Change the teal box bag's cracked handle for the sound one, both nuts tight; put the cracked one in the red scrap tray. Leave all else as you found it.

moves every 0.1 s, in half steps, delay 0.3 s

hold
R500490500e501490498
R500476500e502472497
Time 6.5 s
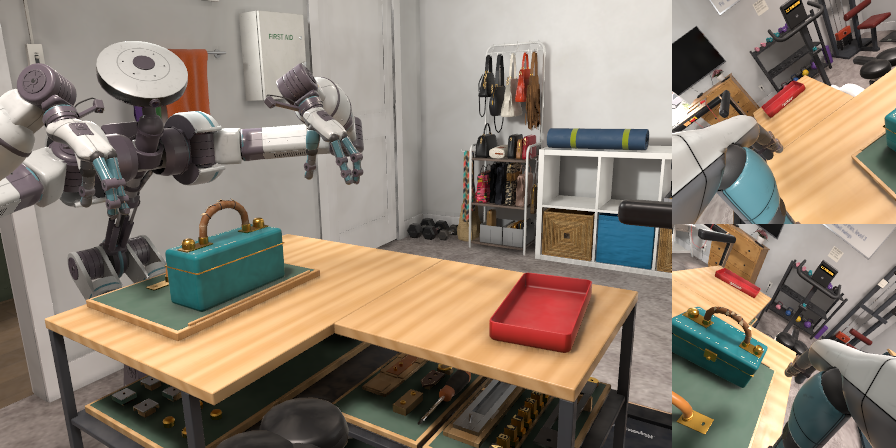C514 R381552523501600500573499432119t521486652i530630654m506630655e269565529 L494556598500600499426501568119t522514652i530370654m506370654e507545719

R500468500e506474494
R500468500e511484493
R500478500
hold
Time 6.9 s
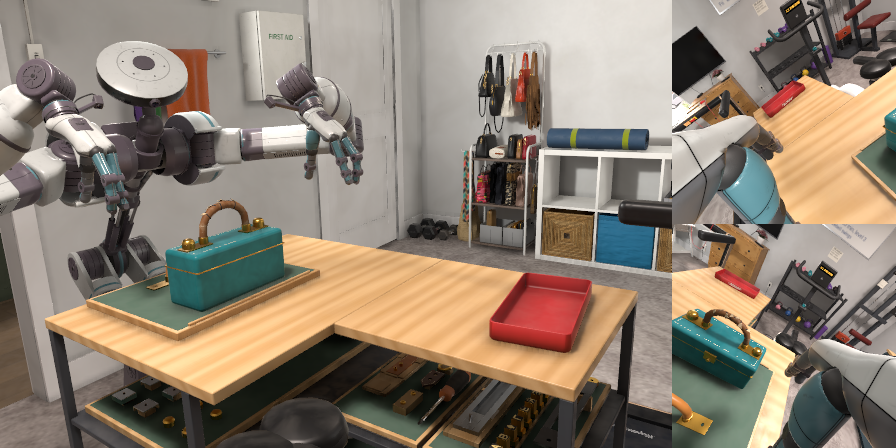C514 R381549523500600499573499432119t521486652i530630654m506630655e269562529 L494556598500600499426500568119t522514652i530370654m506370654e507545719

hold
hold
B496497498
B486491493
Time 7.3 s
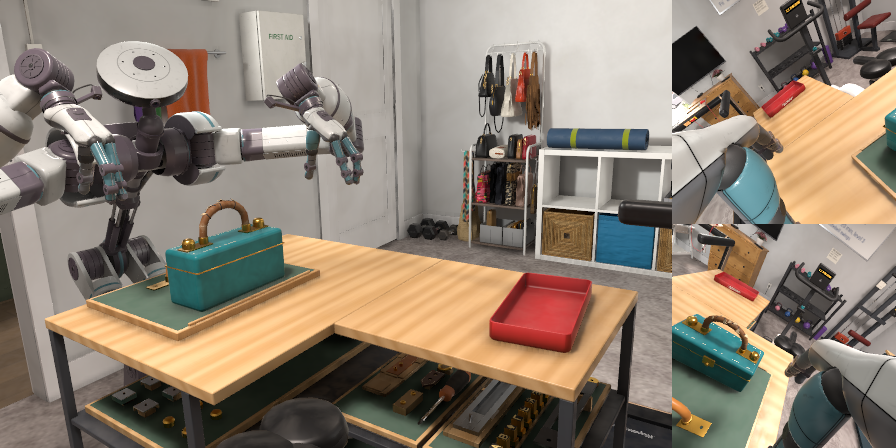C514 R381545523501600500573499432119t521486652i530630654m506630655e271560528 L494556598500600499426500568119t522514652i530370654m506370654e507545719

B474482487
B464475482
B460472480
B462474480
B470480484
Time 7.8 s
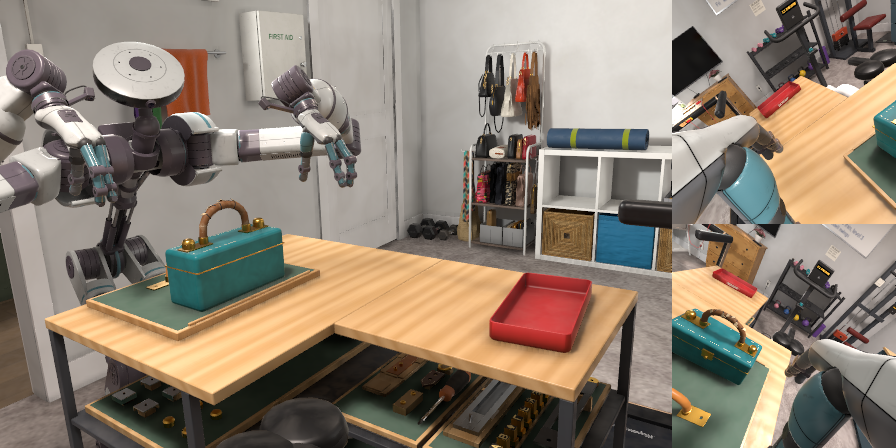C514 R374545523500600500572500431119t521486652i530630654m506630655e262560530 L487557596499600499428500569119t522514652i530370654m506370654e501545716

B482488491
hold
hold
hold
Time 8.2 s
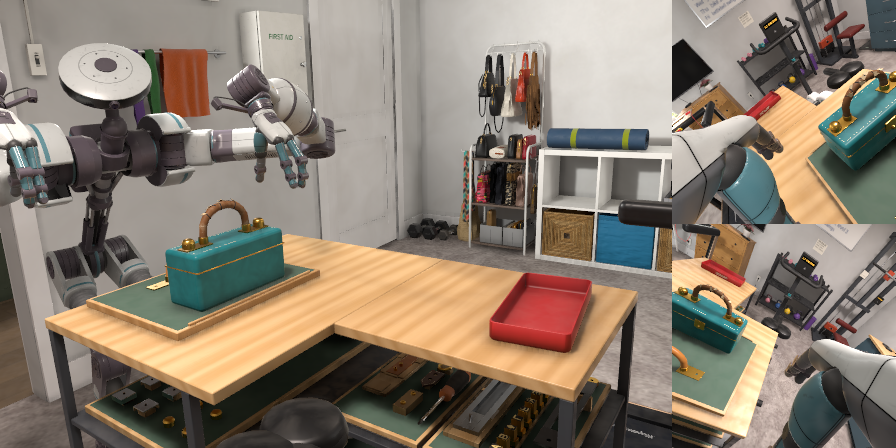C514 R342545525501600499568499427119t521486652i530630654m506630655e234560537 L460555591501600499432501573119t522514652i530370654m506370654e484545710

hold
hold
hold
hold
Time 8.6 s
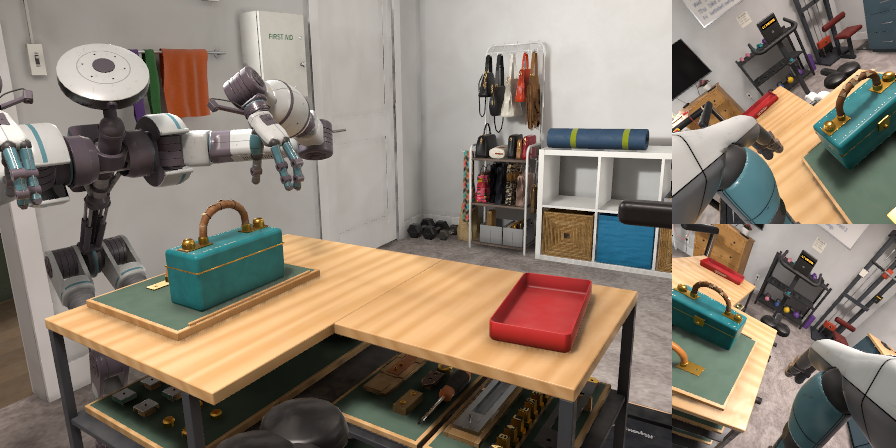C514 R342545525500600500568499427119t521486652i530630654m506630655e232560538 L460556590500600500432500573119t522514652i530370654m506370654e482545709

hold
hold
hold
hold
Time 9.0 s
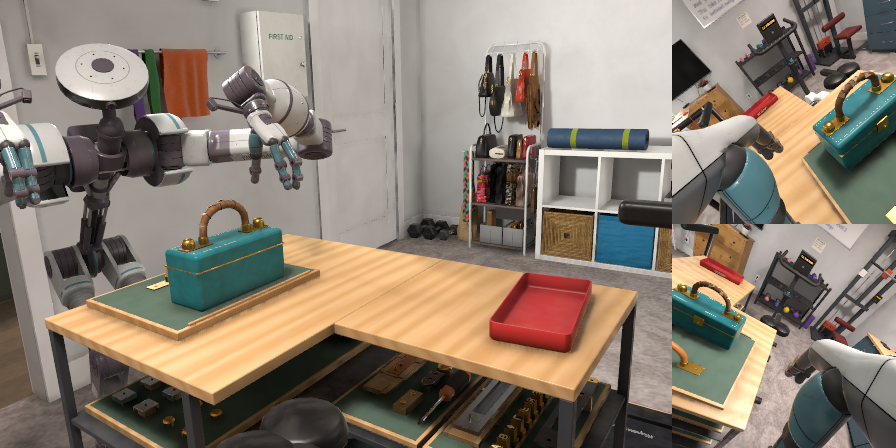C514 R341545525501600499568499426119t521486652i530630654m506630655e232560538 L459556590500600499432501573119t522514652i530370654m506370654e482545709

hold
R504500502501500498500
R509502504504500496500
R514502507505500494500e497498501
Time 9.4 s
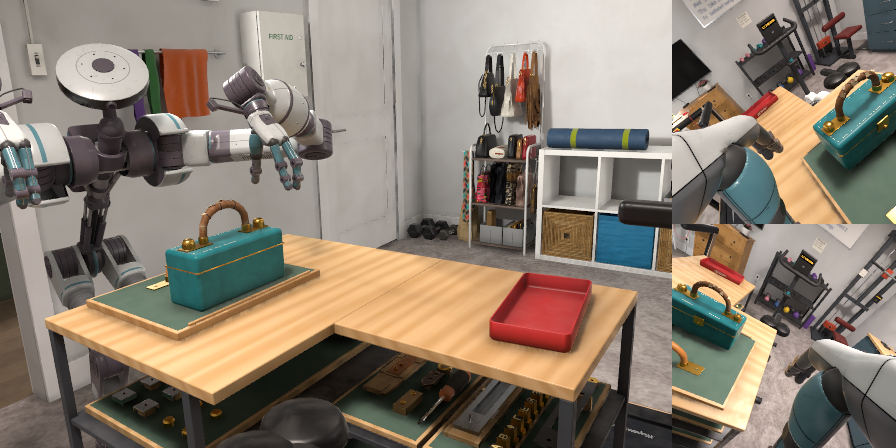C514 R341545525501600499568499426119t521486652i530630654m506630655e232560538 L459556590500600499432501573119t522514652i530370654m506370654e482545709

R516502508506500492500e492494503
R522500511508502488500e489494504
R525502512512502486500e491496505
R530502515514502485500e487496505
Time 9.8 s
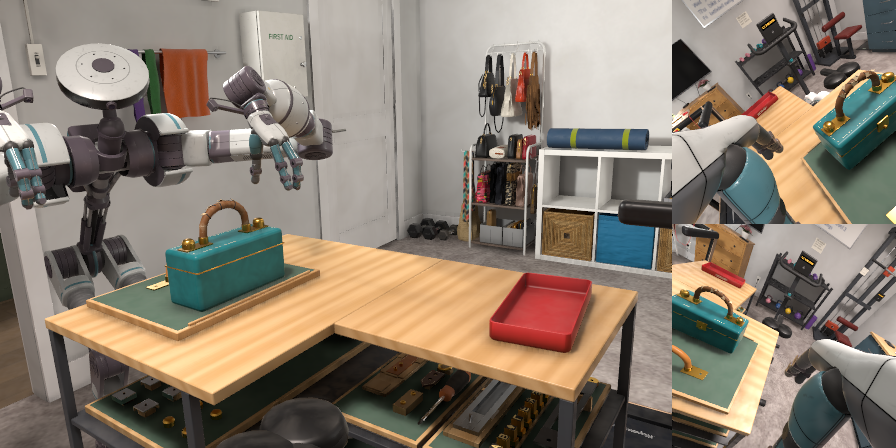C514 R343545526504600502568499427119t521486652i530630654m506630655e232560538 L459556590500600499432501573119t522514652i530370654m506370654e482545709

R533502519516502481500e486496506
R536498522520502478500e483494507
R538496523522502478500e483494507
R539494524526504475500e482492509
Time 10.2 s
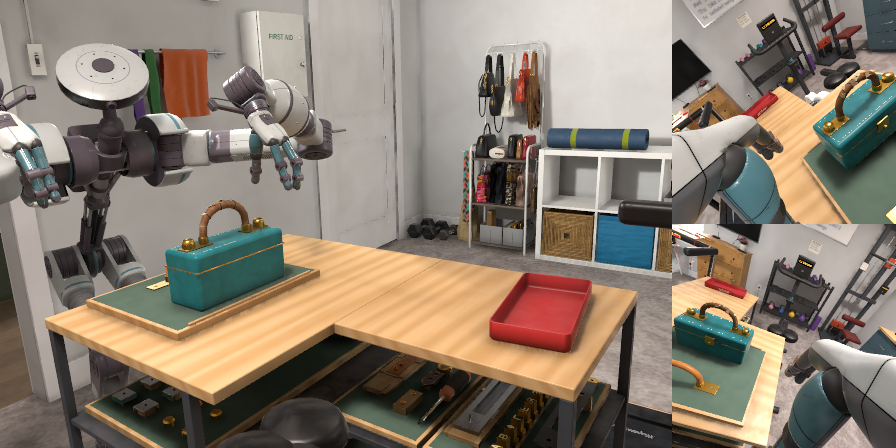C514 R350545529514598511567499426119t521486652i530630654m506630655e230559538 L459556590500600499432501573119t522514652i530370654m506370654e482545709

R542492528528506474500e485492508
R541490529534508472500e481488511
R541484529537508469500e476492513
R540478527542510469500e476488513
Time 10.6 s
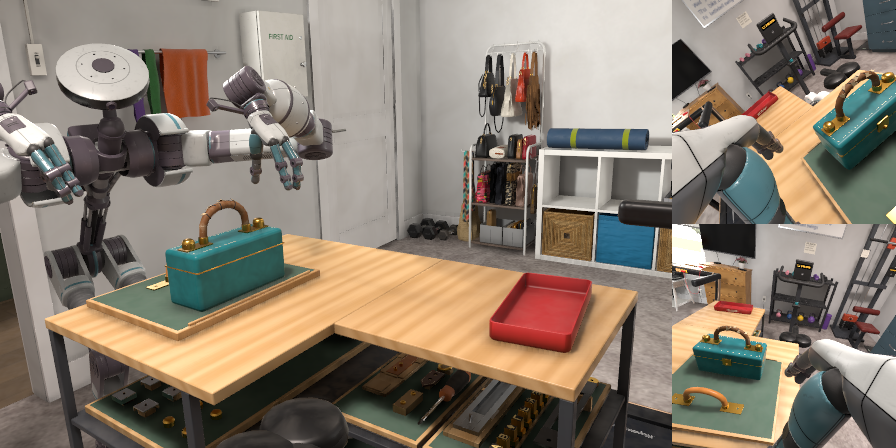C514 R359544535530592526565501424119t521486652i530630654m506630655e228558539 L459556590500600499432501573119t522514652i530370654m506370654e482545709

R539474526545510468500e480486513
R538466523550512467500e478488514
R537462520554514467500e478488514
R536454513559516467500e479490512
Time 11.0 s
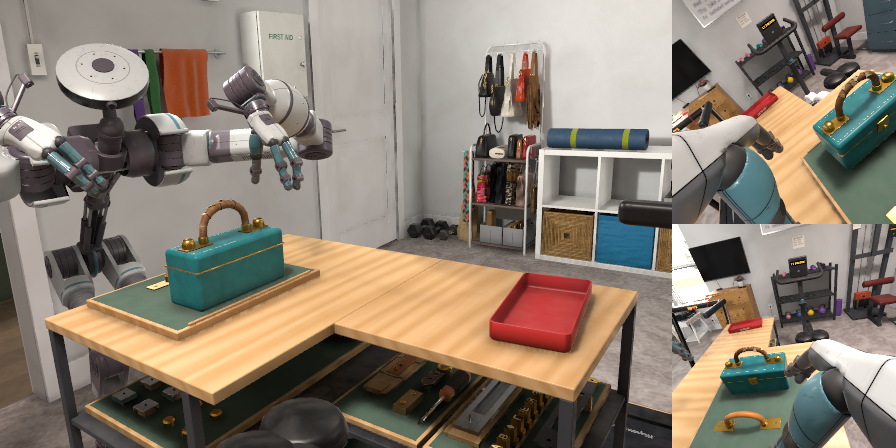C514 R368540542549573547561510422119t521486652i530630654m506630655e225556541 L459556590500600499432501573119t522514652i530370654m506370654e482545709

R534446508564516465500e481490511
R532438503571514464500e490496506
R529428494576514464500e494496504
R526424484583514463500e499496502
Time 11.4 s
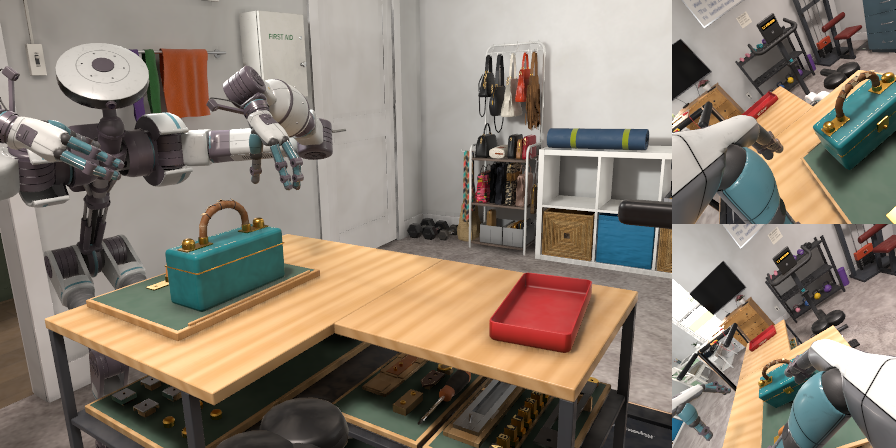C514 R377529547567537564558527423119t521486652i530630654m506630655e221554543 L459556590500600499432501573119t522514652i530370654m506370654e482544709

R520424472587514463500e497496501
R515428456589514464500e503498499
R508434439593514466500e501500498
R500446424596512465500e505496498
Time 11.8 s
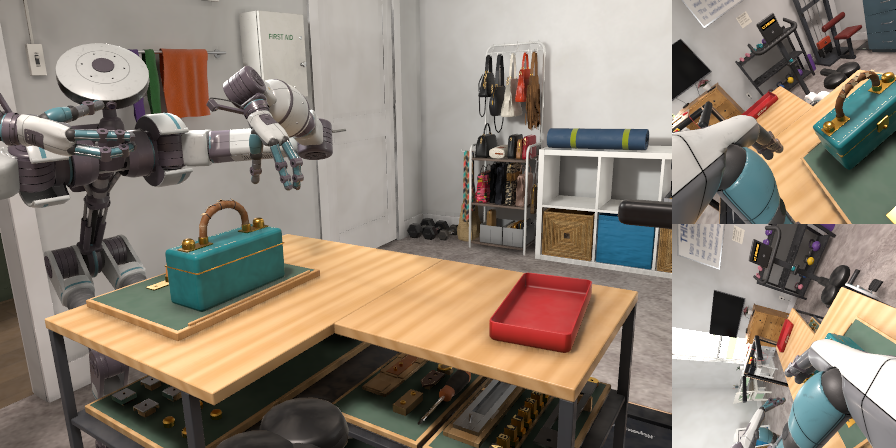C514 R383512545576481562562551440119t521486652i530630654m506630655e220553544 L459556590500600499432501573119t522514652i530370654m506370654e482545709

R492460411596512465500
R487474400596514465500
R482492393596514463500
R475508387597514461500e506498496
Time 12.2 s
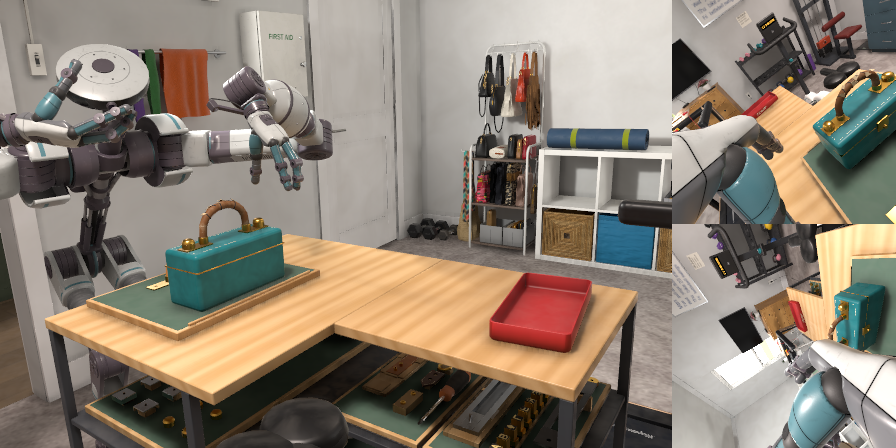C514 R384497530568432526573564475119t521486652i530630654m506630654e221553543 L459556590500600499432500573119t522514652i530370654m506370654e482545709

R476526386597512461500e507494495
R485532395599510458500e522494486
R504542411604506453500e538498477
R527550433604502451500e558498468
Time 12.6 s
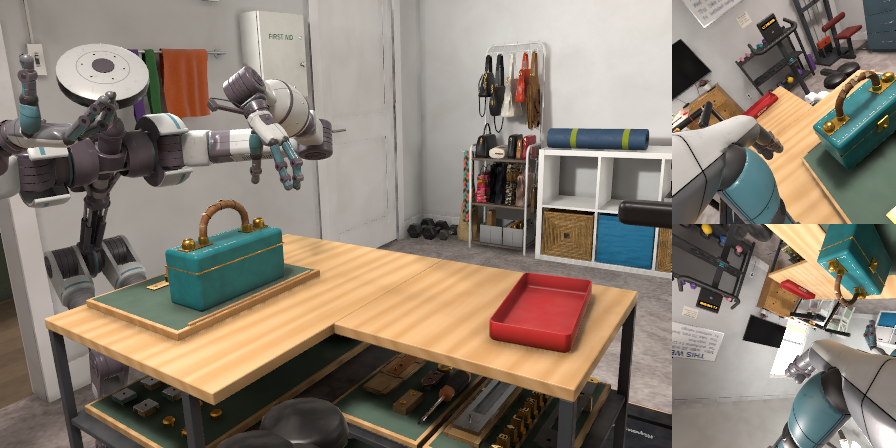C514 R379495505547419466588547509119t521486652i530630654m506630654e222553542 L459556590500600499432501573119t522514652i530370654m506370654e482545709

R546556456602500452500e574496463
R559556476598500455500e579490463
R565560494593500457500e579486466
R567562509589504459500e580480468
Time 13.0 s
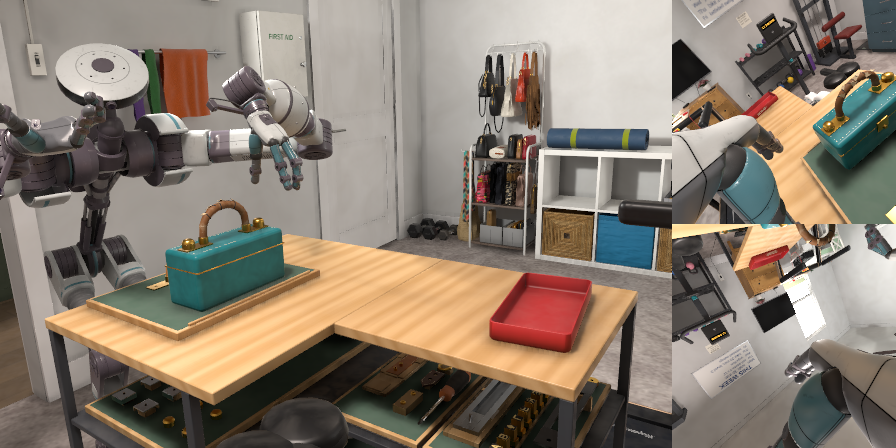C514 R380505485523453415597501526119t521486652i530630654m506630654e230552538 L459556590500600499432501573119t522514652i530370654m506370654e482545709

R567566522587506465500e583478472
R565564532582510469500e581476475
R558562540576514473500e581472480
R551558545572518475500e575470484
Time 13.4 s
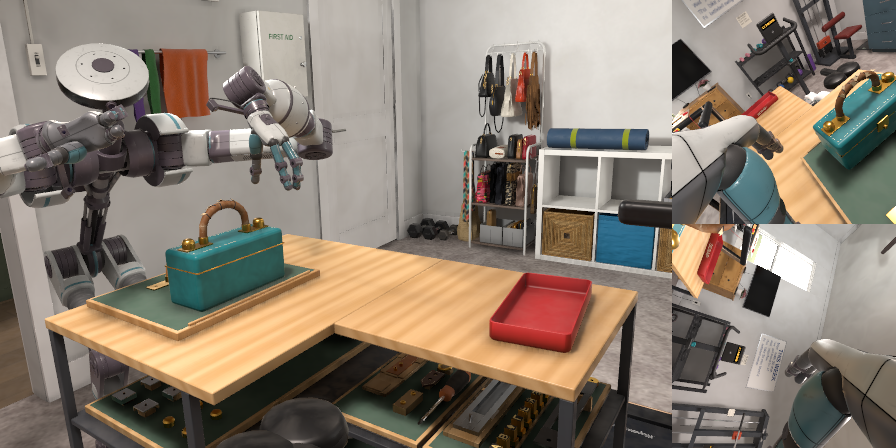C514 R393521483516511402590458511119t521486652i530630654m506630654e246550531 L459556590500600500432500573119t522514652i530370654m506370654e482545709

R543550544568522480500e573468487
R531540536562526484500e569462492
R521526526555526487500e558464495
R513514515549526491500e548470497
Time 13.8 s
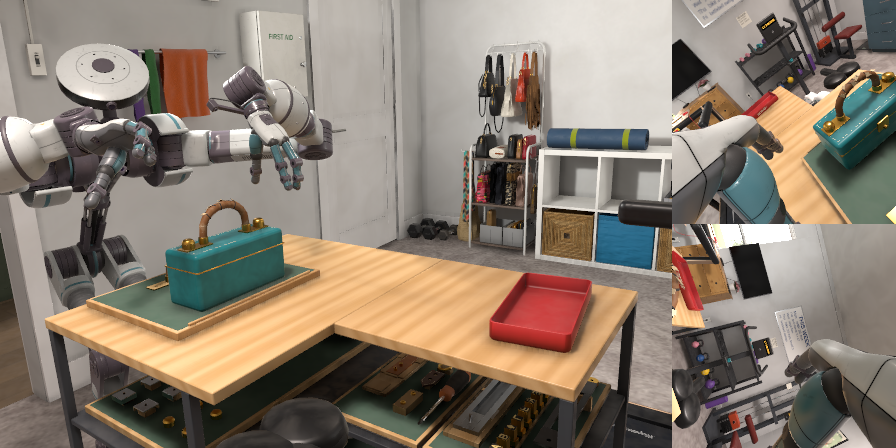C514 R405536492514558420579445474119t521486652i530630654m506630654e263544527 L459556590500600500432500573119t522514652i530370654m506370654e482545709

R506506510546526494500e543470499
R505500509541524494500e538468501
R504498511538524494500e533476501
R501494512535522497500e530476502
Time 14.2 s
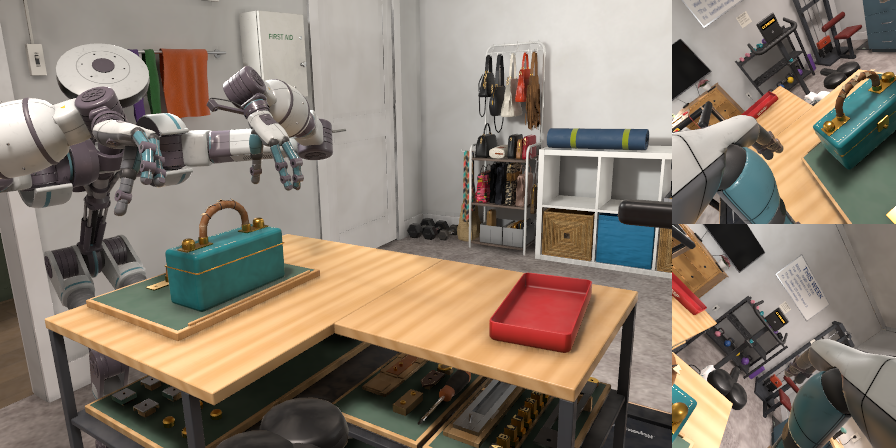C514 R409543498507584446566455440119t521486652i530630654m506630654e275538525 L459556590500600499432501573119t522514652i530370654m506370654e482545709

R502492514530520497500e526478502
R502492514526518497500e526478502
R502492514525516499500e524484501
R500488513522512500500e521482503
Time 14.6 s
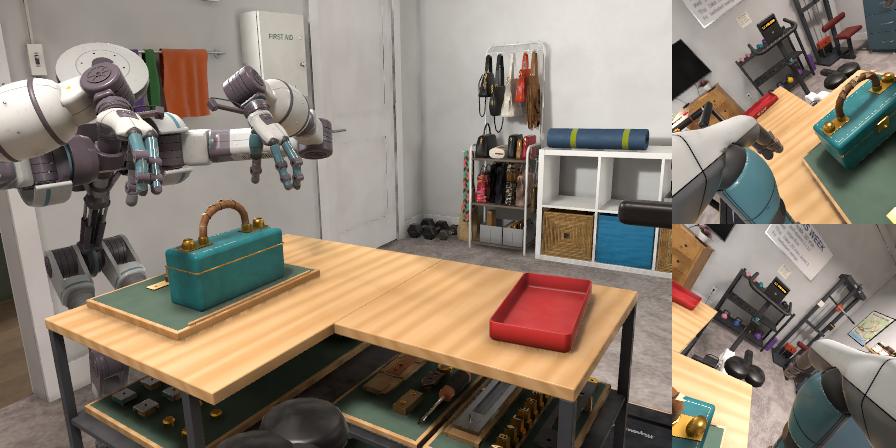C514 R409543501504595470553473419119t521486652i530630654m506630654e282532526 L459555590500600499432501573119t522514652i530370654m506370654e482544710

R500490513518512500500e516482503
R500490513513510500500
R501494512513508502500
R501494507509506500500
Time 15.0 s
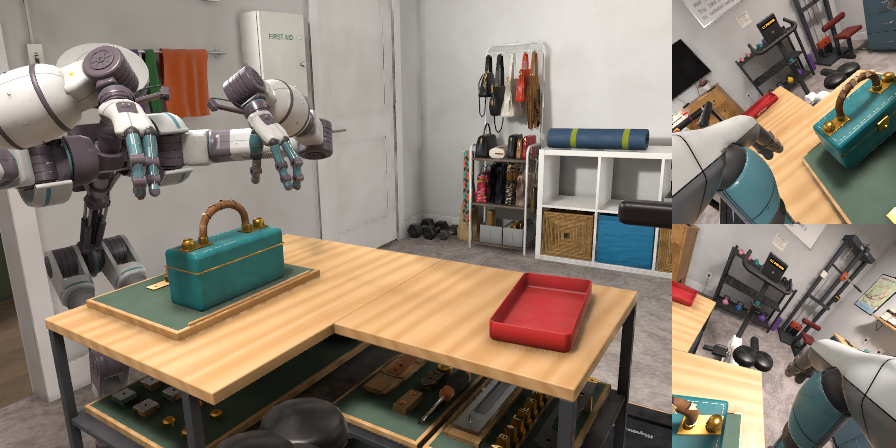C514 R409541505502599487543487411119t521486652i530630654m506630654e286528526 L459556590500600499432501573119t522514652i530370654m506370654e482544709

R500496504506504501500
R498498504
hold
hold
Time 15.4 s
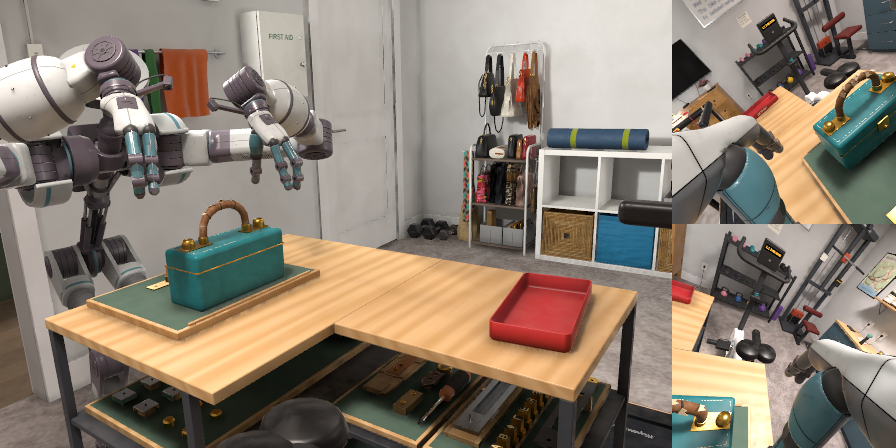C514 R409540508502600495538494408119t521486652i530630654m506630654e289526527 L459556590500600499432500573119t522514652i530370654m506370654e482545709

hold
Lm500501500
Li498500500m500518500
Li495500500m500550485
Li493500499m502567457
Li494500499m503555442
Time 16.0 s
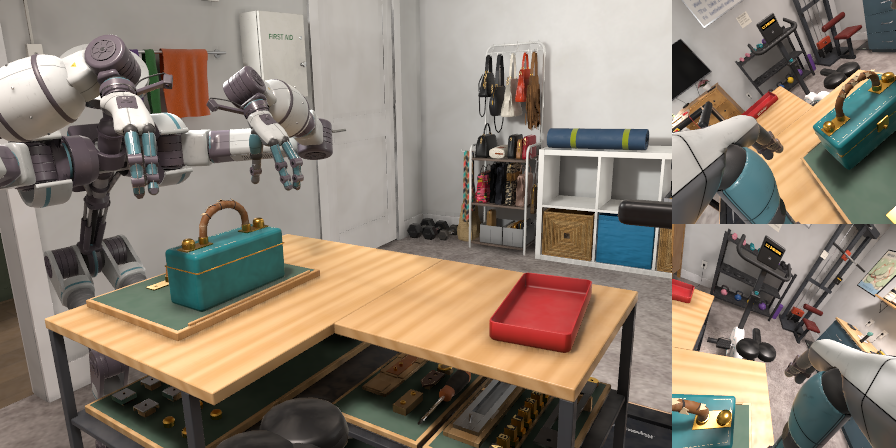C514 R409540508501600496538495407119t521486652i530630654m506630654e289526527 L459556590500600499432501573119t522514652i530370654m506370654e482545709

Lm503527454
hold
hold
Lm500500498
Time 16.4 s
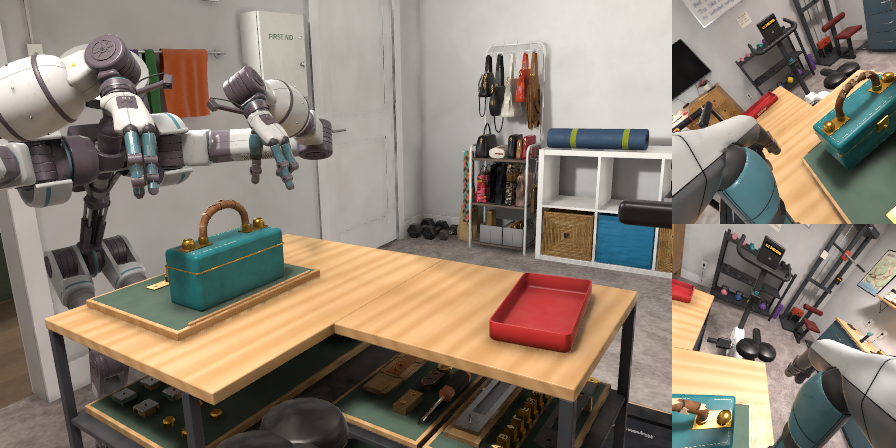C514 R409540508501600496538495407119t521486652i530630654m506630654e289526527 L459556590500600499432501573089t522514652i523371653m507438616e482545709

hold
Ri499500500m500490500
Ri496500500m500464492
Ri493500499m501436468
Ri493500499m502439447
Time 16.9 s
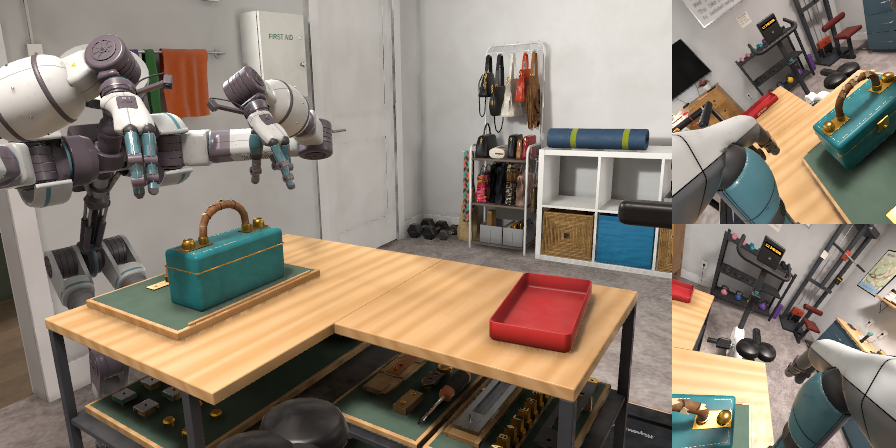C514 R409540508501600496538495407119t521486652i530630654m506630654e289526527 L459556590500600499432501573085t522514652i522371653m509445593e482545709

Rm503461449
Rm502486469
hold
Rm500499496
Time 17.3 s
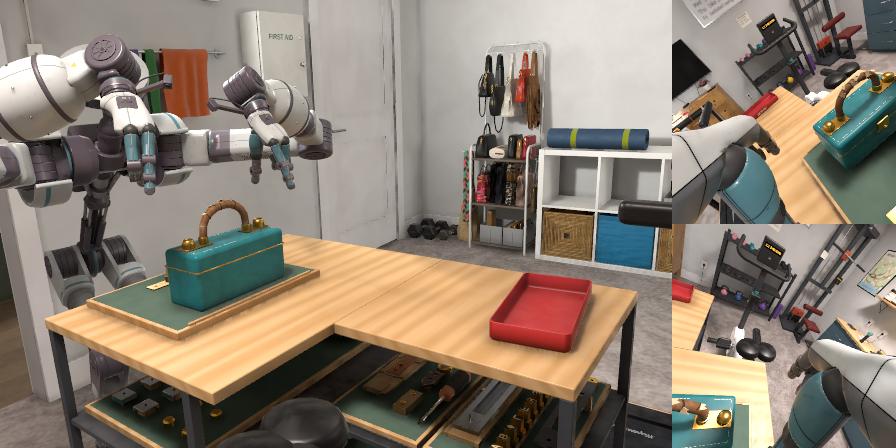C514 R409540508501600496538495407089t521486652i523629653m507561614e289526527 L459556590500600499432501573085t522514652i522371653m509445593e482545709

hold
hold
R504502502t500502501i500491502 L499498493500502500500t500498501i499510502
R510504503t500506501i500487502 L498496486500504500500t500494501i500513502
R513506504t500509501i500485501 L498496477500506500500t500491501i500515501
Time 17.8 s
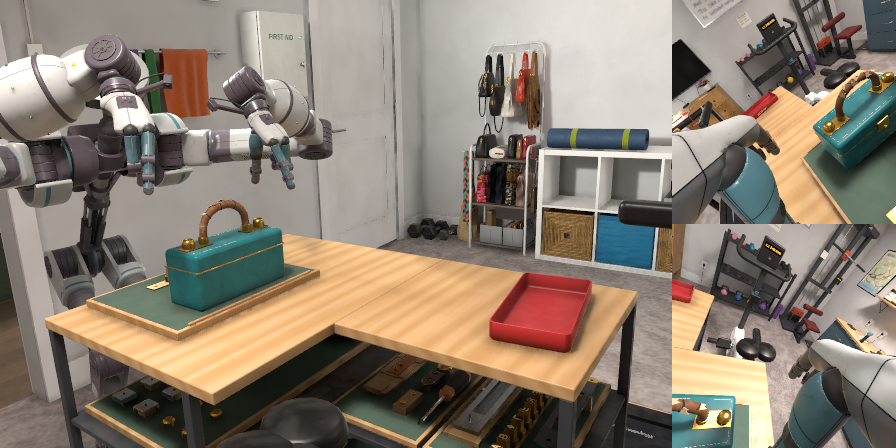C514 R409540508501600496538495407085t522486652i522629653m508554593e289526527 L459556590500600499432501573085t522514652i522371653m509445593e482545709

R515508505t500511501i500488500e513494502 L496494471498508499500t500489501i500512500
R517508506t500511501i500489500 L496492467498508499500t500489501i500511500
R519506507i500490500 L495490464498510499500i500510500
R521510508t500504498i500489500 L495490460498510499500t500496498i500511500
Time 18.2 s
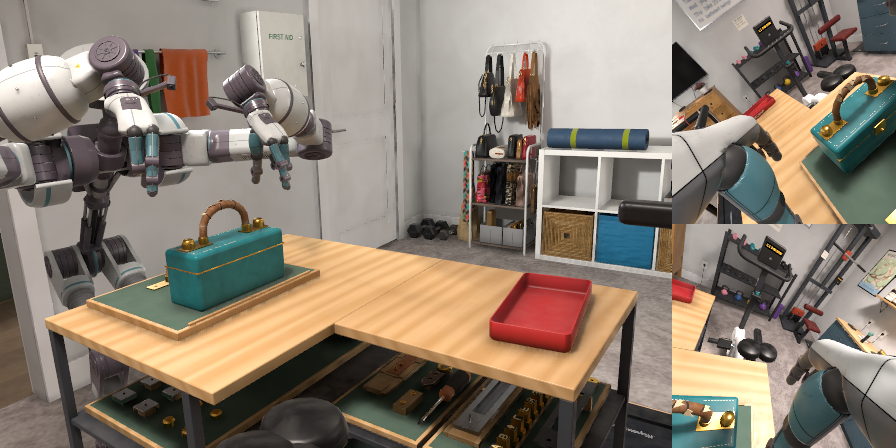C514 R411541509501600496538495407072t522492653i522615654m508554593e291526527 L459555587500600499435500576072t522508653i522386654m509445593e482544707

R523514507t500506499i500489500 L494490457498512499500t500494499i500511500
R523516507t500509499i500489500 L495490455498512499500t500491499i500511500
R523514507t499510500i500489500 L494490457498512499500t499490500i500511500
R523516507501502498500t500511500i500495500 L494490457498512499500t500489500i500504500
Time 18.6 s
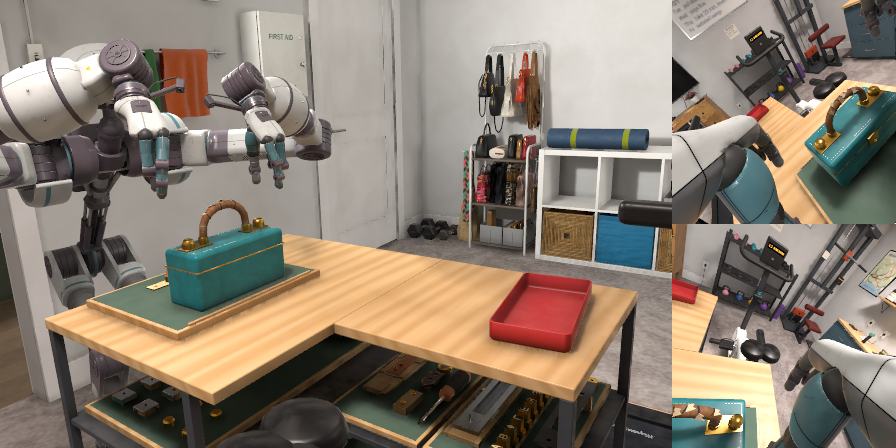C514 R415542510501600496538495407055t522502653i522602654m508554593e294526527 L458553579501600499440501580055t522498653i522399654m509445593e481544701

R521518508t500511500i500496500 L494490457498512499500t500489500i500504500
R519518507500500500500t500512500i500496500 L494490457498510499500t500488500i500503500
R517518506t500511500 L494490457498510499500t500489500e493490470
R513520504t500499500i500499500e511502501 L494492457498512499500t500498500i500503500
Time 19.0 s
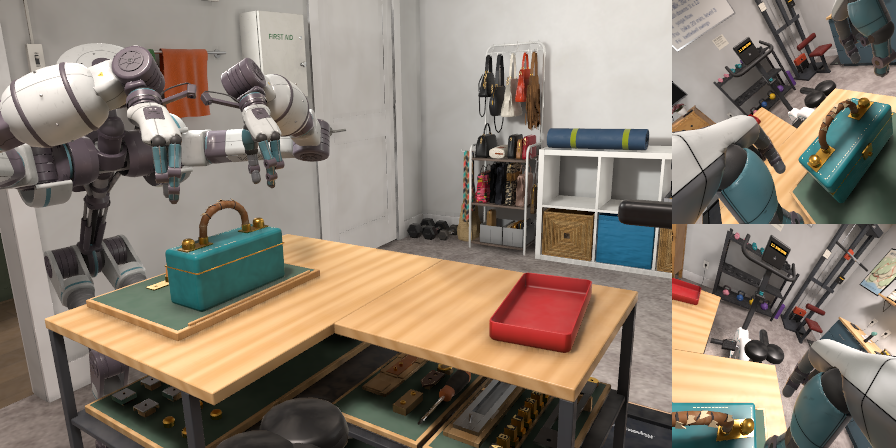C514 R420546512502600496537496407038t521514653i522591654m508554593e299527527 L457551570501600498448502585038t521486653i522409654m509445593e480544693

R509522504t501510499i502488498m500500498e504504500 L494496459498512499500t501484497i503519496m500500497
R507520504t500499500i500499500m500501500e503508499 L495500460498510499500t500500501i500501500m500501500
R505522503t500504500e503508499 L494504462496510498500t500497501m500500501
R504524502t500506500i500498500m500500501 L496514467498508499500
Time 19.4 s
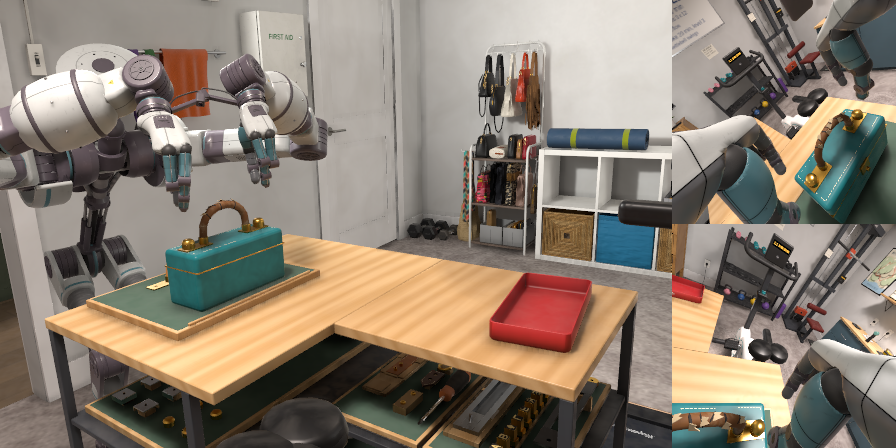C514 R423550513501600496537496407028t522523653i522588654m508554593e302529527 L456549561501600498455503589026t521476653i522413654m509445593e478542686

R502522501t501520496i502482496m500500497 L497522474498508499500
R500522500t500501500i500502500m500499500 L498528486
R500520500t499496501m500500501 L499530493
R500520500m500500502 L499530497
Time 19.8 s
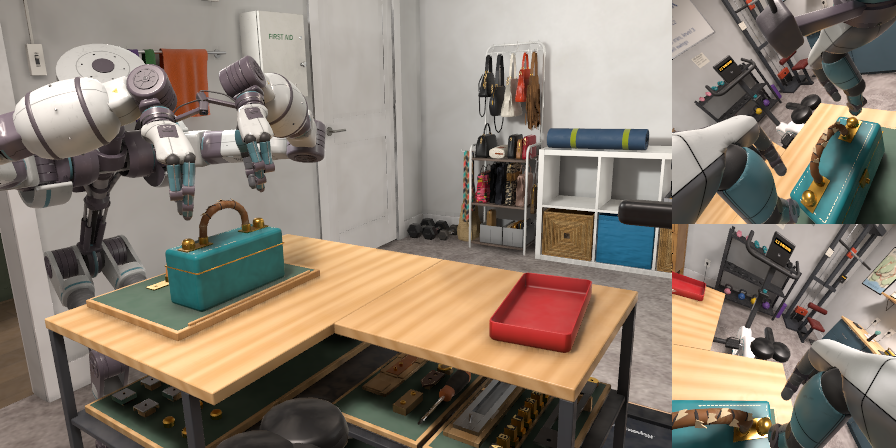C514 R424555514502600496537496407019t522529653i523583654m508555593e302530527 L455551553502600497461504592022t522472654i522414654m509445593e476543680

R500518500i499505501 L500530500
R500516500 L502528501
R500514500 L500524500
R500512500 L500518500
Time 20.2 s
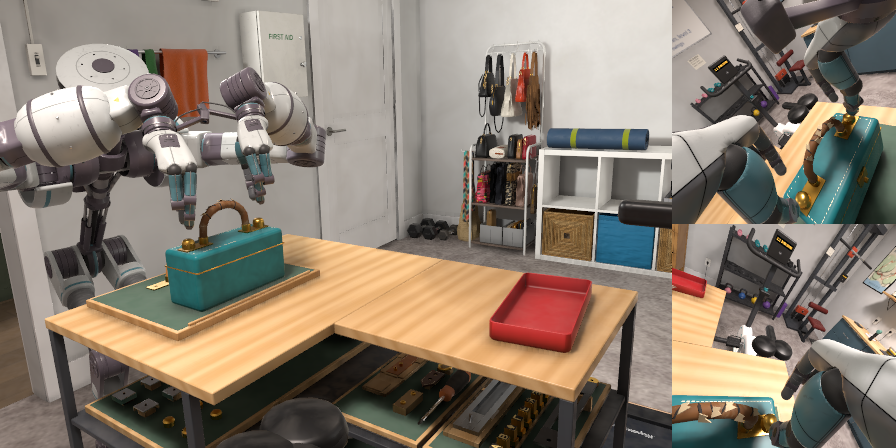C514 R424559514502600496537496407020t521530653i523586654m508554593e301533527 L454557551502600496462504593022t522471654i522413654m509445593e476546679

R500508500 L500514500
R500504500 L500508500
hold
hold
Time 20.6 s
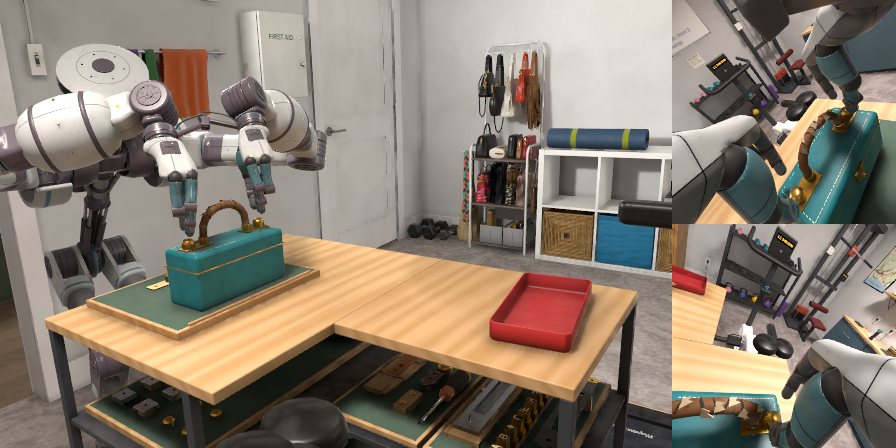C514 R425562514502600496537496407021t521529653i522587655m508554593e301534526 L455561551502600496462504593022t522471654i522413654m509445593e477549680

hold
R498514499 L497514501e502502505
R496528498 L496526503500502500500e502508510
R499532497 L496530503e502512510
R501526498 L497524501
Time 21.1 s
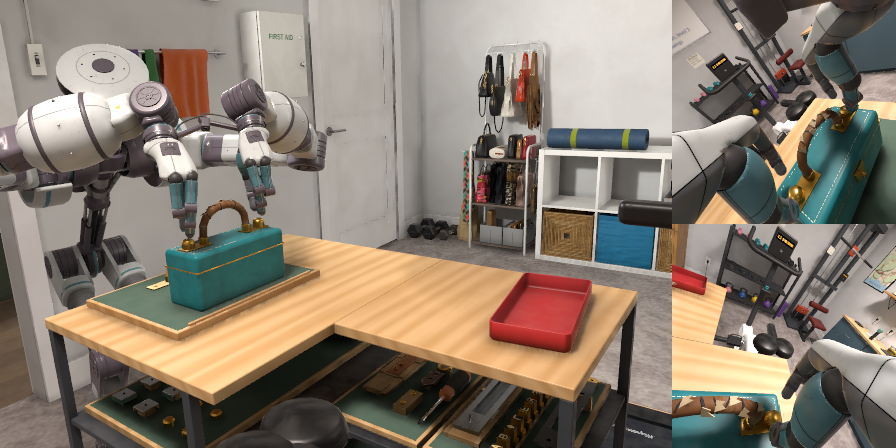C514 R425562514502600496537496407021t521529653i522587655m508554593e301535526 L454562551502600496462504593022t522471654i522413654m509445593e477550680

R500526500 L498522499
R500520500 L500520500
R500512500
hold
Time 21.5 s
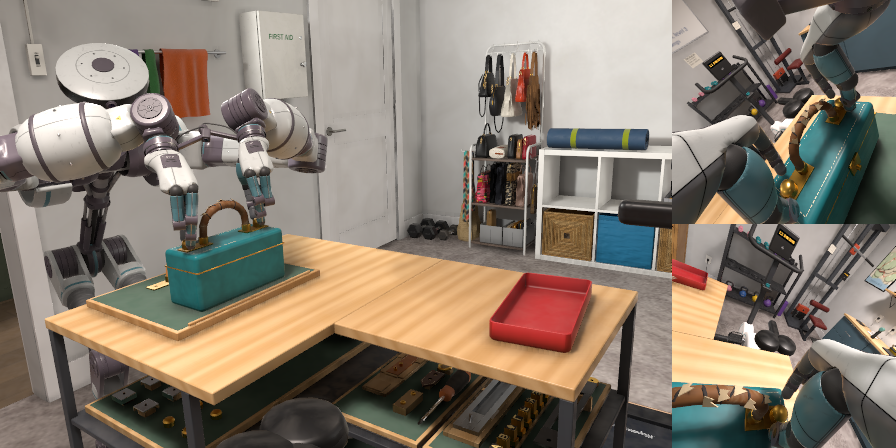C514 R424569513502600496537496407021t521529653i522587655m508554593e300537526 L454568552502600496463504593022t522471654i522413654m509445593e477552682

hold
Lt500501499
Rt500502500i500498500 L501504498t500497499
R500506500t500506500i500495500 L501502498t500494500i501504501
R500504500i501491500 L501500498500498500500t500490500i501507500
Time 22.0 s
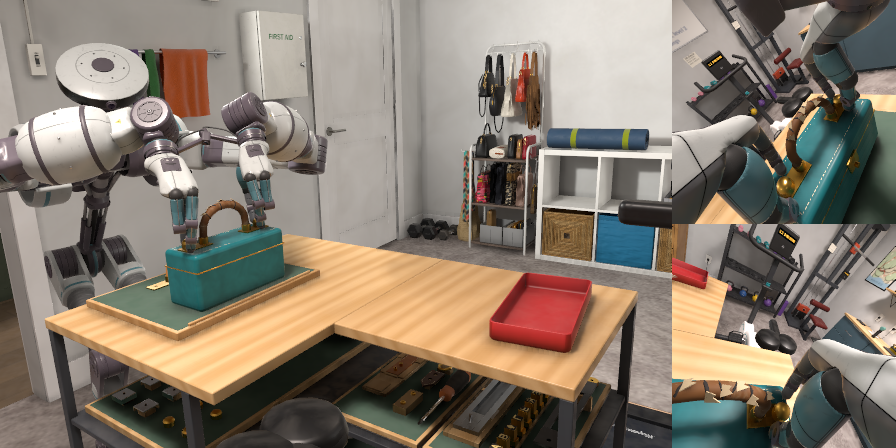C514 R424570513502600496537496407021t521530653i522587655m508554593e300538526 L454570552502600496463504593021t522471653i522413654m509445593e477553682

R501502498500498500500i500495500 L504498497t500491500i501510500
R501500498t500505500i500495500 Lt500497499i500505499m500500499
R502498501t500504500i500496500 L501496498500498500500t500494498i501508498m500500496
R501494503t500501500i500498500 L500494500t501488497i502511497
R502496501500498500500t501505498i501495498m500500498 Lt501487497i502511497m500500496
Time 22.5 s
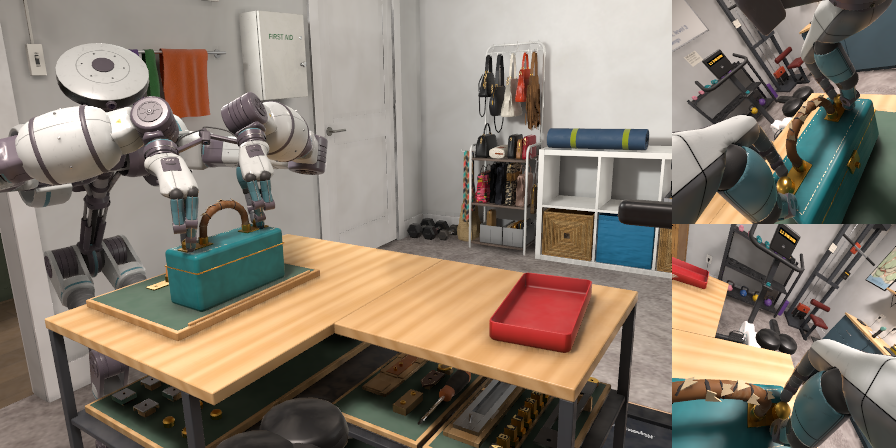C514 R424570514502600497538496407013t521534653i523580655m508554593e300538526 L454570552502600496462504593010t522463653i523419655m509445593e477553682

R500498500500492500500t502510497i502490497m500499496 L500498500500494500500t501487497i502512497m500500496
R500500500500468500500t502513496i502487496e470498497 L500498500500468500500m500500496
R500498500500438500500t501512497m500500496 L498498499500438500500m500500496
R496498498501418498500t501513497m500500496 L496500500501418498500t502487497i501512497m500500496e481476444
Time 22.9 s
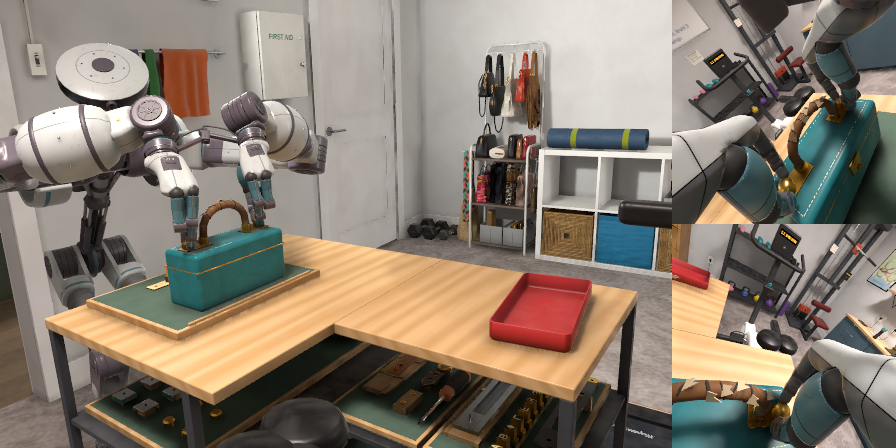C514 R424569514502600497538496408010t521536653i523578655m508554593e300538526 L454569551502600497461504592008t522462653i524422654m509445589e477553682

R499498497502410496500m500500496 L496500500501410498500m500500496
R499500497502412496500m500500496e456512498 L497500501502410496500e469454427
R499500497501416498500t500512497m500500496 L500502500502414496500t503488497i502513496m500500496e467414432
R501498498501418498500 L500500500502418496500e463390439
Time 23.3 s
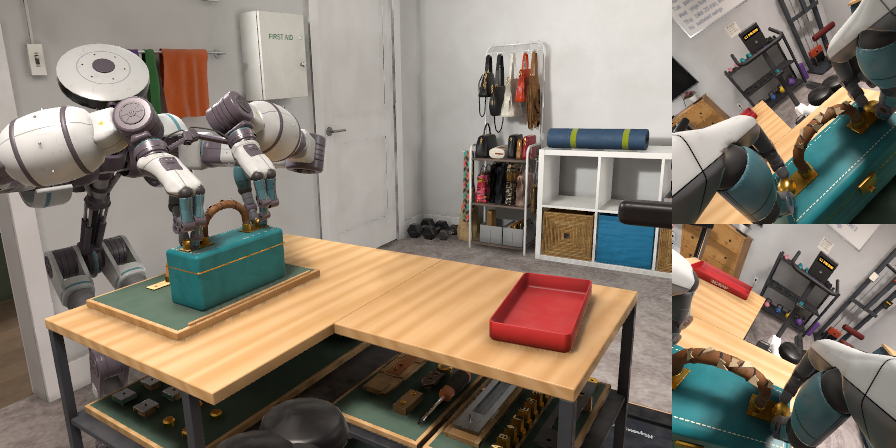C514 R425569514502600497570497429008t522537653i524577654m509554588e292540525 L454569552502600497430503571007t520461653i524422655m509445584e475551675

R501500498504420497500m500500496 L499502502503420499500e456388440
R502500496504438497500e515520501 L501500503503438499500e460416454
R501500498503468499500 L502500501504468497500
Rm500501498
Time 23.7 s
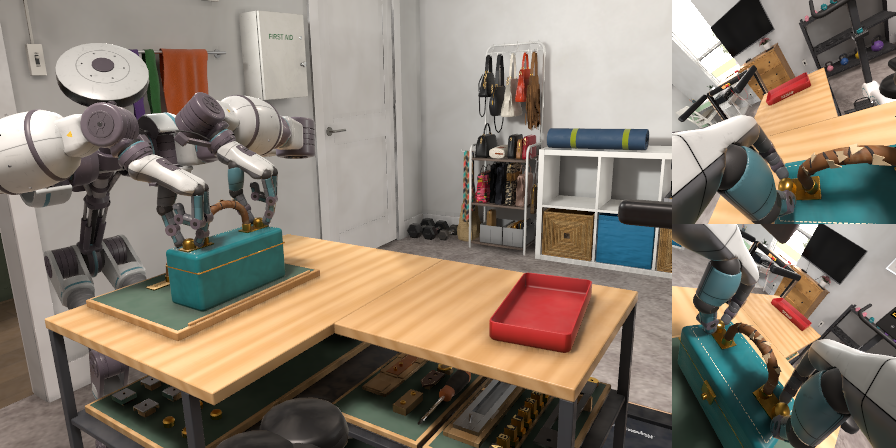C514 R425569514503600498599497483008t522538653i524577654m509554583e287543525 L454569552504600498401504517007t521461653i524422655m509445580e469536662

hold
hold
Rt500506498i501494498 Lt501493498i501506498e501488503
R500500500500506500500t501500500i500499500m500499501 L502502501500508500500t499500500i500500501e501474512
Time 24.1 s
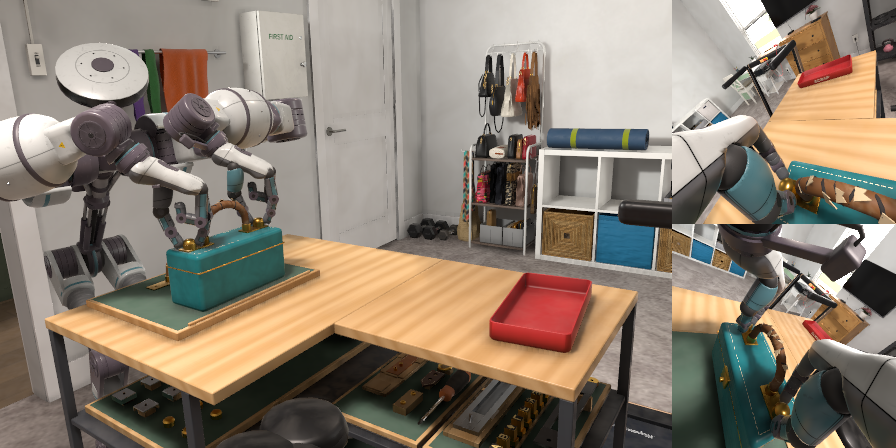C514 R425569514504600500599496512008t522538653i524577654m509554580e290545525 L453569552504600500401504488007t521461653i524423654m509445579e463525656

R500500500500534500500t500499500i500501500 L502502501500534500500t500501500i500499500e509446540
R499500502500564500500 L502500501499564502500i500499500e524446570
R498500504500578500500t500499500i500501500e485492499 L503502504499580502500t500501500
R501496503497582501500 L504498502499584502500i500499500
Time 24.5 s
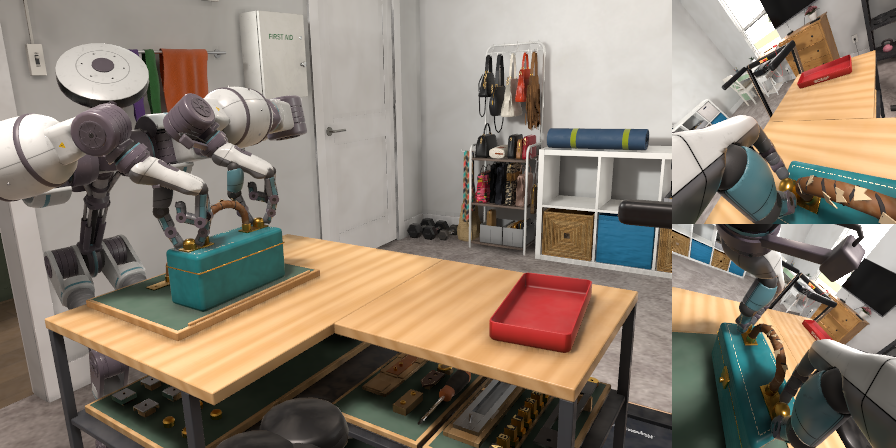C514 R425569514504600501599496510009t521537653i523578654m509555579e289545525 L454569552505600500401505490008t521462653i524422654m509445579e463523656

R500504500497586501500t500498500i500501500 L502502501499586502500t500502500i500497500
R500500500497590501500t500498500i500501499 L501500498498590504500
R499500502497594501500e555472505 L500500500498596504500t500502500i500499500
R501498503497592501500 L500498500496594503500
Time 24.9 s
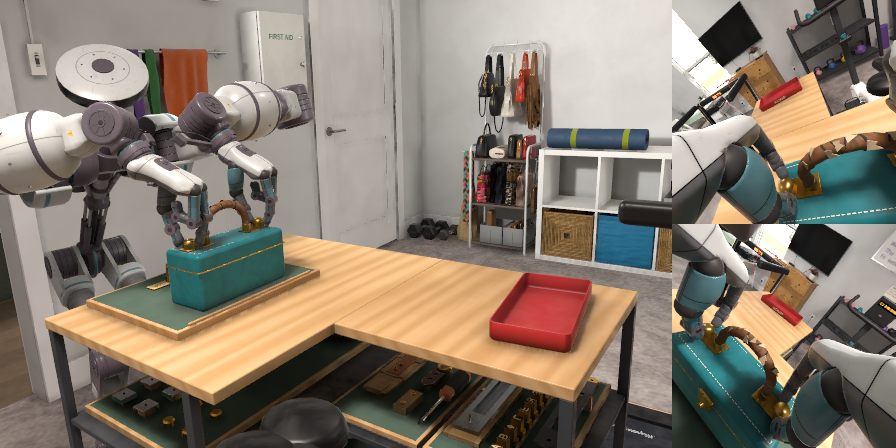C514 R424569514504600499591497459011t522536653i523580655m509554580e287542525 L454569552505600499409505540011t521464653i524420655m509445579e469517671

R501498503496586503500e581472511 L503498499496588504500m500501505
R501502503498576504500i500500501m500500502 L504502497496576503500i499499500m500500507
R502500501498546504500m500500504 L502498496496546503500m500500507
Lm500500508
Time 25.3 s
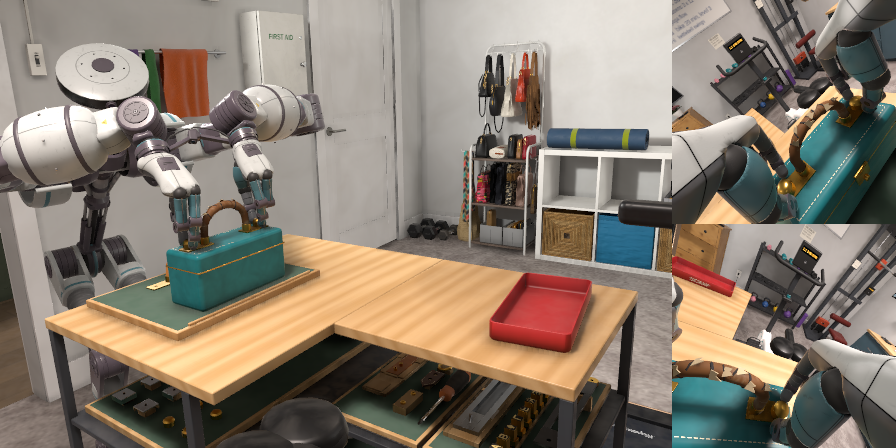C514 R424569514503600497547496412013t521534653i523581654m509554580e296538526 L453569551503600498453504588014t521466653i524418655m509445579e476525685

L496498498499504502500
R497500501499500502500t500499500i500501500m500500503 Lm500500503
L500500500m500500501
Rm500500503
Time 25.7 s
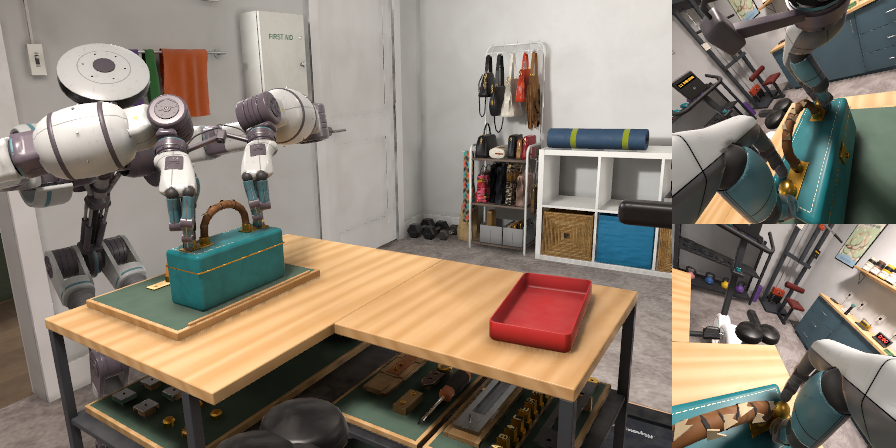C514 R424569514501600496513496401013t521534653i523582655m509554583e306535527 L454569551501600496486504599015t521467653i523417655m509446587e478530690

Rm500500503
L500500500
R500500500m500500503
Rm500500503 L500502500t501500499
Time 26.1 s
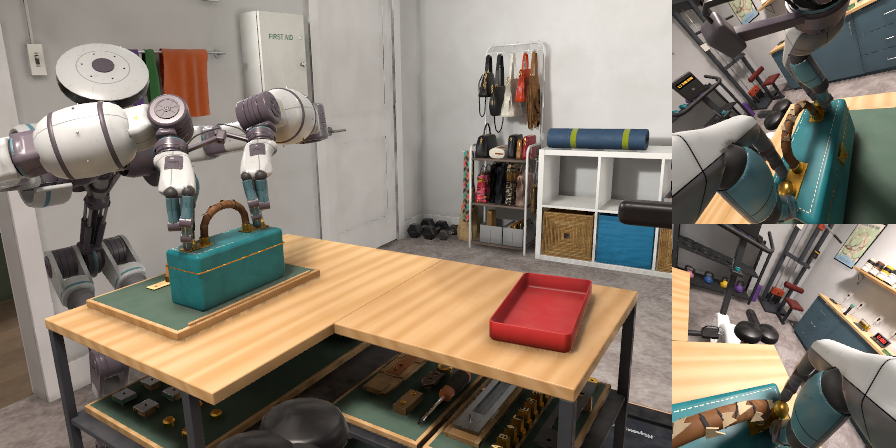C514 R424569514501600496513496401015t521533653i523583655m509554586e307535527 L454569551501600496487504599015t521467653i523417655m509446591e478531690

hold
Rm500500503
Rm500501503 Lt500501500m500500502
R503500499t500503500i500496500 Lt500497500i501503500
Rt500504500i500495500 L501498503500498500500i501505500
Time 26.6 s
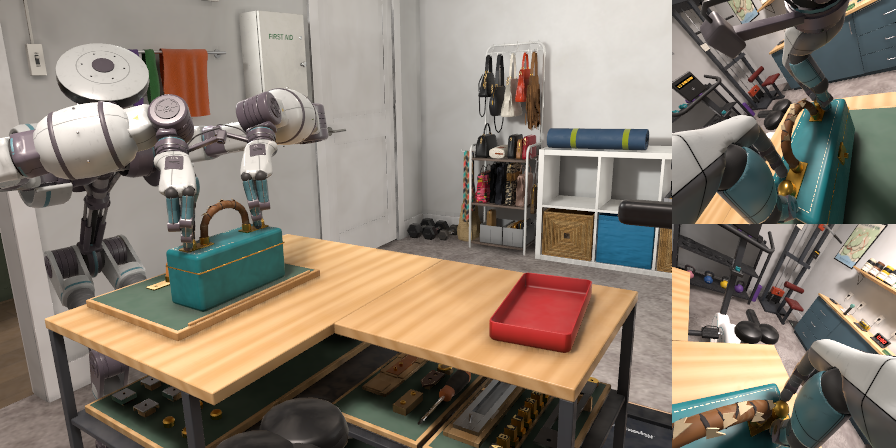C514 R424569514501600496513496401014t521533653i523583655m509554590e307535527 L454569551501600496487504599015t522467653i523417655m509446591e478531690

R504500497500498500500i500495500 L503498504
Rt500503500i500499500 L503498504500498500500t500502500i500504500
R501500498500498500500t500499500i500498499 L501500503t500498500i500502499
R501500498500498500500t501505499i501493498m500500498 L499500502500498500500t500493499i501507498m500500497
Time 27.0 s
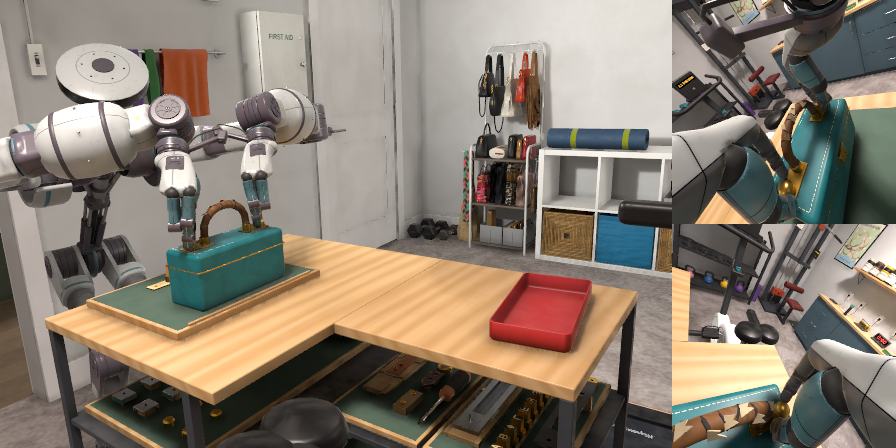C514 R425569514501600496514496401011t521536653i523580655m509555593e307535527 L454569551501600496486504599012t522466653i524421655m509446592e478531690

R501500498500476500500t501511497i502488497m500499496 L500502500500476500500t501487497i502511496m500501496
R500500500500444500500t502515496i502487496e444508490 L500502500500444500500
R496502500501420498500i502489497m500500496 L497500501501420498500t501489497i502512497m500500496e489474463
R496502498501408498500i502488497m500500496e416518490 L498500499501408498500i501512497m500500496
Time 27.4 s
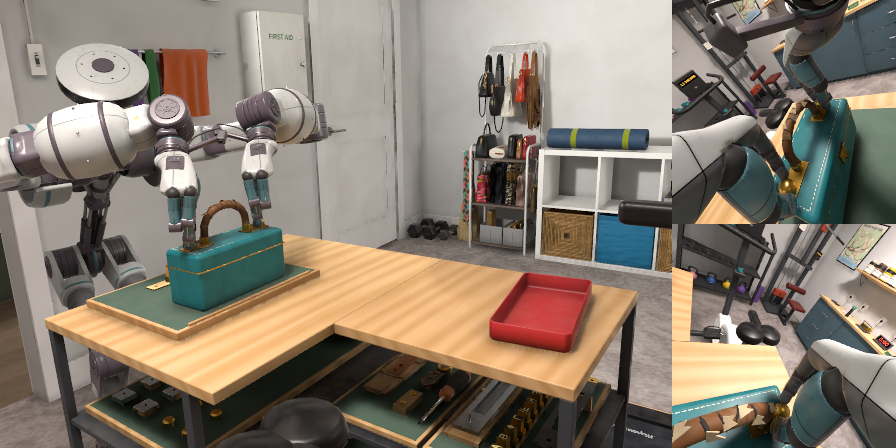C514 R425569513501600496517496402010t521536653i524577654m509555592e307535527 L454569551501600496483504599009t522463653i524423654m509446591e478531690

R497504496504404497500m500500496e423514493 L499502497501404498500m500500496
R499504497504408497500t500513497m500500496 L499502497502408496500m500500496
R499504497504414497500m500500496 L499502497502414496500t502488497m500500496
R499504497504418497500e483526498 L499502497504418497500e458478414
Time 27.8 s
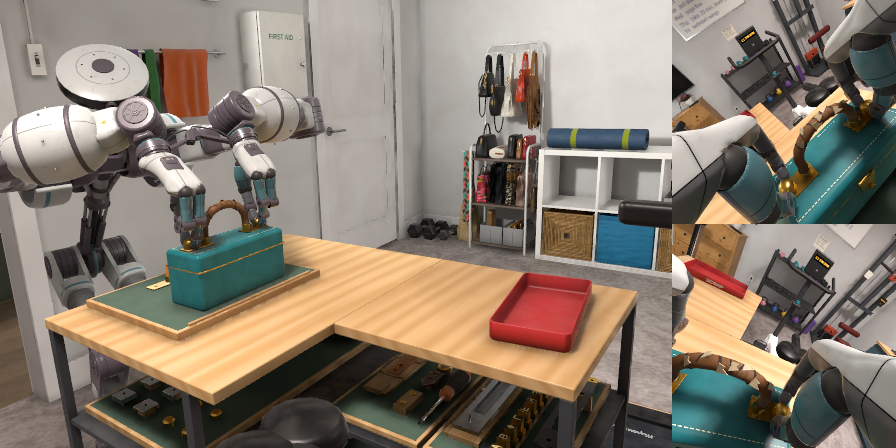C514 R425569514501600496569496427007t522538653i524576655m509554587e294538525 L454569552501600496432504573007t521463652i524424654m509447586e476526684

R499506497504418497500m500500496 L499504497504418497500m500499497e447454413
R499504497502420496500 L497502496504420497500e439434421
R499506497501444498500 L499502497504444497500e451446445
R501506498503476499500m500501498 Lm500499498
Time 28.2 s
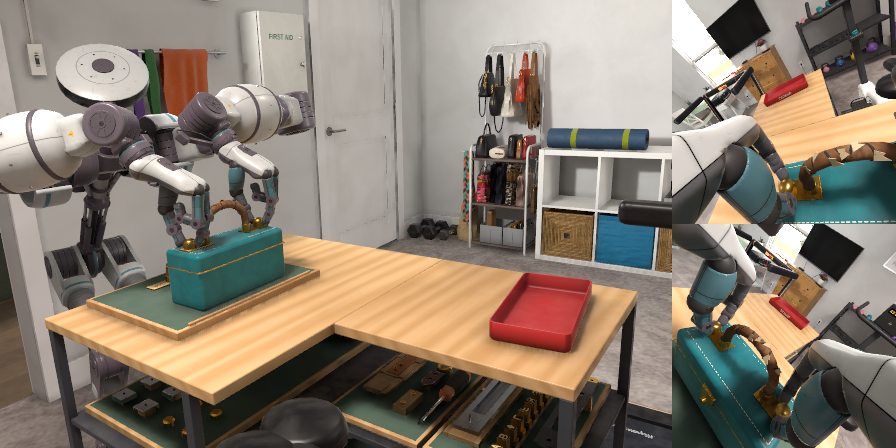C514 R425569514503600499598497481007t522538653i524576655m509554583e287542525 L454569552503600498402503519007t521463652i524424654m509447582e469521668

L500502500503494499500
hold
hold
R501502498500500500500
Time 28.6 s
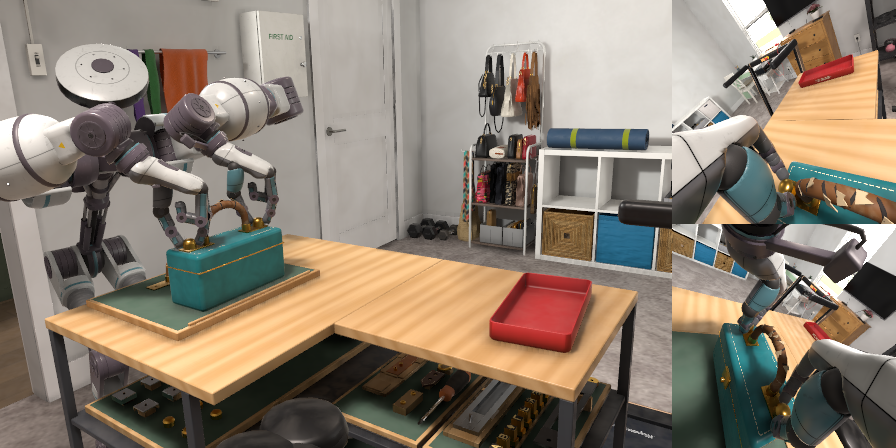C514 R425569514505600500599495513008t522538653i524576655m509555579e290545525 L454569552504600500401504487008t521462652i524424654m509445579e460512657

hold
hold
hold
R500500500
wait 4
R501504498t501507498i501493498 L503502499500502500500t502494499i501506499e499494502
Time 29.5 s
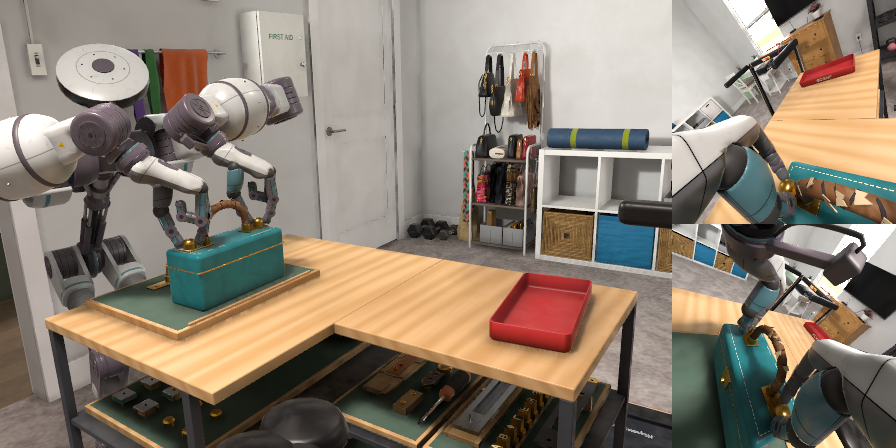C514 R425569514505600501599495513008t522538653i524576655m509555579e290545525 L453569552505600501401505487008t521462652i524424654m509445579e460512656

R501506498499508502500t500501500i500499500 L503502499500508500500t500499500i500501500e500486509
R501506498499536502500t500499500i500501500 L502502501500534500500t500501500i500499500e515484537
R501504498502564501500 L502504501499564502500
R500502500500578500500t500499500i500501500e482482500 L504502502499580502500t500501500i500499500e544504582
R502502501497584501500 L504502502499584502500t500501500
R500500500497586501500t500496500i499503500 L502498501499586502500t500501500i500498500
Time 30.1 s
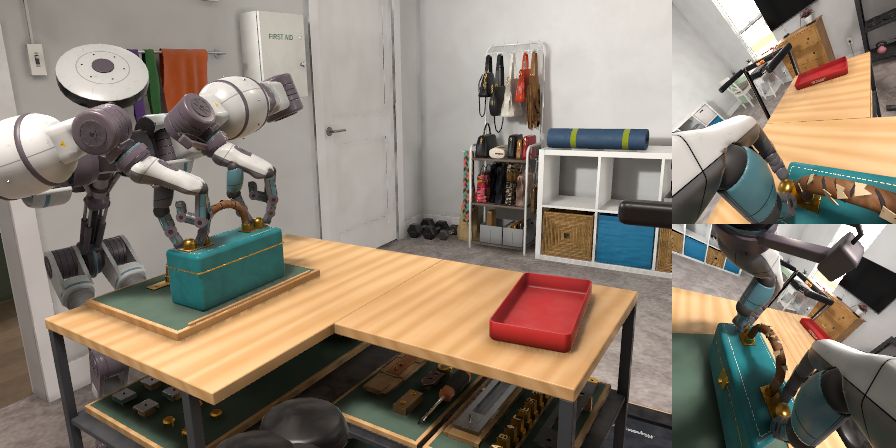C514 R425569514504600500600496503010t522536653i524578655m509555579e288544525 L454569551505600500400505497010t521464653i523422655m509445579e461509659

R500498500498590499500i499503499 L502500501498590504500e543532588
R502498501497594501500t500497500i499503499 L502500501496594503500
R504496502497592501500t501500500m500499505 L502496501496592503500i500498500m500501503
R504496502496584503500t500501500i500501500m500500507e578474509 L504498502496584503500m500501507e526540555
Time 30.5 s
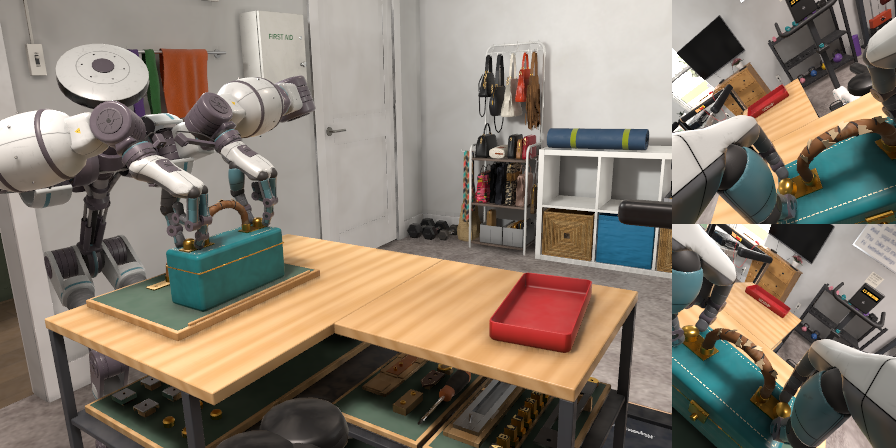C514 R425569514503600499584497446012t521535653i524580655m509555579e288540525 L454569552504600499416504554012t521465653i523421655m509445579e469512675

R501498498498576504500m500500507 L503498499497574505500i499498500m500500507
R500498500498550504500m500500504 L501498498498548504500t500501500m500500508
R500498500m500500503 L501498498496520503500m500500503
Rm500500503 Lm499500503
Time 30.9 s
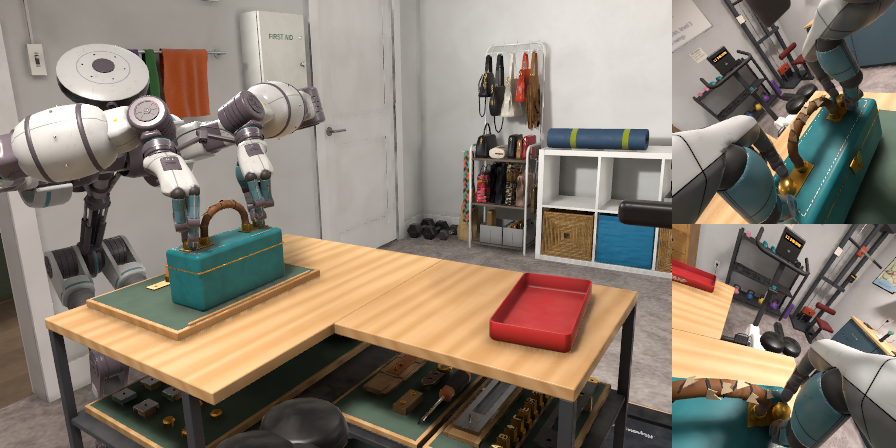C514 R425569514503600497535496406016t522532653i523582654m509555583e300536526 L454569552503600497466504594013t521466653i523419655m509446581e476520689

Lm499500503
Rm500500503 L500500500m500501504
Rm499500503 Lm500500503
Rt500503500i500499500m499500504 Lt500498500i500503500m500499503
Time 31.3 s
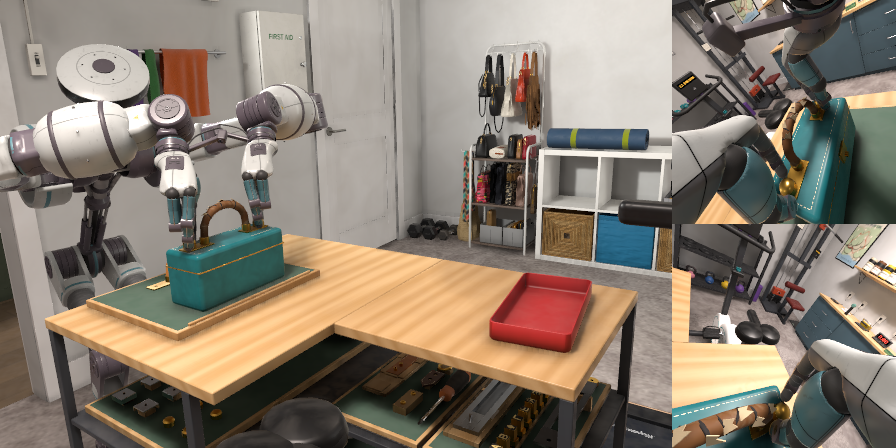C514 R425569513501600496514496401015t521533653i523583654m509555588e307534527 L454569551501600495487505599014t521466653i523417655m509446588e477523692

Rt500505500i500497500 Lt501496500i501505500
R500500500500498500500t500505500 L500500500502498501500
Rt500501500i500497500 Li500504500
Rt500499500i500497501 L500500500500498500500t500499500i500502499m500500499
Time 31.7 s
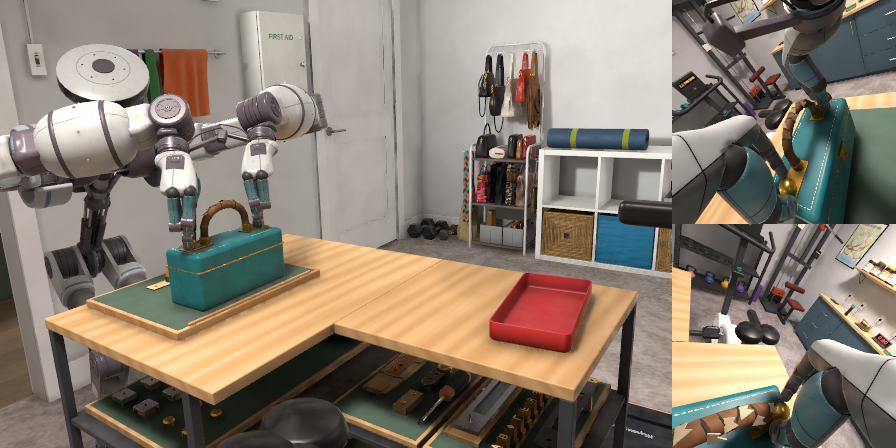C514 R425569514501600496514496401015t521533653i523583654m508555591e307534527 L454569552501600495486505599014t521466653i523418655m509446592e477524692

R500502500500498500500i501497501 Lt501494499i501507498m500501497
R500502500500482500500t500503499i500499499 L500500500500484500500t501489497i502512496m500501496
R500500500500452500500t501509498i501495498m500500498e451504491 L499500502501452498500t501488497i502512497m500500496e495488484
R498500499501428498500t501514496i501490496m501499496 L497500501501426498500t501487497i502513497m500500496
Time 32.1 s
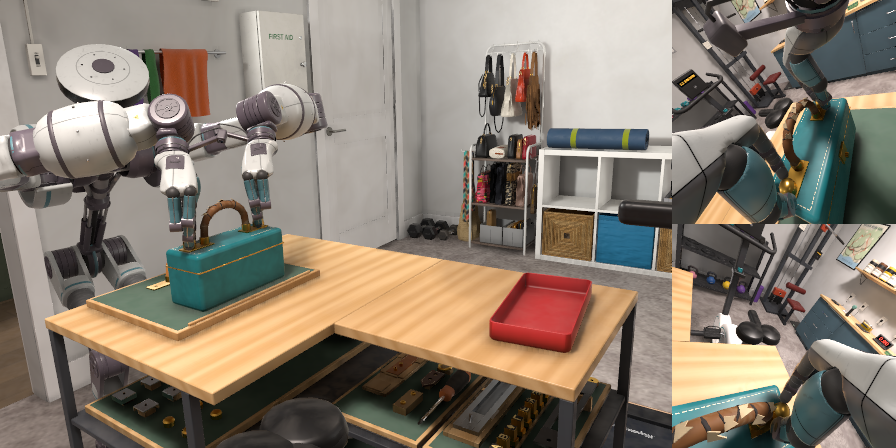C514 R425569514501600496515496401011t522535654i523579655m508555593e307534527 L454569552500600496485504599010t521464653i523421655m508445593e477523691

R495500497501414498500t501514496i502488496e420518490 L496502498501414498500t501490497i501511497m500500496e477460451
R495500497502408496500m500500496e421514492 L496502498501408498500t502489497i501513496m500500496
R497500496502410496500m500500496 L498502499502408496500t503488497i502512496m500500496
R497500496504414497500t499512497m500500496e457520497 L498502499502412496500m500500496e460472413
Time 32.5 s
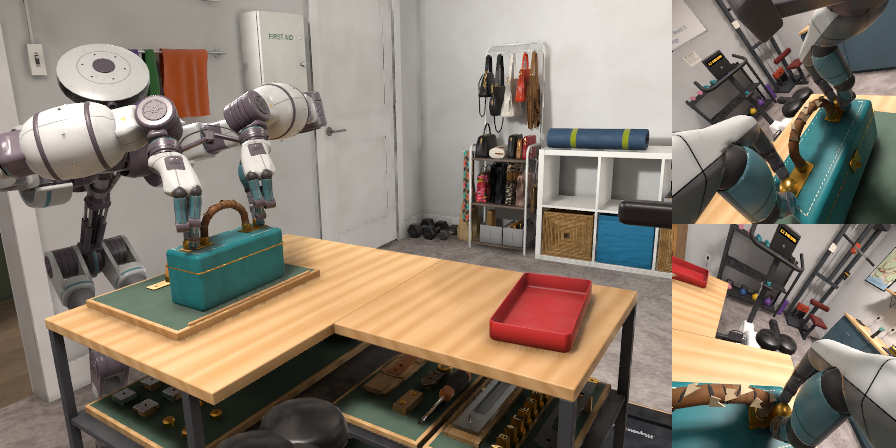C514 R425569514501600496544496410008t522538653i524578654m508555591e299536526 L454569552501600496456504590007t521462653i524423654m509445588e476521688

R499500497504416497500m500500496 L499502497504416497500m500500496
R499500497502418496500 L499502497504418497500e454482413
R500502496502418496500m500500496 L497504496504418497500m500499497e450484413
R502500496504434497500 L497502496504432497500e451478427
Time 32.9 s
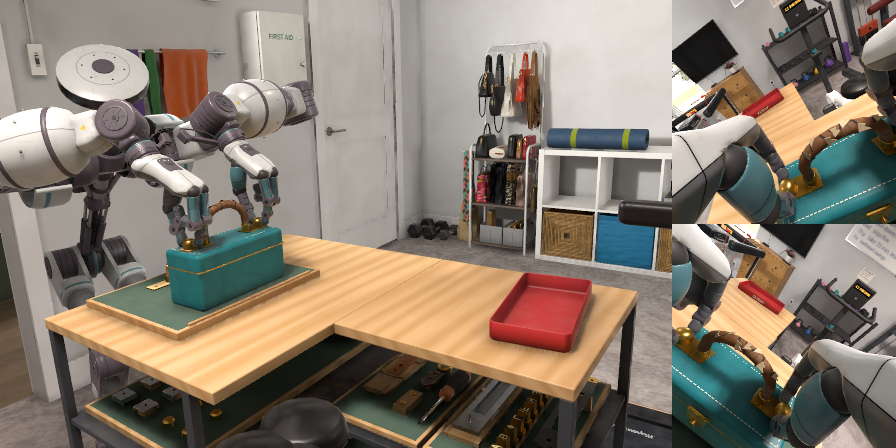C514 R425569514502600498589497455007t523539653i524578654m509554586e287539525 L454569552503600497411504545007t520463653i524424654m509445583e470514674

R504502497503464499500m500500496 L499502497504464497500
hold
R501500503
Ri501489497m500501499
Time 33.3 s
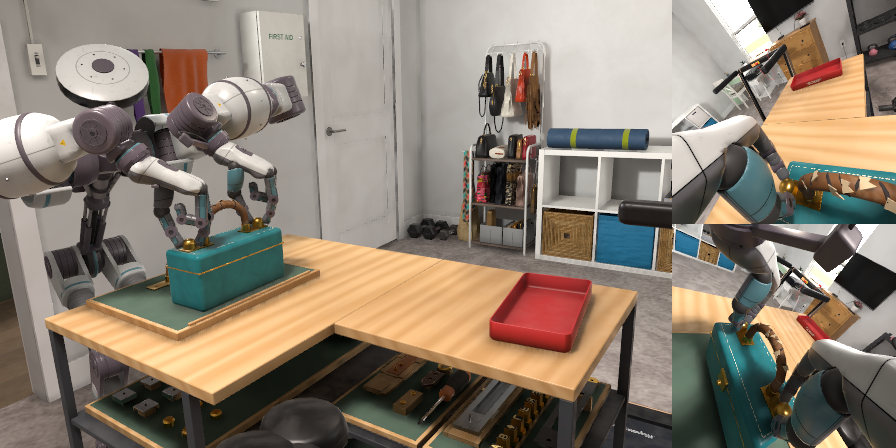C514 R425569514504600500600496509007t522539653i524577654m509554582e289544525 L453569552503600499400503491008t520462653i524424654m509445580e461510659

L501502498500500500500
Rt502510498i501492498 Lt504490498i501509498m500500499
Rt501504499i501497499 Lt501496499i500503499
R501502498500504500500t500499500i501500500m500499501 L501504498500504500500t500501500i500499500m500500501
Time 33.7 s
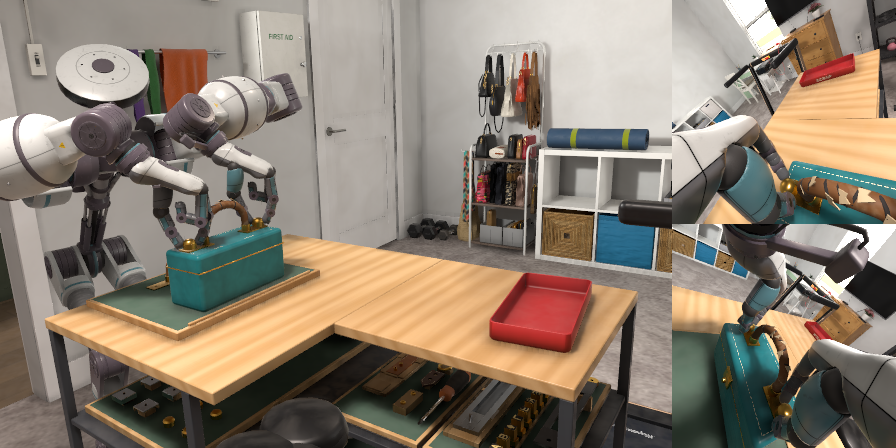C514 R425569514504600500599496513007t520539653i524577654m509555579e290545525 L453569552504600501401504487008t520462653i524424654m509444579e459510657

R501502498500532500500i500501500 L503504499500532500500m500500501
R501502498500562500500t500499500 L502502501500562500500t500501500e532496558
R502500501500578500500i499501500 L503500504499578502500i500499500
R500500500499582502500t500499500 L501498503499584502500t500501500i500498500e545512585
R501498498497584501500i500501500e517478502 L502500501499586502500t500502500
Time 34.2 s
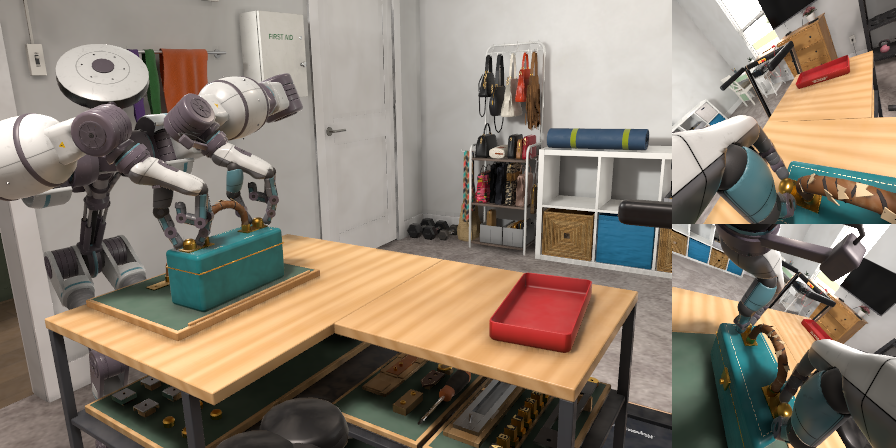C514 R425569513504600500600496504009t520537653i524578654m509555580e288544525 L453569551504600500400504496011t520464653i524422654m509445580e461510659

R501500498497590501500 L503500499499590502500
R501500498497594501500 L502502501498594504500e540534587
R503498499497590501500i500499499 L502498501496592504500t501500500i499499500m500501505e529524572
R503498499496584503500 L502496501496584504500t501500500i499498500m500501509
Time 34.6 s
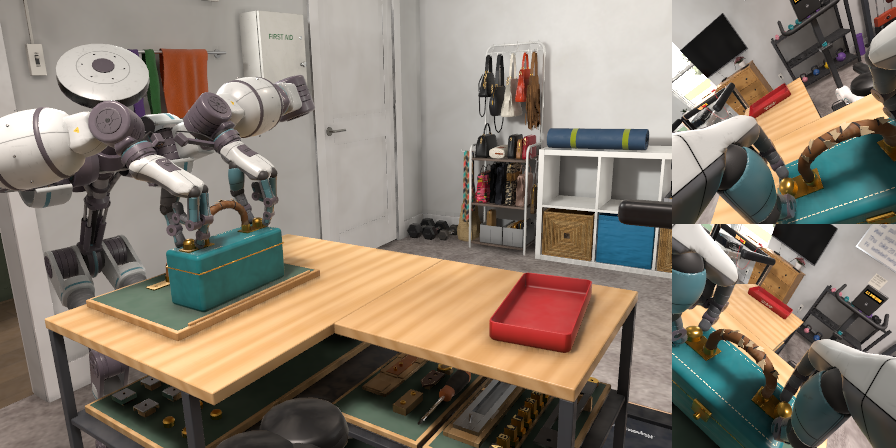C514 R425569513503600499586497448011t520536653i523580654m509554580e287539525 L454569551504600499415504552013t520465653i524420654m509445580e469511675

R501498498498576504500i500499500e579476512 L503498499496578503500m500501509e520538537
R501498498498552504500 L504500497496552503500m500500503
L501498498496522503500t501500500i500499500m500500503
Ri500499500 Lm500500503
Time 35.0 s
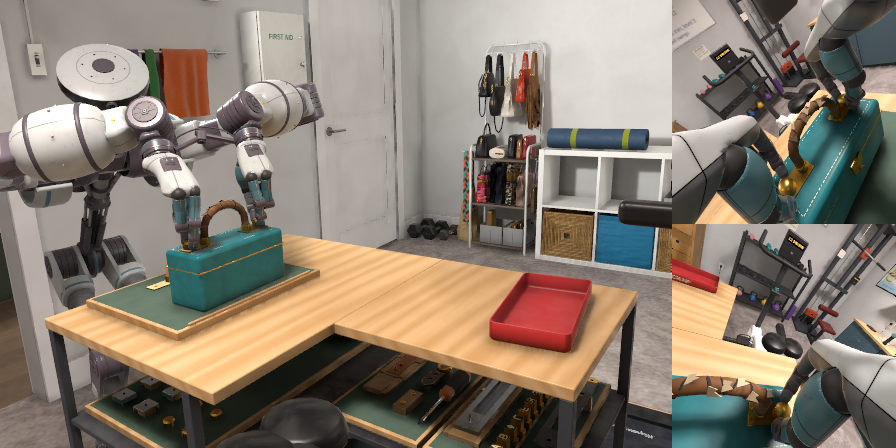C514 R425569513503600497537496407011t520536653i524580653m509554580e299535526 L454569551503600497463504593014t520467653i523419654m509446584e475517689

R497500501499500502500 Lm500500503
L500498500m500500503
hold
Rt501503500i499504501m500500513 Lt500498500i500501500
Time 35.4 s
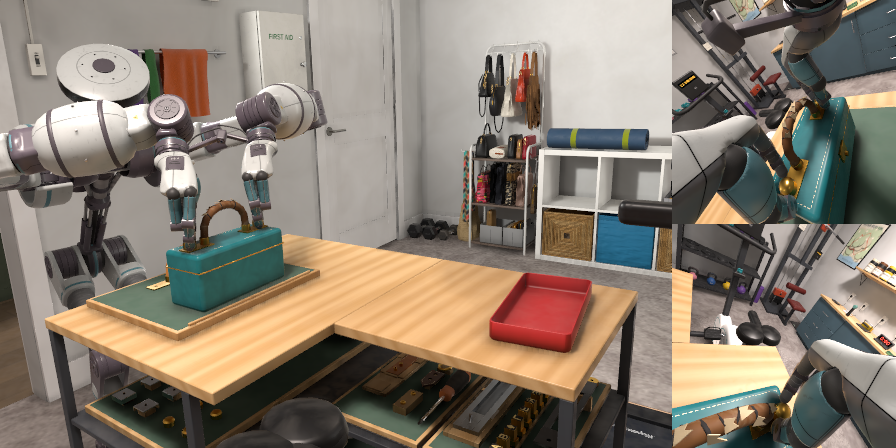C514 R425569513501600496515496401011t520535653i524579654m509554580e306533528 L454569551501600495486505599014t521466653i523417655m509446590e477521691

Rt501501500i499503501 Lt500496500i500504500
Rt501506499i500497500m500500509 L498500499502498501500
R500498500500498500500t502511497i502490497m500501498 Lt500497500i500504500
R501500498t502513496i502487496m500500496 L500500500500498500500t500502500i500504500
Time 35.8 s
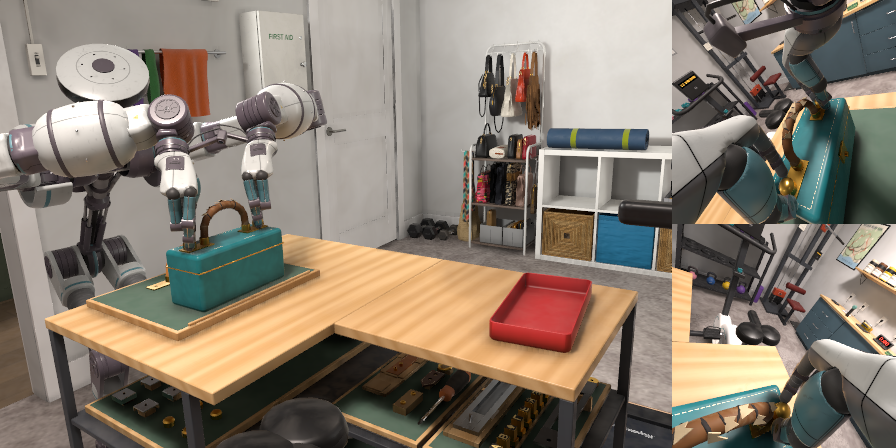C514 R425569513501600496515496401011t520535653i523580654m509554582e307533528 L454569551501600495486505599014t521466653i523417655m509446592e477521692

R501500498500498500500m500500496 Lt500497499i500503499
R500500500500486500500t501513497i501490498m500500496 L500500500500486500500t501491498i501508498m500500497e500504496
R498500499500458500500m500500496 L500502500500458500500t501486497i502512496m500501496e500518482
R498500499501432498500m500500496 L498500499501432498500t501488497
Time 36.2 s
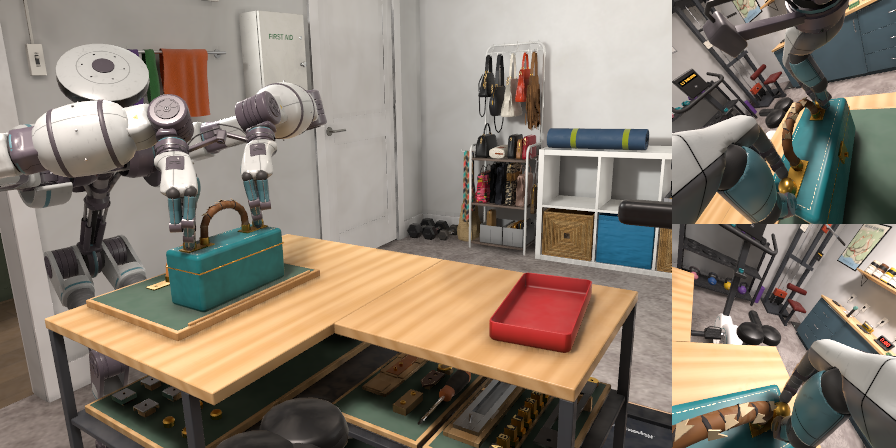C514 R425569513501600496516496401008t521538653i524578654m509554588e306533528 L454569551500600496484504599010t521464653i523421655m509446592e477521691

R496502498501418498500i502489497m500500496e423524489 L498502499501416498500t502488497i502512497m500500496
R496504498501410498500t501513497i502488497m500500496e421514492 L499502497501410498500m500500496
R498504499503408499500 L499502497502408496500m500500496
R498502499504412497500m500501498e457520497 L499502497502412496500t503488497m500500496
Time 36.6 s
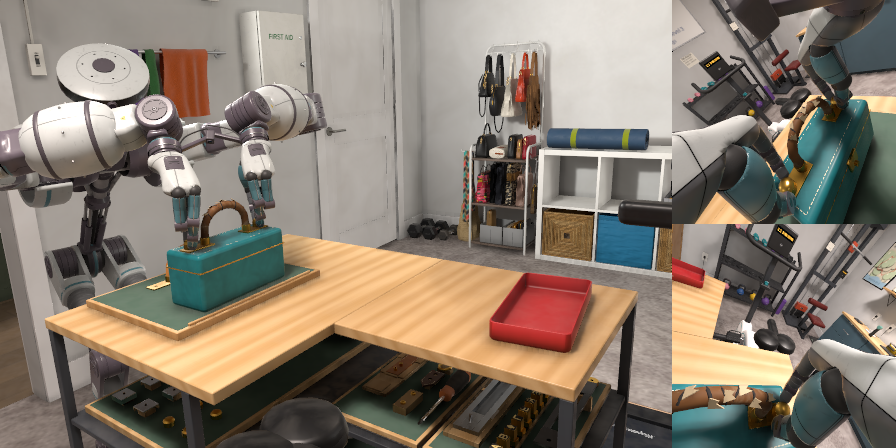C514 R425569513501600496542496409007t521539653i523578654m509554584e299534526 L454569551501600496458504591007t521462653i524422654m509447589e476522688

R499504497504416497500 L499502497502416496500
R500504500504420497500 L499502497504418497500m500500496
R500506500504420497500e510530498 L499504497504420497500e451482413
R500506500504428497500 L499502497504428497500e448462430
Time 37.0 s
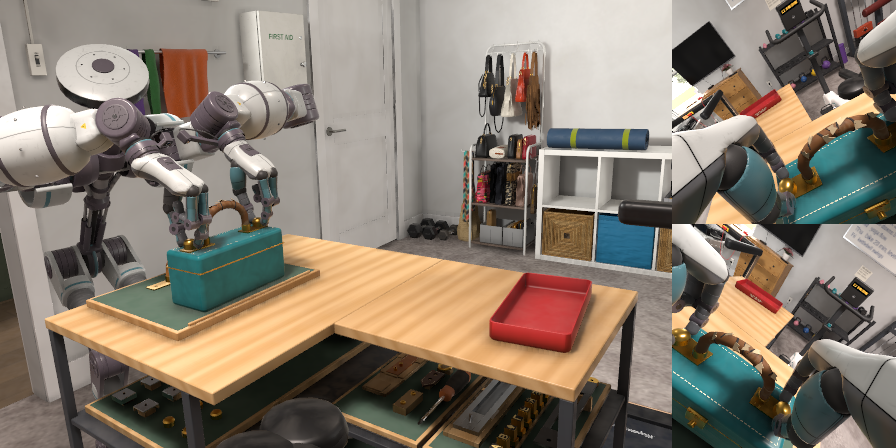C514 R425569513502600497588497453006t521540653i523579655m509555580e287538525 L454569551502600497412504547007t520462653i524423654m509447584e470516674

R502504501503456499500 L499502497504456497500t504487497m500499498
L501502498
hold
Lt505488497m500498499
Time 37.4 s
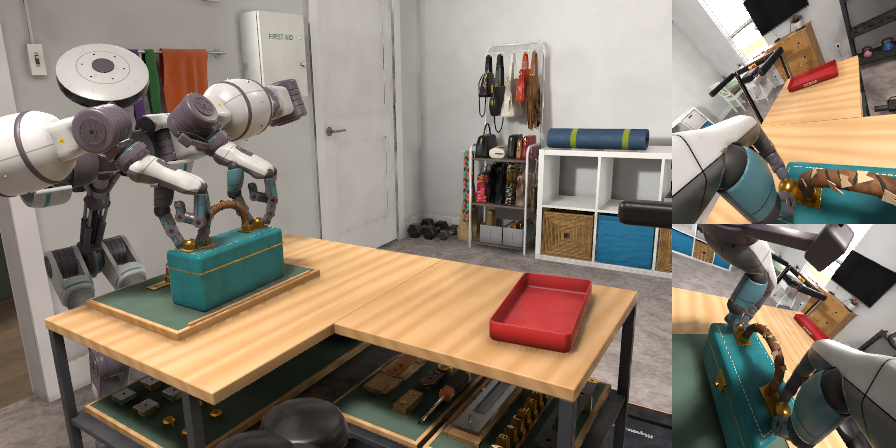C514 R425569513504600500600496507007t520540653i523579655m509555579e288543525 L453569551504600499400504493007t520462653i524423655m509447581e461512659

R500500500500500500500 L501502498500498500500
hold
L501502498500500500500
hold
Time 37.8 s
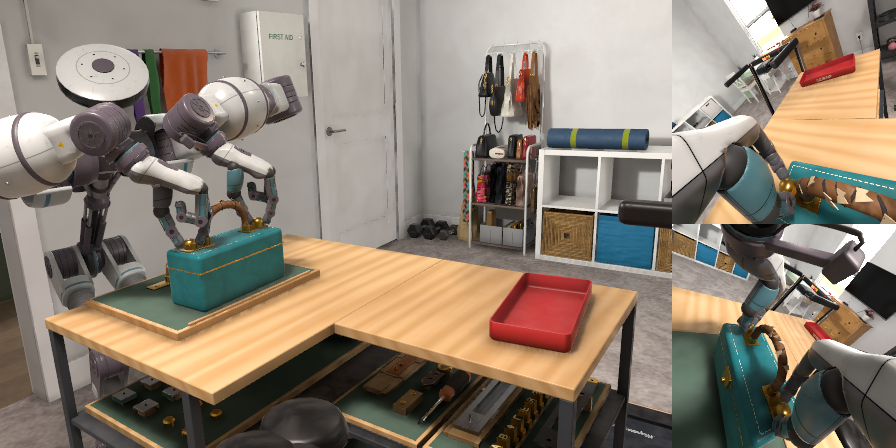C514 R425569513504600501599496514007t520540653i524578655m509555579e290544525 L453569551504600501401504486007t520462653i524423655m509445579e459511656

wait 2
Rt504512496m500501499
hold
Rt503511497 Lt504489497i501511497
R500502500t501505499i501495499 Lt502495499i501505499
R502506501500502500500t499500500i500501500m500499501 L501502498500502500500t500501500i501500500e497486505
R502506501500524500500t499499500 L503502499500524500500i500499500e506480523
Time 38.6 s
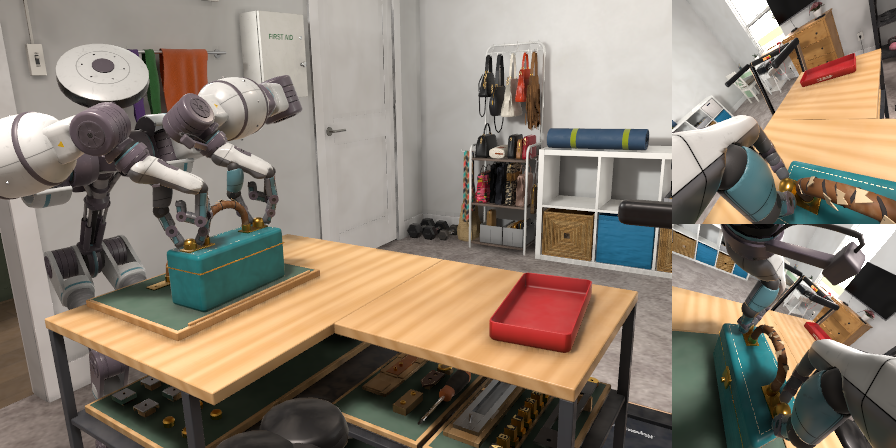C514 R425569513504600500599496514007t521540652i524578655m509556579e290544525 L453569551504600501401504486008t520462653i524423655m509444578e459511656

R500506500502554501500i500501500 L503502499500554500500t500501500
R501504498500574500500t500499500i500501500 L503502504499574502500i499499500
R503502499499580502500t500498500i500501500 L503500504499580502500t500502500i500498500e546512583
R502498501497580501500t500497500i499503500e508478502 L503500504499582502500t500503500i500497500
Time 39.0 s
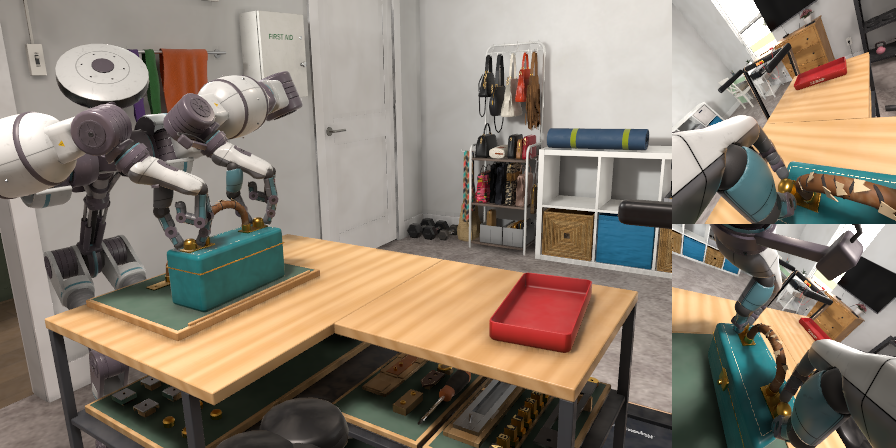C514 R425569513504600500600496502009t520538653i524580655m509555579e289543525 L453569551505600500400505497011t520463653i524421655m509444579e459508658

R501498498497584501500 L504500502499586502500
R501500498497592501500t501497500i500501500m500500502 L504500502498592504500m500501502e542532590
R503498499497594501500m500499507 L504500502498594504500t501500500m500501507
R504498500497586501500i500499500m500500507e573472509 L504498502496588504500t501500500
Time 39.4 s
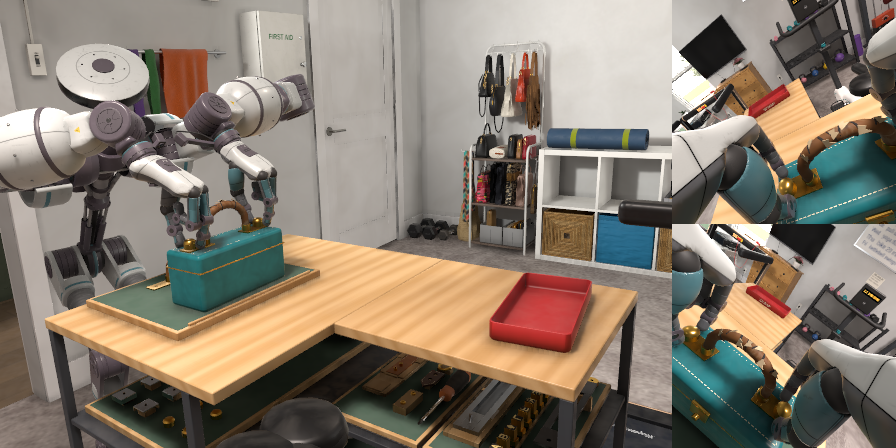C514 R425569513503600499585496447013t520536653i523582655m509555579e287538525 L454569551504600499415504553014t520466653i523419655m509444579e468510673

R503498499496580503500m500500508 L503500499496580504500m500500507
R501500498498564504500m500500503 L503500499496564503500m500499505
R500500500498534504500m499500503 L503500499498534504500m500500503
Rm499500503 Lm500500503
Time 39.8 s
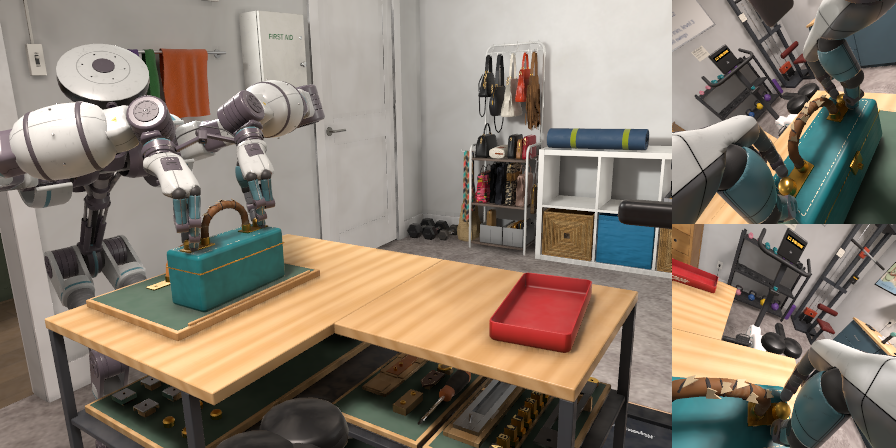C514 R425569513503600497536496407015t521534653i523583655m509555586e298534526 L454569551502600497464504593015t521467653i523418655m509445585e475517688

R498498499 L496498498499502502500
Rm500500503 Lm499500503
hold
Rt500502500i500496500 L502502501t500498500i500503500m500501503
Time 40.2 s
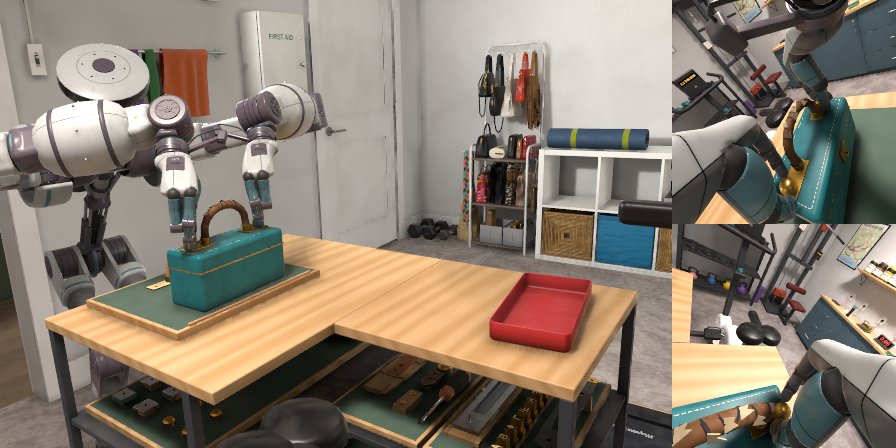C514 R425569513501600496515496401015t521534653i523583655m508554590e306532528 L454569551501600496485504599015t521467653i523418655m509445589e477523691

Rt501504500i501495500m500500501 L500502500500498500500t500496500i500505500
R500500500500498500500i501494500 Lt500496500i500505500
Rt500499500i500499500 L498498499500498500500t500496500i500504500
R498498499500498500500t500503499i500495498m500500499 Lt500499500i500503499
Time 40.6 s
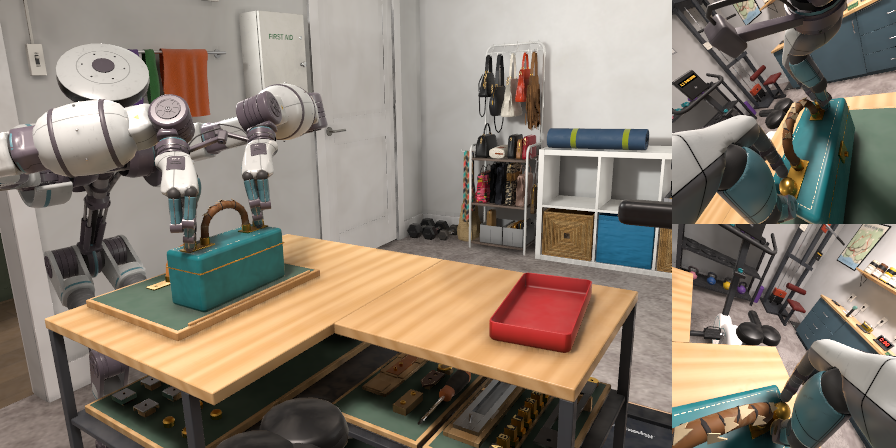C514 R425569513501600496515496401013t521534653i523581655m508554592e307532528 L454569551500600496485504599013t521466653i523419655m508445592e477523691

Rt501509498i501491497m500499496 L498500499500498500500t501494499i501508498m500500498
R500500500500484500500t501513497i502487496 L497500501500484500500t502489497i502512496m500501496
R499500502500452500500t501513497m500500496e451506491 L497500501500452500500t502486496i502514496e498510481
R497500501501426498500i502488497m500500496 L497500501501426498500t502486496i502514496m500500496
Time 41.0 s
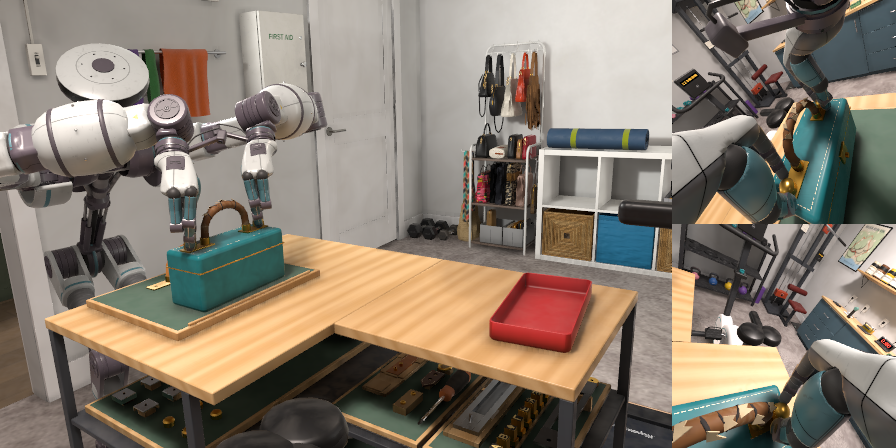C514 R425569513501600496517496401010t521535653i523577654m508554592e306532528 L454569551501600496484504599010t521464653i523422655m509446593e477523691

R496502498501414498500m500500496e420518490 L496500498501414498500m500500496
R496502498504408497500m500500496e428512493 L497500496501408498500m500500496
R497502501504410497500t501512497m500500496 L498500499502408496500m500500496
R497504501504414497500e457522497 L498500499502412496500
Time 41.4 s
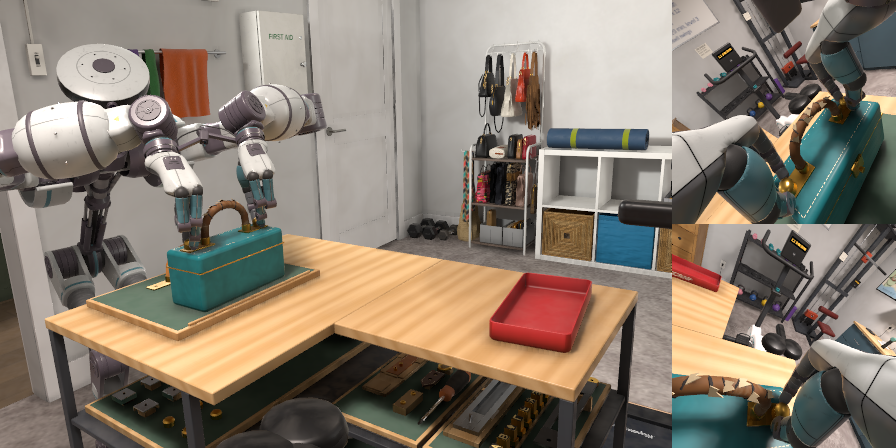C514 R426569513501600496552496415008t521537653i524577654m508554587e298534526 L454569551501600496449504586007t520462653i524423655m509446588e476523688

R498504499504416497500i502487496m500500496 L499502497502416496500t504487497m500500496
R500504500504418497500 L499502497504418497500
R500504500504420497500 L499502497504420497500m500500496e446468415
R500504500503434499500m500501498 L499502497504432497500e443444434
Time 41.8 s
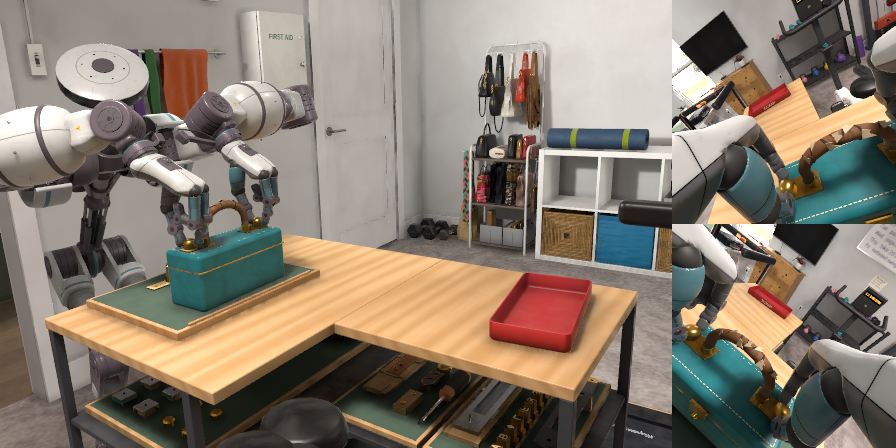C514 R425569513503600498593497463008t521538653i524577655m509554583e287537525 L454569552503600497407504537007t519463653i524424655m509446584e470517673

R500502500501462498500 L499500497502462496500
R502504501 L501500498t505486496m500498499
hold
R502504501502500501500
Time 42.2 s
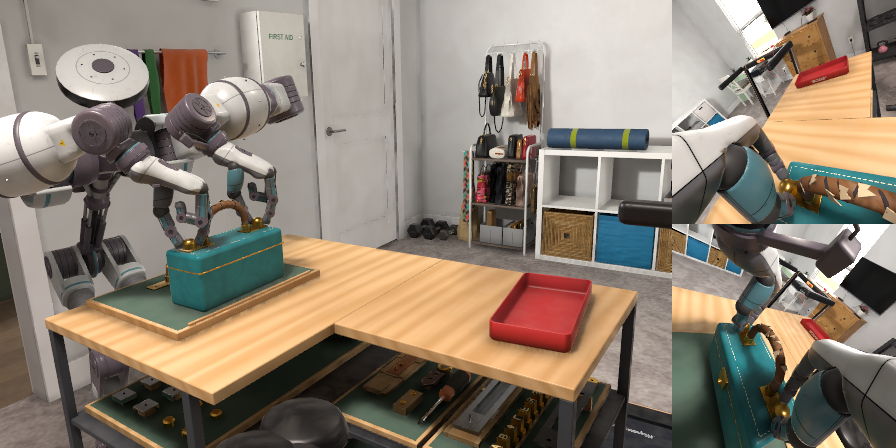C514 R425569513504600500599496513008t521537653i524577655m509555579e289542525 L453569551504600500401504487007t519463653i524423655m509446580e461511658

hold
Rt501507498i501493498 Lt502492498i501508498
R500504500502502501500t500501500i500499500 Lt500499500i500501500
R500504500502514501500t500499500i500501500 L501502498502514501500t500501500i500499500
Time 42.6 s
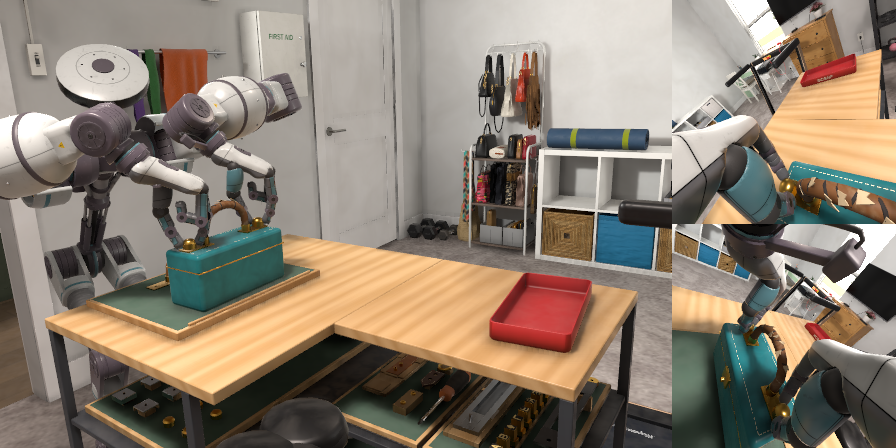C514 R425569513505600500599495515008t521537653i524576654m509555579e290543525 L453569551505600500401505486008t520462653i524423655m509444579e459509656

R500504500499544502500 L503502499502542501500e523496543
R500502500499568502500t500499500i500501500 L504502502499568502500t501501500i500500499
R499500502498578499500i500501500 L503500504499578502500i500499500e543506579
R499500502498580499500t500498500i499502500 L503500504499580502500t500503500i500496500
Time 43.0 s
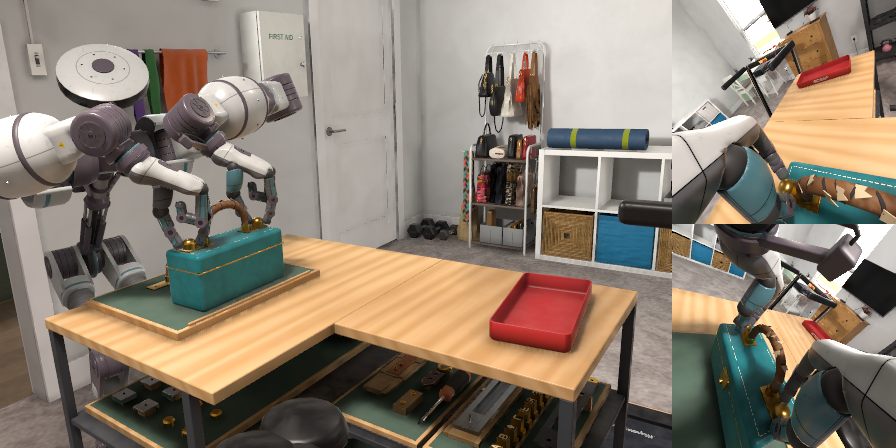C514 R425569513504600501600496508011t521535653i524578655m509555579e289543525 L453569551504600501400504493010t519464653i523422655m509444579e459509657

R500500500498580499500 L502500501497580501500e542518583
R501500498499586502500t500499500 L502500501496586503500i500498500
R501498498499594502500 L502500501498594504500t501500500i499499500m500501506e538530586
R504498502497592501500i500501500m500500502 L504500502498592504500i499499500m500502509e529526572
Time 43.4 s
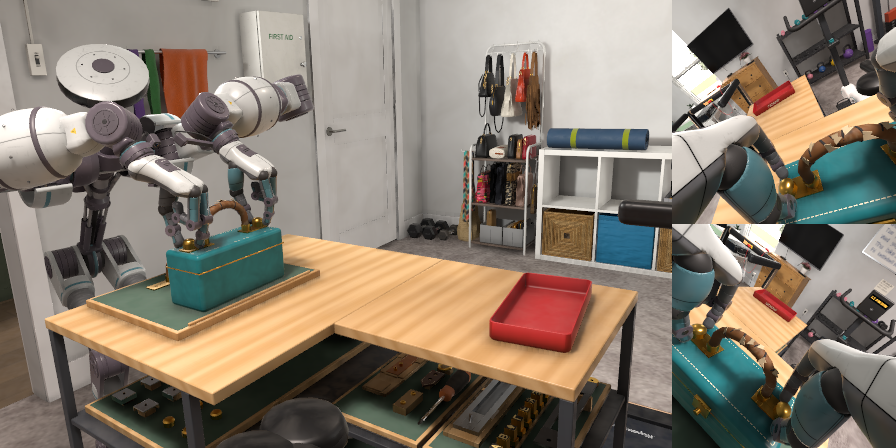C514 R425569513504600499588496453013t521534653i523580655m509555579e286538525 L454569551504600499412504547014t520466653i523420655m509444579e467510671

R502498501496584503500m500498504 L504498502496584503500m500502509
R501498498496576503500i500502500m500499509 L502498501496574503500m500500506
R501502498496550503500m500500506 L503500499498548504500m499499505e513528524
Rm500500504 L504498497498520504500m499500503
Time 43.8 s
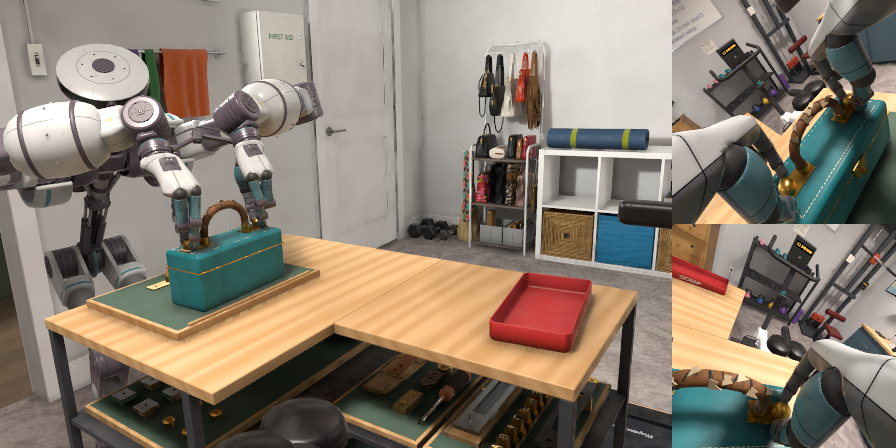C514 R425569513503600498543496410014t521534653i523581655m509555580e295532526 L454569551503600497458504591015t521467653i523417655m509446586e474515686

Rt501499500m500500503 L498498499m500500503
R497498501499502502500m500500503 L496500500
Rm500500503
R502500501m500500503
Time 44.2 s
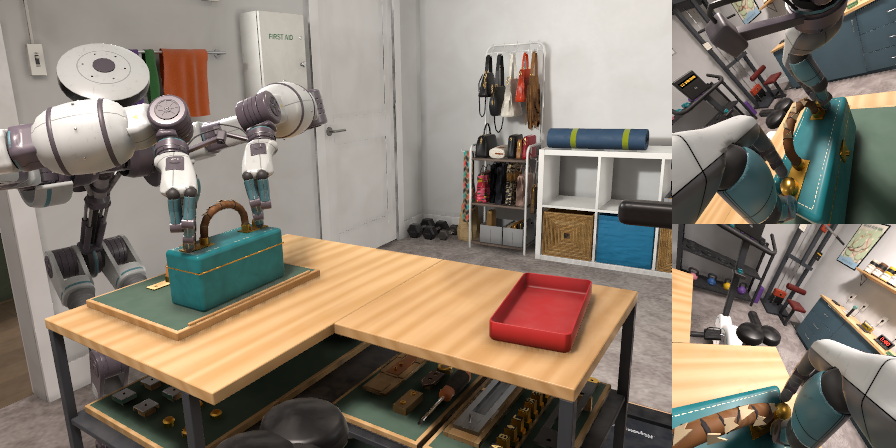C514 R425569513501600496515496401014t521534653i523583655m509554587e306530528 L454569551501600496486504599015t521467653i523417655m508446592e476520691

Rt500501500i500498500m500501504 Lt500499500i500502500
R500500500500498500500t500504500i500495500m500501503 Lt501496500i501505500
Li501506500
Rt500504500i501495500 L500500500500498500500t500496500
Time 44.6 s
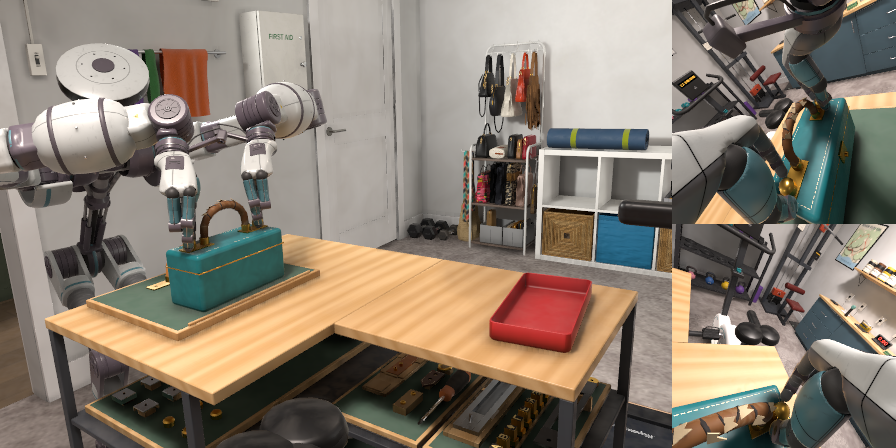C514 R425569513501600496514496401015t522533653i523583655m509554591e306530528 L454569551501600496486504599015t521467653i523417655m509446593e476521691

R500500500500498500500t500501500i500498500 Lt500501500i500501500
Rt500505499i501493498m500500498 L500502500500498500500t500496499i500505498m500500499
R500502500500494500500t501511497i502489496m500499496 L500502500500494500500t501491498i502511497m500500496
R500502500500470500500t501513497i502487496 L500502500500470500500t501486497i502514496e500514487
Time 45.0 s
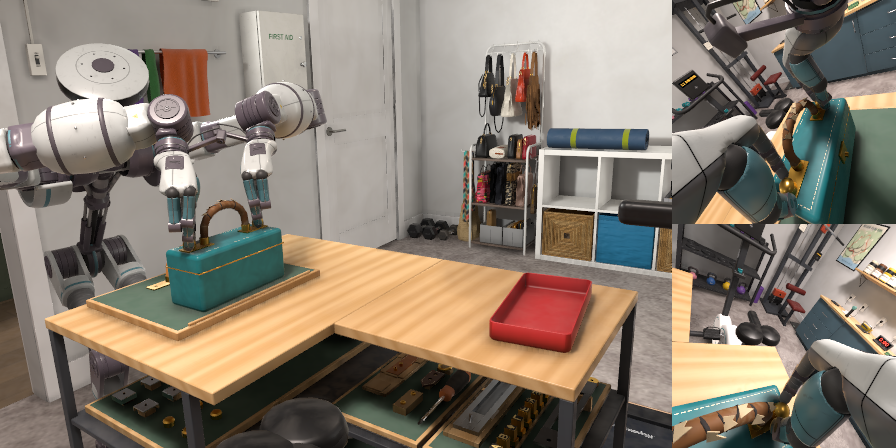C514 R425569513501600496515496401010t522536653i523578655m509555593e306530528 L454569551501600496485504599010t521464653i523421655m509446593e477521691

R500500500502442501500t501514496i502487496m500500496 L499500502500442500500m500500496e498516477
R498500499503422499500t501513497m500500496 L497502501501422498500t502488497i502511497m500500496
R496502498502412496500m500500496e422520491 L496502498501410498500t503488497i502513496m500500496
R496502500502408496500m500500496e429512494 L498502499501406498500m500500496
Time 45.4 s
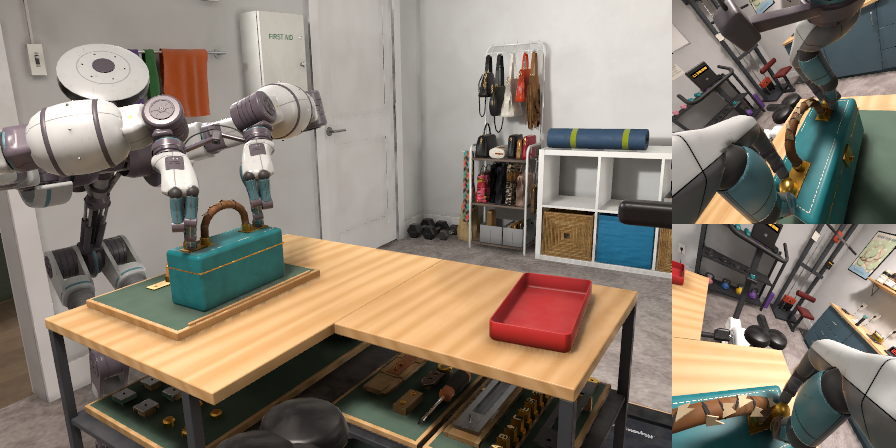C514 R425569513501600495530495405008t522537653i524577654m509554589e303531527 L454569551501600496470504595008t520463653i524423655m509446589e477521691

R498502499502412496500 L499502497502412496500m500500496
R500502500504416497500m500500496 L499502497502418496500m500500496e460472418
R500502500504420497500 L499502497504420497500
R500502500504422497500i502486496m500500496 L499502497504420497500t504487496m500499497e455486415
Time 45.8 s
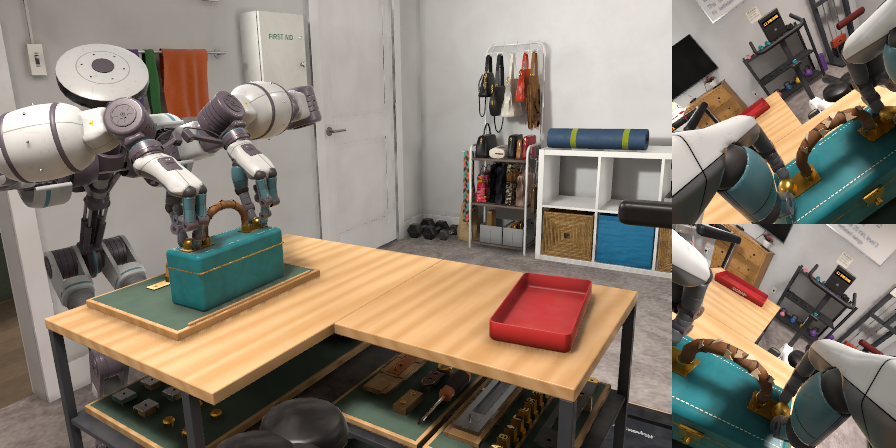C514 R425569513502600497581496441008t522538653i523577655m509554584e290534525 L454569552502600496419504559008t520462653i524423655m509446584e473518680

R500502500503422499500 L499502497504420497500e447472418
R500502500501440498500 L499502497502440496500e452464439
Rm500502499 L499502497502472496500
R502502501502494501500 L500500500503492499500
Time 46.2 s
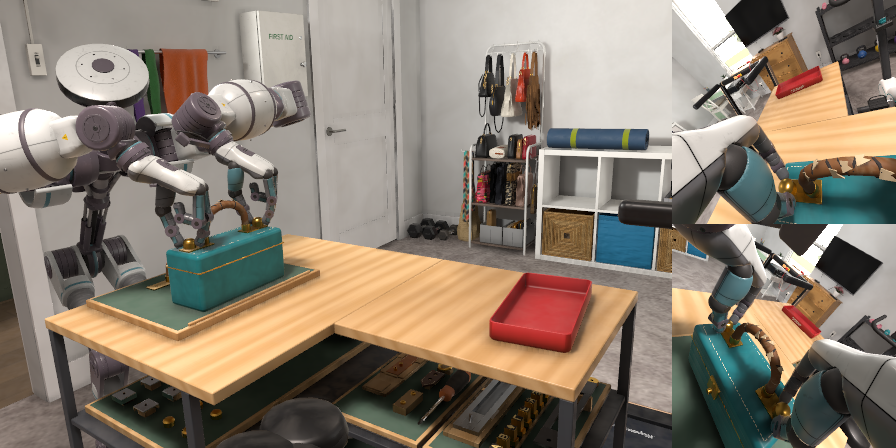C514 R425569513504600499600496495008t521538653i523577655m509554580e286540525 L453569552503600499400503505008t520463653i524423654m509445580e465514664

R502502501502500501500
Rt501511497i502487497 L501502498t505488497i502512497m500499499
Rt501506499i501494499 Lt502494499i501506499m500500499
R500502500500502500500t500501500i500501500 L501502498500502500500t499500500i499500500m500501500
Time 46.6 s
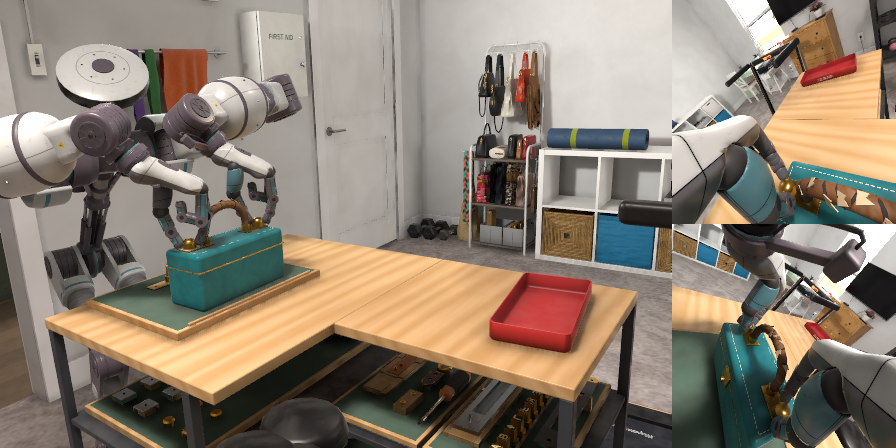C514 R425569513504600500599496515009t522537653i524577654m509556579e289543525 L453569552504600500401504485008t520462652i524423654m509445580e459510656

R500502500499522502500t500499500 L501502498500522500500t500501500i500500499m500501501
R500502500499552502500e475474501 L502502501500552500500i500499500e530498553
R500500500500572500500t500499500i500500499 L503500504499572502500t500501500
R499500502500578500500t500499500i499502500 L503498504499578502500t500501500i500499500e544508582
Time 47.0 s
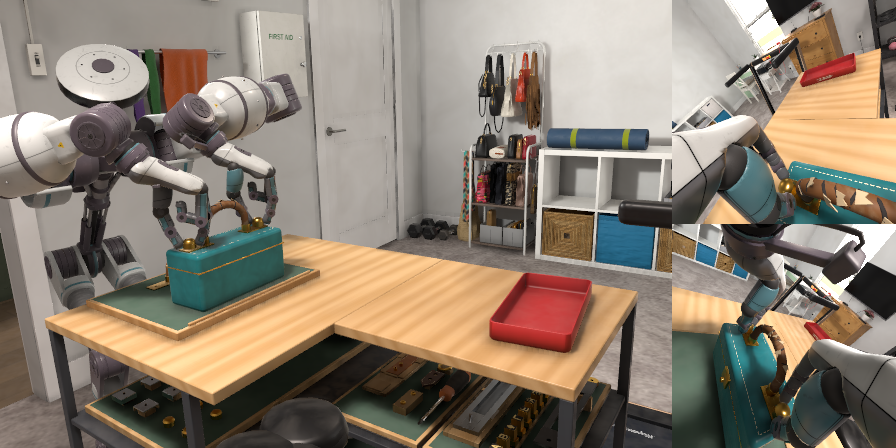C514 R425569513504600501599496512010t521537653i523578655m509556579e289543525 L453569551504600501401504488009t519463653i523422655m509445579e459510656

R502500501498580499500t500497500i499503500e504480502 L503500504499580502500t500502500i500498500
R501498498497582501500t500498500 L502500501499582502500e541518585
R501498498497588501500m500499501 L502502501498590504500i499498500m500500502
R503496499497594501500i500501500m500499506 L502500501498594504500t501500500i499498500m500501507e537530587
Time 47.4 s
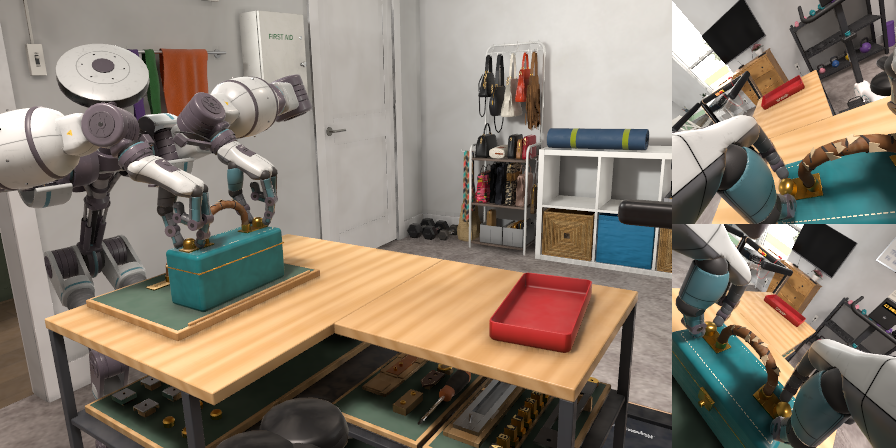C514 R425569513503600500593497462012t521535653i523580655m509556579e285537525 L454569551505600499407505538012t520465653i524421655m509445580e466510668

R504498502497590501500m500500507 L505498503496590504500m500500507e528528570
R504496500496582503500m500499505 L504496502496582504500t501500500
R501498498496568503500t500499500m500497506 L502498501496568503500i500499500m499499505e517536533
R501500498498540504500m500498505 L501502498498540504500m499500503
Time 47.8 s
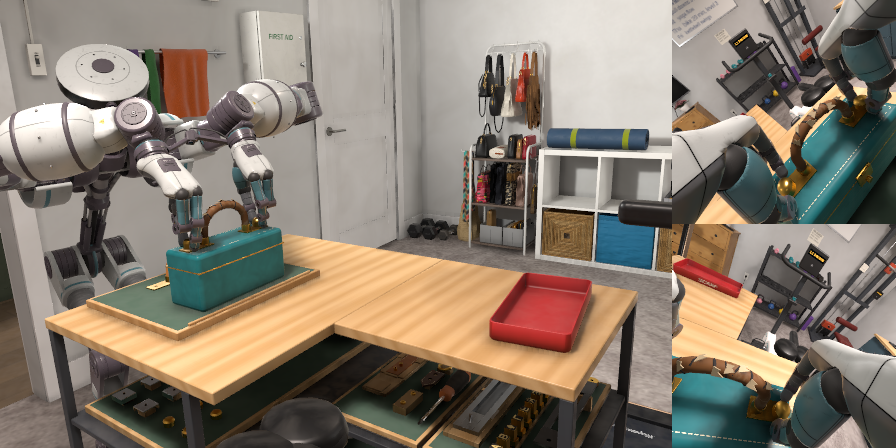C514 R425569513503600498551497414015t521534653i523582655m509555582e293533526 L454569551503600498449504586014t520466653i523418655m509446584e473515684

Rm499500506 L501500498m500500503
R498496499 Lm500500503
R499498502m500501502
Rm500501502 Lm500500502
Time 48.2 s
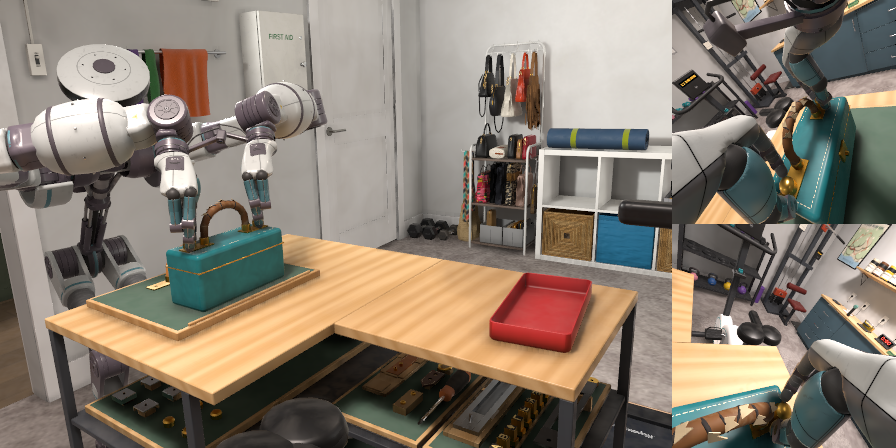C514 R425569513501600497514496401014t521533653i523583655m509553589e305530528 L454569552501600496486504599015t521466653i523417655m508445589e476521691

Rt500501500i500499500 Li500501500m500500501
Rt500504500i500496500m500500501 Lt500497501i500504500
Rt500505500i500495500 Li500505500m500500501
R498500499500498500500i500495500 L500500500500498500500t501496500i501505500
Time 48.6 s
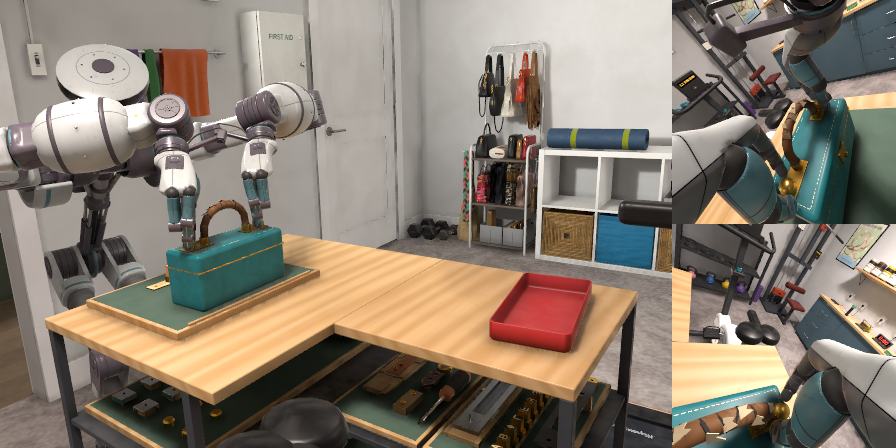C514 R425569513501600496514496401015t521533653i523583655m509554592e306530528 L454569552500600496486504599015t521466653i523417655m509445592e477521692

Rt500501500i500499500 L500500500t500499500i500501500
R500500500500498500500t501505498i501495498m500500498 L500500500500498500500t501495499i501505499m500500499
R500500500500496500500t501511497i502490497m500499496 L500500500500496500500t501490497i501511497m500501496
R500500500500476500500t501514496i502488496e473498496 L498500499500476500500t501486496i502514496e500508491
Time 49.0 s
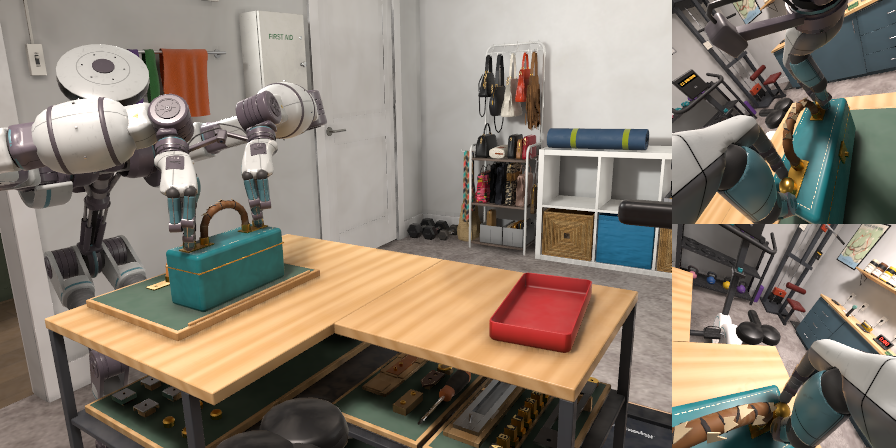C514 R425569513501600496515496401010t521536653i523579655m509554593e306530528 L454569552500600496485504599010t521464653i523421655m509446593e477521692

R500498500500446500500m500500496 L498500499501446498500m500500496e499516479
R498500499501424498500i502488497m500500496 L498500499501424498500t502486496i502514496m500500496
R496500498501414498500m500500496e420522490 L496502498501414498500m500500496
R496500500502408496500m500500496e423516493 L498502499501408498500m500500496
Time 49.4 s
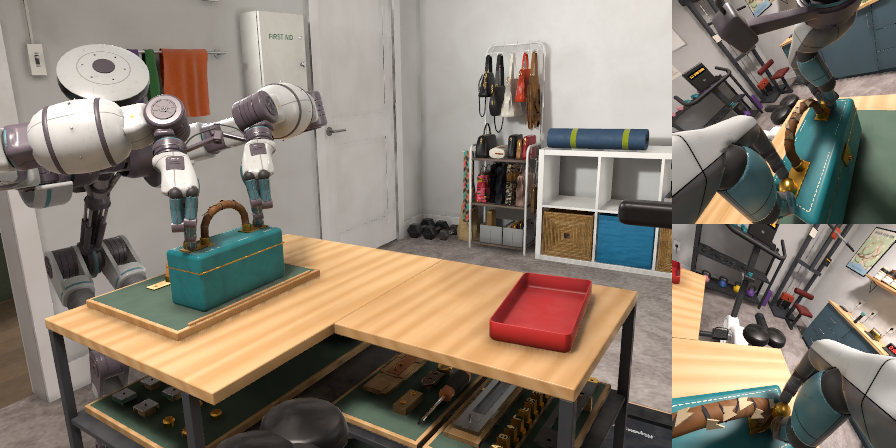C514 R425569513500600496527496404008t521537653i524577654m509553589e304530528 L454569552500600496473504596007t520462653i523422655m509446590e477522691

R498500499502410496500m500500496 L498500499502410496500m500500496
R498500499504416497500e462522497 L499502497502416496500
R501502498504420497500m500500496 L499502497502420496500m500500496
R500500500504422497500 L499502497502420496500e454484413
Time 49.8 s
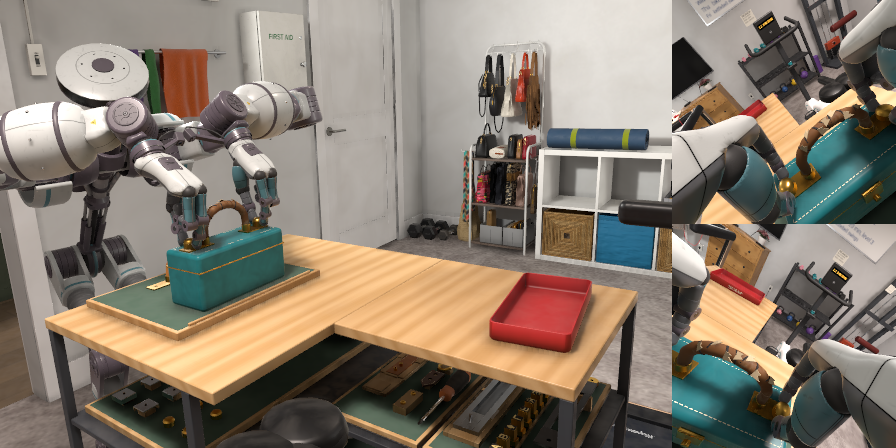C514 R425569513502600497579496438007t521538652i524578655m509554585e290532526 L454569552502600497422503562007t520462653i523423655m509446585e473518681

R500502500504422497500 L499502497504420497500e448474416
R500502500503436499500t502512497m500502498e528538498 L499502497504436497500t504486497i502513496m500499498e450462433
R501500498501466498500 L499502497504466497500
hold
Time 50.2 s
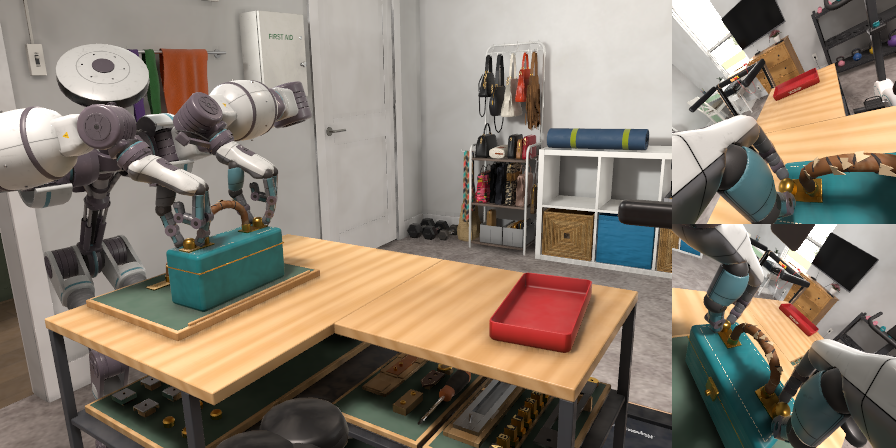C514 R425569514504600499600496492007t521538652i524578655m509554580e286538525 L453569552503600498400504508007t519462653i524423655m509446581e466515665

hold
R502502501502500501500
L501502498
hold
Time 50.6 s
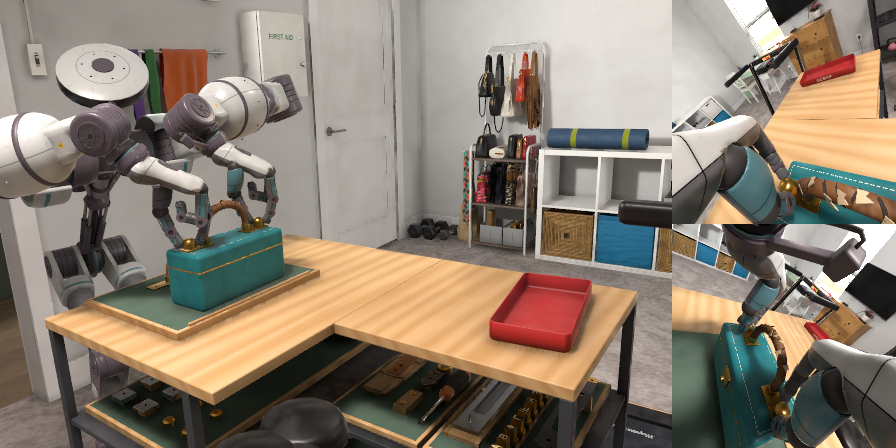C514 R425569513505600500599495514008t522538653i524577655m509556579e289543525 L453569552504600500401504486007t520462653i523423655m509445579e459510657

Rt501507499i501493498 Lt502492498i501507498
Rt500501500i500499500 Lt500499500i500501500e494486499
R500502500500516500500t500499500i500501500 L501502498500514500500t500501500i500499500
R500502500499546502500 L503502499499546502500e522486546
R500500500499570502500t500499500i500501500 L504502502499570502500t501501500i500499500
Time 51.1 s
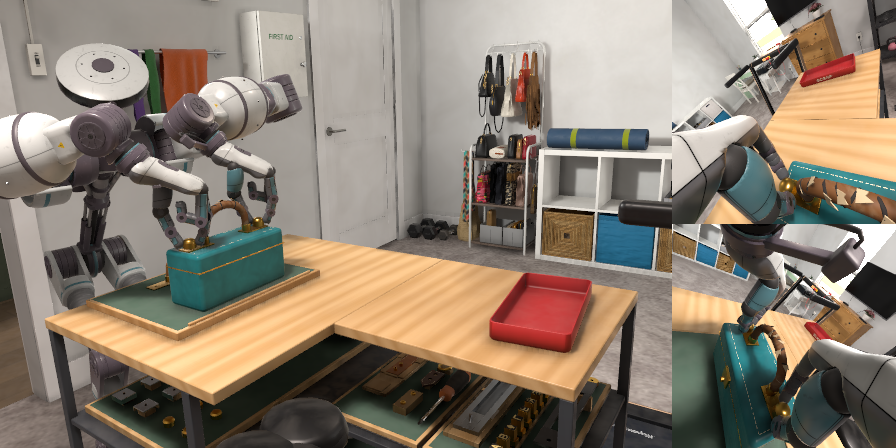C514 R425569513504600501599496514009t521538653i524577655m509556579e289543525 L453569552505600501401505486008t520462653i523423655m509445579e459510656

R501500503498578499500i500501500 L502498505499578502500t500501500
R500500500498580499500t501498500i500502500 L503500504499580502500t500503500i500497500e545516585
R501500498498582499500i500502500e517482502 L502500501499582502500
R501500498497588501500t500499500 L502498501496588503500
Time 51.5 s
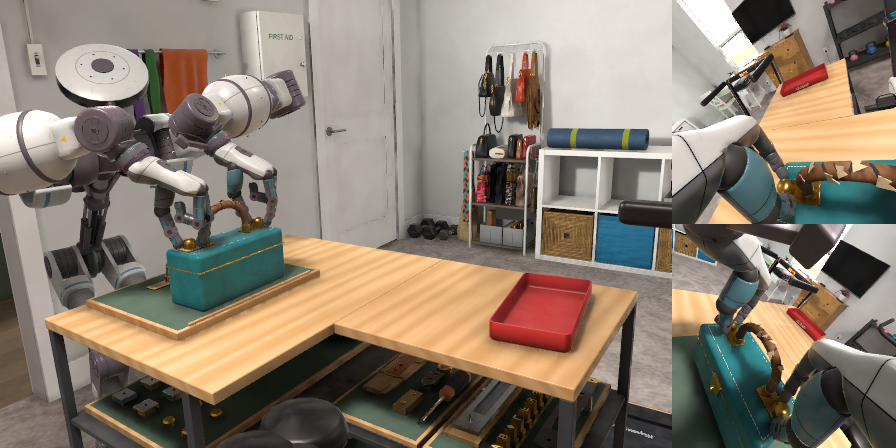C514 R425569513503600500599497486012t521536653i524579655m509556579e286540525 L453569551504600500401504515011t520464653i523421655m509445579e463507664

R502500501499592502500i499502500m500499506 L502500501498594504500m500501506e540540582
R504496502497590501500m500500507 L506498501496590503500t501500500i499499500m500500507
R503498499496584503500t500499500m500500507e577472511 L504498502496582503500m500499509
R501500498498574504500m500501505 L503498499497574505500m500500507
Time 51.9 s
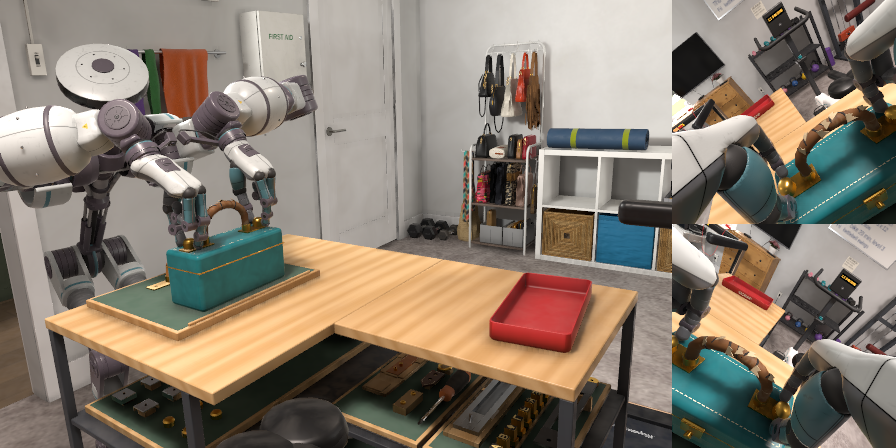C514 R425569513503600498573496432014t522534653i524581655m509556579e289536525 L453569551504600499427504568015t520467653i523418655m509445579e471512680

R501498498498546504500 L501498498498546504500m500501506e511526519
Rm500500503 L501498498496518503500m500501504
Rm500500503
R497500501499500502500 Lm500500502
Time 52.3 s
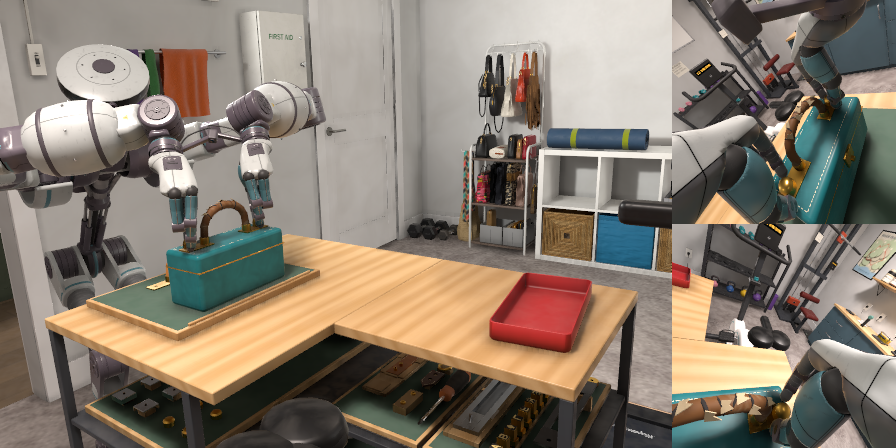C514 R425569513503600497521497402015t521533653i523583655m509556586e303531527 L454569552502600497479504598016t521467653i523417655m509445588e476521690

Rm500500502
Rm500500502
Rm500499502 L503502499
L502502501
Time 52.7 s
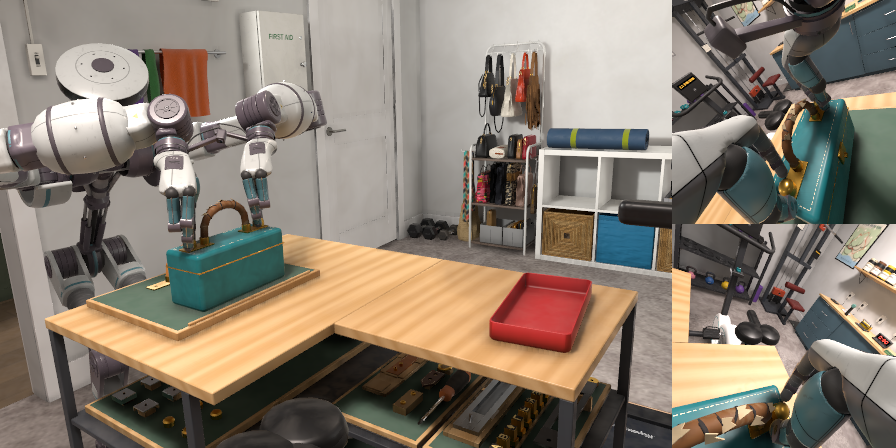C514 R425569513501600496514496401016t521533653i523583655m509556590e306530528 L454568551501600495487505599015t521467653i523417655m509446592e477522692

Rm500499501
hold
hold
Rt500501500i500498500 L500500500502498501500t500498500i500502500
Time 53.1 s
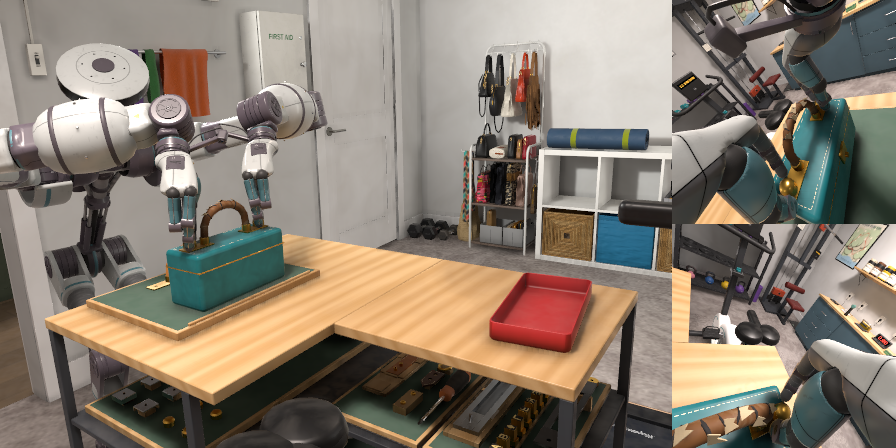C514 R425569513501600496514496401015t521533653i523583655m509555592e307530528 L454569551501600495487505599015t521467653i523417655m509446593e477522692

Rt500504500i500495500 Lt501494500i501506500
R498500499500498500500i500495500
Rt500504500i501495500 L500500500500498500500t500495500
R500500500500498500500t500501499i500498499 Lt500498499i500504499m500500499
R500500500500492500500t500506498i501494498m500500497 L500502500500494500500t501493497i501509497m500500497
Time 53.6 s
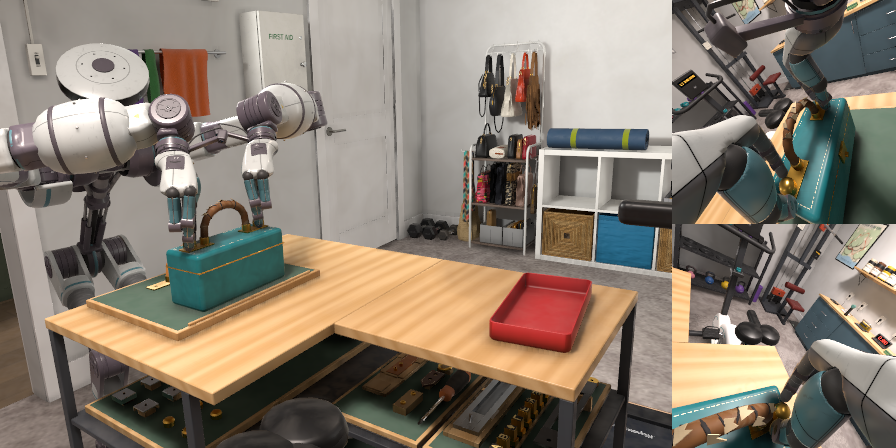C514 R425569513501600496514496401013t521534653i523581655m509554593e306530528 L454569552500600496486504599012t521465653i523419655m509446593e477522692

R500500500500466500500t501512497i502489496m500499496 L500502500501468498500t501488496i502514495m500501496e500514487
R498500499500440500500t501513497i502488496 L500500500501438498500t501487497m500501496e496514471
R496500498501422498500m500500496 L496500498501420498500m500500496
R496500498501410498500m500500496e419514491 L496500498499410497500t502487497i502512497m500500496
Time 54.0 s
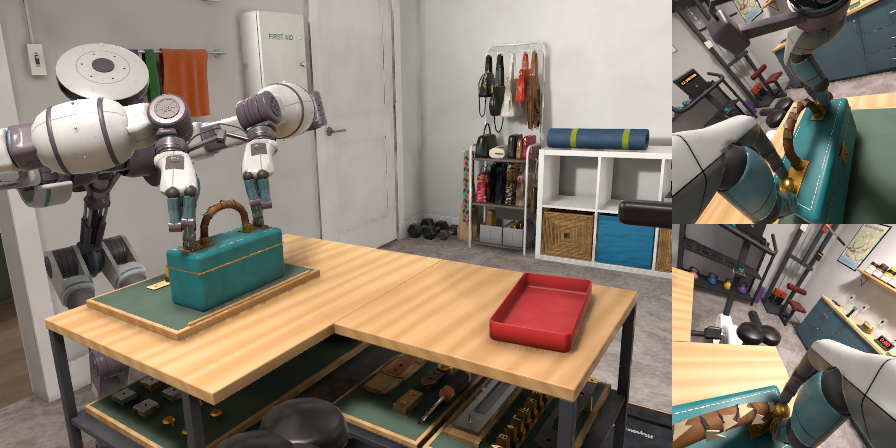C514 R425569513501600496517496402010t522536653i523578655m509554592e306530528 L454569552500600496483504599008t521463653i523421655m509446592e477522692

R496502498504408497500i502488497m500500496 L496500498499408497500m500500496
R498500499504412497500m500500496e446520496 L498500499502412496500m500500496e464468420
R499502497502418496500 L499502497502418496500
R498502499502420496500m500500496 L499500497502420496500m500500496e456476413
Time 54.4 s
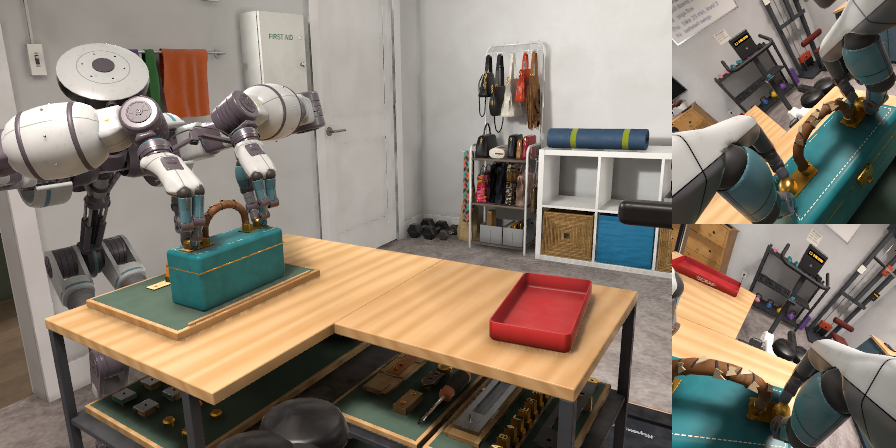C514 R425569513501600496564496424008t522537653i524577654m509554587e293533526 L454569552501600497436504577007t520462653i524423654m509446587e475521684

R500502500504422497500 L499500497504420497500e450470415
R501502498503422499500m500501497 L499502497504422497500e441452417
R501502498503444499500 L499500497504444497500t504487496m500499498e451454442
R500502500503474499500 L501500498502474496500
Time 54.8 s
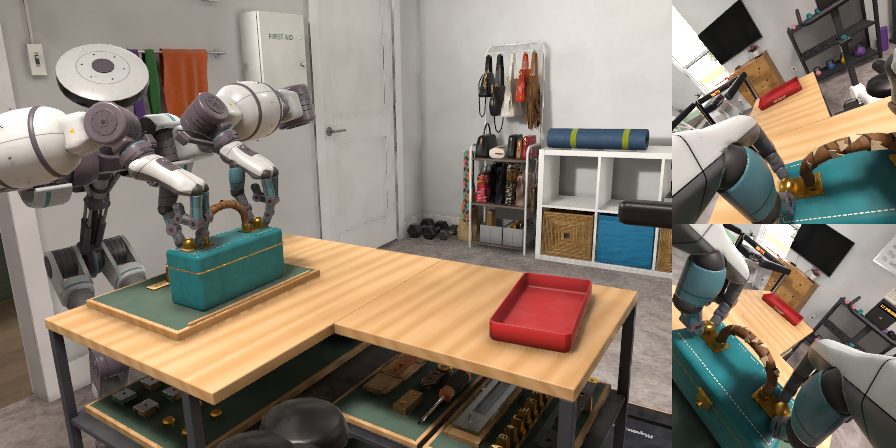C514 R425569514503600498597496475008t522538653i524577655m509554583e286538525 L454569552503600497403504526007t520462653i524423655m509446583e468516668

Rm500501498
Lt505487497m500498499
Rt500506499i500493498 L501500498t504488497i501511497m500499499
Rt500503499i500497499m500500501 Lt502495499i501505499
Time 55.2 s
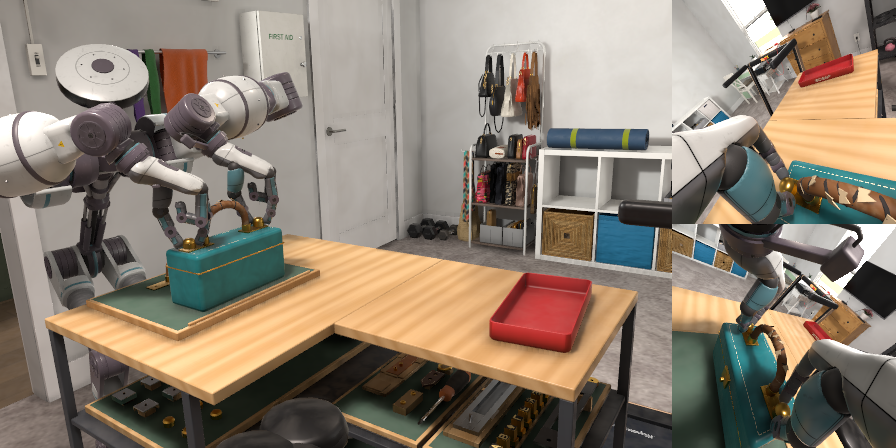C514 R425569513504600500599496514008t522537653i524577655m509555580e289542525 L453569552504600500401504487007t520462653i524423655m509446580e459509657

R500502500500502500500t501500500i501500500 L501502498500502500500t499500500i500499500m500501501
R501502498500526500500i500501500 L503502499499524502500
R501502498500556500500t501500500 L503500499501554503500t500501500i500499500e529494554
R500498500500574500500t500499500i500501500 L504500502500574500500
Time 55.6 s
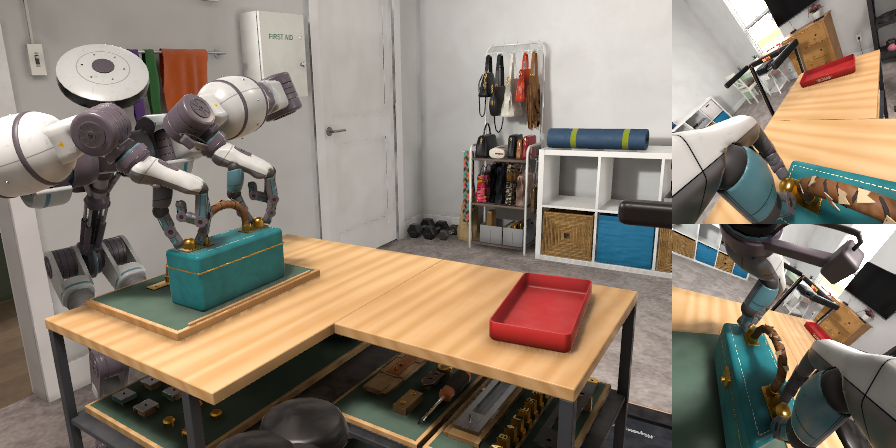C514 R425569514504600501599496514009t522537653i523577655m509556578e289542525 L453569552505600500401505487008t520462653i523423655m509444579e459509657

R499498502499578502500t500498500i500502500 L503498504499580502500t501502500i500498500
R500498500497580501500i500502500 L503500504499580502500e542518581
R502500501497582501500t500499500 L503500499498584504500i500498500
R500500500497588501500i500501500m500499502 L500500500498590504500m500501502e541532585
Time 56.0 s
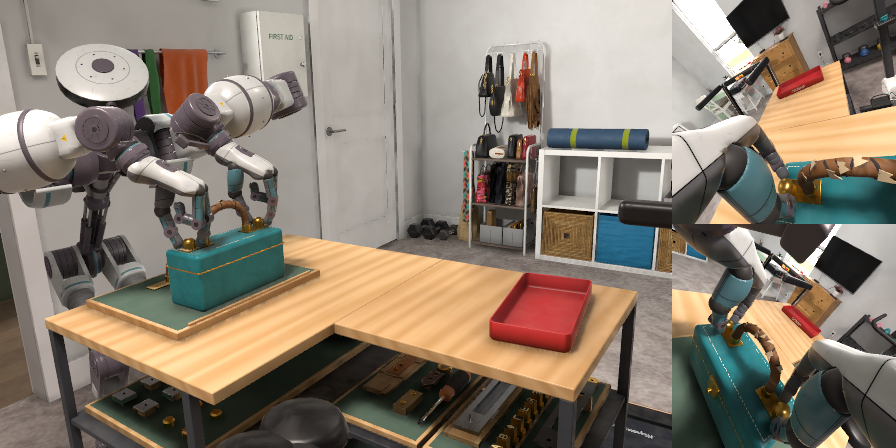C514 R425569513504600500598496480012t522536653i524579655m509556579e286538525 L454569551505600500402505519011t520465653i524421655m509445580e464508665

R502498501497594501500i500502500m500499506 L502498501496594503500t500501500i499498500m500501507e534526584
R504496502497588501500i499502500m500500507 L502498501496588503500m500501509
R502498501496582503500t499499500m500500508 L502498501496582503500t501501500m499500508e522536546
R501498498496566503500m500500507 L502498496497568505500m499499506
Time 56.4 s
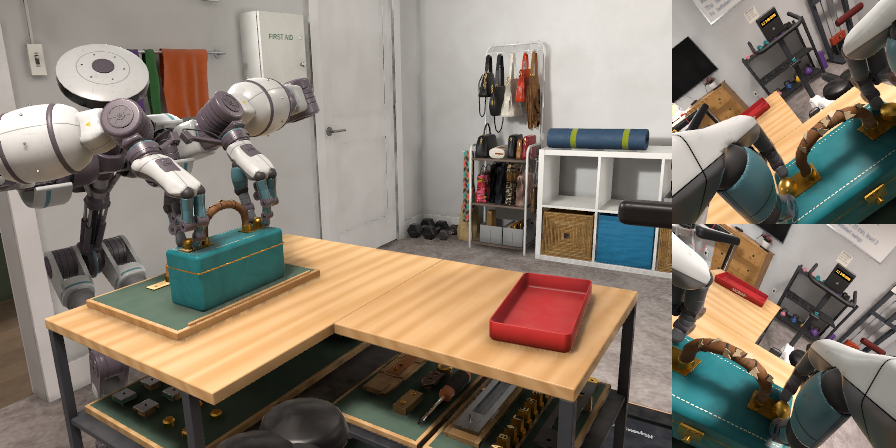C514 R424569513503600499569497428014t522534653i524581655m509556580e290533526 L454569551504600499431503572013t520466653i524419655m509445580e472513681

R501500498498536504500m500500503 L501500498498538504500m500500503
R501500498498512504500m499500503 L500500500m500500503
Lm500500502
L498498499
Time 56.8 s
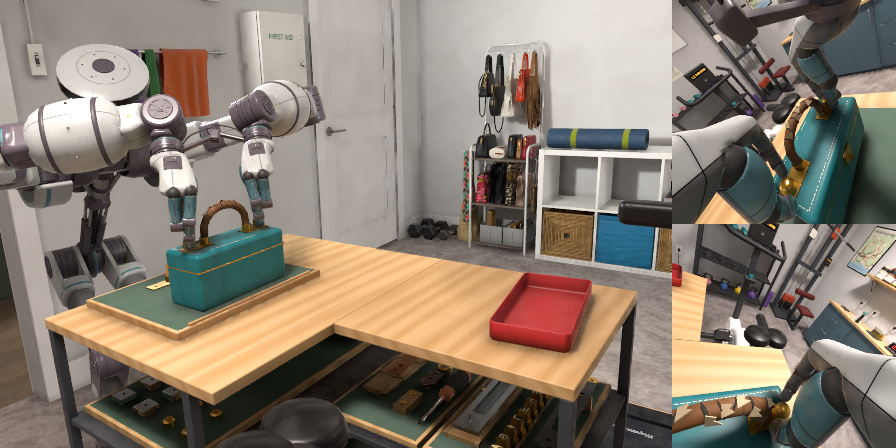C514 R425569513502600497519496402015t521534653i523583655m509555589e304529528 L454569552502600497482504598014t521466653i523417655m508446590e476519691

R499500502m500500502 Lm500499501
hold
hold
L498500499
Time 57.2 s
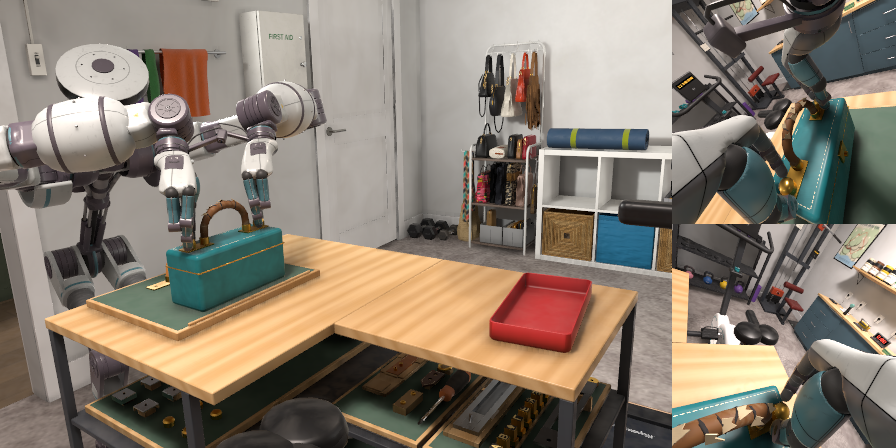C514 R425569513501600496513496401015t521533653i523583655m508555592e306528528 L454569551501600496487504599014t521466653i523417655m509446592e476520691

hold
hold
hold
Rt500502500i500497500 Lt500498500i500503500
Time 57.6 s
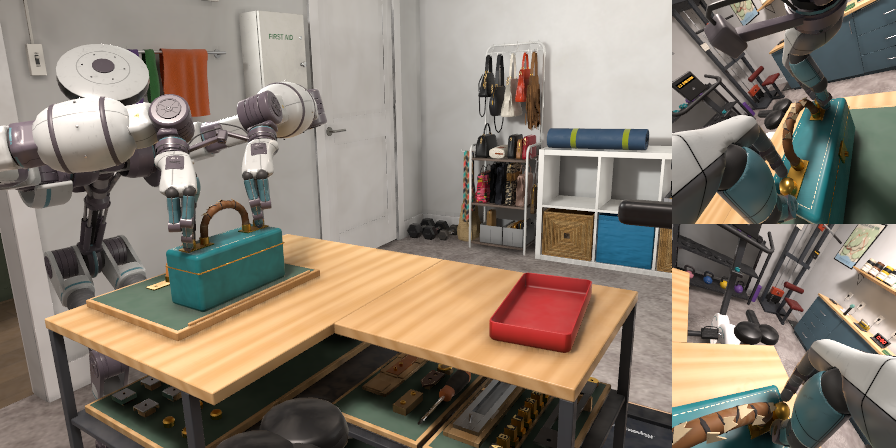C514 R425569513501600496513496401015t521533653i523583655m508554593e306528528 L454569551501600496487504599015t521466653i523417655m509446593e477521691

Rt500504500i500495500 L500500500500498500500t500496500i501505500
R500500500500498500500 Li501506500
Rt500504500i501495500 L501500498500498500500t500497500
R501500498500498500500t500502499i500497499m500500499 Lt500499500
R501500498500492500500t501507498i501493498m500500496 L500500500500494500500t501494499i501507498m500500498
R500500500500466500500t501512497i502488496 L500502500500468500500t501488497i501512496m500501496e501514489
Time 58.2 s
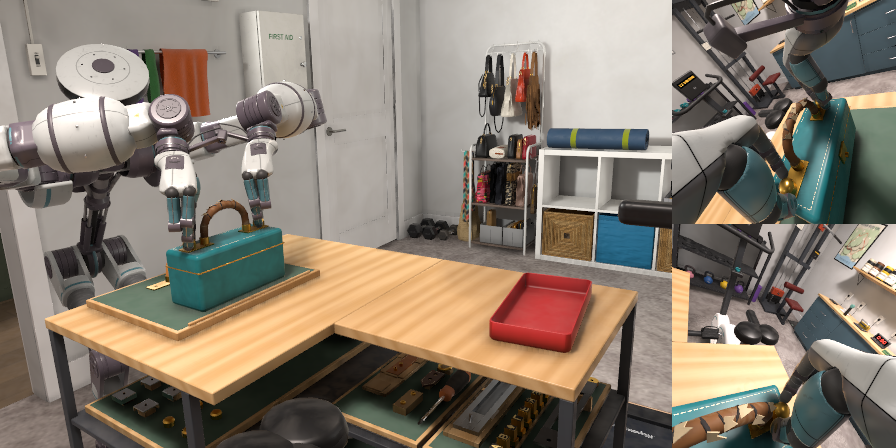C514 R425569513501600496514496401011t521536653i523579655m508555593e306529528 L454569551501600496486504599010t521464653i523421655m509446593e476520691

R498500499501440498500t502513497m500500496 L498502499500438500500t501487496i502513496e497514474
R496502498503422499500t501513497i502488497m500500496 L496502500501420498500t501486496i502513496m500500496
R496502498503412499500m500500496e422520491 L496502498501410498500t502486496m500500496
R496502498501408498500m500500496e429516494 L498502499501408498500t503487497m500500496e467458428
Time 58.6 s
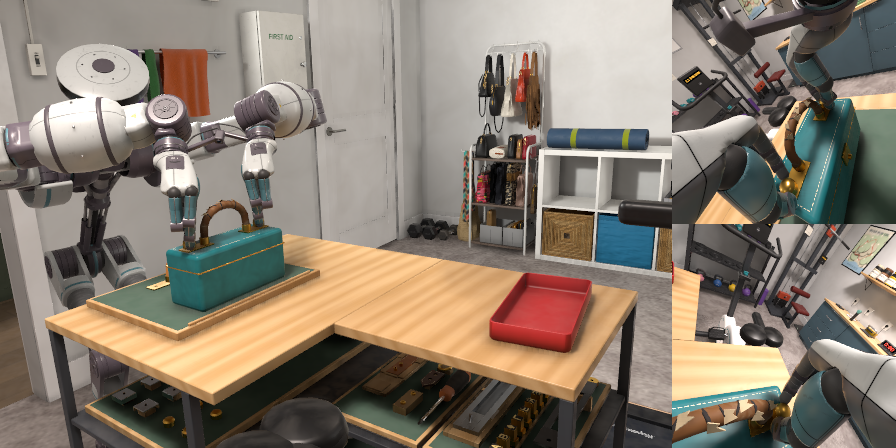C514 R425569513501600496525496403009t521537653i524577654m508555590e303529528 L454569551501600496477504597008t521463653i524423655m509446591e476521691

R496502498502412496500i502487496m500500496 L498502499502412496500t504487497m500500496
R499502497504418497500m500500496 L499502497502418496500
R499504497504420497500e484530496 L499502497502420496500m500500496e458482417
R501504498504420497500m500500496 L499502497504420497500
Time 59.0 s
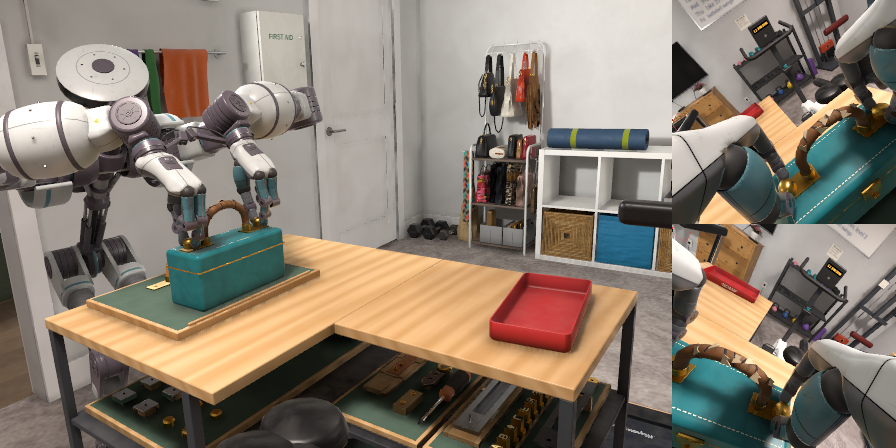C514 R425569514502600496576496435008t522538653i524578655m508555585e289532526 L454569551502600497424503565007t519462653i524423654m509446586e473517680

R501502498504422497500 L497502496504422497500t505486497m500500496e445468417
R501504498503444499500 L497502496504444497500e452458443
L498502499504474497500
R501502503502494501500 L500502500m500498499
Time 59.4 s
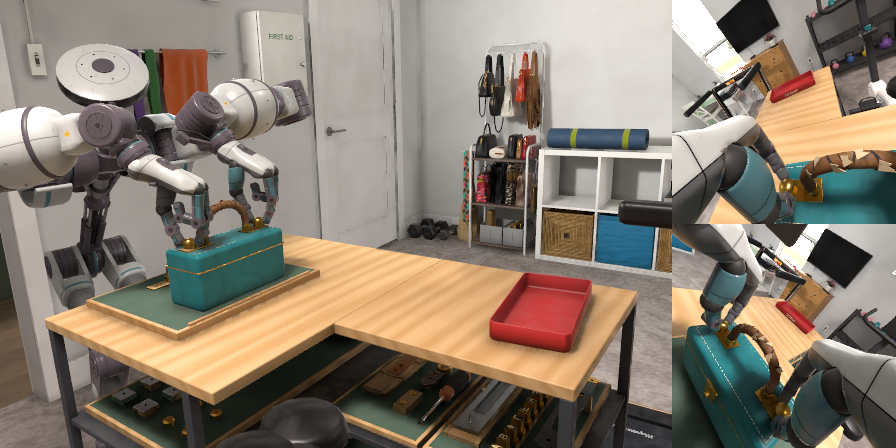C514 R425569514503600499599496488008t522538653i524577655m509555581e286538525 L454569552503600498401504513007t520462653i524424654m509446582e465514664

R502502501
L501502498500500500500
Rt502511497i501489497m500501499 Lt504488497i502512497
Rt501505499i501495499m500501500 Lt502495499i501505499
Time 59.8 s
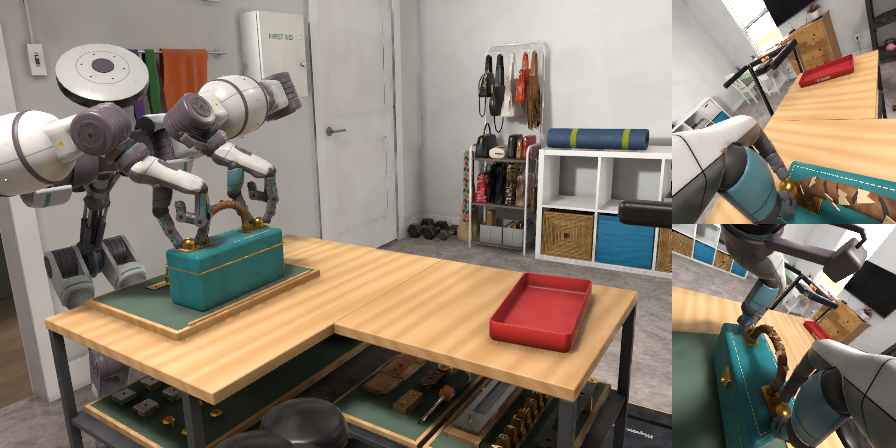C514 R425569514504600500599496513008t521538653i524577654m509555579e289541525 L453569551504600500401504487007t521462653i524423655m509445579e459509657

R500502500500502500500t500499500i501500500m500499500 L500502500500502500500t500501500i500500499
R500502500500524500500i500501500m500499501 L501502498500524500500i500499500
R500502500500556500500t500499500 L503502499500554500500t500501500e528496552
R500500500500574500500t500499500i499501500 L504500502499574502500t500501500i500499500
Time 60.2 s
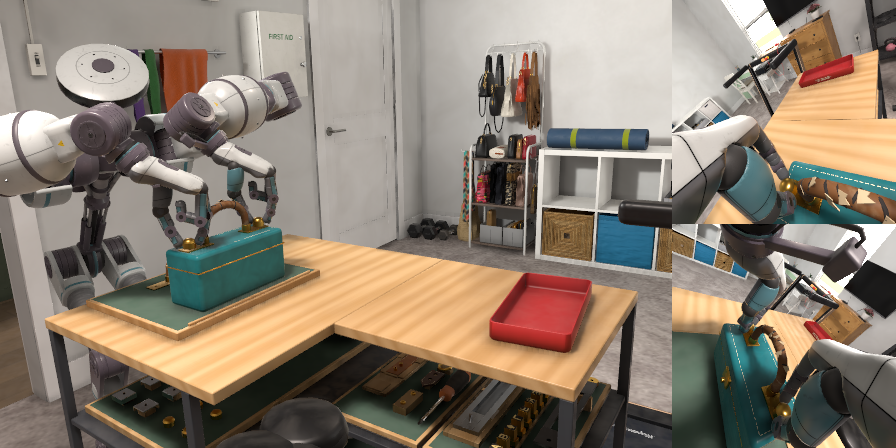C514 R425569514504600501599496513009t521537653i524577655m509556579e289541525 L453569551504600500401504487008t521462653i524422655m509444579e459509657

R500498500498578499500t500498500i499502500 L503498504499580502500t500502500
R501500498497580501500 L504500502499580502500t500503500i499497500e542516581
R501500498497582501500i500501499 L503500499497582501500
R501500498497588501500 L500498500496590503500m500501503e541532585
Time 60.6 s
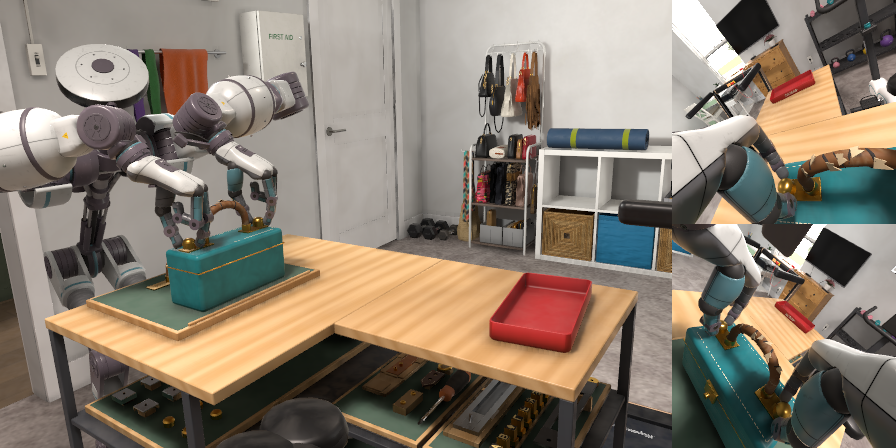C514 R425569513504600500596496473011t520536653i523580655m509555579e285538525 L454569551504600500404504527012t521464653i524421655m509444579e464509665

R501498498497592501500t501499500i500501500m500501504 L502500501498594504500t501500500m500501507e534530579
R502498501496588503500i500502500m500500507 L504498502498588504500i500499500m500500507e526528564
R503498499498582504500i500502501m500501509 L503498499497580505500m500500506
R501498498498566504500m500499508 L501498498496566504500m500499504e516538526
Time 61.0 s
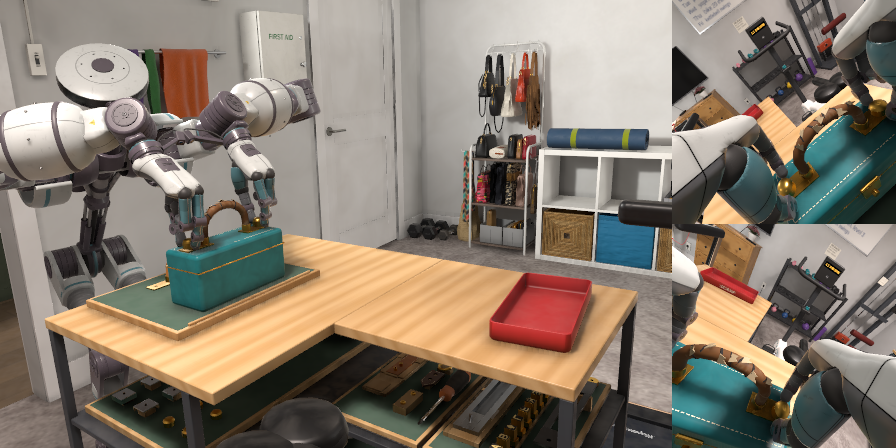C514 R425569513503600498563496422013t520534653i523581654m509555579e289532526 L454569551504600498438504578015t520467653i523418655m509445580e472513681

R500500500498536504500m500500506 L504500497496538503500
R500500500498512504500m500499504 Lm500500503
hold
Lm500500502
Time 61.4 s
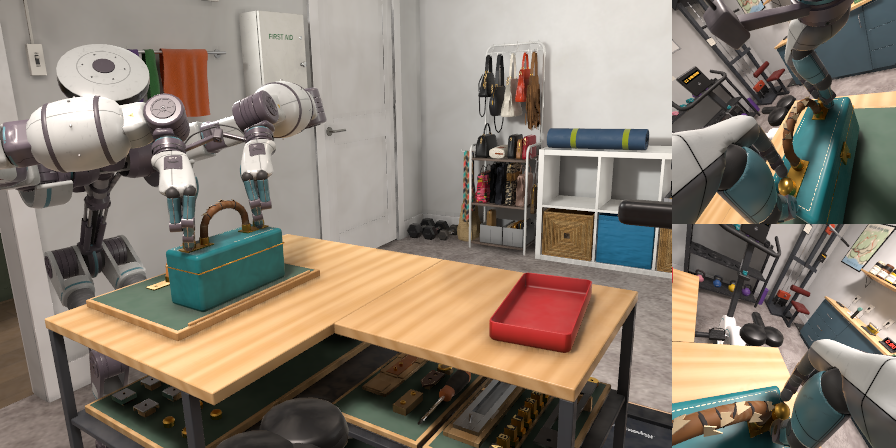C514 R425569513502600497515496401015t521534653i523583655m509554589e304528528 L454569551502600496485504599015t521467653i523417655m509445588e476520690

L500500500m500500502
Ri500498500 Lt500499500i500501500m500501503
Rt500503501i500495500m500501501 Lt500495500i500505500
Rt500504501i500494500 L500500500500498500500
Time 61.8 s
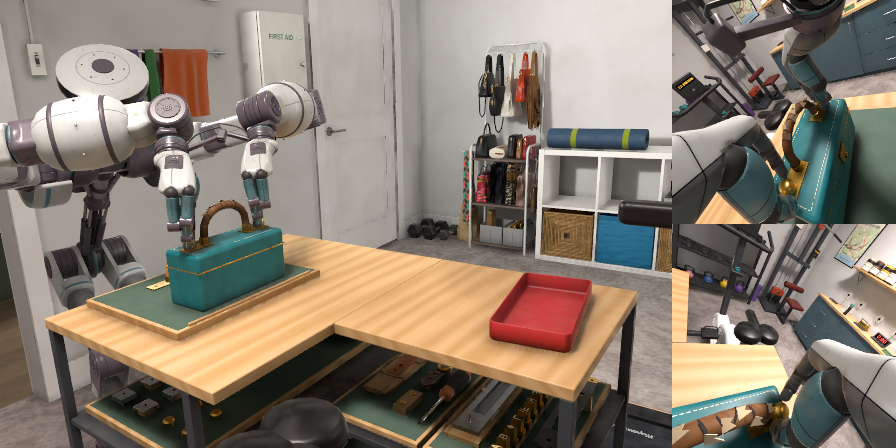C514 R425568513501600496513496401015t521534653i523583655m509554592e306527528 L454569551501600496487505599015t521467653i523417655m509445590e476521691

R497500501500498500500t500504500i500495500 Lt500495500i500505500
Rt500502499i500498499 L498500499500498500500t500498499i500502499
R500502500500498500500t500506498i501494498m500500498 L498502499t501494498i501506498m500500497
R500502500500496500500t501511497i502489496m500499496 L500502500500496500500t502489496i502511496m500501496
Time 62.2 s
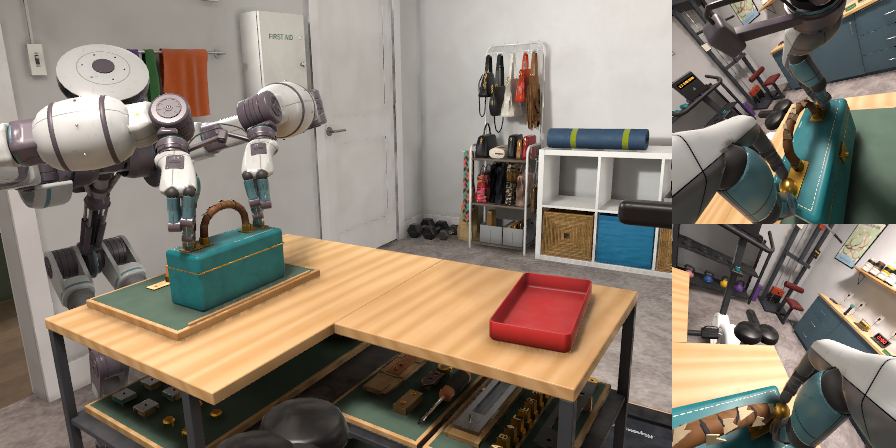C514 R425569513500600496514496401011t521535654i523579655m509555593e306527528 L454569551501600496486505599010t521464653i523421655m509446593e477521691

R500500500500474500500t501513496i502487496 L500500500500472500500t502486496i502512496e500508491
R500500500500444500500t501513496i502487496m500500496 L497500501500444500500i502511497m500500496e497514474
R496500498501422498500t501513497m500500496 L496500500501424498500m500500496
R496500498502412496500m500500496e419526489 L496500498501412498500m500500496
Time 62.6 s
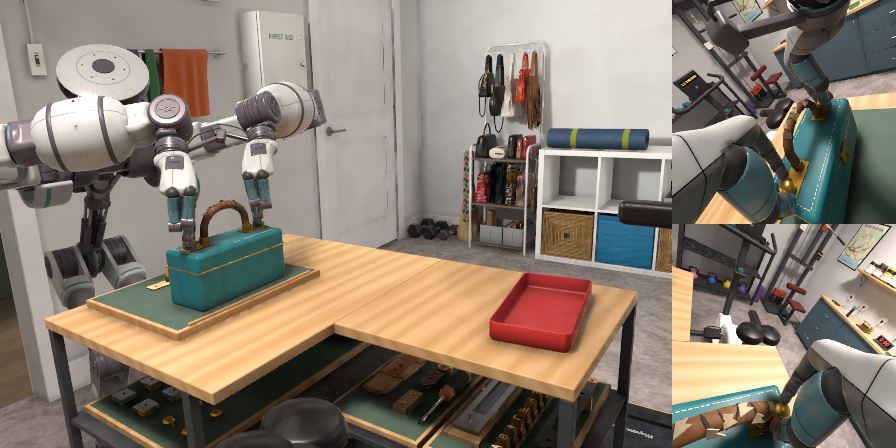C514 R425569513500600496517496402009t521537653i524577654m509554590e306527528 L454569551501600496483505598008t521463653i524423654m509446590e476520691

R496500498504408497500t501512497m500500496e428516493 L496500498501406498500t503488497m500500496
R498502499502412496500 L498500499502410496500
R500502500502416496500m500500496 L498500499502416496500m500500496
R501502498504420497500e482530496 L499502497502420496500e458478417
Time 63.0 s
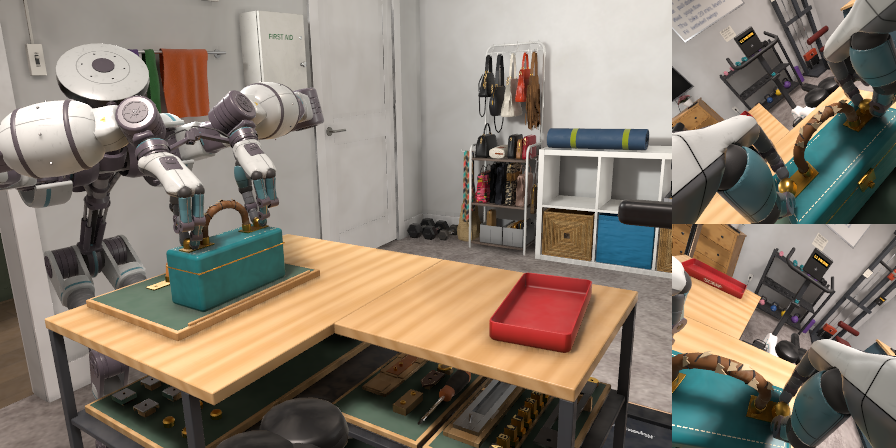C514 R425569513502600496567496426008t522538653i524577654m509554586e293531526 L454569551502600496433504574007t520462652i524423654m509446586e475520684

R501502498504422497500m500500496 L499502497504420497500m500500497
R500502500504422497500 L496500498504420497500e447470418
R501502498503438499500e526538497 L497502496504438497500m500499498e452462439
R500500500501468498500m500501498 L498500499504468497500
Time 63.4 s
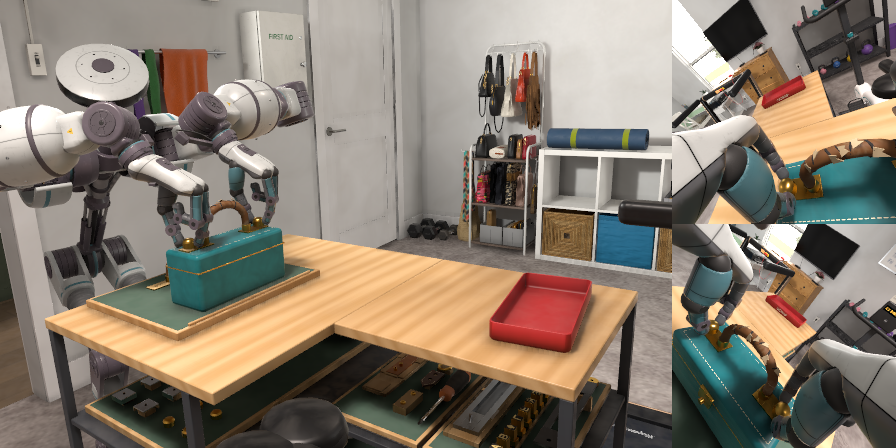C514 R425569513503600498597497478008t522537653i524577654m509554582e285535525 L454569551503600498403504522007t520462652i524423654m509446581e468515669

L500500500
hold
L500502500500500500500
Rt501506499i501493499 Lt502494499i500506499
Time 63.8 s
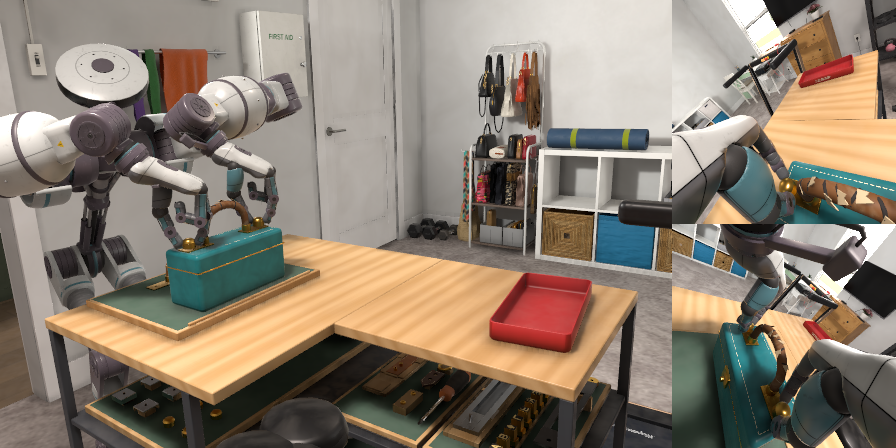C514 R425569513505600500599495513008t522538653i524577654m509555579e289542525 L453569551504600500401504487007t520462652i524423654m509445579e459509657

R502502501t501500500i500499500 L500502500500502500500t499500500i500501500
R500502500502518501500t500499500i500501500 L500502500500520500500t500501500i500499500
R500502500502550501500 L503502499500548500500e526498546
R500500500499572502500t500499500i500501500 L504500502499570502500t500501500i500500499
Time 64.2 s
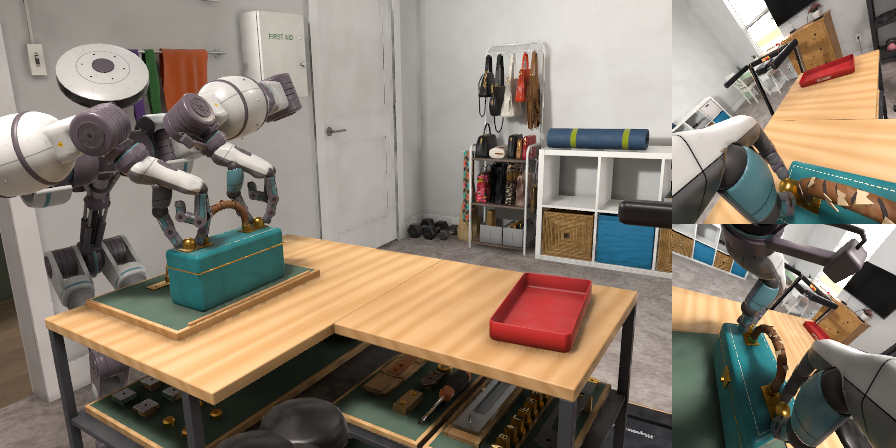C514 R425569513504600500599496513009t521537653i523578655m509555578e289542525 L453569551504600500401504487008t520462653i524422655m509445579e459509656

R499498502497578501500i500501500 L503498504499578502500t500501500i500499500e542504581
R500498500498580499500t500498500i499502500e504480502 L503500504499580502500t500501500
R501500498498582499500t500499500 L502500501499582502500i500499500
R501500498497588501500 L501500498498588504500e542536583
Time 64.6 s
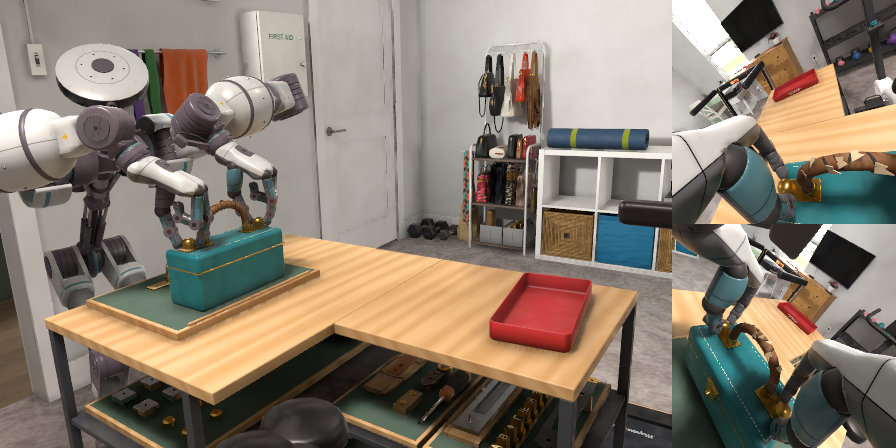C514 R425569513503600500597497476012t521535653i523579655m509555578e286538525 L454569551505600500403505524011t520464653i524421654m509445579e464509664

R501498498496592503500m500499504 L503500499498594504500m500500501e535528582
R502498501496590503500t500499500i500501500m500499507 L504498502496590503500m500500502e527526567
R502496501496582503500m500501509 L504494502496582504500t501501500i500499500m500501506
R500500500498572504500i500501500m500500505 L503498499497572505500m500501506
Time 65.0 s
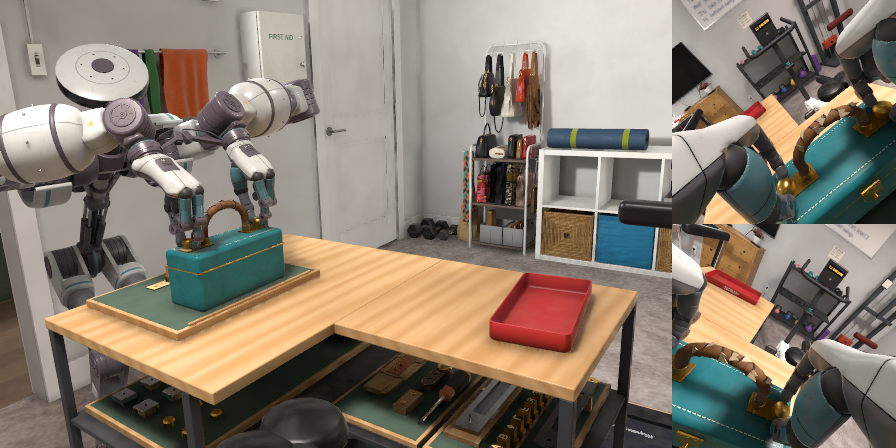C514 R424569513503600498565496424014t521534653i523581655m509555578e289534525 L453569551504600499435503576012t520465653i524420654m509445579e471513680

R501500498498544504500m500501504e548486511 L504500497498544504500i500499500m500500505e510526516
Rm500500503 Lm500500504
Lt500501500i499499500m500500505
Rm500500503
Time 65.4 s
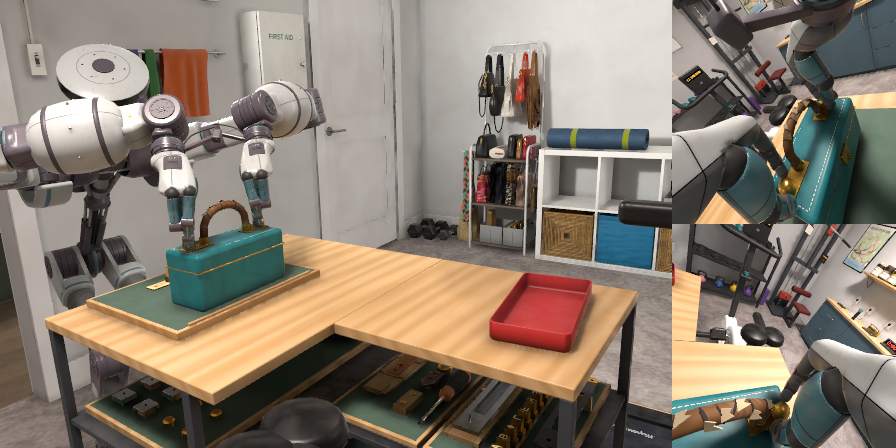C514 R425569513502600497515497401015t521534653i523582655m509555587e304530527 L454569551501600497485504599013t521466653i524419654m509446585e476520690

hold
Rm499500502 Lm499500503
Rm499500502 Lm499499503
L500500500
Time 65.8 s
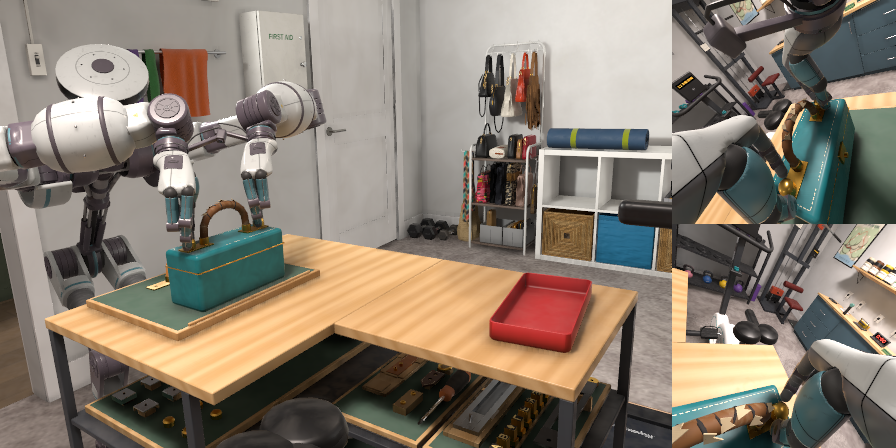C514 R424569513501600496513496401015t521533653i523582655m509555590e306529528 L454568551501600496487504599014t521466653i523418654m509446590e476521691

Rm500499502
hold
hold
Rt500501500i500498500 Lt501499501
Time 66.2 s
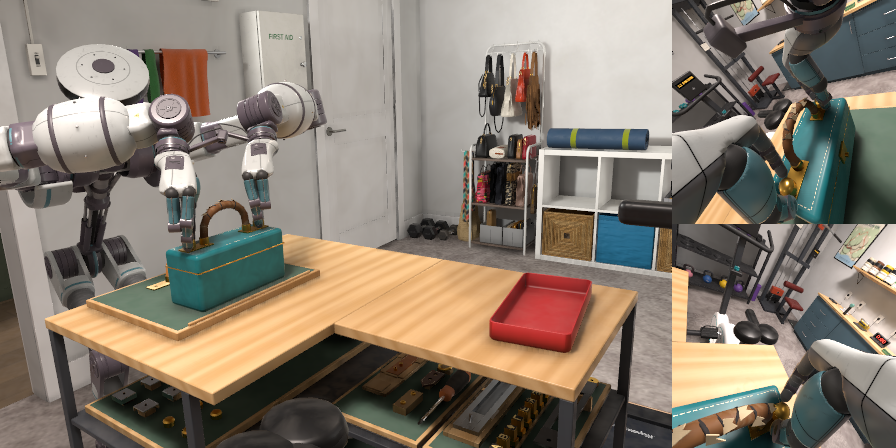C514 R425569513500600496513496401015t521533653i523582655m508555592e306529528 L454569551501600496487504599014t521466653i523417654m508446593e477521691

Rt500504500i500495500 Lt500496501i500503501
R500500500500498500500 L500500500500498500500
Rt500501500i500495500 Lt500495500i500504500
R500500500500498500500t500502499i500498499m500500499 L500500500500498500500t500498499
R500500500500492500500t501508498i501493498m500500496 L500502500500494500500t501494498i501505498m500500499
R500500500501466498500t502513497i502489496 L500502500500468500500t501490497i501509497m500501496e501514489
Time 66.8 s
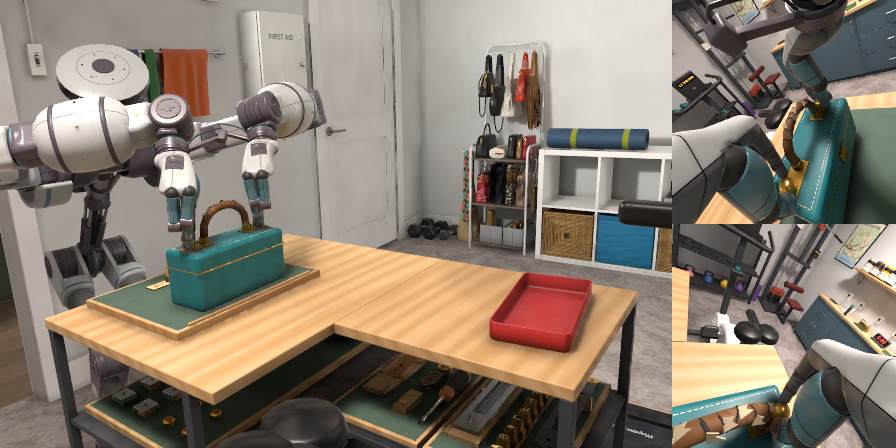C514 R425569513500600496514496401011t521535653i523579655m508554593e306529528 L454569551501600496486504599011t521464654i523420655m508445593e477521691

R500500500501438498500m500500496 L498500499500438500500t501487497i502512497e497514474
R496500498501422498500t501513497i502488496m500500496 L496500498501420498500t502487497m500500496
R496500498501412498500m500500496e424514491 L496500498501410498500t502486496i502512497m500500496
R498502499502408496500m500500496 L496500498502408496500t503486496m500500496
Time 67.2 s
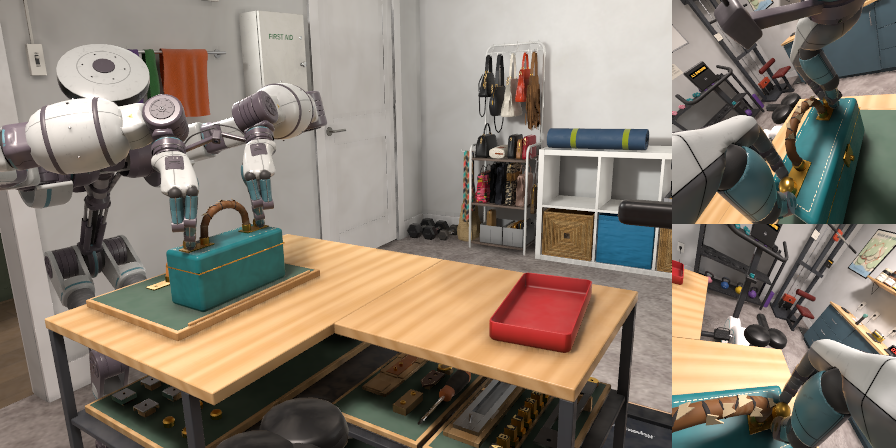C514 R425569513501600496530496405008t522537653i524577654m508554590e303529527 L455569551500600496471504596008t521462653i523422654m508446591e477522690

R498500499502412496500m500500496e446520496 L498500499502412496500m500500496e463464421
R499502497504418497500 L497500496502418496500m500500496
R500502500504420497500i502487497m500500496 L498500499502420496500
R500502500504420497500 L498502499502420496500m501500496e456484418
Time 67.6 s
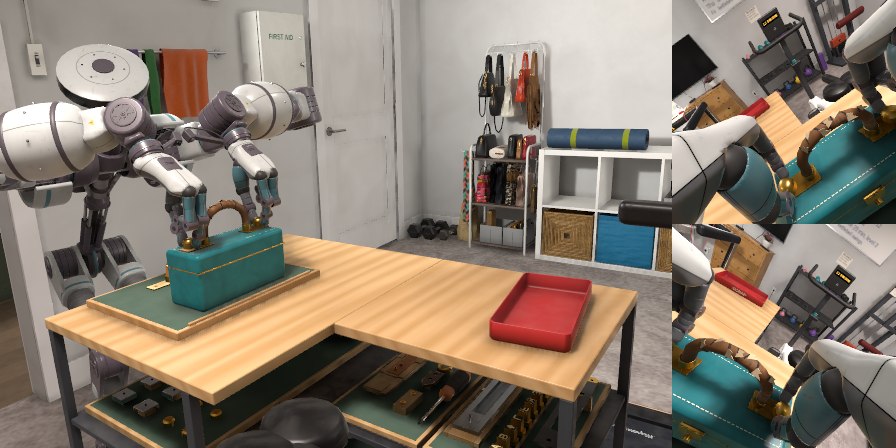C514 R425569513502600497580496441008t521538653i524578654m508554585e289533526 L454569551502600497420503559007t520462653i524422655m508446586e473519680

R500502500501422498500m500500497 L497500496504422497500e444462419
R500502500501444498500i502487496m500501498 L499500497504444497500e453462441
R500502500503474499500 L499500497504474497500t504487497m500499498
L500500500
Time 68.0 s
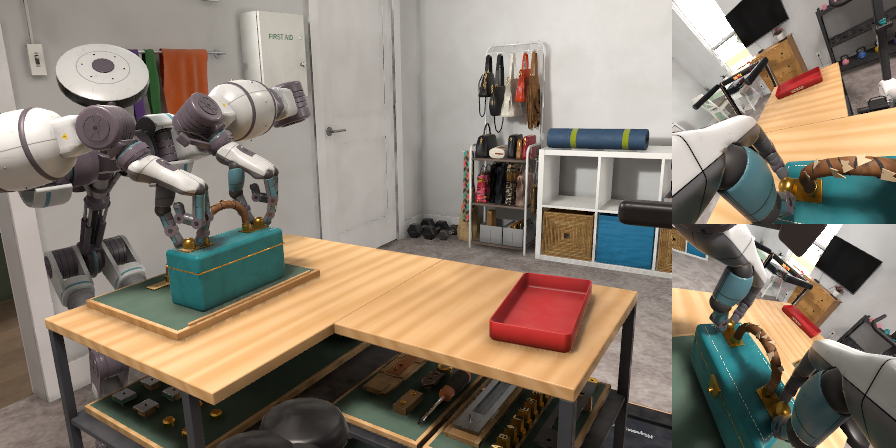C514 R425569513504600499600496495008t521538653i524578655m509554581e286538525 L454569551504600498400504506007t520462653i524422655m509446582e465514664

hold
Rt501511497i502489497m500500499 L500500500500500500500t504488497i501511497
Rt501505499i501495499 Lt501495499i500505499
R500502500500504500500t500499500i500499500m500500501 L501500498500502500500t499500500i501500500
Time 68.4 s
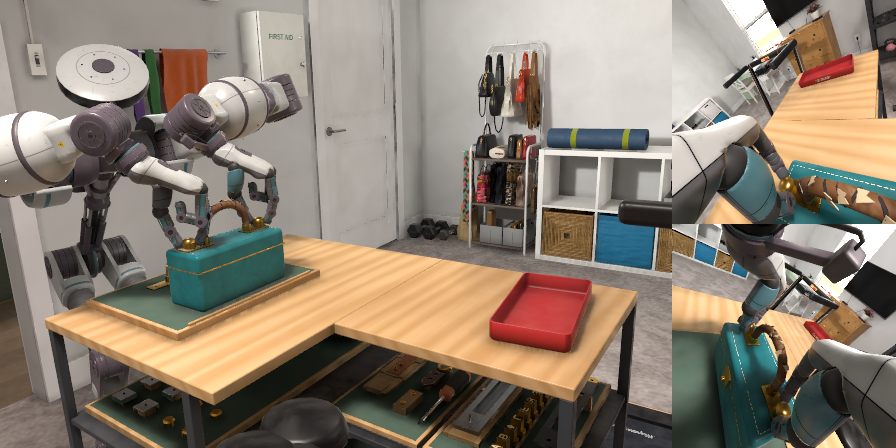C514 R425569513504600500599496513008t521538653i524577654m509555579e289541525 L454569551504600501401504487008t520462653i524422655m509445579e459510657

R500502500500526500500i500501500m500500501 L501500498500524500500t499501500i500499500
R500502500500556500500t500499500e475472501 L502502501500554500500e528494552
R500500500500574500500i500501500 L503500504499574502500t501501500i500499500
R499500502500578500500t500498500i499502500 L503498504499580502500t501502500i500498500
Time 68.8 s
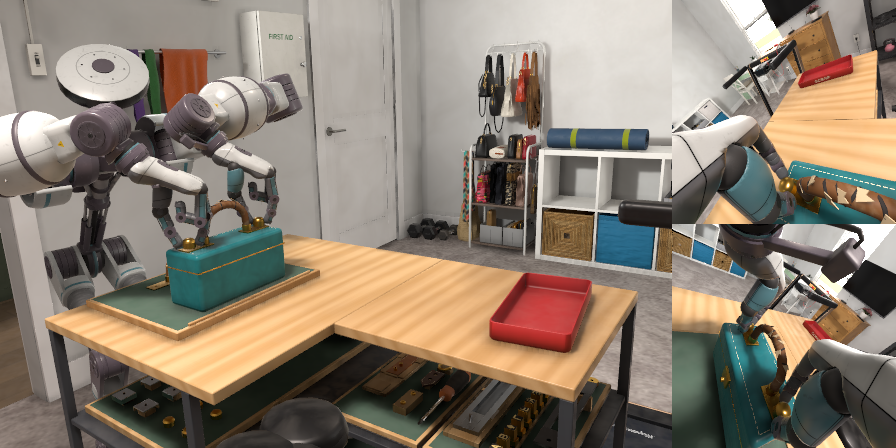C514 R425569513504600500599496510010t521537653i524578655m509555579e289541525 L454569551505600500401505490009t520463653i524421655m509445579e459510657

R500500500499578502500i499502500e510482503 L504500502499580502500t500503500i500497500e543518584
R503500499497582501500i499502499 L503502499498584504500t500502500i500498500
R501500498497590501500 L503502499498590504500t500502500m500501506e541534585
R502498501497594501500i500501500m500498504 L504502502498594504500t501501500m500500507e533526579
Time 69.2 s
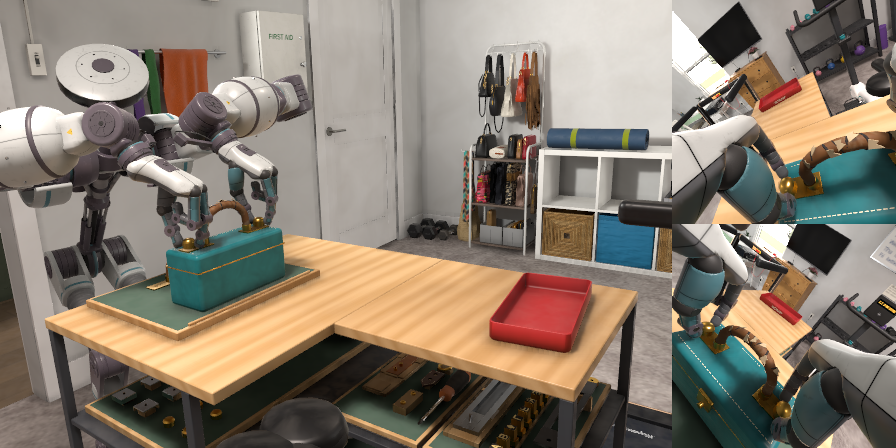C514 R425569513504600500591496459012t521535653i523581655m509555580e285536525 L454569551505600499409505541012t520464653i524419655m509445579e466510669

R504496502496588503500t501499500m500498509 L504498502496588503500i499500500m500500507
R502498501498580504500m500498509e582474514 L503496499496582503500m499500507e522538546
R501500498498566504500m500501508 L503500499498566504500m499500503
R501500498498538504500i500501500 L504498497498536504500m500500503
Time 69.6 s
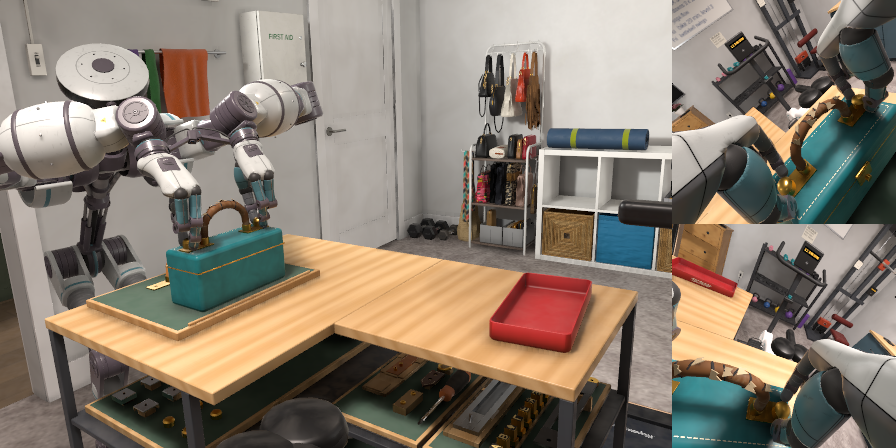C514 R425569513504600498548496412014t521534653i523582654m509554582e293531526 L454569551503600498452503588015t520467653i524417655m509445585e473515685

Rm500500503 L501500498498512504500m500500503
Rm500500502 Lm500500503
hold
Rm500501501 Lm500500502
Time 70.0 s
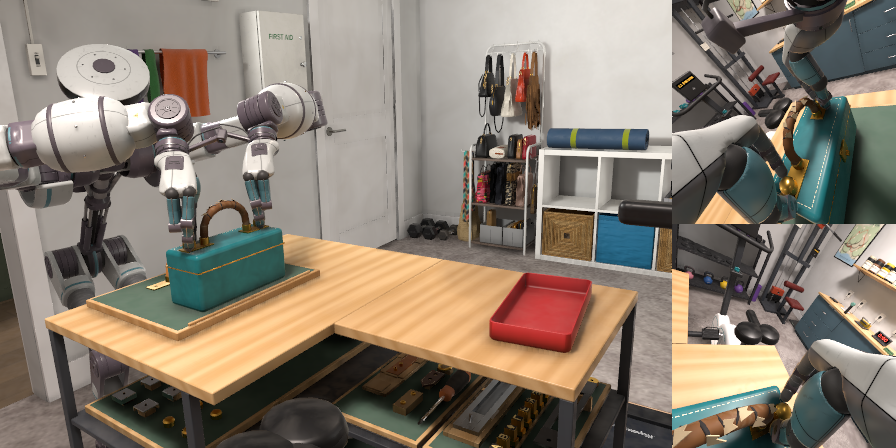C514 R425569513502600497512496401015t521533653i523583655m509554591e306528528 L455569551501600496487504599015t521467653i523417655m509445589e477521691

Lt500499500i500502500m500500501
Rt500504500i500496500 Lt501496500i501505500
R498500499500498500500 Lt501495500i501506500
Ri500496500 L497500501500498500500
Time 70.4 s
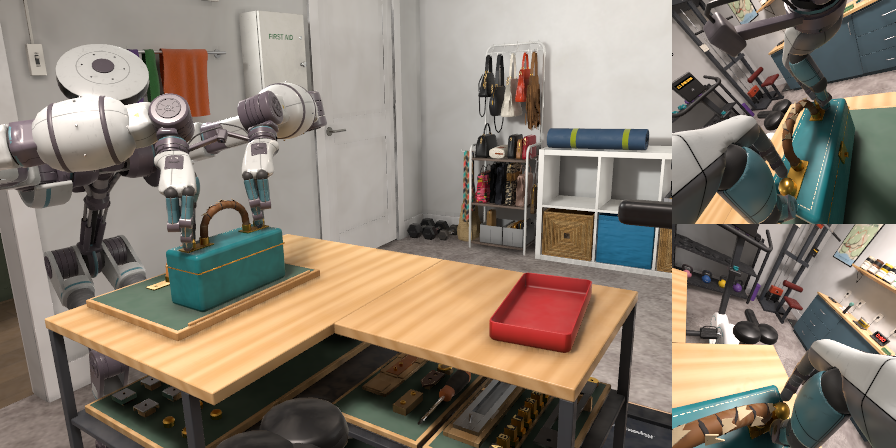C514 R425569513501600496512496401015t521533653i523584655m509554593e306528528 L455569551500600496488504599015t521467653i523417655m509446593e477522691

R498500499500498500500t500498500i501495500 Lt500499500
Rt500502499i500498499 L500500500500498500500t501494499i501507498m500500498
R500500500500496500500t500507498i501494498m500500497 L500500500500496500500t501489497i502513496m500501496
R500500500500472500500t501513497i501490497m500499496 L498500499500472500500t501487496i502514495e500508491
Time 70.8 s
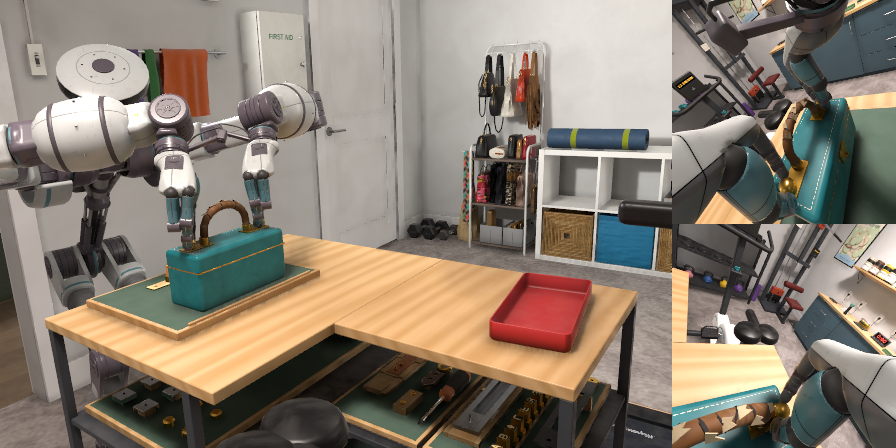C514 R425569513501600496513496401011t522535653i523580655m509554593e306528528 L454569551500600496487504599010t521463653i523421655m509446593e477522691

R500500500500444500500t501513497i502489497 L497500501500444500500t501486496i502515496m500500496e497510479
R496500498501424498500m500500496 L496500500501424498500m500500496
R496500500501412498500t501512497i502489497m500500496e420520490 L496500500501412498500m500500496
R497500501501408498500m500500496e425508494 L498500499502406496500t503487497m500500496
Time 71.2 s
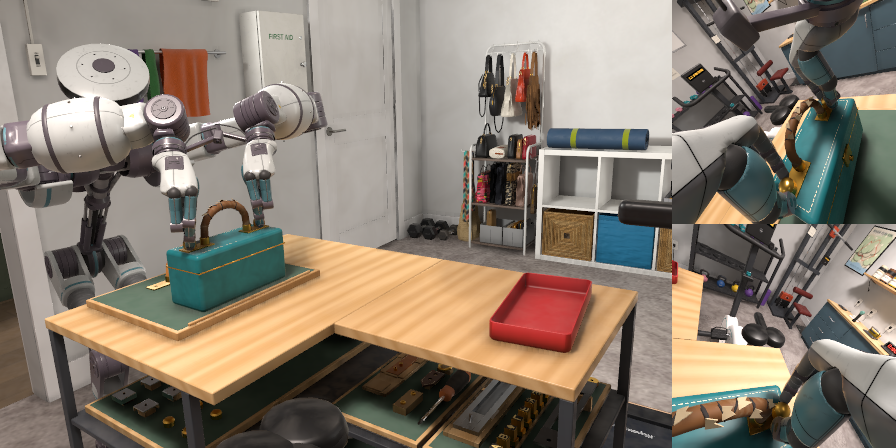C514 R425569513501600496527496404008t522537653i524577654m509554590e304528528 L455569551500600496473504596008t521463653i524423655m509446589e477522690

R498500499502410496500m500500496 L498500499502410496500
R498500499504416497500m500500496 L498500499502416496500m500500496e462474419
R500502500504420497500 L498502499502420496500
R500502500504422497500m500500496 L498500499502420496500t503486496m500500496e455482415
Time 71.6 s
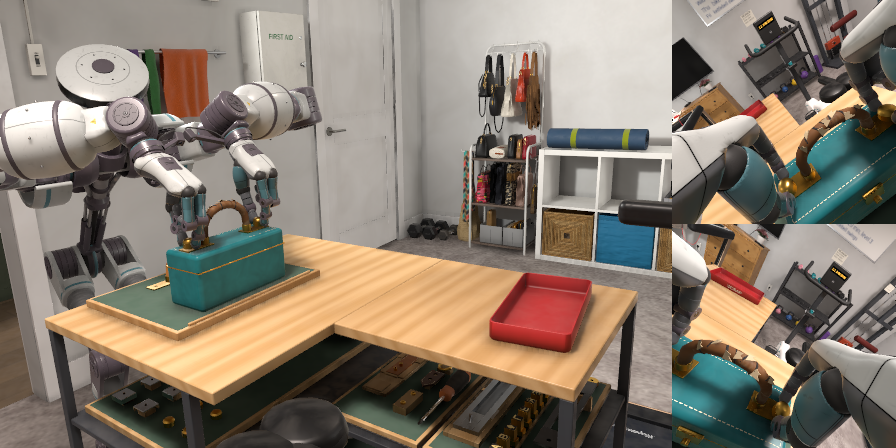C514 R425569513502600496578496438008t522538652i524577654m509554585e290531526 L454569551502600497422504562008t520463653i524423655m509446584e473519681

R500502500504422497500 L496502498504420497500e447468418
R500500500504438497500e523536498 L499500497504438497500e451464436
R500500500503468499500m500502498 L499500497504470497500m500498499
R502502501 L500500500
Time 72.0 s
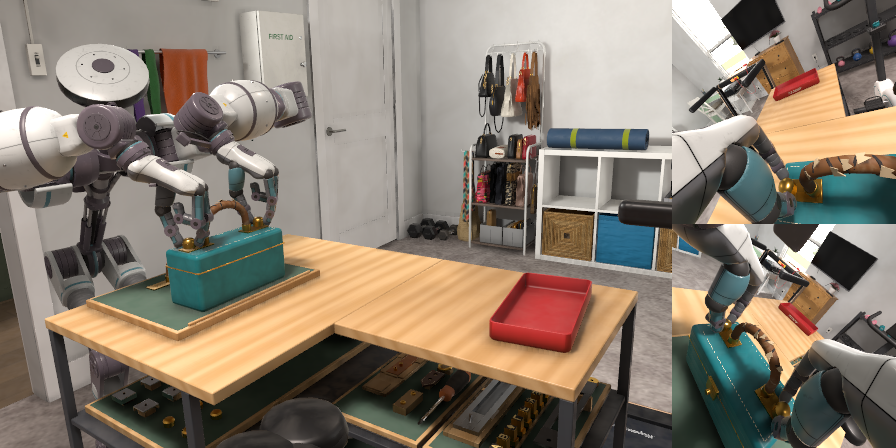C514 R425569513504600499600496491008t521538652i524578654m509554581e285537525 L454569551503600498400504508008t520463653i524424655m509446580e466515665

R502500501500500500500 L499500502500498500500
Lt504488497i502512496
Lt503490498i501509497
Rt501506499i501494499 Lt502495499i501505499
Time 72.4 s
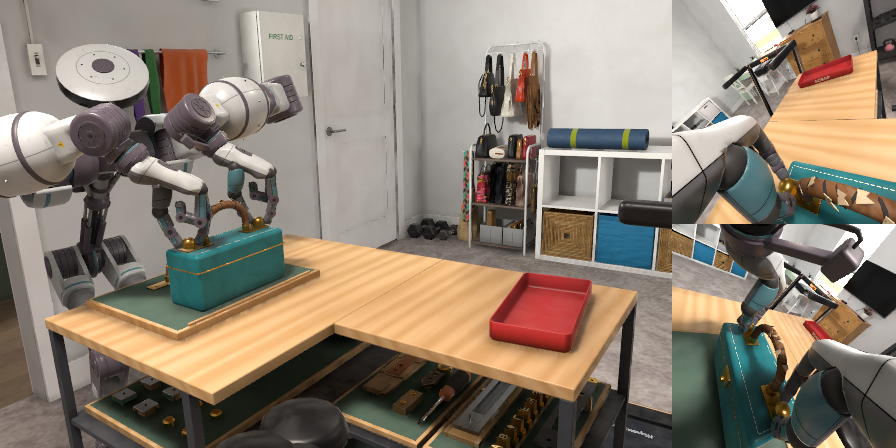C514 R425569513504600501599496512009t521538652i524577654m509556578e289542525 L454569551504600500401504488009t520463653i524423655m509444579e460511657

Rt499500500i500499500 L501500498500502500500t499500500i500501500
R502502501500520500500t500499500i500501500 L501500498500520500500t500501500i500501500e507492517
R500502500499550502500 L502502501500550500500t500501500i500500499
R499498502499570502500t501500500i500501500 L501500503500570500500t500501500
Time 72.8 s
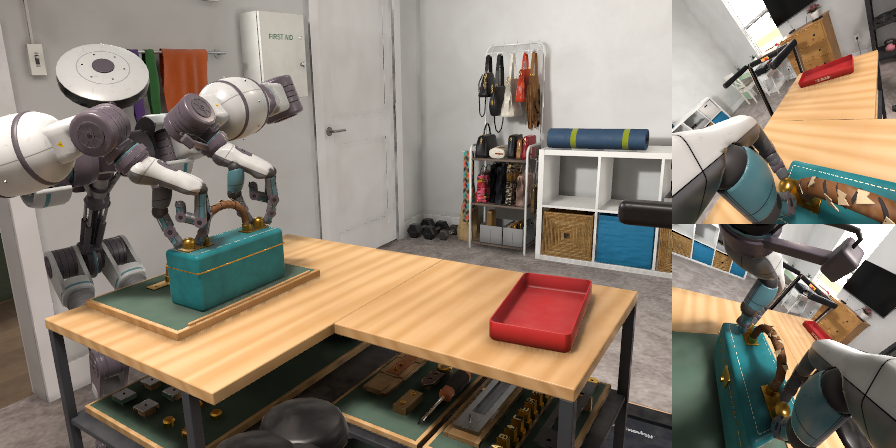C514 R425569513504600501599496512009t521537653i524578655m509556578e289542525 L454569551504600500401504488009t521463653i523422655m509444579e460511657

R499498502500578500500t501499500i500502500 L503500504499578502500t500501500i500499500e542506579
R500498500498580499500e504482502 L502500501499580502500t500504499i500496500
R500500500497582501500 L502500501499582502500
R500500500497588501500m500500501 L502500501498588504500t500503500m500501501
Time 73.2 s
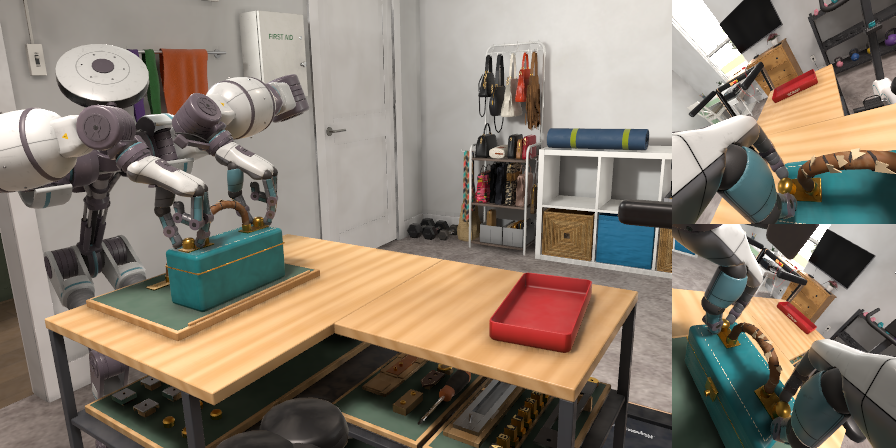C514 R425569513503600500597497475012t521536653i524579655m509556578e286538525 L454569551505600500403505525012t520465653i523421655m509444579e464510665

R503498499497592501500m500499503e561468508 L504500500498592504500t500500501i499498500m500501506e535530582
R504500502496588503500i499501500m500499507 L506498501498588504500t501499501m500502509e525522566
R502496501496582503500t500499500i499502500m500498509 L504498502496582503500m500502509
R498498499498572504500m500499507 L503500499496572504500i500501500m500500507e518540531
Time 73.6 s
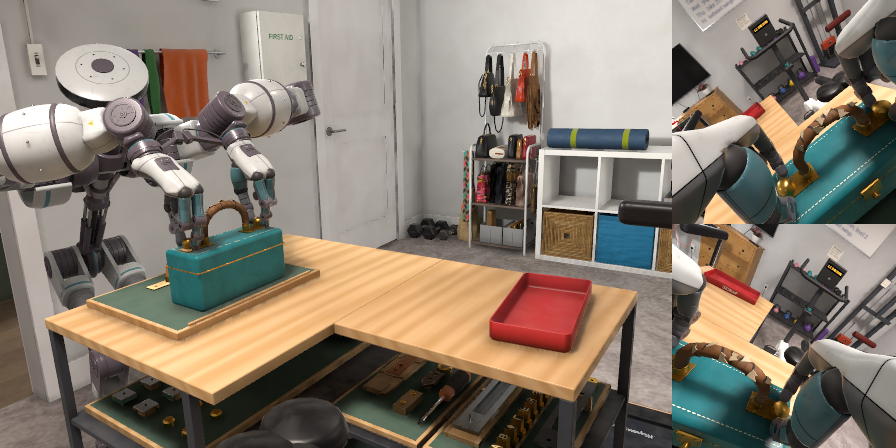C514 R424569513504600498564496423013t522535653i524581655m509556579e289534525 L454569551504600498436504576017t520468653i523417655m509444579e472515680

R501500498498544504500m500500506 L502502496497544505500i500501500m500499505
Rm500500503 Lm500500503
Rt500499500m500500503 L498500499499502502500m500500502
Rm500500503
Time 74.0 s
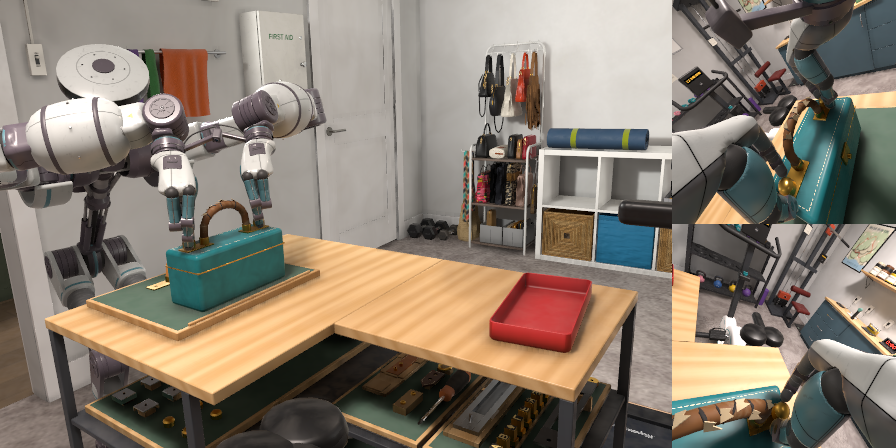C514 R425568513502600497515496401014t522534653i523583655m509554588e304530527 L454569551502600496485504599015t521467653i523417655m509446590e476520690

Lm500499501
Ri500501500 L502500501
Rt500503500i500497500 Lt500496500i500504500
Rt500504500i500496500 L500500500500498500500t500495500i500505500
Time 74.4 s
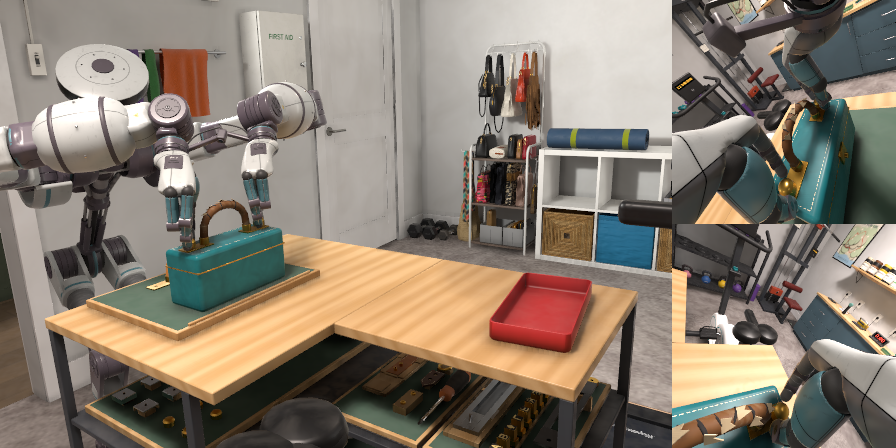C514 R424568513501600496512496401015t522533653i523583655m509554592e306529528 L454569551501600496488504599015t521467653i523417655m509446592e477521691

R499500502500498500500 Lt500495500i501505500
Rt500498500i501496500 L499500502500498500500t500499500i500501500
Rt500501500i500499500 Lt501496499i501504499m500500499
R498502499500498500500t500506499i501494499m500500498 L500500500500498500500t501491497i501510497m500501496
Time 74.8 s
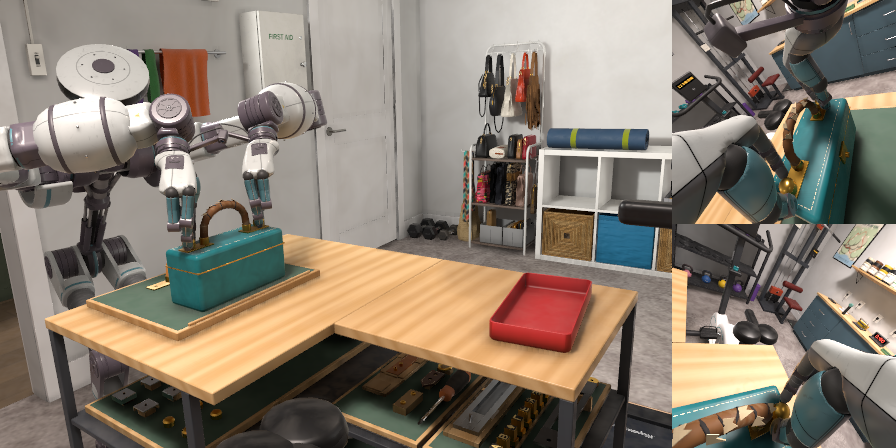C514 R425569513500600496512496401012t522535653i523580655m509554593e307529528 L454569551500600496487504599011t521464653i523420655m509445593e477521691

R500502500500478500500t501512497i502490497m500499496 L498500499500478500500t501487496i502514496e501510494
R500500500500448500500t501513497i502488496e446506491 L497500501500448500500m500500496e499518479
R498500499503426499500t501513497i502487496m500500496 L497500501501426498500t502487497i502513496m500500496
R496500498503414499500m500500496e420518490 L496500498501414498500m500500496
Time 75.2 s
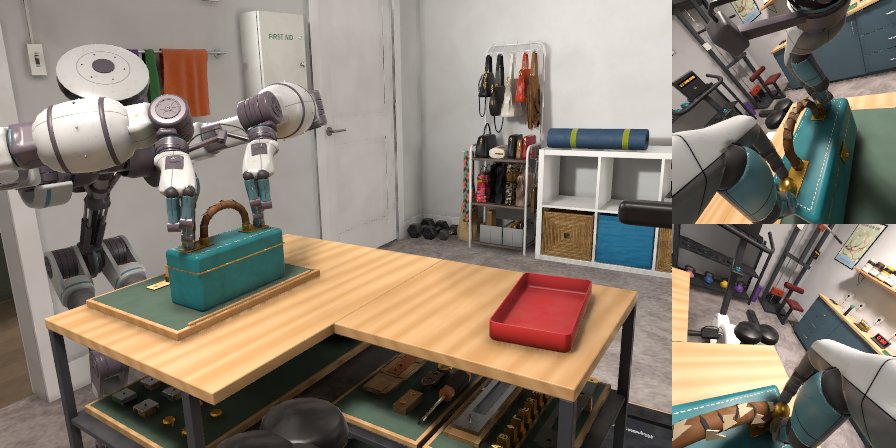C514 R425569513500600496515496401009t522536653i524578655m509554592e306529528 L455569551500600496484505599008t521463653i523422655m509446591e477521691

R496500498502408496500m500500496e423512493 L496500498501408498500m500500496
R498500499502410496500m500500496 L498500499502410496500m500500496
R498500499502416496500 L498502499502416496500
R500502500504420497500m500500496e477530497 L498502499502420496500m500500496e460482418
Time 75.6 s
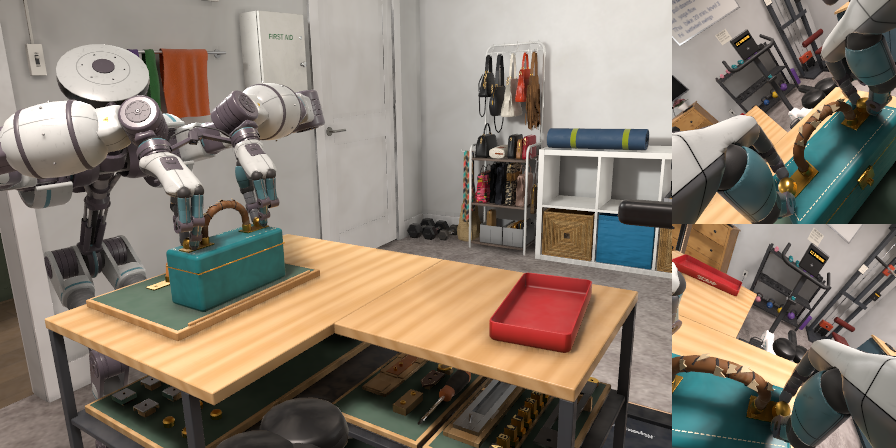C514 R425569513501600496565497424007t522538653i524578654m509554586e294532526 L454569551501600496435504576008t520462653i524423654m509446586e475521685

R501500498504422497500 L498502499504420497500
R501500498504422497500 L496502498504420497500e450474417
R503500499504434497500m500501498 L497502496504432497500t504486497m500499498e449460432
R502500501504462497500 L499500497504462497500
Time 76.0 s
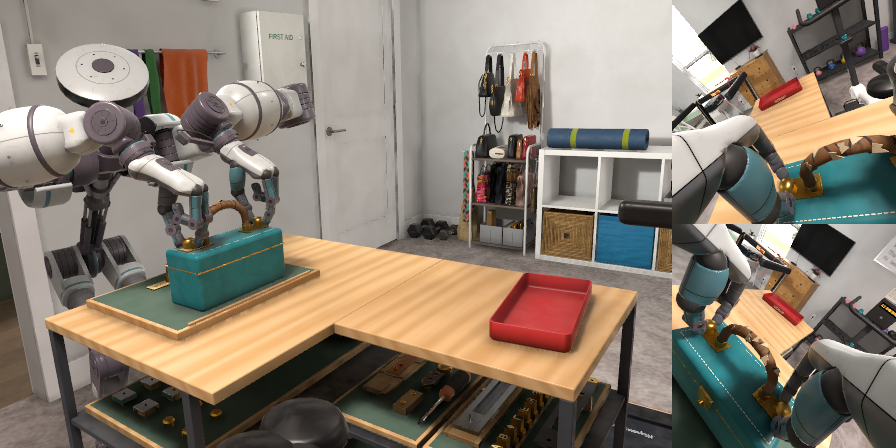C514 R425569513503600498597497474007t521538653i524578654m509554582e285536525 L454569552503600497403504526008t520462653i524423654m509446581e468516670

hold
Rm500501499
hold
Rt501507498i501492498 Lt503492498i501508498
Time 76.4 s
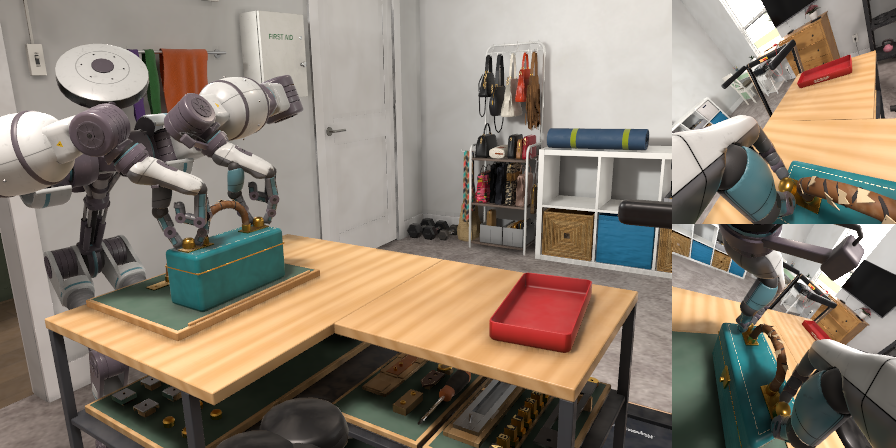C514 R425569513505600501599495512008t521538653i524577654m509555580e288541525 L454569551504600500401504488008t520462653i523422654m509445579e460511657

R500500500500502500500t500501500i500499500m500499500 Lt500499500i500501500
R502500501499514502500t500499500i500501500 L500502500500514500500t500501500i500499500
R500500500499542502500 L502502501500544500500e523496543
R500502500500568500500t500499500i500501500 L504500502499568502500t500501500
R499500502498578499500i500501500 L503498504499578502500t500501500i500499500e542504579
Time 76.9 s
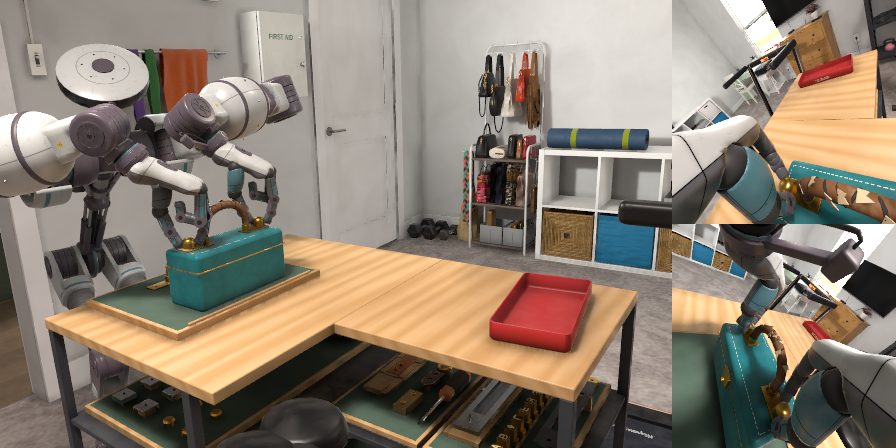C514 R425569513504600501599495512009t521537653i523578654m509555579e288541525 L454569551504600501401504488009t520462653i523422655m509445579e460511657

R499498502498580499500t501498500i500502500e499480502 L503500504499578502500t500503500i500497500
R500498500497580501500 L502500501497580501500
R501502498499586502500 L503502499498586504500m500500501e542534586
R503500499499594502500 L504500500498594504500t501501500m500501507e536528585
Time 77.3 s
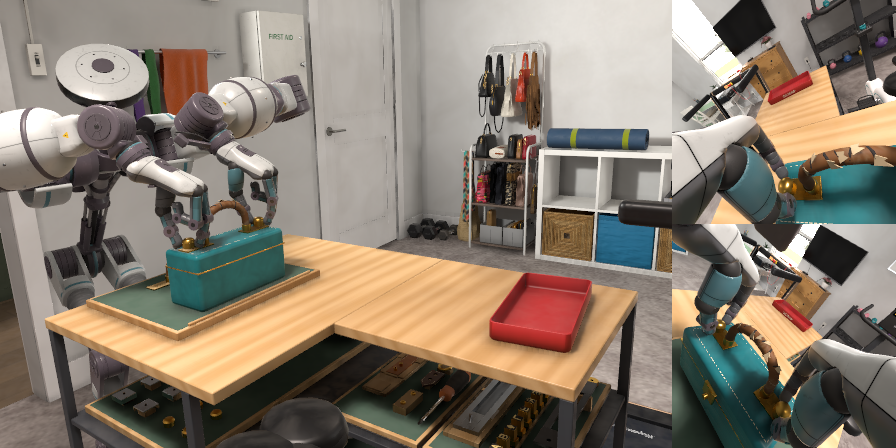C514 R425569513504600499596496471011t521536653i523580655m509555579e285536525 L454569551504600500405504529011t520464653i523420655m509445579e466511668

R502498501497592501500i500501500m500500506 L504498502496592503500e529528572
R502498501496584503500m500499508 L504498502496584503500t501500500m500500507
R501500498496574503500m500500511e578476514 L503498499497574505500t501500500m499500507e519542534
R501502498498550504500t500499500i499501500 L502500496497548505500m500500503
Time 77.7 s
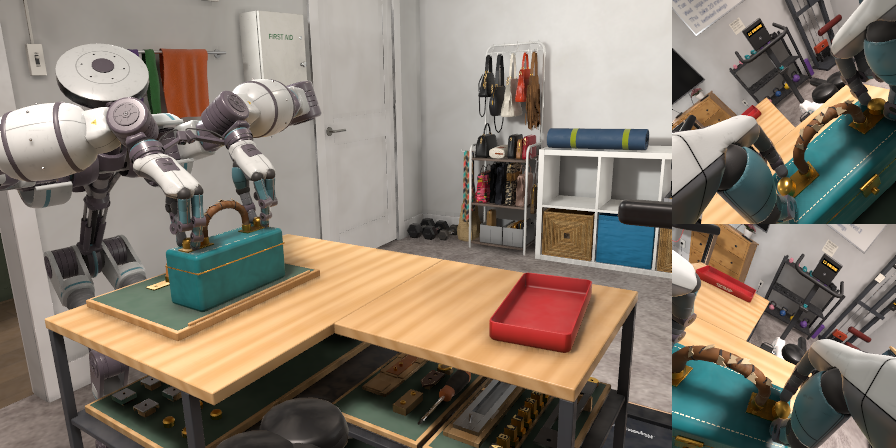C514 R424569513503600499560497420014t521534653i523581655m509554579e292532526 L454569551504600498440503580015t520467653i523418655m509445580e473515684

R501500498m499501505 L504500497498520504500m500500503
Rm499500503 L498500499i499499500m500500503
hold
Rm500500501
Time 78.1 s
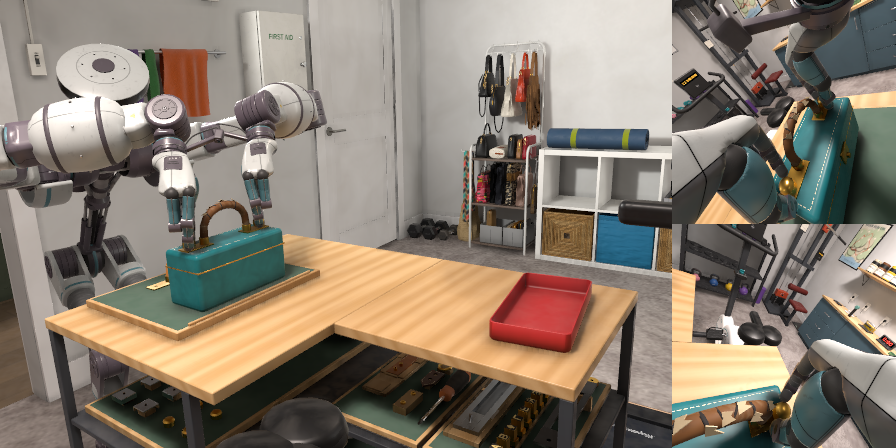C514 R425569513502600497514496401014t522534653i523582655m509554590e305528528 L455569551501600496486504599015t521467653i523418655m509446589e477522691

Lm500500501
Rt500503500i500498500 Lt500496500i500503500
Rt500504500i501496500 Lt500495500i500504500
R498500499500498500500t500504500 L500500500500498500500t500495500i500504500
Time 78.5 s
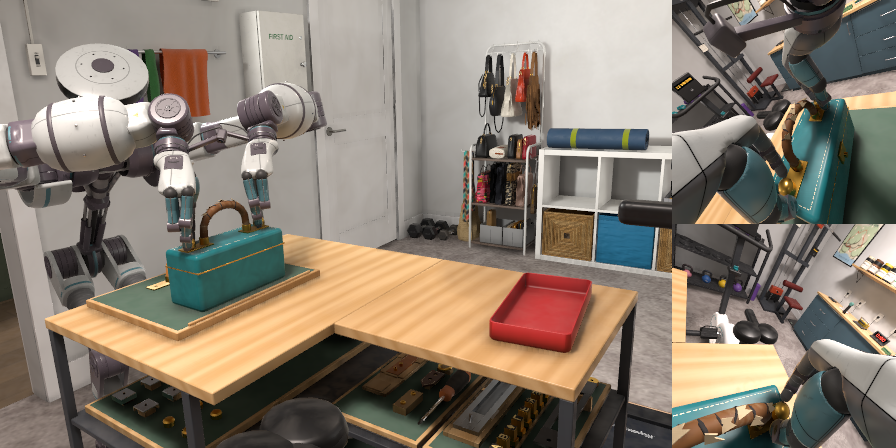C514 R424569513501600496512496401015t521533653i523583655m508554592e306528528 L454569551500600496488504599015t521467653i523417655m509446592e477522691

Rt500499500i501496500 Lt500499500i500505500
R498500499500498500500t500501500i499500500 L500500500500498500500t500497499i500502499
Rt500506499i500496499m500500499 L501500498500498500500t501492498i501507498m500500498
R500500500500484500500t501512497i501491497m500499496 L500500500500484500500t502487496i502511496m500501496e499498497
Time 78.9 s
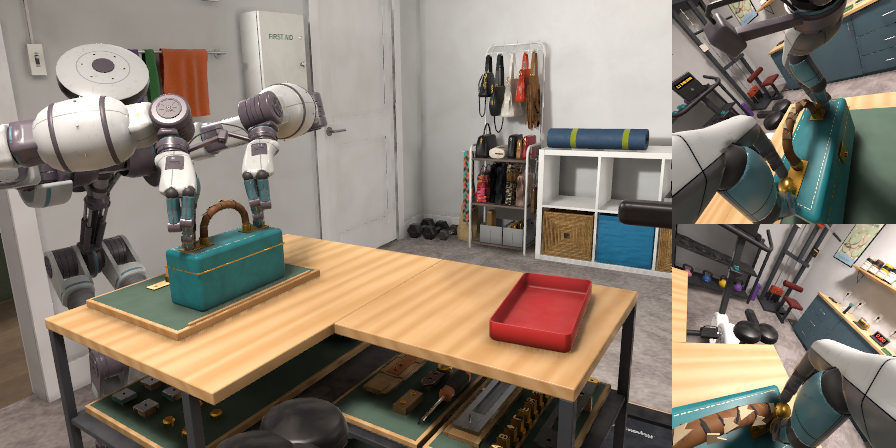C514 R425569513501600496513496401011t522535653i524580655m508554592e306528528 L454569551500600496487504599010t521464654i523420655m509446593e477522691

R500500500500454500500t501514496i502488496 L498500499500454500500t502486496i502512497e499512484
R498500499500430500500m500500496 L496500500501430498500m500500496
R496500498501416498500t501512497i502487497m500500496e423522489 L496500498501416498500m500500496
R496500498502410496500i502488497m500500496e421514492 L496500498502410496500m500500496
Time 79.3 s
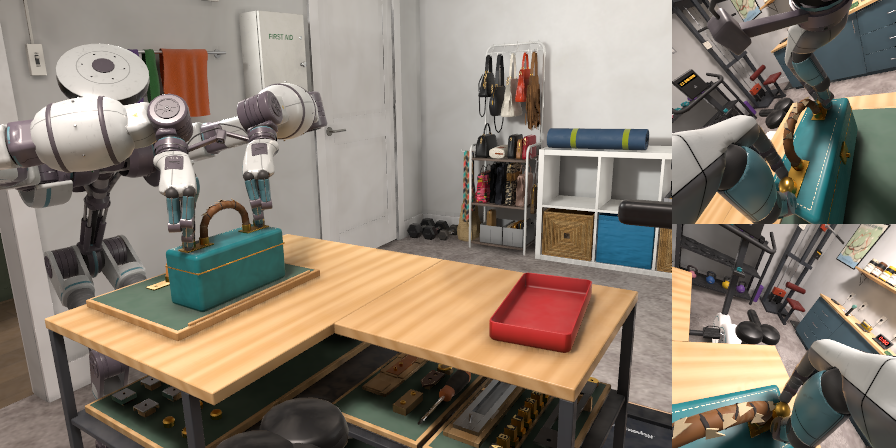C514 R425569513501600496518496402009t522537653i523578654m508554591e305528528 L455569551500600496482504598008t521462653i523422654m509446591e477522691

R498498499502410496500m500500496 L498500499502410496500m500500496
R498498499502414496500i502487496m500500496e451524496 L498500499502414496500
R500500500504420497500 L498502499502418496500t503487497m500500496
R500500500504422497500m500500496 L498500499502420496500e458486417
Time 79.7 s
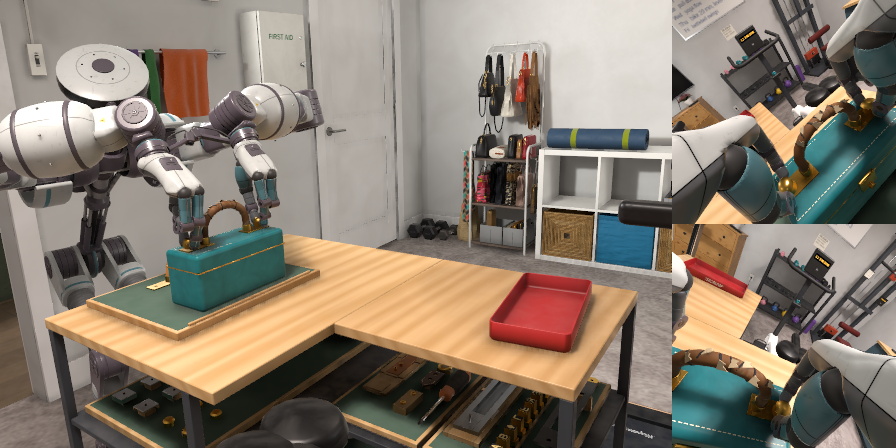C514 R425569513501600496568496427007t522539652i524578654m509554586e291531526 L454569551501600497432503573007t520461653i524422654m509446586e474519682

R502500501504422497500 L498500499504420497500m500499497e452480416
R502500501504428497500 L498500499504428497500e448464425
R502500501503456499500m500502498 L498500499504456497500
Lt504487497m500499498e482480482
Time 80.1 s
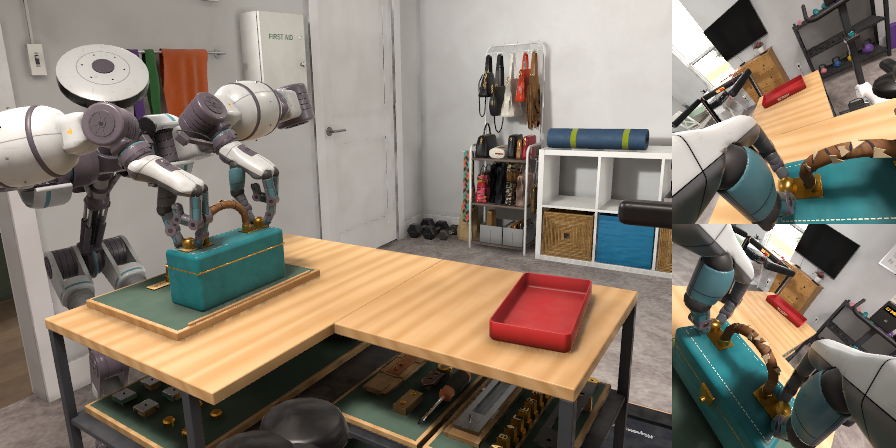C514 R424569513503600498598497478007t521538653i524578654m509554582e285536525 L454569551503600498402504522007t520462653i524422654m509446581e467516667

R501500503500498500500
hold
L500500500500500500500
Rt501508498i501491498 Lt503491498i501508498
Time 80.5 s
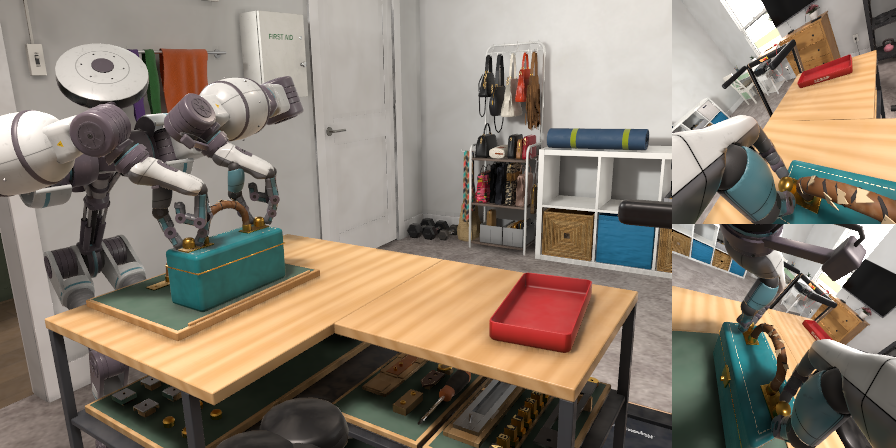C514 R425569513504600500599496512008t522538653i524578654m509555579e288540525 L454569551504600500401504488007t520461653i524422655m509445580e460511657

Rt500502499i500497499 Lt501497499i500502499
R500500500500508500500t500499500i500501500 L500502500500508500500t500501500i500499500
R500500500500536500500 L501502498500536500500
R500500500500562500500i500501500 L502500501500562500500t500501500
R499498502500574500500t500499500i500501500 L503498504499574502500t500501500i500499500e541504576
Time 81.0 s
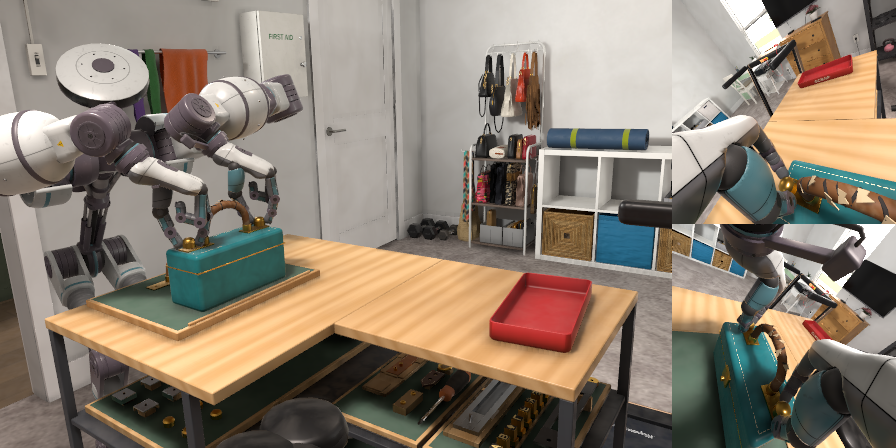C514 R425569513504600500599496512009t521538653i523578654m509556578e288540525 L454569551504600500401504488008t521462653i524421655m509444578e460510657

R501496503500578500500t501498500i500502500 L503500504499578502500t500503500i500498500
R502498501497580501500 L504500502499580502500i500497500e542518586
R501500498497584501500t500499500 L504502500498586504500i500499500m500500501
R501500498497592501500t500499500m500499502 L504498500498592504500m500501504e539536584
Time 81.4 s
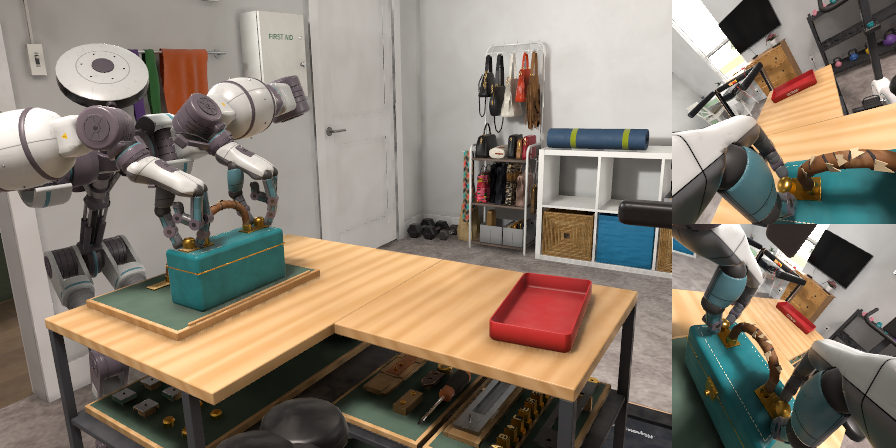C514 R424569513504600500597496475011t521536653i523580654m509556578e285536525 L454569551504600500403504525011t520463653i524420655m509444578e465511667

R502500501497594501500m500499507 L504500500496592503500t501501500m500502508e530526575
R502498501496586503500t500499500i500501500m500498509 L503498499496586503500i499500500m500502509
R502496501498580504500m500499509 L503498499498580504500m500500509e518536536
R500500500498558504500i499501500m500498505 L503500499498558504500m500499506
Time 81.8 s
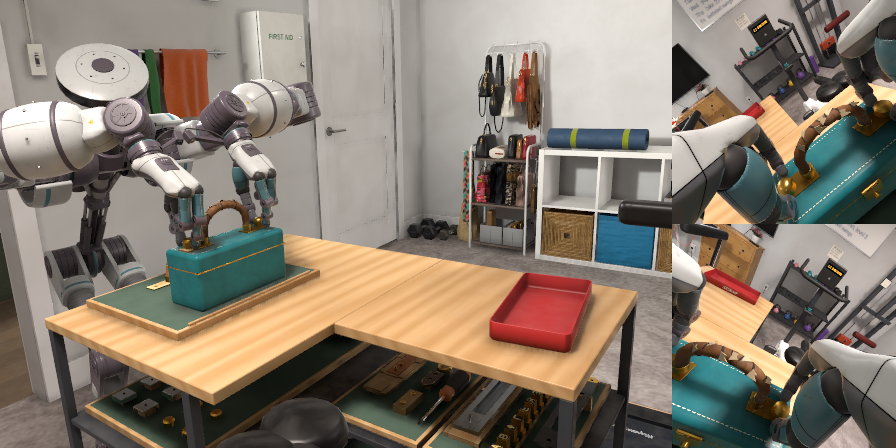C514 R424569513503600498564496423013t522535653i523581654m509556579e290530526 L454569551504600498436503577014t520466653i524418655m509445579e473516683

R500500500498528504500m500499504 L504500497496528503500m500500503
Rm500500503 Lm500500502
hold
Rm500501502 Li500499500m500499502
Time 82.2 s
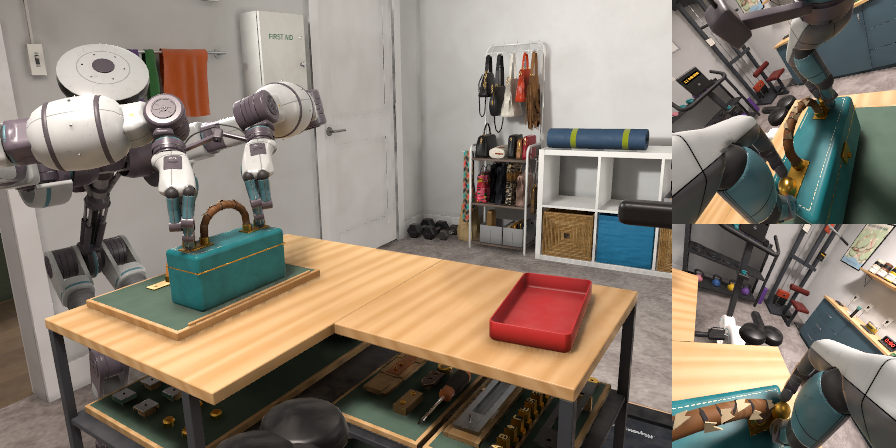C514 R425569514502600497515497401014t522534653i523582654m509553589e305527528 L455569551502600497485503599014t521467653i523418655m509446590e477521691

Rm500501502 L502502501
R503502499t500501500i500499500m500501501 Lt500498500i500502500
Rt500504500i501496500 Lt500495500i500505500
R500500500500498500500 L500500500502498501500
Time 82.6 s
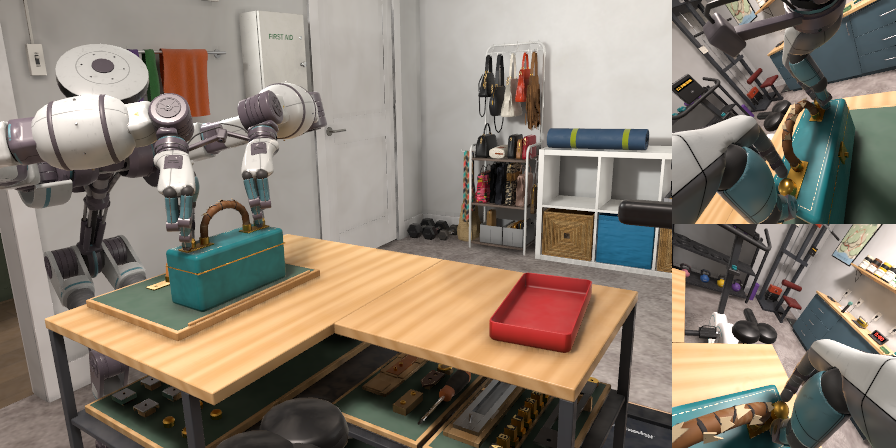C514 R424568513501600496511496401014t522534653i523583654m509553592e306526528 L454568551501600495489505599014t521467653i523417655m509446592e477523691

Rt500500501 Lt500496500i501505500
Rt500498500i500496500 L498500499500498500500t500498499i500503499m500500499
R500500500500498500500t500504499i500496499m500500499 Lt501493498i501508498m500500497
R500500500500490500500t501510497i501492497m500500496 L500502500500490500500t502487496i502512496m500501496
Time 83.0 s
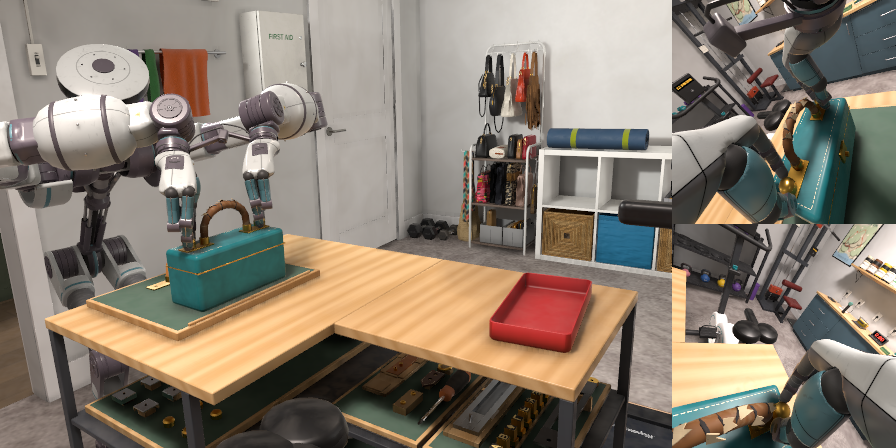C514 R425569513500600496512496401011t522536653i524580655m509554593e306526528 L455569551501600496488504599010t521464653i523420655m509445593e477523691

R500500500500464500500t501514496i502489496 L499502502500464500500i502512496m500501496e501514489
R498500499500438500500t501513497m500500496 L497500501500436500500t502486496i502513496m500500496e496510476
R496500498501420498500i502488497m500500496e421520488 L496500500500420500500t502487497m500500496
R496500498502410496500m500500496e418516491 L496500498501410498500m500500496
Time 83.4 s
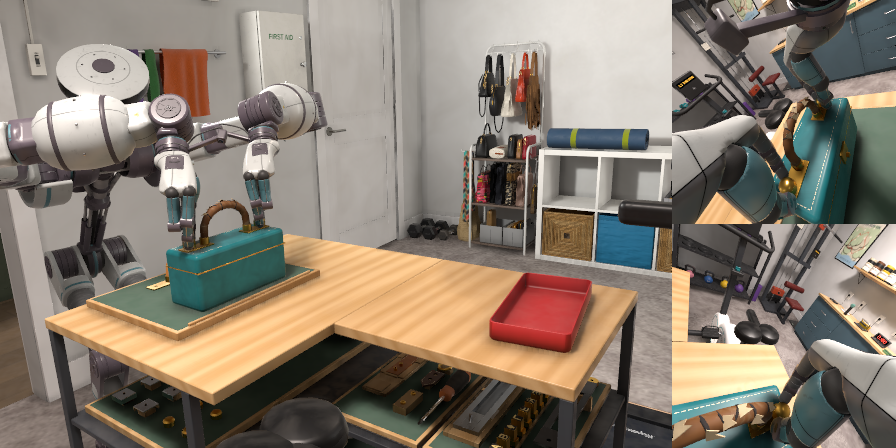C514 R425569513501600496515496401009t522536653i524578654m509554592e305527528 L455569551501600496485504599008t521463653i523422655m509445591e477522691

R496500498502408496500m500500496 L496500498502408496500m500500496
R498502499502412496500m500500496e449524495 L496500498502412496500
R501502498504418497500 L498500499502418496500i502512497m500500496
R501502498504420497500m500500496 L498500499502420496500
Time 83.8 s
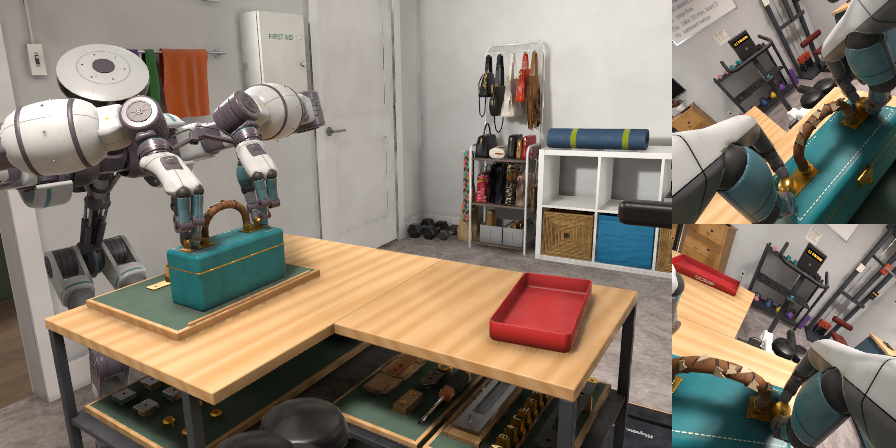C514 R425569514501600496563496423008t522538653i524578654m509554586e292529526 L455569551501600496436503577007t520462653i524423654m509446586e475520684

R501502498504422497500 L499502497502420496500t504487497m500500497e455486415
R501502498501424498500 L497502496504422497500m500499498e447470418
R500502500501446498500m500501498e521532497 L498500499504446497500e458464446
hold
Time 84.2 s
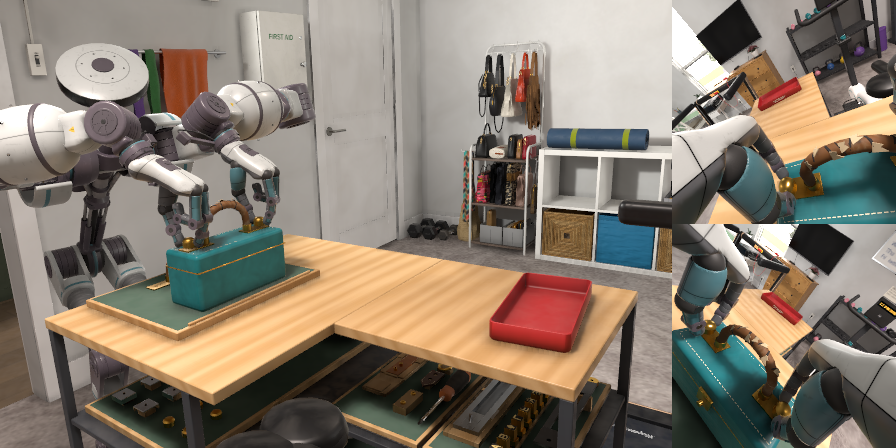C514 R425569514503600498596497473008t521538653i524578654m509554582e285535525 L454569551503600498404503526008t520462653i524423654m509446581e468516668

hold
R502502501502500501500
R502502501
hold
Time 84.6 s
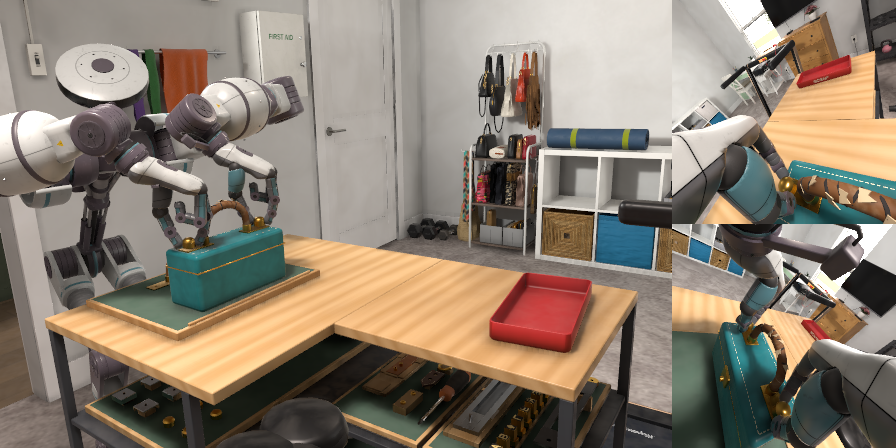C514 R425569513505600500599495511008t522538653i524578654m509555579e288540525 L454569551504600500401504489008t520462653i524422655m509445579e460511658

hold
Rt501507498i501493498 Lt502492498i501508498e497492501
R500502500500506500500t500501500i500499500 L501500498500506500500t500499500i500501500e498484508
R500502500500534500500t500499500i500501500 L501500498500534500500t500501500i500499500e512484530
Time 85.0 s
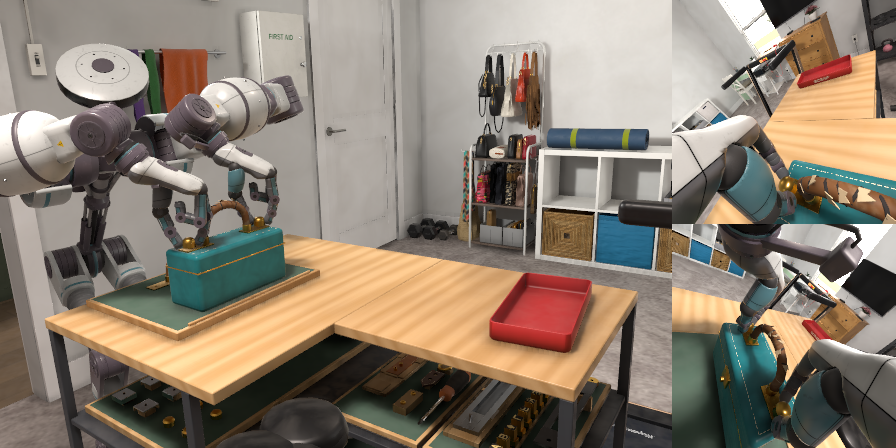C514 R425569513504600501599496511008t521538653i524577654m509555579e288541525 L454569551504600500401504489008t521462653i524422655m509445579e460511657

R500502500499562502500 L503502499500562500500
R499498502500576500500t500499500i500501500 L503500504499576502500t500501500i500500499
R500498500498578499500i500502500e497482501 L503500504499580502500t500501500i500499500e544514582
R501500498497580501500t501499500 L504500502499580502500t500503500i500497500
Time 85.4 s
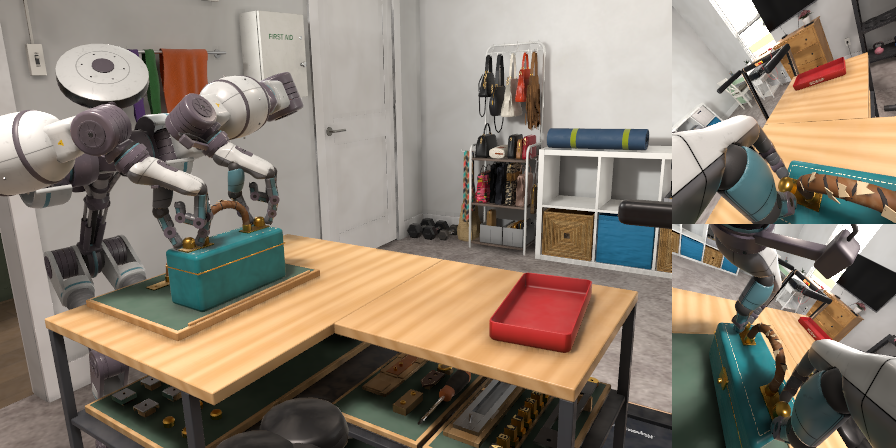C514 R425569513504600501600496501010t521536653i524578654m509555579e287539525 L454569551505600500400505499010t521463653i523421655m509445579e461508660

R500500500497584501500 L503498499498584504500e540526582
R500498500497588501500t500499500 L503500499498588504500
R502496501497588501500t500499500i499501500m500499506e567468509 L502500501496590503500m500501506e534544570
R503498499498584504500t500499500i499502500m500499508 L504500500496584503500i499500500m500500507
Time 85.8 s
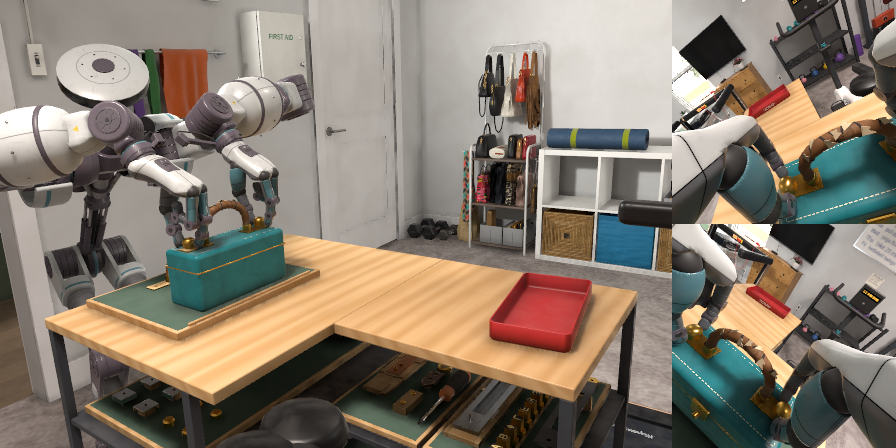C514 R425569513503600499585496447012t521535653i524580654m509555579e286535525 L454569551505600499415504552012t521465653i524419655m509445579e469511675

R503500499498580504500t500499500m500498509 L505498498497580505500m500500507e520542537
R500500500498562504500t500499500m500500507 L504500497498562504500m499500507
R500500500498530504500m500500506 L503498499496530503500m499501506
R498498499498508504500m500500503 L498498499
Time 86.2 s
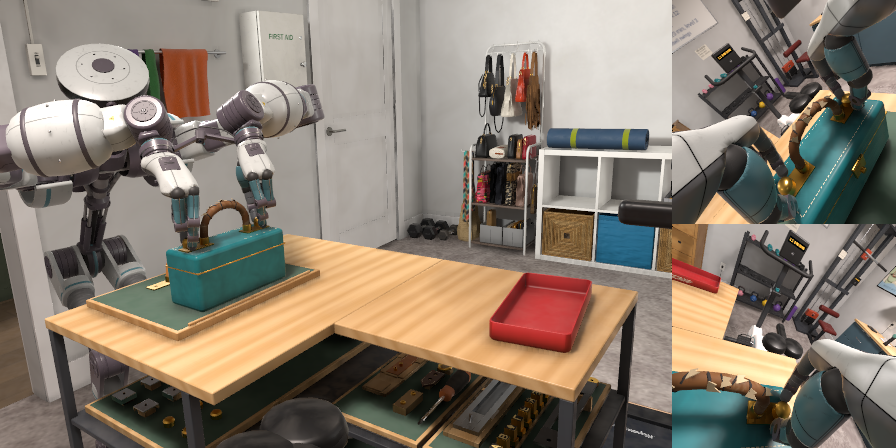C514 R424569513503600497538496408013t521535653i523581654m509554583e298530527 L455569551503600497462504592015t521466653i523417655m509446584e475518688

Rm500501503 Lm500500503
hold
hold
Rt500501500 Lt500499500i500502500
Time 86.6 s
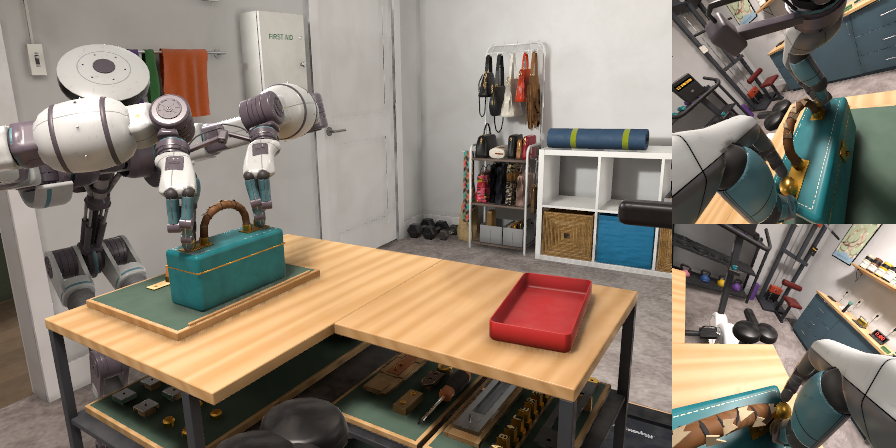C514 R425569513501600496511496401014t521534653i523582654m509554591e306528528 L455569551501600495489505599014t521467653i523417655m508446591e477523691

R500500500500498500500t500504500i500497500 Lt500495500i501505500
L500500500500498500500i501505500
R500500500500498500500t500504500 Li501505500
Rt500498500i500497500 L500500500500498500500t500498499i500503499
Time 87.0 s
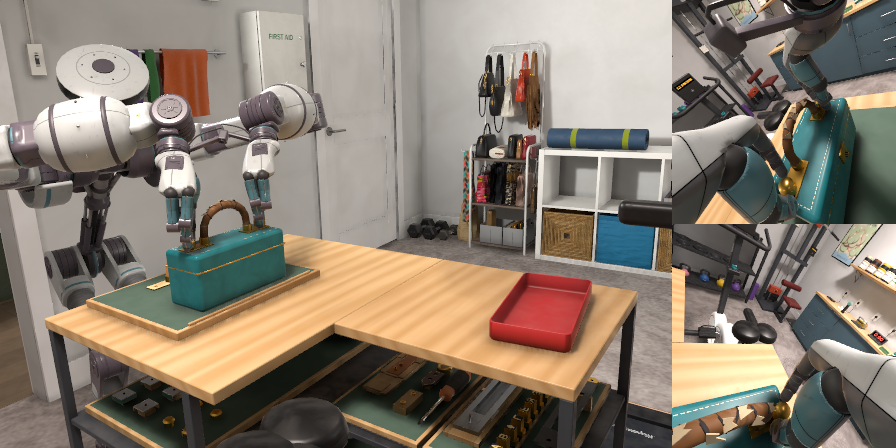C514 R425569513500600496511496401014t521534653i523582654m509555593e307528528 L455569551501600495488505599014t521466653i523418655m508446593e477523691

R501500498500492500500i501497500e489492499 L500500500502494501500t501493498i501508498m500500497
R498500499500466500500 L500500500502468501500t501488497i501512496m500501496e496494489
R498500499501440498500t500506499i500498499m500500499 L497500501500438500500t501487497i502513496
R496502500501422498500t501512498i501493498m500500496 L496500500499420497500t501486496i502513496m500500496
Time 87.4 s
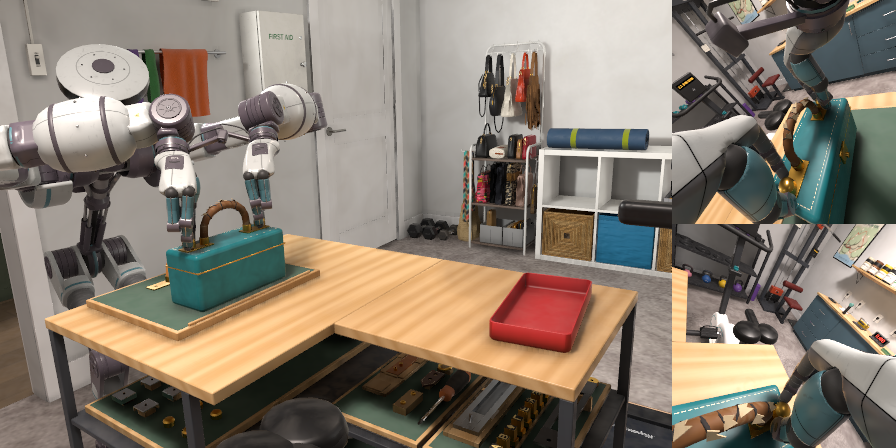C514 R425569513500600496512496401011t522536653i523580654m509555593e306528528 L455569551501600495487505599010t521464653i524421655m508446593e477523691

R497502501501410498500t501516496i501489496e420520490 L496500500502410496500m500500496e474456445
R498500499501408498500i502488497m500500496e429512494 L498500499502408496500m500500496
R499498497504412497500t500512497m500500496 L498500499502412496500t504488497m500500496
R499498497504418496500t500511497m500500496 L498500499502418496500e459470420
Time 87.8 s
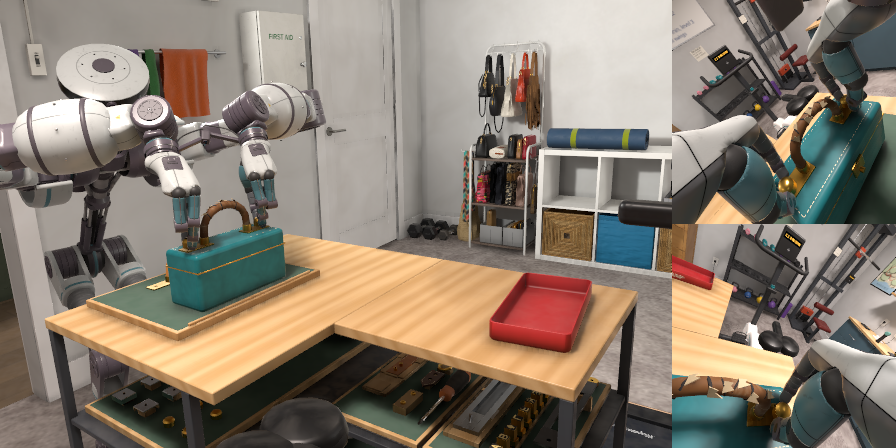C514 R425569513501600496548496412009t522537653i524578654m509555592e296530526 L455569551501600496452504587007t520462653i524423655m509447589e475520687

R501500498503420495500i502487496m500500496 L498500499502420496500t504487497m500500496
R501500498502422496500m500500496e499528497 L498500499502420496500e454482417
R503500499503422499500 L498500499504422497500m500500497e450480420
R503500499503444499500m500500496 L498500499504444497500e459480439
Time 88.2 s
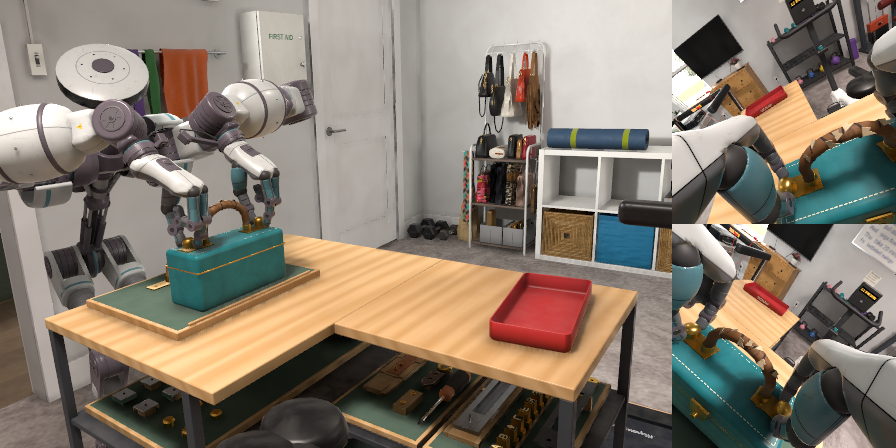C514 R425569514502600498591497458007t522538653i524577654m509555586e286534525 L454569551503600497409504541007t520462653i524423654m509446584e469513673

R501500498504474497500 L498500499503474499500m500499498
hold
R501498503i502489497m500501498
R501498503500500500500 L500500500
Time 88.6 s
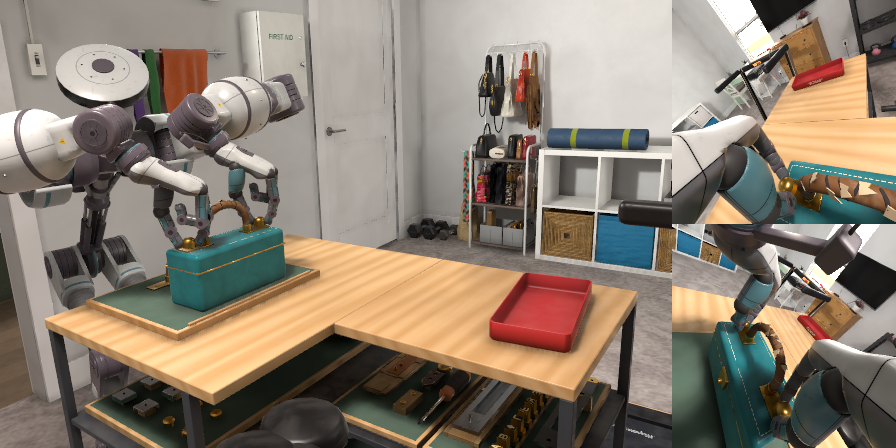C514 R425569513504600500600496508008t522538653i524577654m509555582e288539525 L454569551504600499400504491007t520462653i524423654m509446580e460509658

hold
hold
L500498500
hold
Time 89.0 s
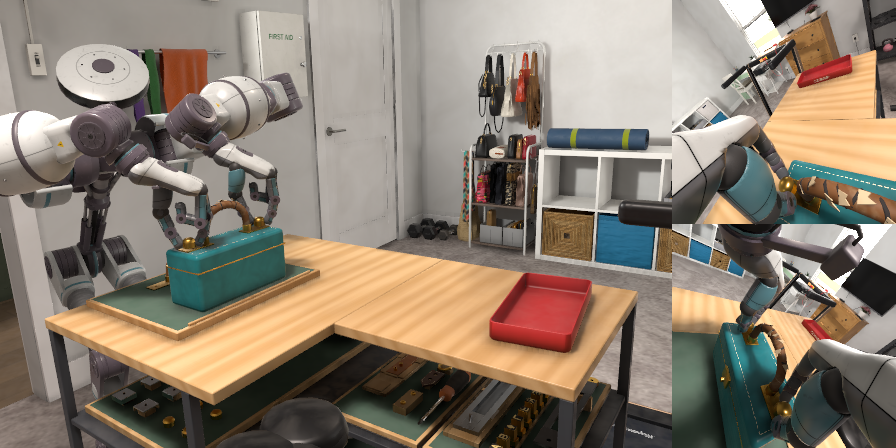C514 R425569513504600501599496511008t522538653i524577654m509556579e288540525 L454569551504600500401504488008t521462653i524423654m509445579e459509657

hold
Rt500508498i501492498 Lt502491498i501508498m500499500
R500500500500506500500t500502500i500498500 L500498500500508500500t500498500i500502500m500499500
R500500500500534500500t500499500i500501500 L500498500500534500500t500501500i500499500m500501500e517494533
R500500500500562500500 L500498500500562500500m500501500
R499500502500576500500t500499500i500501500 L501498503500576500500t500501500e539500575
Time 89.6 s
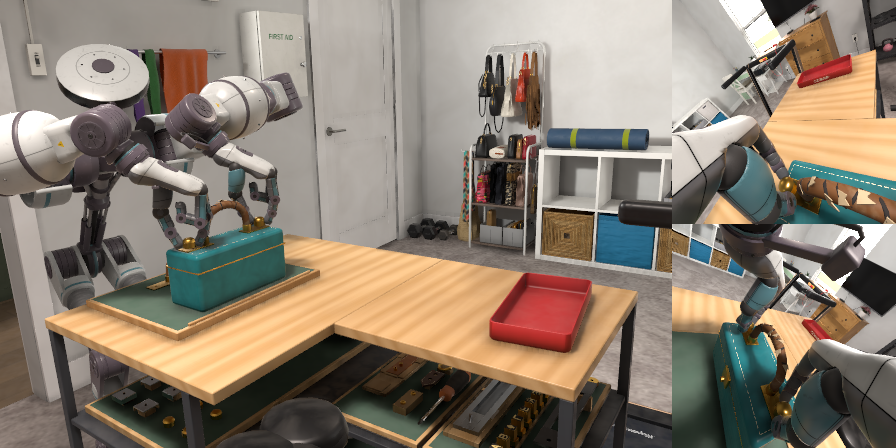C514 R425569513504600501599496511008t521538653i524577654m509556579e288540525 L454569551504600500401504489008t521462653i524423655m509445579e459509657

R500500500497578501500i500501500e499482502 L504500502499580502500t500501500i500500499
R501498498497578501500t501498500i500501500 L502500501498580504500t500503500i500498500
R501500498497584501500 L503500499498584504500i500498500
R500500500497592501500e553466506 L503500499498590504500e540538582
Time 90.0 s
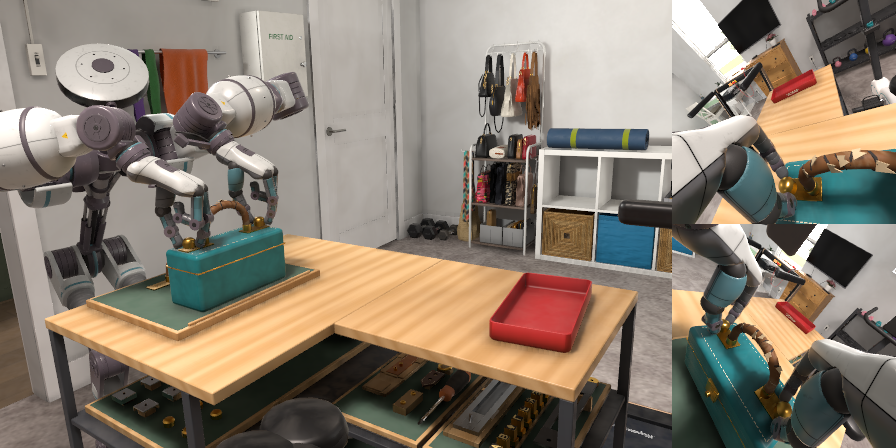C514 R425569513504600500596496474011t521536653i524579655m509556579e285535525 L454569551505600500403505526010t521464653i524420655m509446579e464509667

R502498501497592501500m500500501 L502500501496592503500m500500502e530524575
R502496501496586503500i500501500m500499503 L502496501496586503500i499499500m500500507
R501498498498580504500t499500500m500499505 L503496499496580503500m500502509e520538537
R501502498498558504500t499499500i499501500m500499507 L502500496497558505500m500501509
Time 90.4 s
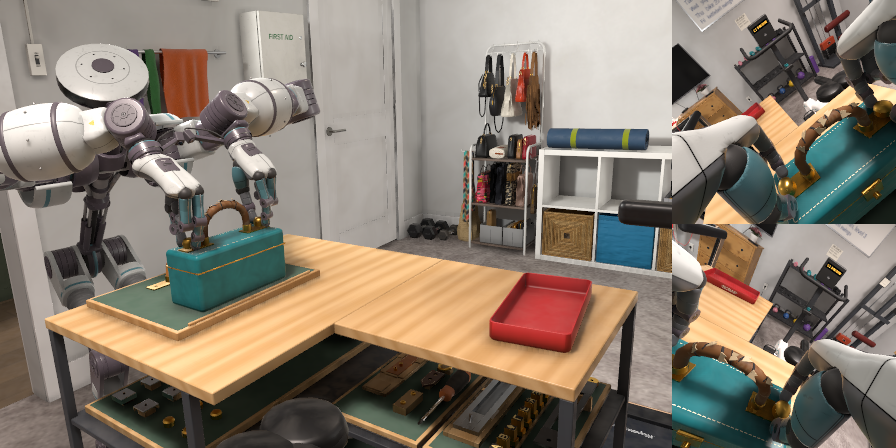C514 R424569513503600498564496423013t522534653i524580655m509556579e291531526 L454569551503600499436503577014t521466653i524419655m509446579e472514682

R501502498498526504500i499501500m500500507 L504500497497528505500m500501505
R498500499498506504500i499501500m499500507 Lm500500503
Rm499500503 Lm500499502
Ri500501500m500500503 Lm500499502
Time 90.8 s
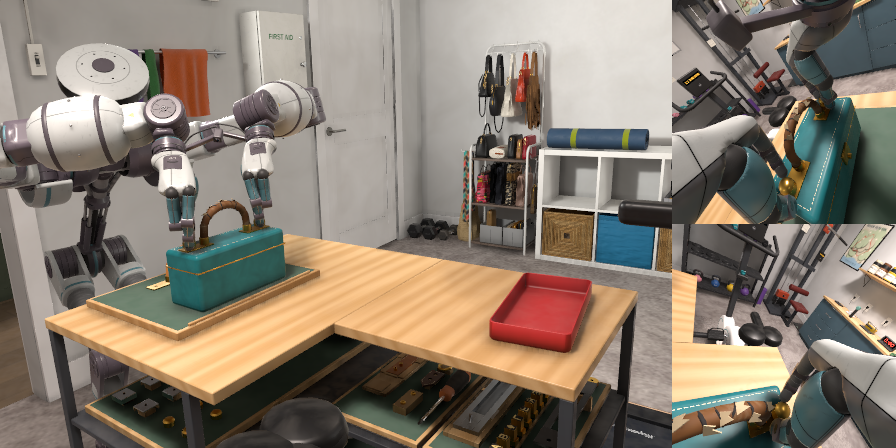C514 R425569513502600497514496401013t521534653i524581655m509555584e305527528 L455568551502600496486504599014t521467653i523418655m509447588e476520690

Rm500500502 Lm500499502
L500502500m500499502
Rm500500502 L500502500
hold
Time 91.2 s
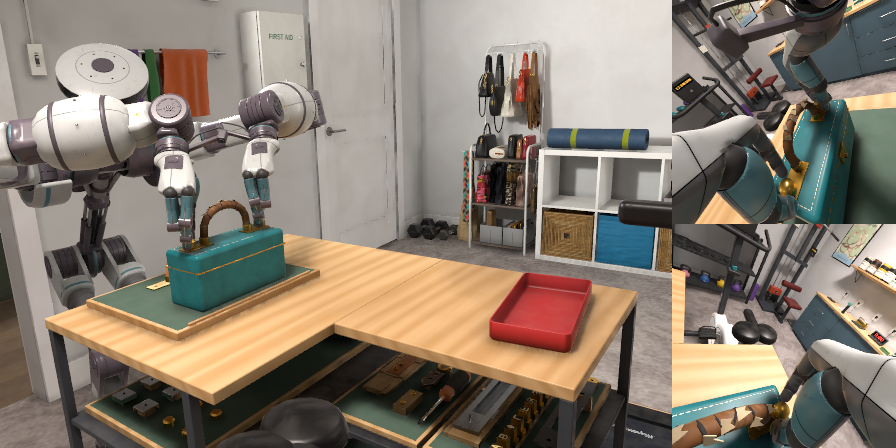C514 R424569513501600496511496401014t521534653i523582655m508555590e306527528 L455568551500600496489504599014t521467653i523418655m509447591e477521691

hold
Rm500500501
hold
Rt500501500i500499500 Lt500498500i500502500
Rt500504500i500496500 L500500500501498498500t501496500i501505500
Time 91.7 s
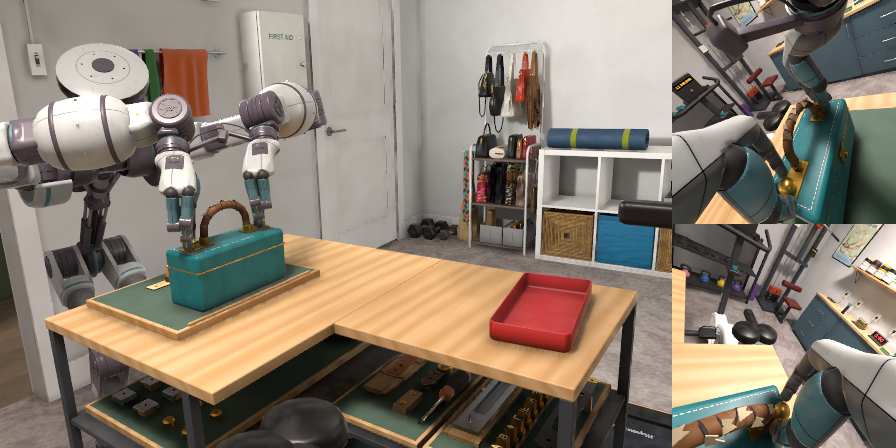C514 R425569513501600496512496401015t521534653i523583655m509554593e306527528 L455569551500600496489504599014t521467653i523418655m509446593e477521691

L500502500t501496500
R500502500500498500500t500504500i500496500 L500502500500498500500t500496500i500505500
Rt501500500i500499500 Lt500501500i500501500
R500500500500498500500t500503499i500497499m500500499 L500500500500498500500t501495499i501506498m500500498
R500500500500492500500t501509498i501492498m500499496 L500500500500492500500t501490497i502511496m500501496
R500500500500466500500t501513496i502488496 L500500500500466500500t501487497i502514496e496496489
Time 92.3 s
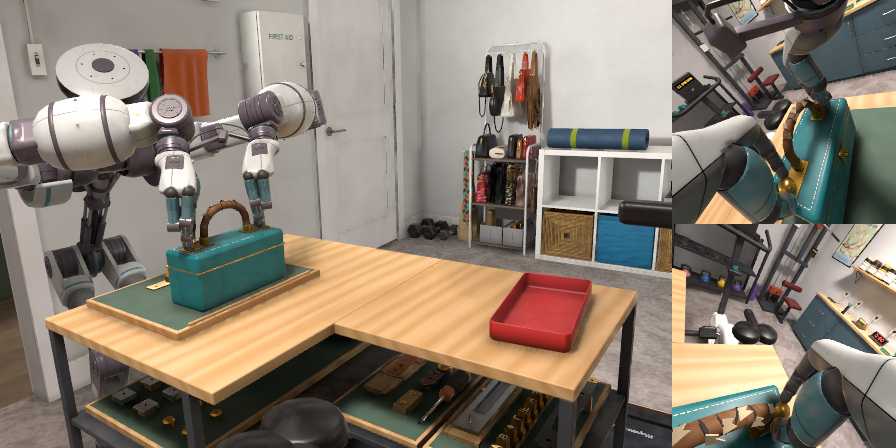C514 R425569513501600496512496401011t521536653i523579655m509554593e306527528 L455569551501600496488504599010t521463653i523421655m509446593e477521691

R500500500500438500500t501513497m500500496e438510490 L497500501500440500500m500500496e495504478
R496500498501422498500t501513497i502488497m500500496 L496500500501422498500m500500496
R496498498503412499500t501512497i502488497m500500496e422516491 L498500499501412498500t503488497m500500496
R496500498504408497500m500500496e428516493 L498500499502408496500m500500496
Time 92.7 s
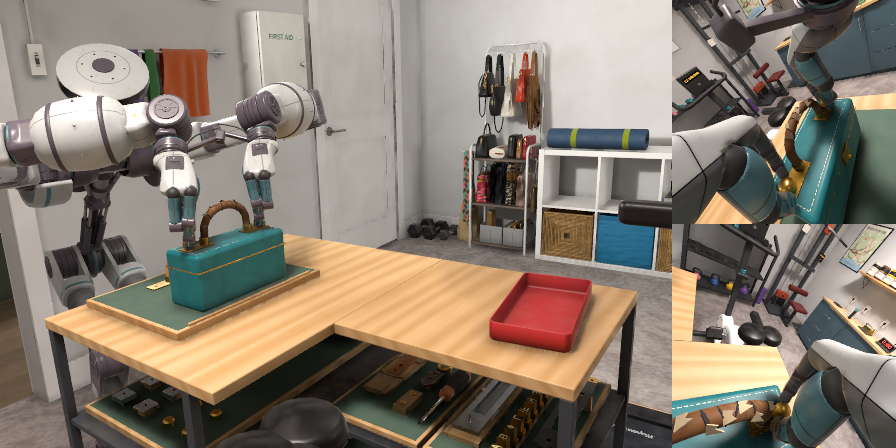C514 R425569513501600496523496403008t522537653i523578654m509554590e304527528 L455569551500600496477504597008t521462653i524423654m509446590e476521690

R498500499502412496500i502487496m500500496 L497500501502410496500m500500496
R498500499502418496500e464528496 L498500499502416496500
R501500498504420497500m500500496 L498500499502420496500m500500496
R500500500504420497500 L498500499504420497500
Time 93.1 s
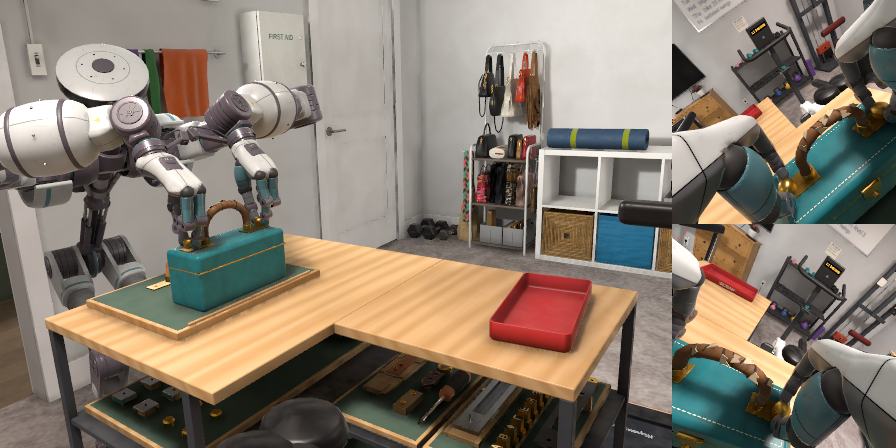C514 R425569513501600497575497433007t522538653i524578655m509554585e289530526 L455569551502600497426503567007t520462653i524423655m509446585e473517680

R502500501504422497500 L496502498504422497500e448472421
R502500501502444496500m500501498 L496500498504444497500m500498498e454462444
Re512520499 L497498501504474497500
R501498503502494501500
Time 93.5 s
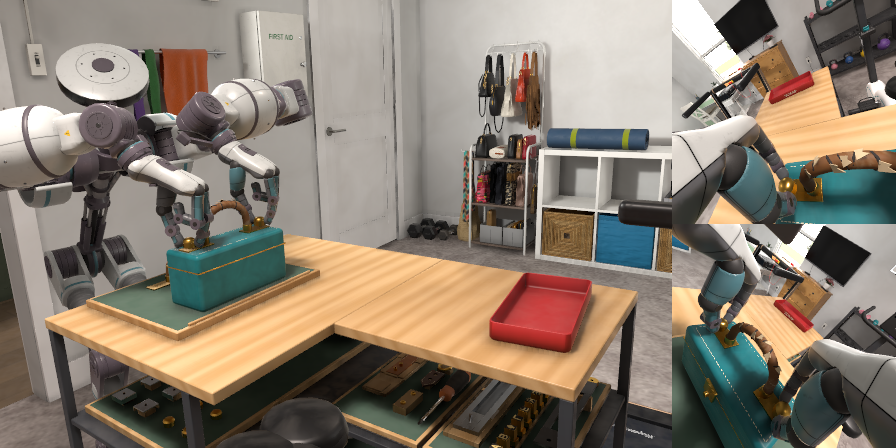C514 R425569513503600499599497486007t522538653i524578654m509554581e286536525 L454569551503600498401503513008t521462653i524423655m509446580e465514664

hold
hold
hold
L500500500
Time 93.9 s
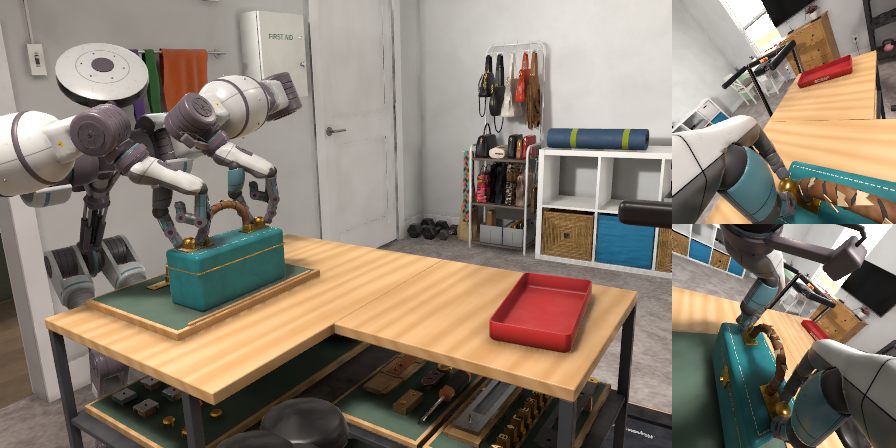C514 R425569513504600500599496511008t521538653i524577654m509555579e288541525 L454569551504600500401504488008t521462653i523423655m509444579e459509657

Rt501508498i501492498 Lt502492498i501508498
Rt500502500i500498500 Lt500498500i500502500
R500500500500512500500t500499500i500501500 L500500500500512500500t500501500i500499500
R500500500500540500500 L502500501499540502500
R499500502500566500500t500499500i500501500 L502500501499566502500t500501500i500499500e535500564
R501498503498576499500i500501500 L503500504497576501500t500501500i500499500
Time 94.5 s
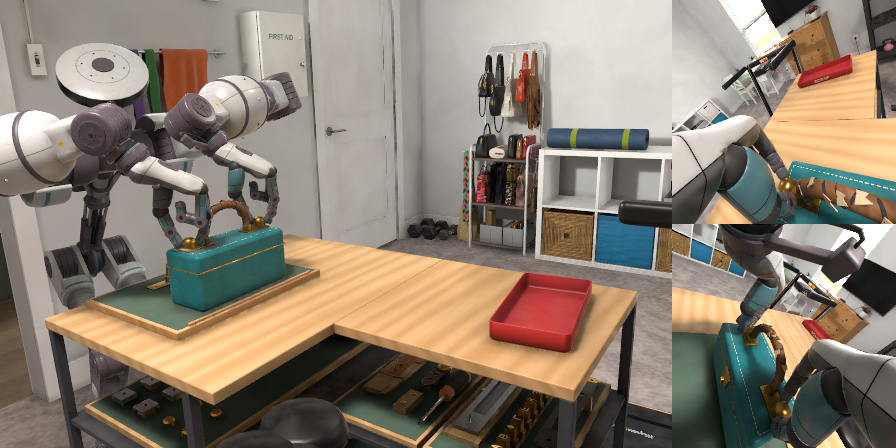C514 R425569513504600501599496511009t521537653i523578654m509555579e289541525 L454569551504600501401504488009t521463653i523422655m509444578e459509657

R499498502497578501500t501499500 L501500503497580501500t500502500i500497500e542514581
R500500500497580501500i500501500 L502500501499580502500t500503500
R501502498499586502500 L503500499498586504500t500502500m500501502e541532580
R499500497497592501500 L503500499498592504500m500501507e539534584
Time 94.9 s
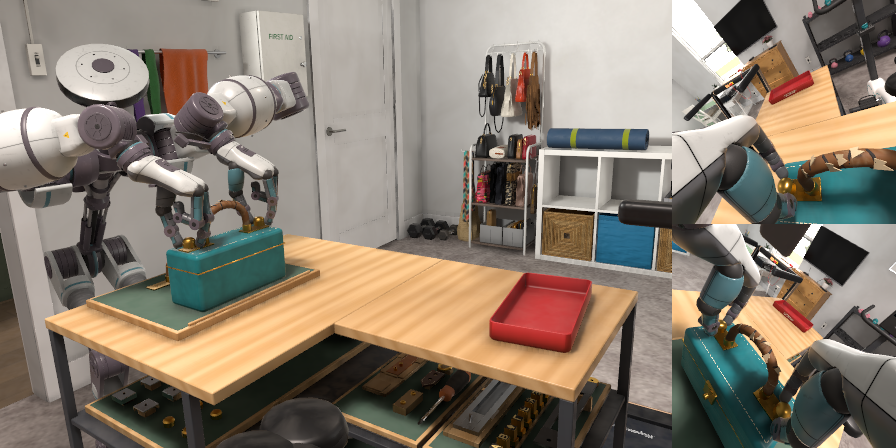C514 R425569513504600500596496471012t521535653i524579655m509555579e285537525 L454569551504600500404504528012t521465653i523420655m509444578e465509668

R502500501497592501500m500500502 L504498502496592503500t501500500e529524572
R502500501496584503500t500499500i500501500m500499507 L502496501496584503500m500500507
R500500500498576504500i499502500m500500507 L503496499497576505500m500500507
R499502497498552504500m500500508 L501500498497552505500i499499500m499500506
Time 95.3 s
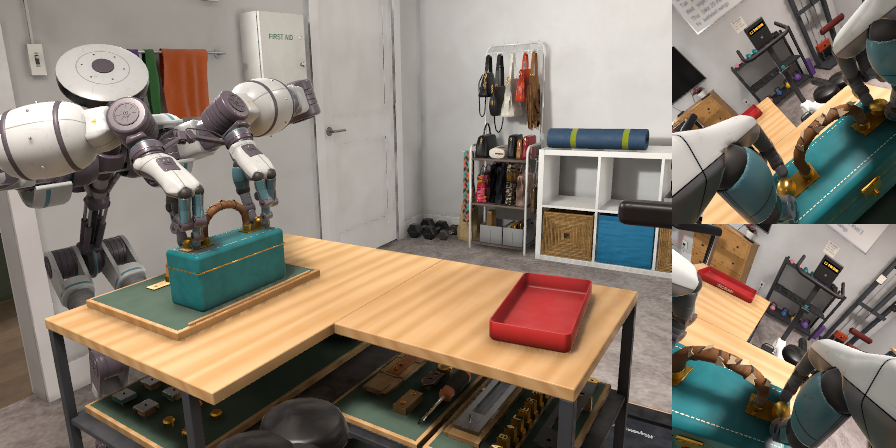C514 R425569513503600498561497421013t522535653i524580655m509555579e292531526 L454569551504600498438503579015t521467653i523418655m509445581e473514683

R501502498498524504500m500500503 L504500497496522503500m499501504
Ri500501500m500500503 Lm500500502
Rt500499500m500500503 Lm500500502
hold
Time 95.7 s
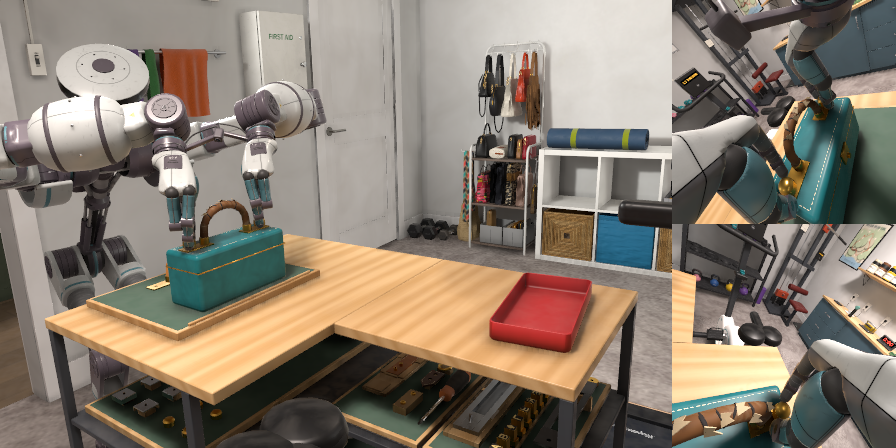C514 R425569513502600497514496401014t522534653i523582655m509555586e305528528 L455569551501600496486504599015t521467653i523418655m509445590e476521691

Rm500500503
Rt500502500i500498500m499500503 Lt500497500i500503500
Rt500504500i500496500 Lt500495500i501506500e498492499
R498500499500498500500 L497500501
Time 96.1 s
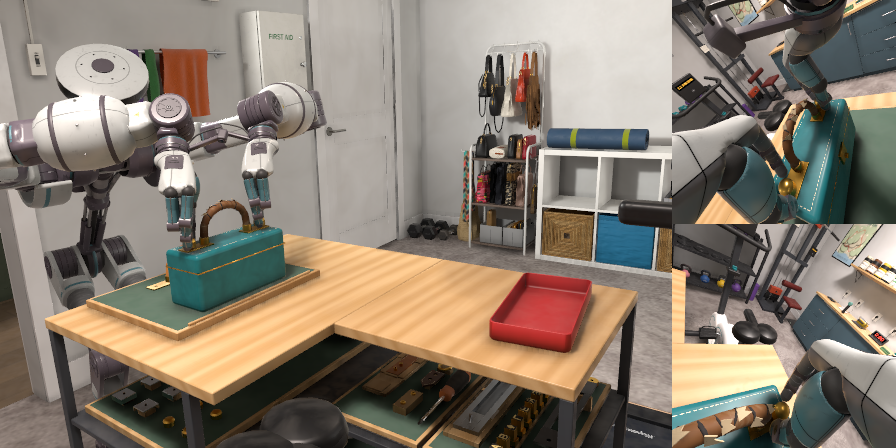C514 R425569513501600496511496401015t522533653i523583655m509554590e307527528 L454568551501600495488505599015t521467653i523417655m509446593e477522691

Rt500504500i501496500 L497498501500498500500t500499500i501506500
R498502499500498500500t500499500i501496500 Lt500497499i500503499m500500499
R500500500500498500500t500502499i500498499 L501500498500498500500t501492498i501509497m500500496
R500500500500498500500t500507498i500494498m501500497 Lt502487496i502513495
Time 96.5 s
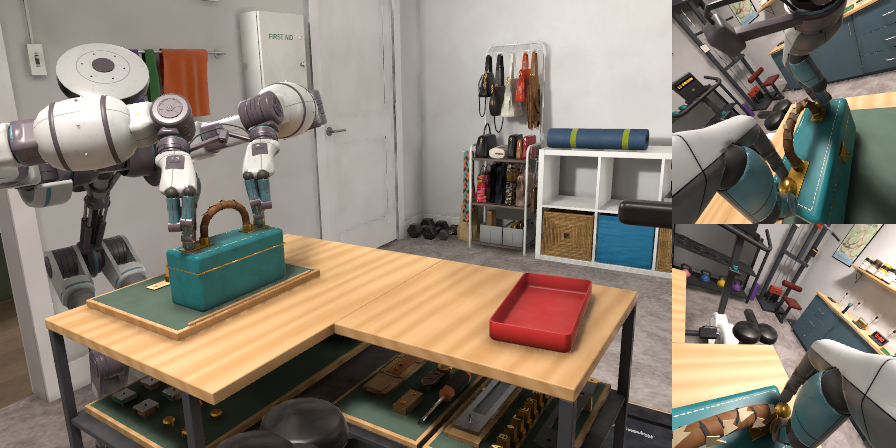C514 R425569513501600496512496401012t522535653i523580655m508554593e307527528 L455569551501600495488505599010t521464653i523421655m508446593e477521691

R500500500500498500500t501514497i501490497m501499496 L500500500500498500500m500500496
R500498500500488500500t501514497i502489497 L499498502500488500500t502486496i502512496m500500496
R500498500500464500500i502489497m500500496 L499498502500464500500m500500496
R498498499500442500500i502488497m500500496 L499498502500440500500i502513497m500500496e485460481
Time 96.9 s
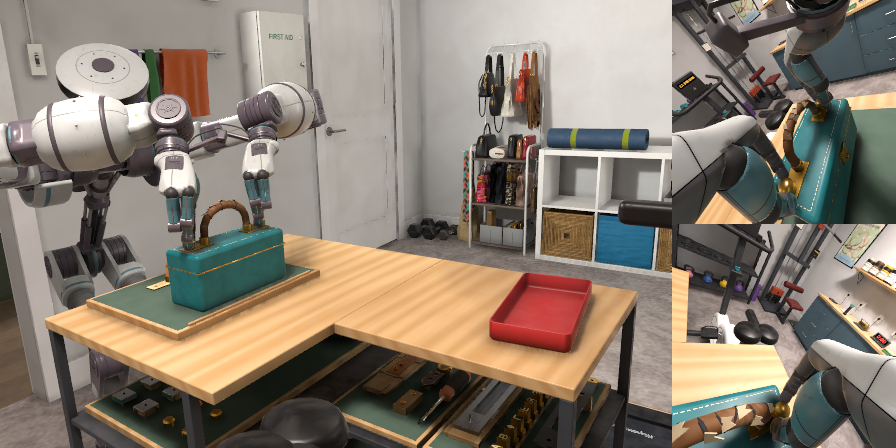C514 R425569513501600496513496401010t522536653i523578654m508554593e306527528 L455569551501600495486505599009t521463653i524423654m508445590e476521691

R496498498501426498500m500500496e427520489 L496498500501426498500m500500496
R496498500502416496500m500500496 L496498500501418498500
R498498499502412496500m500500496 L496498498501412498500m500500496
R498500499504412497500e447528494 L498498499502410496500e461466421
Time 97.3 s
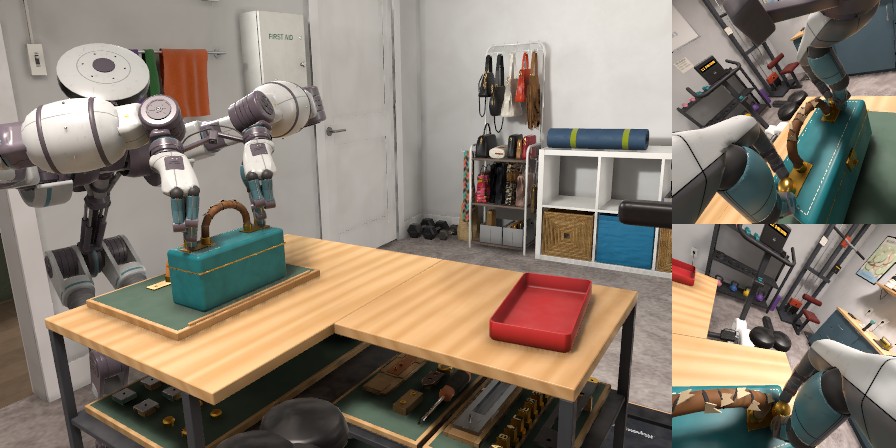C514 R425569513500600496536496407008t522538653i524578654m509554587e300529527 L455569551501600496463504593008t521462653i524423654m509445585e475517690

R501500498504416497500m500500496 L498498499502414496500m500499497e455466415
R500496500502420496500 L498498499504420497500
R500498500502420496500 L498498499504422497500e452482416
R500498500503422499500t502512497i502487496m500502498 L498500499504422497500
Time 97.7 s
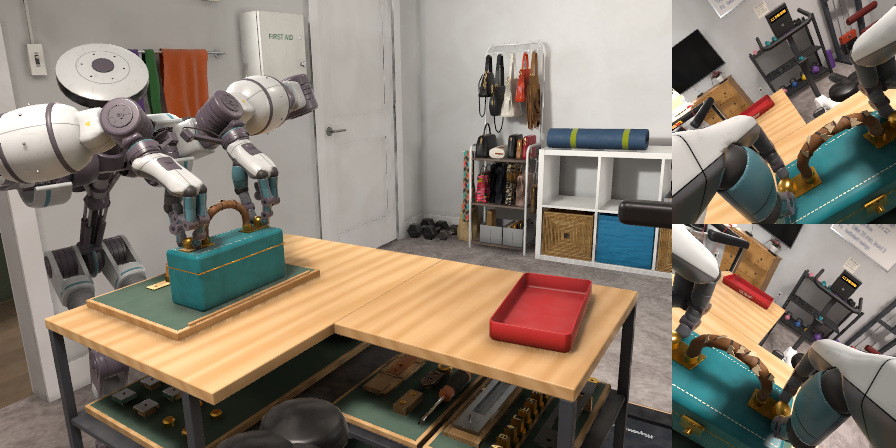C514 R425569513502600497584497445007t521538653i524578655m509554583e287534525 L454569551502600497416504554008t521462653i524423655m509445581e469509677

R501498498503444499500 L498498499504442497500
R502496501503474499500 L500498500503474499500
R501492503 L499496502
R501490503 L500492504
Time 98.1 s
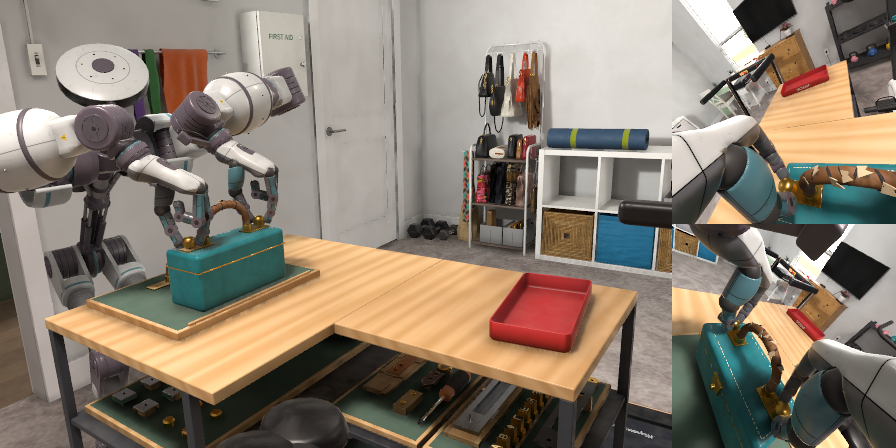C514 R425569513503600499600497500008t521538653i524578655m509554579e287540525 L454568551504600499400504500008t521462653i524423655m509444579e460506661

L499494502
hold
hold
hold
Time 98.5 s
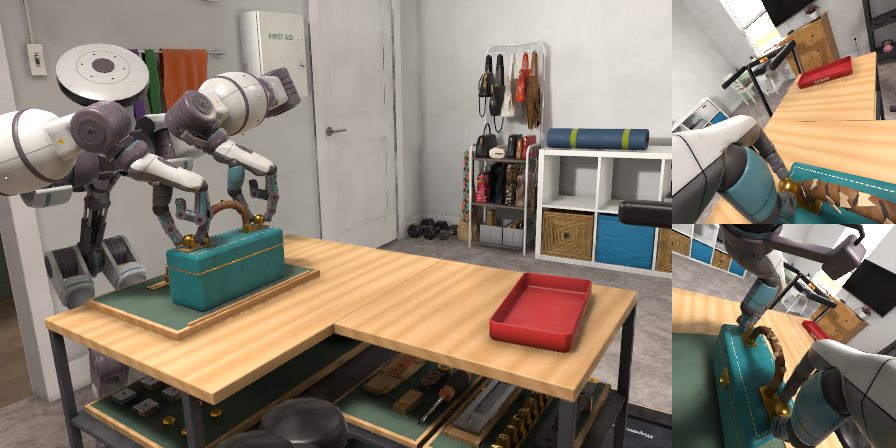C514 R425567513504600500599496511008t521538653i524577654m509556578e289541525 L454567551504600500401504488008t521462653i524423655m509444579e458506658

R499498502
hold
L500498500
R497498501 L498498499
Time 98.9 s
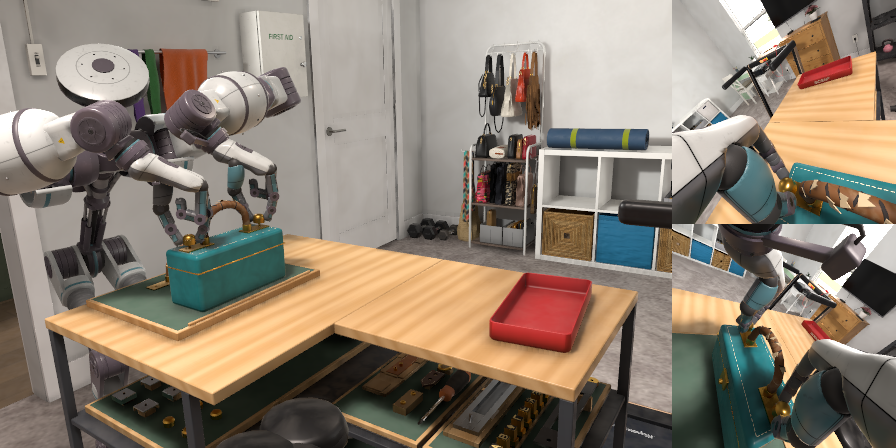C514 R425567513504600500599496511008t521538653i524577654m509556578e289541525 L454567551504600500401504489008t521462653i524423655m509444579e458506657

hold
hold
R500498500
hold
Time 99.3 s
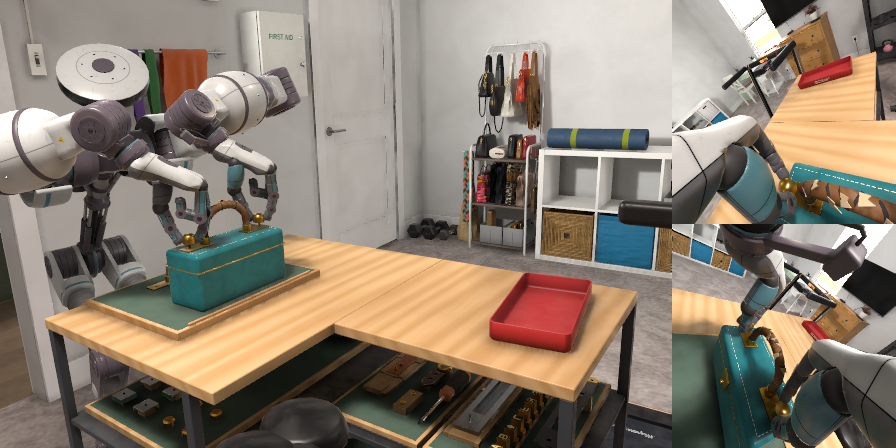C514 R425567513504600500599496511008t521538653i524577654m509556578e289541525 L454567551504600500401504489008t521462653i524423655m509444579e458506657

R500496500 L499496502e496490500
R499484502 L498478504
R494472504e497482501 L495462511500506500500
R476472513500504500500e475482501 L486470529500516500500
R454484522500508500500e451492500 L479492548500528500500
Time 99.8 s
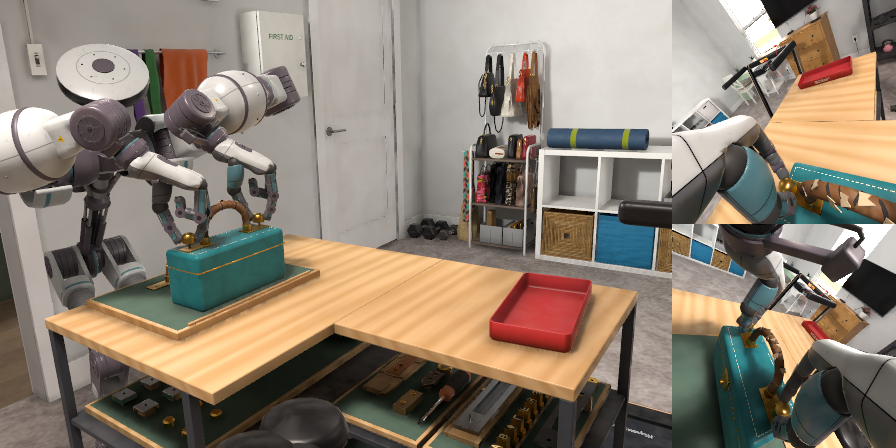C514 R425567513504600501599496511008t521538653i524577654m509556578e289541525 L454567551504600500401504488008t521462653i524423655m509444579e458505657

R437498529500510500500e430498501 L473504556500534500500
R429504530500510500500e418502504 L472506557500536500500
R427508531500510500500t503512497i501488497e419504507 L470506556501536503500
R429510532502510501500e420506509 L470508556501534503500
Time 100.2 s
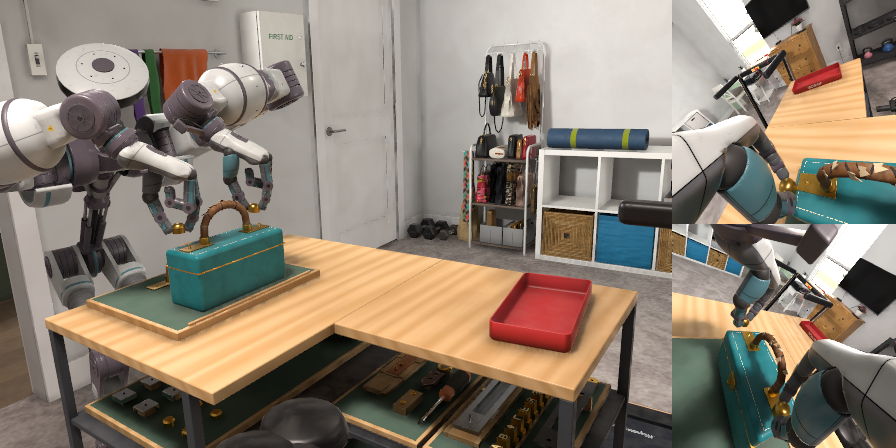C514 R418562516504600500600496507008t521538653i524577654m509556578e284539525 L450562558505600500400505503008t522462652i524423655m509444579e460501665

R433520532502512501500e428508511 L472508557499534502500
R439534528502512501500e427512513 L473514556501536503500
R451548523502510501500 L476524548501536503500
R461560516502510501500 L480538541502534501500
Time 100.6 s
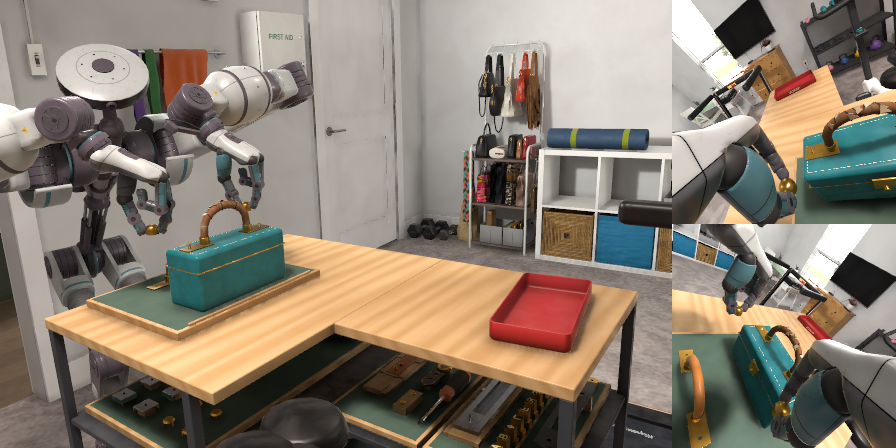C514 R403564523504600500600496499009t522538653i523577655m509556578e267539526 L444564570505600499404505528008t522462652i524423655m509444579e467501680

R472568511502510501500 L484552532502532501500
R478570509502508501500 L487564527501532503500e523540545
R482568509502506501500 L489570526499534502500e522544546
R482564509500506500500 L489570526499532502500e520542546
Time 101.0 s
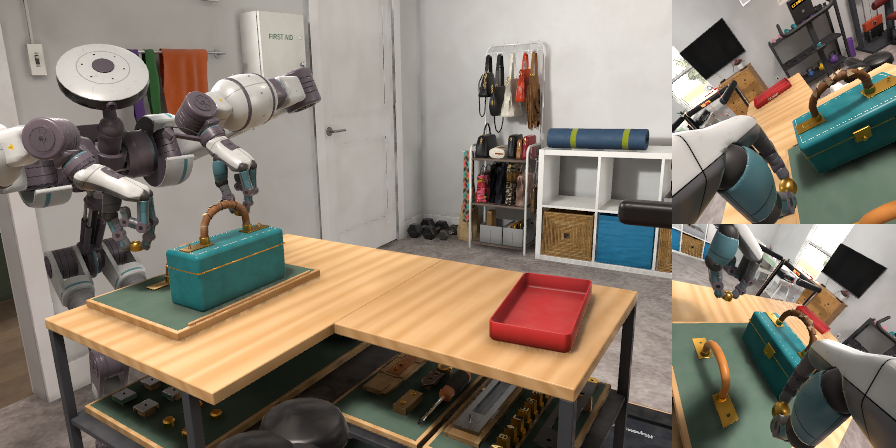C514 R393575527504600500600496491009t523538653i523577655m509556578e254543529 L439570580505600498415505552008t522462652i524423655m509444579e472505693

R488560507 L489572522499528502500e519546538
R495550502500502500500 L491572518499524502500e514544529
R498540499 L496564509499514502500e512536517
R500530500 L500552504
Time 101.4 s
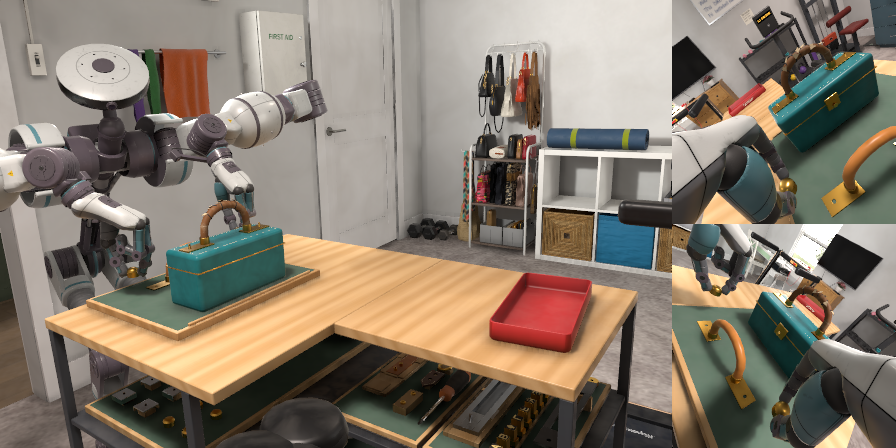C514 R389589529504600500599496486009t523538653i523577655m509556578e248547530 L436584585504600497429505571008t522462652i524423655m509444579e477514702

R500522500 L500536500
R498516499 L498524499
R500506500t501512497i502488496 L500510500
R500502500
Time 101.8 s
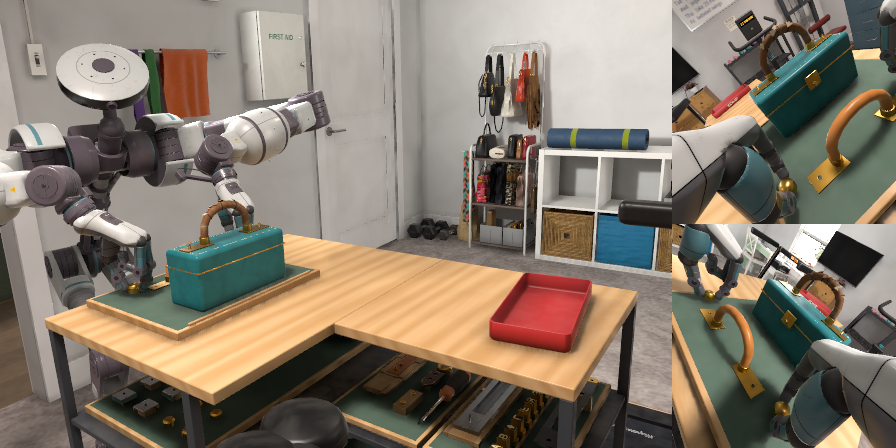C514 R389597529504600500599496486009t523538653i523577655m509556578e246550531 L436597587503600497436504576008t522462652i524423655m509444579e479522705

Lt503487497i502514495m500500499
hold
L500500500500500500500
hold
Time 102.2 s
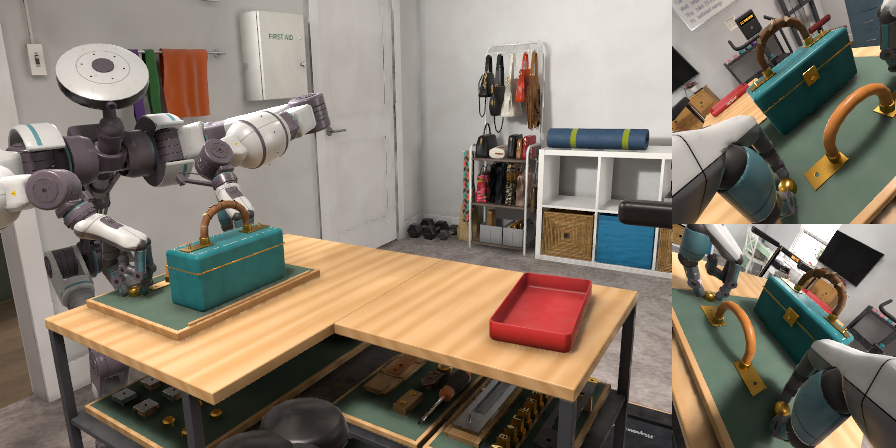C514 R389599529504600500599496486008t522538653i524577654m509556578e247551531 L436599587503600496436505576008t522462652i524423655m509444579e479524705

hold
hold
R500502500t500511497i501490497 Lt501488497i501511497
Rt500504499i501496499 Lt501495499i501504499
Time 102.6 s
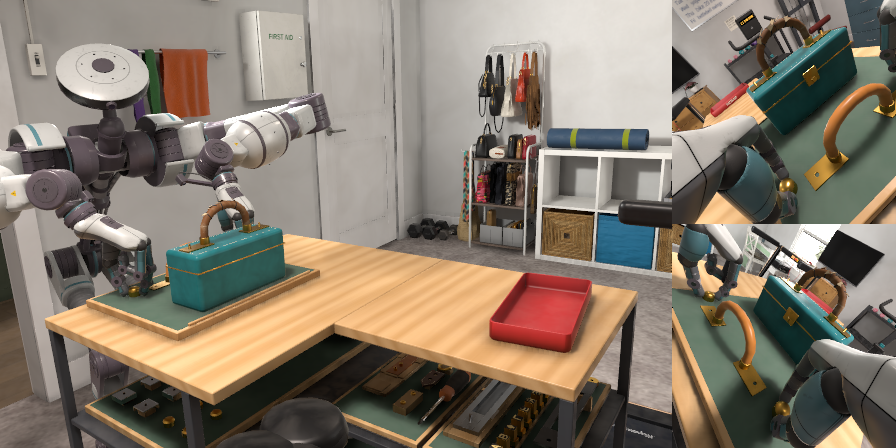C514 R389599529504600500599496486008t523538653i524577654m509556578e247551531 L436599587503600496436505576008t522463653i524424654m509444578e479524705

Rt500499500i500501500 Lt500501500i500499500
hold
Rt500499500 Lt500501500
Rt500498500i500500499 Lt500501500i500499500
Rt500496500i500501499 Lt500502500i500498500
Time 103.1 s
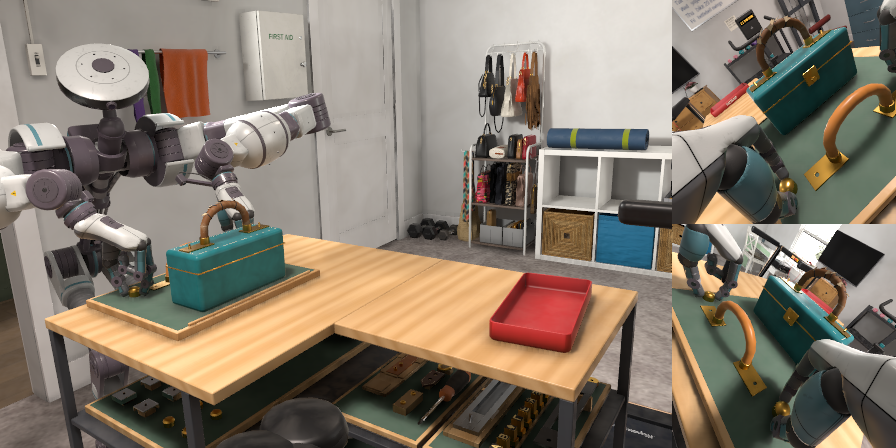C514 R389599529504600500599496486009t522538653i524579655m509556578e247551531 L436598587503600496436505576010t522463653i524423654m509444578e479524705

Rt500492501i499506500m500499503 Lt500506500i499493500m500500502
Rt500490500i499508500m500498508 Lt500508500i499492500m500501507
Rt499489501m500498509 Lt500505500m500499508
Rt499491500i500503500m500499509 Lt499502500m500500507
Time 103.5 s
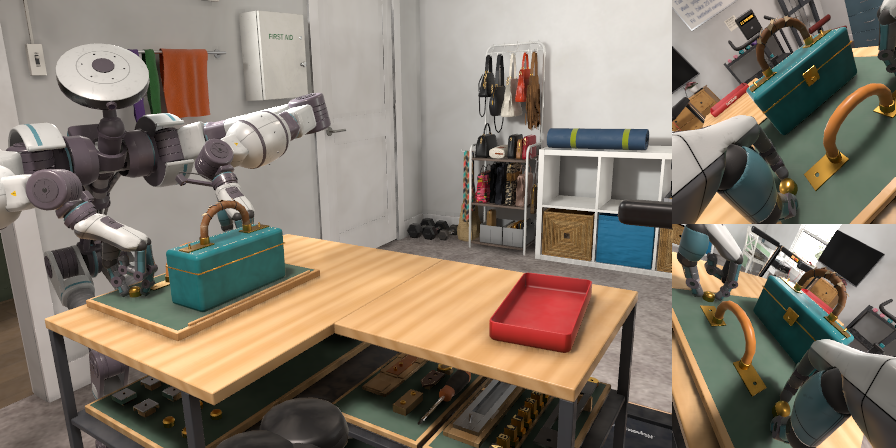C514 R389599529504600500599496486011t522537653i523580654m509556578e247551531 L436599587503600496436505576012t522465653i524421654m509444578e479524705

Rt499493501m499500507 Lm500500503
Rt499495500 Lm500500503
Lm500500503
Rt499498500m500501501
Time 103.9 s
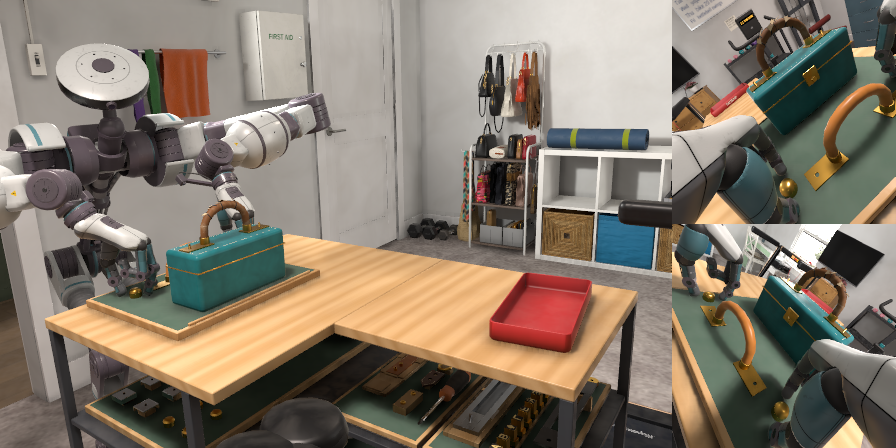C514 R389599529504600500599496486022t522528653i522588654m509554588e247551531 L436599587503600496436505576022t522472653i523413654m509444586e479524705

R500492500t499499501m500501501 L500482500m500500503
R500478500t499500501 L500458500
R500462500t500503500 L499432497m500500502e492464507
R498456499t500504500 L499416493499498497500m500501502e491454505
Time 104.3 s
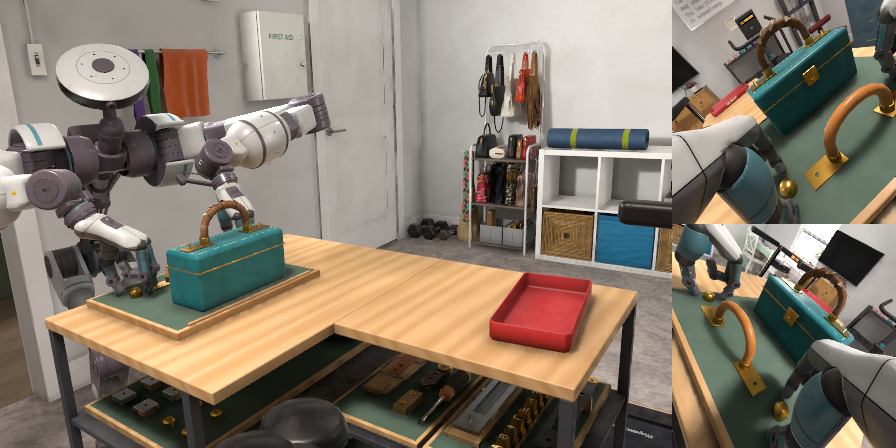C514 R389599529504600500599496486025t522525653i523588654m508554592e247551531 L436598587503600496436505576022t521472653i523413654m509445590e479524705

R496452496 L497404487497496496500e485448495
R491452491500502500500t500502500 L495396482496492496500e482446487
R483454485500504500500 L497392479495490493500e481446484
R478454482500504500500 L495390473493492492500e487470476
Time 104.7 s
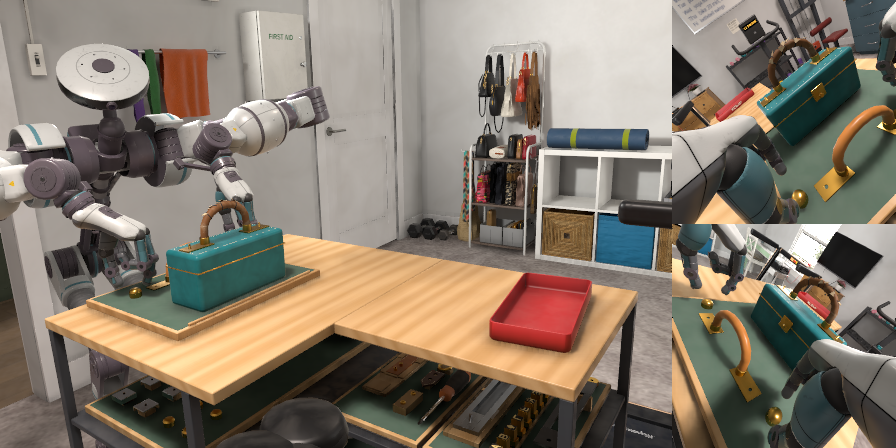C514 R389592529504600500599496486025t521526653i523588654m508555593e247549531 L436586586503600496435506576022t521472653i523413654m509445592e478518706

R475454479500504500500 L496400458493492492500e487480458
R476454477500504500500 L501414440495490493500
R474456476499504502500 L500436418495490493500
R474456476499504502500 L500456402495492493500e469472413
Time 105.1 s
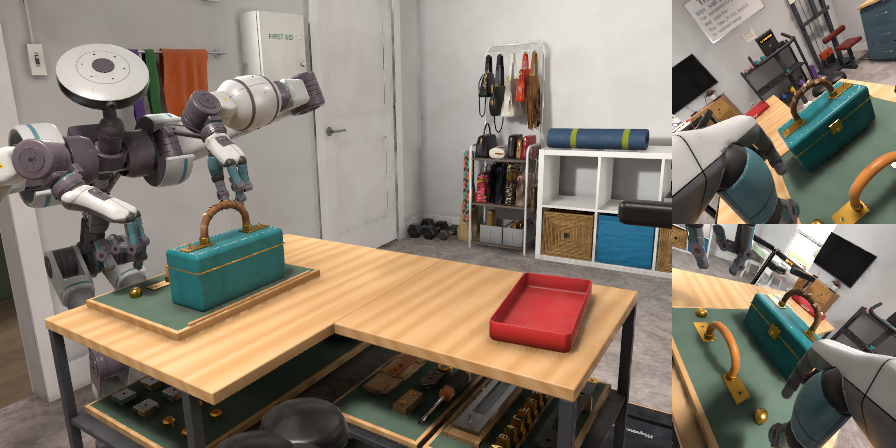C514 R385582526504600500599496483023t521528653i523588654m508555593e244546532 L435563582508599492431512572022t521472653i523413654m509446593e475508703

R474454476500504500500 L504474393493492492500e466478410
R476454477500504500500 L505484391493492492500e465486409
R475458479500504500500 L504490393493492492500e464494411
R478462480500504500500 L503492394494494495500e462498414
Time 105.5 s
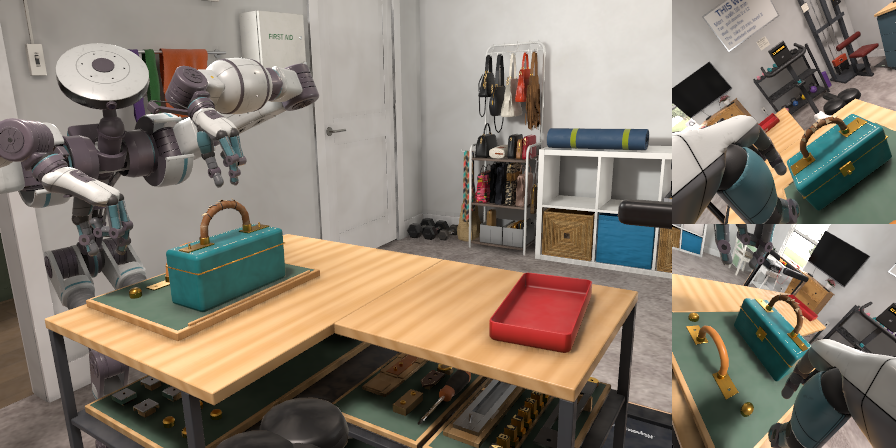C514 R380572522504600499598496481023t521528653i523588654m508555593e241543533 L435548566513599489427517567022t521472653i523413654m509446593e470502688

R481468484 L503494412494496495500e467502430
R487474489500502500500 L503496435494496495500e474500449
R494486495 L503498466
L504500488
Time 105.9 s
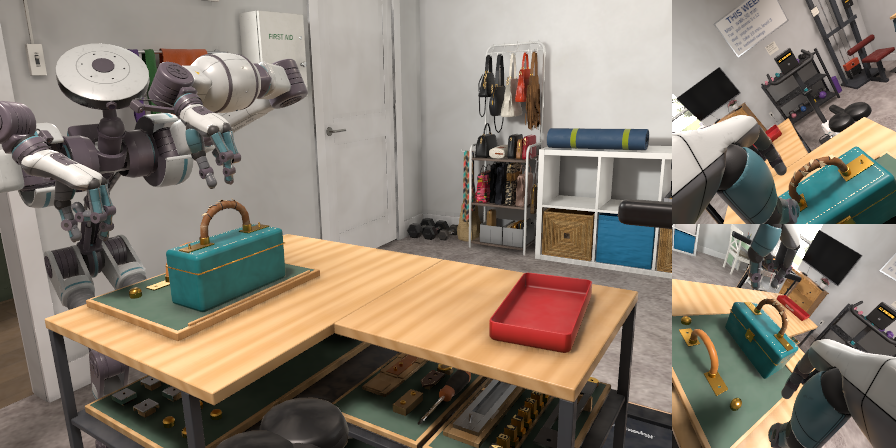C514 R375564517504600499597496478023t521528653i523588654m508555593e238541534 L436545543518597486425522562022t521472653i523413654m509446593e462500669

hold
L502502501
hold
R498500499
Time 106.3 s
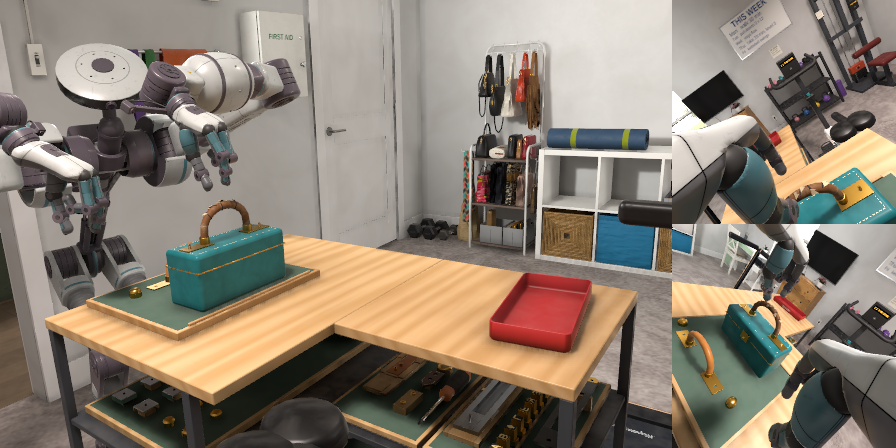C514 R373560516504600499597496477023t521528653i523588654m508555593e237540535 L436544534520597484424525560022t521471653i523413654m509446593e458500662

R498500499
R499502497 L500500500
R499502497
L499502497
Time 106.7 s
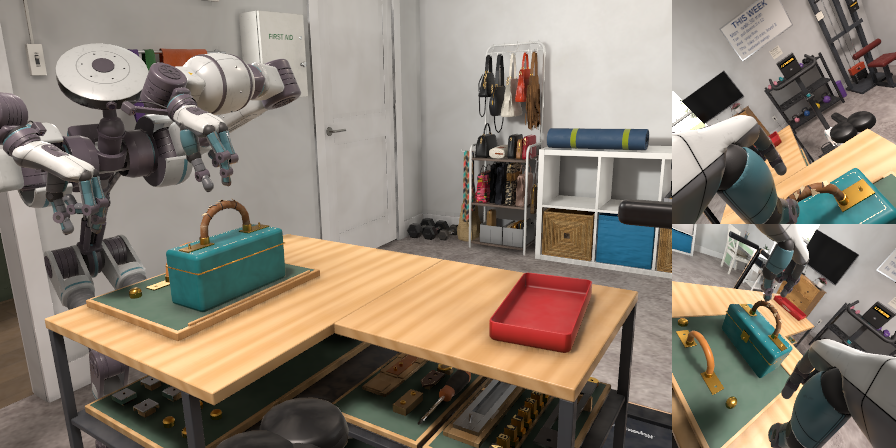C514 R373560516504600499597496477023t521528653i523588654m508555593e237540535 L437545534520597484424526560022t521471653i523413654m509446593e459500662

hold
L500500500
L502504501
L504518497
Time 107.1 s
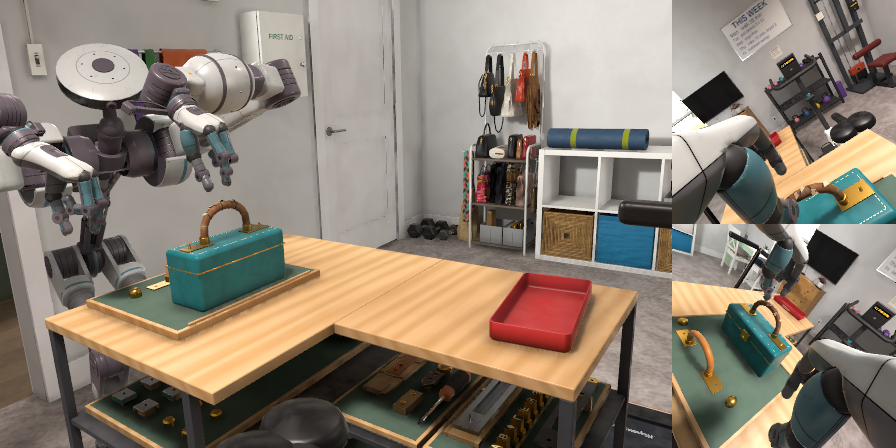C514 R373560515504600499597496477023t521528653i523588654m508555593e237540535 L437545534520597484424526560022t521471653i523413654m509446593e458500662

L506532496
L507538495
L507534495
L504528496
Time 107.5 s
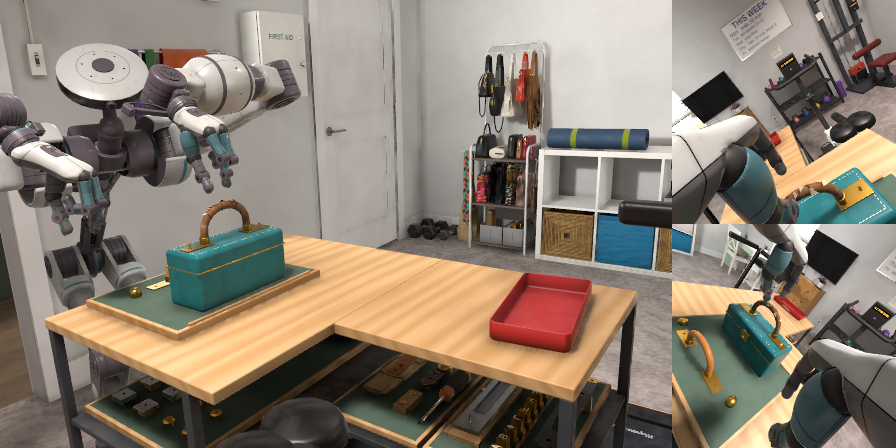C514 R373560515504600499597496477023t521528653i523588654m508555593e237540535 L437546534520597484424526560022t521471653i523413654m509446593e459501662

L504522497e501504498
Le500500500
hold
hold
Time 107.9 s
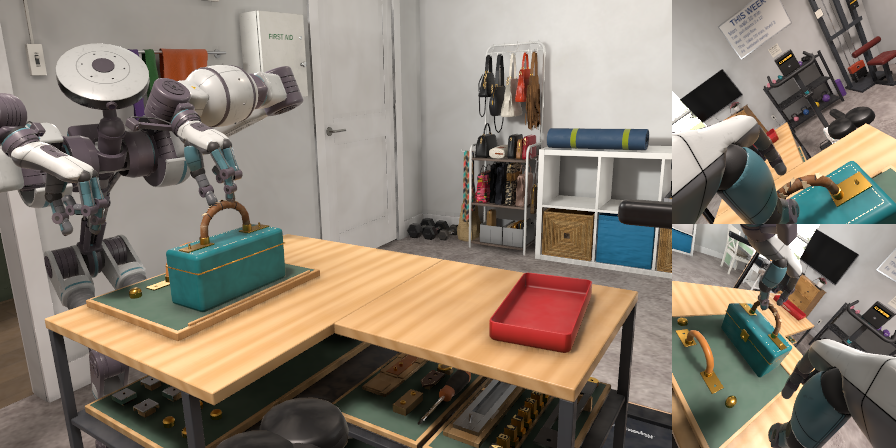C514 R373560515504600499597496477023t521528653i523588654m508555593e237540535 L438553533520597484424526560022t521471653i523413654m509446593e460505661

hold
Lt500497500i500502500
Lt500494500i500505500
Lt500491500i501508500
Lt500489500i501510500
Lt500489500i501511500
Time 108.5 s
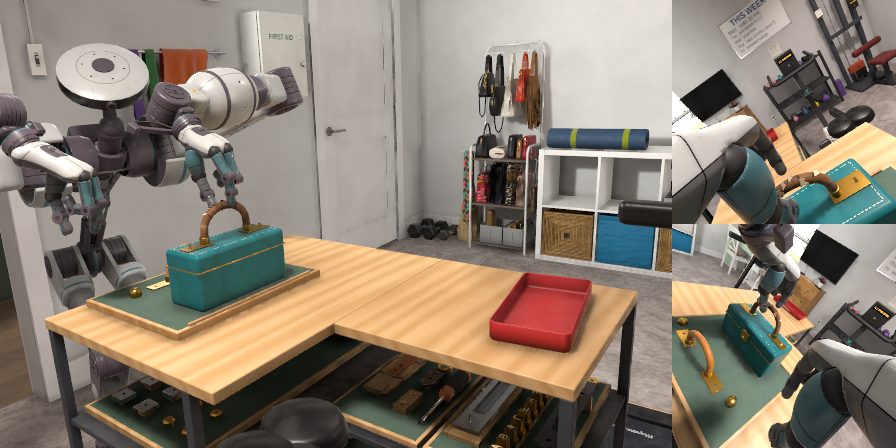C514 R373560515504600499597496477023t521528653i523588654m508555593e237540535 L438555532520597484424526560021t521471653i523413654m509446593e460505661

Lt500500499i500501500
Lt501496499i501505499m500500498
Lt501492497i502509497m500501496
Lt501487497i502513496
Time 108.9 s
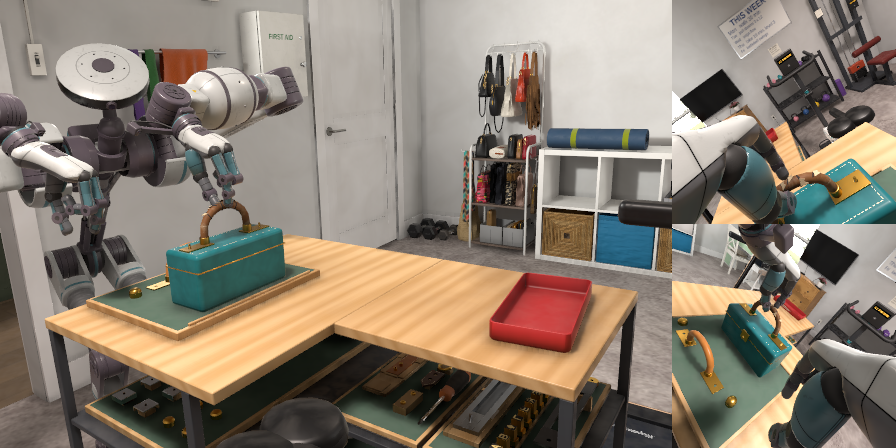C514 R373560515504600499597496477023t521528653i523588654m508555593e237540535 L438555532520597484424526560005t521460653i524424655m509446593e460505661

Lm500500496
Lt501489497m500500496
L502500501t501489497i502511497m500500496
Lm500500496
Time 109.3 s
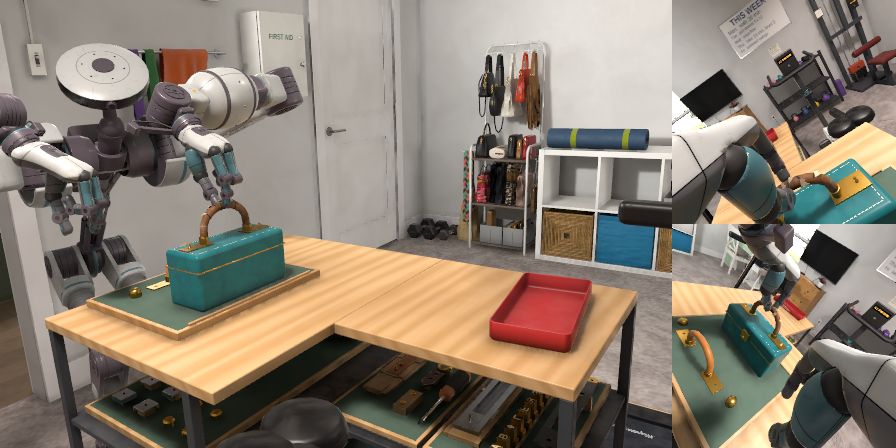C514 R373560515504600499597496477023t521528653i523588654m508555593e237540535 L438555532520597484424526560001t522457652i525427654m509446590e460505661

Lm500500496
Lt501488497i501512496m500500496
hold
Lm500499497
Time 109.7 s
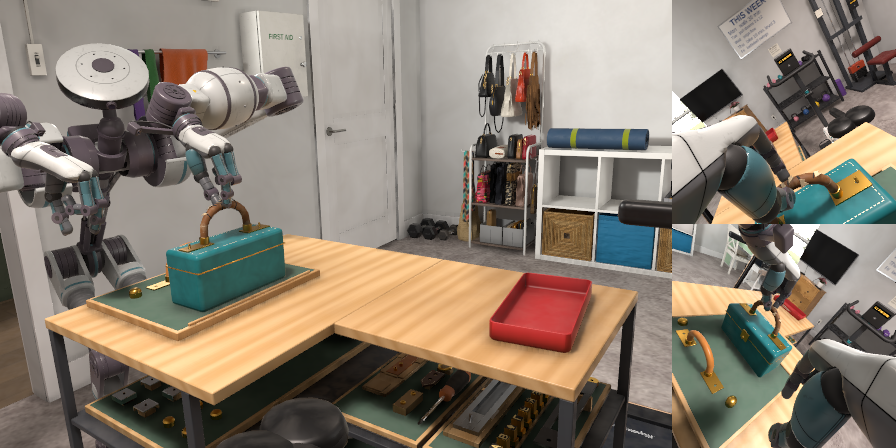C514 R373560515504600499597496477023t521528653i523588654m508555593e237540535 L439555532520597484424526560000t522457652i525427654m509446585e460505661

hold
hold
L500490500m500499498
L500478500
L500470500
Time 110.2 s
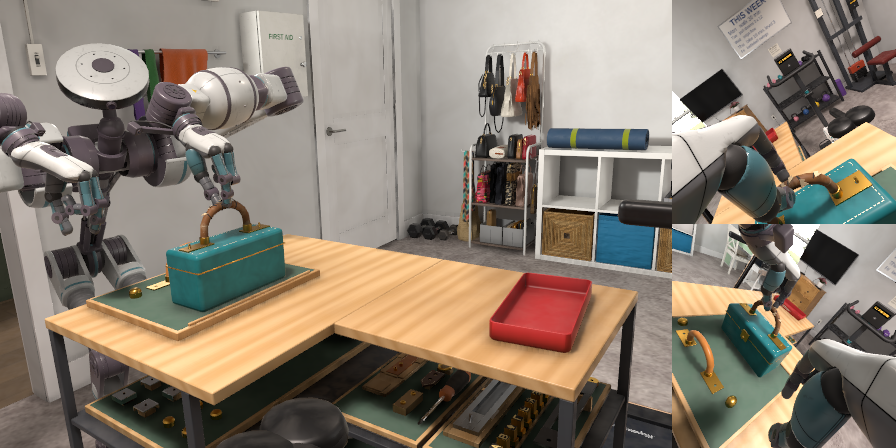C514 R373560515504600499597496477023t521528653i523588654m508555593e237540535 L439555533520597484424526560000t522456653i524427654m509445580e460505661

L500470500
L498480499
hold
hold
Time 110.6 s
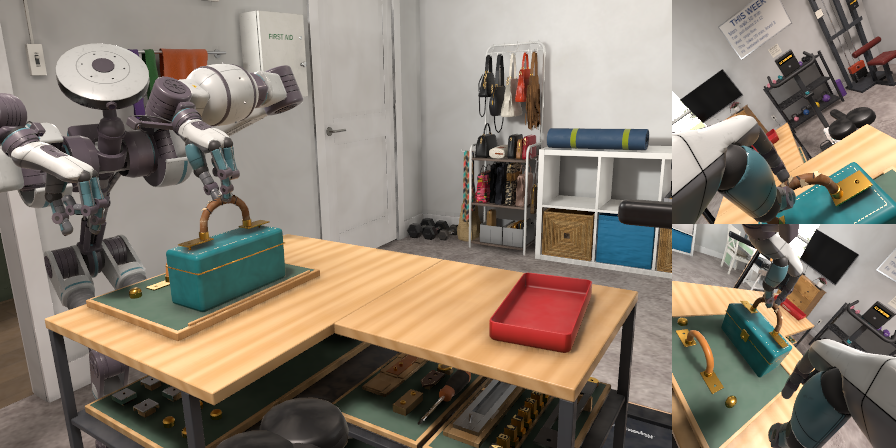C514 R373560515504600499597496477023t521528653i523588654m508555593e237540535 L439551533520597484424526560001t522456653i524427654m509444578e460504661

hold
hold
hold
L502498501
hold
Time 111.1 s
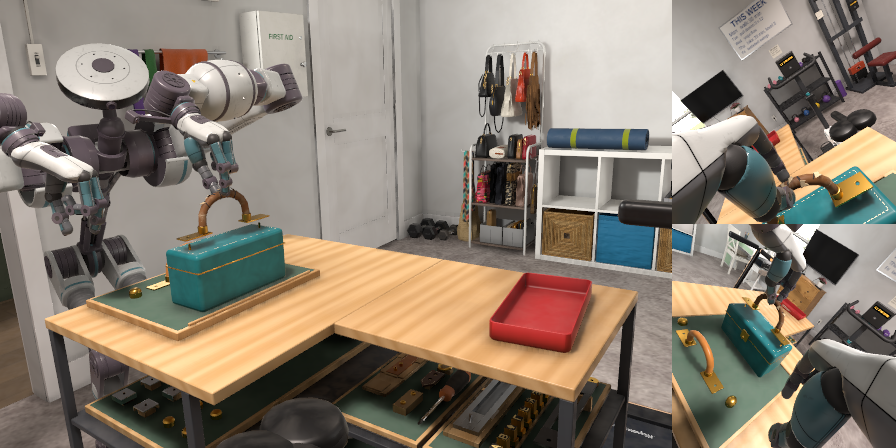C514 R373560515504600499597496477023t521528653i523588654m508555593e237540535 L439549532520597484424526560000t521456653i524427654m509444578e459503661

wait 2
L527498504500498500500e505498512
L556496508e514502525
L587494509500496500500e520506532
L601494512500496500500e523510536
L612494513500494500500e523512538
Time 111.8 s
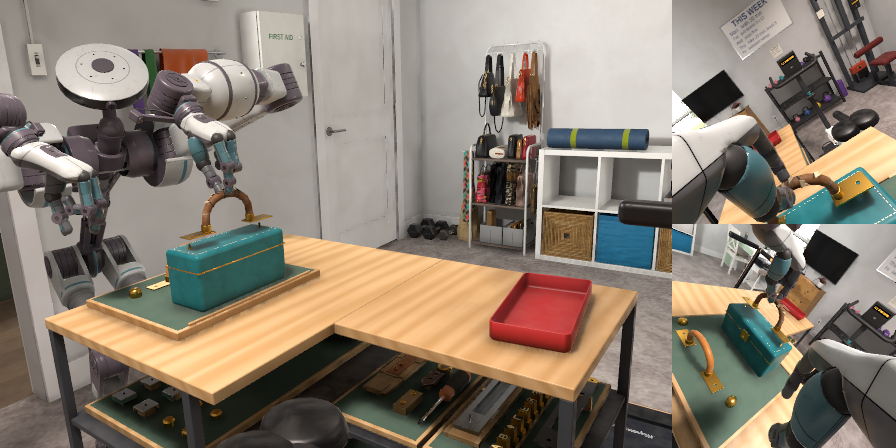C514 R372560515504600499597496477023t521528653i523588654m508555593e237541535 L442548533520597484423526559000t521456653i524427654m509444578e460503662

L612494513500494500500e521512535
L612492513498494499500e520514532
L610492512498494499500e518516527
L612498513e516516521
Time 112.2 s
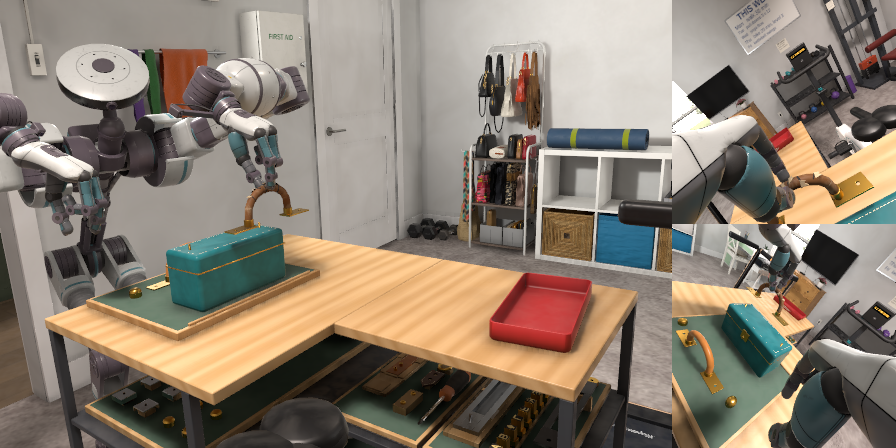C514 R373560515504600499597496477023t521528653i523588654m508555593e237541535 L464547536521597485421525556000t521456653i524427654m509444578e464505669

L612502513500496500500e514518521
L612508513498494499500e513518515
L610510512498494499500e511518510
L612510513499494497500e509518509
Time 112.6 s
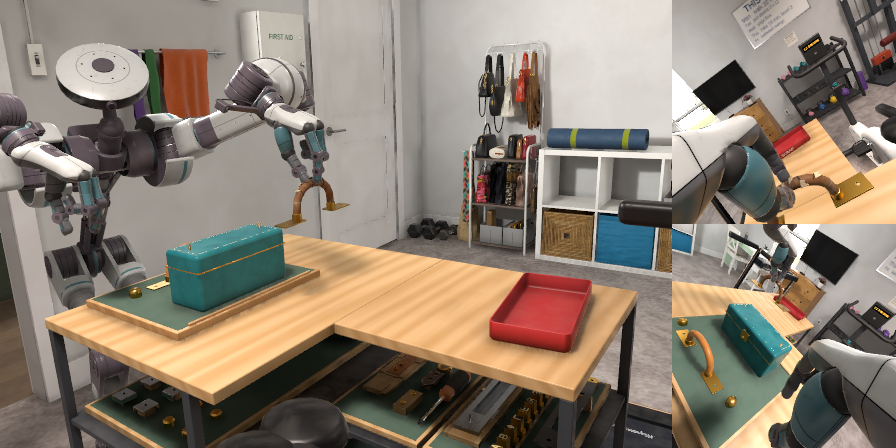C514 R373560515504600499597496477023t521528653i523588654m508555593e237540535 L488546538521597486419525554000t521456653i524427654m509444578e468508675

L612512513499494497500t502487496i502513496e508522502
L612514513498494499500e507526499
L612512513498494499500e504520493
L610512512498494499500
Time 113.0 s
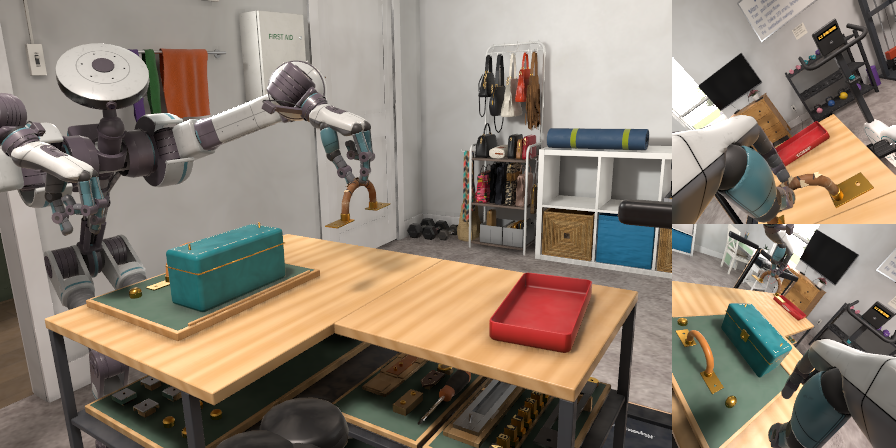C514 R373560515504600499597496477023t521528653i523588654m508555593e237540535 L511548541521597487417525550000t521456653i524427654m509444578e470512677

L608512511499494497500
L608512511
L602510510499496497500
L583508508498496499500e488514465
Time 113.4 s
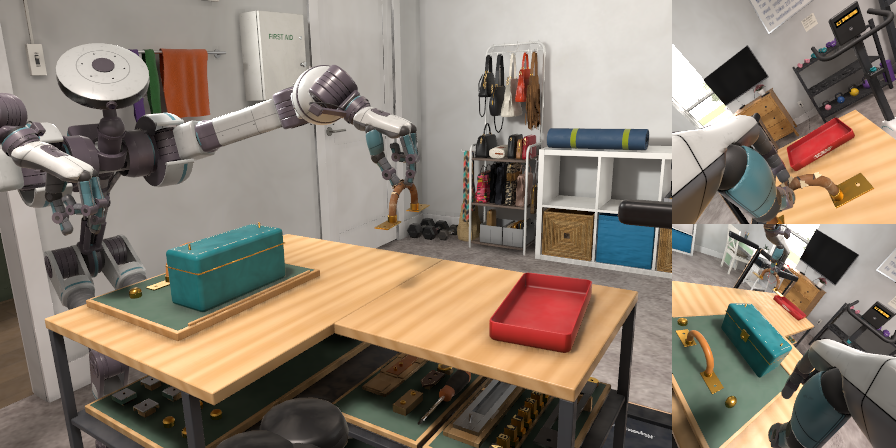C514 R373560515504600499597496477023t521528653i523588654m508555593e237540535 L535551544521597488415525546000t521456653i524427654m509444578e471517675

L557506506499496497500
L529500501
hold
hold
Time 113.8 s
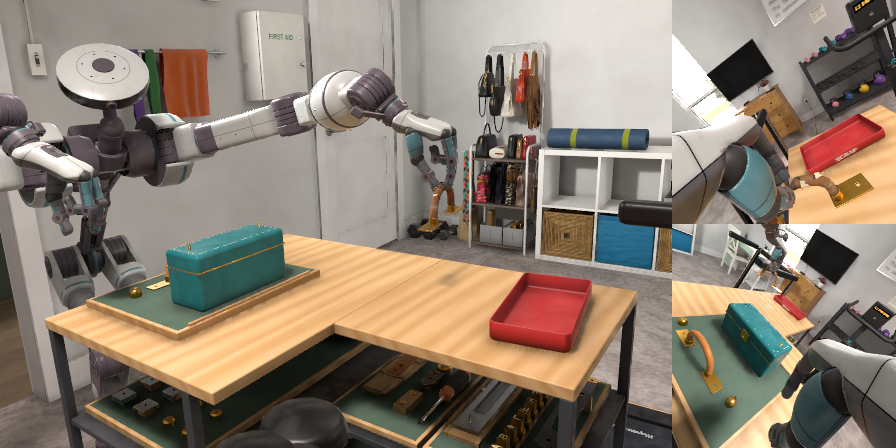C514 R373560515504600499597496477023t521528653i523588654m508555593e237540535 L555554546521597488414524544000t521456653i524427654m509444578e469522668

hold
L500500500
hold
B501500500
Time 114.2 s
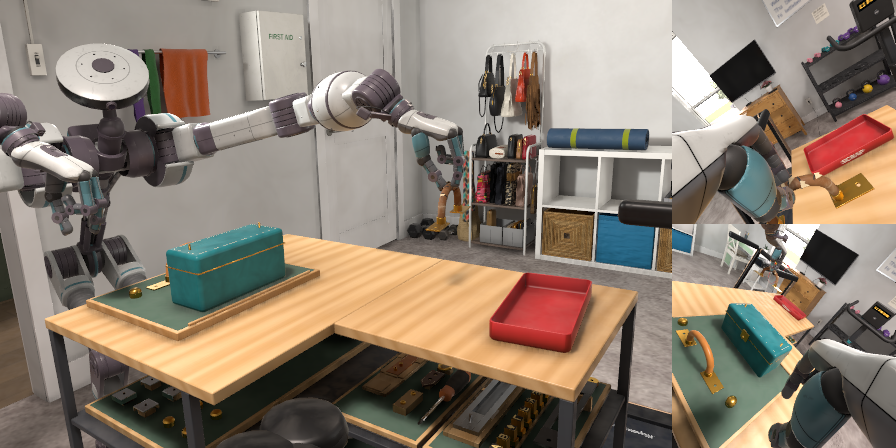C514 R373560515504600499597496477023t521528653i523588654m508555593e237540535 L557554547523597488414526544000t522455652i524429654m509444578e468522666

Lt499505502i499495502m500501515 B509500498
Lt499503501i499496501m500501514 B500500500
Lt500496499i500502499m500501508
Lt501489497i502510497m500500496
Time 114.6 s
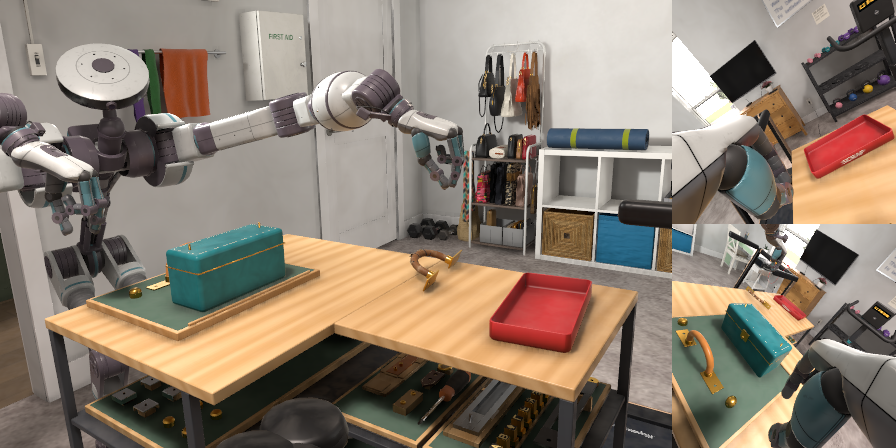C514 R373560515504600499597496477023t521528653i523588654m508555593e237541535 L557553546523597488414526543000t522450651i525434652m509444578e468522666

Lt501490497m500500496
Lm500500496
Lt501492497i501508497m500500496
Li501507497
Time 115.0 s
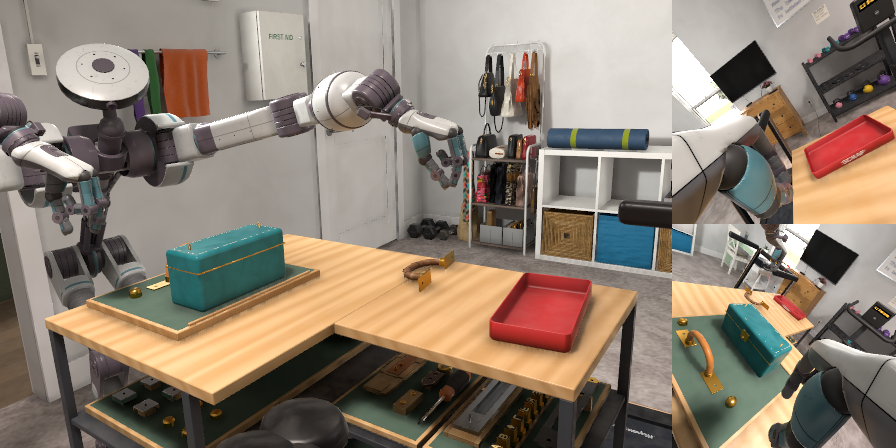C514 R372560516504600499597495477023t521528653i523588654m508555593e237541534 L557552547523597488414526543000t522449651i525433653m509446587e468522666

Lm500500496
Lt501493497m500500496
Li502506498m500499497
Li501506498m500499498
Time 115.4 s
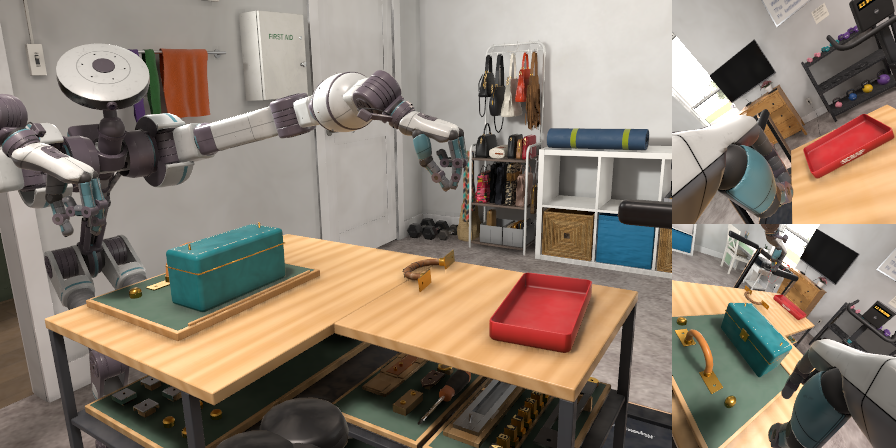C514 R373561515504600499597496477023t521528653i523588654m508555593e237541535 L558554546523597489414526544000t522449651i525434653m509446583e468522666

Lt501494497m500499499
Li501505498m500499499
Li501505498
Lt500494497
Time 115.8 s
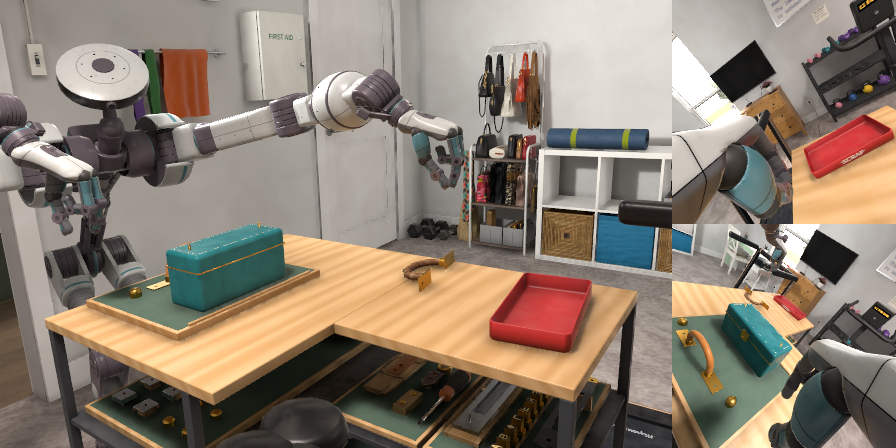C514 R373560515504600499597496477023t521528653i523588654m508555593e237540535 L557554546523597488414526543000t522449651i526434653m509445579e468522666

L499502502501502498500t500496498i500503499m500500501
L497508505503510495500t499506500i499494501m500501505
L496512512506518492500t499518502i498482503m500499508
L494516517508526488500t499523502i497477502m500501512
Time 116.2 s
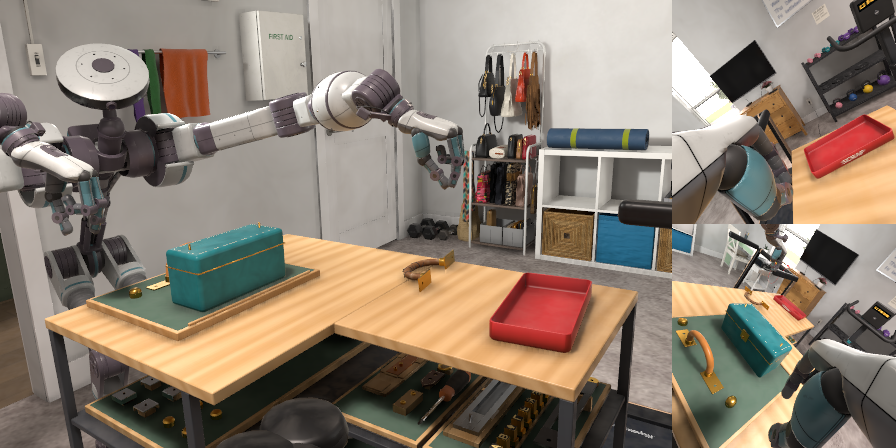C514 R373560515504600499597496477023t521528653i523588654m508555593e237540535 L557554547523597488414526544000t522450650i526434653m509444579e468522666

L490518520508530484500t500518502m499501510
L491522522509532482500t500509501i498492500m499501506
L490522520510532485500t500502501i499499500
L490522520510532485500m500500501e516508553
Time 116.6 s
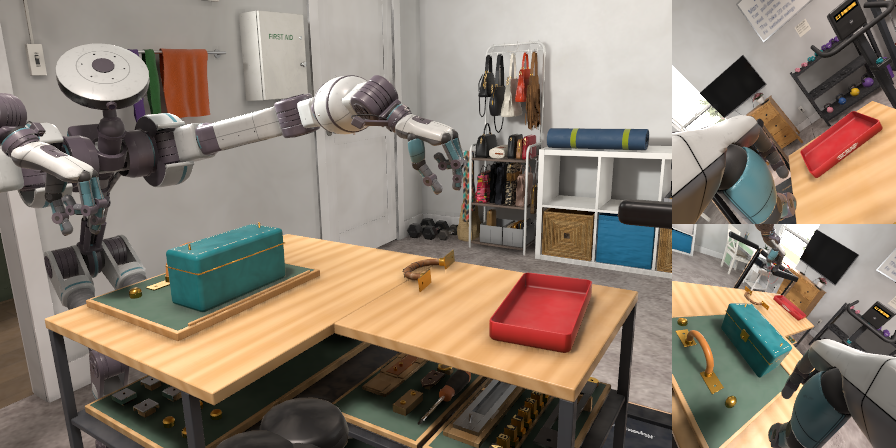C514 R373560515504600499597496477023t521528653i523588654m508555593e237541535 L556556549529595489423530557017t521468652i524416655m509445589e472523673

L492522521510532485500t500499500e515506552
L491520522510532485500t500499500e515510547
L491518522510534485500t500499500e512512548
L491524522510534485500e513514546
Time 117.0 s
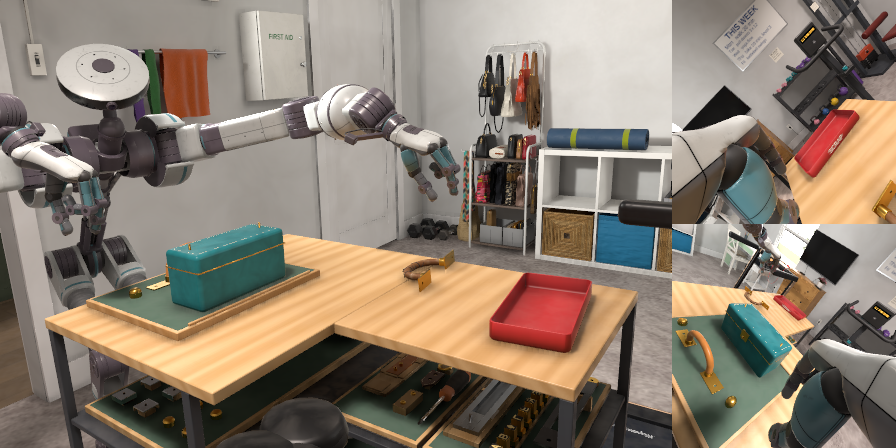C514 R373560515504600499597496477023t521528653i523588654m508555593e237541535 L555560553539591488443534575023t521472653i523411655m508446593e476525685

L494522521510532485500t500499500e510510543
L492524521510532485500e509510536
L492520521510532485500
L491522522510532485500
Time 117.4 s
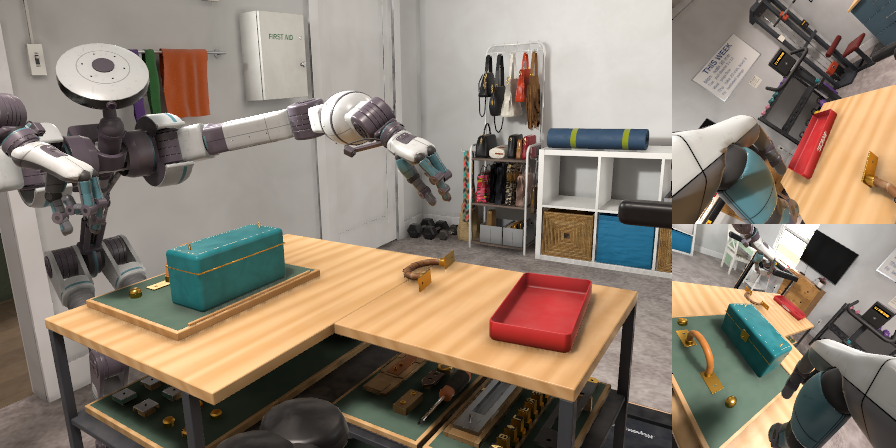C514 R373560515504600499597496477023t521528653i523588654m508555593e237540535 L553564558547587485467533588022t521471653i523412655m508446593e479527695

L491522522510532485500
L494524521510532485500
L496526518509532487500
L495532515509530487500
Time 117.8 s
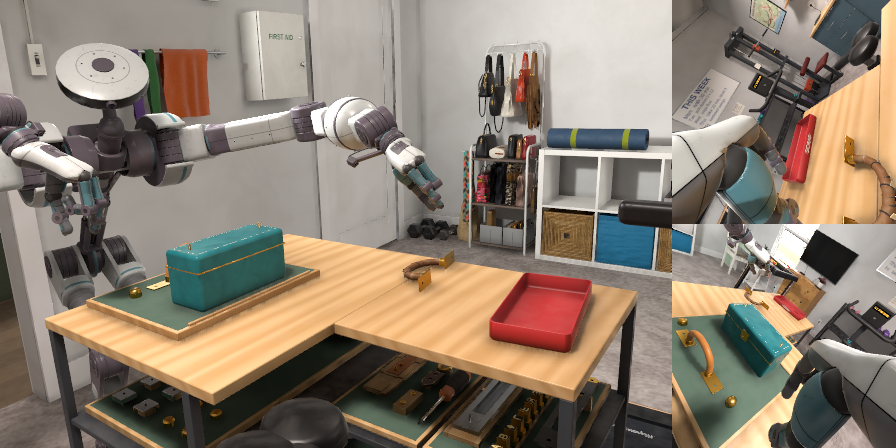C514 R373560515504600499597496477023t521528653i523588654m508555593e237540535 L551569562554582480492529595022t521471653i523412655m508446593e480530703

L496534513509528487500
L496538512509528487500e503526513
L499538511509528487500
L499540511509528487500
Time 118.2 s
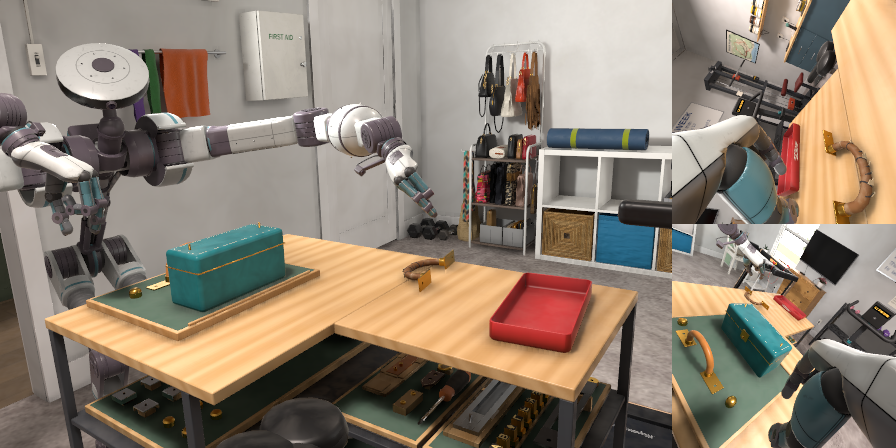C514 R373560515504600499597496477023t521528653i523588654m508555593e237540535 L550574565557577473517522596022t521471653i523412655m508446593e481535708

L497540510507526486500
L499540511507526486500
L497538510508524488500
L498530508507520490500
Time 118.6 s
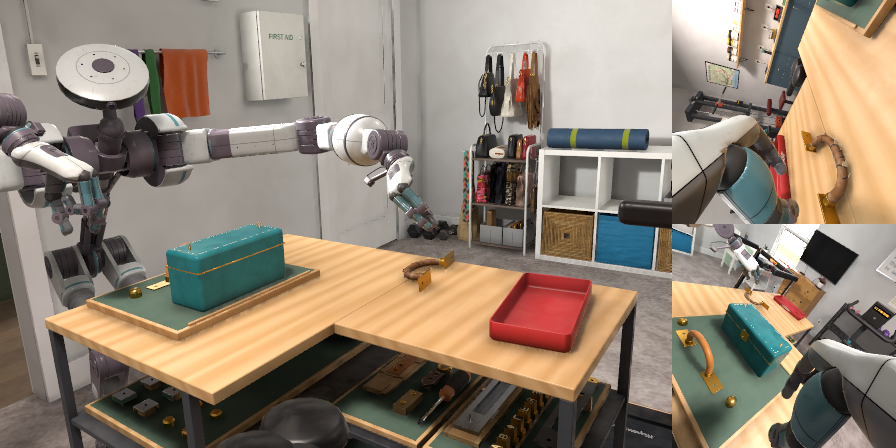C514 R373560515504600499597496477023t521528653i523588654m508555593e237541535 L550582567559573466538513592022t521471653i523412655m508446593e482541710

L498520504505514494500
L501508503502508496500
hold
hold
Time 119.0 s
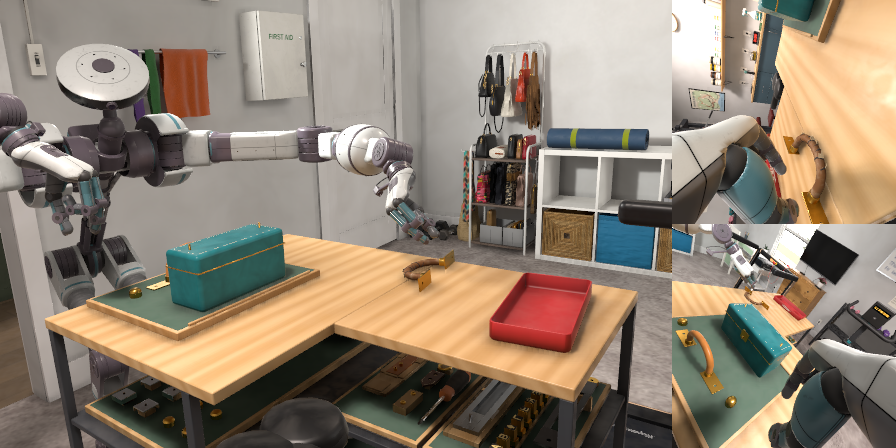C514 R373560515504600499597496477023t521528653i523588654m508555593e237541535 L550589569560570460552504585022t521471653i523412655m508446593e482548711

hold
L504516497500498500500e500498496
L509534495
L510544494
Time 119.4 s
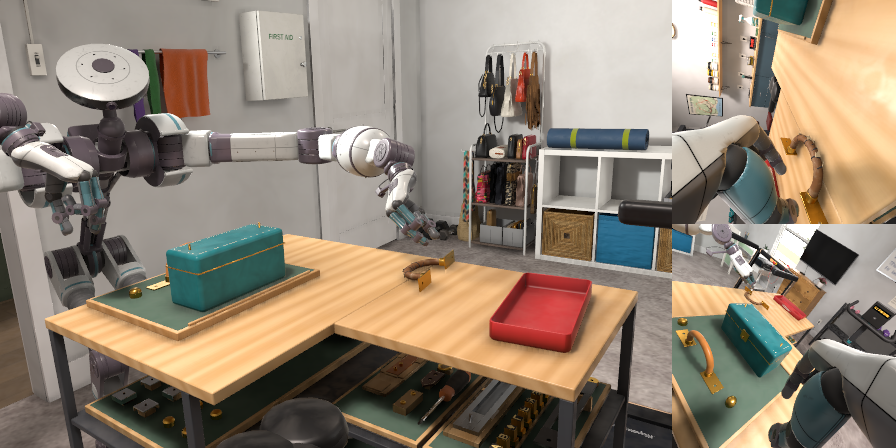C514 R373560515504600499597496477023t521528653i523588654m508555593e237541535 L550590569559569459554503584022t521471653i523412655m508446593e482550711

L510542494500498500500
L509534495
L508526497
L509520495
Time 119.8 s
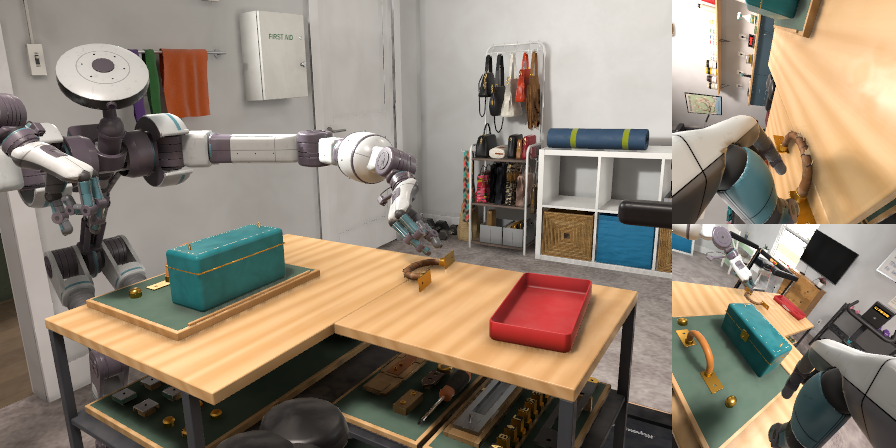C514 R373560515504600499597496477023t521528653i523588654m508555593e237541535 L551596568559569459554504584022t521471653i523412655m508446593e482552710

L507518495
L504512497
hold
L500500500
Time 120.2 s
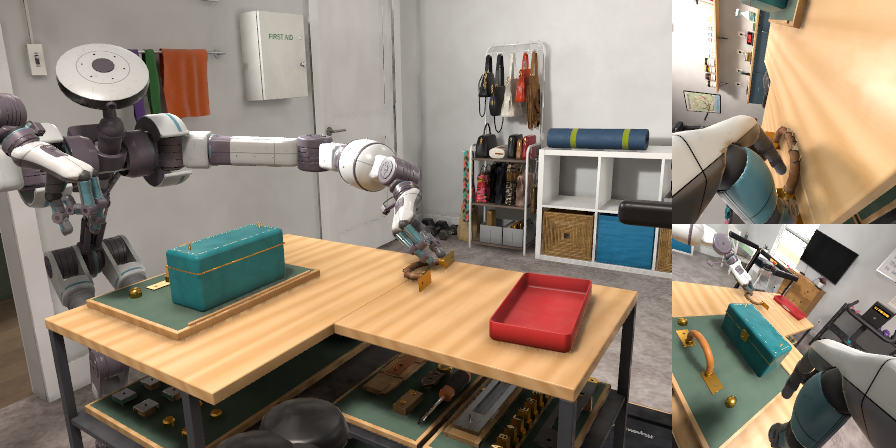C514 R373560515504600499597496477023t521528653i523588654m508555593e237540535 L553602567560569460553504585022t521471653i523412655m508446593e482555707

hold
hold
hold
Lt500497500i500503500
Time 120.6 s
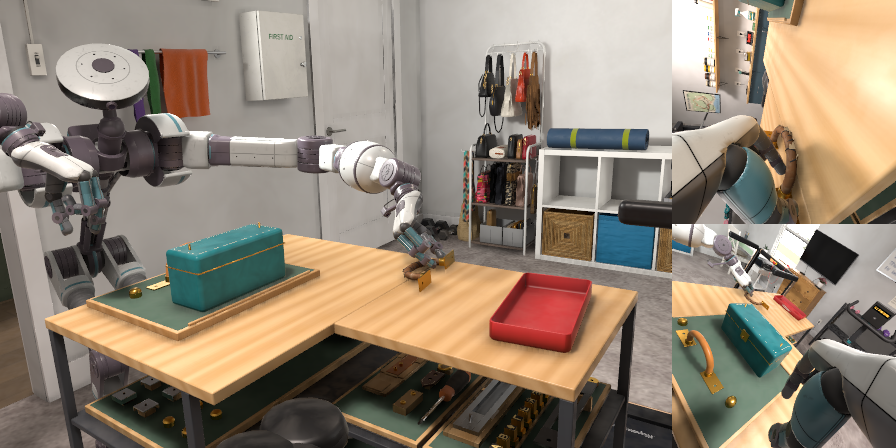C514 R373560515504600499597496477023t521528653i523588654m508555593e237540535 L554603567560569460553503585022t521471653i523412655m508446593e482556707

Lt500494500i500506500
Lt500491500i501509500
Lt500489500i501511500
Lt500490500i501510500
Lt500495500i500505500
Lt500497500i500504500
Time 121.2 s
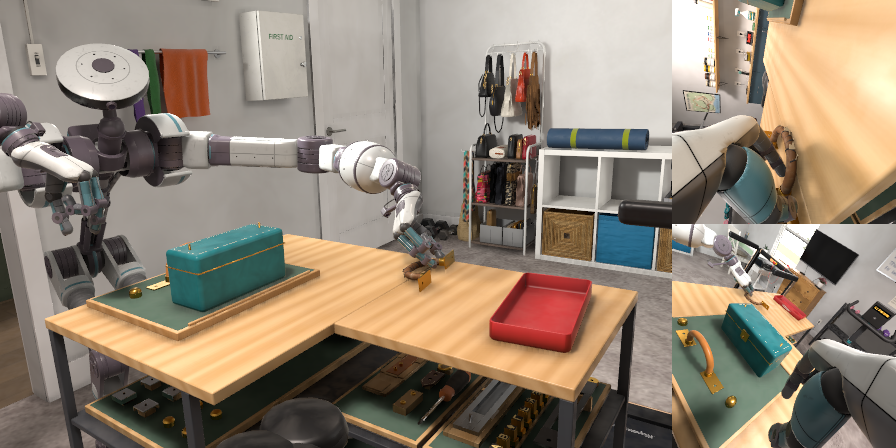C514 R373560515504600499597496477023t521528653i523588654m508555593e237541535 L553603567560569460553503585014t521466653i523417655m508446593e482556707

Lt501497498i501505498m500500499
Lt501491497i502511496m500501496
Lt502486495i503515494
Lt501486496m500500496
Li502513496m500500496
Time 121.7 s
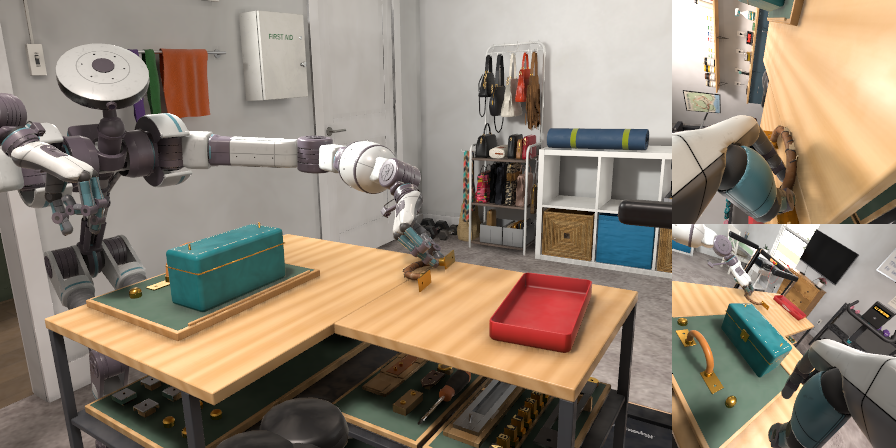C514 R373560515504600499597496477023t521528653i523588654m508555593e237541535 L553603567560569460553503585003t521458653i524425656m508446593e482556707

Lm500500496
Lm500500496
Lm500500496
hold
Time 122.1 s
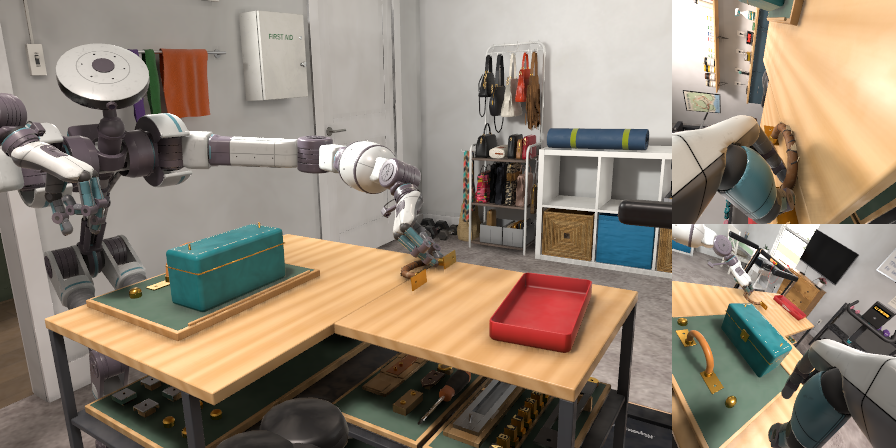C514 R373560515504600499597496477023t521528653i523588654m508555593e237541535 L554603567560569460553503585001t521458653i525427654m508446588e482556707

Lt502486496m500500496
hold
hold
Lm500499498
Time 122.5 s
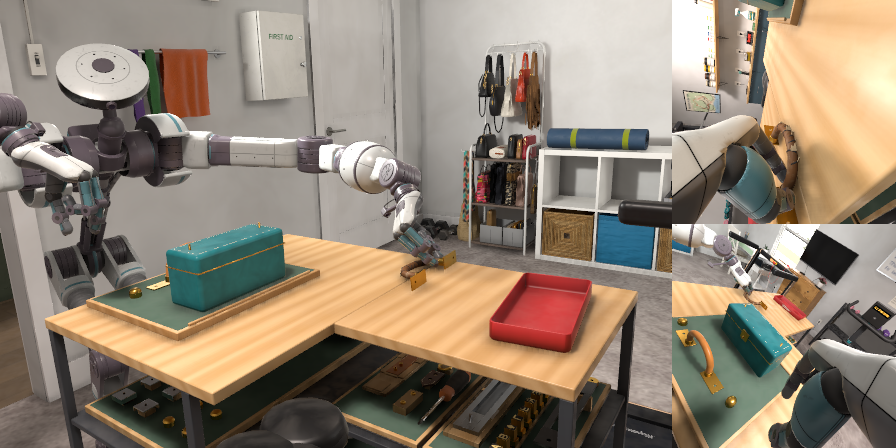C514 R373560515504600499597496477023t521528653i523588654m508555593e237541535 L554603567560569460553503585001t521458653i524428654m508446583e482556707

hold
hold
L500488500
L499476497e501480498
L498466490
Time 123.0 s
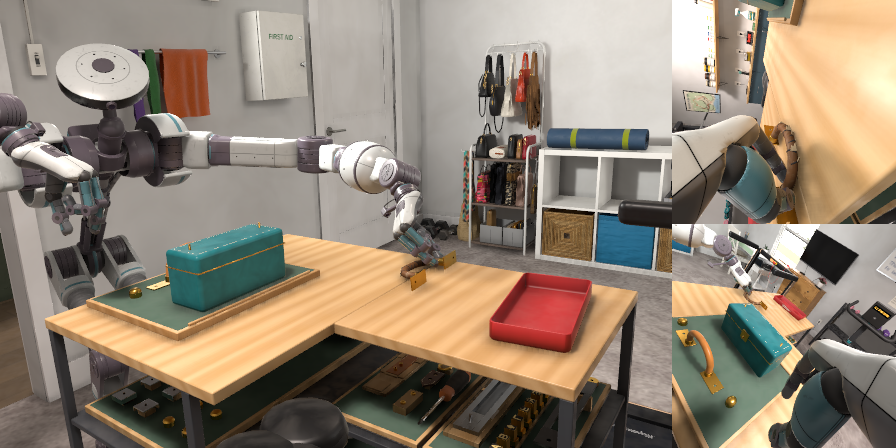C514 R373560515504600499597496477023t521528653i523588654m508555593e237541535 L554603567560569460553503585001t521458653i524427654m508445579e482556707

L495464484
L494468481t503489497i501511497m500499499
L495468482t504494498i501506498
L496480489t504492498i501508498
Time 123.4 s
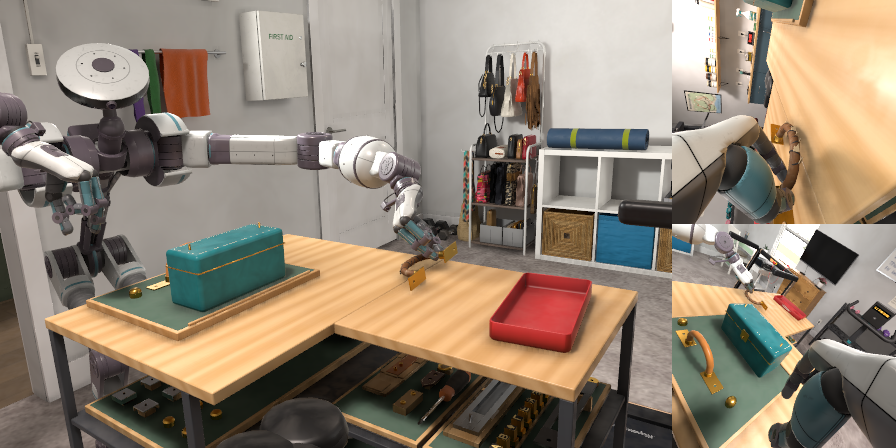C514 R373560515504600499597496477023t521528653i523588654m508555593e237540535 L553598566560569460553503585001t520457653i524427655m508445579e482553706

Lt504490497i502509497
Lt500493498i501508497
Lt500493498i501508497
Lt498505502i499495502m500502515
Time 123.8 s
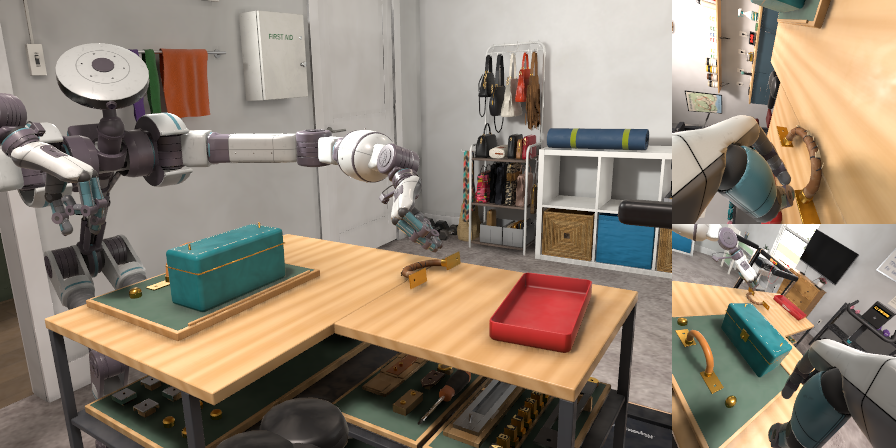C514 R373560515504600499597496477023t521528653i523588654m508555593e237540535 L552593563560569460553503585000t523452651i525433653m508444578e481551703

Lt499504502i499495502m500502514
Lt499506502i499493502m500501512
Lt499510501i501496500
Lt498513502i501496500
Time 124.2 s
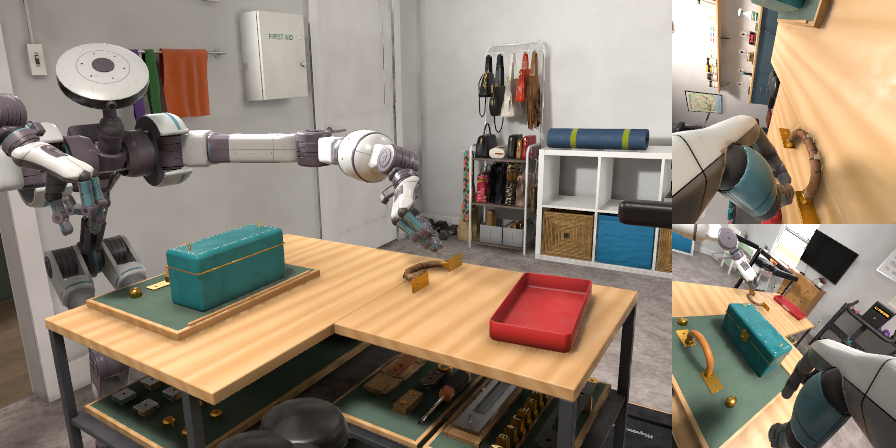C514 R373560515504600499597496477023t521528653i523588654m508555593e237540535 L552593563560569460553503585000t522452652i525433653m509446585e482551703

Lt498514502i501493501
Lt497517502i501491502
Lt497517501i502491502
Lt497517501i502491502
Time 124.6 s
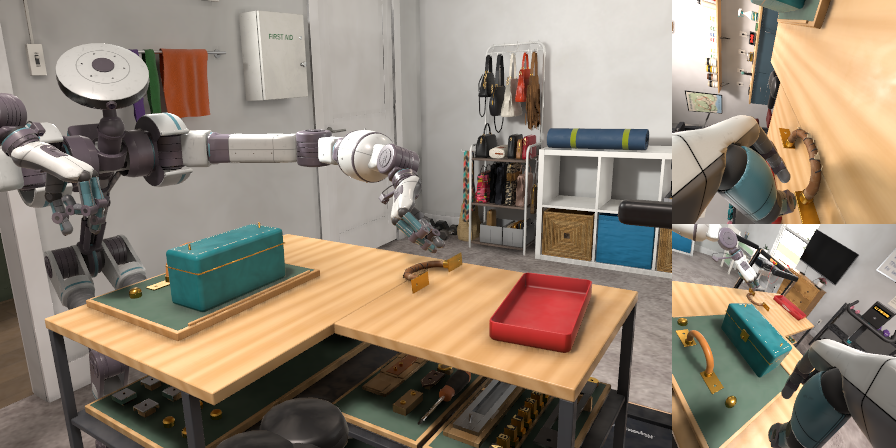C514 R373560515504600499597496477023t521528653i523588654m508555593e237540535 L552593563560569460553503585007t520464654i525427654m509446592e481551703

Lt497517500i502491502
Lt497517498i502491501
Lt497517498i502491501
Lt497517497i501491501
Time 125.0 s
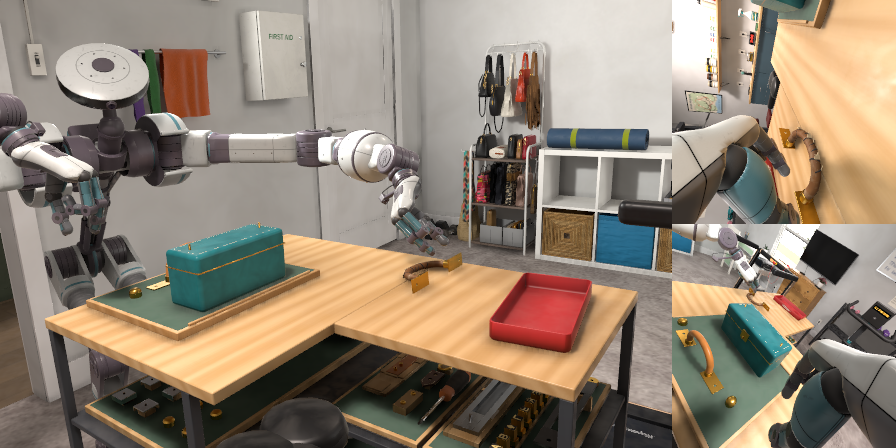C514 R373560515504600499597496477023t521528653i523588654m508555593e237540535 L552593563560569460553503585033t517484656i527415657m509446592e481551703

Lt498513497i501491500
Lt498513496i501491500
Lt499511497i501491500
L497500496t499506498i500491499
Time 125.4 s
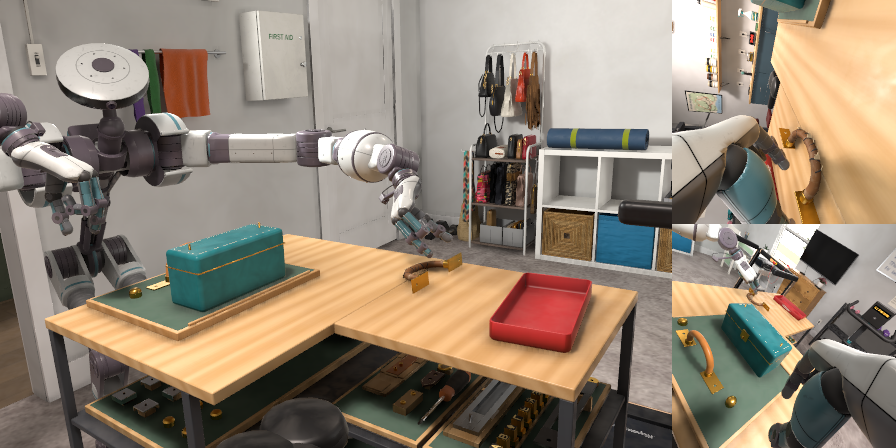C514 R373560515504600499597496477023t521528653i523588654m508555593e237540535 L552593563560569460553503585059t513505653i529404658m509446592e481551703

L489498486497502501500t499503499i500491499
L480496472496504504500t499503499i500491499
L477498466496504504500t500502500i500491499
L476498468494504504500t500503499i500491498
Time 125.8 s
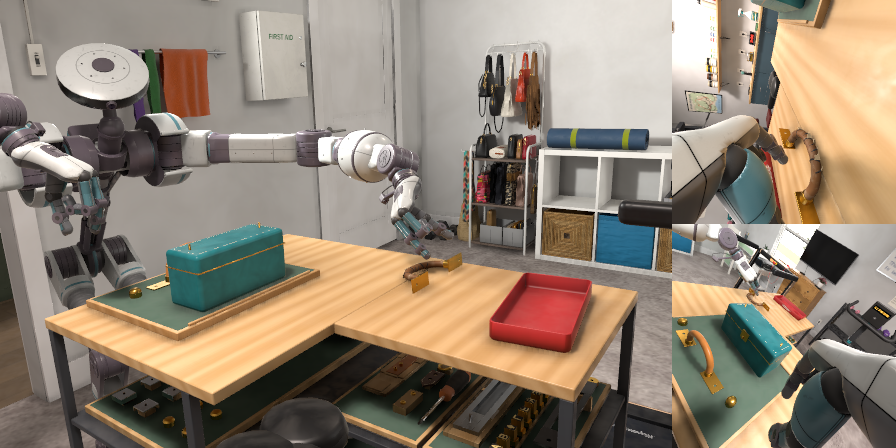C514 R373560515504600499597496477023t521528653i523588654m508555593e237540535 L552593562560569460553504585076t512516650i530393658m509446593e481551703

L478498471494504504500t500503499i500491498
L483496476i501491498
Li501491498
L497500496i501491497
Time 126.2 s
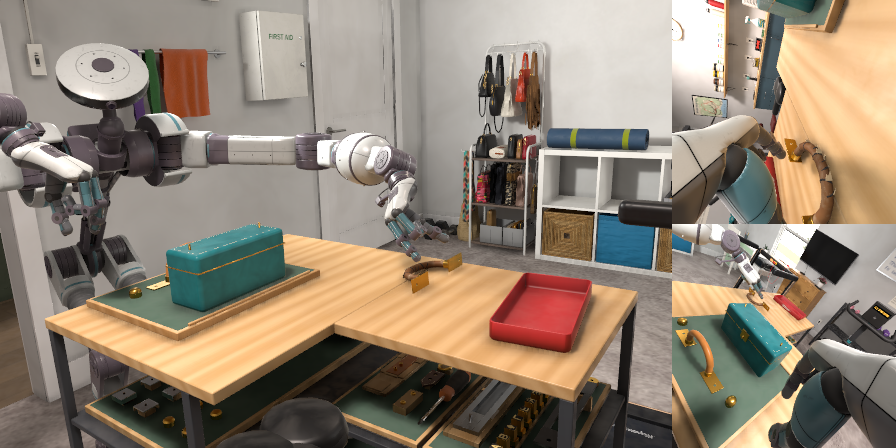C514 R373560515504600499597496477023t521528653i523588654m508555593e237540535 L547592555556569455555509583084t511518649i530382656m509446593e481553700

Li500491497
Li500491497
Lt500502499i500492497
Lt500503499i501494498
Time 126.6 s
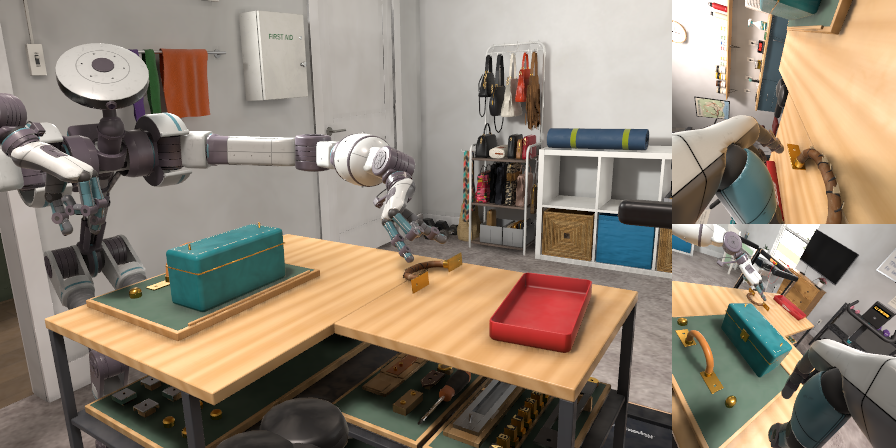C514 R373560515504600499597496477023t521528653i523588654m508555593e237540535 L545592553556569454556510582092t511521648i531370653m509446593e481554698

hold
Li501497498
Li501494497
Li501492496
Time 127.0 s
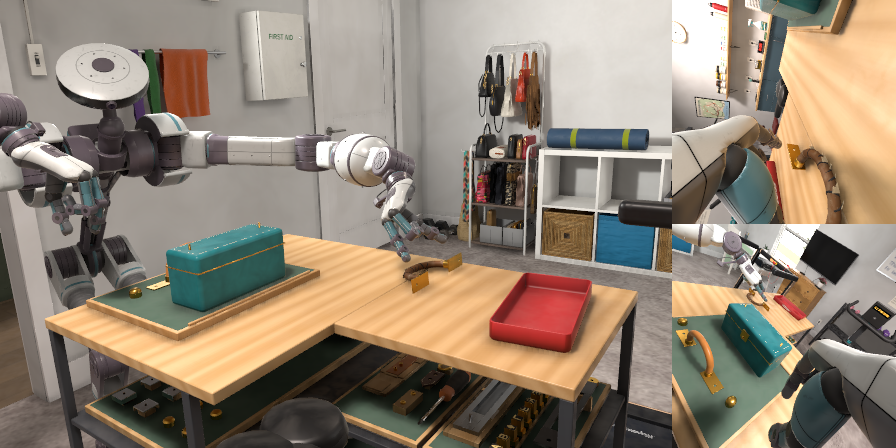C514 R373560515504600499597496477023t521528653i523588654m508555593e237540535 L545592553556569454556510582099t511523647i531361650m509446593e481554698

Li501492496
Li500494496
hold
hold
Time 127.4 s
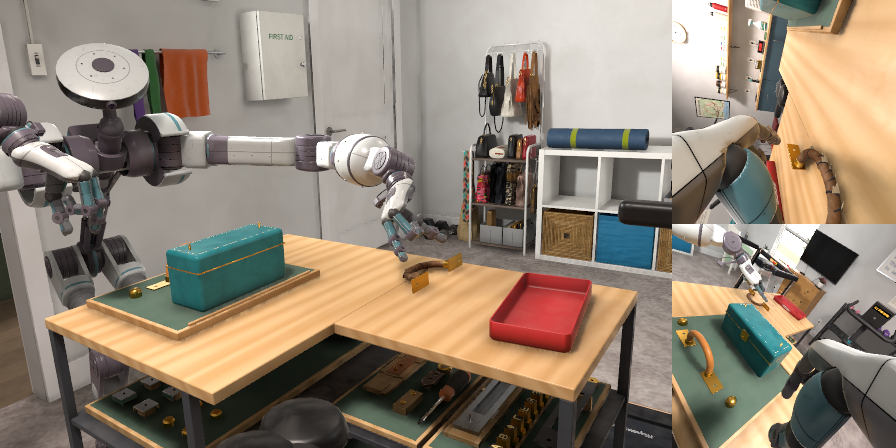C514 R373560515504600499597496477023t521528653i523588654m508555593e237540535 L545592553556569454556510582104t511524647i533354646m509446593e481554698

Li500501501
Li500502502
Li500502501
L500504500i500499499
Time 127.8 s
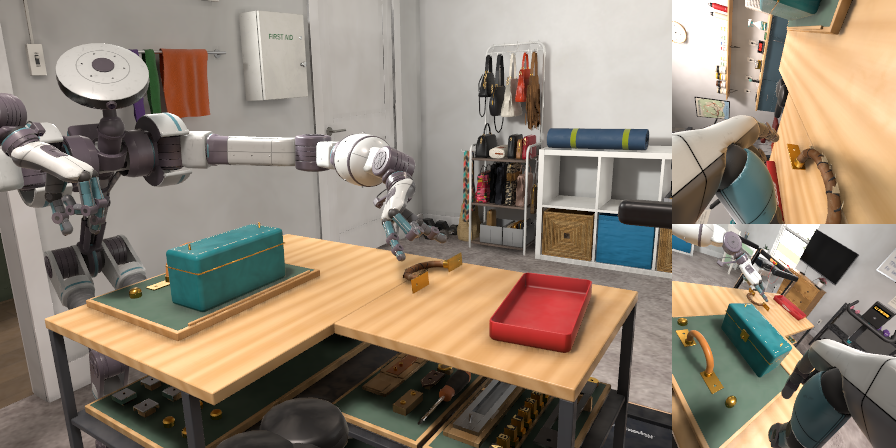C514 R373560515504600499597496477023t521528653i523588654m508555593e237540535 L545592553556569454556510582106t511524647i533350643m509446593e481554698

L503518499i500497498e499504497
L504532497i500495497e498512495
L506538496e496520494
L505536498i501496497e498518495
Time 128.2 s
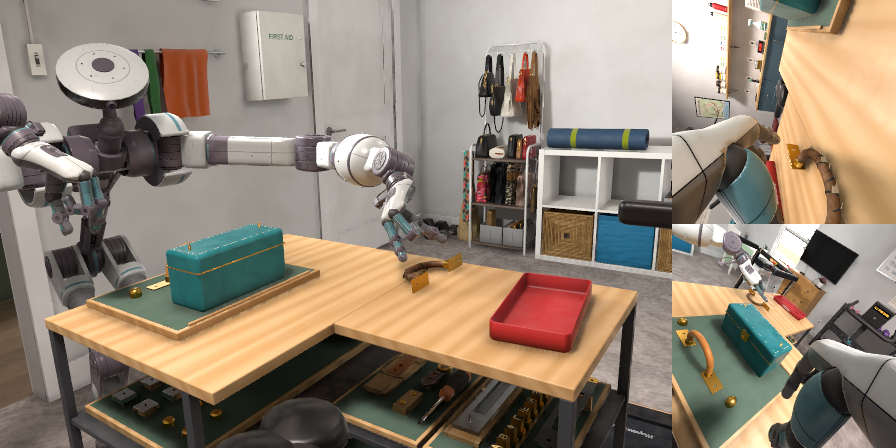C514 R373560515504600499597496477023t521528653i523588654m508555593e237540535 L545592553556569454556510582104t511524647i532354646m509446593e481554698

L504526497e497514496
L501522498e497512496
L502518496i500495497e496512496
L504516497i500495497e497506496
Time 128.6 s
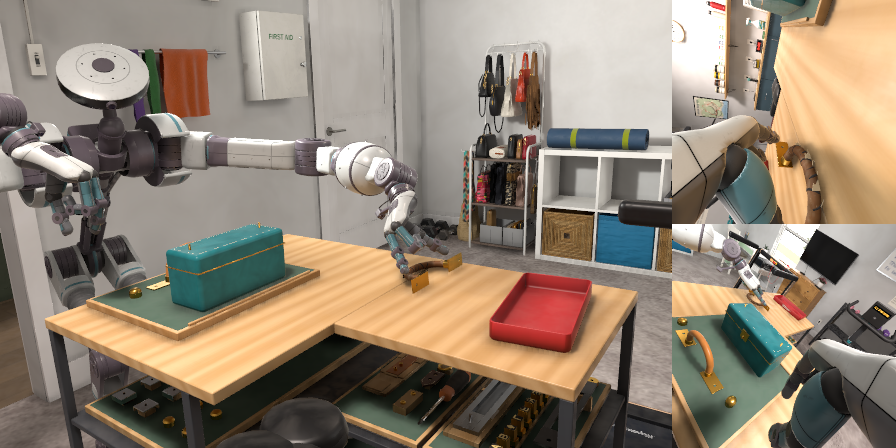C514 R373560515504600499597496477023t521528653i523588654m508555593e237540535 L546600553555569454556510582105t511524647i533351645m509446593e480557696

hold
Li500499500
hold
Li500501501
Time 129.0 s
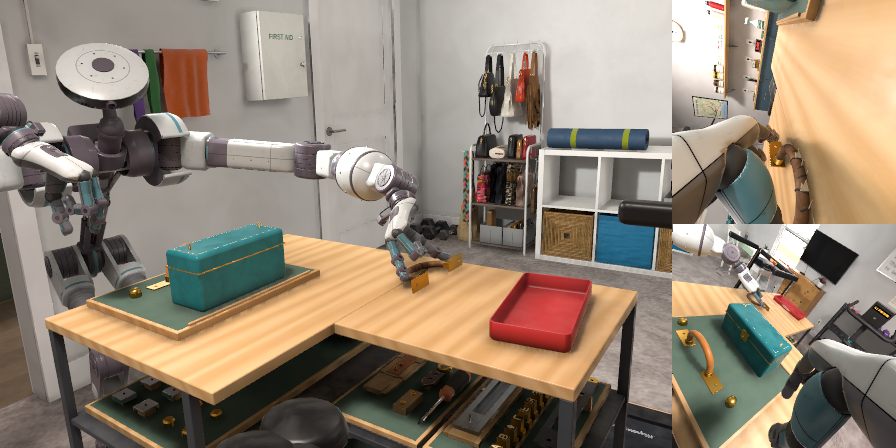C514 R373560515504600499597496477023t521528653i523588654m508555593e237540535 L547604552556569454556510582107t511524647i533348643m509446593e480559695

Lt502484506i499504503
Lt502488504i498510505
Lt503486505i499510506
Lt502494502i499511505
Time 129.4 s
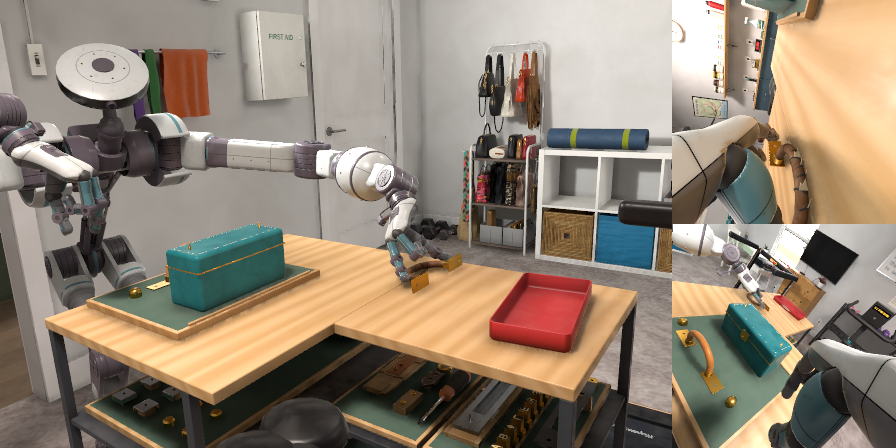C514 R373560515504600499597496477023t521528653i523588654m508555593e237540535 L547603552556569454556510582106t511524647i533348643m509446593e480559695

Lt498503499i499511505
Lt498503499i499511504
Lt501503499i500511504
L500502500t504502499i500511503
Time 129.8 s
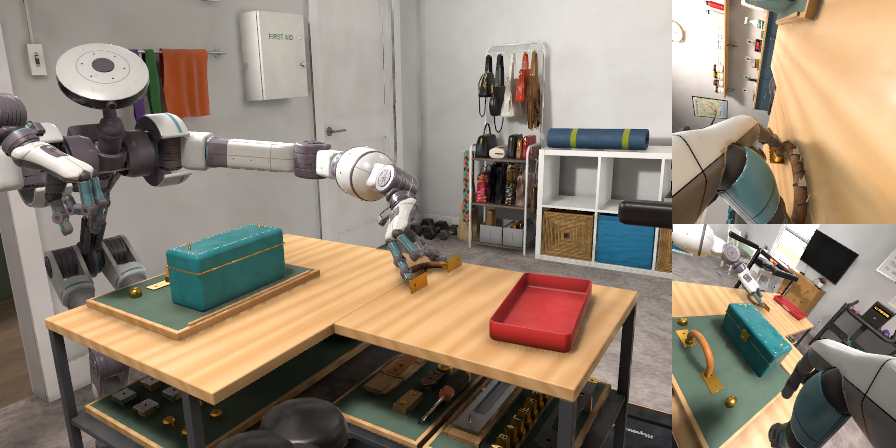C514 R373560515504600499597496477023t521528653i523588654m508555593e237540535 L547603552556569454556510582085t514509652i531362650m509446593e480559695

Li501512503
Li501512503
Li501512503
Li500512503
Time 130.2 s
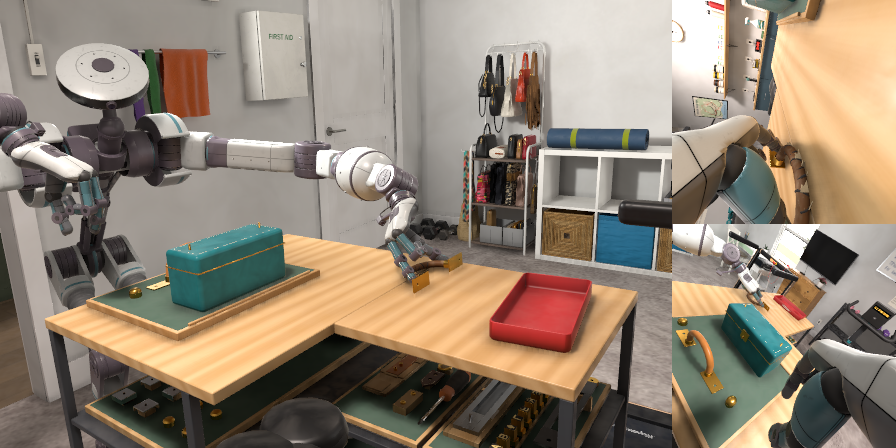C514 R373560515504600499597496477023t521528653i523588654m508555593e237540535 L547603552556569454556510582087t513516650i530371654m509446593e480559695

hold
hold
hold
hold
hold
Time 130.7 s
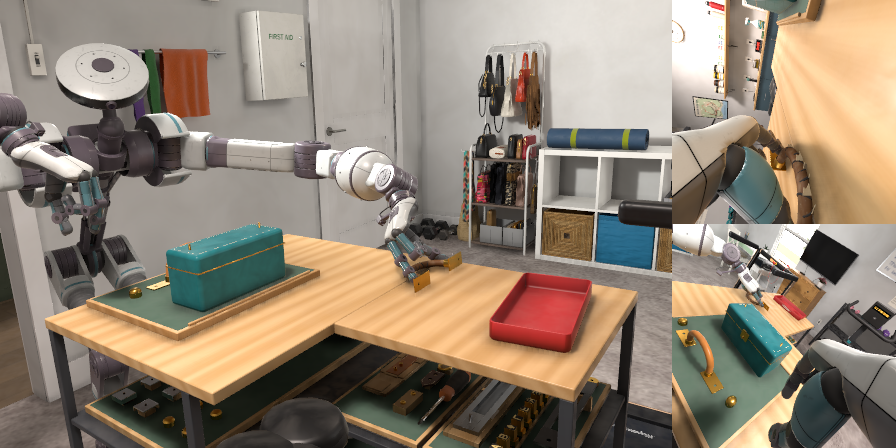C514 R373560515504600499597496477023t521528653i523588654m508555593e237540535 L546603552555569454556510582088t515520648i531376655m509446593e480559695

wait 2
L502502501
L502496501
L502488501
L502484501
L500482500
L500484500i500506501
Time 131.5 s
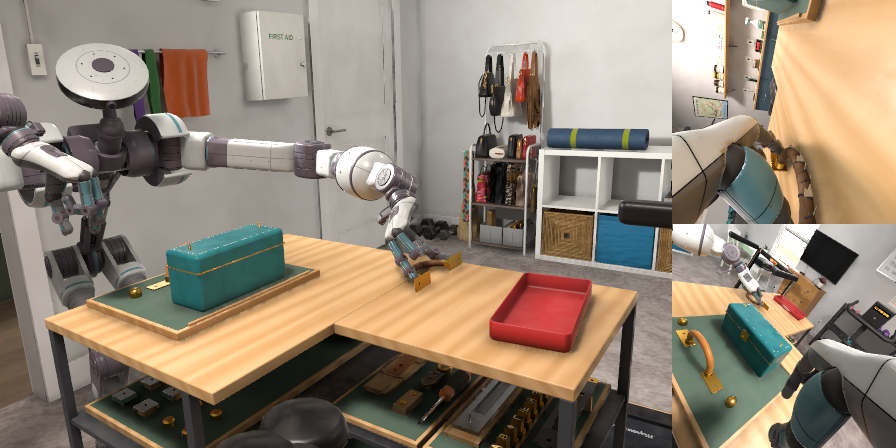C514 R373560515504600499597496477023t521528653i523588654m508555593e237540535 L547603552556569454556510582088t515520648i531378655m509446593e480559695

L500486500t501498501i500504501
L500492500
hold
hold
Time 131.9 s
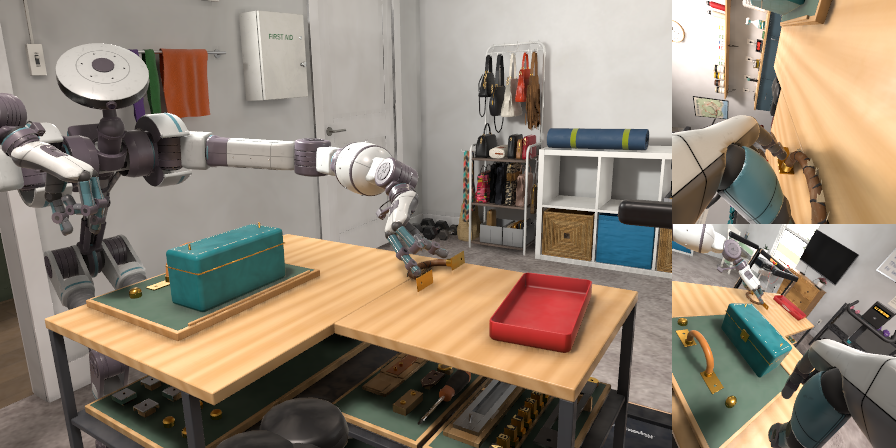C514 R373560515504600499597496477023t521528653i523588654m508555593e237540535 L547599552556569454556510582079t516515650i531386657m509446593e480557695

hold
L500484500
L500468500
L500454500
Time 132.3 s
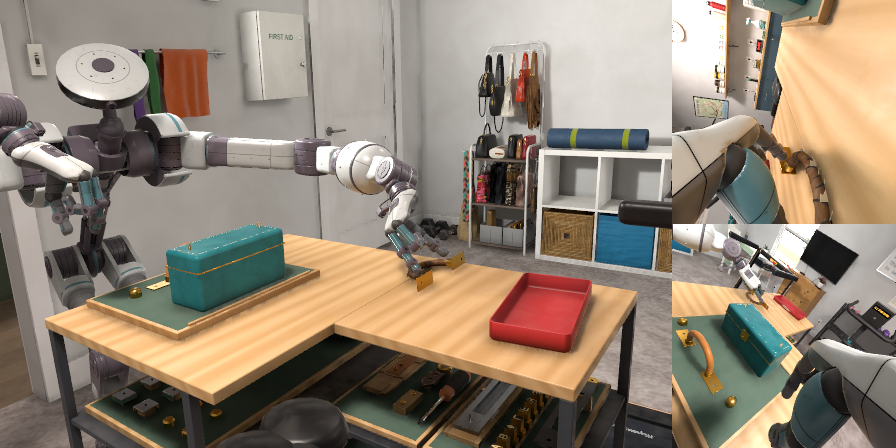C514 R373560515504600499597496477023t521528653i523588654m508555593e237540535 L547598552556569454556510582078t516515650i531388658m509446593e480557695

L500452500
L500458500
L500470500
L500484500
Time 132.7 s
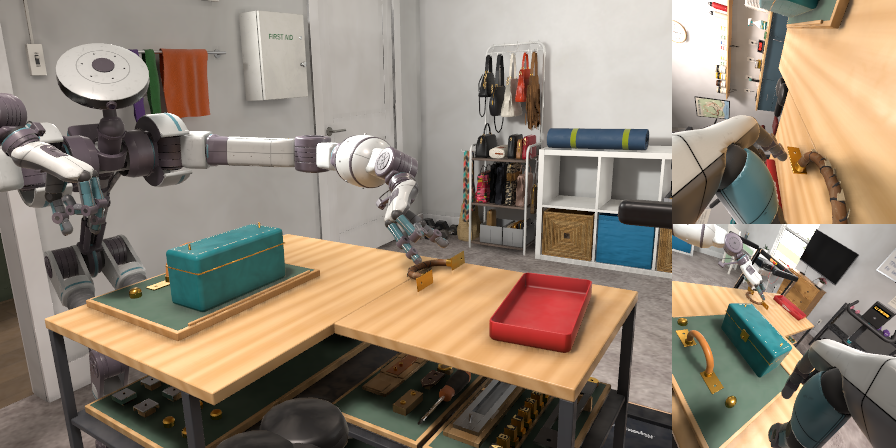C514 R373560515504600499597496477023t521528653i523588654m508555593e237540535 L547591552556569454556510582078t516515650i531388658m509446593e480554696

Le501492498
hold
hold
Lt501500500
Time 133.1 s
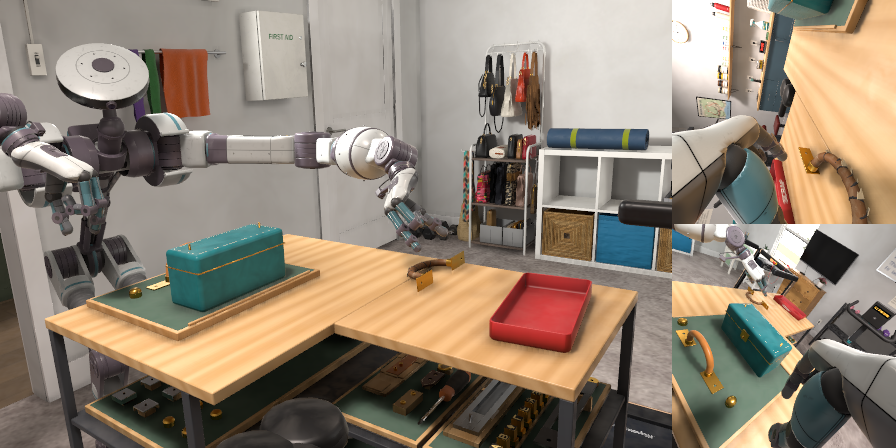C514 R373560515504600499597496477023t521528653i523588654m508555593e237540535 L547586552556569454556510582078t516515650i531388658m509446593e480551696

Li500497499m500500505
Lt503499501i500492498m499495525
Lt503498502i499486497m497469551
Lt504498502m497442554
Lt503499501i499492498m498431536
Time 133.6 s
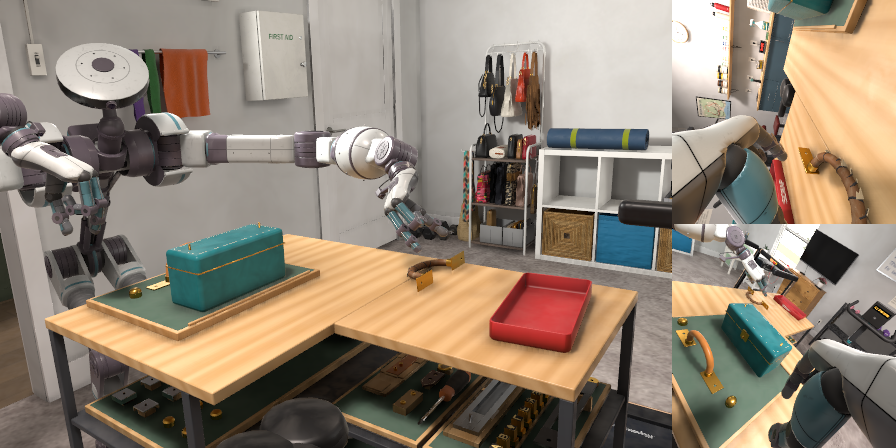C514 R373560515504600499597496477023t521528653i523588654m508555593e237540535 L547586552556569454556510582078t517515650i531387658m509446593e480551696

Li500496498
Li500497499
Lm501492499
L500498500500498500500t500499501i500499500m500501500
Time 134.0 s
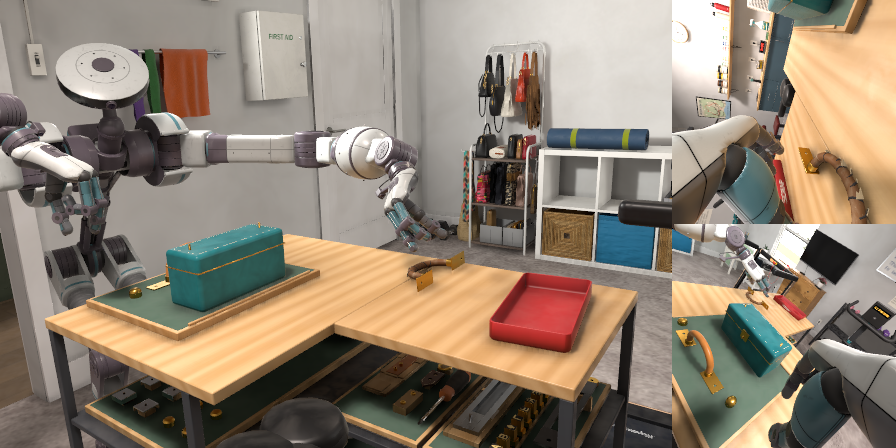C514 R373560515504600499597496477023t521528653i523588654m508555593e237540535 L547586552556569454556510582109t521513652i530373655m505395653e480551696

L504498502498492504500t500496501i500505500m500506499
L507498504496486509500t500492501i500509501m500510500
L511498505496480513500t500489501i500510500m500511500
L513496506495476515500t500488501i500510500m500511501
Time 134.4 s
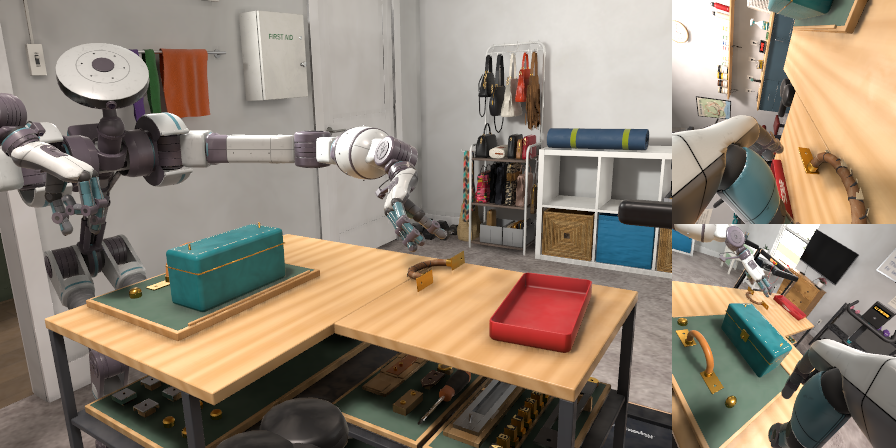C514 R373560515504600499597496477023t521528653i523588654m508555593e237540535 L547586552556569454555510583119t522513652i530371654m506372655e480551696

L513494509494474517500i500511500m500511500e503474508
L513496509494474517500i500511500m500511500e501472512
L513494509495474515500t500498498i500511500m500511500e501472507
L513498506495474515500t500495499i500511500m500511500e499476506
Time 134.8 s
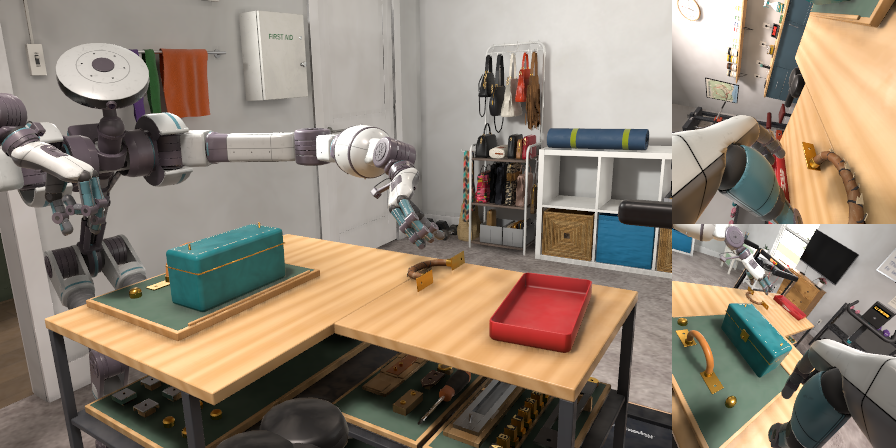C514 R373560515504600499597496477023t521528653i523588654m508555593e237540535 L549585553555573460543517589098t522503654i530384655m506384655e481548697

L513494506493474514500t500492500i500511500m500512500e501472503
L514498507495474515500t500490500i500511500m500512500e497470501
L514494507494476517500t500489500i500511500m500512500e497468496
L513494506494476517500t500490500i500511500m500511500e496472498
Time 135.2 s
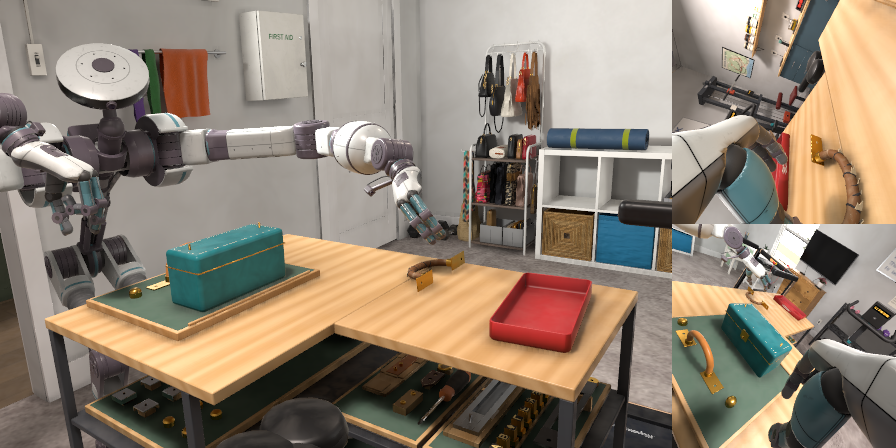C514 R373560515504600499597496477023t521528653i523588654m508555593e237540535 L551584555553578467522525594078t522496654i530398655m506398655e481543698

L513498509495474515500t500490500i500506500m500506500
L514498507495474515500t500490500i500506500m500505500
L514494507495474515500t500489500i500504500m500503500
L513502509495476515500t500488500i500504500
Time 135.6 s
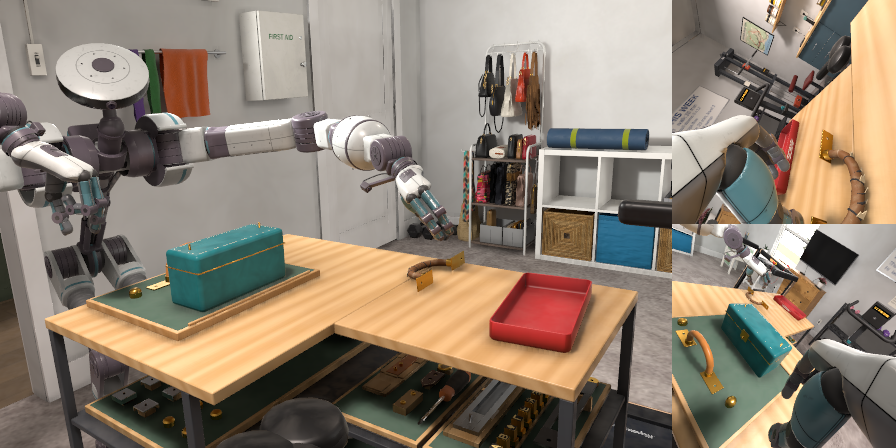C514 R373560515504600499597496477023t521528653i523588654m508555593e237541535 L554584557549583472501531595052t522484654i530411655m506413655e480537698

L513502506496478513500t500498499i500503499m500502499
L513506506496478512500t500492498i500507498m500503499
L513506506496480512500t499498500i500500499m500500499
L513506509496480512500t500498500i500500501m500501500
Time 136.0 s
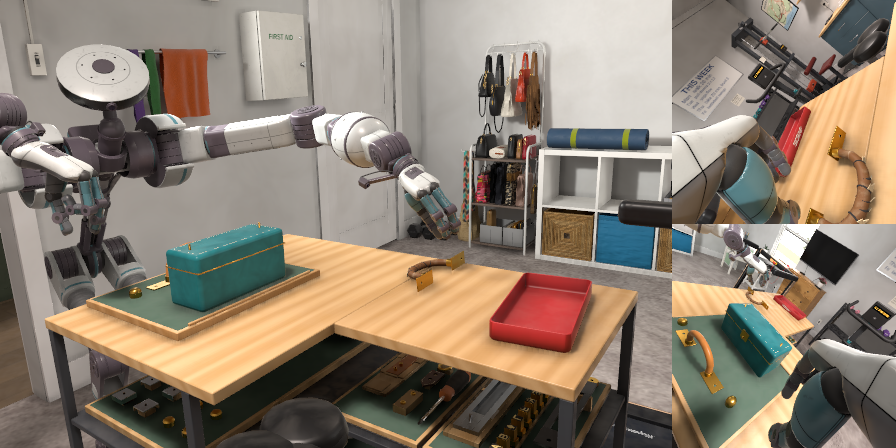C514 R373560515504600499597496477023t521528653i523588654m508555593e237541534 L557584559543587477480534592034t522472654i530417655m506418655e480533697

L513508509495480511500t500492499i500503500m500502500
L513508506495480511500t500499500i500498501m500499501e497494492
L513508506496480512500i500498500
L513506506496482512500
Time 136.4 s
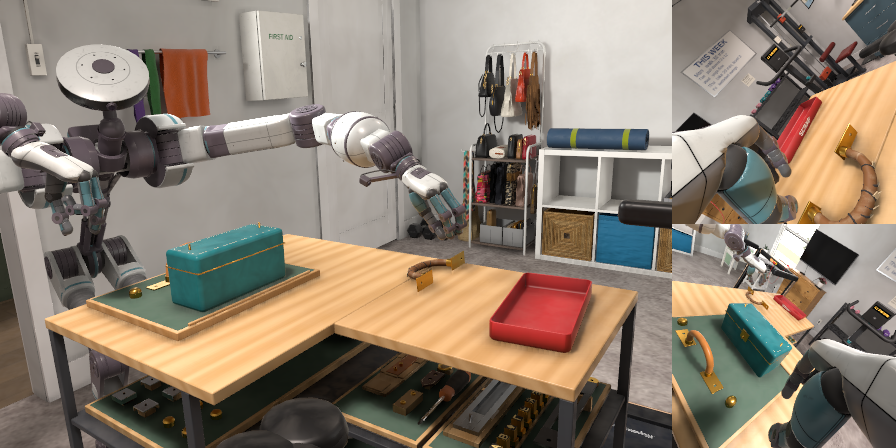C514 R373560515504600499597496477023t521528653i523588654m508555593e237541534 L559585561538590481464534587027t521467653i530420654m506419654e480533696

L513510509496482512500m500499500
L514506507496480512500
L512506508496480512500
L512506508495480511500
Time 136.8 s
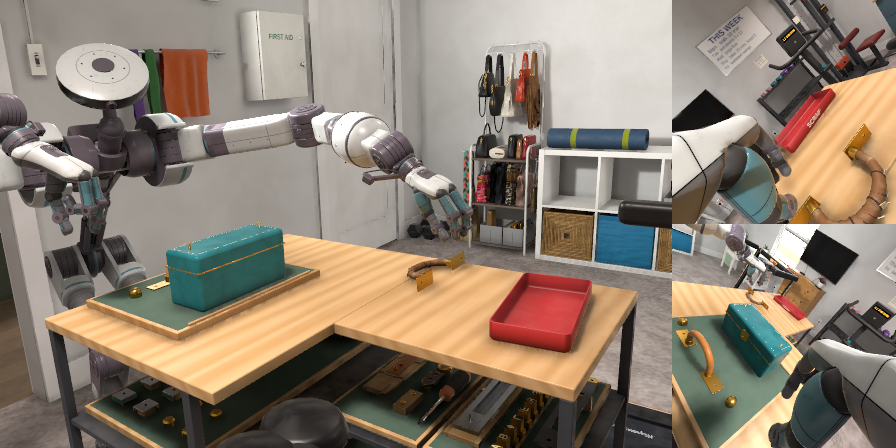C514 R373560515504600499597496477023t521528653i523588654m508555593e237540535 L562587562533593483449533579026t521466653i530419654m506418655e479532694

L513506509495480511500
L514506507496482512500
L513508506496484512500
L509506504497486510500
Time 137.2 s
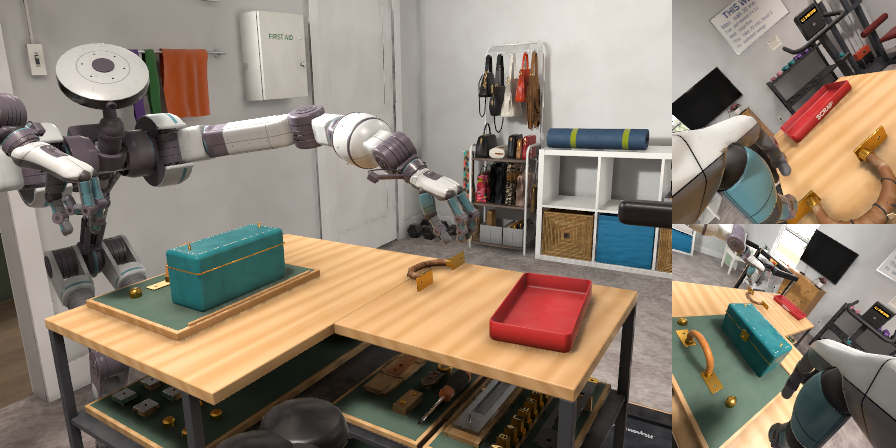C514 R373560515504600499597496477023t521528653i523588654m508555593e237540535 L564589564526595484435530570027t521466653i530418654m506418655e479533692

L504504504
L502500501500496500500e497490496
hold
hold
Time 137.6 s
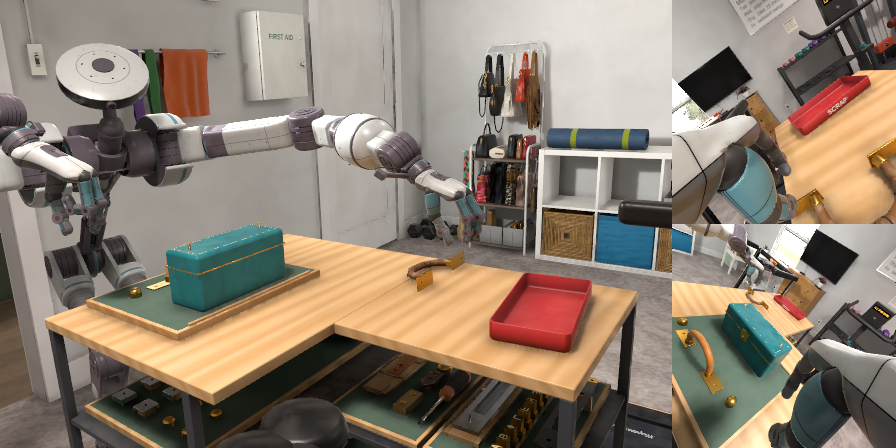C514 R373560515504600499597496477023t521528653i523588654m508555593e237540535 L567590565520597484425526561027t521466653i530418654m506418655e479534690

L498516499500502500500
L498530499
L498538499
L498536499
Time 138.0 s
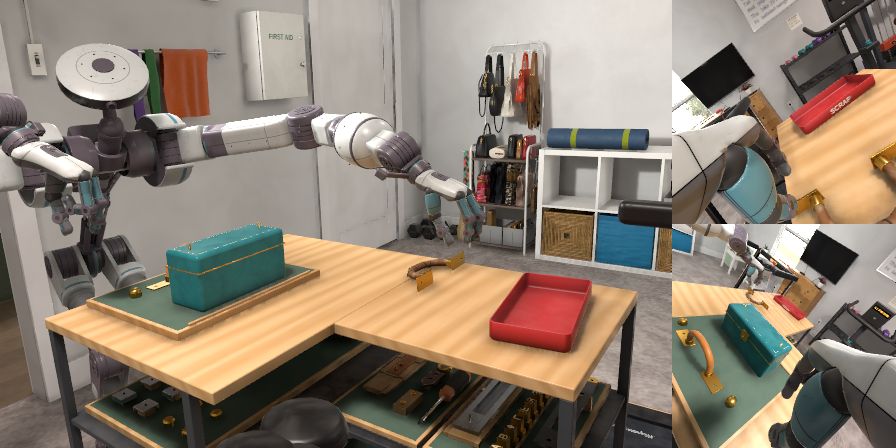C514 R373560515504600499597496477023t521528653i523588654m508555593e237540535 L567590566520597484424526559027t521466653i530418654m506418655e478533689

L497530501
L499524502
L500522500500502500500
L500520500
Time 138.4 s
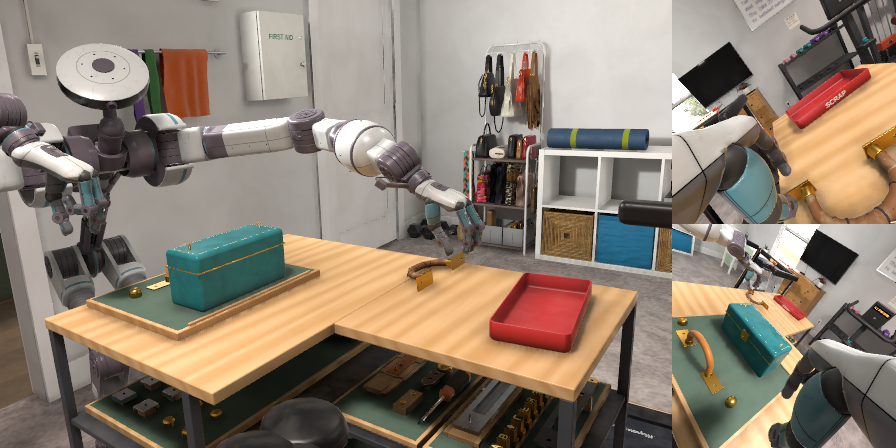C514 R373560515504600499597496477023t521528653i523588654m508555593e237540535 L566597565520597484424526560027t521466653i530418654m506418655e479536689

L500512500
hold
hold
Lt500498500i500503500m500504500
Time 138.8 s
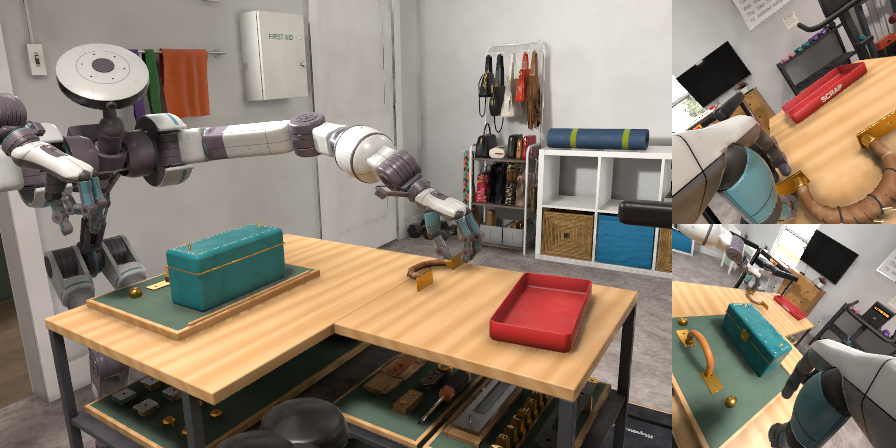C514 R373560515504600499597496477023t521528653i523588654m508555593e237540535 L566602565520597484425526560027t521466653i530418654m506418655e479539689

Lt500496500i500505500m500505500
Lm500505500
Li500505500m500505500
Lt500497501i500505500m500505500
Li500505500m500505500
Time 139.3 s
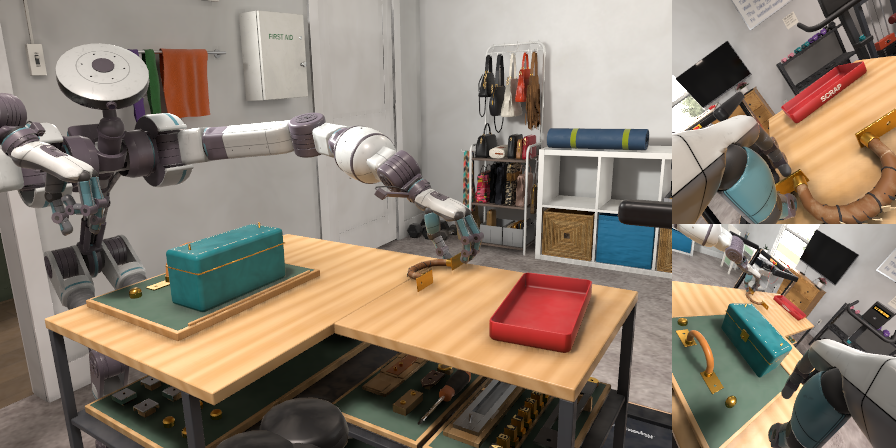C514 R373560515504600499597496477023t521528653i523588654m508555593e237540535 L566602566520597484425526560023t521464653i530421655m506421655e479539689

Lt500497500i500505500m500505500
Lt500495500i500505500m500505500
Lt500494500i500505500m500505500
Li500505500m500506500
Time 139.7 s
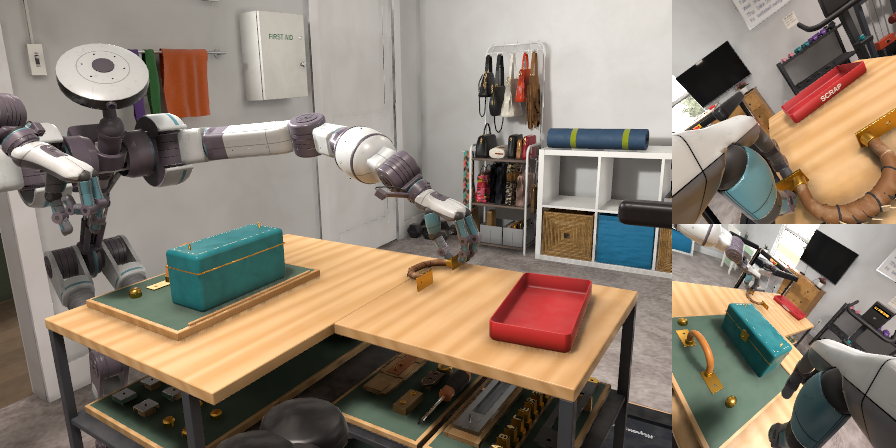C514 R373560515504600499597496477023t521528653i523588654m508555593e237540535 L566602566520597484425526560013t522460653i530427655m506427655e479539689

Lt500495500i500505500
Lt500499500i500502500m500501500
Lt501483494i499511496m500505497
Lt504467485i499521489m501510493
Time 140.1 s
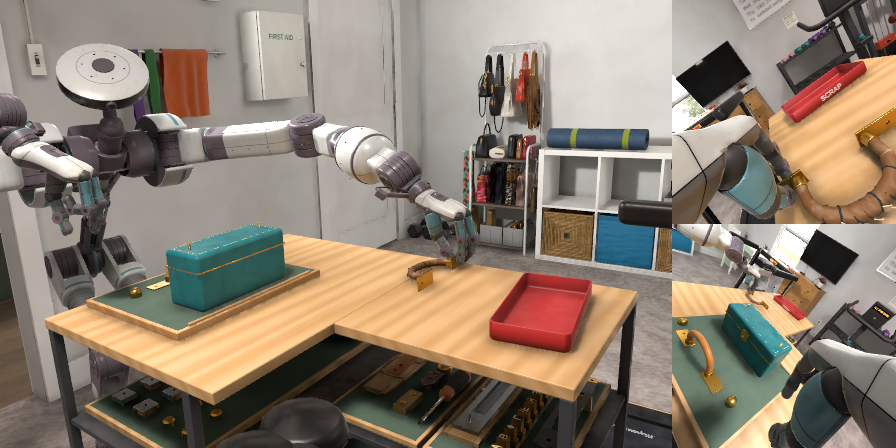C514 R373560515504600499597496477023t521528653i523588654m508555593e237540535 L566602566520597484425526560002t522455654i530432655m506433655e479539689

Lt506456476i499529484m501515491
hold
Lt506459478i501529485m502515492
hold
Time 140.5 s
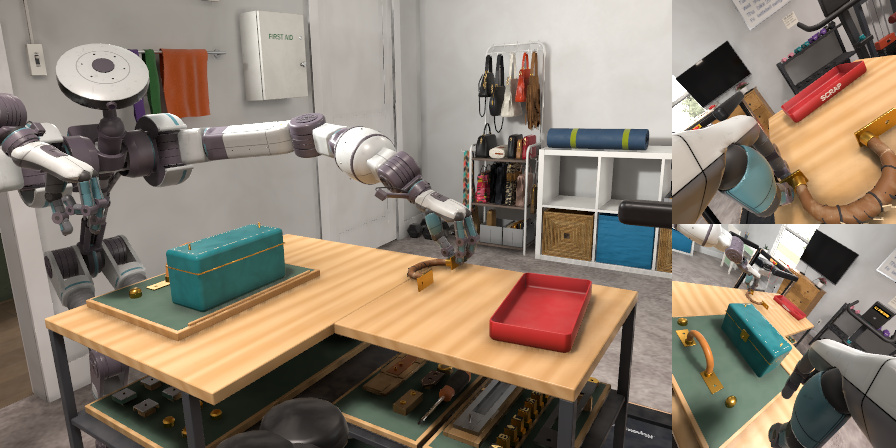C514 R373560515504600499597496477023t521528653i523588654m508555593e237540535 L566602566520597484425526560000t521451653i528434654m506435654e479539689

hold
hold
hold
L500500500
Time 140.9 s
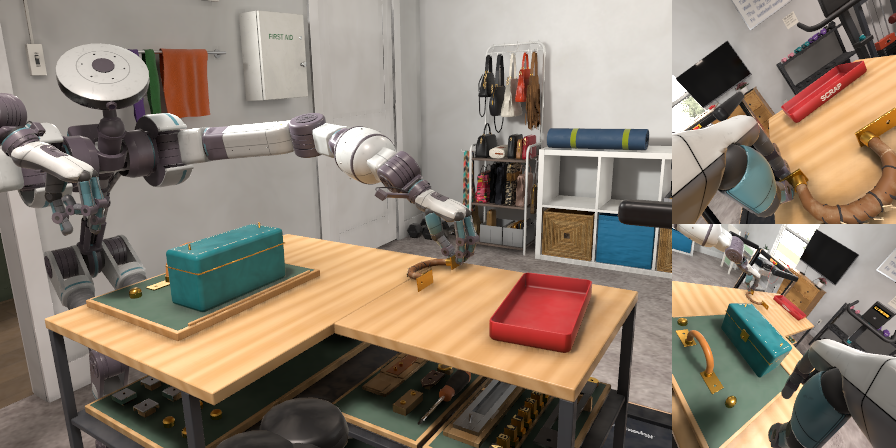C514 R373560515504600499597496477023t521528653i523588654m508555593e237540535 L566602566520597484425526560000t522451652i529434654m509434654e479539689

hold
hold
Lt506459478m497517491
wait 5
L500490500
L501482498
L498474495e498484495
L495474491e498484490
L495472488e496482489
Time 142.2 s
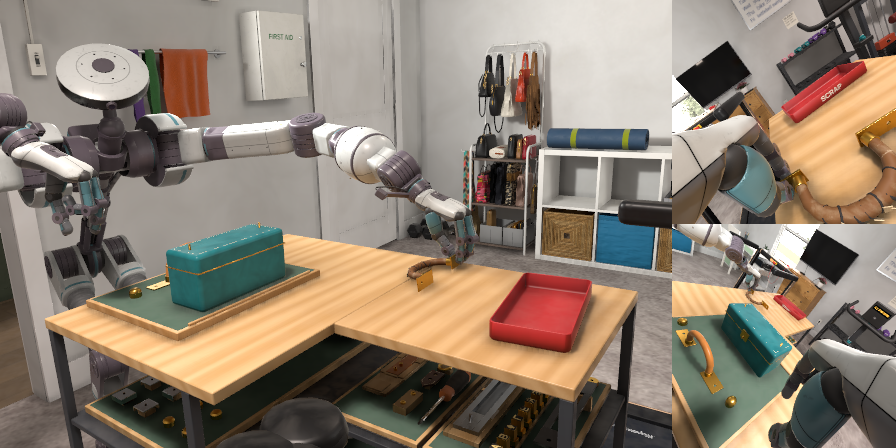C514 R373560515504600499597496477023t521528653i523588654m508555593e237541535 L566601566520597484425526560000t522451652i529434654m510434654e479539689

L495478488e498492490
L497486492e499496493
hold
L502496501
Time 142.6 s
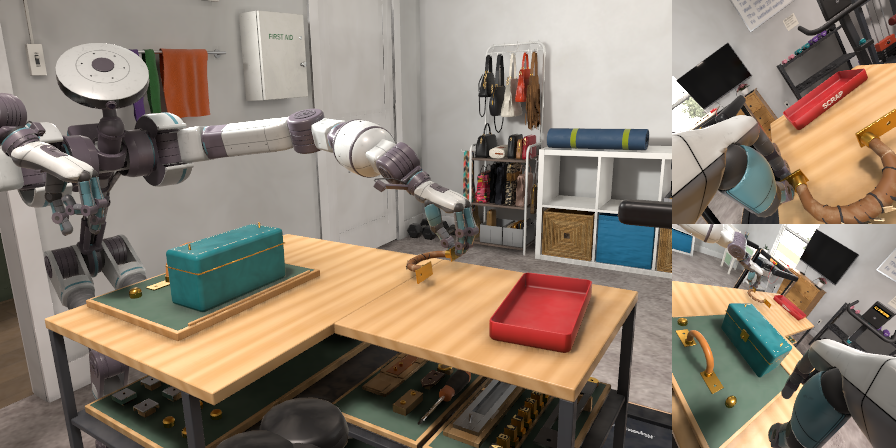C514 R373560515504600499597496477023t521528653i523588654m508555593e237540535 L565596564520597484425526561000t522451652i529434654m510434654e478536688

hold
L502496501500498500500t507459478m497518490
L511486492500492500500
L521474484498486499500
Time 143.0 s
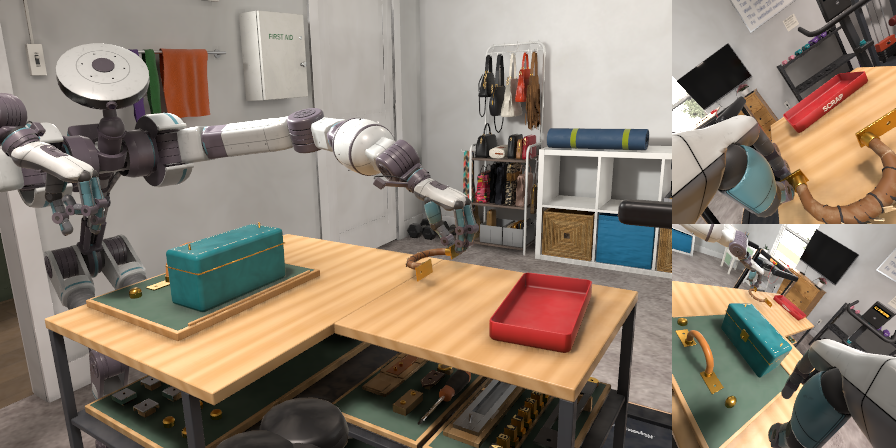C514 R373560515504600499597496477023t521528653i523588654m508555593e237540535 L565595563520597484425526560000t522451652i529434654m510434654e478535687

L527466478499484497500
L529464477499482497500
L529464478499482497500
L524470483499484497500
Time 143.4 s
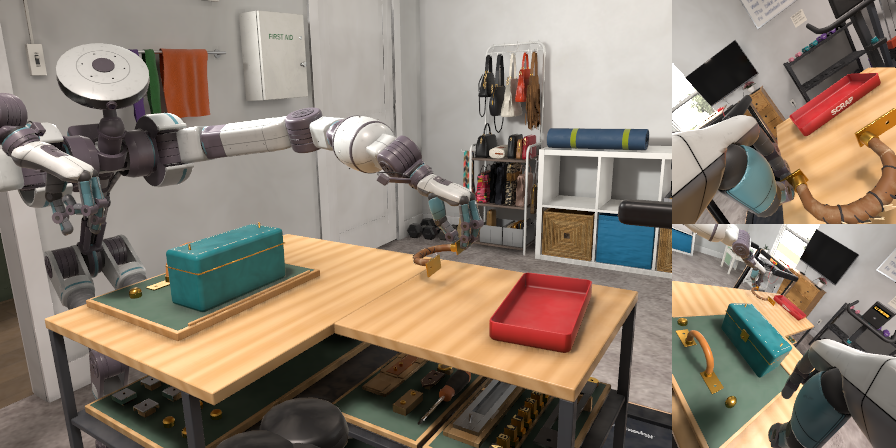C514 R373560515504600499597496477023t521528653i523588654m508555593e237540535 L568591561522596485421526555000t522451652i529434654m509435654e477535684

L513482491
hold
hold
hold
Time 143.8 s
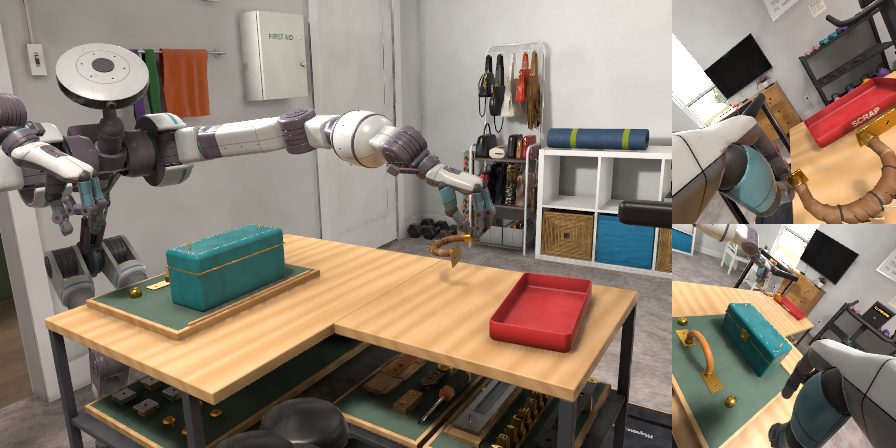C514 R373560515504600499597496477023t521528653i523588654m508555593e237540535 L574585557524596487415528545000t522451652i529434654m509435654e473534672

B501500500
L499500497 B507501499
B520501497
B535502494
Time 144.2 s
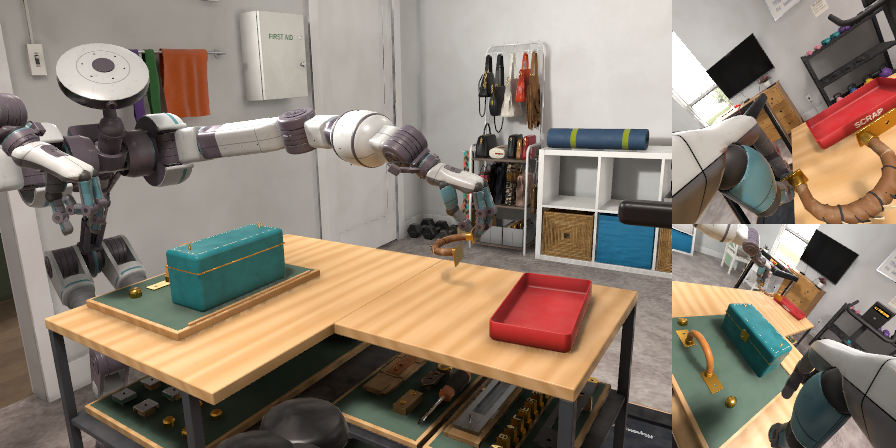C514 R373560515504600499597496477023t521528653i523588654m508555593e237540535 L574585557525596487415528545000t522451652i529434654m509435654e473534671

B547503492
B556504490
B561504489
B562504489
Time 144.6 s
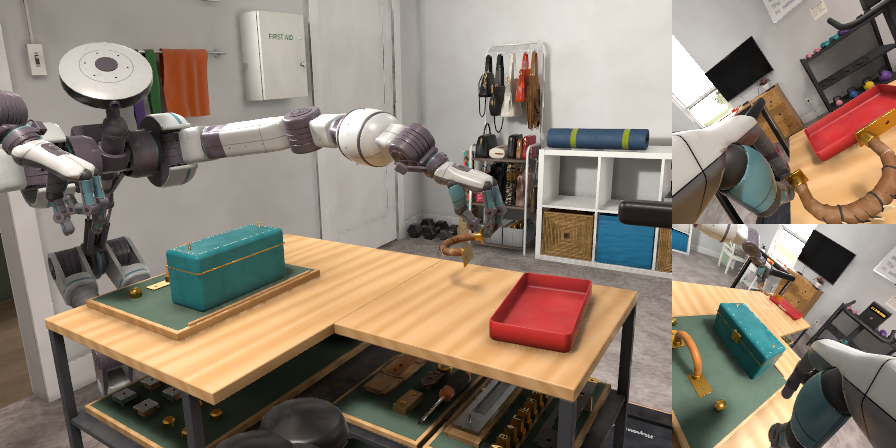C514 R377559508505600499597495476023t521528653i523588654m508555593e241540530 L579583548525596486416529546000t522451652i529434654m509435654e478534665

B559504490
Lt508459478m498518489 B553504491
B543503493
B530502495
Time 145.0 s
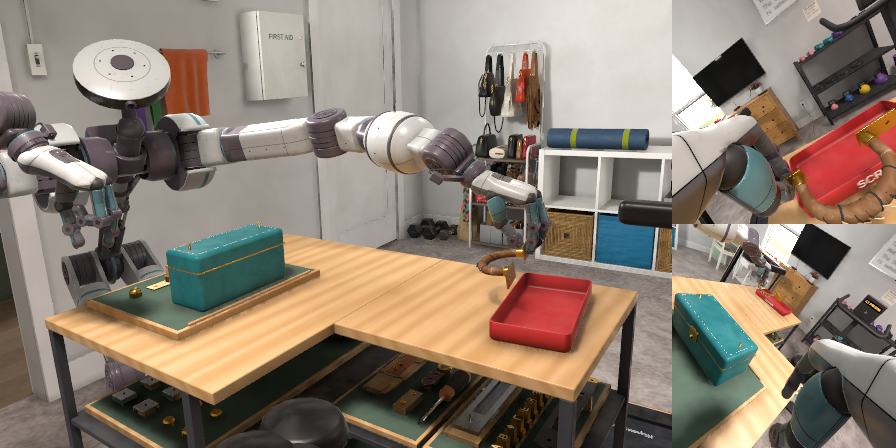C514 R391560488504600499596496473023t521528653i523588654m508555593e254540515 L594585521524596486417528549000t522451652i529434654m509435654e495534642

Li499529484m501514493 B515501498
Li499530484m501512494
hold
Li498529485m501514492
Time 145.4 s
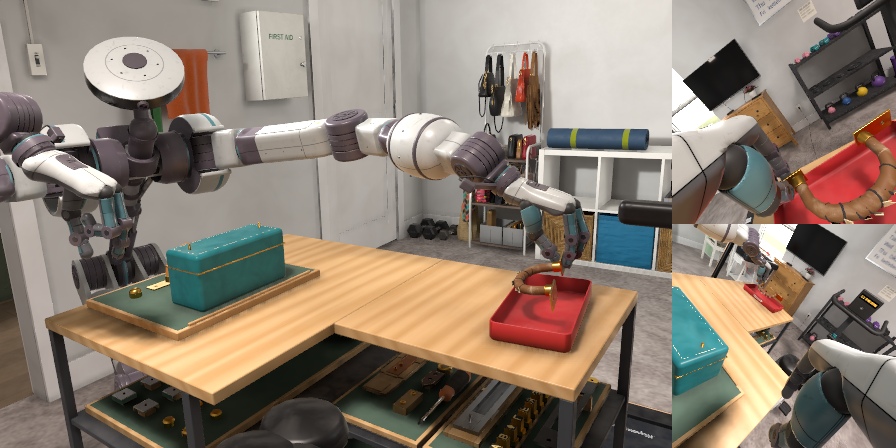C514 R399561474504600499596496471023t521528653i523588654m508555593e264540503 L603586503524596486418527551000t522451652i529434654m505436653e507534625

Lm502512494
Lm501513493
Lm500516491
Lm501515492
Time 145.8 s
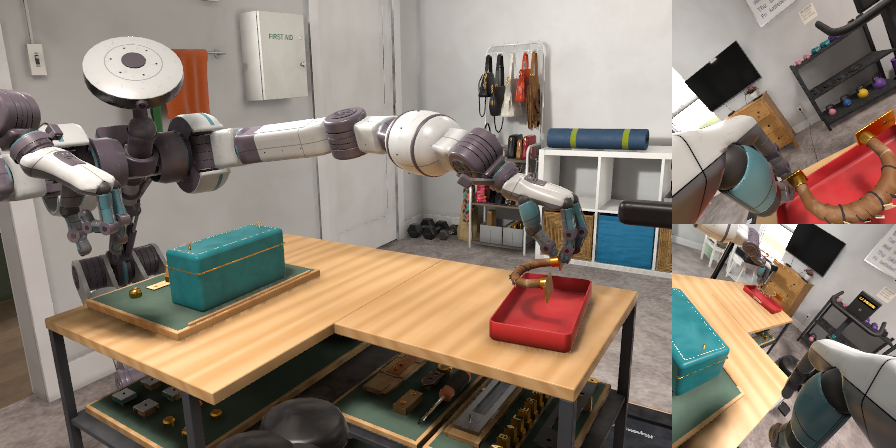C514 R398560475504600499596495471023t521528653i523588654m508555593e264540502 L602584505524596485418528550000t523451653i530434654m507435654e508534624

Lm503511495
hold
Lm500515492
L503504499
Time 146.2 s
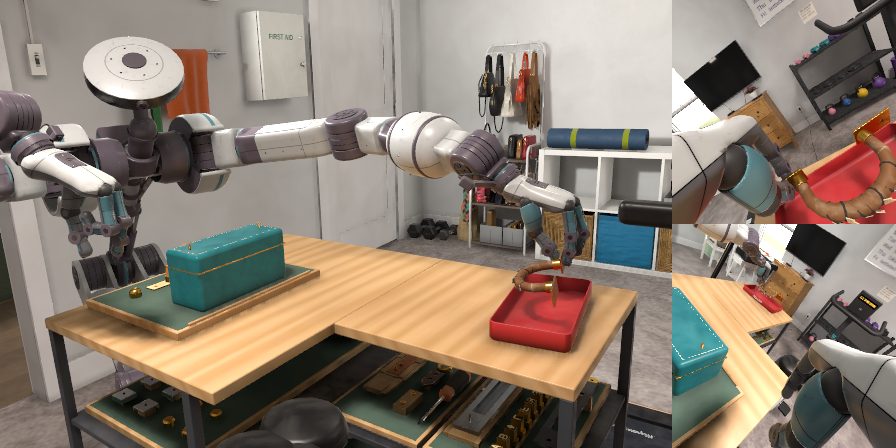C514 R399560475504600499596496471023t521528653i523588654m508555593e264540502 L602585504524596485418528550000t524451653i531434655m506435654e508534624

L509518495500506500500t506459479m501513493
L513532490500510500500
L510544491500508500500
L506544496
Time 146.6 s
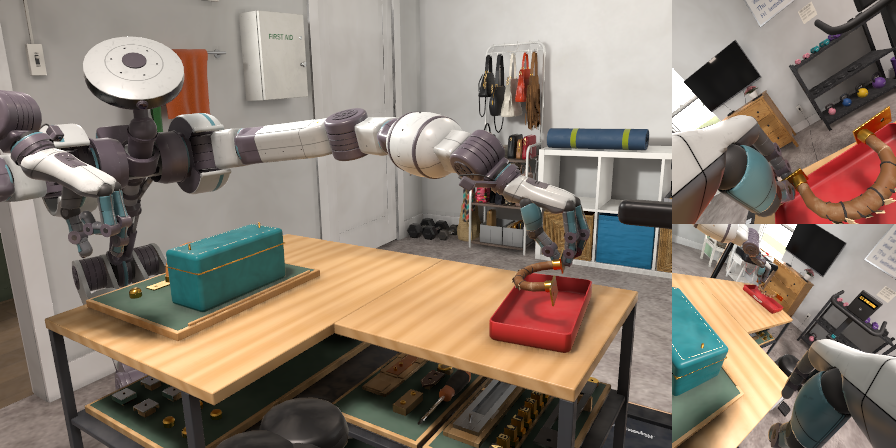C514 R399560475504600499596496471023t521528653i523588654m508555593e264540502 L603585504524596485419528551000t524451653i531434655m505436654e508534624

L503538499m502511494
L500532500
L498524499
L500520500
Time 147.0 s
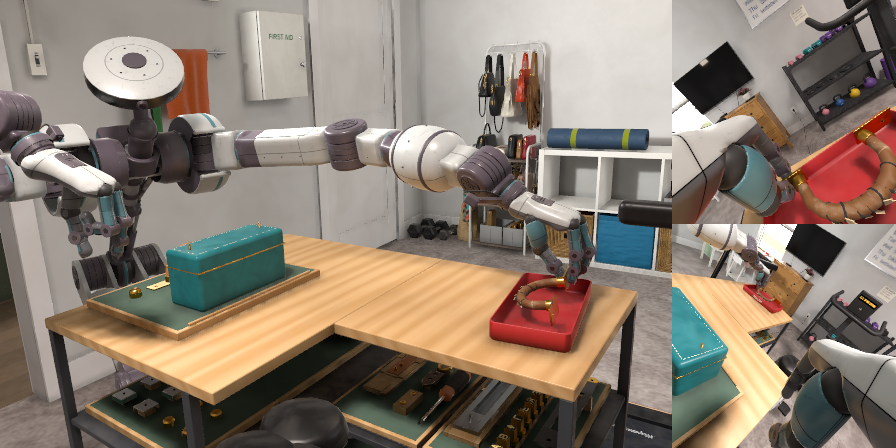C514 R399560474504600499596496471023t521528653i523588654m508555593e264540502 L605594502523596485421528555000t523451653i531434655m504436654e507541621

L500514500
L500512500t505459478m502512493
L500506500
hold
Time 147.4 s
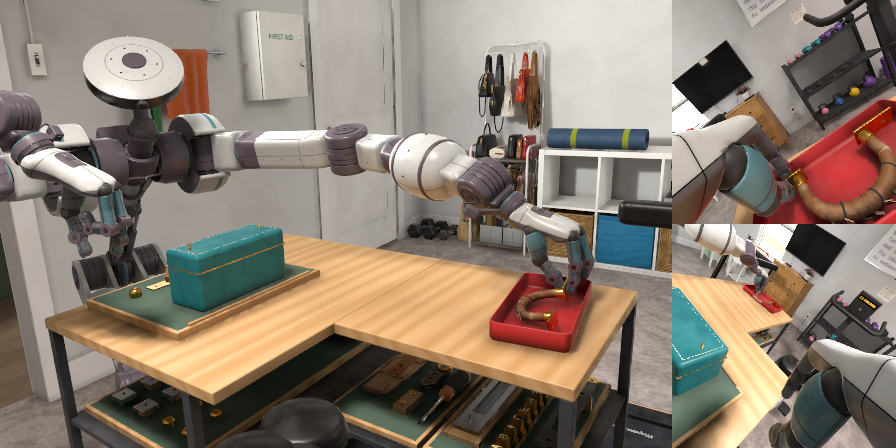C514 R399560475504600499596496471023t521528653i523588654m508555593e264540502 L605599502523596485421528555000t523451653i531434655m505435654e507544620

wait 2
L500506500
L500510500
L500512500500502500500
L500510500
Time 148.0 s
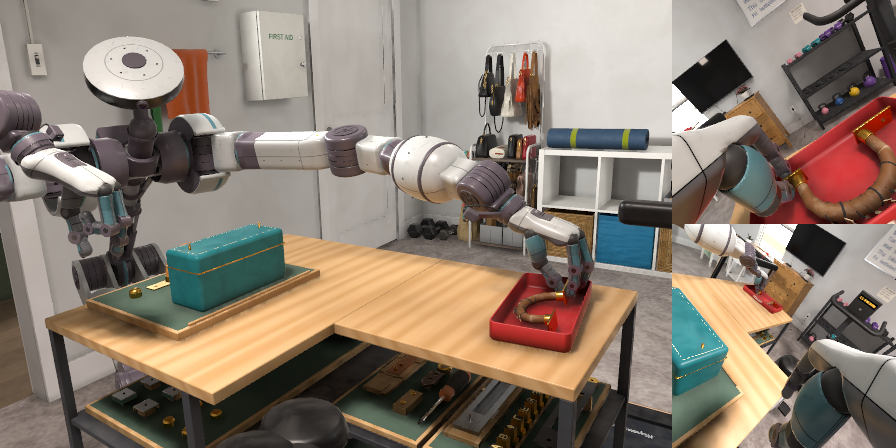C514 R399560475504600499596496471023t521528653i523588654m508555593e264540502 L604600502523596484421528554000t523451653i531434655m505435654e507545620

L499510502t504460479m502513493
L500500500
hold
Li497530484m501514492
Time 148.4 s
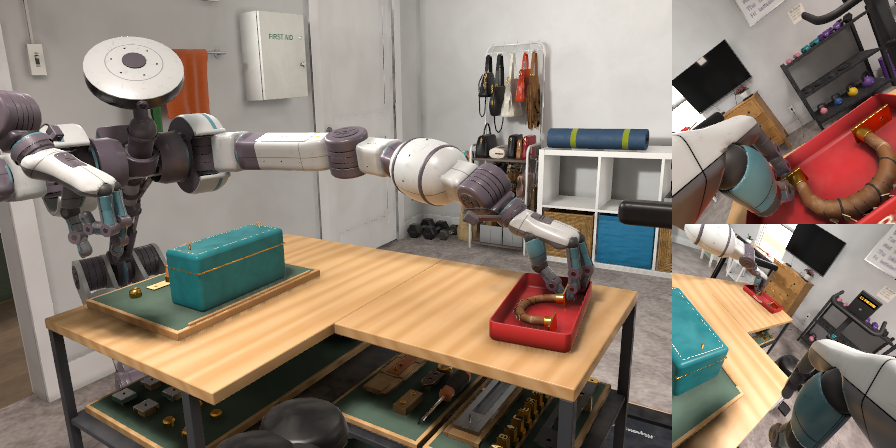C514 R399560475504600499596496471023t521528653i523588654m508555593e264540502 L604602502523596484421528555000t523451652i531434655m505435654e507546620

hold
hold
hold
Lt502471487i498522490m501510495
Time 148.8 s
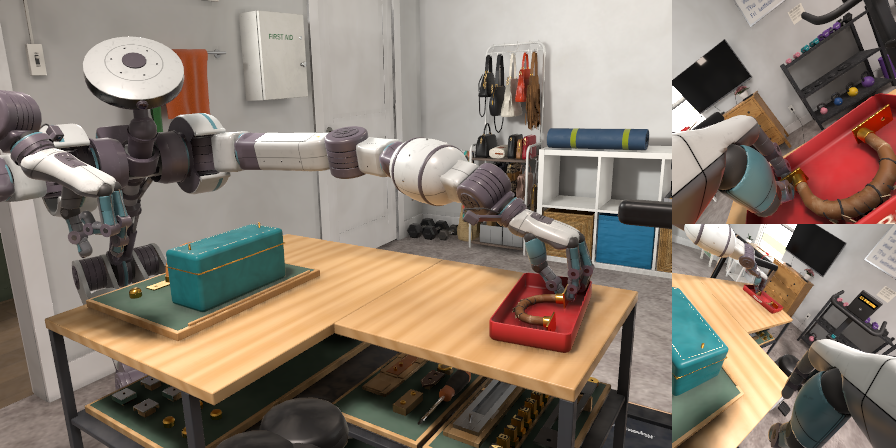C514 R399560475504600499596496471023t521528653i523588654m508555593e264540502 L604602502523596484421528555000t523451652i531434655m506435654e507546620

Lt500491497i499506497m500503498
Lt500501500i501500500m500499500
Li503500500
Lt501501500i501500500m500499500
Li500500499
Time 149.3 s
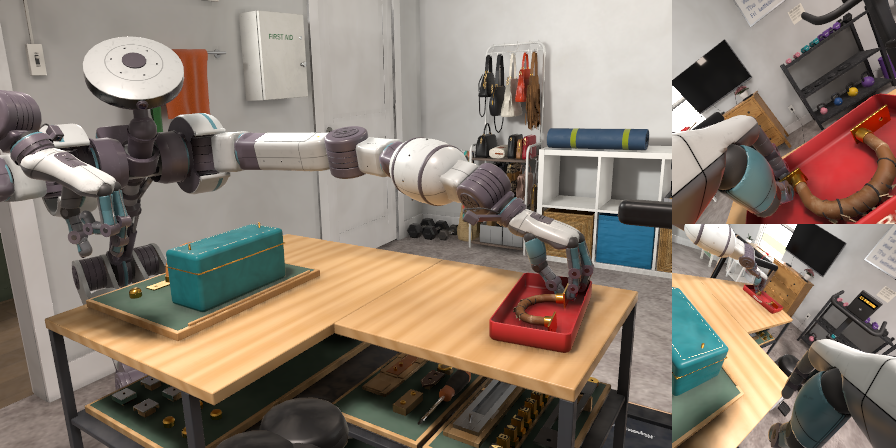C514 R399560475504600499596496471023t521528653i523588654m508555593e264540502 L604602502523596484421528555000t522451653i529433655m505434655e507546620

Lt500503499i500497499m500497499
Lt500507500i500493499m501491499
Lt499513500i499488499m501486499
Lt498516501i499490500m501483500
Lt498515501m501486501
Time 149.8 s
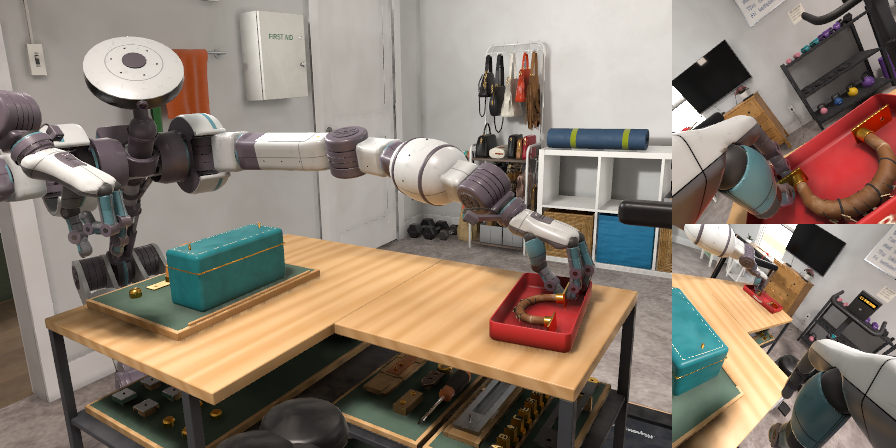C514 R399560475504600499596496471023t521528653i523588654m508555593e264540502 L604602502523596484421528555001t523453653i531431655m505433655e507546620

Lt498512501i500499501m500490501
Lt499503501i500500501m500497501
Lt500499501m499501501
Lt500497501m499502501
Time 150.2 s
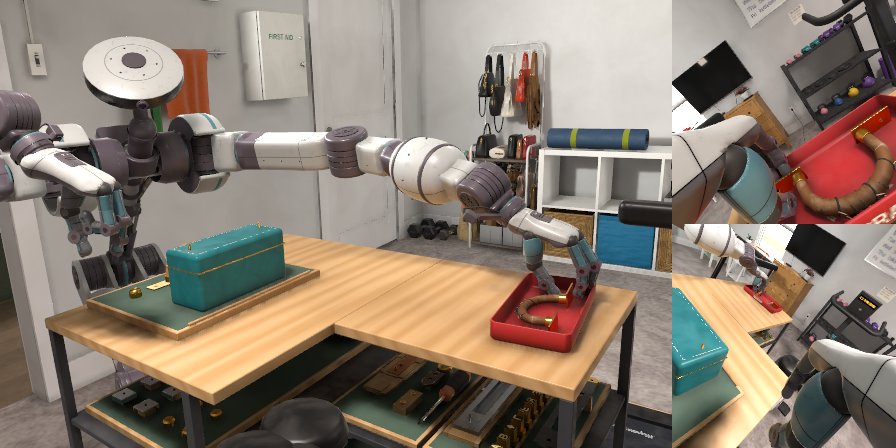C514 R398560475504600499596496471023t521528653i523588654m508555593e264540502 L604601502523596484421528555027t522465652i530420654m506417653e507545620

Lm499503501
L502506501t500497500i500502499m500501500
L502496501t501493498i500506498m500502499
L502486501t501488497i500509498m500503499
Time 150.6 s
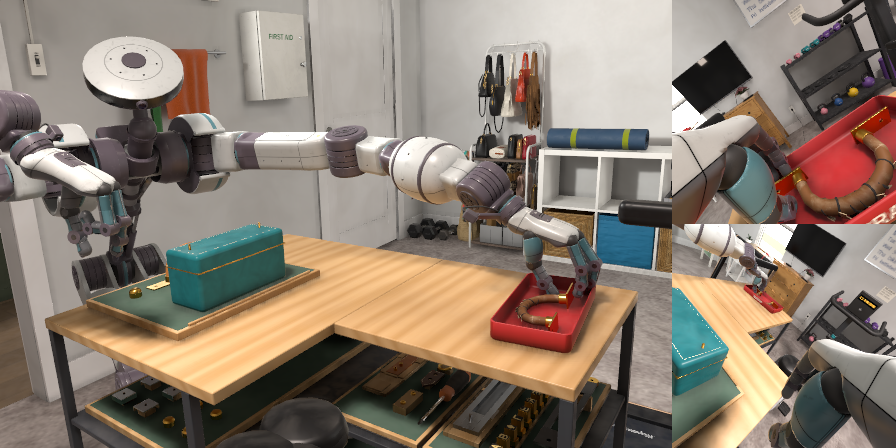C514 R398560475504600499596496471023t521528653i523588654m508555593e264540502 L604601502523596484421528555028t521466653i530419655m506416654e507545620

L500472500t500502500i500498500m500502500
L497464501
L495454502t499508502i500494501
L494452504
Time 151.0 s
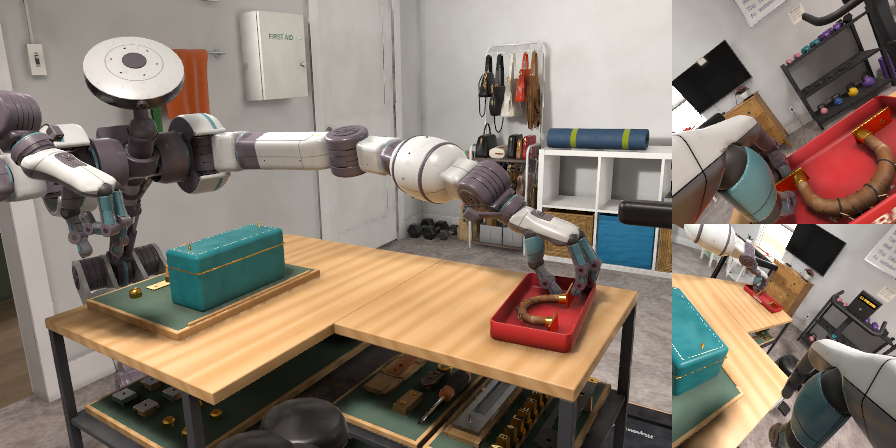C514 R399560474504600499596496471023t521528653i523588654m508555593e264540502 L604600503523596484421528555017t522459652i530425653m506419654e507545621

L493456506
L494466504
L497480501
hold
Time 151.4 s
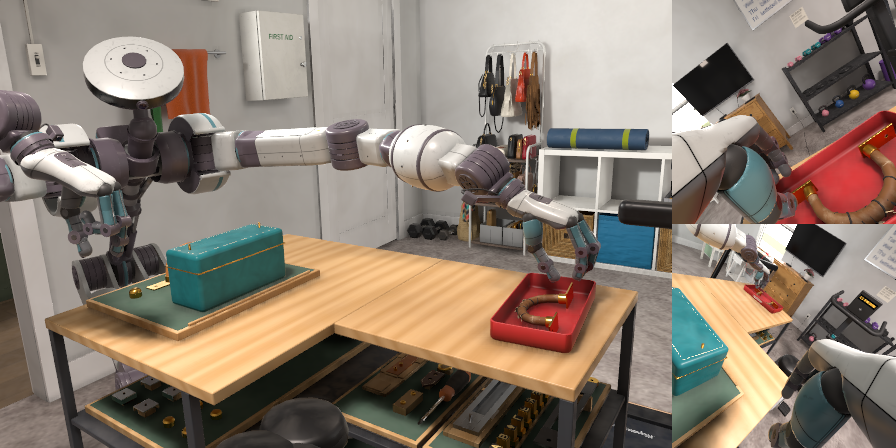C514 R399560475504600499596496471023t521528653i523588654m508555593e264540502 L604591503523596484421528555024t521464653i530420654m506420654e508540623

hold
hold
Li500499500
Lt500506501i499491502m500505497
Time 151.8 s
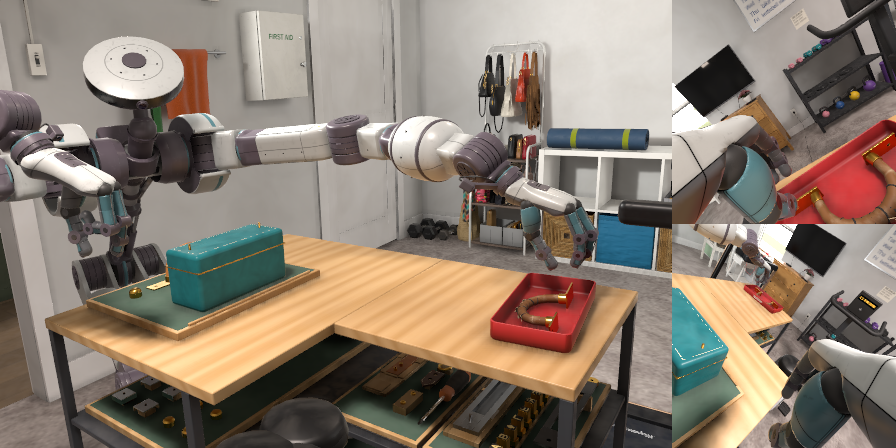C514 R399560475504600499596496471023t521528653i523588654m508555593e264540502 L603586504523596484421528555024t521465653i530420654m506420654e508538624

Lt500521503i497479503m501519481
Lt500533502i494462501m502527458
Lt500542498i493463498m503518449
Lm502508462
Lt501518496i497487496
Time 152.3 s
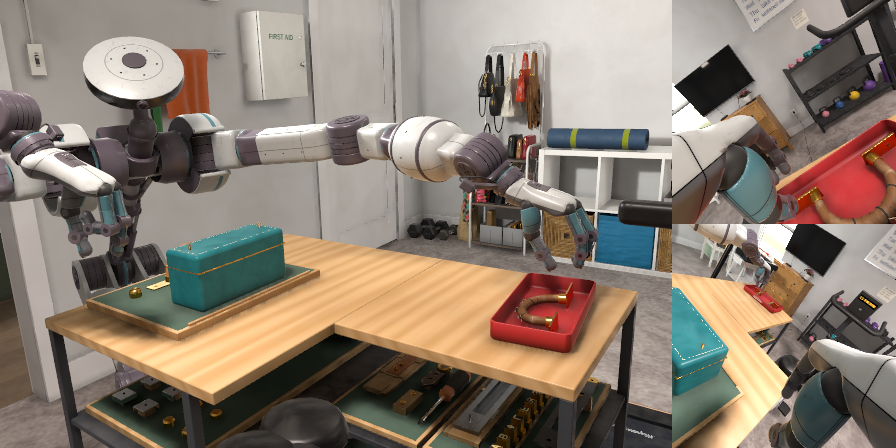C514 R399560475504600499596496471023t521528653i523588654m508555593e264540502 L603586504523596484421528555031t521471654i529411656m506427649e508538624

Lm500501493
Lt500503499m500499495
hold
L495498502t500493502i500509502
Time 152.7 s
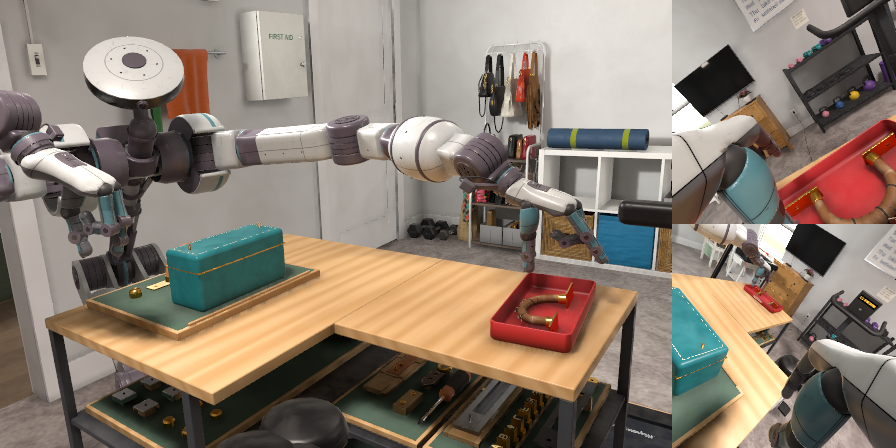C514 R399560475504600499596496471023t521528653i523588654m508555593e264540502 L603586503523596484421528555080t521511653i522374654m509447598e508538624

L478486510500502500500t500488502i500512502e514476530
L461470521502504501500t500486501i500514501
L442452530503508503500t500488500i500512500
L427444534504510506500t500490500i500511500
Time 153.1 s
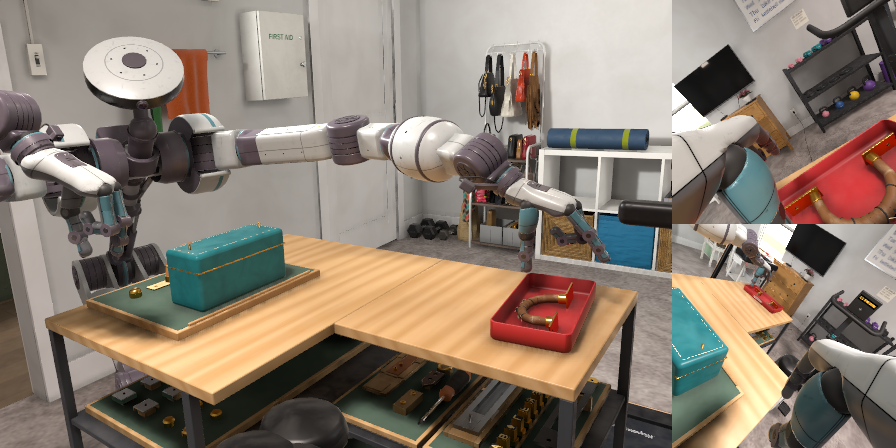C514 R399560475504600499596496471023t521528653i523588654m508555593e264540502 L602586504523596484421528555083t521513652i522372653m509446593e509538625

Re498500499 L422440537505510504500t500490500i500511500e519452579
L419442538505510504500t500489500i500511500e514454571
L417442537504510506500t500489500i500511500e509462571
L417442539504510506500t500490500i500511500e507466566
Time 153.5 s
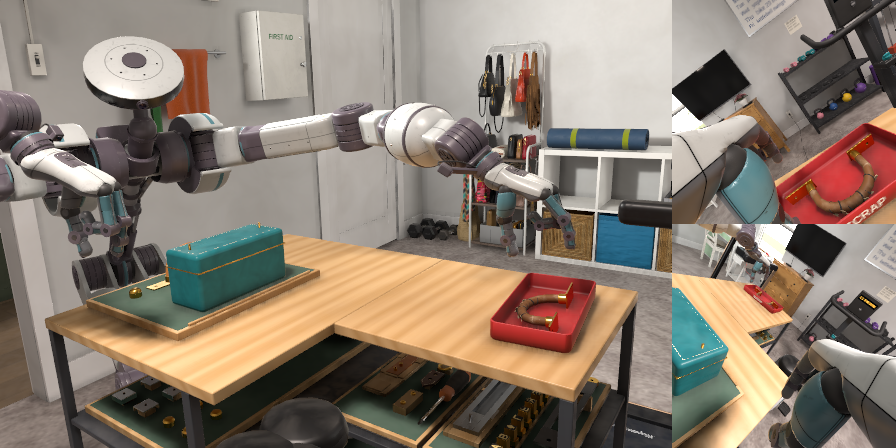C514 R399560475504600499596496471023t521528653i523588654m508555593e264540502 L591578509522596484424527559059t522497653i522390654m509446593e513530639

L414452540506512507500t500490500i500511500e504470562
L411458541506512507500t500491500i500505500e503474560
L408470544506512507500t500491500i500504500e503482560
L403478544506512507500t500501500i500501500e502484557
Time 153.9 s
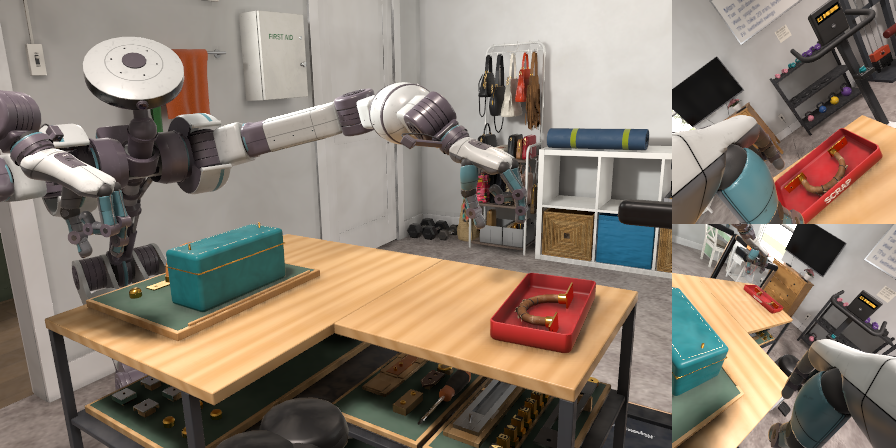C514 R399560475504600499596496471023t521528653i523588654m508555593e264540502 L574566516519597485428524565039t522484653i522404654m509446593e516521654

L403490544506512507500t500498499i501506499m500500499e502490553
L401496545507514505500t500499500i500501500m500500501e501492550
L401500545507514505500t500495500i500502501m500500501e500494548
L401500545506512507500t500498500i500500501m500500501e499496543
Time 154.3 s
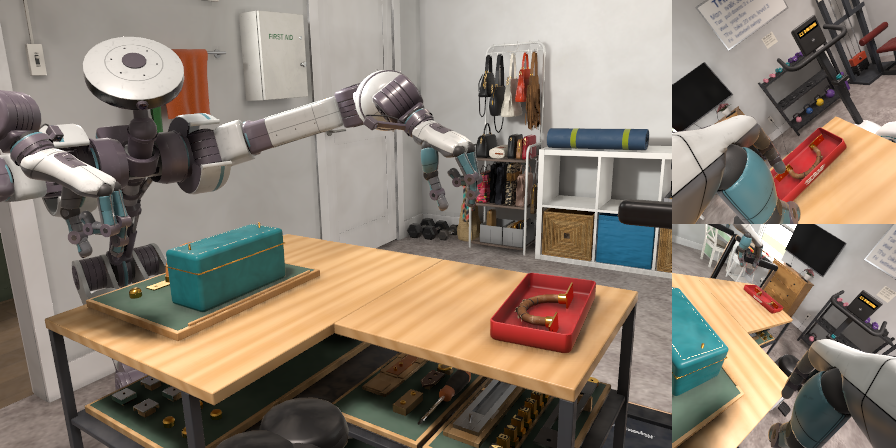C514 R399560475504600499596496471023t521528653i523588654m508555593e264540502 L554559525515598486433520572026t521475653i522410654m509446593e516517667

L401500545506512507500t500493499i501507499m500500497e501504539
L401500545506514507500t499500500i500501500m499500500e504520532
L402500543507514505500t500499500m500500501
L403500544507512505500m500500502
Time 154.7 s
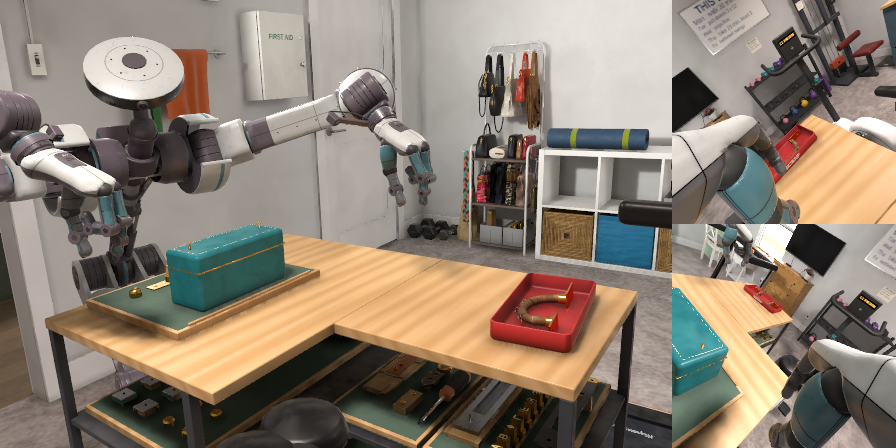C514 R399560475504600499596496471023t521528653i523588654m508555593e264540502 L533558535512599488440517578023t522473653i522412655m509446593e516516678

L399498544506512507500
L401500545506512507500e497496523
L401498545507514505500e499502517
L402498543507514505500e502514510
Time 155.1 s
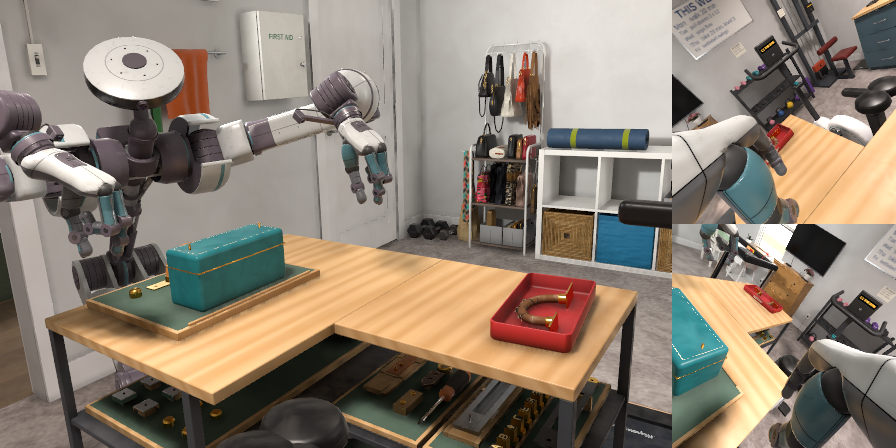C514 R399560475504600499596496471023t521528653i523588654m508555593e264540502 L512558544509599490447513584021t521471653i523413655m509446593e517519685

L404502542507512505500e501508507
L412502539506512507500
L430498532505510504500
L452498521503506503500
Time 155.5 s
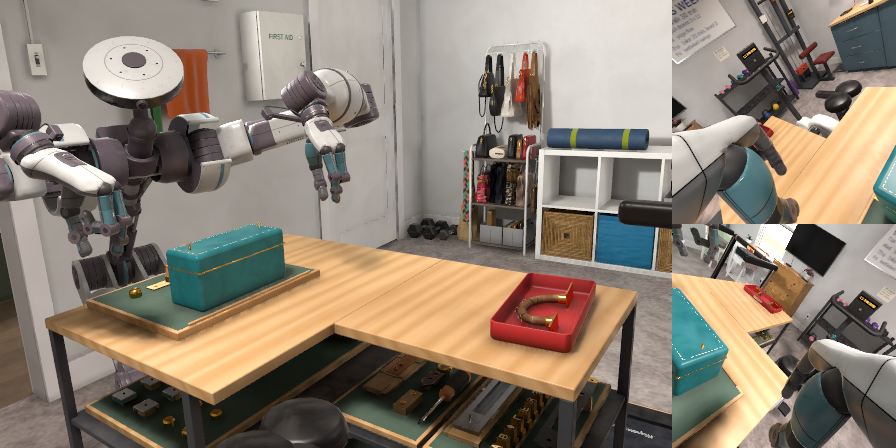C514 R398560475504600499596496471023t521528653i523588654m508555593e264540502 L491558554505600493454509588021t522471653i522413655m509446593e517520689

L476500510
hold
hold
L500500500
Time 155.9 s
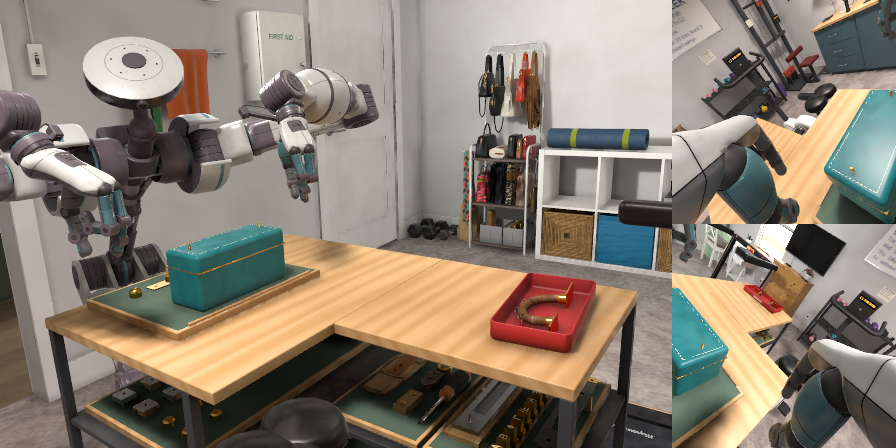C514 R398560475504600499596496471023t521528653i523588654m508555593e264540502 L476558560503600495460506591021t522471653i522413655m509446593e516520690

B499500500
B492498501
B479495504
B464492507
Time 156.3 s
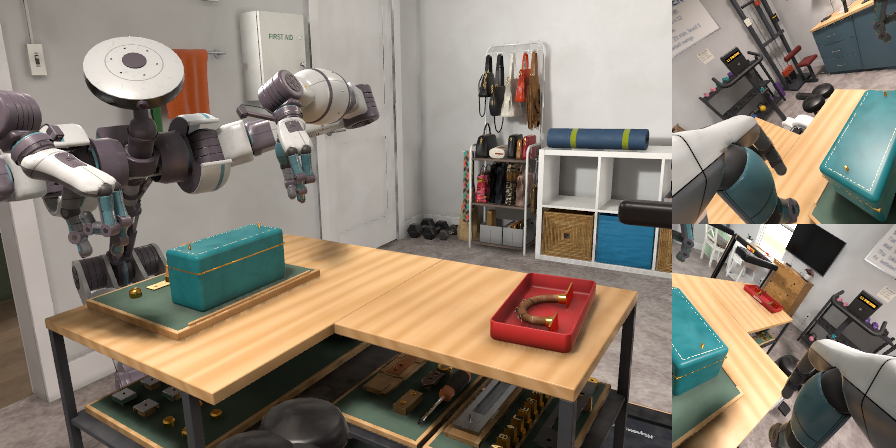C514 R399560475504600499596496471023t521528653i523588654m508555593e264540502 L475558561502600495460505592021t522471653i522413655m509446593e516520690

B452490508
B444488509
L497496503500500500500 B440487510
B440486511
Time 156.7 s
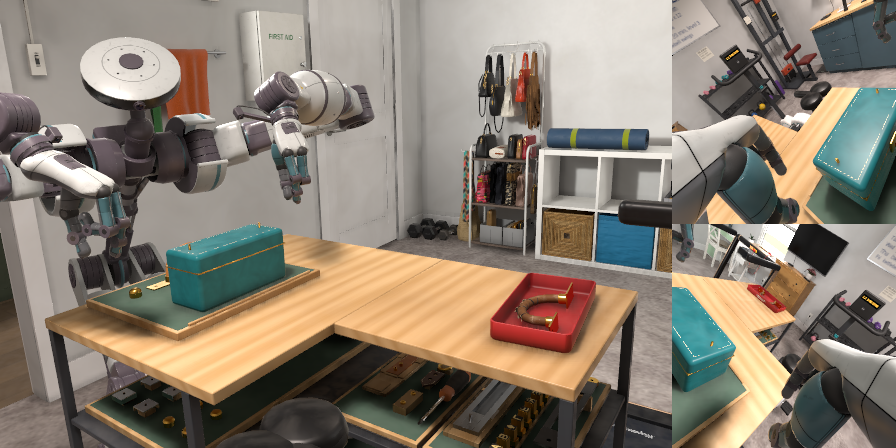C514 R395561479504600500596496472023t521528653i523588654m508555593e260540506 L471559566501600496459504591021t522471653i522413655m509446593e510520697

B444487510
B452489508
B463492506
B476495504
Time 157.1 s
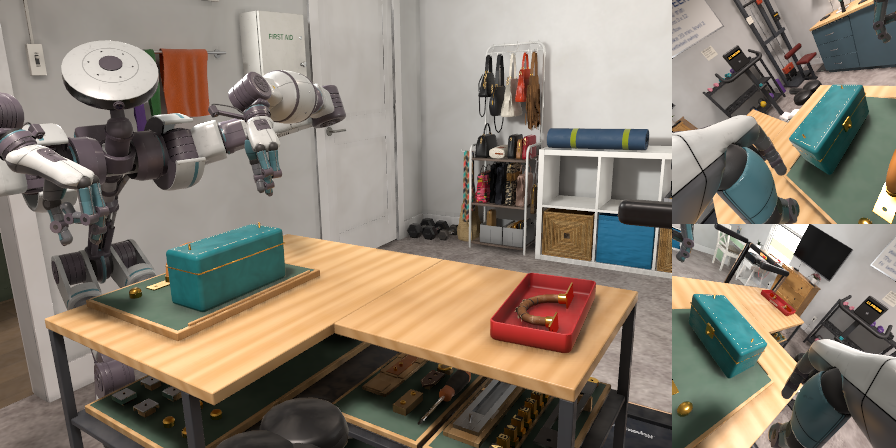C514 R380560497504600499597496475023t521528653i523588654m508555593e244540520 L453558586502600496457505590021t522471653i522413655m509446593e489520717

hold
hold
hold
hold
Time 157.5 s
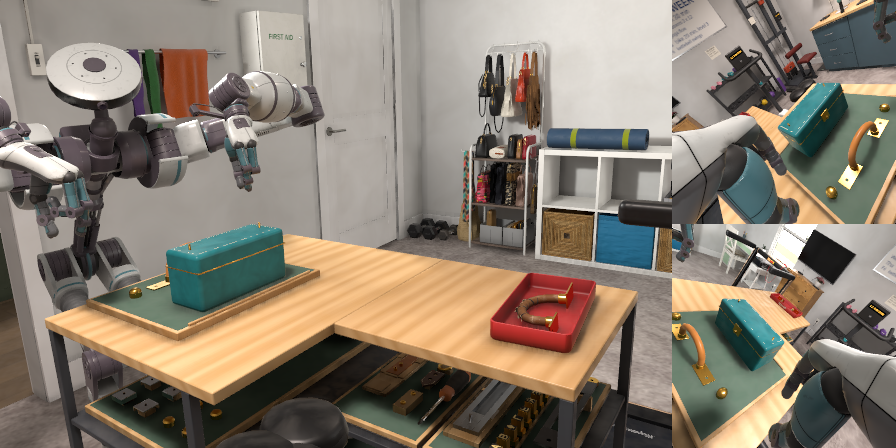C514 R368559509505600499597495477023t521528653i523588654m508555593e233540528 L440558600502600495455505589021t522471653i522413655m509446593e474520730

hold
hold
hold
hold
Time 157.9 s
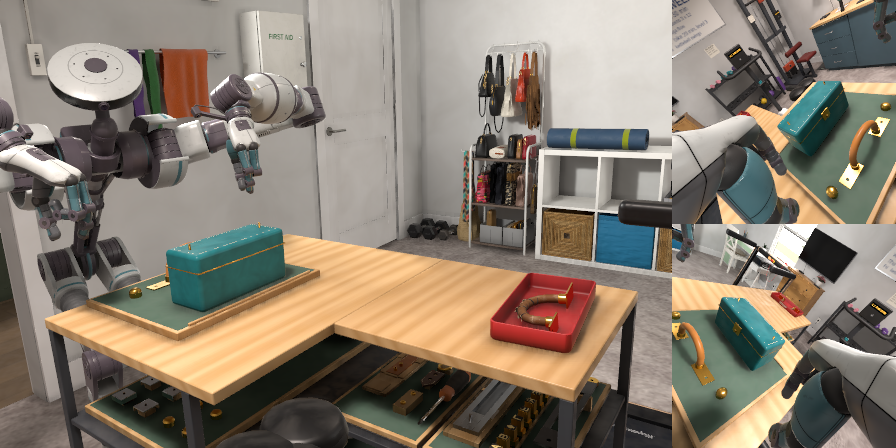C514 R370561508504600499597496477023t521528653i523588654m508555593e234540528 L441559598502600496455504589021t522471653i522413655m509446593e474520730

hold
hold
hold
R512500521499504497500
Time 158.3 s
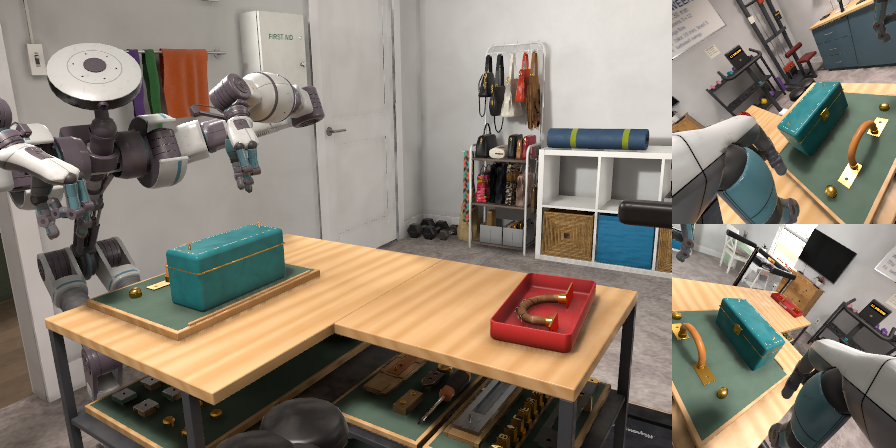C514 R369560508504600499597496477023t521528653i523588654m508555593e233540528 L441558599502600496455505589021t522471653i522413655m509446593e474519730

R528500543498506495500
R542500565495510493500
R551500578494512490500
R555500587495512488500e530490488
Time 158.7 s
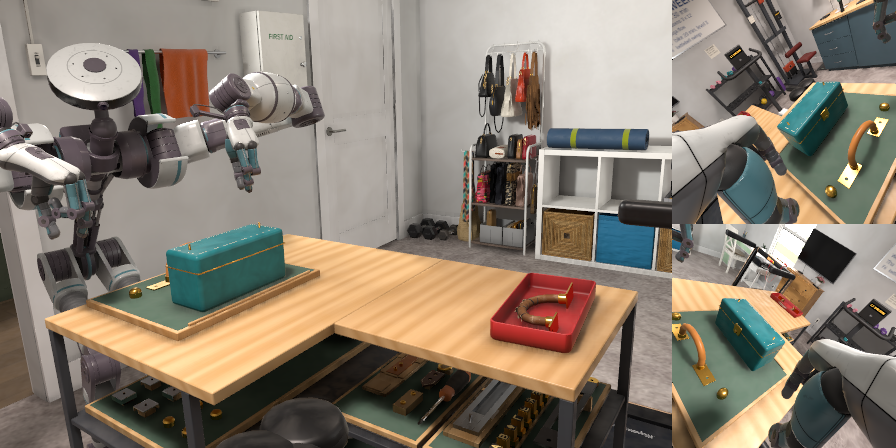C514 R370560510505600499597495476023t521528653i523588654m508555593e234540528 L440558599502600496455505589021t522471653i522413655m509446593e474520730

R557502588495512488500
R555500587495514488500
R557502588495514488500
R555502587495514488500e568490480
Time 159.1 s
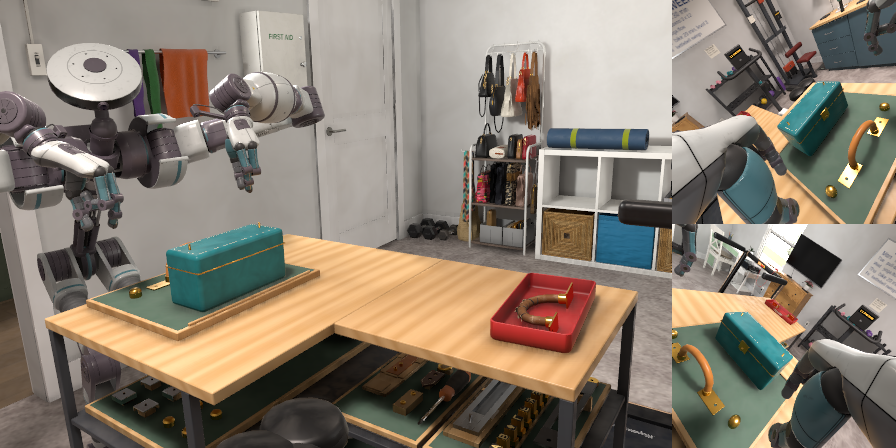C514 R380560525511599495594488468023t521528653i523588654m508555593e239539526 L441558599502600496455504589021t522471653i522413655m509446593e474520730

R556506585493514488500e579488481
R552518581492516485500e582498482
R547534577492518485500e588510483
R537550561491520482500
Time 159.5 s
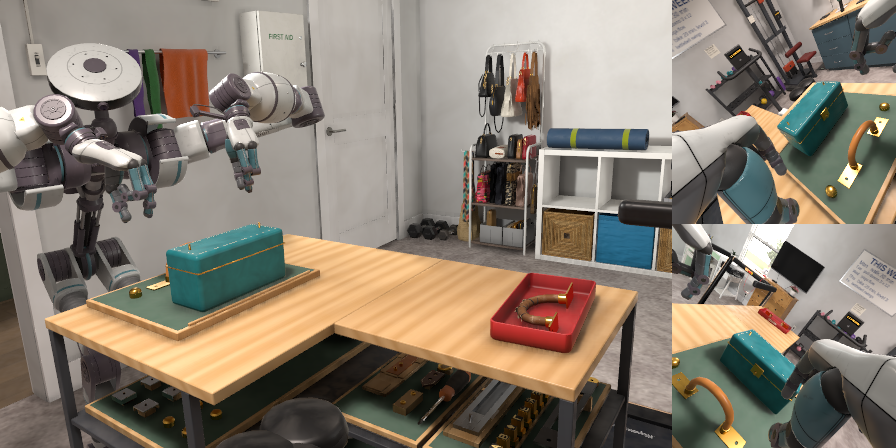C514 R393561544519598489589479459023t521528653i523588654m508555593e252538522 L441558599502600496455504589021t522471653i522413655m509446593e474520730

R528560547491522482500
R519554534494518486500
R513540524494512490500
R506522514496506494500
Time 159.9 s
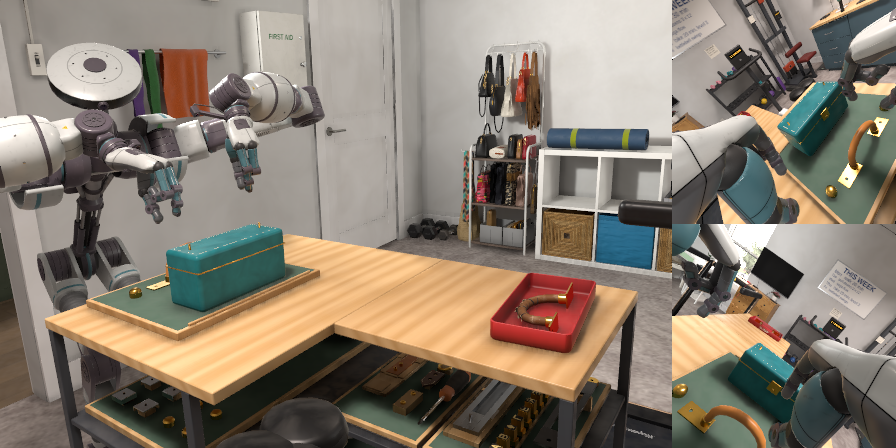C514 R403566559528594481580466450023t521528653i523588654m508555593e270539519 L441558599502600496455505589021t522471653i522413655m509446593e474519730

Re511502501
hold
hold
hold
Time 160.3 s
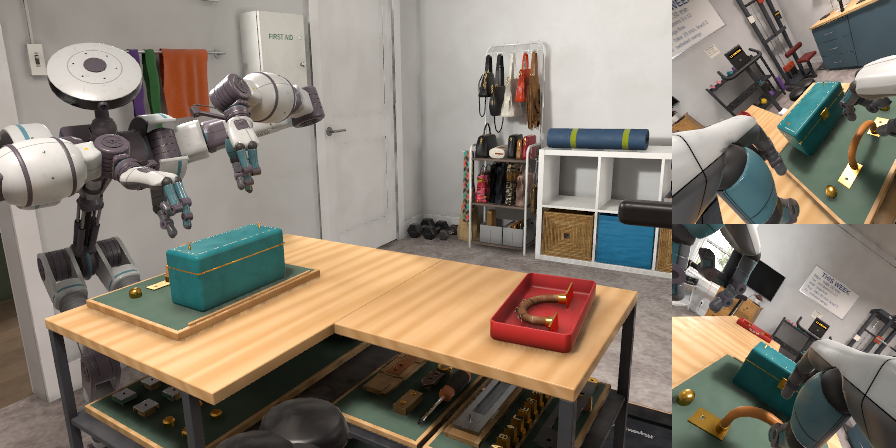C514 R406575564534591474571458444023t521528653i523588654m508555593e280546518 L441558599502600496455504589021t522471653i522413655m509446593e474519730

hold
R501500498
R503502499
R503502499
hold
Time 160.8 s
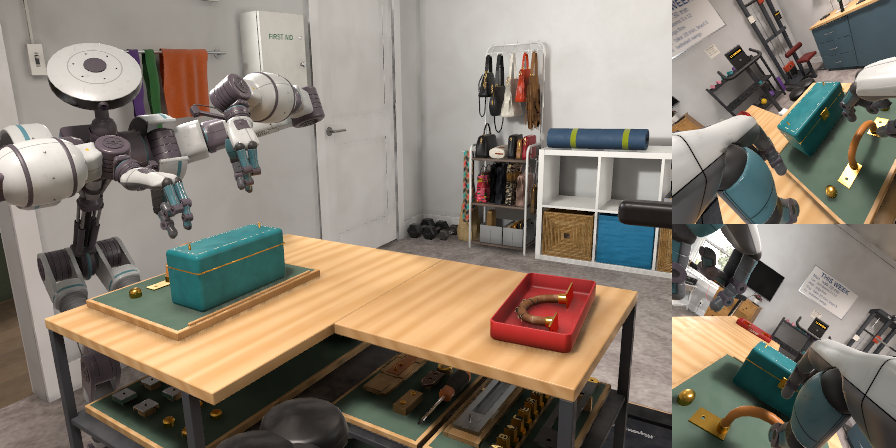C514 R406575564534591474571458444023t521528653i523588654m508555593e280546518 L441558599502600496455505589021t522471653i522413655m509446593e474520730

hold
hold
R504512495
R509526491
R512532490
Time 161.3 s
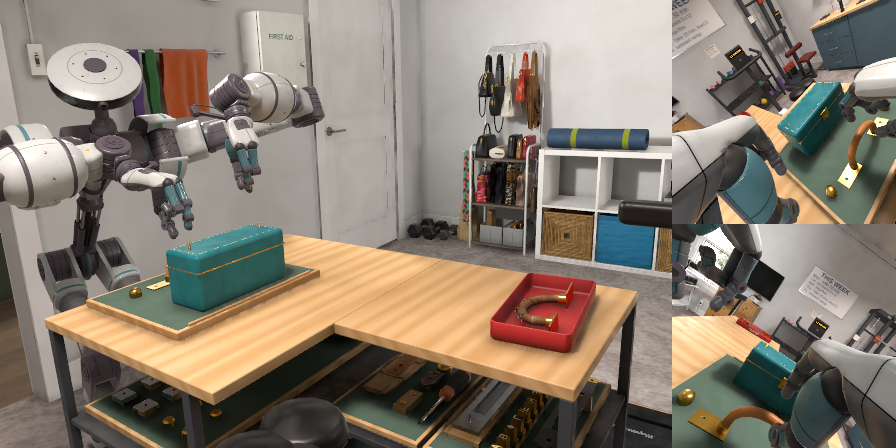C514 R407575564534591474571458444023t521528653i523588654m508555593e280546518 L441558599502600496455505589021t522471653i522413655m509446593e474520730

R511528492e504510502
R510526494
R507522495
R504514497
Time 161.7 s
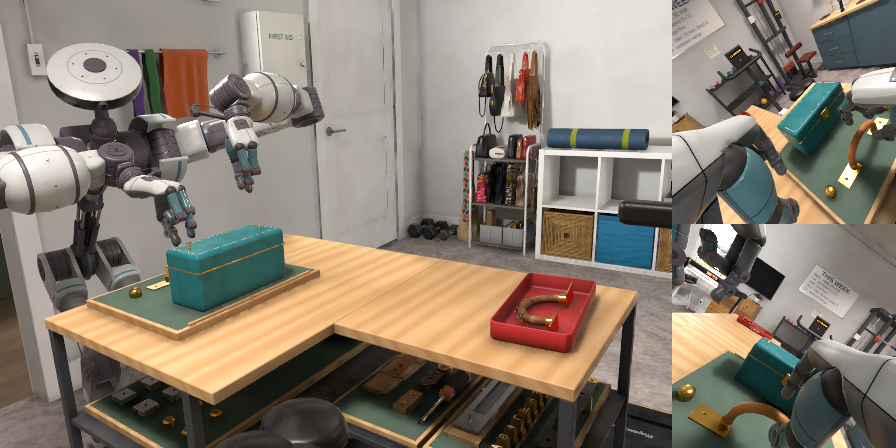C514 R408580562533591474571458444023t521528653i523588654m508555593e281549518 L441558599502600496455505589021t522471653i522413655m509446593e474520730

R501504498
hold
R500500500
hold
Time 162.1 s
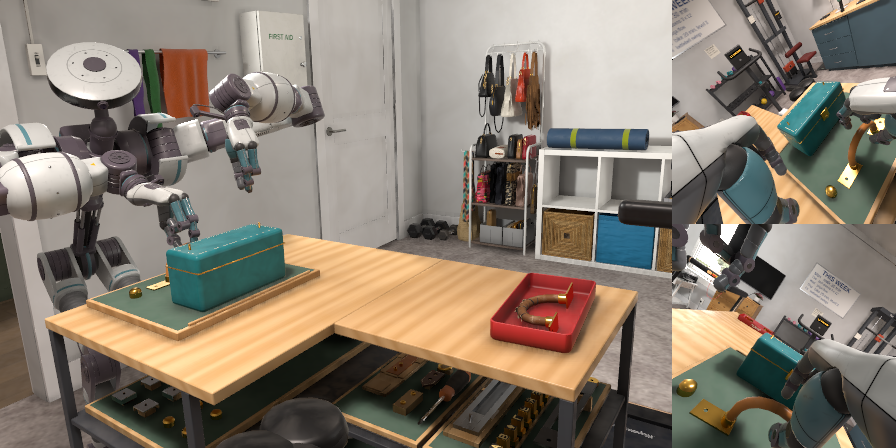C514 R410584561533591474571458444023t521528653i523588654m508555593e281551518 L441558599502600496455505589021t522471653i522413655m509446593e474519730

hold
Rt500504500i499498501
Rt500507500i500495501
Rt500510500i500491500
Rt500511500i501489500
Rt500511500i501489500
Rt500504500i501494500
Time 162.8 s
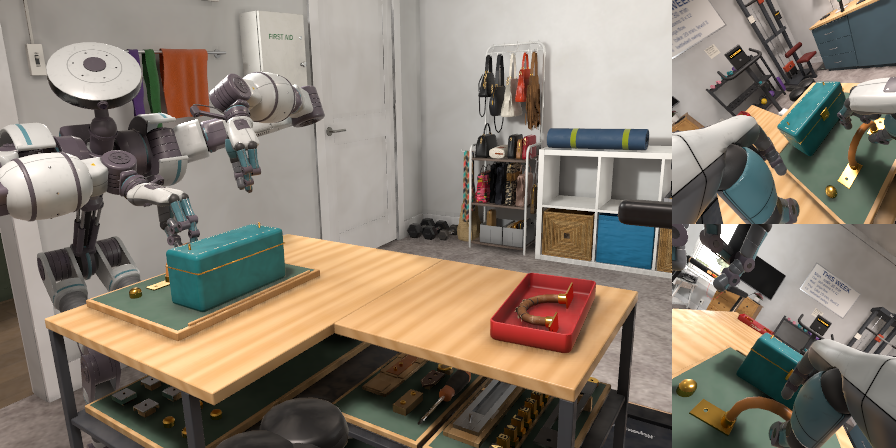C514 R410584561534591474571458444019t521531653i522587655m508555593e281551518 L441558599502600496455505589021t522471653i522413655m509446593e474519730

Rt500504500i501494500
Rt500504498i501494498
Rt501510496i502489496m500500496
Rt501514495i502486495
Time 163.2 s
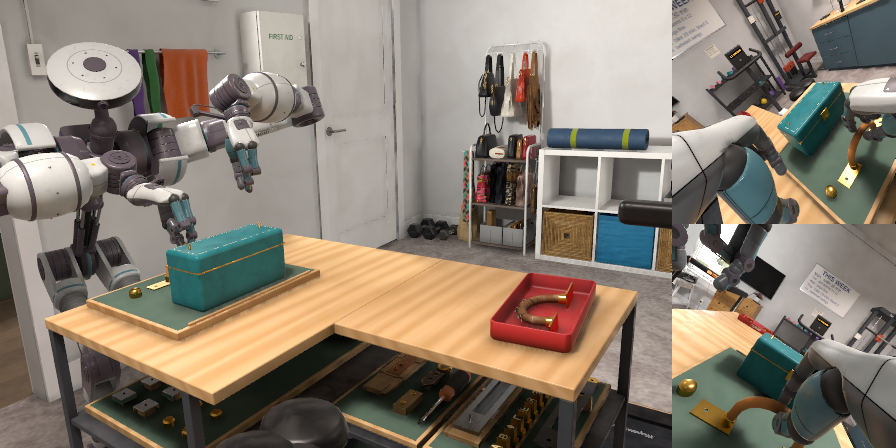C514 R410584561534591474571458444003t521542654i524576656m508555593e281551518 L441558599502600496455505589021t522471653i522413655m509446593e474519730

hold
Rt502514496m500500496
hold
Rm500500496
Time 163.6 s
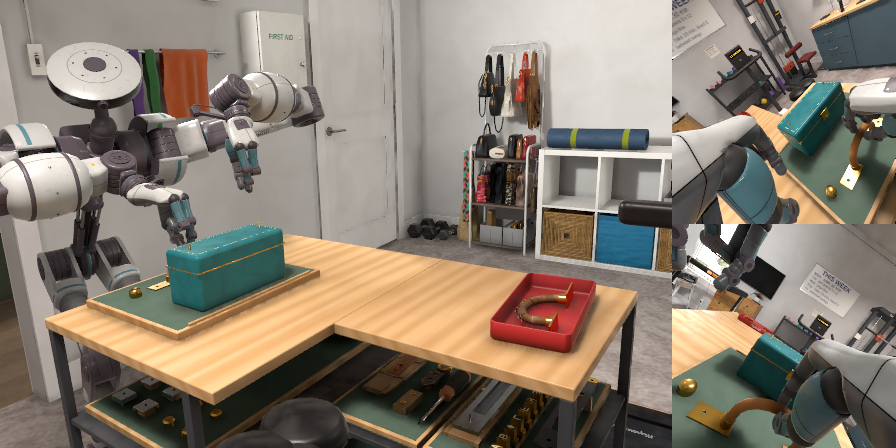C514 R410584561534591474571458444002t521542653i524573655m508555590e281551518 L441558599502600496455505589021t522471653i522413655m509446593e474519730

Rm500500496
hold
Rm500500496
hold
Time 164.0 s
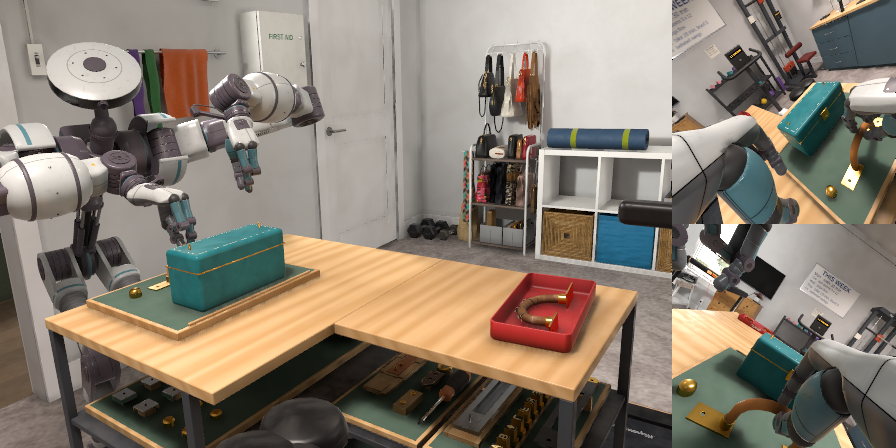C514 R410584561534591474571458444001t521542653i524573655m508555586e281551518 L441558599502600496455505589021t522471653i522413655m509446593e474519730

Rt503514496m500500496
hold
hold
hold
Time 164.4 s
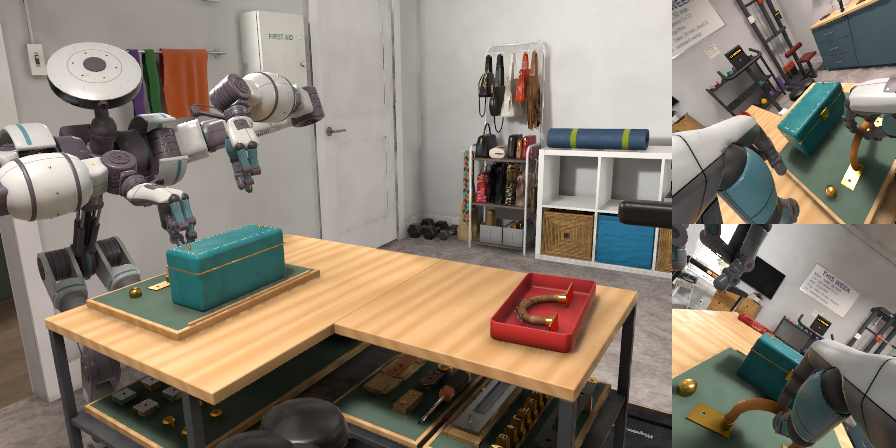C514 R410584561534591474571458444001t521542653i524573655m508555581e281551518 L441558599502600496455505589021t522471653i522413655m509446593e474519730

hold
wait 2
R500474500
R503444499500502500500
R506418496e511446501
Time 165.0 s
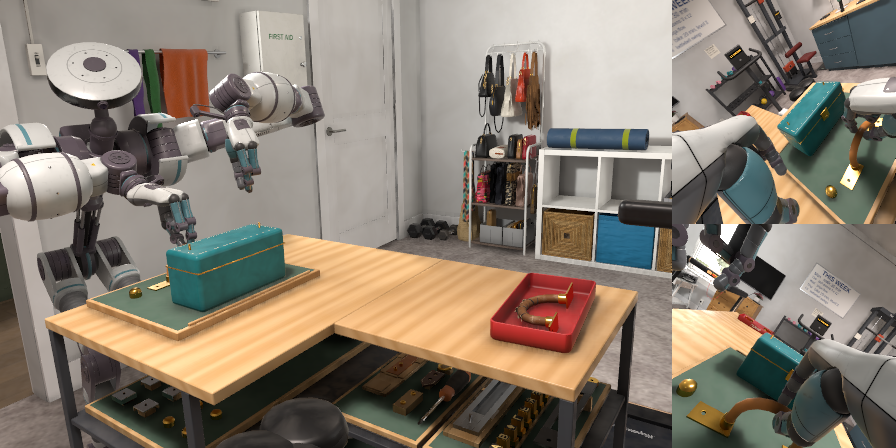C514 R410584561534591474571458444001t521542653i524573655m508555579e281551518 L441558599502600496455505589021t522471653i522413655m509446593e474519730

R511404492499502502500
R513392486
R517394484502502501500e512444503
R525402472e514444507
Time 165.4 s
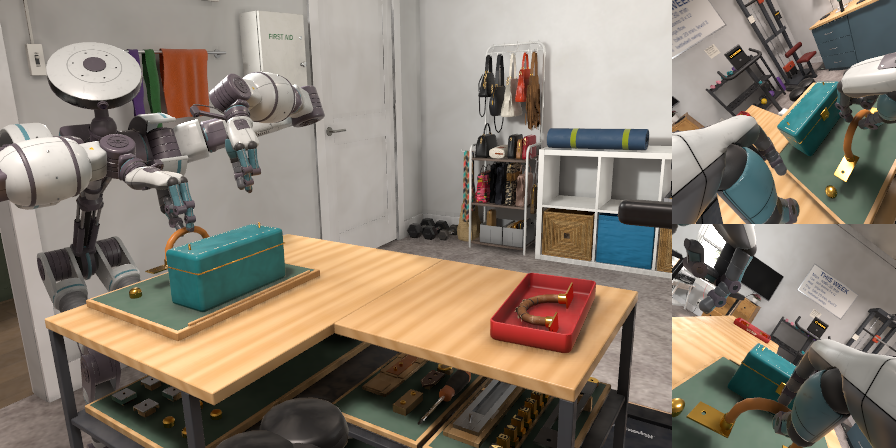C514 R411572561533591474571458443001t521542653i524573655m508555579e282545518 L441558599502600496455504589021t522471653i522413655m509446593e474519730

R536416462500502500500
R550444449500502500500
R559472440500502500500e530492503
R564492433500502500500e532502502
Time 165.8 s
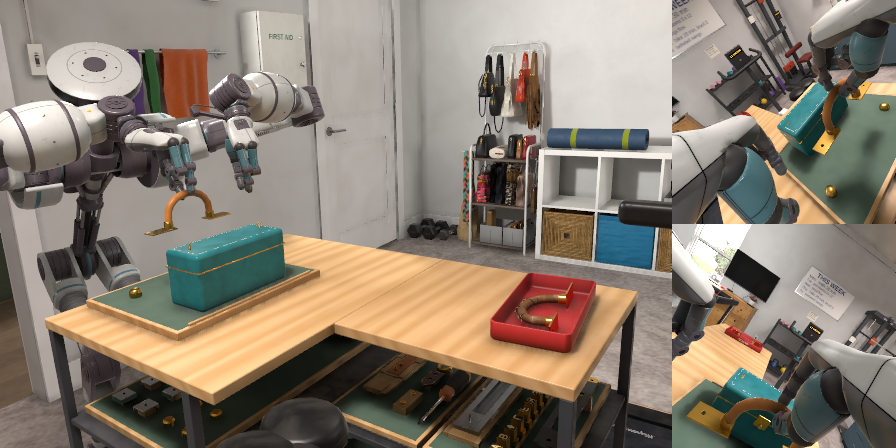C514 R415550556532591474570459442001t521542653i524573655m508555579e285533519 L441558599502600496455505589021t522471653i522413655m509446593e474519730

R564502433e530508502
R563506435499502497500e532508502
R558508441499502497500e532510502
R541518458e520512501
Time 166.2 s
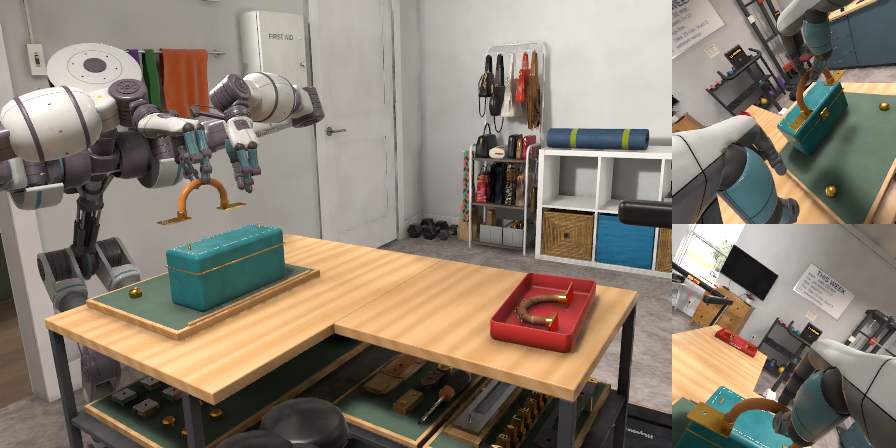C514 R427545544531592474570460441001t521542653i524573655m508555579e291530520 L441559599502600496455504589021t522471653i522413655m509446593e474520730

R522528477
R507520490
hold
hold
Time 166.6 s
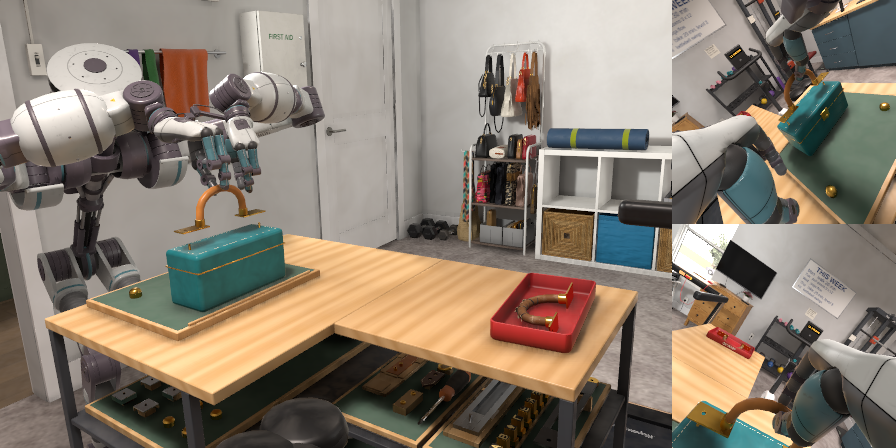C514 R438547533530592474569460440001t521542653i524573655m508555579e297532520 L441558599502600496455505589021t522471653i522413655m509446593e474520730

hold
hold
hold
R499508502499500497500
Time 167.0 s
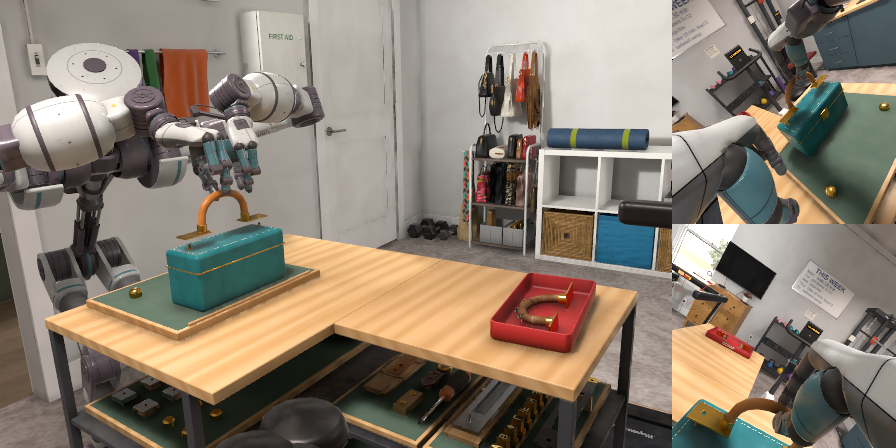C514 R438549532531591474569459440001t521542653i524573655m508555579e297533520 L440558599502600496455505589021t522471653i522413655m509446593e474520730

R498514504498500495500
R497512501
hold
hold
hold
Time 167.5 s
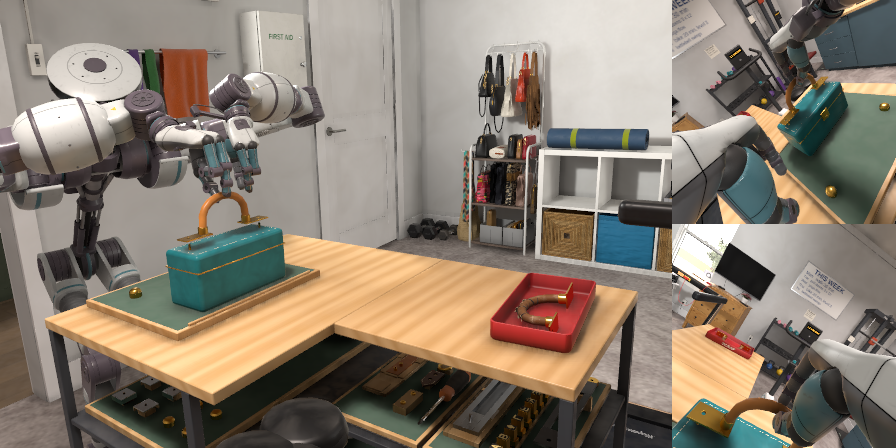C514 R438550533533591473568457441001t521542653i524573655m508555579e296535520 L441558599502600496455505589021t522471653i522413655m509446593e474520730

hold
R501500498502500501500
R501504498503500504500
R501506498
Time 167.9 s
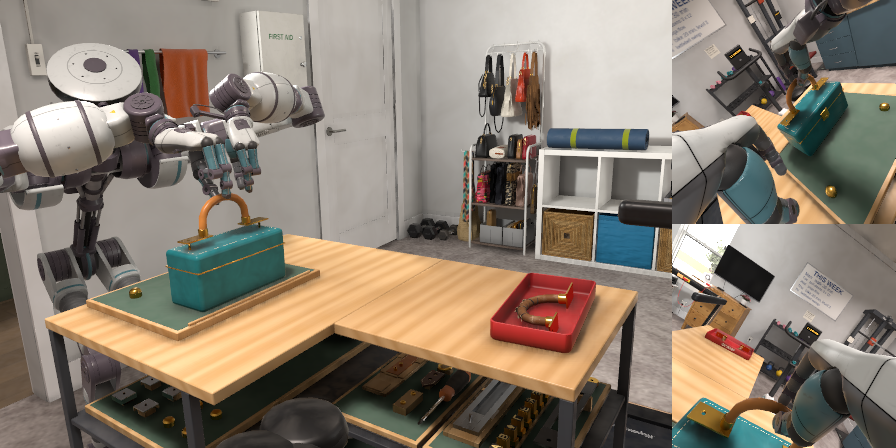C514 R438551532533590473568457441001t521542653i524573655m508555579e296536520 L441558599502600496455505589021t522471653i522413655m509446593e474520730

R502508501
R500510500t504514496m500501500
R499512502
R500512500
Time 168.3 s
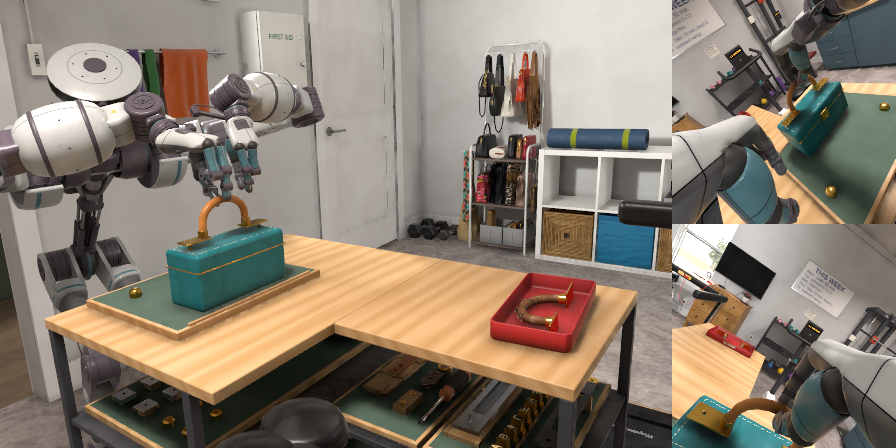C514 R438552532532591474569459440001t521542653i524573655m508555579e296536520 L441558599502600496455505589021t522471653i522413655m509446593e474520730

R500510500
R500506500
hold
hold
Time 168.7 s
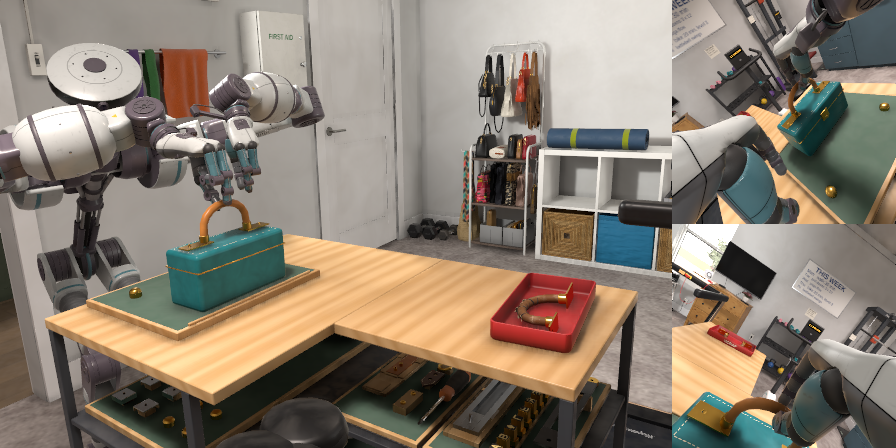C514 R438554532532591474569459440002t522542653i524573655m508556579e296537519 L441558599502600496455505589021t522471653i522413655m509446593e474520730

Ri502488496 Li500501500
Rt502507498i501494498
Rt500499500i500501500
hold
Rt500499500
Rt500499500i500501500
hold
Rt500495500i499506500m500500501
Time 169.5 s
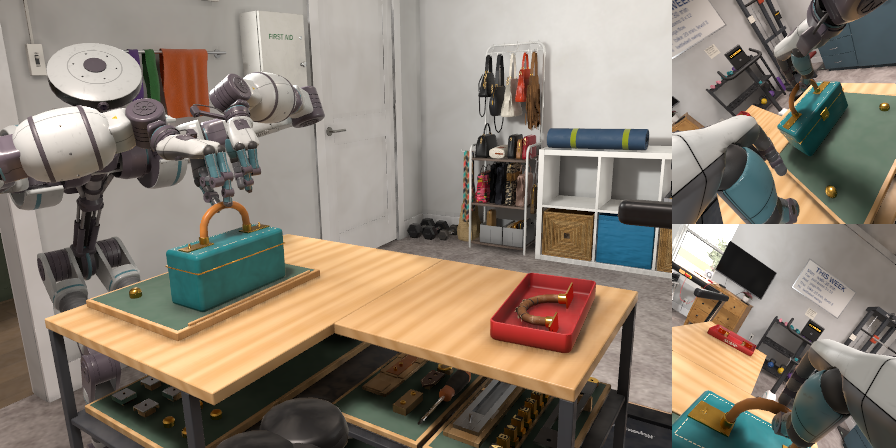C514 R438555532532591474569459440005t521541653i524575655m508556579e296537519 L441558599502600496455505589021t522471653i523414655m509446593e474520730

Rt500492500i499509500m500498505
Rt500490500i498510500m500496507
Rm500500507
Rm500500504
Rt500499500i500501500m500500503
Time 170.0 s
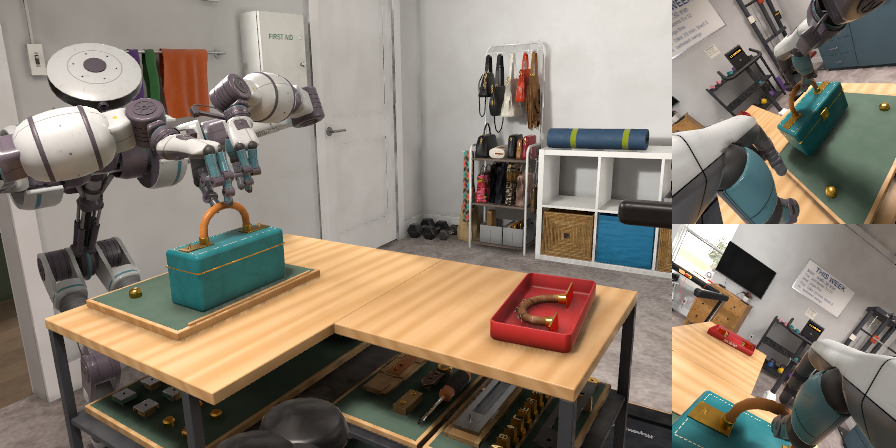C514 R438555532532591474569459440011t521536653i523580655m508555580e296537519 L441558599502600496455505589021t522471653i523414655m509446593e474520730

Rm500500503
hold
Rm500500503
Rm500500503
hold
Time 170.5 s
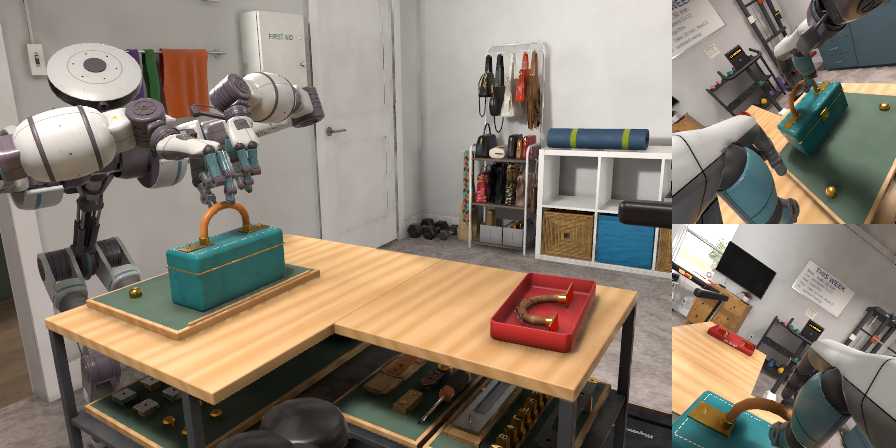C514 R438555532532591474569459440020t521530653i522587655m509553588e296537519 L441558599502600496455505589021t522471653i523414655m509446593e474520730

Rm500501502
R496488503m500501502 L497506496500498500500
R487468509 L496516489500494500500
R467460508501494503500e471476499 L491530482500490500500
R440470504504488506500e441480498 L489538477500488500500
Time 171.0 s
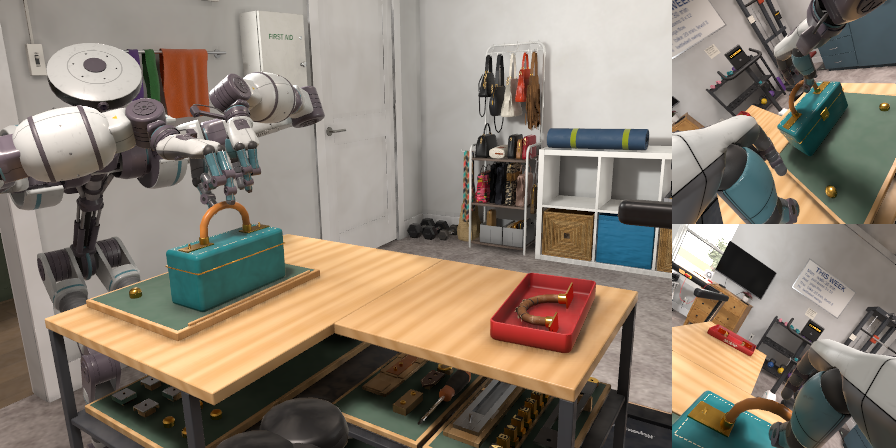C514 R438555532532591474569459440020t521530653i522587655m509554592e296537519 L441558599502600496455505589021t522471653i523414655m509446593e474520730

R416488494505482512500e411492496 L487546471500486500500
R403500488508478515500e394496499 L485548466501482498500
R400514486510474516500 L485554468501482498500
R400516486510472516500 L488552470501486498500
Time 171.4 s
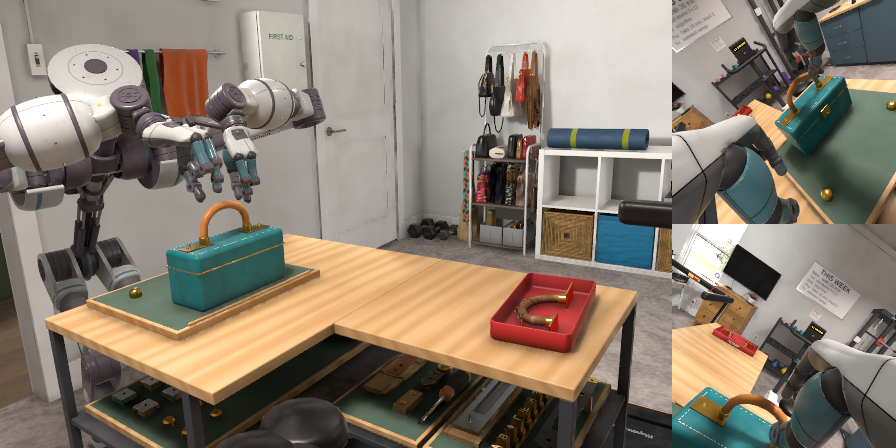C514 R429548534531592476573461444021t521530653i522587655m509554593e290534519 L439565595502600496448504585021t522471653i523414655m509446593e475520725

R404528486509472518500 L491552478500488500500e502510454
R410540489508472520500 L494550486500492500500e502512468
R423560489508470520500 L497544492498496499500e501512480
R440576491511470519500 L497542496
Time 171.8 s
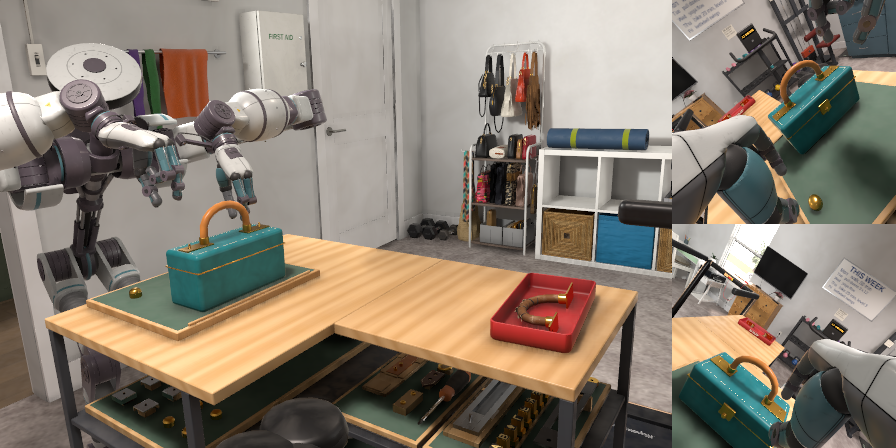C514 R408551531523596486586473457021t521530653i522587655m509554593e267535520 L436576588502600497439504579021t522471653i523414655m509446593e476521714

R459590493511474519500e465526507 L500538500
R471594495508478515500e479526506 L502528501500500500500
R481590497505482512500e485524504 L500518500
R487582498505488509500
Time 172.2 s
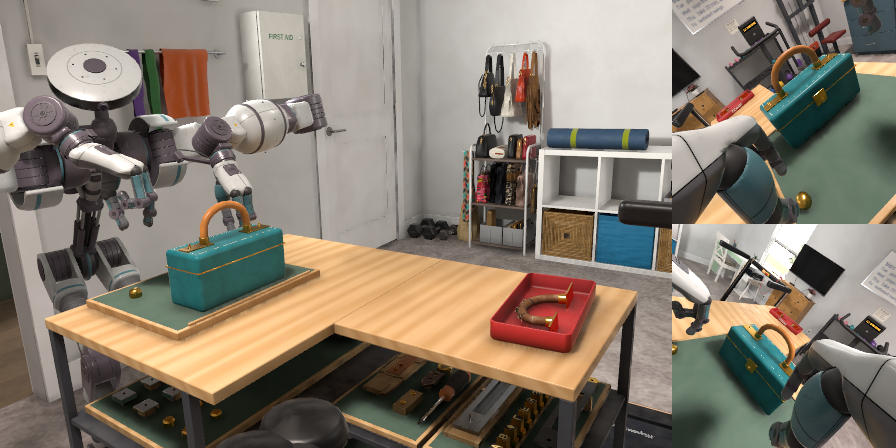C514 R393564530512599495596487475021t521530653i522587655m509554593e251540522 L435585587503600496436504577021t522471653i523414655m509446593e477524709

R494566499
R498556499
R500534500
R500516500
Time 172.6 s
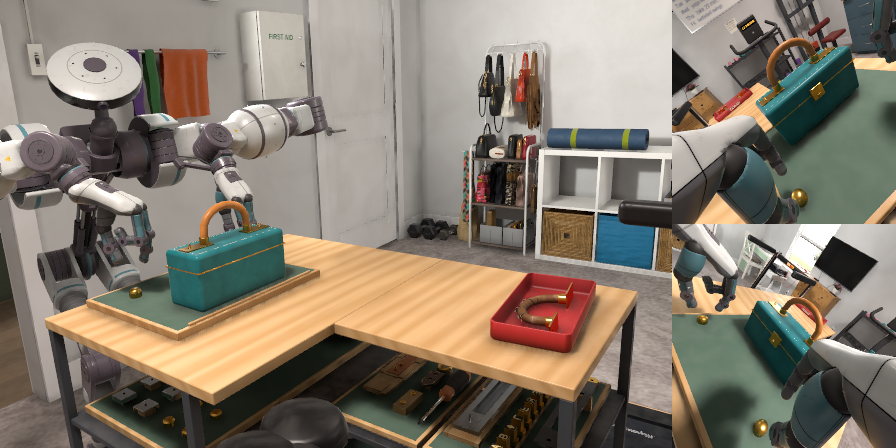C514 R389582529504600499599495486021t521530653i522587655m509554593e248545523 L435589587503600496436504577021t522471653i523414655m509446593e477526708

hold
hold
R500502500i500499500 L502504501
R500514500 L502516501t500499500
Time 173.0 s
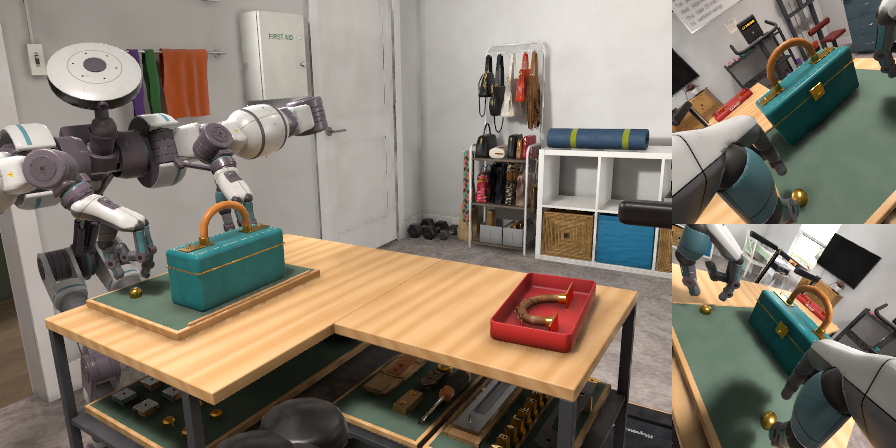C514 R389589529504600499599496486021t521530653i522587655m509554593e247548523 L435589587503600496436504577021t522471653i523414655m509446593e477526708

R502530501 L500530500
R502536501 L500536500
R502534501 L500534500
R500528500 L500528500
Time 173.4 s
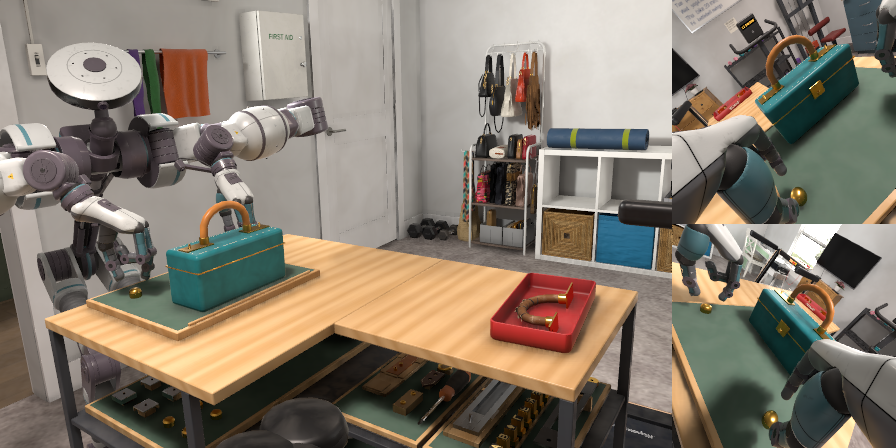C514 R389591529504600499599496486020t521530653i523586655m509554593e247549523 L436591587503600497436504577020t522470653i523414655m509446593e477526708

R499524502 L500524500
R500514500 L500514500
R500506500 L500504500
Rt500501500
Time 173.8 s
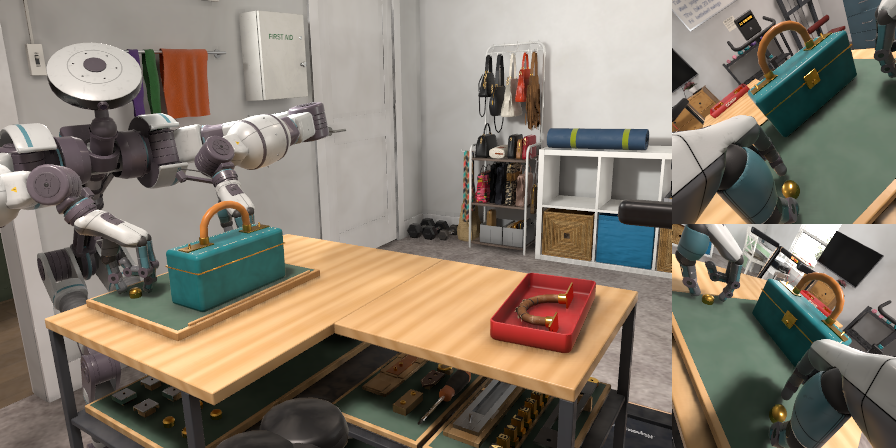C514 R389597529504600499599496486020t521530653i523586655m509554593e247552523 L436597587503600497436504577020t522470653i523414655m509446593e478530708

hold
Rt500502500i500497500 Lt500499500i500503500
Rt500505500i500493500 L500502500t500496500i501506500
Rt500508500i501493500 L500504500t500492500i501506500
Rt500505500i501493500 Lt500490500i501506500
Rt500504500i501495500 Lt500496500i501506500
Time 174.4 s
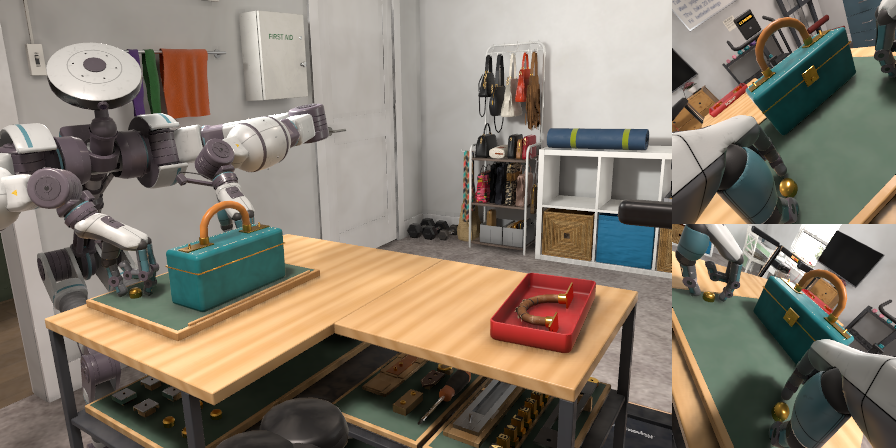C514 R389599529504600499599496486019t521530653i523586655m509554593e247552523 L436599587503600496436504577019t522470653i523414655m509446593e478532708

Rt500504500i500498500 L501504498t500496500i500505500
Rt500503499i500496499 Lt500498499i500504499m500500499
Rt501507498i501492497m500500497 Lt501493498i501508497m500500497
Rt501512497i502487496m500499496 Lt501488497i502512496m500501496
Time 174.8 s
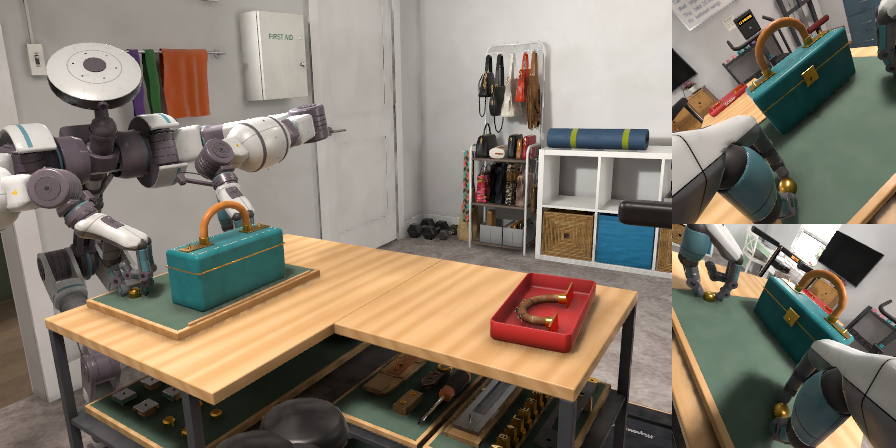C514 R389598530504600499599496486011t521535653i523578655m509554593e247552523 L435599587502600497436504577009t522463653i524421655m509446593e478532708

Rt501513496i502487496 Lt501487496m500500496
Rm500500496 Lt501486497m500500496
R501500498t502513497m500500496 L501500498i501511497m500500496
R503488499m500500496e498488499 L501480498500498500500t501488497m500500496
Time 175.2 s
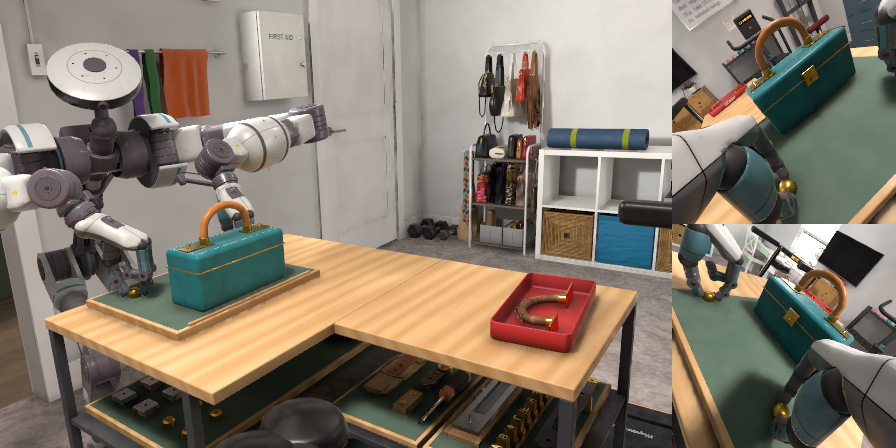C514 R389599530504600499599496486009t521536653i524576655m509554591e247552523 L435599587502600497436504577008t521463653i524423655m509446591e478532707

R503472499500498500500m500500496 L503456495500494500500t502488497m500500496e495472496
R506452496 L508432484501486498500e494460479
R512442493500496500500m500500496 L513424473501476498500m500500496e491456460
R523438489500494500500 L518426464501468498500e488452447
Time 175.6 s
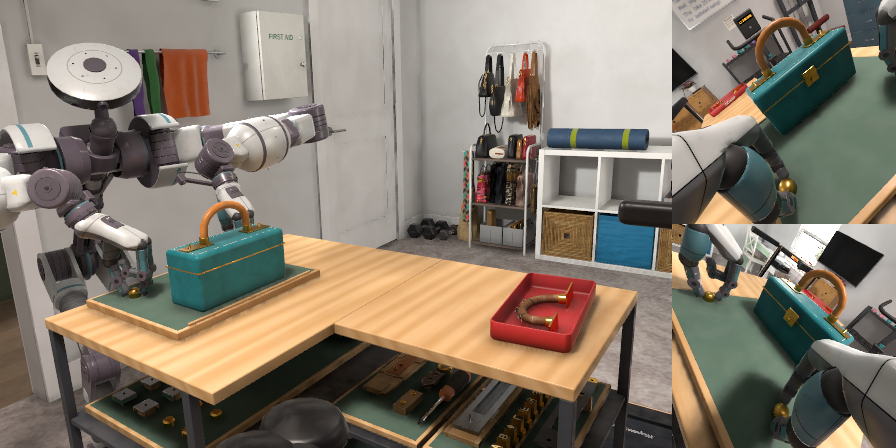C514 R389598529504600500599496486008t521537653i524576655m509554586e247552523 L435598587502600497436504577007t521462653i523423655m509446586e478531707

R531438486500492500500m500500496 L519432461500464500500e484454441
R536434482500492500500 L520432459500464500500m500499498e482456438
R537436485500492500500 L519434461501464498500e481456439
R535438484500492500500m500502499 L519438461501464498500e477456438
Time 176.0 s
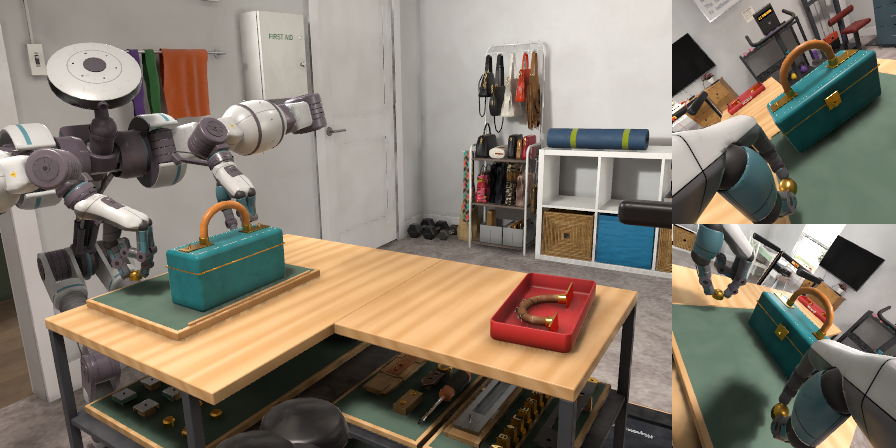C514 R392587528504600500599496489008t521537653i524576655m509554582e250548522 L438583582503600497425504565007t521462653i523423655m509446581e476522701

R537440483500490500500 L519444461501466498500
R541446480498490499500 L520456459501466498500
R546454478498490499500 L521470457501468498500
R552466476500490500500 L522484455501468498500
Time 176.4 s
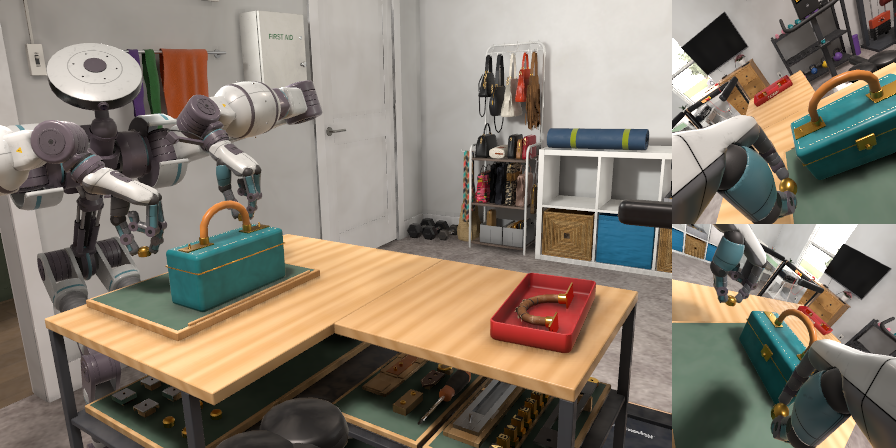C514 R399573525504600500600496495008t521537653i524576655m509555579e259543520 L442569574503600498410504543008t521462653i523423655m509445579e472513688

R555476474500490500500e563490495 L522492455501470498500
R555486474500490500500e562492497 L522496455501470498500
R555492474498490499500e559494498 L523496458499470497500e476494444
R554498477498492499500e558498500 L521498457499472497500e474492445
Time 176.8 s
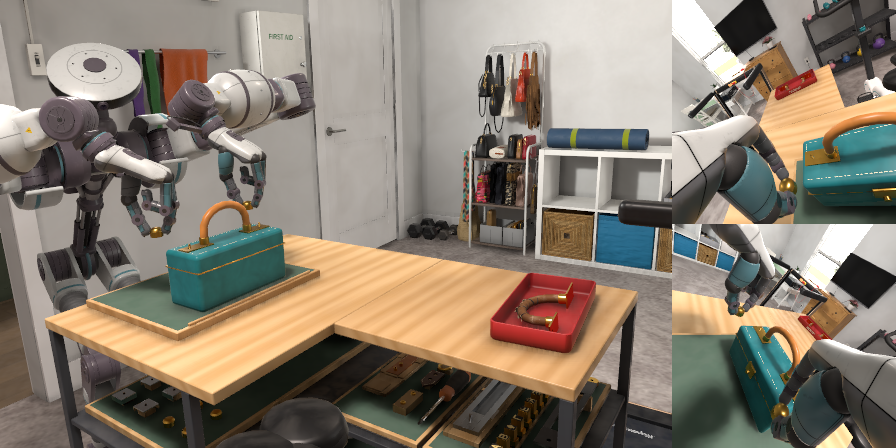C514 R409563520504600500600496502009t521537653i524576655m509556579e271540519 L447562565503600499402504521008t521462653i523423655m509445579e468509675

R548500479498492499500e551500501 L520498459499474497500e469480449
R531510486 L515508469501480498500e470474461
R512518493 L509516482501488498500e482484478
L504514493498494499500e494496490
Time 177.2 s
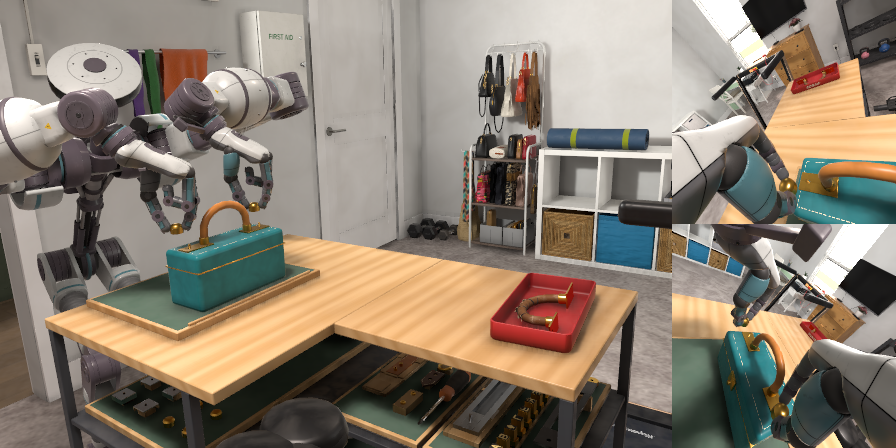C514 R421561515504600501599496510009t521537653i524576655m509556579e284539518 L452561556504600500400504499008t521462653i523423655m509445579e463508663

R499504502 Le499500497
L501500503
hold
hold
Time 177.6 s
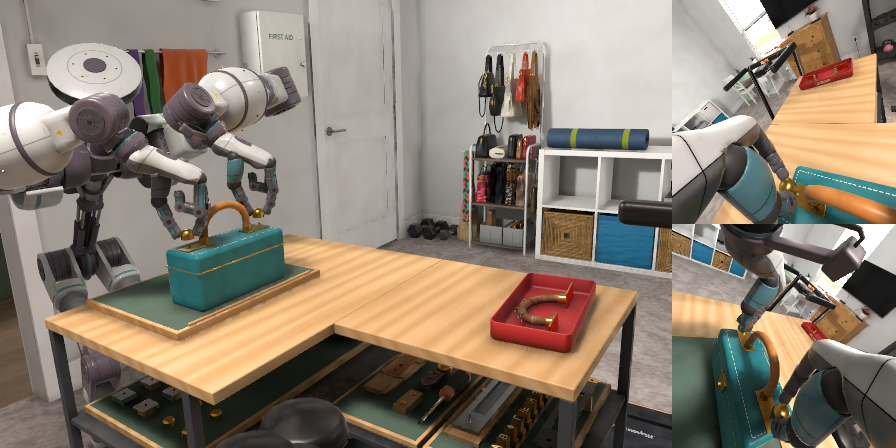C514 R425564513504600500599496512009t521537653i524576655m509556579e289540519 L454564551504600501401504488008t521462653i523423655m509445579e459505657

R501504498 L498504499
R501508498 L498508499
R500510500 L500510500
R500508500 L500510500
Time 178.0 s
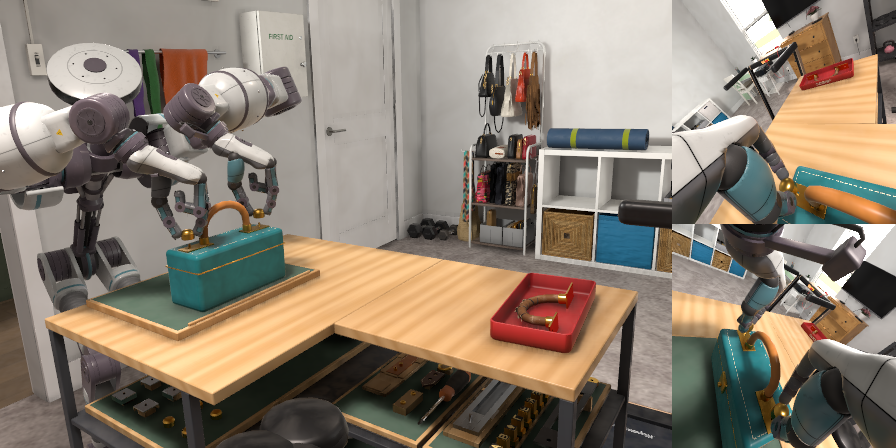C514 R425564513504600500599496512009t521537653i524576655m509556579e288540519 L454564551504600500401504488008t521462653i523423655m509445579e459505657

R500508500 L500510500
R500508500 L500508500
R500510500 L500508500
R500508500 L500508500
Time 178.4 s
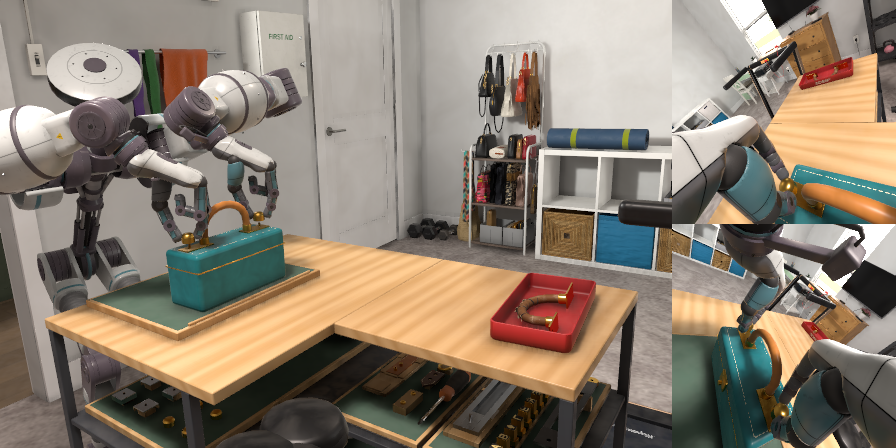C514 R425566513504600500599496512009t521537653i524576655m509556579e288541519 L454566551504600500401504488008t521462653i523423655m509445579e459506657

R500506500
hold
hold
L500500500t502487496i502512496m500499499
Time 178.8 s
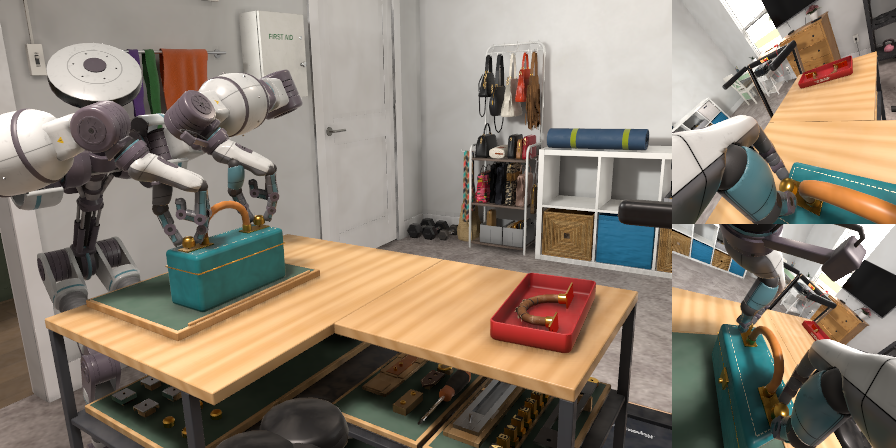C514 R425568513504600500599496512009t521537653i524576655m509556579e288542518 L454568551504600500401504488008t521462653i523423655m509445579e459507657

R500500500501506498500t501514496i502487496 L502502501500506500500
R500500500500532500500 L502502501500534500500
R498500499500562500500 L502500501500562500500e528498561
R499500502500576500500 L503500504500578500500
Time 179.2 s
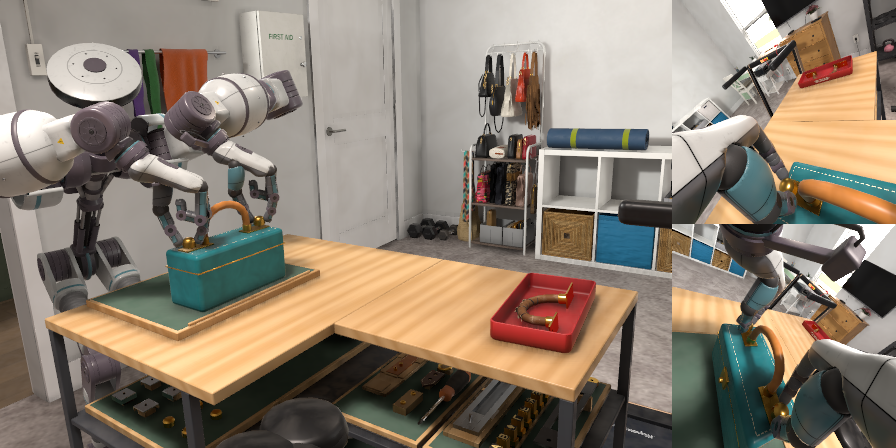C514 R425568513504600500599496511009t521537653i524576655m509556579e288542518 L454568551504600500401504489008t522462653i524423655m509444579e459507657

R499500502500580500500 L503500504499582502500
R500502500499582502500 L502500501498582504500e539522588
R500502500497586501500 L502500501498586504500
R500500500497588501500 L502500501499590502500e532532580
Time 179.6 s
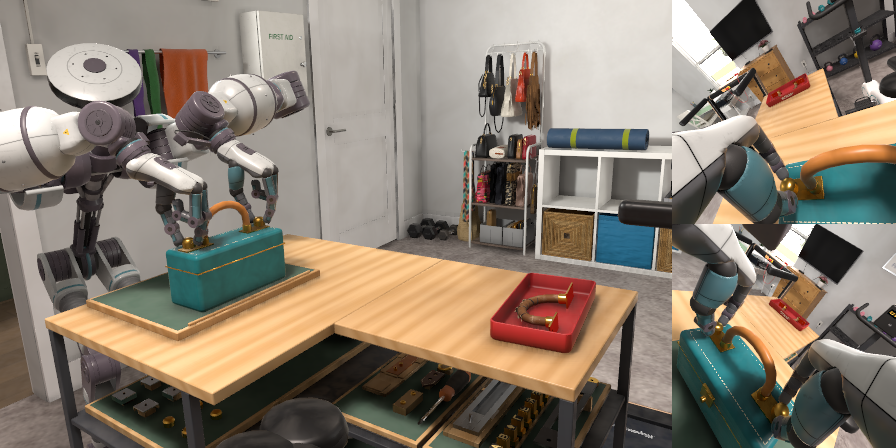C514 R425568513504600499595496468008t520538653i524576655m509556579e285538519 L454568551505600499406505533008t523462653i524423654m509444579e464508667

R502502501496590503500 L503502499496590503500e525526572
R502500501498586504500 L503502499496586503500t499488497i502513497
R502500501498580504500 L502500501498580504500
R501500498498556504500t504513496 L503500499498558504500
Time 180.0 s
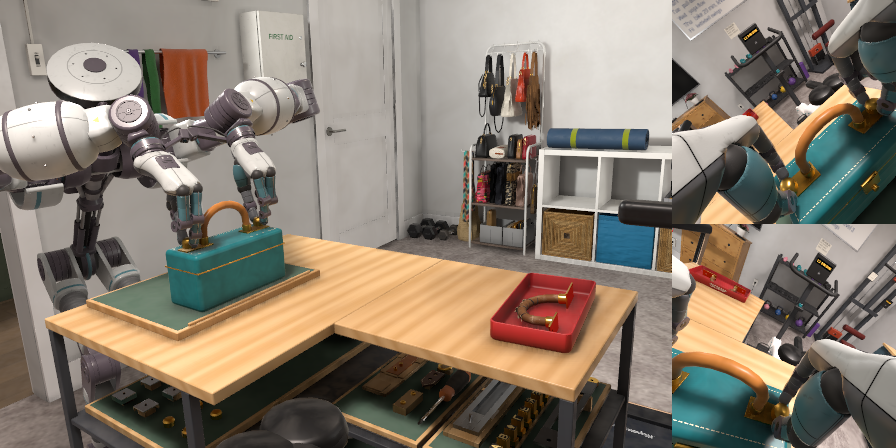C514 R425568513504600498558496418008t520537653i524576655m509556579e291533519 L454568551504600498443504582008t523461653i524423654m509444579e471513683

R500500500498526504500
R498500499498508504500
L498502499499502502500
hold
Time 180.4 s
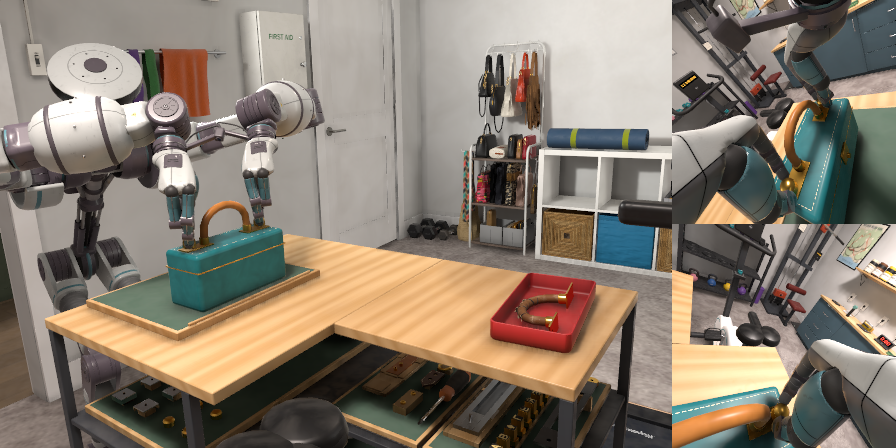C514 R425568513502600496513496401008t520537653i524576655m509556579e306530522 L455568551501600496487504599007t522461653i524423655m509444578e475520691

hold
Rt502513497 Li502513496
R500500500500498500500t501506499i501494499 L500502500500498500500t500495499i501506499
Rt500499500i500501500 Lt501500500i500499500
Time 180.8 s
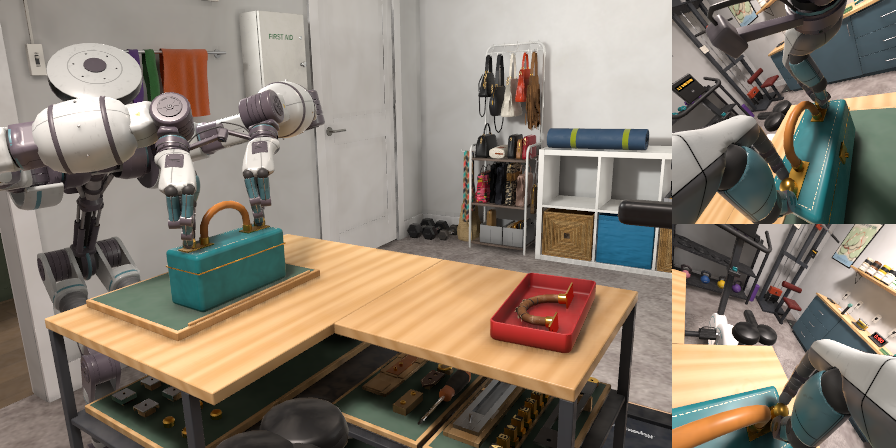C514 R425568513500600495512495401008t522537653i524576655m509556579e308529522 L455568551501600495489505599007t522461653i524423655m509444578e475521692

R500500500500498500500 L500502500500498500500t500501500
R500502500 Le498492499
R500502500500498500500t500499500i500501500 L500502500502498501500t500501500i500499500
R500500500500492500500t500499500 L498500499500492500500t500501500i500499500
R500502500500468500500t500497500i499503500 L498502499500468500500t500504500i499496500e497494492
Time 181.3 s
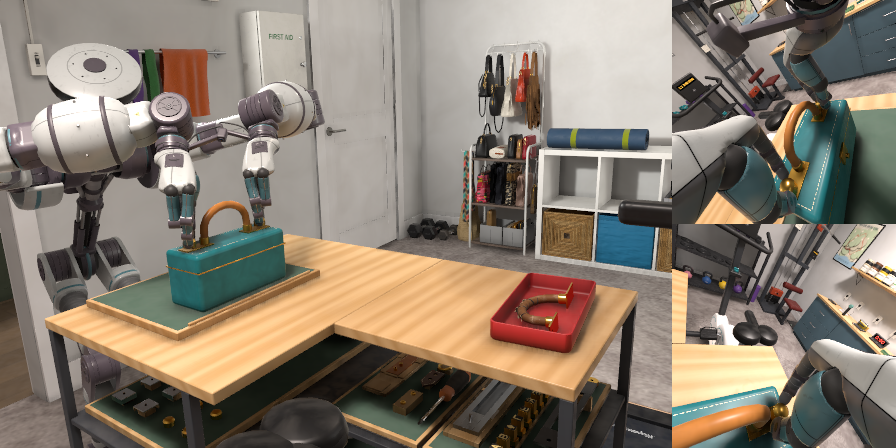C514 R425568513501600495513495401011t522536653i524577655m509556579e308529522 L455568551501600495487505599009t522462653i523421655m509444578e475521692

R500502500500442500500 L500500500501442498500t500504500
R496502498503426499500e427516486 L497500501501424498500
R496500498504414497500t500501500i500502500m500498504 L496498498501414498500t500501500m500501506
R498498499502408496500t500501500i500502500m500499504e422516491 L498500499501408498500m500500507e471460428
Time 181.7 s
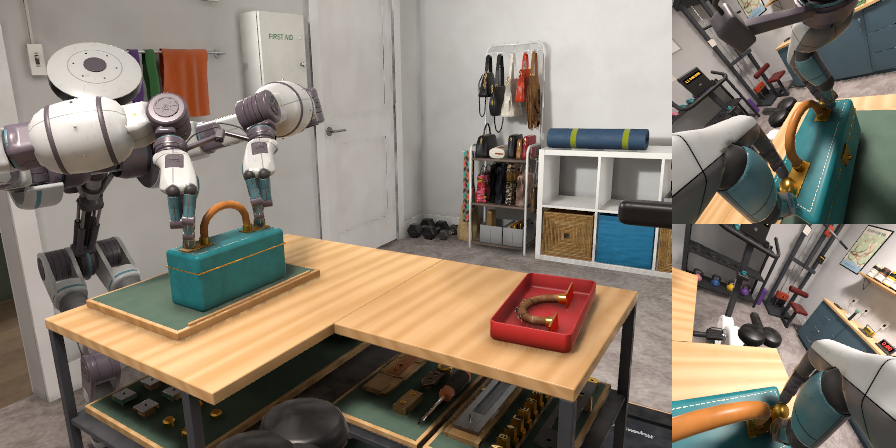C514 R425568513501600495523495403013t522534653i523579655m509556579e305530522 L455568551500600496477504597012t521464653i523419655m509444578e475519691

R499500497502410496500m500499509 L499498497502410496500m500500507
R501500498502414496500m500500505e457520497 L501500498503414495500m500503506e461462416
R501502498504418497500 L501500498502418496500m500502506
R501500498504420497500m500500503 L500498500502420496500
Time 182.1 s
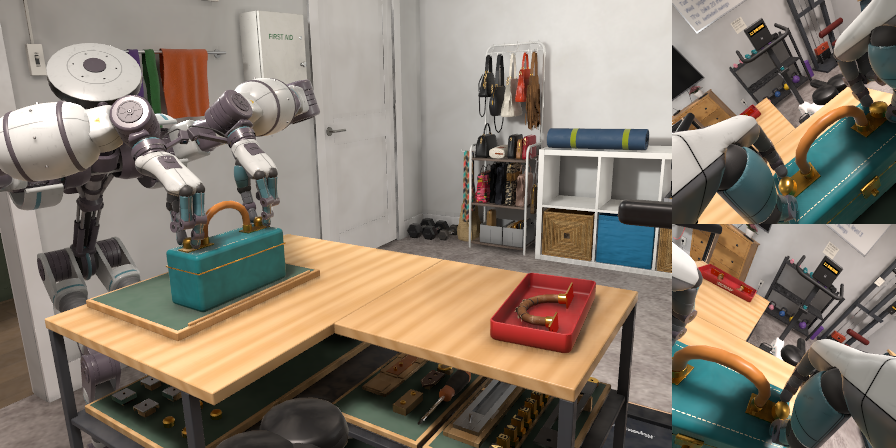C514 R425568513502600496574496433015t522533653i523582655m509555582e290533519 L454569551501600497426503568016t521467653i523416655m509445583e471513682

R501500498504422497500 L498500499504420497500m500500503e457490414
R503502499504444497500 L499500497504442497500m500499502
R503500499503474499500m500500503 Lm500499502
hold
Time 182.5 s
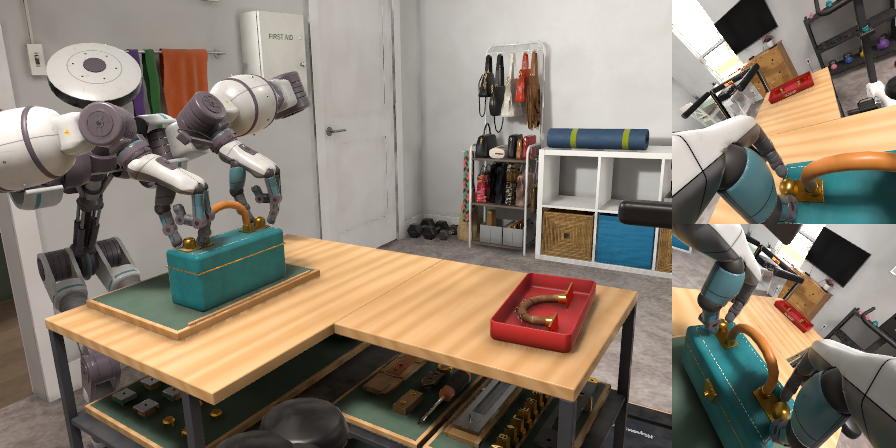C514 R425568513503600498599497486015t522533653i523583655m509554587e286538519 L455569551503600498401504514015t521467653i523416655m509447590e464508665

Rm500500503
hold
R499502497
R499504497
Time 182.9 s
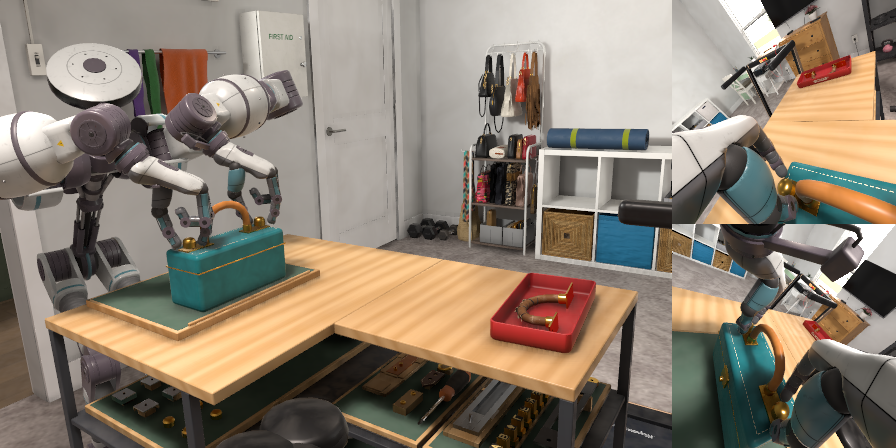C514 R425569513504600501599496512015t522533653i523583655m509554591e288542518 L454569551504600500401504489015t521467653i523416655m509446592e459507657

R499504497 L501502498
R499502497
L500502500
hold
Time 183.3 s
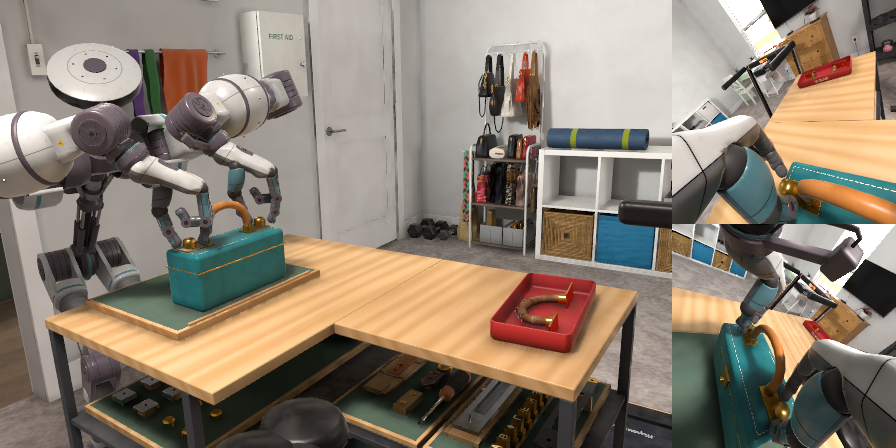C514 R425569513504600501599496512015t522533653i523583655m509554592e288542518 L454569551505600500401505489015t521467653i523416655m509446592e459507657

hold
Rt500501500i500498500 Lt500499500i501504499
R500500500500502500500t500504500i501495500 Lt500496500i501507499
L498498499500502500500i501506500
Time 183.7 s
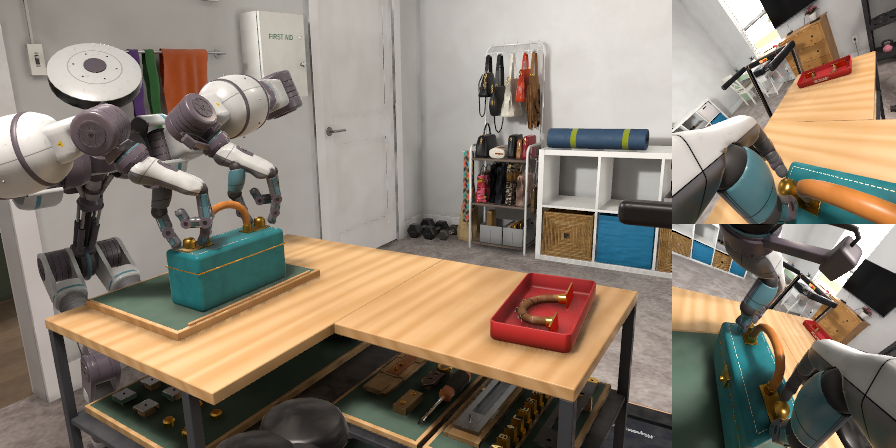C514 R425569512504600501599496512015t522533653i523583655m509554592e288542518 L455569551505600500401505489015t521467653i523416655m509446592e459508657

R500500500500502500500t500504500i501495500 Lt500500501i500504500
Rt500499500i500499500 L500500500500502500500t500498499i500501499
R500500500500508500500t500504499i500494498m500500499 L500500500500506500500t501493498i501507497m500500497
R499500502500534500500t501509498i501489497m500500496e482480500 L500500500500532500500t501487496i502511496m500501496
R499500502500560500500t501514497i502486496 L502500501500562500500i502511497
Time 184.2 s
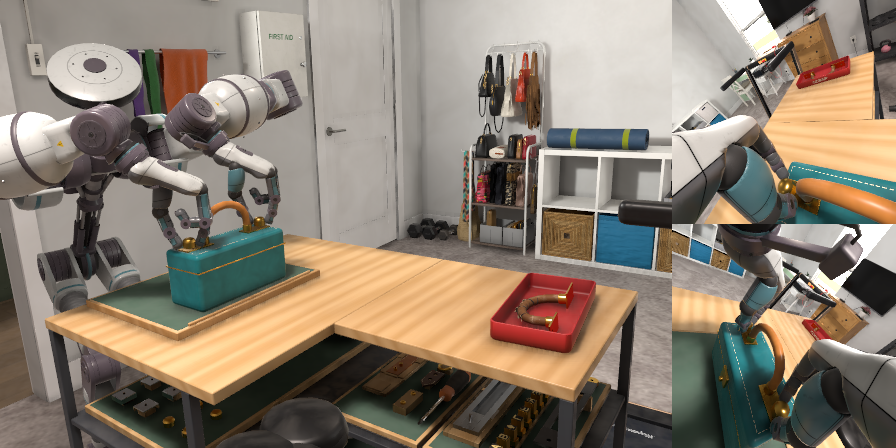C514 R425569512504600501599496511010t522536653i524579655m509554593e288542518 L454569551505600500401505490011t521465653i523422655m509446593e459507657

R499498502498576499500m500500496 L500500504499578502500i502511497m500500496e537506578
R499498502497580501500t501514496i502487496m500500496e504480502 L503500504499580502500m500500496
R499498502497582501500m500500496 L503500504499582502500m500500496
R502500501497584501500t502513496m500500496 L502502501498584504500m500500496e538534586
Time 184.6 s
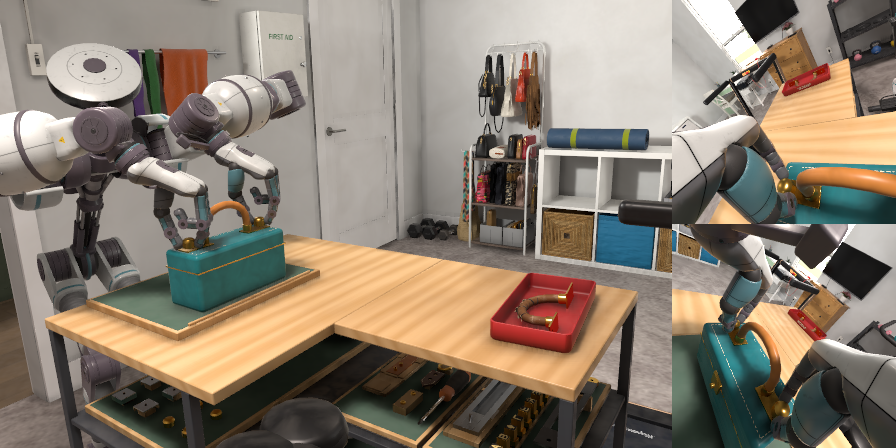C514 R425569512504600500599496488008t521537653i524577655m509554589e285539518 L454569550505600500401505513008t522463652i524423654m509446589e463508663

R502498501497588501500m500500496 L504502502498588504500e533532583
R502498501497590501500 L504500502498590504500m500500496e526530573
R502498501497584501500m500500496 L502500501498584504500e521532557
R502498501498578504500 L503500499498578504500m500499497
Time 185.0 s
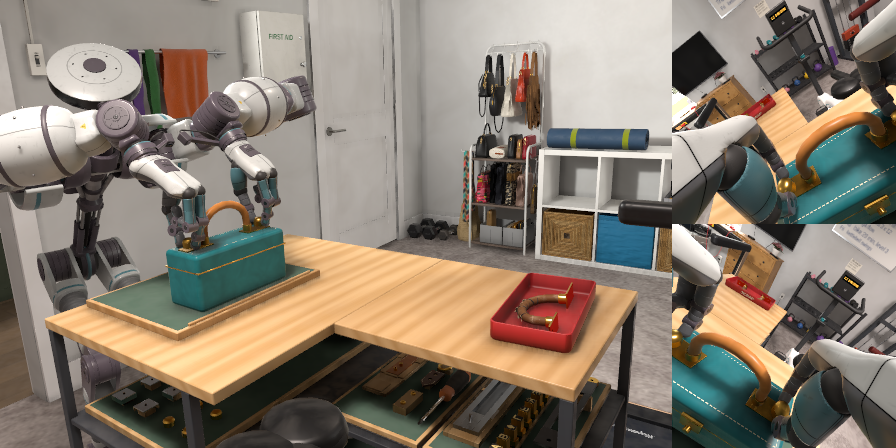C514 R425569512503600498575496434008t521537653i524576654m509555585e289535519 L454569550504600498425504566008t522463652i524423654m509446584e470512679

R500498500498558504500 L503500499496558503500
R501498498498528504500m500501498 L503500499496528503500
R498498499 Le502504505
hold
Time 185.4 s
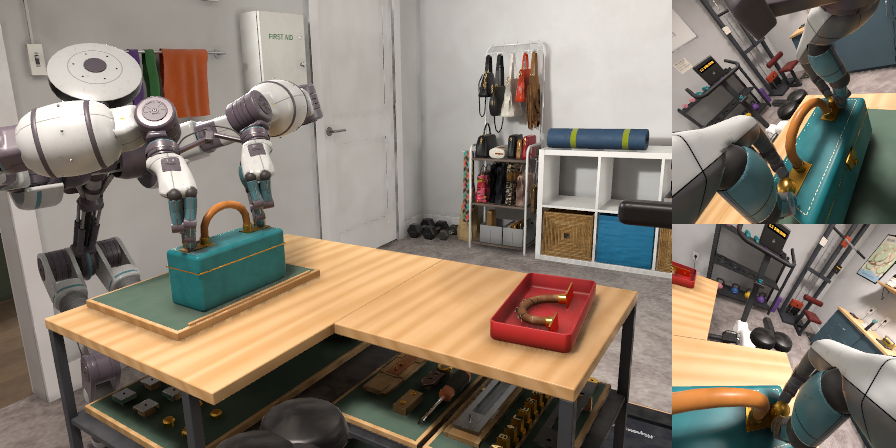C514 R425569513502600497524496403008t521537653i524576654m509555580e303530521 L455569550502600497476503597008t522463652i524423654m509446580e474518690

hold
Lm500499499
hold
R500498500
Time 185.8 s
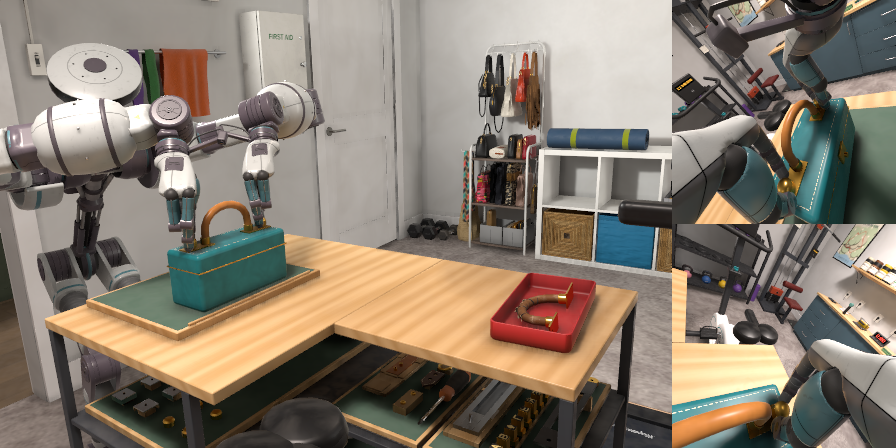C514 R425569513501600496512496401008t521537653i524576654m509556579e307530522 L455569550501600495488505599008t522463652i524423654m509445580e475520691

R501496503 L498500504
hold
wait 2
Rt502509498i501493498 Lt501494498i501507498
R499496502500494500500t500501500i500499500e496492500 L499500502502494501500t500499500i500501500
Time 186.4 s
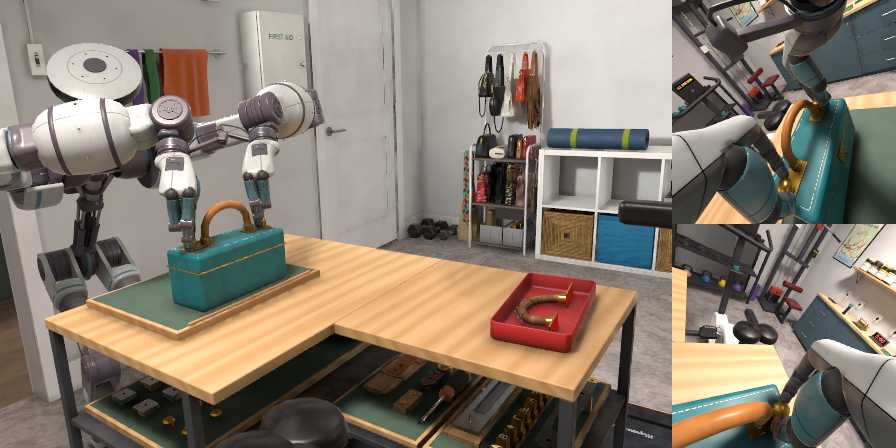C514 R425569513500600496512496401008t521537653i524576654m509556578e308530522 L455569550501600495488505599009t522463652i524423654m509444579e475520692

R499496502500470500500t500499500i500501500e468496493 L501500503502468501500t500501500i500499500e499496497
R500496500500442500500 L499498502500442500500
R498496499501428498500t500499500i500500499 L498496499499428497500t500501500i500499500
R498498499501418498500t500499500i500500499e422522486 L496496498501418498500e479454456
R498500499502410496500t500498500i500501500e422512491 L498498499501410498500
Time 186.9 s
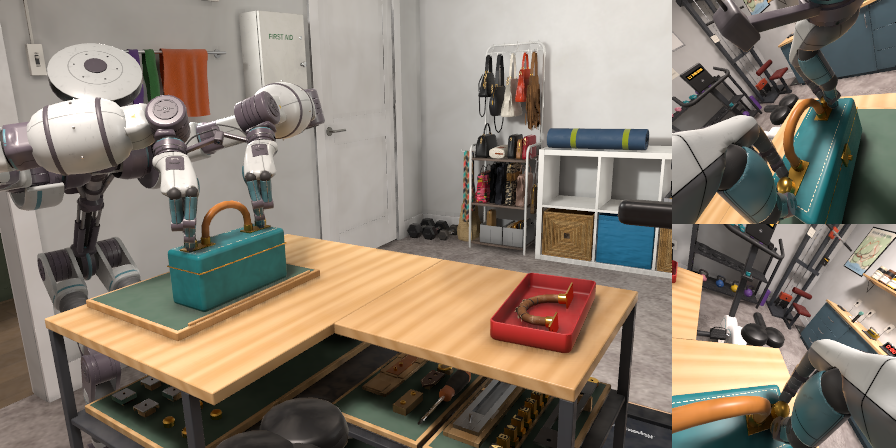C514 R425569513500600495527496404011t521535653i524578655m509556578e305529522 L455569551500600496473504596011t522464652i524421654m509444579e475520691

R500500500504410497500i500501500 L500498500502410496500
R501500498504414497500t500499500i500501500e453524495 L500498500502414496500i500501499
R501502498504416497500 L501500498502416496500
R501500498504418497500 L501500498502418496500i500502499e457480410
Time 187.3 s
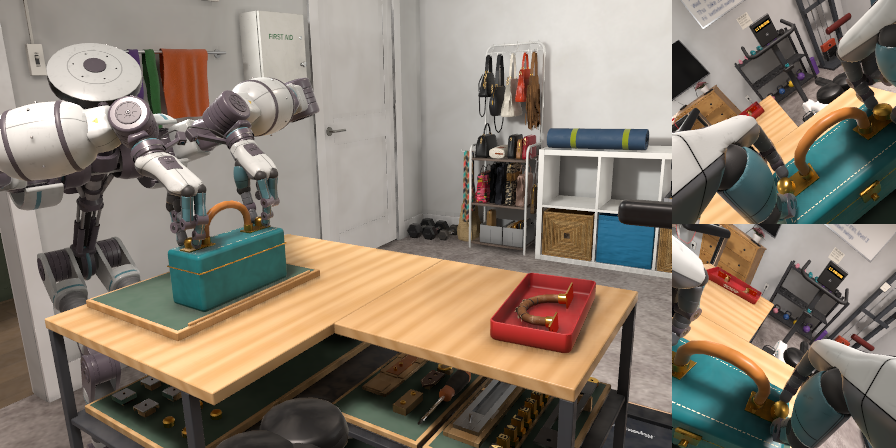C514 R425568513502600496577496436013t521534653i523580655m509556578e291532520 L455569551502600497424503564012t521464652i524420654m509444579e471513682

R501502498504420497500 L499500497504420497500
R503500499504438497500i500499500 L498498499504438497500e463490430
R503500499504468497500 L498500499504468497500i500501500
Ri500501500m500499504
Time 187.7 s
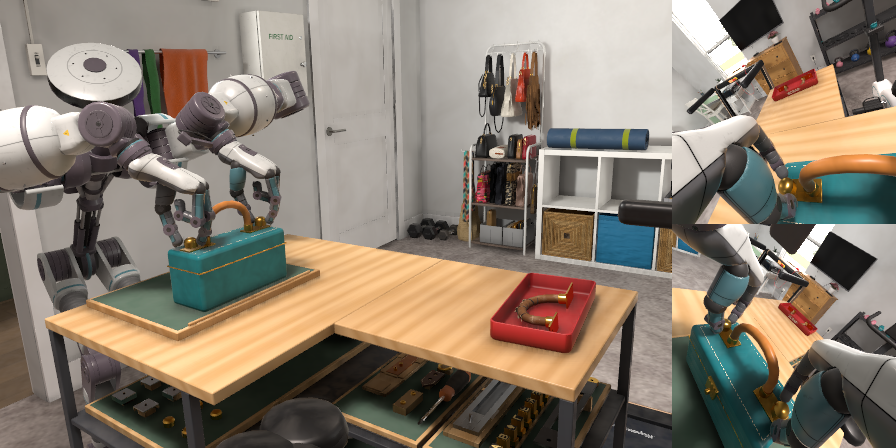C514 R425568513503600499600496491014t521534653i523581654m509556578e286537519 L455569551503600498401504510012t521465652i524421654m509444579e464508666

R499498502500500500500m500499506
R499500502m500499507 Li500501500
Ri499501500m500500507 L500500500
Rt501503500i500498500m499500509 Lt500499501i499496501m499502514
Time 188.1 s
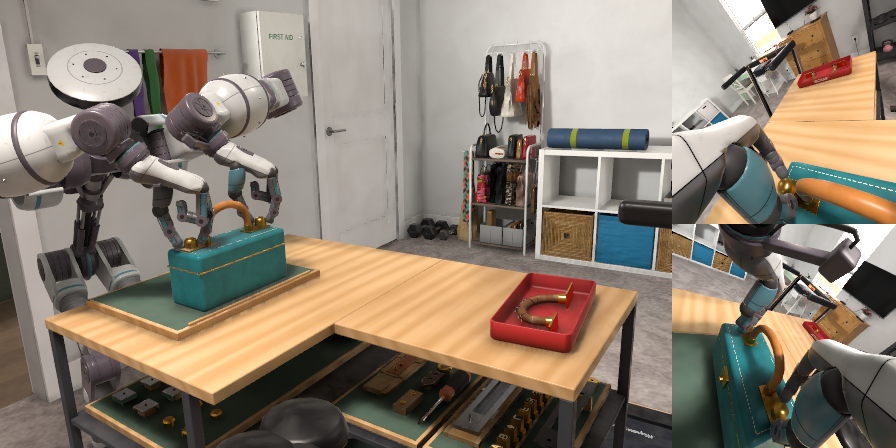C514 R426568513505600501599495512014t521533653i523581654m509555580e288541518 L455569551504600500401504489012t521465652i524421654m509444579e459507657

Rt500505500i500497500 Lt500497501
R501500503500502500500
Rt500504500i500497500 L501500503500502500500t500499500i500501500m500499504
R500500500500502500500t501501500i500499500 Lt501495499i501507499m500499500
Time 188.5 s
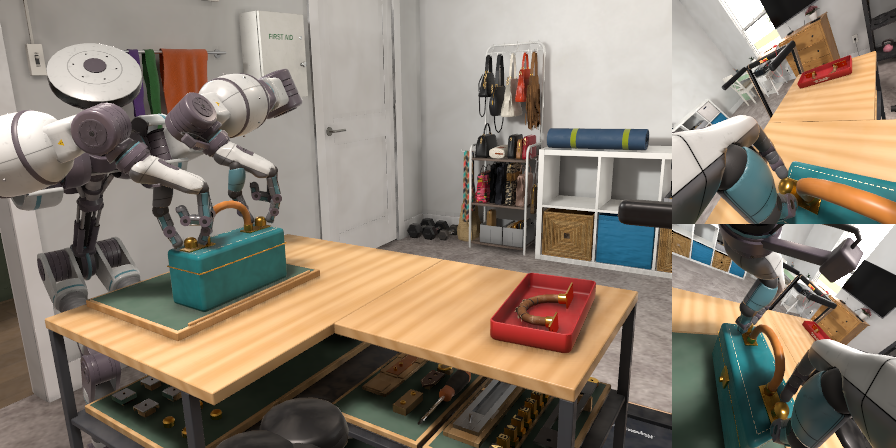C514 R425568513505600501599495512012t521535653i523581654m509554590e288541518 L455569551505600501401505489011t521464653i523419654m509446585e459507657

R500500500500502500500t502507498i501494498m500500498 L502500501500502500500t501490497i502512497m501500496
R500502500500520500500t502512497i502489497m500499496e491484500 L502500501500518500500t501487496i502513496
R500502500500548500500t502513496i502488496 L502500501500548500500i501510497m500500496
R499500502499570502500t502513497m500500496 L502500501499572502500t501487496i501511497m500500496e535504573
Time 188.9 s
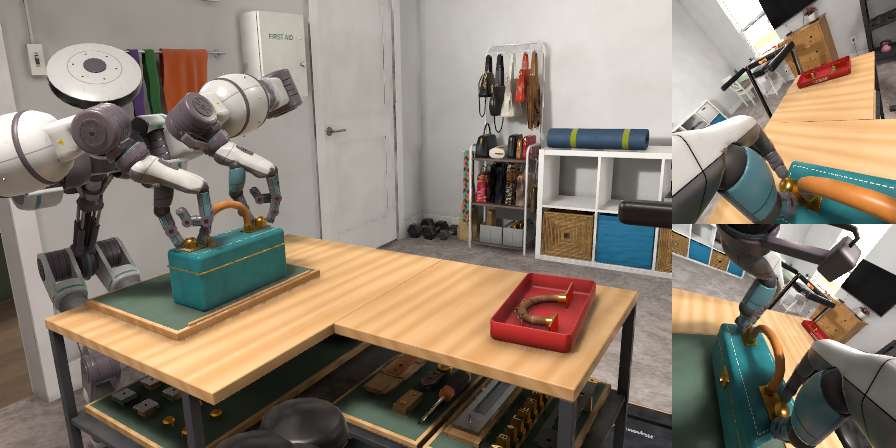C514 R425568513505600501599495510010t521537653i523579655m508554593e288541518 L454569551505600500401505490009t522463653i523420654m508446592e459507657

R499502502499578502500i501488497m501500496e495478502 L504500502499580502500m500500496
R501502503497580501500t502512497m501500496 L502500501499582502500m500500496
R500502500497582501500m500500496 L503502499498582504500m500500496e539534584
R500502500497586501500 L503502499498586504500
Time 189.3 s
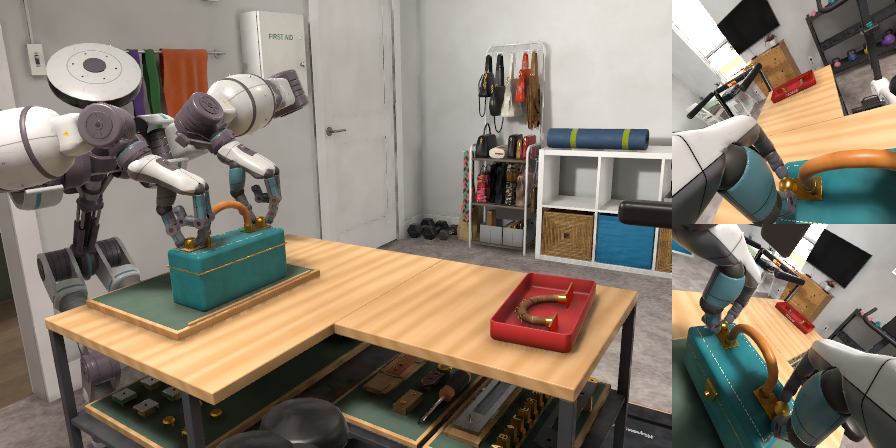C514 R425568513504600499596496473007t521539653i524578654m508554588e285536519 L455569551505600500404504527007t522461653i523421654m509446587e463507666

R500502500497590501500m500500496 L502502501496590503500t501488497i502512497m500500496e527528576
R501504498499586502500 L501502498496588503500e520522563
R501502498498582504500m500500496 L499502497498582504500
R501504498498570504500e579480516 L499502497498570504500t501489497m500499498
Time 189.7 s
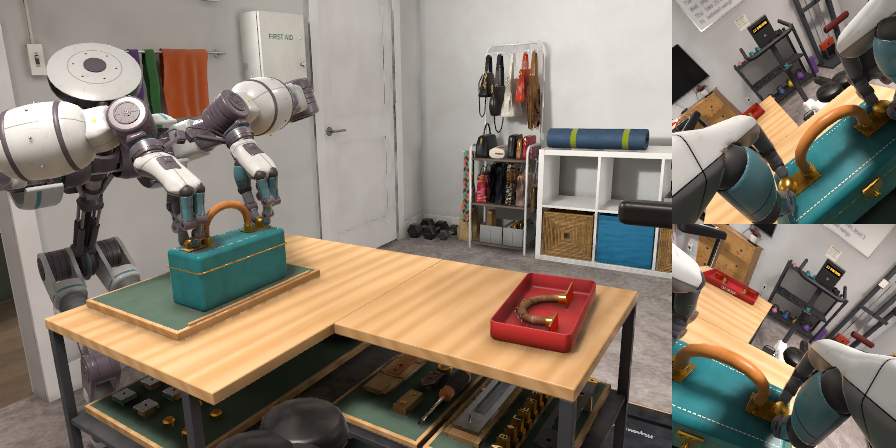C514 R425568513504600497564496423007t521538653i523578654m509554584e290532519 L455569551504600498436504577007t522460652i523421654m509446582e471513682

R503504499498542504500m500501498 L501504498496542503500
R500502500498516504500 L501504498498516504500
hold
hold
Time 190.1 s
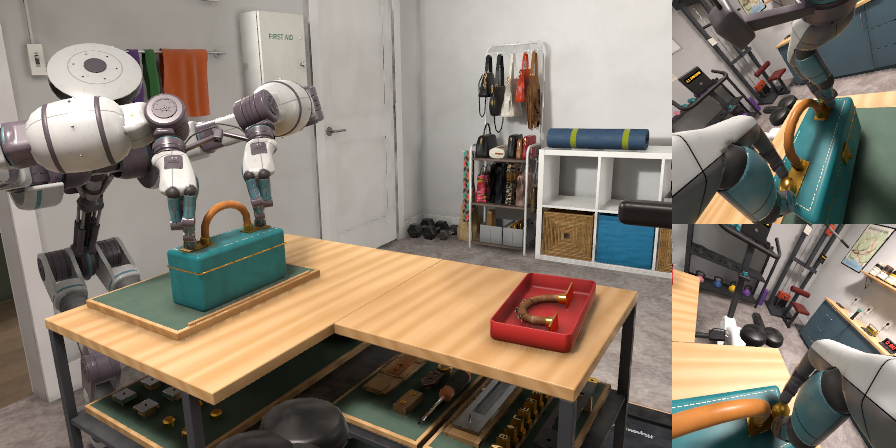C514 R425568513502600496515496401008t520538653i523577654m509554579e305528522 L455568551502600496485504599007t521460652i524421654m509445579e474518691

L501500498500500500500
hold
hold
L500502500
Rt502511497i501491497m500501500 Lt501491498i501509498
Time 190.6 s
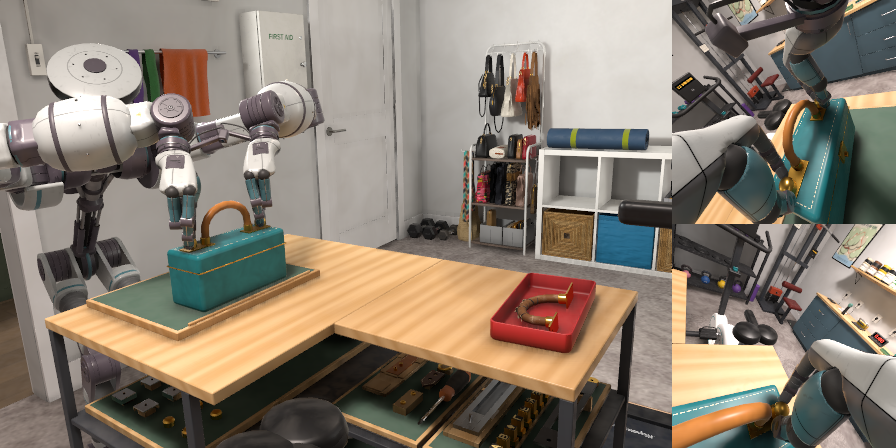C514 R425568513501600495512495401008t521538653i523577654m509555579e308527523 L455568551501600496488504599007t521461653i524422654m509445578e475520692

Rt501504499i501497499 Lt500497499i500504499
R501502498500494500500t500499500i500501500m500499500 L498504499500496500500t500501500i500500499
R501502498500472500500m500499500 L498504499500472500500i500499500e498496495
R501502498500444500500t500499500 L498504499500444500500t500501500
R499502497501428498500t500499500i500501500e429520485 L498500499500428500500i500499500
R496500498501418498500t500498500i499502500 L496498498501418498500t501502500
R498498499502412496500t500498500e425516490 L498498499501410498500i500499500
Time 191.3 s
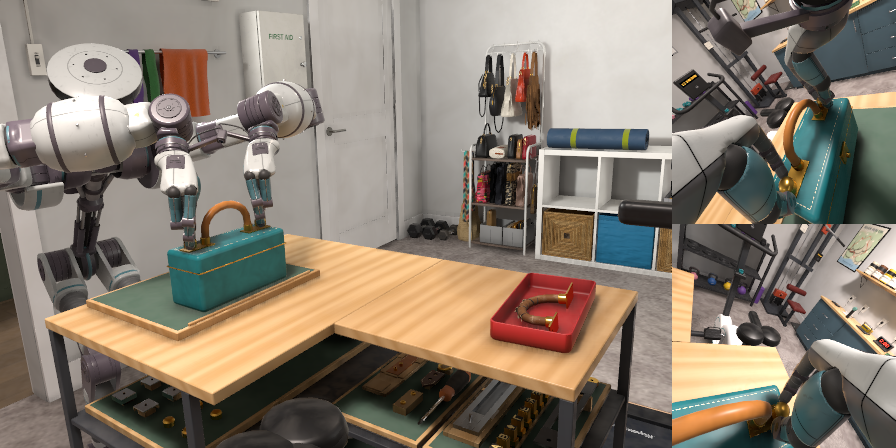C514 R425569513500600495520495402010t521536653i523579654m509555579e306527522 L455569551501600496480504598009t521462653i523420654m509445578e475520691

R500498500504412497500i500501500e436512493 L498500499502410496500
R501498498504416497500m500500501 L498500499502416496500
R501496498502418496500i500501500m500499507 L499496497502420496500t500502500m500501506e461468416
R501498498502420496500m500500507 L499498497502420496500
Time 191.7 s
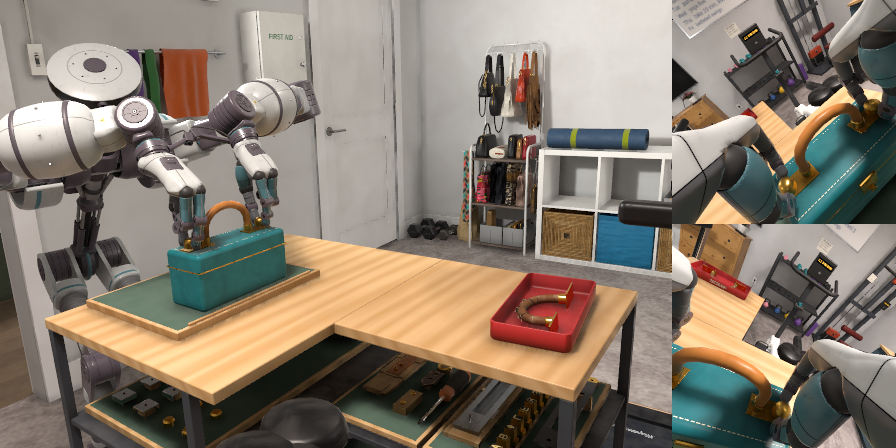C514 R425569513502600496570496429013t521534653i523581655m509555579e291531520 L455569551502600496430504571012t521464653i523419654m509445578e471513683

R501496498504420497500m500499508 L498498499504420497500m500501506e456484412
R503500499504432497500i500501500m500500506 L498502499504432497500
R503500499504462497500m499500506 L499500497504460497500i500499500m500501504
Rm500500503 Lm500500506
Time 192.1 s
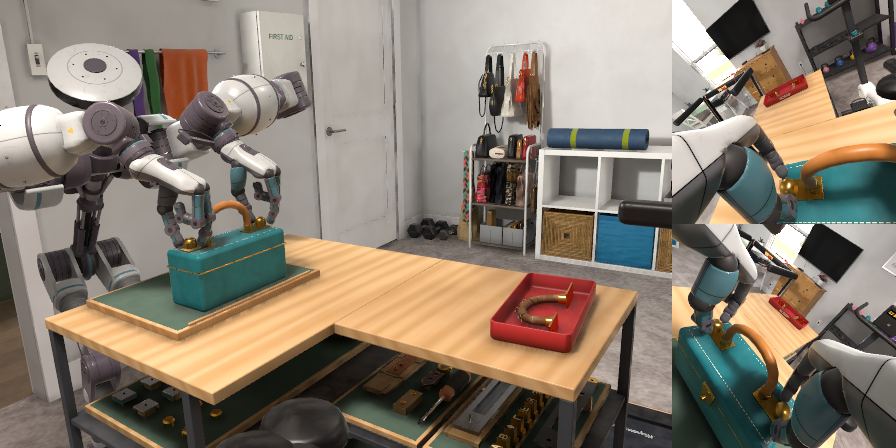C514 R425568513503600498598496481014t521534653i523582655m509554584e285536519 L455568551503600498402504520013t521466653i523418654m509446583e464508667

Rm500501503 Lm500500506
R499498502500500500500m500501502 Lm500500503
R500500500 Lt500501500m500499503
hold
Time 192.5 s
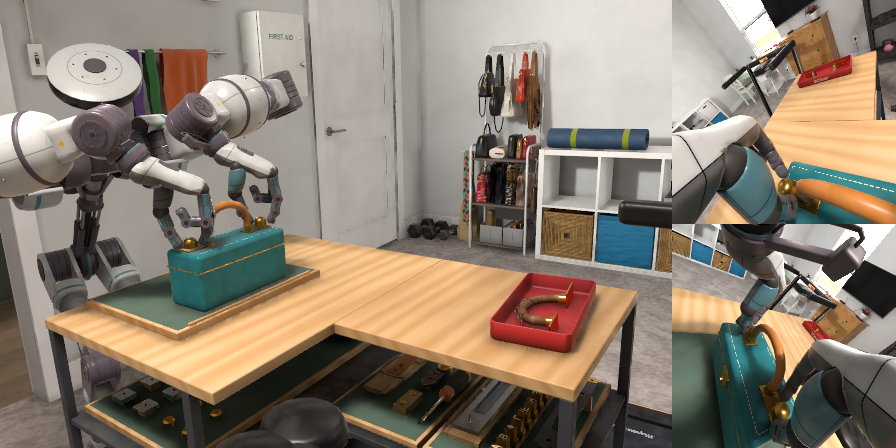C514 R426569513505600501599495512014t521534653i523583655m509554591e288541518 L455569551504600500401504488013t521466653i523418654m509447588e459508657

hold
R500502500 L501502498
hold
hold
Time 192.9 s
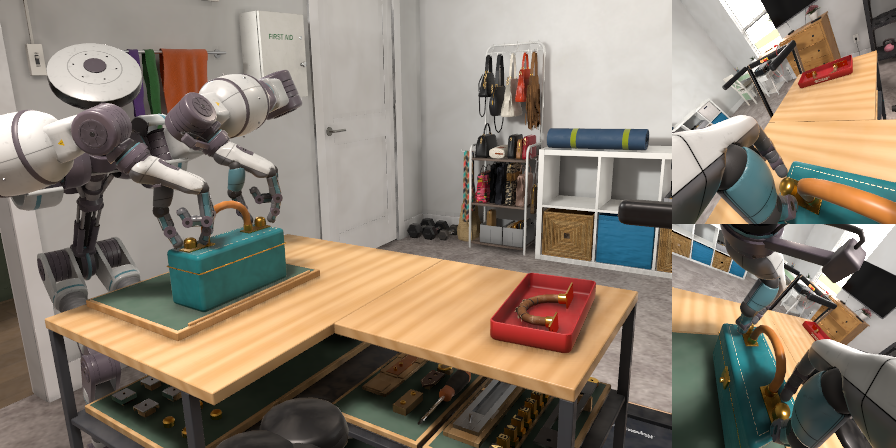C514 R426569513505600500599495512015t521534653i523583655m509554593e288541519 L455569551505600501401505488015t521466653i523417654m509446592e459507657

hold
Rt501502500i500498500 Lt500499500i500501500
R500500500500502500500t500505500i500496500 L500500500500502500500t500496501i500503501
hold
R501500498500502500500t500499500i500496500 Lt500496500i500504500
R501500498t501501500i499500500 L502500501500502500500t500499499
R501500498500508500500t501506499i501496499m500500499 L502500501500508500500t501495498i501506498m500500499
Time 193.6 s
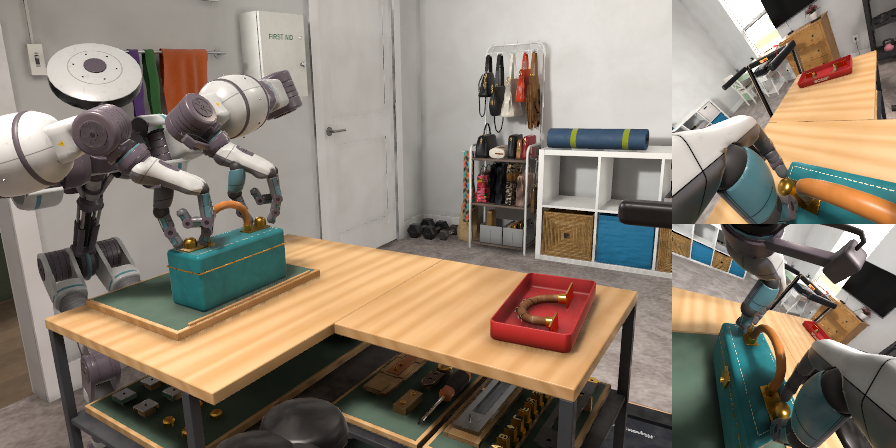C514 R426569513505600501599495511013t521535653i523581655m509555593e288541518 L455569551505600501401505489014t521466653i523418655m509445593e459508656

R500500500500534500500t501512497i501491497m500499496e484478501 L502500501499532502500t501490497i502510497m500501496e515494534
R499500502499560502500t501515496i502488496 L502500501499560502500t501485496i502513496
R498500504499574502500m500500496 L501498503499576502500m500500496
R501500503498578499500i502488497m500500496 L503500504497580501500m500500496e539516584
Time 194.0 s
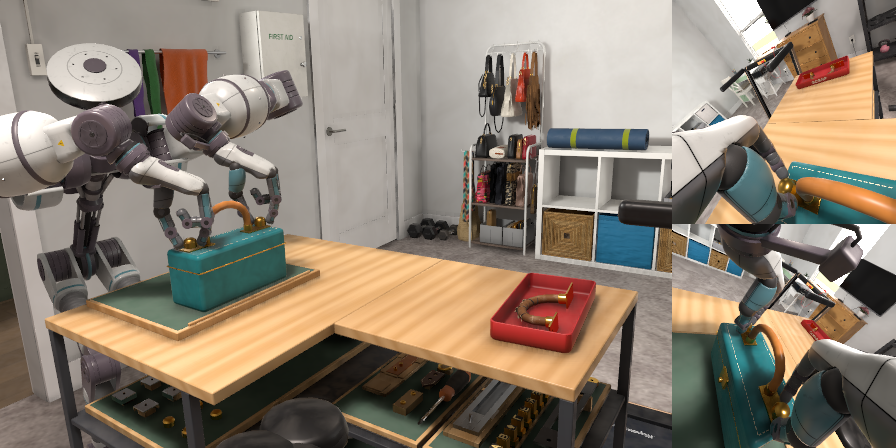C514 R426569513505600501600495509011t521536653i523579655m509555593e288540518 L455569551505600501400505492010t521464653i523421655m509445593e460508657

R502500501498578499500t503513497m500500496e521478503 L502500501497580501500m500500496
R499500502497582501500m500500496 L502500501499582502500m500500496
R500500500499586502500m500500496 L502502501498588504500m500500496e533536578
R502500501497588501500 L504502502498590504500e527532576
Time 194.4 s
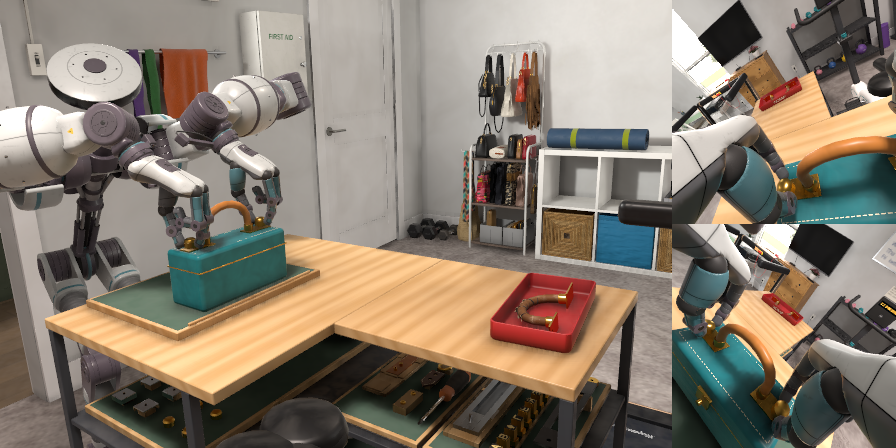C514 R425569513504600499592496460007t520538653i524577654m509554588e285534519 L455569550504600499408504540008t522462653i524423654m509446588e466509671

R502500501496586503500m500500496 L504500502496584503500t501488497m500500496
R502500501498580504500e585472517 L503500499498578504500e518538540
R503500499498560504500 L504500497498560504500
R501500498498530504500m500501498 L504500497496532503500m500499498
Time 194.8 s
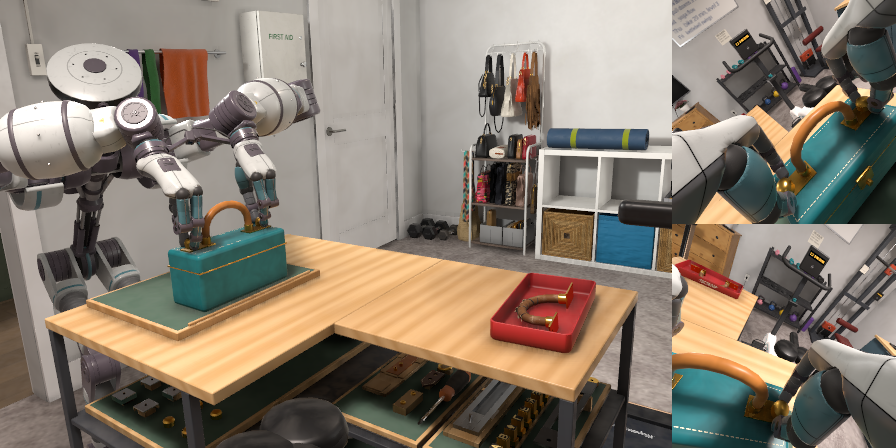C514 R425569513503600497552496415007t521538653i524577654m509554583e295530520 L455569551503600498449504586007t522462652i524423654m509446583e472514686

hold
Rt503511497i501491497
Rt502506499i500495499m500501499 L498500499
Rt502505499i500496499m500501500 Lt500490498i501510498
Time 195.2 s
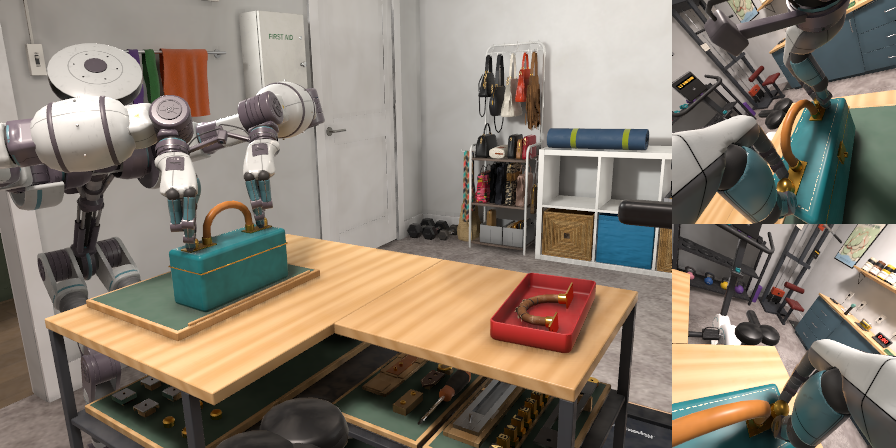C514 R425569513502600496513496401007t520538653i524577654m509554580e307526523 L456569550501600496488504599008t522462653i524423654m509445580e475520691

Lt500494499i501505499
Rm500500501 L497500501502500501500t500496499i501504499
L496500503
L497500501m500500501
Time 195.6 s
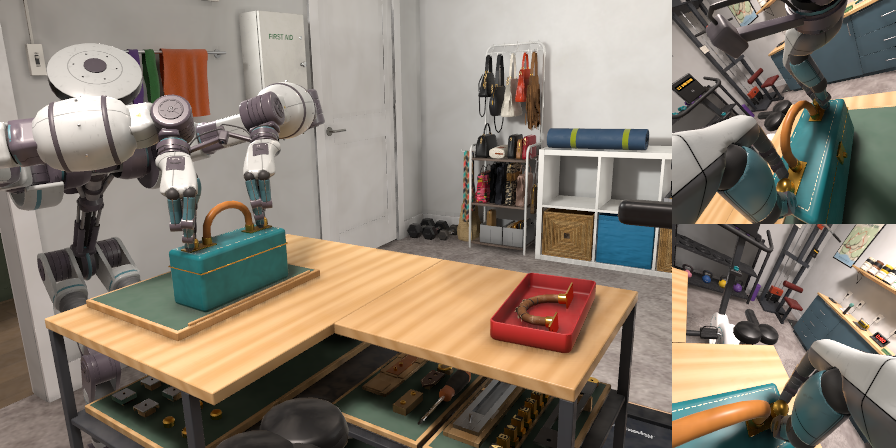C514 R425569513501600496512496401009t522538653i523578655m509556578e307526523 L455569550501600495489505599008t522462653i523422655m509445579e475521691

hold
hold
Rt500503499i500498499 Lt500498500i500503500
R500500500500494500500t501500500i500499500 L500500500500494500500t500499500i500499500m500500499
R500500500500470500500t500499500i500501500 L500500500500468500500t500501500
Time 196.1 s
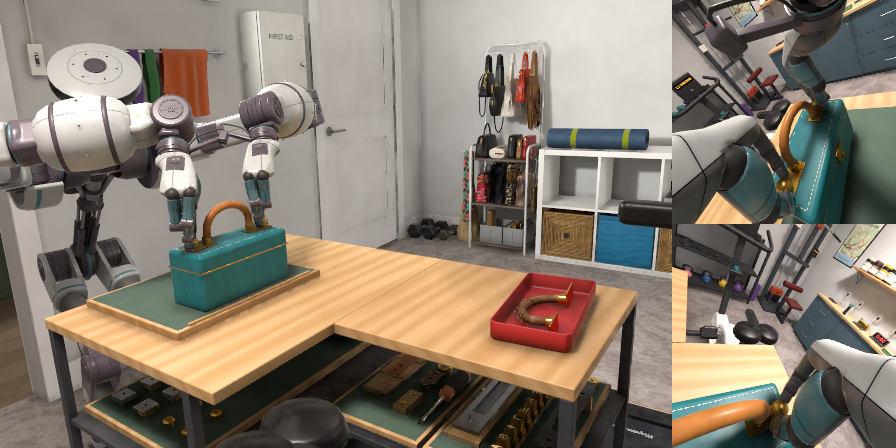C514 R425569513501600496512496401009t522538653i523578654m509556579e307526523 L455569550500600496489504599008t521462653i524421655m509445580e475521691

R500500500500442500500e444512488 L500500500500442500500
R501500498501428498500t500499500i500501500 L498498499501426498500t500502500i500499500
R500500500501418498500t500498500e422524486 L500498500501416498500
R501500498501410498500t500497500i500502500e425516490 L502500501501410498500t500502500i500499500
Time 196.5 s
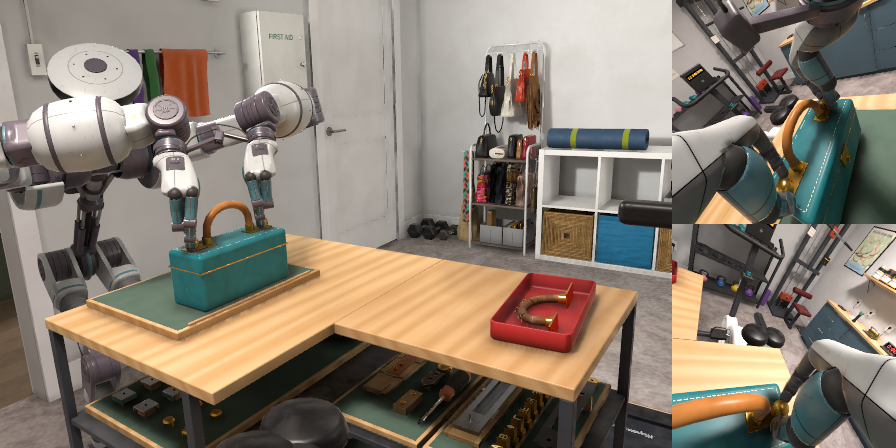C514 R425569513500600496527496404011t522537653i523579655m509556579e305527522 L455569551500600496474504596010t521463653i524420655m509445579e474519691

R503498499502410496500e436512493 L502500501502412496500
R503498499504416497500i500502499 L500498500502416496500
R503498499504420497500t500499500i500501500m500499504 L501498498502420496500
R503500499504422497500m500498509 L501500498502422496500
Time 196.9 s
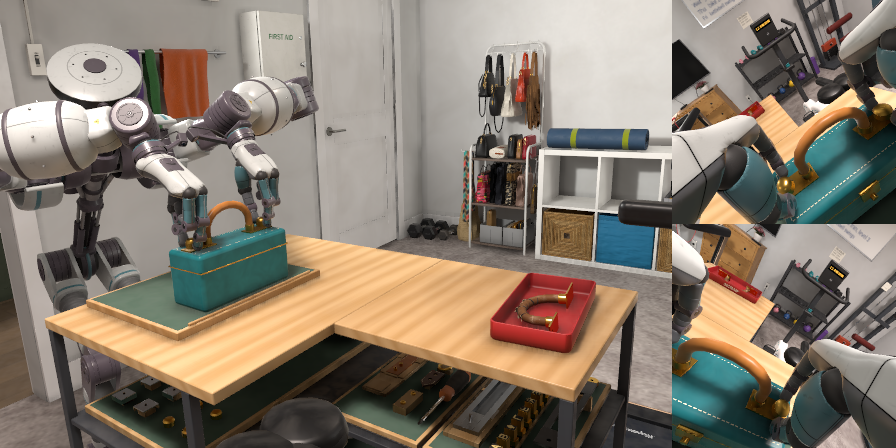C514 R426569513502600496577496436014t522534653i523581655m509556579e291530520 L455569551502600497423503564013t521464653i524418655m509445579e471512682

R504500497504424497500m500498509e506532496 L501500498504422497500m500500502e458488413
R504500497504434497500m500500508 L499498497504434497500t500501500i499500500m500501507
R503498499502462496500m500501505 L498498499504464497500i499499500m500502509
Rm500500503 L499502502504488497500m500501509
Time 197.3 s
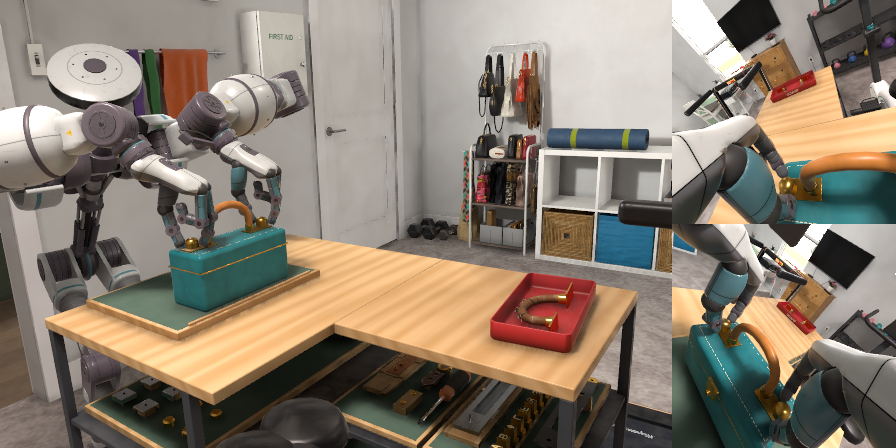C514 R426569513503600498599497489015t522533653i523583655m509554585e286536519 L455569551503600498401504512013t521465653i524418655m509445579e464508667

Rm500500502 Lt501501501m499500506
L501500503m499499504
Lm500500503
Lm500500503
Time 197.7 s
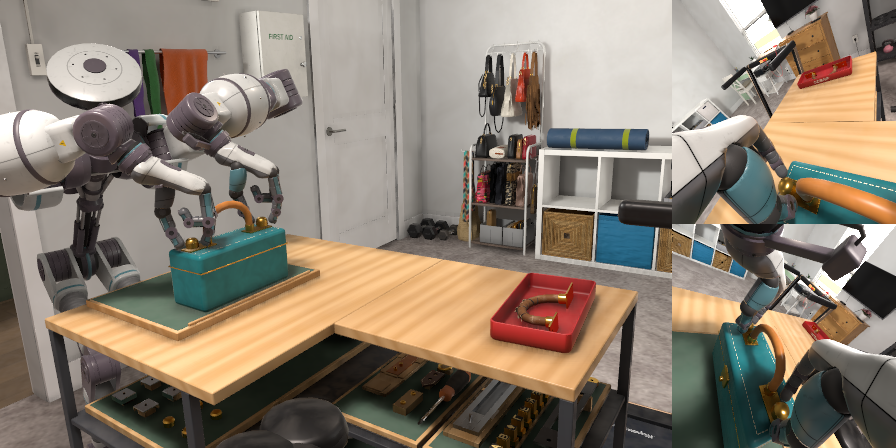C514 R427569513505600500599495512015t522533653i523583655m509554592e289539519 L455569550505600500401505488014t521466653i523417655m509447588e459507657

L503500499
L503500499m500499501
hold
hold
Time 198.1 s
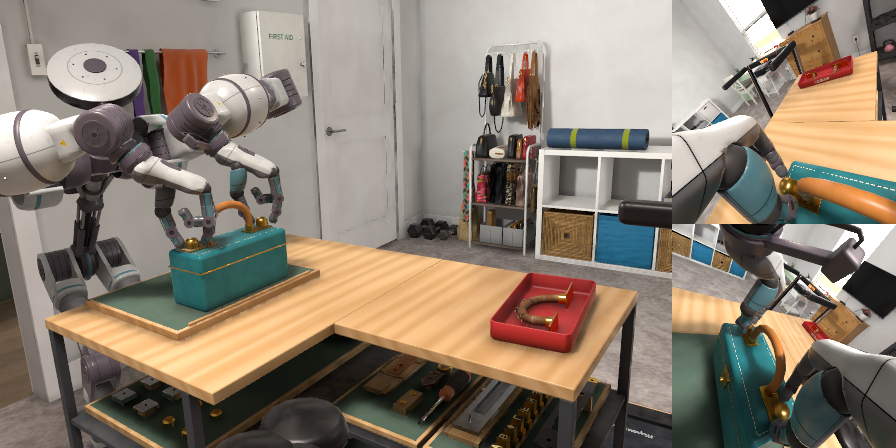C514 R427569513505600500599495512015t522533653i523583655m509554592e289539519 L455569551505600501401505488015t521467654i523417655m509446592e459507657

Rt500501500 Lt500498500i500502500
R498502499500502500500t500504500i500496500 L500500500499502502500t500494500i501505500
Rt500505500i500495500 Li501506500
R498500499500502500500 L500500500500502500500t500498500i500501500
Rt500501500i500499500 Lt500495498i500503499m500500499
R500500500500508500500t500505498i501495498m500500499 L500502500500506500500t501490497i501508497m500501496
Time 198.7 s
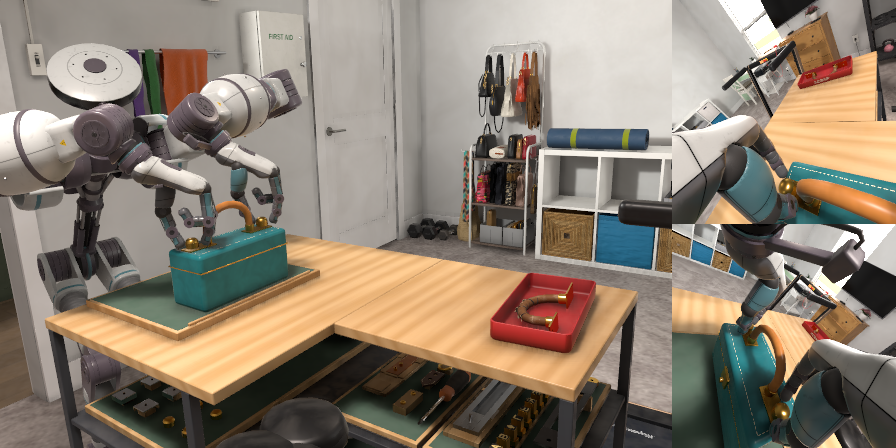C514 R427569513505600500599495512014t522534653i523582655m509554592e289539519 L456569550504600500401504489013t521465654i523419655m509445593e459507657

R500500500501534503500t501511497i502490497m500499496 L502502501500532500500t501485496i502513496
R500500500499562502500t501513496i502487496e481466502 L502500501500562500500m500500496e531500564
R498498504498574499500m500500496 L503500504499576502500t501486496i502512497m500500496
R498498504498578499500t502512497m500500496 L501500503499580502500m500500496e537512583
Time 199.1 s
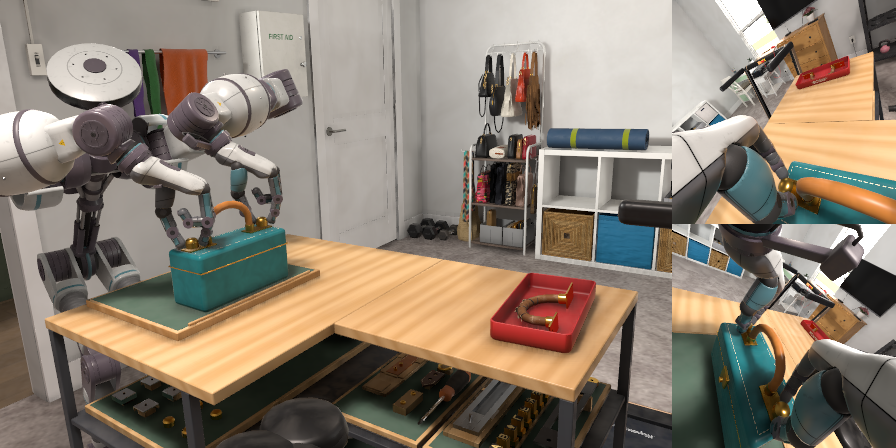C514 R426569513505600500599495509010t522536653i523579655m509554592e288539519 L455569550504600500400504491009t521463653i523422655m509446592e460507658

R500498500500578500500m500500496e521480503 L502502501499580502500m500500496
R501498498499582502500m500500496 L502502501496582503500i502513496m500500496
R500500500497586501500 L502502501498586504500
R502498501496588503500m500500496e570466512 L502502501498590504500m500500496e526530570
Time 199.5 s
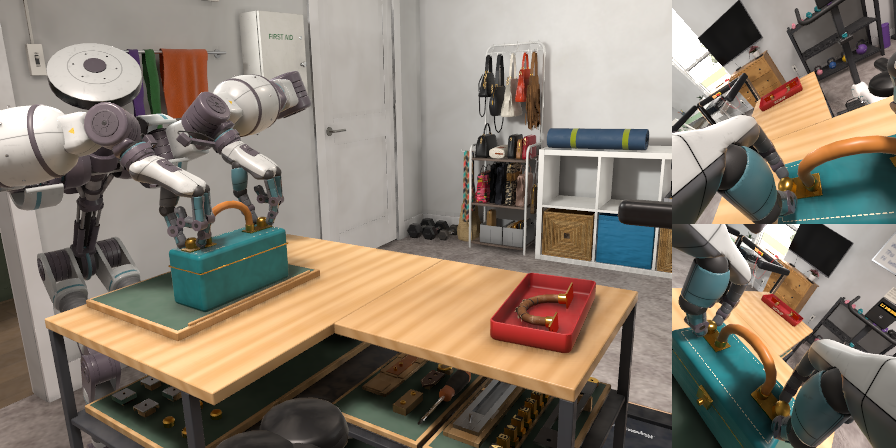C514 R426569513504600499592496460007t521538652i524577654m509554587e286533519 L456569550504600499408504540007t522461653i524422655m509446587e466508671

R502498501496586503500 L503502499496586503500
R500498500496580503500e582472518 L500500500496580503500e517538537
R500498500498560504500t503513497m500501498 L501502498498560504500m500499498
R500498500498530504500 L501500498498530504500
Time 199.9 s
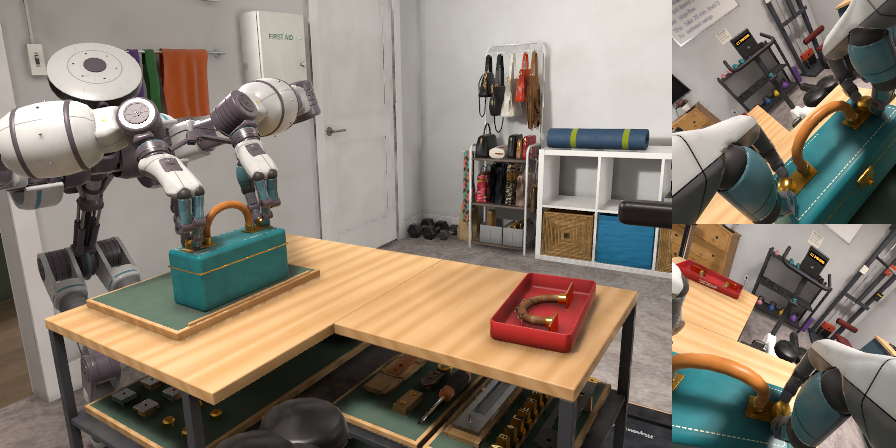C514 R426569513503600497552496415007t521538653i524577654m509554583e295528520 L456569550503600498449504586007t522461653i524422654m509446582e472514686

hold
Rm500501499
hold
hold
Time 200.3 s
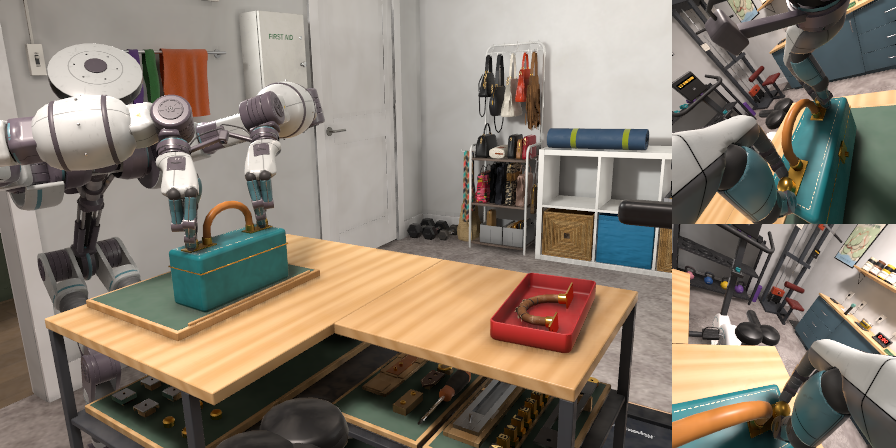C514 R426569513501600496512496401008t521538653i524577654m509555580e307525523 L456569550501600496488504599008t522461653i524422654m509445579e475520691

hold
L497500501
R500498500
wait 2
Rt502507499i501495499 Lt500494498i501507498
R499498502500494500500t500501500i500499500 L499500502500494500500t501500500i500501500
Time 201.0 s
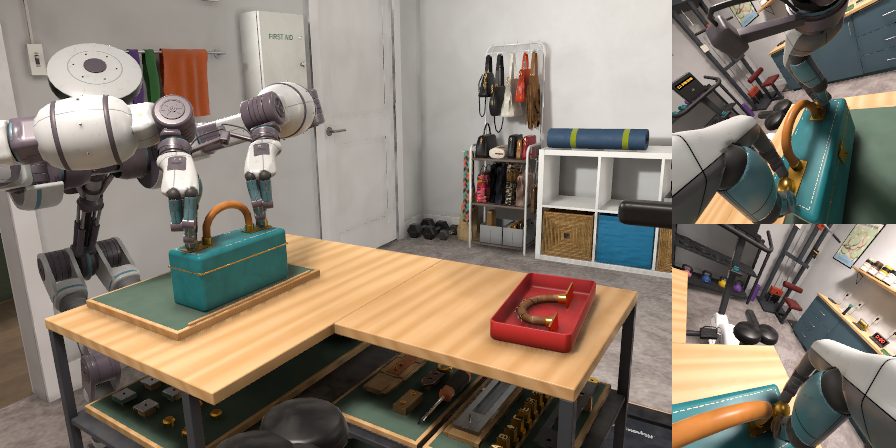C514 R426569513500600496512496401008t521538653i524577654m509556579e308525523 L456569550501600495488505599008t521461653i524422654m509445579e475520691

R500498500500470500500t500499500i500501500 L499500502500470500500t500501500i500499500
R498498499501442498500e440512486 L499500502500444500500
R496498498501428498500t500499500i500500499 L498500499501428498500t500501500i500499500
R496498498501418498500t500499500i500501500e422522486 L498500499501416498500t500501500
R500500500501410498500t500498500 L498500499501410498500t500502500i500499500
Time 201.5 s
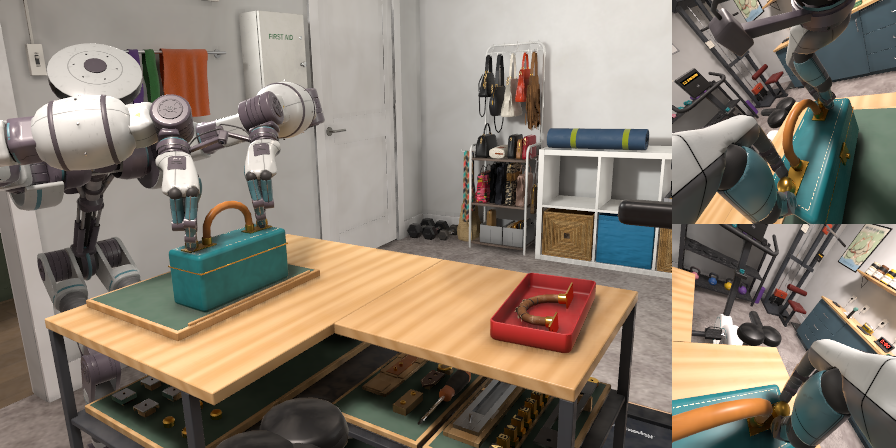C514 R426569513500600495521495402010t521537653i524579655m509556579e306525523 L456569550501600496479505598010t521463653i523420655m509445579e474519691

R500500500504412497500e435516492 L501498498502412496500
R501500498504416497500 L501500498502416496500
R501496498504420497500i500499499 L501498498502420496500t500502500m500500502
R500500500504422497500e489534495 L498500499504422497500m500501507e459480415
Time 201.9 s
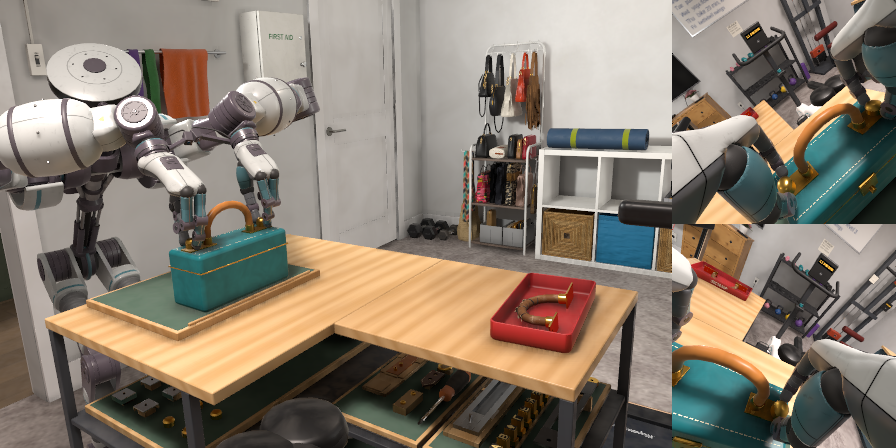C514 R426569513502600496571496430013t521535653i523581655m509556579e291529520 L456569550502600496429504570011t521464653i523419655m509445579e471512683

R501500498504424497500 L499500497504422497500m500500507
R501498498502436496500 L498498499504434497500i499499500m500500507
R503500499504464497500 L498498499504464497500m500500503
R502500501503488499500 L500500500503488499500t500501500m500500503
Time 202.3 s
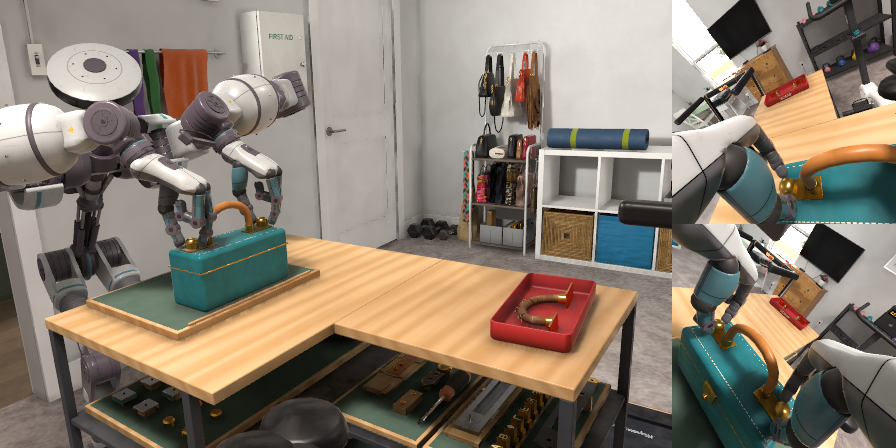C514 R426569513503600498598497481014t521534653i523581654m509556579e286534519 L456569551503600498402504519014t521466653i523418655m509445581e464507666

L501500503m500500503
hold
Rt500499500i500501501m500499506 Lm499500503
Ri499502501m500498509
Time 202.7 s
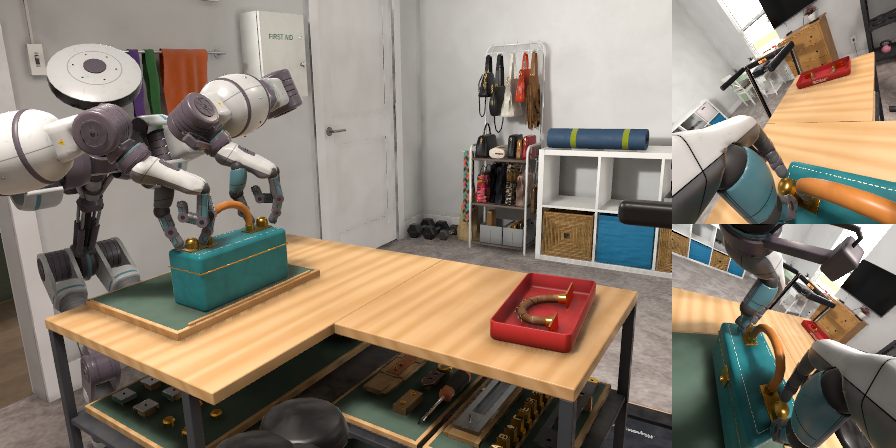C514 R426569512505600501599495511014t521534653i523581654m509556579e288539519 L455569550504600500401504489014t521466653i523417655m509445588e459507657

R501504498m500498509 L501502498m500500502
Rm500498505 Lm500500502
Ri500501500m500499504
Rm500500503
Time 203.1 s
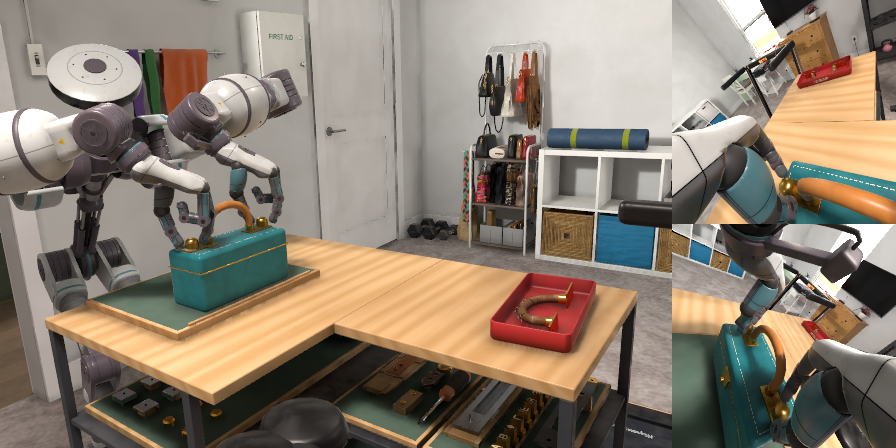C514 R426568513505600501599495511014t521534653i523582655m509554584e288539519 L455569550504600501401504489015t521467653i523417655m508446591e459507657

hold
Rt500501500i500499500m499502503 Li500501500
Rt500504500i500496500 Lt500496500i500504500
Rt500505500i500495500 Li501505500
R500500500500502500500i500495500 L500498500500502500500i501505500
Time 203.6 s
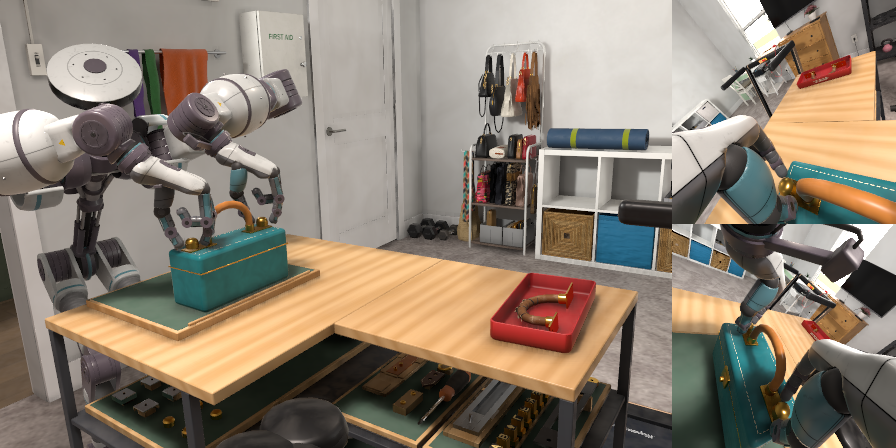C514 R426569513505600501599495511014t521533653i523583655m509553591e288539519 L456569550504600501401504489015t521467653i523417655m508446593e459507657

R500498500t501500500i500499500 Lt500500501i500504500
R500498500500502500500t501504499i501496499m500500499 L502500501500502500500t501497499i501504499m500500499
R500500500500504500500t501510497i501490497m500499496 L500500500500504500500t501491498i501509497m500500496
R500500500500528500500t501514496i502487496e486478502 L500500500500528500500t502486496i502512496e511492528
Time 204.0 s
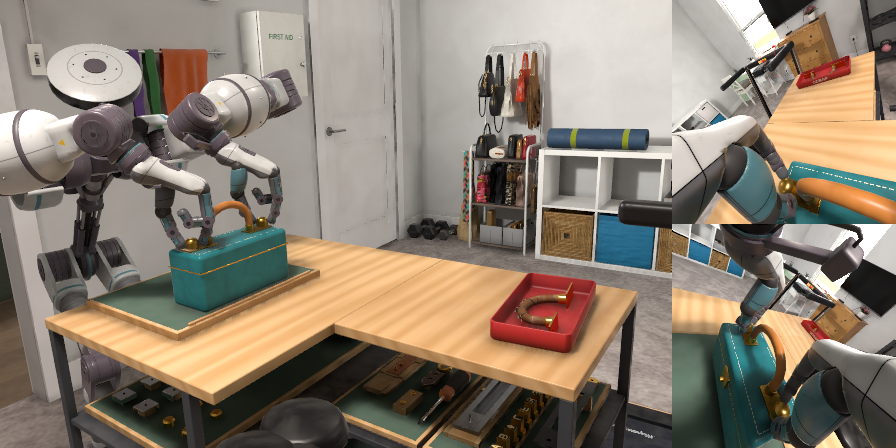C514 R426569513505600501599495510010t521537653i523579655m508554593e288539519 L456569550504600501401504490010t521464653i524421655m508446593e459507657

R497500501499556502500m500500496 L500500500500558500500m500500496
R496500503499574502500t501513497i502488497m501500496 L501500503499574502500t502487497i502512497m500500496e536506576
R499500502500578500500m501500496e501478503 L503502504497578501500t500487497m500500496
R500500500498578499500m500500496 L502502501497578501500m500500496
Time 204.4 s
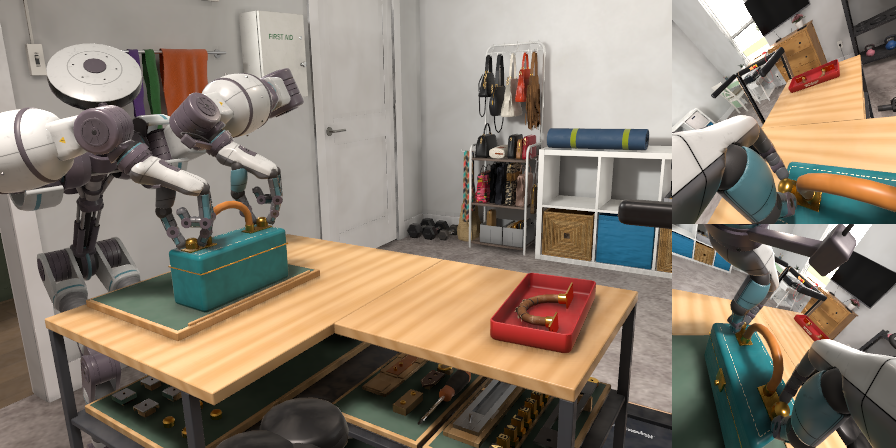C514 R426569512504600500600496496007t521538653i523578654m508554590e287537519 L456569550505600501400505504008t522463653i524423654m508445590e460506659

R500502500497580501500i502487496m500500496 L502502501499582502500i502513496m500500496e537530583
R500502500497586501500 L502502501498586504500
R502502501498590504500m500500496 L501504503498590504500m500500496e528532574
R500502500498584504500 L504504502498586504500e521526562
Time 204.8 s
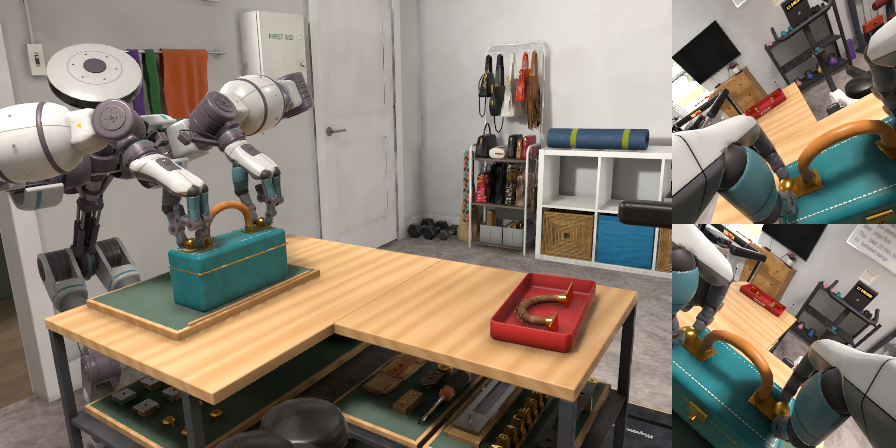C514 R426569513504600498583496444007t521538653i524578655m509554585e286531519 L456569550505600498418505556008t522462653i524423655m509445585e467509674

R500502500496578503500 L502502501498578504500t500489497m500500497
R500502500496566503500t503513496m500501498e570482516 L503504499498564504500m500499498
R500502500498538504500 L503504499496538503500
hold
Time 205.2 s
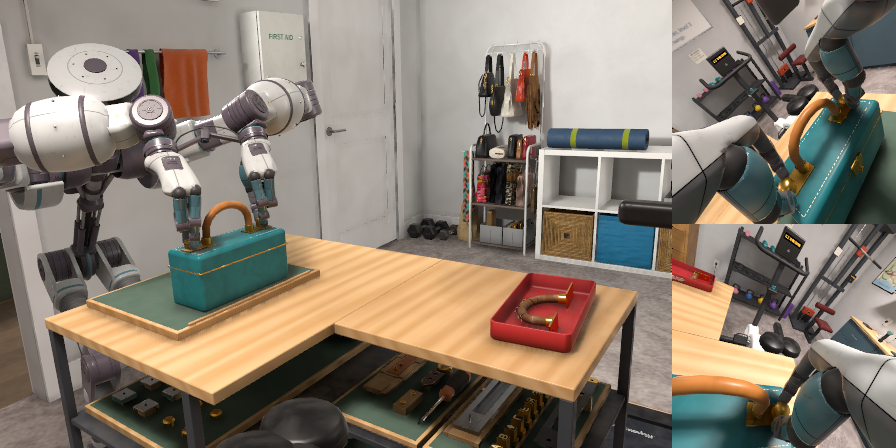C514 R425569513503600497535496406008t521538653i524577654m509554581e298526521 L456569550503600497466504594007t522461653i524422655m509445581e473514688

hold
Rt502512497i501490497m500501499 Lt499489497i502512497
R500502500499494502500t500506499i500495499m500501500 L500504500502494501500t500495499i501505499
R501502498500470500500t499500500i500501500m500499500 L500504500502468501500t501500500i500499500
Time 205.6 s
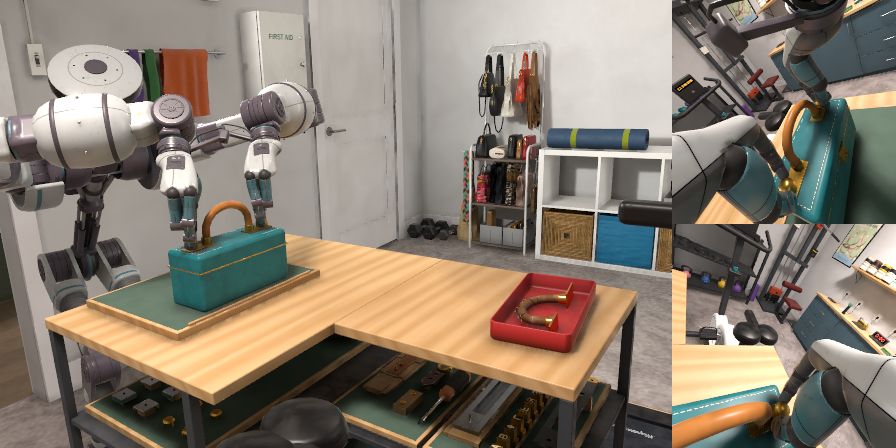C514 R425569513501600496512496401008t521538653i524577654m509555579e307524523 L456569550501600495489505599008t522462653i524423655m509444579e475520691

R499502497500442500500t499499500m500499501e440512486 L500504500502442501500t500501500
R496502498501426498500t500499500 L498502499500428500500t500501500e486466473
R498500499501418498500t500499500i500501500 L498498499501418498500t500501500i500500499
R498500499503412499500t500498500i500501500e426522488 L498500499502410496500t500502500i499499500
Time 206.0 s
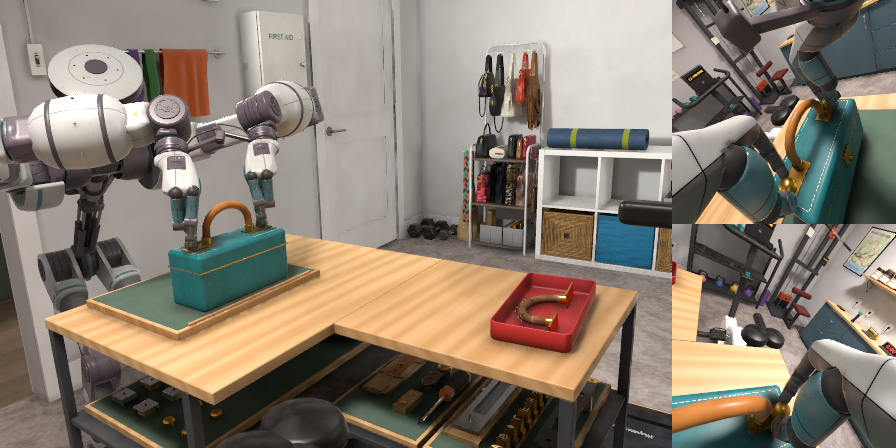C514 R426569513501600495526495404010t521537653i524578655m509555579e305524523 L456569550501600496474504596010t522463653i524421655m509444579e474519691

R501500498504412497500i500502500e437516492 L499498497502410496500t500503500i499498500
R501496498503416495500 L499498497502414496500t500502500
R498498499502420496500 L498500499502418496500i500499500m500500501e463476417
R501498498504422497500 L499496497502422496500t500501500m500502505
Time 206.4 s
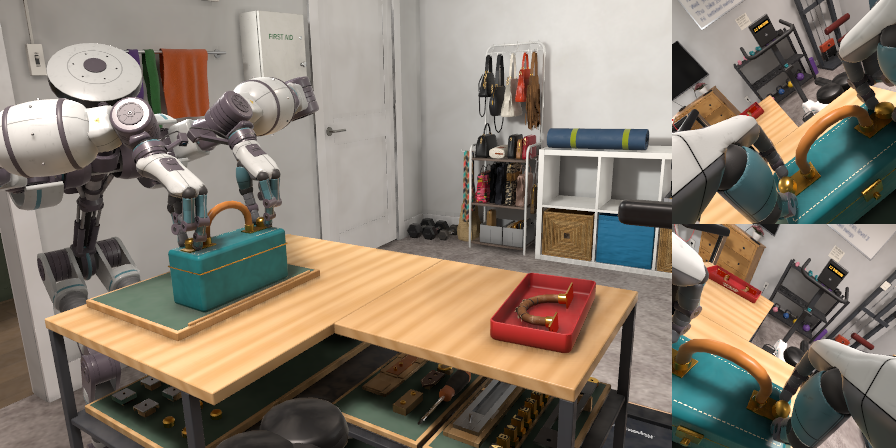C514 R425569513501600496576497435012t521535653i524580655m509555579e291528520 L456569550502600497424504565012t522465653i523419655m509444579e471512682

R501500498504422497500m500500503 L499496497502422496500i500499500m500501504e456482416
R503502499504434497500m500500504 L498500499504434497500t499501500m500501509
R503500499503464499500m500499507e519532498 L498500499504462497500m500499506
R502498501503488499500i499501500m500499506 Lm500500504
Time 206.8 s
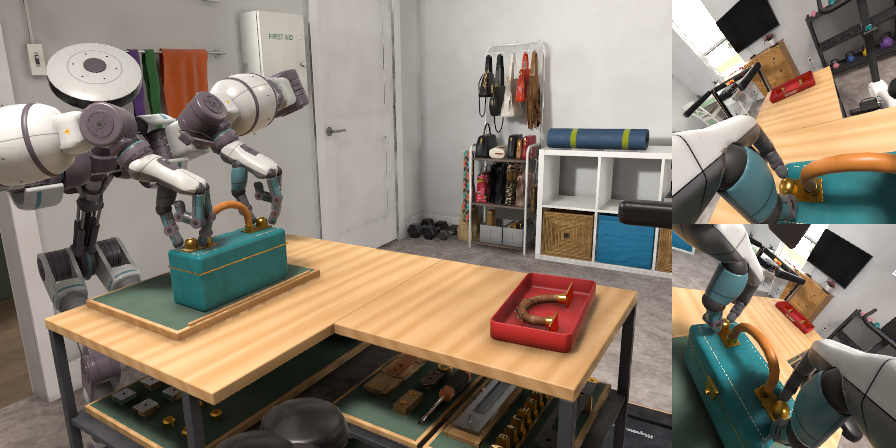C514 R425569513504600499599496488014t520534653i524582655m509555579e285533519 L456569550503600498401503513014t522466653i523418655m509446582e464507667

Rt501499500m500500507 L499498502m500500503
Rm500500505 Lm500500503
Rm500500503
R501502498t500501500i500499500m500500503 Lt500499500i500501500m500500503
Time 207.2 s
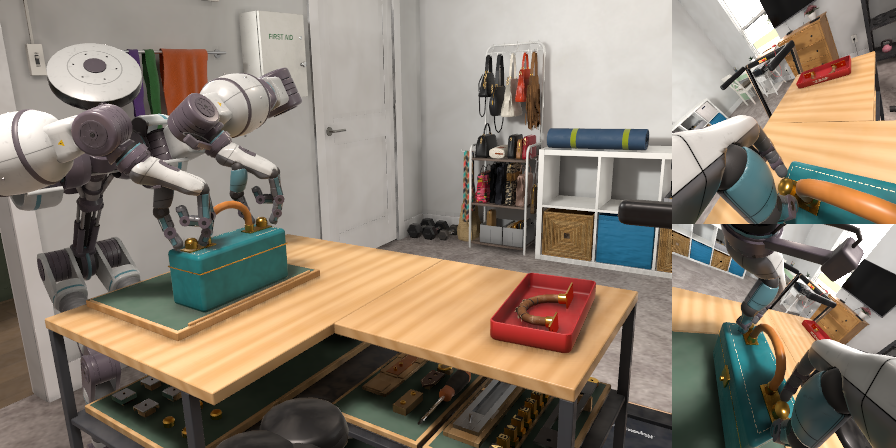C514 R426569513505600501599495511014t521534653i523582655m509554587e288539519 L456569550504600500401504489015t521467653i523417655m509445588e459506657

Rt500505500i500496500 Lt500496500i500505500
R500500500500502500500i500495500 L500498500500502500500
Rt500504500i500495500 L500498500t500496500i501505500
R500500500500502500500t500501500i500499500 L500500500500502500500t499500500i500501500
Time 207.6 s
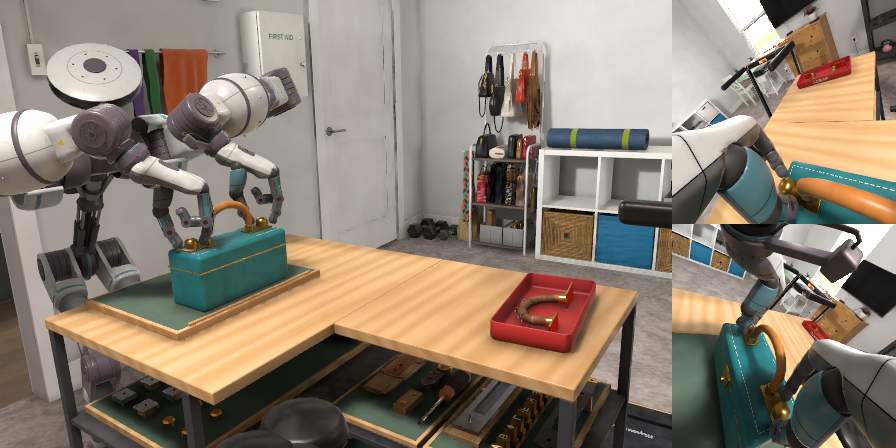C514 R426569513505600501599495511014t521534653i523582655m509554592e288539519 L455569550504600500401504489014t521466653i523417655m509446592e459506657

R500500500500502500500t501505498i501494498m500500499 Lt500495498i501506498m500500499
R500500500500504500500t501511497i502489496m500499496 L500500500500504500500t501490497i502511497m500501496
R500500500500528500500t501513496i502486496 L500500500500528500500t501487496i502513496
R499500502499556502500m500500496e481468502 L500500500500556500500m500500496e527498558
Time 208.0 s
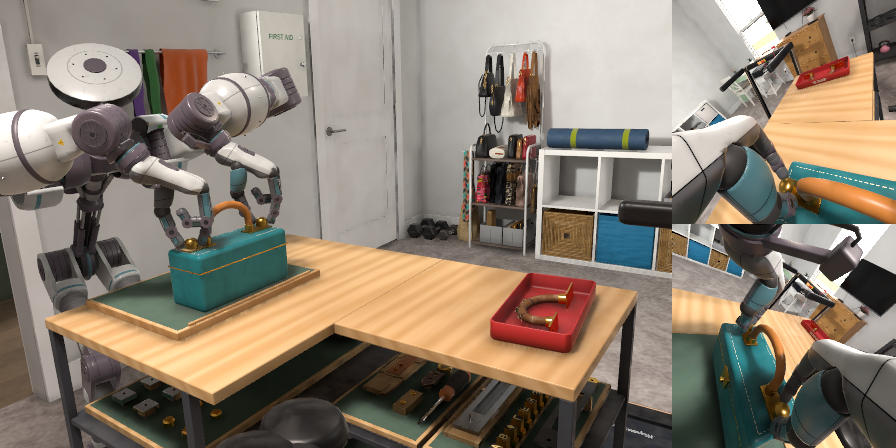C514 R426569513505600501599495510010t521537653i523580655m509554593e288539519 L455569550504600501401505491010t521464653i523421655m509446593e459506657

R498498504497574501500i502488497m500500496 L501500503499574502500m500500496
R499500502498578499500t502512497m500500496e499476502 L501500503499578502500m500500496e540516582
R500500500498578499500t503512497m500500496 L504502502499578502500t501488497i502512496m500500496
R500502500499580502500 L502502501498582504500m500500496e535526582
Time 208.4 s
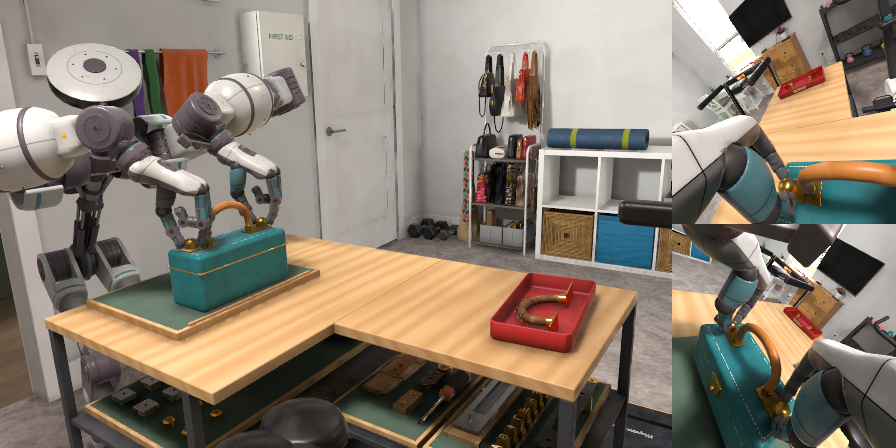C514 R426569512504600500598496483007t520538652i523578655m509553588e286536519 L455569550505600500402505517007t521462652i524423654m509446588e461506662

R500502500499586502500m500500496 L502502501498586504500
R502500501496590503500e568468511 L502502501496590503500m500500496e526526573
R500502500496584503500 L502502501496586503500
R500502500498578504500t503513497m500501498e579476516 L502502501498578504500e515526534
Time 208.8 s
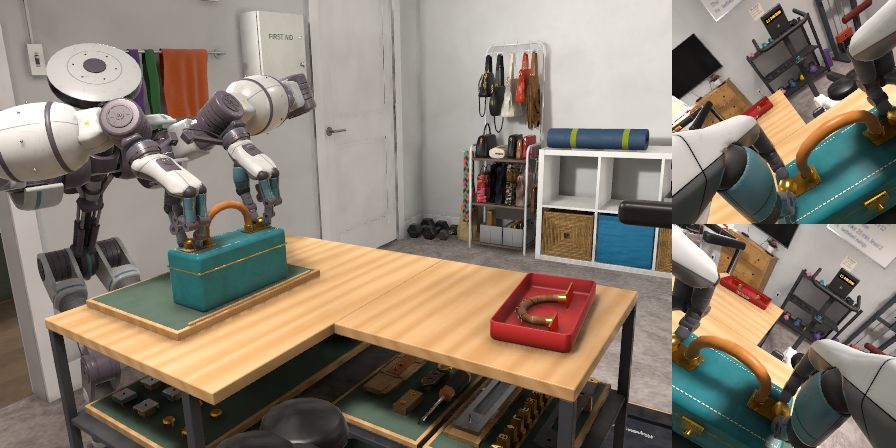C514 R425569513504600498573496431007t521538653i524577655m509554584e288531519 L455569550504600498428504569007t522462652i524423654m509446583e469510678

R500502500498566504500 L503502499498564504500m500498498e515542523
R500500500498538504500 L501502498498538504500
Rm500502498
L501502498499502502500
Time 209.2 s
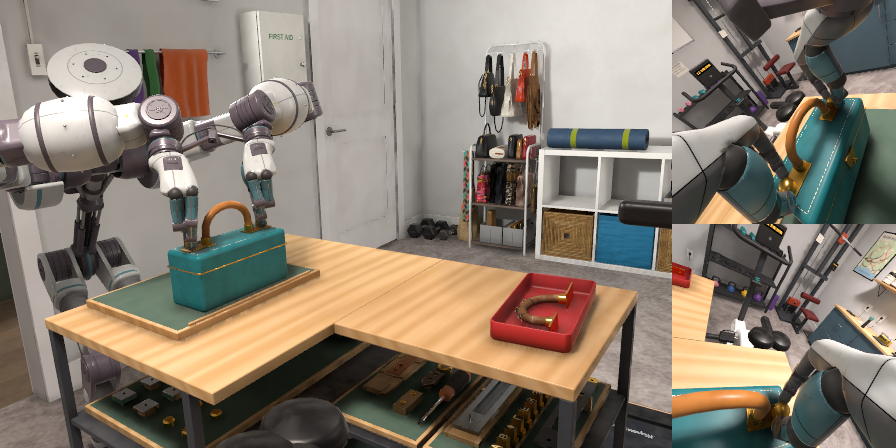C514 R425569513502600497522496402008t521537653i524577654m509554580e302526522 L456569550502600497479504598007t522462652i524422654m509446580e473515690

R498502499499500502500
L500502500
Rt502508498i500493498 Lt501493498i501508498
Rt500502500i500498500 L500502500500498500500t500498500i500502500
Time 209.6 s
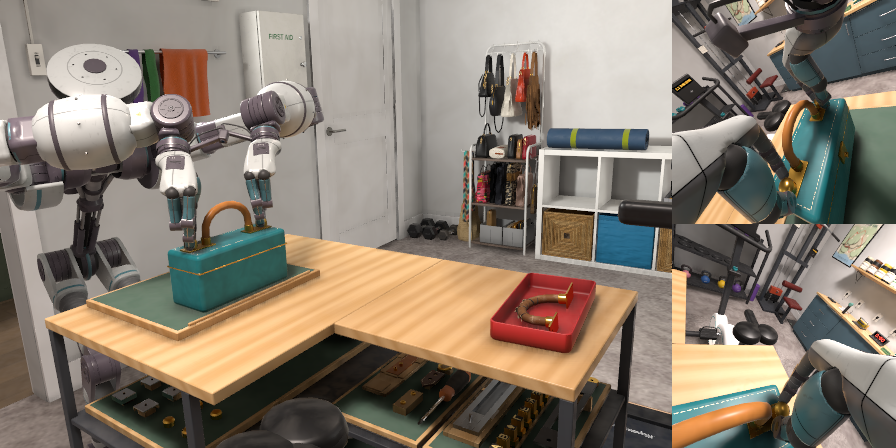C514 R425569513501600496512496401009t521538653i524577655m509556578e308525523 L456569550501600495489505599008t522462652i524423654m509444579e474519691

R500502500500490500500t500499500i500501500 L500502500500490500500t500501500i500499500
R501502498500464500500 L500502500500464500500
R499502497500438500500t500499500i500501500e438514485 L500502500500438500500t500501500i500499500
R496500498501424498500t500499500 L496500498501424498500t500501500e485470466
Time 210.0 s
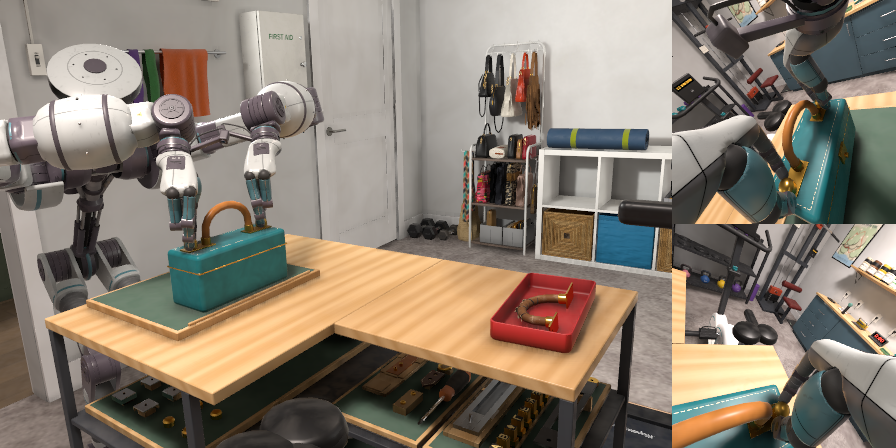C514 R425569513501600496512496401010t521537653i524578655m509556578e308525523 L456569550501600495488505599009t522462653i523422655m509444579e475519691

R496496498502416496500t500498500i500502500 L496498498501416498500
R499498497504412497500e427516491 L496498498501410498500e470458430
R501500498504412497500 L499498497502412496500i500500499
R500496500502416496500i500501500m500499502e458520495 L498496499502416496500e459460415
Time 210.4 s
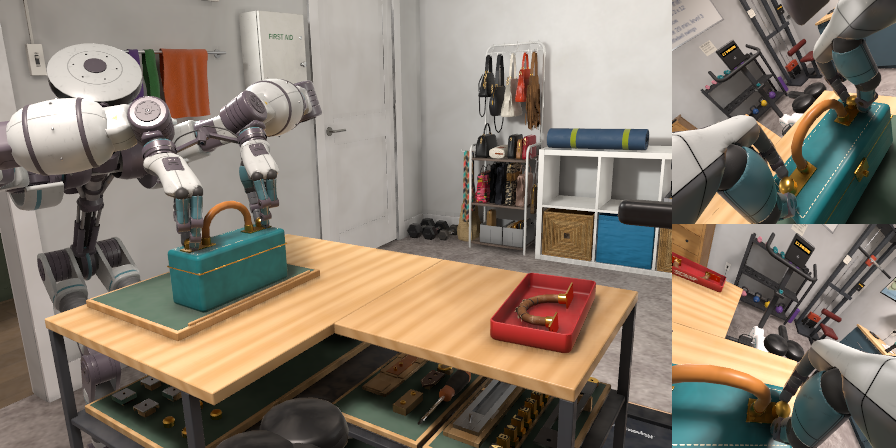C514 R425569513501600496554496416012t521535653i524580655m509556578e297527521 L456569550501600496446504584011t521464653i523420655m509444579e473515688

R501500498502420496500m500499507 L498498499502420496500
R503498499504422497500i499501500 L499496497504422497500
R503498499504424497500m500499507e511534496 L499498497504422497500e457488414
R503498499504440497500i499501500m500499506 L499500497504440497500
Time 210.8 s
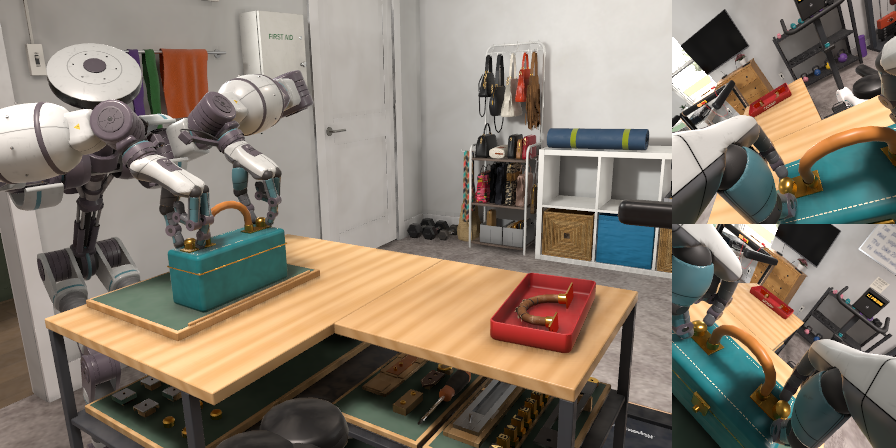C514 R425569513503600497593496464014t521534653i524581655m509556579e286531519 L455569550503600497407504537012t521464653i523420654m509444579e467508674

R501498498504470497500m500500503 L498498499504470497500
Rt501499500m500500503
R501496503m499500503
R501498503500500500500m499500503
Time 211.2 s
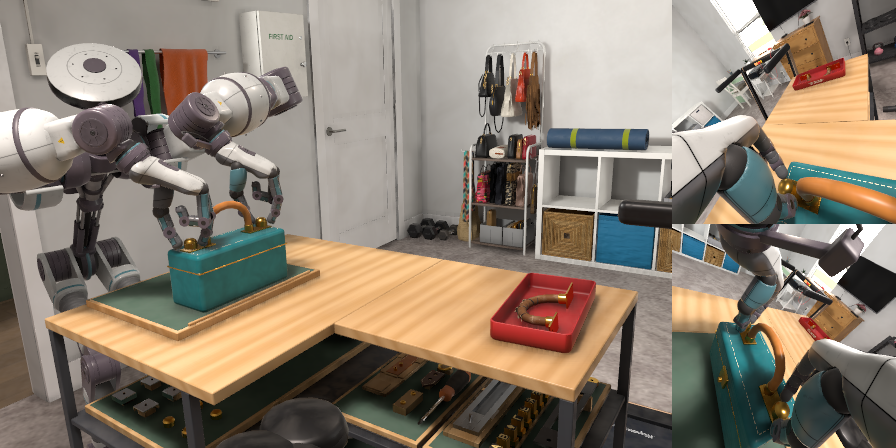C514 R425569512504600500599496510014t521534653i523582655m509554588e287537519 L455569550504600500401504491012t521465653i523420654m509444579e459505658

Rm500500503
Rt500501500i500498500 Li499498501m500501514
R501500498t500505500i501495500 Lt500497500i500501501
R500500500500502500500 L500500500
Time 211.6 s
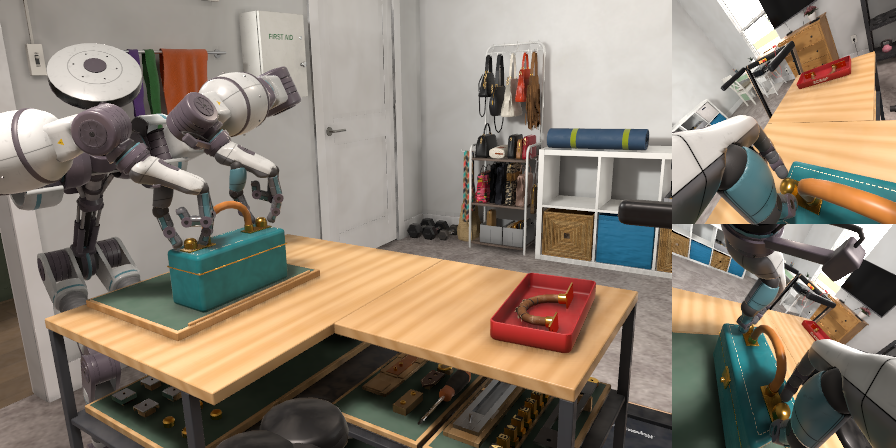C514 R426569513505600501599495511015t521533653i523583655m508554591e288538519 L455568550504600501401504489012t521465653i523420654m509444579e458505657

R500500500i501495500 L500500500500502500500t500501500i500504500
R500500500500502500500t500501500i500498500 Lt500501500i499500500
Rt501506498i501493498m500500498 L500502500500502500500t500496499i500503499
R500500500500506500500t501511497i501488496m500499496 L500502500500508500500t501490498i501509498m500500496
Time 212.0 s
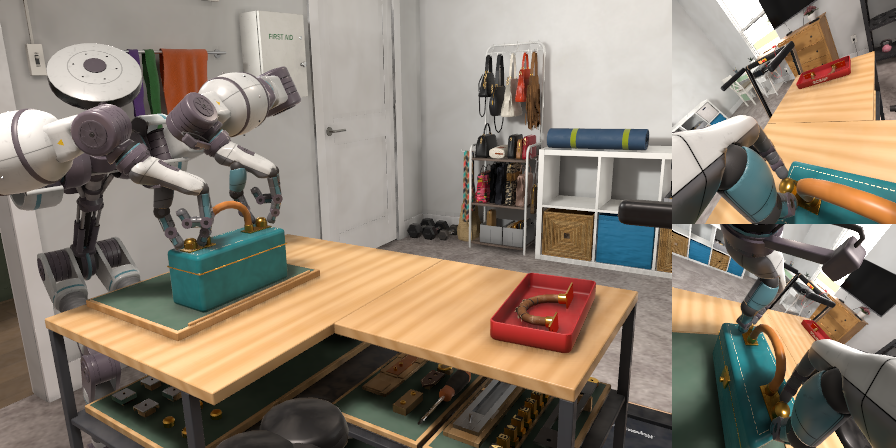C514 R426569513505600501599495510010t521536653i524579655m509554593e288538519 L455569550504600501401505490010t521464653i523420655m509445592e458505657

R498500499500532500500t501513496i502487496 L500502500500532500500t501486496i502513496
R498500499499560502500t501514496i502487496m500500496e479466503 L502500501499558502500t501487497e528498561
R499500502499574502500m500500496 L503500504499572502500m500500496
R499498502498576499500t502513497m500500496e501476503 L503502504499578502500m500500496
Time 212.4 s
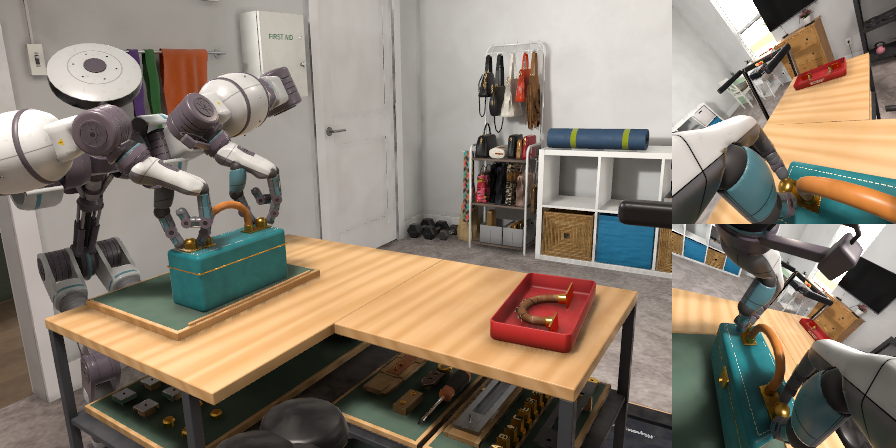C514 R426569512504600501600495506008t521537653i524577654m509554590e287538519 L455569550505600501400505495008t521462653i523422654m509445591e459505657

R500500500498578499500m500500496 L502504501499580502500m500500496e541526585
R500502500497582501500 L502504501498582504500m500500496
R500500500496586503500m500500496 L502504501496586503500e533530578
R502502501499588502500 L504504502496590503500t501488497i502512497m500500496e526528573
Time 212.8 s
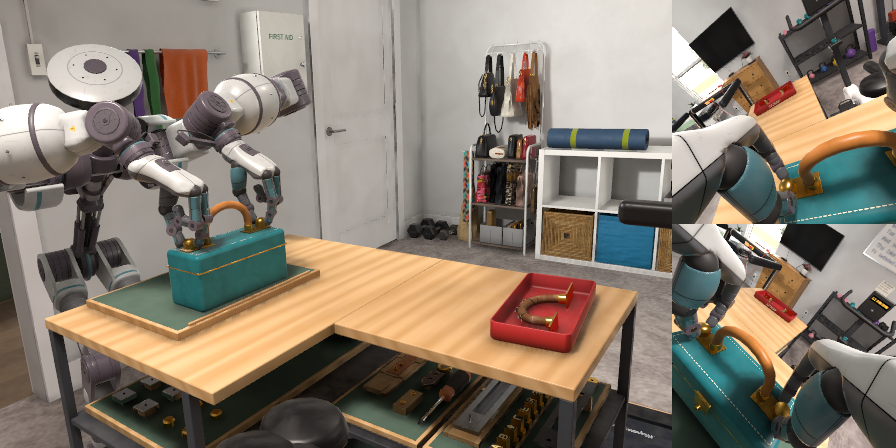C514 R425569513504600499589496455007t521538653i524577654m509554585e285532519 L455569550504600499411504546007t522462653i524423654m509445586e465507671

R502500501499584502500m500500497 L502504501498586504500
R500502500498578504500m500501498 L503504499498578504500m500499497e520544537
R500502500497562505500 L503504499498562504500
R502500501496534503500 L502504501496534503500
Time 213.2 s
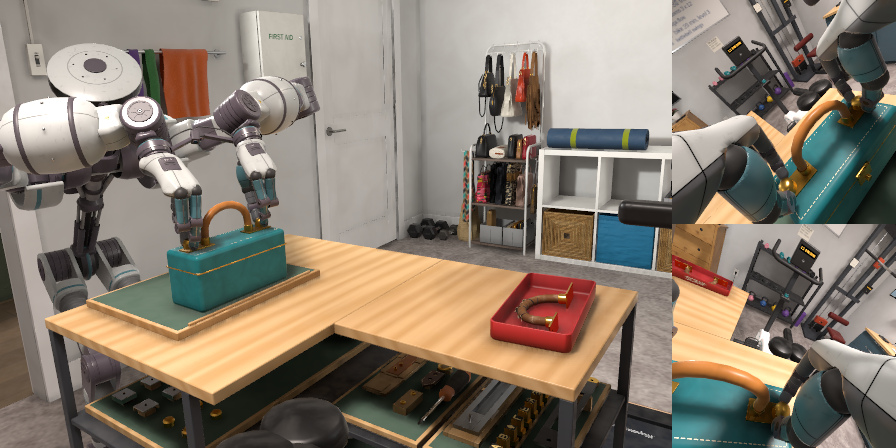C514 R425569512503600497546496411008t521537653i524577654m509554581e294526521 L455569550503600497455504589007t522461653i524422654m509445581e471512686

Rm500501499 L500504500499512502500
R498500499499502502500
hold
Rt502508498i501493498 Lt501493498i501507498
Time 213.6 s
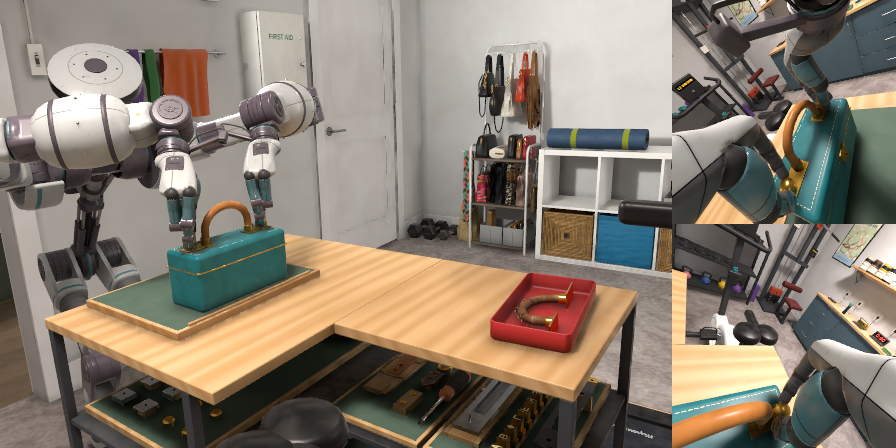C514 R425569513502600496511495401008t520537653i524577654m509555580e306524523 L456569550501600495489505599008t522461653i524422654m509444579e474519691

R500502500499498502500t500501500i500499500 Lt500499500i500501500
R500502500500486500500t500499500i500501500 L500504500500486500500t500501500i500499500
R500500500502460501500 L500504500500460500500
R498500499502438501500t500499500i500501500e436512486 L500504500500438500500t500501500i500499500
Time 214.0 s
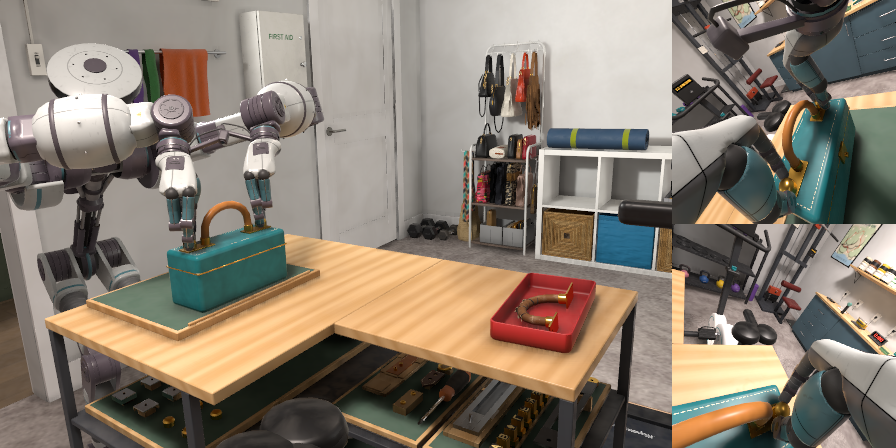C514 R425569513501600495511495401009t521537653i524577654m509556579e307524523 L456568550501600495490505599008t522461653i524422654m509444579e474519691

R497500496501424498500t500499500 L498500499500424500500t500501500
R498500499501416498500t500498500i500502500e422524486 L498498499501414498500t501502500i500498500
R498502499502412496500t500498500e425518490 L496500498502410496500t501502500
R499498497502412496500 L497500496502412496500
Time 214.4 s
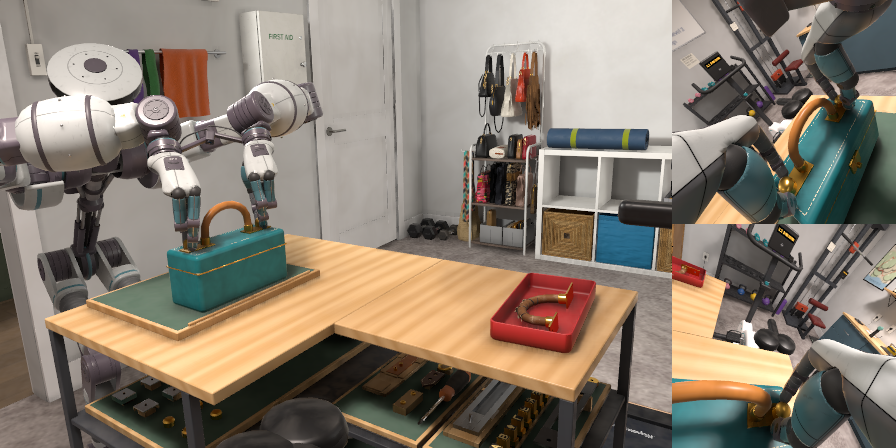C514 R425569513501600496542496409012t521535653i524579655m509556579e301525522 L456569550501600496459504591011t521464653i524420655m509444579e473516689

R499498497504418497500m500499503e456526494 L499498497502418496500t500501500m500501504
R501500498504420497500i499501500m500499508 L499498497504420497500t499501500i499499500m500502509
R503500499504422497500i499502500m500498509 L499498497504422497500m500502509e457482414
R503498499504424497500m500500507 L497498496502422496500m499500508
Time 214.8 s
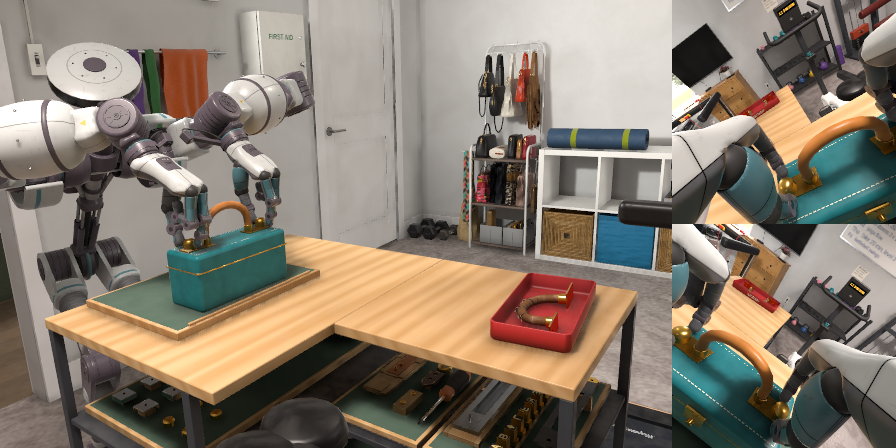C514 R425569512503600496587496452014t521533653i524581655m509556579e287529520 L455569550503600497413504549014t522465653i524418655m509444579e468508677

R500500500504442497500t501500500m499500506 L496500498502442496500t500501500m499500505
Rm500500503 L498502499504472497500
Rm500500503 Lm500500502
R501498503500500500500m500501502
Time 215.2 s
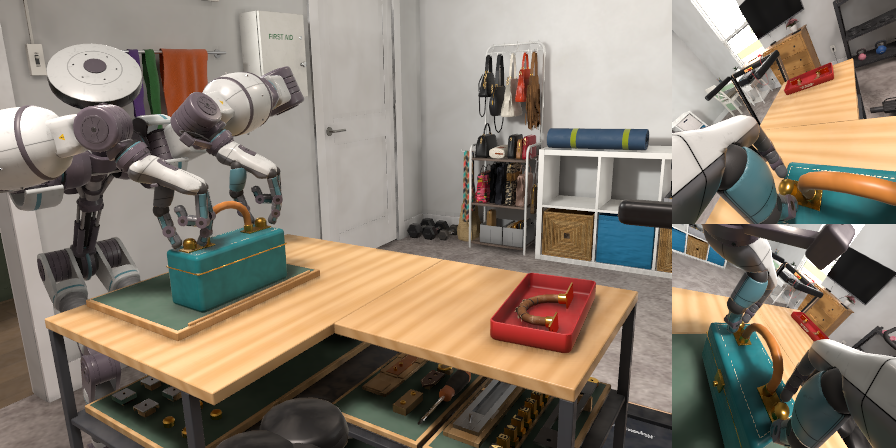C514 R425569512504600499600496504015t521533653i523583655m509554588e286536519 L455569550504600499400504496014t521466653i523417655m509446589e460505661

L499498502m500499501
hold
Rt500501500i500498500m500500501 Lt500499500i500502500
Rt500504500i501495500 Lt500496500i501505500m500500501
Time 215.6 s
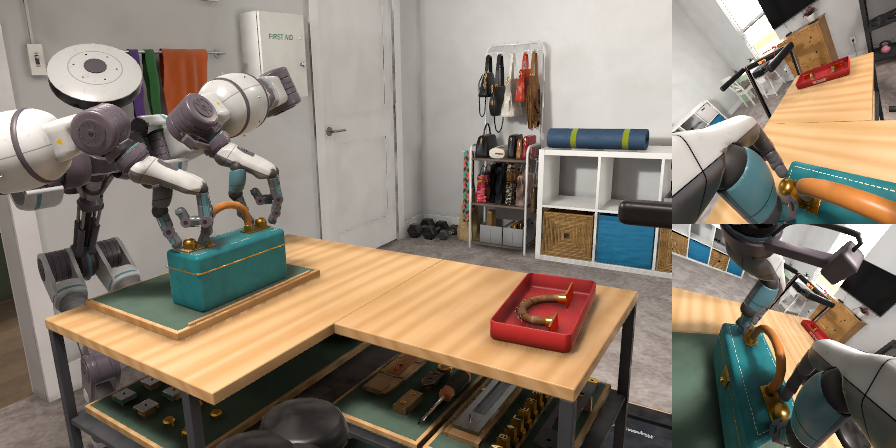C514 R425568513505600500599495510015t521533653i523583655m509554592e287538519 L455569550505600500401505490015t521467653i523417655m508446592e458505656

L500498500499502502500
R500500500500502500500t500504500i501495500 Lt500496500i501505500
R500500500t500501500i500499500 L500500500500502500500t500499500i499500500
R500500500500502500500t500505498i500494498m500500498 L500500500t500496499i500505499m500500499
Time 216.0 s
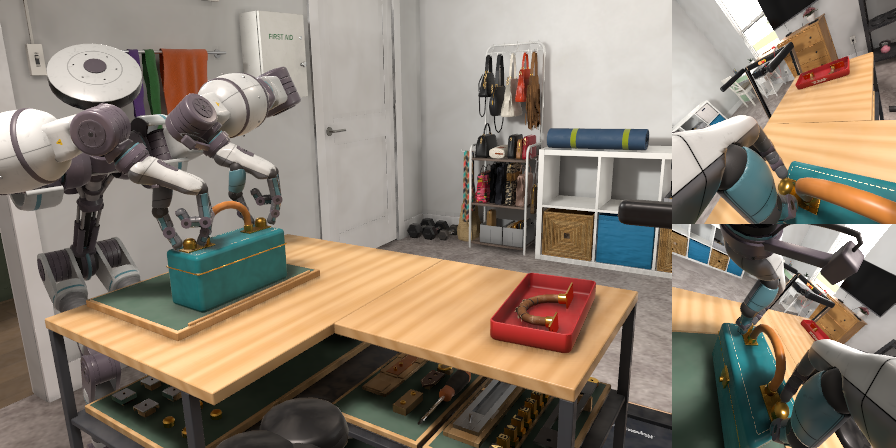C514 R425569512505600500599495510012t521535653i523580655m509554593e287538519 L455569550505600501401505490012t521465653i523420655m508446593e458505656

R498500499500510500500t501511497i501490497m500499496 L500500500500510500500t500491498i501510497m500501496e502492510
R498500499500536500500t501513496i502487496 L502500501500536500500t501487497i502514496e515492537
R499500502499562502500t501512497m500500496 L501500503500562500500t501488497m500500496
R498500504499576502500t501512497m500500496e495480502 L503502504499576502500t501486496i502513496m500500496e542516578
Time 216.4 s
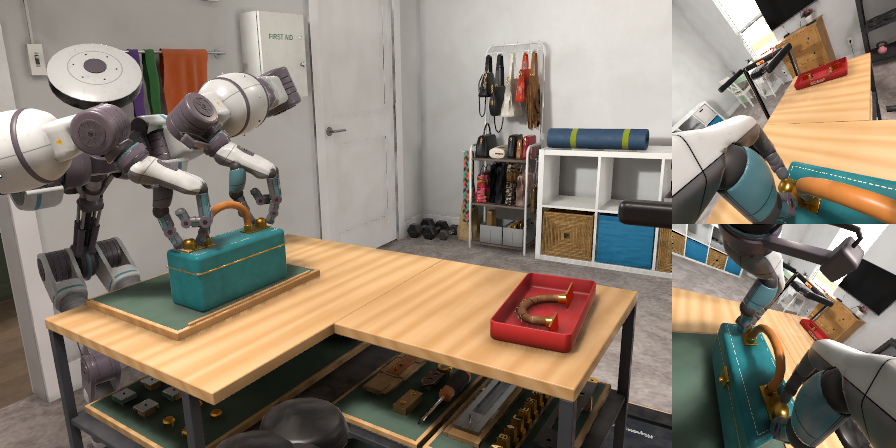C514 R425569512505600500600495508009t521537653i523578655m509554592e287538519 L455569550504600500400504492009t522463653i523421655m508446593e458505657

R501502503500578500500m500500496 L503502504499580502500m500500496
R502502501498578499500m500500496 L504502502499580502500m500500496e539524584
R500502500497582501500 L504504502498582504500m500500496
R502502501498586504500m500500496 L504504502498584504500e531528578
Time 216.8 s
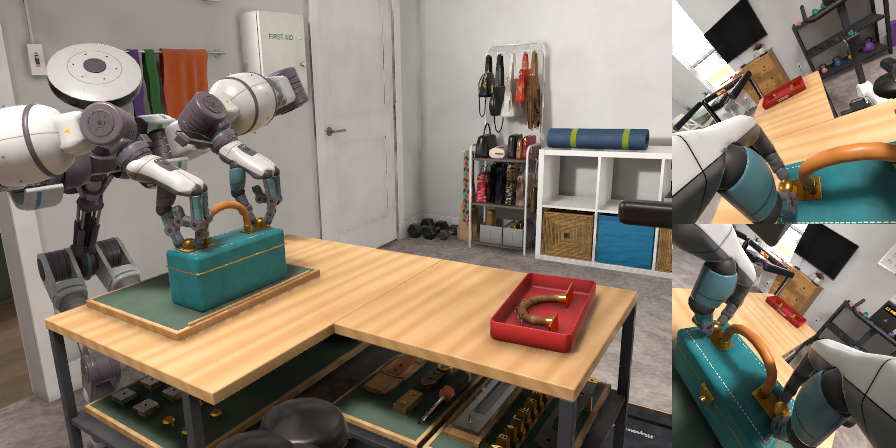C514 R425569512504600499593496464008t521538652i524577654m509554587e284534519 L455569550505600499407505536007t522462653i524424654m508446587e463505667

R502502501498586504500 L504504502498586504500i502513496m500500496e525526568
R503502499496582503500m500500496 L504504502496582503500
R503502499496576503500 L504504500496576503500
R503502499498560504500e566484515 L504504500498560504500m500499498e514540520
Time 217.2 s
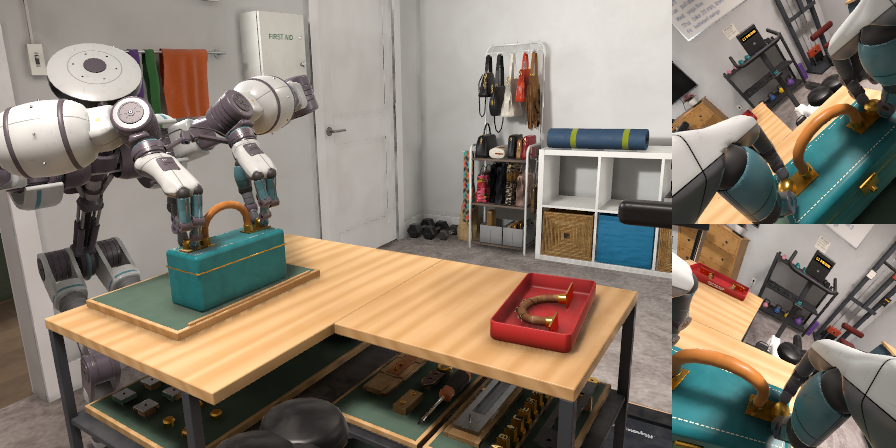C514 R425569513503600498557496418008t521537653i524577654m509554582e291529520 L455569550503600498443504582007t522462653i524423654m509446583e470511683

R500502500498532504500t503513497m500502499 L504504500498532504500
R498502499 L503502499
hold
hold
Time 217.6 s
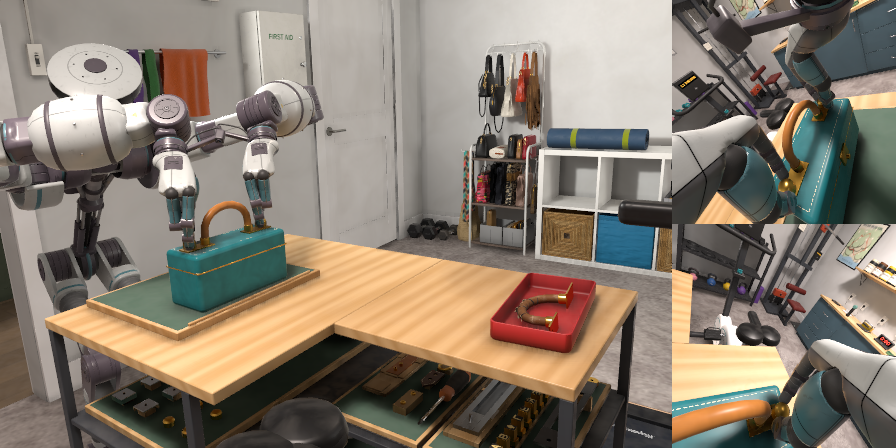C514 R425569513502600496512496401008t520537653i524577654m509554579e305525523 L455569550501600496488504599007t522462653i524423654m509445580e474518690

Rt501507498i501494498 Lt500493498i501508498
R501504498500494500500t500501500i500499500 L500504500502494501500t500499500i500501500
R501502498500468500500t500499500i500501500 L500504500503470499500t500501500i500499500
R501502498500442500500 L500504500501442498500e491474487
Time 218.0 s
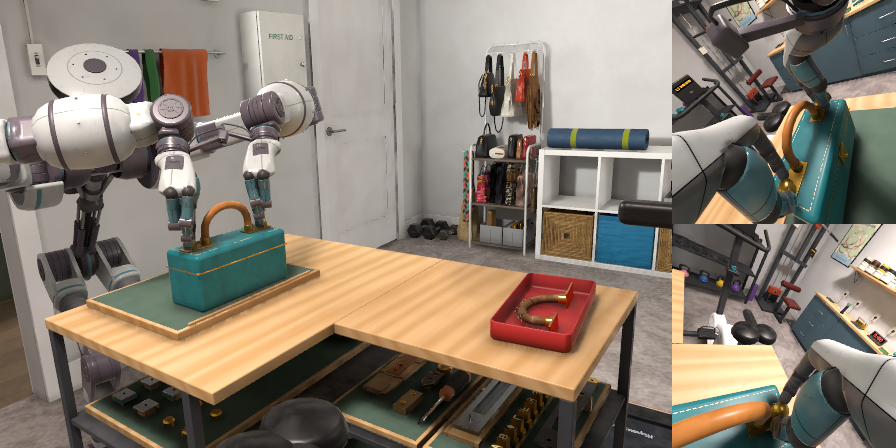C514 R425569513501600495511495401009t522537653i524577654m509556579e307525523 L455569550500600495490505599007t522462653i524423654m509445579e474519691

R498502499503428499500t500499500i500501500 L500502500501426498500t500501500i500500499
R498500499503418499500i500501500e422522486 L498500499501416498500t500501500i500500499
R498498499502410496500t500498500i500502500e420514490 L498498499501410498500t500503500i499498500
R498498499502412496500 L498496499500412496500
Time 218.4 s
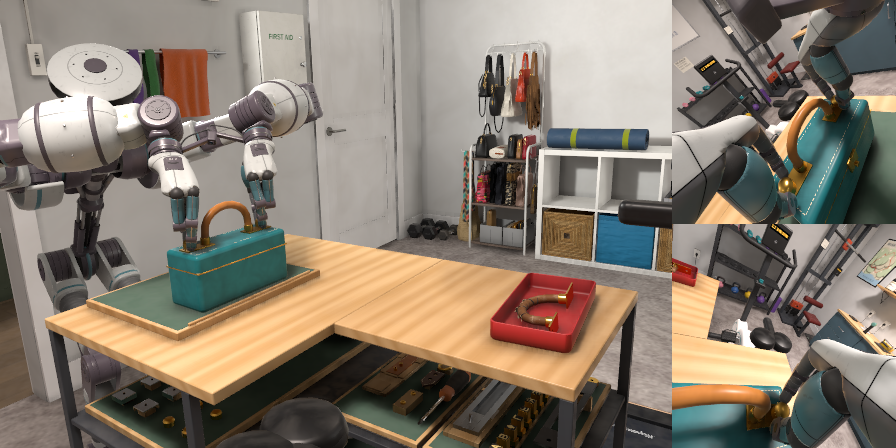C514 R425569512501600495538495408012t522535653i524578654m509556579e302526522 L455569550501600496463504593010t522464653i523421655m509445579e473516689

R500496500502416496500t500499500e453522495 L498496499502416496500e460460418
R503500499504420497500 L499500497502420496500i500499500m500499504
R502496496504422497500i500499500 L499498497502422496500i500499500m500501505
R501498498504422497500 L499500497504422497500i500499500m500501510e456484416
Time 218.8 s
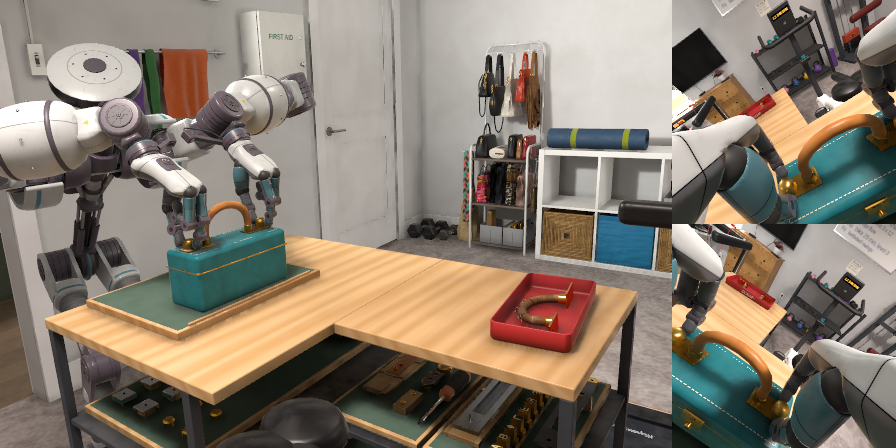C514 R425569513502600497585496447015t522534653i524581655m509556579e288530520 L455569550503600497416504554014t522466653i523419655m509445579e469509678

R502498501502434496500 L496500498504434497500
R502498501502462496500 L496498498504462497500m500499505
Lm500500503
Lm500500503
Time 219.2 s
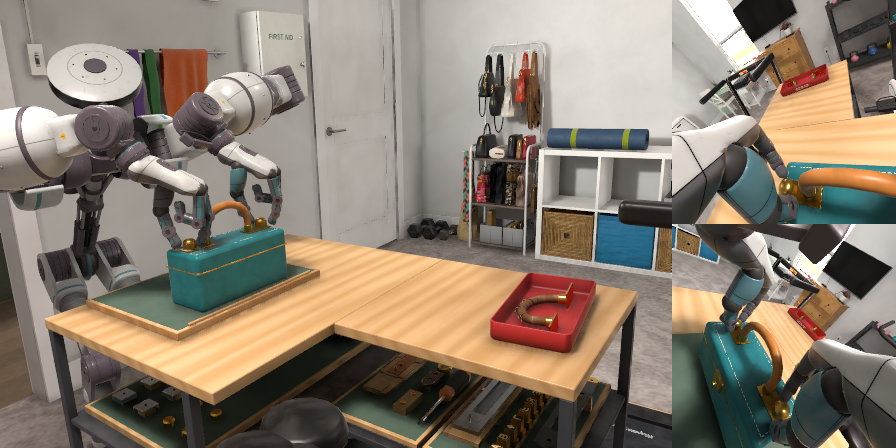C514 R425569512503600499600497500014t522534653i524581655m509556579e285536519 L455569550503600499400503500014t522467653i523418655m509446587e461505662

Lm500500503
Ri500501500m500499505
Rt500501500i499500500m500498514 Li500501500
Rt500504500i500497500 Lt499496500i500504500
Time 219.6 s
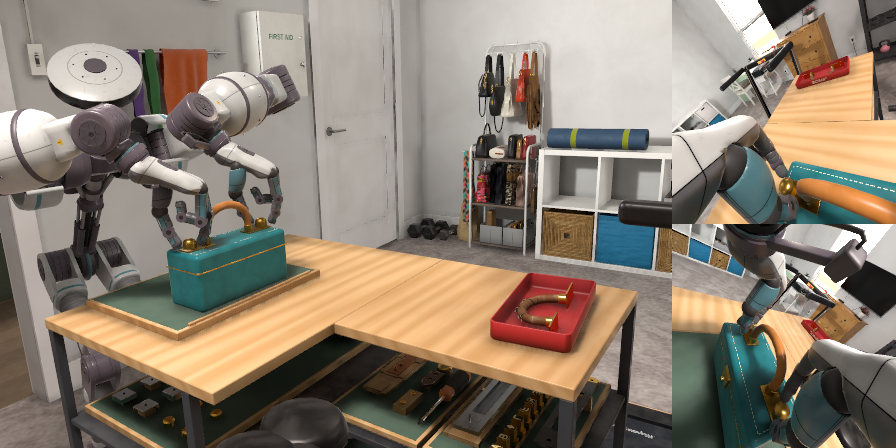C514 R425569513505600500599495511014t522534653i524580655m509556579e287539519 L455569550504600500401504490014t522467653i523417655m509446591e458504657

R500500500500502500500t500505500i500496500 Li500505500
L500500500500502500500i501505500
R500500500500502500500t500501500i500499500 L500500500t500500501
Rt501506498i501494498m500500498 L500500500500502500500t501497499i501504499
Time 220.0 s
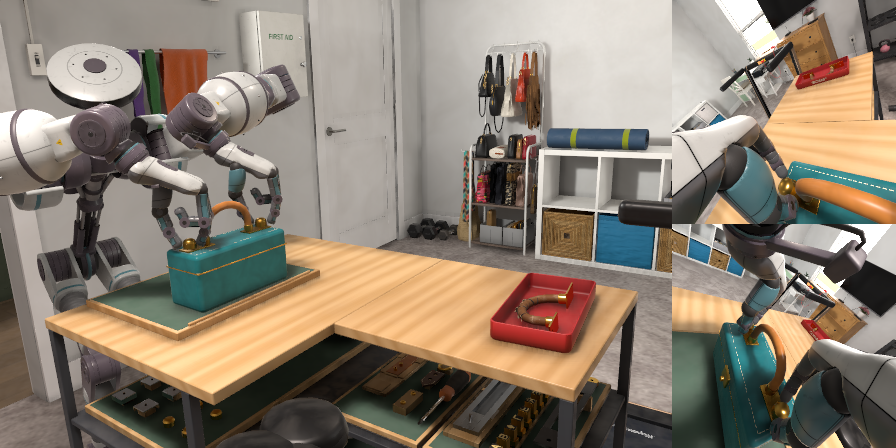C514 R425569512505600500599495510011t522536653i523580655m509554592e287539519 L455569550504600501401504490012t522465653i523419655m509446592e458504656

R500500500500504500500t501511497i502489497m500499496 L500500500500504500500t501491497i501509497m500500496
R498500499500526500500t501513496i502487496e488480501 L500500500500526500500t502486496i502513496
R498500499500554500500t501513496i502487496m500500496 L500500500499556502500
R499500502500572500500t501513497m500500496 L501500503499572502500i502513496m500500496e540510578
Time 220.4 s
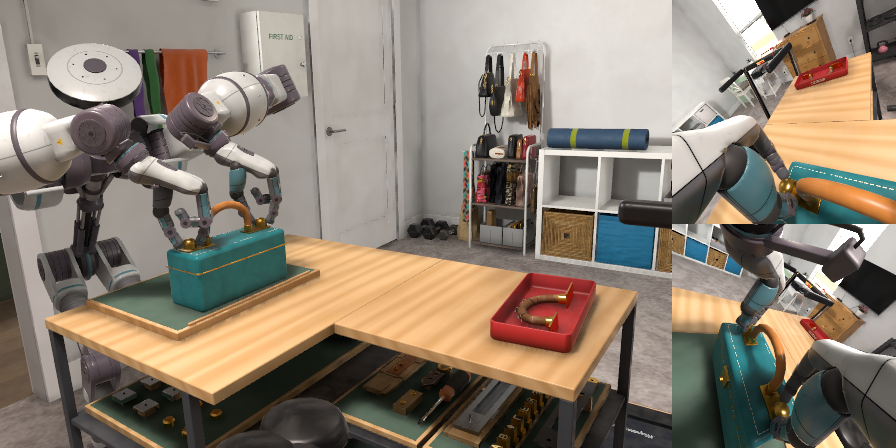C514 R425569512505600500600495509009t522537653i524578655m509554592e287539519 L455569550504600501400505492010t521464653i524422655m509445592e458504657

R501500503500578500500m500500496e501478503 L503502504499576502500m500500496
R501500503499578502500t502512497m500500496 L503502504499578502500t500488497m500500496
R502502501497580501500 L502502501498580504500m500500496e539530584
R502502501497584501500m500500496 L502502501496584503500e535534582
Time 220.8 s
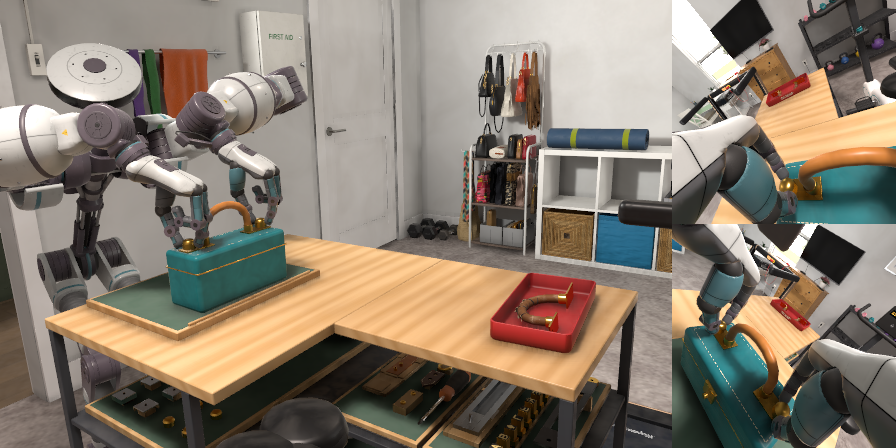C514 R425569512504600499595496469007t521538653i524577654m509554586e284533519 L455569549505600500405504531007t523462653i524423654m509445587e463505666

R502502501497586501500 L501504503496588503500m500500496e526524573
R502502501498584504500t503513497m500501497 L502504501498584504500
R502502501498578504500e582474516 L502502501498578504500m500499497e514524531
R502502501498568504500 L503502499498570504500e518546527
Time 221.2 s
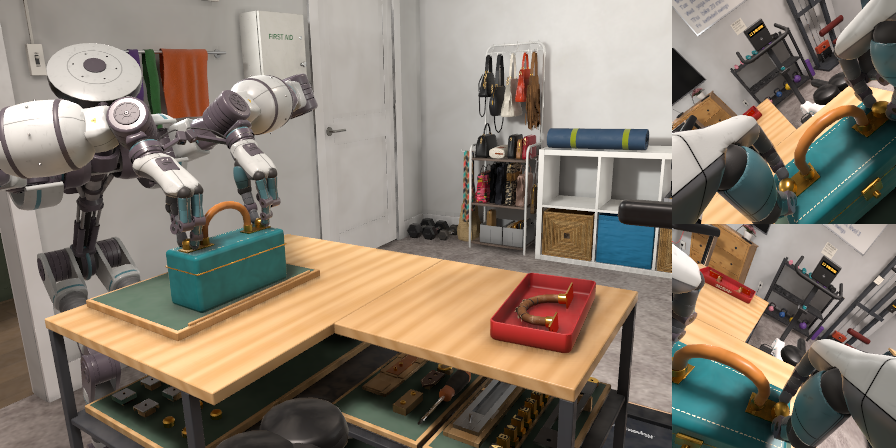C514 R425569512504600497562496421008t521538653i524577654m509554582e290529520 L455569549504600497439504579007t522461653i523423654m509445583e470510681

R500502500498544504500m500501498 L502502501496544503500
hold
R500502500
hold
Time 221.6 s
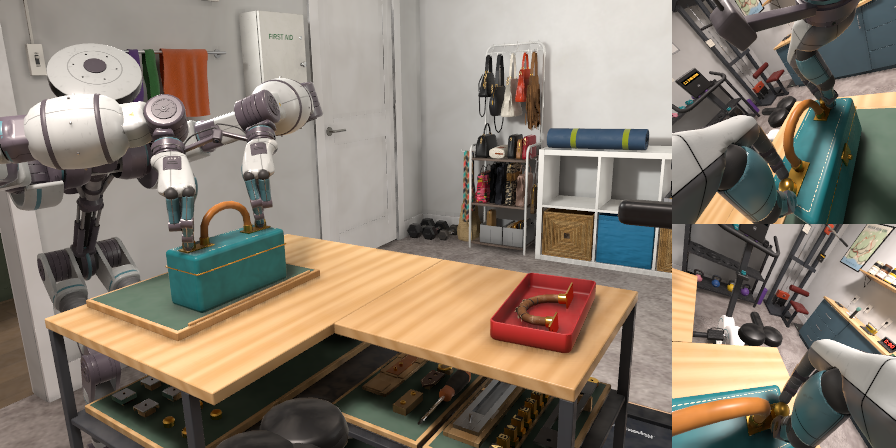C514 R424569513502600496514496401008t521538653i524577654m509555580e304524523 L455569549502600496487504599007t522461653i524423654m509444579e473516690

Rt502510498i501491498 Lt500492498i502510498
Rt500503499i500497499 Lt500497499i500503499
R500502500500494500500t500499500i500501500 L500504500502494501500t500501500i500499500
R501502498500470500500 L500504500502470501500
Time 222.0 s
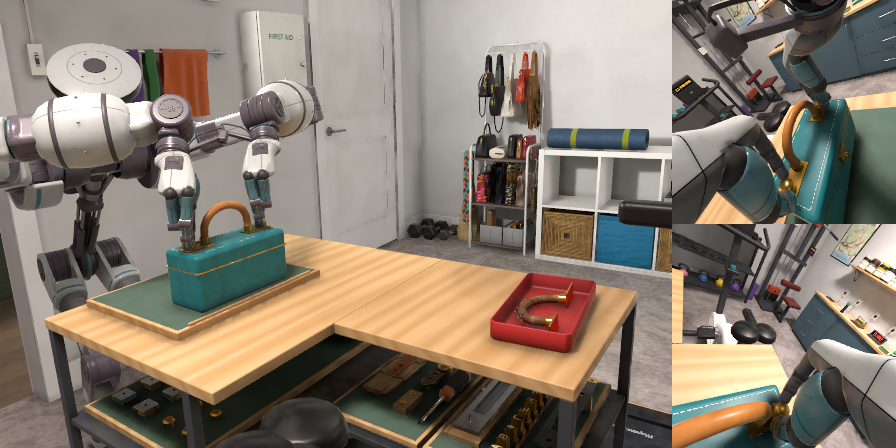C514 R425569513501600496511496401009t522537653i524577654m509556578e307523523 L455569550501600495490505599007t522461653i524423654m509444579e474518691

R501502498500444500500t500499500 L500502500500444500500t500501500
R498500499501430498500t500499500i500501500e429518485 L498500499501430498500t501501500i500500499
R496500498501420498500t500498500i500502500 L496498498501420498500t501502500i500499500
R496498498501412498500t500498500e422520486 L496498498501412498500t501502500i500498500
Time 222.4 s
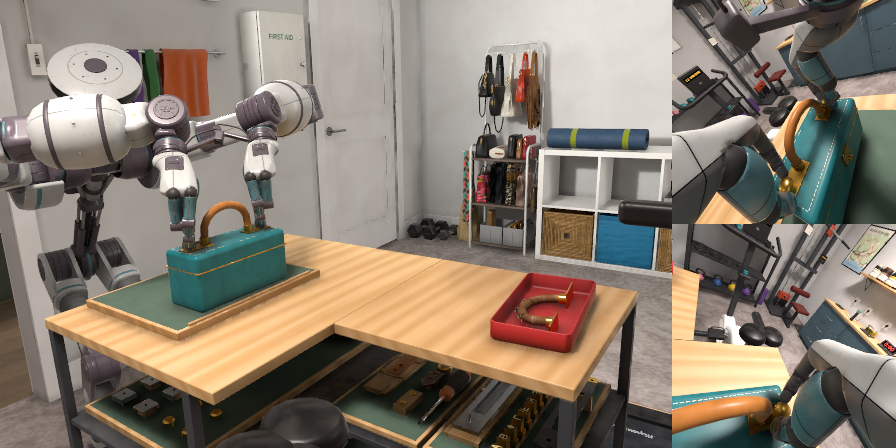C514 R425569513500600496525496403011t521536653i524579654m509555578e305524523 L456569550500600496476504597010t522463653i523420655m509444579e474517690

R499500497502410496500e433514492 L499498497502410496500t500502500
R499498497502416496500 L501498498502414496500t500501500
R499498497504420497500m500499505 L499500497502418496500t499501500m500501506
R501498498504422497500i499501500m500499507 L499500497502420496500i499499500m500502509e457478414
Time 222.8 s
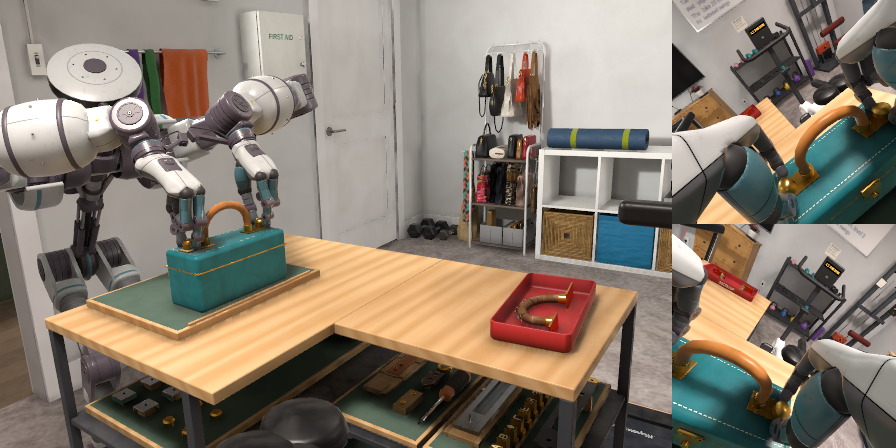C514 R425569513502600496575496434014t521534653i524581654m509555578e291528520 L455569550502600497426503567013t523465653i523419655m509444579e470510682

R501500498504422497500m500499507 L499500497504422497500m500502509
R501500498504432497500m500500506e517530497 L498498499504432497500t499501500m500502505
R503498499504460497500i500501500m500500506 L496498498504460497500m500500503
Rm499500505 Lm500500503
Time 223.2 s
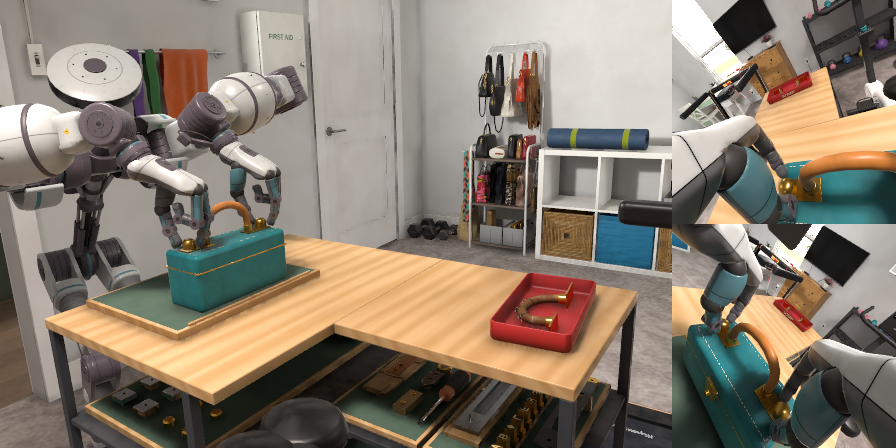C514 R425569513503600498599496486014t521534653i523581654m509554584e284533519 L455569550503600498401503515014t522466653i523418655m509446586e463505666

hold
R499500502500500500500m500500503 Lm500499502
L500500500m500499502
Rt500502500i500499500 Lt500499500i500502500
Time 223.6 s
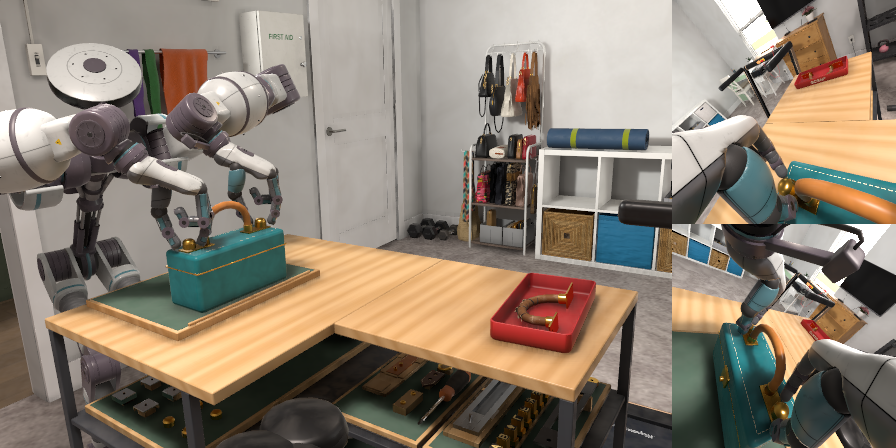C514 R425569512505600500599495510014t521534653i523583655m509554590e286537519 L455569549504600500401504490014t521466653i523417655m509447591e458504656

Rt500505500i500496500 Lt500496500i501504500
R500500500500502500500 Li501505500
Rt500504500i500496500 L500498500500502500500i501505500
R500500500500502500500t500501500i500498500 Lt500501500i499500500
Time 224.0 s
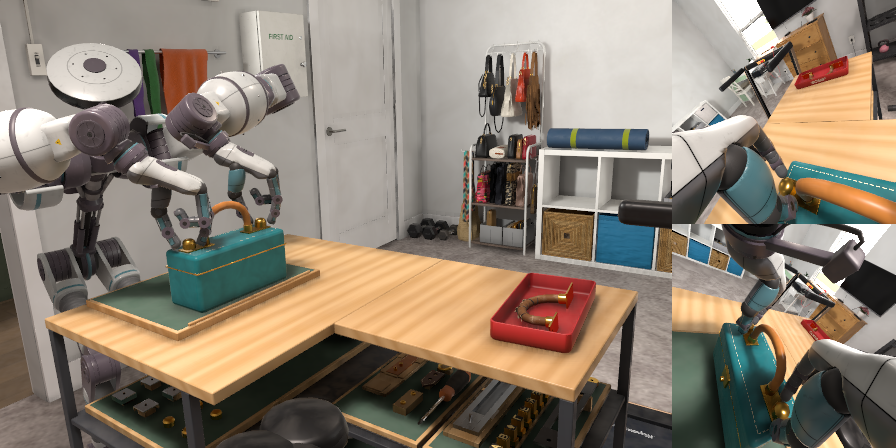C514 R425569512505600500599495510014t521534653i523582655m509554593e286537519 L455569549504600501401504490014t521466653i523418655m509446593e458504656

R500500500500502500500t501505499i501495499m500500499 L500500500500502500500t500496499i500505498m500500499
R500500500500512500500t501511497i502490497m500500496 L500500500500512500500t501491498i501510497m500501496
R500502500500538500500t501514496i502487496 L502500501500538500500t501487497i502513496
R500500500499562502500m500500496 L501500503500562500500m500500496e531500564
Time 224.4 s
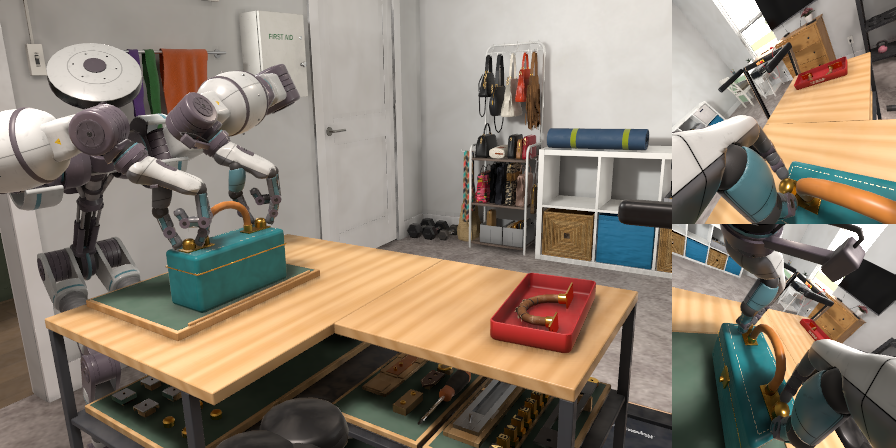C514 R425569512505600500599495509010t521537654i523579655m509554593e286537519 L455569549504600501400504491010t521464653i523421655m509446593e458504657

R499500502499574502500t501514496m500500496 L503502504499574502500t501488497i502512497m500500496
R499500502498576499500i502488497m500500496 L503502504499578502500m500500496e541518585
R500502500498578499500t503513497m500500496 L502502501498580504500m500500496
R500502500499582502500m500500496 L502504501498582504500m500500496e538534581
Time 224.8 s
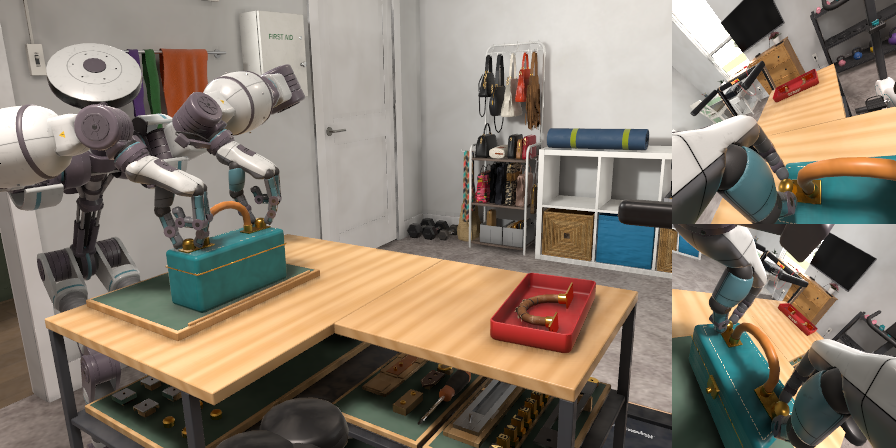C514 R425569512504600499597496477007t521538653i524578654m509554588e284534519 L455569549505600500403505523007t522462653i524423654m509446588e461504663

R503502499499584502500 L504504502496584503500e531526578
R502502501498586504500m500500496 L503504504496586503500m500500496e525524568
R500502500498582504500 L502504501498582504500
R503504499498576504500 L504504500498576504500
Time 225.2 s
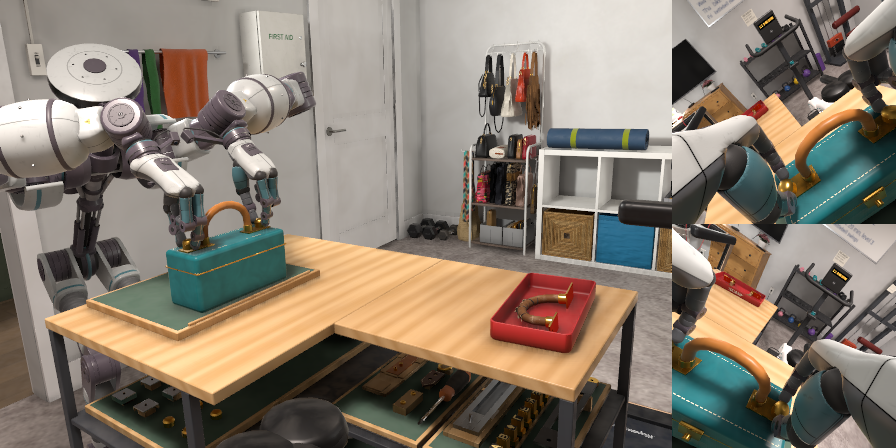C514 R424569512504600498569496427007t521538653i524578655m509554583e288528520 L455569549504600498432504573007t522462653i524423654m509446583e469509679

R501504498498560504500t503514496m500501498 L504504500498560504500m500499498
R501502498498532504500 L503504499498532504500e508524511
L503504499499510502500
hold
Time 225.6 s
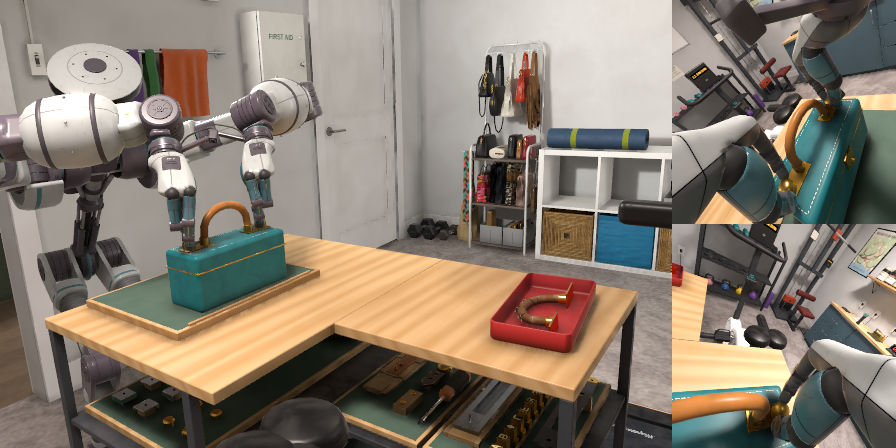C514 R424569512502600496519496402008t521538653i524577654m509554580e302523522 L455568549502600496482504598007t522462653i524423655m509446580e473515689

hold
R500504500t501508498i500494498 L502504501t500494498i501507498m500499500
R500504500502494501500t500501500i500499500 L502504501502494501500t500499500i500501500m500499500
R501504498502470501500t500499500i500501500 L500504500502470501500t500501500i500499500m500501500
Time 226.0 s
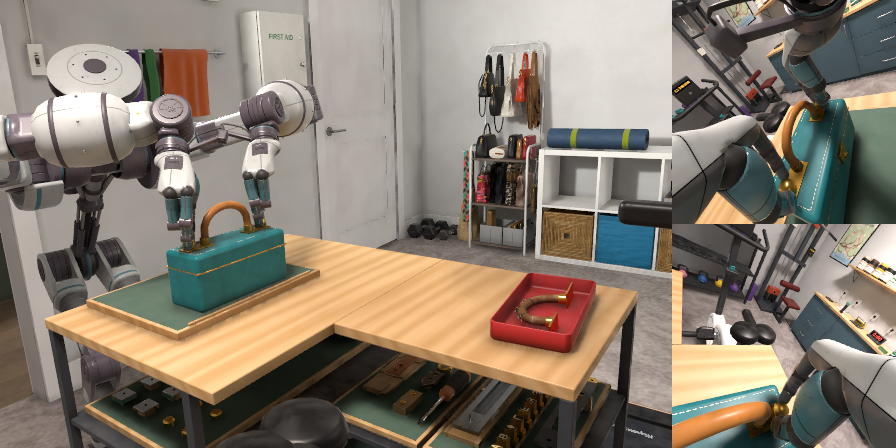C514 R424569512501600495510495401008t521538653i524577654m509555579e307522524 L455568549501600495491505599007t523462653i524423655m509445579e474518691

R499502497500444500500e442510487 L500504500500444500500m500501500e492480485
R496502498500428500500t500499500i500501500 L498504499501428498500t500501500i500499500
R498500499501418498500e422522486 L498502499501418498500t500501500e478460454
R501500498504410497500t500497500i500503500e423522489 L498500499501410498500t501503500i500498500
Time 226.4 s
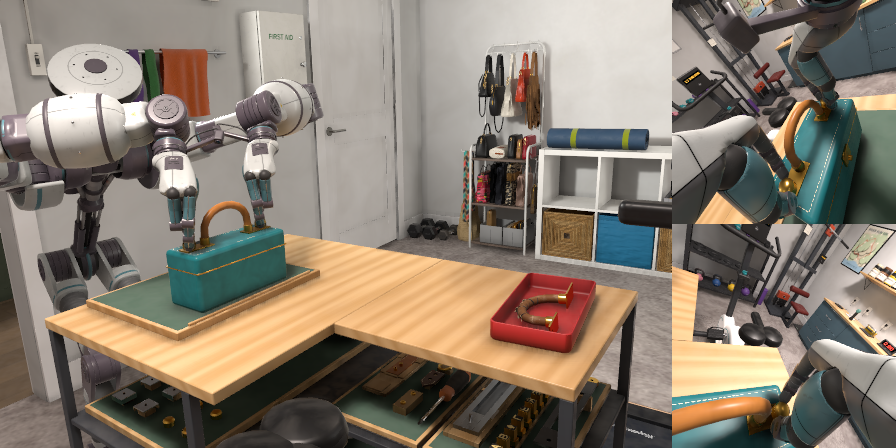C514 R425569512501600496524496403011t521536654i524579655m509555579e305523523 L455569550501600496477504597009t522463653i524421655m509445579e474516690

R499498497504410497500e432518493 L498498499501410498500
R498498499502416496500m500500501 L498498499502414496500t500502500
R500500500502420496500i499501500m500499507 L501498498502418496500t499500500m500500504e459470415
R504500497504422497500 L499500497502420496500t499500500i499499500m500500507
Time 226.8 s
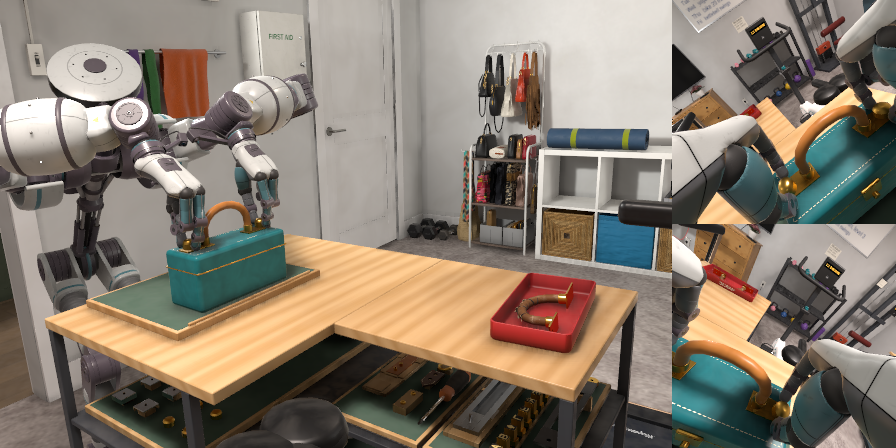C514 R425569512502600496575496434013t521534654i524581655m509555579e290526520 L455569550502600496426504567012t523465653i524420655m509446579e470510682

R504498497504422497500m500500507 L499500497504422497500m500500507e454482413
R503500499504432497500m499500507 L498500499504432497500i499499500m499500508
R500500500504458497500m500500503 L498498499504460497500i500499500m499500506
R502498501m500500503 Lm500500506
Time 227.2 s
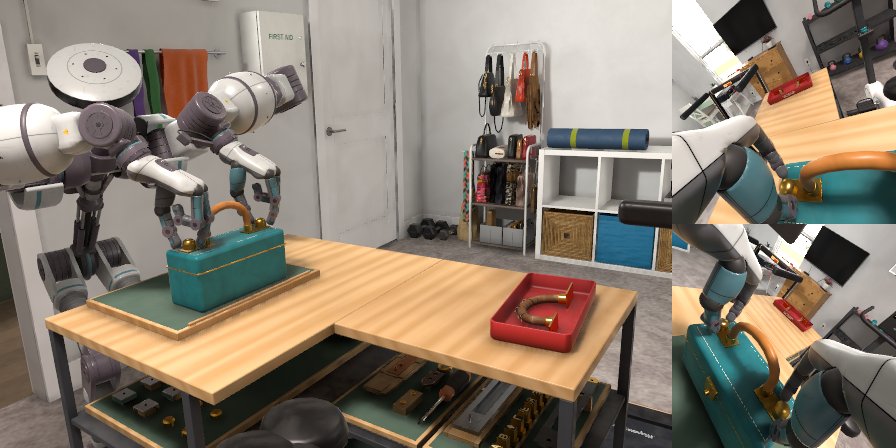C514 R425569512503600498599496485015t521533653i523582655m509554585e284532519 L455569550503600498401504515014t522466653i523418655m509446584e463504667

Rm500500503 L501498503501496498500m500500503
Lm500500502
hold
Rt500504500i500498500m500500501 Lt499499500i500503500
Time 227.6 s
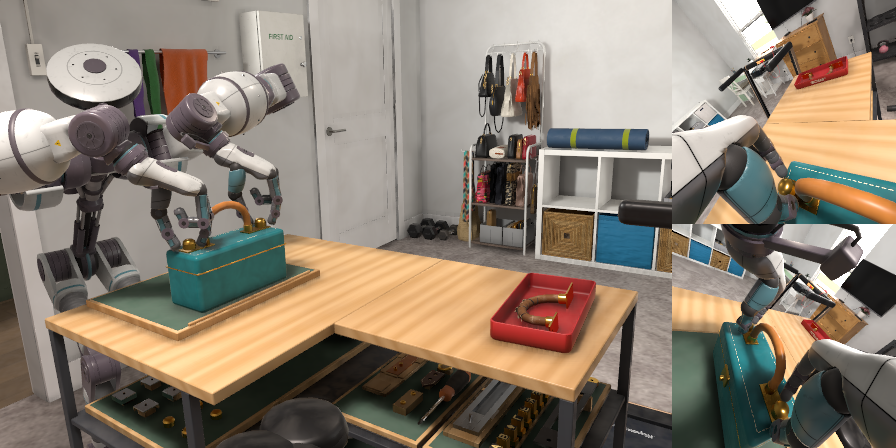C514 R425569512505600501599495511015t521533653i523582655m509554589e286537519 L455569549504600500401504490014t522466653i523417655m509446591e458503657

R500502500500502500500t500506500i500496500 Lt499496500i500505500
Ri500495500 L500500500500502500500i500505500
R499498502t500501500i500495500 Lt500496500i501505500
R500498500500502500500t501504499i501497499 L500500500500502500500t500499500i500502499
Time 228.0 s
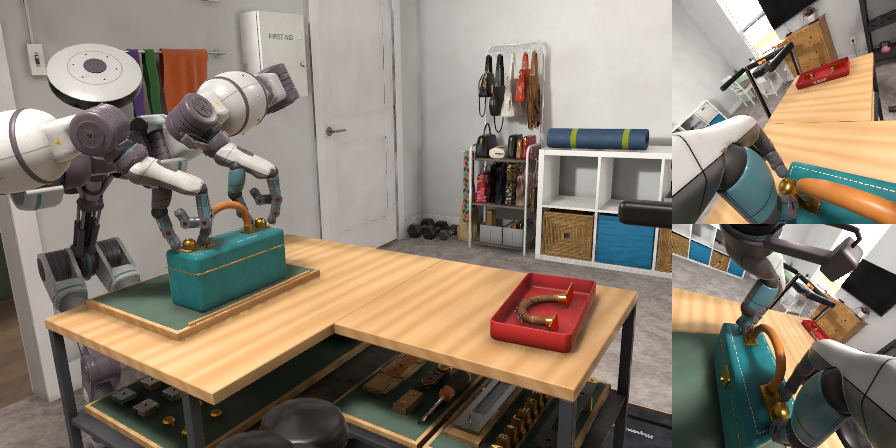C514 R425569512505600501599495511013t521534653i523582655m509554592e287537519 L455569549505600500401505490013t522466653i523418655m508446592e457503656

Rt501510497i501492497m500500497 L500500500t500495499i501507498m500500498
R500500500500510500500t502515496i502488496m500499496 L500500500500512500500t501489497i502512496m500501496
R499500502500538500500 L500500500500538500500t501487496i502513496
R499500502499564502500i502488497m500500496 L501500503500562500500m500500496e532502562
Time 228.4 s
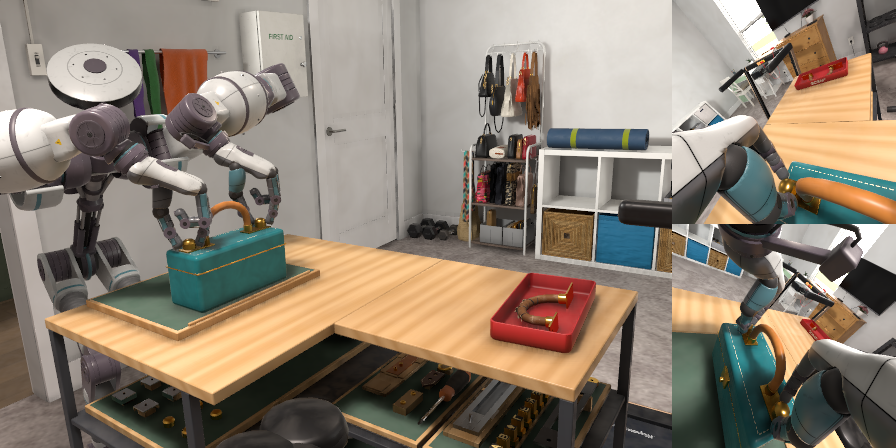C514 R425569512505600501599495509009t521537654i523579655m509554592e286537519 L455569549505600500401505491010t521464653i523422655m508446592e457503657

R501500503497574501500m500500496e492476503 L503500504499574502500i502512497m500500496
R501500503497576501500m500500496 L503500504499578502500t501488497i502513497m500500496
R500502500498578499500m500500496 L502502501499580502500m500500496e540528582
R500502500497582501500 L502502501498582504500i502513496m500500496
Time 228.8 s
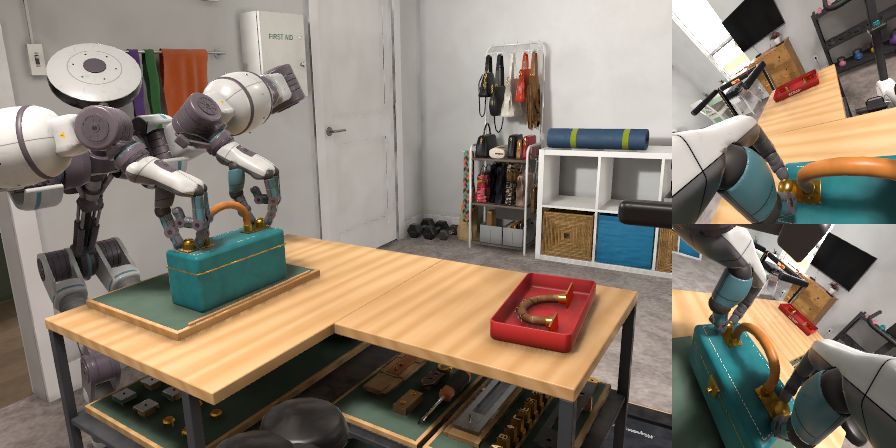C514 R425569512504600500597496478007t521538653i524578654m509554587e284534519 L455569549505600500403505522007t522462653i524423654m509446588e461504663

R500502500499584502500m500500496 L503504504498584504500m500500496e533532578
R502502501498586504500 L504504502498586504500e525524568
R502502501498582504500 L504504502498582504500m500499497
R502502501498576504500m500501498 L504504500498576504500
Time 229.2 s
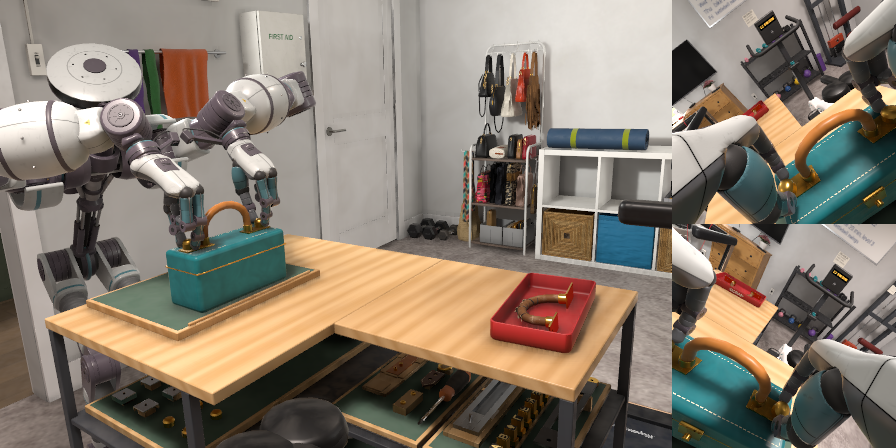C514 R424569512504600498569496428007t521538653i524578655m509554583e288529520 L455569549504600498431504573007t522462653i524423655m509446583e469508679

R502502501498560504500e566484515 L504504500498560504500e515538523
R501502498498532504500 L503502499498532504500m500499499
R498502499498510504500m500502499
R498502499
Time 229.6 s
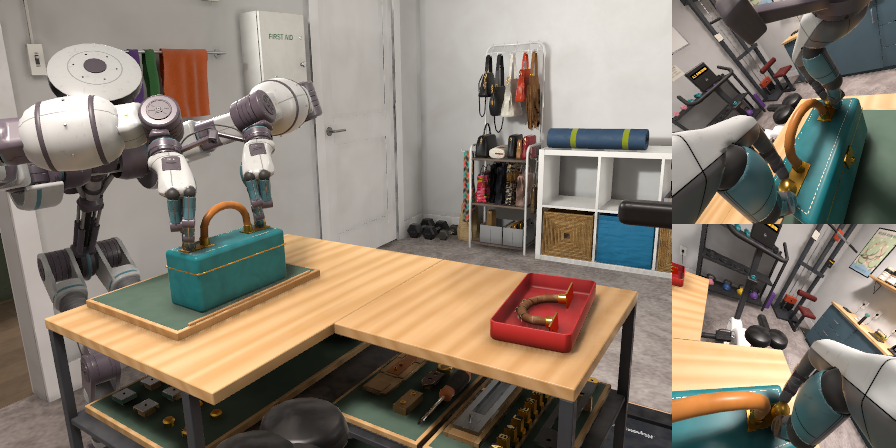C514 R425569513502600497519496402007t521538653i524578655m509554580e302525522 L455569549502600496482504598007t522462653i524423655m509445579e473515689

hold
Rt502508498i501494498m500499500 L502504501t500493498i501507498
Rt500501500i500499500 L502504501500498500500t500499500i500501500
R501502498500486500500t500499500i500501500 L500504500500484500500t500501500i500499500
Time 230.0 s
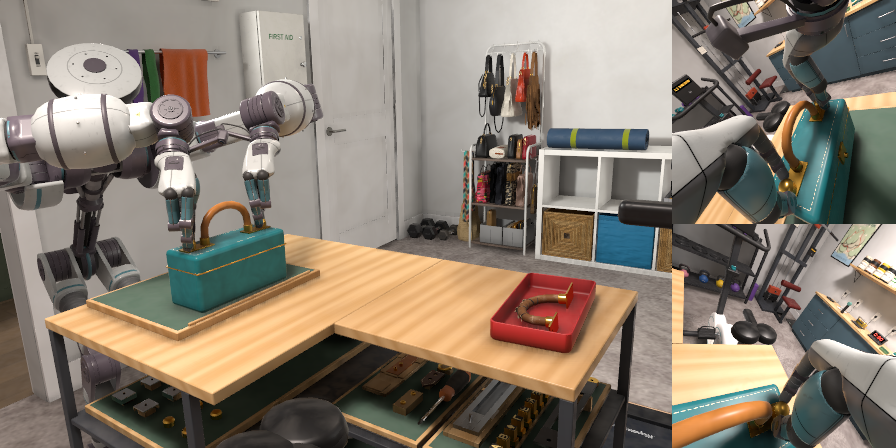C514 R425569513501600496511496401008t521538653i524578654m509556578e307524523 L455569549500600495490505599008t522462653i524423655m509445579e474517691

R501502498500458500500 L500504500500458500500e495490491
R499502497500438500500t500499500i500501500 L500502500501438498500t500501500i500500499
R496500498501426498500i500501500e427516486 L498500499501426498500t500501500i500500499
R496498498503416499500t500498500i500503500 L496498498501416498500t500503500i499498500
R498498499504410497500t500497500e425516490 L496498498501410498500i500498500e467454430
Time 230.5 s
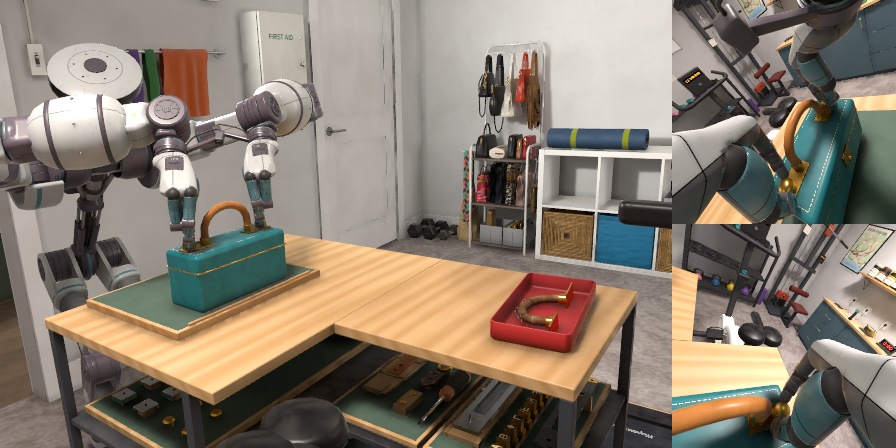C514 R425569513501600495524495403011t521536653i524579655m509555579e304525522 L455569550501600495476505597010t522464653i524421655m509445579e473516690

R499500497502412496500i500501500 L498498499502412496500
R501498498502416496500m500499504e456524494 L499498497502416496500t501500500i500499500m500500501e460464418
R501498498504420497500i499500500m500500507 L499500497502420496500t500499500m500501507
R501498498504422497500i499501500m500501509 L499498497504422497500t499500500i499499500m500502509e454476413
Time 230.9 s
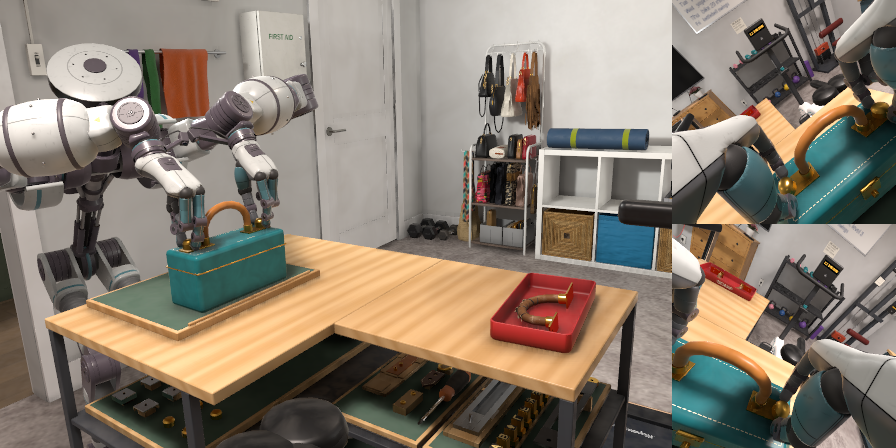C514 R425569513501600497574497432014t521534653i524582655m509555579e289528520 L455569550502600496427504568014t522466653i523419655m509445579e469509681

R501500498504424497500m500500508 L498500499504422497500m500502509
R503500499504442497500m500500503 L496498498504442497500i500499500m500502505
R503500499504472497500m500500503 L498500499504472497500m500500503
Rm500500503 L500498500m500500503
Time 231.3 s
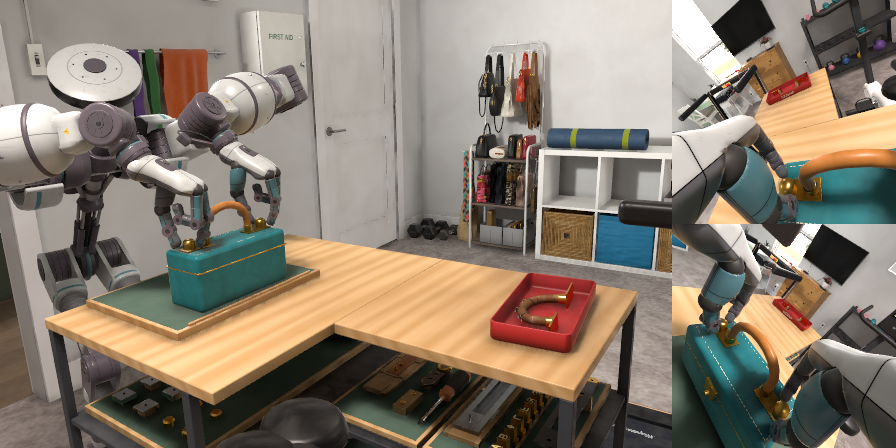C514 R425569512503600498599497485015t521533653i523582655m509555585e284534519 L455569550503600498401503516014t522466653i523418655m509446584e462504665

R501498503500500500500 Lm500499502
Rm500500502 Lm500499502
Rm500500502 Lm500499502
Rt501503500i500498500 Lt500499500i500501500m500499502
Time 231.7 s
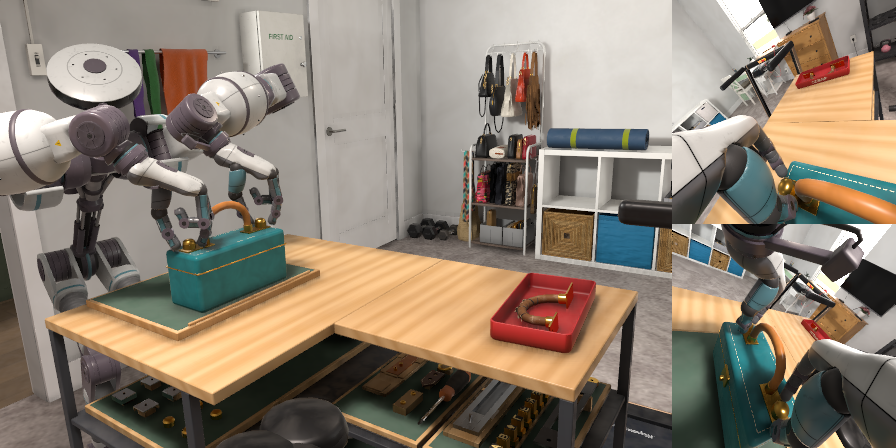C514 R425569512505600501599495511016t521533653i523583655m509555590e287538519 L455569549504600500401504489014t521466653i523417655m509447590e457503656

Rt501506500i501495500 Lt500496500i500504500
R499500502500502500500 L500500500500502500500
Rt500505500i500495500 Li500504500
R500500500500502500500t500504499i500498499m500500499 L500500500500502500500t500501500i500502500
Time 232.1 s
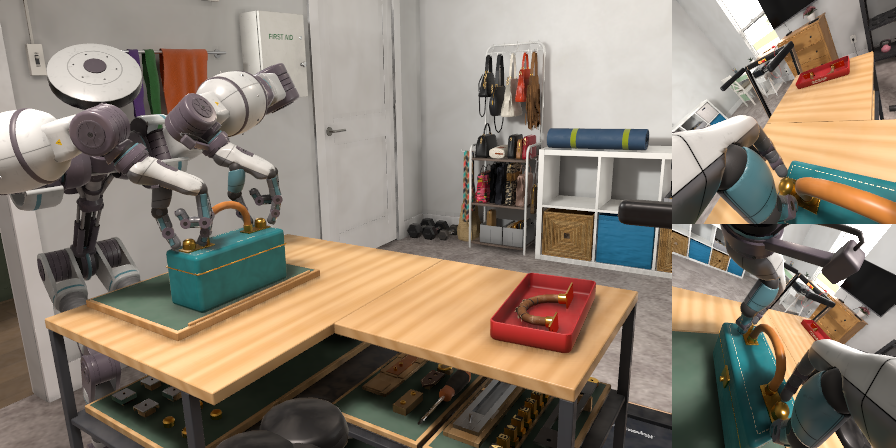C514 R425569512505600500599495511015t521533653i523583655m509554593e287538519 L455569549504600501401505490014t521466653i523417655m509446592e457503656

R500500500t501508497i501492497m500500496 Lt501496499i501505499m500500499
R500500500500510500500t502513496i502487496 L502500501500510500500t501491497i502509497m500501496
R500500500500536500500t502514496m500500496 L502500501499536502500t501487496i502512496e517494537
R499500502500562500500m500500496 L502500501499564502500m500500496
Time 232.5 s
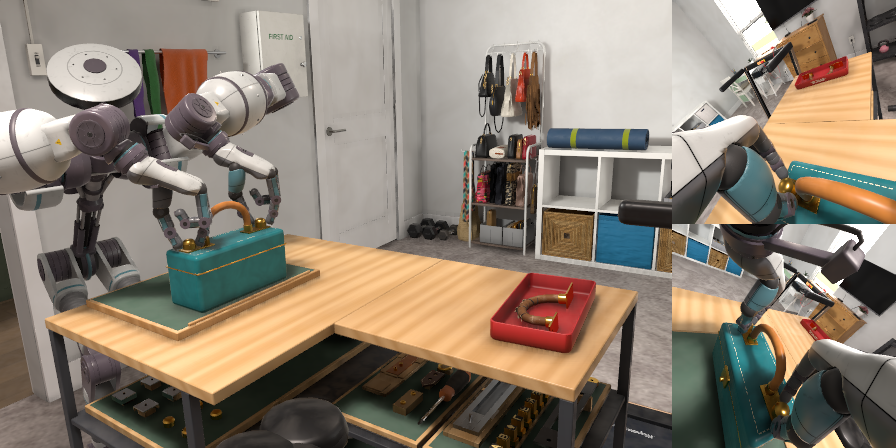C514 R425569512505600500599495509009t521537654i523579655m509554593e287538519 L455569549505600501401505491010t521464653i523420655m509446593e457503656

R499498502499576502500m500500496e495482502 L501500503497576501500t501488497i501511497m500500496
R501500503499578502500m500500496 L501500503497578501500m500500496e542520583
R502502501497578501500m500500496 L502502501499580502500m500500496
R502502501497582501500 L502502501499582502500m500500496e538532581
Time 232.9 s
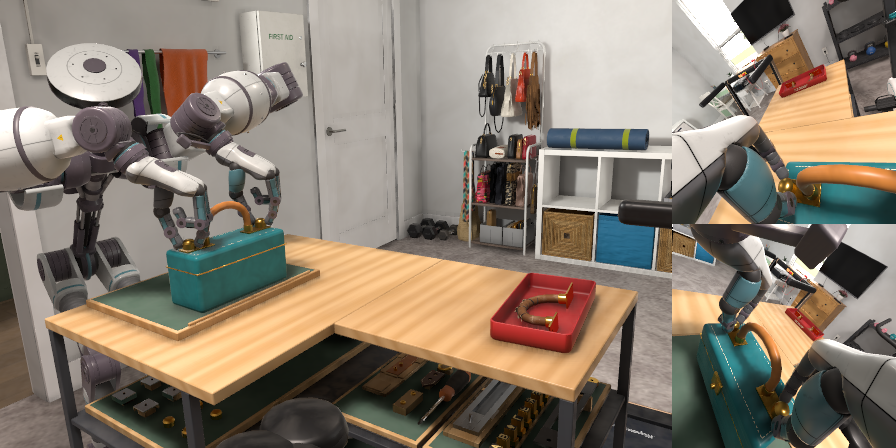C514 R425569512504600500599496485008t521538653i523578654m509555588e284534519 L455569549504600500401504515007t522462652i524422654m509447589e461503663

R502502501497586501500m500500496 L504502502498586504500
R502502501497586501500 L504502502498586504500i502512497m500500496e531542569
R502502501498580504500m500501497 L504502502498582504500
R500502500498576504500 L502502501498576504500
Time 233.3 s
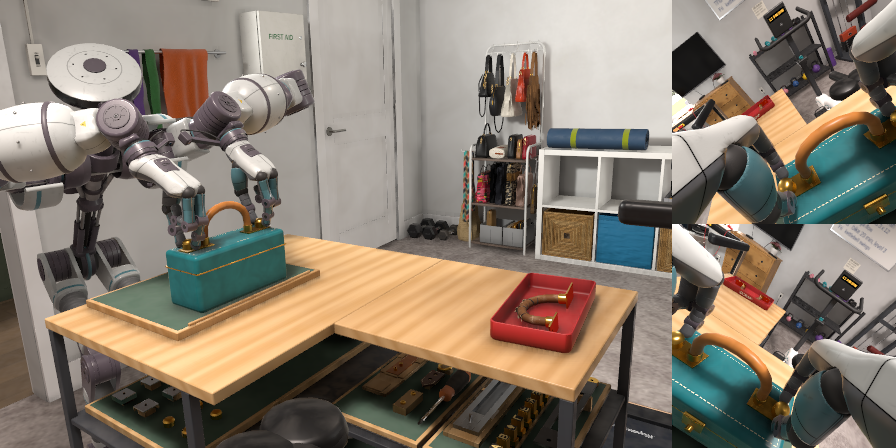C514 R424569512504600498574496433008t521538653i524578654m509555583e288530520 L455569549504600498426504567007t522461652i523422654m509446584e468508679

R500502500498560504500e568482516 L503502499496560503500m500499498e514536525
R500502500498532504500 L503502499496532503500
hold
hold
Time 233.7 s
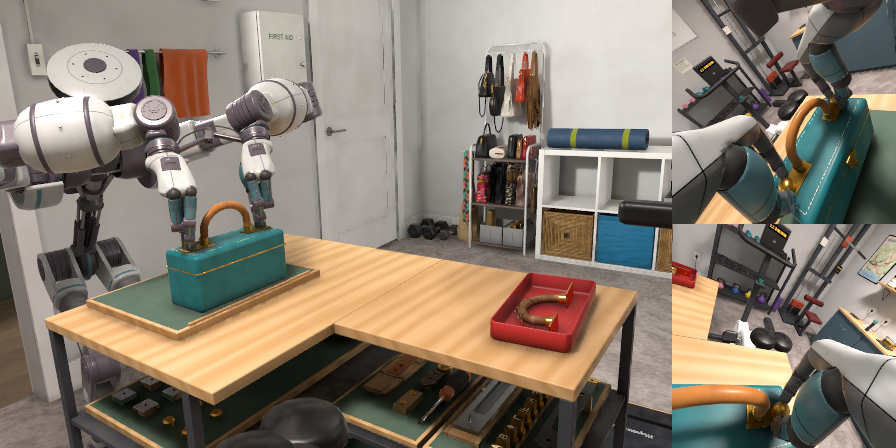C514 R424569512503600496525496403008t521538653i523578654m509555580e302527522 L455569549502600497476504597006t522461652i524422655m509446580e473516689

Rt502511497i502491497m500500499 Lt500492498i502510497m500499500
R500502500499494502500t500504499i500496499 L500504500502494501500t500497499i501504499
R501502498500468500500t499500500i500501500m500500501 L500504500502470501500t500501500i500499500m500501500e497496492
R501502498502442501500t500499500m500500501 L498502499500442500500m500501500
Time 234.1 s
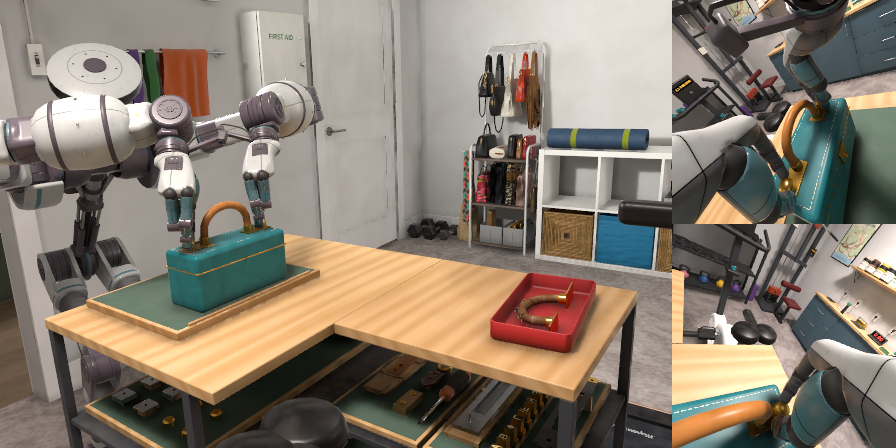C514 R424569512501600496511495401008t521538653i523578654m509556579e307525523 L455569549501600495490505599007t522461652i524422654m509445579e474519691

R497502496503428499500t500499500i500501500e427518484 L498502499501426498500t500501500i499499500
R498498499501418498500t500499500 L499498497501418498500
R498498499502410496500t500498500i500502500e422518491 L498500499501412498500t501501500i500499500e470454434
R499498497502412496500t500498500e436514493 L499498497502412496500
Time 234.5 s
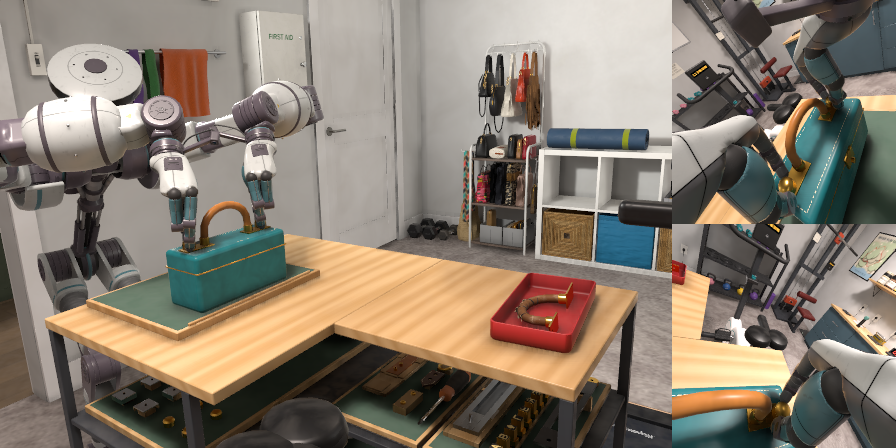C514 R425569512500600496532496405011t521536653i523579655m509556580e301527522 L455569550501600496469504595010t522463652i524420655m509445579e474517689

R499496497502416496500 L499498497502416496500t501501500
R501500498504420497500m500499505 L499498497502418496500
R502500496504422497500t500499500i499501500m500499507e488534497 L499500497502420496500e456476414
R503498499504424497500 L499500497504422497500m500500502
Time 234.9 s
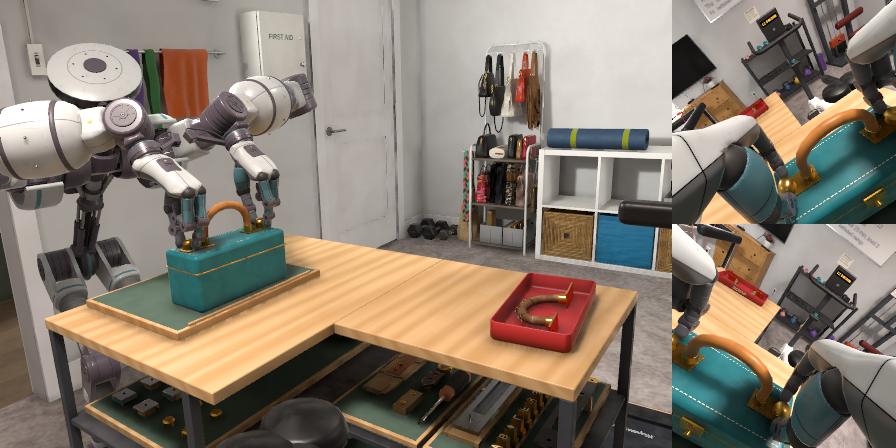C514 R425569512502600496581496441013t521535653i523581655m509556580e287529520 L455569550502600497420503560011t522464652i523419655m509445579e468509678

R500496500504434497500 L496496498504434495500
R502498501504462497500m499500503 L498498499504464497500t500499500m500500501
L500500500502488496500t499500500i499499500m500500504
Rm500500503 L501498503501498498500t499501501m500500506
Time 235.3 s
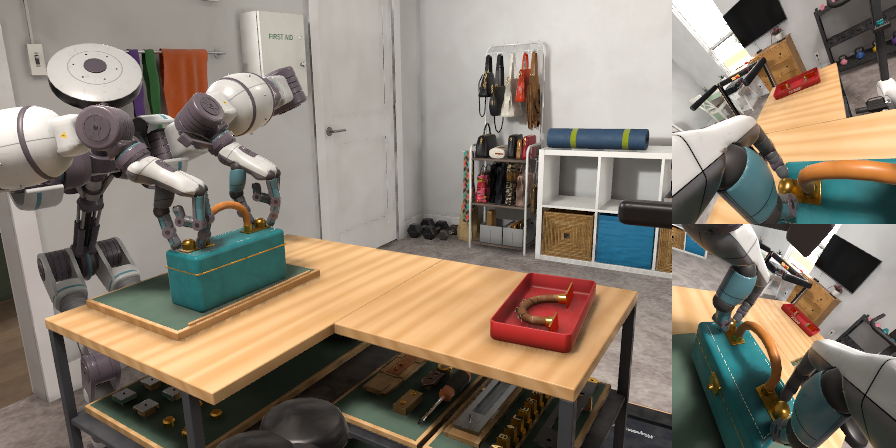C514 R425569512503600499600497494014t521534653i523582655m509554586e285536519 L455569549503600498400503507012t523465652i524419655m509446579e461505662

Rm500500503 Lm500500507
Lm500501504
Rt501501500m500500503 Li500501500m499500507
Rt500505500i500496500 Lt500496500i501505500
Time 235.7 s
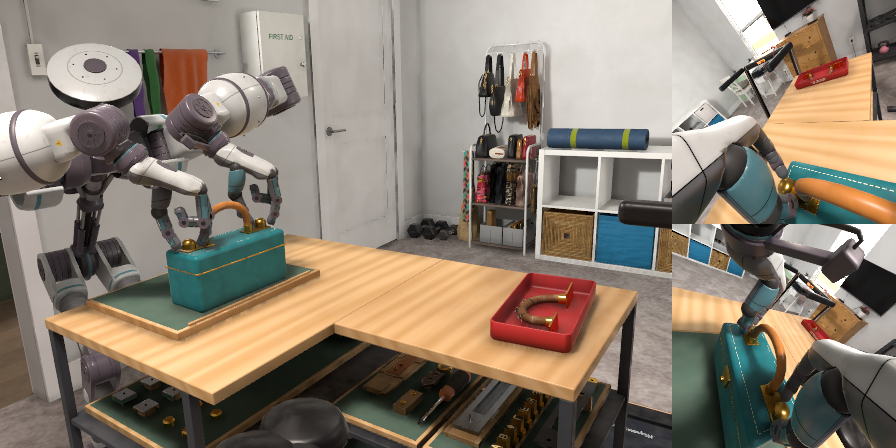C514 R425569512504600501599495510015t521533653i523583655m508554589e287539519 L455569549504600500401504490012t522465653i523418655m509446584e458505656

R498500499500502500500m500500502 Lt500495500
Rt500505500i500496500 L500500500500502500500t499498500i500502500
R498498499500502500500t500501500i500499500 Lt500495499i500504499m500500499
R500500500t501506498i501494498m500500498 L500502500500502500500t500490497i501509497m501500496
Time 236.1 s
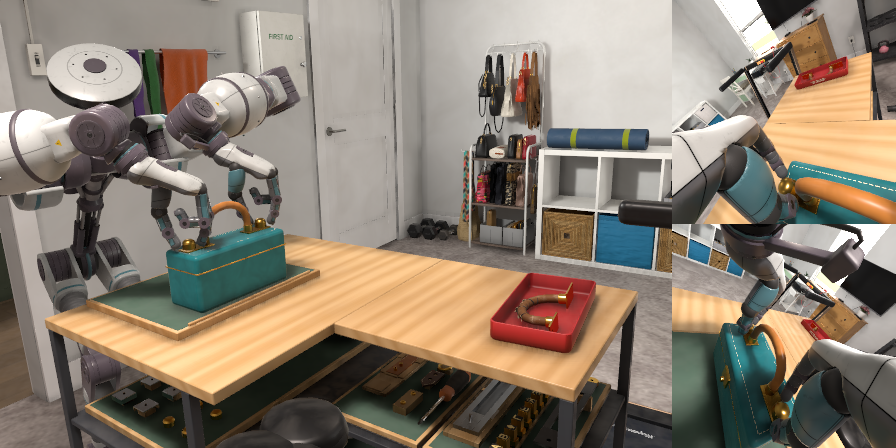C514 R425569512505600501599495510013t521535653i523582655m509554592e287539519 L455569549504600500401504491012t522465653i523419655m508446591e458505656

R500500500500504500500t501511497i502489497m500499496 L502502501500504500500t501486496i502514496
R500500500500526500500t501513496i502487496e488480501 L502500501500526500500m500500496e512496526
R500500500499554502500m500500496 L502500501500554500500t501486496m500500496
R499500502497572501500i502487497m500500496 L503500504499572502500m500500496e537506574
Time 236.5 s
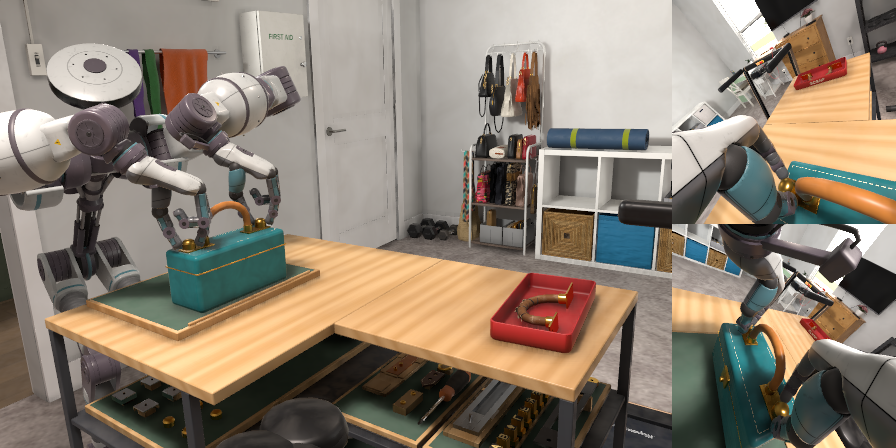C514 R425569512505600501600495509009t521537653i523580655m509554593e286539519 L455569549504600500400504492008t522462653i523422655m508446591e458505656

R501502503498576499500m500500496e501478503 L503502504499578502500m500500496
R501502503498578499500t502512497m500500496 L501502503499578502500i502513496m500500496
R500504500499580502500 L502504501499580502500e538530581
R502504501499584502500i501487496m500500496 L502504501498584504500t500488497m500500496
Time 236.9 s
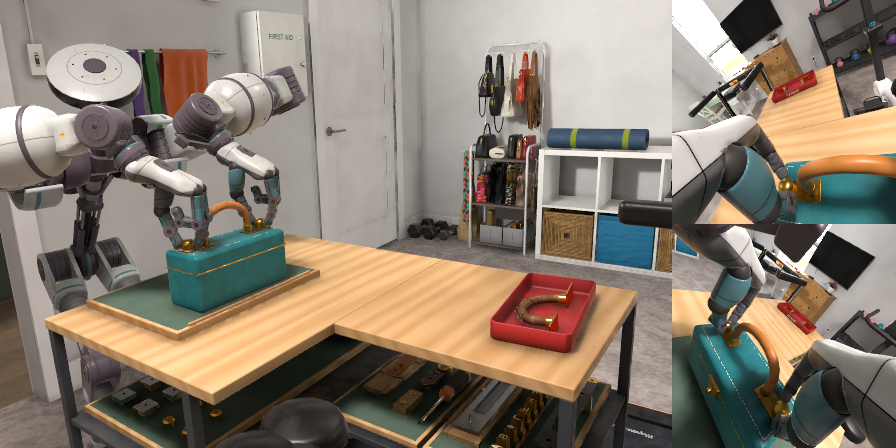C514 R424569512504600499597496476007t521539653i524579654m509554587e284533519 L455569549505600500403505524007t522462653i523422655m509446586e463505665

R502504501498586504500 L504502502498588504500e528528574
R502504501496582503500m500500497 L504504502498584504500
R502504501496578503500m500501498e579474516 L502502501498578504500m500499498e519534543
R502504501498570504500 L503504499498570504500
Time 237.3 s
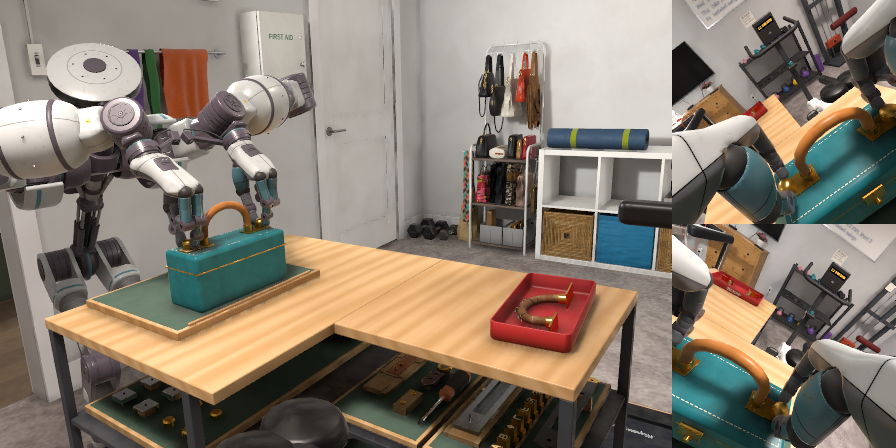C514 R424569512504600498568496426007t521539653i524578655m509554583e289529520 L455569549504600498433504574007t522461653i523422655m509446582e470510681

R500504500498544504500 L503502499496544503500
Ri502489497m500501499
hold
L500502500501500503500
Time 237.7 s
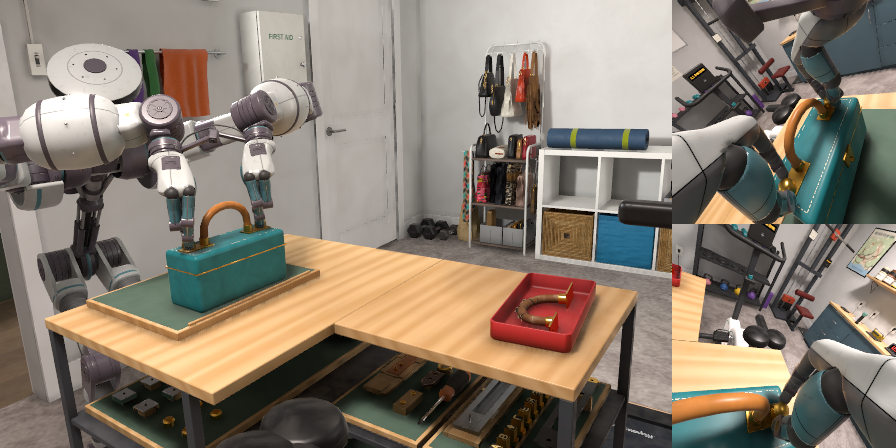C514 R424569512502600496518496402007t521538653i523577654m509555580e304524523 L455569549502600496483504599007t522461653i523422655m509445579e473517689

hold
hold
R500500500500500500500
hold
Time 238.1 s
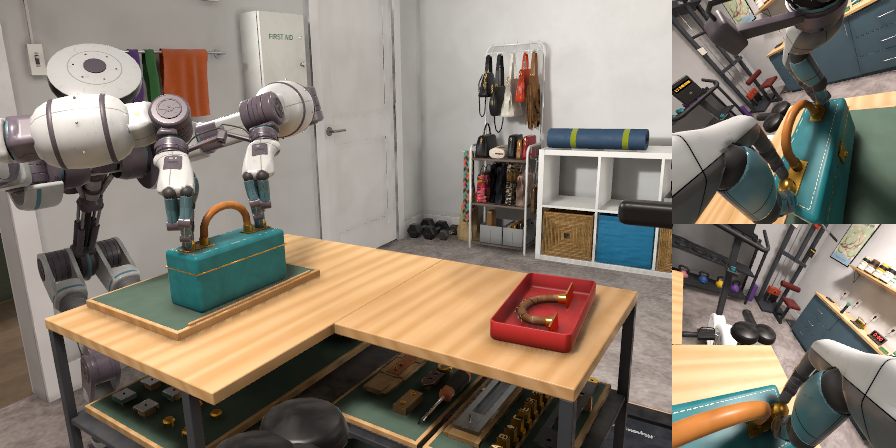C514 R424569512501600495511495401008t521538653i524577655m509556579e307524523 L455569549501600495490505599007t522461653i523422655m509445579e474519690

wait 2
R501504498t503511497i501490497 Lt501490497i502512497
R501506498501494503500t501505499i500496499 L500504500500494500500t500496499i501505499
R501504498501470503500t500499500i500501500 L500504500500468500500t500501500i500499500e496490494
R499504497500442500500 L500502500500442500500
R497504496501426498500t500499500i500501500e421522484 L499502497501428498500t500501500
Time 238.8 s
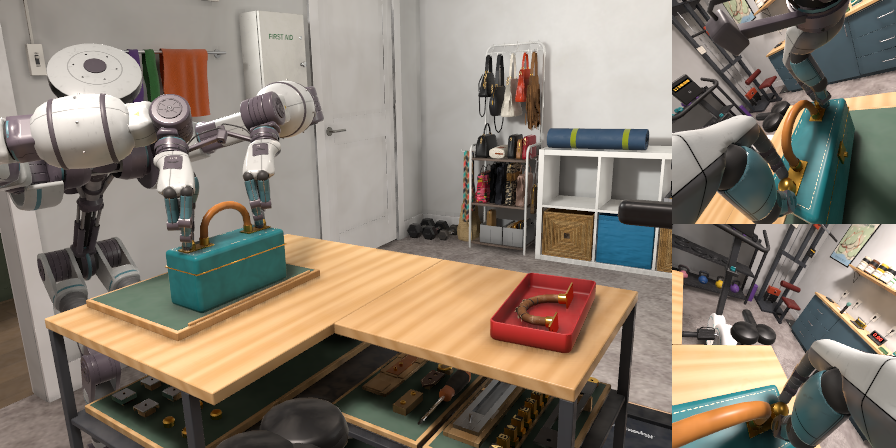C514 R424569512501600495511495401008t521538653i524577655m509556579e307524523 L455569549500600495490505599007t522461653i523422655m509445579e474519690

R496504498503418499500t500499500 L497500496501418498500t501501500i500500499
R498502499503410499500t500498500i500502500e423520489 L497498496501410498500t501502500i500498500
R501500498502410496500i500502500e435514492 L499498497502410496500t501503500
R501498498502416496500i500502500 L499496497502416496500
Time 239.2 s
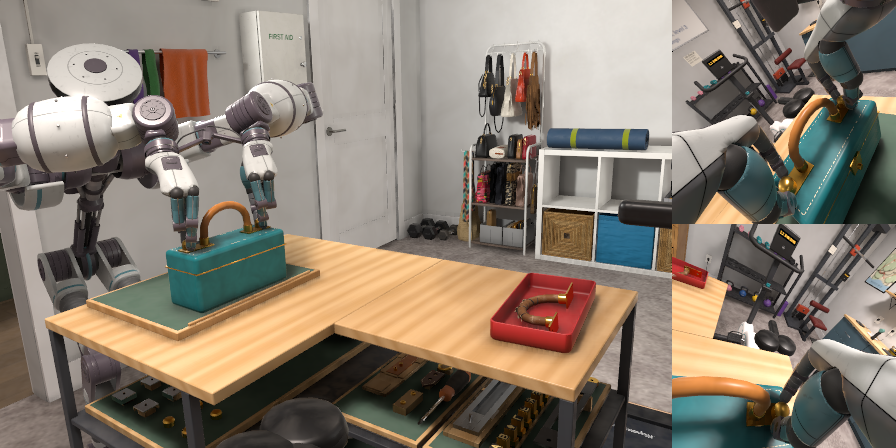C514 R424569512501600495544495410011t521536653i524579655m509556579e297526521 L455569550501600496457504590010t521463653i523420655m509445579e473515688

R501498498502420496500t500499500m500499504 L498498499502420496500t500501500e457468414
R501498498504422497500t500499500m500499508 L499498497502420496500t499501500m500501506
R501500498504422497500m500498509 L499498497504422497500m500502509
R501500498504434497500m500500508e517532497 L499500497504434497500m500501511
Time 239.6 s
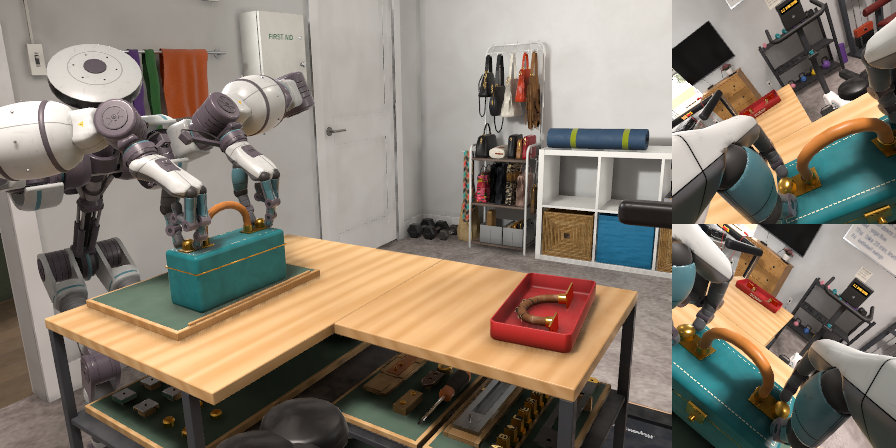C514 R424569512502600497588496453014t521535653i523582655m509556579e286530519 L455569549502600497412504548014t522466653i523418655m509445579e467508674

R503500499504462497500i499500500m500500503 L499500497504462497500m500500503
Rm500500503 Lm500500503
Rm500500503 Lm500500503
Lm500500503
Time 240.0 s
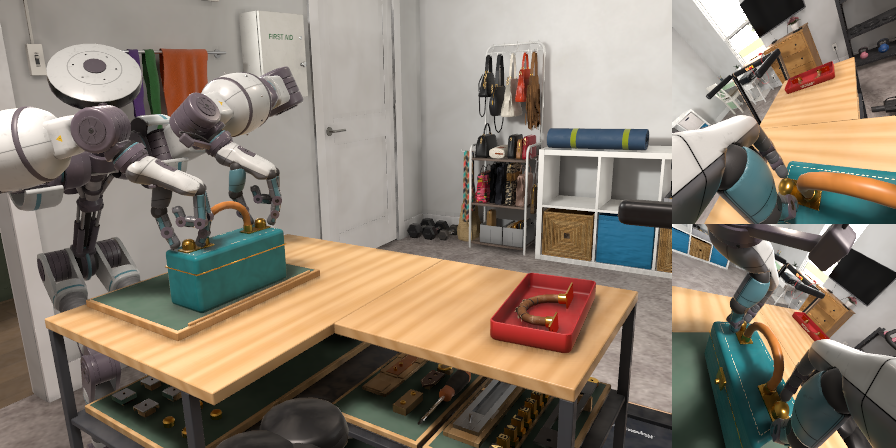C514 R424569512504600499600496505014t521534653i523583655m509554588e286537519 L455569549504600499400504496014t522466653i523418655m509447587e459505658

Lm500500503
Rt500501500i500499500 Lt500499500i500501500m500499502
Rt501504500i501495500 Lt500496500i500504500
R498500499500502500500t501505500 L500498500500502500500i500505500
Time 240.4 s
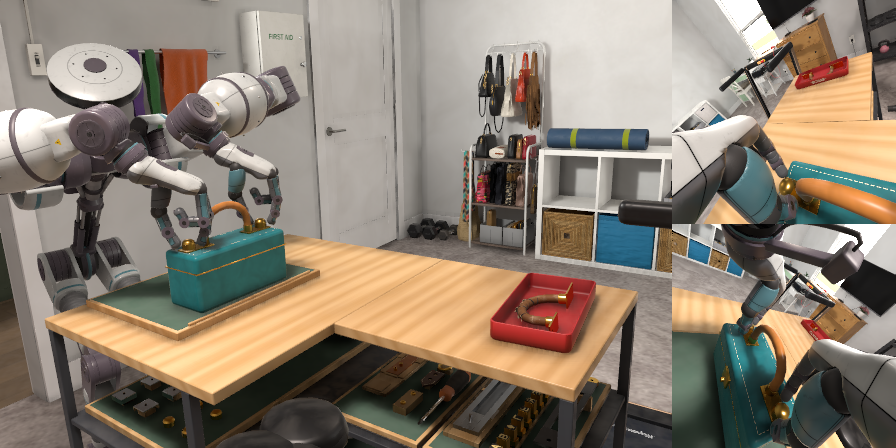C514 R425569512505600501599495510014t521534653i523583655m509554592e286538519 L455569549504600500401504490014t521466653i523418655m509446591e458505656

Ri501495500 Lt500496500i500505500
R500500500500502500500t500501500i500498500 L500500500500502500500t500499500i500501500
R500500500500502500500t501505499i501492498m500500498 Lt500494498i501506498m500500498
R500500500500504500500t501511497i502487496m500499496 L500500500500504500500t501489497i502511497m500501496
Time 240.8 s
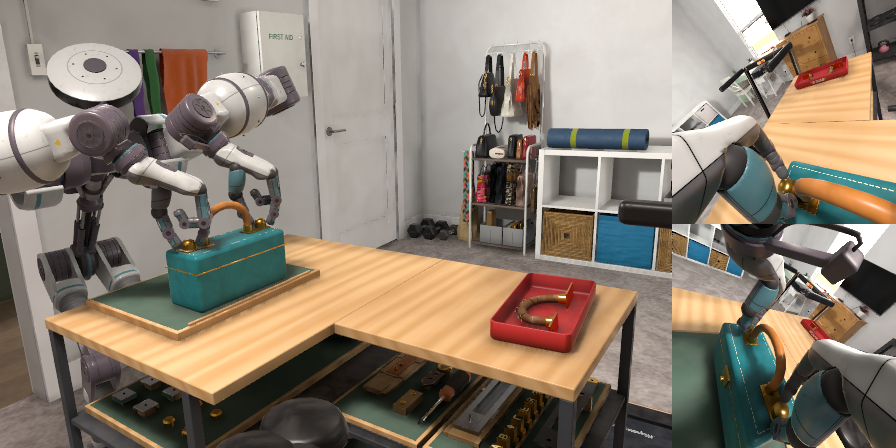C514 R425569512505600501599495510010t521536653i523580655m509554592e286538519 L455569549504600501401505491011t522464653i523421655m509446593e458505656

R500502500499526502500t501513496i502486495 L499500502500526500500t501487496i502513496
R499502502499554502500t501514496i502485496m500500496 L499500502499554502500t501486496i502513496m500500496e526498555
R498500504498572499500m500500496 L501500503499572502500t501488497i502511497m500500496
R499500502498576499500m500500496 L501502503499578502500t501487497i502512497m500500496e540514582
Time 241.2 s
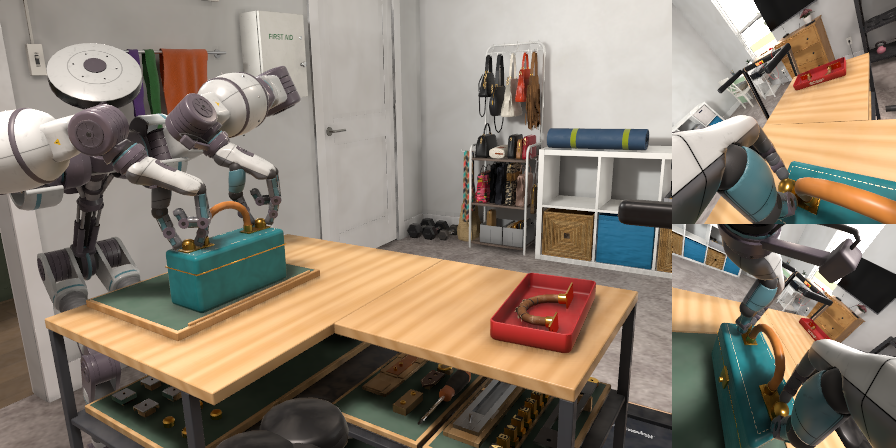C514 R425569512505600501600495508008t521538653i524578655m509554591e286537519 L455569549505600501400505493008t522463653i524422655m509446591e458505656

R500502500499578502500t503513497m500500496 L502502501499580502500m500500496
R500502500499580502500 L504502502498580504500m500500496e539530584
R502504501497582501500m500500496 L504504502498584504500i502513496m500500496
R500502500497586501500 L502504501498586504500e528526574
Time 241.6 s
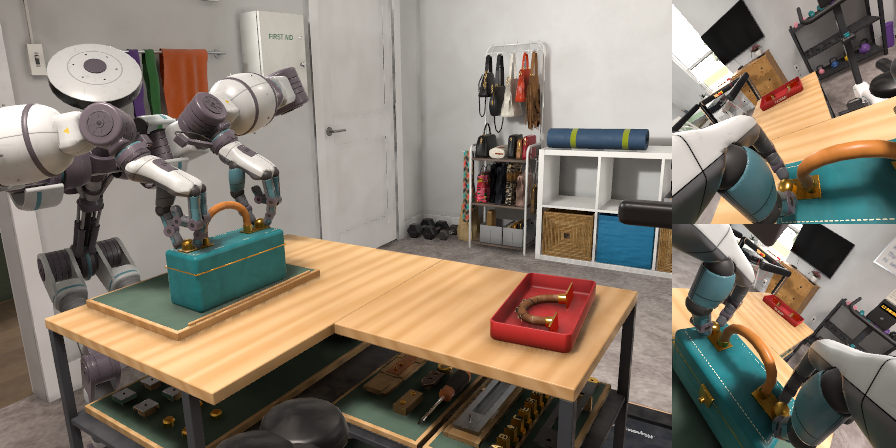C514 R424569512504600499593496462007t520538653i524577655m509554586e284532519 L455569549505600499408505538007t522462653i524423655m509446586e464506669

R502504501498584504500 L502504501496584503500m500499497
R502504501498578504500i502487496m500501498 L502504501496578503500e520538541
R502504501498568504500 L503504499498570504500
R500502500498544504500 L503502499498544504500
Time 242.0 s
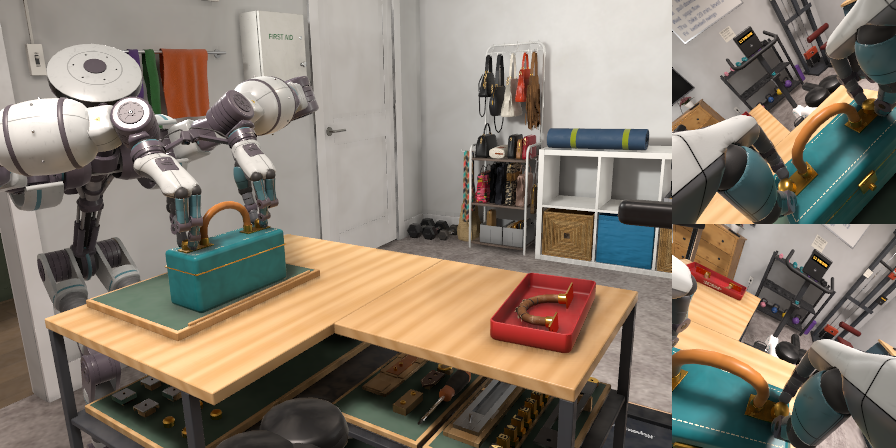C514 R424569512504600497555496417007t521537653i524577655m509554581e292526521 L455569549503600498445504584007t522461653i524423655m509446582e471511684

Rm500501499
hold
hold
Rt502507498i501494498 Lt500494498i501506498
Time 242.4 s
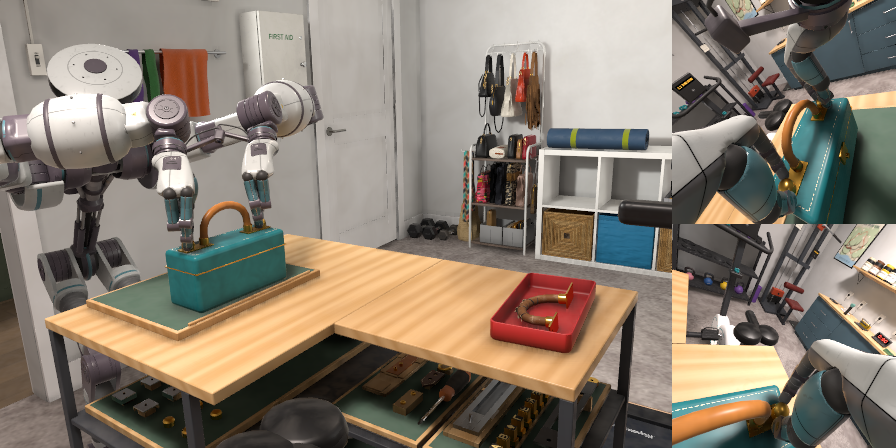C514 R424569512502600496511496401008t520537653i524576655m509555579e306523523 L455569549501600496489504599007t523461653i524423655m509445580e474518690

R502504501500494500500t499500500i500499500 L502504501500494500500t501500500i500501500
R501504498500468500500t500499500i500501500e468502493 L500504500500470500500t500501500i500499500
R499502497500442500500t500499500 L500504500502442501500e491478482
R496500498500428500500t500499500i500500499 L498502499501428498500t500501500i500500499
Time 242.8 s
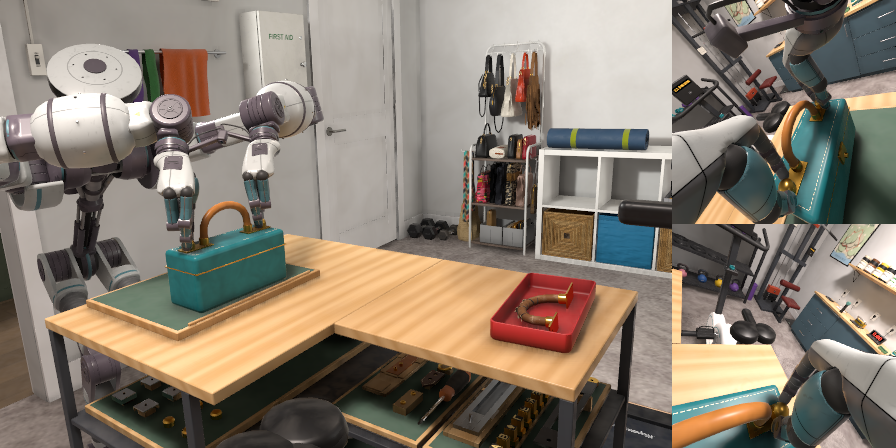C514 R424569512501600496510495401008t520537653i524577655m509555579e307523523 L455569549501600495490505599007t522462653i524423655m509445580e474519690

R498500499503418499500i500501500e422526486 L496500498501418498500t500501500i500500499e478460454
R498498499504410497500t500496500i500504500e425520490 L499498497501410498500t500503500i499498500
R498498499502410496500e432516493 L499496497502410496500e480468455
R498498499502416496500t500498500 L498498499502416496500e462464419
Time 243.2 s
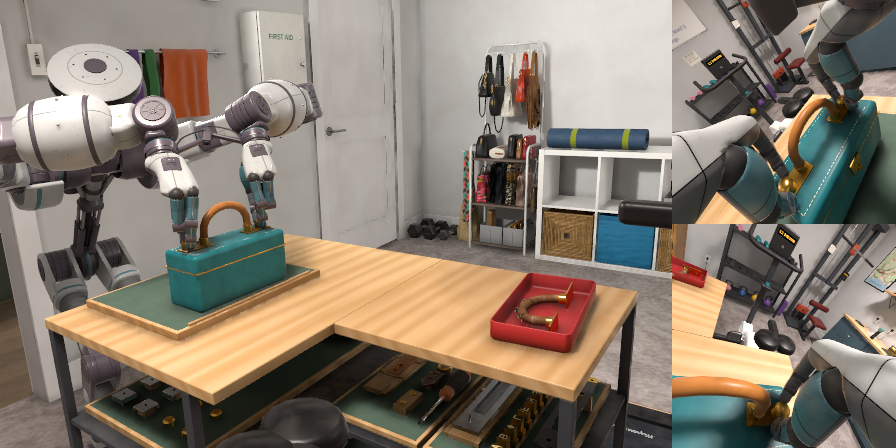C514 R424569512501600495543495410011t520535653i524578655m509555579e297525521 L455569549501600496457504590010t522463653i524420655m509445580e473515687

R501500498502420496500i499501500m500499506 L499500497502418496500i500499500m500501504
R500498496504422497500t501501500m500498509 L498496495503420495500i500499500m500500507e452468412
R500500496504422497500m500498509 L497500496504422497500t499501500m500501509
R501498498504434497500m500500503 L496498498504434497500m500500507
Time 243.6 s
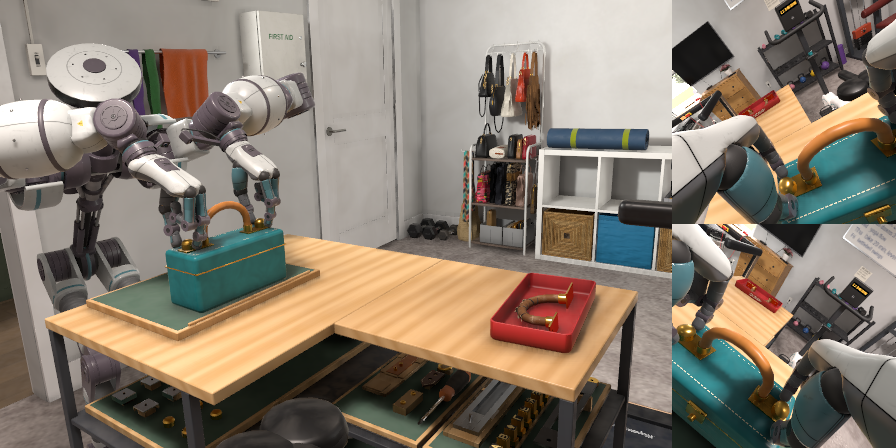C514 R424569512502600497588497453017t520532653i524582655m509555579e285528520 L455569550502600497412503548014t522466653i523418655m509445580e467508674

R502500501502464496500m500500503 L498500499504464497500m499500506
R504498502501488498500m500500503 L500500500503488499500m499500503
R501496503 Lm500500503
Rm499500503 Lm500500502
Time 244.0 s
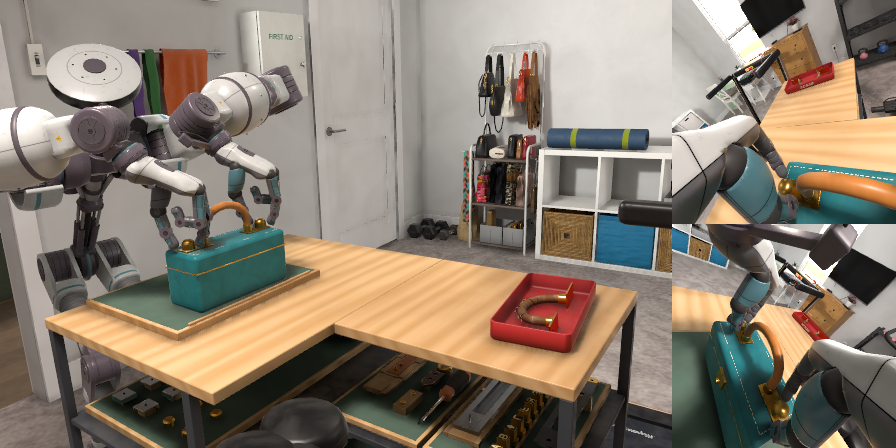C514 R424569512504600499600496504015t521533653i523582655m509553588e285536519 L455569549504600499400504496014t522467653i523417655m509446588e459505658

Rm499501502
Rt501502500i500499500m500501502 Lt500499500i500501500
Rt501505500i501495500 L500500500t500496500i500505500
R500500500t501505500m500501501 L500500500500502500500t500495500
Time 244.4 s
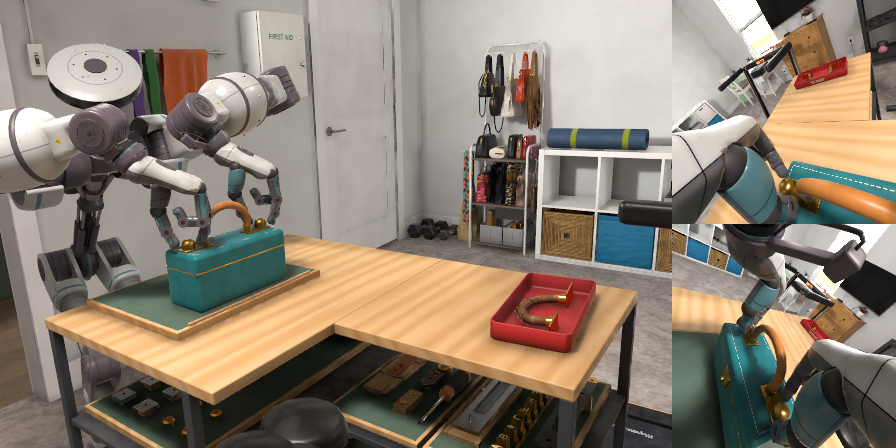C514 R424569512505600500599495510015t521533653i523582655m509553591e286537519 L455569549504600500400504491015t522467653i523417655m509446592e458505656

R500500500500502500500t500505500i500495500 Li501505500
Rt500501499i500498499 L500500500500502500500t500496500i500501500
R498502499500502500500t501506498i501493498m500500498 Lt500497499i501505499m500500499
R500502500500504500500t501511496i502488496m500499496 L500500500500504500500t500492498i501510497m500500496
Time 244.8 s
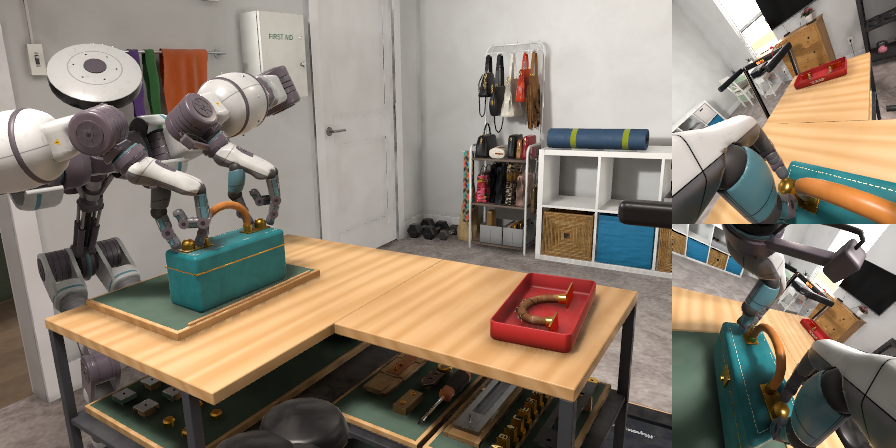C514 R424569512505600500599495510010t521536653i524580655m509554593e286537519 L455569549504600500400504491010t522464653i523420655m508446593e458505656

R500500500500526500500t501513497i502486496 L500500500500526500500t501487496i502515495e511492528
R499500502500554500500m500500496 L502500501500554500500i502514496m500500496
R498500504500572500500m500500496 L500500504500572500500t501487496i502514496m500500496
R499500502499576502500m500500496e504486502 L503502504499578502500m500500496e542516583
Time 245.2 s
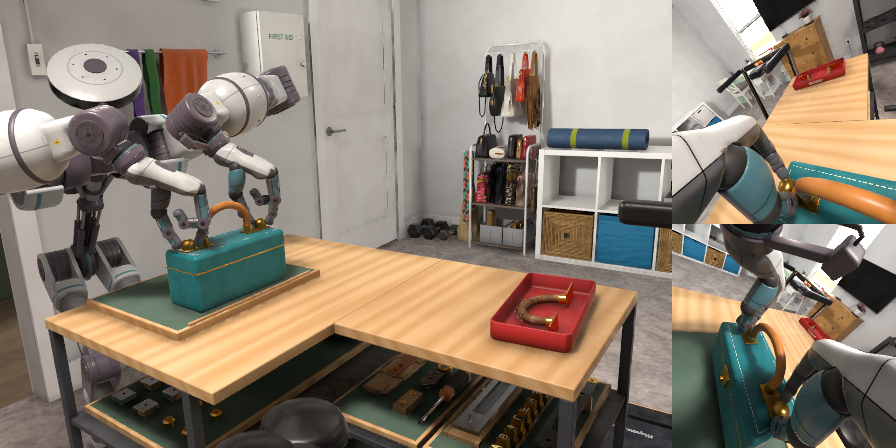C514 R424569512505600500600495507008t522538653i524578655m509554591e286537519 L455569549504600500400504493008t522463653i524422655m508446592e458505657

R500502500499578502500m500500496 L503502504498578504500m500500496
R500502500497580501500 L504502502498580504500m500500496e538530581
R502502501497584501500t502512497m500500496 L504502502498584504500e535534579
R502502501499586502500e566468510 L503502504498586504500i502513496m500500496e528528574
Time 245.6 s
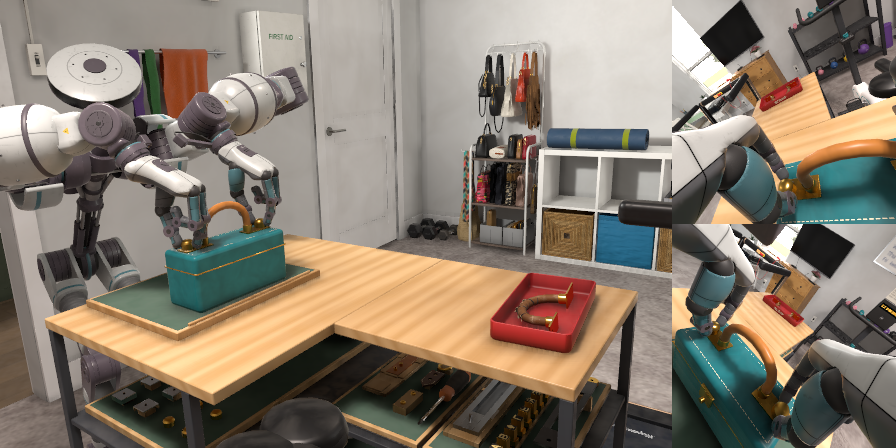C514 R424569512504600499593496462007t521538653i523578654m509554586e284532519 L455569549505600499408505539007t522462653i524423655m509446586e464506669

R502502501498584504500m500500496 L504502502496584503500
R502502501496578503500 L502502501496578503500e521538544
R502502501496570503500 L502502501498570504500m500499498
R501502498498544504500t503513497m500502499 L503502499498544504500
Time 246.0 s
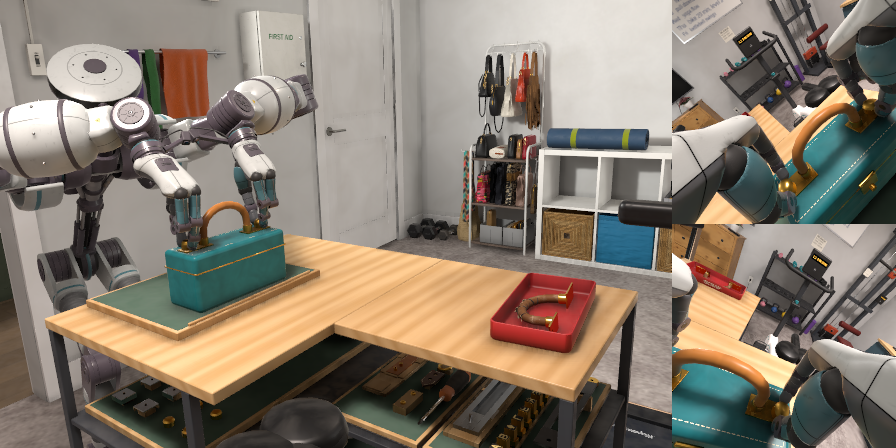C514 R424569512503600498555496417007t521538653i524577654m509554582e293528520 L455569549503600498446504584007t522462653i524423655m509446582e471511684

hold
hold
hold
Rt501507498i501494498 Lt500494498i501507498
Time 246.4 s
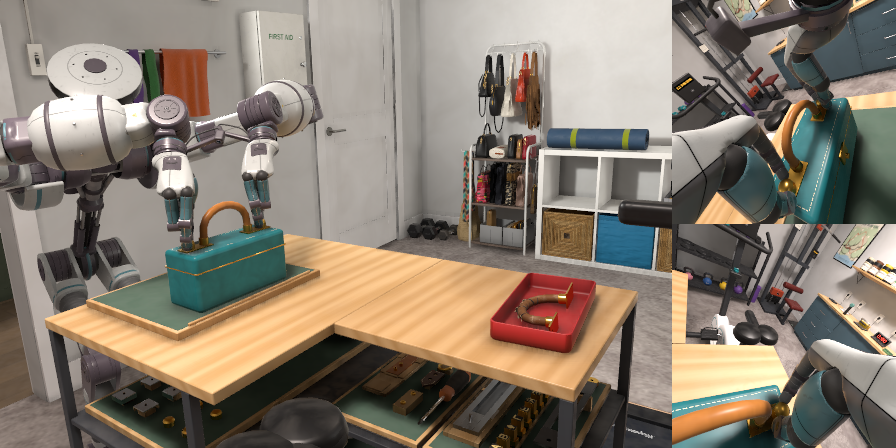C514 R424569512502600496511496401008t520538653i524577654m509555579e306525523 L455569549501600496490504599007t522462652i524423655m509445579e474518690

R500502500500494500500t499500500i500499500 L502502501500494500500t501500500i500501500
R500502500500470500500t499499500i500501500e468502493 L502502501500470500500t500501500i500499500
R498502499500446500500 L500502500501444498500e491476487
R496500498500430500500t500499500i500501500e427512486 L498502499501430498500t500501500i500500499
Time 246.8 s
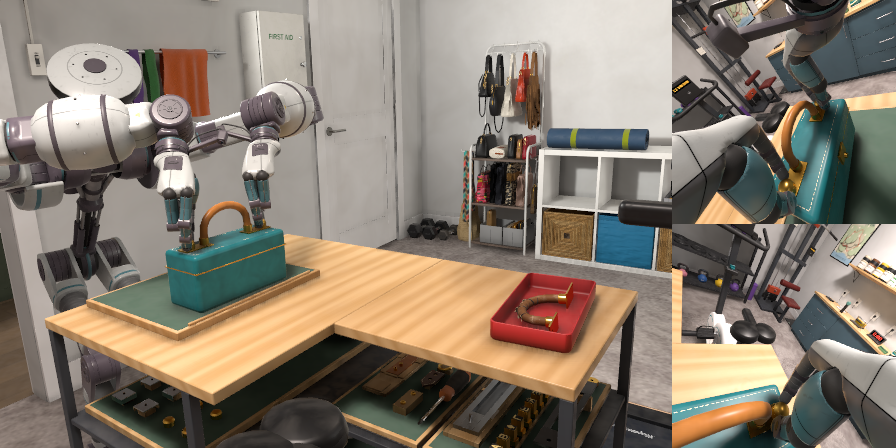C514 R424569512501600496510496401009t521538653i524577654m509556579e307525523 L455569549500600495491505599008t522462652i524423655m509445579e474519690

R499500497501420498500t500499500 L496502498501420498500t500501500i500499500
R501498498504412497500t500497500i500502500e423520489 L498498499501412498500t500503500i500498500
R498500499504410497500e433516492 L498498499501412498500
R499496497502416496500 L499496497502416496500t500501500e462464419
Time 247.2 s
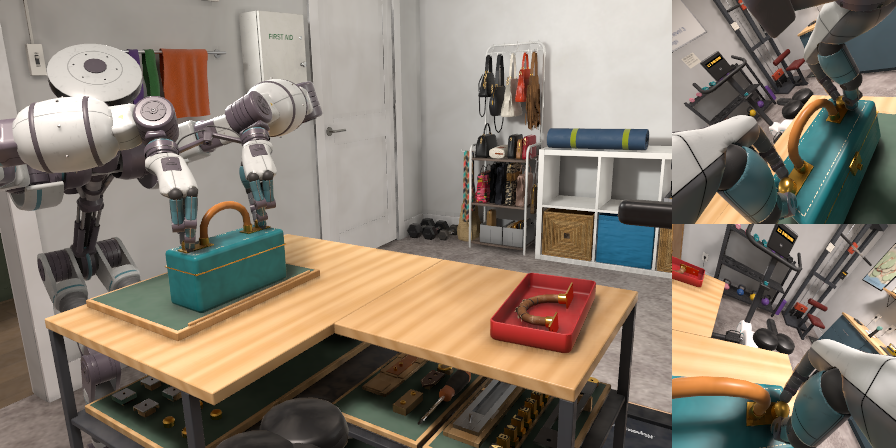C514 R424569512501600495542495409012t520536653i523579655m509556579e298526521 L455569549501600496458504591011t522464653i523421655m509445579e473514688

R500498500502420496500m500498506 L498500499504418497500i499498500m500501505e457468414
R501496498504422497500m500499506 L497498496504420497500m500502509
R501500498504422497500t501500500i500501500m500500507 L497500496504422497500t500501501m500501511e454482413
R502498496504432497500m500501504 L497498496504432497500
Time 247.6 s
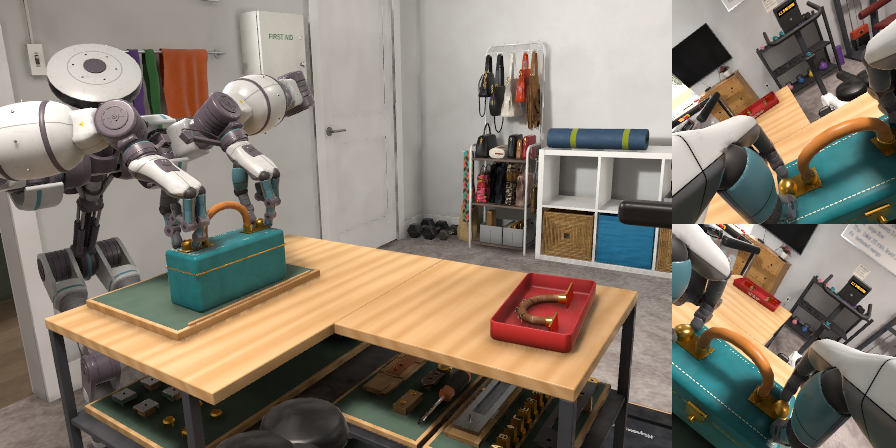C514 R424569512502600497587497451015t520533653i523581655m509556579e285530520 L455569549503600497413504549014t522466653i523419655m509445579e467507675

R501498498504460497500m500500503 L498498499504462497500m500498504
Rm500500503 Lm500500503
R502498505501498498500i499500500m500500503 L499498502501498498500m500500502
Rm500500503 L497498501m500500502
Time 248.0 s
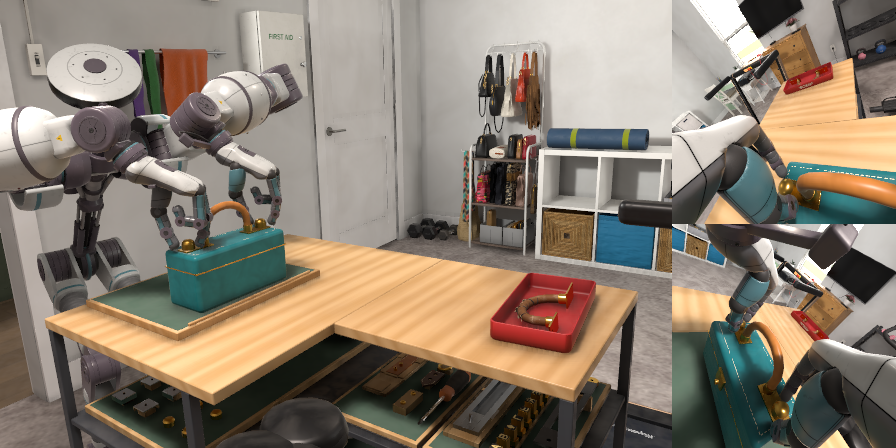C514 R424569512504600499600496503015t521533653i523582655m509555586e285536519 L455569549504600499400504497015t522467653i523417655m509446590e459503659

R500502500500500500500m500500503
Rt500503500i500498500m500499503 Lt500496500i501503500
R501500498t500505500i500495500 Lt500494500i501506500
R500498500500502500500t500505500 L500500500500502500500t500494500
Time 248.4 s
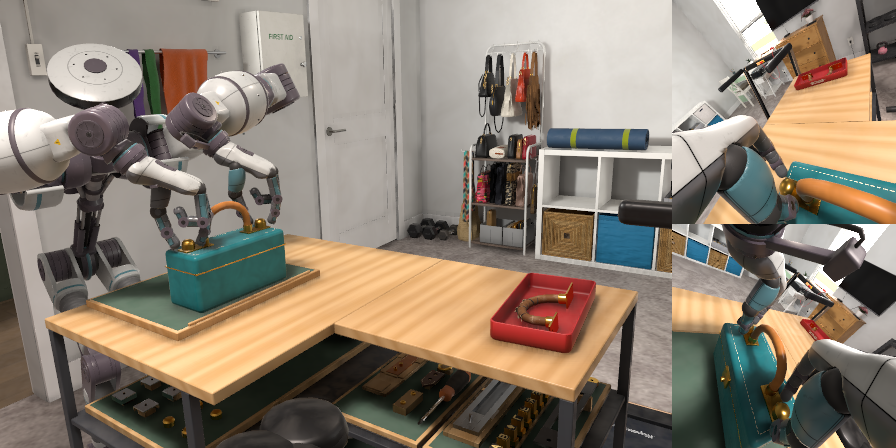C514 R424569513505600500599495509015t521533653i523583655m509555590e286538519 L455569549505600500401505491015t522467654i523417655m509446592e457503656

Rt500505500i500495500 Lt500498499i500502499
R500500500500502500500t501503499i501496499 L500500500500502500500t500494498i500505498m500500498
Rt501508497i501491497m500500497 Lt500489497i501510497m500501496
R500502500500510500500t501513496i502486496m500499496 L500500500500510500500t501486496i502513496
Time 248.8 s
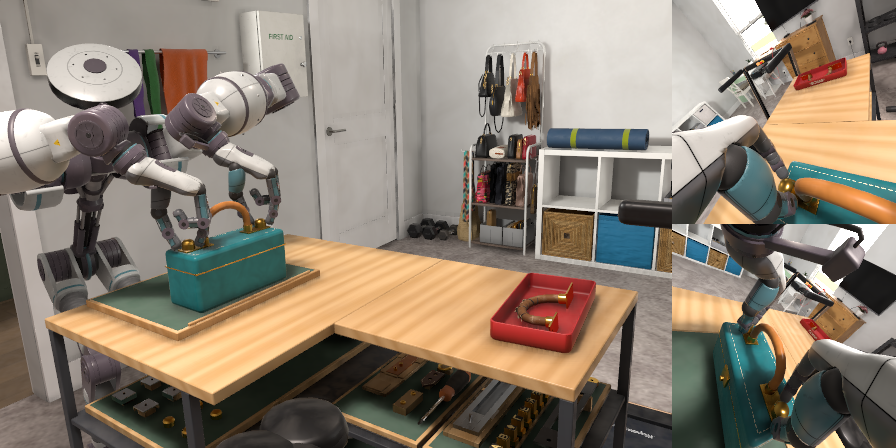C514 R424569512505600500599495509010t521537653i523580655m509554592e286538519 L455569549505600500400505492009t522463654i524421655m509445593e457503656

R499500502500536500500t501513496i502487496 L502500501500536500500m500500496
R499500502499558502500t502513497m500500496e483464503 L501500503500558500500m500500496e529500559
R499500502499568502500m500500496 L503500504499568502500i502512497m500500496
R499500502500572500500m500500496 L503502504499572502500m500500496
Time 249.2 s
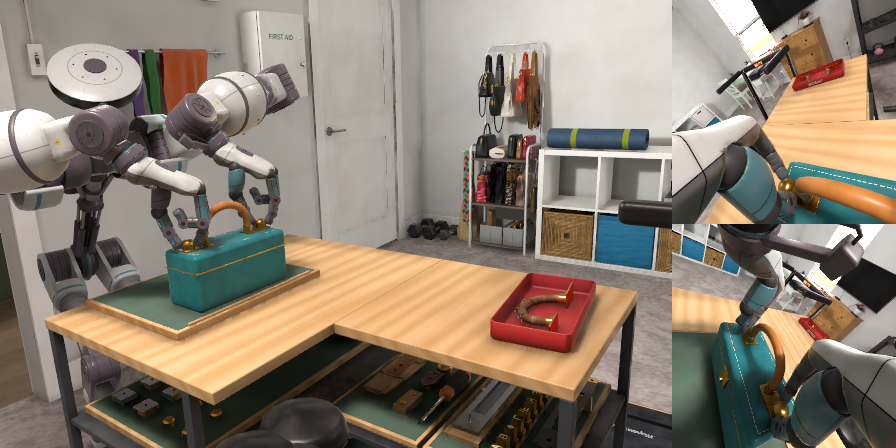C514 R424569512505600500600495506008t521538653i523578655m509554590e285537519 L455569549505600500400505495007t521461653i523422654m509446590e458503657

R500502500498572499500m500500496 L504502502499572502500m500500496e538524577
R502502501497570501500 L502502501499572502500
R502502501499570502500m500500496e543466508 L502502501498570504500m500500496e531528569
R502502501499572502500 L504504502498570504500
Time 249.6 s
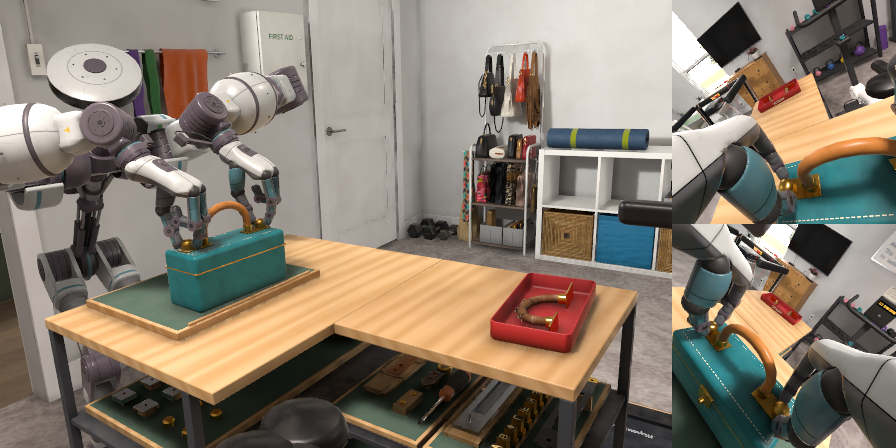C514 R424569512504600499592496460007t521539653i524578655m509554586e284531519 L455569549505600499409505540006t522461653i524423654m509446585e464505670

R502502501496572503500m500501497 L502502501498572504500
R502502501498572504500e569476514 L502504501498572504500m500499498e522538546
R502502501498572504500 L502504501498572504500
R500502500498562504500m500501499 L503502499498562504500
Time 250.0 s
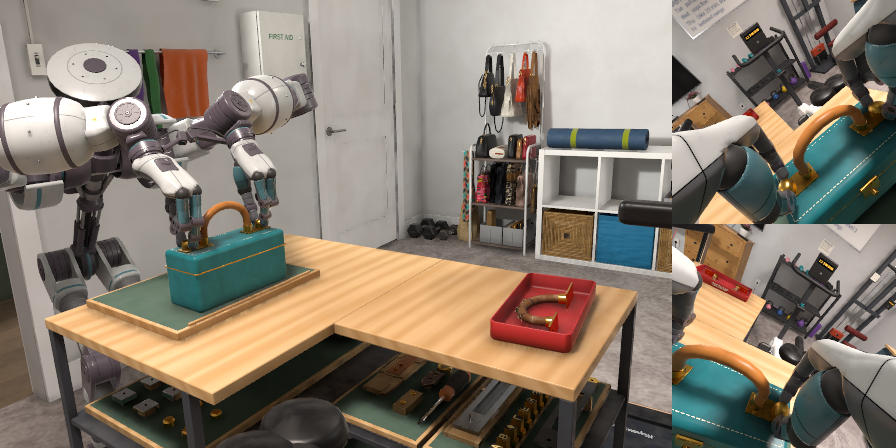C514 R424569512504600498560496420007t521538653i524578654m509554581e291525521 L455569549504600497440504580006t522460653i524422655m509446580e470511683

R501502498498536504500 L503502499498536504500
R501502498 L503502499499512502500
R501502498499502502500e507492504
hold
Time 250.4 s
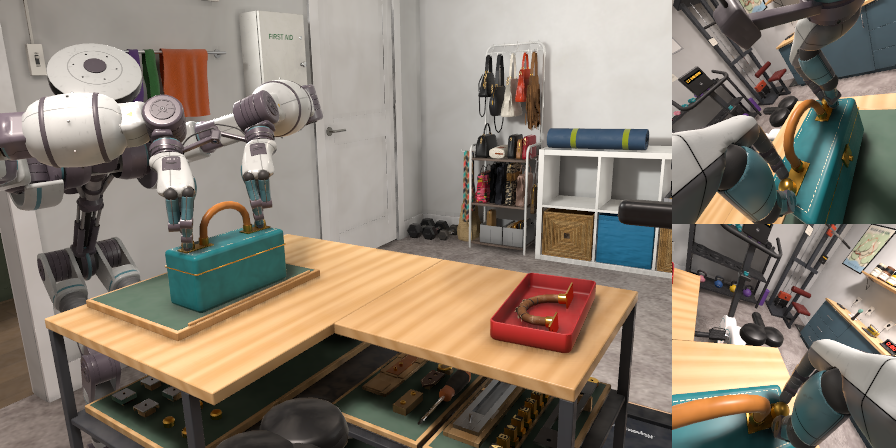C514 R424569513501600496515496401008t520538653i524578654m509555580e304521523 L455569549501600496486504599006t522460653i524422655m509445579e474518690

R500502500
Rt502509498i501492498 Lt500492498i501508498
Rt500502500i500498500 Lt500498500i500502500
R501502498500488500500t500499500i500501500 L500504500500490500500t500501500i500499500
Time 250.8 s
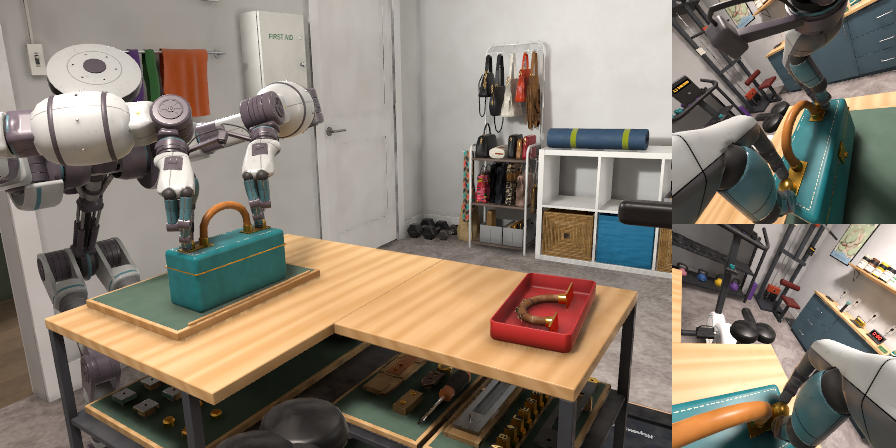C514 R424569512500600496510496401008t520538653i524577654m509556579e307520524 L455569549501600495491505599006t522460653i524422655m509445579e474520690

R501504498500456500500 L500504500500464500500e498496495
R499504497501428498500t500499500i500501500 L498506499500440500500t500501500i500499500e501518480
R495504496501414498500t500499500 L497506496501428498500t500501500
R497502496501408498500t500498500i500502500e415522487 L499504497501424498500t500503500i499498500
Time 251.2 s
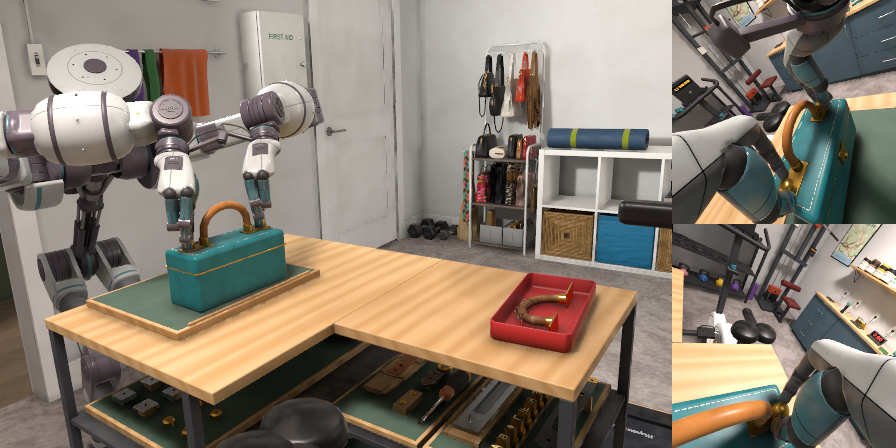C514 R424569513500600496513496401010t520537653i523579655m509556579e306520524 L455569549500600495488505599008t522462653i523421655m509445579e474520690

R499504497502408496500t500498500e428518492 L499502497501424498500i500498499
R499504497504414497500t499497500 L501502498501428498500
R499504497504420497500 L499500497502434496500t500501500i500499500m500501503
R500504496503442495500 L499502497502452496500t500501500m500501507
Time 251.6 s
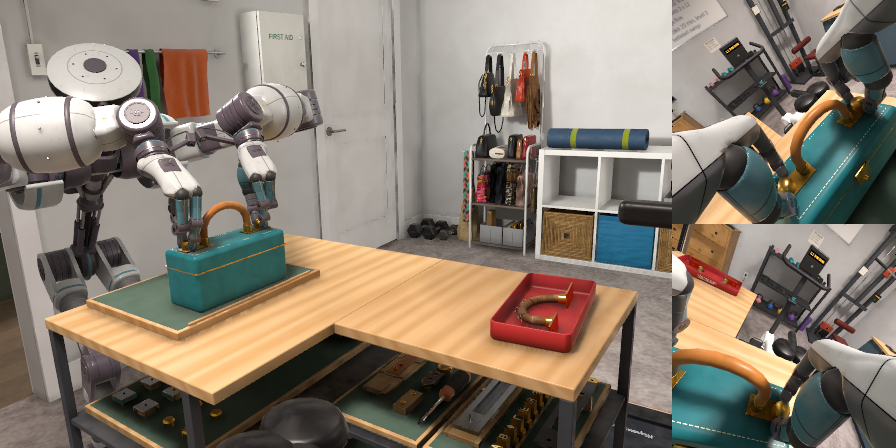C514 R424570512501600496565496425012t521536653i523580655m509556579e291524521 L455570549502600496444504583011t522464653i523420655m509445579e473520685

R500504496502472496500 L499500497502476496500m500500507
Re494504499 Lt500501500m500500507
Rt498499500 Lm500500503
R500504500501500498500 Lm500501504
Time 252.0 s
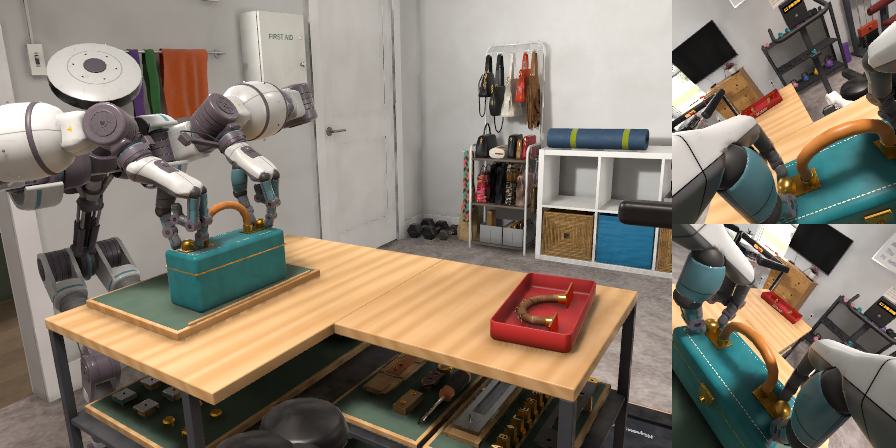C514 R424570512504600498595496470014t521534653i523581655m509556579e283530519 L455570549503600497413504549013t522465653i523417655m509446581e469516674

Rt500499500m500499503 L501502498t500501500m499500506
R501502498t501503500i500497500m499499514 L501502498t499497500i500504500
R500502500500502500500t501507500i500496500 L500500500502502501500t499494500i500505500
R500500500t501509500i500496500 L502498501t500491500
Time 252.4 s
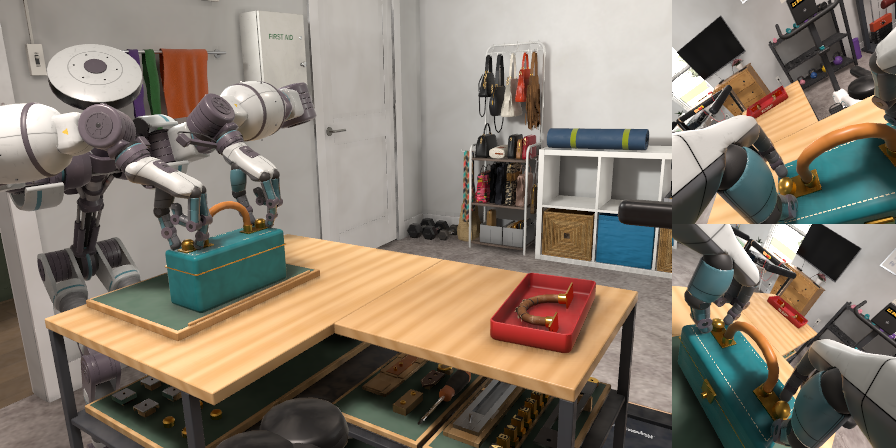C514 R424570512504600498596496473014t520534653i523581655m509556579e283530519 L455570549504600497412505547014t522466653i523417655m509446588e469516672

R500498500500502500500t501504500i499500500 Lt500497500i500505500
Ri501495499 L502498501500502500500t501497499i501505499m500500499
R502500501500502500500t501509497i502487496m501500497 Lt501490497i502513496m501500496
Rt501516495i503480494m501499496 Lt501482494i503519493
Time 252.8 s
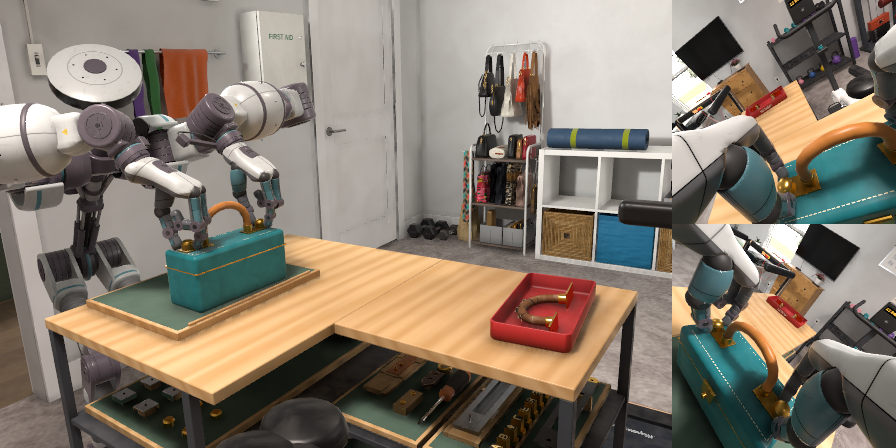C514 R424570512504600499596496472009t521538653i523580655m508554592e283530519 L455570549504600498412504548009t521463653i523421655m508446593e469516672

R500498500500502500500t502518494i503480494 L500498500500502500500t501481494m500500496
R500498500501510498500t502519494m500500496 L500498500498510499500t501480494i503519494m500500496
R499498502501522498500i503481494m500500496 L500498500498522499500m500500496
R499498502498530499500m500500496e501480503 L499498502499530502500m500500496e512508530
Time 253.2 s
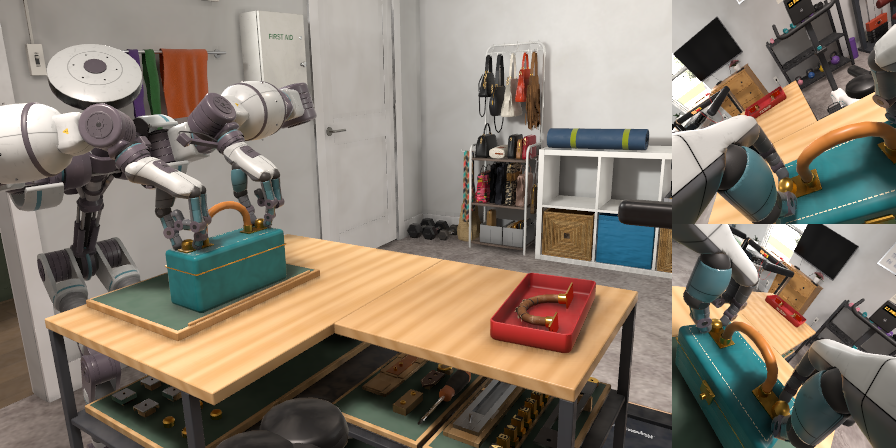C514 R424570512504600499596496471007t521538653i523578654m509554590e283530519 L455570549504600498413504548008t522463653i524423655m509446590e469516673

R500498500497532501500m500500496 L499498502499534502500m500500496
R500498500499528502500 L501498503500528500500
R500498500500520500500t505518495m500500496 L500498500500518500500m500500496
R500498500500512500500 L500498500499512502500
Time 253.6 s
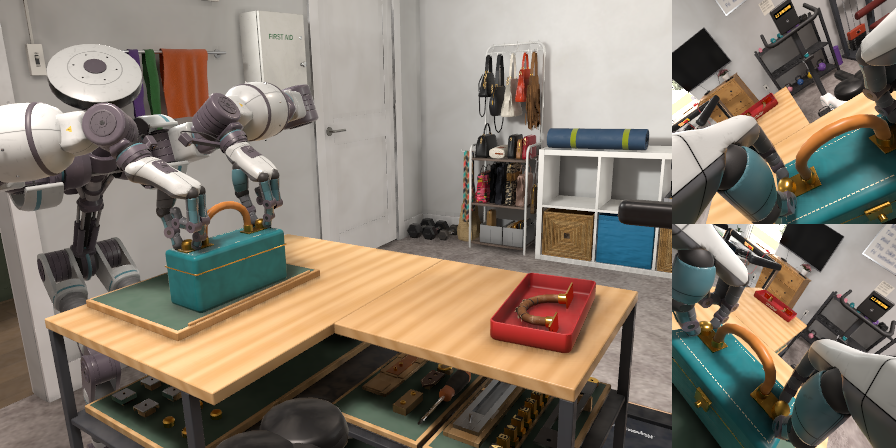C514 R424570512504600499591495458007t519539653i524577655m509554586e283528520 L455570549504600498420504560007t522462653i523423655m509446586e470517676

R498498499500510500500t504519494m500500497 L500498500499512502500m500500497
R499498502498510499500 L499498502500512500500m500499498
R499498502498512499500m500501498 L499498502500512500500
R500498500500512500500 L499498502500510500500
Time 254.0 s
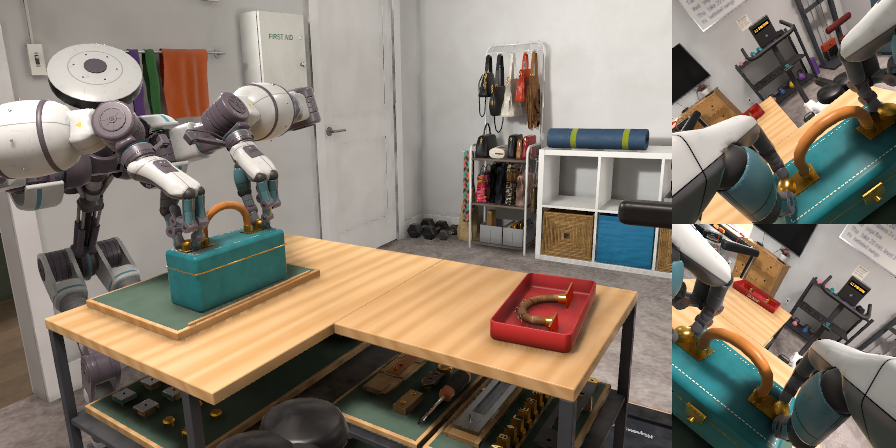C514 R424570512504600498583496445007t520539653i524577655m509554581e285526520 L455570549503600497430504571007t522462653i523423655m509445581e472519680

R500498500499510502500 L500498500499510502500e502498510
R500498500499510502500 L500498500499512502500
R499498502500510500500 L501498503500512500500
R499498502500512500500 L501498503498510499500
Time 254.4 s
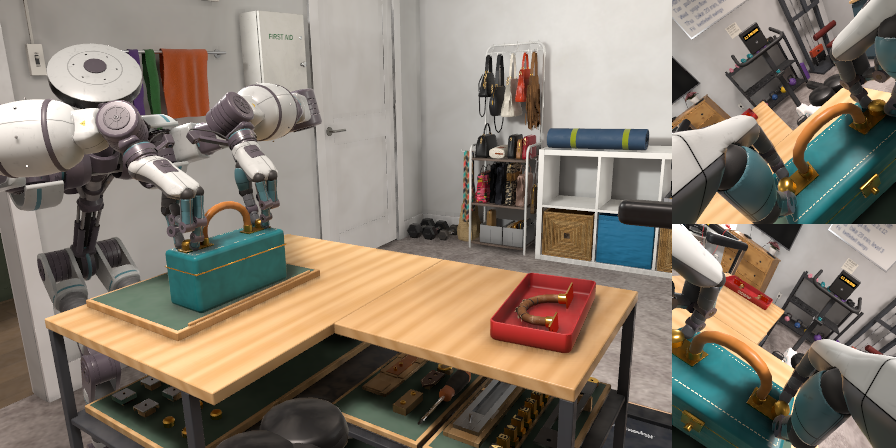C514 R424570512504600498578495438007t520539653i523577655m509555579e286525520 L455570549503600497436504577008t522462653i523423655m509444579e473520682

R500498500500512500500 L500498500500510500500
R500498500500516500500e512486503 L500498500500518500500
R500498500498524499500 L500498500500526500500
R499498502497522501500 L501498503499522502500
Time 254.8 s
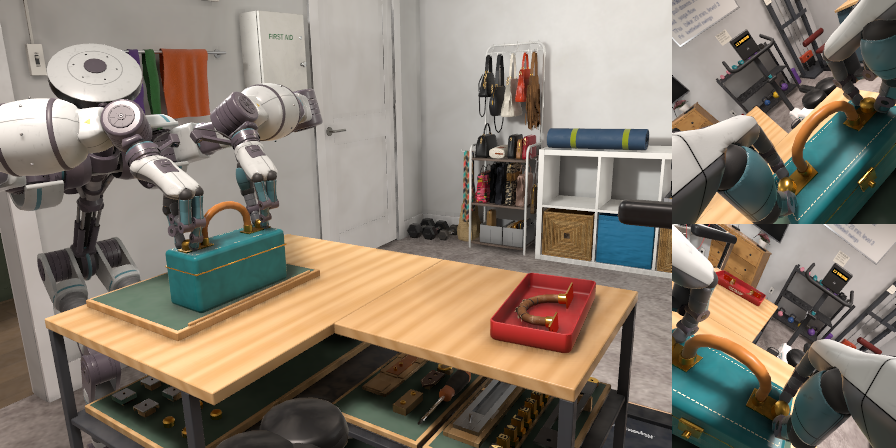C514 R424570512503600497573496432007t520539653i523577655m509555579e287525520 L455570549503600496443505582008t522462653i523423655m509444579e473520684

R500498500500512500500
R500498500500504500500
L498498499500502500500
hold
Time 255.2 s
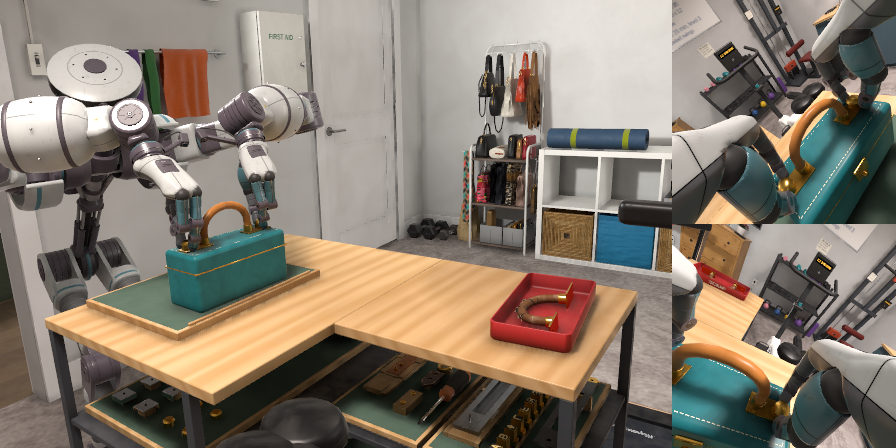C514 R424570512503600496563495423007t520539653i524577655m509555579e290522521 L456570549502600496455504589008t522462653i523423655m509444579e474523686

hold
Rt505519494i503482494m500501500
hold
L499498502
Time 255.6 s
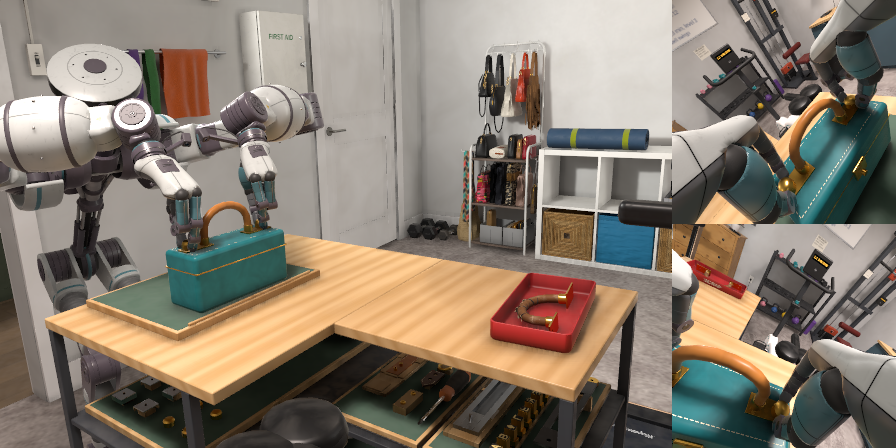C514 R424570512503600497562496422007t520539653i523577655m509555579e290522521 L456570549502600496456504590008t522462653i523423655m509444579e474523686

R499496502 L498496504
R501494503
hold
R499496502
L497496501
Rt503514496i502486496 Lt500486496i502515496
Rt501505499i500495499 Lt500495499i501505499
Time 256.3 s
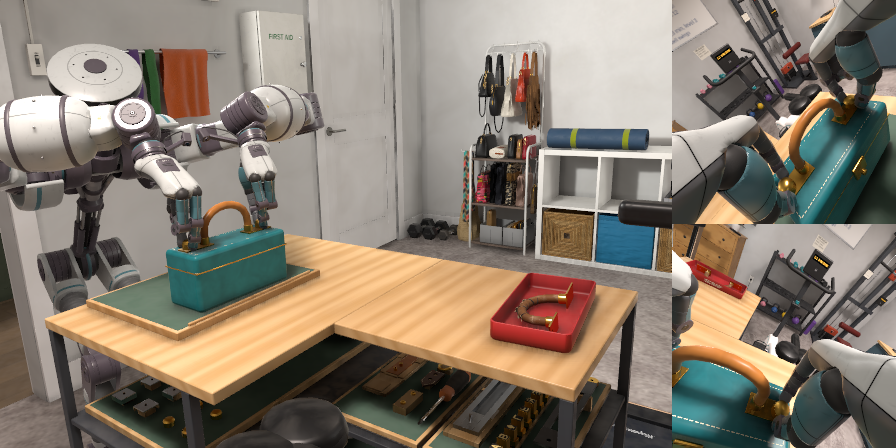C514 R424569512503600496562496422008t520539653i524577655m509556579e291522521 L456569549502600496456504590008t522462653i523423655m509444579e475523687

R499496502500498500500t500499500i500501500 L499496502500498500500t500501500i500499500
hold
R500496500500498500500i500501500 Lt500501500
Rt500499500 L500500500500498500500t500501500i500500499
R500500500500494500500t501497500i500502500 L500500500500492500500t500503500i499498500
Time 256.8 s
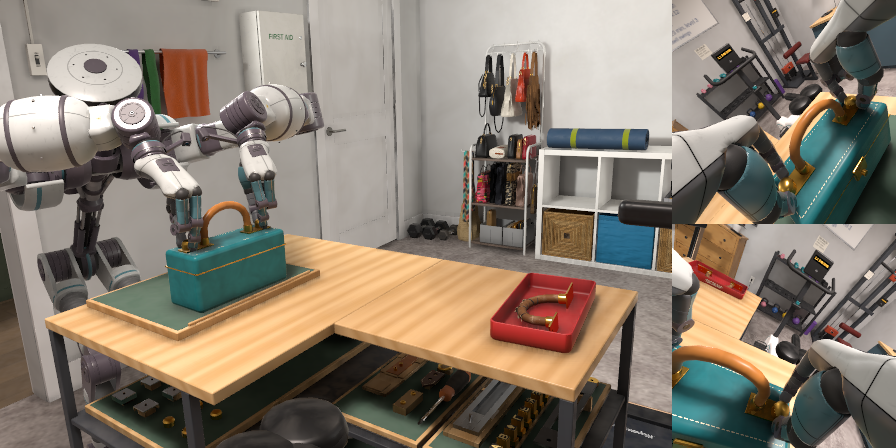C514 R424569512503600496563495422010t520537653i523579655m509556579e290522521 L455569549502600496456504590010t522463653i523421655m509444579e474523687

R500502500500466500500i500503500 L500500500500464500500t500503500i499497500e490476480
R500502500500434500500 L498500499501436498500
R499500497501422498500t500499500m500499504e463530493 L496498498501422498500m500500502
R500500496504424497500m500500507 L496500498501424498500m500501507
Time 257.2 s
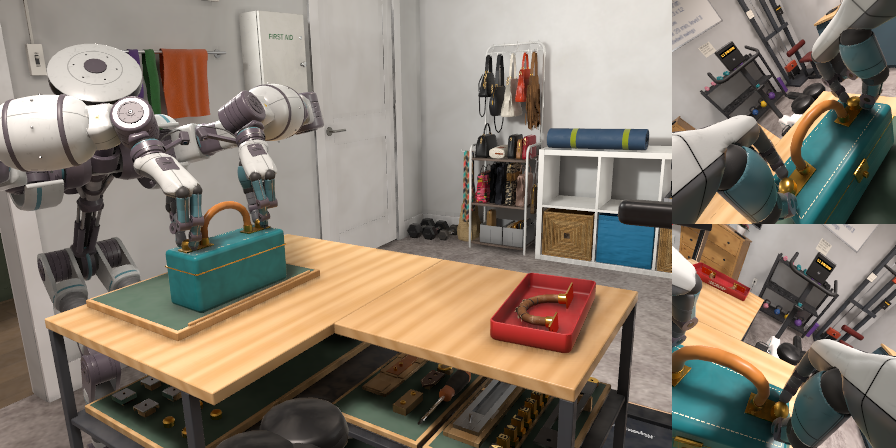C514 R424569513503600496566495425013t520535653i523580655m509556579e290522521 L455569549502600496451504587013t522465653i523419655m509444579e474522686

R502498496504448497500m500500507 L503500499501448498500m500502509
R503500499501478498500t500499500m499500508 L503502499502476496500m500501508
R503498504m499500504 Lm500499505
Lm500500503
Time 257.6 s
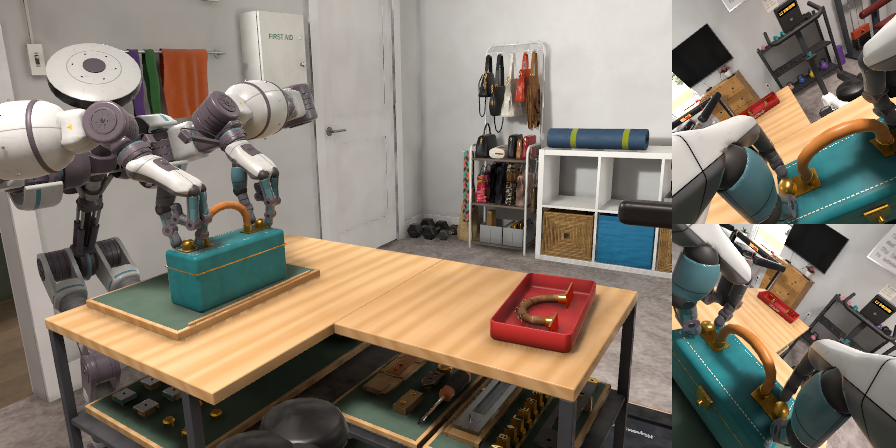C514 R424569512504600498595496469015t521534653i523583655m509555584e284528520 L455569549503600497414504551015t522466653i523417655m509445583e470517676

Rt501501500i500498500m500499504 Lt500499500i501503500m500500504
R498502499t501504500i500495500 L500500500502502501500t500496500i501506500
Rt500508500i500494500 Li501506500
Rt500509500i500494500 L502500501500502500500t500496500i501506500
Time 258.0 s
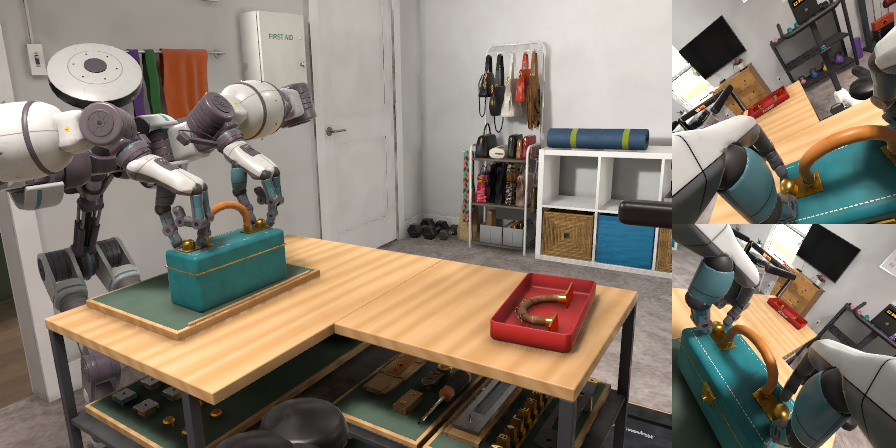C514 R425568513504600498596495473016t521533653i523583655m508555589e283529519 L455569550504600498411505546014t522466653i523417655m509446590e469516672

R499500502t500499500i500498499 L499500502t500501500i500502499
Rt501505498i501492497m500500499 L499500502500502500500t500494499i501508498m500500499
Rt502512496i503485495m500500496 Lt501487496i502515495m500500496
R500500500500502500500t502519494i503480493 L500502500500502500500t501480494i503521493
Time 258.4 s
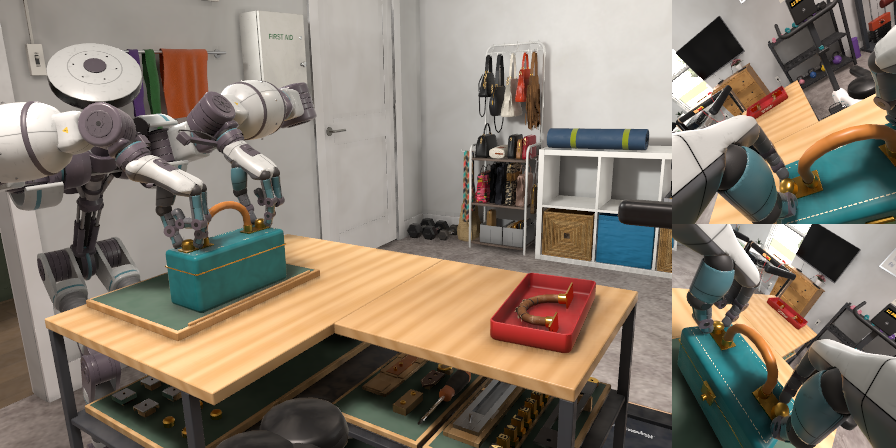C514 R424569512504600499596495473009t521537654i523579656m508554593e283530519 L455569549504600498412505547009t522464653i524422656m509446593e469516672

Ri503481494m500500496 L500500500500504500500m500500496e500496504
R499500502500506500500m500500496e499492502 L500500500500512500500m500500496e505500513
R500500500500512500500m500500496 L500500500500524500500m500500496
R500500500500516500500m500500496 L499500502499532502500m500500496
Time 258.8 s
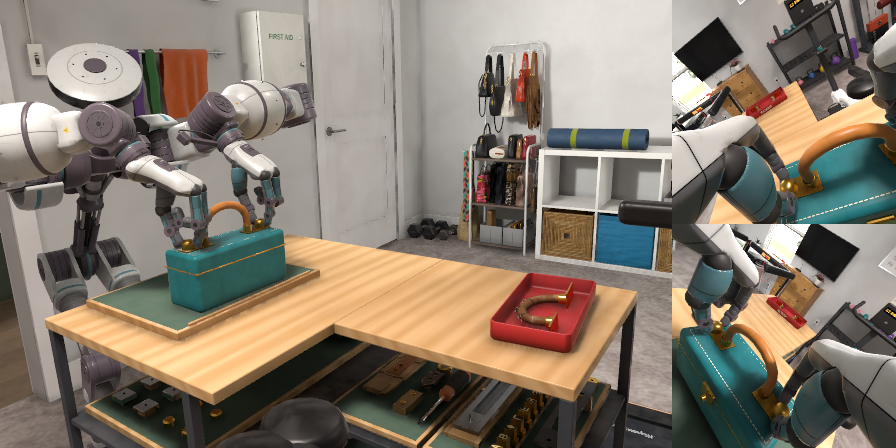C514 R424569512504600498596495472007t521538653i524576654m508554589e283530519 L455569550504600498413505549007t522462653i524424655m509446589e469516673

R500500500500518500500 L499502502499534502500e513512533
R500500500500518500500t504518495m500500496 L500502500499532502500m500500496
R498500499500518500500 L500500500500532500500
R500500500500514500500m500500496 L500500500500526500500m500500496
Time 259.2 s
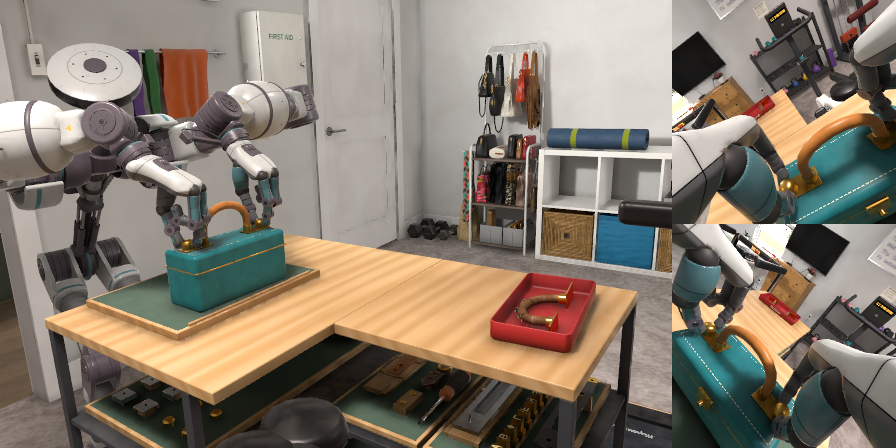C514 R424569513504600498593495464007t520538652i524576654m509554585e283528520 L455569550504600497423504563006t522462653i524424655m509446585e471517677

R500500500499510502500 L500502500499518502500
R498500499499506502500m500501498 L500502500499514502500m500499498
R500500500500506500500 L500502500499512502500e504500515
R500500500500506500500 L500502500500512500500
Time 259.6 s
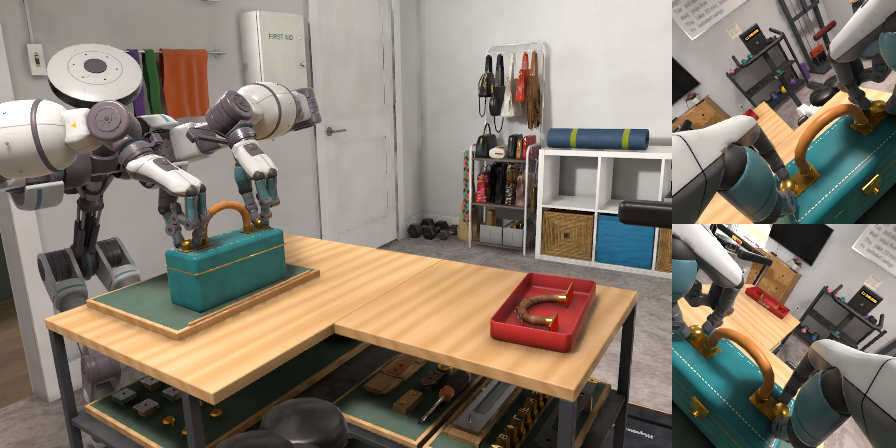C514 R424569513504600498588495453007t520538653i524576654m509555581e284527520 L455569549504600497437505577007t523462653i524424655m509446580e473519682

R498500499500506500500 L500500500500512500500
R501500498500506500500e499490502 L500502500500512500500
R500500500500500500500 L500500500500498500500
hold
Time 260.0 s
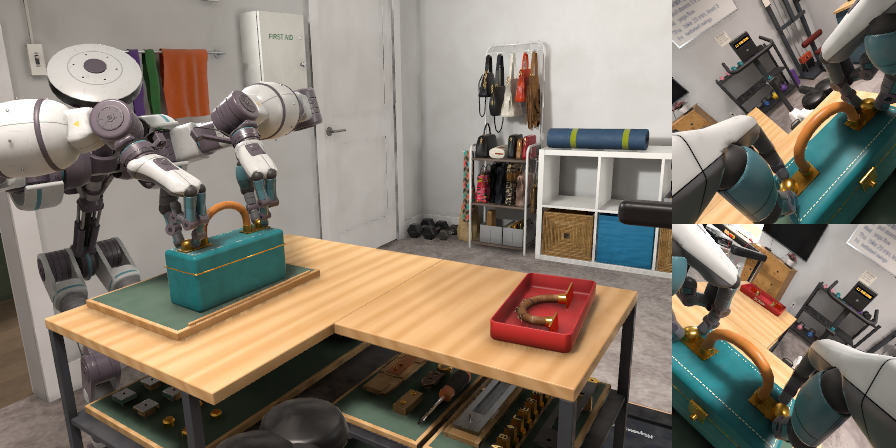C514 R424569513504600498586496450007t520538653i524576654m509555579e284526520 L455569549503600497444505583007t523462653i524424655m509445579e473520684

hold
Rt505519494
hold
Rt504515496i502486496 Lt499485496i503516495
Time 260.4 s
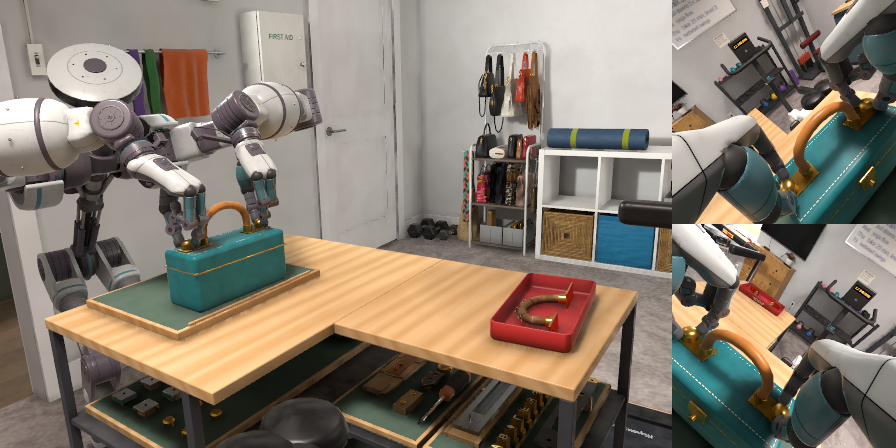C514 R424569513504600498586496449007t520538653i524576654m509555579e284525520 L455569549503600497444505583007t523462653i524424655m509445579e473520684

Rt502506499i501495499 Lt500494499i501506499
R500500500500498500500t500499500i500500499 Lt500501500i500499500
Ri500500499
Rt500499500i500501500 Lt500501500
Rt500499500 Lt500501500i500500499
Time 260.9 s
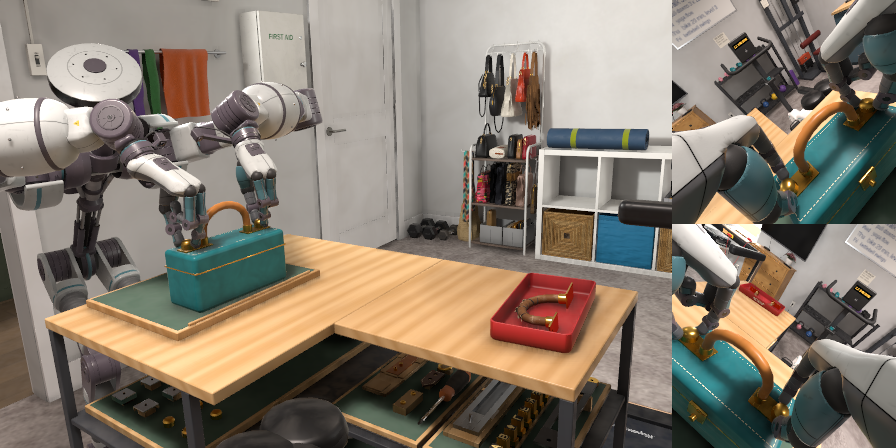C514 R424569513504600498586495449008t520537653i524576655m509555579e284525520 L455569549503600497444505583008t523462653i524423655m509445579e473520684

R500500500500496500500t500498500i499502500 L500502500500496500500t500502500i500498500
R498502499500474500500t500497500i499503500 L498502499500482500500t500504500i500496500
R496502500500454500500 L496500500500466500500i499496500
R496500498500462500500t501499500m500500502 L496500500500472500500t499501500m500500502
Ri500502500m500497505 L498500499m500501507
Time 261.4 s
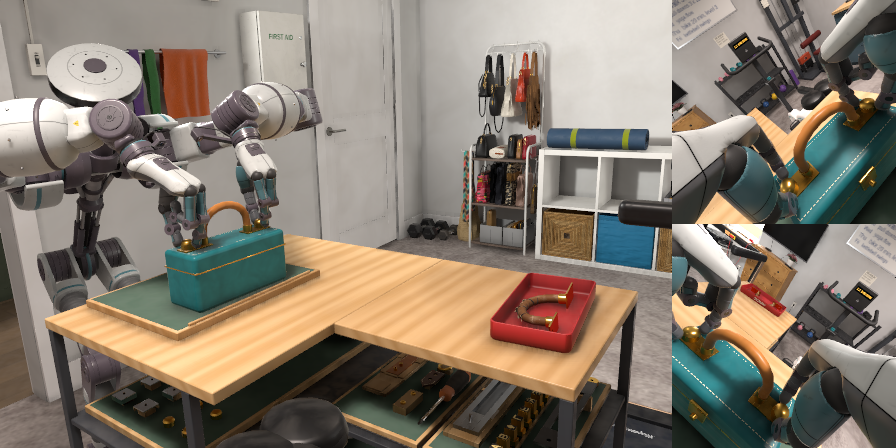C514 R424569513504600498587496451011t520535653i524578655m509555579e284526520 L455569550503600496443505582011t523464653i523421655m509445579e473520684

Rm500499509 Lm500502509
R501498503 Lt499500500m500501509
Rm500501505 Lm499500506
Rm500500503 Lm499499504
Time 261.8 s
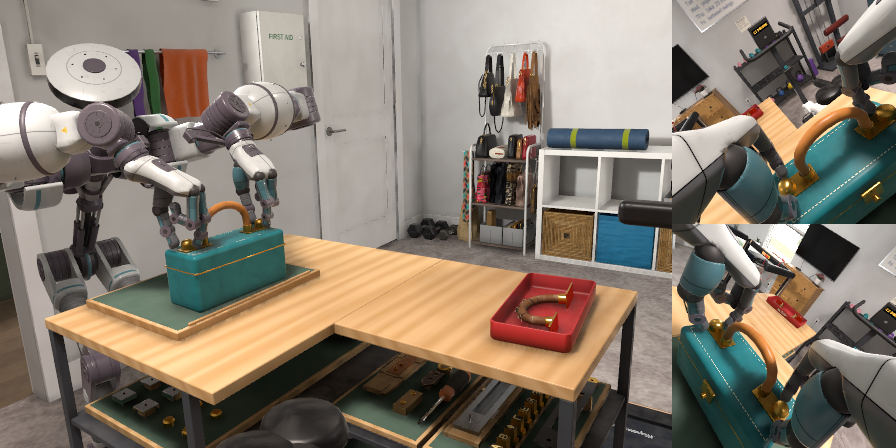C514 R424569512504600498596496472015t520533653i523582655m509555581e283529519 L455569549503600497430504571015t522467653i523417655m509445581e472519681

R498502499m500500503 L499500497
R498502499m500500503 L499502497m500499502
Rm500500503
hold
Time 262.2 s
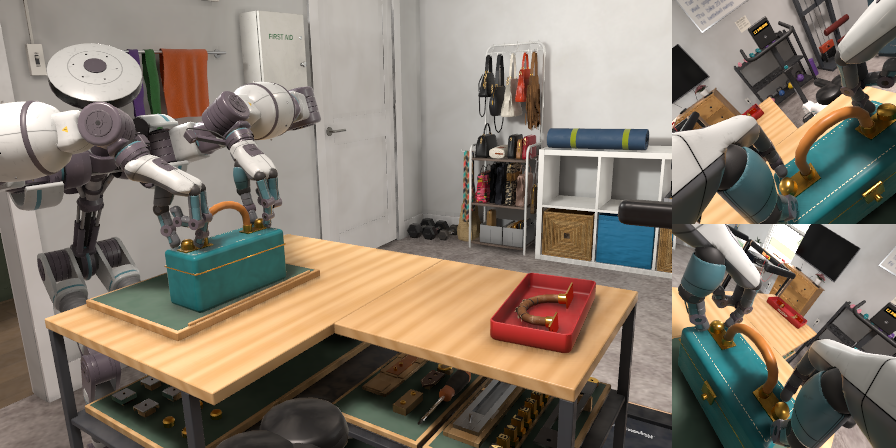C514 R424569513504600498596496472015t521533653i523583655m509554589e282529520 L455569550503600497430504571015t522467653i523417655m508446591e472519681

Lm500500501
Rm500501501
Rt501502500i500498500 Lt499497500i500503500
Rt500506500i500494500 Lt500494500i501506500
R501500498t501509500i501491500 Lt500490500i501509500
R501502498500502500500t500501500i500499500m500500499 Lt500496500i500505500
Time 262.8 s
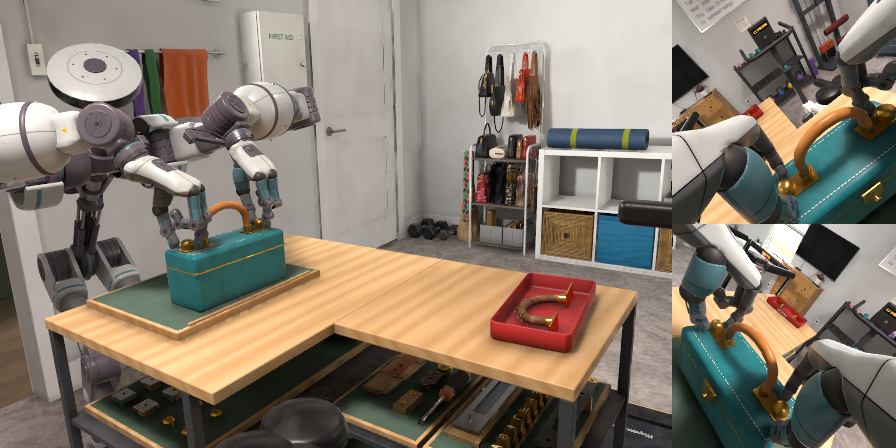C514 R423569513504600499596496472015t521533653i523583655m509554593e282529519 L455569549503600497430504572015t522467653i523417655m508446593e472519680

R500502500t501504499i501494498m500500497 Lt500498499i500502499
R500502500500502500500t501512496i502487495m500499496 L502500501500502500500t501491497i502510497m500500497
Rt502516495i503483494m500499496 Lt502483494i503517494m500501496
R500500500500502500500m500500496 L500500500t502480494i503519494
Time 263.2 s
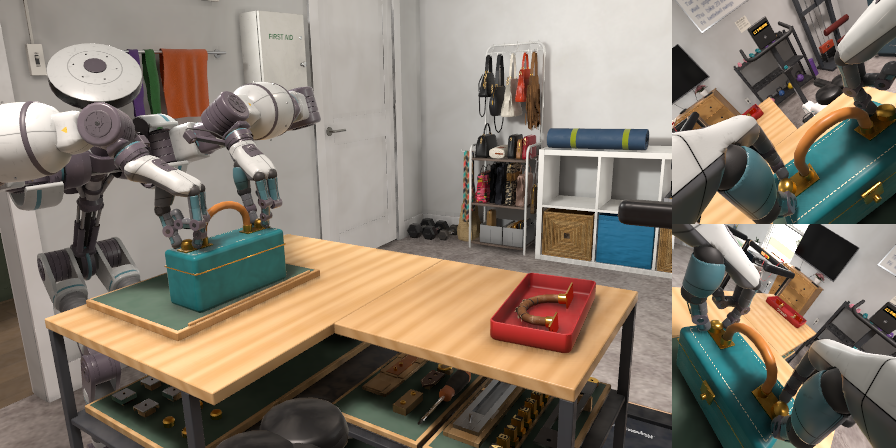C514 R424569512504600498596496472010t521537653i523580655m509555593e282529519 L455569549503600497430505572009t521463654i523421656m508446593e472519680

R499500502500508500500t501512497i502487497m500500496 L500500500500504500500t502480494i503519494m500500496
R499500502500520500500t501506499i501493499m500500496 L500500500500510500500m500500496
R500500500500530500500t501507498i501492498m500500496 L500500500500516500500m500500496e503500513
R500502500500532500500t502509498i501489497m500500496 L500500500500518500500t501480494m500500496
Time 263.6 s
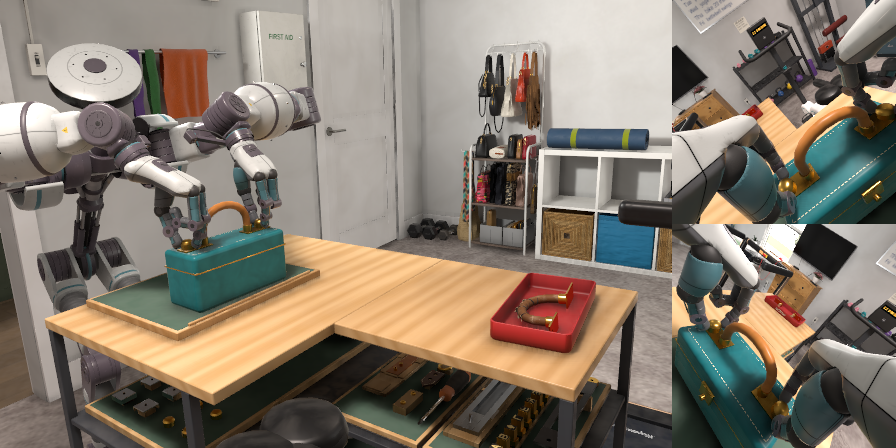C514 R424569512504600498595496470007t521539652i524578654m509554588e282529519 L455569549503600497431505572007t522462653i524423655m509446589e472519681

R500502500500532500500t503508498i501492498m500500496 L500500500500518500500
R500502500499532502500t504510497i501490497m500500496e512482503 L500500500499516502500t500481494m500500496
R500502500499530502500t504512497i501489497m500501497 L500500500499514502500
R500500500499522502500t504514496i501487496 L500500500500512500500m500500496
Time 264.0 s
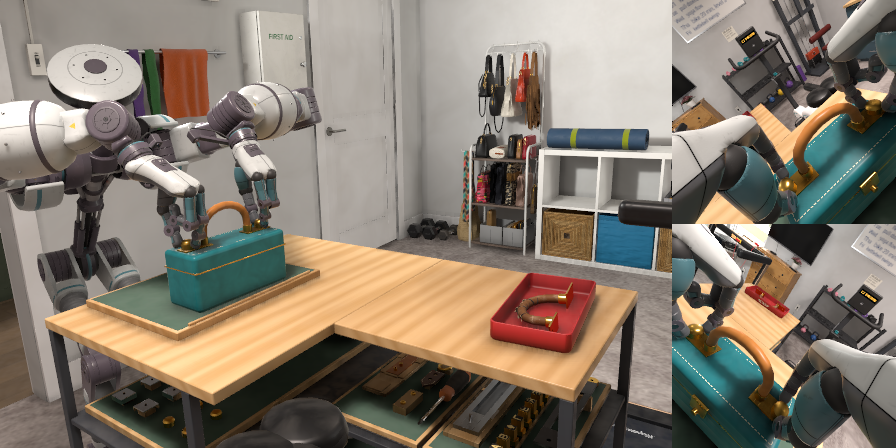C514 R424569512504600498587495451007t519538653i524578654m509554583e283528520 L455569549503600497439505579007t523462653i524423655m509446584e473519683

R500500500500494500500i502487496m500501499 L500500500500498500500
hold
Rt505514496 Lt499481494m500498499
hold
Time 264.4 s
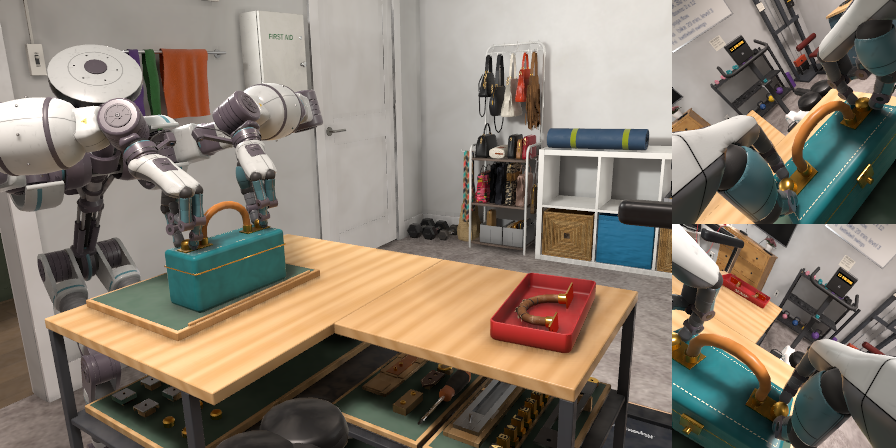C514 R424569512503600497577496437007t519538652i524577654m509555579e286525520 L455569549503600496447505584007t524461653i524423655m509446580e474521685

hold
R500500500500510500500
R500500500500522500500t504515496i502487496
R502500501500526500500t504516496i502486496
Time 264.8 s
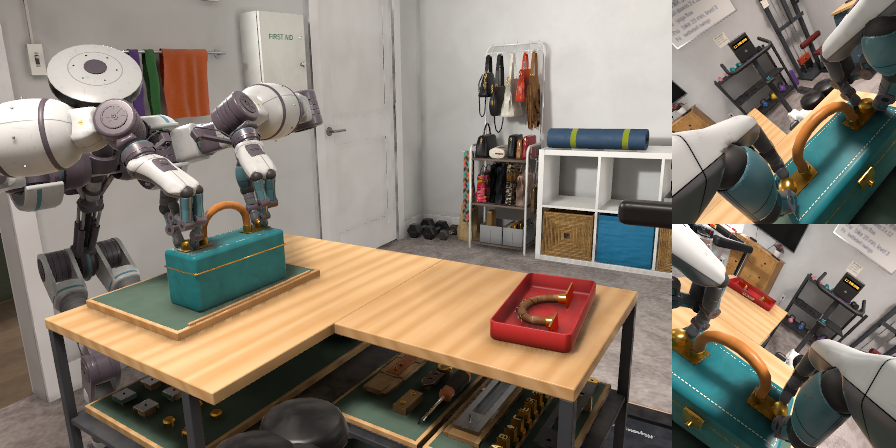C514 R424569512504600498581496441007t521539652i524577654m509556579e285526520 L455569549503600496444505583007t523461653i524423655m509444579e473521684

R500500500500524500500t505518495i502484495e516486503
R500500500500494500500
hold
hold
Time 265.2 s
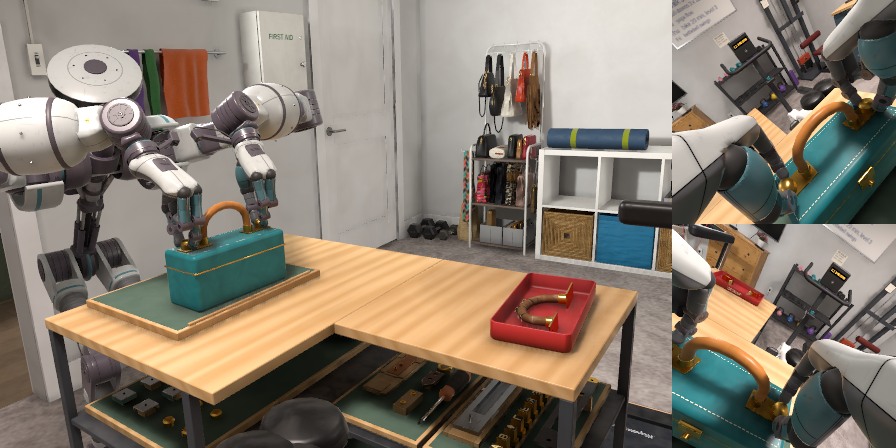C514 R424569512504600498572496431007t520539652i524577654m509556579e287525520 L455569549503600496444505583007t523461653i524423655m509444579e473521684

hold
hold
Rt503513497i502489497 Lt498482494i503520493
Rt501504499i501497499
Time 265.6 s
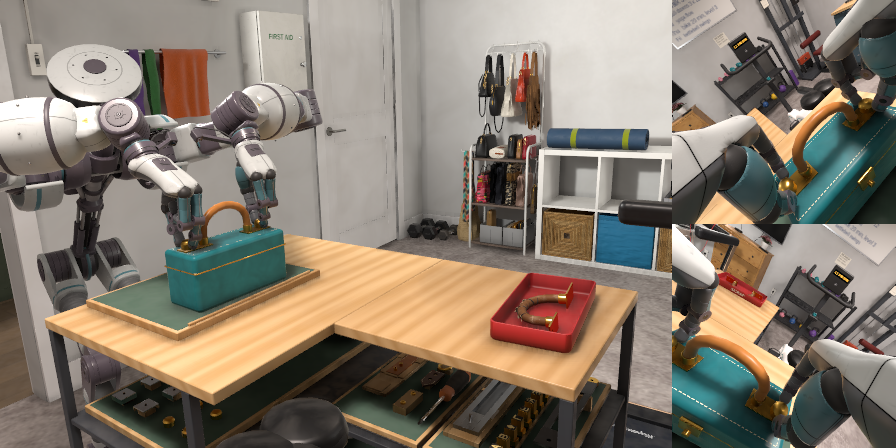C514 R423569512504600498575496434007t521539653i524577654m509556579e286525520 L455569549503600496444505583007t523461653i524423655m509444579e473521684

Rt500499500i500501500
hold
R500502500500498500500t500499500i499501500
R500502500500494500500
R500500500500476500500t501498500i500502500
R500500500500456500500
R498502499500446500500
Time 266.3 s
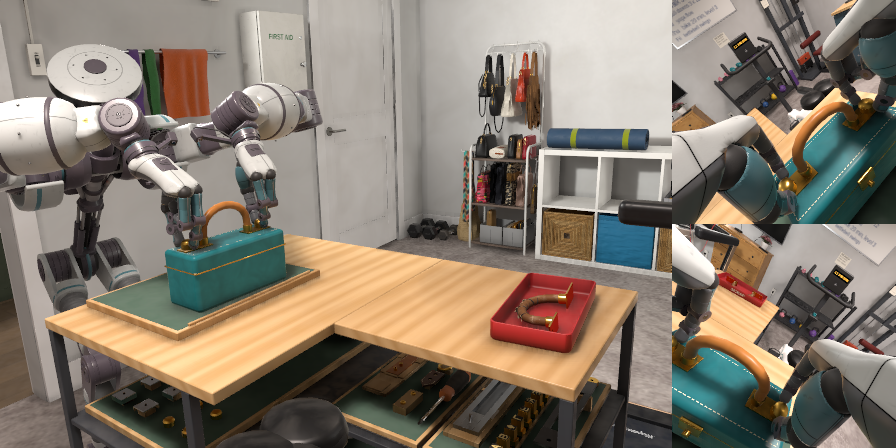C514 R424569512504600498576496435010t520537653i523579654m509556579e286525520 L455569549503600496444505583007t522461653i523423655m509444579e473521684

R500500500500446500500t500499500m500500501
R501500498501464498500
hold
Rt500499500m500499505
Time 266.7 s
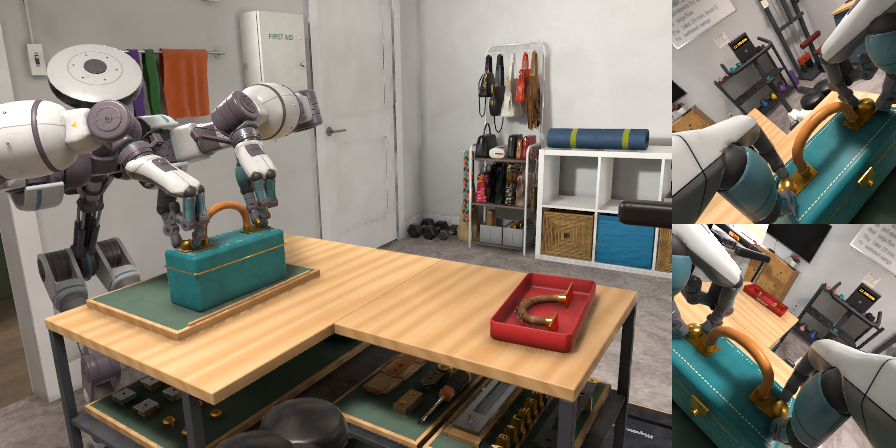C514 R423569513503600498590496457013t521535653i523581655m509556579e283529520 L455569549503600496444505583007t522461653i523423655m509444579e473521684

Ri500501500m500500507
Rt500499500m500500507
Ri499501500m500500503
R501500503t500499500m500500503
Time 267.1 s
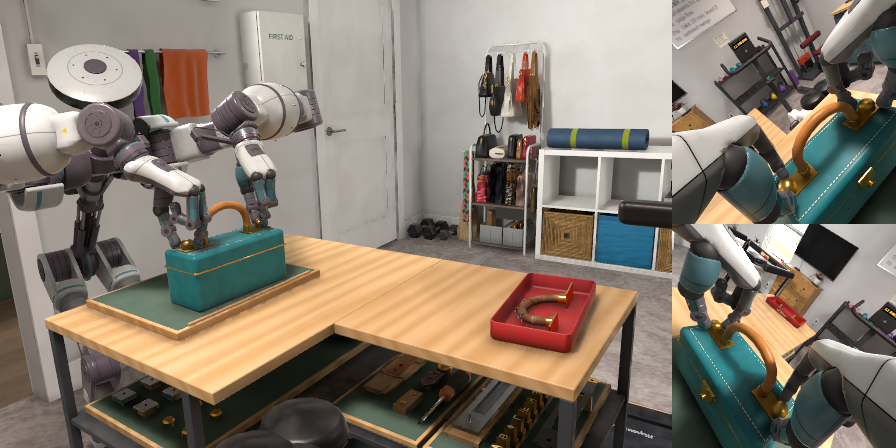C514 R424569512504600499596495472013t521535653i523581655m509555581e282531519 L455569549503600496444505583007t522461653i523423655m509444579e473521684

Rm500500503
hold
Rm500500503
hold
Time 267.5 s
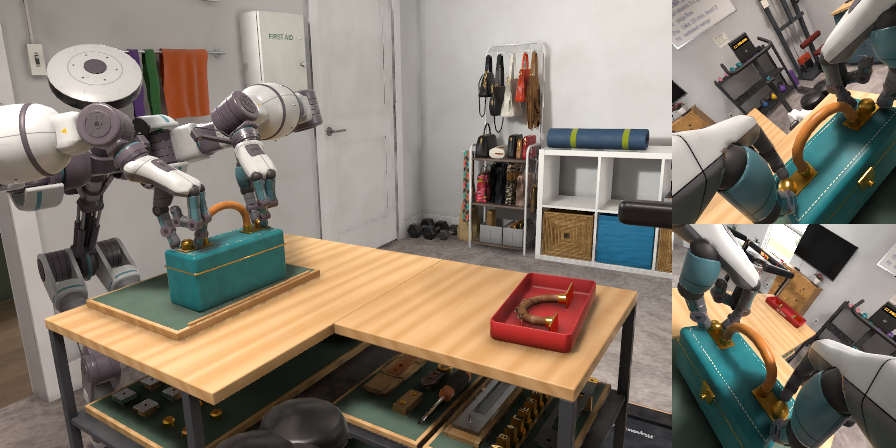C514 R424569513504600499596495471014t521534653i523582655m509555587e282531519 L455569549503600496444505583007t522461653i523423655m509444579e473521684

Rm499500502
R502502501t500502500i500498500m499500502
Rt500506500i500494500
R500500500500502500500t500509500i501491500
Rt500502500i500498500e502490501
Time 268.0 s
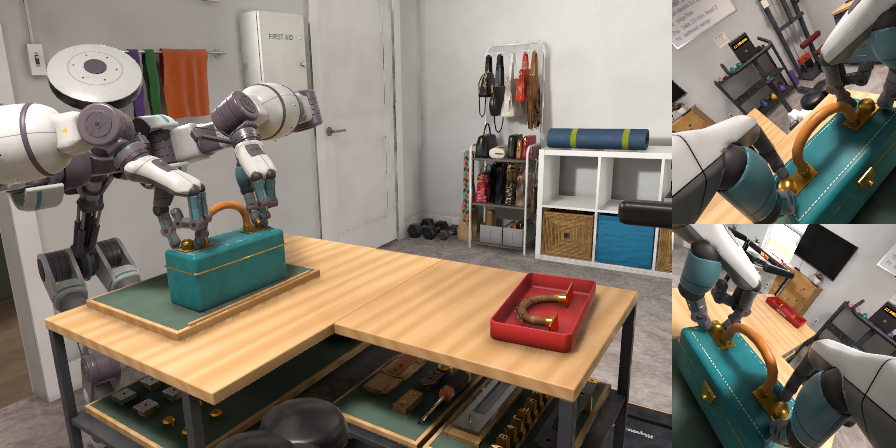C514 R424569513504600499596495471015t521534653i523582655m509555591e282531519 L455569549503600496444505583007t522461653i523423655m509444579e473521684

Rt501507498i501492497m500500497
R501502498499502502500t502514495i503485494m501499496
Rt502518495i503482494
R500500500500502500500t502518495m500500496
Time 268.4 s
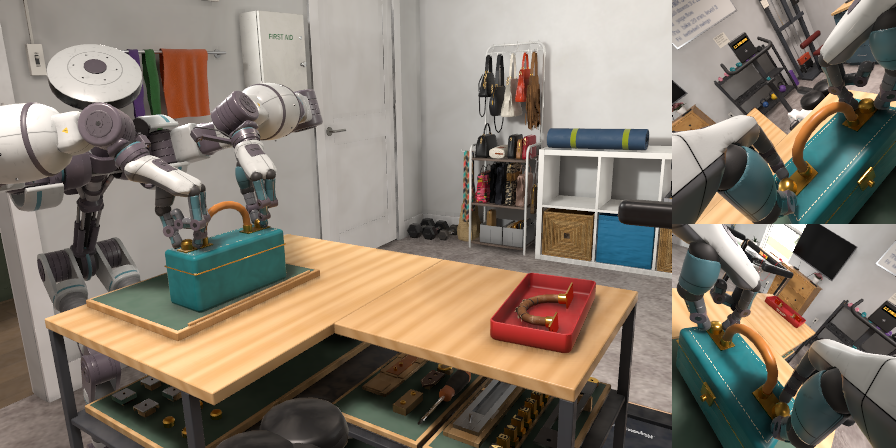C514 R424569513504600499595495471010t521537653i523579655m508555593e282531519 L455569549503600496444505583007t522461653i523423655m509444579e473521684

R500500500500508500500m500500496
R500500500500520500500m500500496
R500500500500530500500m500500496e503480504
R500500500498534499500
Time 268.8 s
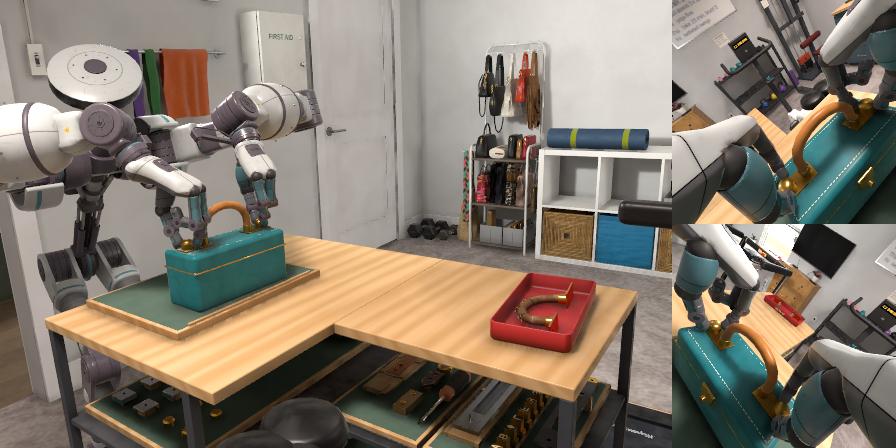C514 R424569513504600499595496469007t521538653i524577654m509554588e283530519 L455569549503600496444505583007t522461653i523423655m509444579e473521684

R500500500498534499500m500500496
R498500499500532500500
R498502499499528502500t506518495m500500497
R500502500499520502500 Lt498482495
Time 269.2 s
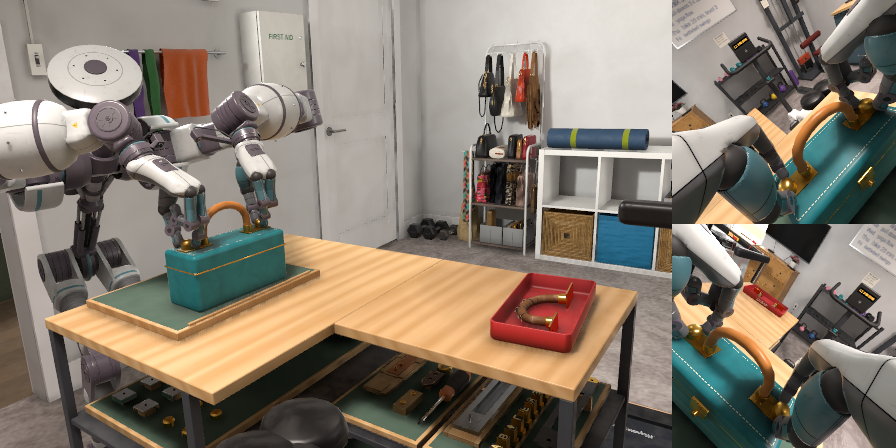C514 R424569513504600498586495449007t519539652i524577654m509554583e284527520 L455569549503600496444505583007t522461653i523423655m509444579e473521684

R500500500500494500500m500501498 L500500500
hold
hold
hold
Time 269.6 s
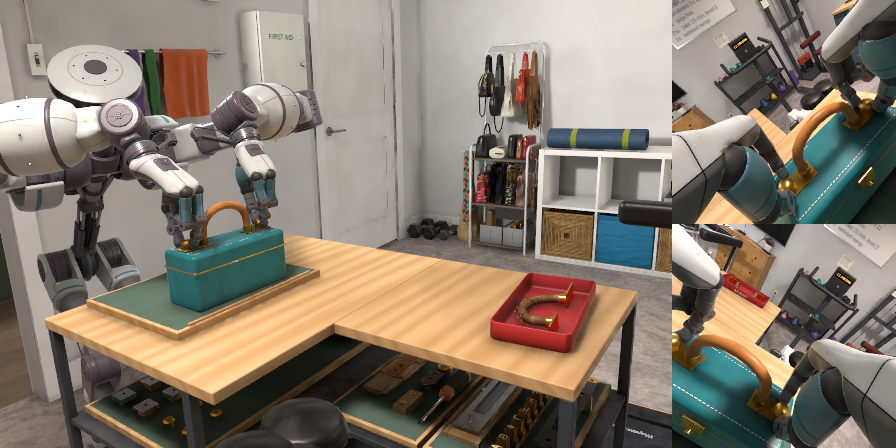C514 R424569513504600497577496436007t518538652i524576654m509554580e286526520 L455569549503600496444505583007t522461653i523423655m509444579e473521684

hold
Rt504512497i501490497 Lt498488497i502514496
Rt501503499i500498499 Lt500497499i501503499
Rt500499500i500501500 Lt500501500i500499500
hold
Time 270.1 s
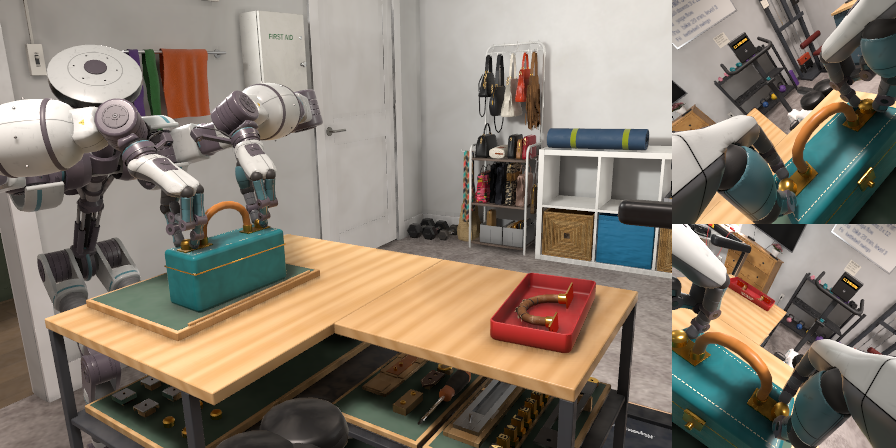C514 R424569513504600498580495440008t520538653i524577654m509555579e285526520 L455569549503600496444505583008t522461653i523423655m509444579e473521684

Rt500499500i500501500 Lt500501500
Li500499500
Rt501497500i500503500 Lt500504500i500497500
Rt502491500i499509500m500499505 Lt499508500i499492500m500502504
Rt502487500i498513500m500498509 Lt499512500i498489500m500501504
Rt501487500i498514500m500498509 Lt499511500i498489500m500500507
Rt500489500i498512500m500500508 Lt500511500i499490500m500500508
Rm500501506 Lt500508500i499492500m500500508
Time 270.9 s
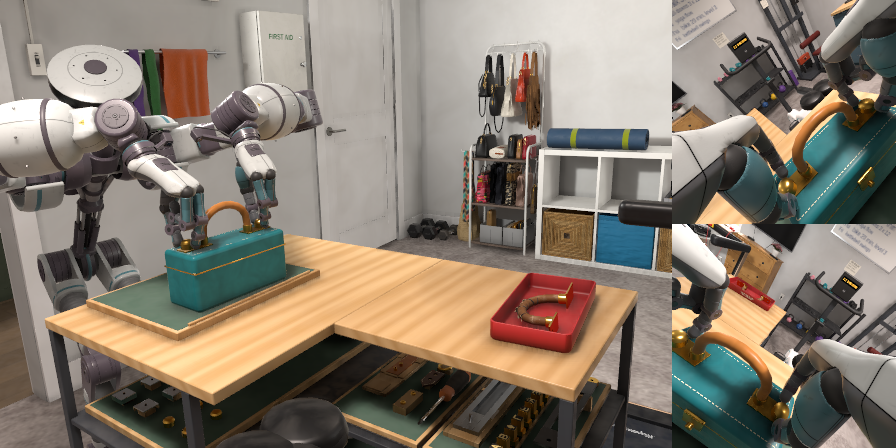C514 R424569513504600498580495440015t520533653i524582654m509555579e285526520 L455569549503600496444505583015t522466653i523418655m509444579e473521684

Lm500501506
Lm500500504
Rt501499500
hold
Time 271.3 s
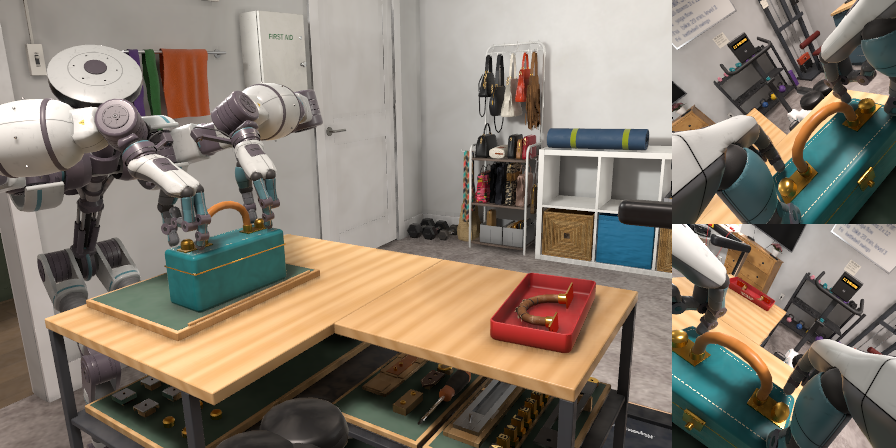C514 R424569513504600498580495440036t521519653i521597654m509554591e285526520 L455569549503600496444505583034t521479653i521404655m509445589e473521684

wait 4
R500494500 L500494500
R500474500 L500474500
R496454500 L498454504
R484440501e488472505 L497442514
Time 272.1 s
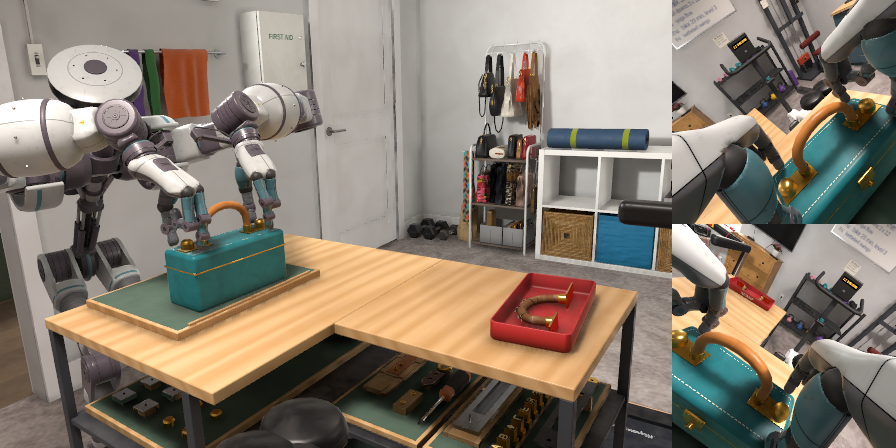C514 R424569513504600498580495440038t522518653i521598654m509554592e285526520 L455569549503600496444505583038t521482653i521402655m509445593e473521684

R468440502e471472506 L494438530
R440446504e446480505 L487446558
R418458504e427494504 L484458582
R409460504e414496507 L483460590
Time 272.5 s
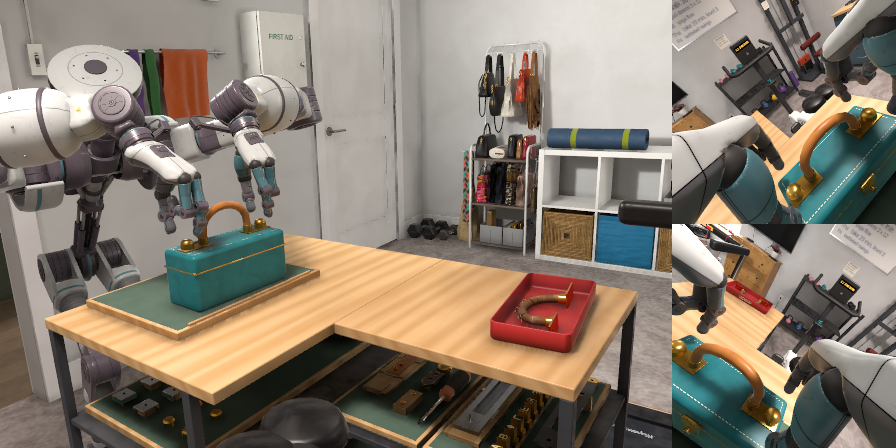C514 R423561513504600498580495440038t522518653i521598654m509554592e284523521 L455561550503600496444505583038t521482653i521402655m509445593e473518685

R409462504e415498510 L483462590
R411464503502500501500e420498512 L483464585
R421466501 L484466577
R437476502 L488474561e498492550
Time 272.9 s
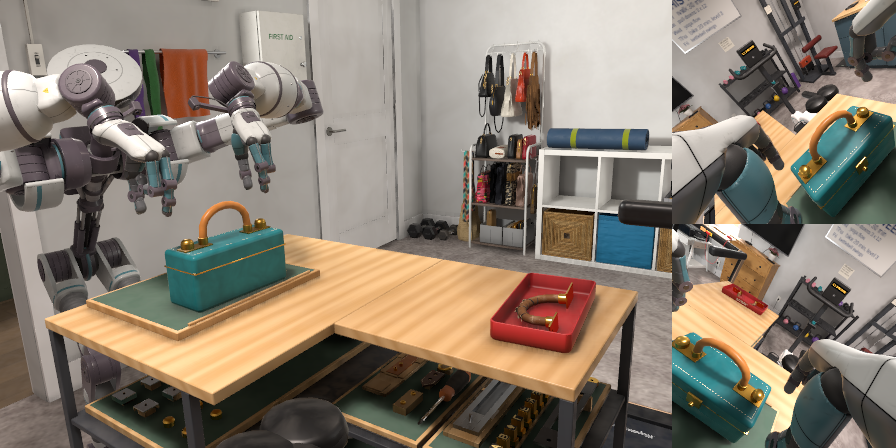C514 R407551514505600497580495440038t522517653i521598654m509554592e270521522 L452551565503600496444505583038t521482653i521402655m509445593e474514698

R459484502 L493484541e496488536
R482492500 L497494519e497494514
R496498498
hold
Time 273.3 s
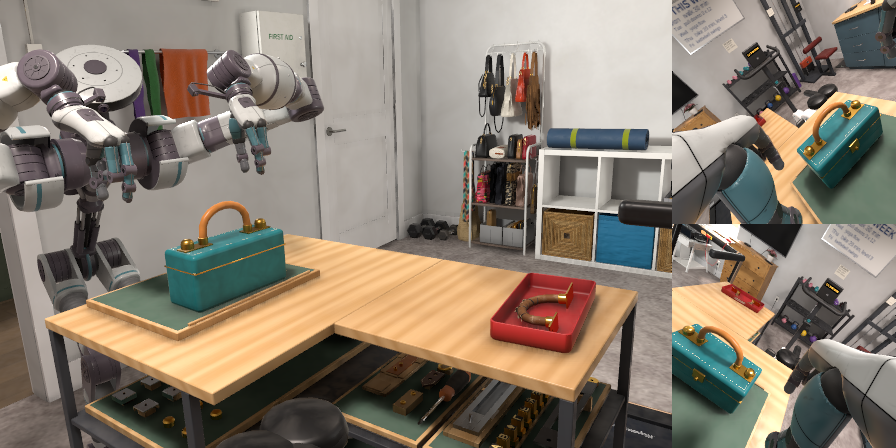C514 R391544514505600497580495440038t522517653i521598654m509554592e255521524 L448544582503600495444506583038t521482653i521402655m509445593e474513712

hold
hold
hold
L501498503
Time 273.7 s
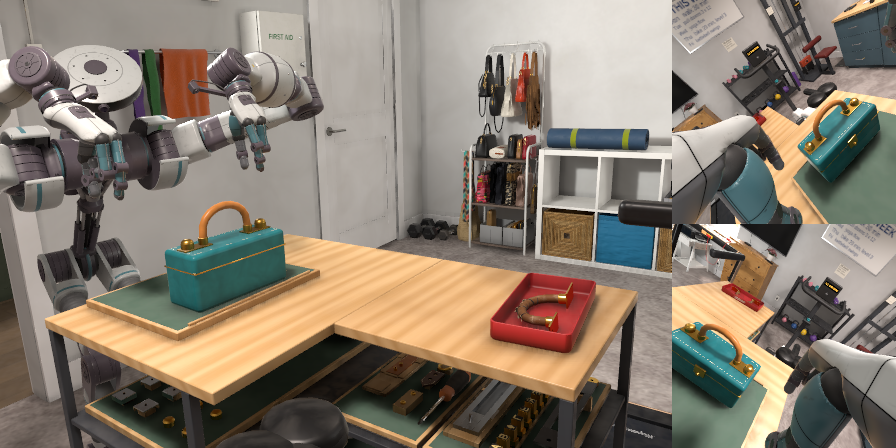C514 R388543514504600498580495440038t522517653i521598654m509554592e253521525 L448543584503600496444505583038t521482653i521402655m509445593e474512714

R500500500
hold
hold
hold
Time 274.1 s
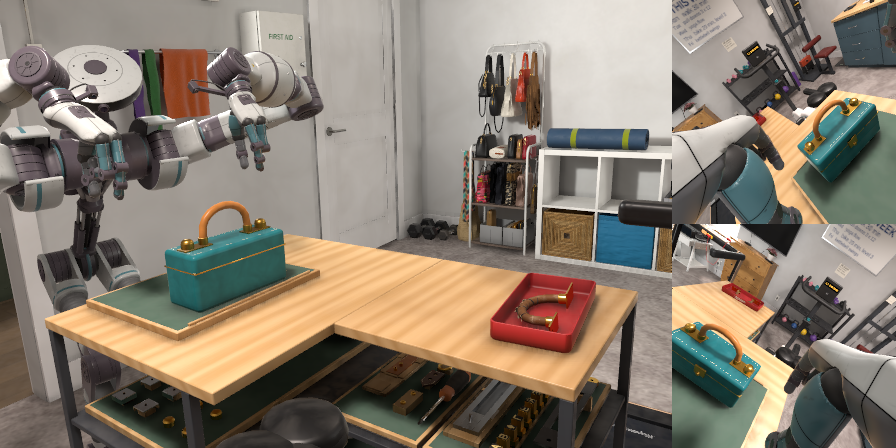C514 R388543514504600498580495440038t522517653i521598654m509554592e253521525 L448543584503600496444505583038t521482653i521402655m509445593e474512714

hold
hold
hold
hold
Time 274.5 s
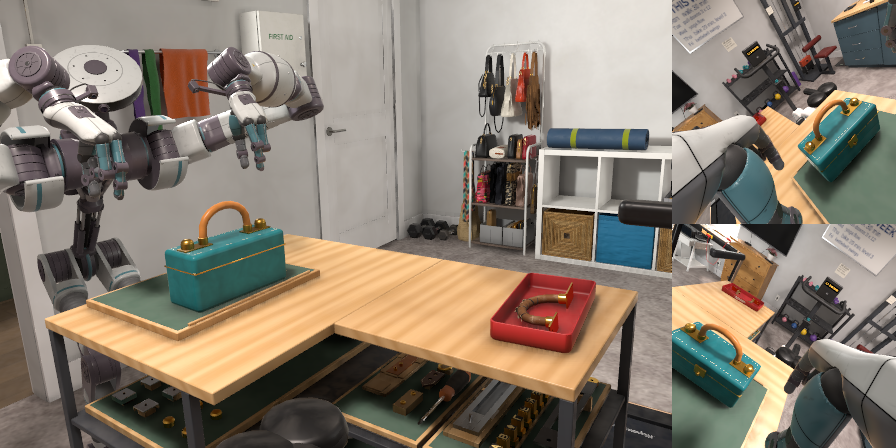C514 R388543514504600498580495440038t522517653i521598654m509554592e253521525 L448543584503600496444505583038t521482653i521402655m509445593e474512714

hold
hold
hold
hold
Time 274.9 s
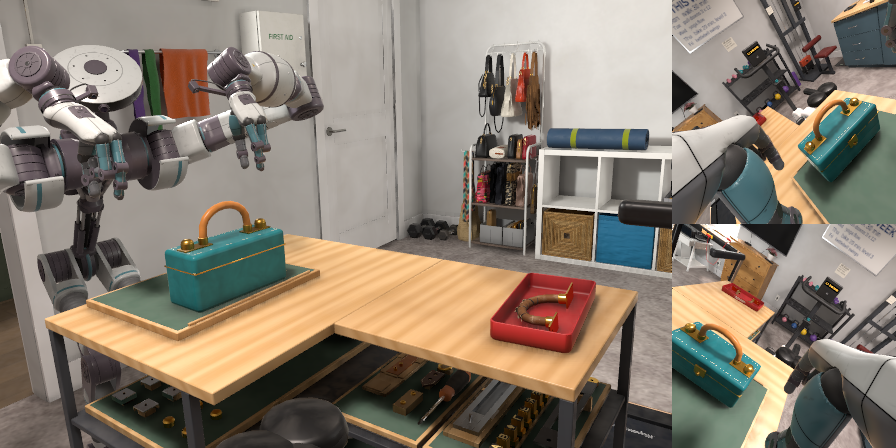C514 R388543514504600498580495440038t522517653i521598654m509554592e253521525 L448543584503600496444505583038t521482653i521402655m509445593e474512714

done
